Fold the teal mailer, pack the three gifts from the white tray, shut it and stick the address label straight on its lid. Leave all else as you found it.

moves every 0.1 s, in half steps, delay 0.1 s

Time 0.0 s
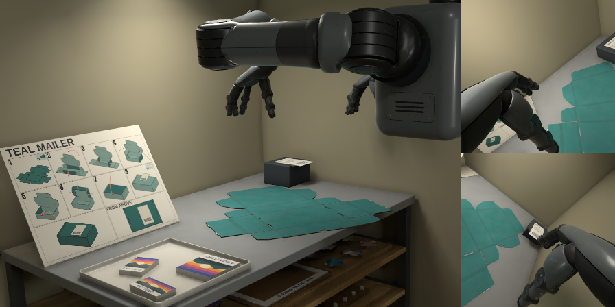C510 R602551696499600501428499570096t517487622i529606624m506607625r482607621e683550634 L517543653499600500572501431096t517513622i529394623m506393625r482393621e498497554

hold
R494500495
R476498484
R449494463e492488523
R426494441e493478533
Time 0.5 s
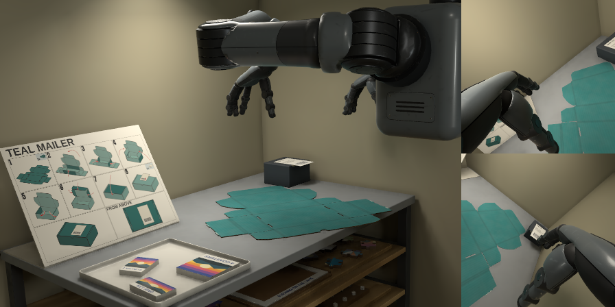C510 R599551693499600500428499570096t517487622i529606624m506607625r482607621e682550635 L517543653499600500572501431096t517513622i529394623m506393625r482393621e498497554

R418498425e488474537
R427500420e488474535
R447504428e490478528
R468502451e493484519
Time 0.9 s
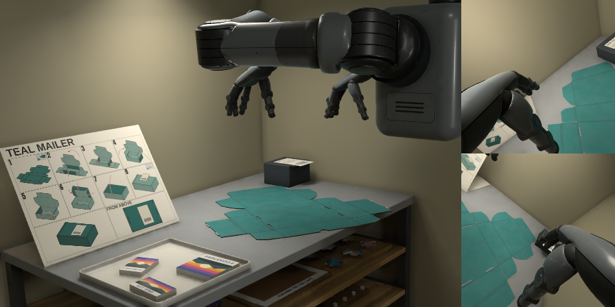C510 R583550677500600501428499570096t517487622i529606623m506607625r482607621e680545643 L517543653500600501572501431096t517513622i529394623m506393625r482393621e498497554

R503506503
hold
hold
R499502498
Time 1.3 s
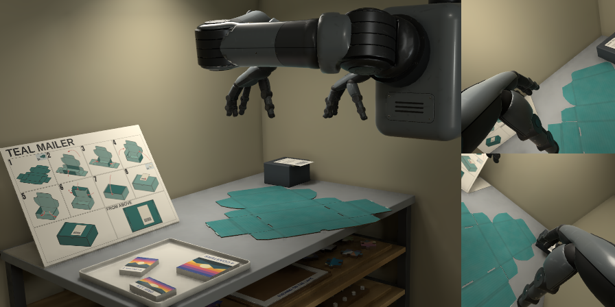C510 R583550678500600501428499570096t517487622i529606623m506607625r482607621e680544643 L516543653500600501572501431096t517513622i529394623m506393625r482393621e498497554

R502502499500500500500
R494512500 L503500503
R466542498
R440568495 L503500503
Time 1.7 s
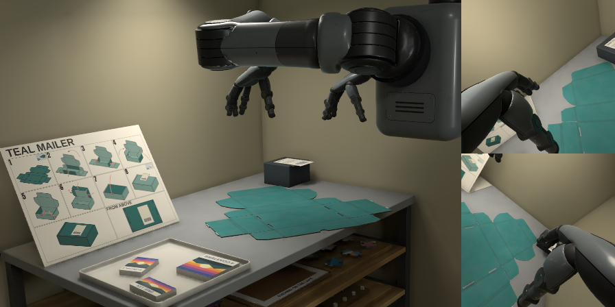C510 R581553677500600501428499570096t517487622i529606623m506607625r482607621e680545643 L517543653500600501572501431096t517513622i529394623m506393625r482393621e498497554

R429578493
R426578489
R426578489 L497500497
R428578491
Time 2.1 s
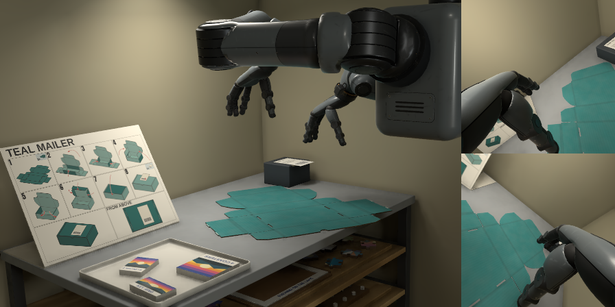C510 R565570675501600501428500570096t517487622i529606623m506607625r482607621e671549645 L517543653499600500572501431096t517513622i529394623m506393625r482393621e498497554

R428578491
R437568492
R465538496 L501500502
hold
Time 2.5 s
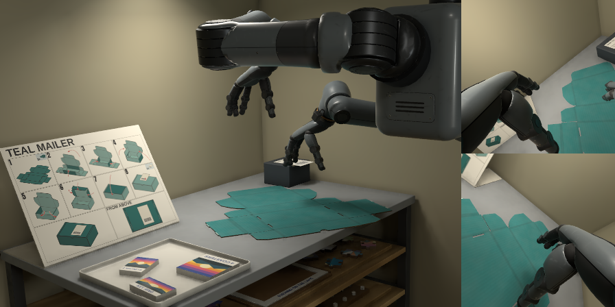C510 R551585674501600500428500570096t517487622i529606623m506607625r482607621e658555645 L517543653499600500572501431096t517513622i529394623m506393625r482393621e498497554

hold
hold
hold
L499498498
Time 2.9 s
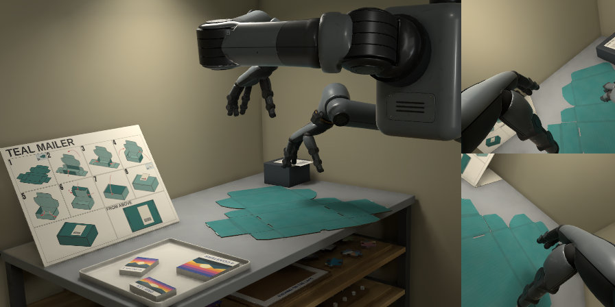C510 R551586673500600501428500570096t517487622i529606623m506607625r482607621e657555644 L517543653499600500572501431096t517513622i529394623m506393625r482393621e498497554

R498488501e501486502 L498488499e500488500
R499470498e501468502 L498470499e500470500
R499456498e500458500 L502456499e500458500
R501450498e498456501 L504450499e500454500
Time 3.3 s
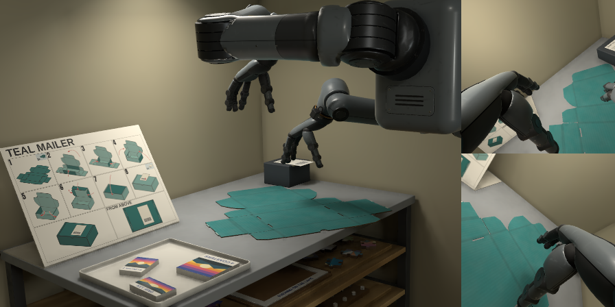C510 R551581674500600501428500570096t517487622i529606623m506607625r482607621e657552645 L517538653500600500572501431096t517513622i529394623m506393625r482393621e498494554

R502450499e499456502 L502450499e500454500
R500456500e501458502 L498456499e500458500
R498464501e500460500 L498464501e500462500
R500476500e501466496 L500476500e500470500
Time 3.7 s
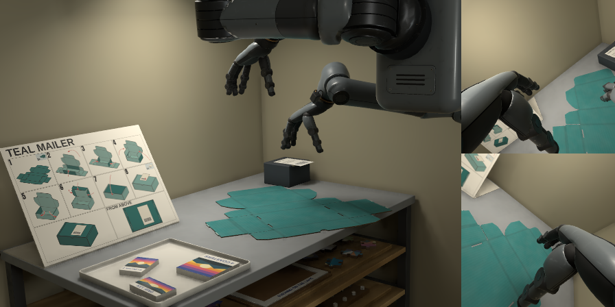C510 R551571673500600501428499570096t517487622i529606623m506607625r482607621e657542645 L517528653499600500572501431096t517513622i529394623m506393625r482393621e498484554

hold
hold
hold
hold
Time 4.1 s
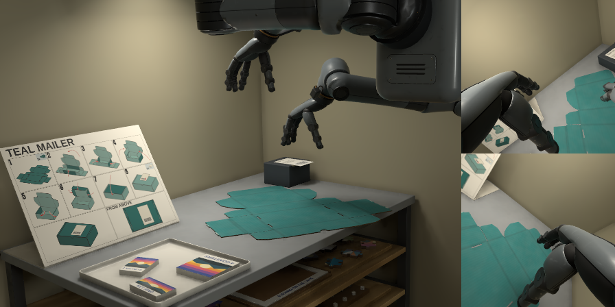C510 R551569673500600501428500570096t517487622i529606623m506607625r482607621e658538644 L517526653500600500572501431096t517513622i529394623m506393625r482393621e498480554

hold
B503500500
B513500504
B527500508
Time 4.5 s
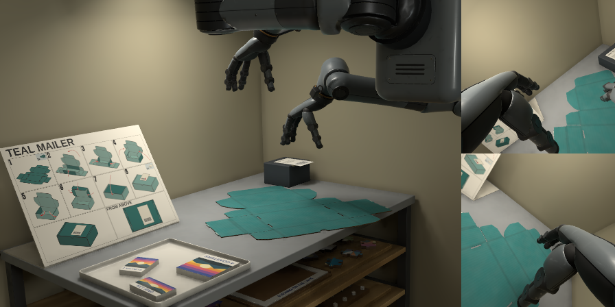C510 R551568674500600501428499570096t517487622i529606623m506607625r482607621e657538645 L517526653499600501572501431096t517513622i529394623m506393625r482393621e498480554

B537500512
B537501513
B529500511
B514500504
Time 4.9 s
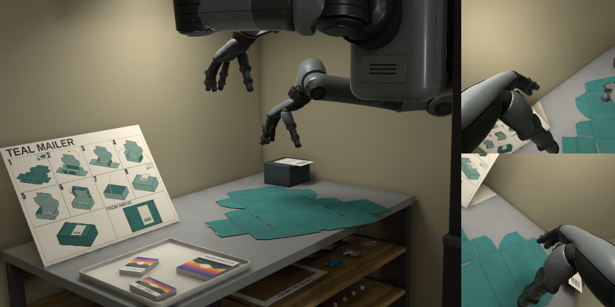C510 R534569683500600500426500567096t517487622i529606623m506607625r482607621e644538655 L500527662500600500575500433096t517513622i529394623m506393625r482393621e488480560

hold
hold
hold
hold
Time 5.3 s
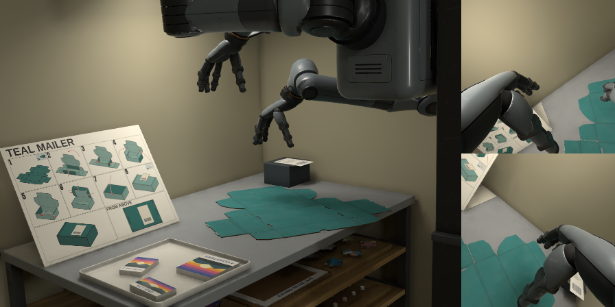C510 R533569684500600501426500567096t517487622i529606623m506607625r482607621e642538658 L499526662500600500575500433096t517513622i529394623m506393625r482393621e485480561

hold
hold
hold
hold
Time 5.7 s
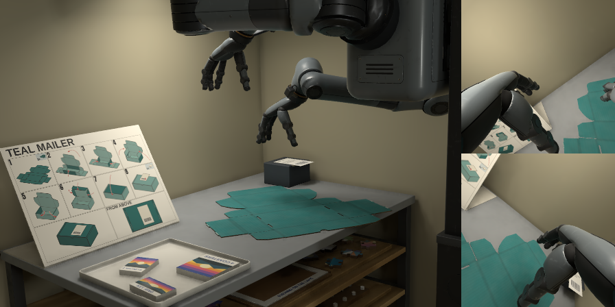C510 R533569683500600501426500567096t517487622i529606623m506607625r482607621e641538658 L500526662500600500575501433096t517513622i529394623m506393625r482393621e485480562

hold
R510492491 L512492490
Lm500505500r500501500
Lm500529496r502518501
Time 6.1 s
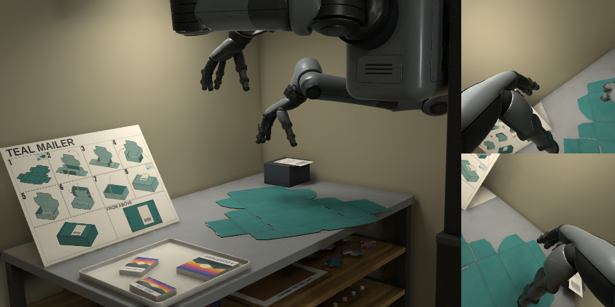C510 R534568683500600501426499567096t517487622i529606623m506607625r482607621e641538658 L501525661499600501574501433096t517513622i529394623m506393625r482393621e485480562

Lm500553478r504547491
Li500501500m500552461r505562462
Lm500531457r503545447
Lm500511472
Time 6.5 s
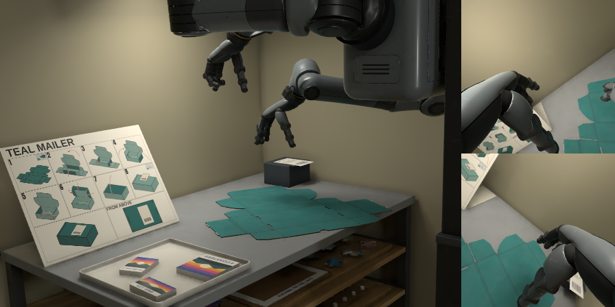C510 R533569684500600501426500567096t517487622i529606623m506607625r482607621e641538658 L499527662500600500575500433073t517513622i529395624m506451595r487453598e485480562

hold
Lr500500495
Rt500502501i500498501m500498500r500498500 Lr500499498
R499498502t500507502i499493501m500492500r501492500
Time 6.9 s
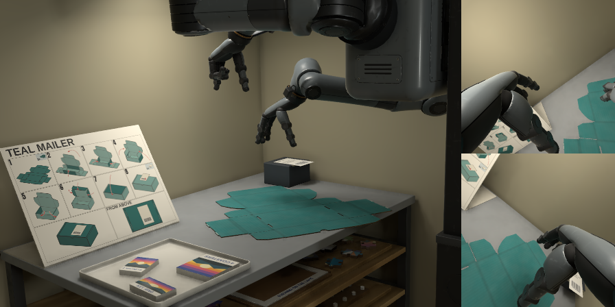C510 R533569683500600501426499567096t517487622i529606623m506607625r482607621e641538658 L500526662499600500575501433071t517513622i529395624m506456576r487460568e485480562

R502494499t500511501i499489501m500488500r501488500 Lr500500499
Rt500510501i499488500m500488500r501489500
Rt500512500i499489500m500488500r501488500 L501498498
Ri499495500m500494500r501494500
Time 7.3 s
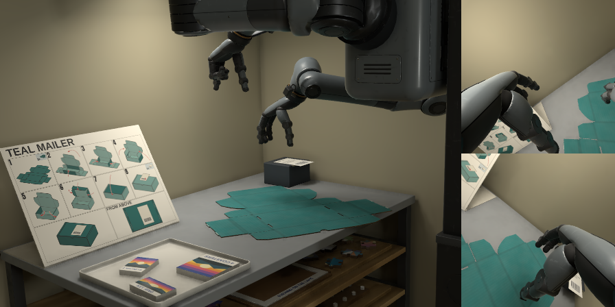C510 R533568683500600501426499567078t517499624i528592625m506594625r483594621e641538658 L500526662499600500575501433071t517513622i529395624m506456575r487460567e485480562

R498500501t500509501i500495501r501494500
Rt500501500i500498500m500498500r500498500
Rt500503500m500499500r500497500
Rt500517499i499491500m500495500
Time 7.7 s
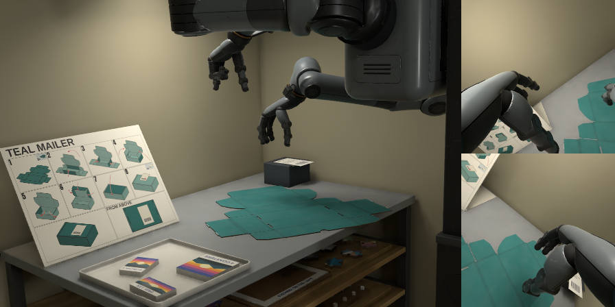C510 R533568683500600501426500567064t517507624i527587625m506589625r484587621e641538658 L500526662500600500575501433071t517513622i529395624m506456575r487460567e485480562

R503504497500498500500t500500499i500498500m500497500
R510516493499490496500t500497500e511502495
R523536485496476493500e525506486
R534554475494464494500e539508478
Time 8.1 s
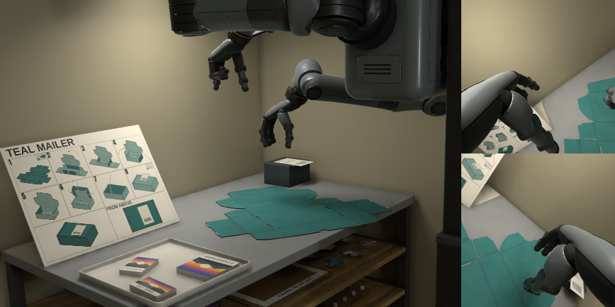C510 R535571682502600500422502563058t517510624i527584625m506586625r484586621e642538658 L500526662500600500575501433071t517513622i529395624m506456575r487460567e485480562

R544564466494454494500e549508470
R551568461497450497500e556506464
R553564461498450501500e557502462
R551556461497456505500e554498465
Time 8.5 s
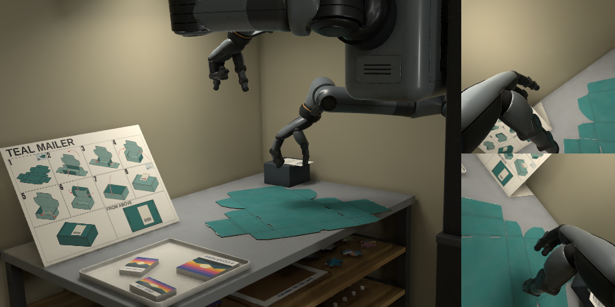C510 R545585675506600499405506532060t517508624i527584625m506585625r484586621e652540651 L500526662500600500575501433071t517513622i529395624m506456575r487460567e485480562

R543544468500464506500e545498469
R531532478502474506500e531498478
R517518488501486504500e517498486
hold
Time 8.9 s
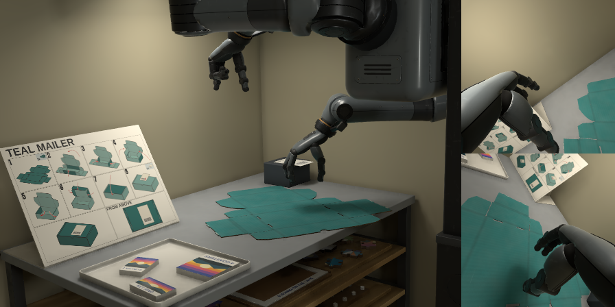C510 R553594669502600500400502508060t517508624i527584625m506585625r484586621e662539645 L500526662500600500575501433071t517513622i529395624m506456575r487460567e485480562

hold
hold
L500498500t500495502i499510502
L500494500t500489502i498516500
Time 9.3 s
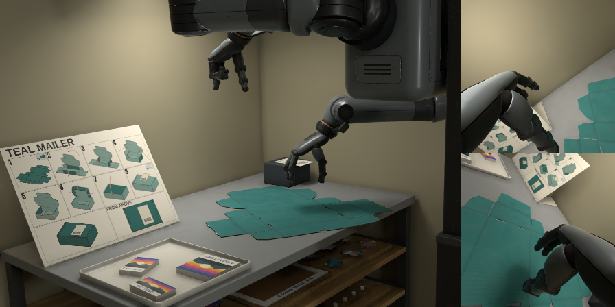C510 R554594669502600500400502507060t517508624i527584625m506585625r484586621e663539644 L500526662500600500575501433071t517513622i529395624m506456575r487460567e485480562

Li499515498
Lt500490500i499511491
Lt500491496i499511486
Lt500489491i500504493
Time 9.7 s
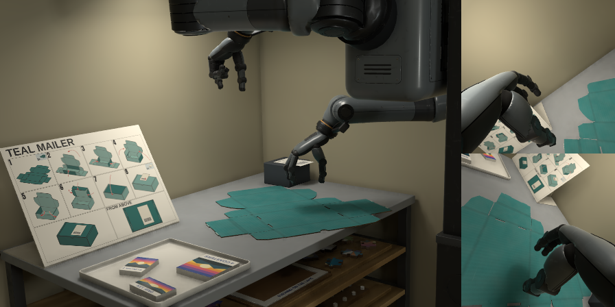C510 R554594669502600500400502507060t517508624i527584625m506585625r484586621e663539644 L500525662499600500575501433047t517500624i527416619m506456575r487460567e485480562

Lt500488485i500504493
Lt500490494i500503499m500500499
L502500499t500503502i500501498
L504502499501500498500t500499496i500500498
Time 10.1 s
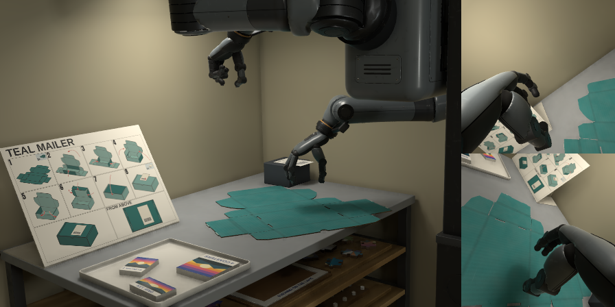C510 R554594669502600500400502507060t517508624i527584625m506585625r484586621e663539644 L500525662499600500575501433030t517486613i527422611m506456575r487460567e485480562

L511508501502498493500t501493497i500506498m500500499r500500499
L520514502506496486500t500500498i500500499m500500501r500499500e497506497
L531522505510496478500t500500497m500500501r500500501e495512491
L543530504514492471500r500500501e494518487
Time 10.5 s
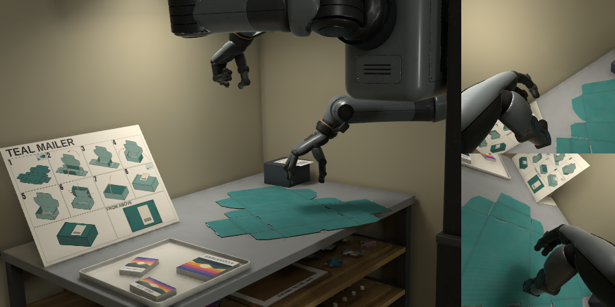C510 R554594669502600500400502507060t517508624i527584625m506585625r484586621e663539644 L503528662507600504576497435028t517485612i527424609m506456575r487459566e485481561

L557536503515488462500t500500497e496528489
L568536502516484451500e495532485
L578534501517480440500e494532479
L583530498517476432500e495540476
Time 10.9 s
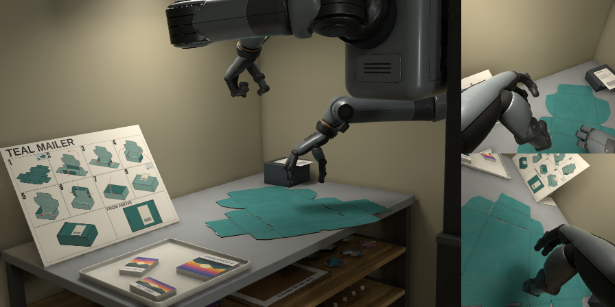C510 R554594668502600500400502507060t517508624i527584625m506585625r484586621e663539644 L518535664538591518578480441030t518485608i527422609m506456575r487460567e484486559

L586518495516470422500e495542470
L589510491511462413500e496544468
L586500488506456404500e498546465
L578490487499452396500e498546461
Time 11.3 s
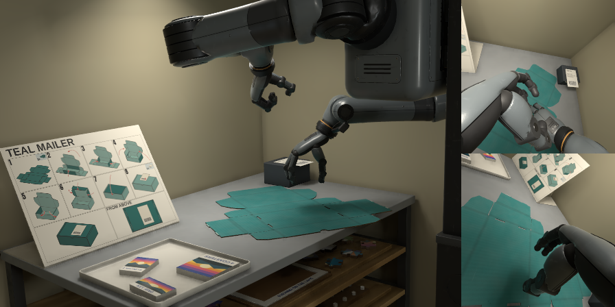C510 R554594669502600500400502507060t517508624i527584625m506585625r484586621e663539644 L539538664575552542566439456030t517485608i527422609m506456575r487460567e483495553

L562482485493448389500e502550458
L545476484487444383500e507556454
L526474484481440376500e508552451
L504480484475440372500e512550450
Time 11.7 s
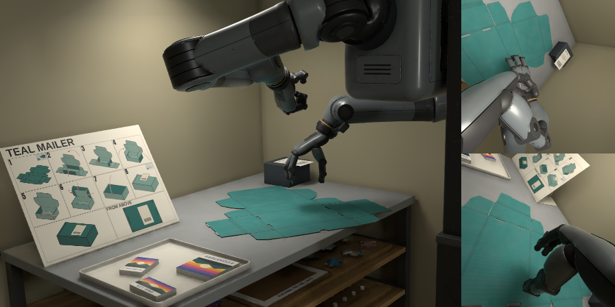C510 R554594669502600500400502507060t517508624i527584625m506585625r484586621e663539644 L551531662567489573507403478030t517485608i527422609m506456575r487460567e484506544

L484492482470440369500
L468504478466438368500
L458520473465438366500
L450538467465436366500e525548444
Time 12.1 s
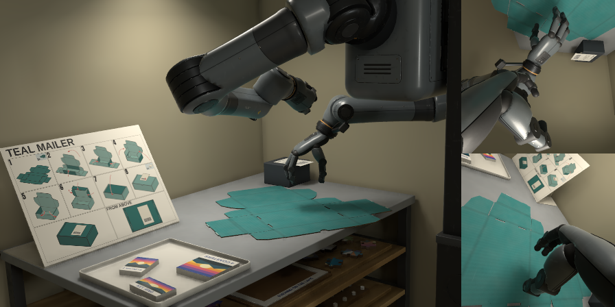C510 R554594669502600500400502507060t517508624i527584625m506585625r484586621e663539644 L544529658500472596427435481030t517485608i527422609m506456575r487460567e486515533

L448554460466436370500e523536447
L451568450468436376500e525534446
L457580440470434382500e528532448
L465586433470432390500e527526450
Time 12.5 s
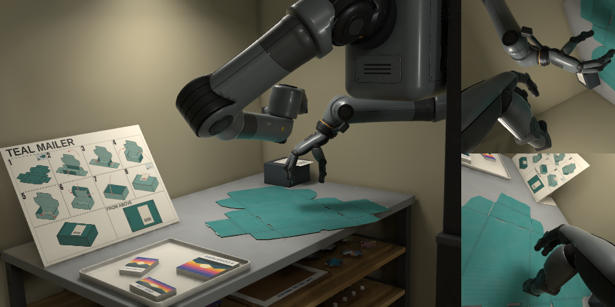C510 R554594669502600500400502507060t517508624i527584625m506585625r484586621e663539644 L532544648449525583417512446030t517485608i527422609m506456575r487460567e492524521

L473588427473432399500e526522454
L484586421476432409500e526520456
L492582419477434419500e525516459
L498576419478438429500e524512463
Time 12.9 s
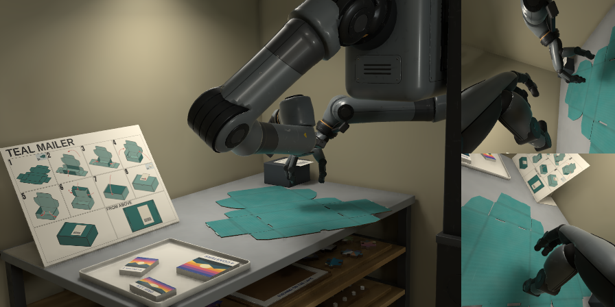C510 R554594668502600500400502507060t517508624i527584625m506585625r484586621e663539644 L527565630455577546478541411030t517485608i527422609m506456575r487460567e497529511

L506568423480442441500e522510468
L509556428481448451500e519508473
L511546434483454459500e516506476
L512538442484460469500e515506481
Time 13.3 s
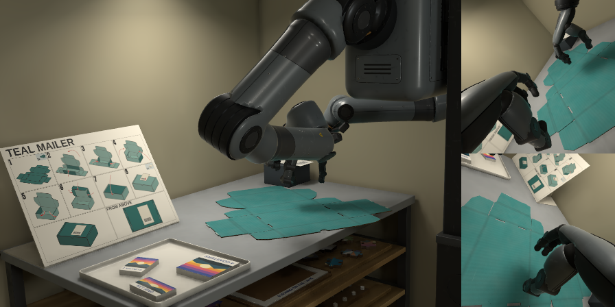C510 R554594668502600500400502507060t517508624i527584625m506585625r484586621e663539644 L529580612480596520533526409030t517485608i527422609m506456575r487460567e502531503

L509530453487468477500e512504486
L508520466491476484500e508502491
L506512477493486490500
L503506491496494495500
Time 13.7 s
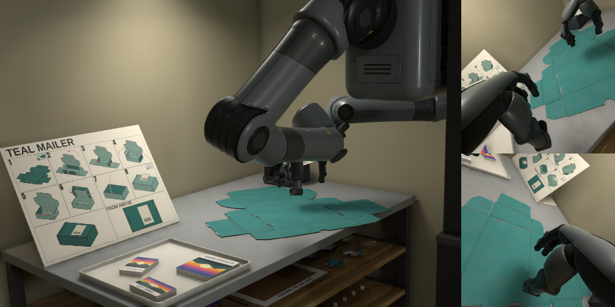C510 R554594668502600500400502507060t517508624i527584625m506585625r484586621e663539644 L531586602494599509556511418030t517485608i527422609m506456575r487460567e505531499

hold
hold
hold
hold
L522522525
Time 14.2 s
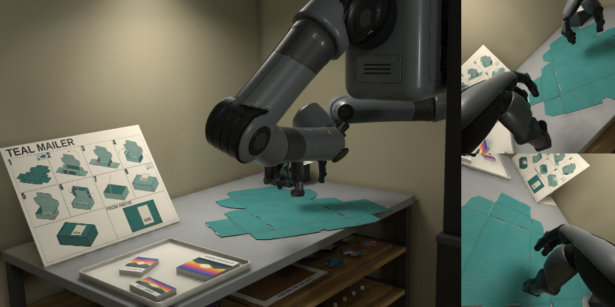C510 R554594669502600500400502507060t517508624i527584625m506585625r484586621e663539644 L532587602495600508557509419030t517485608i527422609m506456575r487460567e505532499

L544544547
L553550557e533556565
L553550557e533548567
L552552555e538542564
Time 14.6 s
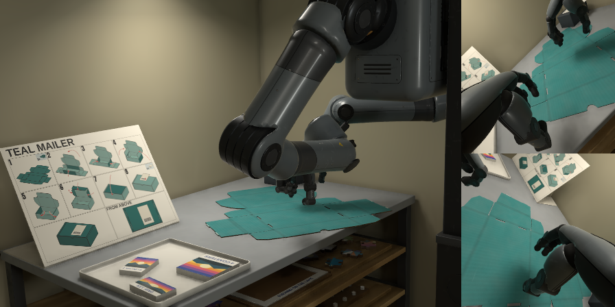C510 R554594668502600500400502507060t517508624i527584625m506585625r484586621e663539644 L540596612495600508557509419030t517485608i527422609m506456575r487460567e510541509

L547546550
L528526529
L509508508
hold
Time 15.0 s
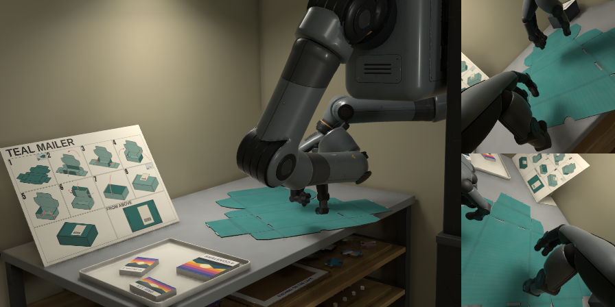C510 R554594669502600500400502507060t517508624i527584625m506585625r484586621e663539644 L548604621494600508557509419030t517485608i527422609m506456575r487460567e518548520

L499500498
R500504500 L499502498
R501530502 L501518496501502502500
R499560502 L500536492
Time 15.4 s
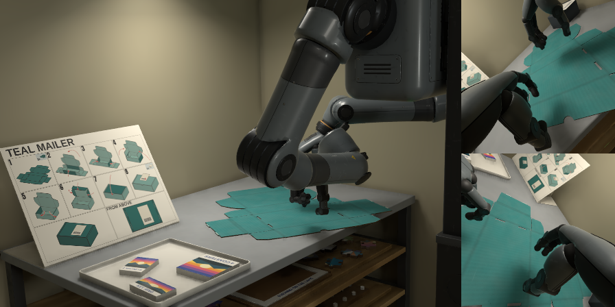C510 R553595669502600500400502507060t517508624i527584625m506586625r484586621e663539644 L548605620495600508557510418030t517485608i527422609m506456575r487460567e518548520

R497570503 L498544494500500500500
R496568501 L498542501
R499554502500500500500 L499526502
R500536500 L498508501
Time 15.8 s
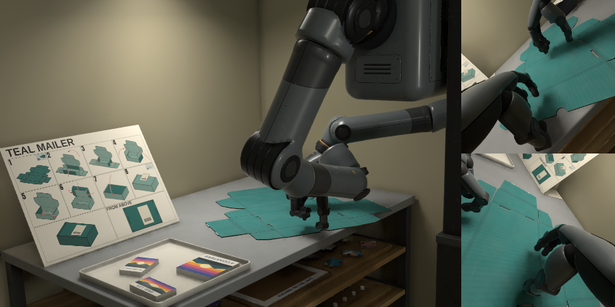C510 R553610669502600500400502507060t517508624i527584625m506585625r484586621e659542642 L548614619494600508557510418030t517485608i527422609m506456575r487460567e520549520

R500516500 L500500500
R500504500500500500500
R502502499
hold
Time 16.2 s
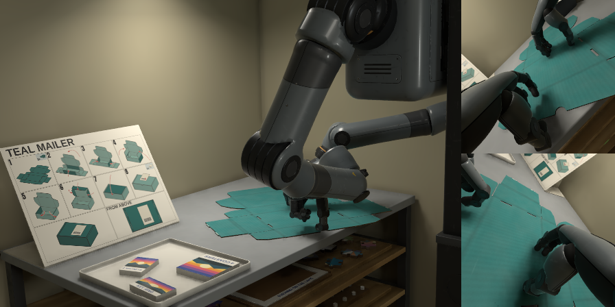C510 R553613669502600500400502507060t517508624i527584625m506585624r484586621e658543641 L548614619494600508557510418030t517485608i527422609m506456575r487460567e520549520

hold
R501508498
R501512498
R503518497
R505524494i500501500
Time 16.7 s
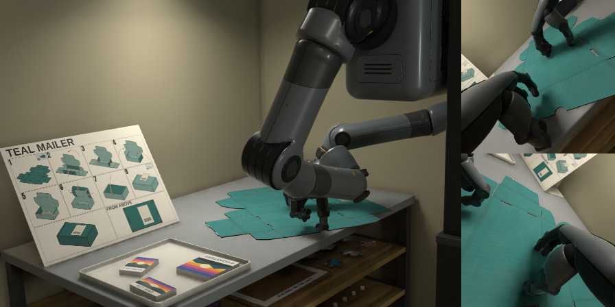C510 R553614669501600500400501507060t517508624i527584625m506585624r484586621e658543641 L548614619494600508557510418030t517485608i527422609m506456575r487460567e520549520

R505528494
R505530494i500502500m500501501
R506532494i500503500
Rt500502499m500502501
Ri500504500
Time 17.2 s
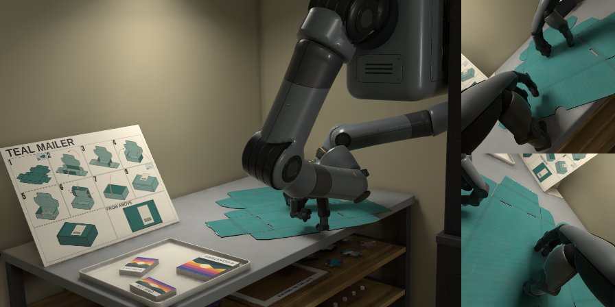C510 R552614669500600501400500508060t517507624i527583624m506584624r484586621e658544641 L548614619494599508557510418030t517485608i527422609m506456575r487460567e520549520

Rm500503502
Rt500503500i500504501 L497502503
R506534494i500505501m500503502 L499512502e497500505
R506536492t500503501 L501520502e500502506
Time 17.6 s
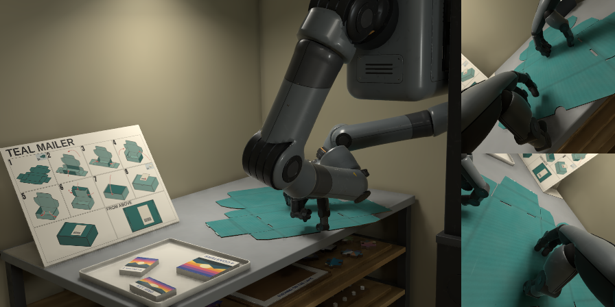C510 R553614669499600501400499508060t517507623i527583624m506584624r484586621e658544640 L548614619494599508557510418030t517485608i527422609m506456575r487460567e520549520

Rt500504501m500504502 L499516502
hold
Ri501506500
hold
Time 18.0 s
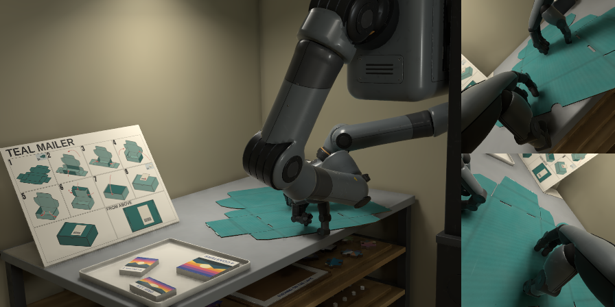C510 R553614669499600501400499508059t517508624i527583625m506584624r484586621e658544640 L549617619494599508557510418030t517485608i527422609m506456575r487460567e520549521

hold
Rt501504500i501507500m500504501
L495502506
Rm500505502 L494502508
Ri501507500 L492502509
Rt501504501
Ri501508500 L495502504
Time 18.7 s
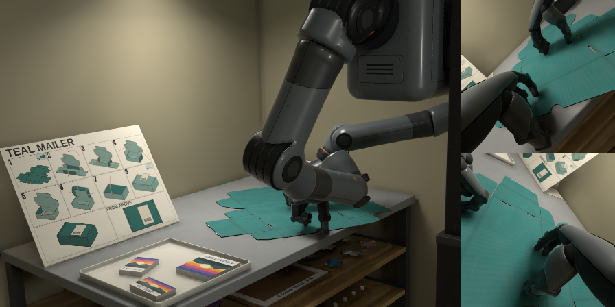C510 R553614669499600501400499508060t517508623i527584625m506585624r484586621e658544640 L549617619494599508557510418030t517485608i527422609m506456575r487460567e520549521

hold
hold
Rm500505502 L497504503
Rt501504500
L497504503
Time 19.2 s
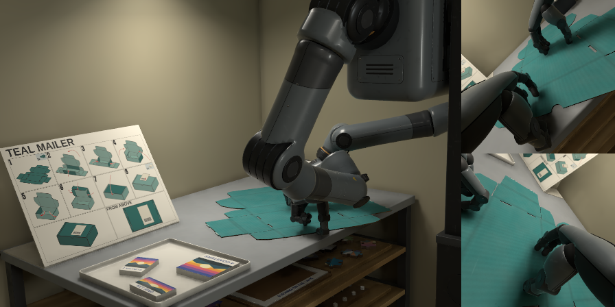C510 R553614669500600501400500508060t517509624i527585625m506585624r484586621e658544640 L548617619494599508557510418030t517485608i527422609m506456575r487460567e520549521

L495504506
L494506508
Ri501506500 L493506512
Rt501504500 L492504515
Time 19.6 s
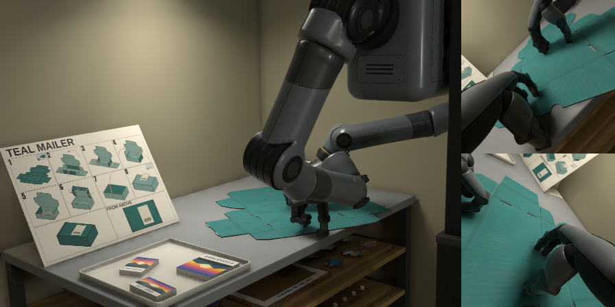C510 R553614669500600501400499508060t517508624i527585625m506585624r484586621e658544640 L548618620494599508557510418030t517485608i527422609m506456575r487460567e520550521

L492504515
Rm500506502 L492506515
L491506513
hold
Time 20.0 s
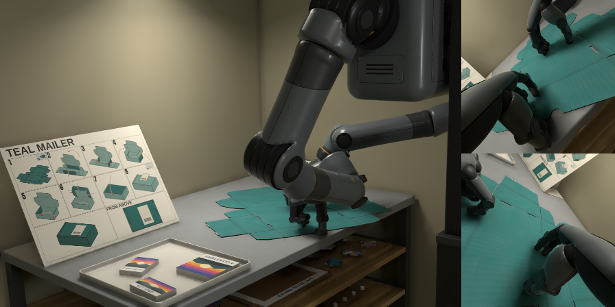C510 R553614669499600501400499508060t517509624i527585625m506585624r484586621e658544640 L548618622494599508557510418030t517485608i527422609m506456575r487460567e520550523

L494506506
hold
Rt501503500i500505500
Ri500505499
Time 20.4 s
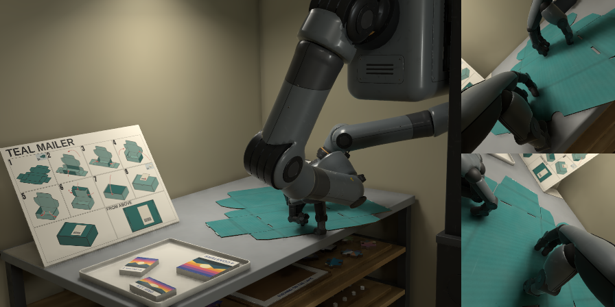C510 R553614669499600501400499508060t517509624i527586625m506585624r484586621e658544640 L547618623494600508557510418030t517485608i527422609m506456575r487460567e520550524

L494506506
L493504511
Rt501504500i500497500
Ri500495501
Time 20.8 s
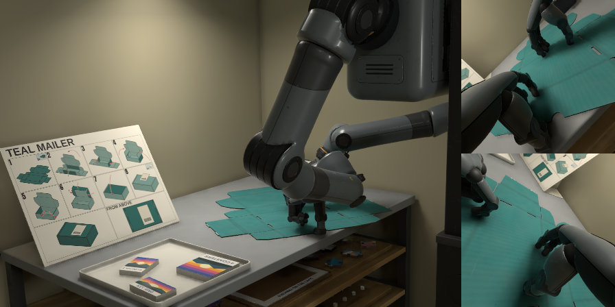C510 R553614669500600502400500508063t517508623i528590624m506584624r484586621e658544640 L547618623494600508557510418031t517486608i527422609m506456575r487460567e520550524

hold
Ri500495501
Rt502505500m500508502
Rt502506500i499494500 L492504509
L491502511
Ri499493500 L491498511505498503500t501498500
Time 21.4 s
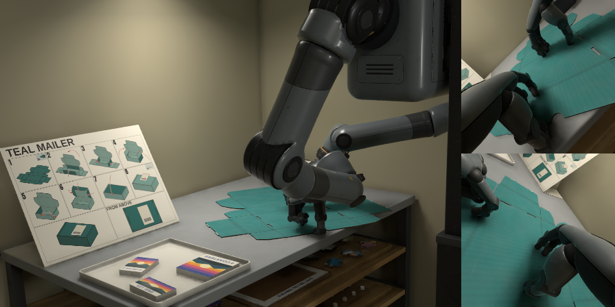C510 R553614669499600501400499508062t516507623i527588625m506584624r484586621e658544640 L547618624494600508557510418032t517487608i527422609m506456575r487460567e520550524

Ri499492500 L490492509511498507500t501497499
Rt502507500m500509502 L491488511513500509500
Ri499492500 L491486513514500510500t501496498
Ri499492500m500509503 L490484516t501495497
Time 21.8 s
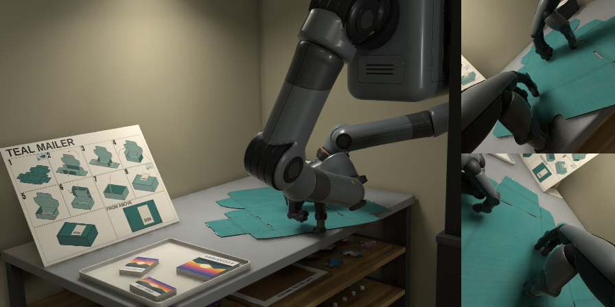C510 R553614669499600502400499508061t517508623i527587625m506585624r484586621e658544640 L546616624489598515556518419033t517488609i527422609m506456575r487460567e521550523

Rt502507501i499492500 L491484517
Ri499492500 L489482520502498501500t502494497
L489480520t502494496
Rm500508502 L487480521
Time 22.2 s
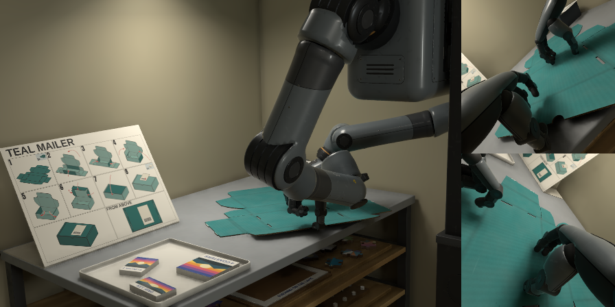C510 R553614669499600502400499508057t517509624i527581625m506586625r484586621e658544640 L546612624487598517555521420032t516488609i527422609m506456575r487460567e521550522

Ri500499500 L486482523t503494496
Ri500500501 L487482525t503494496
Ri500501500m500507502 L487482525
Rt502504500i500502500
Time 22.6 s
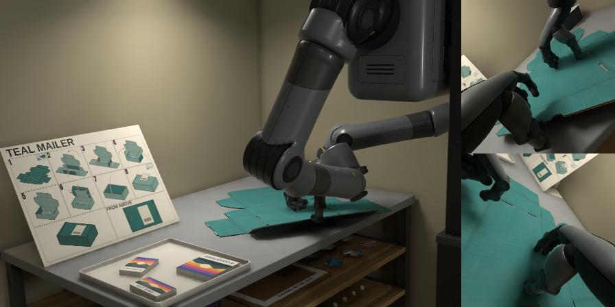C510 R553614669499600502400499508057t517510624i527580625m506586625r484586621e658544640 L546608625487598517555522420029t517485608i527422609m506456575r487460567e520550522

L489500518
Ri500503500
Ri500504500m500506502 Lt502500499
Rt503504500i500505500 L491504513
Rt503503500i500505500 L486496523497500497500t501501499
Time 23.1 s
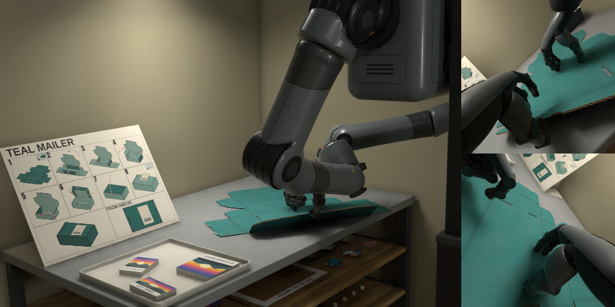C510 R553614669499600502400499508057t517510624i527581625m506586625r484586621e658544640 L545607627487598518555522420027t518482607i527422609m506456575r487460567e520549523

Ri500505500 L481486533491500492500t501501499
L477482542489500493500t501501499
Rm500505502 L476484545489500493500t500501499
L476496543490502495500t500502499
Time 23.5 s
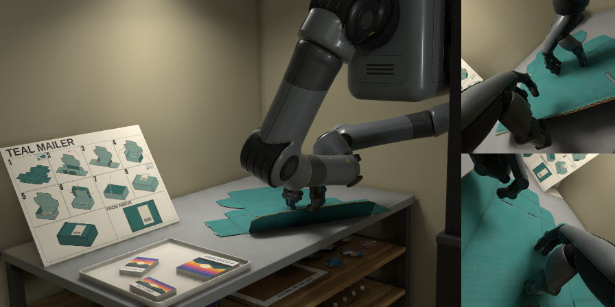C510 R553614669499600502400499508060t517509624i527586625m506586624r484586621e658544640 L544603631491599513556516419028t518483607i527422609m506456575r487460567e519549526

Rt503503500 L476504543494506495500e486490536
L477514541498512499500t499502500
Rm500505502 L476520539498516501500
Rt502503500 L480520537500518500500
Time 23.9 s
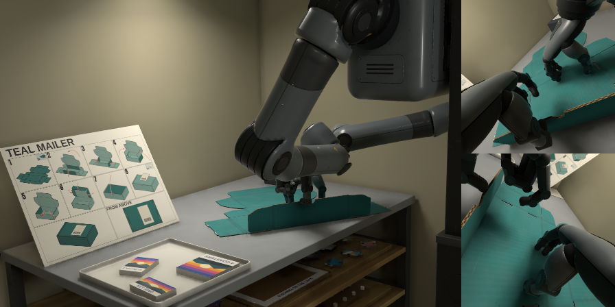C510 R553614669499600502400499507060t517509623i527586624m506586624r484586621e658544640 L540603639495599508552510415029t519485608i527422609m506456575r487460567e516547533

L481520539500520500500t499501499
Ri500501501 L481522539500520500500
Rt502503501 L478520538500520500500t498500499
L480524537500520500500
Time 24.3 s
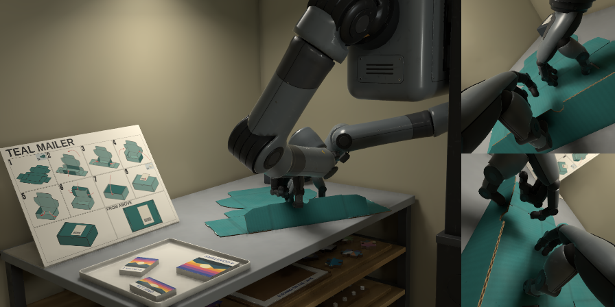C510 R553614669499600502400499507060t517509623i527585625m506586624r484586621e658544640 L537607646495600509539510408031t518486608i527422609m506456575r487460567e513545538

Rm500505502 L485526534501518498500
Ri500501500 L487522525501512498500
Rm500504502 L486520517500504500500
R503540495i500503499m500503501 Lt499497498
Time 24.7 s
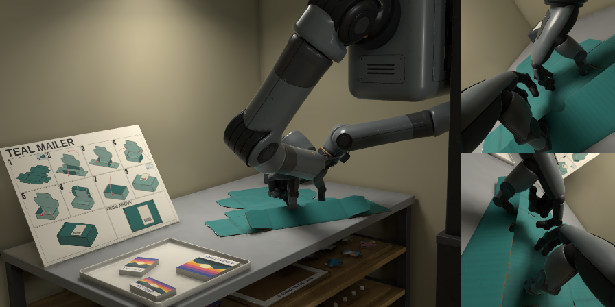C510 R553614669499600502400499508060t516509624i527586625m506587625r484586621e658544640 L536609650498600509527510404033t517488609i527422609m506456575r487460567e511543543

Rt502507500i500499500m500498500 Lt499496498
Rt502513499i500496500m500496500 Lt499495498
Rt502518498i499492500m500494499
Rt502517499m500494500 Lt499495498
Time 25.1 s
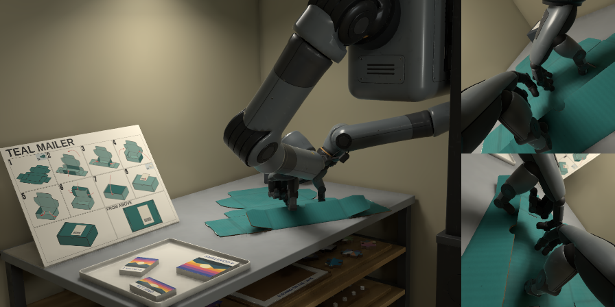C510 R553614669500600502400499507061t515509624i527586625m506587624r484586621e658544641 L536609650497600509528509404032t517488608i527422609m506456575r487460567e511543543

Rt502512499i500493500 Lt499495498
Rt502506500m500499500 Lt499494498
Rt502503500i500495500m500501500
Rt502501500i500496500
Rt502500500i500497500m500502500 Lt499494497
hold
R508540498t502499501i500498501m500503501 L487512519
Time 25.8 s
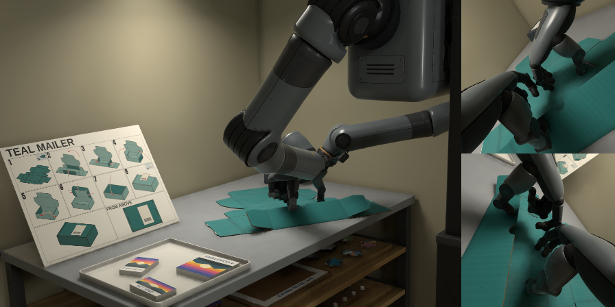C510 R552614669500600501400500508055t515512623i527586624m506582624r484586621e657544641 L536609650497600509528509404030t517486608i527422609m506456575r487460567e511543543

hold
Rt502498501 L487512519t499495498
hold
Ri500499500
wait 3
Lt499494498
hold
L488510516
L492498500502494501500
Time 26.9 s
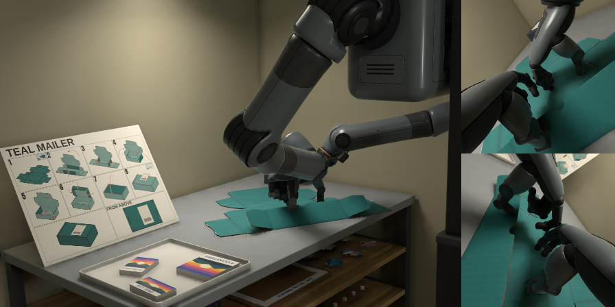C510 R552614669500600501400500508056t515512623i527585624m506583624r484586621e657544641 L536609650497600509528509404030t517486608i527422609m506456575r487460567e511543543

L496484480502486501500e498504471
L507486460500490500500t499497499
L516494449t499500500
R511540496 L519506446502500499500t500501501
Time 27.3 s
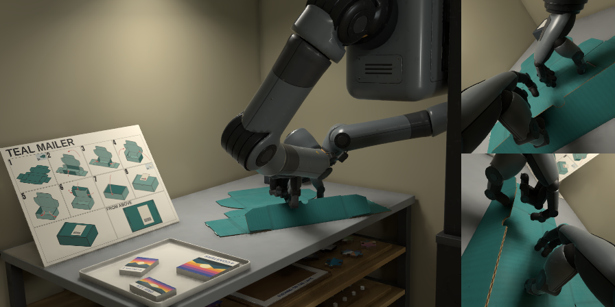C510 R552614669500600500400500507056t515511623i527584624m506582624r484586621e658544641 L537606644496599510533510406025t516480606i527422609m506456575r487460567e510543537

R511538496 L516514449504500501500t500502501
L510514470504500501500t501503501
Lt501504501
L499504502
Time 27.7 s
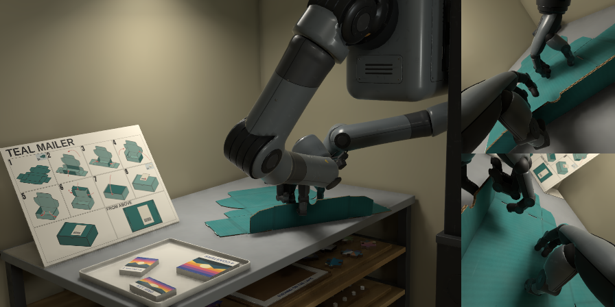C510 R552614669500600501400500507056t515511623i527584624m506582624r484586621e658544641 L540608634496599513534514407028t517483607i527422609m506456575r487460567e512545527

L497502505498500501500
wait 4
L499504504
hold
hold
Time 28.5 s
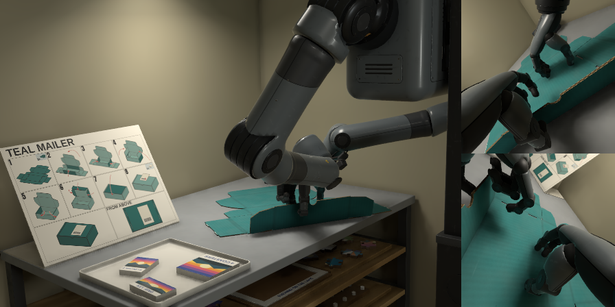C510 R552614669500600501400500507056t515511623i527584624m506582624r484586621e658544641 L541608634495599512533513407030t517485608i527422609m506456575r487460567e512545527

hold
L497482505e488494502
L497460505e482488501
L497452503
L497456503
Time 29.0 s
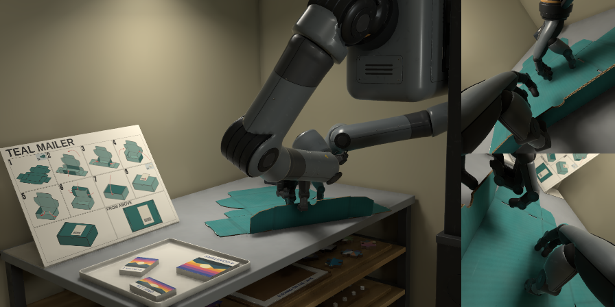C510 R552614669500600500400500507056t515511623i527584624m506582624r484586621e658544641 L541603634495599512533513407030t517485608i527422609m506456575r487460567e510544527

L497474505
hold
hold
L499502504
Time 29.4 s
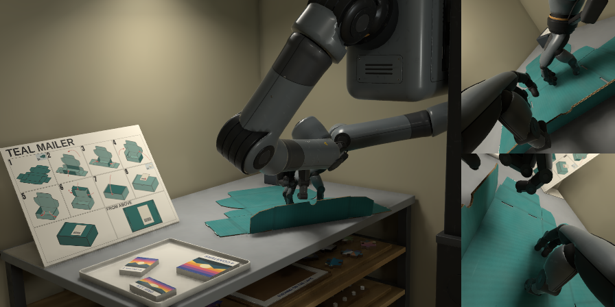C510 R552614669500600500400500507056t515511623i527584624m506582624r484586621e658544641 L540597634495599512534513407030t517485608i527422609m506456575r487460567e508543527

hold
L499502502499500498500
L497504497500502494500e505504484
L493504492498502488500e517510466
L490506482500504485500e527514450
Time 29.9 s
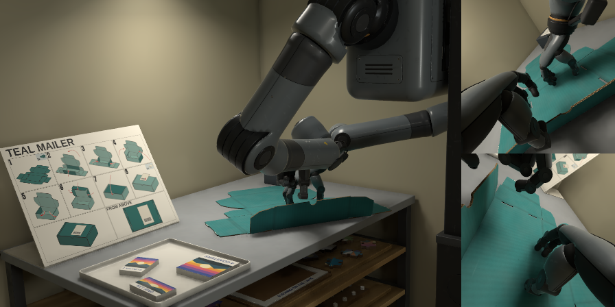C510 R552614669500600500400500507056t515511623i527584624m506582624r484586621e658544641 L541597634497599513533513407030t517485608i527422609m506456575r487460567e509543525

L484504476503504482500e534514433
L475502468507504481500e543512422
L465500461510504484500e550506416
L456500453511502488500e553500413
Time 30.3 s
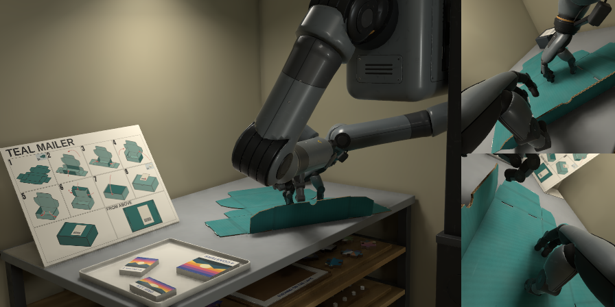C510 R552614669500600500400500507056t515511623i527584624m506582624r484586621e658544641 L538597627510598515532511406030t517485608i527422609m506456575r487460567e516546512

L451498448513500494500e553492415
L448494445514498498500e553486421
L448494447513498502500e550482430
L454496453510498505500e543482443
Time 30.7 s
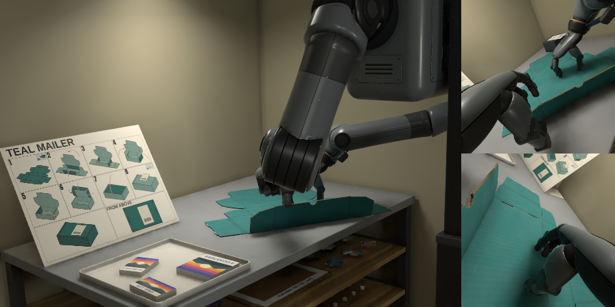C510 R552614669500600500400500507056t515511623i527584624m506582624r484586621e658544641 L528595615516596524532519407030t517485608i527422609m506456575r487460567e528544493

L463496461506498506500e533484457
L476496476504498505500e522488470
L487500491502498501500
hold
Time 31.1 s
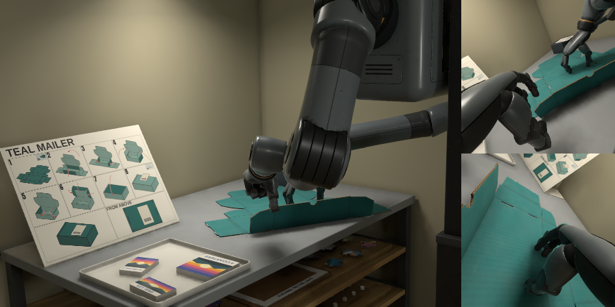C510 R552614669500600501400500507056t515511623i527584624m506582624r484586621e658544641 L521594606511595531532526409030t517485608i527422609m506456575r487460567e535540483

hold
hold
hold
L499530504498500501500
L499554502
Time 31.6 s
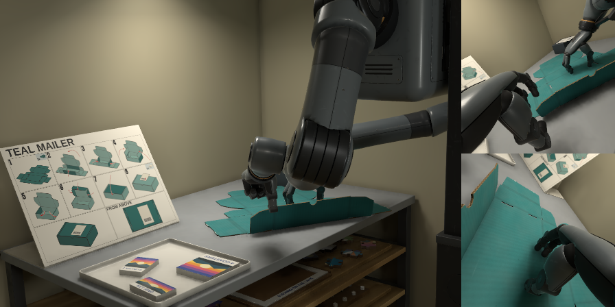C510 R552614669500600501400500507056t515511623i527584624m506582624r484586621e658544641 L520594605511594531532526409030t517485608i527422609m506456575r487460567e536540482

L499542502
hold
hold
hold
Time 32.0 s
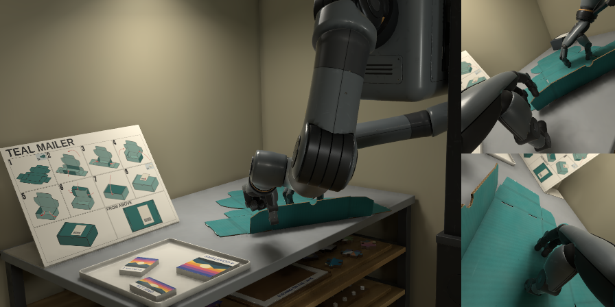C510 R552614669500600500400500507056t515511623i527584624m506582624r484586621e658544641 L521601605511595531532526409030t517485608i527422609m506456575r487460567e538542484

hold
L498530507
L499556511
L495556518
L489542524
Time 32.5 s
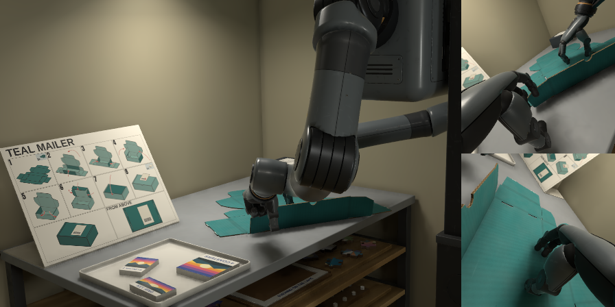C510 R552614669500600501400500507056t515511623i527584624m506582624r484586621e658544641 L521607606511595531532526409030t517485608i527422609m506456575r487460567e539544486

L484520530
L480502537
L484494543500500500500
L491490545502500501500
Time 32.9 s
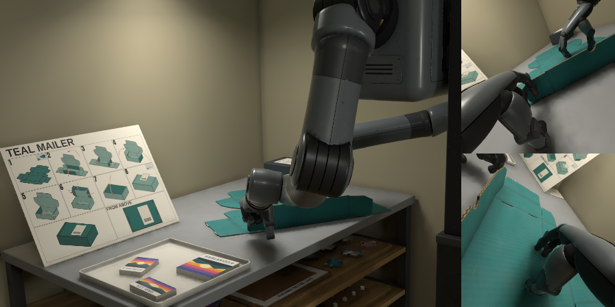C510 R552614669500600501400500507056t515511623i527584624m506582624r484586621e658544641 L518612611511594531532526409030t517485608i527422609m506456575r487460567e537547492

L500490546
L506490546502500501500
L517490547
L524490545t500499500
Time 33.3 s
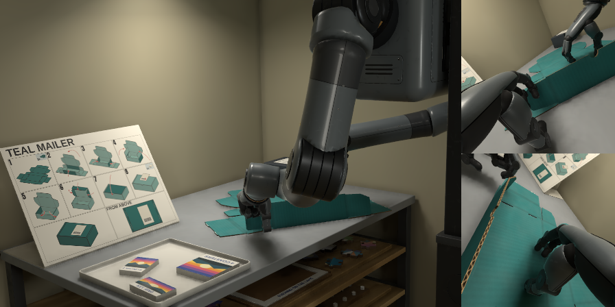C510 R552614669499600501400499507056t515510624i527584624m506581624r484586621e658544641 L517610620510594533532528410028t517485608i526426608m506456575r487460567e537550499

L533494540
L538498534t500497500i500498501
L542506527t500498500i500501501m500500499r500500499
R510538497 L542510523t500494499i499506500m500500497r500500498
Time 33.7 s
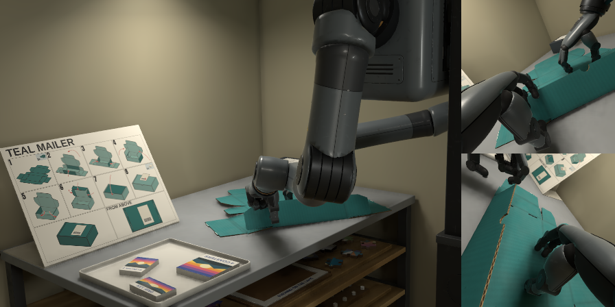C510 R552613669498600501400498507056t515511623i527584624m506582624r484586621e658544640 L523607626510593534532530410027t517484608i526426608m506456575r487460567e542553503

R510536499t503497500i500501500 L536506516t501487497i499513496r500500497
Rm500503501 L528506510t502479494i499519492m500500497r500500497
Rt503497500m500504501 L514506506t502479493i499518492m500500497r500500497
Rt504496501i500501501 Lt502485495i499513495m500500497r500500497
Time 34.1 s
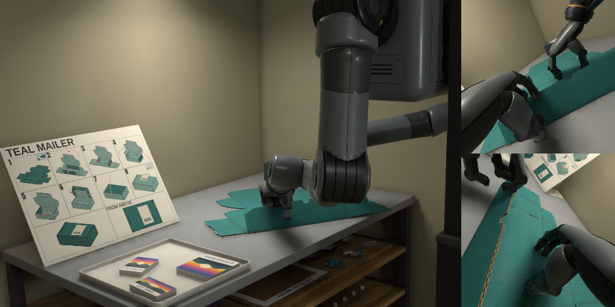C510 R552614668500600500400500507056t515511623i527584624m506583624r484586621e658544641 L532608629510594534532529410007t518471605i525439604m506456572r487460564e549555506

R510538499m500504502 Lt501490498i499507500m500500497r500500497
Rm500505502 L497504505i499506500m500500497r500500497
Rt505495501i500502501 Lt500496500i499505500m500500497r500500497
Lt500497500i500505500m500500497r500499497
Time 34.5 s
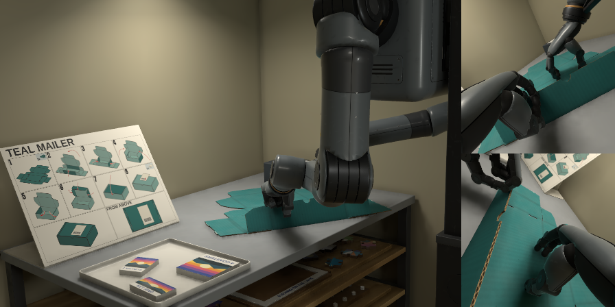C510 R552614668500600501400499506056t515510623i527584625m506583624r484586621e658544641 L532608629510594533532529410000t519459603i525447604m506456568r487460560e549555506

Rm500506501 Lt500500501i500503501m500500497r500499497
R512540498t506494500i500503500 L500502506t499503502i500499502m500500497
Rt506493500m500507501 Li500499502m500499498r500499499
Lt499501501i500500501m500500501r500499501
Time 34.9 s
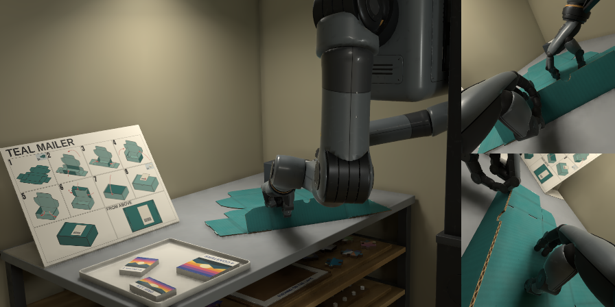C510 R552614668499600501400499506057t515511624i527584625m506584624r484586621e658544641 L533608629510594533532529410000t518461606i524449606m506456564r487459557e549555506

Rt505494500 Lt500496499i500503499m500500503r500500503
Ri500503500 Lt502488494i499510493
Rt503495500 Lt504480489i499516488m500500501r500500501
Lt503485492i499513491m500500497r500499497
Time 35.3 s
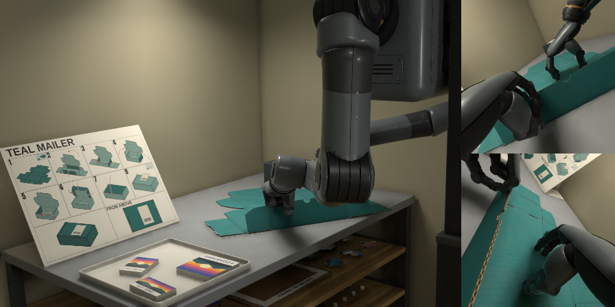C510 R552614668499600501400499506060t519508624i527584625m506585624r484586621e658544641 L533608629510594533532529410000t517460606i524450607m506456566r487458559e550555506

Rt502496500m500506502 Lt502491495i499509494r500499497
Rt501496500 Lt502495498i500506497
Lt501500500i500501500m500500497r500499498
Rt500497500 Lt500503501i500498501m500499498
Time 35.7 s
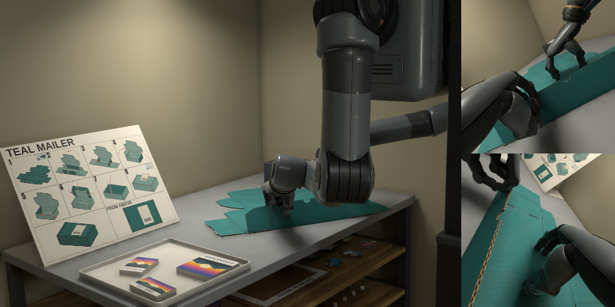C510 R552614668499600501400499507061t519507624i527585625m506585624r484586621e658544641 L533608629510594533532529410000t516458606i524450607m506456563r486457556e549555506

L496504501m500499500r500500501
Ri500503500 L498496488t500503501i500496501m500500504r500501503
Rt500497500m500507502 L502488472t500505501i500493501m500500507r500502507
Rt499498500 L502486464t501506501i501491501m500501508r500502509
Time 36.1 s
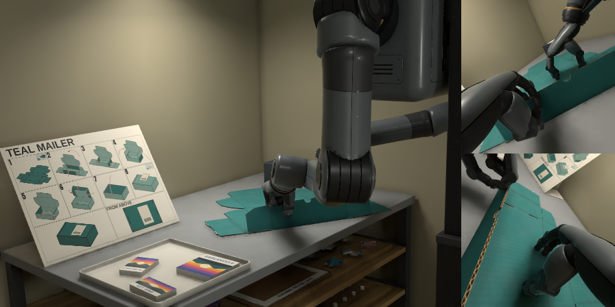C510 R552614668499600501400499507061t519507623i527584625m506585624r484586621e658544641 L533607627510594533532529410000t516462607i524447608m506455564r486458557e550554505

L498486461t500503501i500495501m500500506r500502508
L488488460t501506500i501492500m500500506
Rt498498500 L475492460498500499500t500511500i501490500m500500504
L463496461t500513500i501486500
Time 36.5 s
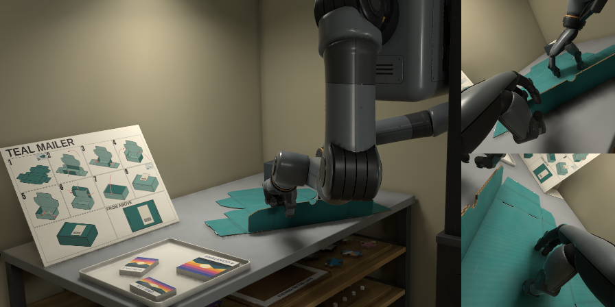C510 R552614668499600501400499507061t518508623i527585625m506585624r484586621e658544640 L532603617510594533532529410006t517469608i525438609m506456573r487460566e550551495

Ri500503501 L455498462497500497500t500514501i501486500
L450498461495500497500t500510501i501491500
Rt497498501m500506503 L453498464t500506500
L471500482
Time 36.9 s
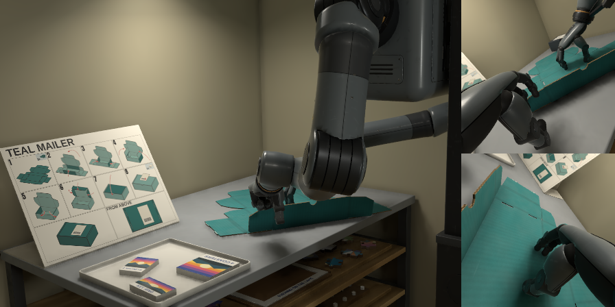C510 R552614668499600501400499507061t518508623i527585625m506585624r484586621e658544640 L523602607511594531532526409029t517484608i527423609m506456574r487460567e542545486

Rt497499500
L496502507
Rm500507502 L498502507
R510538499i500504499
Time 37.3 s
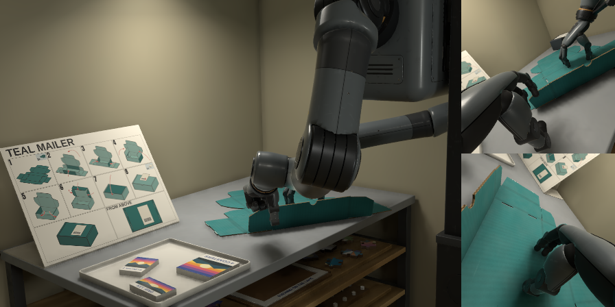C510 R552614668499600501400499508060t518508624i527584625m506585625r484586621e658544640 L521602605511595531532526409030t517485608i527422609m506456574r487460567e539542484

R508522500t496499500
R508506500
R507490496t499500500i500499500
R507478489496504495500t502501500i500497500m500503501
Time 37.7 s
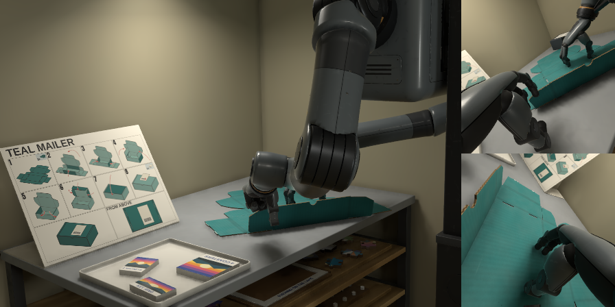C510 R553613668501600500400501507065t514507624i527588625m506589626r484586621e659544640 L521602605511595531532526409030t517485608i527422609m506456574r487460567e539542484

R512480471499516498500m500498499
R518492450500526500500t502501500m500495498
R522500443500528500500m500495498
R522504447502528499500
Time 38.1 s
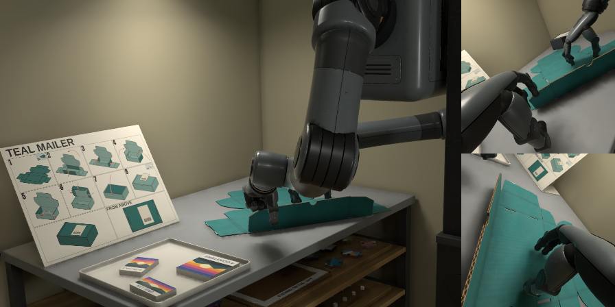C510 R557610660502600499402502521062t516508624i527585625m506588625r484586621e663545632 L521602605511595530532526409030t517485608i527422609m506456574r487460567e539542484

R517510459499522498500m500498500
R511516474499514498500
R504512486500506500500
R501506496
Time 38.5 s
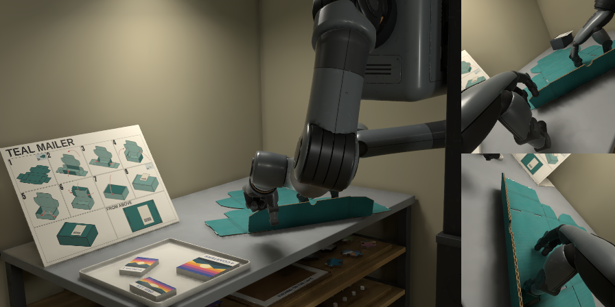C510 R560613652502600499406503535060t517508624i527585625m506585625r484586621e665548617 L521602605511595530532526409030t517485608i527422609m506456574r487460567e539542484

R502502499500500500500
hold
R500502500
R500506500
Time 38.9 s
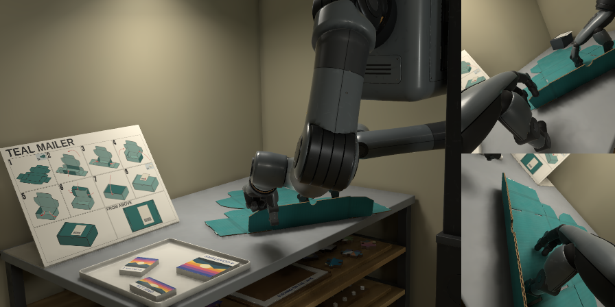C510 R560613652502600499406502535060t517508624i527585625m506585625r484586621e665548616 L521602605511595530532526409030t517485608i527422609m506456574r487460567e539542484

R499512498
R501514498
R503516495
R503520495
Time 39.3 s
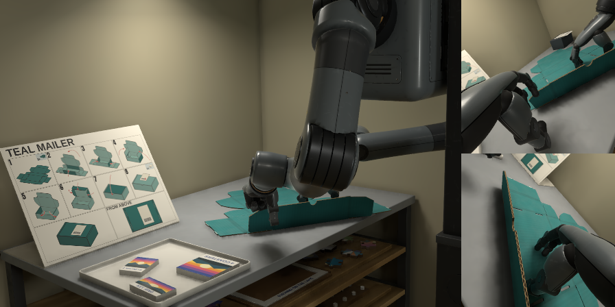C510 R560614652501600499406501535060t517508624i527585625m506584624r484586621e665548615 L521602605511595531532526409030t517485608i527422609m506456574r487460567e539542484

R505524494m500502501
R505524494
hold
Rm500503501
hold
R505526494i500500501 L499506502
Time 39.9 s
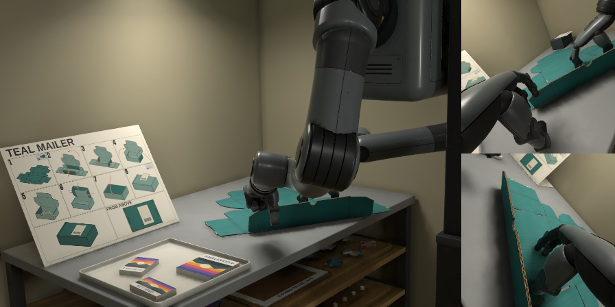C510 R560614652500600500406500535059t517508624i527585624m506584624r484586621e665548615 L521602605511595531532526409030t517485608i527422609m506456574r487460567e539542484

R505528494m500504502 L498528507
R506532492 L495552512
L491552519
R504534493i500501500m500505501 L487540527
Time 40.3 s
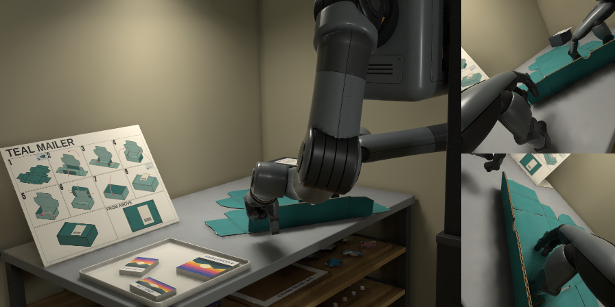C510 R560614652499600500407499536059t516508624i527584625m506584624r484586621e665548615 L521609606511595531532526409030t517485608i527422609m506456574r487460567e540544486

L481518533
Rt501501500m500506502 L478502536
L483494541
Rm500506502 L490490543502500499500
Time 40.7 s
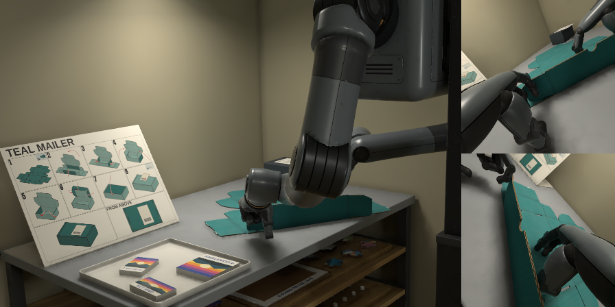C510 R560614652499600500407499536059t516508623i527584625m506584624r484586621e665548614 L517612613511595531532526409030t517485608i527422609m506456574r487460567e537548493

Rm500507502 L497488545502500501500
R506534492i500502500 L505490544502500501500
L514490540
Rm500508502 L522490537t500499500i500500501
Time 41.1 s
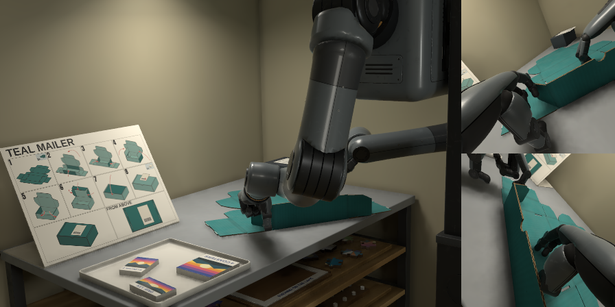C510 R560614652499600500407499536059t516508623i527584625m506584624r484586621e665548614 L518610622510594533532528409030t517485608i527423609m506456574r487460567e537551500

Rt502502500 L529494533i500499500
Rm500508502 L533498525t501497500i500503500
Rt502502501 L537500520i500503499
Rm500508502 L538500515t501492499i500508498m500500498r500500498
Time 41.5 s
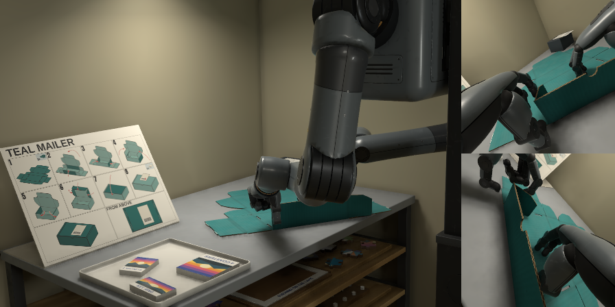C510 R560614652499600501407499536060t516508623i527585625m506584624r484586621e665548614 L525608628510594533532528409027t517484608i527425609m506456574r487460567e542553505

Rm500509502 L533504511t501485496i499514495m500500497r500500497
L526506509t502479494i499519492m500500497r500500497
L514504506t501483495i499514494m500500497r500500497
Lt502481494i499511496m500500497r500500497
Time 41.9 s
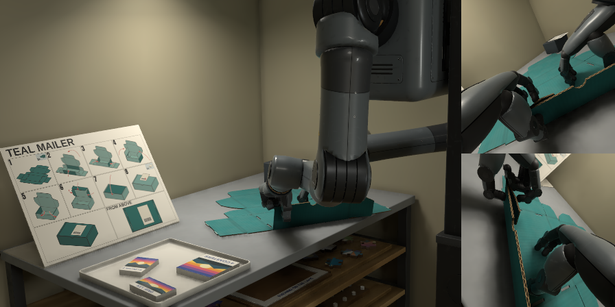C510 R560614652500600501407500536059t516509624i527585625m506584624r484586621e665548615 L532609630510594532532528409008t517472606i525442602m506455571r487460564e548555507

Ri500501501 L503500510t503481493i499507499m500500497r500500497
Rm500509503 Lt503480492i499507500m500500497r500500497
Rt503501500 Lt504479491i499508499r500500497
Rm500509502 Li499508497m500500497
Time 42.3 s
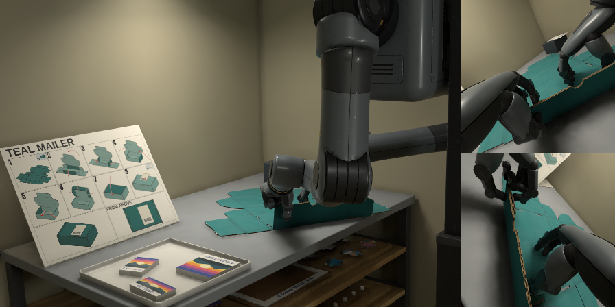C510 R560614652500600501407499536059t516509624i527585625m506585625r484586621e665548614 L532608629510594532532527409003t516469607i525447603m506453571r487460560e549555507

Rt503500500i500501500 Lt504480489i499508495r500499498
Rm500510502 Lt505480489m500500497
Lr500499499
L503504510r500499499
Lr500498499
Ri500501499
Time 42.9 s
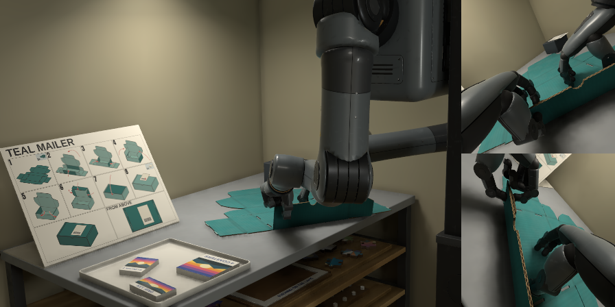C510 R560614652499600501406499535059t516509624i527585625m506585625r484586621e665548614 L532608629510594532532527409004t516469607i525447604m506451568r487459557e549555507

Rt504500500
hold
Rm500511502
Ri500499501
Rt504500501
Ri500499500
Ri500499500 Lt503485493i499507496
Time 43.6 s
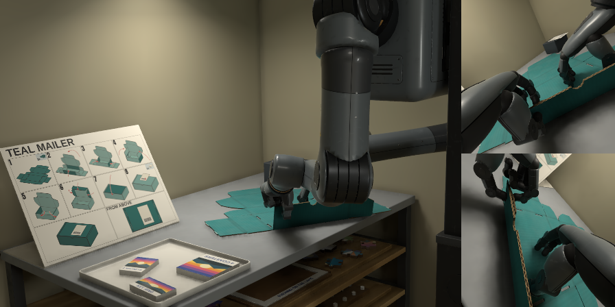C510 R560614652500600501406499535060t517509623i527586625m506585624r484586621e665548614 L532608629510594532532527409004t516469607i525447604m506451568r486457556e549555507

Rm500511502 L502504512t501495498i500502499m500501500
L500502513t500501500i500499500m500500501
L499500511t500501500m500499500
Rt502500500i500498500 L499500509t500502500i500497500m500500499
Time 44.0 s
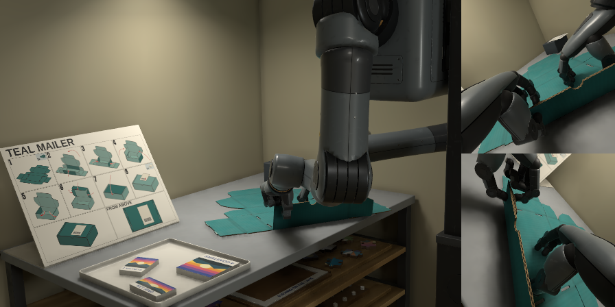C510 R560614652500600501406500535060t518508624i527586625m506585624r484586621e665548614 L532608630510594532532527409005t515470608i525447604m506451568r486457556e549555507

L495500506t501502499i500497500m500501500
Rm500512502 L493496504t501503499i500497500m500501500
L492488502t501508501i501489503m500503503r500501504
Rt501500500 L494482502t502511501i502483504m500503504r500503506
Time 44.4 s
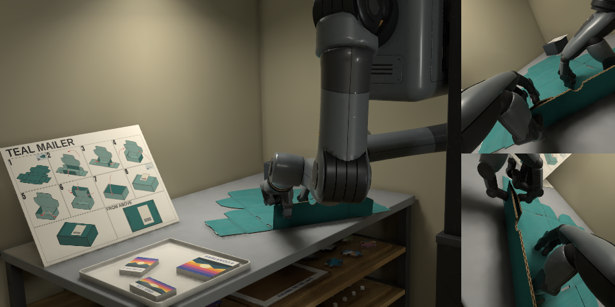C510 R560614652500600501406500535060t518508624i527585625m506585624r484586621e665548614 L532607630510594533532528409010t516474607i525443604m506452568r486457556e548555507

Ri500498500 L496474501t502508500i502482504m500503505r500503507
L498466501t501500499i501493502m500502503r500501505
L496452501t500499499i500497501m500501502r500500504
Ri500497500 L495444506t499503500i500497500m500501501e475496495
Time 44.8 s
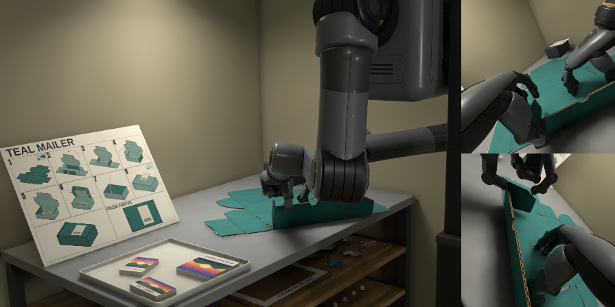C510 R560614652500600501406499535060t518508623i527585625m506585624r484586621e665548614 L532599630510594533532528409024t518481608i526426609m506455574r487460564e547554506

L486452517497508503500t500505500r500500502e454496508
Rt500500501m500512502 L475472528496516507500i500497500e434494524
L463500543495522510500
L454524554493528512500
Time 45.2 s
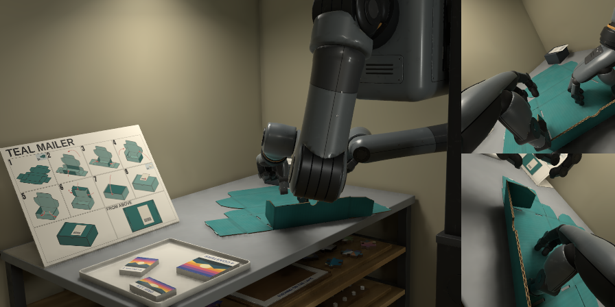C510 R560614652500600501407500536059t518509624i527585625m506585624r484586621e665548614 L529590634509595530523528407030t517485608i527422609m506456574r487460566e538553507

L449532559493530512500
L452532554493528512500
R505536494i500499500 L468520533496518507500
hold
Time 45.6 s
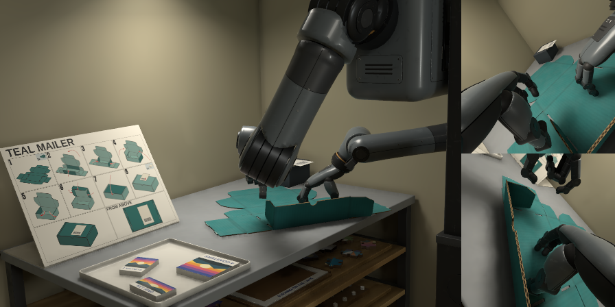C510 R560614652500600501407500536059t517508624i527584625m506585624r484586621e665548614 L519596645505597524501524403030t517485608i527422609m506456574r487460567e518548521

Rt500500499
hold
Rt499500499i500500501
hold
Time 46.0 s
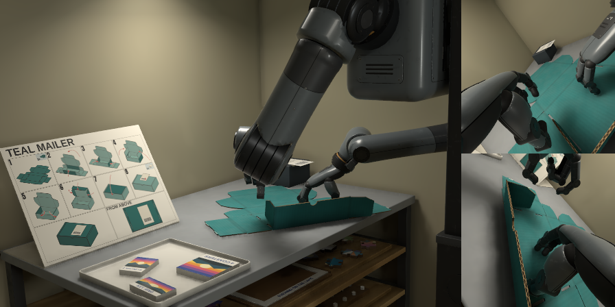C510 R560614652500600501407499536060t517508623i527584625m506585624r484586621e665548614 L519596645505597524500524403030t517485608i527422609m506456574r487460567e516547522

L494504506
L479506513499500502500e500500513
Rt499500501i500501500 L456510526497502509500e500502527
L433514539496504514500e501502546
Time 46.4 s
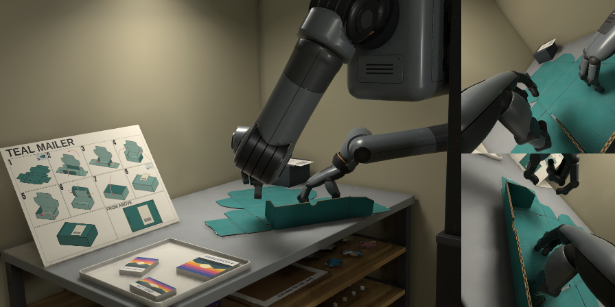C510 R560614652499600501407498536060t517508623i527584625m506586625r484586621e665548614 L515597646503597523499523403030t517485608i527422609m506456574r487460567e515547523

Rm500512502 L417516549494506514500e504502560
L412516554492508515500e506498574
L419516556491512513500e508494581
Ri500501499m500511502 L435518553492516509500e513490584
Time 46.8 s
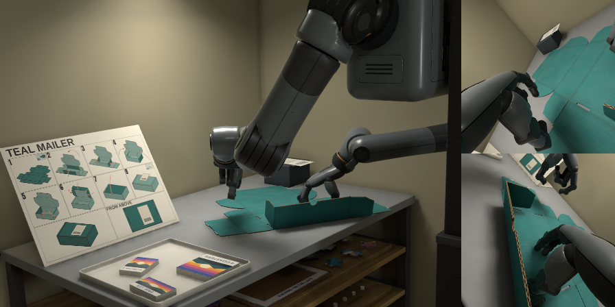C510 R560614652499600501407499536060t517509624i527584625m506586625r484586621e665548614 L498600656494598519492518402030t517485608i527422609m506456574r487460567e516547536

Ri500502499 L456520549494518506500e517486583
L479520546496520501500e517482576
Ri500501500 L500518540499520498500e517482564
Ri500499501 L512516534501518496500e516482552
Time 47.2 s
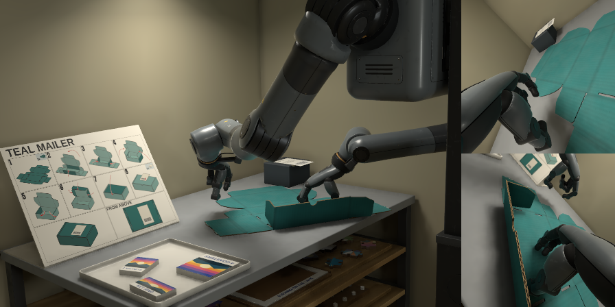C510 R560614652500600501407500536061t517508624i527586624m506585624r484586621e665549614 L490604666494599516477514404030t517485608i527422609m506456574r487460567e519544554

L514512525501514496500e514486538
L511508515501510498500e509492522
Ri500499500m500512503 L502506508
L497504505
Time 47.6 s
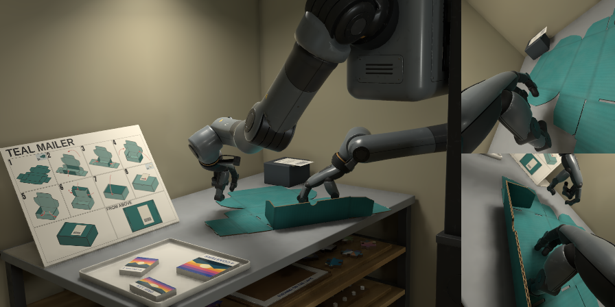C510 R560614652500600501407500536060t517508624i527585625m506585624r484586621e665548614 L494605670498598517468516406030t517485608i527422609m506456574r487460567e521541563

hold
hold
L497524503e493496504
L495544504e489488512
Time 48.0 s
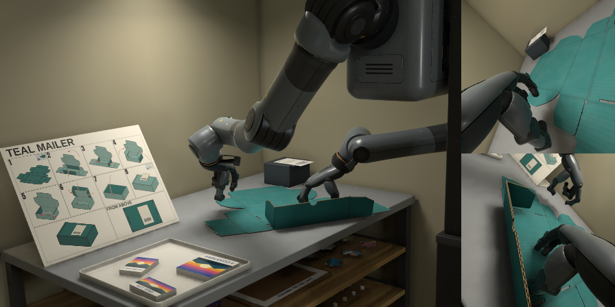C510 R560614652500600501407499536060t517508624i527585625m506585625r484586621e665548614 L494606670498598517468516406030t517485608i527422609m506456574r487460567e521540564

L492550502499498498500e496486520
L495546504e503484524
L497530503
hold
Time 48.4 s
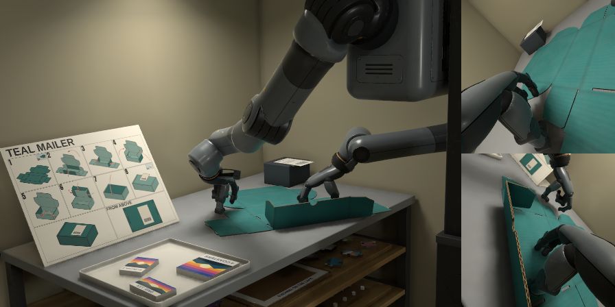C510 R560614652500600501407499536060t517508624i527585625m506585625r484586621e665548614 L494615670499598517469516406030t517485608i527422609m506456574r487460567e521537568

L497504503
Rt499501500
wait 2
L497516505
L497526505
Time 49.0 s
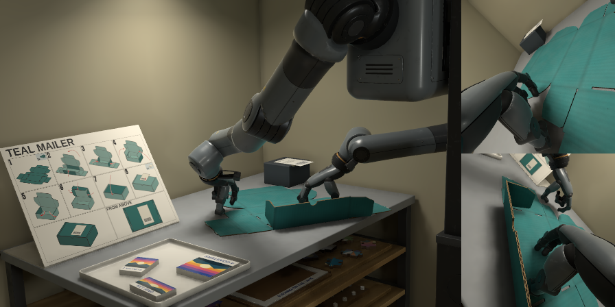C510 R560614652500600501407499536060t517508624i527585625m506585625r484586621e665548614 L494615670499598517469516406030t517485608i527422609m506456574r487460567e521537568

L497520505
hold
Rm500511502 Lt499500500
hold
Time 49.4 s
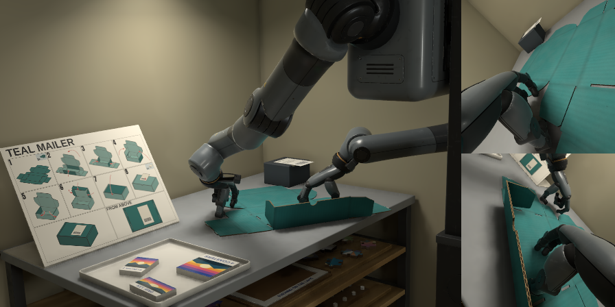C510 R560614652499600501407499536060t517509624i527585625m506586625r484586621e665548614 L494618670498599517469516406030t517485608i527422609m506456574r487460567e521534572

Rt499500499 L496512501
L496510501
Rm500510502 L497508503
Rt499500500 L501506504t499501500
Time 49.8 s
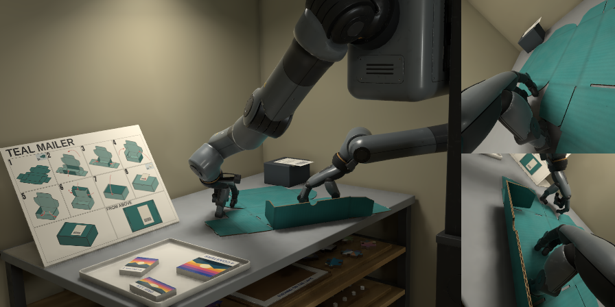C510 R560614652499600501407499536060t517509623i527585625m506586624r484586621e665548614 L494618670498599517469515406029t517485608i527422609m506456574r487460567e521535571

Rt499500501 L506506505
Ri500501500 L508506506
L511506507500500500500t501501500
L511508507
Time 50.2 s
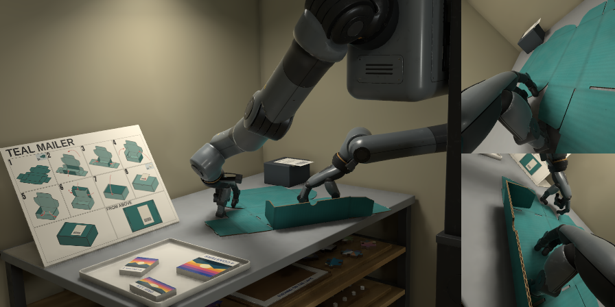C510 R560614652499600501407499536060t517508623i527584625m506586624r484586621e665548614 L495617670498599517469516406030t516485608i527422609m506456574r487460567e522536571

L513508509
Rm500510503 Lt504500500
Lt505499500
Ri500502500 Lt506499500
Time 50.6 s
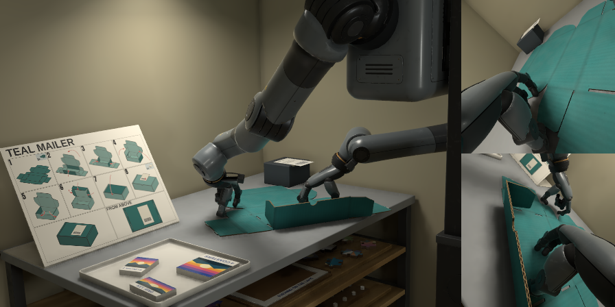C510 R560614652500600501407499536060t517508624i527584625m506585624r484586621e665548614 L496617671497599517469515406031t514487608i527422609m506456574r487460567e522536570

L509508508
L499504504500500500500t507498500
L502498506499500498500t507498500
L509492508t507498499
Rt499502500 L513484509
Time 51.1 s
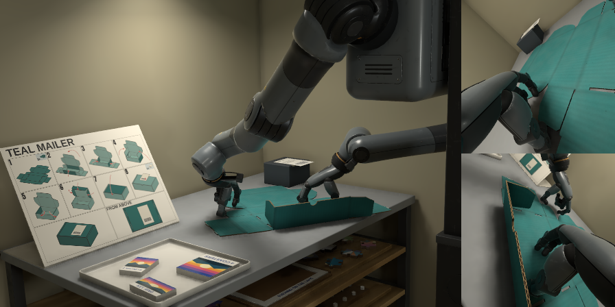C510 R560614652500600501407499536061t517507624i527585625m506585624r484586621e665549614 L495617671497599516468515406031t516486609i527422609m506456574r487460567e522536570

L516478510
L520474511t506497498
Rm500512502 L525470513t507497498
L532468515e502514480
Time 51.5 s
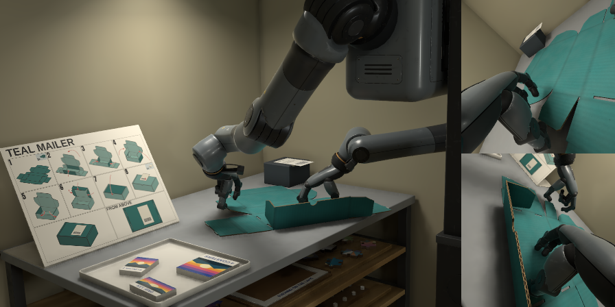C510 R560614652500600501407499536061t517507623i527586625m506584624r484586621e665548614 L496611671497599517468515406031t516486608i527422609m506456574r487460567e521539566

Rt499503500 L539470517e496510480
Ri500499500 L539476519501496498500e493506483
Rt499502501 L541486519e494504487
Rt499502501m500511503 L539496519503494497500e498506488
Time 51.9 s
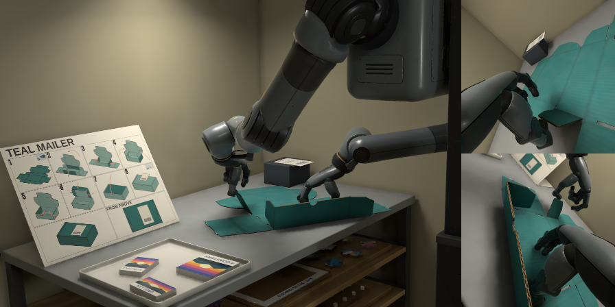C510 R560614652500600501407499536061t517509623i527586625m506586624r484586621e665548614 L504603674498598517469516406028t521483607i527422609m506456574r487460567e520540562

Ri500498500 L535500519507490496500t500501500e504510486
Ri500499500 L534510515509488495500t499502500e517516488
R505536494 L534520515511488496500t498502500
Rm500511503 L535520519511488496500t497502500
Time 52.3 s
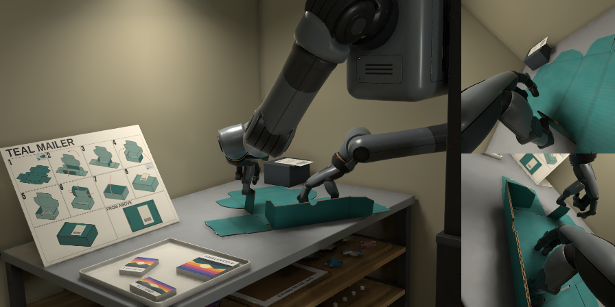C510 R560614652500600501407500536060t517509624i527585625m506586625r484586621e665549614 L512603677499597522476521405028t522484607i527422609m506456574r487460567e521542560

L536520520510488497500t497502500
L533524519510490499500t497502500
Rm500510502 L530530516508490500500e532510503
Rt499501499 L524532511e517502507
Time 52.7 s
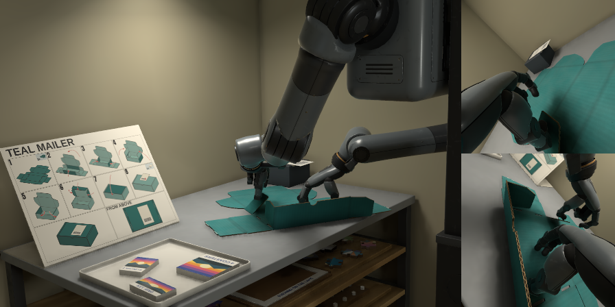C510 R560614652500600501407499536060t517509624i527585625m506585625r484586621e665549614 L520607680498595530484529406030t518486608i527422609m506456574r487460567e530546560

L517532509502498499500t499501500e507496510
L511530509e504494511
L506524506e501496510
L492498502e491500497
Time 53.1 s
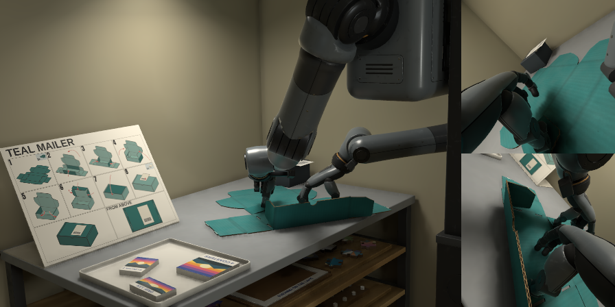C510 R560614652499600501407499536060t517508623i527584625m506585624r484586621e665548614 L525613682497595531486531406031t516486608i527422609m506456574r487460567e532546562

L479476498t501500500
Rm500510503 L467468495498502499500t501499500
R505534494t500502501i500501500 L460470491496504499500
L455480489494506500500
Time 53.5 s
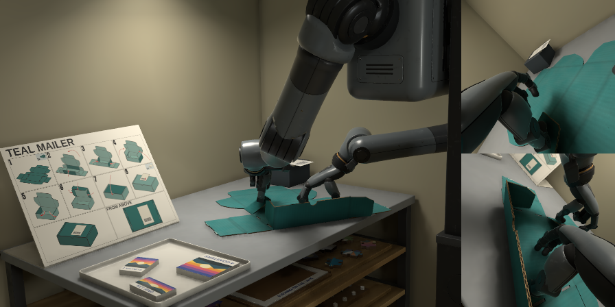C510 R560614652499600501407499536060t517508623i527585625m506586624r484586621e665549614 L520607680498595530485530406030t517486608i527422609m506456574r487460567e528546560

L452490487494508500500
L452498487494508502500
L454506487494506502500
L470508492
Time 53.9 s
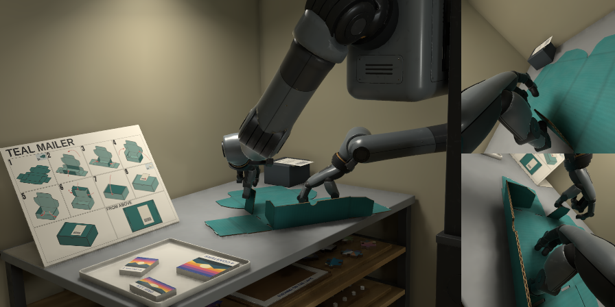C510 R560614652500600501407499536060t517508624i527585625m506585625r484586621e665549614 L511605677498596527480526405030t517485608i527422609m506456574r487460567e519542558

hold
R505536494 L497504503499500498500
L497504505
hold
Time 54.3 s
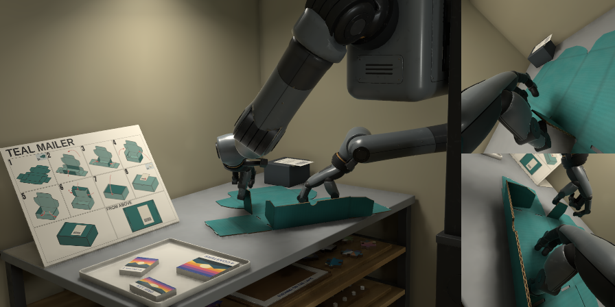C510 R560614652500600501407499536060t517508624i527585625m506585625r484586621e665549614 L508605676499597526480525405030t517485608i527422609m506456574r487460567e516541558

hold
L497478503
L497452503
L497442503
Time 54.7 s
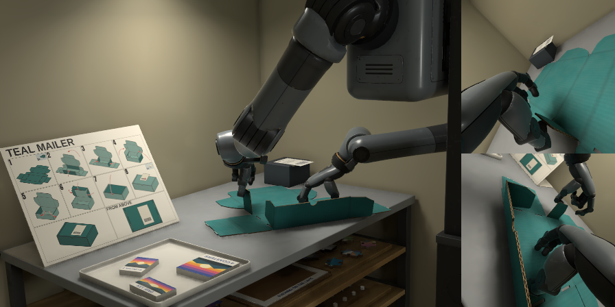C510 R560614652500600501407499536060t517508624i527585625m506585625r484586621e665549614 L509601676499597526480525405030t517485608i527422609m506456574r487460567e515541557

L495446504
L495468504
hold
hold
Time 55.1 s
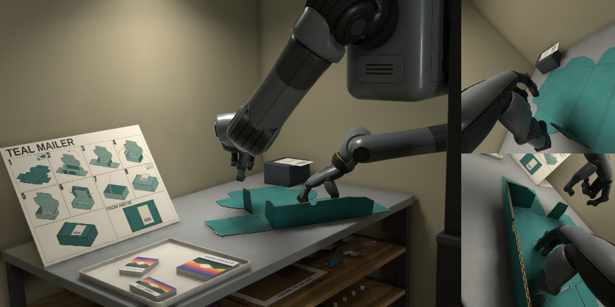C510 R560614652500600501407499536060t517508624i527585625m506585625r484586621e665549614 L508592676499597526480525405030t517485608i527422609m506456574r487460567e513540554

Rt499502499 L497504505
Li500500501
Lt500502503i500497505m500500504r500500501
Lt500508511i501488513m500497521r500501513
Lt500518514i502479514m500475542r500487540
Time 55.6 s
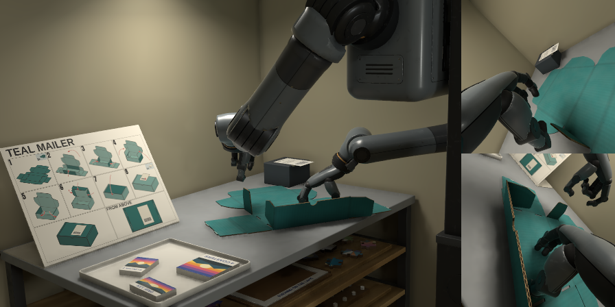C510 R560614652499600501407499536061t517508623i527585625m506585625r484586621e665548614 L508592676499597526480525405031t517486609i527421611m506456575r487460567e513540554

Lt500524510i502478508m500451543r497456552
Rt499503501 Lm500443526r495440539
Li501495499m500461508r496451514
Lt500504499m500481500r498473500
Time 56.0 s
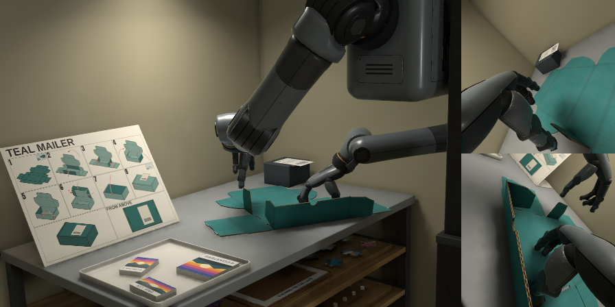C510 R560614652499600501407499536061t517508623i527585625m506585625r484586621e665548613 L508592676499597526480525405089t517509623i529395624m506412624r485422622e513540554

Li500499500r499487498
Lm500497500
L502504499498500501500t500498501i499508502m500503500r500501499
L528508481491498499500t500492502i499514502m500509500r501509500
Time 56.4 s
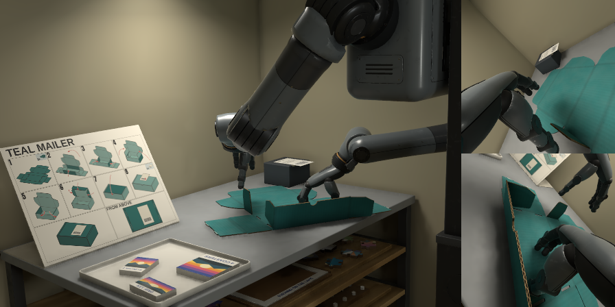C510 R560614652500600501407499536060t517508624i527585625m506585625r484586621e665549614 L508592676499597526480525405096t517513622i529394623m506394625r482394622e513540554

L553510461485498498500t500489502i499514501m500512500r501511500
L566512450481498500500t500489501i499510500m500512500r501511500
Rm500510502 L568512450481496500500t500488500i499508499m500512500r501511500
L567512452480496498500t500490500i500503500m500505500r501510500
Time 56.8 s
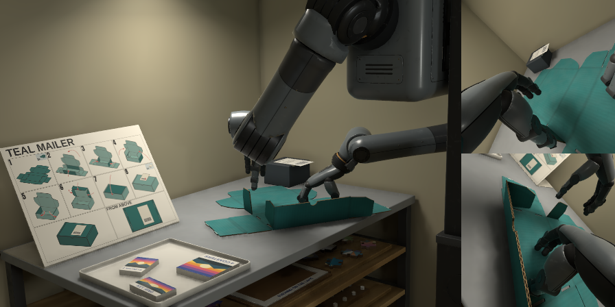C510 R560614652500600501407499536060t517508624i527585625m506585625r484586621e665549614 L519593667499599516481516403078t517502624i528410625m506405625r483405621e516544549

L567512452480496498500t500496500i500503500m500505500r500504500
L566512450481498500500t500499500i500501500m500501500r500503500
L561512454483498499500t500492500i500506500m500503500
Rt500503500i500499500 L536508474489498497500t500499500i500501500
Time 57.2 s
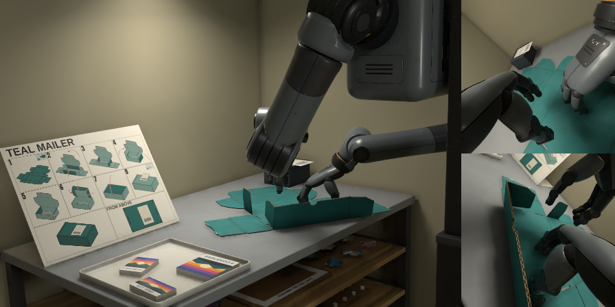C510 R560614652500600501407500536060t517509624i527585625m506586624r484586621e665549614 L535595655499600503484503401064t517494624i527414625m506413625r484414621e522549543

Lt500494500i500503500m500503500
Lt500501500i500498500m500501500
Rm500509503
Rm500509503
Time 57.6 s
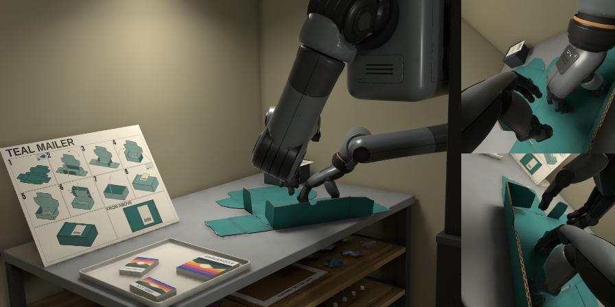C510 R560614652500600501407500536060t517509623i527585624m506586624r484586621e665549614 L540596651500600498485498401057t517489624i527417625m506415625r484415621e524550541

Rm500509503 L497502503
R505518496
R505486496
R501454498t500499500m500507502
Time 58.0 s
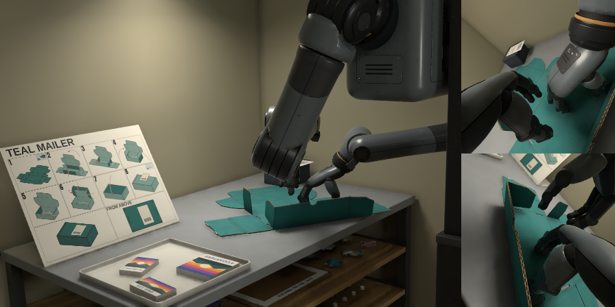C510 R561614651501600500407501536059t517511624i527585625m506589626r484586621e665548614 L540596652500600498485498401059t517491624i527416625m506415625r484415621e524550541

R497428503t500498500m500498499
R506422500499502498500t500504500i499495500m500499498r500495500 L502500499
R513424494500504500500m500493498
R522434489501510504500t500504500m500489499r500495500
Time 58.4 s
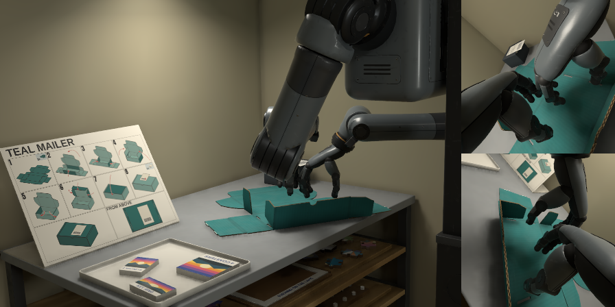C510 R561599651502600499407502536058t517512624i527582625m506591626r484583621e668547616 L540596652500600498485498401059t517491624i527416625m506415625r484415621e524551541

R533448484504524507500i500498500m500489499
R543456476505534511500t500508499i500494499m500500499
R551460470505536511500t500501500i500499500m500498500
R556462470505536511500t500506500i500496500m500496500
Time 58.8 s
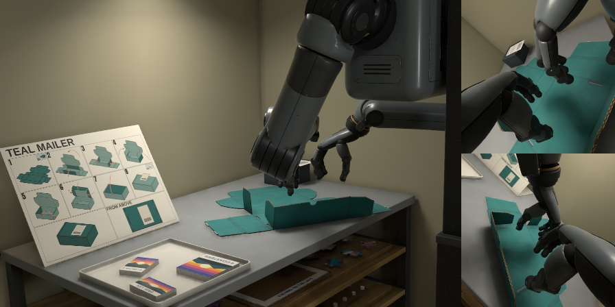C510 R569587647495600502415495553046t517518623i526577624m506583624r484580621e675542603 L540596652500600498485498401059t517491624i527416625m506415625r484415621e524550541

R554464471505536511500t500496500i500503500m500496500
R539472478505528509500i500502500
R518488490t500496500 L498502499
hold
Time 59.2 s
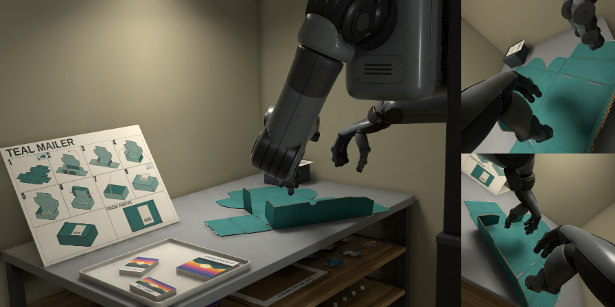C510 R579580641489599507430487570047t517515623i526578624m506579624r484580621e680531579 L540596652500600498485498401059t517491624i527416625m506415625r484415621e524550541

R499504502
hold
hold
R503506495499504498500e502498501
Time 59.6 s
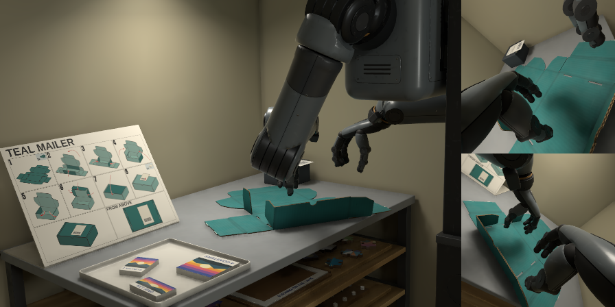C510 R579580642489599507430487570048t517515623i526579624m506579624r484580621e680530578 L540596652500600498485498401059t517491624i527416625m506415625r484415621e524550541

R506514492498508499500e507496508
R511522488497510497500e515494516
R517528486496514495500e520492523
R521532485497520497500e524490530
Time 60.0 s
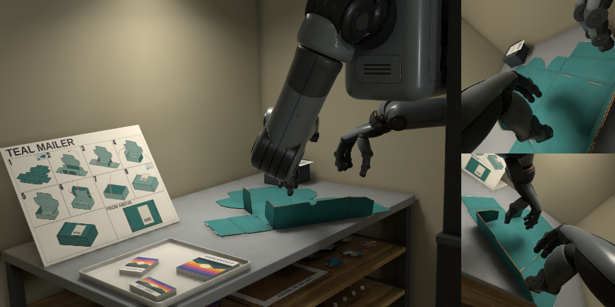C510 R581584640492599506434490575048t517515623i526579624m506579624r484580621e681529580 L540596652500600498485498401059t517491624i527416625m506415625r484415621e524550541

R524534482499522498500e526488536
R528534483502524499500e527486540
R531532484505524503500e528484544
R531530484506522506500e527482546
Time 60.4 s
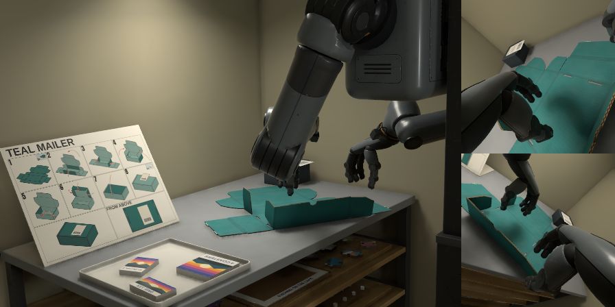C510 R587591636494600508448490585048t517515623i526579624m506579624r484580621e687526588 L540596652500600498485498401059t517491624i527416625m506415625r484415621e524550541

R531528486509520508500e524482545
R529522487510516512500e519482542
R526516488509512514500e517482536 L500500500
R522512489506510513500e514484531
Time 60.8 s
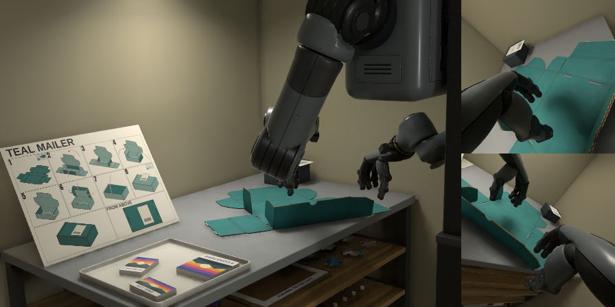C510 R594596634488598516461480590048t517515623i526579624m506579624r484580621e692522597 L540596652500600498485498401059t517491624i527416625m506415625r484415621e524550541

R519508492505508511500e508488527
R513506494505504509500e506492519
Re503496510
hold
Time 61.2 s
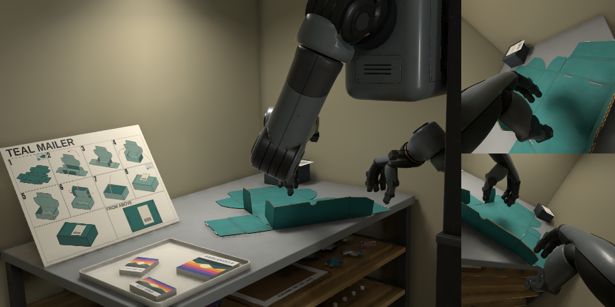C510 R597598632482596521467474591048t517515623i526579624m506579624r484580621e694519603 L540596652500600498485498401059t517491624i527416625m506415625r484415621e524550541

R500500500
hold
hold
L500530500
L499560498
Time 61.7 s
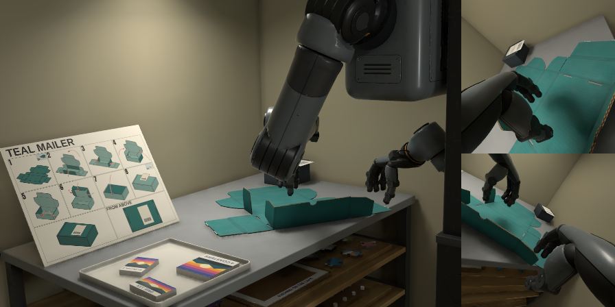C510 R597598632482596521467474591048t517515623i526579624m506579624r484580621e695519604 L540597652500600498485498401059t517491624i527415625m506415625r484415621e524550541

L498570499
L498566499
L499552498
L500534500
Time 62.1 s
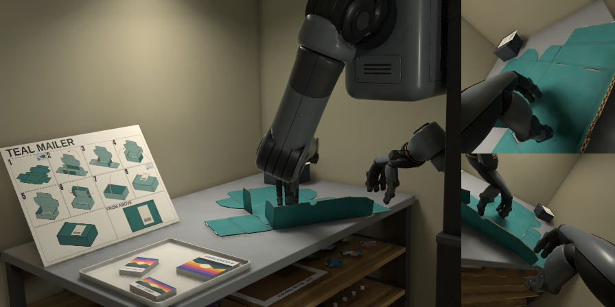C510 R597598633482596521467474591048t517515623i526579624m506579624r484580621e695519603 L539612652500600497485498401059t517491624i527415625m506415625r484415621e527551541

L500516500
hold
L499508496498500501500
Lm500498501
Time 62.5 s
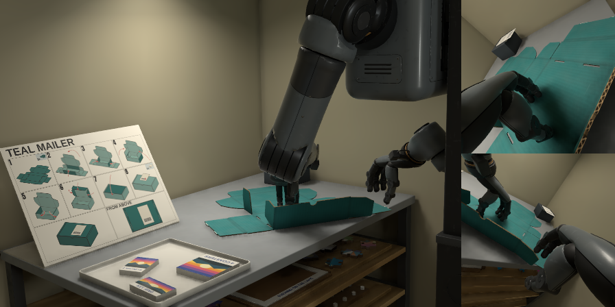C510 R597598632482596521467474591048t517515623i526579624m506579624r484580621e695519603 L539614652500600499485499401059t517491624i527415625m506416624r484415621e528552542

hold
R500500500 L499512498
L499518498i500499500
L499524496m500497501
L499528496m500496501
L499532496m500495501
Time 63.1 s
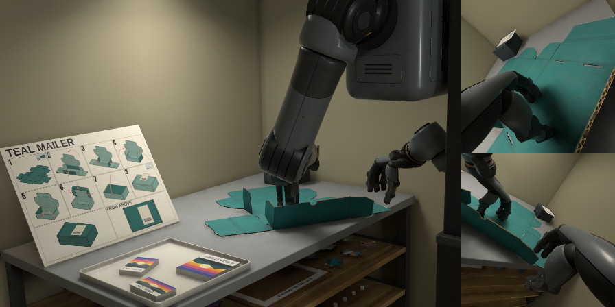C510 R597598632482596521467474591048t517515623i526579624m506579624r484580621e695519603 L539614652500600500485500401058t517491624i527416625m506417624r484415621e528552542

L499534496i500497500
Lm500494501
Lt500499500m500493502
Li500495500
Lm500492502
R497506505 Li501494500m500491502
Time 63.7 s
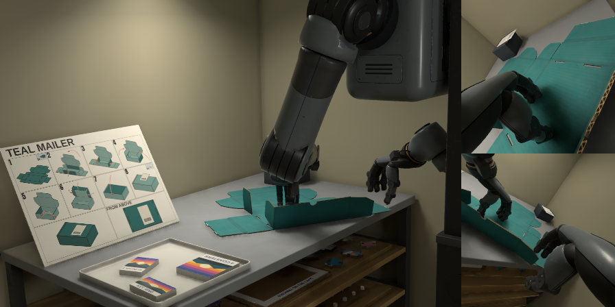C510 R597598632482596521467474591048t517515623i526579624m506579624r484580621e695519603 L539614652500600500485500401059t517493624i527417624m506418624r484415621e528552542

R495530506 L498536494t500498500
R493552504500502500500 Lm500490502
R491554511 Li501493500
R492542521 Lm500489502
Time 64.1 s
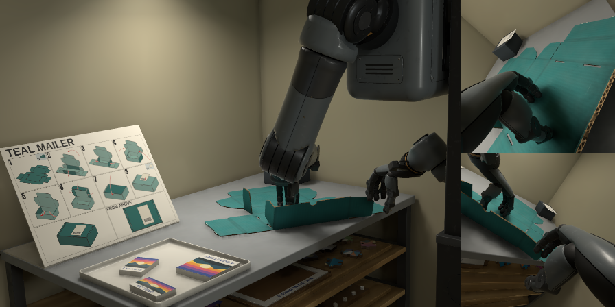C510 R597605632482596522468473591048t517515623i526579624m506579624r484580621e692523603 L539614652500600500485500401059t517492623i527417624m506417624r484415621e528552542

R492520536498500501500
R493500544 Lm500489502
R487494546500500500500 L498536494i501494500
R477492542504500501500 Lt501498500m500488502
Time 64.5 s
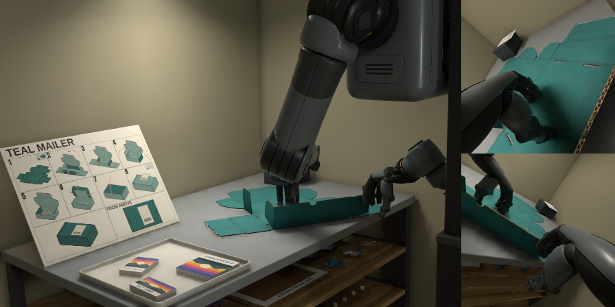C510 R595608639481596521468473591048t517515623i526579624m506579624r484580621e690526605 L539614652500600500485500401059t517492623i527415624m506417624r484415621e528552542

R471492536505500503500e488518514 Lm500488502
R466494531504500501500e484522515 Li500495501
R462496526504500501500 Lt501498501m500488503
R456496520t500501500i500501500r500498500
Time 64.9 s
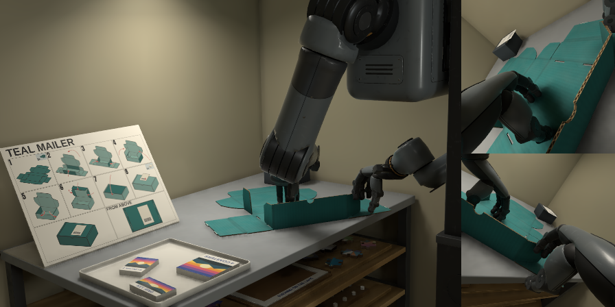C510 R589606645480595525469469590047t517515623i526577624m506579624r484580621e688530608 L539614652500600501485500401060t517491623i527414625m506416624r484415621e528552542

R453498510m500499500 Lm500488502
R454500501t500503500i500498500m500498500r500497500
R455500495500498500500t500504500m500499500r500497500 L499538496i500497500
R456502493t501514498i499493499m500497499r500494500 Li500495499m500493501
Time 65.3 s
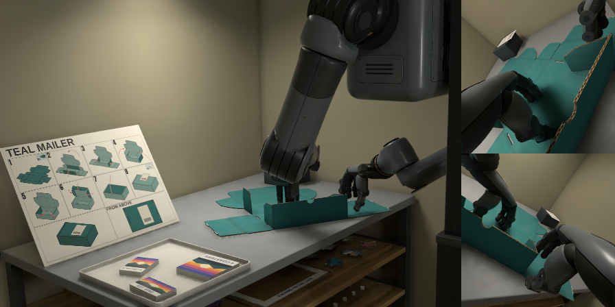C510 R580605645480594526469468590044t517516623i526576624m506578624r485577621e682536607 L539614652500600501485500401060t517491624i527414625m506415624r484415621e528552542

R464504492t502525495i499487498m500493499 Lt501493500i500500499m500499501
R473504494t503534489i499482496m500490498 Lt501488499i500504500m500502500
R484504496i499486496m500492498 Lt501485499i500507500m500503500
R492502502t502515495i499487497m500491499r500497500 Lt501487499i500505500m500501500
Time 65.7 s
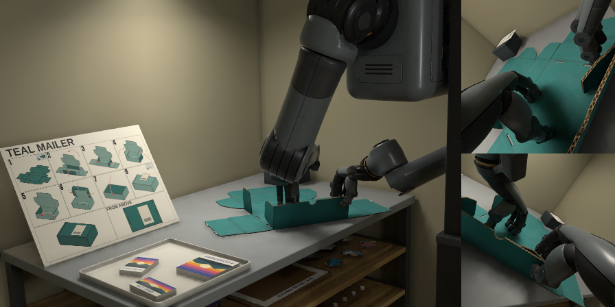C510 R573606642479594526469468590008t518541618i525562622m506570623r485572621e676541605 L539614653500600500485500401060t517492623i527413625m506417624r484415621e528552542

Rt501501500i499492498m500495500r501492500 Lt501491500
Rt501504499i499490497m500496500 Lt501494500i500504500m500499500
Rt502509496i499488496m500497499 Lt501496501i500503501m500499501
Rt502514494i499487496m500497499 Lt501497500i500502500m500498501
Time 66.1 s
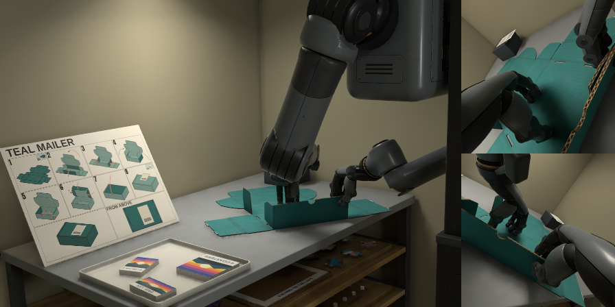C510 R573606643479594526469468590004t517541619i525561622m506563622r486565621e676541605 L540614653500600500485500401058t516490623i527413624m506418623r484415621e528552543

Rt503517492i499486495m500497499 Lt500498500
Li500501500
Rt503520491i498481492m500494499r500495500 Lt500499500
R497502503i498480492
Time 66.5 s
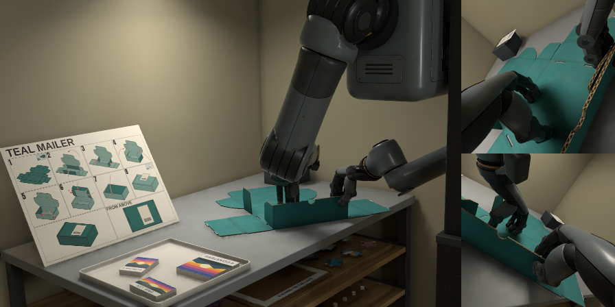C510 R573606642479594526469468590001t517543618i525561623m506560621r486564621e676541605 L540614653500600500485500401058t516491623i527414624m506418623r484415621e528552543

Rm500494499r500495500 Li500500501m500497501
Rt504521490i498478491m500494498r500497500 L497538490
Rt504522490m500493498r500498500 Lt501499501
Rr500498500
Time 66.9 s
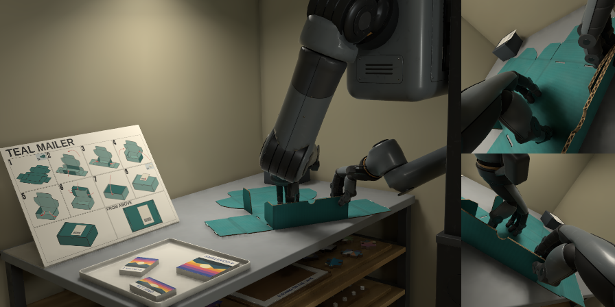C510 R573605642479594526469468590000t517543619i525560624m506558622r486558621e676541605 L540614653500600500485500401059t516491623i527414624m506418624r484415621e528552543

R497504505
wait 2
R497504503 L497526490
R499502502 L497514490
R500502500i498478490m500493496 L498500492t500501500
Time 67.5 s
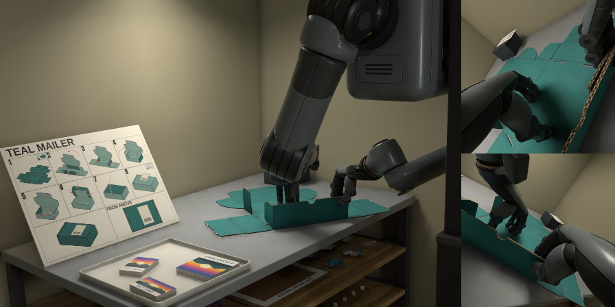C510 R573605642479594526469468590000t517543620i525560624m506558623r487556621e676541605 L539614652500600499485499401058t517489624i527413625m506416624r484415621e528552542

R498500501 L496490493496498501500
R490500507500490500500 L484488496498492501500t500502500i500503500
R480502517500480500500 L475492499500486500500
R475502522500476500500 L471498501502482499500i500501500
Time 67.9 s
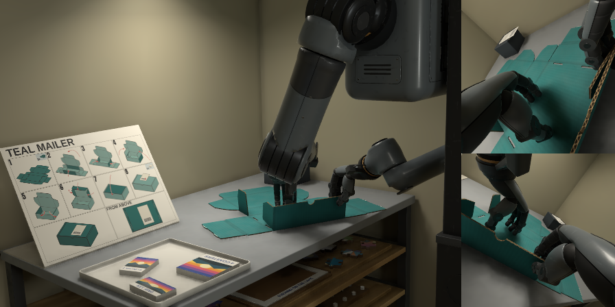C510 R571605643478594525464469588000t517542620i525559624m506558622r487557621e676541606 L537612651500600498489498401060t517491624i527415625m506415624r484415621e528552541

R475502522500476500500t504517493i499483493m500494497 L469502501502480499500
R475502520500476500500t503513495i499485494m500495497e498498547 L466502500500482500500e494498495
R475502520500476500500t504517493i499483493m500494497e496496549 L468502497500482500500e482494497
R473502521500476500500t503515494i499484494e495496545 L468502499502482501500e490496495
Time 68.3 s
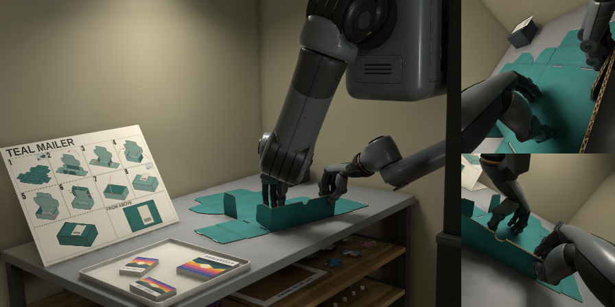C510 R565605648474594521449468580001t517541621i525559624m506558622r487557621e676541615 L530612651501600499504499400060t517491624i527415625m506415624r484415621e528552540

R475502520501478502500t503519492i499482493e493496540 L471502501502482501500
R485502513t504522489i498480491m500493496e495498525 L481500500500488500500
R497502503500496500500t504524488e499500509 L496500499
Rt505525488i498478490m500491496r500498500
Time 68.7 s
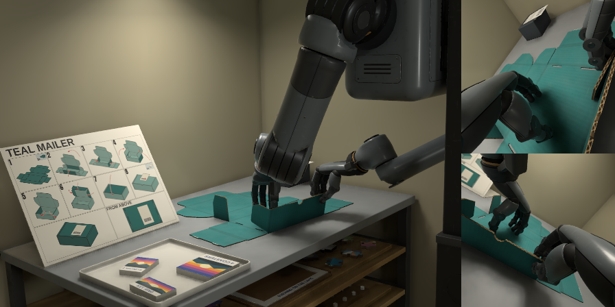C510 R561605652471594517440468573001t517541621i525559624m506558622r487557621e675540623 L525612651501600500514500401060t517491624i527415625m506415624r484415621e527552539

hold
hold
hold
L501500498
L503500495
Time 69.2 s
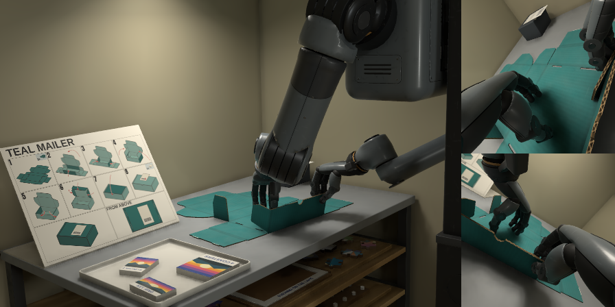C510 R561605651471594517440468573000t517541621i525559624m506558622r487555621e675540623 L525612651501600500514500401060t517491624i527415625m506415624r484415621e527552539

hold
hold
hold
R501502498500506500500
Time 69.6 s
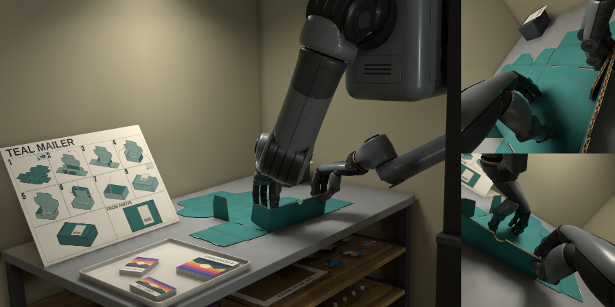C510 R561605651471594517440468573000t517541621i525559624m506558622r487555621e675540623 L526612650501600500514500401060t517491624i527415625m506415624r484415621e528552538

R503502497500512500500
R505502496499512498500
R505502496499512498500t504522490i498480492r500497498
R503502497500508500500t504516494i499485494m500493497
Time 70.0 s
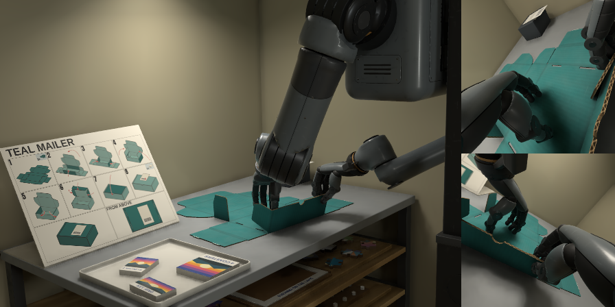C510 R562605651473594519445468578000t517541621i524558624m506558623r487555622e674541620 L526612650501600500514500401060t517491624i527415625m506415624r484415621e528552538

Rt504517493i499485493m500493496
Rt505522490i499483492m500492496r500496499
Rt505526487i499482491m500491495r500497499
Rt506528486i498481491r500497499 L500500500500498500500
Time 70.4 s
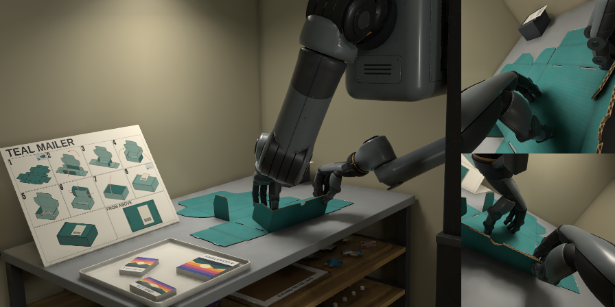C510 R562605650473594520447468579001t516540622i524557624m506557622r487554621e674542618 L526612650501600500514500401060t517491624i527415625m506415624r484415621e528552538

Ri498480491m500490495r500496498 L500506492498490501500
Rt505525489i499482492r500497499 L499510484496482499500
Rt506528487i498480491m500489495 L500508487498486501500
Rt506528486
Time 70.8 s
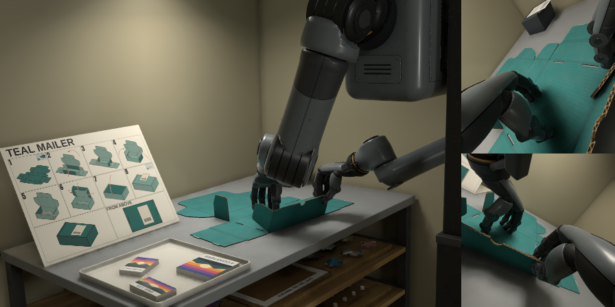C510 R562605650473594520447468579001t516540622i524557624m506557622r487554621e674542618 L525613648501600498522498403060t517491624i527415625m506415624r484415621e530553537

Rr500496499
Rm500489494
hold
Rr500498499 L500506500
L500512500
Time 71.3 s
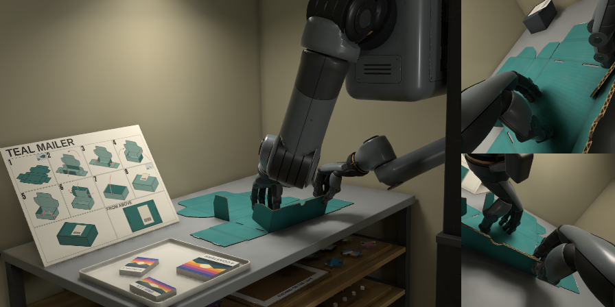C510 R562605650473594520447468579000t516540622i524557624m506557623r487554621e674542618 L526614648500600499523499403060t517491624i527415625m506415624r484415621e531554537

L500516500
L499522498498498499500
L499526498m500498501
Rt506526488i499481491 L499530498
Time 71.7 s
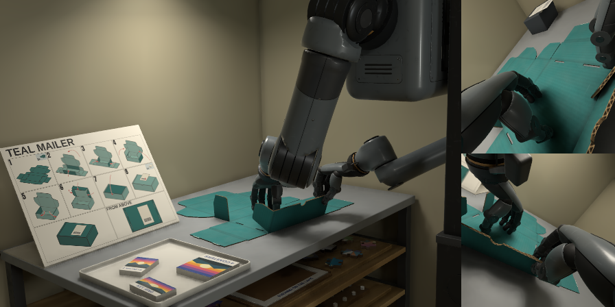C510 R562605650473594520447468579000t516540622i524557624m506557623r487554621e674542618 L525614649500600500524500403059t516492624i527417625m506417624r484415621e532554537

Rt507527487 L501532496i500497500m500497501
Rt507528486i498480491 Lt501498500m500496501
Li500495500m500495501
hold
L501530496t501497500i501495500m500494501
R499502502 L501520496i501494500
L501508496m500494502
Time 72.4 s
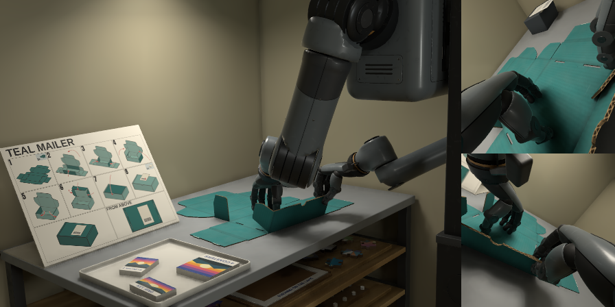C510 R562605650473594520447468579001t517540622i524557624m506557623r487554621e674542618 L525614649500600500524500403059t516493623i527417624m506417624r484415621e532554537

R500502500 L499498498496502499500
Rm500488493 L500488500t501500500m500495502
R503502503 L503490503t500501500i500502500e491496505
R507502508 L507494508500500500500i500503500m500502499e490494507
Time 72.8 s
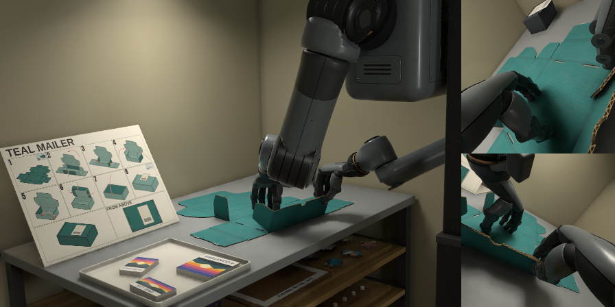C510 R562605650473594520447468579000t517540622i524557624m506557623r487554621e674542618 L526613648500600498523498403062t517490623i527412624m506411626r484415621e531554537

R510502512 L509498510502500499500m500504499e488494508
R510502514 L510500512i500502500m500504499e490494507
R510502514 L509502510502500501500e498498507
R510502512 L507500510e504500505
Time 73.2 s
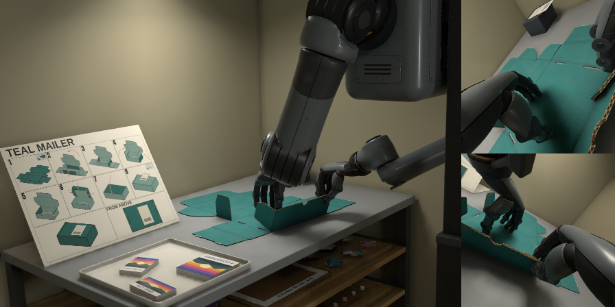C510 R564605652473594520447468579000t517540622i524556624m506557622r487554621e676540619 L527612650501600499523499403060t517491623i527415624m506414625r484415621e529553538

L506500505e503500503
hold
L500500500
hold
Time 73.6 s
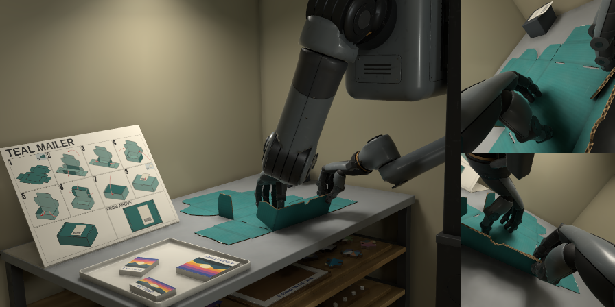C510 R565605653473594520447468579000t517540622i524557624m506557622r487554621e676540620 L529612651500600500523500403060t517491623i527415624m506415625r484415621e529553539

hold
L500506500
L500512500
L500514500
L501514502
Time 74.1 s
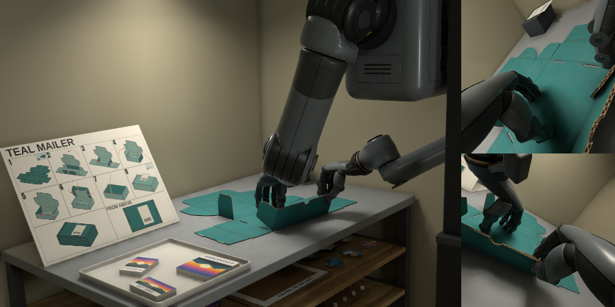C510 R565605653473594520447468579000t517540622i524557624m506557622r487554621e676540620 L529614651500600500523500403060t517491623i527415624m506415625r484415621e530553539

L500516500
R501502502t507528486i498480490m500488492r500499500 L501520498
L501522498
R501502502 Lm500498501
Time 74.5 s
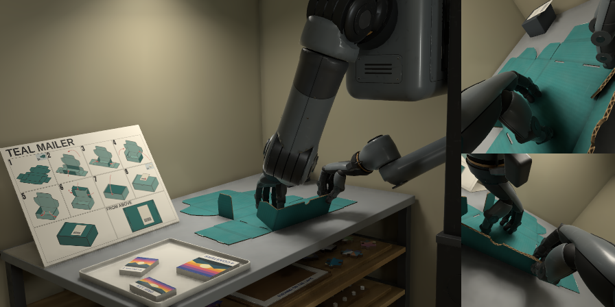C510 R565605653473594520447468579000t517540622i524556624m506557622r487554621e676540620 L529614652500600501523501403060t516493623i527415624m506416624r484415621e530553540

Rr499500500 Lm500497501
Lt501498501
Rt505522490i499485493m500491495
R499500504t502508497i500495498m500497498 L501526496t501497501i500499501
R497500505t500499500i500501500m500501500 L501530496m500496502
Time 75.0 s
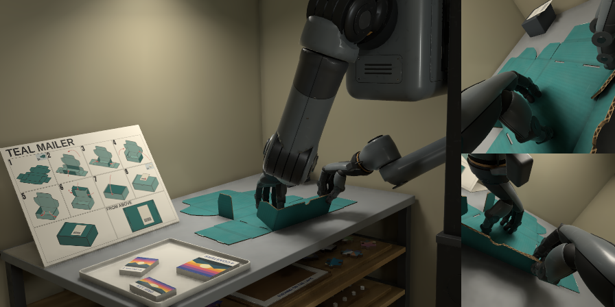C510 R565605653473594520447468579001t517539622i524557624m506557622r487555622e676540620 L529614652500600500523500403060t516493624i527415624m506417624r484415621e530553540

R496498507t500499500i500501500m500501500r500501500 L501532496
R496498507t500499500i500501500m500502500r500502500 L501534496t501496500m500495501
R496498507t500499500i500502500m500502500r500503500 L501536496
R496494507t500498500i500502500m500502500r500503500 Lt502496500i500498500
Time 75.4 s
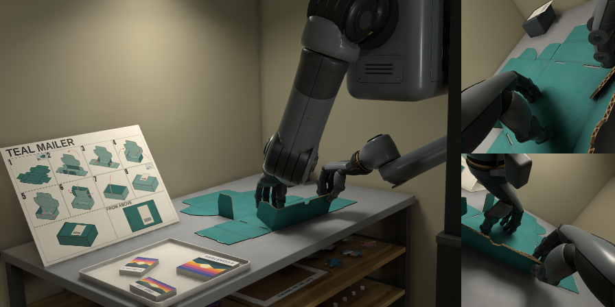C510 R565605653473594520447468579006t517536623i525559624m506559622r487556622e676540620 L529614652500600501523501403061t516493624i527416625m506417624r484415621e530553541

R495482506t500490500i501509500m500509501r499508499 Lt502495500m500494501
R497468505t501493500i500505500m500505501
R499456504t501488500i501510500m500509502r499509500
R501448504t500489500i501510500m500512501r499511500e514486510 Lt503494501i500497499m500494501
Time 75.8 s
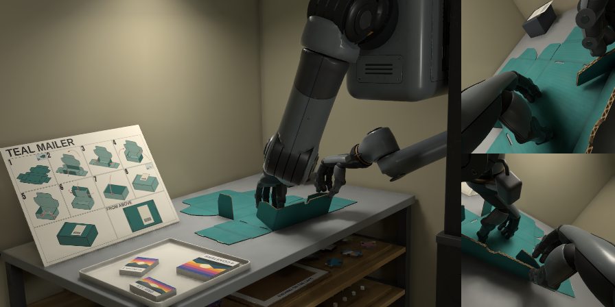C510 R565599653473594520447468579021t517528623i525566624m506566623r486564621e677539620 L529614652500600501523501403061t516493623i527416625m506416624r484415621e530553541

R500438506t500492501i501508500m500509501r499511500e515484514
R498436507m500504500e511486509 Lt503494501m500494501
R495458506r500503500e506492505 L498536494t503493501i500501500m500493502
hold
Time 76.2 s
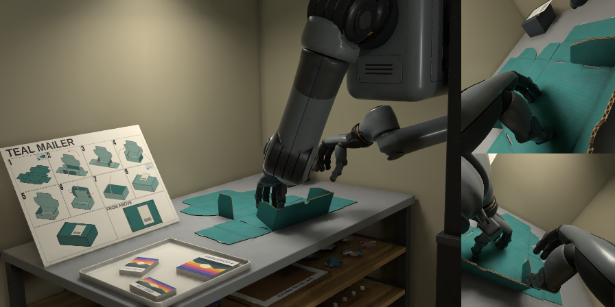C510 R565585653473594520447468579040t517519624i526575624m506575624r485575621e680536622 L529614652500600500523500403062t516493623i527413624m506416624r484415621e530553541

hold
Lt503492501
Lm500493502
Lt503492500m500492502
R496504507 Lt504492500
R495504510
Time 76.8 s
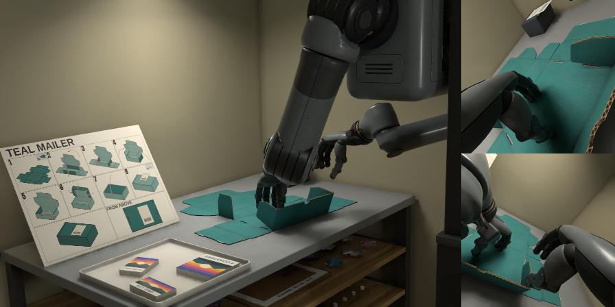C510 R565585653473594521447468579040t517519624i526575624m506575624r485575621e680535622 L529614652500600500523500403061t516492624i527415624m506416624r484415621e530552541

R495504510
R495504510 L499536496499498498500t504492500
hold
Lm500492502
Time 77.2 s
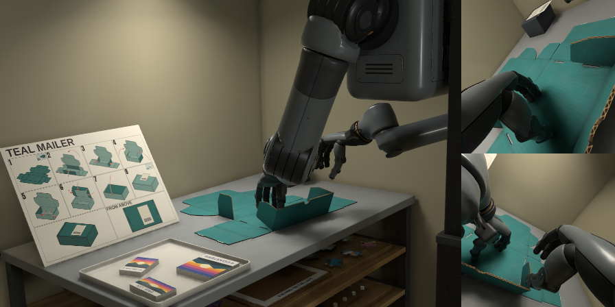C510 R565585654473594520447468579040t517519624i526575624m506575624r485575621e680536623 L529614652500600501523501403061t516492624i527415624m506415624r484415621e530553541

hold
Rt500499500i500502501m500499500
Rt500491501i501510502m500489495r501493498
Rt500480501i502520502m500473476r502475484 Lt505491500
Rt500473499i502524499m500471464r502466464
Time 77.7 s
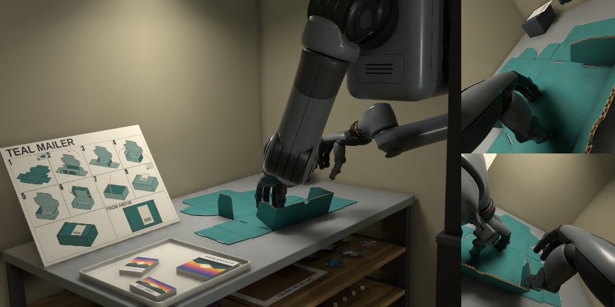C510 R565585654473594521447468579045t517514625i527582626m506568621r485571619e680536623 L529614652500600501523501403061t516492624i527415624m506415624r484415621e530553541

Rt500477497i502518497m500484463r501476457
Rm500495475r500490467 Lm500492502
Rr500499481
Rm500499494r500500492
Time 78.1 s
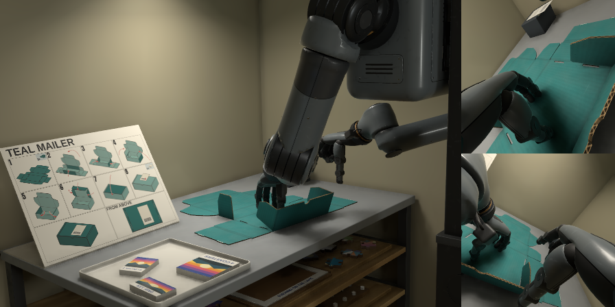C510 R565585654473594521447468579070t517488622i529604624m506544579r487540573e680536623 L529614652500600501523501403061t516492623i527415624m506415624r484415621e530553540

Rt501500500i500499500r500500496
R497502505t500506502i499494501
R497498505t500511502i499489501 Lm500492502
Rt500515500i499486498
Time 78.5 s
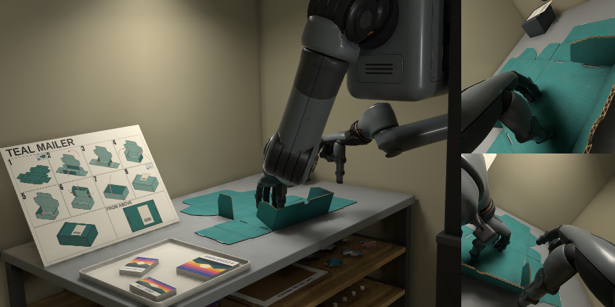C510 R565585654473594521447468579065t517490623i528600625m506544575r487540567e680536623 L529614652500600501523501403061t516492623i527415624m506415624r484415621e530553540

Rt500513497i499488495 Lt506491500
Rt500510492i499489488
Rt500511486i500490486
Rt500510494i500497500 Lt506490500
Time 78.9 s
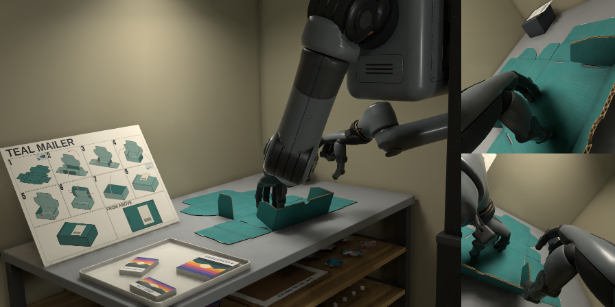C510 R565584654473594521447468579039t517507618i527582616m506544575r487540567e680536623 L529614652499600501523501403061t516492623i527415624m506415624r484415621e530553540

Rt500499499i500501500
Rt500502496i500499496
R497502509t500507498i499491496m500500499r500500499
R490498516503498503500t500500498i500500499m500500501r500500499 Lm500492502
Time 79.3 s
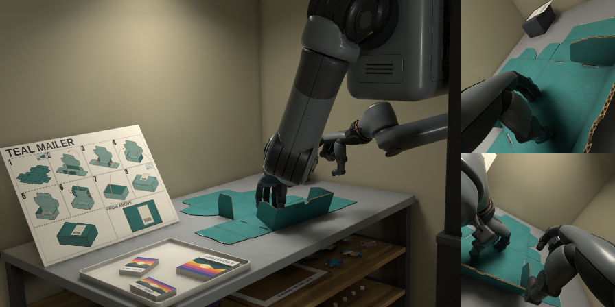C510 R565584654473594521447468579031t517513612i527579611m506544575r487540567e680536623 L529614652499600501523501403061t516492623i527415624m506415624r484415621e530553540

R475492528509496508500t500501500i500498499m500500501
R462484545516492512500t501509498i500492496m500500498r500500498e483514507
R449474559524488516500t500500499i500501500m500500499r500500501e479518506
R441466568529484518500t500497497i501504499m500500501e472520511
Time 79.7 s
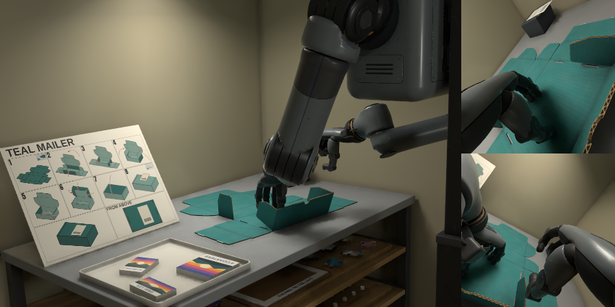C510 R559581660465589528446456572021t518520610i526572609m506544574r487540565e678537624 L529614652499600501523501403061t516492623i527415624m506415624r484415621e530553540

R435464574532478517500m500500501e467524514
R432466577534474515500e461526516
R432470579534472508500e455526518
R437482580534470500500e450526520
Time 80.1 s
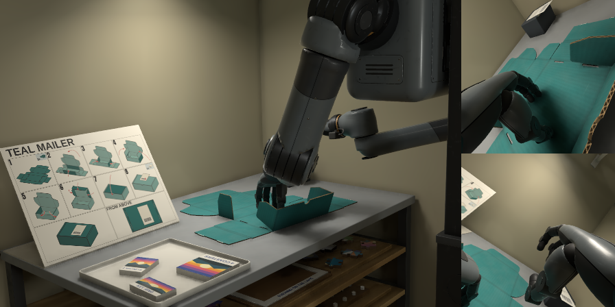C510 R544571676449575541443434549030t517515608i527578609m506544575r487540567e671542627 L529614652499600501523501403061t516492623i527415624m506415624r484415621e530553540

R446500582529468493500e446524521 Lt507490500
R456518582523470485500e443522519 Lt507490501
R471538584514474477500e442520522
R485556582503478470500e442516522
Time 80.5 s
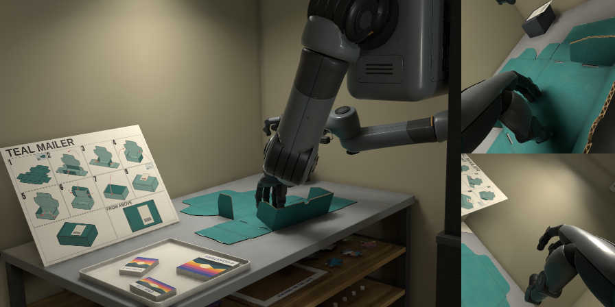C510 R533571693445571544429432520030t517515608i527578609m506544575r487540567e658548632 L529614652499600501523501403060t517492624i527415624m506415625r484415621e530553540

R498570576496484466500e441514520
R513580569488488462500e445510517
R523582556480490462500e448506516
R527578542477494465500e452504515
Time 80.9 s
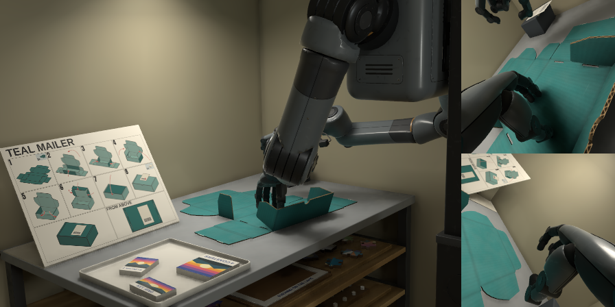C510 R535587707460585535412454513030t517515608i527578609m506544575r487540567e645551636 L529614652500600501523501403060t517491624i527415624m506415625r484415621e530553540

R527572527475496468500e458502513
R526562517475498472500e464500511 Lt507490500
R522550510476500478500e471500509
R516538504483500484500e479500506
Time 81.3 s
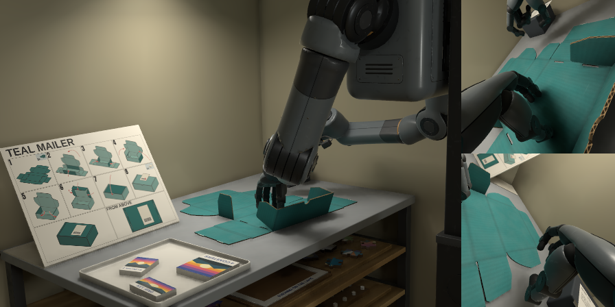C510 R542601710480596517404477517030t517515608i527578609m506544575r487540567e636551639 L529614652500600501523501403060t517492624i527415624m506415625r484415621e530553541

R509526503489500491500e489500504
R504514505494500495500e494500502 Lt507490499
hold
hold
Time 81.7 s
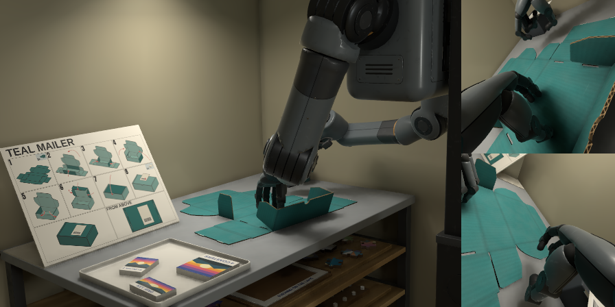C510 R545605710486598510403484518030t517515608i527578609m506544575r487540567e632551639 L529614652499600501523501403060t517491624i527415624m506415625r484415621e530553540

Lt506491500
hold
Lt505492500
hold
R497508505
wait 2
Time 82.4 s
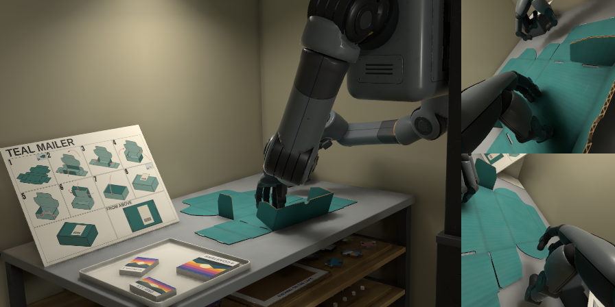C510 R545605710486598510403484518030t517515608i527578609m506544575r487540567e632551639 L529614652499600501523501403060t518491623i527415624m506415625r484415621e530553540

R498508507 Lt504492500
R498522507 Lt504492501
R495538506 Lt504493501
R495546506
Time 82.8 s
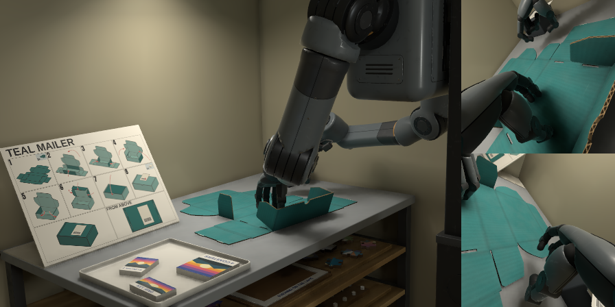C510 R545608710486598510403484518030t517515608i527578609m506544575r487540567e632551639 L529614652499600501523501403060t518491623i527415624m506415625r484415621e530553540

R498542507 Lm500493502
R498528507 Lt503493500
R497512505498500499500 Lm500492502
hold
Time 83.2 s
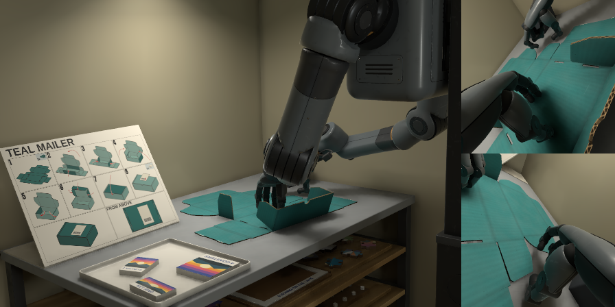C510 R545615710486598510403484518030t517515608i527578609m506544575r487540567e629552639 L529614652500600501523501403060t518491624i527415624m506415625r484415621e530553540

hold
R497518505
R497528505
R497522505 Lt503493501
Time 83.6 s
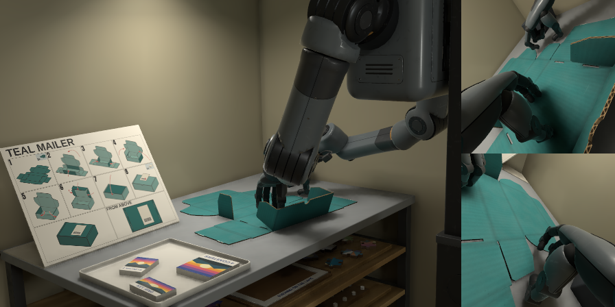C510 R545616710486599509403485518030t517515608i527578609m506544575r487540567e629551640 L529614652500600501523501403060t517491624i527415624m506415625r484415621e530553540

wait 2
Lt502494500
Lt502495500
R497508503
R492508500
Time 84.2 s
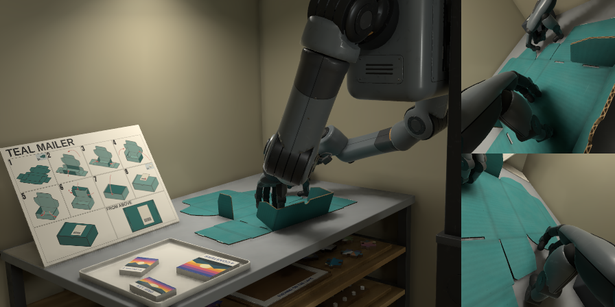C510 R545617710486599509403485518029t517515608i527578609m506544575r487540567e628551640 L529614652500600501523501403059t517491624i527415624m506415625r484415621e530553541

R489508497 Lm500492501
R488508495
R488508495
R488508495
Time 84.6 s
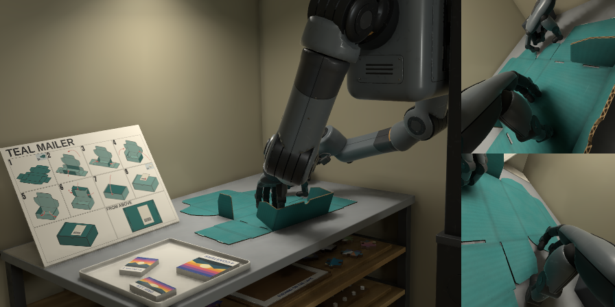C510 R543617709486599509403485518030t516514608i527578609m506544575r487540567e628552639 L529614652500600501523501403060t517491624i527415624m506415625r484415621e530553541

R486508496 Lt502495499
hold
Rt504501500 Lt502495500
Rt505502500 L499536496m500491502
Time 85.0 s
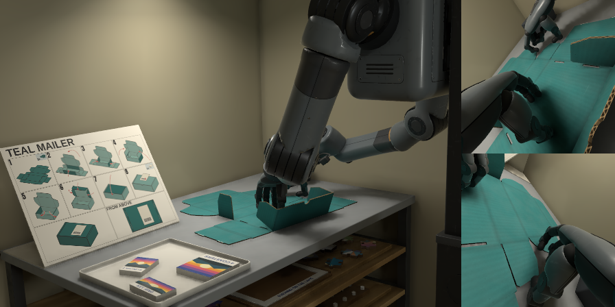C510 R543617708486599509403485518031t514513608i527578609m506544575r487540567e628552639 L529614652499600501524501403060t517492623i527415624m506415624r484415621e530553541

R489510499500500500500
Rt506502500
hold
R495502504t507502499 B500500500
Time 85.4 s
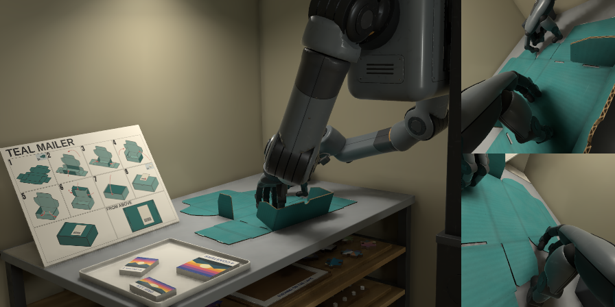C510 R543617708487599510403485518031t515514608i527578609m506544575r487540567e628552639 L529614652499600501524501403060t517491623i527415624m506415624r484415621e530553541

R492496500
R488490495t506502499 Lt502495501
R485482492 L498538494
R483478491
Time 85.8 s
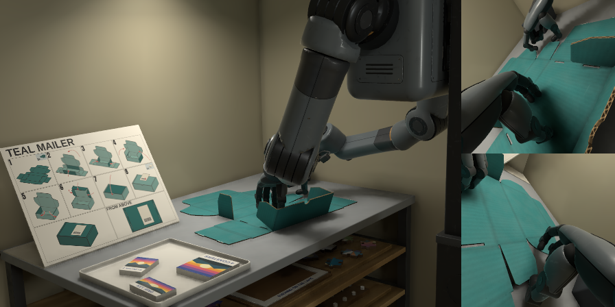C510 R543615708487599510403485518030t517514608i527578609m506544575r487540567e629552639 L529614652499600501524501403061t517492623i527415624m506415624r484415621e530553540

R479474487
R474472485
R471472480t506502499
R468474476t506502499
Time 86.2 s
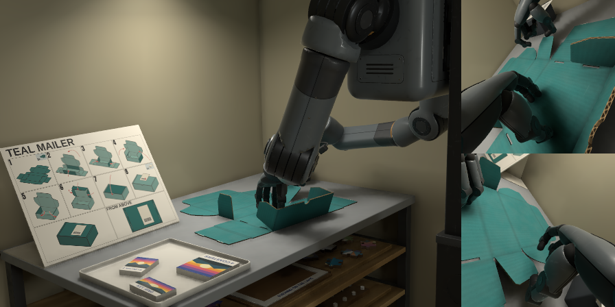C510 R541607706487599510403485518030t517515608i527578609m506544575r487540567e631552639 L529614652500600501524501403060t517492624i527415624m506415624r484415621e530553541

R465480475499502502500 Lm500491502
R463490474497504505500
R463500474500508506500
R464504480502510508500t500499500
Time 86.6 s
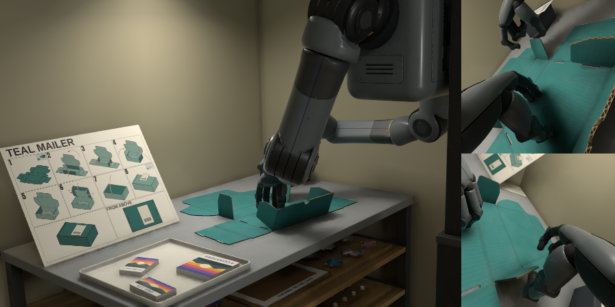C510 R534602700485598510403483519028t522517607i527578609m506544575r487540567e630552637 L529614652500600501524501403060t517491624i527415624m506415624r484415621e530553541

R467514481501512510500t499499500
R467520481501512510500t498498500
R466522479503512510500t497498500e498506480
R466524479503512510500t497498500e505502490
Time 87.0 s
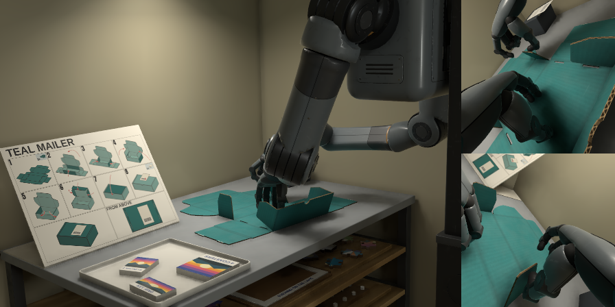C510 R527604695479597513407476527029t521516608i527578609m506544575r487540567e628555631 L529614652500600501523501403060t517491624i527415624m506415624r484415621e530553541

R469528480503510510500t497499500e503500497 L499538496
R472530483502506508500t498499500e498500499
R478532488e495500504 L496538495
R481532491499502502500e494498508 Lm500491502
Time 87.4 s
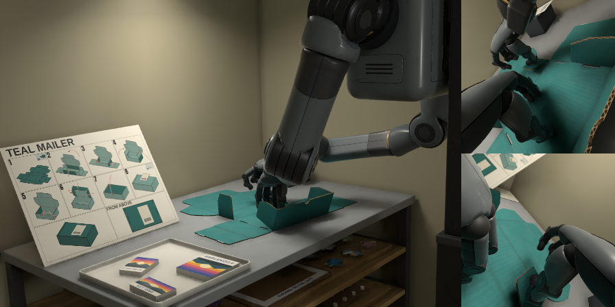C510 R521609690474595517411469533030t517514608i527578609m506544575r487540567e628555630 L529614652500600501524501403060t517491624i527415624m506415624r484415621e530553541

R486532496
R497514503
R506486513
R515470523499498498500
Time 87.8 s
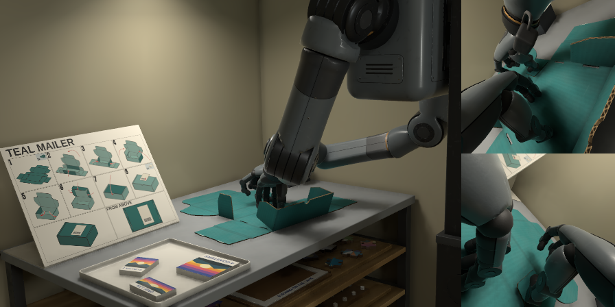C510 R520612688473595517411469533030t517514608i527578609m506544575r487540567e627555631 L529614652500600501523501403060t517491624i527415624m506415625r484415621e530553541

R523468526499496496500
R528476531498494494500
R530486537496494495500
R533496538496494495500t501500500
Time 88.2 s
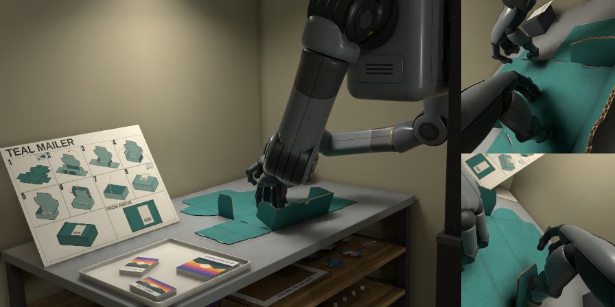C510 R526605693475596516409472531030t517514608i527578609m506544575r487540567e631554633 L529614652500600501523501403060t517491624i527415624m506415625r484415621e530553541

R535506538498494492500
R526508530498494494500
R510508518
hold
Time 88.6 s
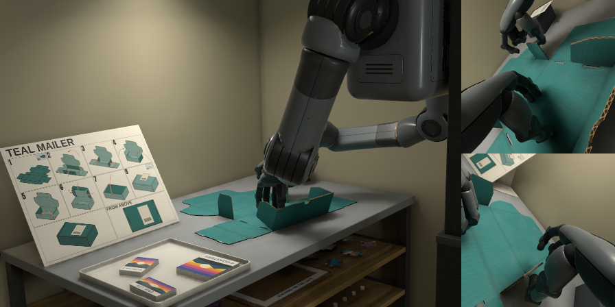C510 R532605699478597514407475527030t518514608i527578609m506544575r487540567e635552637 L529614652500600501523501403060t517491624i527415624m506415625r484415621e530553541

hold
hold
R497504505
hold
R497492505
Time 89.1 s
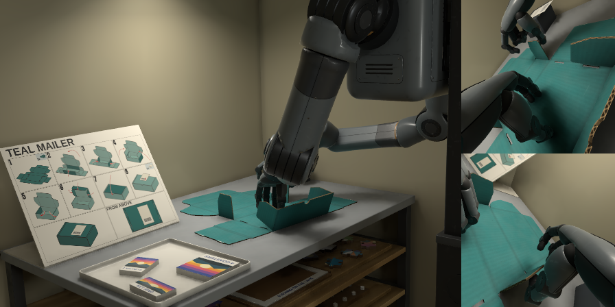C510 R532605699478597514407475527030t518514608i527578609m506544575r487540567e635552638 L529614652500600501523501403060t517491624i527415624m506415625r484415621e530553541

R497466505 Lt502496500
R498448507
R498444507
R495458506e510494512
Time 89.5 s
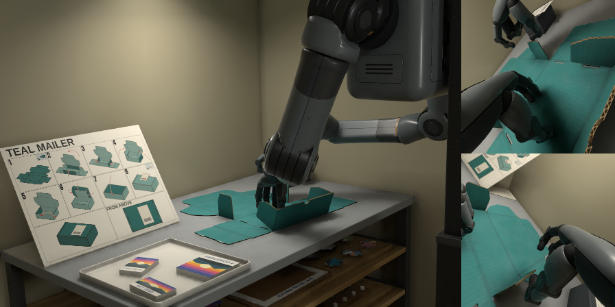C510 R533598699478597514407475527030t518514608i527578609m506544575r487540567e637551638 L529614652500600501523501403060t517492623i527415624m506415624r484415621e530553541

R495482506e507496510
hold
hold
hold
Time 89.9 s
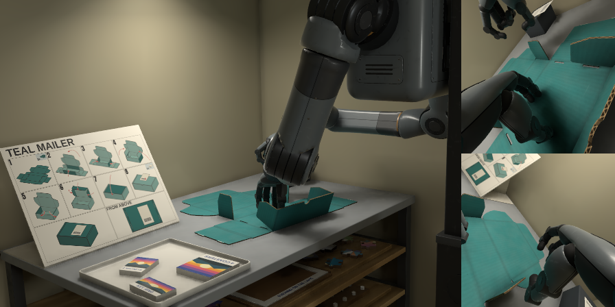C510 R533591699478597514407475527030t518514608i527578609m506544575r487540567e638551640 L529614652500600501523501403060t517492623i527415624m506415625r484415621e530553541

Rt500500501i500501502m500500501
Rt499496507i500507509m500501511r500499505
Rt499487513i501517514m500512532r500501524
Rt500477513i502522512m500542546r499528549
Rt500478507m500555537r496555548 Lm500490502
Rm500545516r495563526
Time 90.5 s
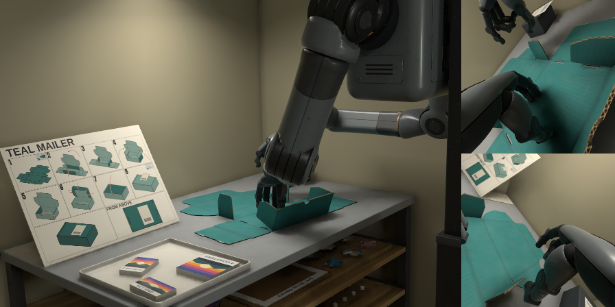C510 R532591699478597514407475527059t516501622i528597624m506556609r487542595e638551640 L529614652500600501523501403060t517492623i527415624m506415625r484415621e530553540

Rt500494499i500504499m500524501r497535506 Lt502495501
Rm500512499r498517498
Rr499508499
Rm500504500
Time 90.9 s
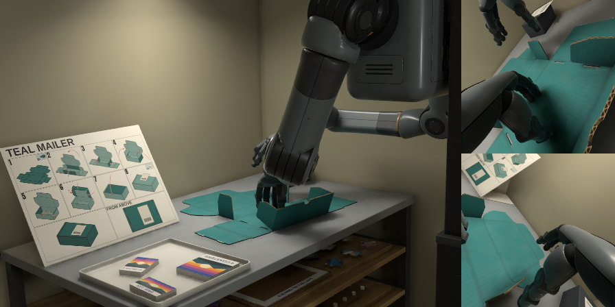C510 R532591699478597514407475527096t517487622i529605624m506603625r483601622e638551640 L529614652500600501523501403060t517491624i527415624m506415625r484415621e530553541

R497506505501492498500t500505502i499494501m500492500r500495499
R499504504505478494500t500511502i499488501m500488500r501489499
R501504504506468492500t500512502i499489501m500488500r501489499
R503504503508464491500t500512501i499492499m500489500r501489500
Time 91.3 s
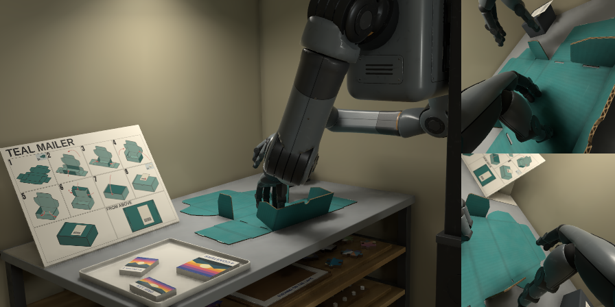C510 R533591699479597514405477519091t517491623i528598626m506599625r483600621e638550642 L529614652500600501523501403060t517491624i527415624m506415625r484415621e530553541

R501504504508464491500t500507500i499492499m500488500r501487500
R501504502508464491500i499491500m500488500r501487500 Lt502496500
R501504502508464491500t500503498i499489500m500488500r501488500
R503506503506464492500t500509500i499489500m500495500r500495500
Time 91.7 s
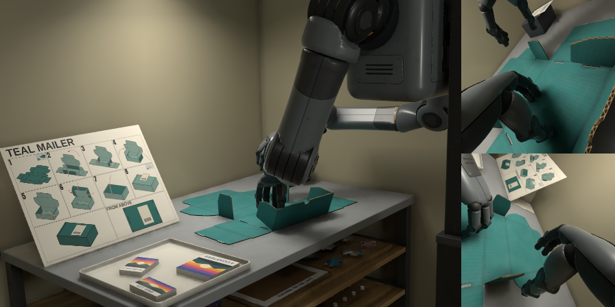C510 R534591699481597515402482490066t517503624i527586625m506584625r484584621e637546648 L529614652500600501523501403060t517491624i527415624m506415625r484415621e530553541

R501504504506464492500t500511500i500496500m500495500r500495500
R501504502508464491500t500511500i500496500m500497500
R501504504508466491500t500501500i500497500m500498500r500497500
R503504503507466489500t501512498i499489498m500494498
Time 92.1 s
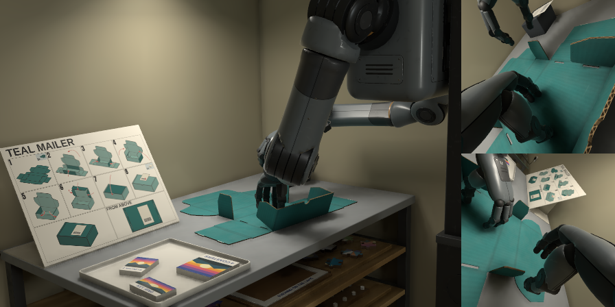C510 R535591698482597516408490463047t517513624i526578625m506577625r485577621e635543653 L529614652500600501523501403060t517491624i527415624m506415625r484415621e530553540

R502504501507464489500t500503500i500499500m500499500
R501504504508464491500t500511498i500496499m500497499
R499504504505472494500t499498501i500505501m500502501
Ri500503500
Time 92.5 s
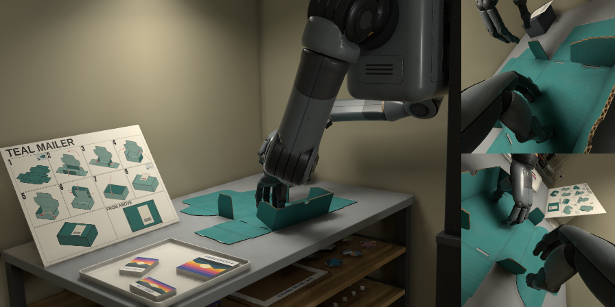C510 R536590697484597519421499439036t517520623i526572624m506573624r485575621e631539658 L529614652500600501523501403060t517491623i527415624m506415625r484415621e530553540

R497506505499498498500t500496501
hold
hold
R496526507t500505500i500495500m500495500r500495500
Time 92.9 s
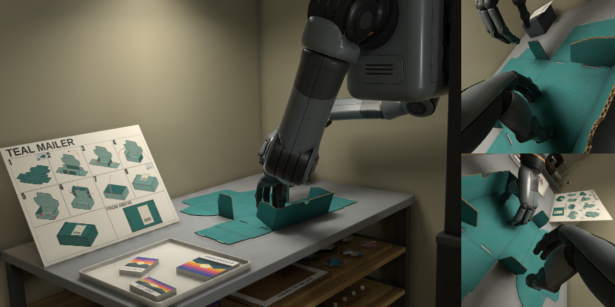C510 R536591697484597519425500434040t517519624i526575625m506575625r485575621e630539659 L529614652500600501523501403060t517491623i527415624m506415625r484415621e530553540

R494546508t500506500
R492552509t500506500m500495500r500495500
R494548508t500505500i500496500m500495500r500495500
R496542507t500504499i500498500m500499500e482508489
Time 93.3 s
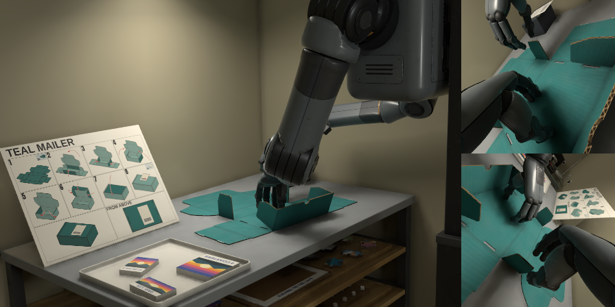C510 R536598697484597518425500434030t517524624i526570625m506570625r485571621e628540658 L529614652500600501523501403060t517491623i527415624m506415625r484415621e530553540

R495536506t501515496i499492498m500496498r500497500e484508490
R497524505t500502500i500499500m500499500
Rt501510497i500494499m500496499
Rt499494502i500502501m500500501 Lt501496501
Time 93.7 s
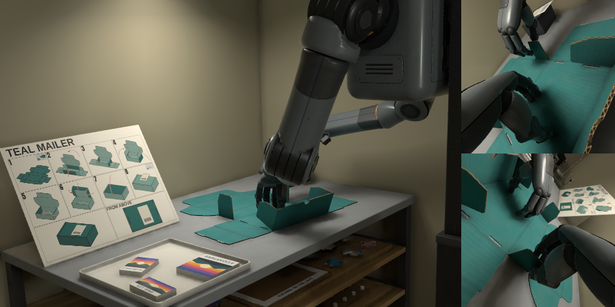C510 R536604698484597518425500434015t517534622i525564624m506566624r486567621e625541656 L529614652500600501523501403060t517491623i527415624m506415625r484415621e530553541

Rt500497501i500500501m500498500r500498500
Rt499498502i500498501m500496501r500495500
Rt500503500i500496500
Rt500504500i499494500m500495500r500495500
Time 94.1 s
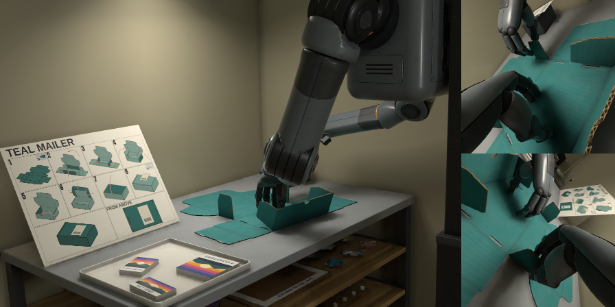C510 R536604698484597518425500434017t517531623i525564625m506564624r486564621e625541656 L529614652500600501523501403060t517491624i527415624m506415625r484415621e530553541

Rt500504500i500495500m500494500r500495500
Rt500504500i500495500m500494500r500495500 Lt501497500
Rt500504500i499494500m500495500r500495500
Rt500504500i499494500m500494500r500495500
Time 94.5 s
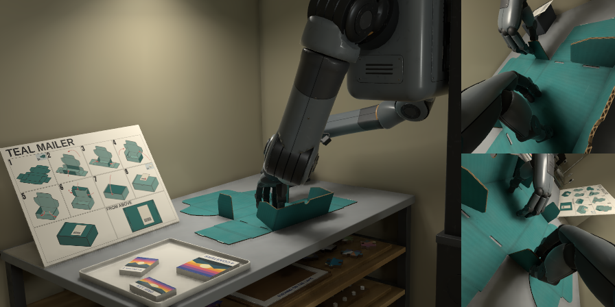C510 R536604698484597518425500434005t517536623i524558625m506557625r486558621e625541656 L529614652500600501524501403060t517491624i527415624m506415625r484415621e530553541

Rt500504500i500495500r500495500
Rt501512496i499493497m500496498r501494500
Rt503527488i499486493m500494495
Rt506536479i498480489m500490493
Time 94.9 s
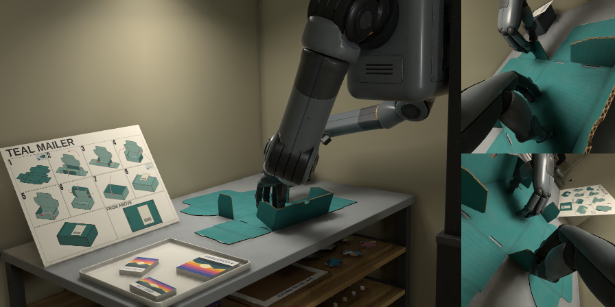C510 R536604698484597518425500434000t517537624i524553625m506553626r487552621e626541656 L529614652500600501524501403060t517491624i527415624m506415625r484415621e530553541

Rt506534481 Lt502497500
Ri498477489m500486494r500498500 Lm500490501
Rm500486493
R497502505500498500500
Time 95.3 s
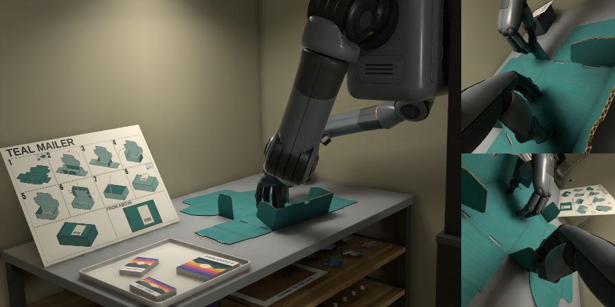C510 R536604697484597518425500434000t517541622i524554625m506554625r487548621e625541656 L529614652500600501523501403060t517492623i527415624m506415624r484415621e530553540

R505498496506498505500
R513492488511500509500
R519490481514500512500
R521492479514500512500 Lm500490502
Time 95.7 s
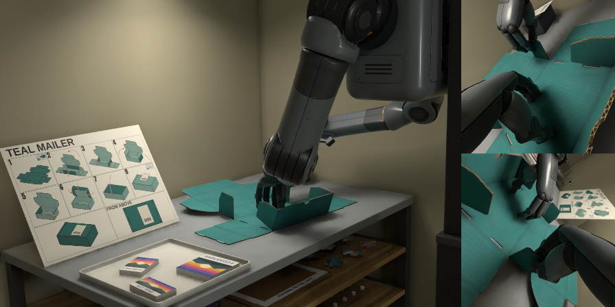C510 R537603696479595524425500434000t516541623i524554625m506554625r487547621e630543654 L529614652500600501523501403061t517492623i527415624m506415624r484415621e530553541

R522494476512500513500
R521496475512500513500
R523500472512500511500 Lt502495501
R524506470512500511500 Lt502494501
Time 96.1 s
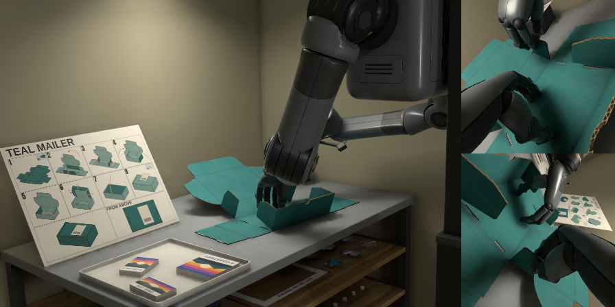C510 R541601691469588535425500434000t516540623i524554625m506553624r487547621e642546647 L529614652500600501523501403062t516493623i527415624m506416624r484415621e530553541

R524510470512500511500
R524516470512498511500 Lt502493501m500490503
R523522472511498509500 Lt502492501
R521528473511500509500
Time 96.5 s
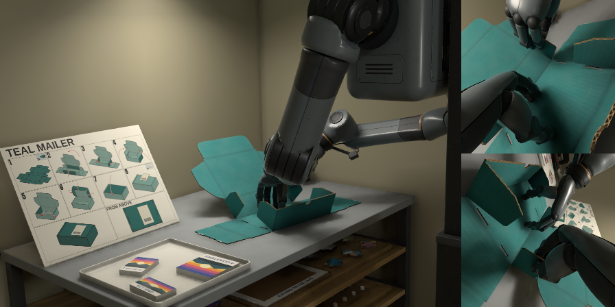C510 R546601686460580545425500434000t515541622i524554625m506553624r487547621e652548638 L529614652500600501523501403062t516494624i527415624m506415624r484415621e530553541

R520534475509500508500e519512446
R517538480508498506500t508533482i498477488m500488495 Lt503492500
R514540485508498506500
R513542488506500505500
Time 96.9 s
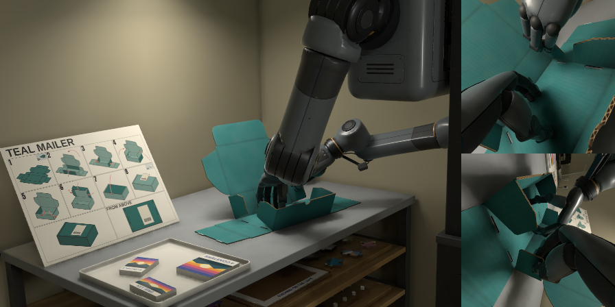C510 R549603682453570553425500434000t514541622i524554625m506553624r487547621e657550627 L530614652500600502523502403061t516492624i527415624m506413625r484415621e530553541

R508540493500500500500 Lm500492501
Lm500493501
hold
Lm500495501
Lt503494500
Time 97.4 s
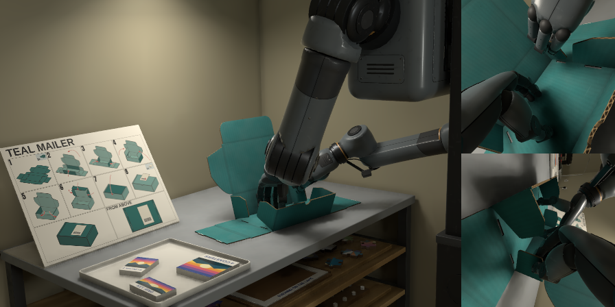C510 R550604680450565556425499434000t515540622i524554625m506553624r487547620e658551622 L530614652500600501523501403061t517491624i527415624m506412625r484415621e530553541

R501536504 Lm500495501
Lt503495500m500496501
R504538505
Lm500497501
L491540499
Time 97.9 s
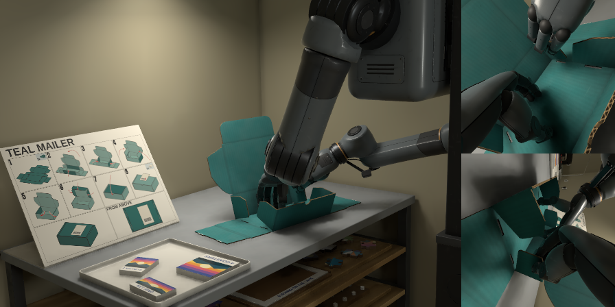C510 R550604680450565557425499434000t515540622i524554625m506553624r487547620e658551621 L530614652500600501522501403061t517491623i527415624m506412625r484415621e530553541

Lm500498501
hold
Lm500498501
Lm500499502
Lt503494501
R501540504493500492500 Lm500500502
R503540503496500495500
R506542500500500500500 L493542496
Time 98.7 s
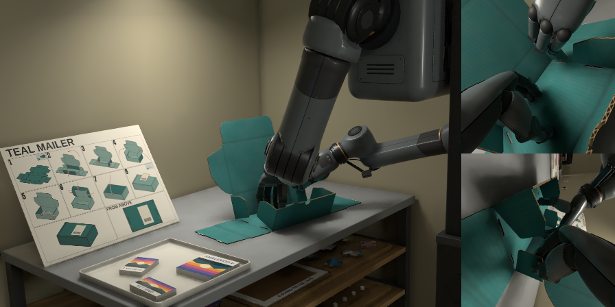C510 R550604680449565557425500434000t515541622i524554625m506553624r487547620e658551621 L529614652500600502522502403062t517492624i527415624m506414625r484415621e530553541

R508542500502500501500 Lm500500501
R506540500502500501500
R506538500503500503500 Lt503493500
R506538500505502503500
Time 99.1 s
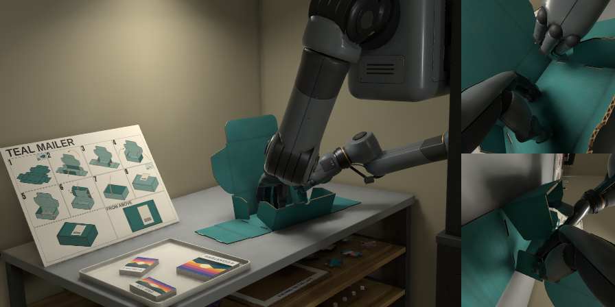C510 R551605679445557561425500433000t515541622i524554625m506553624r487547620e657552615 L529614652500600501522501403062t517492624i527415624m506414625r484415621e530553541

hold
Lm500500501
R500530506 Lt504492501m500501501
hold
hold
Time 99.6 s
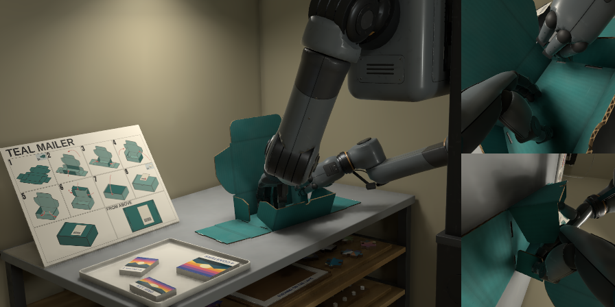C510 R552606678443551564425501434000t515541622i524554625m506553624r487547620e656553610 L529614652500600501522501403062t517492624i527415624m506414625r484415621e530553541

L492494502e486496494
R500532506 L491478497t504492500m500502500
R502534506 L492456502t499501499
L494442502t497505499m500501499
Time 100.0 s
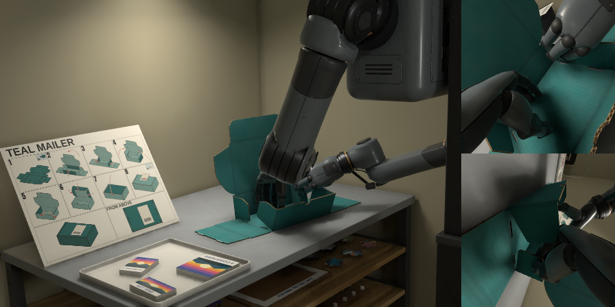C510 R552605678443552564425500434000t515541622i524554625m506553624r487547620e656553609 L528610651500600500524500403054t520485624i527415624m506415625r484415621e528552540

R502532506 L495432506t497506500
L495432506t498504500m500499500
L494424508
L496414507
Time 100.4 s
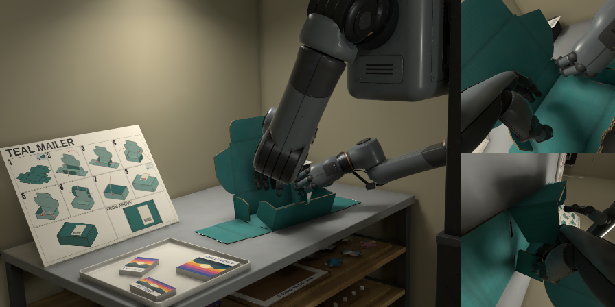C510 R552606678443551564425501434000t515541622i524554625m506553624r487547620e656553609 L528594651500600501524501403060t517491624i527415624m506415625r484415621e525551538

L496408507e477488513
L497414505e478486517
R502532508 L498450507
L496488507
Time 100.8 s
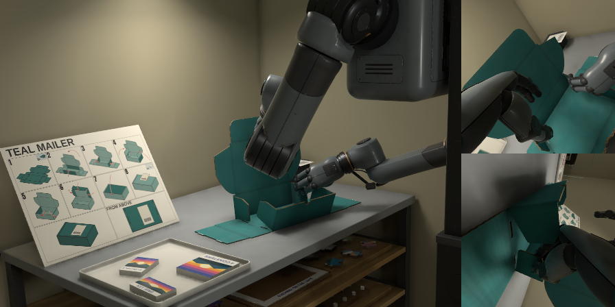C510 R552606678444552564425501434000t515541622i524554625m506553624r487547620e656553609 L528574651500600501524501403060t517491624i527415624m506415625r484415621e521549541

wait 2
L498504507
hold
Lt500501500i500499501m500501500
R502532506 Lt500505500i501494501m500512496r501506498
Lt500513500i501487501m500529482r502527488
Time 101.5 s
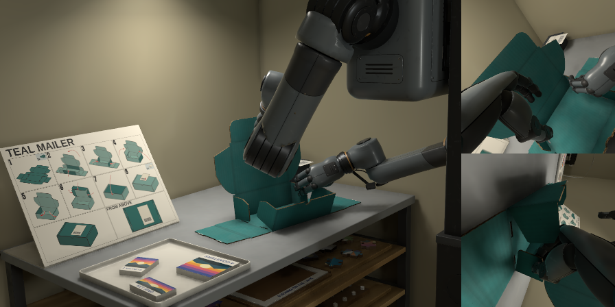C510 R552606678443551564425501434000t515541622i524554625m506553624r487547620e656553609 L528573650500600501524501403060t517492624i527414625m506415625r484415621e520548542

Lt500518499i501484499m500535464r503539470
Lt500516498i501487498m500527461r502535457
Lm500512473r501518460
hold
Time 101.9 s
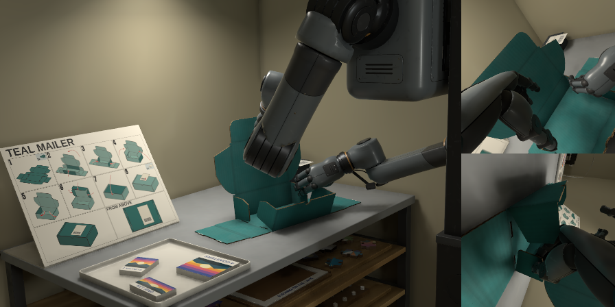C510 R552606678443551564425501434000t515541622i524554625m506553624r487547620e656553609 L528573650500600501524501403068t517509623i529397624m506452590r487455591e520548542

Lm500501494r500500491
Lm500500496r500500497
Lt500495501i499510501m500500497
L496500507t500489502i499512502r500500499
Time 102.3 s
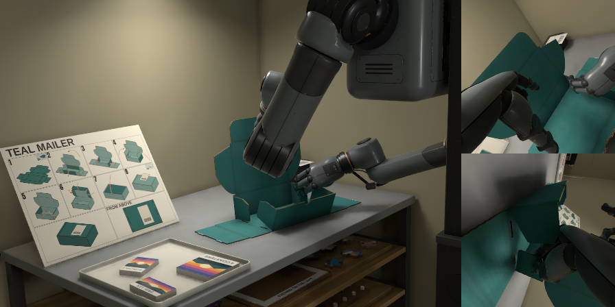C510 R552606678443551564425501434000t515541622i524554625m506553624r487547620e656553609 L528573650500600501524501403071t517513622i529395624m506456576r487460568e520548542

Lt500489501i499513500
Lt500489499i499511493
Lt500489494i499511490
Lt500487486i499510485
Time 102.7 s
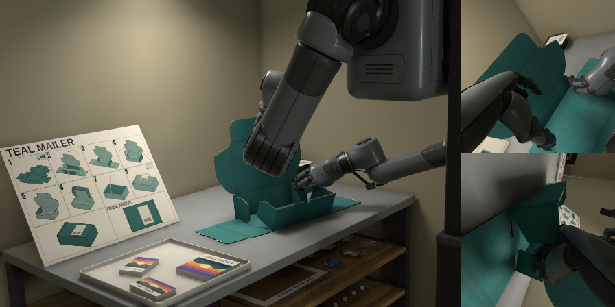C510 R552606678443551564425501434000t515540622i524554625m506553624r487547620e656553609 L528573651500600501524501403050t517500623i527412624m506456575r487460567e520548542

Lt500489486i500504493
Lt500497493i500503494
L499504509t500499500i500502499
L497504511t500494501i499508496m500500498r500500498
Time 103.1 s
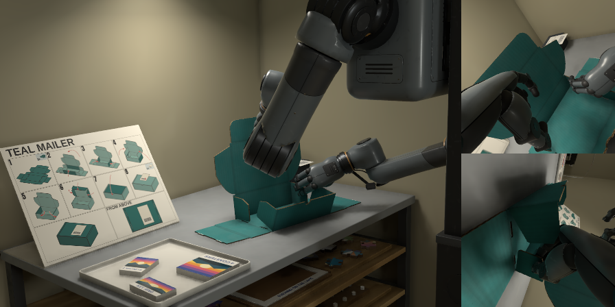C510 R552606678443551564425501434000t515540622i524554625m506553624r487547620e656553609 L528573651500600501524501403031t517486610i527421611m506456575r487460567e520548542

L495506512t501497499i500502500m500500499r500500499
L495506510t500500497i500498500m500500501
Lm500500501r500500501
L496504507
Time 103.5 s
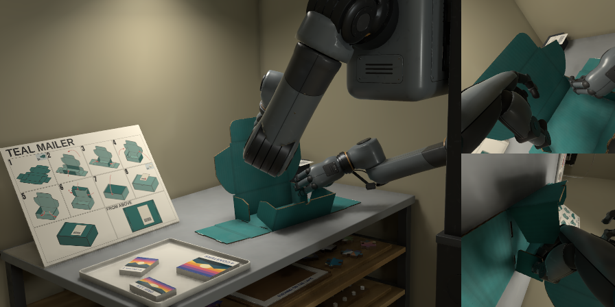C510 R552606678443551564425501434000t515540622i524554625m506553624r487547620e656553609 L528573651500600501524501403027t517484610i527425609m506456574r487460566e520548542

hold
hold
L494508506500502500500
L487514500498506499500e505506490
L479520492496510495500e516512483
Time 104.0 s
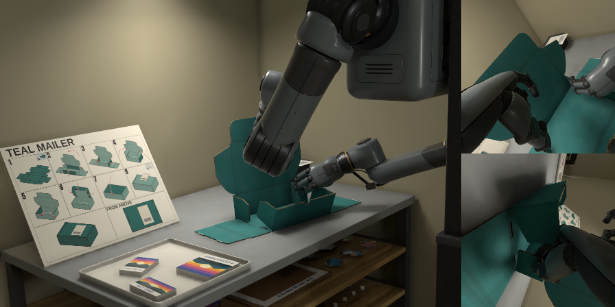C510 R552606678443551564425501434000t515540622i524554625m506553624r487547620e656553609 L527573651500600501523501403030t517485608i527422609m506456575r487460567e520548542

L471528486498514494500e521514475
L461538476500520494500e527516467
L452546467501522496500e533520458
L445550456505522496500e538520455
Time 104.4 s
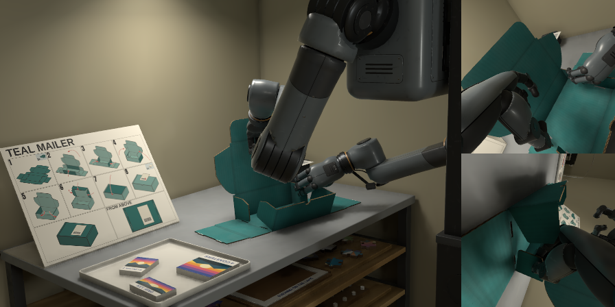C510 R552606678443551564425501434000t515540622i524554625m506553624r487547620e656553609 L522579646504600500512499401030t517485608i527422609m506456575r487460567e525551537

L440556447508522498500e543518449
L438560440511520501500e545514449
L438560433512516505500e545512450
L439558431512512507500e544508453
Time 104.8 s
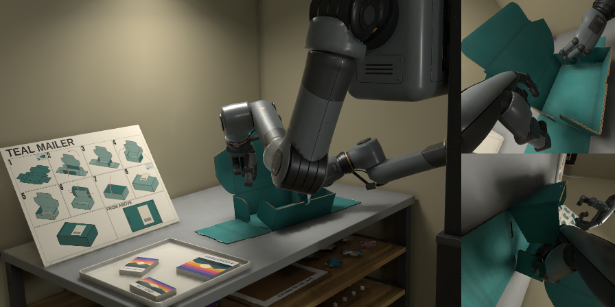C510 R552606678443551564425501434000t515540622i524554625m506553624r487547620e656553609 L510590633505600505496505400030t517485608i527422609m506456575r487460567e534555526

L445552431511510509500e542504458
L453546437510508512500e537502464
L461538447507504510500e529500470
L472528463504502507500e521500479
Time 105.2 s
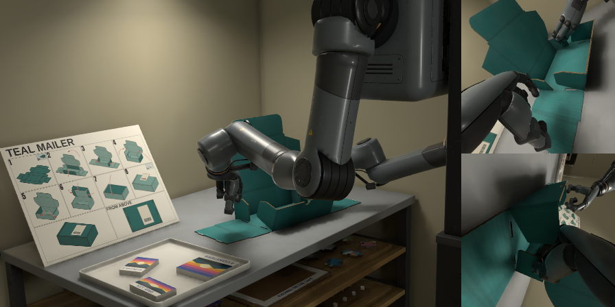C510 R552606678443551564425501434000t515540622i524554625m506553624r487547620e656553609 L498601617499599514487514402030t517485608i527422609m506456575r487460567e543556516

L483518480502502506500e511500488
hold
hold
hold
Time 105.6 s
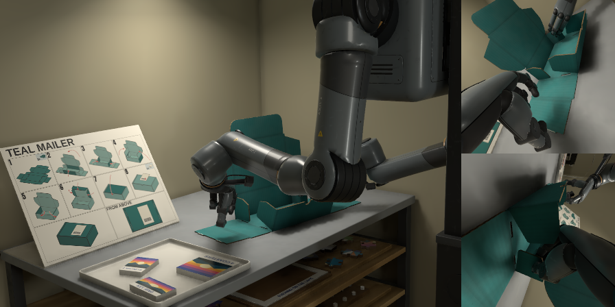C510 R552606678443551565425501434000t515540622i524554625m506553624r487547620e656553609 L494605611495598517485516402030t517485608i527422609m506456575r487460567e546556513

hold
hold
hold
L497502505
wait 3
L477502526
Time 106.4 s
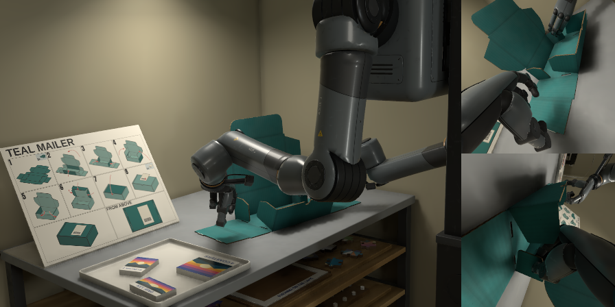C510 R552606678443551564425501434000t515540622i524554625m506553624r487547620e656553609 L494605611495598517485516402030t517485608i527422609m506456575r487460567e546556513

L455502545
L447502554498500499500
L450504549
L468502533
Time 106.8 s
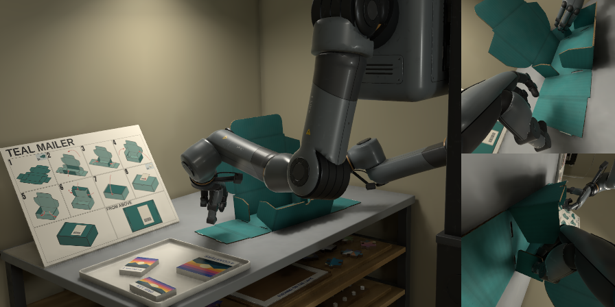C510 R552606678443551564425501434000t515540622i524554625m506553624r487547620e656553609 L487605617495599516485516402030t517485608i527422609m506456575r487460567e539556520

hold
hold
hold
L490524503
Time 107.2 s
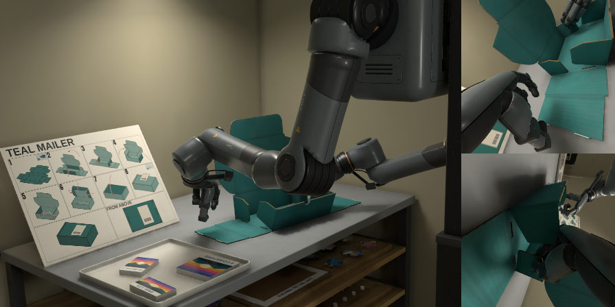C510 R552606678443551565425501434000t515540622i524554625m506553624r487547620e656553609 L483604621496599516485515402030t517485608i527422609m506456575r487460567e535555523

L484542503
L489548505
L498548507
L502532506
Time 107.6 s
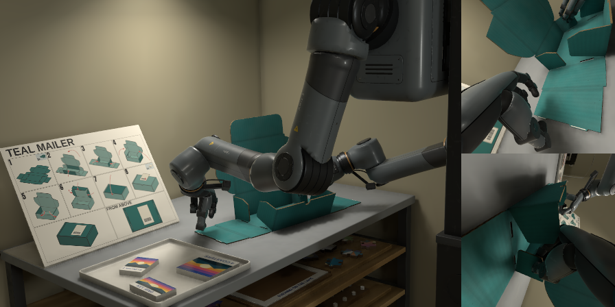C510 R552606678443551564425501434000t515540622i524554625m506553624r487547620e656553609 L481611620496599516485515402030t517485608i527422609m506456575r487460567e534555524

hold
L498502507
hold
L498506507
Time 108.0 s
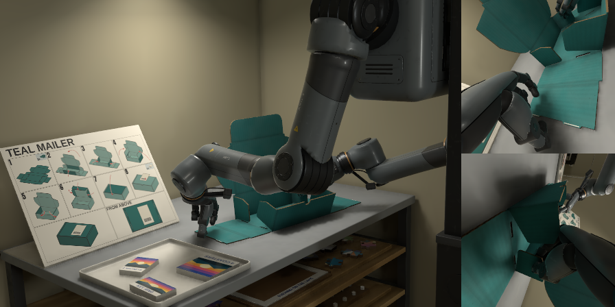C510 R552606678443551564425501434000t515540622i524554625m506553624r487547620e656553609 L482615620495599516485515402030t517485608i527422609m506456575r487460567e534555525

L497516505
L497524505
L498518507
L498508507
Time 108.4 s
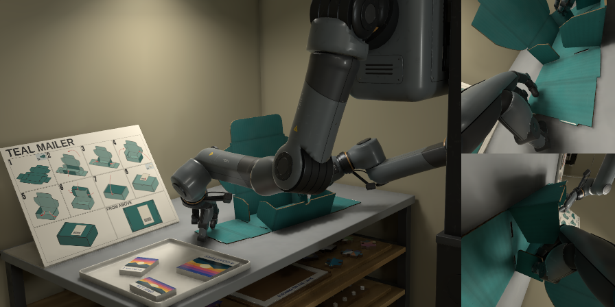C510 R552606678443551564425501434000t515540622i524554625m506553624r487547620e656553609 L482617620495599516485515402030t517486608i527422609m506456575r487460567e534555525

L497506505
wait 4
L500506508t501500500
L505506511
L509506514
L509506514
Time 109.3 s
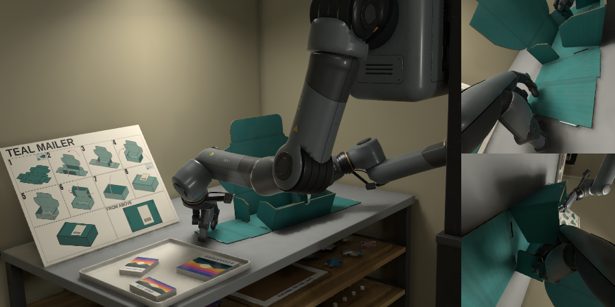C510 R552606678443551565425501434000t515540622i524554625m506553624r487547620e656553609 L482617621495599516485515402030t517485608i527422609m506456575r487460567e534555526

L509506514
L509504514t501501500
hold
hold
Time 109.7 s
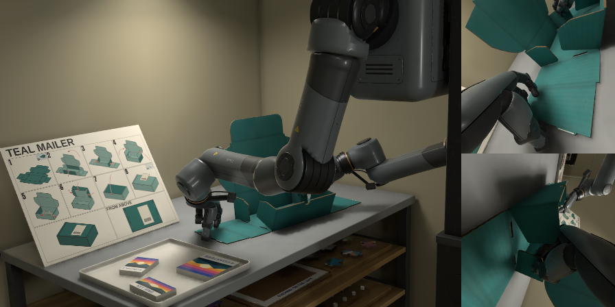C510 R552606678443551564425501434000t515540622i524554625m506553624r487547620e656553609 L484617622495599516485515402030t517485608i527422609m506456575r487460567e535555526

L501506510t501500500
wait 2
L504504511
L506500513
L506496513
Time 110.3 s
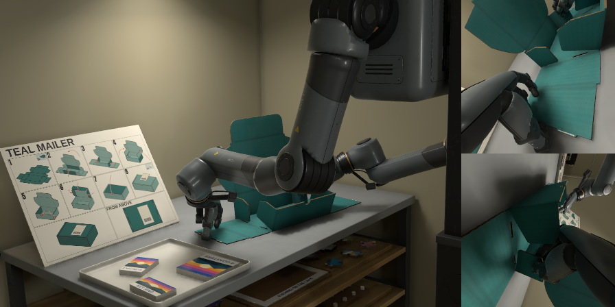C510 R552606678443551565425501434000t515540622i524554625m506553624r487547620e656553609 L484617622495599516485515402031t516486608i527422609m506456575r487460567e535555526

R502532508 L506492513t502498500
L507488515t502498499
L507486515t502497499
L507482517t503497498
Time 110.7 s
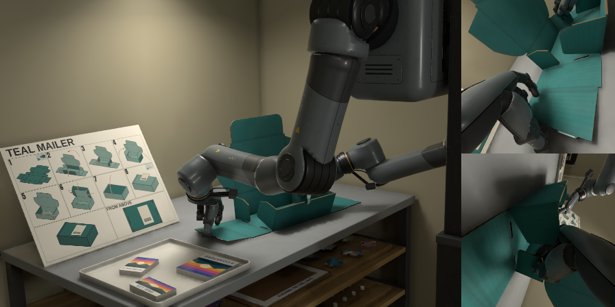C510 R552606678444551565425501434000t515540622i524554625m506553624r487547620e656553609 L485615622495599516485515402032t516487609i527422609m506456575r487460567e536555526

L510480518
L512478519t503497498
L513476521
L513476521t503497499
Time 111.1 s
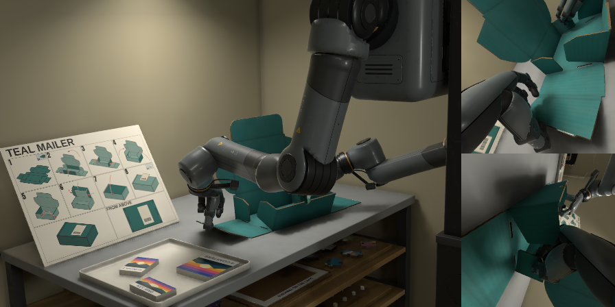C510 R552606678444551565425501434000t515540622i524554625m506553624r487547620e656553609 L486610623495599516485515402030t517486608i527422609m506456575r487460567e536556525

L515476523
L515478523t503498499
L515482521
L510490518
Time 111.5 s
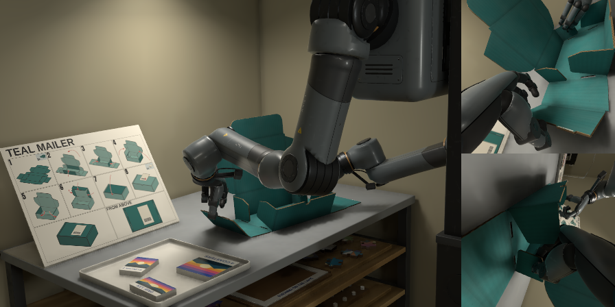C510 R552606678444551565425501434000t515540622i524554625m506553624r487547620e656553609 L489604626495599516485515402029t518484607i527422609m506456575r487460567e537556526

Lt501500500
hold
Lt501501500
Lt500501500
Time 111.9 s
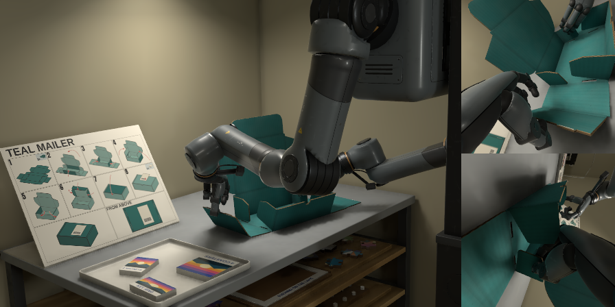C510 R552606678443551565425501434000t515540622i524554625m506553624r487547620e656553609 L490603627495599516485515402029t518484607i527422609m506456575r487460567e537556526

L503502510
L509496516e494498495
L517490522e485496492
L520492525e493498496
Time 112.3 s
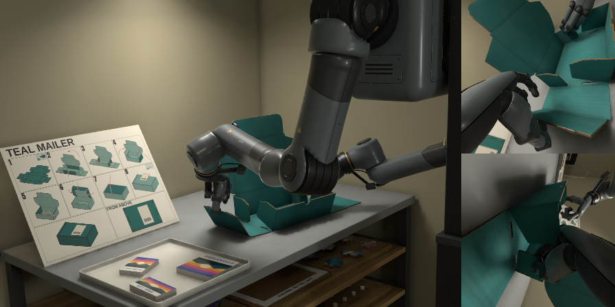C510 R552606678443551565425501434000t515540622i524554625m506553624r487547620e656553609 L491602628495599516485515402030t518485608i527422609m506456575r487460567e537556525

L520498525
L520506525499502498500t501501500
L517512522499508498500t501500500i500503500
L515518514500518500500t500499500i500501500
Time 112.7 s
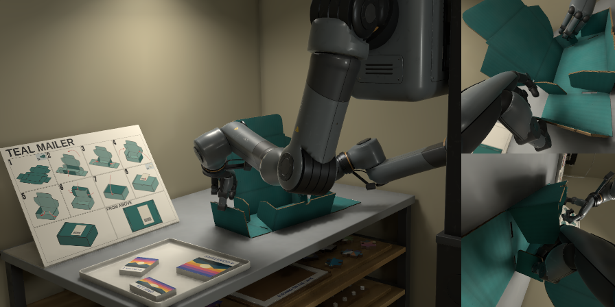C510 R552606678443551565425501434000t515540622i524554625m506553624r487547620e656553609 L495601631496599516484515403030t518485608i527422609m506456575r487460567e536556526

L511520507500526500500t500495500i500504499m500500498r500500499
L505512503500528500500t500492499i500506498m500500497r500500497
L502508499499528498500m500500497
L502506499499528498500t501493499i500504499m500500497r500500497
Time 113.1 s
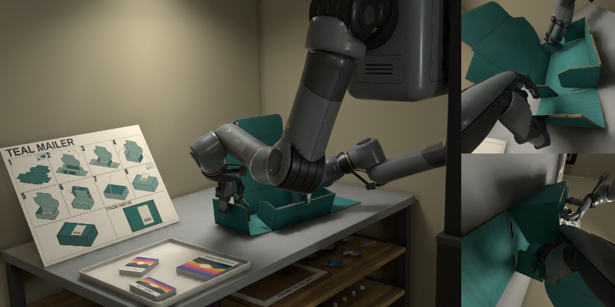C510 R552606678443551565425501434000t515540622i524554625m506553624r487547620e656553609 L498604631499599517465515407023t517481607i526428608m506456573r487460565e531554526

L502504499500526500500i500503499m500500497r500500497
L500504500500522500500t501492499i500506499m500500497r500500497
L498504501499518498500t501495499i500504500m500500497r500500497
L498504499499518498500t501495499i500504500m500500497r500500497
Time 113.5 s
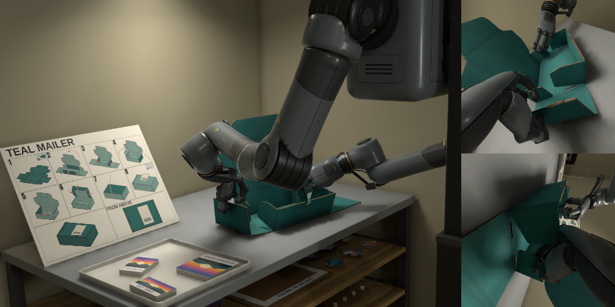C510 R552606678443551565425501434000t515540622i524554625m506553624r487547620e656553609 L498604629502599517449516416014t518475607i526433606m506456569r487460561e525552527

L496504501500516500500t500496499m500500497
L496504501t500493499i499505499m500500497r500499498
L494506502498502499500t500495500i500504500m500500497r500499498
L494506502t501496499i500504499
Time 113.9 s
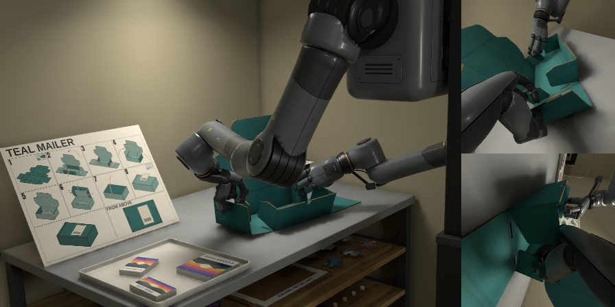C510 R552606678443551565425501434000t515540622i524554625m506553624r487547620e656553609 L498604628504598517441516421006t518469606i525438606m506456565r487459558e522551527

L495504504t501497499m500499498r500499499
L493504504t501494498i500505499m500499499r500499499
L490506503t500494499r500498499
L489506504t500494499i500504500
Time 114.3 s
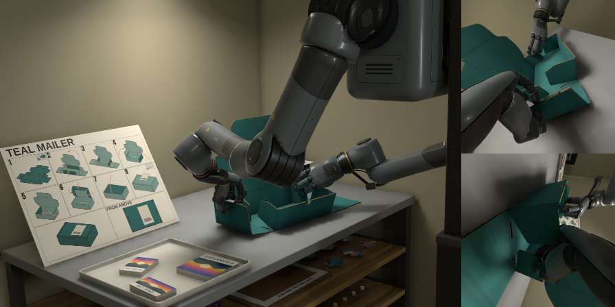C510 R552606678443551565425501434000t515540622i524554625m506553624r487547620e656553609 L497604627504599516441516421000t519465605i525443605m506455563r487458557e521550527

L489504505t500495500i500504500
L492504507t500495499i500504499
Lt500496500i500503500
Lt500497500i500502500
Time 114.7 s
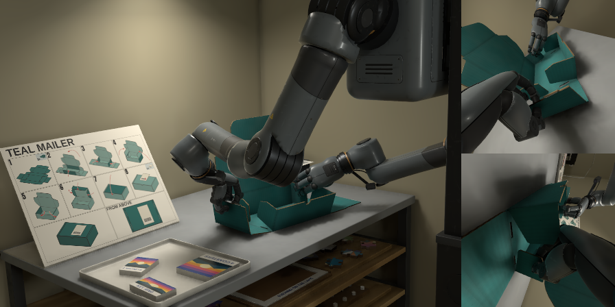C510 R552606678443551565425501434000t515540622i524554625m506553624r487547620e656553609 L496604627504599517441516421000t518461605i525446606m506455563r486457556e521550527

hold
Lt500496499i500503499
L500502508499500502500i500504499
L506488513500500506500t501495498
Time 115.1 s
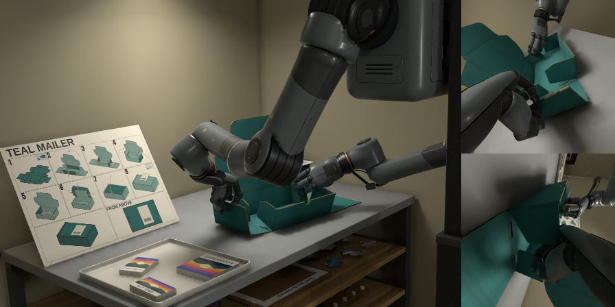C510 R552606678443551565425501434000t515540622i524554625m506553624r487547620e656553609 L496604627504599517441516421000t518461606i525446607m506455563r486457556e521550527

L512472517502500512500t501494498i500504498
L517468520502500514500i500505498
L522470525502500514500
L525472528502498514500t501493497i500506497
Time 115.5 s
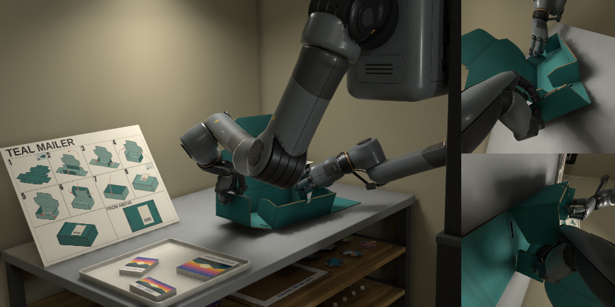C510 R552606678444551565425501434000t515540622i524554625m506553624r487546620e656553609 L499598629495598518440511421000t518461607i525447608m506455563r486457556e522551525

L526476530500498513500t501492496i499507496
L529482533495498512500
L531486534493498511500e513506523
L534490536491498511500
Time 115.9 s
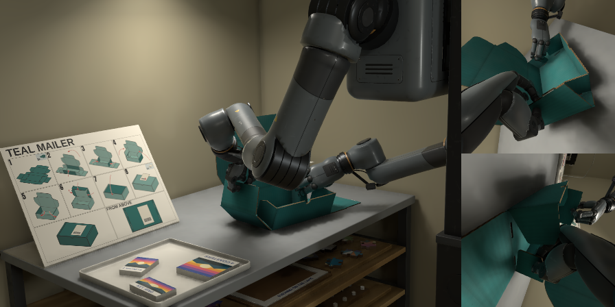C510 R552606678444551565425501434000t515540622i524554625m506553624r487547620e656553609 L505592634485597517440504420000t517461607i525446608m506455563r486457556e524551526

L535494538488498510500
L535500538488498510500
L531504534488498508500
L529508533489498505500
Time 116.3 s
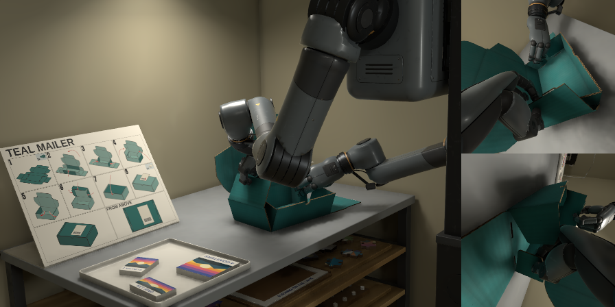C510 R552606678443551565425501434000t515540622i524554625m506553624r487547620e656553609 L512591640477597509442493419000t516462607i525446609m506455563r486457556e526552533

L528512531491498505500
L526514530492498507500e497494526
L523514526493500504500t503494497i500507495e486490521
L509506514501502498500t501498499i500503498e485494500
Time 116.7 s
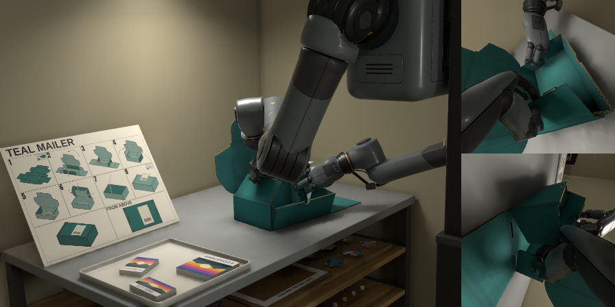C510 R552606678444551565425501434000t515540622i524554625m506553624r487547620e656553609 L518592645472596501444484419000t516462607i525445610m506455563r486457556e526551540

L497496503508502491500t501500500i500500499
L491494497512502490500t501500500i500499499
L486494494514500490500i500500499
L471494488512496486500t500501500i500500499
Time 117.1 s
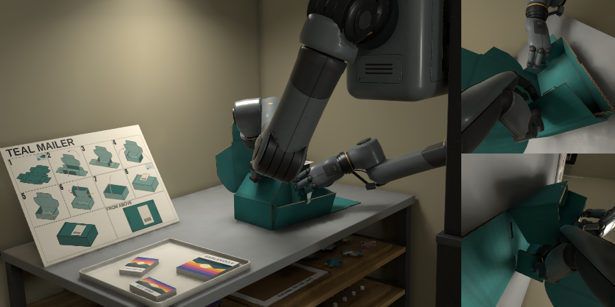C510 R552606678444551565425501434000t515540622i524554625m506553624r487547620e656553609 L518591645476597508442492419000t516463607i525443610m506455563r486457556e524551538

L459498481514490483500t500503500i500498499
L449504476515484481500t500510502i501491500m500501504r500501503
L444508475514480479500t501505501i500497500m500501505r500501505
L445506479513476481500t502509500i501494500m500501507r500501505
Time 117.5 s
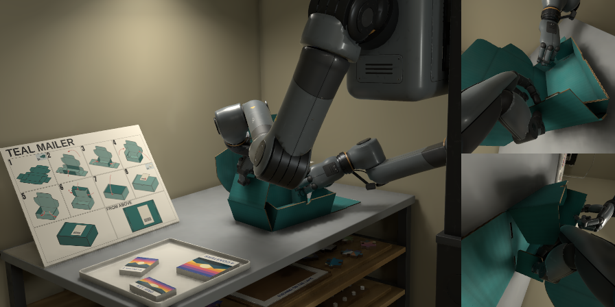C510 R552606678443551565425501434000t515540622i524554625m506553624r487547620e656553609 L510590639488598518450509414006t516470608i525438609m506456565r486457558e525552529

L449496482512474484500t502512501i501491500m500500506r500501505
L462470491507472489500t501513500i502486500m500500506r500501505
L475450499501472496500t500511502i501487500r500501504
L489464504500484500500t500505500r500501503
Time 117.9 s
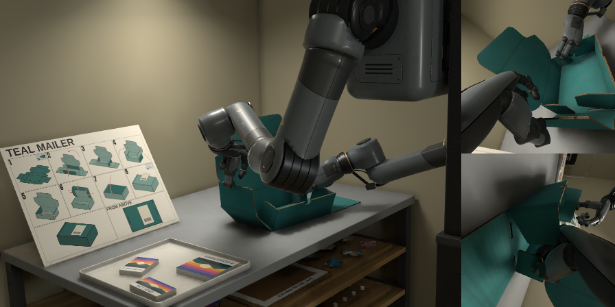C510 R552606678443551565425501434000t515540622i524554625m506553624r487547620e656553609 L501585634493597524470521407024t518482608i526427609m506456573r487459564e527553522

L496490507500494500500m500500501
Lt500500499m500500501
hold
hold
hold
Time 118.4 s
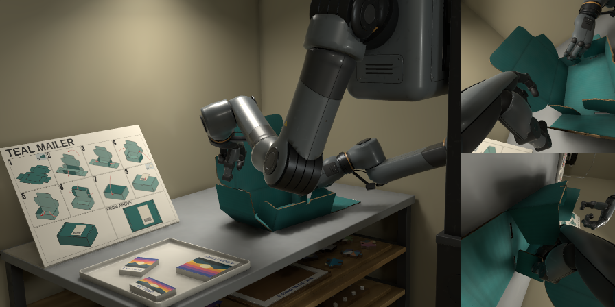C510 R552606678443551565425501434000t515540622i524554625m506553624r487547620e656553609 L500582634492597524475521406030t518485608i527422609m506456575r487460566e529553522

hold
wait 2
R504530505494500495500
R504528505495500497500
R503524503495502497500 L498504507
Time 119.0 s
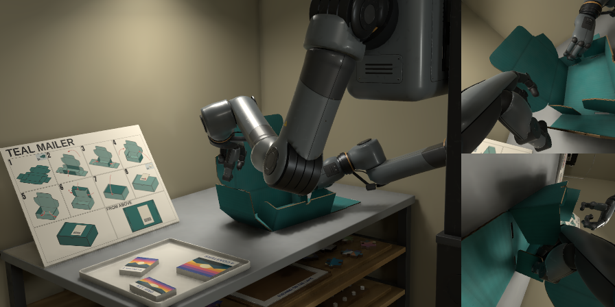C510 R552606678443550565425501433000t515540622i524554625m506553624r487547620e656553609 L500582634492597524474521406030t518485608i527422609m506456575r487460566e529553522

R503522503497502497500
hold
hold
L499478504e500500506
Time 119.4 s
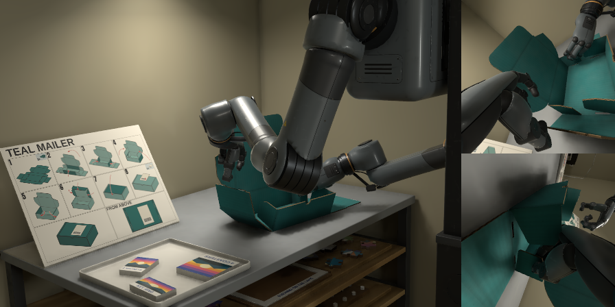C510 R552606678443549566425501434000t515541622i524554625m506553625r487547620e656553607 L500582635492597523474521406030t518485608i527422609m506456575r487460566e529553522

R503522503495500497500 L497454505e494498508
L497446505e488496508
L497452503e486496509
L499472502
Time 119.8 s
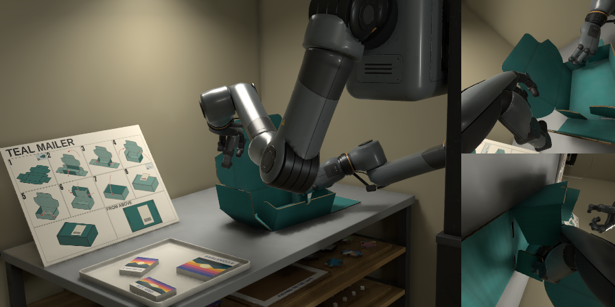C510 R552606678442549565425500434000t515541622i524554625m506553625r487547620e655553607 L500572635492597524474521406030t518485608i527422609m506456575r487460566e528553523

L499492504
hold
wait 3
L499502504
L499500502
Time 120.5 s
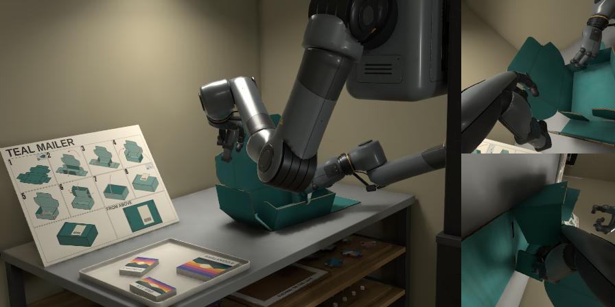C510 R552606678442549565425500434000t515541622i524554625m506553625r487547620e655553607 L500570635492597523475521406030t518485608i527422609m506456575r487460566e527553523

hold
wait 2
Lt500500501i500499502m500500501
Lt499504507i500494509m500499511r500501505
Lt499513513i501483514m500485534r500499524
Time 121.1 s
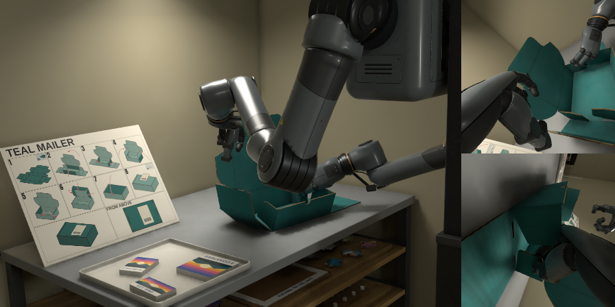C510 R552606678442549565425500434000t515541622i524554625m506553625r487547620e655553607 L500569634492597523475521406031t518486609i527421611m506456576r487460567e527552523

Lt500523512i502479511m500463545r499473549
Lt500522506i501484505m500443535r496446549
Lm500458515r495437527
Li500497500m500475501
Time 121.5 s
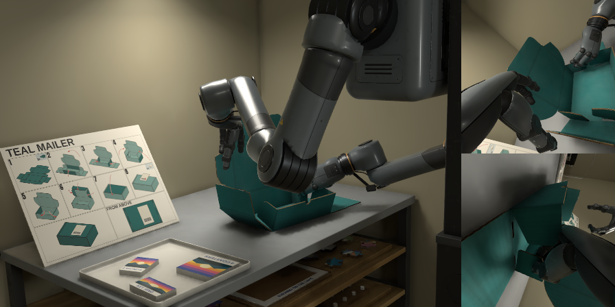C510 R552606678442549565425500434000t515541622i524554625m506553625r487547620e655553607 L500569634492597523475521406088t517509622i529397624m506412625r485424622e527552523

Lt500502500i500497500m500488500
Lm500492500r499494499
Lr500497499
hold
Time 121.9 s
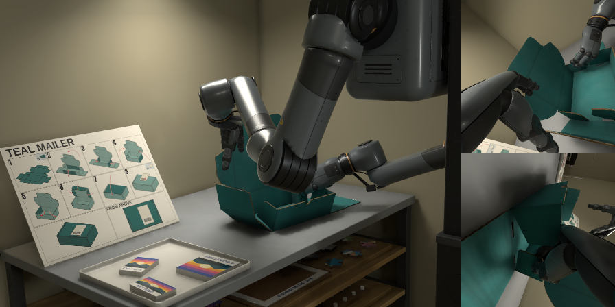C510 R552606678442549565425500434000t515541622i524554625m506553625r487547620e655553607 L500569634492597523475521406096t516513622i529395624m506394625r482394621e527552523

L498506501498498499500t500497501i500503501m500503500r500503500
L496514480492490494500t500492502i499508501m500509500r501509500
L494520460484480490500t500489501i499510500m500512500r501512500
L493524450481476487500t500497501i500501500m500502500r501506500
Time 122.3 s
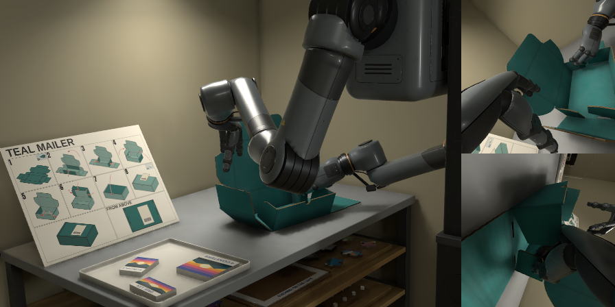C510 R552606678442549565425500434000t515541622i524554625m506553625r487547620e655553607 L500571631494598519480518404090t517507623i528403626m506399624r483400621e528553522

L491524450483476486500t500494501i500502499m500501500r500505500
L491524450483476486500t500496500i500498499m500503500r500502500
L493526450481476487500t500497499i500501499m500505500
L491526450481476487500t500499499i500502499
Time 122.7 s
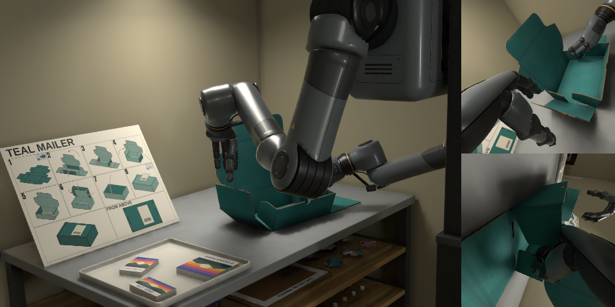C510 R552606678442549565425500434000t515541622i524554625m506553625r487547620e655553607 L499576618502600506500506400079t517500624i528405625m506404624r483406621e532554516

L492526452481474487500t500497500i500502500m500502500e526504484
L492524452481474487500t500489501i500507501m500504500
L493522456484478488500t500501500i500501500m500501500
L497514476i500499500m500499500
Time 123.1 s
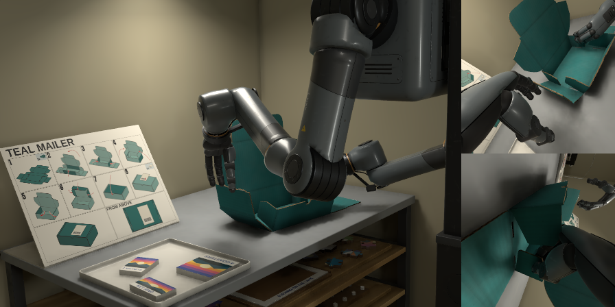C510 R552606678442549565425500434000t515541622i524554625m506553625r487547620e655553607 L498581606512599495520492402069t517494624i528409625m506408625r483406621e538554512

R502522501 Lt500506499
L497502505498500499500
hold
hold
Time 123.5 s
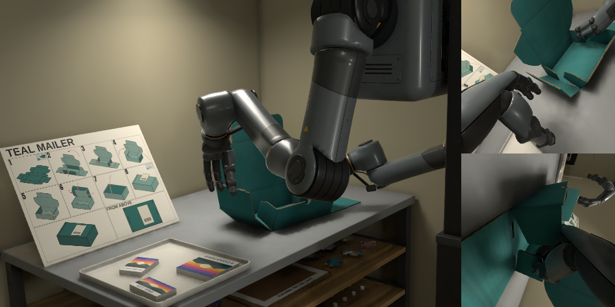C510 R552606678442549565425500434000t515541622i524554625m506553625r487547620e655553607 L497582603514599492522489403077t517500623i528407625m506406625r483406621e539554510

L507528508
L514554512i500499499m500499500
L519558513502498501500
L519550515506498500500i500499500
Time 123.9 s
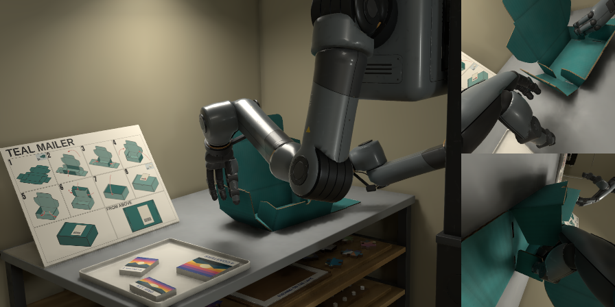C510 R552606678442549565425500434000t515541622i524554625m506553625r487547620e655553607 L500590604514599492522489403077t517500623i528407625m506406625r483406621e540554510

L524530518512500498500
L528510523520498496500t500502500i500499500m500499500r500498500
L530502524524496495500t500503500i500498500m500497500r500497500
L530502524524496495500
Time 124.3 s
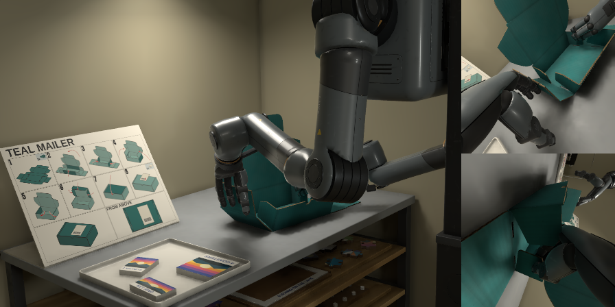C510 R552606678442549565425500434000t515541622i524554625m506553625r487547620e655553607 L505595608516599504524500403080t517501623i528406625m506405625r483405621e547555508

L530502522525496494500i500498500
L530504522529494491500t500501500i500498500m500499500r500499500
L530506522531492491500i500498500r500499500
L528506523529492491500i500498500
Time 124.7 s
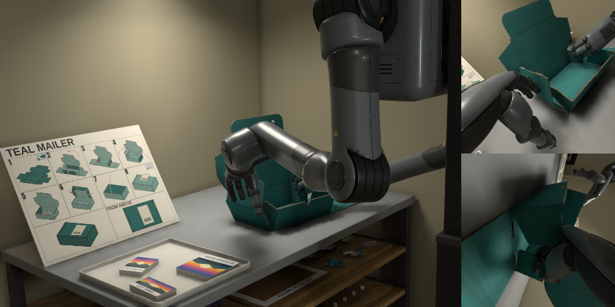C510 R552606678442549565425500434000t515541622i524554625m506553625r487547620e655553607 L513595613520595525528519406084t516504623i528403625m506403625r483403621e555555505

L528506523524492490500i500498500
L528506523522492491500t500497500i500502500m500503500r500503500
L528508523520492492500t500494501m500501500
L528508523517492495500t501483501i499509501m500505500e515496493
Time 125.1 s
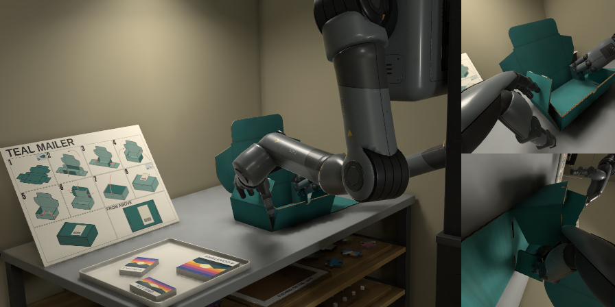C510 R552606678442549565425500434000t515541622i524554625m506553625r487547620e655553607 L519596618524586544535535413082t517502623i528403625m506404625r483404621e562553503

L525508526514492498500t501472500i499515501m500508500e506498494
L522508525511492501500t501477499i499513501m500508500r500505500e503498495
L522508523509492503500t502472494i499519498m500512499r501509500e503498495
L519506521509494503500t500512500i500501499m500505500r501510500e499500498
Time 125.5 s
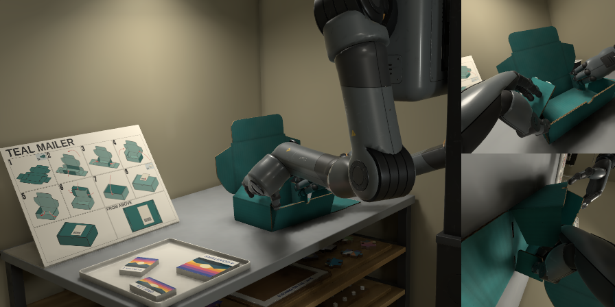C510 R552606678442549565425500434000t515541622i524554625m506553625r487547620e655553607 L524597623521581555541544420046t517477624i527417626m506412625r483408621e565553502

L513506521508502506500t501520500e482502497
L501504516505508511500t499524501i501492499e462500493
L497504511505510511500t499509500i500496499
L495506512505510511500t500501500i500497499
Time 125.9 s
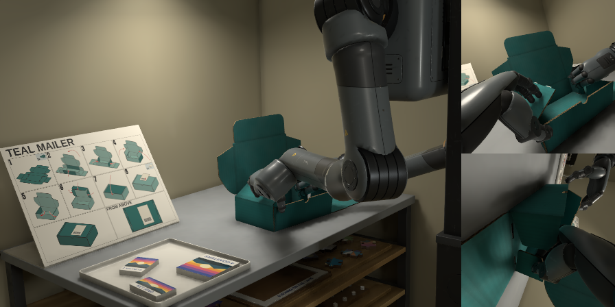C510 R552606678442548565425500434000t515541622i524554625m506553625r487547620e655553607 L527597627518579559536551422060t517492623i527416624m506416624r484416621e561553501

L495506512505510511500t500498500
L495504512505510511500t500497500i500501501r500502500
L497504511504510511500t500492500i500506501m500502500r501506500
L499504511500508515500t500487500i499509501m500503500
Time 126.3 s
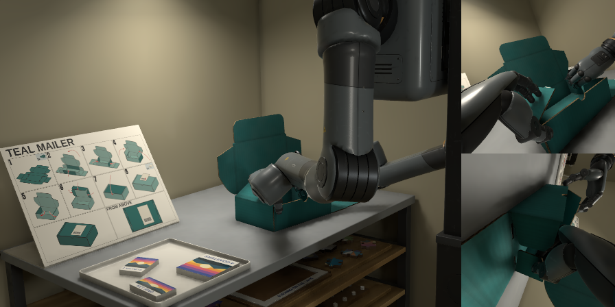C510 R552606678442548566425500434000t515541622i524554625m506553625r487547620e655553607 L526597628515577562526557422059t517491623i527415624m506416625r484417621e550552499

L502506512491506519500t500486499i499509499m500504499
L506508513480504525500t500494500i500504500m500501500
L507508515475502528500t500496500i500504500m500503500r500505500
L507508515477500526500m500503500
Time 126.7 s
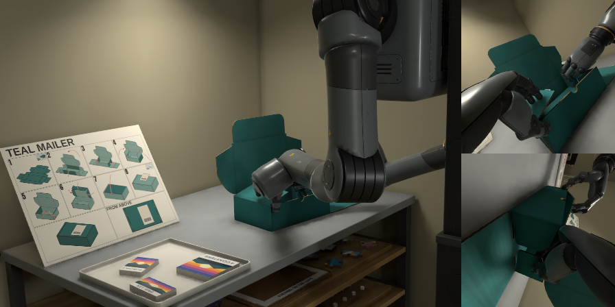C510 R552606678442549566425500434000t515541622i524554625m506553625r487546620e655553607 L526599629505584554513553416046t517483623i526422624m506419624r485422621e553553502

L501508510484498517500t500498500
L497506505t500499500i500501500m500501500r500502500
L497506503498500501500
Lt500501500i500499500
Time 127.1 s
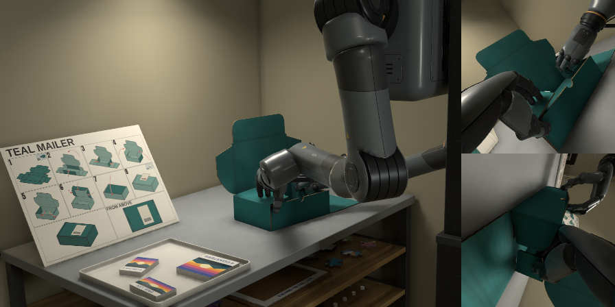C510 R552606678442548566425500434000t515541622i524554625m506553625r487547620e655553607 L527599630496589546509546412044t517483624i526423625m506422624r485427621e563555507

hold
L497504505498500501500e491502499
L497506503489506505500t500503500i500497500m500497500r500496500e479502500
L496510501480510510500t500508500i501492500m500492500r499489500
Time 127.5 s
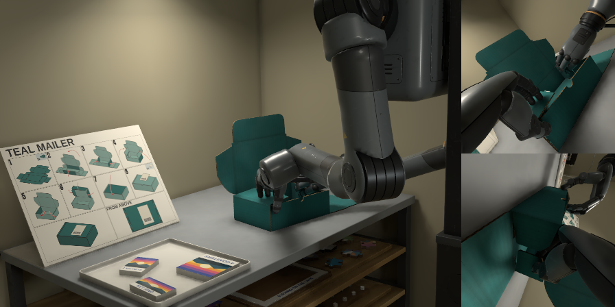C510 R552606678442548566425500434000t515541622i524554625m506553625r487547620e655553607 L527600630495589545507545411046t517484624i526422625m506422624r485427621e562555507

L496510501478512511500t500511500i501490500m500489500r499486500
L497510503478514511500t500501500i500499500m500499500r500495500
L493508504480520510500t500503500i500497500m500497501r500495500
L490508503484524509500t500507500i501492500m500492501r499491500
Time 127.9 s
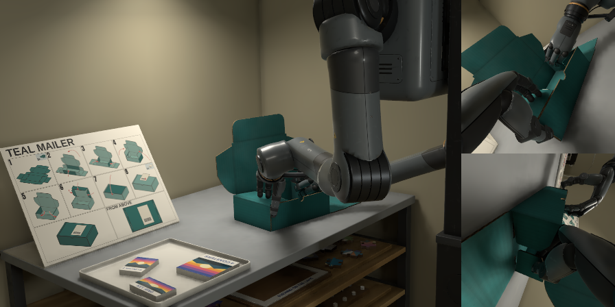C510 R552606678442548566425500434000t515541622i524554625m506553625r487547620e655553607 L526601629491594532495531405061t517491624i527415625m506414624r484416621e557555509

L486508502490530507500t500509500i501490500m500489501
L485508505493534504500t500502500i500499500m500495500r500499500
L482506510497534503500t500499500i500503500r500502500
L482506516499534502500i500502500m500501500r500501500
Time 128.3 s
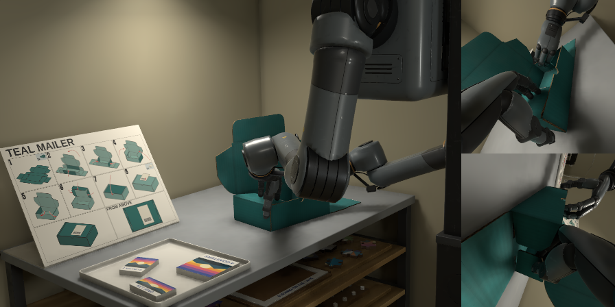C510 R552606678442548566425500434000t515541622i524554625m506553625r487547620e655553607 L523601629493596528471525407075t517498624i528407625m506406625r483409621e540554509

L483506520501534502500t500494500i499507500m500507500r500504500
L485504519502532499500t500496500i499511500m500512500
L487502519502526499500t500496500i499505500r500504500
L489504518500520500500t500497500i499505500m500505500r500504500
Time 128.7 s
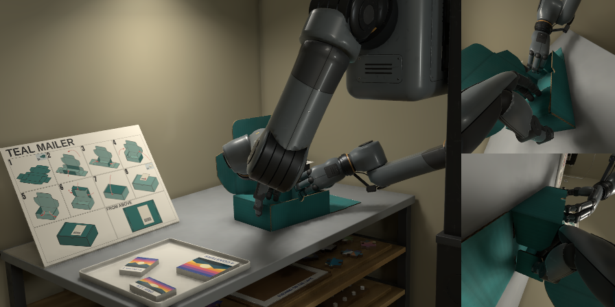C510 R552606678442548566425500434000t515541622i524554625m506553625r487547620e655553607 L520602633499595530449525418063t517493624i527414625m506414625r484413621e521549514

L493504517500520500500t500497500i500504500m500504500r500505500
L493504517500520500500t500497500m500502500
L493506519500520500500i500502500m500501500
L495506516499520502500t500488499i499508500m500504500r500502500
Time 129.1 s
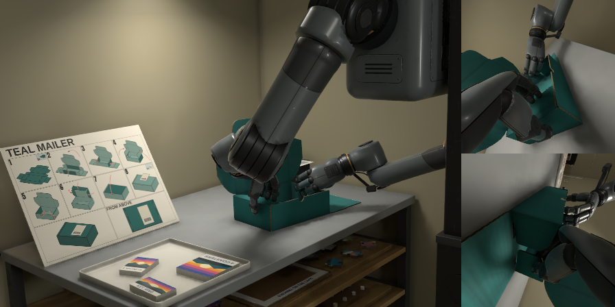C510 R552606678442548566425500434000t515541622i524554625m506553625r487547620e655553607 L519602636503595530437525427056t517490624i527417625m506418624r484418621e513545519

L503504503496520507500t501476497i499514499m500508499
L510504493493518512500t502472494i499518497m500510498r500502500
L515506489493516512500t501485497i499510498m500505499r501507500
L515504493493514512500t500490498i499508499m500505500r501511500
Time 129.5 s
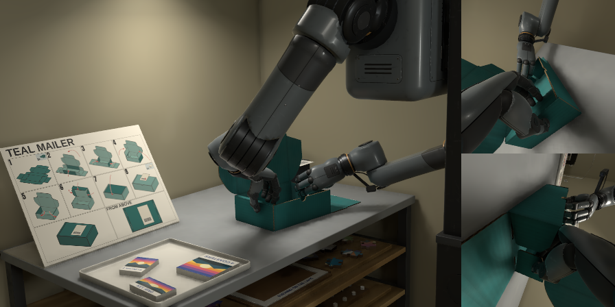C510 R552606678442549566425500434000t515541622i524554625m506553625r487546620e655553607 L520603635501596527425518436032t518475622i526428624m506427623r484420621e510543523

L512506498493508511500t499498500i500503500m500502501r501511500
L506506505494500508500t499499500r500505500
L504508505494498506500t500499500i500500499m500499500r500497500
L501510504494498508500t500499500i500498500m500498500r499492500
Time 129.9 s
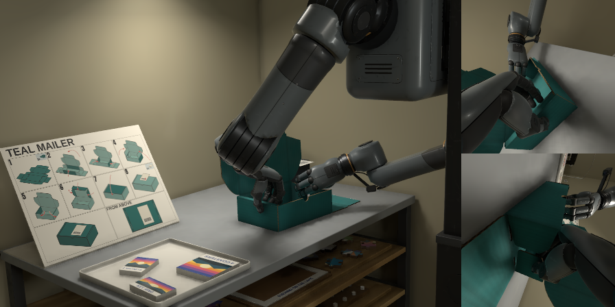C510 R552606678442548566425500434000t515541622i524554625m506553625r487547620e655553607 L522603634495597523422510438029t518475623i526430624m506429624r485431621e509542524

L501514502492498509500m500498499r499494500
L501514502492498509500
L499514502492498509500
L499516502492498509500t501499499
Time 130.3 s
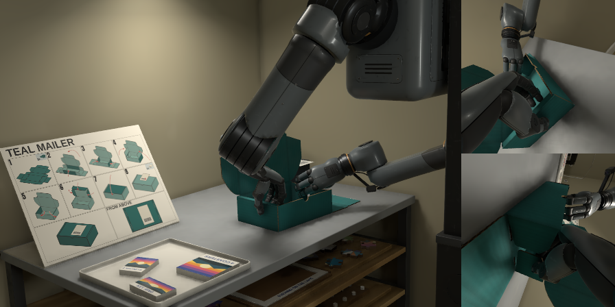C510 R552606678442548566425500434000t515541622i524554625m506553625r487547620e655553607 L522605634489598518422502437032t518476623i526428624m506427623r485424622e509543526

L499516502492498509500
L499514502492498509500
hold
hold
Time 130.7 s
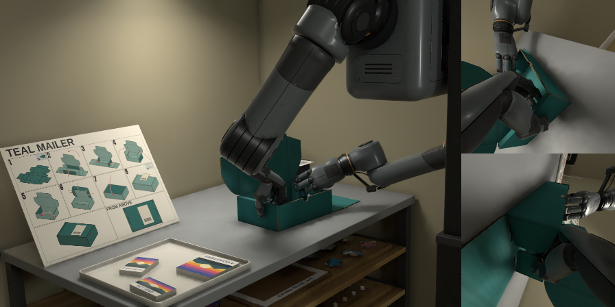C510 R552606678442548566425500434000t515541622i524554625m506553625r487547620e655553607 L522607633483598513423495436031t518475622i526428624m506427623r485424622e510543528

Lt500499500
hold
L496506501498498501500t499504502i500498501m500500502r500504499
L496510501495498506500m500502502r501506499
L498512499491498511500t499504501i500498501m500503501
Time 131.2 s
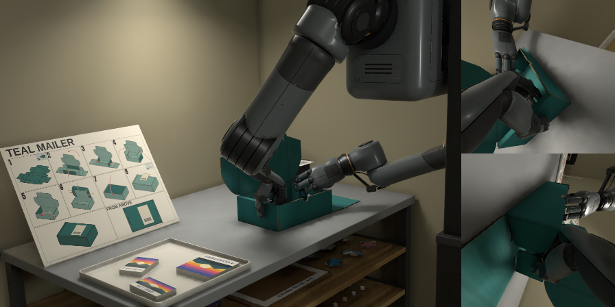C510 R552606678442548566425500434000t515541622i524554625m506553625r487547620e655553607 L522607633482598512424493436034t518477623i526426624m506427624r485426621e510543528

L496512499489496512500t500494499i500503500m500499500r500503500
L494512500491496511500
L493508498496498507500t500493499i500505499m500500499r500502500
L490506495501500504500r500502500
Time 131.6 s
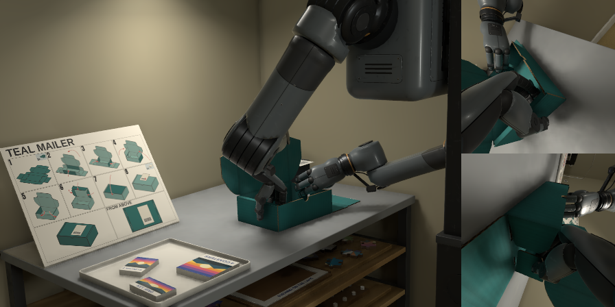C510 R552606678442548566425500434000t515541622i524554625m506553625r487547620e655553607 L521609632474596505426483435030t518473623i526427624m506427624r485430621e511544530

L488506493504502501500m500502500r500502500
L486504496506502500500t500499500
L489502497505500496500t500498500i500504500r500501500
L493502498506502492500t500497500i500505500m500502500
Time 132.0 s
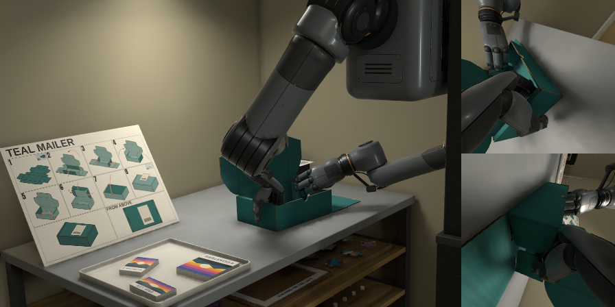C510 R552606678442548566425500434000t515541622i524554625m506553625r487547620e655553607 L519610631473596509426485435027t517471622i526427624m506428624r485432621e510544527

L496502499508502491500t500496499i499506499
L496502499508502491500t500495499i499508499m500504499
R502520501 L495502497505504490500t500494499i499508499m500504499
L496502499505504490500t500495499i499508499m500504499r500502500
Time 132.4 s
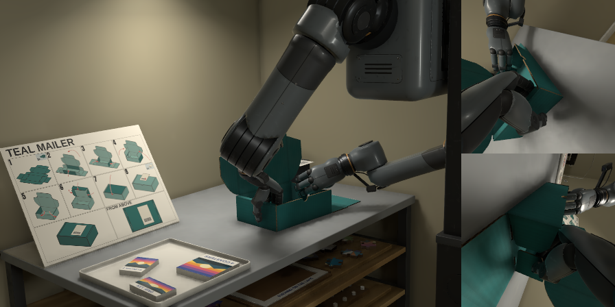C510 R552606678442548566425500434000t515541622i524554625m506553625r487547620e655553607 L519610631479597515424494436021t517466622i526429625m506430624r486432621e510543525

Lt500495499i499509498m500505499
L496502499501500498500t501495498i499510498m500505499
Lt501494498i499510497m500505499r500502499
Li499510498m500505499
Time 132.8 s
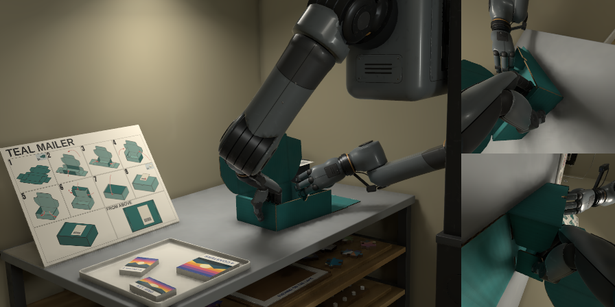C510 R552606678442548565425500434000t515541622i524554625m506553625r487547620e655553607 L519610631483597518423498436012t518461620i525432625m506432624r486433621e509543524

Lt500494499i499510498m500505499
Lt501493498i499510498m500505499r500501500
Lt501492497i499511497m500506498
L498500501501502498500t501491497i499511497
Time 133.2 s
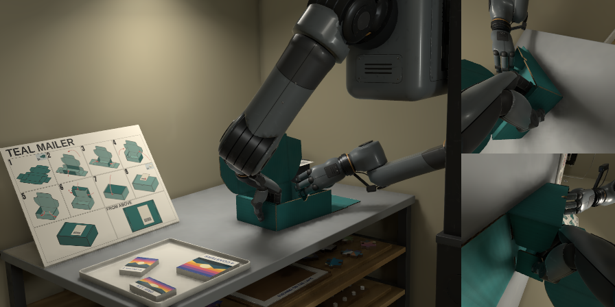C510 R552606678442549565425500434000t515541622i524554625m506553625r487547620e655553607 L519610631483597517423498436007t518458620i525435624m506435624r486435620e509543524

L499500502505502494500t501491497i499511497m500506499r500501500
L497500503504502493500t501490496
L497500503504502493500t502488495i499512496m500506498r500502500
L497500503506502492500t502486495i499513496m500507498
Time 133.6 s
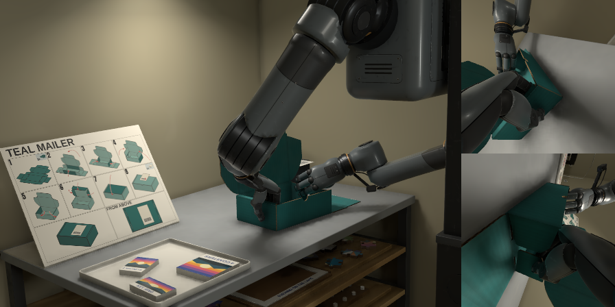C510 R552606678442549566425500434000t515541622i524554625m506553625r487546620e655553607 L519610631487597520422503437004t517458620i525437624m506437624r486436620e509542523

L497500505506502492500t502486494m500507497r500502500
L497500505506502492500t502485493i499514495
L500498506505502494500t502483492i499515495m500508497r500503499
L500500506503502497500t503482492
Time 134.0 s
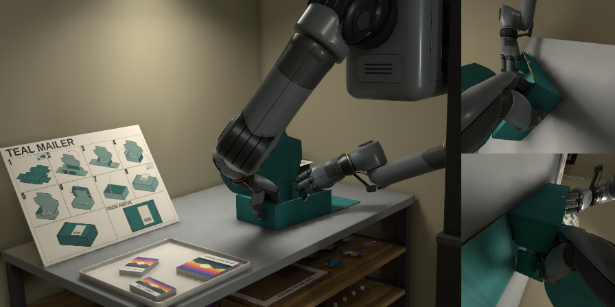C510 R552606678442549566425500434000t515541622i524554625m506553625r487546620e655553607 L518610631493597525421510439004t517457620i525437624m506437624r486437621e508542522

hold
Lt503480490i499516494
hold
Lt503478489m500509496
L501506504497498503500i499517493
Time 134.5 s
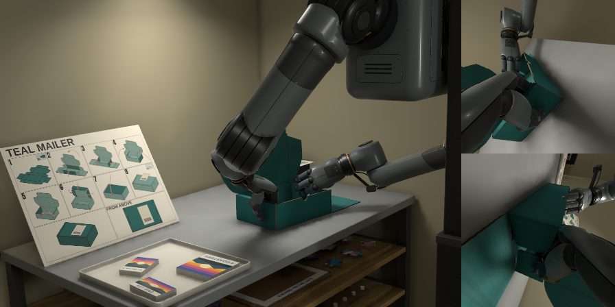C510 R552606678442549566425500434000t515541622i524554625m506553625r487546620e655553607 L518610631493596526421511440003t517457620i525438625m506438624r486437620e508542522

L501512504494498506500t504477488i499518493r500503499
L503516503492498509500
L501518502490496509500t504475487i499519493m500510496
L500524500490496509500
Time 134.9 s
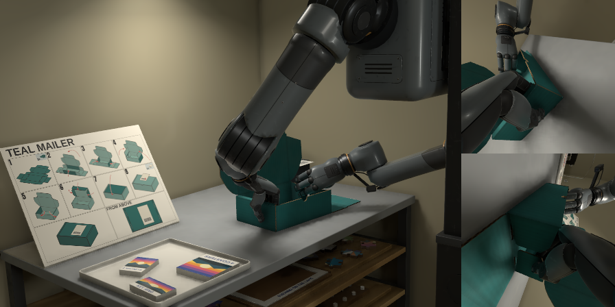C510 R552606678442549566425500434000t515541622i524554625m506553625r487547620e655553607 L519611631488597522422505438003t517457620i525438624m506438624r486438620e509542523

L500530500490498509500t504474486i498519492
Li498520492
L498530499
L498530499
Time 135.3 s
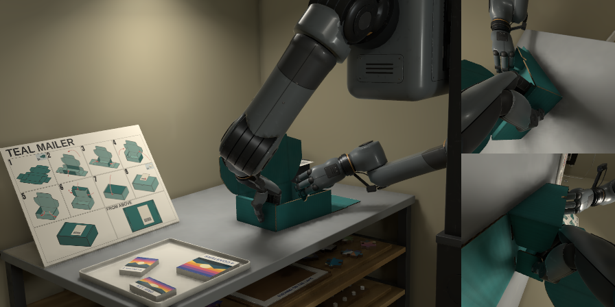C510 R552606678442548566425500434000t515541622i524554625m506553625r487547620e655553607 L519611631483597519423499437003t517458620i525438624m506438624r486438620e509543524

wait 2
R501514504t503518493i499488495m500494497 L498526499t504479490i499516494m500508497
R501508504497500497500t500499500i500499500m500499500r500499500 L498522501t503484493i499513495m500506498r500501500
R501504504498500499500i500501500m500501500r500501500 L499520502t502487495i499511496m500505498
R502496501498500501500t500499500i500502500m500501500r500502500 L497516503t502489496i499510497m500504499
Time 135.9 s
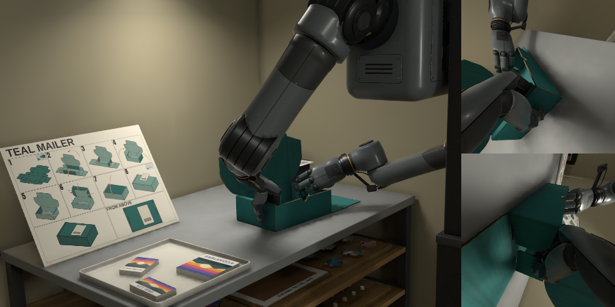C510 R553606679442548566425501434000t515538623i524555626m506554625r487547621e655553607 L519611631484597519423499437004t517459621i525439624m506439624r486438620e509543524

R510484491t500499500i500502500m500502500r500504500 L497512503t502491497i499509497
R520474477i500503500m500503500 L497510503t501491497i499507498m500503499
R526468469t501492499i501508499m500509499r499513500 L496508501t501492497r500500501
R526466469t501489500i501511499m500511499r498518501 Lt501492498
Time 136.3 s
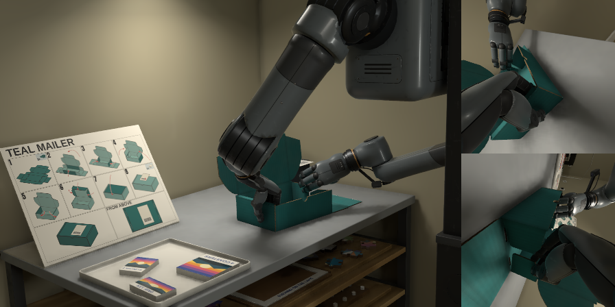C510 R556602675442549565425500434004t515537623i524557625m506557625r487551620e660551605 L519611632484597518423499437005t517460621i525439624m506439624r486438620e509543525

R527464467t501491501r499514500 Li500506499m500502500
R533460463t501495501i500504500r499507500 Lt501493498r500502500
R537454457r500502500e540466454
R537452457
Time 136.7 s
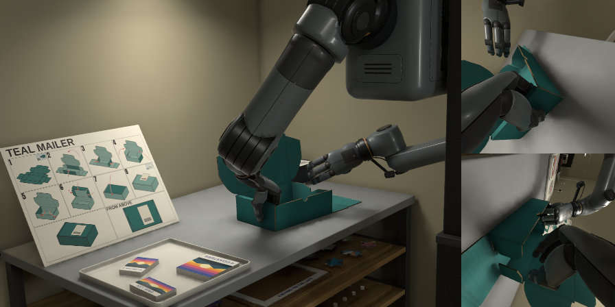C510 R564593667442549565425500434024t516527624i525567625m506567624r486566621e669545598 L519611632484597518423498437005t517460622i525439625m506439624r486439621e509543525

R521470475 Li500505498
R506492494
R499502502
hold
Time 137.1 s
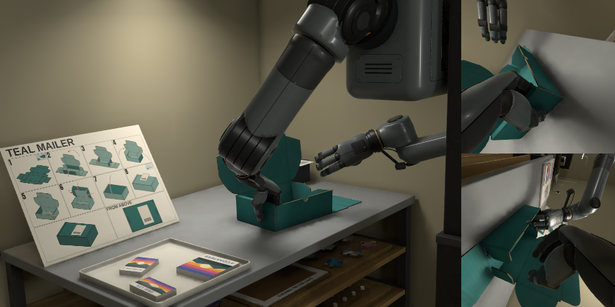C510 R568587662442549565425500434024t517526624i525567625m506567624r486567621e675540592 L519611632483597518423498437005t517460622i525439624m506439624r486439621e509543525

hold
hold
R498500501
R499498498
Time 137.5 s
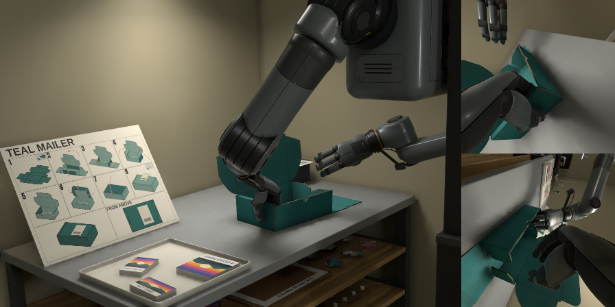C510 R568587662442549565425500434024t517526624i525567625m506567624r486567621e675540592 L519611632483597518423498437005t517460622i525439624m506439624r486439621e509543525

hold
R499500498
hold
hold
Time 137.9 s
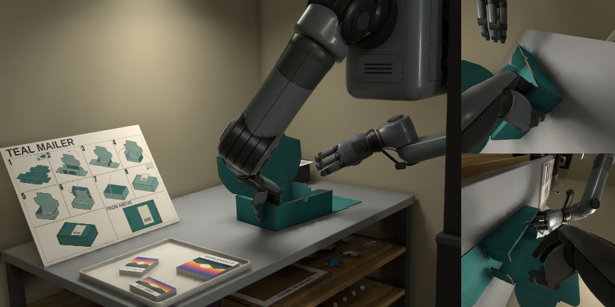C510 R568587661442549565425500434024t517526624i525567625m506567624r486567621e675540591 L519611632483597518423498437005t517460622i525439624m506439624r486439621e509543525

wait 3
R496500501
R487498498496498501500
R472498492492492500500e488514514
R455498484485486500500e478524524
R441496478480482498500e470530538
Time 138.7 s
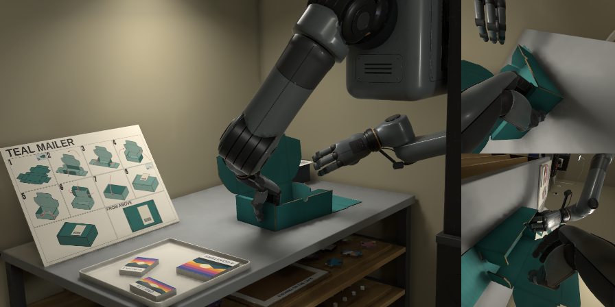C510 R565586660440550562427498432024t517526624i525567625m506567624r486567621e674541593 L519611632483597518423498437005t517460622i525439624m506439624r486439621e509543525

R432498475477480494500e461534550
R429498474473478487500e449536559
R429498474471478480500e439536569
R435500478470482471500e433532575
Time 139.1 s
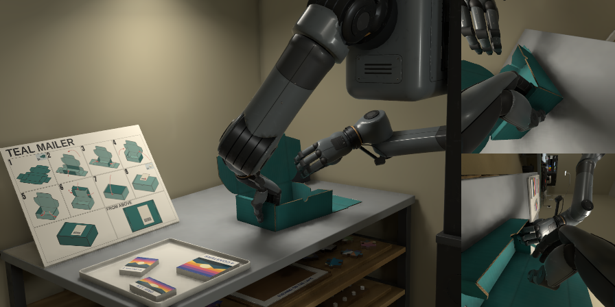C510 R551586654435562543438489423024t517526624i525567625m506567624r486567621e665548603 L519611632483597518423498437005t517460622i525439624m506439624r486439621e509543525

R443498484472486463500e426526579
R451496496478494455500e422518580
R459492510483504451500e419510577
R467484521489512449500e420500573
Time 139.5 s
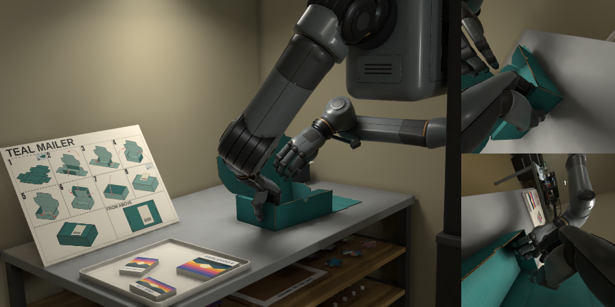C510 R539586649452585523442490419024t517526624i525567625m506567624r486567621e649554620 L519611632483597518423498437005t517460622i525439624m506439624r486439621e509543525

R472478525494518452500e424494565
R478474530497524457500
R482472531501528462500
R488472529503526470500
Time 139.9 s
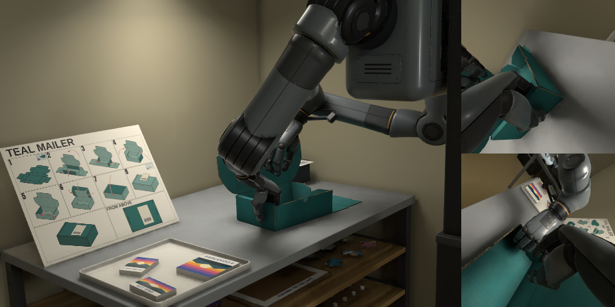C510 R534582654489597522432508428024t517526624i525567625m506567624r486567621e632553635 L519611632483597518423498437005t517460622i525439624m506439624r486439621e509543525

R490476522504520478500
R492484515502514487500
R496492507502508493500
hold
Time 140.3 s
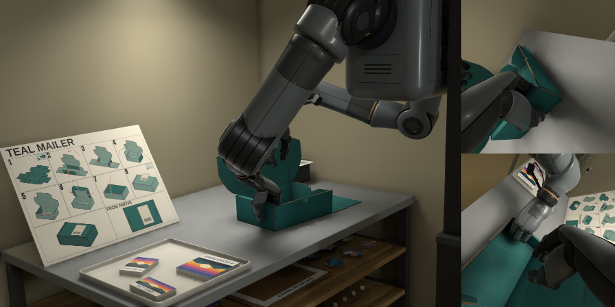C510 R532577659510596524424523440024t517526624i525567625m506567624r486567621e623550641 L519611632483597518423498437005t517460622i525439624m506439624r486439621e509543525

hold
hold
R488530493
R476556482498500501500
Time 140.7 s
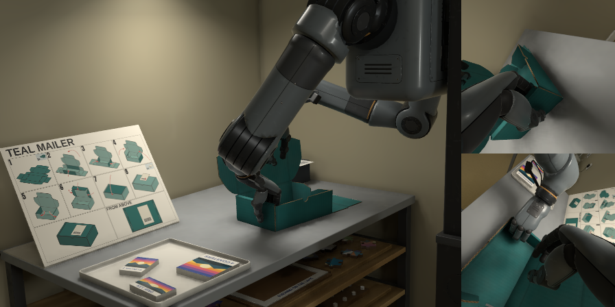C510 R532577660511596525423524441024t517526624i525567625m506567624r486567621e622550642 L519611632483597518423498437005t517460622i525439624m506439624r486439621e509543525

R459548469
R443530457
R437520450e458494500
R440516454e465486515
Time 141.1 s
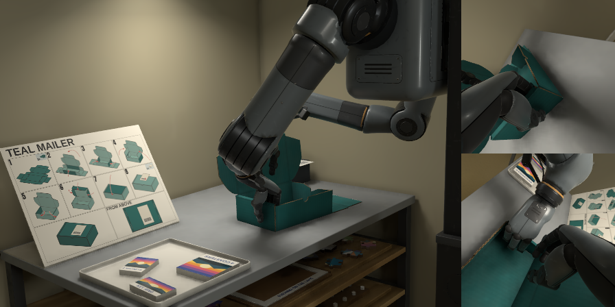C510 R522586651512596524423524441024t517526624i525567625m506567624r486567621e617551638 L519611632483597518423498437005t517460622i525439624m506439624r486439621e509543525

R465510473e479490515
R489504493
R500500500
Lt500492497i500504499m500503499
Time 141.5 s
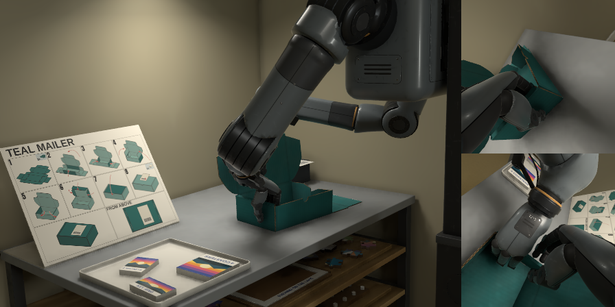C510 R516588646511596524423524441024t517526624i525567625m506567624r486567621e612549641 L519611632483597518423498437005t517460622i525439624m506439624r486439621e509543525

hold
hold
R501516502500498500500
R505530503500496500500
R507534502
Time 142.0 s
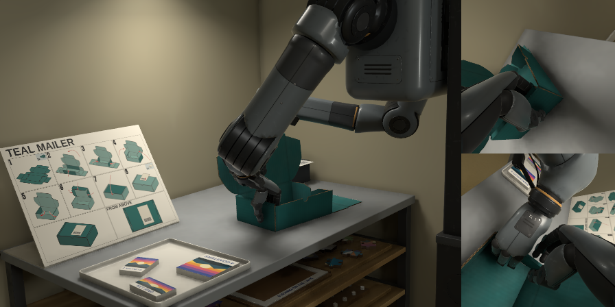C510 R516589646511596524423524440024t517526624i525567625m506567624r486567621e612549641 L519611632483597518423498437005t517460621i525439624m506439624r486439621e509543525

R505530503500498500500
R503520503500498500500
hold
hold
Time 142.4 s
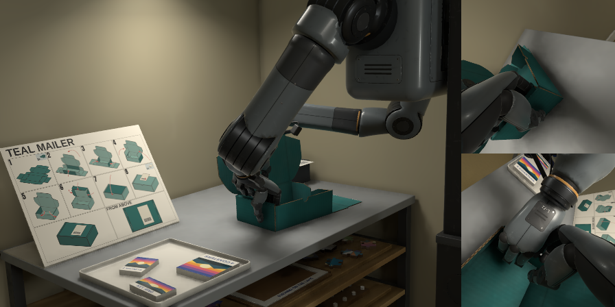C510 R517595647511596525425524439024t517526624i525567625m506567624r486567621e614550640 L519611632483597518423498437005t517460621i525439624m506439624r486439621e509543525

R498500501
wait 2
R498504501
R498508501
R498512501
R500516500
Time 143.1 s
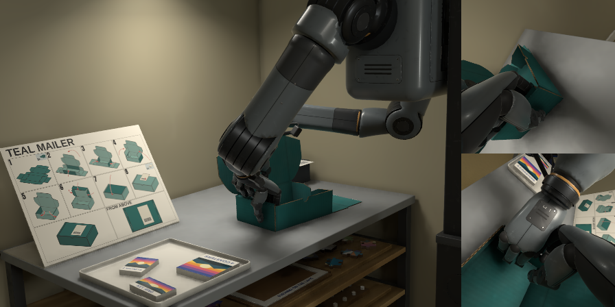C510 R517596646510596524425524439023t517526624i525566624m506567624r486567621e614550640 L519611632483597518423498437005t517460621i525439624m506439624r486439621e509543525

R501520502i500503501m500501501
R501524502i500505501
R501528502m500503502
R503532503i501509502m500504503
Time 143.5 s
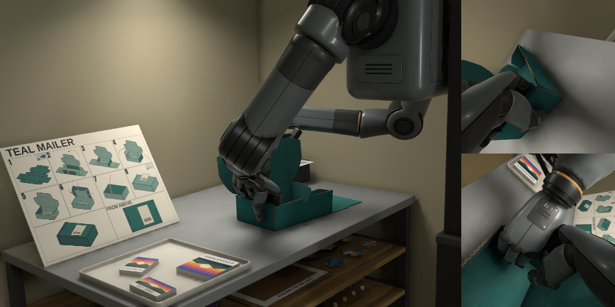C510 R517597646509597524424522439020t517526624i525561623m506564623r486567621e614550639 L519611632483597518423498437005t516460621i525438624m506438624r486439621e509543525

R504534505i501511503m500506504
R504536505i501513503m500508504
R504536505i501515504m500510505
Ri502517504m500511505
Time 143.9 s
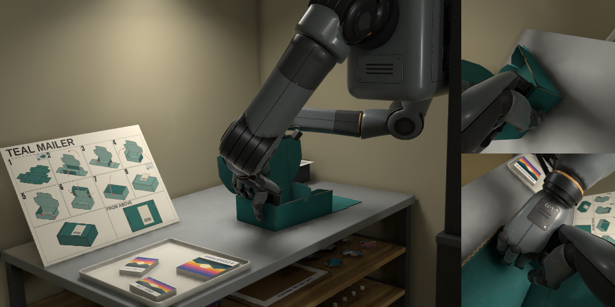C510 R516597646508597524424521438017t517526624i525559622m506561622r486567621e614550639 L519611631483597518423498437005t516460621i525438624m506438624r486438621e509543525

Ri502519504m500512505
Ri502520503m500513505
R506534506i502520503m500513505 Lt502492497m500504498r500501500
R506522506i502520502m500513505
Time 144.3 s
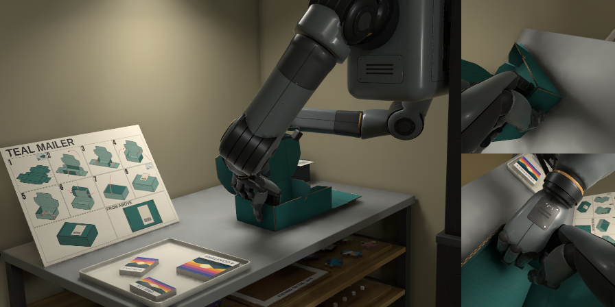C510 R516597646507597524424521438020t517526624i525562624m506564623r486567621e614550639 L518611631483597518423498437006t516460621i525438624m506438624r486439621e509543525

R506498505 Lm500502499r500502499
R509472510
R512452513i500502500m500501500 Lt502488496
R528450525i500498500m500494498
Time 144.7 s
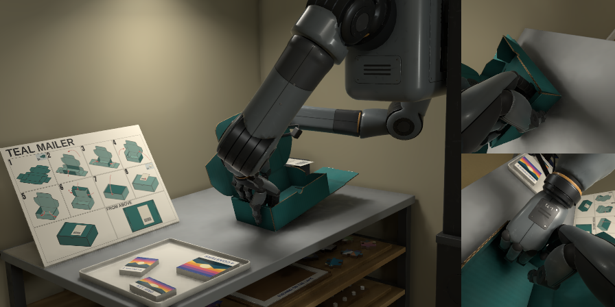C510 R517595647510597524425523438035t517526624i526579626m506576628r486567621e615550640 L518611631484597518423498436006t517462622i525439624m506440623r486441620e509543524

R550462541i499489499m500492497 Lt502492497
R563470554i499488499m500493497
R568472559i499491499
R553478544
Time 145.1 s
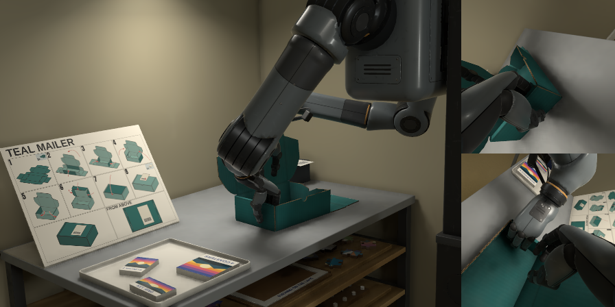C510 R527586655510596525425523439027t517526624i526571625m506569625r486567621e622549645 L518611632483597518423498437005t517460621i525438624m506439624r486440621e509543525

R523490520e515498500
hold
hold
hold
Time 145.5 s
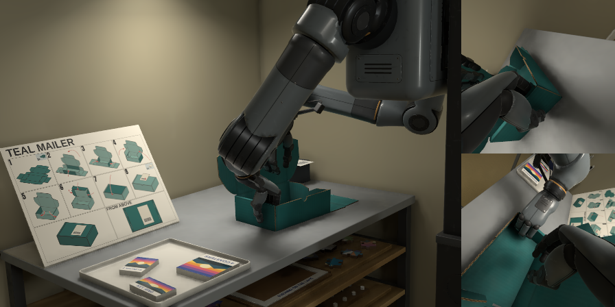C510 R534583661510596524425523439025t517526624i525568625m506568624r486567621e628548646 L518611632483597517423498437005t517460621i525438624m506439624r486440621e509543525

hold
R479500487500496500500 L481504485498496501500t501489496i499507498m500504498
R456500474500492500500 L462504470498492501500t503478490i499514496m500508497r500504499
R444500467500492500500 L451502463500490500500t505470484i498519493m500510495r500505498
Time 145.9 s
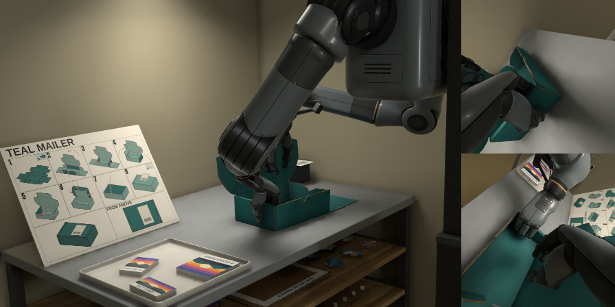C510 R533583660510596524425523438025t517526624i525567625m506568624r486567621e626548646 L517611631483597517423498436005t517460621i525438624m506439624r486440621e509542524

R443500465500492500500 L449502463500492500500
R446498466500490500500 L452502465500492500500t505470484i498520492m500511496r500505498
R454498472500492500500 L457502469500492500500
R474500485501496502500 L473502481
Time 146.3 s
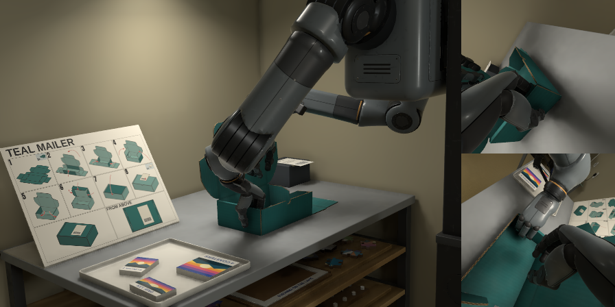C510 R520583653509596525430524433025t517526624i525567625m506568624r486567621e615547646 L507611623482597516428498431003t517458621i525438625m506439624r486440620e507540517

R492500494501498502500 L489502493498498501500m500511495
hold
hold
hold
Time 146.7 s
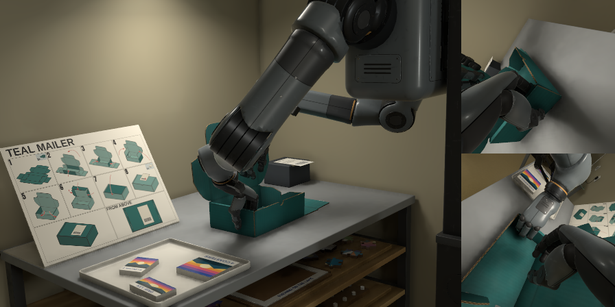C510 R517583650508596526431524431025t517526624i525567625m506568624r486567621e612546646 L503611620482597515429498430003t517458621i525438625m506439624r486440620e506539515

hold
L500504500
L500510500
L499516498
R499502502 L499520498
L499522498
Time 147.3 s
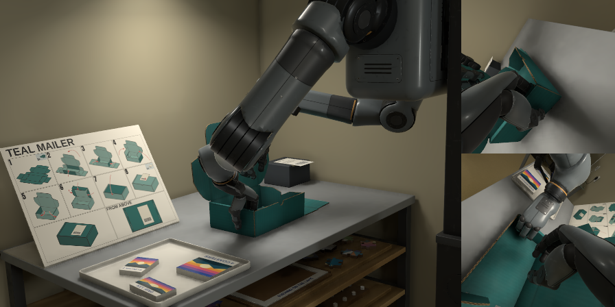C510 R517582650507596526431524431025t517526624i525567625m506568624r486567621e612546646 L503611621482597516429498430003t517458621i525438625m506439624r486441620e506539515

L499524498t505472485i498520491m500509496r500504499
hold
hold
R497500503 L499526498
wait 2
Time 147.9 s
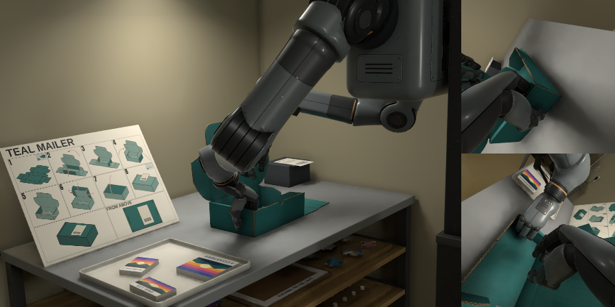C510 R517582650507596526431524431025t517526624i525567625m506568624r486567621e612546646 L504612621481597517429498429003t517459621i525439624m506440623r486441620e506539515

hold
hold
hold
R496502507
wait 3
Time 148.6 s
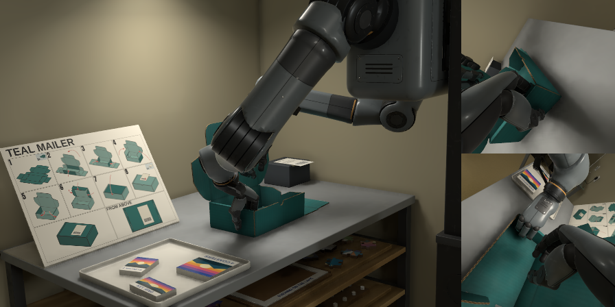C510 R517582651507596526431524431025t517526624i525567625m506568624r486567621e611546646 L504612621481597517429498429003t517459621i525439624m506440623r486441620e506539515

Rt500499500i500502500m500499500
Rt500491501i501511502m500492496r500496498
Rt500477502i502524502m500479478r501482486
Rt500467499i503532499m500478462r502472465
Rt500470497i502526497m500487460r501480455
Rm500496477r500493466
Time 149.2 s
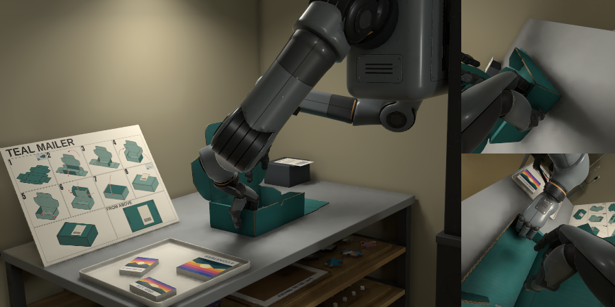C510 R517582651507596526431524431047t516505626i528591627m506547602r487547604e612546646 L504612621481597517429498429003t517459621i525439624m506440623r486441620e506539515

Rm500499491r499502482
Rm500500495r500500492
Rr500500496
hold
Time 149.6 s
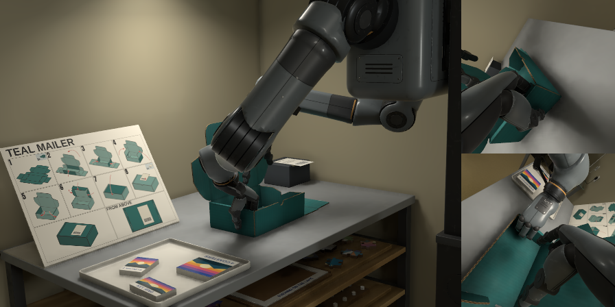C510 R517582651507596526431524431070t516487622i529605624m506543577r487541569e612546646 L504612621481597517429498429003t517459621i525439624m506440623r486441620e506539515

hold
hold
R524508537495512506500t501508502i500498501
R549512571490524514500t500514502i499492501e567518492
R562514586488530516500t500516499i499488501e573518486
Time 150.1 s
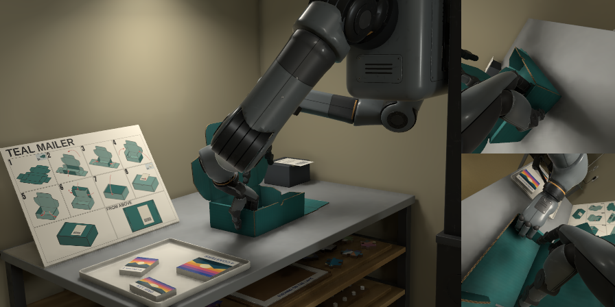C510 R519583653507597524428522434069t517489622i529604624m506544575r487541567e614547646 L504612621482597517429499429003t517459621i525439624m506440624r486441620e506539515

R561516584490530514500t500512495i499488499 L499526496
R558522580490528514500t500511489i499490494
R555530577490528514500t500510486i499489487
R554536575491528513500t500504493i499490485
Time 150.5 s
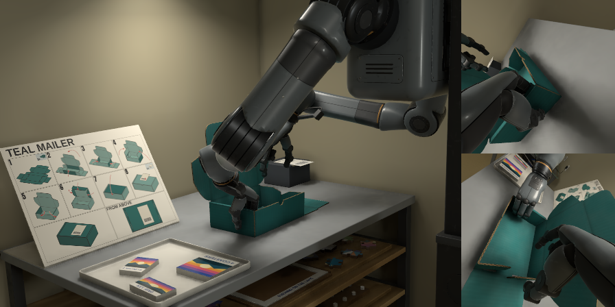C510 R533586671499599515414507450042t517508618i527588623m506544575r487541567e630550643 L504612621481597517429498430003t517459621i525439624m506440623r486441620e506539515

R554542575491528513500t500503494i500497493
R554550573491526513500t500502499i500499500e526508475
R553554572491526513500t501509497i500493500m500500498r500500498e516508476
R551554570491526513500t500502500i500497499m500500499r500500499e510504484
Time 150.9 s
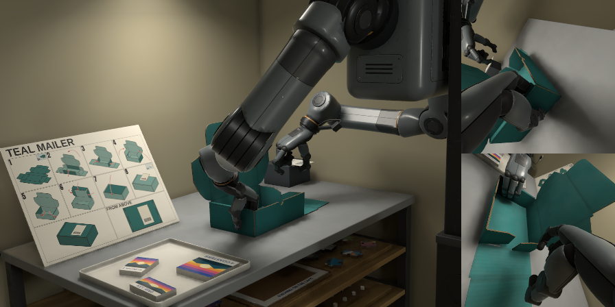C510 R545595687491599508405494469031t517514609i527580612m506544575r487541567e638551639 L504612621481597517429499430003t517459621i525439624m506440623r486441620e506539515

R547552565493524511500t500505500i499494497m500500498r500500498e504502493
R529532541495514506500t500496500i501503498m500500501r500500501
R507512515
hold
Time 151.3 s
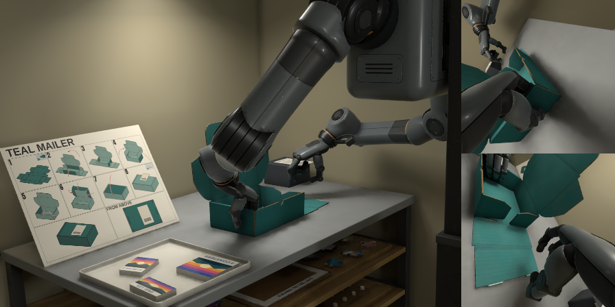C510 R555604699483599504402484486024t517519608i526574609m506544573r487541565e639552637 L504612621481597517429499430003t517459621i525439624m506440624r486441620e506539515

hold
hold
hold
hold
R496502501
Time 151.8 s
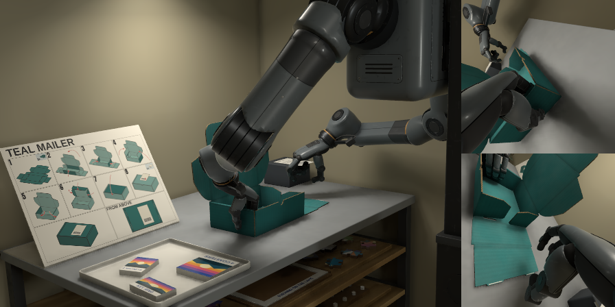C510 R555604699484599505402484486029t517515608i527578609m506544575r487541566e639551637 L504612621481597517429499430003t517459621i525439624m506440624r486441621e506539515

hold
hold
R498520501
R499538498
R499546498
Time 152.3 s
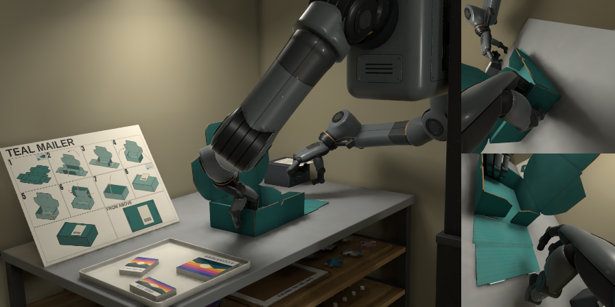C510 R555607699484599505402485486029t518515608i527578609m506544575r487541566e639552637 L504612621481597517429499430003t517459621i525439624m506440624r486441621e506539515

R500544500500502500500 L498528494
R498528501
R496510501500500500500
hold
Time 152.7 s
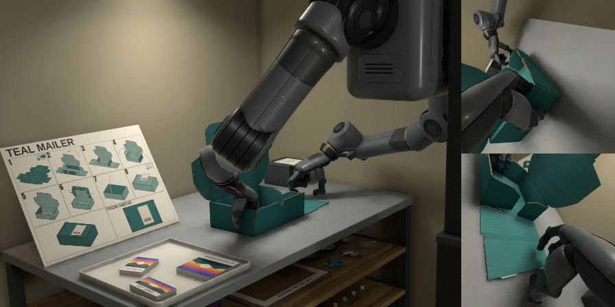C510 R555614698483598505402484487029t518515608i527578609m506544575r487541566e637552635 L504612621481597517429499430003t517459621i525439624m506440624r486441621e506539515

hold
R499514502
R499524502
R496518501
hold
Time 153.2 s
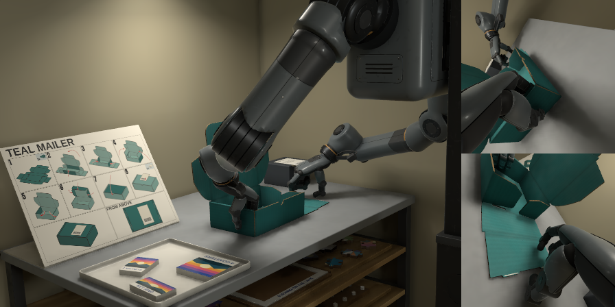C510 R556616698483598505402484486029t518515608i527578609m506544575r487541566e636552636 L504612621481597517429499430003t517459621i525439624m506440624r486441621e506539515

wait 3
R497504503
hold
R497506503
hold
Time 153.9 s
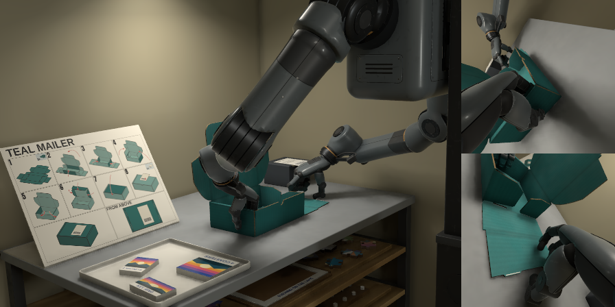C510 R555617698483598505402484486029t518515608i527578609m506544575r487541566e636552636 L504612621481597517429499430003t517459621i525439624m506440624r486441621e506539515

R496506501
R496508499
R492508494
R489508491
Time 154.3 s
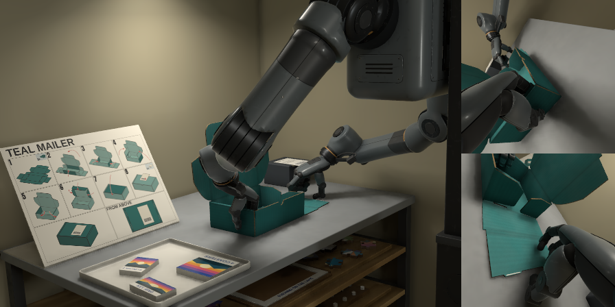C510 R555617698483598505402484486029t517515608i527578609m506544575r487541566e636552636 L504612621481597517429499430003t517459621i525439624m506440624r486441621e506539515

R487506491
R489506491
R489506493
hold
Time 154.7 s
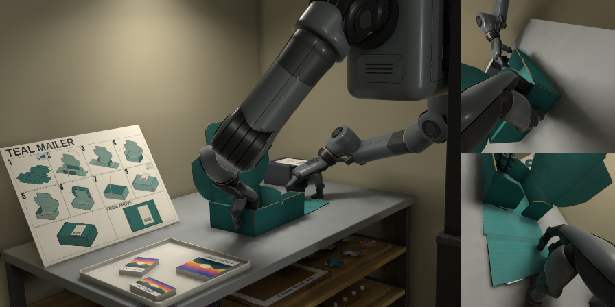C510 R554617696484599505402485486029t517515608i527578609m506544575r487541566e636553635 L504612621481597517429499430003t517459621i525439624m506440624r486441621e506539515

R493506498
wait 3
R493506496
R490502495
R490498495t502500500
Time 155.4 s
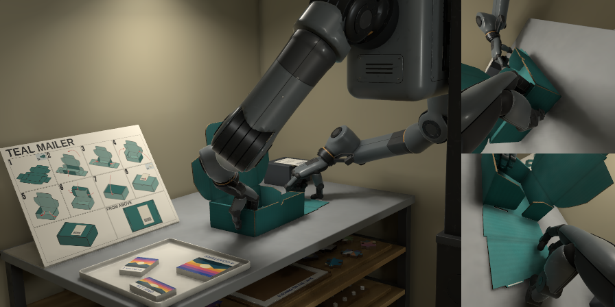C510 R553617696484599505402485486030t516514608i527578609m506544575r487541566e636553634 L504612621481597517429499430003t517459621i525439624m506440624r486441621e506539515

R490494495t503501500
R489488493
R489484493
R487482491t504502499
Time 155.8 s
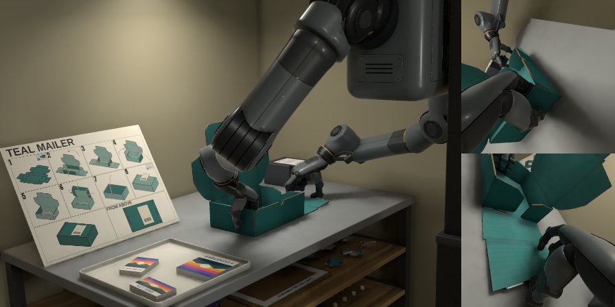C510 R553615695484598505402484486031t515513609i527578609m506544575r487541566e637553634 L504612621481597517429498430003t517459621i525439624m506440623r486441620e506539515

R486482490t504503498
R484478488t505503498
R483476486t505503498
R483476484
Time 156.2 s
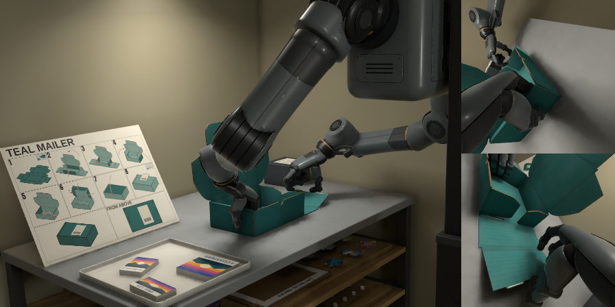C510 R552610694484598506402485486030t516514608i527578609m506544575r487541566e638553634 L504612621481597517429498430003t517459621i525439624m506440623r486441620e506539515

R483478484
R481480485t504501499
R483482486
R487490491
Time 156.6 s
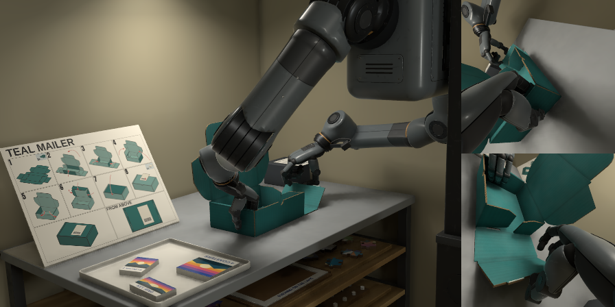C510 R550605692484599505402485486028t518516607i527578609m506544575r487541566e640553633 L504612621481597517429499429003t517459621i525439624m506440623r486441621e506539515

hold
R493502498t502499500
Rt501499500
R493502496t501498500
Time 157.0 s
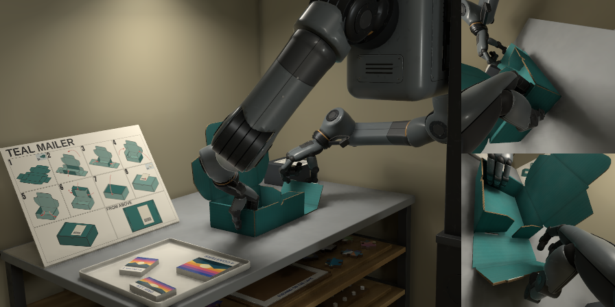C510 R549603691484599505402484486028t519516607i527578609m506544575r487541566e640553633 L504612621481597517429499429003t517459621i525439624m506440623r486441621e506539515

R488496489
R482492482t501499500
R478492477t501499500
R476496478
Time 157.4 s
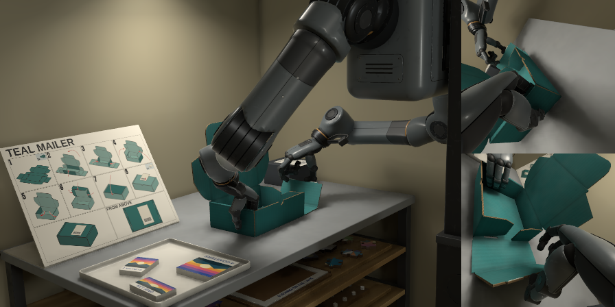C510 R547601689484599505402484486029t518515608i527578609m506544575r487541566e640553633 L504612621481597517429499429003t517459621i525439624m506440623r486441621e506539515

R479506479498498501500t500499500
R484512482498494501500i500497500
R489516485500484500500t499500500i499495500
R492518488500474500500t500501500i500499500
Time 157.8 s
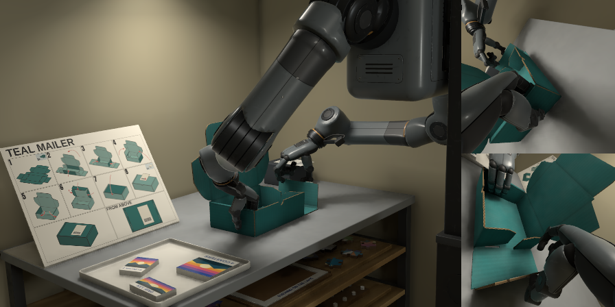C510 R544601684483599504403484484030t518514608i527577609m506544575r487541566e639553632 L504612621481597517429499429003t517459621i525439624m506440623r486441621e506539515

R498514494500470500500t500504499i500499499m500500499r500500499
R503508497500472500500t501507499i500497498m500500497r500500497
R505504496499474498500t501509499i500494498
R504502499499474498500t501508499i500494498m500500497r500500497
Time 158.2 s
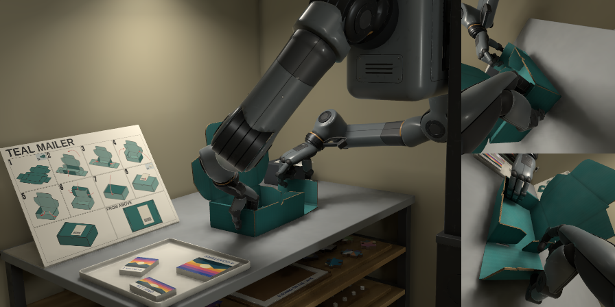C510 R544604682482598501408484464025t517517607i526574608m506544573r487541565e637552636 L504612621481597517429499430003t517459621i525439624m506440623r486441621e506539515

R504504501498478501500t501509499i500493499m500500497r500500497
R502504501498482501500t501505499i500496500m500500497r500500497
R502504501499482498500t501505499i500497500m500500497r500500497
R503504503499484498500i500498500m500500497r500500497
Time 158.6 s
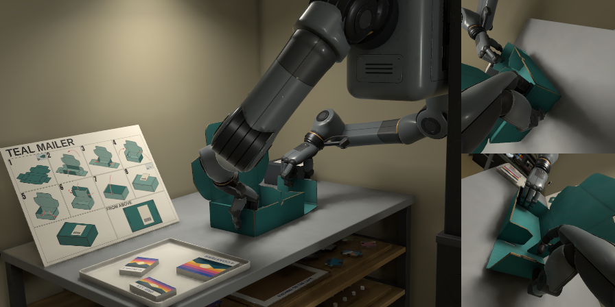C510 R546604681482598498416484449013t517525607i526566606m506544569r487541561e636550640 L504612621481597517429499429003t517459621i525439624m506440623r486441621e506539515

R503504503500490500500t501507499i500495499m500500497
R503504503t501505499i500496500m500500497r500501497
R501504504499500498500t501505499i500496500m500500497
R502504506t501504499m500501498
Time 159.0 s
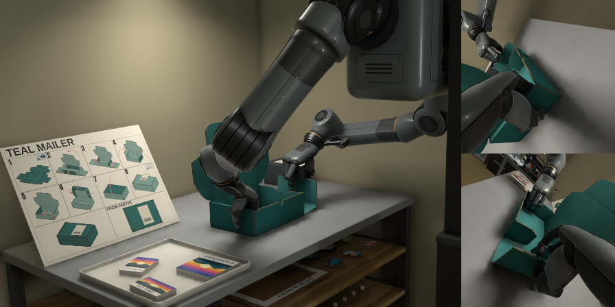C510 R547604682482598497420484442007t517530606i525562606m506544566r487541558e635549643 L504612621481597517429499430003t517459621i525439624m506440623r486441621e506539515

R500504508t501507499i500495499r500502499
R499504511i500495499m500501499
R499504511t501506499i500495499r500501500
R499504509t501506499i500496500
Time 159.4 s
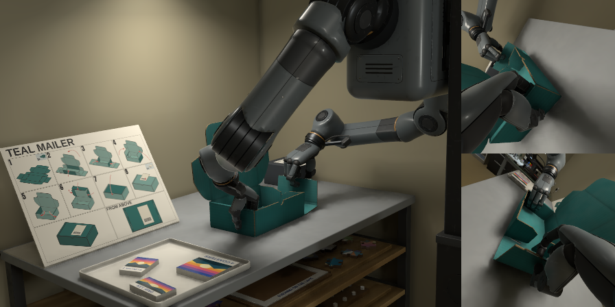C510 R548604683483599496420484442000t518534606i525557606m506545563r486543556e635549643 L504612621481597517429499429003t517459621i525439624m506440623r486441621e506539515

R496502507t500506499i500497500
Rt500507498i500497500
Rt500507498i500496500
Ri500496499
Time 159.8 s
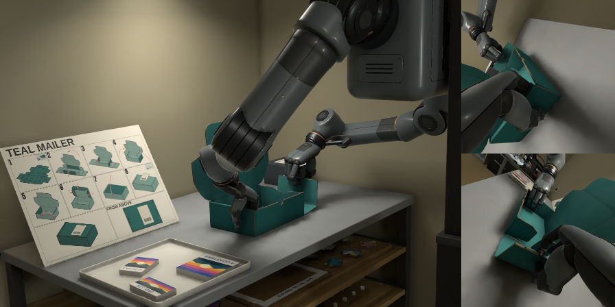C510 R549604684483598497420484442000t518537606i525553606m506545563r486543556e635549644 L504612621481597517429499429003t517459621i525439624m506440623r486441620e506539515

Rt500507497i499495498
R494500502t500508497e496504493
R490486495506500500500i500494498
R484472488513500502500t501508497
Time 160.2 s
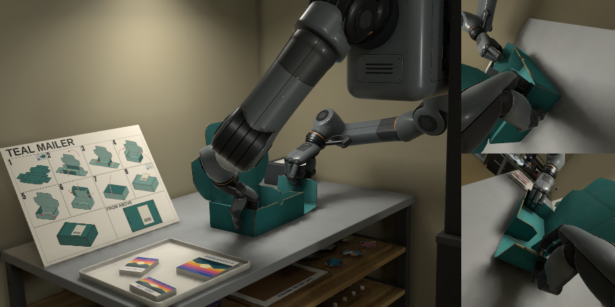C510 R549604684483598497420484442000t518538606i525553607m506545563r486543556e635549643 L504612621481597517429499429003t517459621i525439624m506440623r486441620e506539515

R480466483514500504500i500493496
R477468480513502502500t501509496
R474472477513502500500t501508497i500494497
R472474475513500500500t501507497i500495497
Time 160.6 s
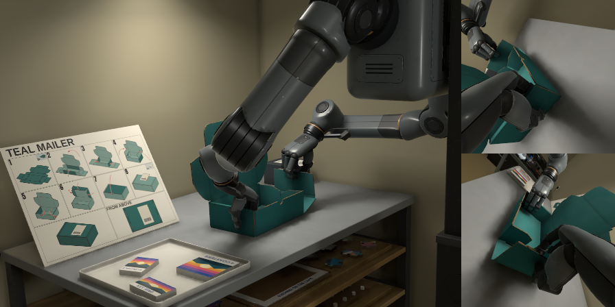C510 R546597680481598507420489441000t518538607i524553608m506545563r486543556e638550640 L504612621481597517429499429003t517459621i525439624m506440623r486441620e506539515

R470478471511502496500t501504498i500497498
R468484470510502493500
R467490468510502491500
R467494468509502489500m500500501
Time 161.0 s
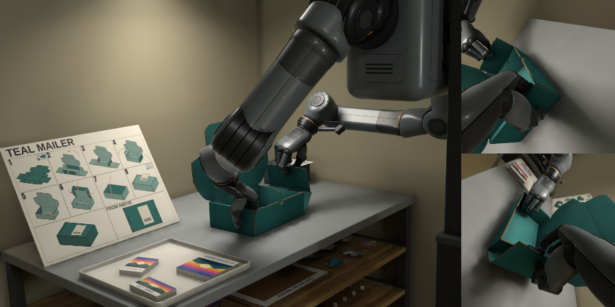C510 R540592674484597517419497441000t517538607i525553608m506545563r486543556e639551639 L504612621481597517429499429003t517459621i525439624m506440623r486441620e506539515

R467498468509502489500
R468502470509502489500
R470506471505502490500
R472510475504502493500i500495497
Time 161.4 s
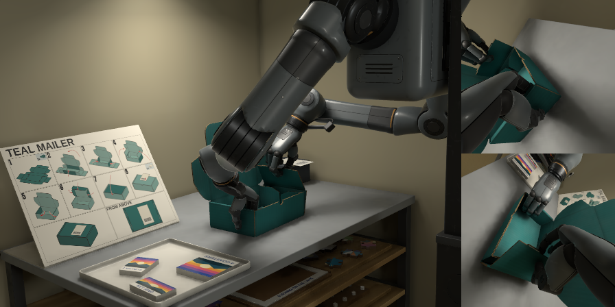C510 R534591667493597525418508443000t517537607i525554609m506545564r486543556e635551640 L504612621481597517429499429003t517459621i525439624m506440623r486441620e506539515

R474512477504502493500
R476510478504502493500t502504499i500496497
R486502488498500501500t501502500i500498499e491506490
R499494502492498509500t501501500i500500499
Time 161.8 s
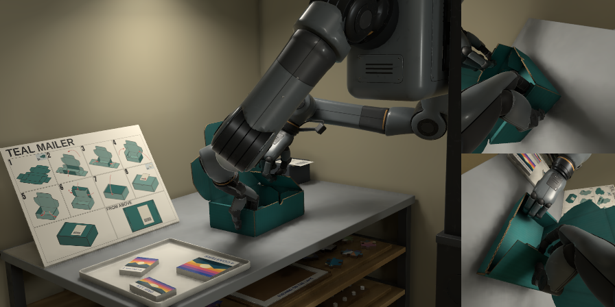C510 R530592662499596529418516445000t516536607i525555610m506545564r486543556e630551640 L504612621481597517429498429003t517459621i525439624m506440623r486441620e506539515

R507492508489496512500t501500500i500500498
R510492514490498514500t501501500i500499498
R517496528488506514500t501500500i500500499
R526498542484512515500t501498499i500502499
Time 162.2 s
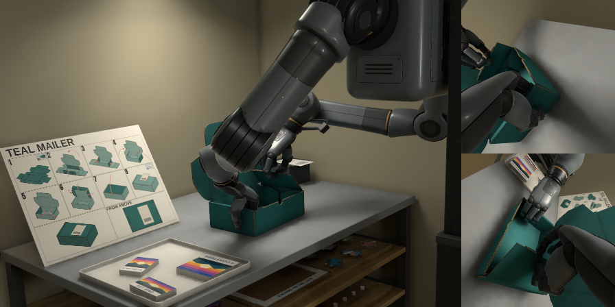C510 R531590662491597523418506443000t516535608i525556609m506545564r486543556e633552638 L504612621481597517429499429003t517459621i525439624m506440623r486441620e506539515

R528504550482516516500t501491501i501510500m500499504r500499503
R529506554481520514500t501495500i501504500m500499505r500499505
R527504554481524514500t501491500i501506500m500500506r500498506
R523496549485526513500t501489499i501508500m500500506r500498506
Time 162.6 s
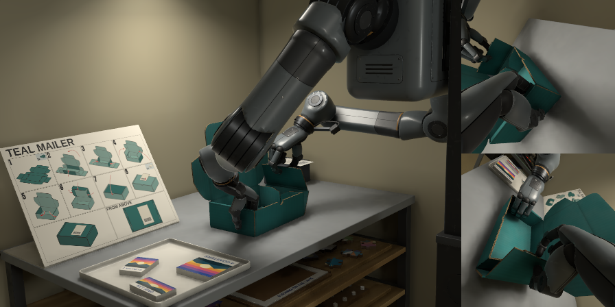C510 R537590672481598511412489453008t517529608i525563609m506544567r487542559e639552635 L504612621481597517429499429003t517459621i525439624m506440623r486441620e506539515

R514470538492528507500t500487500i501514500m500500505
R503448524497526503500t499490501i501512500r500500503e510502491
R500462513498516501500m500500502r500500502e504502493
R497488505t500498500
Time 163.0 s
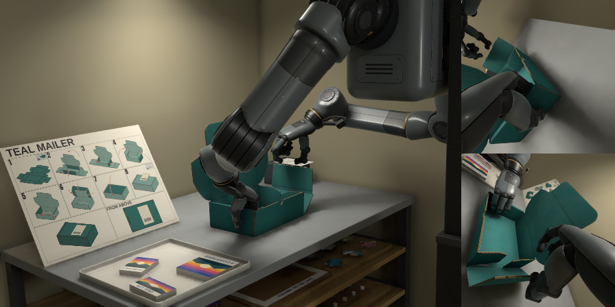C510 R541583679476597508406479473027t517516608i527575609m506544573r487540565e641553633 L504612621481597517429499429003t517459621i525439624m506440623r486441620e506539515

Ri500501500
hold
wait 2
Rt500500501i500501502m500500501
Rt500496507i500507509m500501512r500499505
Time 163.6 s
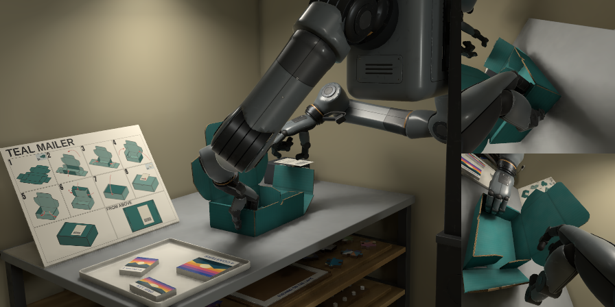C510 R541582680477597509405479475030t517514608i527578609m506544575r487540566e642553632 L504612621481597517429499429003t517459621i525439624m506440623r486441620e506539515

Rt499487513i501517514m500509531r500503526
Rt500477513i502522512m500538546r498529550
Rt500478507i501516506m500559536r496557548
Rm500552517r495557527
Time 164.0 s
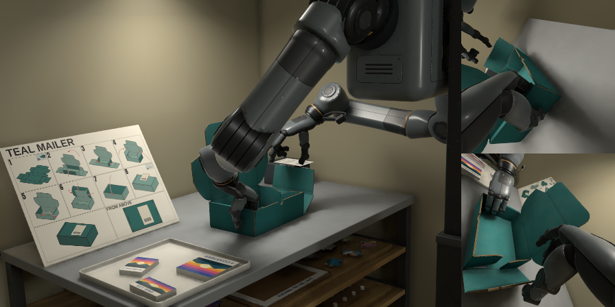C510 R541582680477597509405479475070t517496623i528600624m506565617r487553608e641553632 L504612621481597517429499429003t517459621i525439624m506440623r486441620e506539515

Rt500494499i500504499m500528502r497534506
Rm500510499r498517498
Rr499509498
R507502508497506497500t500505502i499493501m500495500r500499498
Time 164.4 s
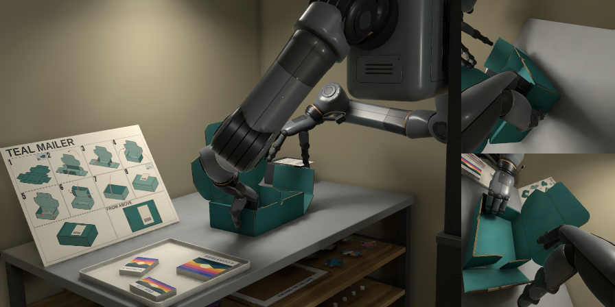C510 R541582680477597509405479475096t517487622i529606624m506606625r482603622e641553632 L504612621481597517429499429003t517459621i525439624m506440623r486441620e506539515

R525502520493516490500t500511502i499488502m500489500r501491499
R539502526489524485500i499489501m500489500r501489500
R542502527486526483500t500511501i499490500m500489500r501488500
R542504527486524481500i499491499m500489499r501488500
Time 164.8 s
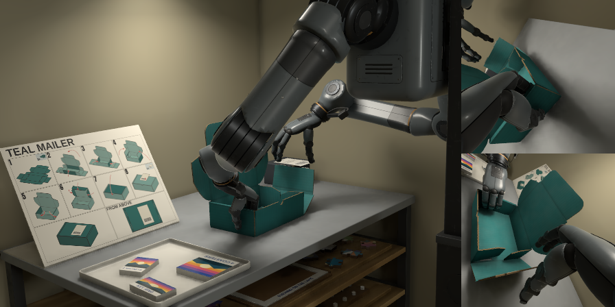C510 R548581683485599505402486489082t517496624i528593625m506596625r483594621e644552633 L504612621481597517429499429003t517459621i525439624m506440623r486441620e506539515

R540504528488524481500t500504499i499491500m500489500r500496500
R540502528488526483500t500504499i500496500m500495500r500495500
R542502527488526483500t500507499i500497500m500497500
R532502522490518486500t500501500i500498500
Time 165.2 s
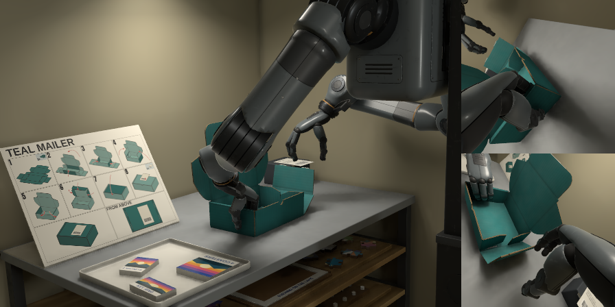C510 R559582689499600497400499509063t517504624i527584625m506585625r484585621e647551635 L504612621481597517429499429003t517459621i525439624m506440623r486441620e506539515

R512502511496508493500i500499500
Rt500502500
Rt500504500i500498500m500499500
Rt500511500i500495500m500497500
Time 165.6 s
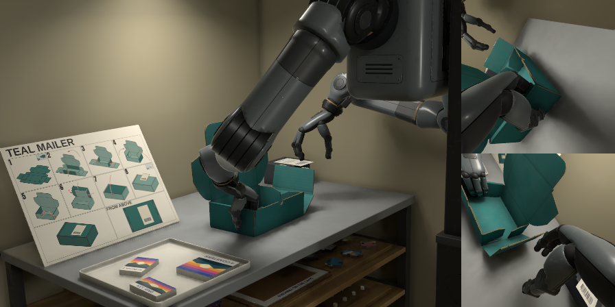C510 R562582690503600494401504515060t517507624i527583625m506584625r484583621e649550636 L504612621481597517429499429003t517459621i525439624m506440623r486441620e506539515

R497502503t500501500i500501500m500499500
R494518502t500500499m500501500
R491544497
R486558490m500501500
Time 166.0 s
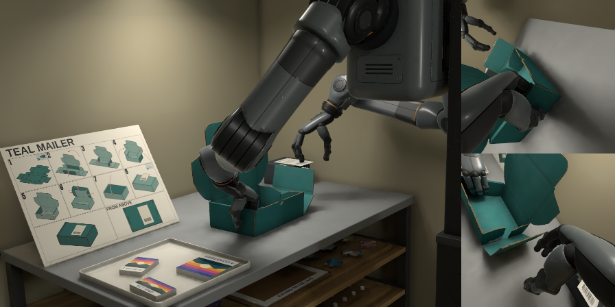C510 R562584690503600494401504515055t517511624i527583625m506583625r484583621e648550636 L504612621481597517429499429003t517459621i525439624m506440623r486441620e506539515

R485560486499500504500
R481544481501498510500
R477520474503498518500
R474504468503502524500
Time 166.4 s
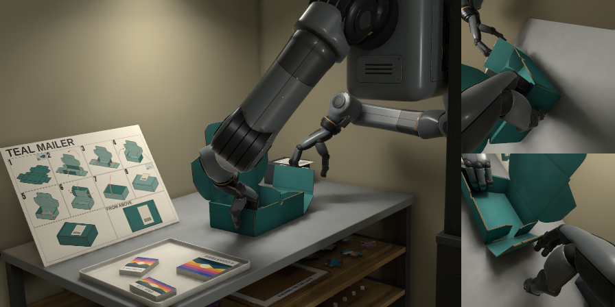C510 R558595686498600495401499514056t517510623i527583625m506583625r484583621e648552631 L504612621481597517429499429003t517459621i525439624m506440623r486441620e506539515

R474500468502504527500
R476502470501508529500
R477504472500510534500
R477506472500512535500t500496500i500504499m500504500r500504500e507504439
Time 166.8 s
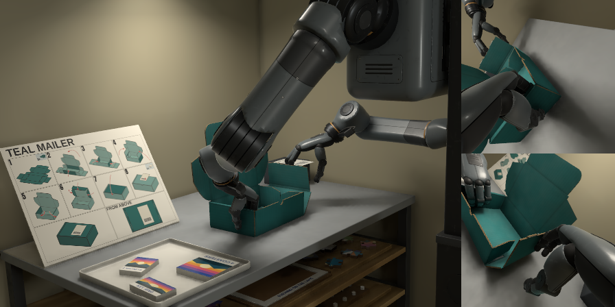C510 R553595678476597497404477519056t517510623i527583625m506583625r484583621e649554619 L504612621481597517429499429003t517459621i525439624m506440623r486441620e506539515

R479508471500512534500i501505499e512498450
R479508473499508532500i501506500e509498460
R478510475501504529500e503498468
R478512475505500522500t500496500i501506500m500503500r500503500e499500477
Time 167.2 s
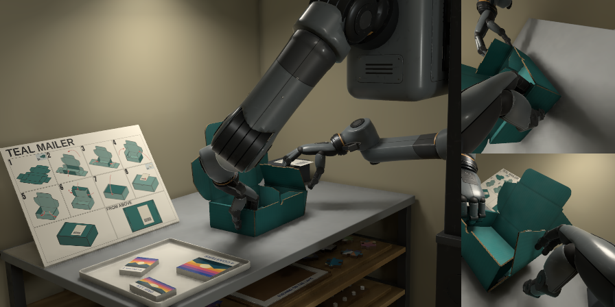C510 R548595672452588499415454525064t517507623i527588624m506587624r484587621e651555608 L504612621481597517429499429003t517459621i525439624m506440623r486441620e506539515

R476510476507494517500e498500488
R474510477511490507500e504498507
R472510477515484495500e516496533
R475508480517476488500t500505500i499494500m500496500r500496500e517496549
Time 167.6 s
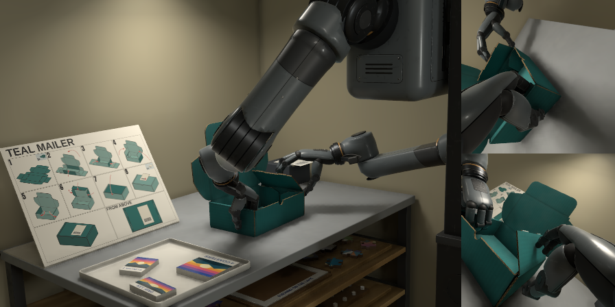C510 R543597666444583502419445517071t517504623i528593624m506590624r484590621e651554605 L504612621481597517429499429003t517459621i525439624m506440623r486441620e506539515

R483508484517472488500e510496547
R490510488518470490500i499493500m500496500
R493512492518468490500t500505500i500497500m500499500
R494512494516466491500t501519499i499489501m500495500r500495500
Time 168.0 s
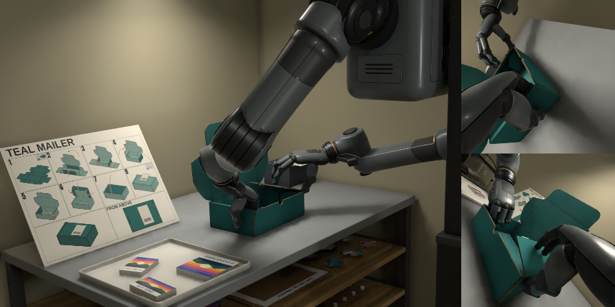C510 R540598663450586504414450491062t517508623i527587624m506586625r484586621e653553615 L504612621481597517429499429003t517459621i525439624m506440623r486441620e506539515

R496512495514466491500t502533494i499481499m500491498
R497510497512466490500t503539491i498478498m500489498
R493506496510466491500t503529493i499486498m500494499
R488506493510464491500i499489498m500491500r501494500
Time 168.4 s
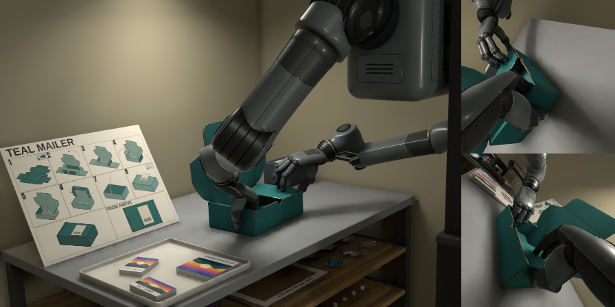C510 R542600662455589501416459464030t514527622i526571624m506576623r484581621e653552625 L503612621481597517429498429003t517459621i525439624m506440623r486442620e506539515

R487508491509464489500t504510498i500495499m500495500r501490500
R487508491509464489500t502506499i500498500m500499500r500496500
R487510491509464489500t499502499i500501500m500505500r500505500
R487510491510470486500t498503499i500502500m500506500r499508500
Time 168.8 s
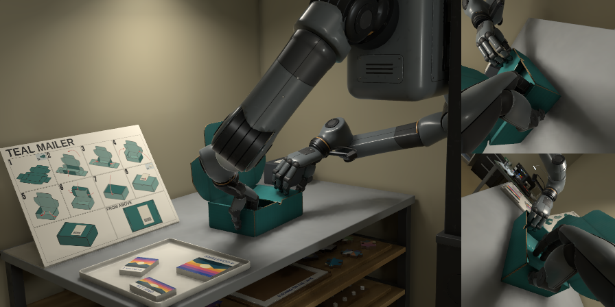C510 R541601661462592497426468440031t516523623i526570624m506572623r485575621e649549637 L503612621481597517429498429003t517459621i525439624m506440623r486442620e506539515

R486514496516476483500t498503499i500502500m500505500r499507500
R485520498519480480500t499507499i500499500m500501500r500502500
R485522500519484480500t499507499i500499500m500499500
R489522499518488482500t499508499m500497500r500497500
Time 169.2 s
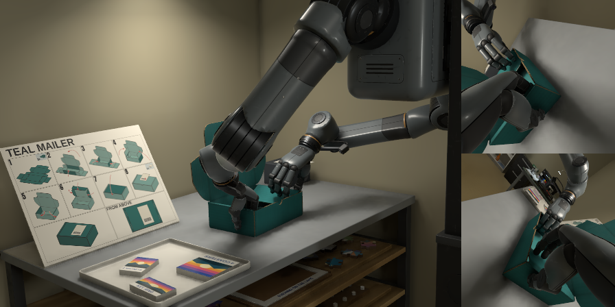C510 R540602661474597503435485425038t515520623i526573624m506577623r484582621e644546646 L503612621481597517429498429003t517459621i525439624m506440623r486442620e506539515

R491520499513496488500t502499501i500503501m500499502r500495500
R491516499510502493500t503503501i500500501m500502502r501490500e493502498
R494514500508502493500t504508499i500497500m500501500
R496514501508502491500t502510498i500495499
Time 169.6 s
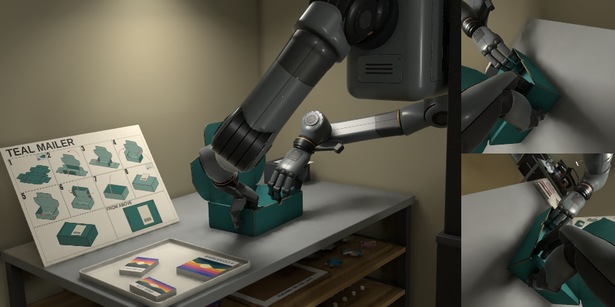C510 R540605661482598513437499423039t516519624i526574624m506576625r485575621e641545649 L503612621481597517429498429003t517459621i525439624m506440623r486442620e506539515

R496514501508504491500t501508499i500496500m500499500r500497500
R496512499t501504500i500498500
R496508499501502498500t501502500i500500501
Rt501501500i500501500m500501500
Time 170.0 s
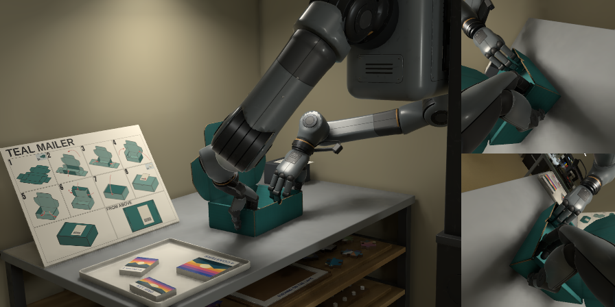C510 R540607661487598517436505424035t516522623i526571624m506576624r485570621e640544650 L503612621481597517429498429003t517459621i525439624m506440623r486442620e506539515

R496506499500500500500
Rt500501500i500501500
Rt500501500
Rt500501500
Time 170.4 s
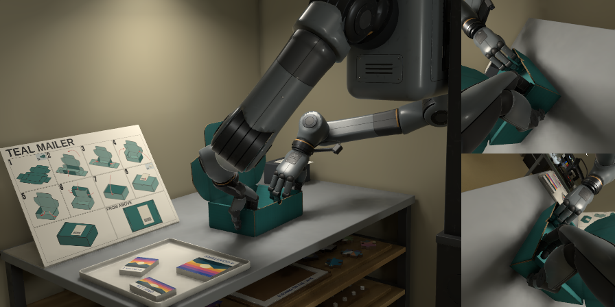C510 R540607661487598518436506424037t516521623i526572624m506576624r485570621e640544650 L503612621481597517429498429003t517459621i525439624m506440623r486442620e506539515

R496508501503502497500t501509499i500496500m500498500
R499510502506502494500t502522495i499489498m500494499
R499512502510502491500t504535488i499482495m500490497
R499514502511504488500t504534487i499482494
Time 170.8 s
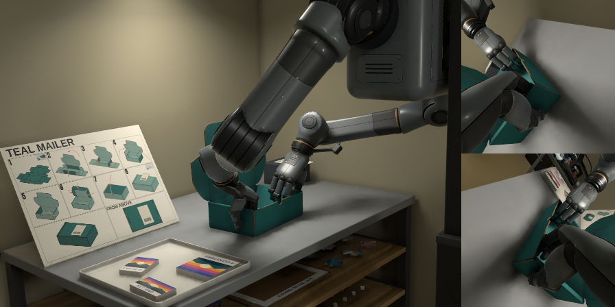C510 R541608661491597522435511425028t515526623i526569624m506573624r485570621e640544650 L503612621481597517429498429003t517459621i525439624m506440623r486442620e506539515

R498512501508504493500t505533487i499483494m500492498r500498500
R499512502504500499500i499483495r500496500
R504512507501498504500i499482494m500495499r500495500
R507514510501500504500i499481494
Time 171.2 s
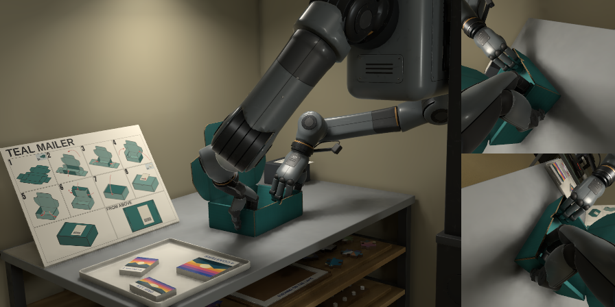C510 R542608662493596527434516426019t514531622i525566623m506567622r486568621e640543651 L503612621481597517429499429003t517459621i525439624m506440623r486442620e506539515

R505514511499500504500t506531487i498479493m500492498
R504514511495498504500r500498500
R503514510493496504500
R502514508492498507500
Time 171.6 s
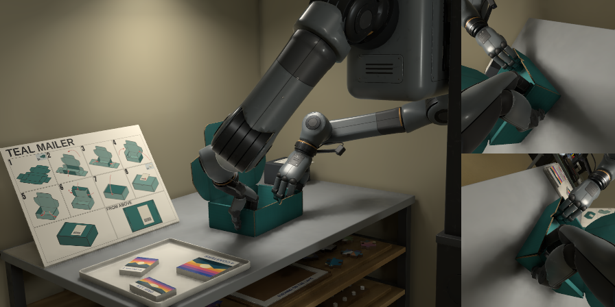C510 R542608664488596524435511425012t514536621i525564623m506565622r486565621e643543650 L503612621481597517429499429003t517459621i525439624m506440623r486442620e506539515

R499512504492498507500i498479493m500492498r500497500
R496510499491496505500t505523490m500495499r500497500
R496510499493496504500i498481492m500494498r500497499
hold
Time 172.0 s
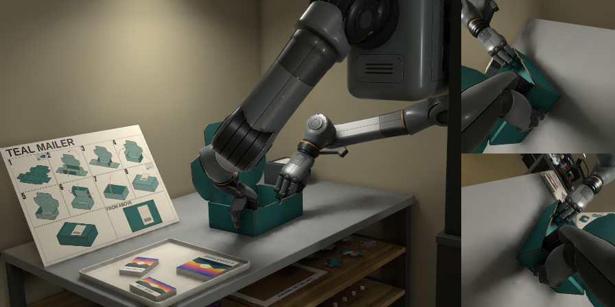C510 R543609664483597518436503423004t514540620i525560623m506561622r486562622e644544649 L503612621481597517429498429003t517459621i525439624m506440623r486442620e506539515

Rt506524489r500494498
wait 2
R496516499
R496522499
R496528499
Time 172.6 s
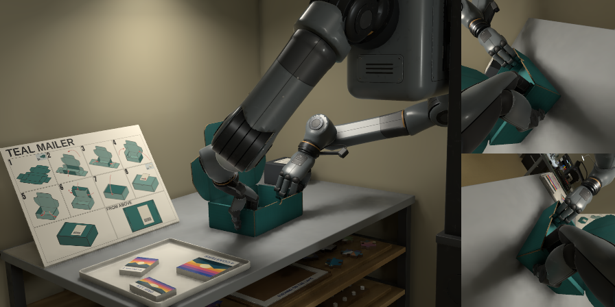C510 R543609664482597518436502423003t514540620i525559623m506561622r486561621e644544649 L503612621481597517429498429003t517459621i525439624m506440623r486442620e506539515

R496534499t507526488i499484494m500496499r500495498
R496538501 L501530496
R498542501
hold
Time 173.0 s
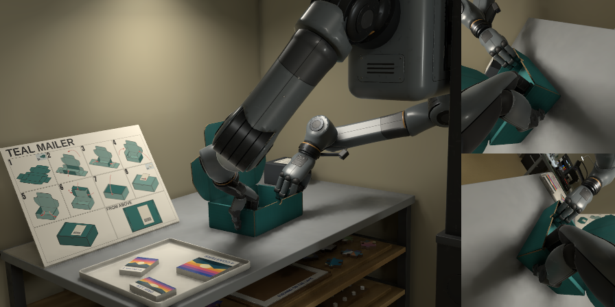C510 R543610664481596518436501423003t514540620i525559623m506560622r486560621e643544648 L503612621481597517429498429003t517459621i525439624m506440623r486442620e506539515

R498540501
hold
hold
hold
R514530504499504496500 L511522503496504499500
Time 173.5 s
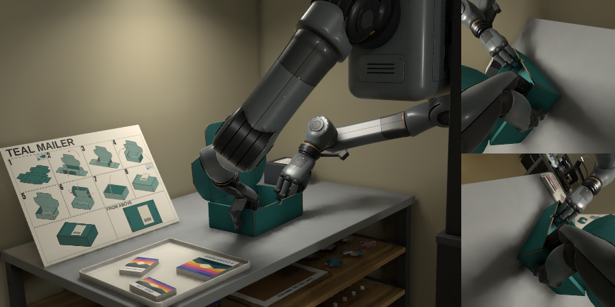C510 R543610664480596518436501423003t514539620i525558623m506560622r486560620e643545648 L503612621481597517429498429003t517459621i525439624m506440623r486442620e506539515

R530520508499508498500 L522514512498508499500
R541512510499508498500 L531508518499510498500
R544504514500508500500 L534500521500508500500
R531504512 L526500517501506502500
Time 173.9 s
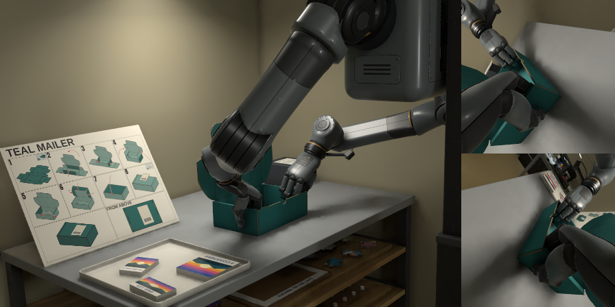C510 R548609665481596519433501426004t514540620i525559623m506561622r486561621e649544647 L507611623482597518426499432003t517459621i525439624m506440624r486442620e506540516

R512504507
Rt507529485i498481492m500492497
R498504499 L498500499
R498504499 L498500499
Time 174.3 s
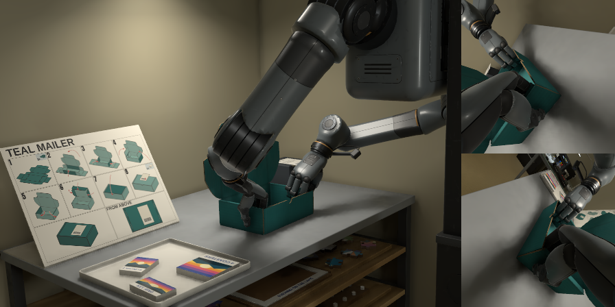C510 R551609666481596519432501427003t514540621i525559623m506561623r486561621e652543646 L509611625482597519425498434003t517459621i525438624m506440624r486442620e507540518

Rt505522490i499485495m500495498r500496499
R499504502t502508497i500495498m500498499r500499500
R499502502t500499500i500501500m500501500r500501500
R499502504500500500500t500499500i500501500m500501500r500501500 L500502500
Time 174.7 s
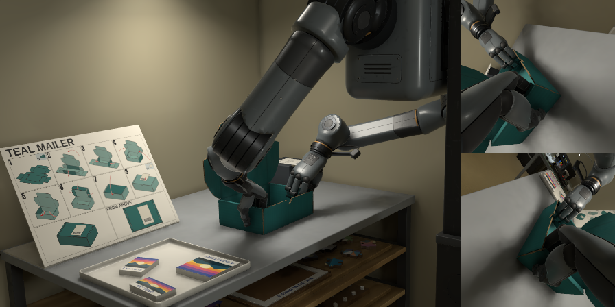C510 R551609666481596519432501427005t514539621i525560624m506561623r486561621e652543646 L509611625481597519425498434003t517459621i525438624m506440624r486442620e507540518

R499496504t500499500i500502500m500502500r500502500
R502474499t500498500i500502500m500502500r500503500
R506448494t500497500i500503500m500504500r500504500
R510430493m500503500e525484507
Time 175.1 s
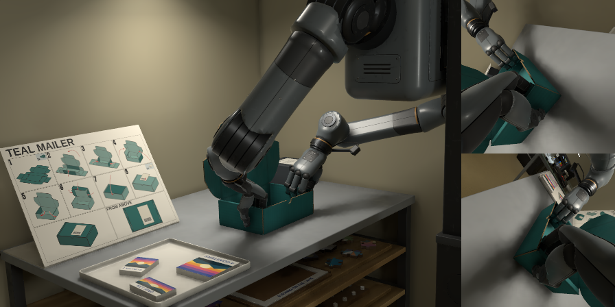C510 R551605666481596519432501427010t514537621i525563624m506564623r486564621e653542647 L509611625482597519425498434003t517459621i525438624m506440624r486442620e507540518

R511424495t500496500i500503500r500503500
R507442504494510500500t501488502i501509501m500508501r499507500
R502466514485520500500t502483502i501513501m500512501r499511500
R501484518481526500500i501510500m500510501
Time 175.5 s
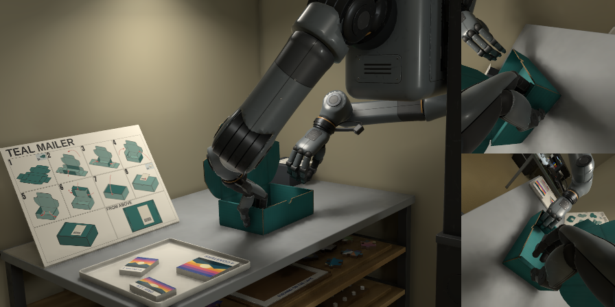C510 R553591666482597517428499430025t514528622i526570625m506570624r485571621e658539649 L509611625482597519425498434003t517459621i525438624m506440624r486442620e507540518

R500490519480530498500t502491501m500505501
R500490519480530498500i500501500
R500490521481528500500
R502492520479528500500
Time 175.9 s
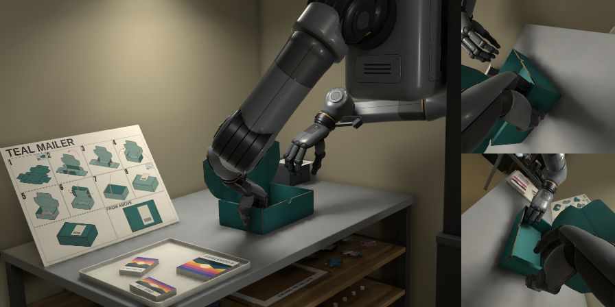C510 R553588670486599505415490449044t517516624i526577625m506578625r485578621e658539648 L509611625481597519425498434003t517459621i525438624m506440624r486442620e507540518

R501492523481530500500 Lt503472485m500510495r500504499
R501490523481530500500
R501490523481530500500
R503492522481530500500
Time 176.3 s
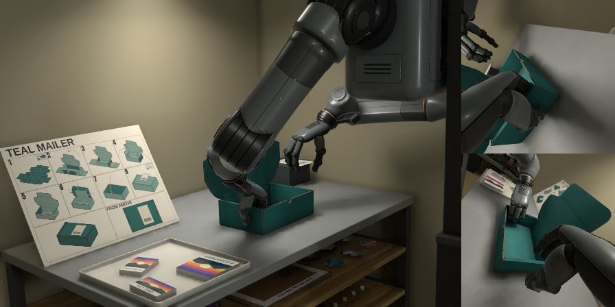C510 R553586675486599493405484471045t517516624i526577625m506578625r485578621e659540647 L509611625482597519425498434003t517459621i525438624m506440624r486442621e507540518

R503492522481528500500
R501492523481528500500
R501490523481530500500
R501492523480530498500
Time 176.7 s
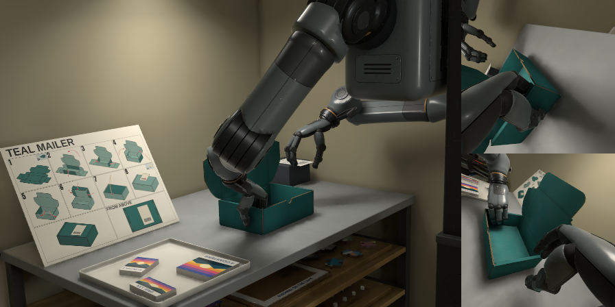C510 R554584679483597482402482496045t517516624i526577625m506578625r485578621e659540646 L509611625481596519425498434003t517459621i525438624m506440624r486442621e507540518

R503492522480528498500e498506492 Lr500505498
R503490522481528500500e500506492
R502492520481528500500
R500494513489518499500
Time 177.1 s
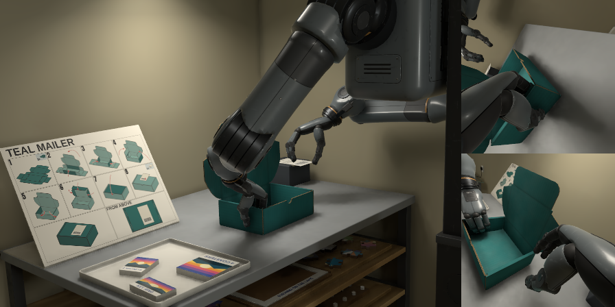C510 R554582684479593471403485520045t517516624i526577625m506578625r485578621e659541645 L509611625481596519425498434003t517459621i525438624m506440624r486442621e507540518

hold
R500500500
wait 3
R502500499
R503500497
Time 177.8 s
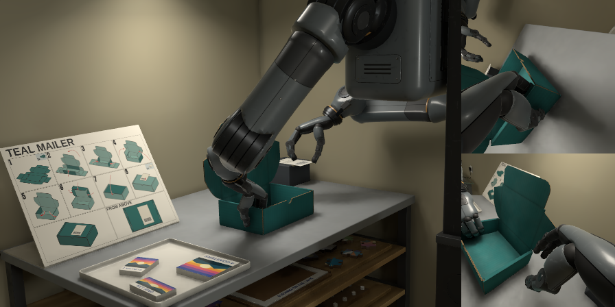C510 R554581685478593470404486526045t517516624i526577625m506578625r485578621e659541645 L509611625481596519425498434003t517459621i525438624m506440624r486442621e507540518

hold
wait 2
R501498502
R494494508501502502500e491508497
R486484521499508502500e476518489
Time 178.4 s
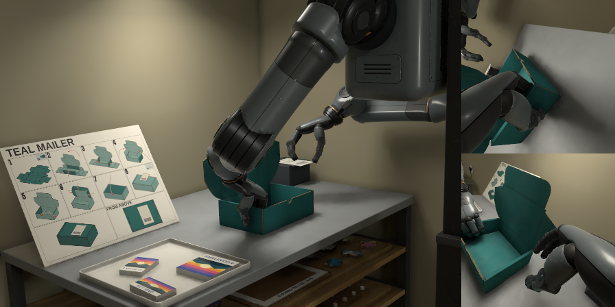C510 R554581685478593470404486526045t517516624i526577625m506578625r485578621e660541645 L509611625481596519425498434003t517459621i525438624m506440624r486442621e507540518

R480476536497516503500e457528484
R477470549497522503500e444536480
R480474552490526503500e429540474
R484482551484530501500e420536470
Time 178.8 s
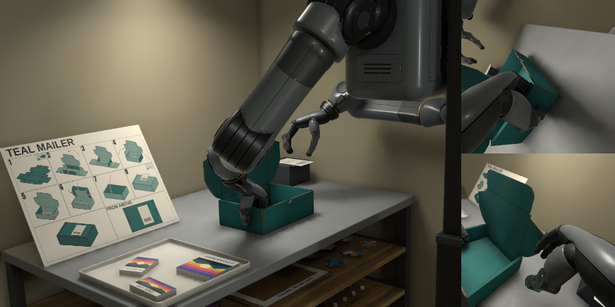C510 R550576692472591470408484536045t517516624i526577625m506578625r485578621e651546641 L509611625481596519425498434003t517459621i525438624m506440624r486442621e507540518

R490494541479532498500e417530467
R494506527476530497500e420524466
R496514514476524497500e432516469
R497516505479518498500e451510475
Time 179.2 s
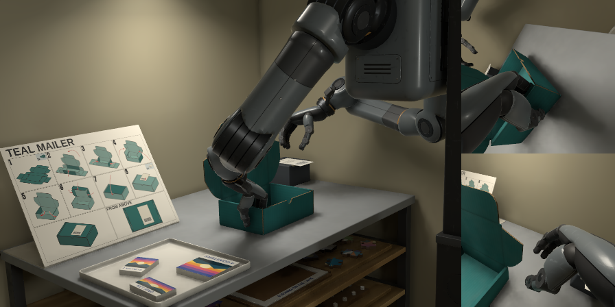C510 R548575700465586463419492558045t517516624i526577625m506578625r485578621e633553634 L509611625481596519425498434003t517459621i525438624m506440624r486442621e507540518

R498512499487510498500e470504484
R499504498496504499500
hold
hold
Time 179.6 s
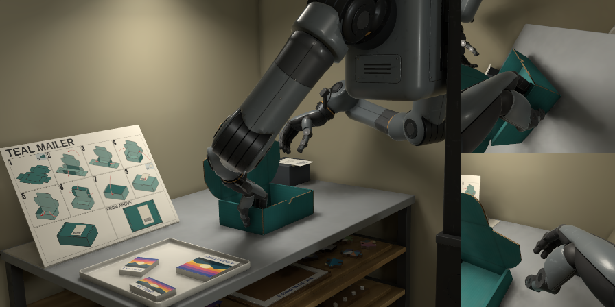C510 R547577700462582457424500565045t517516624i526577625m506578625r485578621e625554631 L509611625482597519425498434003t517459621i525438624m506440624r486442621e507540518

hold
R467514521493500504500
R436528543486500510500
R423532551485500513500
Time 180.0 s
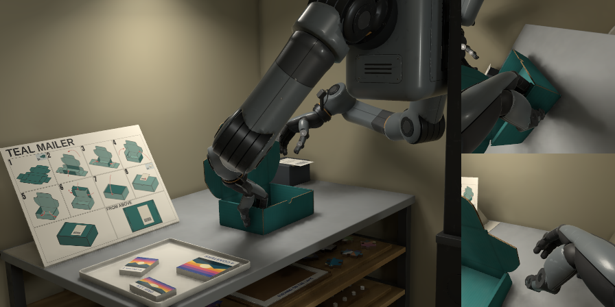C510 R542579703460579454424500565045t517516624i526577625m506578625r485578621e623554633 L509611624481596519425498434003t517459621i525438624m506440624r486442621e507540518

R429532547486500510500
R456518528492502507500
R486504509
hold
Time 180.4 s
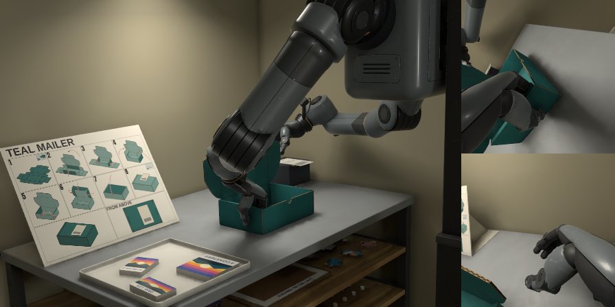C510 R530584711455572447424501565045t517516624i526577625m506578625r485578621e612547644 L509611625482597519425498434003t517459621i525438624m506440624r486442621e507540518

hold
L500500500t502479490i499516494m500508496r500504499
Lt501493497i500506498m500503499r500501500
L500498500t500501500i500499500m500499500r500499500
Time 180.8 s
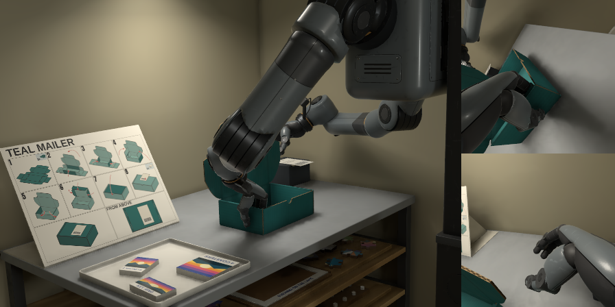C510 R530584710455572447425501566045t517516624i526577625m506578625r485578621e612547644 L509611625482597519425498434004t517459621i525438624m506440624r486442621e507540518

L499492498t500501500r500498500
L503470495t500501500i500498500m500498500r500498500
L508446493t500501500i500498500m500498500r500497500
L512428492t500507501i500495500m500495500r499494500
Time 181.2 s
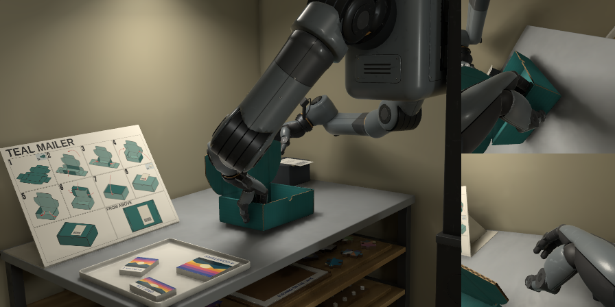C510 R530584711455572447425501566045t517516624i526577625m506578625r485578621e612547644 L510607624481596519425498434008t517461621i525436624m506438624r486439621e506539516

L522420495t499508501i500497500m500497500r500495500
L548432514503496503500t500513501i501493500m500492500r499492500
L573452534506494506500t500510501i500496500m500495500
L587466546509494508500t500507501i500498500
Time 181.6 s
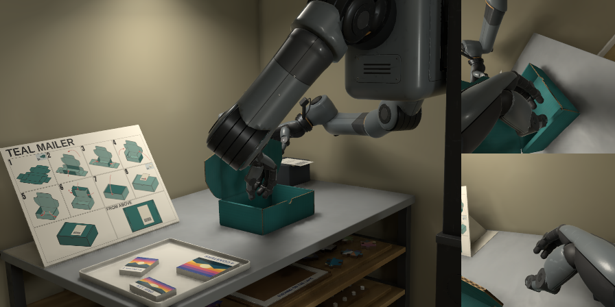C510 R530584710455572447425501566045t517516624i526577625m506578625r485578621e612547644 L518591626479596520426498433025t517472623i526430625m506431624r486432621e505538514

L590474554511494509500r500498500e548544542
L586484562511494509500e556546552
L580494570511494509500t500501500
L570504577511492509500
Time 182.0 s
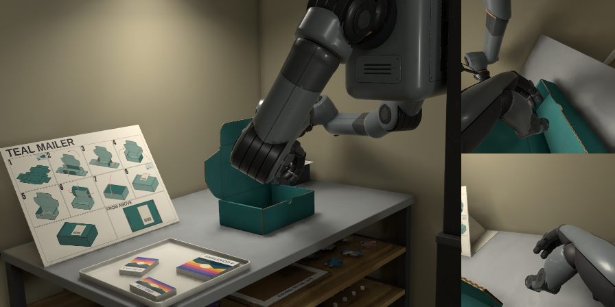C510 R530584710455572447425501566045t517516624i526577625m506578625r485578621e612547644 L536587639472592526430499429031t516477623i526429625m506429624r485429621e515547523

L563514583511492509500
L558520587511494509500
L552522580511496509500
L532514549
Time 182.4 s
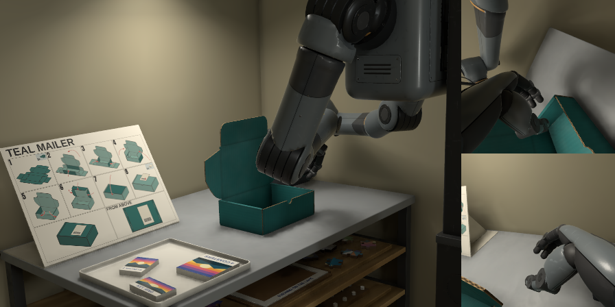C510 R530584711455572447425501566045t517516624i526577625m506578625r485578621e612548644 L550590658464588531434499425032t516477623i526429625m506429624r485429621e527552539

hold
L498502499502500499500
hold
L496506499t500498500i500502500m500502500r500503500
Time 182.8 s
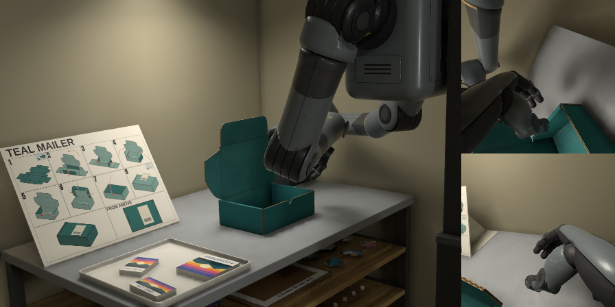C510 R530584710455572447425501566045t517516624i526577625m506578625r485578621e612547644 L552591662463587533434500425032t516477623i526429625m506429624r485429621e531552545

L490532507500502500500t500496500i500504500m500504500r500505500
L481558512500504500500t500496500i500504500r500505500
L479556515t500496500i500504500m500504500
L481544514t501497499m500501500
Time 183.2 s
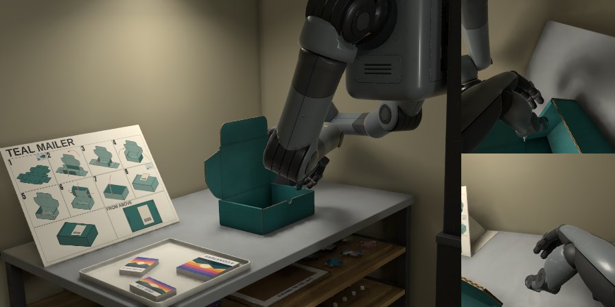C510 R530584711455572447425501566045t517516624i526577625m506578625r485578621e612547644 L549599663463587533433500426024t517474623i525433625m506433624r486434621e530552545

L483538514t502485496i499508498m500504499r500501500
L485534513t500499500i500501500m500500501
L492520509t501491498i500506498m500503499
Lt501483494i499510497m500506498
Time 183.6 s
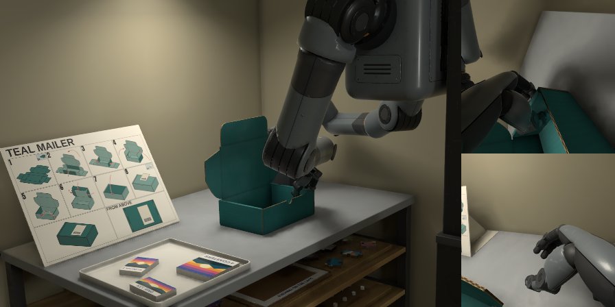C510 R530584710455572447425501566045t517516624i526577625m506578625r485578621e612547644 L546607666463587533433500426013t518466622i525438624m506435624r486435621e531551548

Lt499505502i500497501m500499500
Lt499510503m500500502r500503500
Lt500501501i500500501m500499501r501506500
Lt502481494i499511497m500506498r501506500
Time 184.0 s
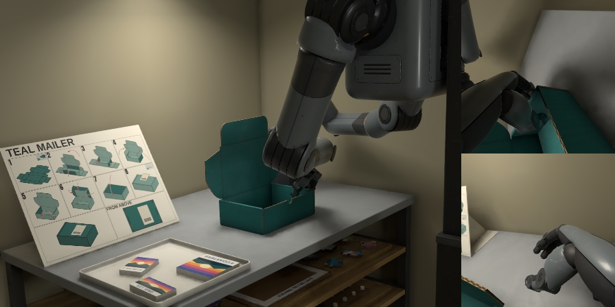C510 R530584710455572447425501566045t517516624i526577625m506578625r485578621e612547644 L546607667463587533433500426016t517469623i525436624m506437625r486436621e531551549

Lt504467485i498519493m500510496r500505500
Lt504469484i498519492m500510496r500506498
Lm500509497r501507497
Li498519492r501507497
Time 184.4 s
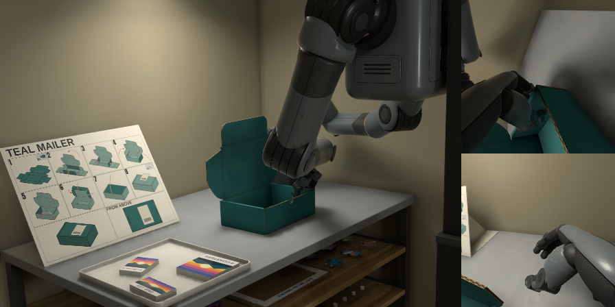C510 R530584711455572447425501566045t517516624i526577625m506578625r485578621e612547644 L546607667463587533433500426004t517460621i525440624m506440623r486440621e531551549

hold
Lm500509496r500505498
hold
hold
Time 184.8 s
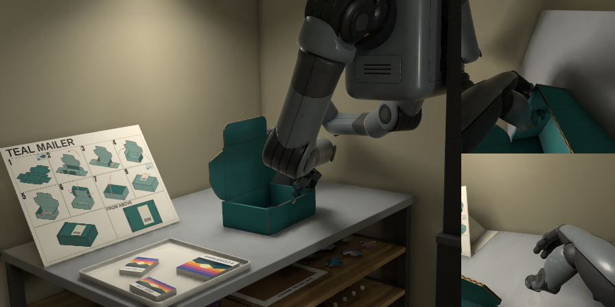C510 R530584711455572447425501566045t517516624i526577625m506578625r485578621e612547644 L546607667464587533433500426003t517460621i525440624m506440624r486441621e531551549

hold
hold
L501498498
L503496495
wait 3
L500502500
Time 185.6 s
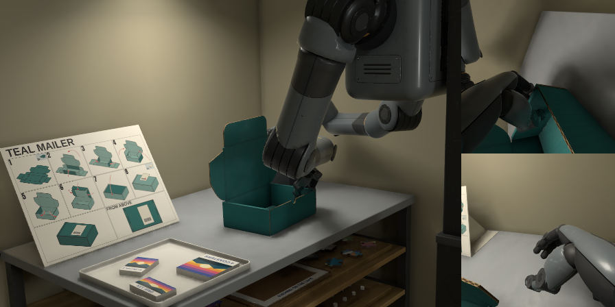C510 R530584710455572447425501566045t517516624i526577625m506578625r485578621e612547644 L546607666464587533433500426003t517460621i525440624m506440624r486441621e531551548

L500508500
L500512500
L499516498
L499518498
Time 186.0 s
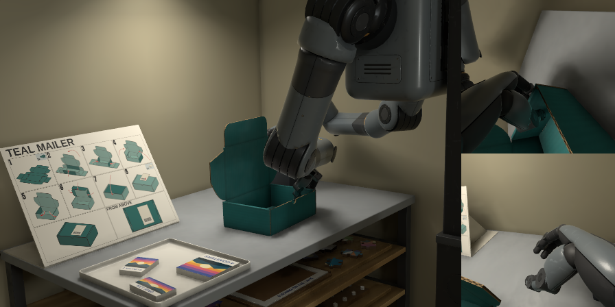C510 R530583710455572447425501566045t517516624i526577625m506578625r485578621e612547644 L546608666463587534433501426003t517460621i525440624m506441623r486441621e531551548

L499518498
L499520498
hold
hold
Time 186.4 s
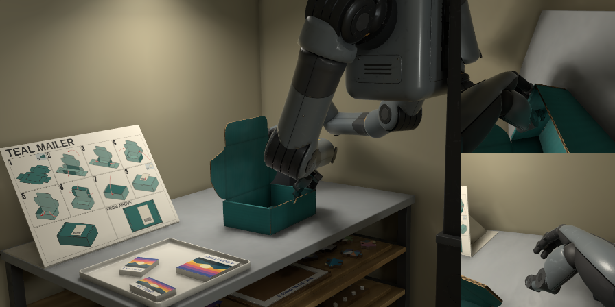C510 R530583710455572448425501566045t517516624i526577625m506578625r485578621e612547644 L546608666463586535433501426003t517460621i525441624m506441623r486441621e531551548

R493506477495494504500
R484512455488488510500
R480520454483492514500
R480522462481498514500 L497522497
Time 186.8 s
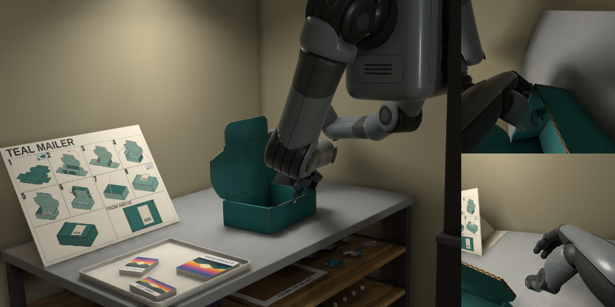C510 R528585703454567441421500562045t517516624i526577625m506578625r485578621e612548642 L546608666463586535433501426003t517460621i525441624m506441623r486441621e531551548

R494518468483500514500e489506478
R511512476488500510500e499510475
R521506481491500505500
R526502482495500504500t500499500
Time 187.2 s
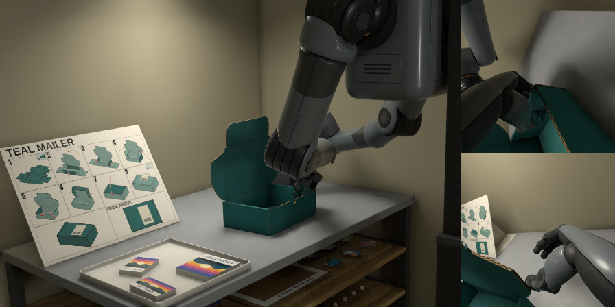C510 R528587696449556435421500562044t517517624i526577625m506578625r485578621e610550637 L546608666463586535433501426003t517460621i525441624m506441623r486442620e531551548

R526500482497500503500
R523498480
R520494477t500497500
R520492475498500501500
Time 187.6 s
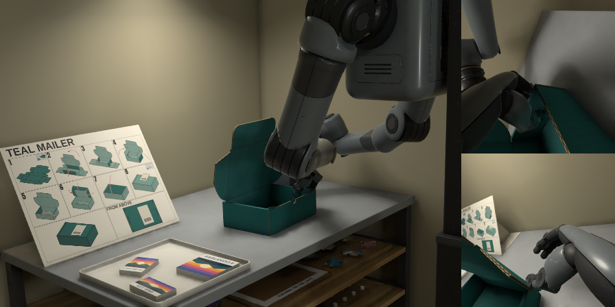C510 R533587691448554434421500562041t516519623i526577625m506578625r485578621e614553632 L546608666464586535433501426003t517461621i525441624m506441623r486442620e531551548

R515490474t501494500
R510488472
R501486470t501493501
R492486473t501493501
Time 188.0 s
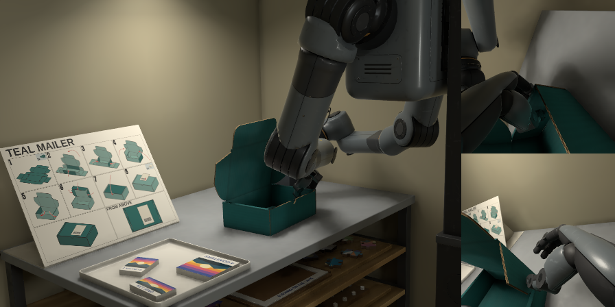C510 R536584685448554434421500562043t516518623i526577625m506578625r485578621e617555625 L546608666463586535433501426003t517461621i525441624m506441623r486442620e531551548

R482490476e511504488
R476492478t502496500e518504497
R473496481e515502502
R471498486t501502500i500497500m500497500r500497500e511500507
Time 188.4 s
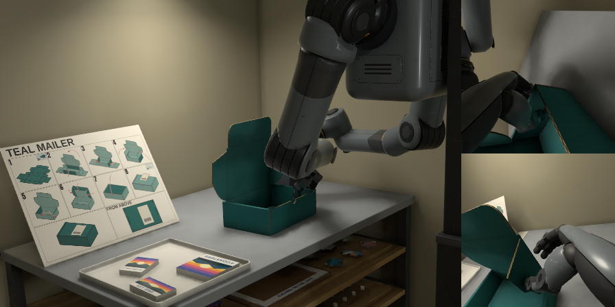C510 R533582679448554433421500562048t516513624i526577625m506578625r485578621e620556622 L546608666463586535433501426003t517461621i525441624m506441623r486442620e531551548

R470500492t501505500i500495500m500495500r500495500e505498509
R474504496t500511500i500495500m500495500r500494500e500498508
R480504498t500506500i500496500m500495500r500495500e502500508
R487504500i500498500m500499500r500494500e504500507
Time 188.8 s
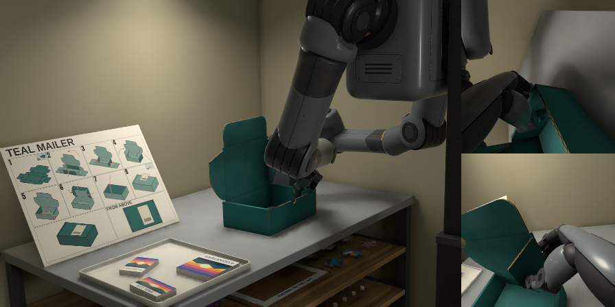C510 R527581677448553433421500561038t517518624i526572625m506573625r485573621e621556624 L546608666463586535433501426003t517461621i525441624m506441623r486442620e531551548

R490504501t500504499i500498499m500500499e507500508
R492504500t500507499i500495499m500497499r500496500e507500508
R494504500r500496500e508500506
R496504501e509498508
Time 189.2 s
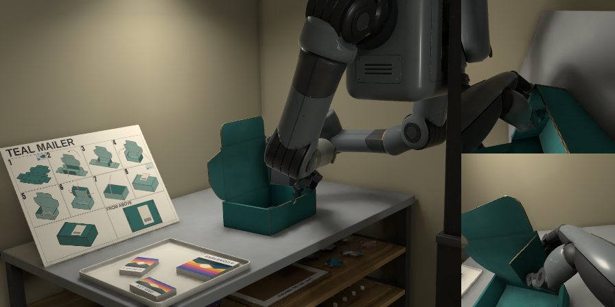C510 R525581676448553433421500561031t517521623i525568624m506570624r486567621e623556625 L546608666463586535433501426003t517461621i525441624m506441623r486442620e531551548

Rt500504499i500498500m500498500r500497500e511498507
R498502501i500498500m500498500
Rt500504500r500498500e511500507
R496502501t500504500i500497500m500498500
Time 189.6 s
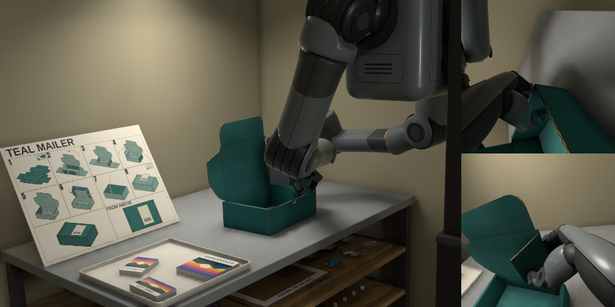C510 R525581676448554433421500562026t517524623i525566624m506567624r486564621e625556627 L546608666463586535433501426003t517461621i525441624m506441623r486442620e531551548

R498504501t501506499i500497499m500498500r500498499e511498509
Rt501508499i500495499m500497500r500497499e511498509
R498502501t501508499m500497500
Rt501509498i500495499
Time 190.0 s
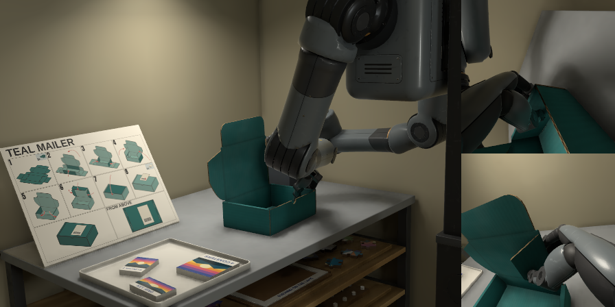C510 R525582676448554433421500562021t517527623i525564624m506564624r486562621e627555628 L546608666463586535433501426003t517461621i525441624m506441623r486442620e531551548

R499502502498498501500t501509498i500494499m500497499
Rt501510498i499494499m500497499r500498499
R499502502500500500500i499493499m500497499r500497499
Rt500509498i499493499m500497500
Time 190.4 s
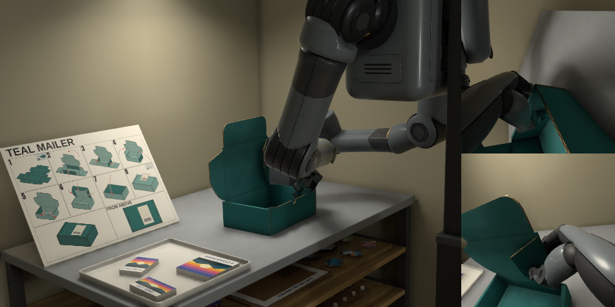C510 R525582676448553433421500561012t518532622i525560623m506562623r486561620e627555629 L546608666463586535433501426003t517461621i525441624m506441623r486442620e531551548

Rt500510497i499492498m500496499
Rt500510497i499493498m500496500r500498500
Rt501511496i499492497m500496499r500499500
Rt501511496i499492497m500496499
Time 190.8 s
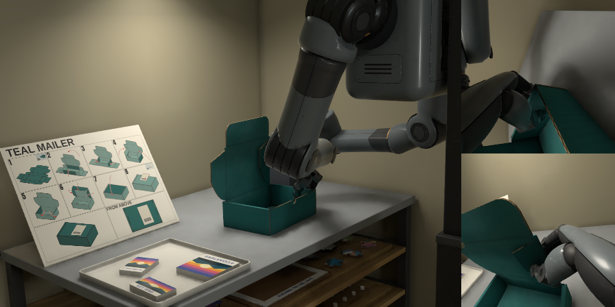C510 R525582676448553433421500561004t517537621i524556623m506558623r486559620e627555629 L546608666463586535433501426003t517460621i525441624m506441623r486442620e531551548

Rt501512496i499491497m500496499r500499500
Rt501513496i499490497m500496499
R500502506t502514495m500495498
R500504506t502516494i499488496m500494498r500498500
R500504506t502518493
Rt502519493i499487495m500493498
Rt502520492i499486494m500493497r500498499
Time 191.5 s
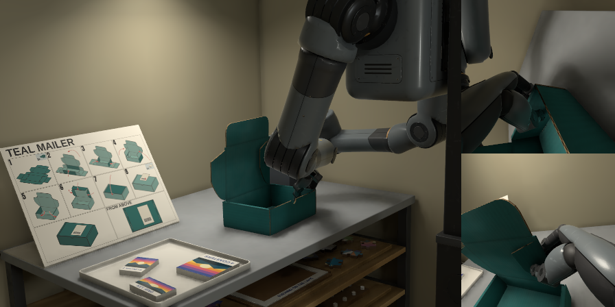C510 R525581676448553433421500561002t517537622i524555624m506556624r487557620e627555629 L546608666464586535433501426003t517460621i525441624m506441623r486442620e531551548

Rt503522492i499485494m500492497r500497499
Rt501511496i499493497m500496498r500499500
R502506506t500500499i500501500m500501500r500501500e509498508
Rt500499500e512496513
R502506508t500499500i500502500m500502500r500502500
R500504508t500499500i500502500m500502500r500503500e507498510
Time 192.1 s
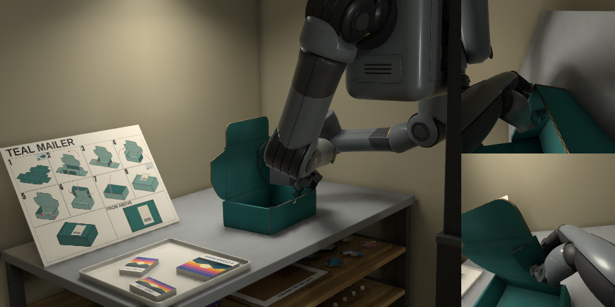C510 R525582676448553433421500561005t517535622i524556624m506557624r486558620e628555630 L546608666464586535433501426003t517460621i525441624m506441623r486442620e531551548

R500504508t500498500i500502500m500503500r500504500
R507504508t500496500i500505500m500506500r499506500 L497518497
R516502512t499489500i501513500m500512500r499511500 L499512496
R525500520t500482500i502520499m500515500r499514501 L499506496
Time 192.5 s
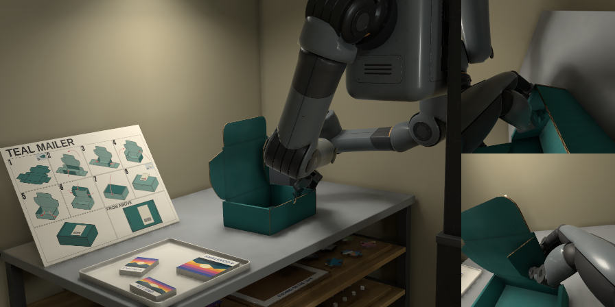C510 R526582677448553433421500561014t517531623i525561625m506561624r486562620e630554632 L546608666463586535433501426003t517460621i525441624m506441623r486442620e531551548

R531500526t500478499i502518499m500515500r499515501 L499502496
R533502534t500487500i501509500r499510500 L499500498
R531500541t500498501 L499500498
R524498537t500504501
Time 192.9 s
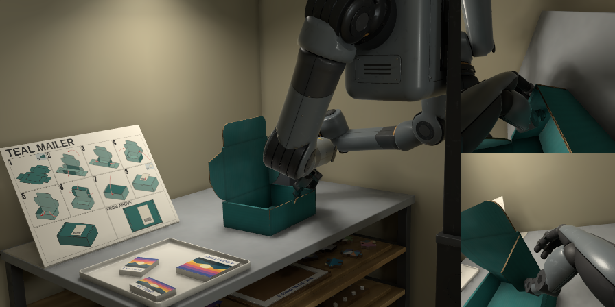C510 R532582683448553433421500561053t517510623i527580624m506578624r485579621e632554634 L546608666464587534433500426003t517460621i525441624m506441623r486442620e531551548

R510500518
R501502504
hold
hold
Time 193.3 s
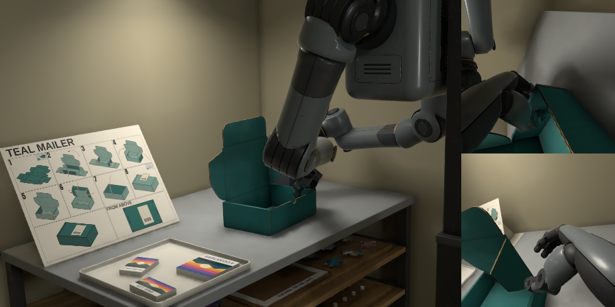C510 R535582688448553433421500561050t517513624i527580624m506580624r484580621e633552637 L546608666464587533433500426003t517460621i525441624m506441623r486442620e531551548

hold
hold
R499500496
hold
hold
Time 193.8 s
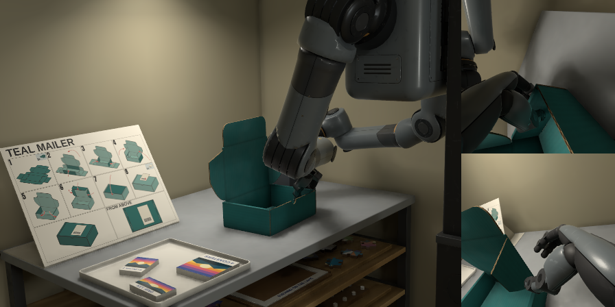C510 R535582688448553433421500561050t517513624i527580624m506580624r484580621e633552637 L546608666464587533433500426003t517460621i525441624m506441623r486442620e531551548

R501500498
hold
R500500500 Lt503475488i499516493m500507497r500503499
L500498500t501489496i499507498m500503499r500501500
Lt500501500i500499500m500499500r500499500
L500498500t500501500i500499500m500499500
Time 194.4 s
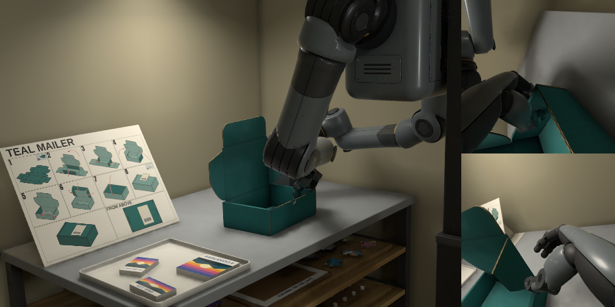C510 R535582688448553433421500561050t517513624i527580624m506580624r484580621e633553636 L546607666464587533433500426004t517461621i525440624m506441624r486441621e531551548

L499496498t500501500i500499500m500498500r500498500
L506476494t500501500i500498500m500498500r500498500
L514450485t500505500i500496500m500496500r500495500
L518430478t499509501i501494500m500496500r499494500
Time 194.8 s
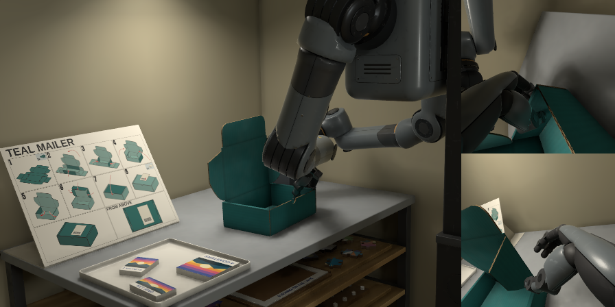C510 R535582688448553433421500561050t517513624i527580624m506580624r484580621e633553636 L546605665463587533433500426009t517463622i525438624m506438624r486439621e530551547

L516422470t500506501i500497500m500498500r500497500
L493438450494500495500t500509501i501494500m500494500r499493500
L460466424490500488500t500512501i501490500m500489501r499489500
L441486411488498487500t500517501i501485500m500484501r499485500
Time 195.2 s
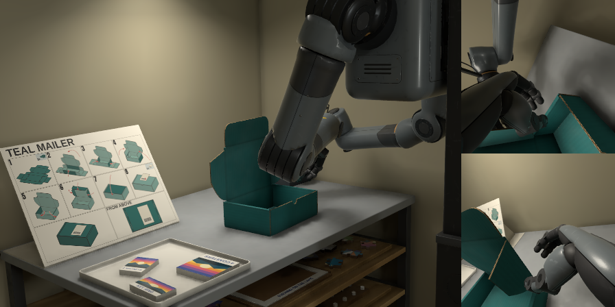C510 R535582688448553433421500561050t517513624i527580624m506580624r484580621e633553636 L549590658465588532433500426022t517471623i525432624m506434624r486433621e527551541

L436496407487498485500t500519500i502483500m500483500r498483500
L436500407487498485500t500519500i502482500m500482500r499484500
L436498407485498486500t500518500i502483500m500482500r499484500e462470417
L436498409485498486500t500517499i501486500m500482500r499483500
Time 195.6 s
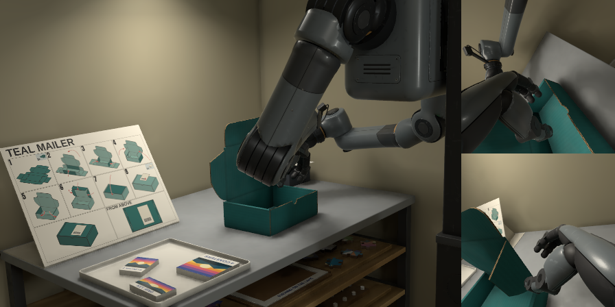C510 R535582687448553433421500561050t517513624i527580624m506580624r484580621e633553636 L536588638474593525434501425064t517493624i527412625m506413625r484413621e516548523

L436500409487498485500t500514498i501490500m500486500r499485500
L434500407488498487500i501494499
L434500407488498487500i500496499
L435500409487498485500
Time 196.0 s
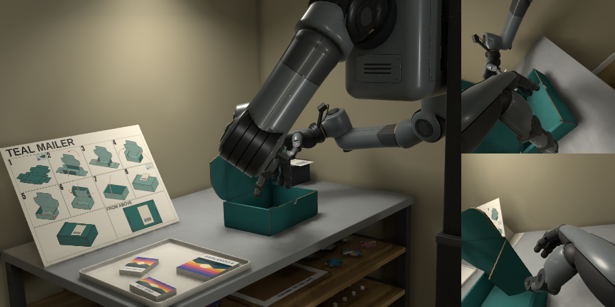C510 R535582688448553433421500561050t517513624i527580624m506580624r484580621e633552636 L523587617484597516435501424096t517511622i529396624m506394625r482394621e509538505

L435498409487498485500
L435498409487498485500
L435498409487498485500e491440450
L435500409487498485500
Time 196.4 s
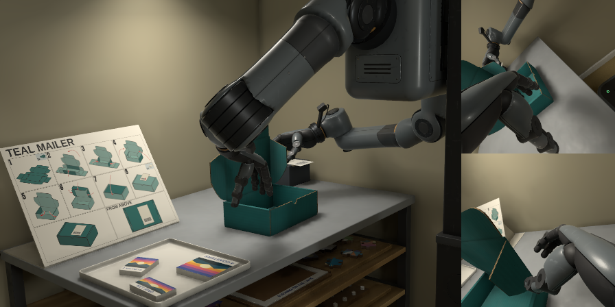C510 R535582688448553433421500561050t517513624i527580624m506580624r484580621e633552636 L509587596494600507436501424096t517513622i529394623m506393625r482394621e504523490

L435504409487498485500
L436516409488500489500
L440530412492500494500
L443544417497498497500
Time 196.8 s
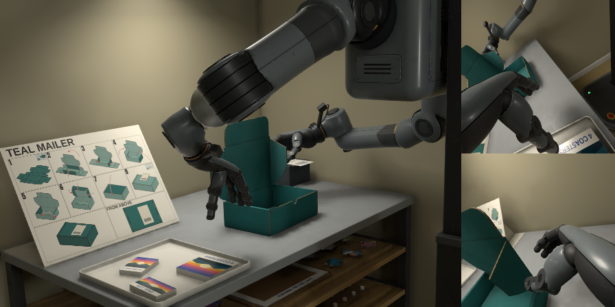C510 R535582688448553433421500561050t517513624i527580624m506580624r484580621e633552636 L496588575504600498436501423096t517513622i529394623m506393625r482394621e504512481

L449552422
L468538449
L488514481
hold
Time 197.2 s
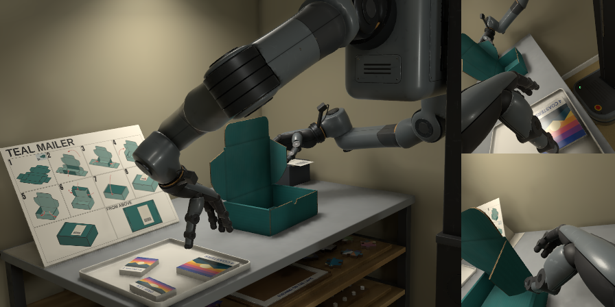C510 R535582687448553433421500561050t517513624i527580624m506580624r484580621e633552636 L485597560506600497437502422096t517513622i529394623m506393625r482394621e507511478

L501500502
hold
hold
hold
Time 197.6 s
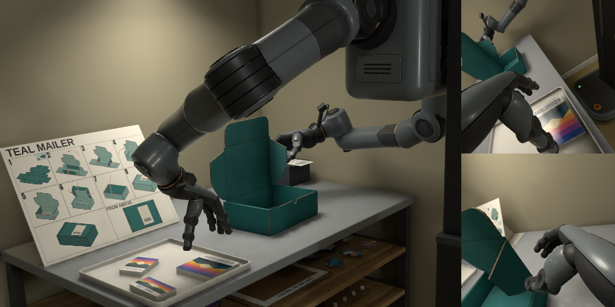C510 R535582688448553433421500561050t517513624i527580624m506580624r484580621e633552636 L485598559506600497437501423096t517513622i529394623m506393625r482394621e507511478

Lt500503499i500497499m500498499r500499500
Lt500510496i501489494m500492496r500495498
Lt500518490i502483489m500485491r499491495
Lt500520487i502482487m500485489r498483488
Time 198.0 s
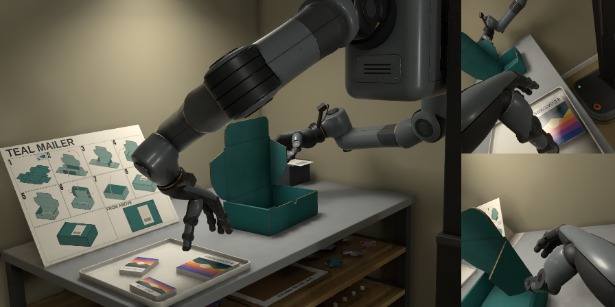C510 R535582688448553433421500561050t517513624i527580624m506580624r484580621e633552636 L485598559506600497437501423096t517516621i529390622m506391624r482392621e507511478

Li502486487m500485488r498482486
Lm500489491
Lr499492493
hold
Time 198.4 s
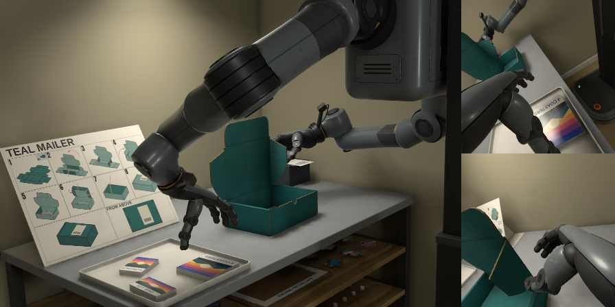C510 R535582688448553433421500561050t517513624i527580624m506580624r484580621e633552636 L485598559506600497437501423096t518525616i532371607m506372610r480373607e507511478

Lt500503496m500499499
Lt500502498
hold
L500502500t500499500i500502502m500502502r500502502
L498528501t500495504i499507506m500508506r501508507
L497560503498502501500t500491508i499511510m500512510r501512510
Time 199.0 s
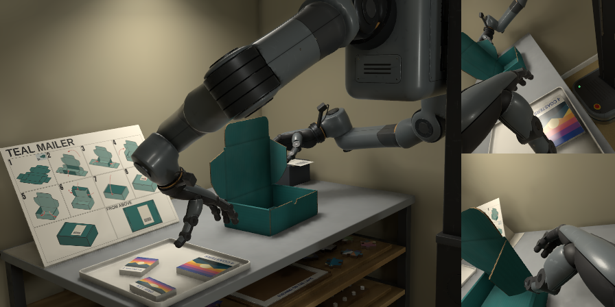C510 R535582688448553433421500561050t517513624i527580624m506580624r484580621e633552636 L485598559506600497437501423096t517536607i532371607m506369608r480369604e507511478

L497562503t500489508i499512509m500512509r501512509
L499548502t500489506i499513508m500512508r501512508
L500536500t500490505i499507504r501510506
L502528499i500504503m500505503r500504503
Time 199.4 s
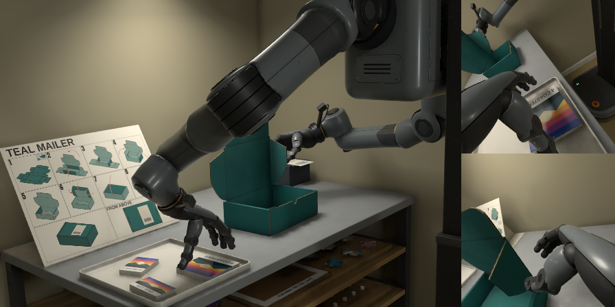C510 R535582688448553433421500561050t517513624i527580624m506580624r484580621e633552636 L484610560506600496436500423096t517525616i530384617m506383619r481383615e507519483

L502516499t500496502i500503502m500503502r500503502
Li500502501m500500501
L500502500t500501500i500504502m500502501
Lt500504498i500500501
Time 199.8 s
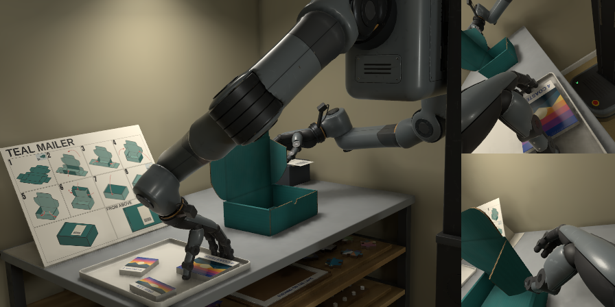C510 R535582688448553433421500561050t517513624i527580624m506580624r484580621e633552636 L485614560506600496436500423096t517518620i530389621m506389622r482389619e508521484

Lt500491502i500503501m500504501
Lt500497501i500501500m500502501
hold
hold
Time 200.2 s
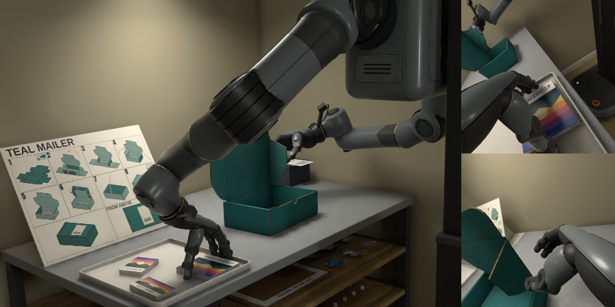C510 R535582688448553433421500561050t517513624i527580624m506580624r484580621e633552636 L485614560506600496436501423096t517514621i529392622m506389623r482390619e508521484

L499504498
hold
L500502500t500499500m500503501r500501501
Lt500494503i499505503m500508502r501507502
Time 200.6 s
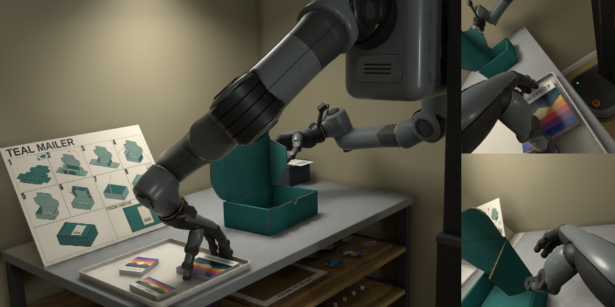C510 R535582688448553433421500561050t517513624i527580624m506580624r484580621e633552636 L485614560506600496436501423096t517516620i529391622m506389623r482390619e508521484

Lt500490503i499510503m500513502r501512502
Lt500490503i499511503r501511501
Lt500503499i499508501r500505500
Li500501501r500498500
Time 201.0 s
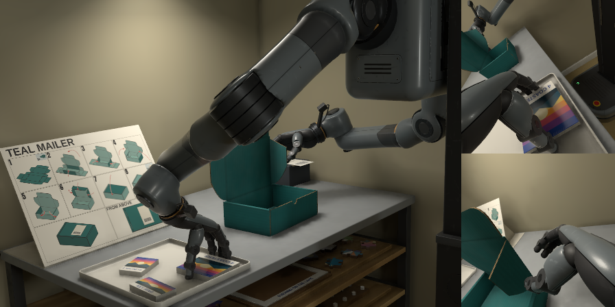C510 R535582688448553433421500561050t517513624i527580624m506580624r484580621e633552636 L485614560506600497436501423096t517511622i529399624m506395624r483400621e508521484

Lt500503499m500507501
Li500499500
Lm500507501
L499502496m500507501
Li500499500
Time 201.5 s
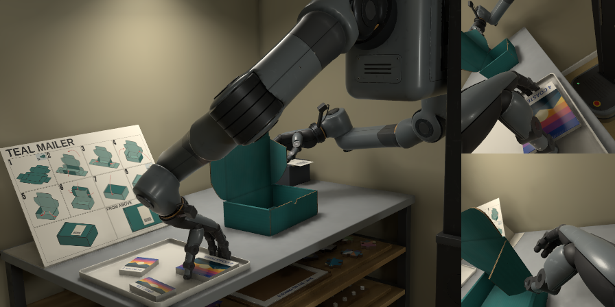C510 R535582688448553433421500561050t517513624i527580624m506580624r484580621e633552636 L485614560506600497436501423096t517515621i529399625m506397624r482397621e508521484

Lm500506501
L499504498t500497501i500502500m500502500
Lt500490503i500506501m500504501r500501500
Lt500480505i499513501m500510500r500502500
Lt500480505i499513501m500511501
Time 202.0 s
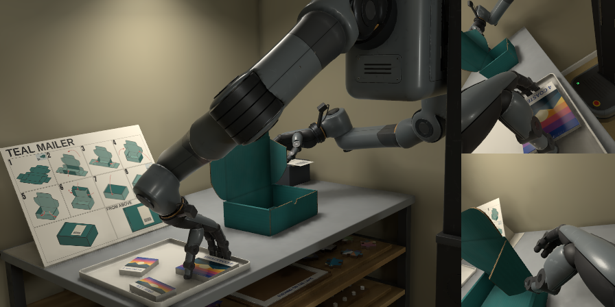C510 R535582688448553433421500561050t517513624i527580624m506580624r484580621e633552636 L485614560506600497436501423096t517513621i528400625m506400624r482398621e508521484

Li499513501m500512500r500502500
Lt501481504m500510500r500502500
L498504499r500502500
Lm500509501r500502500
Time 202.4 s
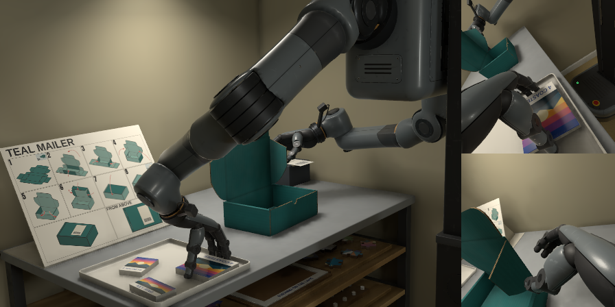C510 R535582688448553433421500561050t517513624i527580624m506580624r484580621e633552636 L485613560505600496436500423094t516513622i528402625m506402624r483400621e508521484

hold
hold
L499488498r500503501
L499472498
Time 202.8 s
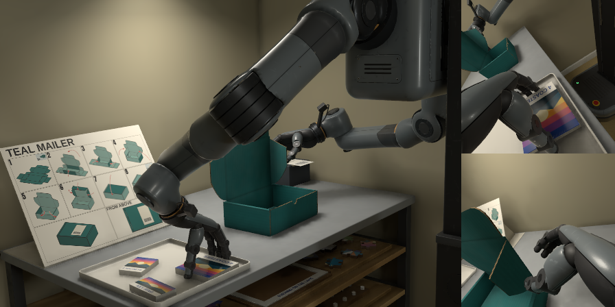C510 R535582688448553433421500561050t517513624i527580624m506580624r484580621e633552636 L485613560506600496436500423094t516512622i528402625m506402624r483401621e508521484

L498452501
L501434502r500501500
L504414507
L510406518
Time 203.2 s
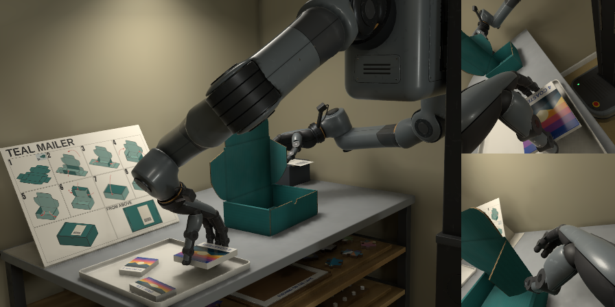C510 R535582687448553433421500561050t517513624i527580624m506580624r484580621e633552636 L484604560505600496436500423094t516513622i528403625m506402624r483401621e507515480

L523426549
L539456578499498498500
L543482593
L546496597
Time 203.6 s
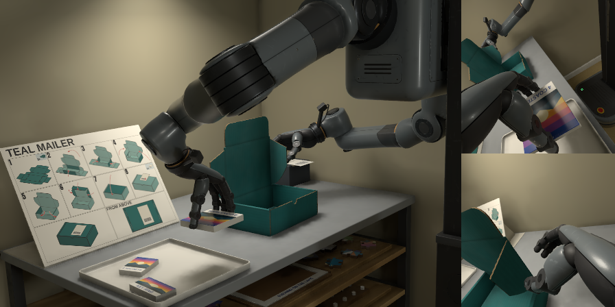C510 R535582687448553433421500561050t517513624i527580624m506580624r484580621e633552636 L490588570506600495437500423094t516513622i528403625m506402624r483401621e504511480

L549500598
L549502598
L548502596502498499500
L548500596
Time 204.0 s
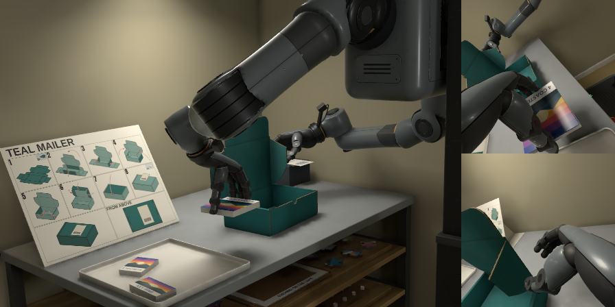C510 R535582688448553433421500561050t517513624i527580624m506580624r484580621e633552636 L500588592506600495437500422094t516513622i528403625m506402624r483401621e501522494

L548500596
L548502596
L546502595502498501500t502481504
L546500595
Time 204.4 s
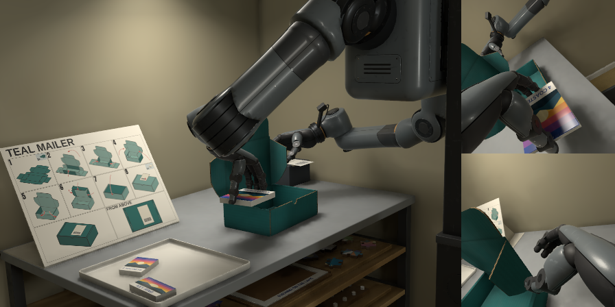C510 R535582688448553433421500561050t517513624i527580624m506580624r484580621e633552636 L510589613507600496438501422094t516513622i528403625m506402624r483401621e500531511

L548500596
L548502596
L548502596
L544500589500498500500
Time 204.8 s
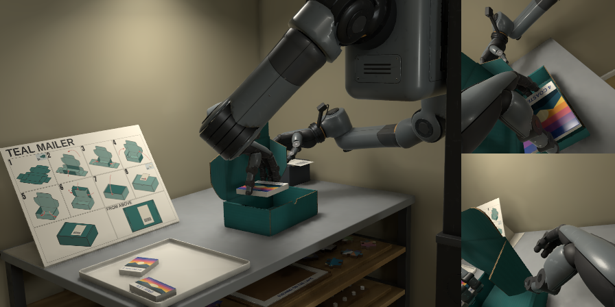C510 R535582688448553433421500561050t517513624i527580624m506580624r484580621e633552636 L520589635506600496438501421094t517513622i528403625m506402624r483401621e501536531

L527500553
L509500514
L499500496
hold
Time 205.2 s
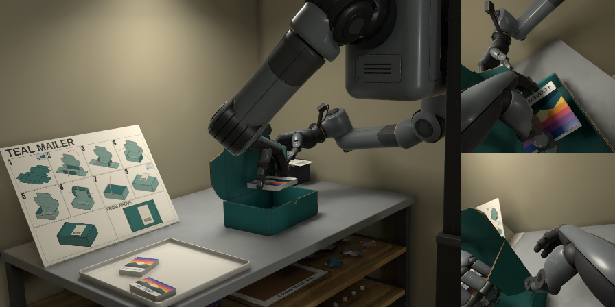C510 R535582688448553433421500561050t517513624i527580624m506580624r484580621e633552636 L527590648506600496439500421094t517513622i528403625m506402624r483401621e504537544

L499498498502500501500
hold
L501518502t500481504i500512501
L500548500
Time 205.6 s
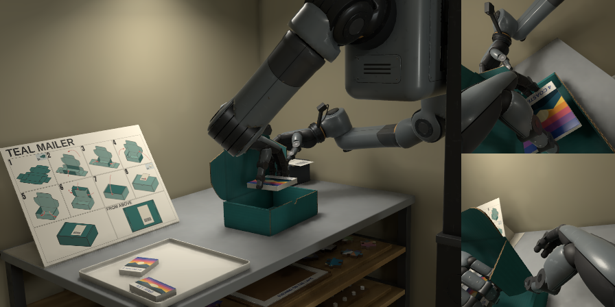C510 R535582688448553433421500561050t517513624i527580624m506580624r484580621e633552636 L526589647506600497439501421094t517513622i528403625m506402624r483401621e504537543

L502566499
L502570499
L502564499
L502554499
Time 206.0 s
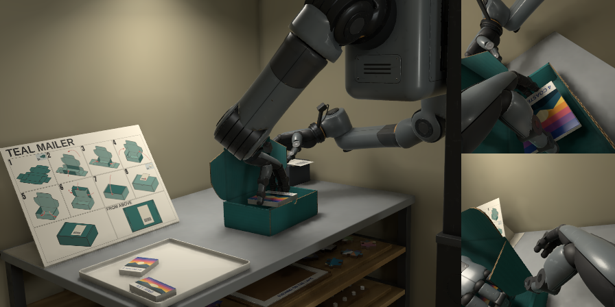C510 R535582687448553433421500561050t517513624i527580624m506580624r484580621e633552636 L527602647506600497439501421094t517513622i528403624m506402624r483401621e508540545

L502544499
L502534499
L500522500t500491503i500506501m500504500
L500510500t500499500i500501500m500501500r500499500
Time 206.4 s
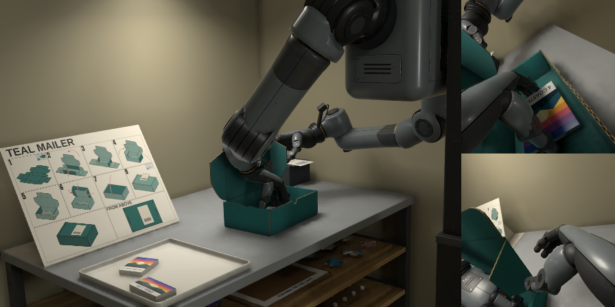C510 R535582688448553433421500561050t517513624i527580624m506580624r484580621e633552636 L527613647506600497439501421094t517513622i528403624m506402624r483401621e511542547

Lt500500499i500499500m500499500
Lt500500499i500498500m500498500r500498500
Lt500500499i500497500m500497500r500497500
Lt500502499i500497500m500496500r500497500
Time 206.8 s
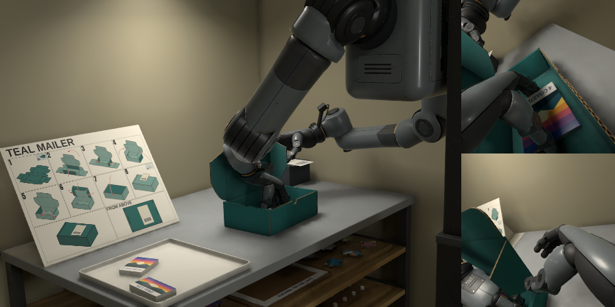C510 R535582687448553433421500561050t517513624i527580624m506580624r484580621e633552636 L527614648506600497439501421096t517516620i528401624m506402624r483400621e511542547

Lt500507496i501491498m500487499r499491498
Lt500509497i500498500m500493500
Lt500506497i500498499m500495499
Lt500501500i500502500m500501500
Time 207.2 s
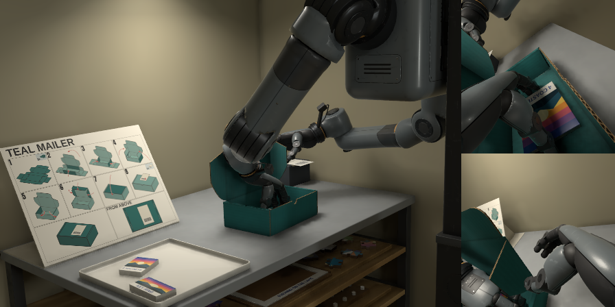C510 R535582687448553433421500561050t517513624i527580624m506580624r484580621e633552636 L527614647506600497439501421096t516522617i529394623m506392624r482392620e511542547

Lt500498501i500501500r500499500
Lt500497501
Lt500497501i500502501m500501500
L500476500t500497501i500502501m500502500
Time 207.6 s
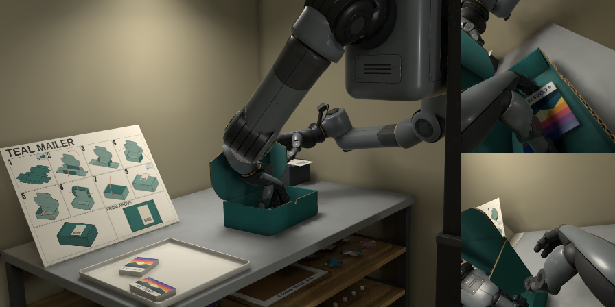C510 R535582688448553433421500561050t517513624i527580624m506580624r484580621e633552636 L527614648506600497439501421096t517522618i529396623m506393624r482390619e511542547

L500432500t500496502i500502501
L499402498t500496502i501493498m500496500
L499396498
L489406485t500495502i499508501m500509501r501506502
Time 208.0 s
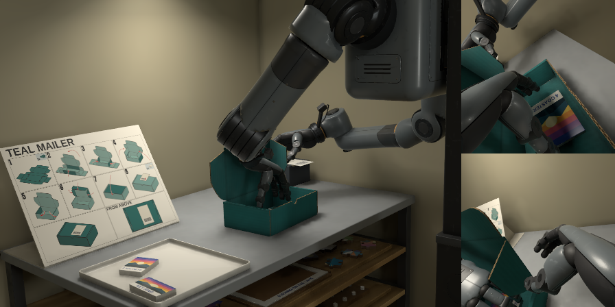C510 R535582688448553433421500561050t517513624i527580624m506580624r484580621e633552636 L527601648506600497439501421096t517517620i529396624m506393624r482390619e508540544

L475426460t500491503m500513501r501511502
L462452436499502498500t500489503i499509501r501511501
L451480421499504498500t500491502i499507500m500509500r501511500
L446500412i500504500m500505500r501511500
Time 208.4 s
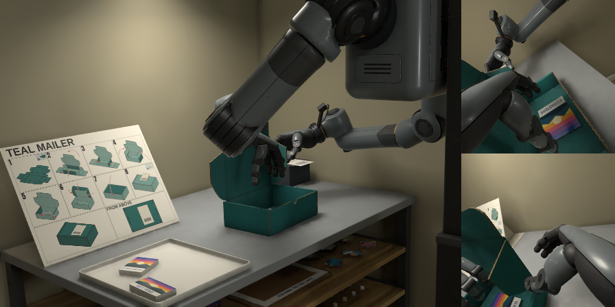C510 R535582688448553433421500561050t517513624i527580624m506580624r484580621e633552636 L522585640506600497439501421089t517509623i528404625m506402625r483400621e501536535

L445506410499504498500t500494500i500505500m500505500r500505500
L445504410500506500500t500495500i500505500m500505500r500505500
L444504413498504501500t500495500r500503500
L444504413498504499500t500495500
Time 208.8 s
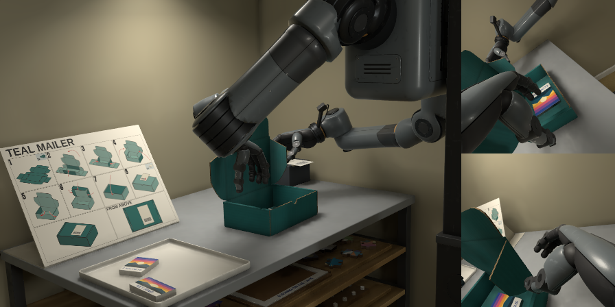C510 R535582687448553433421500561050t517513624i527580624m506580624r484580621e633552636 L510585620506600498436502423074t517500624i528410625m506409625r483409621e499532516

L446502412t500498500
L446502412500504500500t500493500i500504500m500502500
L446504412t500499500i500501500m500501500
L446504412498504501500t500499500i500499500m500499500
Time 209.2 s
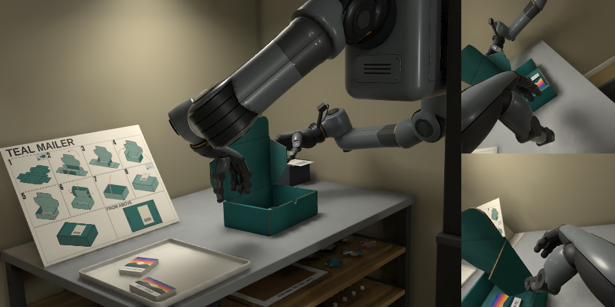C510 R535582688448553433421500561050t517513624i527580624m506580624r484580621e633552636 L498585600505600497434502425067t517496624i527413625m506412625r484411621e498524500

L446504412498504499500m500499500
L444502413499504498500
L444502413
L446504412498504501500
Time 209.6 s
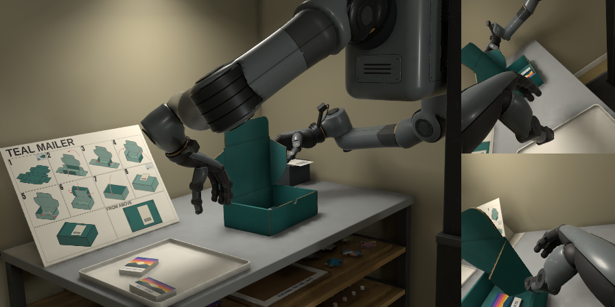C510 R535582688448553433421500561050t517513624i527580624m506580624r484580621e633552636 L486586580506600497432502427066t517495624i527412625m506412625r484411621e500516489

L446504412498504501500e506464471
L446504412500504500500e505468475
L446508412e506476479
L446518414498502501500
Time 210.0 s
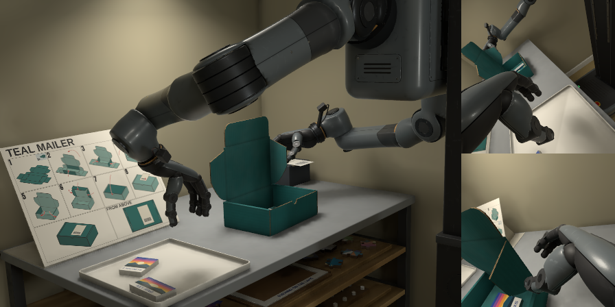C510 R535582688448553433421500561050t517513624i527580624m506580624r484580621e633552636 L474586560505600497430502429066t517495624i527412625m506412625r484411621e502509482

L447528416498502501500
L453540420
L454550424
L466542443
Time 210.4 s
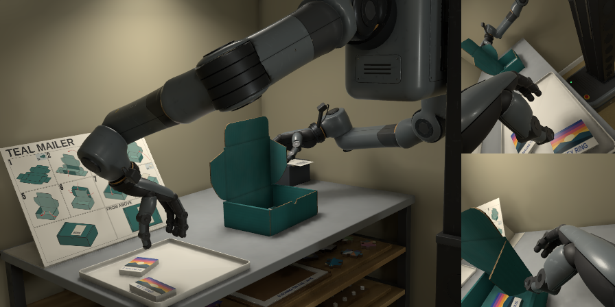C510 R535582688448553433421500561050t517513624i527580624m506580624r484580621e633553636 L463592541506600497429502430066t517495624i527412625m506412625r484411621e503509480

L486522475
hold
hold
hold
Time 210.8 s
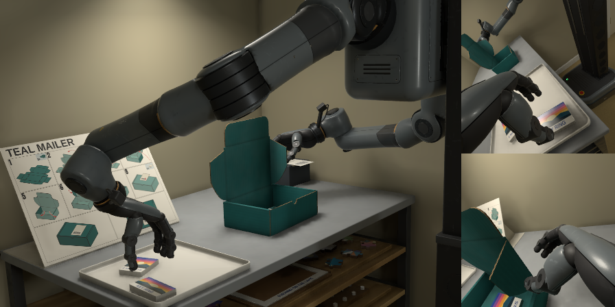C510 R535582687448553433421500561050t517513624i527580624m506580624r484580621e633553636 L458598534506600496429502430066t517495624i527412625m506412625r484411621e503512482

hold
L502532506
L504560511
L503554510
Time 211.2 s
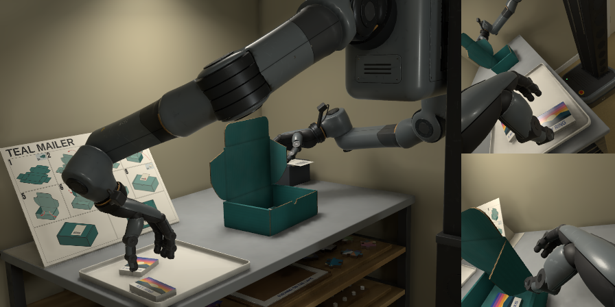C510 R535582687448553433421500561050t517513624i527580624m506580624r484580621e633552636 L459601534506600496429501430066t517495624i527412625m506412625r484412621e503514483

L500534506
L501524502
L502520499
hold
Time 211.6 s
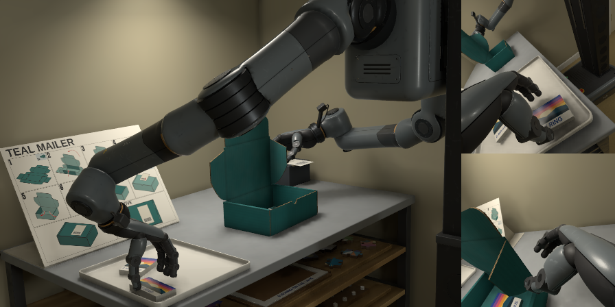C510 R535582688448553433421500561050t517513624i527580624m506580624r484580621e633553636 L459610536506600496429501430066t517495624i527412625m506412625r484412621e503519487

L500504500
hold
hold
hold
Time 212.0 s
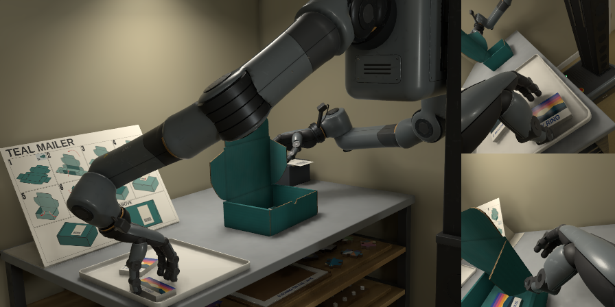C510 R535582688448553433421500561050t517513624i527580624m506580624r484580621e633553636 L459612535505600496429501430066t517495624i527412625m506412625r484412621e503520488

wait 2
L500502500
L500504500
hold
L502502499
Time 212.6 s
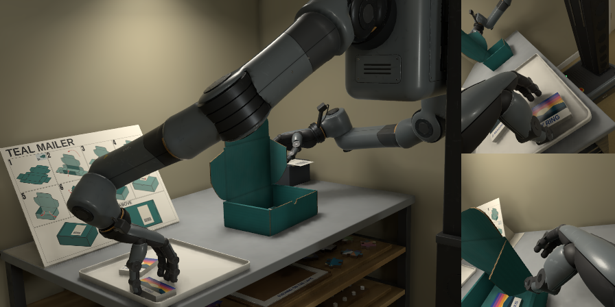C510 R535582688448553433421500561050t517513624i527580624m506580624r484580621e633553636 L459612535505600496429501430066t517495624i527412625m506412625r484412621e503521488

L506502505
L509502510
L512502511
L512502511
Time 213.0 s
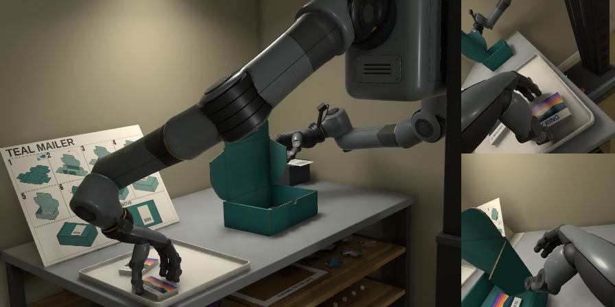C510 R535582687448553433421500561050t517513624i527580624m506580624r484580621e633553636 L460612537505600496429501430066t517495624i527412625m506412625r484412621e504521488

L511502509
L511502509
L511502509
L511502509
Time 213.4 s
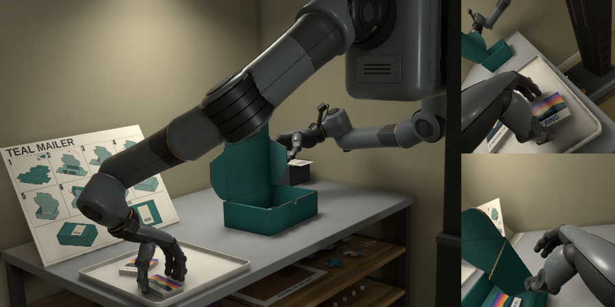C510 R535582688448553433421500561050t517513624i527580624m506580624r484580621e633553636 L463613539505600496429501430066t517495624i527412625m506412625r484412621e504521488

L506502506
hold
hold
Lt500499500
L498494499
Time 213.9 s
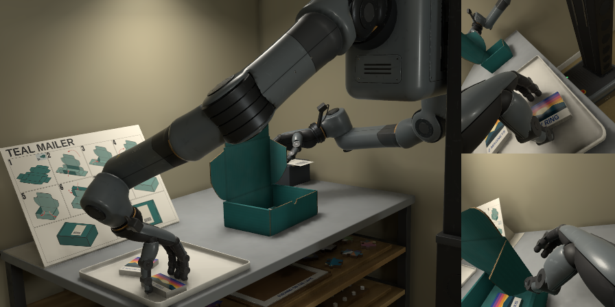C510 R535582688448553433421500561050t517513624i527580624m506580624r484580621e633552636 L464613540505600496429501430066t517495624i527412625m506412624r484411621e505521487

L493466492
L488440487
L493454492
hold
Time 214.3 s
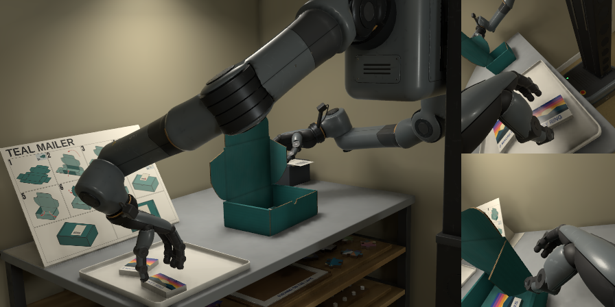C510 R535582688448553433421500561050t517513624i527580624m506580624r484580621e633553636 L462605539505600496429501430066t517494624i527412625m506412625r484411621e505517484

hold
hold
hold
hold
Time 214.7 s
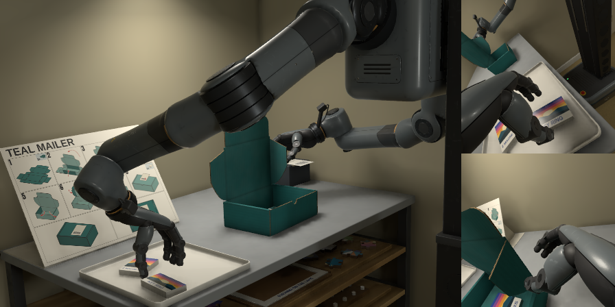C510 R535582688448553433421500561050t517513624i527580624m506580624r484580621e633553636 L462604538505600496429501430066t517494624i527412625m506412625r484412621e505516484

L501514498500506500500t500502500i500498500m500498500r500498500
L502530499500512500500
L498534501
L498530501
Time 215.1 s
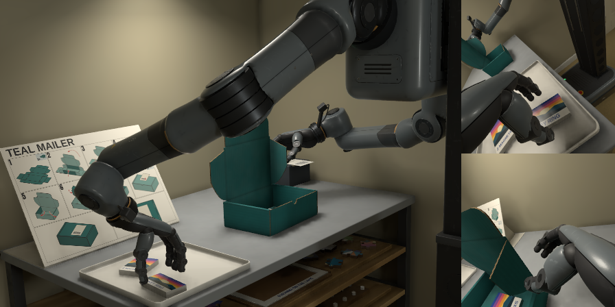C510 R535582687448553433421500561050t517513624i527580624m506580624r484580621e633553636 L462609538505600496425501434069t517496624i527411625m506410625r484410621e504519486

L500526500
L502524499
L502514499
hold
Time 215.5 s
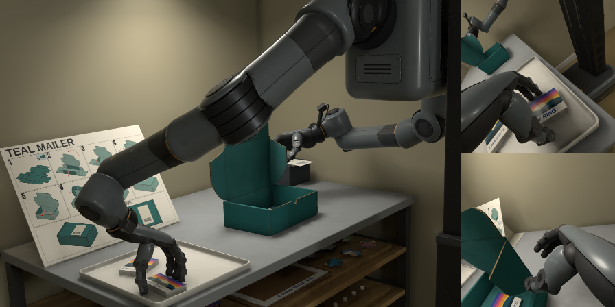C510 R535582688448553433421500561050t517513624i527580624m506580624r484580621e633552636 L462613538505600496425501434070t517496624i527410625m506410624r484410621e504522489

hold
hold
Lt499494500i500505500m500506501r500505500
L501504498t499488500i499511500m500512501r501511500
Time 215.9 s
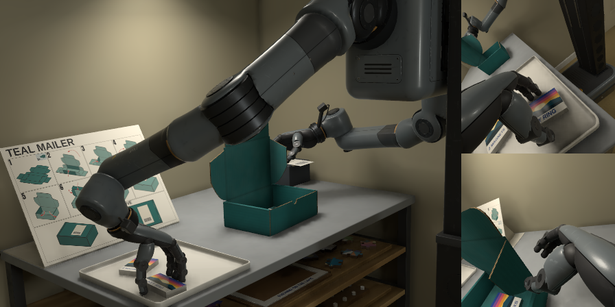C510 R535582688448553433421500561050t517513624i527580624m506580624r484580621e633552636 L462613538505600496425501434070t517497623i527411625m506411624r484410621e504522489

Lt500487500i499511500r501512500
L499504498t500488500i499511500m500512500r501512500
Lt500490500i499510500m500512500r501510500
Lt500502500i500501500m500506500r500501500
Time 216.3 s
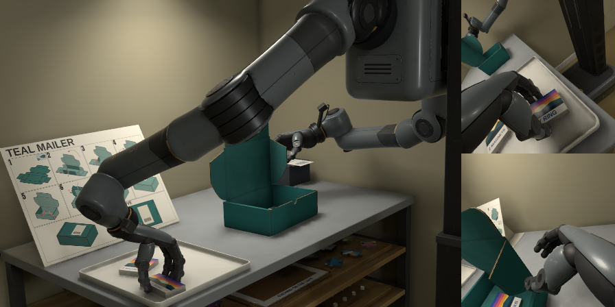C510 R535582688448553433421500561050t517513624i527580624m506580624r484580621e633553636 L462613538505600496425501434047t517486624i526423625m506423625r485423621e504522489

Lt500498500i500502500m500500499r500501500
L499502498t501490499i500504499m500500499r500502499
L499502498t501483498i499508498m500502499
Lm500504499
L502502499t501483497i499510498m500505499
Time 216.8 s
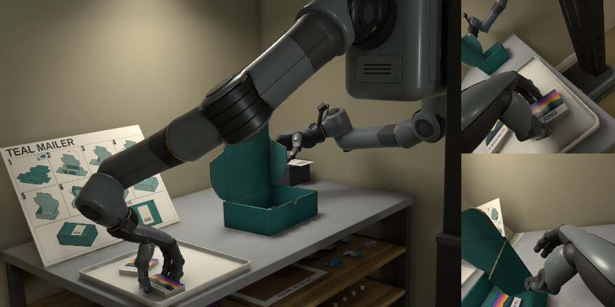C510 R535582688448553433421500561050t517513624i527580624m506580624r484580621e633553636 L462613538505600496425501434046t517486624i526424625m506424624r485425621e504522489

Lt501483498i499510499
hold
hold
L500488500
L500474500
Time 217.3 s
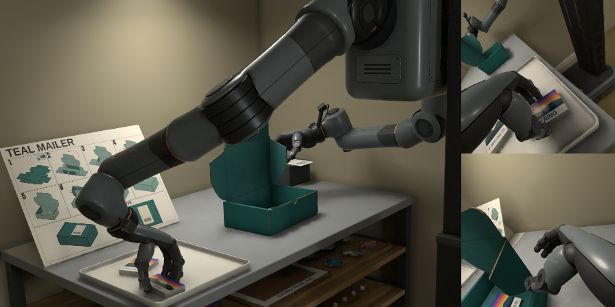C510 R535582688448553433421500561050t517513624i527580624m506580624r484580621e633553636 L462613538505600496425501434045t517486624i526425625m506424624r485425621e504522489

L500456500
L500440500
L503420503
L509410514
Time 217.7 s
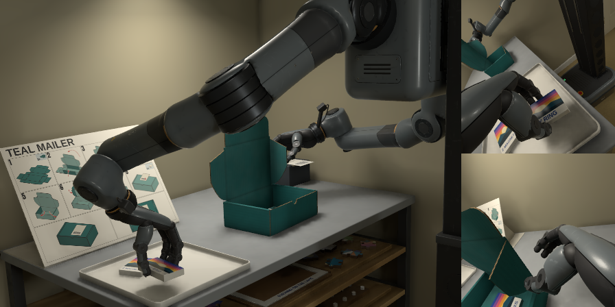C510 R535582688448553433421500561050t517513624i527580624m506580624r484580621e633553636 L462602538505600496425501434045t517486624i526425625m506424624r485425621e504517484

L524424539500498500500
L541450565
L548476582499496498500e494498506
L552494589501496498500
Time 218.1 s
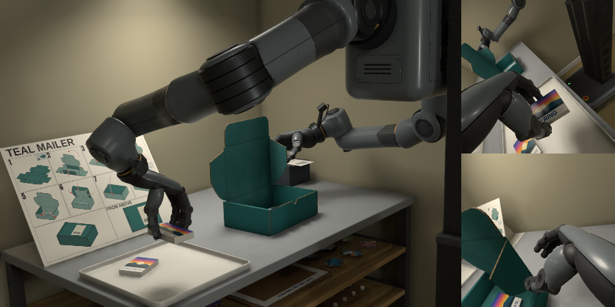C510 R535582687448553433421500561050t517513624i527580624m506580624r484580621e633553636 L469587549505600496426500433045t517486624i526425625m506424624r485425621e504509479

L553500590502496499500
L554500588500496500500
L554500586500496500500
L554502588502496499500
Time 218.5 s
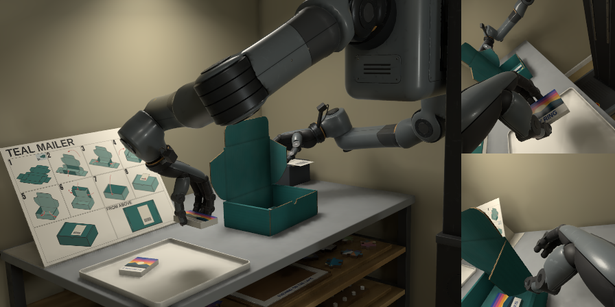C510 R535582688448553433421500561050t517513624i527580624m506580624r484580621e633552636 L481587569505600495428501430045t517486624i526425625m506424624r485425621e502514484

L554502588502496499500
L554500588500496500500
L554500588500496500500
L554502588501496502500
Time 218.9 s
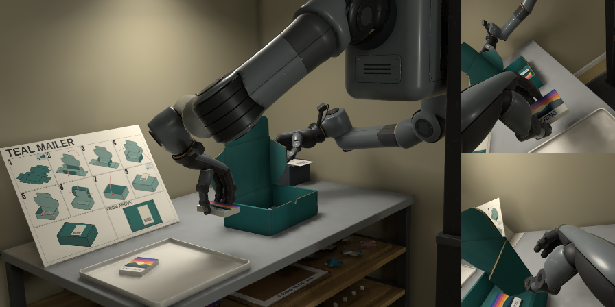C510 R535582688448553433421500561050t517513624i527580624m506580624r484580621e633552636 L492588589506600496430501428045t517486624i526425625m506424624r485425621e501522493

L554502588502496501500
L554500588502496499500
L554500586500496500500
L554502586500496500500
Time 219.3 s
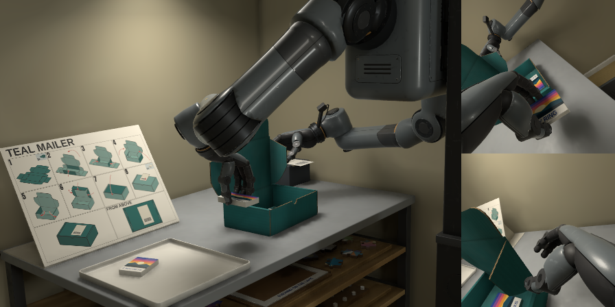C510 R535582688448553433421500561050t517513624i527580624m506580624r484580621e633552636 L504588609506600496433501426045t517486624i526425625m506424624r485425621e500530507

L554502588502496501500
L554500588502496501500
L554500586500496500500
L554500586500496500500
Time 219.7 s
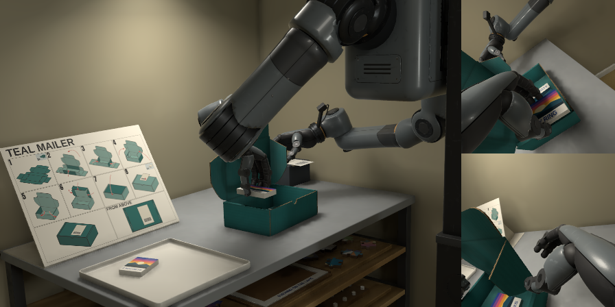C510 R535582688448553433421500561050t517513624i527580624m506580624r484580621e633552636 L516589628506600496435501424045t517486624i526425625m506424624r485425621e501536523

L554502588502496501500
L550502581502496501500
L532500549
hold
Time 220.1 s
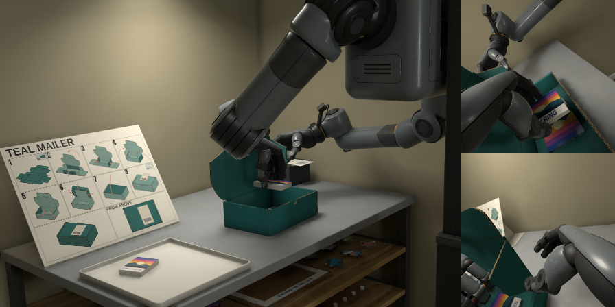C510 R535582688448553433421500561050t517513624i527580624m506580624r484580621e633552636 L527589647506600496437501422045t517486624i526425625m506424624r485425621e505538542

hold
hold
hold
L501500502
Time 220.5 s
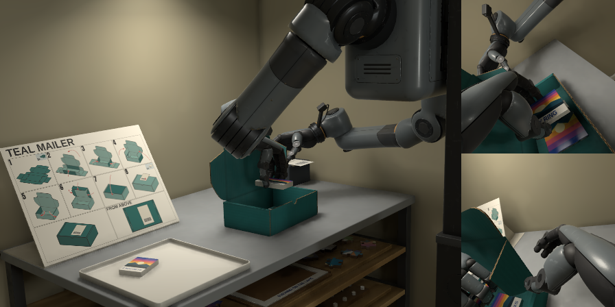C510 R535582687448553433421500561050t517513624i527580624m506580624r484580621e633552636 L527589647506600497437501422045t517486624i526425625m506424624r485425621e506539543

L501514502
L500542500
L498560501499498498500
L498564501
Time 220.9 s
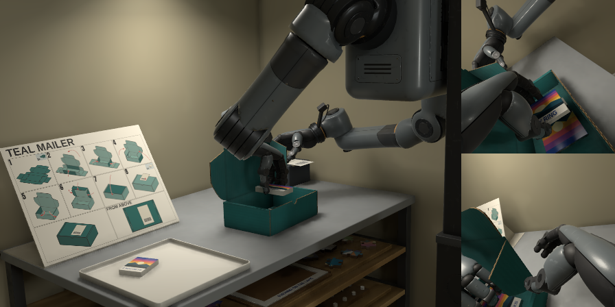C510 R535582688448553433421500561050t517513624i527580624m506580624r484580621e633552636 L527596647506600497437501422045t517486624i526425625m506424624r485425621e507539543

L500558500500500500500
L502546499
L502534499
L500528500
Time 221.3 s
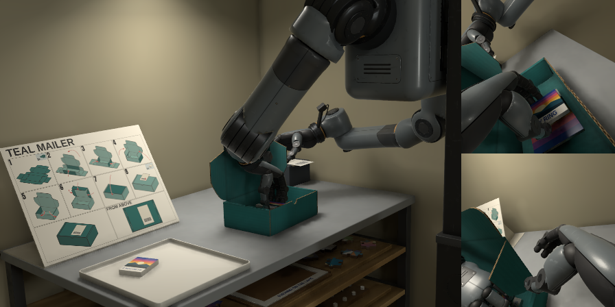C510 R535582688448553433421500561050t517513624i527580624m506580624r484580621e633552636 L527607647506600496438501422045t517486624i526425625m506424624r485425621e510541545

L500520500t500491499i500505499m500502500r500501500
Lt500499500i500501500m500501500r500501500
Lt500501500i500499500m500499500r500499500
Lt500501500i500498500m500498500r500498500
Lt500502500i500497500m500497500r500497500
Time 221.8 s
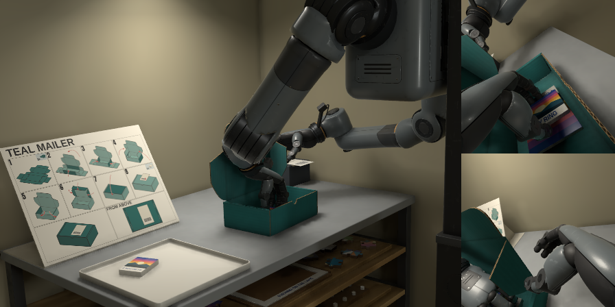C510 R535582687448553433421500561050t517513624i527580624m506580624r484580621e633552636 L527610648506600497438502422048t517488624i526423625m506424624r485424621e512542546

Lt500503500i500497500m500496500r500497500
Lt500508500i501491500m500490500r499491500
Lt500508500i501493500m500489500
Lt500507500m500490500
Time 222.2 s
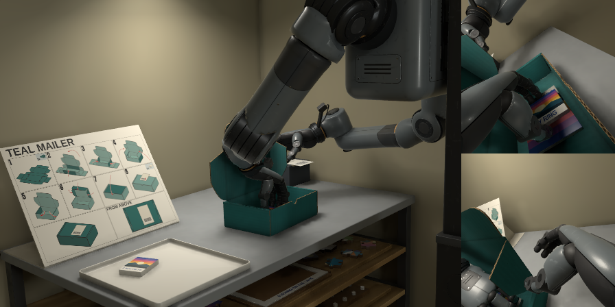C510 R535582688448553433421500561050t517513624i527580624m506580624r484580621e633552636 L527610648506600497438501422059t517492624i527417625m506417624r484417621e512542546

hold
hold
Lt500498500i500501500m500499501
Lt500490500i500504500m500503501
Lt501484500i499507500m500505500
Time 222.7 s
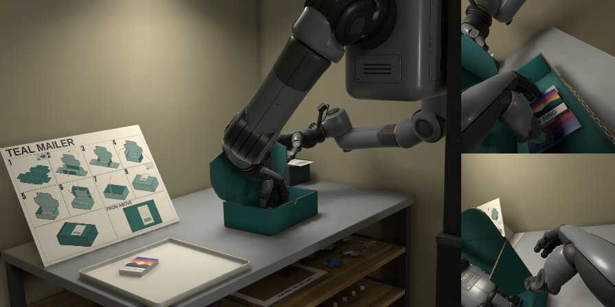C510 R535582688448553433421500561050t517513624i527580624m506580624r484580621e633552636 L527610647506600497438501422067t517496624i527415625m506411624r484414621e512542546

Lt501483499i499508499m500506499
L500502500498500501500t501489499i500504499m500506499
L500502500t500495499i500504499m500506500r501511500
Lt500504500i500501500m500502501
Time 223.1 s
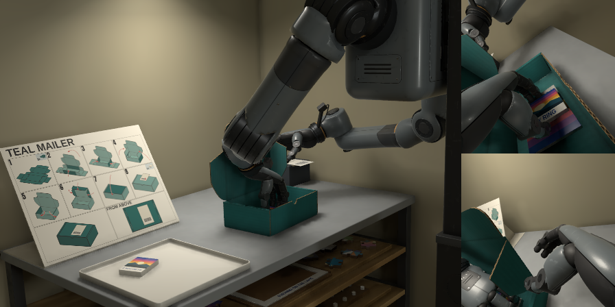C510 R535582687448553433421500561050t517513624i527580624m506580624r484580621e633552636 L527610647506600496438501422049t517484623i527420624m506417624r484414621e511542546

L500478500m500500501
L500434500r500499500
L498402499r500501500
L494394494t500502500i500496500m500499500r499494500
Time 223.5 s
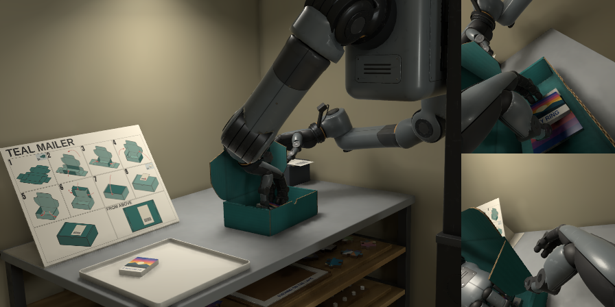C510 R535582688448553433421500561050t517513624i527580624m506580624r484580621e633553636 L527604648506600496438501422051t517487623i526421624m506418625r485423621e510541545

L478414477500498500500t500505500i501493500m500496500r499491500
L452446454499494498500t500511500i501488500m500490500r499486500
L434476434499492498500t500515500i501485500m500486500r499484500
L425494427499490498500t500517499i502484500m500483500r499484500
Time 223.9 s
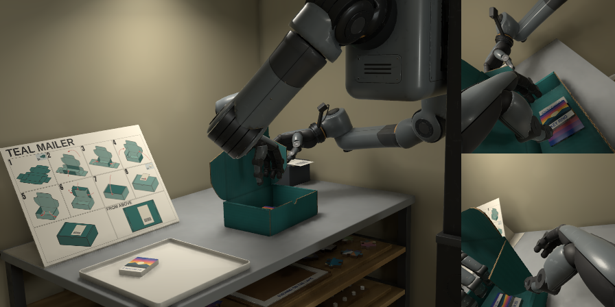C510 R535582688448553433421500561050t517513624i527580624m506580624r484580621e633552636 L522585642506600497440501420062t517492624i527414625m506414625r484414621e503537538

L425502425499490498500t500514499i501488500m500486500
L427504426498490501500r499492500
L428504428498490501500i500498500
L426504429500492500500i500499500
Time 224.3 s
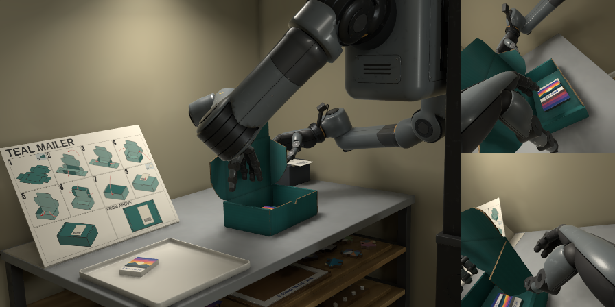C510 R535582687448553433421500561050t517513624i527580624m506580624r484580621e633552636 L505585625506600497446501416096t517511622i529397624m506396625r482397621e500534521

L425504427500492500500
L425504425498490499500
L425504425498490499500
L425504427500490500500
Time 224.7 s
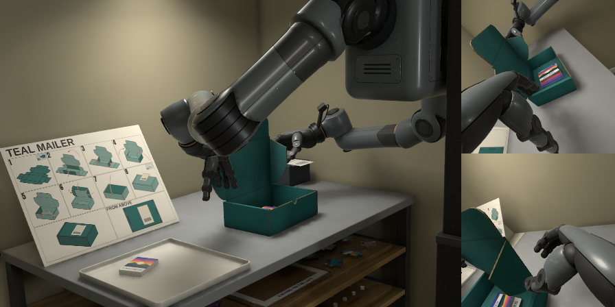C510 R535582688448553433421500561050t517513624i527580624m506580624r484580621e633552636 L489585609507600498452501412096t517512622i529396624m506395625r482395621e499529507

L427504426500490500500
L427504426498490501500
L425504427498490501500
L425508427500490500500
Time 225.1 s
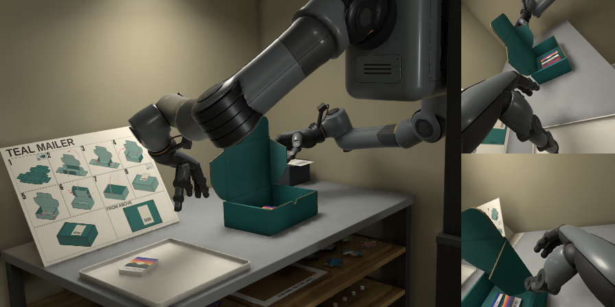C510 R535582688448553433421500561050t517513624i527580624m506580624r484580621e633552636 L473586592507600498459501409096t517512622i529396624m506395625r482395621e500524497

L428518428500492500500
L428528430
L431540433
L435550438
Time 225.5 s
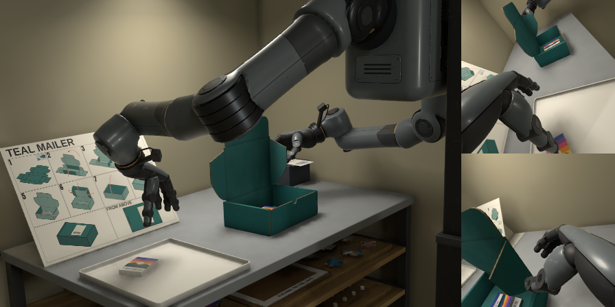C510 R535582687448553433421500561050t517513624i527580624m506580624r484580621e633552636 L457590576507600499464501407096t517512622i529396624m506395625r482395621e501522493

L452542454
L479520479
L497504497
hold
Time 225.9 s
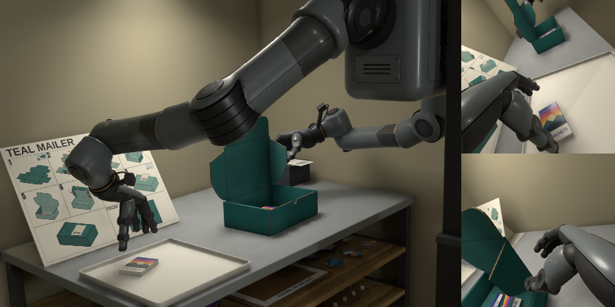C510 R535582688448553433421500561050t517513624i527580624m506580624r484580621e633552636 L446598566508600499464502407096t517512622i529396624m506395625r482395621e500524497

L502498499
L499518498500498500500
L495550497
L495564497501498502500
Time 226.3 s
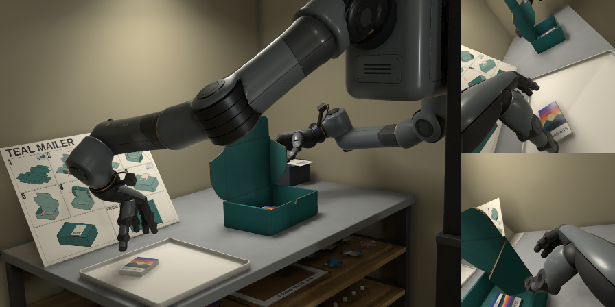C510 R535582688448553433421500561050t517513624i527580624m506580624r484580621e633552636 L447599566507600498464501407096t517512622i529396624m506395625r482395621e500524498

L500554500
L502538499
L502528499
L500520500
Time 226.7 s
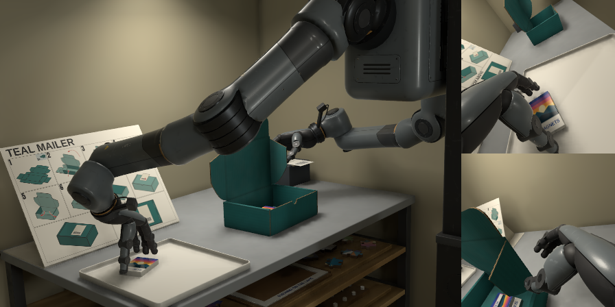C510 R535582688448553433421500561050t517513624i527580624m506580624r484580621e633552636 L446611565507600499465501406096t517512622i529396624m506395625r482395621e500529503

hold
L500504500
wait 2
Lt500490501i499508500m500506500r500504500
Lt500484501i499513500m500511500r501510500
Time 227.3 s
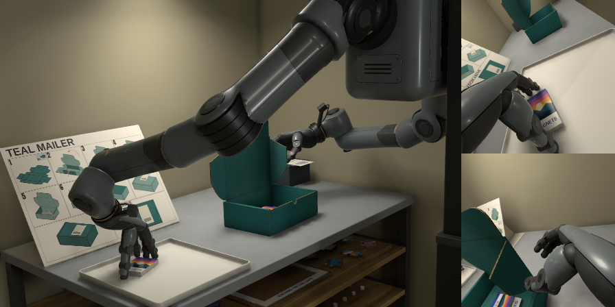C510 R535582687448553433421500561050t517513624i527580624m506580624r484580621e633552636 L446613565506600500465502406096t517512622i529396624m506395624r482395621e500530505

Lt500485501i499512500m500512500r501511499
Lt500488500i499511500m500513500r501510499
Lt500499500i500501500m500513500r501511500
L501502498t501492501i500506501m500499501r500505500
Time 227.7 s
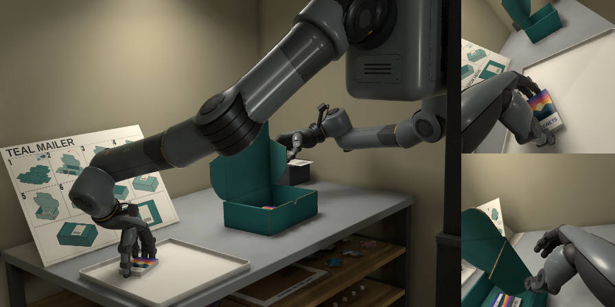C510 R535582688448553433421500561050t517513624i527580624m506580624r484580621e633552636 L446613566506600499465501406077t517499623i528407624m506405624r483407621e500530505

Lt501485501i499509501m500499501
Lt501478500i499512500m500500501
L502504499t501480500m500502500
hold
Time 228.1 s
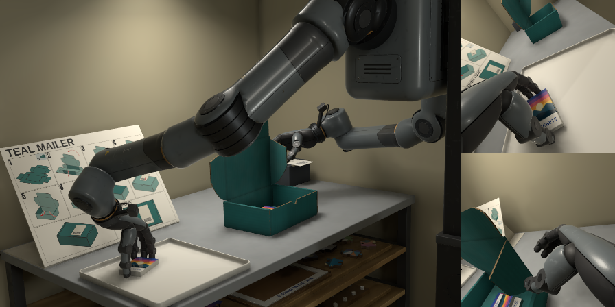C510 R535582687448553433421500561050t517513624i527580624m506580624r484580621e633552636 L446613565506600499465501406076t516498624i528407624m506405625r484412621e501530504

Lt502482500i499513501
hold
hold
L500488500
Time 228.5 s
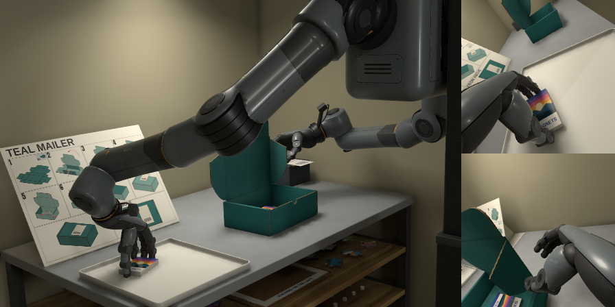C510 R535582688448553433421500561050t517513624i527580624m506580624r484580621e633552636 L446613565506600499465501406075t516498624i528407624m506405624r484412621e501530504

L502474499
L500456500
L502440499
L503418503
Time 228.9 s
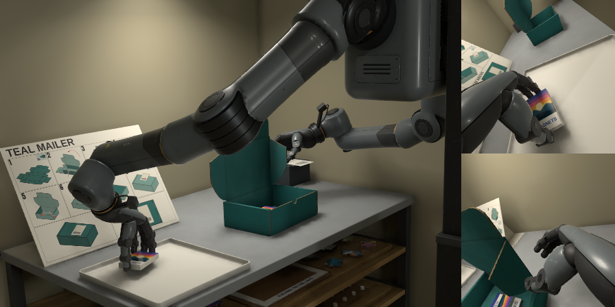C510 R535582688448553433421500561050t517513624i527580624m506580624r484580621e633553636 L446608565506600499465501406075t516498624i528407624m506405624r484412621e501528501

L511410509
L533424532499504498500
L556450554499506498500
L567476567500508500500
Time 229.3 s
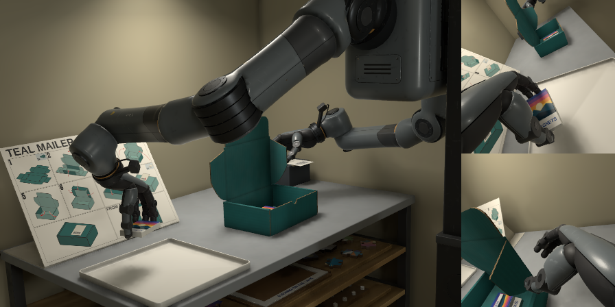C510 R535582687448553433421500561050t517513624i527580624m506580624r484580621e633552636 L450590569506600498464501407075t516498624i528407624m506405624r484412621e500522494

L572494572500508500500
L575500573500508500500e497512518
L574500571500508500500
L574500571502508499500
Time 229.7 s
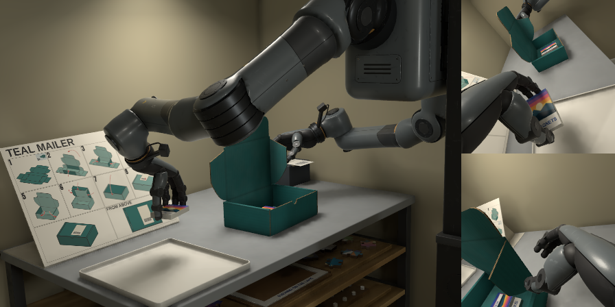C510 R535582688448553433421500561050t517513624i527580624m506580624r484580621e633553636 L465588584506600497459500409075t516498624i528407624m506405624r484412621e501524495

L575502573502508499500t503482500
L573502574500508500500
L575500573500508500500
L574500571502508499500
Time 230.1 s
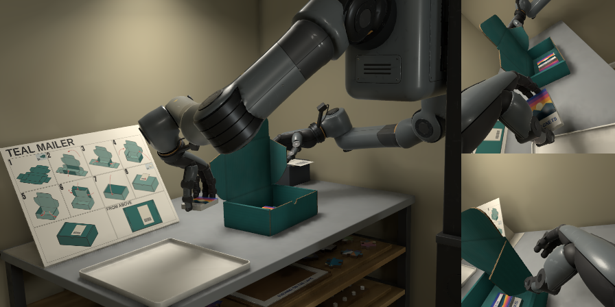C510 R535582687448553433421500561050t517513624i527580624m506580624r484580621e633553636 L481588601506600497453500412075t516498624i528407624m506405624r484412621e500529503

L574500571502508499500
L572502572500508500500
L572502572500508500500
L574502571500508500500
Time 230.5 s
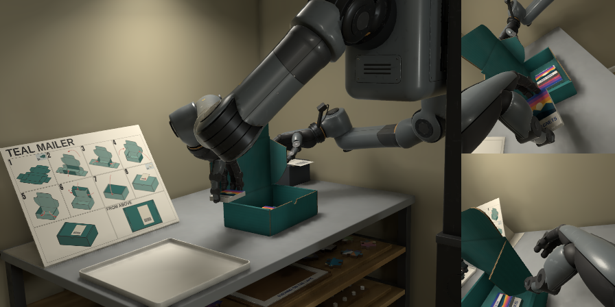C510 R535582687448553433421500561050t517513624i527580624m506580624r484580621e633553636 L498588617506600497448500415075t517498624i528407624m506405624r484412621e501534514

L574500571500508500500
L574500571502508499500
L574500571502508499500
L574502571501508502500
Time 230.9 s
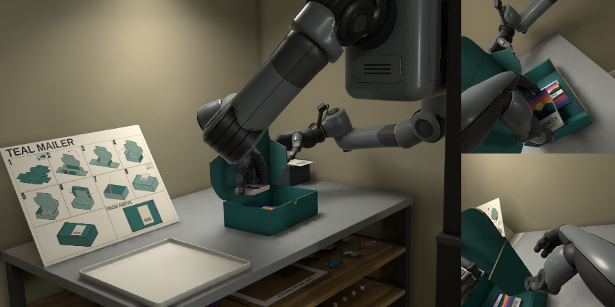C510 R535582688448553433421500561050t517513624i527580624m506580624r484580621e633553636 L514589634506600496442500418075t517498624i528407624m506405624r484412621e503538529

L569500567501508502500
L542500542
L512500513502502499500
hold
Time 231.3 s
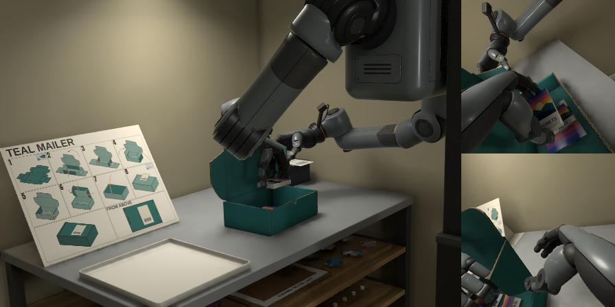C510 R535582688448553433421500561050t517513624i527580624m506580624r484580621e633553636 L527589647505600496438500421075t517498624i528407624m506405624r484412621e507539543

hold
hold
hold
L501532502
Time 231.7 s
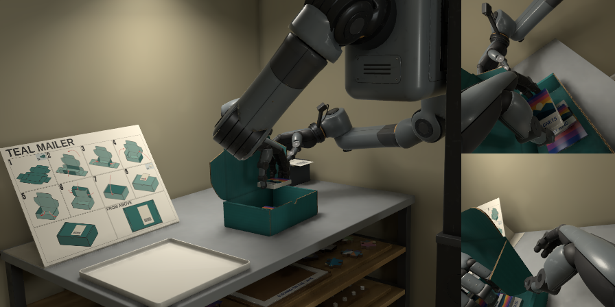C510 R535582687448553433421500561050t517513624i527580624m506580624r484580621e633553636 L527589647506600496438501422075t517498624i528407624m506405624r484412621e507539543

L500562500
L500566500
L498554501
L500542500
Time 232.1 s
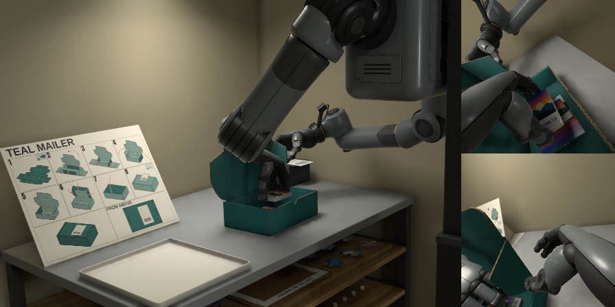C510 R535582688448553433421500561050t517513624i527580624m506580624r484580621e633553636 L527600647506600496438501422075t517498624i528407624m506405624r484412621e509541544

L502530499t502487500i499510500
L500516500t501496500i500503500m500501500
Lt500501500i500499500m500499500
Lt500501500i500499500m500498500r500498500
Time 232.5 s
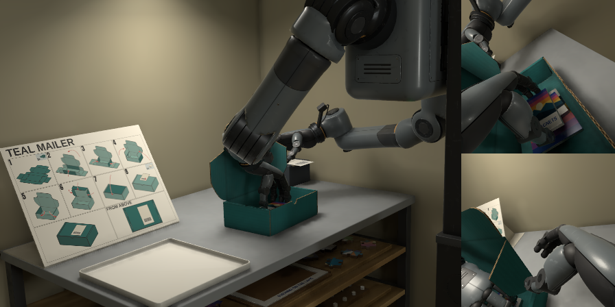C510 R535582688448553433421500561050t517513624i527580624m506580624r484580621e633553636 L527607647506600496438501422076t517498623i528406624m506405624r484412621e511542545

Lt500501500i500498500m500498500r500497500
Lt500502500i500498500m500497500r500496500
Lt500507500i500495500m500494500r499493500
Lt500507500i500495500r499490500
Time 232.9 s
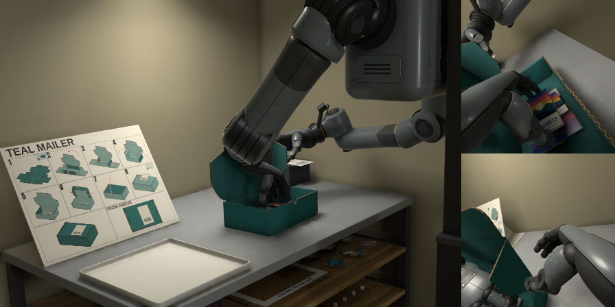C510 R535582688448553433421500561050t517513624i527580624m506580624r484580621e633553636 L527607647506600496438501422082t517501623i528403624m506402624r483408621e511542545

Lm500498500
hold
hold
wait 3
R515494489515492500500t500501500r500497500 L500454500
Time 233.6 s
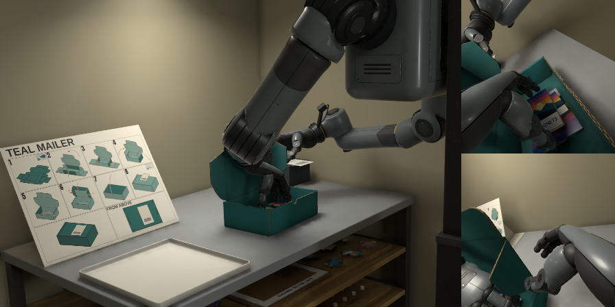C510 R535582688448553433421500561050t517513624i527580624m506580624r484580621e633553636 L527607647506600496438501422092t517507623i529399624m506398624r483399621e511542545

R533488477527482500500t500510499i500495500m500498500 L499410498499500498500t500496500i499505500m500503500r500503500
R540486473532480501500t500502500i500498500r500498500 L495400489499498498500t500490500i499511500m500509500r501509500
R540486473534480500500t500508499i500495500m500497500 L490412482501492496500t500487500i499514500m500513500r501512500
R535486472534480500500t500497500i500500501m500499500 L485442477500482492500t500488500i499514500m500513500r501512500
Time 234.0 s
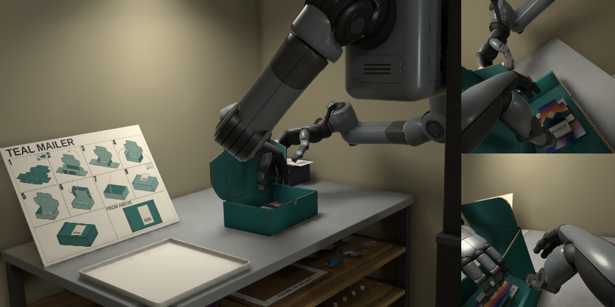C510 R542580684456566439414489551043t517518623i526577624m506578624r485578621e639553635 L526589646507600497439502421078t517500624i528407624m506404624r483405621e507540543

R533488471532480501500t500501500i500498500m500498500r500497500 L482472476501472489500t500487500i499513500m500512500r501512500
R528488468532480501500t500502500i500495500m500495500r500495500 L479488473500466487500t500493500i499506500m500511500r501511500
R524488463532480501500 L477492467500464485500t500495500i500505500m500505500r500505500
R524486449530478501500t500500501i500499500m500499500r500496500e533498471 L477494465500466485500t500497500m500504500r500504500
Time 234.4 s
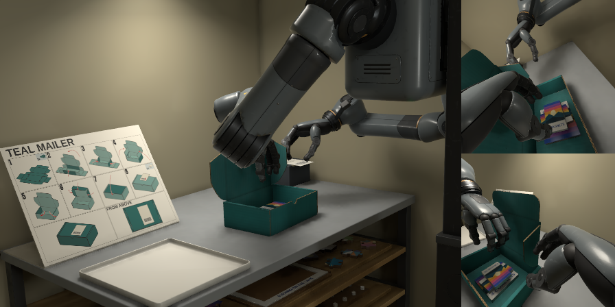C510 R549578677464580452408478533037t517520623i526573625m506574624r485574621e648552631 L523583640516599500458506409051t517488624i527420624m506420624r484420621e507541533

R523484430528476502500t500508499i500496499m500498500e534498462 L474496464500466487500t500501500i500500501m500500501
R513486421528476504500t500500501i500499500 L475496466502466487500t500497500i500502500m500502500
R504490417528474504500t500507499i500495500 L476496463502466487500t500499500i500501500
R493494416528474504500t500498500i500501500 L476496463500466487500t500496500i500503500
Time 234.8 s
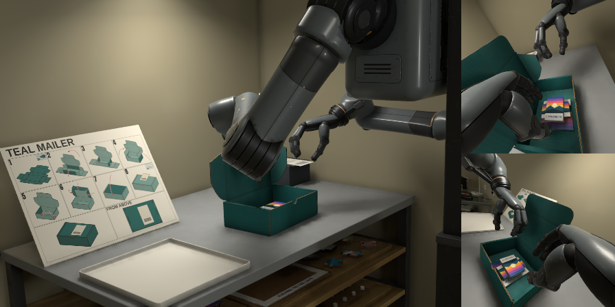C510 R554576662469589466405471510031t517524623i526570624m506572624r485571621e656551624 L518581633525597507484511402047t517486624i526423625m506421625r485422621e511544520

R487500422528476502500i500501500 L475496466500466485500t500490499i500505499m500503499
R482504434528476502500 L476496470500466485500t500499500i500499500m500501500
R477508444528476504500 L474496470500466487500
R473512452528476504500 L473496473500466487500m500499501
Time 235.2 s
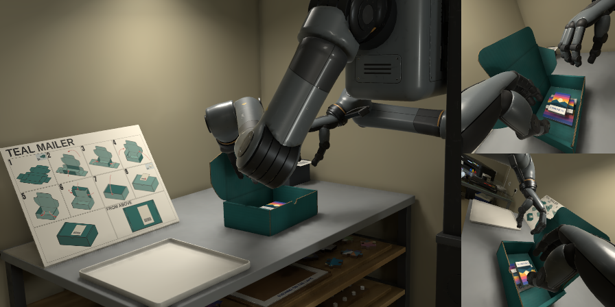C510 R551576647472594482406470485032t517523623i526571624m506571624r485571621e660550619 L513580625533593515512511401040t517481623i526425624m506423624r485422621e517545509

R467516454528476502500 L473496475500466487500m500499500e544512472
R463518455528476504500 L472496477500466487500
R461518455528476504500 L468498478500466487500
R459520456530476503500 L458496479502466487500
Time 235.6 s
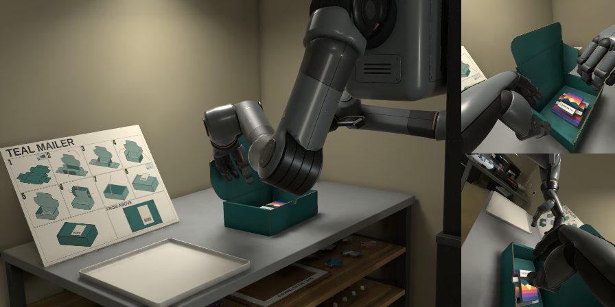C510 R543580637472596498412473461032t517523623i526571624m506571624r485571621e658551620 L506579620537590525539510408045t517483624i526423625m506422624r485422621e526548502

R460520458530476503500 L446494481502466487500
R459520456528476504500 L440496489500466487500
R459522456528476504500 L438496496500466487500
R460522458528476504500 L439498504500466485500
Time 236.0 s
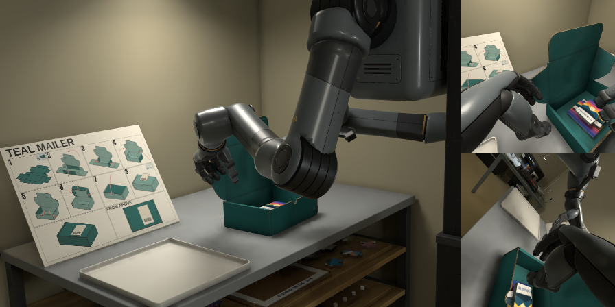C510 R534585628468594515422483440032t517523623i526571624m506571624r485571621e652552623 L495578617538585536562506422045t517484624i526423625m506422624r485422621e532549501

R462522457528476502500 L438500511500466487500
R461522455528476502500 L435508528507476488500
R464520459528478504500 L432520546512486486500
R478512475518486503500 L431528563514494485500
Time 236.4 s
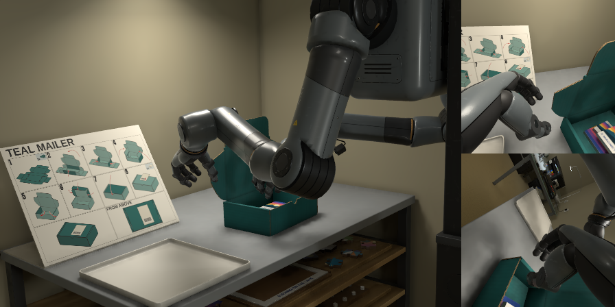C510 R525590618463588529434497425032t517523623i526571624m506571624r485571621e644554626 L480579621538579547577500437045t517484624i526423625m506422624r485422621e532552508

L437530567515498487500
R500500500 L463518545510500493500
L490506516
hold
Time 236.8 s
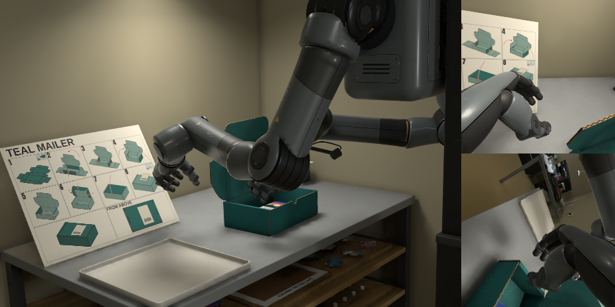C510 R523591617461586532437500422032t517523623i526571624m506571624r485571621e642555626 L469584633544572554578499438045t517484624i526423625m506422624r485422621e523551520

hold
hold
hold
R499500502 L499502502
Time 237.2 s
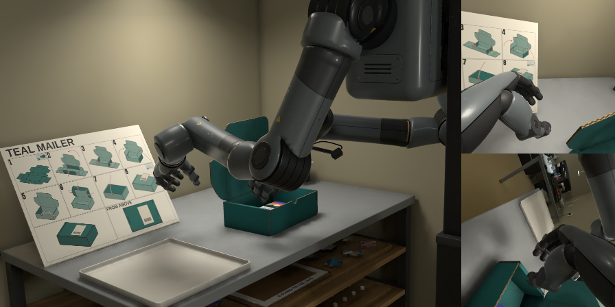C510 R523591616461586532437500422032t517523623i526571624m506571624r485571621e642555626 L470584632544572554578500438045t517484624i526423625m506422624r485422621e523551520

R501500502 L501502502
hold
hold
hold
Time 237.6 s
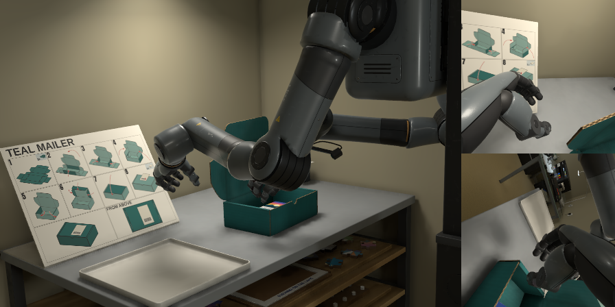C510 R523591617461586531437500422032t517523623i526571624m506571624r485571621e641555626 L470584633543572554578500438045t517484624i526423625m506422624r485422621e523551520

hold
R490520514
R478540524t500502500i500498500m500498500r500498500 L500500500
R478542524t500504500i500496500m500496500r500495500
R481536519i500496500m500496500
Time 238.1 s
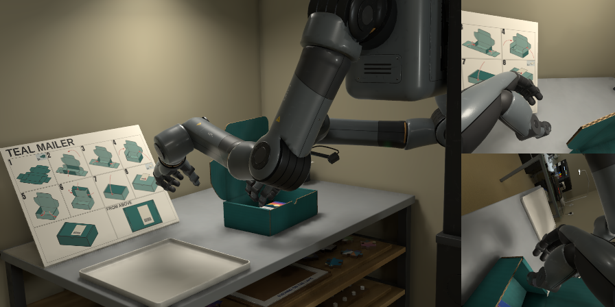C510 R521595619461586532437500422031t517523623i526570624m506571624r485571621e639555627 L470584633543572554578500438045t517484624i526423625m506422624r485422621e523551520

R484532515t500503500i500496500m500496500r500496500
R486530510t500499500i500501500m500501500
R488530510t501509498i500495499m500498499
R488526510t500500501i500499500m500498500
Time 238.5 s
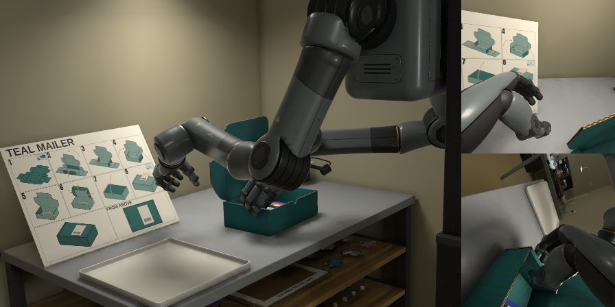C510 R517603623461587531437500422023t517526623i525566624m506567624r486566621e635555628 L470584633543572554578500438045t517484624i526423625m506422624r485422621e523551520

R494516506t500505499i500497499m500498500
Rt501517495i499490497m500494499
Rt500503499i500499500m500499500
Rt501507498i500497499m500498499r500495500
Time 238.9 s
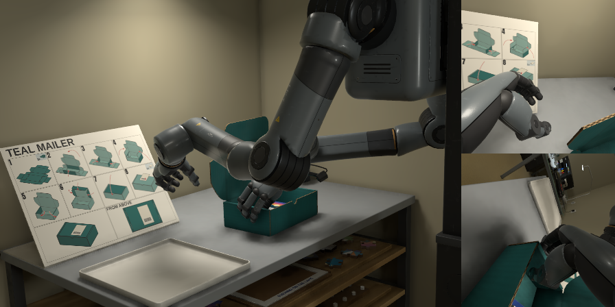C510 R515606624461586531437500422012t517534622i525562623m506564624r486565621e634555629 L469584633543572554578499438045t517484624i526423625m506422624r485422621e523551520

Rt502516493i499490496m500496498
Rt504528487i499484494m500492497
Rt503525488i499484494
Rt503525488i499483494m500492498r500494498
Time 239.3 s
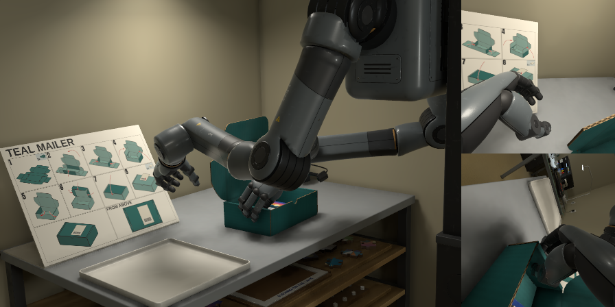C510 R515606624461586531437500422004t518540620i525560623m506561623r486562621e634555629 L470584633543572554578500438045t517484624i526423625m506422624r485422621e523551520

Rt504525488i498481493m500491497
Rt504526487m500490497
R500500500t504528486i498480492m500490496
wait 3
R500504500
R500510500
R500514500
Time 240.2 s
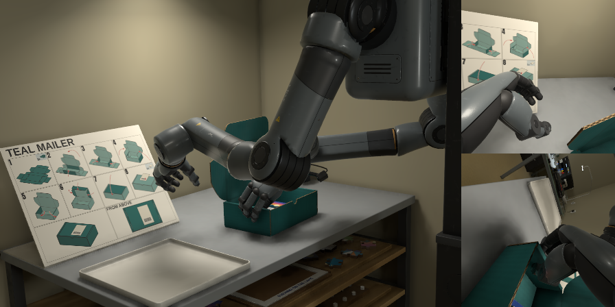C510 R515606624461586531437500422003t517539621i525559624m506560624r486560621e634555629 L470584633543572554578500438045t517484624i526423625m506422624r485422621e523551520

R500518500
R500520500
hold
R501520502
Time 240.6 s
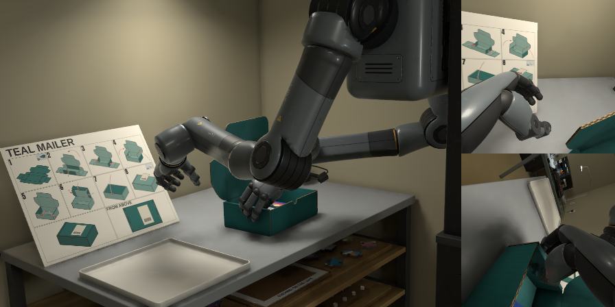C510 R515606624460586531437499422003t516539621i525559624m506560623r486560621e634555628 L470584633543572554578500438045t517484624i526423625m506422624r485422621e523551520

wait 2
L512512513508500493500
R501522502 L531522526519498486500
L537526526520498483500
L535524519518500484500
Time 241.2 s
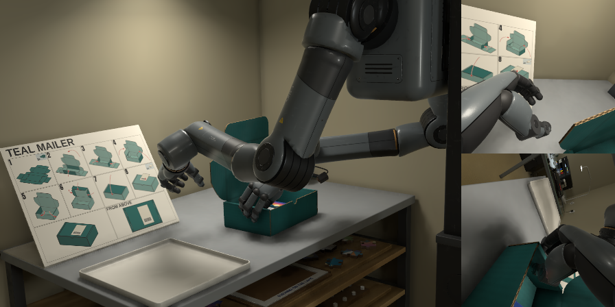C510 R515606624460586531437499422003t516539621i525559624m506560623r486560621e634555629 L474586635547566559579500438045t517484624i526423625m506422624r485422621e526552521

L530514503513500488500
L525506486506500494500
L523502478505500496500
L523500478505500496500
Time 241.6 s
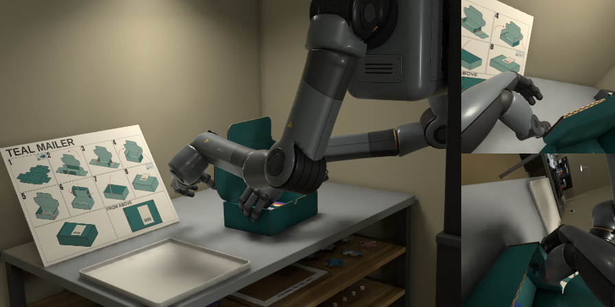C510 R515607624459586531437499422003t516539621i525559624m506560623r486560621e634555628 L481588636552555565579500438044t517483624i526423625m506422624r485422621e531553520

L525498480t500502500
L528496481t500503500
L528492487t500504500
L529488493t500507500
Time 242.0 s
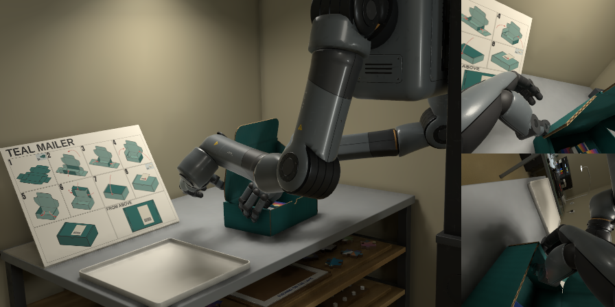C510 R515607624460586531437499422003t516539621i525559624m506560623r486560621e634555628 L487587632552553567579500438041t517480623i526423625m506422624r485422621e536554514

L530486501t500508501
L530486510
L526486517t501508501
L524488524
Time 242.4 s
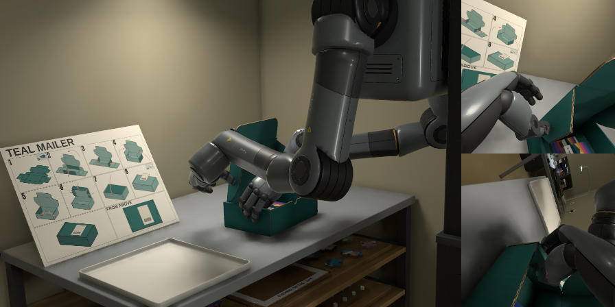C510 R515607624460586531437499422003t516539621i525559624m506560623r486560621e634555629 L494584631552553567579500438044t516483623i526423625m506422624r485422621e541555512

L518492532
L511496536t501498500i500503500m500502500r500503500
L505500536t501495500i500505500m500505500r500505500
L500502535t501489500
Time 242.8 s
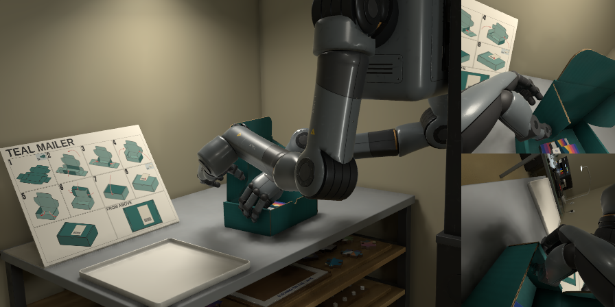C510 R515607624460586531437499422003t516539621i525559624m506560623r486560621e634555629 L498582637552553566578500438048t516488624i526423625m506423624r485423621e543556516

L497504526t501494500i500505500m500505500r500505500e488500516
L497504518i500501500m500501500r500505500
L497504511t500496499i500502500
L499504511t500493499i500504500m500502500r500503500
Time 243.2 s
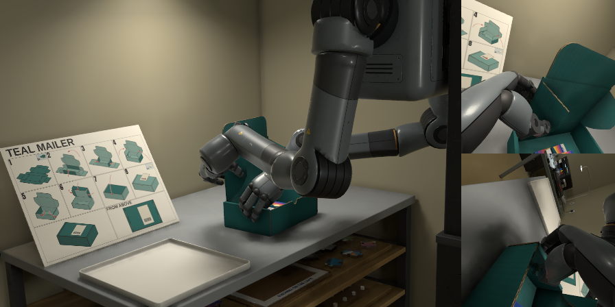C510 R515607624459586531437499422003t516539621i525559624m506559623r486560621e634555628 L499582642552553566578500438037t517482624i526429625m506428624r485429621e541556520

L499504509r500504500
Lt500494499i500504499m500503499r500504500
Lt500495499i500503499m500503499r500504500
L497504503m500503500r500503500
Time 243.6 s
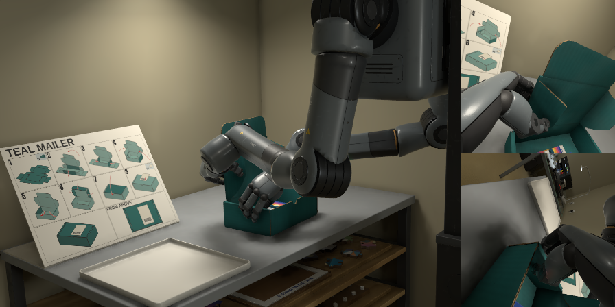C510 R515606624459586531437499422003t516539621i525559624m506560623r486560621e634555628 L499582643553553566578500438029t517477623i525433624m506430624r486434621e541556521

hold
L497502503t500497500i500501500
L497502505t500496500i500502500m500501500r500501500
hold
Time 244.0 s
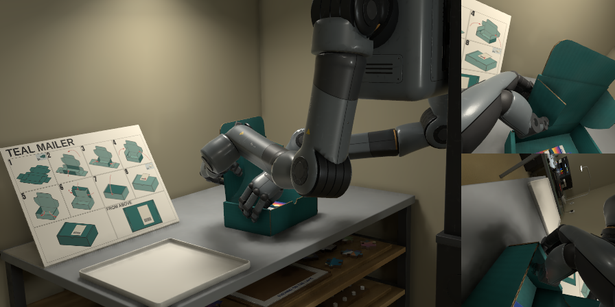C510 R515606624459586531437499422003t516539621i525559624m506560623r486560621e634555628 L499582644552553567579500438025t517475623i525435624m506433624r486437621e542556521

Lt500496500i500502500m500502500r500502500
Lt500496499i500503500m500502500r500502500
Lt500494499i500504500m500502500r500502500
Lt500493498i500505499m500503499
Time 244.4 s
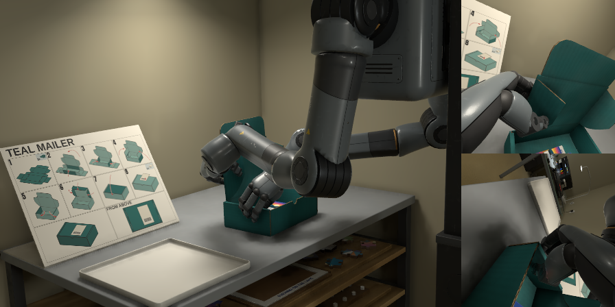C510 R515606624459586531437499422003t516539621i525559624m506560623r486560621e634555629 L499582644552553567579500438021t517473623i525436624m506435624r486438621e542556521

Lt500492499i500505499
Lt501491498i500505499m500503500r500502499
Lt501491498i500505499m500502500r500502499
L498502501t501491498i500506499m500503500
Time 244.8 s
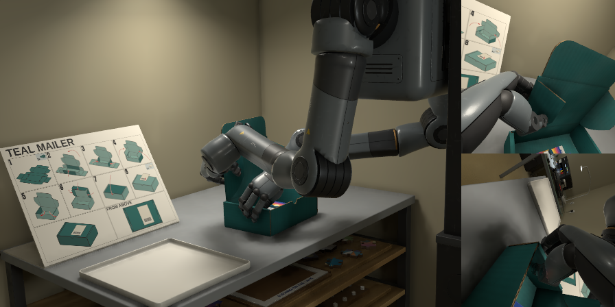C510 R515606624459586531437499422003t516539621i525559624m506560623r486560621e634555629 L500582644552553567579500438015t517469623i525439624m506438623r486439621e542556521

Lt501490497i499507498m500503499
Lt501490498i499507498
Lt501490497i499508497m500503499
Lm500503500
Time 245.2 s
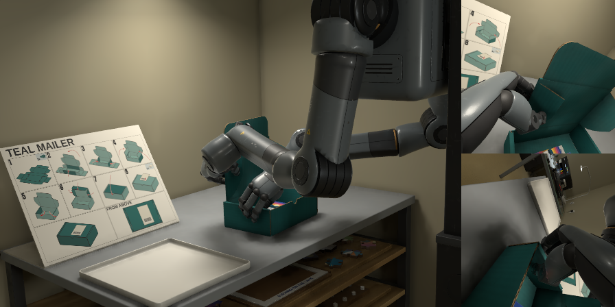C510 R515607624459586531437499422003t516539621i525559624m506560623r486560621e634555629 L500582644552553567579500438006t517464621i524442623m506441623r486441620e542556521

L494502500t501491498i499508498m500503500
Lt501489496i499509497m500503499r500501500
L494504500t501487496i499510497m500504499
Lt501485494i499511496m500505498
Lt501484494r500501500
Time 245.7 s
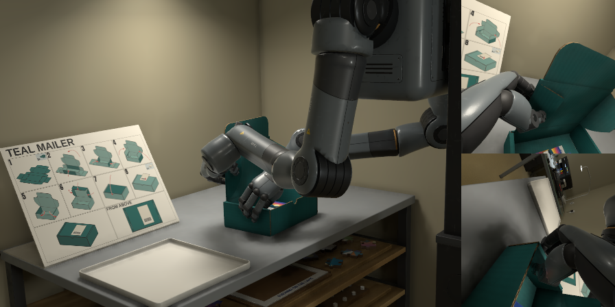C510 R515606624459586531437499422003t516539621i525559624m506560623r486560621e634555628 L500582644552553567579500438002t517462622i524444624m506443623r486442620e542556521

Lt502483493i499512495m500506498
L494504500t501491497i500506498m500503499
Lt501500500i500499500m500499500r500499500
L491504499t500501500
Lt500501500i500498500m500498500r500497500
L494502500t499502500i500498500m500498500r500497500
L493502498t500502500i500498500m500497500r500496500
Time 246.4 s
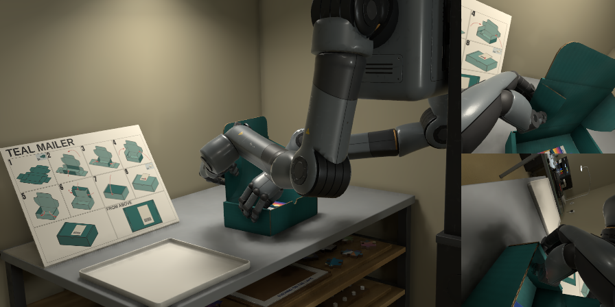C510 R515606624459586531437499422003t516539621i525559624m506560623r486560621e634555628 L499583644552553567579500438007t518465623i525442624m506441624r486441620e541556521

R501518502 L491502492t499503500i500496500m500495500r500496500
R501512502 L491502486t499511500i501488500m500489500r499490501
R501506502 L488502474t499519500i502481500m500485501r499488501
R501502502 L481502464t500522499i502483500m500485500r499488501
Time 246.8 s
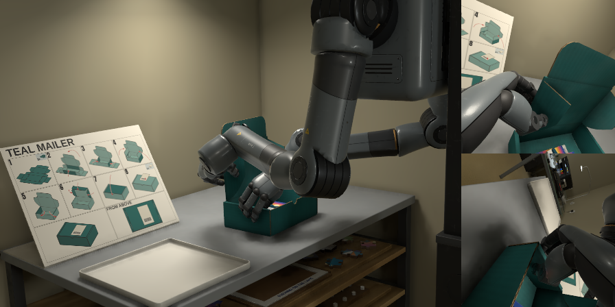C510 R515606624460586531437499422003t516539621i525559624m506560623r486560621e634555629 L498583642552553567579500438020t517472623i525435624m506435624r486434620e541556519

R500500500 L473502460t500514500i501491500m500491500r499490500
R500500500 L466502458t500502500i500498500
L472500469
L485500486m500499500
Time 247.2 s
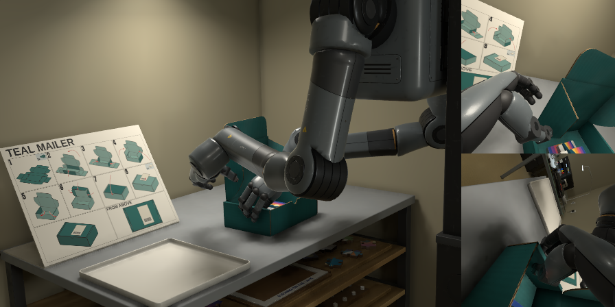C510 R515606624461587531437500422003t517539621i525559624m506560623r486560621e634555629 L492583633552553567579500438054t517490623i527420624m506421624r485421621e538554512

hold
L501500502
hold
hold
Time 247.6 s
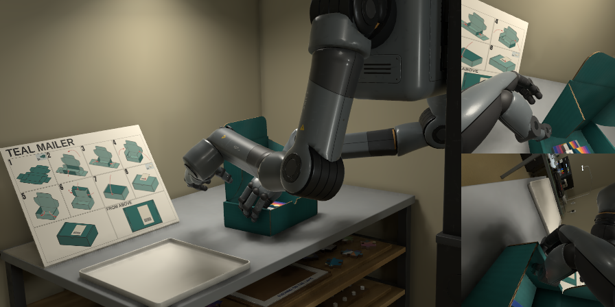C510 R515606624461587531437500422003t517539621i525559624m506560624r486560621e634555629 L490583631552553567579500438051t517487623i527420624m506420624r484420621e537554511

hold
R502500499 L504500501
hold
L504500499
hold
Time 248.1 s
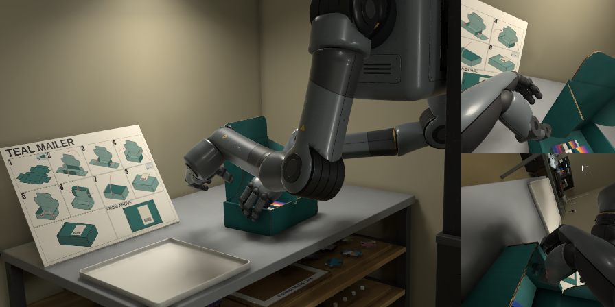C510 R515606624461587531437500422003t517539621i525559624m506560624r486560621e634555628 L491583631552553566579500438051t517487623i527420624m506420624r484420621e537554511

hold
R502498501t503526488i499483493m500492497
Rt501512495i499492497m500496498r500498499
R500496500t500499500i500501500m500500499r500501500
R501492498m500501500
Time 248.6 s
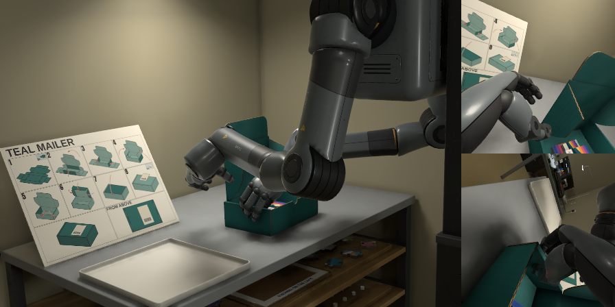C510 R516606624461587531437500422004t517539621i525559624m506560624r486560621e634555629 L491583631552553567579500438051t517487623i527420624m506420624r484420621e537554511

R508472493t500499500i500502500m500502500r500502500
R515450487t500499500i500502500m500502500r500503500
R522434483t500497500i500503500m500504500r500504500
R528430489t500495500i500503500
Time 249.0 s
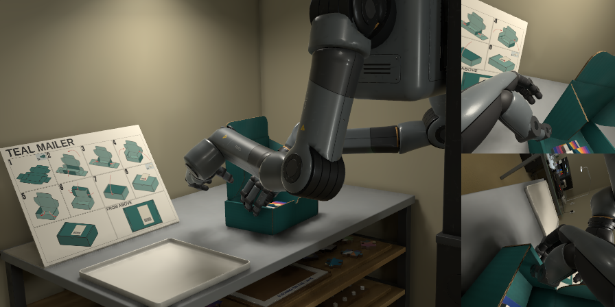C510 R517600623461586531437500422009t517537622i525562624m506562624r486562621e636555628 L491583631552553566579500438051t517487623i527420624m506420624r484420621e537554511

R543446518493500498500t500489501i501508500m500508500r499507500
R557466549488500495500t500490502m500506501
R563486571486500494500t500492502
R564498581484498495500r500502500
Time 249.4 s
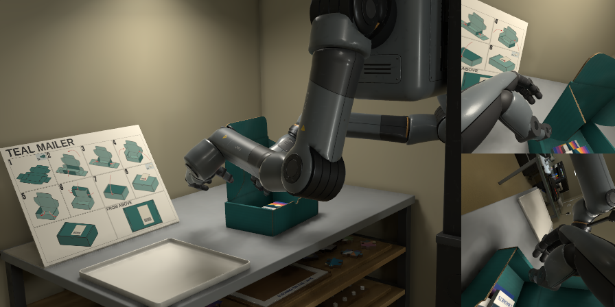C510 R527588626462588528437497422025t517527623i526569624m506569624r485569621e644553630 L491583631552553567579500438051t517487623i527420624m506420624r484420621e537554511

R565504583484498495500t500498500
R564504581484498495500
R564506581486498494500
R563506581486500494500
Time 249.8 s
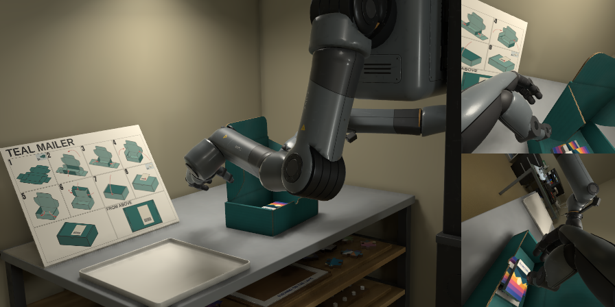C510 R541588644465592515438490422031t517523624i526571624m506571625r485571621e654548636 L491583631552553567579500438051t517487623i527420624m506420624r484420621e537554511

R563504581485500492500
R561502576486500494500
R537502547491500497500e507494508
hold
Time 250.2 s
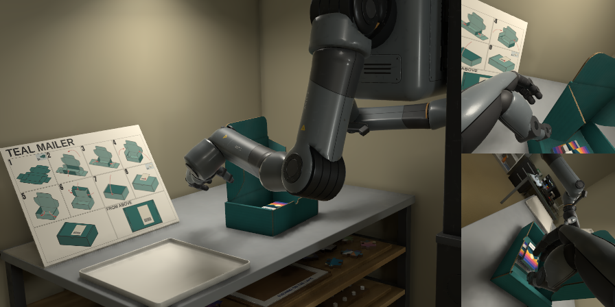C510 R555588661468595504438483423031t517523623i526571624m506571625r485571621e659543641 L491583631552553567579500438051t517487623i527420624m506420624r484420621e537554511

hold
hold
hold
hold
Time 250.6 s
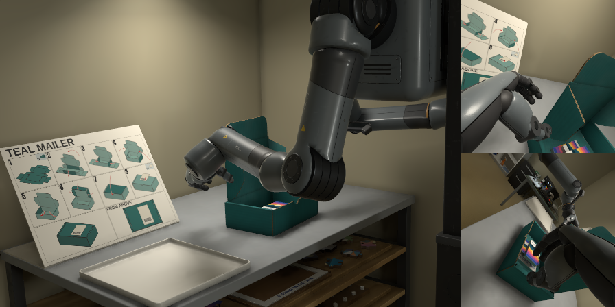C510 R556588663469595503438482423031t517523623i526571624m506571625r485571621e659543641 L491583631552553567579500438051t517487623i527420624m506420624r484420621e537554511

L514494490497508511500t500498500r500503500
L524490476494514523500t501489500i500505500m500502500
L527490471494516527500t500498500i500502500r500502500
L529488470496518528500t501492500i500505500m500503500
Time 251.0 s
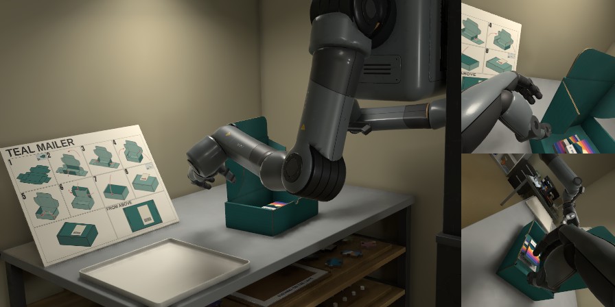C510 R556588663469595503438483423031t517523623i526571624m506571625r485571621e659543641 L494582629551559562575505434047t517484623i526421624m506420624r485422621e537553508

L529488472494518529500t500503500i500499500m500501500
L528490475494516527500i500499500
L528486475494516527500
L528484475494516527500t500504500i500497500m500497500r500498500
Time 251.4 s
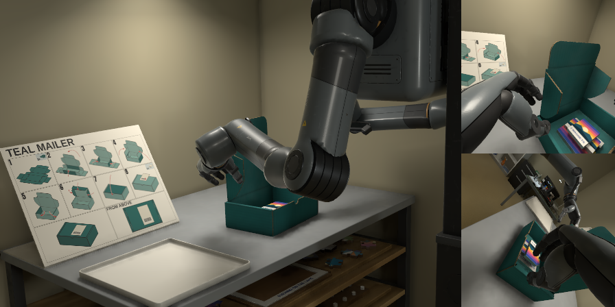C510 R556588663469595503438483423031t517523623i526571624m506571625r485571621e659543641 L500580622544572553563517425043t517482623i526423624m506423624r485422621e537551500

L529480472496512526500t500509500i501492500m500492500r499492500
L534474469497504526500t500513500i501487500m500487500r499487500
L539464465501492525500t500517500i501484500m500484500r499484500
L543452464503484524500t500516500i502483500m500483500r499486500
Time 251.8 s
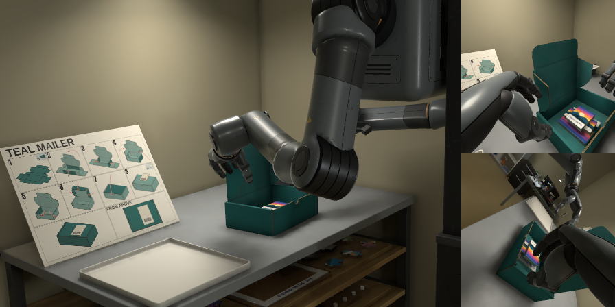C510 R556588663469595503438483423031t517523623i526571624m506571625r485571621e659543641 L506576616532582547553526419060t517491623i527415625m506415624r484415621e541548493

L543446464506480525500t500515499i501490500m500485500r499488500e626492482
L538450467505480524500i500495500m500491500r499491500e627484490
L521470479502488514500i500497499
L505490494
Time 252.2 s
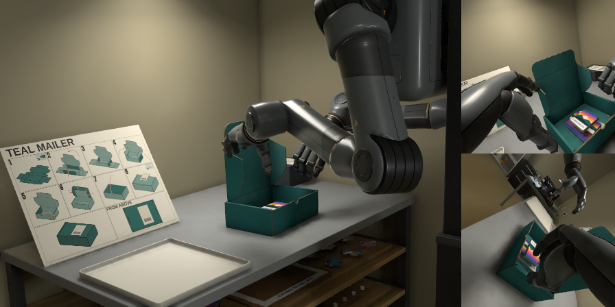C510 R557588663469595503438483423031t517523623i526571624m506571625r485571621e659543641 L515565608509585552557539428096t517510623i529398625m506396624r482398621e567546488

hold
hold
Li500499500
L504500499
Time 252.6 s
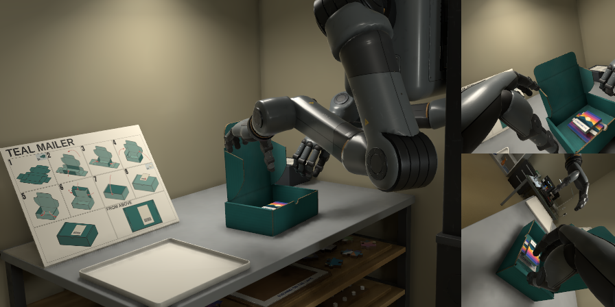C510 R556588663469595503438483423031t517523623i526571624m506571625r485571621e659543641 L515564607506585553557540428096t517512622i529396624m506395624r482396621e570545488

L504500501
L504502507499500498500
L510506518497502497500e485510511
L520510531492504494500e470516518
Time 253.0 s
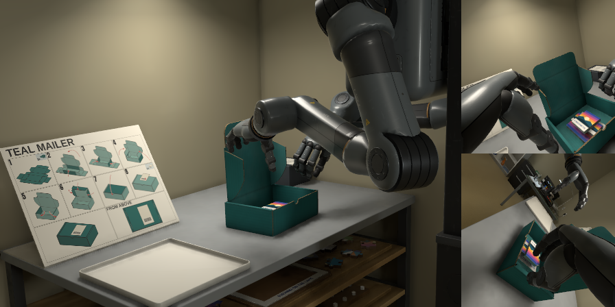C510 R557588663469595503438483423031t517523623i526571624m506571625r485571621e659543641 L516564608507585552558539428096t517511622i529395624m506395624r482396621e570546489

L529514541489506493500e460520527
L536516550488506493500e450524534
L542516554484504496500e440524542
L542516556481500500500e432522550
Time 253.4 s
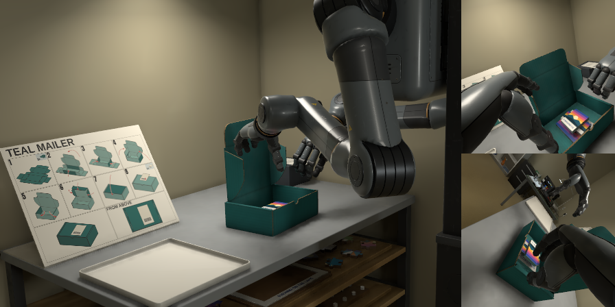C510 R556588663469595503438483423031t517523623i526571624m506571625r485571621e659543641 L522567616513588545557531424096t517511622i529395624m506395624r482396621e561550494

L540516555480498504500e423520557
L533514553481494512500e419514563
L525508549485488519500e416506568
L517502543489484524500e417498569
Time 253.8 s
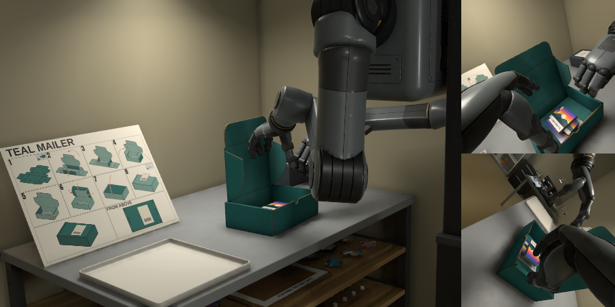C510 R556588663469595503438483423031t517523623i526571624m506571625r485571621e659543641 L530571628508594532558522421096t517511622i529395624m506395624r482396621e545554507

L505494538497480530500e417490571
L495486533504478534500e421482570
L487478527511476536500e427476568
L484470524520478538500e434470564
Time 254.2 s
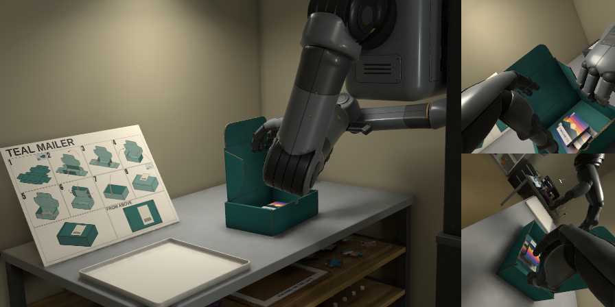C510 R556588663469595503438483423031t517523623i526571624m506571625r485571621e659543641 L531569637482594528563533430096t517511622i529395624m506395624r482396621e527553522

L483464520524482537500e442468557
L484462515527486534500e451468551
L487464512526490530500e459470544
L490468509522494525500e469472535
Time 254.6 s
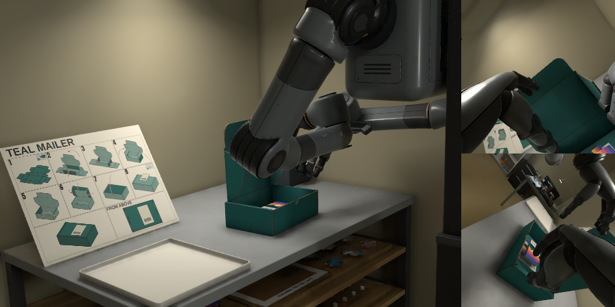C510 R556588663469595503438483423031t517523623i526571624m506571625r485571621e659543641 L526561642452579539559562448096t517511622i529395624m506395624r482396621e514546535

L491474505518496518500e479478525
L494484502513498509500e486486515
L498494501506498505500
hold
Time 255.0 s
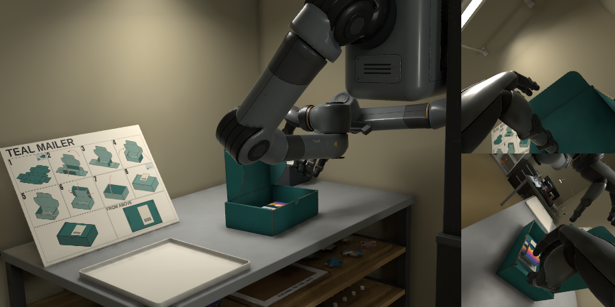C510 R556588663469595503438483423031t517523623i526571624m506571625r485571621e659543641 L524555643441565548551576460096t517511622i529395624m506395624r482396621e508541541

hold
R501504502
R495524504500498500500
R489546505t500503500i500499501m500497500r500498500
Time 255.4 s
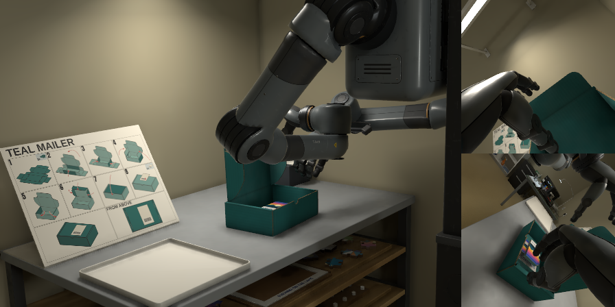C510 R556589663469595503438483423031t517523623i526571624m506571625r485571621e659543641 L524555643440564547550577460096t517511622i529395624m506395624r482396621e508541542

R487550506500498500500t500505500i500497501m500495500r500496500 L500500500
R492544507i500496500m500495500r500496500
R493538504m500499499r500496500
R493534504t501514497i499492498m500496499
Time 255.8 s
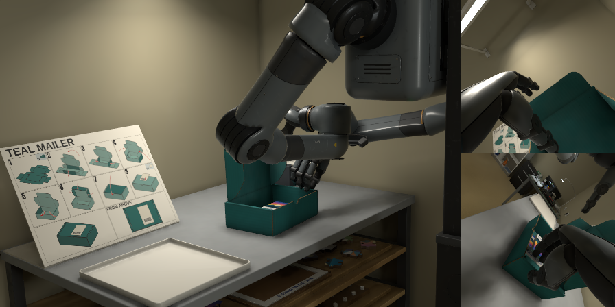C510 R554599664469595502439482423024t517527623i525568625m506566625r486568621e655545641 L524555643440564547550577460096t517511622i529395624m506395624r482396621e508541542

R494532506t500502500i500498500m500499500
R493530504t501511497i499494498m500496499
R496518501t500494502i500502501m500501501
Rt500494501
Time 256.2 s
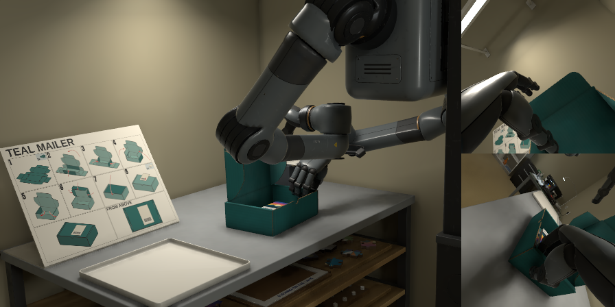C510 R553606665469595502439482423013t517534622i525563624m506564624r486565621e651547641 L524555643440564547550577460096t517511622i529395624m506395624r482396621e508541542

R500500500m500502501
Rt500501500i500498500m500497500r500498500
Rt500505500i500495500m500495500r500496500
Rm500495500r500496500
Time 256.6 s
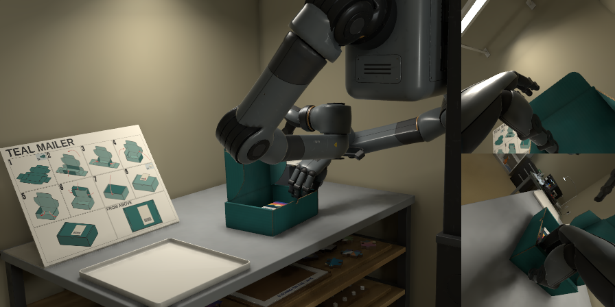C510 R552607665469595503439482423018t517529623i525564625m506564625r486565621e651547641 L524555643440564547550577460096t517511622i529395624m506395624r482396621e508541542

Rt500504500i500495500m500495500r500496500
Rt500504500i500495500m500494500r500496500
Rt500499500i500495500m500499500r500495500
Rt500501500i500498500m500498499r500501500
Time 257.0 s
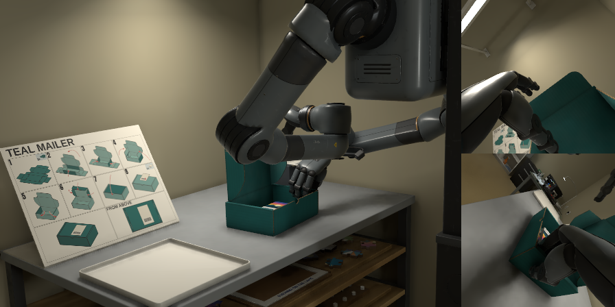C510 R552607665469595503439482423008t517534624i524558625m506559625r486560621e651547641 L524555643440564547550577460096t517511622i529395624m506395624r482396621e508541542

Rt501515495i499493497m500495497r500498499
Rt503529488i499486494m500491496r500496499
Rt505537481i498480490m500488494r500495498
Rr500495498
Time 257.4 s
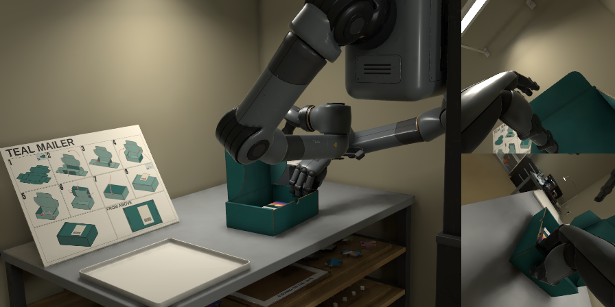C510 R552607665469595503439483423004t517536623i524556625m506558625r486559621e651547641 L524555643440564547550577460096t517511622i529395624m506395624r482396621e508541542

Rm500488494r500494498
Rr500495498
hold
hold
R500498500500500500500
hold
R500496500
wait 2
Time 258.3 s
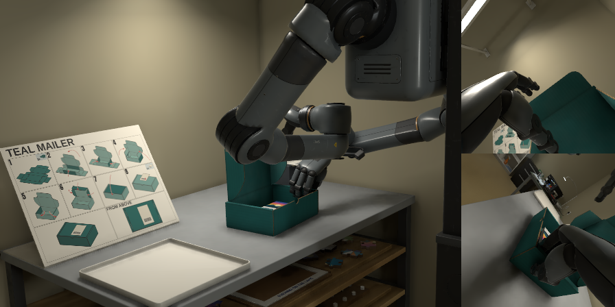C510 R552607665469595503440483422003t516537623i524556624m506557625r486559621e651547641 L524555643440564547550577460096t517511622i529395624m506395624r482396621e508541542

hold
R500502500
R500508500
R499512498
R499516498t507534482i498480490
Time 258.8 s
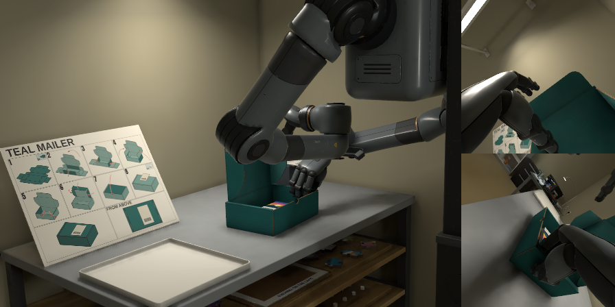C510 R552607665469595503439483422003t516537623i524556624m506557625r486559621e650547641 L524555643440564547550577460096t517511622i529395624m506395624r482396621e508541542

R499518498
R500518500
hold
hold
R502520499 L472500525
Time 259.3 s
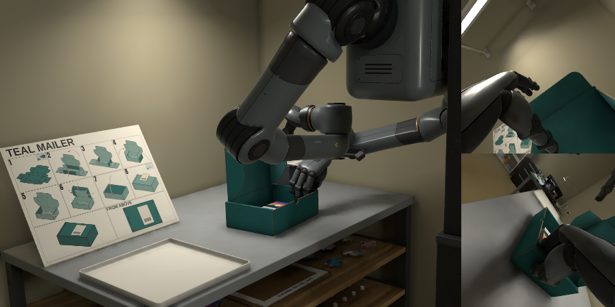C510 R552607665468595503440482422003t516537623i524556624m506557624r486559621e650547641 L524555643440564547550577460096t517511622i529395624m506395624r482396621e508541542

R500520500499500498500 L447500546499498498500
L439504552e487484521
Rt505534482 L444510549499498498500e488484522
L453522539500498500500
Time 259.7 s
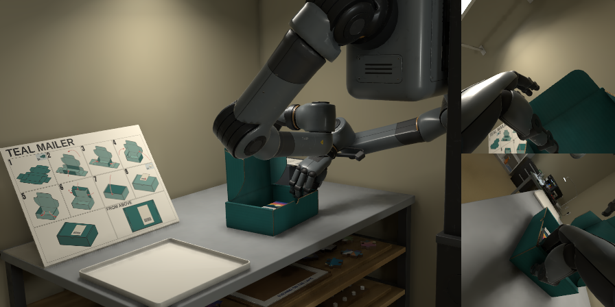C510 R552607665468595503440482422003t516537622i524556624m506557624r486559621e650547641 L514555652439565546551576461096t517511622i529395624m506395624r482396621e507539544

L463532528t500499500m500503500r500502500
R500520500 L476532518507500508500t500497501i500502501m500505500r500504500
L488526510514500517500m500505500
L499518502518500524500t500495501i500503501m500504500r500504500
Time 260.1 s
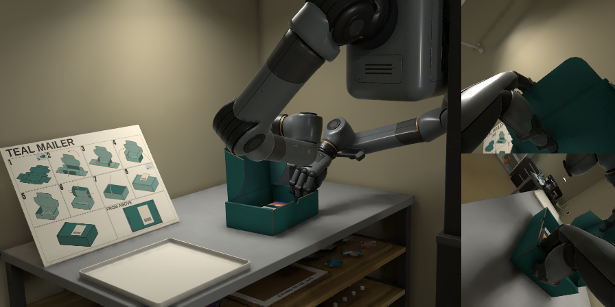C510 R552607665468595503440482422003t516537622i524556624m506557624r486559621e650547641 L507561657436560548548580464096t517510623i529396624m506399624r483398621e506538547

L505516496521500527500t500501500i500501500m500497500r500498500
L507522496518500526500r500497500
L507526496515500523500i500502501
L510528493509500514500i500504502
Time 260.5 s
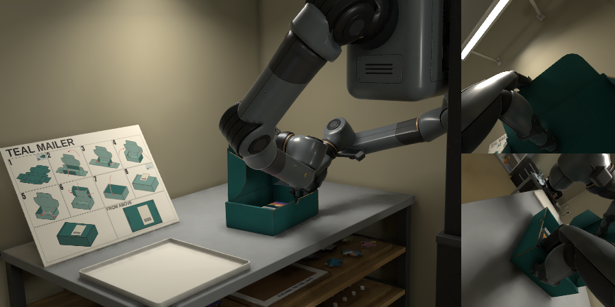C510 R552607665468595503440482422003t516537622i524556624m506557624r486559621e650547641 L508562656426538556531592477096t517510623i529392623m506397624r482397621e509539550

L514534490i499508503
R500522500 L513540488496500501500i499513505e510508499
L511546488496500501500t500501500i498516506m500498500r500497500
L506546494t500506497i499511504m500493498r499493498
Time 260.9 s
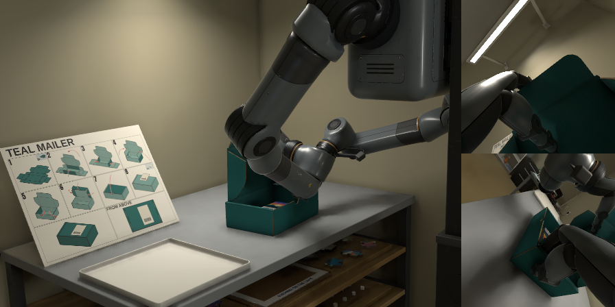C510 R552607665468595503440482422003t516537622i524556624m506557624r486559621e650547641 L513565652425533558527594481096t517510623i530389622m506397624r482397621e512541550

R500522500 L507534496t500505498i499506502m500494499
L506530494t500504498i500501500
L505530496i500501500
L504530499496500499500i500500499
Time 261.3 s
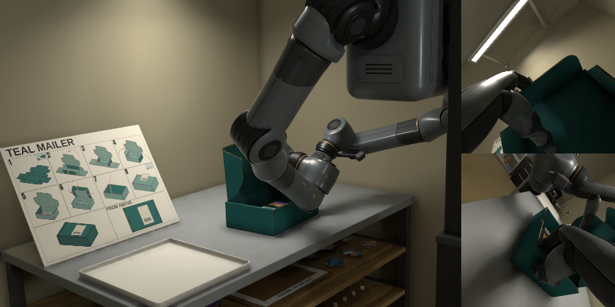C510 R552607665468595503440482422003t516537622i524556624m506557624r486559621e650547641 L515572650425533557527594481096t517516620i529395624m506390623r482390620e515543550

L502524499495500497500t500511495i500499500m500502501r500502501
L495494506494500494500t500504498i500497499
L488462510491500490500t500498501i500497499m500504501r500505501
L495446504486500483500i500498499
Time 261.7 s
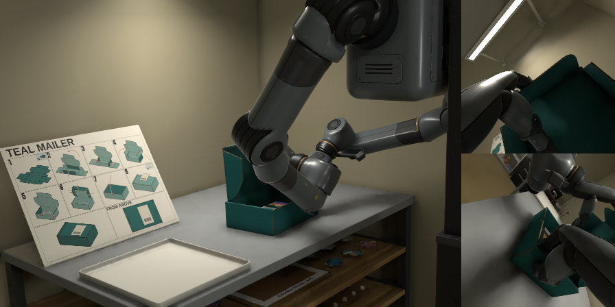C510 R552607665468595503440482422003t516537622i524556624m506557624r486559621e650547641 L516572650426537557530593478096t517522617i529392622m506392624r482392620e515544549

L507442496480500477500e471486480
L514442490480498475500m500501500e478490482
R500520500 L515446489480498475500t500499500
L512456492479500473500t500496502
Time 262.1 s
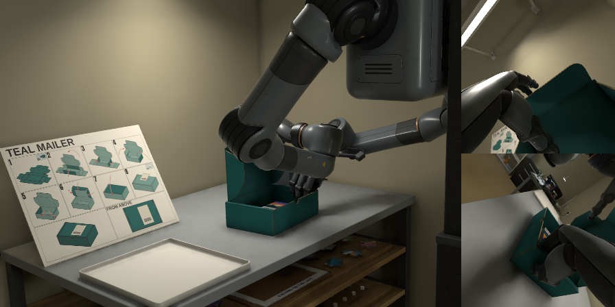C510 R552607665468595503440482422003t516537622i524556624m506557624r486559621e650547641 L518560648434557550545582466096t517516620i529390621m506395624r482395621e509541545

L509466495479500473500t500495502i500503501m500502500
L504470499479500473500t500483504i499509503m500505501
L499470502479500473500t500498501i500504502m500499500e500498508
L492474507479500473500m500498500
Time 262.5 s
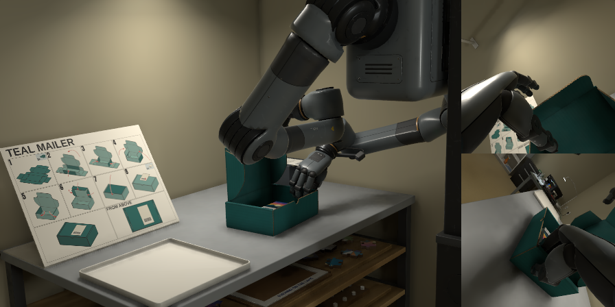C510 R552607665468595503440482422003t516537622i524556624m506557624r486559621e650547641 L521552646449576539561565454093t517506624i529396623m506398625r482395621e509541543

L487476512480500475500t500504499i500501501m500500499r500502500
L482476516480500475500t500502500i500501501m500499500r500500501
L479476519479500473500m500499500
L477478520479500473500r500499500
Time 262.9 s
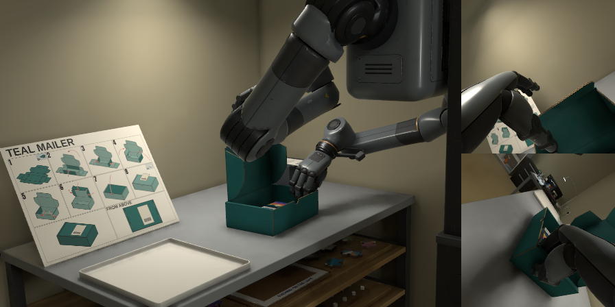C510 R552607665468595503440482422003t516537622i524556624m506557624r486559621e650547641 L519547648466590526572543446096t517511623i529397624m506396625r482396621e510541546

L476480518480500475500
L485488513487500485500i500498499e498490521
hold
hold
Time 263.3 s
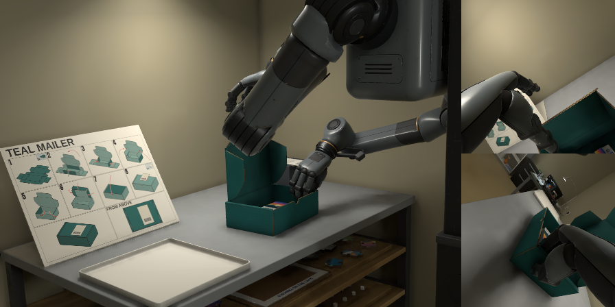C510 R552607665468595503440482422003t516537622i524556624m506557624r486559621e650547641 L516544650480597516577525442096t517511623i529399625m506395625r482395621e511539553

hold
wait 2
L495504504
L494504506
hold
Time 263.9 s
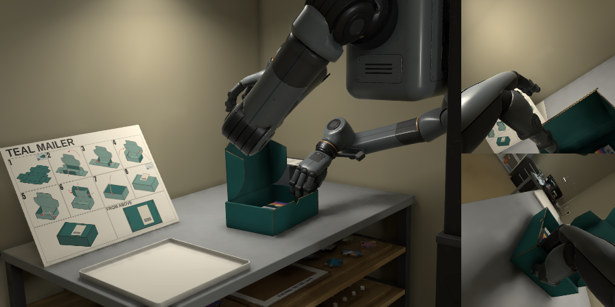C510 R552607665468595503440482422003t516537622i524556624m506557624r486559621e650547641 L516544650480597516577526442096t517511623i528400625m506395625r482395621e511539552

L495502504
hold
L497502503
Rt504523490i499487494m500492496r500497499 L493504511497500497500t500497501i500501499m500504500r500504500
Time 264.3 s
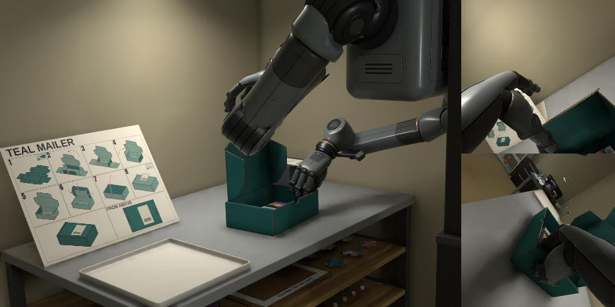C510 R552607665468595503440482422003t516537622i524556624m506557624r486559621e650547641 L515544651480597516577526442096t517511623i528400625m506395625r482395621e510539552

R500514500t501506498i500497499m500498499r500499500 L480512531490500486500t500491501i499507499m500509500r501510500
R500506500500500500500t500499500i500501500m500501500r500501500 L468520552482500476500t500488501i499508499m500512500r501512500
R500500500t500499500i500501500m500501500r500502500 L464522561479500473500t500488500m500512500r501512500
R502488499t500499500i500502500m500502500r500502500 L470518551482502476500t500498500i500496499m500501500r500505500e492464549
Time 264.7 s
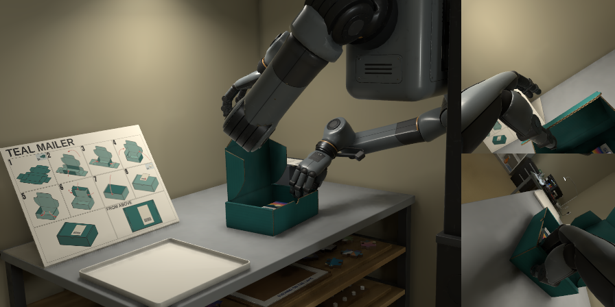C510 R552607665468595503440483422006t516535623i524557624m506558624r486560621e651547641 L511546656489599508579513440081t517503624i528408626m506403625r483404621e512537558

R508464498t500499500i500502500m500502500r500503500 L485508526491502486500t500488500i500505500m500504500r500504500e487472525
R514438498r500501500 L495500504499500496500t500497500i500504500m500504500
R521422500 Lt500490500i500506501m500504500
R520426519501500498500r500498500 Lt500502500i500499500m500501500
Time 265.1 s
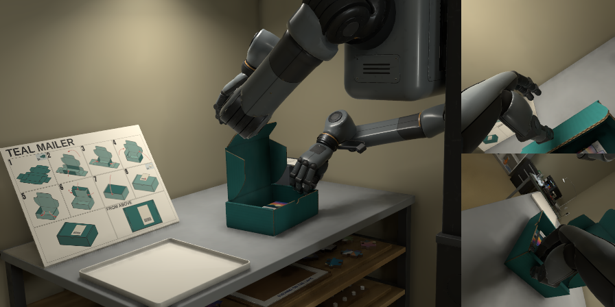C510 R554600665468595503440482422010t516534623i525560625m506561625r486563621e654545642 L507549663501600500579499439065t517492624i527411625m506410625r484411621e510532564

R509460556504498486500 Li500500499m500501500
R492494588508496477500t501499501i500501500 Li500500499
R470508599508498477500e424482567
R452512596505498482500e407486558
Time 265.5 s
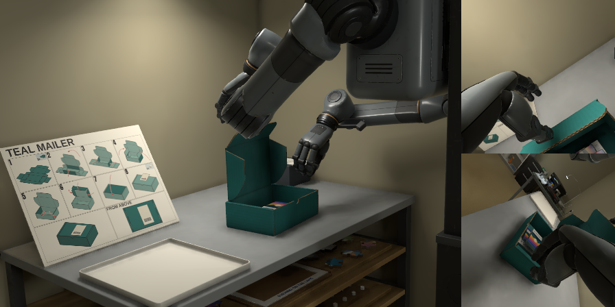C510 R556590676477597506440491421010t516533623i525560624m506561625r486561621e652539651 L508549663501600500579500439065t517493624i527412624m506412625r484412621e510532564

R437520582505498488500
R425528569504500493500
R418536559503500497500
R423536542
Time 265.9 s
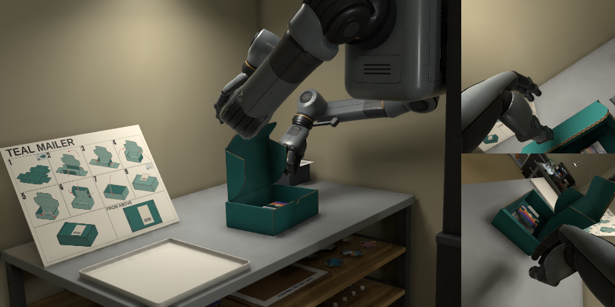C510 R543594695487599508440499420011t517533624i525561625m506561625r486561621e629536663 L508549663501600500579499439065t517494624i527412624m506412625r484412621e510533564

R456522520
R487508504
hold
hold
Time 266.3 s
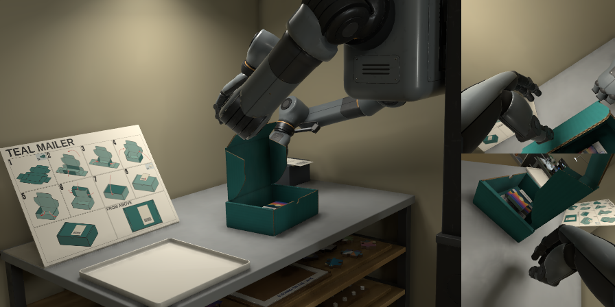C510 R532599701487599509440499420011t517533624i525561625m506561625r486561621e614532665 L507549663501600500580499439065t517494624i527412624m506412625r484412621e510533564

hold
hold
R498504501 L498500499
L501498498
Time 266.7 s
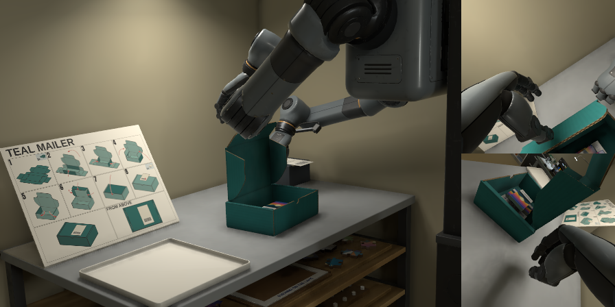C510 R533599701487599509440500420011t517533624i525561625m506561625r486561621e614532664 L508549663501600500579499439065t517494624i527412624m506412625r484412621e510533564

hold
hold
hold
L508518491498500499500
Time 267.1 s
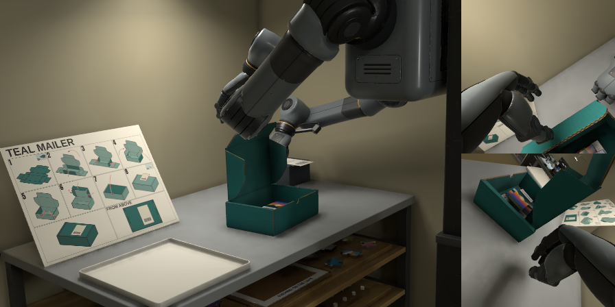C510 R533599701487599509440500420011t517533624i525561625m506561625r486561621e614532664 L508548662501600500579499439065t517494624i527412624m506412625r484412621e510533564

L516534485497500497500
L519538481497500497500
L521536481496500495500
L527530479496500493500t500501499
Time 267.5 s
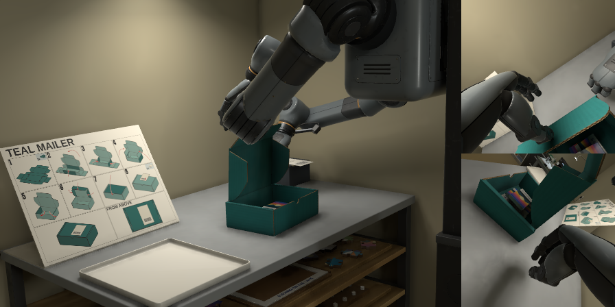C510 R532599701487599509440500420011t517533624i525561625m506561625r486561621e614532664 L511554660503600498579497439065t517494624i527412624m506412625r484412621e512535562

L531526478494500494500
L530526476494500494500e498504488
R496502495 L530528476493500492500e486498488
R477506472 L529530479493500490500e495502489
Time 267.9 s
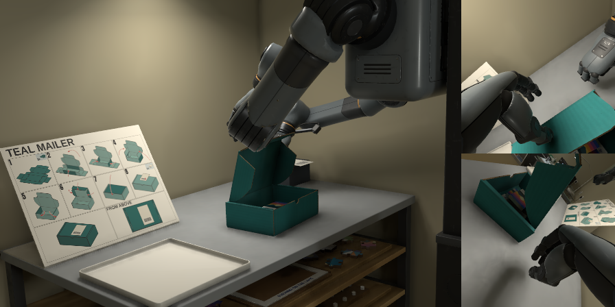C510 R533599701487599509440500420011t517533624i525561625m506561625r486561621e614532664 L517560655508600494579490440065t516494623i527412624m506412625r484412621e513538559

R456508446 L527532479493500490500t501501500
R448506432 L525532480493500490500
R451506429 L523534480493500490500t501501501
R454504432 L524536482493500492500
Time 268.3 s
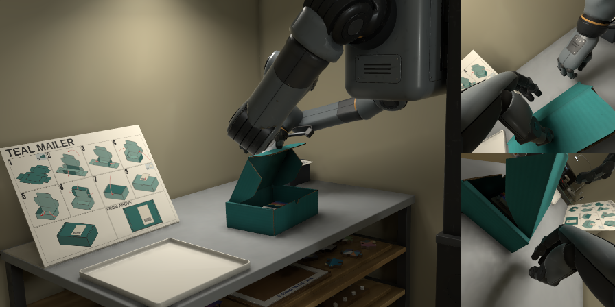C510 R525601691487599509440500420011t517533624i525561625m506561625r486561621e612534662 L524567650516598489578481440066t517495623i527412624m506412625r484412621e514540556

R462504436 L524536482493500492500
R480502456 L522532483494500495500
R502502479e511514488 L522526483498500499500
R514502490 L523514485504500505500t500499500
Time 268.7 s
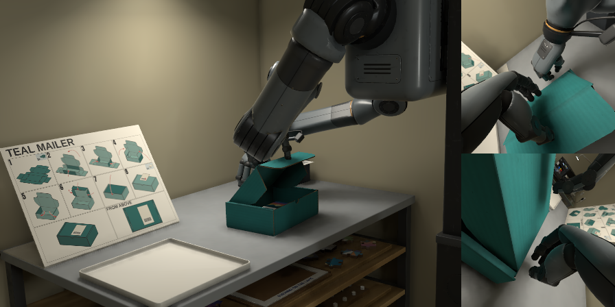C510 R517602678488599510440500420011t517533624i525561625m506561625r486561621e611537658 L529575646522596484577473442067t517495624i527412624m506412625r484412621e517543553

R514502491 L524504482510500512500
R508500493 L522500483513500515500
L518504484511500515500
L508514493512500517500
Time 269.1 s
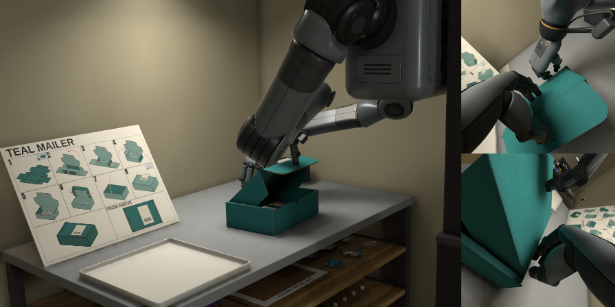C510 R519602676487599509440500420011t517533624i525561624m506561625r486561621e614539657 L534576643515598489578482440066t517494624i527412624m506412625r484412621e518545549

L500524500514500517500e505508482
L495530504513500515500
L491530505510500512500t500498500
L488526508507498508500
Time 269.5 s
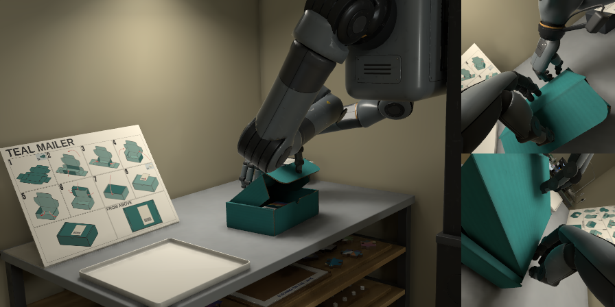C510 R519602676487599509440500420011t517533624i525561624m506561625r486561621e614539657 L534581642503600498579497439069t517497624i527412624m506412625r484412621e519547545

L486524509504498505500t500495500
L484524509503500503500t500493500
L485524511t500491500
Ri500501501 L485522511500500500500t501490500
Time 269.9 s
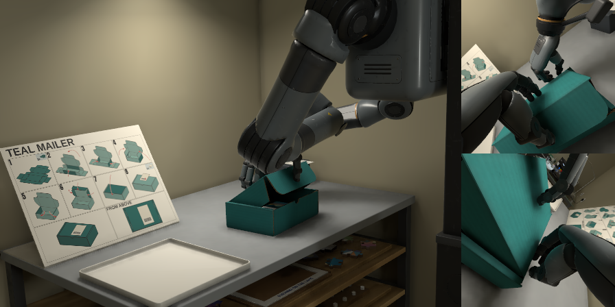C510 R519602676487599509440500420011t517533624i525561624m506561625r486561621e614539657 L532586644499600502579502439071t516500623i527412624m506412625r484412621e518547544

L486518509
L488510508t501491500
L493506504500498500500t501491501
Ri500500499
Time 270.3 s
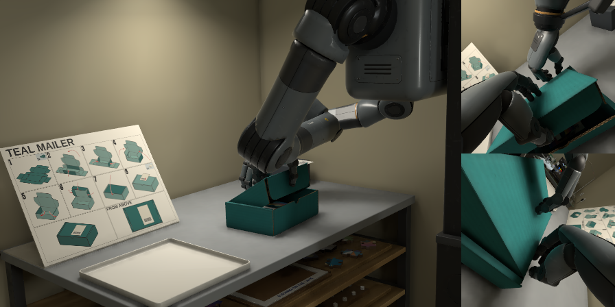C510 R519602676487599509440500420012t517533624i525561625m506561625r486561621e614539657 L530589645499600502579502439068t516496623i527412624m506412624r484412621e518547545

hold
hold
hold
L496510501t502492500
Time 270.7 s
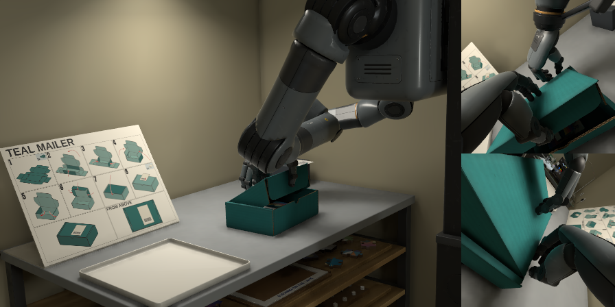C510 R519602676487599509440500420011t517533624i525560624m506561625r486561621e614539657 L530589645499600502580502440067t516495623i527412624m506412624r484412621e519547545

L499520498501500502500
Ri500502501 L501524496504502507500
L505526494508500512500t502492501
L506528494510498514500
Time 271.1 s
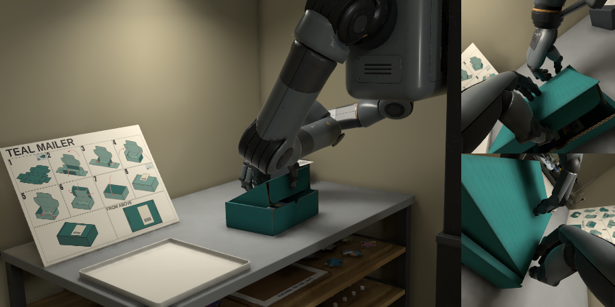C510 R519602676487599510440500420011t517533624i525561624m506561625r486561621e614539657 L531591645495600504579506439067t517495623i527412624m506411624r484412621e519547544

L508528491510500514500t501494501i500498501m500499502r500498500
L512522492510500514500t501501501i501491500m500493501r499492500e502502493
L517518493510498512500t501508501i501486500m500488501r499487500
Ri500501500 L518514497509500510500t502510500i501487499m500488500r499490500
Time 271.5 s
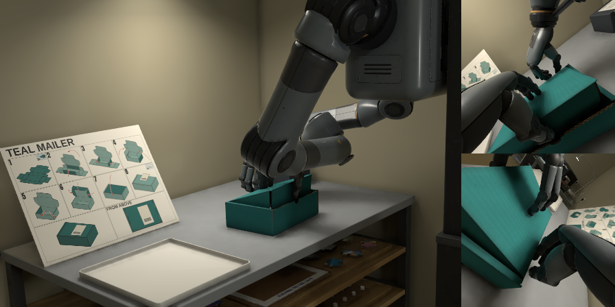C510 R519602676487599509440500420012t517533624i525561625m506561625r486561621e614539657 L533595643483598513577522440072t517495624i528408625m506407625r483409621e520548542

L520510496510500512500t502508499i500495500
L521508494510500512500t500505498i500502500m500498499
L521506494507500508500t499503499m500502499
L515508493496500495500i500503501m500504500
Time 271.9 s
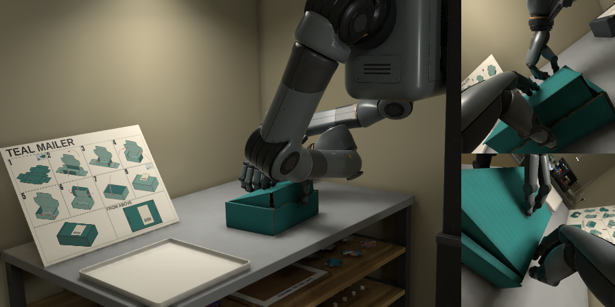C510 R519602676487599509440500420012t517533624i525561625m506561625r486561621e614539657 L537597643474594520575533442093t518506624i529397624m506395625r483399621e523550541

Ri500499500 L510510493483500480500t499501500i500503501
L506516494479500473500m500504501
L507518496482500474500
L505512496489500485500i500503500m500505500
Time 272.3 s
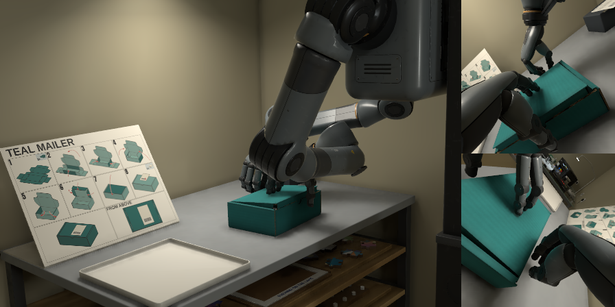C510 R519602676487599509440500420012t517533624i525561625m506561625r486561621e614539657 L540599641484598513578520440094t517508623i529399625m506396624r483399621e524550541

Li500501500m500505501
Lm500508501
Lm500509502
R497498503 Lm500510502
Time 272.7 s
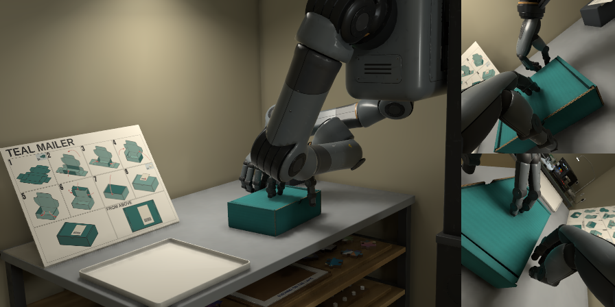C510 R519602676487599509440500420012t517533624i525561625m506561625r486561621e614539657 L541600640490599509579514440095t517508623i529400625m506394623r483399621e525551541

R490486509 Lm500511502
R484470517t500497500i500502500m500502500r500503500 Li500499500m500512502
R499446530t500492500i501508500m500508500r499508500
R516432537499504502500t500489500i501511500m500511500r499511500 Lm500513502
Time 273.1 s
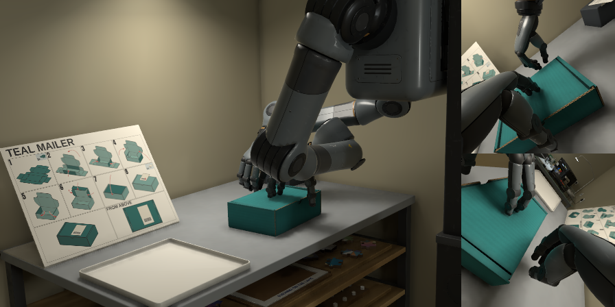C510 R517599678487599509440500420012t517532624i525561625m506561625r486562621e612538658 L541600641489599509579514440094t517508623i528400625m506395624r483399621e525551541

R529452539497516511500 Lm500513502
R536482537495526516500 Lm500514502
R541498538495532518500
R541504540496532520500 Lm500515502
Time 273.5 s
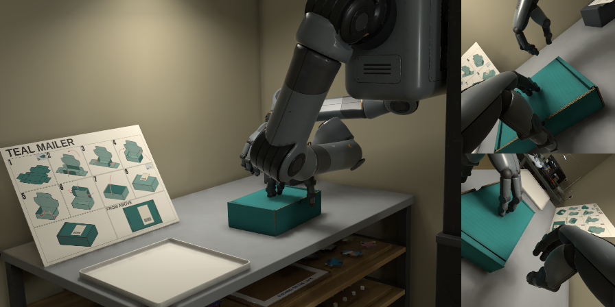C510 R523589686481598509432494427033t517522624i526572625m506572625r485572621e621537660 L541600641489599509579514440094t517508623i529399625m506396624r483399621e525551541

R541506540494532521500e554528465
R540506540494532521500 Lm500516501
R539506538496532520500
R539506538496530520500 Lm500516501
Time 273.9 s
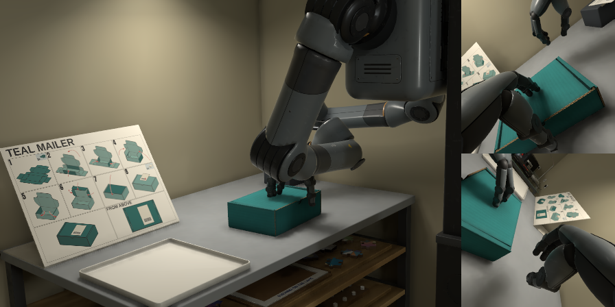C510 R531590695469594511418479447034t517522624i526572625m506572625r485572621e633543654 L541599641489599509579514440093t517508623i529399625m506397624r483399621e525551541

R541506538496530520500
R539506538496532520500
R539506538496532520500
R540506540496532520500
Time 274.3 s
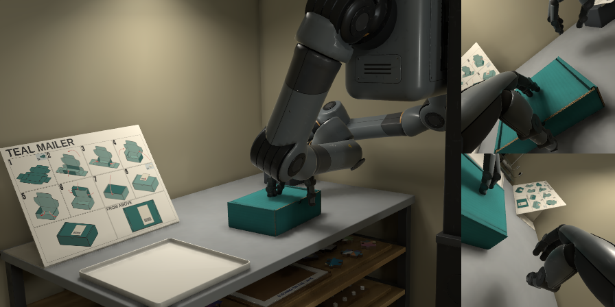C510 R540590704458589516412464468034t517522624i526572625m506572625r485572621e641547645 L541599641489599509578514440093t517508623i529399625m506399624r483399621e525551541

R540506540496532520500
R539506538496532520500
R539506538496532520500
R539506538496530520500e486518460 L503510497496500495500
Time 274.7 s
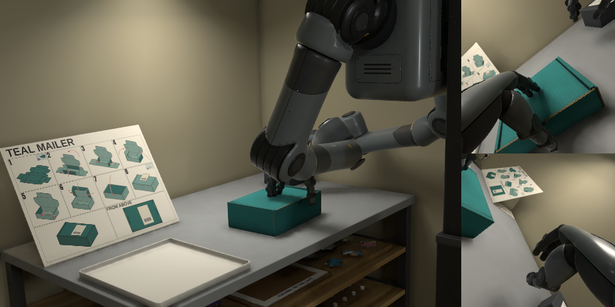C510 R549591713449582525414449492034t517522624i526572625m506572625r485572621e643551636 L541599641489599509578514440092t517508623i529399625m506399624r483399621e525551541

R539506538495530518500e480516462
R539506538493532519500
R539506538494532521500
R537506539496532520500e480508475 Lm500514502
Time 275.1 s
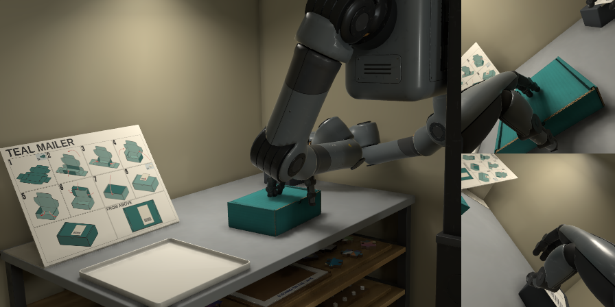C510 R557592721444576534424437514034t517522624i526572625m506572625r485572621e640554628 L541599641489599509578514440092t517508623i529399625m506399624r483399621e525551541

R537504539496532520500e483506480
R539506538495532518500 L501512498
R537506539495532518500 Lm500513501
R534504536497530518500
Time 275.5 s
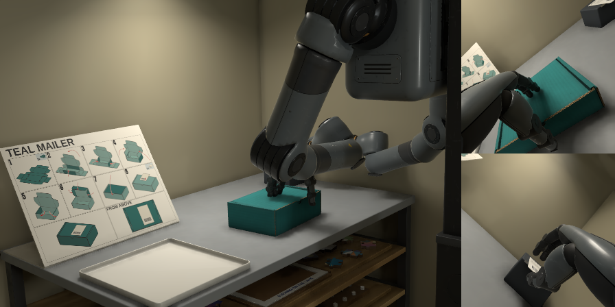C510 R566593730442568545440427534034t517522624i526572625m506572625r485572621e635556624 L541599641489599509578514440092t517508623i529399625m506400625r483399621e525551541

R519504521497518511500
hold
R501500502500502500500 Lm500512501
hold
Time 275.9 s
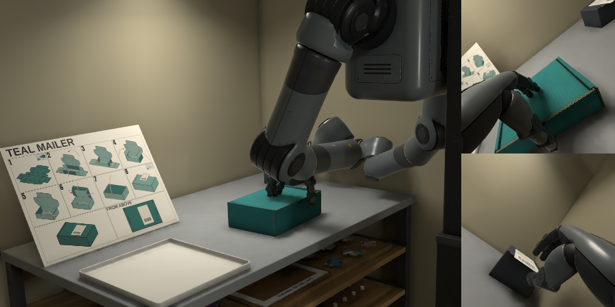C510 R571594735443564551452423543034t517522624i526572625m506572625r485572621e630557622 L541599641489599509578514440092t517508623i529399625m506400625r483399621e525551541

L501508498t500496500i500503500m500509500r500503500e495498504
R498500501 L501486498t500491500i499508500r501508500e491496505
L499460498t500488500i499511500m500512500r501512500
L498440501t500489500i499511500m500511500r501512500
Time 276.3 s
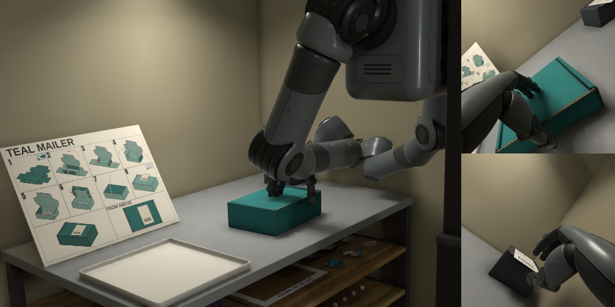C510 R571594735443564552452423543034t517522624i526572625m506572625r485572621e630557622 L541598640490599508579513439082t517503624i528403625m506406625r483403621e524550541

L498442501t500488500i499511500m500512500r501512500
L500464500498500501500t500487500i499511500m500512500r501512500
Lt500489500i499511500m500512500r501512500
Lt500490500i499512500m500512500r501512500
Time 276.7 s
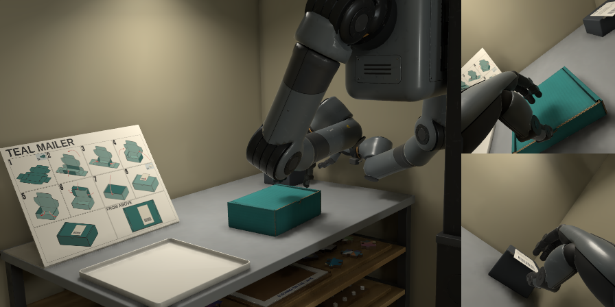C510 R571594735443564552452423543034t517522624i526572625m506572625r485572621e630557622 L541587640491599507579512439053t517488624i527418625m506420625r484418621e523550542

Lt500491500i499512500m500506500r501510500
Lt500492500i499506500m500504500r500505500
Lt500497500i500504500r500503500
Lt500501500
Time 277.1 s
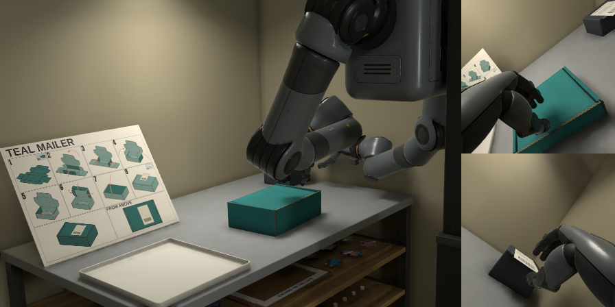C510 R571594736443564552452423543034t517522624i526572625m506572625r485572621e630557622 L541587641491599507579512439030t517477624i526431625m506431625r485431621e523550542

L498500501t500495499i500505499m500503499
L492500500496504499500t500498500i500500499m500501500
L485500500489506499500i500499500
L479500500483510499500m500499500e501498504
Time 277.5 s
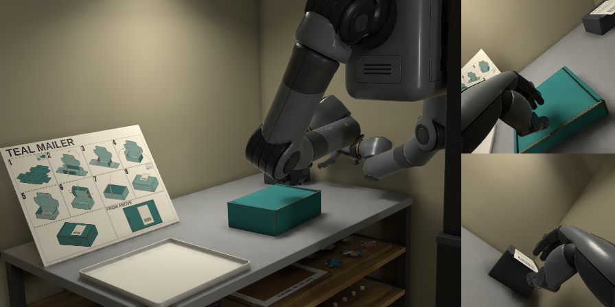C510 R571594735443564552452423543034t517522624i526572625m506572625r485572621e630557622 L540587641491599505578510438024t517474624i525434624m506433625r486432621e522549542

L471500501479514500500e505500503
L468500497475518499500e502500506
L463498497472522496500e500500508
L461496497470526492500e500498508
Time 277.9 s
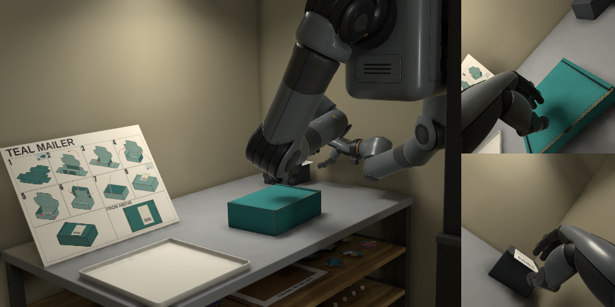C510 R571594735443564552452423543034t517522624i526572625m506572625r485572621e630557622 L533587640492599488570497428026t517474624i525432625m506433625r486432621e522549543

L459494496470532490500e500498508
L458490494471538488500e500498508
L458488492474542485500e500498508
L460486491478546482500e500498508
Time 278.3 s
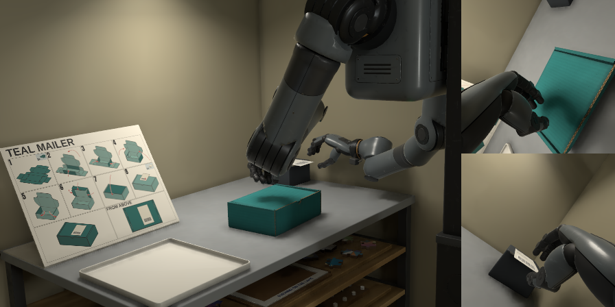C510 R571594736443564552452423543034t517522624i526572625m506572625r485572621e630557622 L524585638494595468548474416026t517474624i525432625m506432625r486432621e522549545

L462484491481550481500e500498508
L462480491487552479500e500498508
L462480493495554478500e500498506
L465480494502554479500e499498504
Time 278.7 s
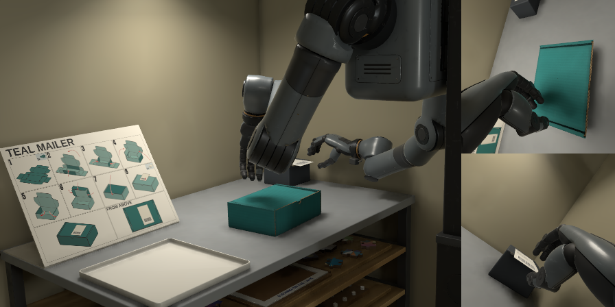C510 R571594736443564552452423543034t517522624i526572625m506572625r485572621e630557622 L515582635495591459508459409026t517474624i525432625m506432625r486432621e522548547

L467480495506552479500e500498506
L470480497511550482500e500498506
L474480497516546485500e499498502
L477482499519540486500e501498502
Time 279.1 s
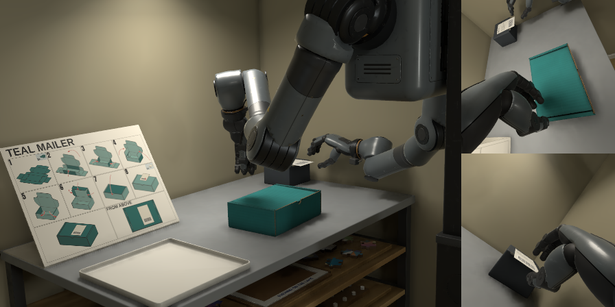C510 R571594735443564552452423543034t517522624i526572625m506572625r485572621e630557622 L508577635494594467467467412026t517474624i525432625m506432625r486432621e522548548

L479484500517534488500e501500504
L484486501516528491500e499500504
L487488500515524493500e499500502
L492492500511516496500e500498500
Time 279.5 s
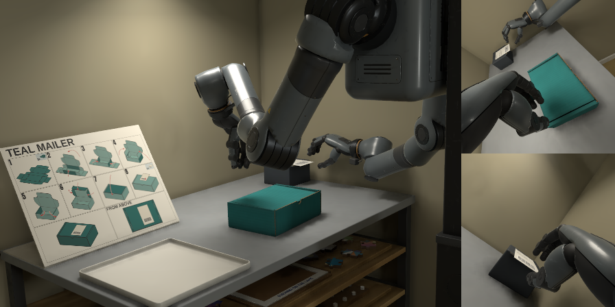C510 R571594735443564552452423543034t517522624i526572625m506572625r485572621e630557622 L504574635495598481443482420026t517474624i525432625m506432625r486432621e522548549

L494496500506508498500e500498500
L498498499502504499500
hold
hold
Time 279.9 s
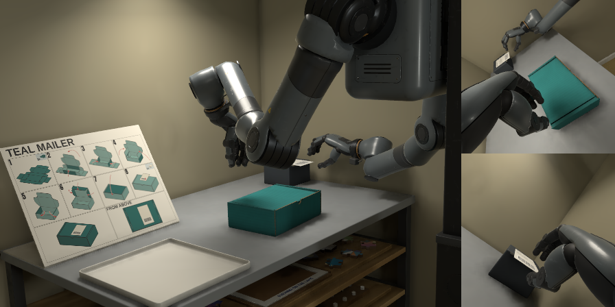C510 R571594736443564552452423543034t517522624i526572625m506572625r485572621e630556622 L503573635495599486438486423026t517474624i525432625m506432625r486432621e522547549

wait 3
L502498499
hold
hold
L500530500e487500485
L500558500e477498472
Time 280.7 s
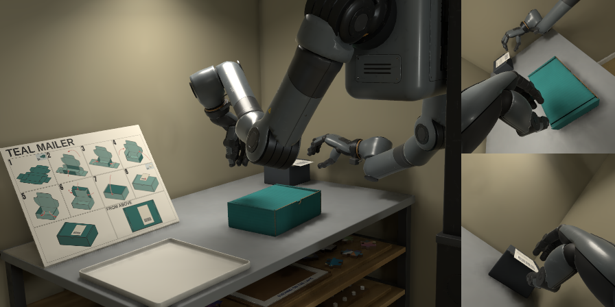C510 R571594735443564552452423543034t517522624i526572625m506572625r485572621e630557622 L504573635495599486438486423026t517474624i525432625m506432625r486432621e522547549

L499568498e487500477
L499562498
L500538500502498499500
L502512501
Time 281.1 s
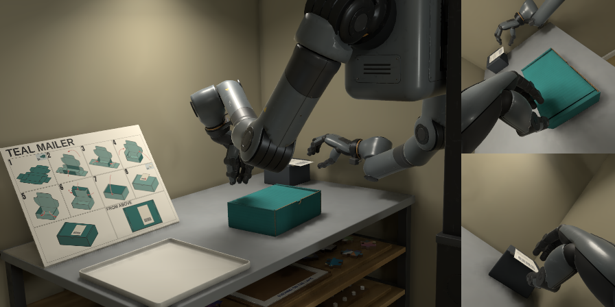C510 R571594735443564552452423543034t517522624i526572625m506572625r485572621e630557622 L503586635495599485438486423026t517474624i525432625m506432625r486432621e520547544

hold
hold
R488506510t500502500i500498500m500498500r500498500
R479512519t500506499i500497499r500496500
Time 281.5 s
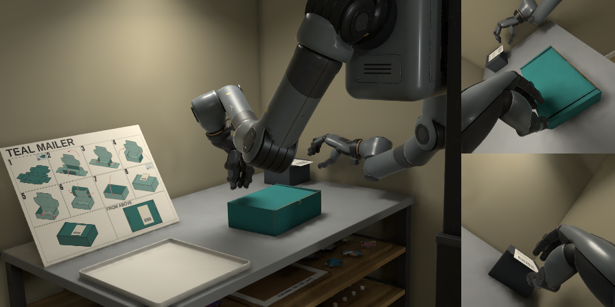C510 R571594736443564552452423543034t517522624i526572625m506572625r485572621e630557622 L504588635496599486439486422026t517474624i525432625m506432625r486432621e520548544

R474514525t500504500i500498500m500498500r500498500 L498500501
R476514524t500504500i500498500r500498500
R481510519t501510498i500494499m500497499
R484504515t500501500i500499500m500499500
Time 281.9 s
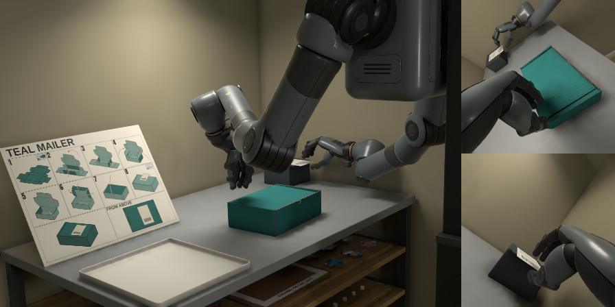C510 R565597740443564551452423543027t517526623i526570625m506570625r485570621e625555628 L503588635496599486439486422026t517474624i525432625m506432625r486432621e520548544

R483502514t500497500m500499500
R485502513i500502501
R492502509
hold
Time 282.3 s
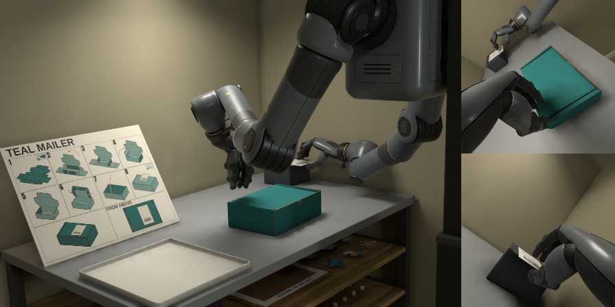C510 R562598743443564551452423543025t517527623i525568625m506569624r485569621e621554633 L503588635496599486439486422026t517474624i525432625m506432625r486432621e520548544

R500500500
Rt500502500i500496499m500498500r500498500
Rt500504500i499494499m500495500r500496500
Ri500495500r500496500
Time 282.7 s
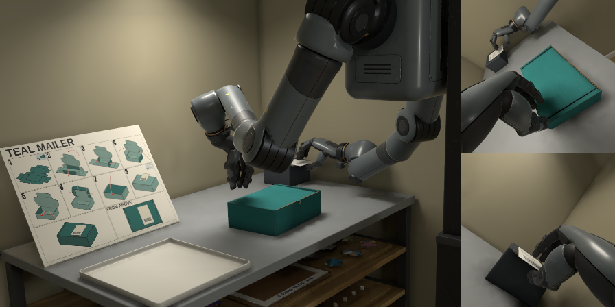C510 R561598744443564552452423543025t517526623i525567625m506568624r486568621e621553633 L503588635496599486439486422026t517474624i525432625m506432625r486432621e520548544

Rt500503500i500497500m500495500r500495500
Rt500503500i500496500m500495500r500496500
Ri500496500m500495500r500495500
Rt500503500i500496500m500495500r500495500
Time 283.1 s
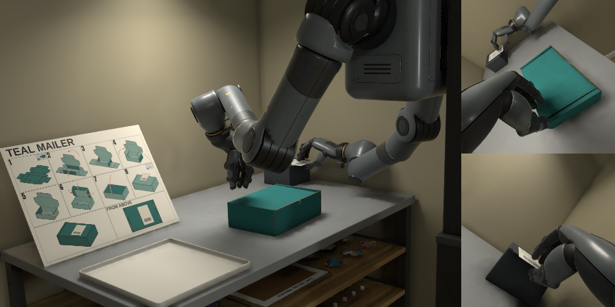C510 R561598744443564552452423543015t517530623i525562624m506562624r486563621e621553633 L503588635496599486439486422026t517474624i525432625m506432625r486432621e520548544

Rt500503500i500496500m500495500r500495500
Rt500503500i500496500m500495500r500495500
Rt500503500i500496500m500495500r500495500
Rt500504500i500495500m500500499r500495500
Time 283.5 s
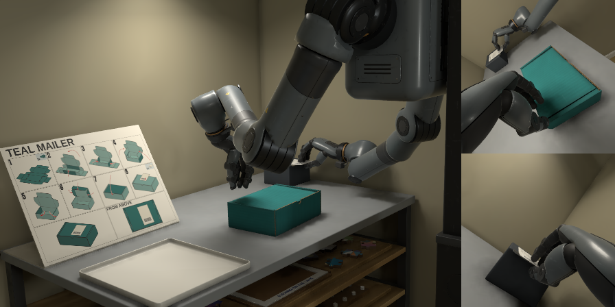C510 R561598744443564552452423543007t517533623i524557625m506556625r487557621e621553633 L503588635496599486439486422026t517474624i525432625m506432625r486432621e520548544

Rt500504500m500500499
Rt500501500i500499500m500498499r500497500
Rt501507498i500495498m500496499r500499499
Rt502515495i499491496m500494498r500497499
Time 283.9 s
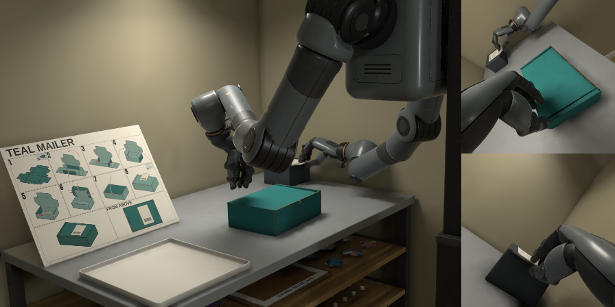C510 R562598744443564552452423543005t517534624i524555625m506556625r487553621e621554633 L503588635496599486439486422026t517474624i525432625m506432625r486432621e520548544

Rt502520493i499488495m500493498
Rt502516494m500493497r500497499
Ri499488495m500492497r500496498
hold
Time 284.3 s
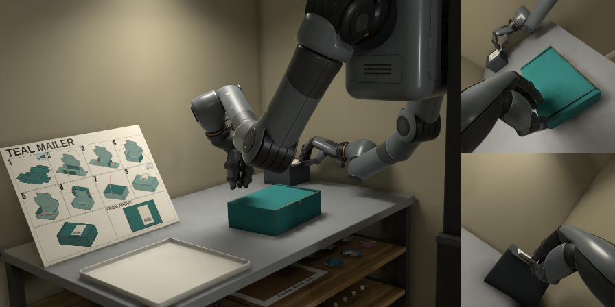C510 R561597744443564552453423542000t517539622i524554625m506554625r487552621e621553633 L503588635496599486439486422026t517474624i525432625m506432625r486432621e520548544

hold
Rr500497499
hold
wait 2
R501500498
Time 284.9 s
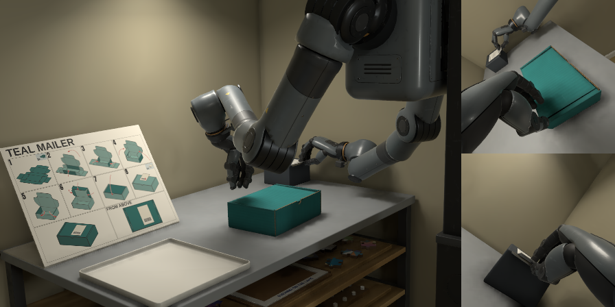C510 R561597744443564552453423542000t517539622i524553625m506554625r487552621e621553633 L503588635496599486439486422026t517474624i525432625m506432625r486432621e520548544

R501494498
R503486497
R505478494
R505468494i499489495m500493496r500497499
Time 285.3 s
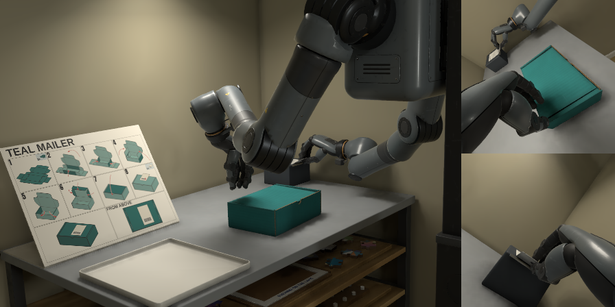C510 R561595744443564552452423543000t517540622i524552624m506553625r487551620e622554632 L503588635496599486439486422026t517474624i525432625m506432625r486432621e520548544

R501460498
R498456501
R495450504
R494444506
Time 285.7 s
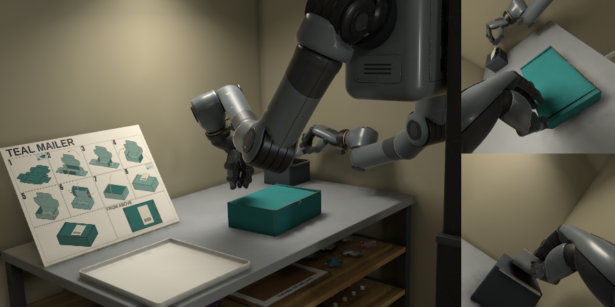C510 R562586743444565551452424543000t517540622i524552624m506552624r487548620e627555630 L503588635496599486439486422026t517474624i525432625m506432625r486432621e520548544

R492444507e516498505
R495464504
hold
hold
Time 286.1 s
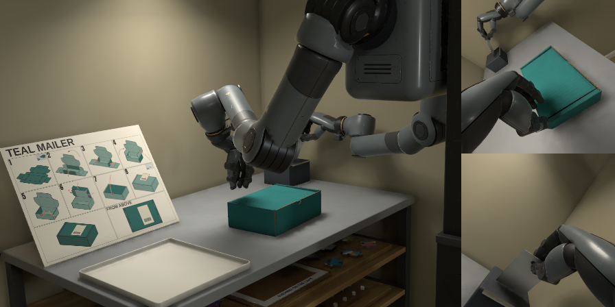C510 R561577745444565551452424543000t517540622i524552624m506552624r487548620e631555631 L503588635496599486439486422026t517474624i525432625m506432625r486432621e520548544

hold
R498498501
R491490499
R476474497502500501500
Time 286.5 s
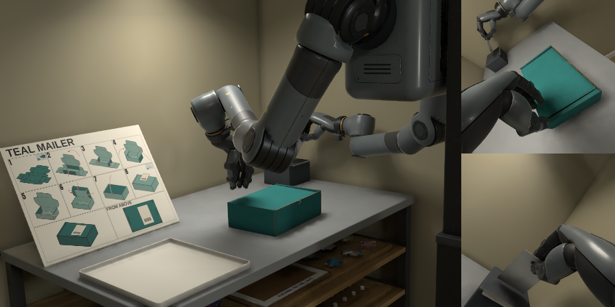C510 R560577745443564551452424543000t517540622i524552624m506552624r487548620e631555631 L503588635496599486439486422026t517474624i525432625m506432625r486432621e520548544

R458456494503500503500e504498507
R438442483503500503500t502512496m500492496e509498508
R422430463504500505500e506500500
R409424436504500507500e503502489
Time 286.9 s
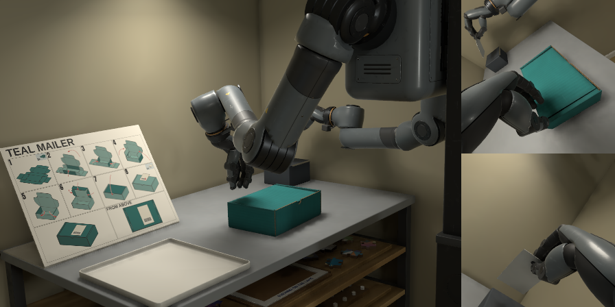C510 R549566742442562553454422542000t517540622i524552624m506552624r487548620e631554632 L503588635496599486439486422026t517474624i525432625m506432625r486432621e520548544

R408428411506500506500e501506477
R420440397506500505500e506508473
R441454403504500505500e526500490
R462470424504498505500e549488523
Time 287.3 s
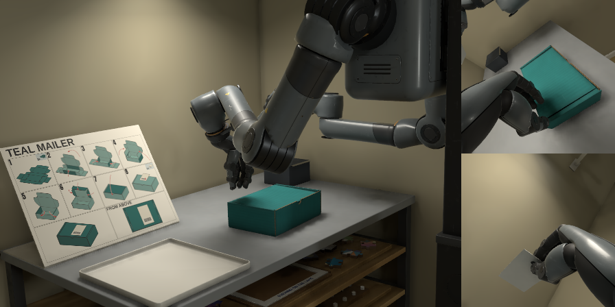C510 R530551722440558555457419539000t517540622i524552624m506552624r487548620e633555628 L503588635496599486439486422026t517474624i525432625m506432625r486432621e520548544

R473480433e560476546
R477482417501496504500e559470551
R477484390504496505500e555468542
R484484365504494505500e548470533
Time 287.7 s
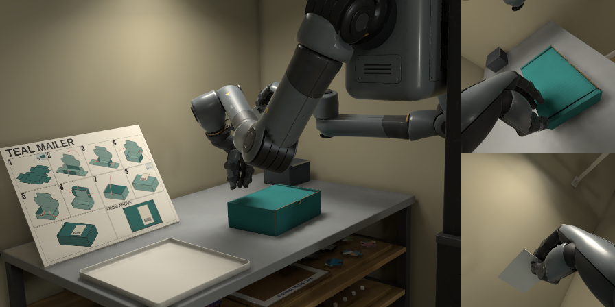C510 R524546704437555556459416536000t517540622i524552624m506552624r487548620e645551636 L504588636496599486439486422026t517474624i525432625m506432625r486432621e520548544

R498488356504494505500e544472526
R514492360504494505500e539472524
R528492374504496505500e536472522
R536494391503496503500e531474520
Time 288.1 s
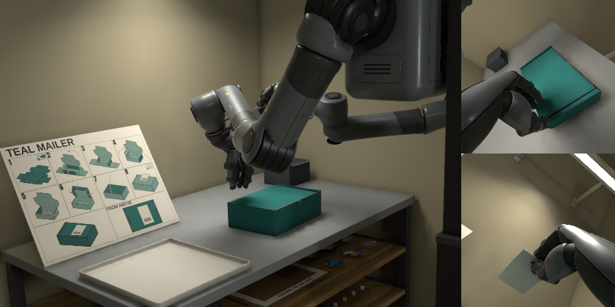C510 R525544673433550555461414532000t517540622i524552624m506552624r487548620e655544642 L503588635496599486439486422026t517474624i525432625m506432625r486432621e520548544

R537494409503496503500e525476520
R535494429503498503500e520478517
R530494447e514482512
R520494464502498501500t502512496m500491495e511488507
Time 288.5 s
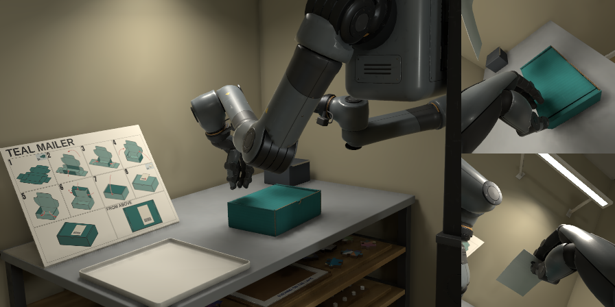C510 R533543654431548555463412530000t517540622i524552624m506552624r487548620e661539646 L503588635496599486439486422026t517474624i525432625m506432625r486432621e520548544

R511498482e506494505
R505500494e501498502
hold
hold
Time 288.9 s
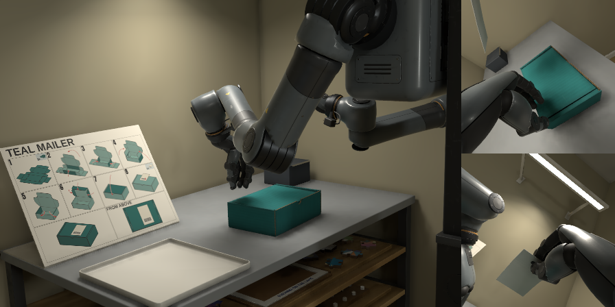C510 R535542651430547554463412529000t517540622i524552624m506552624r487548620e662537647 L503588635496599486439486422026t517474624i525432625m506432625r486432621e520548544

hold
hold
R500498500
hold
R500498500
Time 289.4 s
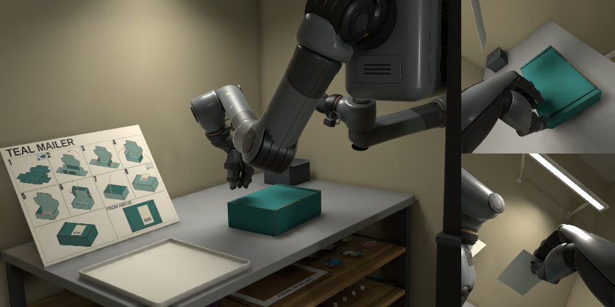C510 R535542651430547554463412529000t517540622i524552624m506552624r487548620e662537647 L503588635496599486439486422026t517474624i525432625m506432625r486432621e520548544

hold
hold
hold
R502546499
R502590499
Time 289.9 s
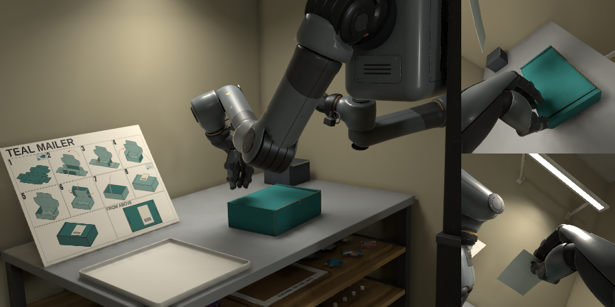C510 R535543651430547554463412529000t517540622i524552624m506552624r487548620e662537647 L503588635496599486439486422026t517474624i525432625m506432625r486432621e520548544

R499604498
R499606498
R499606498
R499596498e473518494
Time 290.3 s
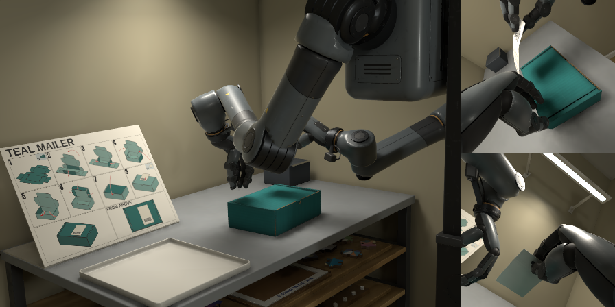C510 R535566651430547555463411529000t517540622i524552624m506552624r487548620e660541645 L503588635496599486439486422026t517474624i525432625m506432625r486432621e520548544

R499558498e480510498
R500518500
R502502499
hold
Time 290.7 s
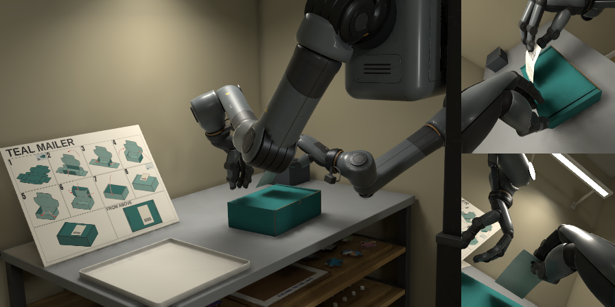C510 R535577650430547555463412529000t517540622i524552624m506552624r487548620e656543644 L503588635496599486439486422026t517474624i525432625m506432625r486432621e520548544

hold
hold
R501510502
R501522504
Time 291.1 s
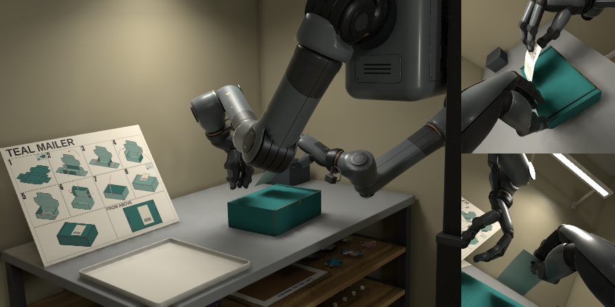C510 R536577650431547555463412529000t517540622i524552624m506552624r487548620e656543644 L503588635496599486439486422026t517474624i525432625m506432625r486432621e520548544

R502522501500498500500t502511496i499490496m500491494
R504518499
R505518496
R506518494499500498500
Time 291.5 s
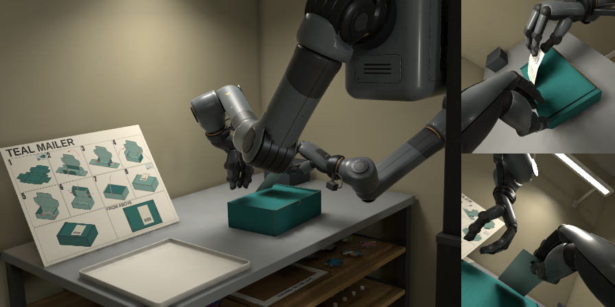C510 R536582651430547554463412529000t517540622i524552624m506551624r487548620e655543644 L503588635496599486439486422026t517474624i525432625m506432625r486432621e520548544

R510520491
R512520490499500498500
R514520490497500497500
R512522490496500495500
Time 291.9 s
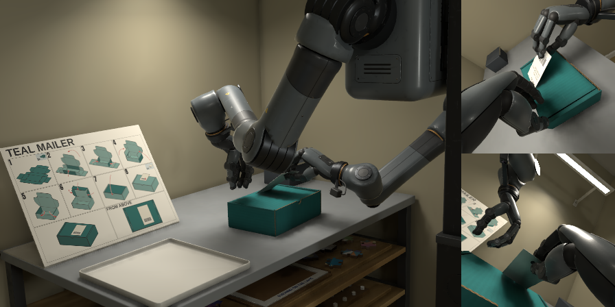C510 R538586649431548554461412529000t517540622i524552624m506551624r487548620e655544642 L503588635496599486439486422026t517474624i525432625m506432625r486432621e520548544

R510522491496500493500
R510520491494500494500
R510518493493500492500
R509516495493500492500
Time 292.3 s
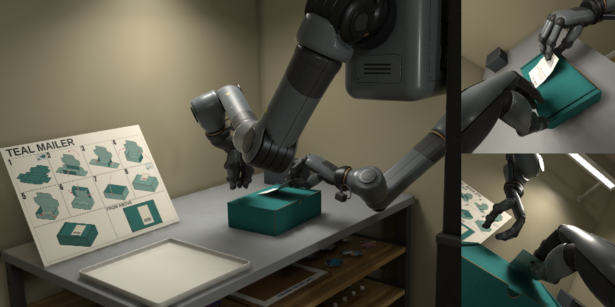C510 R541591647433554552457416533000t517540622i524552624m506551624r487548620e657544641 L503588635496599486439486422026t517474624i525432625m506432625r486432621e520548544

R503510497496500495500
hold
R500500500
hold
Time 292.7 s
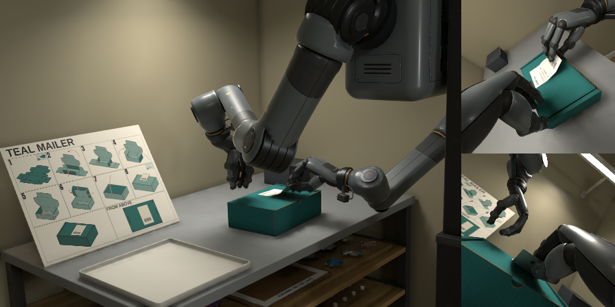C510 R542593646435557550454418534000t517540622i524552624m506551624r487548620e658544640 L503588635496599486439486422026t517474624i525432625m506432625r486432621e520548544

L503500503
L519504515e498498507
L536508529e491492511
L543512533e495492516
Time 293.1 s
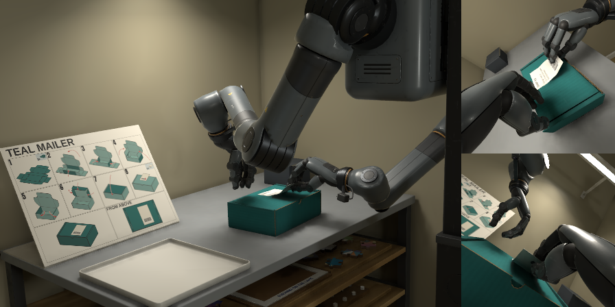C510 R542593646435557550454418534000t517540622i524552624m506551624r487548620e658544640 L506589638496599486439486422026t517474624i525432625m506432625r486432621e520548545

L544512535e495492518
L544512535500500500500e491490519
L542510533e487488521
L542512533e489486520
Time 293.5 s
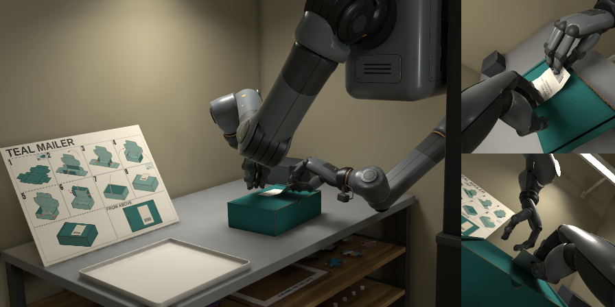C510 R542593646435557550454418534000t517540622i524552624m506551624r487548620e658544640 L516591646495599486439486422026t517474624i525432625m506432625r486432621e518545549

L538514530e490486522
L525516520e491490513
L511518507e493494504
L502520499e496498499
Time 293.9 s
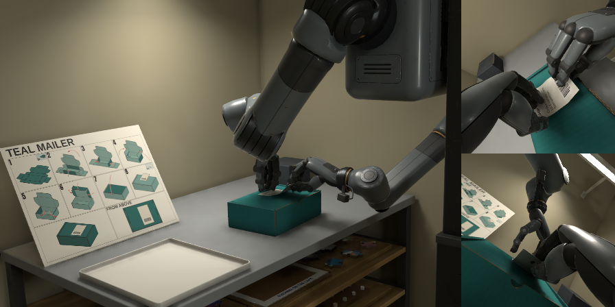C510 R542593646435557550454418534000t517540622i524552624m506551624r487548620e658544640 L523595651495599486439486422026t517474624i525432625m506432625r486432621e516543553

L499520498
L498514499
hold
Lm500498501
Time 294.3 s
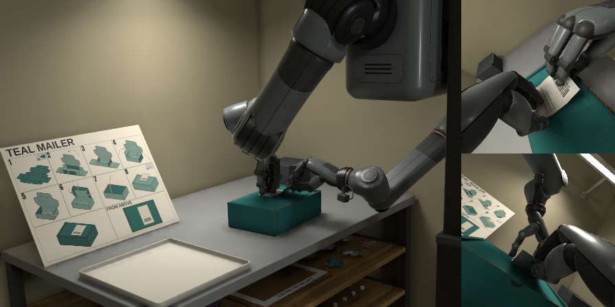C510 R542593646435557551454418534000t517540622i524552624m506551624r487548620e657544641 L523597652496599487438487422024t517474624i525434624m506434624r486432621e516542553

hold
Rt501508497i499492496m500493496 Li500497501
Rt500503499i500497499m500498499 Lm500496502
Rt500499500i500501500m500501500r500501500
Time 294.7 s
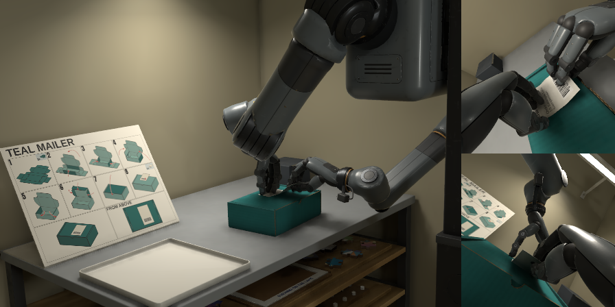C510 R542593646435557550454418534000t517539622i524552624m506551624r487548620e658544641 L523597652496599487438488422024t517474624i525434624m506434624r486432621e516542553

Rt500499500i500502500m500502500r500502500
Rt500498500i500502500m500502500r500503500 Li500496501m500496502
Rt500498500i500503500m500503500r500503500 Lm500495502
Rt500494500i501507500m500507500r499507501
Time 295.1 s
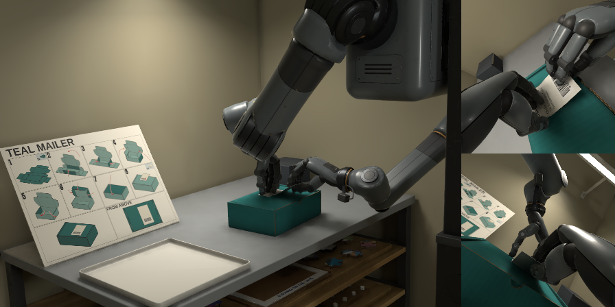C510 R542593646435557550454418534000t517537622i524554624m506553624r487550619e658544640 L523597651496599487438488422024t517474624i525434624m506434624r486432621e516542553

Rt500492500i501507500m500507500r499509501
Rt501492501m500506501r499509501 Li500496501m500495502
Rt500494501i500503501
Rt500496501r500503500 Lm500494502
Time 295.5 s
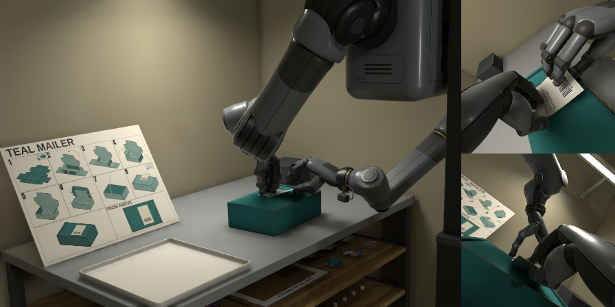C510 R542593646435557550454418534015t517529623i525561624m506561624r486560621e658544641 L523597651496599487438488422024t517474624i525433625m506434624r486432621e516542553

Rr500502500 Li500495501
hold
R504500499498500499500
R509498495497500497500t501500500
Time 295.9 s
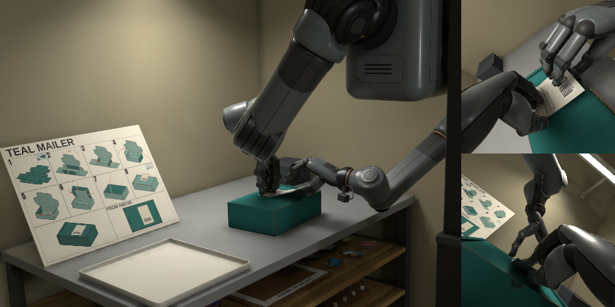C510 R542593646435557550454418534019t517526624i525562625m506562625r486562621e658544641 L523596651496599487438488422025t517474624i525433625m506433624r486432621e516542553

R512496492t500501500 Lm500494503
R515496487497500497500t500501500
R517496486t499502500
R514496490497500497500
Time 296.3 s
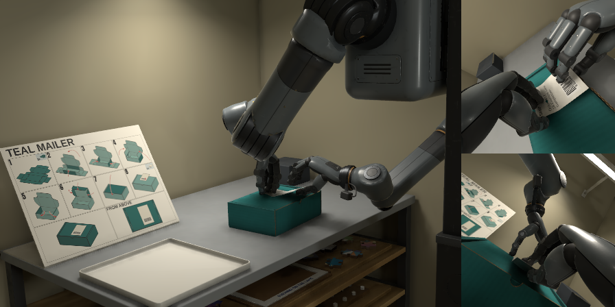C510 R544593644436559549453420536018t517527624i525562625m506562625r486563621e660543640 L523597652496599487438488422026t517474624i526431625m506433624r486432621e515542553

R512496490t499502499 Li500499500m500494502
R512496492497500497500t500498499i500503500m500503500r500503500
R517488486496500495500t500492499i501508500m500508500r499508500
R525480480496500493500t500490499m500508500
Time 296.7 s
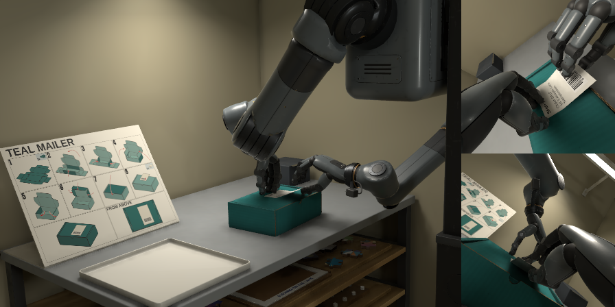C510 R547592642438562548451421537019t517528623i525564625m506563625r486564621e662542640 L523597652496599487438488422026t517474624i526431625m506432624r486432621e516542553

R529476479494500494500t500492500 Li500500501
R527474479494500494500t500495500 Li500501500m500494503
R517484488
hold
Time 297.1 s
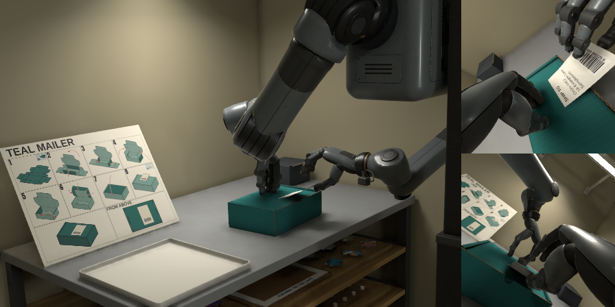C510 R553586637441567546447425540035t517518623i526570625m506570625r485570621e669538638 L523597652496599488439488422026t517474624i526431625m506432624r486432621e516542553

Li500501500
Rt500501500
Rt500502500
R498500501
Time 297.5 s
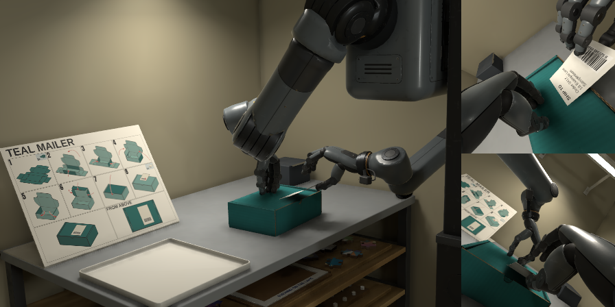C510 R554586637441567546447425540036t517518623i526570625m506570625r485570621e670538638 L523597652496599488439488422026t517474624i525432625m506433624r486432621e516542553

Rt500502501
R496502501t500502501
hold
Rt500502500 Lm500493503
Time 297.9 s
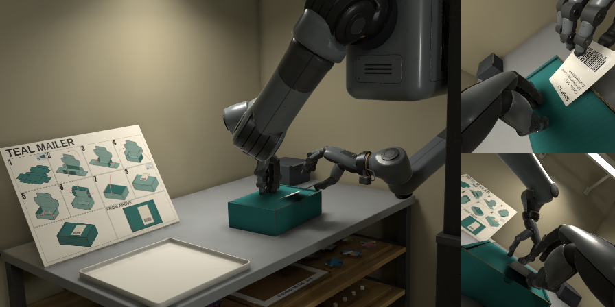C510 R553587637441567546447425540033t517520624i526570625m506570625r485570621e670538638 L523597652496599488439488422025t517474624i525432625m506433624r486432621e516542553

hold
hold
hold
hold
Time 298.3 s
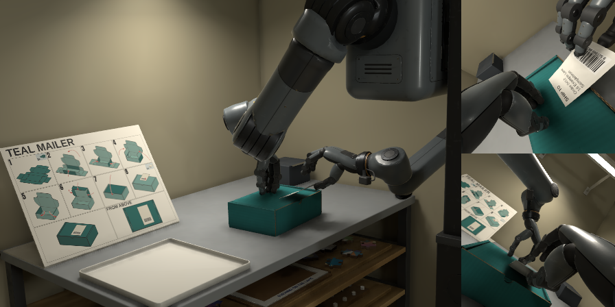C510 R553587637441567546447425540032t517522624i526570625m506570625r485570621e670538638 L523597652496599488439488422025t517474624i525432625m506433624r486432621e516542553

R500502500502500501500t500506500i500495500m500495500r500496500
R503504497504500505500
R503506497504502507500t500506500r500496500
R503506497506502506500t500503499i500498499m500501499r500495500
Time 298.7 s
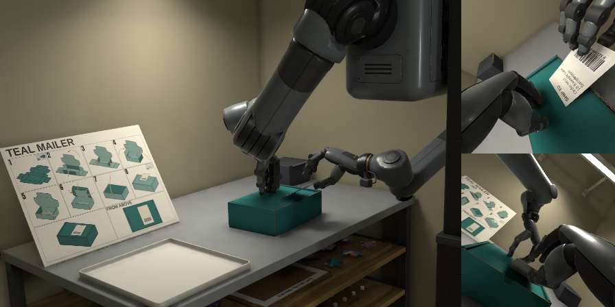C510 R554587636439564547449423539023t517527624i525566625m506566625r486567621e669538638 L523597652496599488439488422026t517474624i525432625m506433624r486432621e516542553

R503504497507500508500t501507497i500496498m500500499
R503506497507500508500t501513496i499493498m500498499
R501506498507500508500t501514496i499493498m500496499
R501506498507500508500t501509498m500496499r500499500
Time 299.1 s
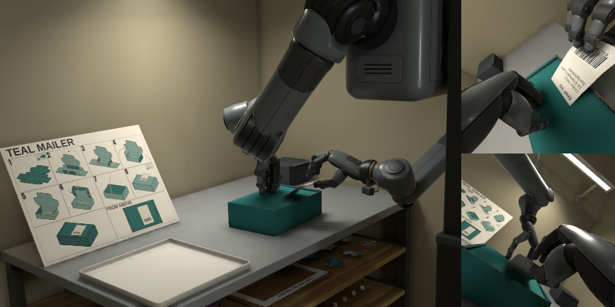C510 R555588636436558551454418535009t518537621i525560623m506565624r486563621e668539637 L523597652496599488439488422026t517474624i525432625m506433624r486432621e516542553

R504506499507500508500t501505498i500496499m500496499r500497500
R504506499507498508500t500504499i500496499
R501508498505500509500
R501506498505500509500t500505499i500495499m500497500r500497500
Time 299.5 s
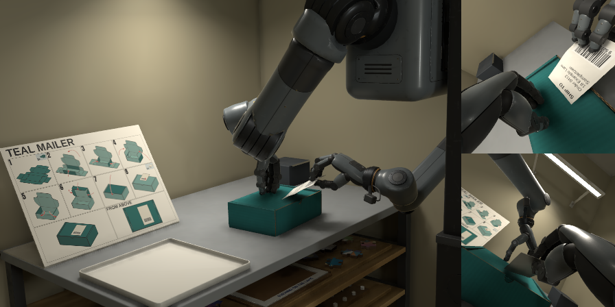C510 R556589635432550553460413530000t518543619i524556622m506561623r486560621e667541637 L523597652496599488439488422026t517474624i525432625m506433624r486432621e516542553

Rt501505499r500497500 Lm500493504
Ri500494499m500496500r500497500
R499502502t501507498m500496499r500497500
Ri499493498r500497500 Lm500492503
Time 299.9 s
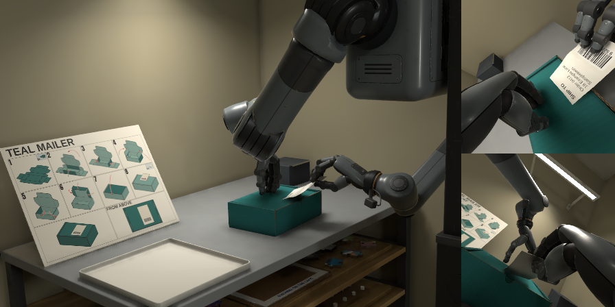C510 R556589635430547554463412529000t518543620i524555623m506559623r487557621e665542637 L523596652496599488439488422025t517474624i525432625m506433625r486432621e516542553

Rt501509497m500496499r500497500
Ri499492497
Rm500496499r500498500
Rt501509496
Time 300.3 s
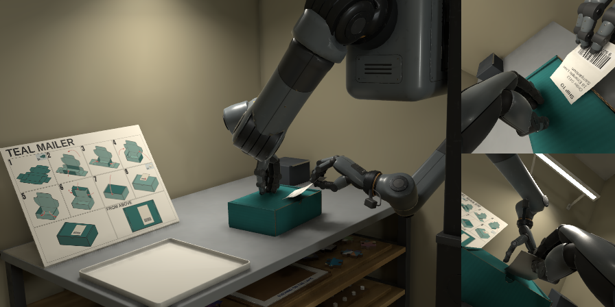C510 R556589635430547554463412529000t518544620i524555623m506558624r487554621e665542637 L523596652496599488439488422025t517474624i525432625m506433625r486432621e516542553

Ri499492497
hold
hold
hold
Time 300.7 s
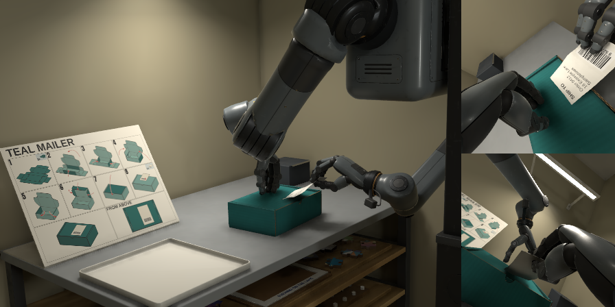C510 R556589635430547554463412529000t518544620i524555623m506558624r487553621e665542637 L523596652496599488439488422025t517474624i525432625m506433625r486432621e516542553

Rt501510496m500496498
R499502504 Lm500492502
hold
L497512497
hold
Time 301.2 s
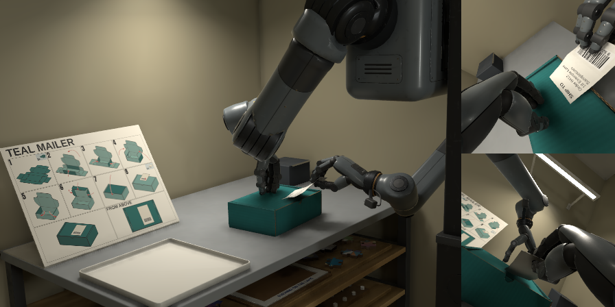C510 R556589635430547554463412529000t518544620i524555623m506558624r487553621e665542637 L523597652496599488439488422026t517474624i525432625m506432624r486432621e516542553

hold
R493488504 L488486495
R490476509 L476462489
R488472510500502500500 L451460469m500500501
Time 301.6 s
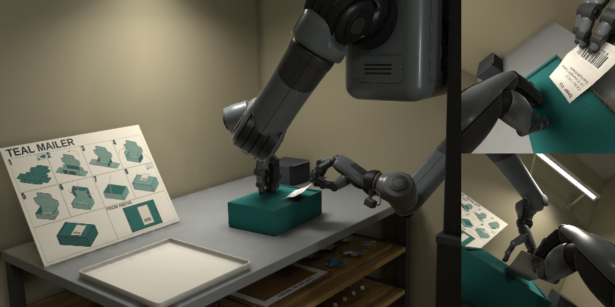C510 R556588635430547554463412529000t518544620i524555623m506558624r487553621e666541637 L522595651495599487439487422028t517474624i525432625m506428626r486432621e515542553

R490472507 L431472446m500506499
R491472505 L421480434m500507498
R490472507 L426482437
R483476514 L455490463
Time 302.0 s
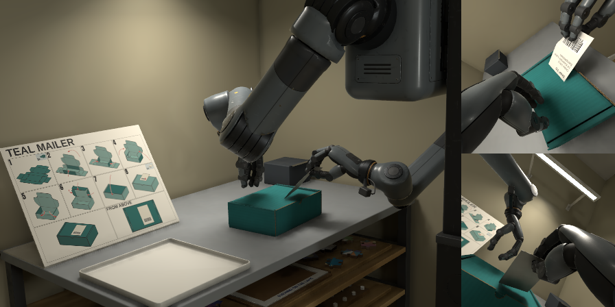C510 R553582637431547554463412529000t518544620i524555623m506558624r487553621e667540638 L509588641495599487439487422027t517474624i525432625m506430626r486432621e509541544

R477482522 L486498490
R471490528
R464494532
R459498531
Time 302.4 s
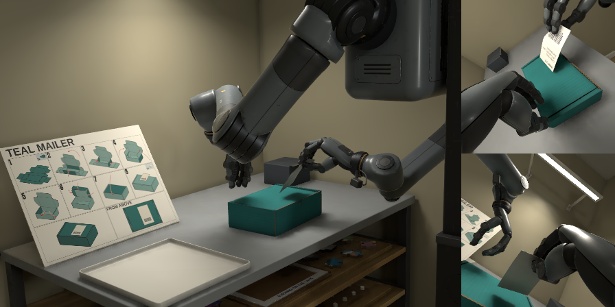C510 R548578642431547555463412529000t518544620i524555623m506558624r487553621e665540640 L503587636496599486439486422026t517474624i525432625m506432625r486432621e507540539

R459498529
R459498529
R463498530
R479500519 L501500502
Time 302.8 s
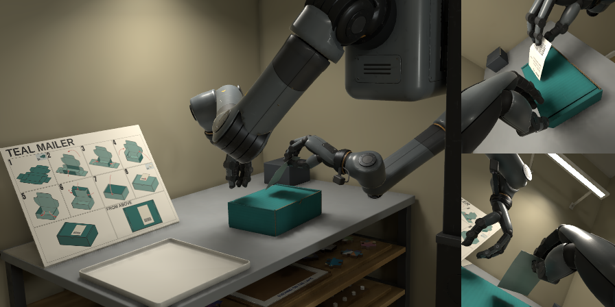C510 R539577649431547555463412529000t518544620i524555623m506558624r487553621e659542643 L503587636496599486439486422026t517474624i525432625m506432625r486432621e507540540

hold
hold
R501498498
hold
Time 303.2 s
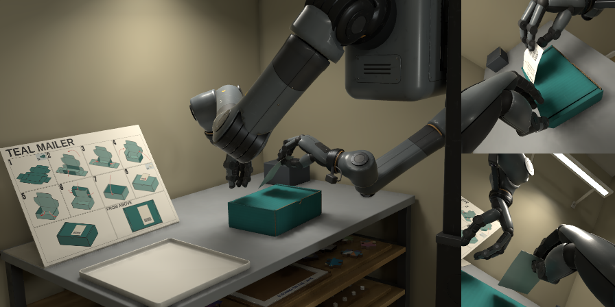C510 R536577651431547555463412529000t518544620i524555623m506558624r487553621e657543643 L503587636496599486439486422026t517474624i525432625m506432625r486432621e507540540

hold
hold
R501500498
Rt502510497i499491497m500496499
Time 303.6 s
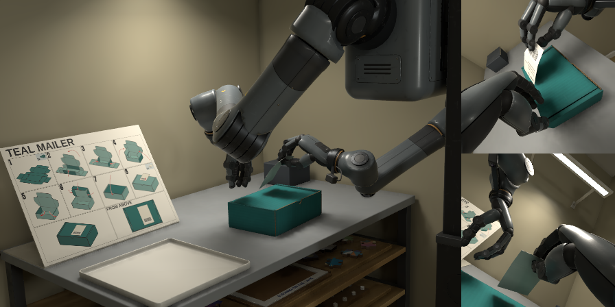C510 R536577651431547555463412529000t518544620i524555623m506558624r487553621e657543643 L503587636496599486439486422026t517474624i525432625m506432625r486432621e507540540

hold
hold
Rt502511495i499490496m500494498r500498500
R499500502495502504500
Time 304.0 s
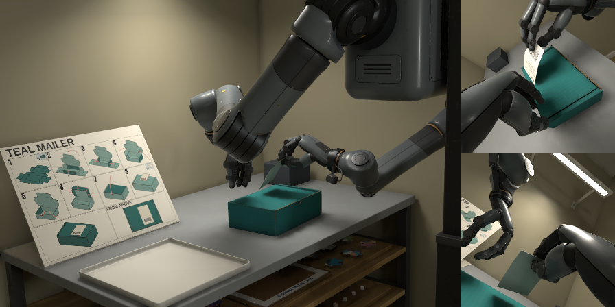C510 R536577651431547555463412529000t518544621i524555624m506558624r487553621e657543643 L503587636495599486439486422026t517474624i525432625m506432625r486432621e507540540

R497498503488504510500
R497498505483506514500
R495498506481508514500
R497498503485506513500
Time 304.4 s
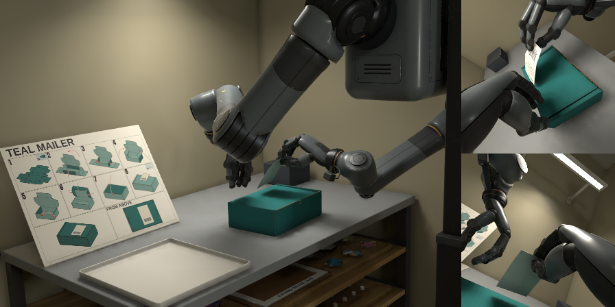C510 R536577651429547553469412537000t518544621i524554624m506557624r487551621e656544642 L503587636496599486439486422026t517474624i525432625m506432625r486432621e507540540

hold
R500500500
hold
hold
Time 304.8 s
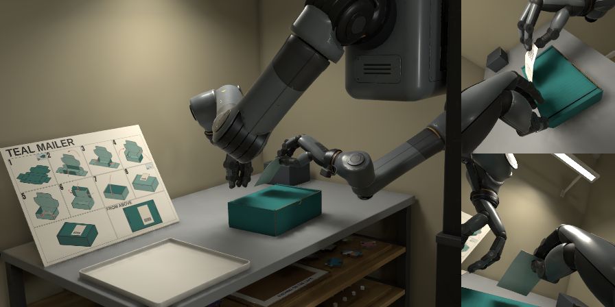C510 R535577652428546551475413544000t518544621i524554624m506557624r487551621e656545640 L503587636496599486439486422026t517474624i525432625m506432625r486432621e507540540

R500510500501500498500
R502520499503498497500
R502520499503498497500
R504520499
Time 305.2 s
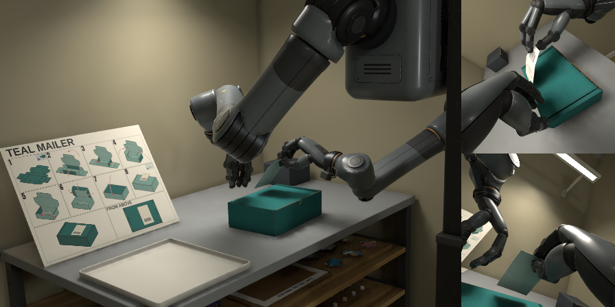C510 R535579652428547552474413542000t518544621i524554624m506557624r487551621e655545641 L503587636496599486439486422026t517474624i525432625m506432625r486432621e507540540

R503518497
R505516496
R509516495
R512518492499500498500
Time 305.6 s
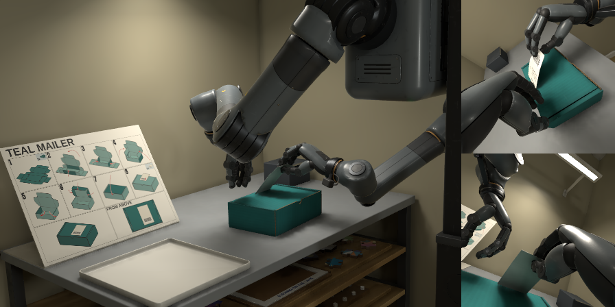C510 R536583651428547552473413542000t518544621i524554624m506557624r487551621e654546640 L503587636495599486439486422026t517474624i525432625m506432625r486432621e507540540

R512518490
R511518488499498498500
R512518490497498497500
R512518492494500495500
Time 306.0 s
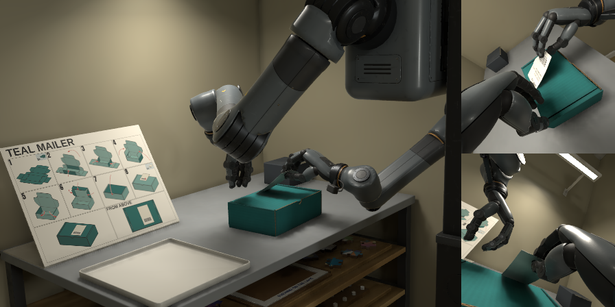C510 R539587649429548551472414542000t518544621i524554624m506557624r487551621e655546639 L503587636495599486439486422026t517474624i525432625m506432625r486432621e507540540

R510518493494500494500
R510518491496498493500
R510518493494498494500
R509516495493498492500
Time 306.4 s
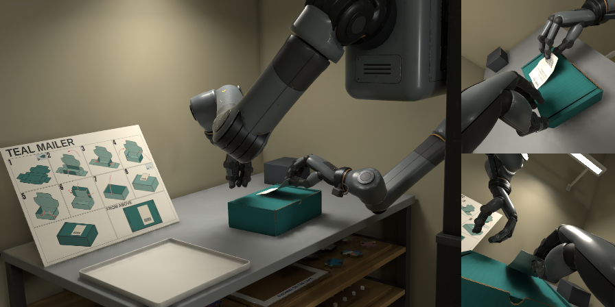C510 R541591647430553549468417545000t518544621i524554624m506557624r487551621e657546638 L503587636496599486439486422026t517474624i525432625m506432625r486432621e507540540

R503508497
hold
hold
hold
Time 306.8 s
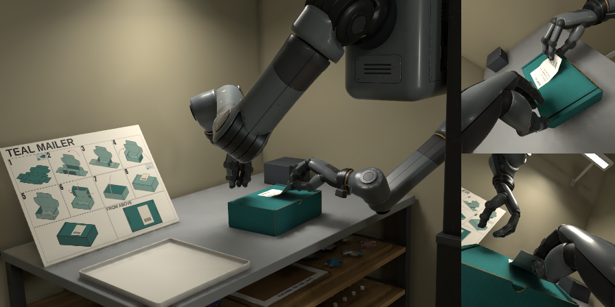C510 R542594647432557546464419547000t518544621i524554624m506557624r487551621e658545638 L503587636495599486439486422026t517474624i525432625m506432625r486432621e507540540

hold
R499500502 L519504515
R495500506 L540510528
R494502506 L548512533
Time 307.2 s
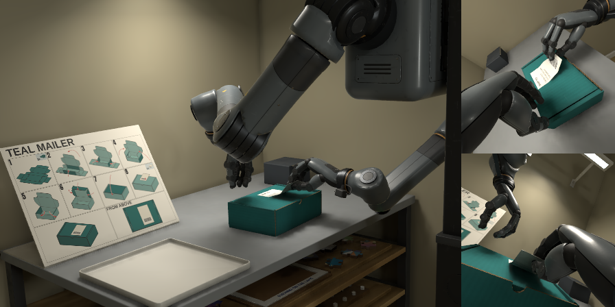C510 R542593647432557546465419547000t518544621i524554624m506557624r487551621e658545638 L504588637496599486439486422026t517474624i525432625m506432625r486432621e507540541

R494502506 L546512534
L546514534
L547512532
L545512532
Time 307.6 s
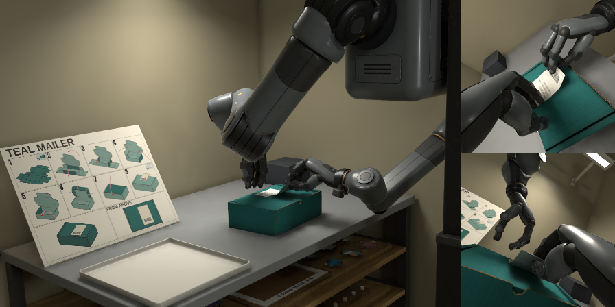C510 R541594648432557546465419547000t518544621i524554624m506557624r487551621e657546638 L515591645496599486439486422026t517474624i525432625m506432625r486432621e511541547

L542512529
L526506517
hold
R500500500 L500500500
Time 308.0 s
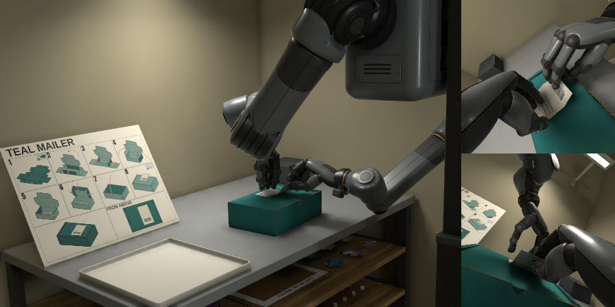C510 R541594648432557546465419547000t518544621i524554624m506557624r487551621e657546638 L523593651496599486439486422026t517474624i525432625m506432625r486432621e514542553

hold
hold
L500510500
L500522500
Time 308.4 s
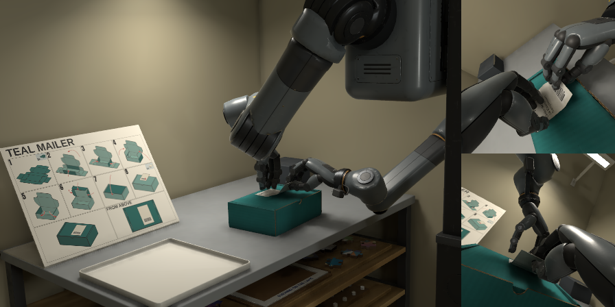C510 R541594648432557546465419547000t518544621i524554624m506557624r487551621e657546638 L523593651496599486439486422026t517474624i525432625m506432625r486432621e515542553

L500528500
L498528501
L499524498i500499500
L496520495i500497501
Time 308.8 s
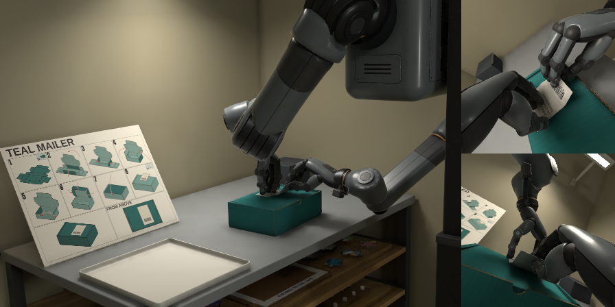C510 R541594648432557547465419547000t518543621i524554624m506557624r487551621e657546638 L523597652496599487438488422023t517474624i525435624m506434624r486432621e515542553

L496516495i500495501m500497501
Lm500496502
Li501494502m500495502
Li501493502
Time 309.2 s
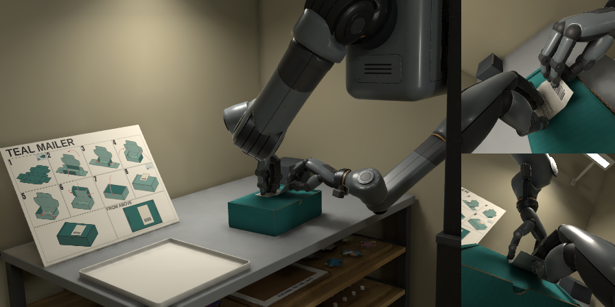C510 R541594648432557547465419547000t518543621i524554624m506557624r487551621e657546638 L524597652496599487438488422022t517474624i525436623m506435623r486432621e516542553

Lm500494502
Li501492502
Lm500494502
Li501492502m500494502
Li501491502m500494502
hold
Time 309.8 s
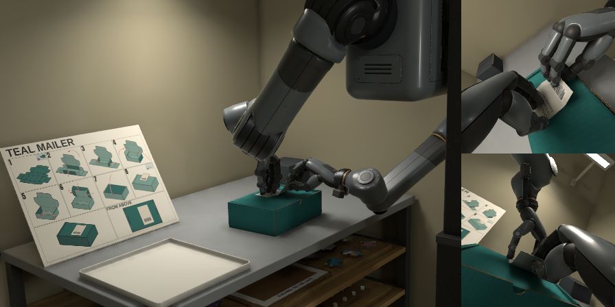C510 R541594648432557547465419547000t518543621i524554624m506557624r487551621e657546638 L523597651496599487439488422024t517474624i525435624m506433624r486432621e515542553

Rt502509496i499493497m500496498 Li501490502m500494502
R499498502t501503499i500498499m500499499
R497498503t500499500i500501500m500501500r500501500 Lm500493503
R497498503t500499500i500501500r500502500 Li501490503
R497498503t500498500i500502500m500502500r500503500
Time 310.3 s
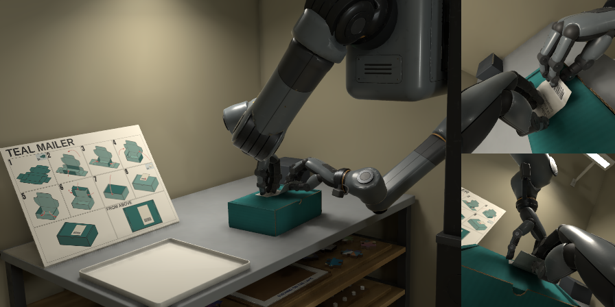C510 R541593648432557547465419547000t518542621i524555624m506558624r487551621e657546639 L523597651496599488439488422024t517474624i525434624m506433624r486432621e515542553

R497498505t500499500i500503500m500503500r500503500 Li501489502
R495498506t501498499i500504500m500505500r500504500
R495498506t501498499
Ri500502500m500502500
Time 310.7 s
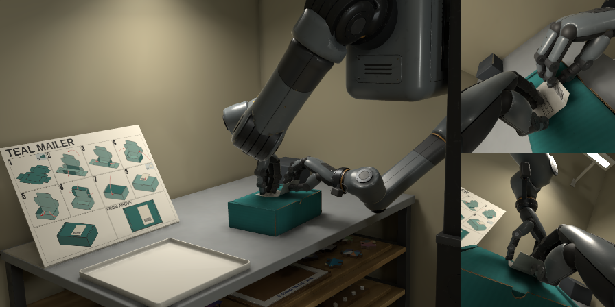C510 R540593648432557547465419547006t517537622i525558624m506561624r487555621e656546639 L523596651496599488438488422025t517474624i525433625m506433624r486432621e515542553

hold
Li501489501
Rt502502499
Rt502503499
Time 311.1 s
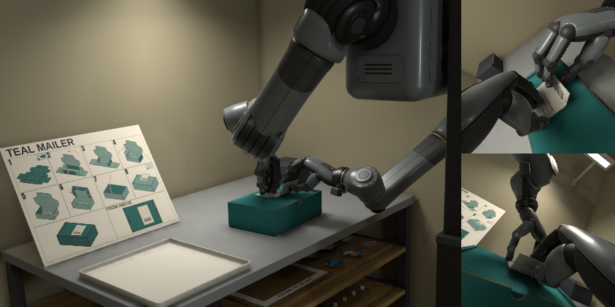C510 R540593649432557547465419547009t517535621i525560624m506563624r487557621e656546639 L523596651496599488438488422025t517474624i525432625m506433624r486432621e515542553

hold
Lm500493503
Rt501503499
R501502502t501503500
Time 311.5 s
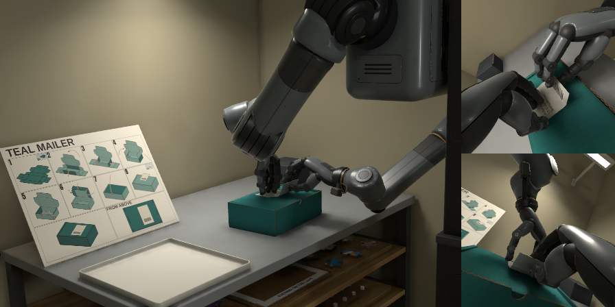C510 R540593649432557547465419547008t518536621i525560624m506563624r487557621e656546639 L523596651496599488438488422026t517474624i525432625m506433624r486432621e515542553

R504502499t501504500
R506502498
R506502498 Li501491502
R506502498
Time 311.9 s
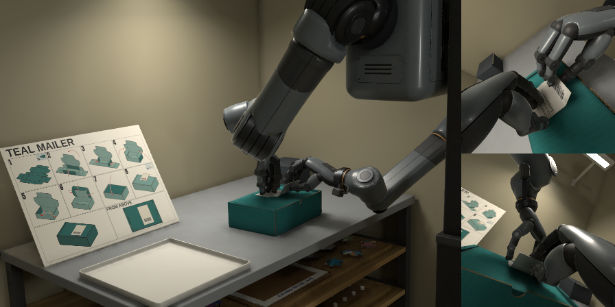C510 R541593648432557547465419547007t518538622i525560624m506563624r487557621e657545639 L523596651496599488438488422026t517474624i525432625m506433624r486432621e515542553

R505502496 Li501492502
Li501492501m500493503
R502500499t501503498
hold
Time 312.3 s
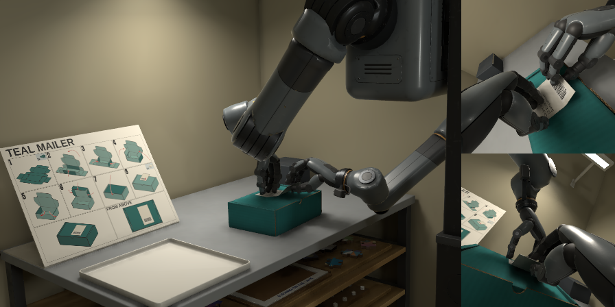C510 R542593647432557547465419547007t518538622i525560624m506563624r487557621e657545638 L523596651496599488438488422026t517474624i525432625m506433625r486432621e515542553

Rt500500499
Rt499498501 Li500495501m500492503
hold
R498502507 Li500496501
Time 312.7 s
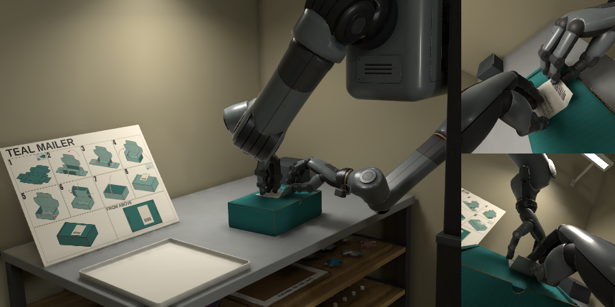C510 R542593647432557547465419547006t518539621i525560624m506563624r487557621e658545638 L523596651496599488439488422026t517474624i526430625m506433625r486432621e515542553

R496502507
Rt500498500i500502500r500504500 Li500497501m500491503
Rt499495501r499506500 Li500498500
Rt499494502i500502501
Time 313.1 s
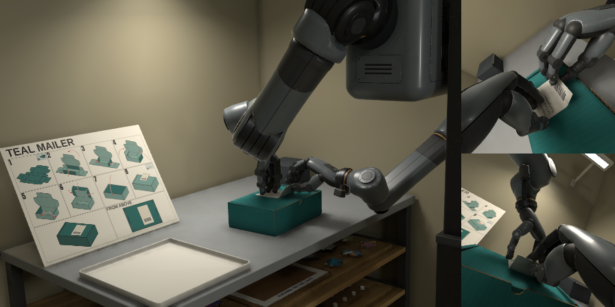C510 R542593647432557547465419547008t518537621i525561624m506563624r486559621e657545638 L523596651496599488439488422026t517474624i526430625m506433625r486432621e515542553

Ri500502501r500503500
R501502502t500497501 Li500499500
R504502499r500501500
R507500496 Li500500501m500490503
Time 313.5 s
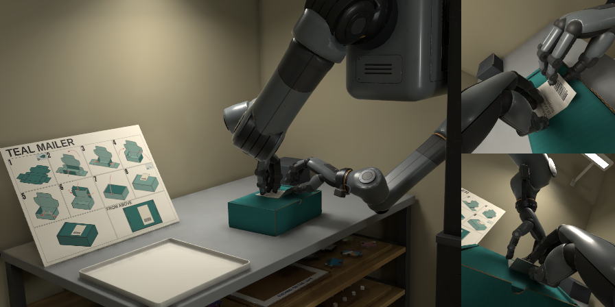C510 R542593647432557547465419547015t517531623i525563625m506563624r486563621e657545638 L523597652496599488439488422026t517474624i526430625m506433624r486432621e515542553

R509500495
R507500496 Li500501500
R506500494 Lm500490503
R506500494
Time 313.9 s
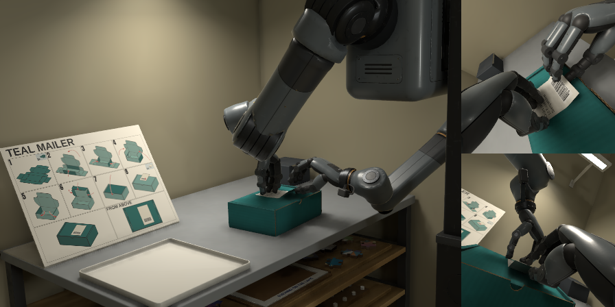C510 R544593646432557547465419547015t517531623i525563625m506563624r486563621e659545638 L523597652496599488439488422026t517474624i526431625m506433624r486432621e515542553

R507502496 Li500501500
R509500495
R510498493 Li500502500
R510496493
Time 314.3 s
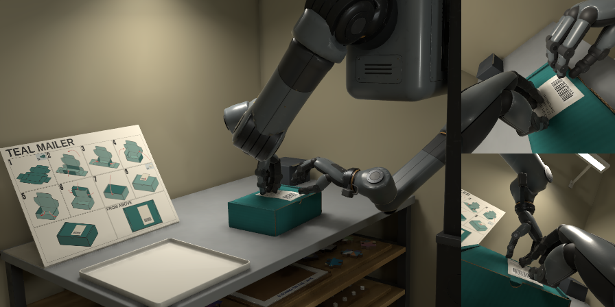C510 R546593644432557547465419547015t517531623i525563625m506563624r486563621e660544637 L523597652496599488439488422026t517474624i526431625m506433624r486432621e516542553

R510494493
R508494493 Li500503500
hold
Lm500490504
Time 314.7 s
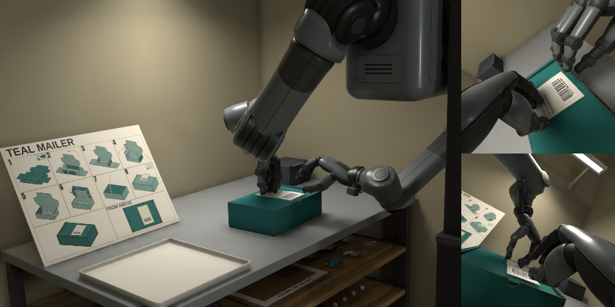C510 R549591642432557546465419547015t517531623i525563625m506563624r486563621e663543637 L523597652496599488439488422026t517474624i525431625m506433624r486432621e516542553

L496518495i500503499
hold
R505492496500500494500t500494500i500505500m500505500r500505500 L496510495m500490504
R519474481500496481500t500489500i501511500m500511500r499510500 L496492495i500499500
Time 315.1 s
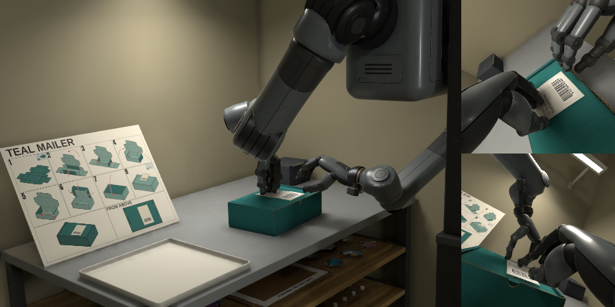C510 R549591642432557547464419547015t517531623i525563625m506563624r486564621e663543637 L523596652496599488439488422024t517474624i525434624m506432624r486432621e516542553

R531460472500494473500t500484500i501515500m500516500r499514500e546466507 L490484486
R536454466499494471500t500483500i502517500m500517500r499516500 L480492475i500498501
R531462472501494477500t500482500i502517500m500518500r498518500 L476508470m500506498
R514482485t500483500i502516500m500516500r498517500 L486520481m500509497
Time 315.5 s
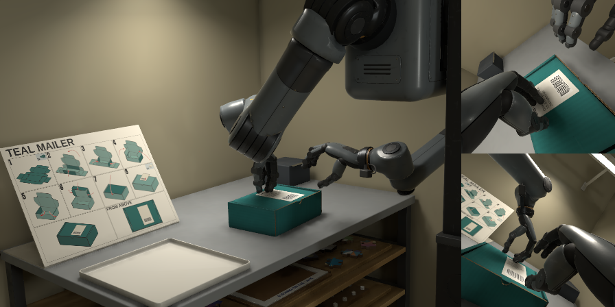C510 R556583636443570544447428545052t517513624i527581625m506581624r484581621e672537638 L520595648496599486439487422030t517474624i525433625m506423628r486432621e514543550

R501498496501500498500m500511500 L494524495m500509497
L498520501m500505498
R499502502 Lm500503500
Ri500501500 Li500499500
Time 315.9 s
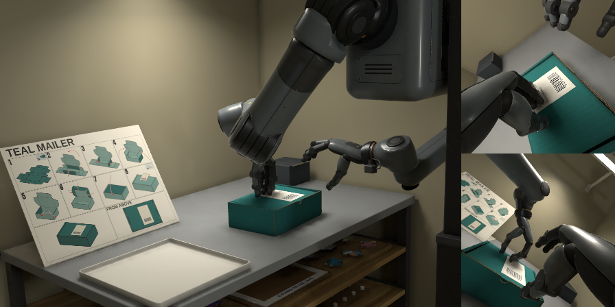C510 R557582634445571544445429544079t517499623i528594625m506595625r483595621e674535637 L520597647496599487438488422024t517474624i525434625m506433624r486432621e514543549

L494506495
L494490495496500501500
L505480509m500499501
L526480532
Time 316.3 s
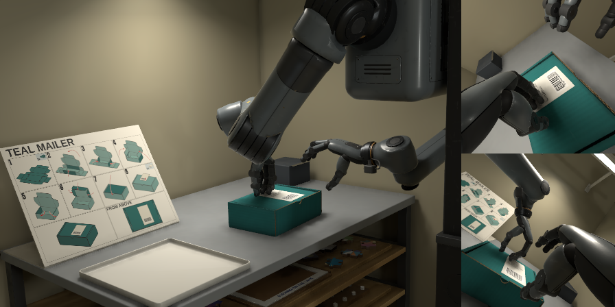C510 R557582634445571544445429544080t517499623i528595625m506595625r483595621e674535637 L519595646496599486438486422025t517474624i525432625m506434624r486432621e513543548

L538494543m500498500
R502500501 L533508538
L521516527m500499500e501488525
L507524510e493488511
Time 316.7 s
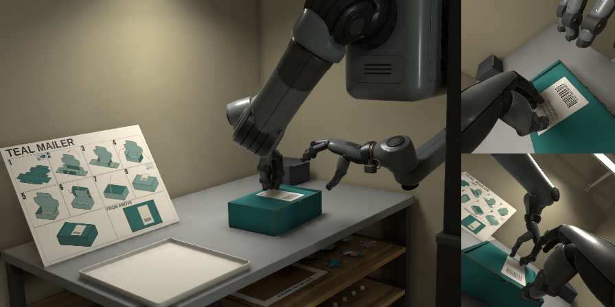C510 R557582635445571544445429544080t517499623i528595625m506595625r483595621e674535637 L526595655496599485438486423025t517474624i525432625m506432624r486432621e516541556

L498520501e492494502
L496514495
hold
Lm500498501
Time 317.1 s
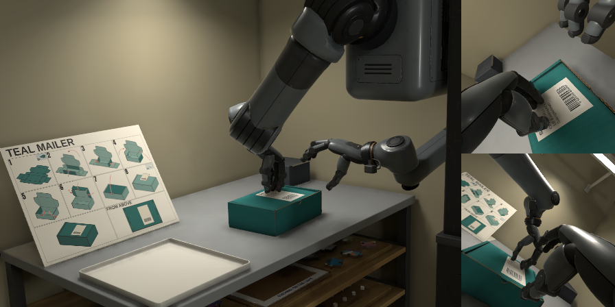C510 R557582634445571544445429544080t517499623i528595625m506595625r483595621e674535637 L527597656496599487438487422025t517474624i525433625m506434624r486432621e514539558

L496506495
L496492495m500497502
L505482490
L525480478
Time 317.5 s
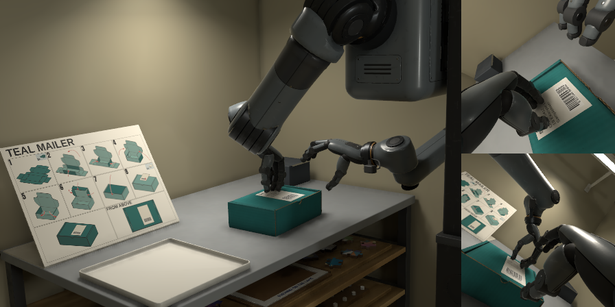C510 R557582635445571544445429544080t517499623i528595625m506595625r483595621e674535637 L526595655496599486438486422026t517474624i525432625m506432625r486432621e514540557

L542490466m500501500
L548496460m500501499
L543502464
L532512474
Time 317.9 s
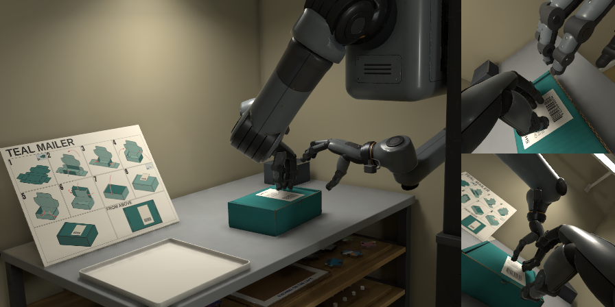C510 R557582634445571544445429544080t517499623i528595625m506595625r483595621e674535637 L536593648495599486438486422026t517474624i525432625m506432625r486432621e515543551

L518520484
L506524494
L502522499
hold
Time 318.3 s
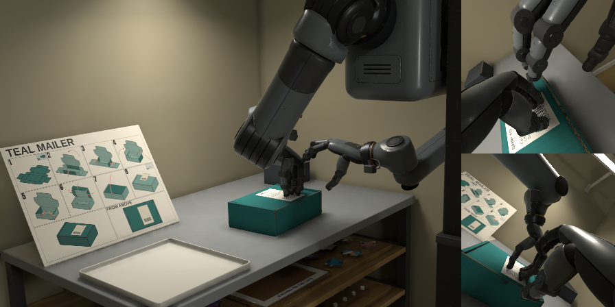C510 R557582634445571544445429544080t517499623i528595625m506595625r483595621e674535637 L539597645496599486438486422024t517474624i525433625m506434624r486432621e516545547

hold
hold
L497502497m500497502
L497486497i500497501m500496502
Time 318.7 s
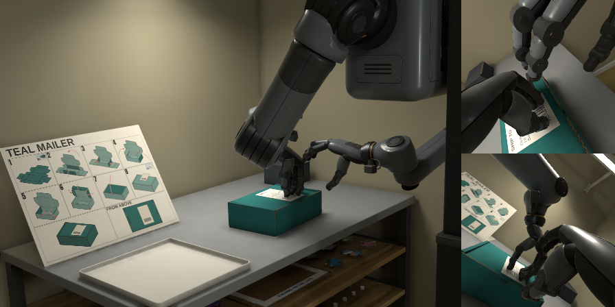C510 R557582634445571544445429544080t517499623i528595625m506595625r483595621e674535637 L539597645496599487438487422024t517474624i525434624m506434624r486433621e517545547

L490478488
L476480470i500500499m500499500
L466494458i500501500m500501500
L469508461i500501500
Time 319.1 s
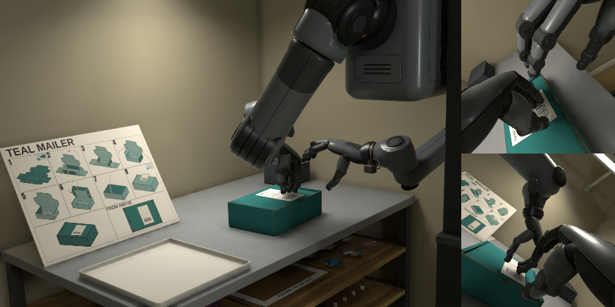C510 R557582635445571544445429544080t517499623i528595625m506595625r483595621e674535637 L536594641495599486438486422026t517474624i525432625m506431625r486432621e514545544

L479518473m500501499
L491524490
L498522501
L500512500
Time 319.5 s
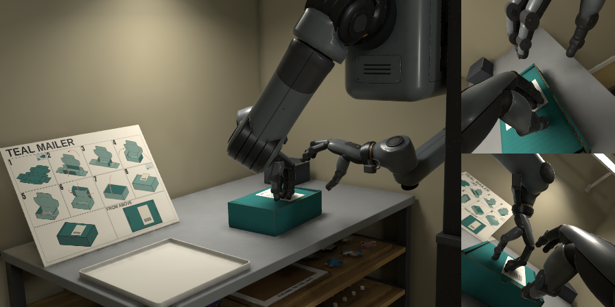C510 R557582634445571544445429544080t517499623i528595625m506595625r483595621e674535637 L532597636496599486438487422024t517474624i525434625m506434623r486432621e513545538

Lm500498502
Li500497501
Lm500497502
Li500497500
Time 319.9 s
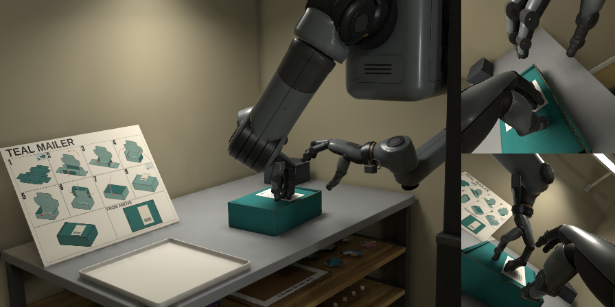C510 R557582634445571544445429544080t517499623i528595625m506595625r483595621e674535637 L532597636496599487438487423023t517474624i525434625m506434624r486433621e513545538

Li500496500m500496502
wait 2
Lm500495503
hold
R500500500 Lm500494503
Li500498501
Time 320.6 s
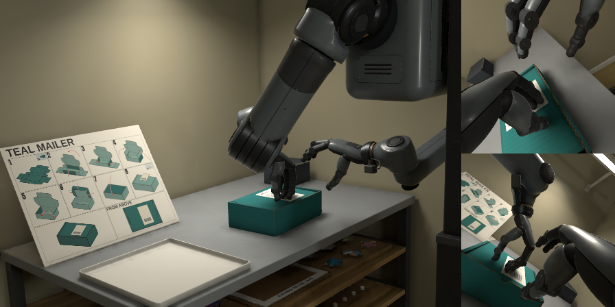C510 R557582634445571544445429544080t517499623i528595625m506595625r483595621e674535637 L532597636496599487438487423025t517474624i525432624m506434624r486433621e513545538

hold
R498500501 Lm500493503
hold
L499508498m500493503
L499482498i500499501
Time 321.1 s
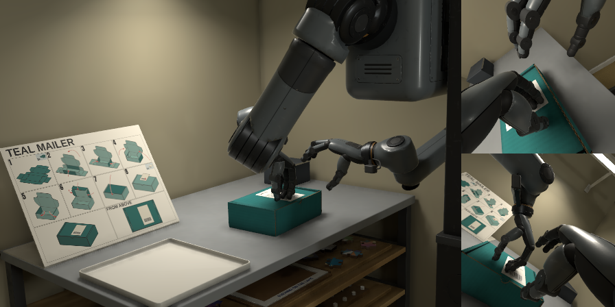C510 R557582634445571544445429544080t517499623i528595625m506595625r483595621e674535637 L532597636496599487438487422025t517474624i525432625m506434624r486432621e513545538

L497450497t500502500i500498501m500491503r500498500
L487426491t500507500i501494500m500492500r499492500
L476420482t500513500i501489499m500491498r499488500
L455424470t500516500i501485499m500489498r499487500
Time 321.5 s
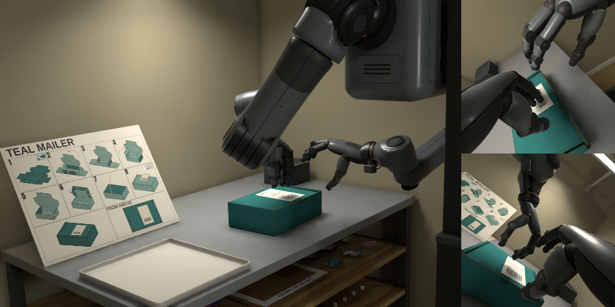C510 R557582634445571544445429544080t517499623i528595625m506595625r483595621e674535637 L530585635495599486438486422037t517478624i526427626m506423627r485428621e511544537

L437430459t500518500i502484500m500486499r499485500
L427434453t500516500i501485500m500487500r499484500
L430438455
L456460472m500496499
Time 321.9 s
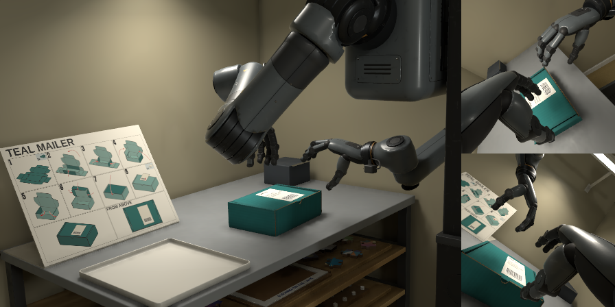C510 R557582634445571544445429544080t517499623i528595625m506595625r483595621e674535637 L516570626495599486438486422075t517499624i528407625m506408625r483408621e503538530

hold
hold
hold
hold
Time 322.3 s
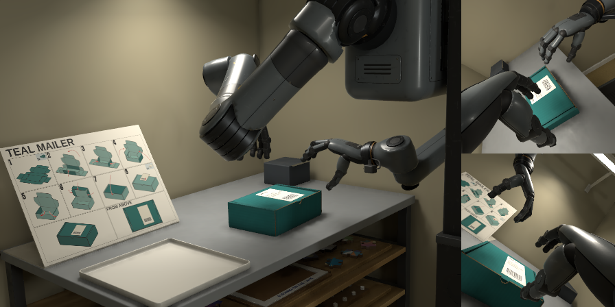C510 R557582634445571544445429544080t517499623i528595625m506595625r483595621e674535637 L513566623495599486438486422080t517502624i528405625m506405624r483405621e501536527

hold
L499500498
hold
hold
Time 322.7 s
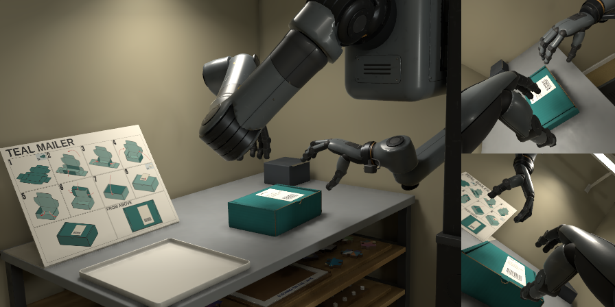C510 R557582634445571544445429544080t517499623i528595625m506595625r483595621e674535637 L513566623495599486438486422080t517502624i528405625m506405624r483405621e501536527

hold
hold
hold
hold
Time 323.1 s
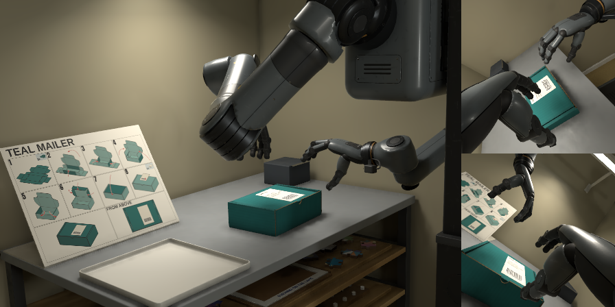C510 R557582634445571544445429544080t517499623i528595625m506595625r483595621e674535637 L513566623495599486438486422080t517502624i528405625m506405624r483405621e501536527

hold
hold
hold
hold
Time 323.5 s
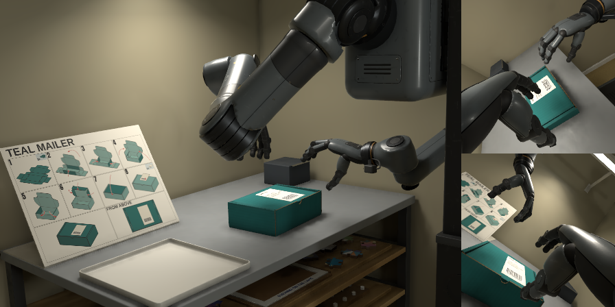C510 R557582634445571544445429544080t517499623i528595625m506595625r483595621e674535637 L513566623495599486438486422080t517502624i528405625m506405624r483405621e501536527

hold
hold
hold
hold
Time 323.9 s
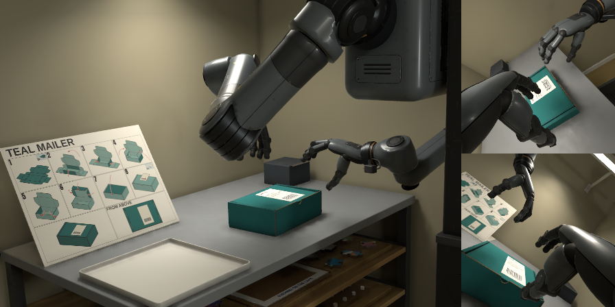C510 R557582634445571544445429544080t517499623i528595625m506595625r483595621e674535637 L513566623495599486438486422080t517502624i528405625m506405624r483405621e501536527

done
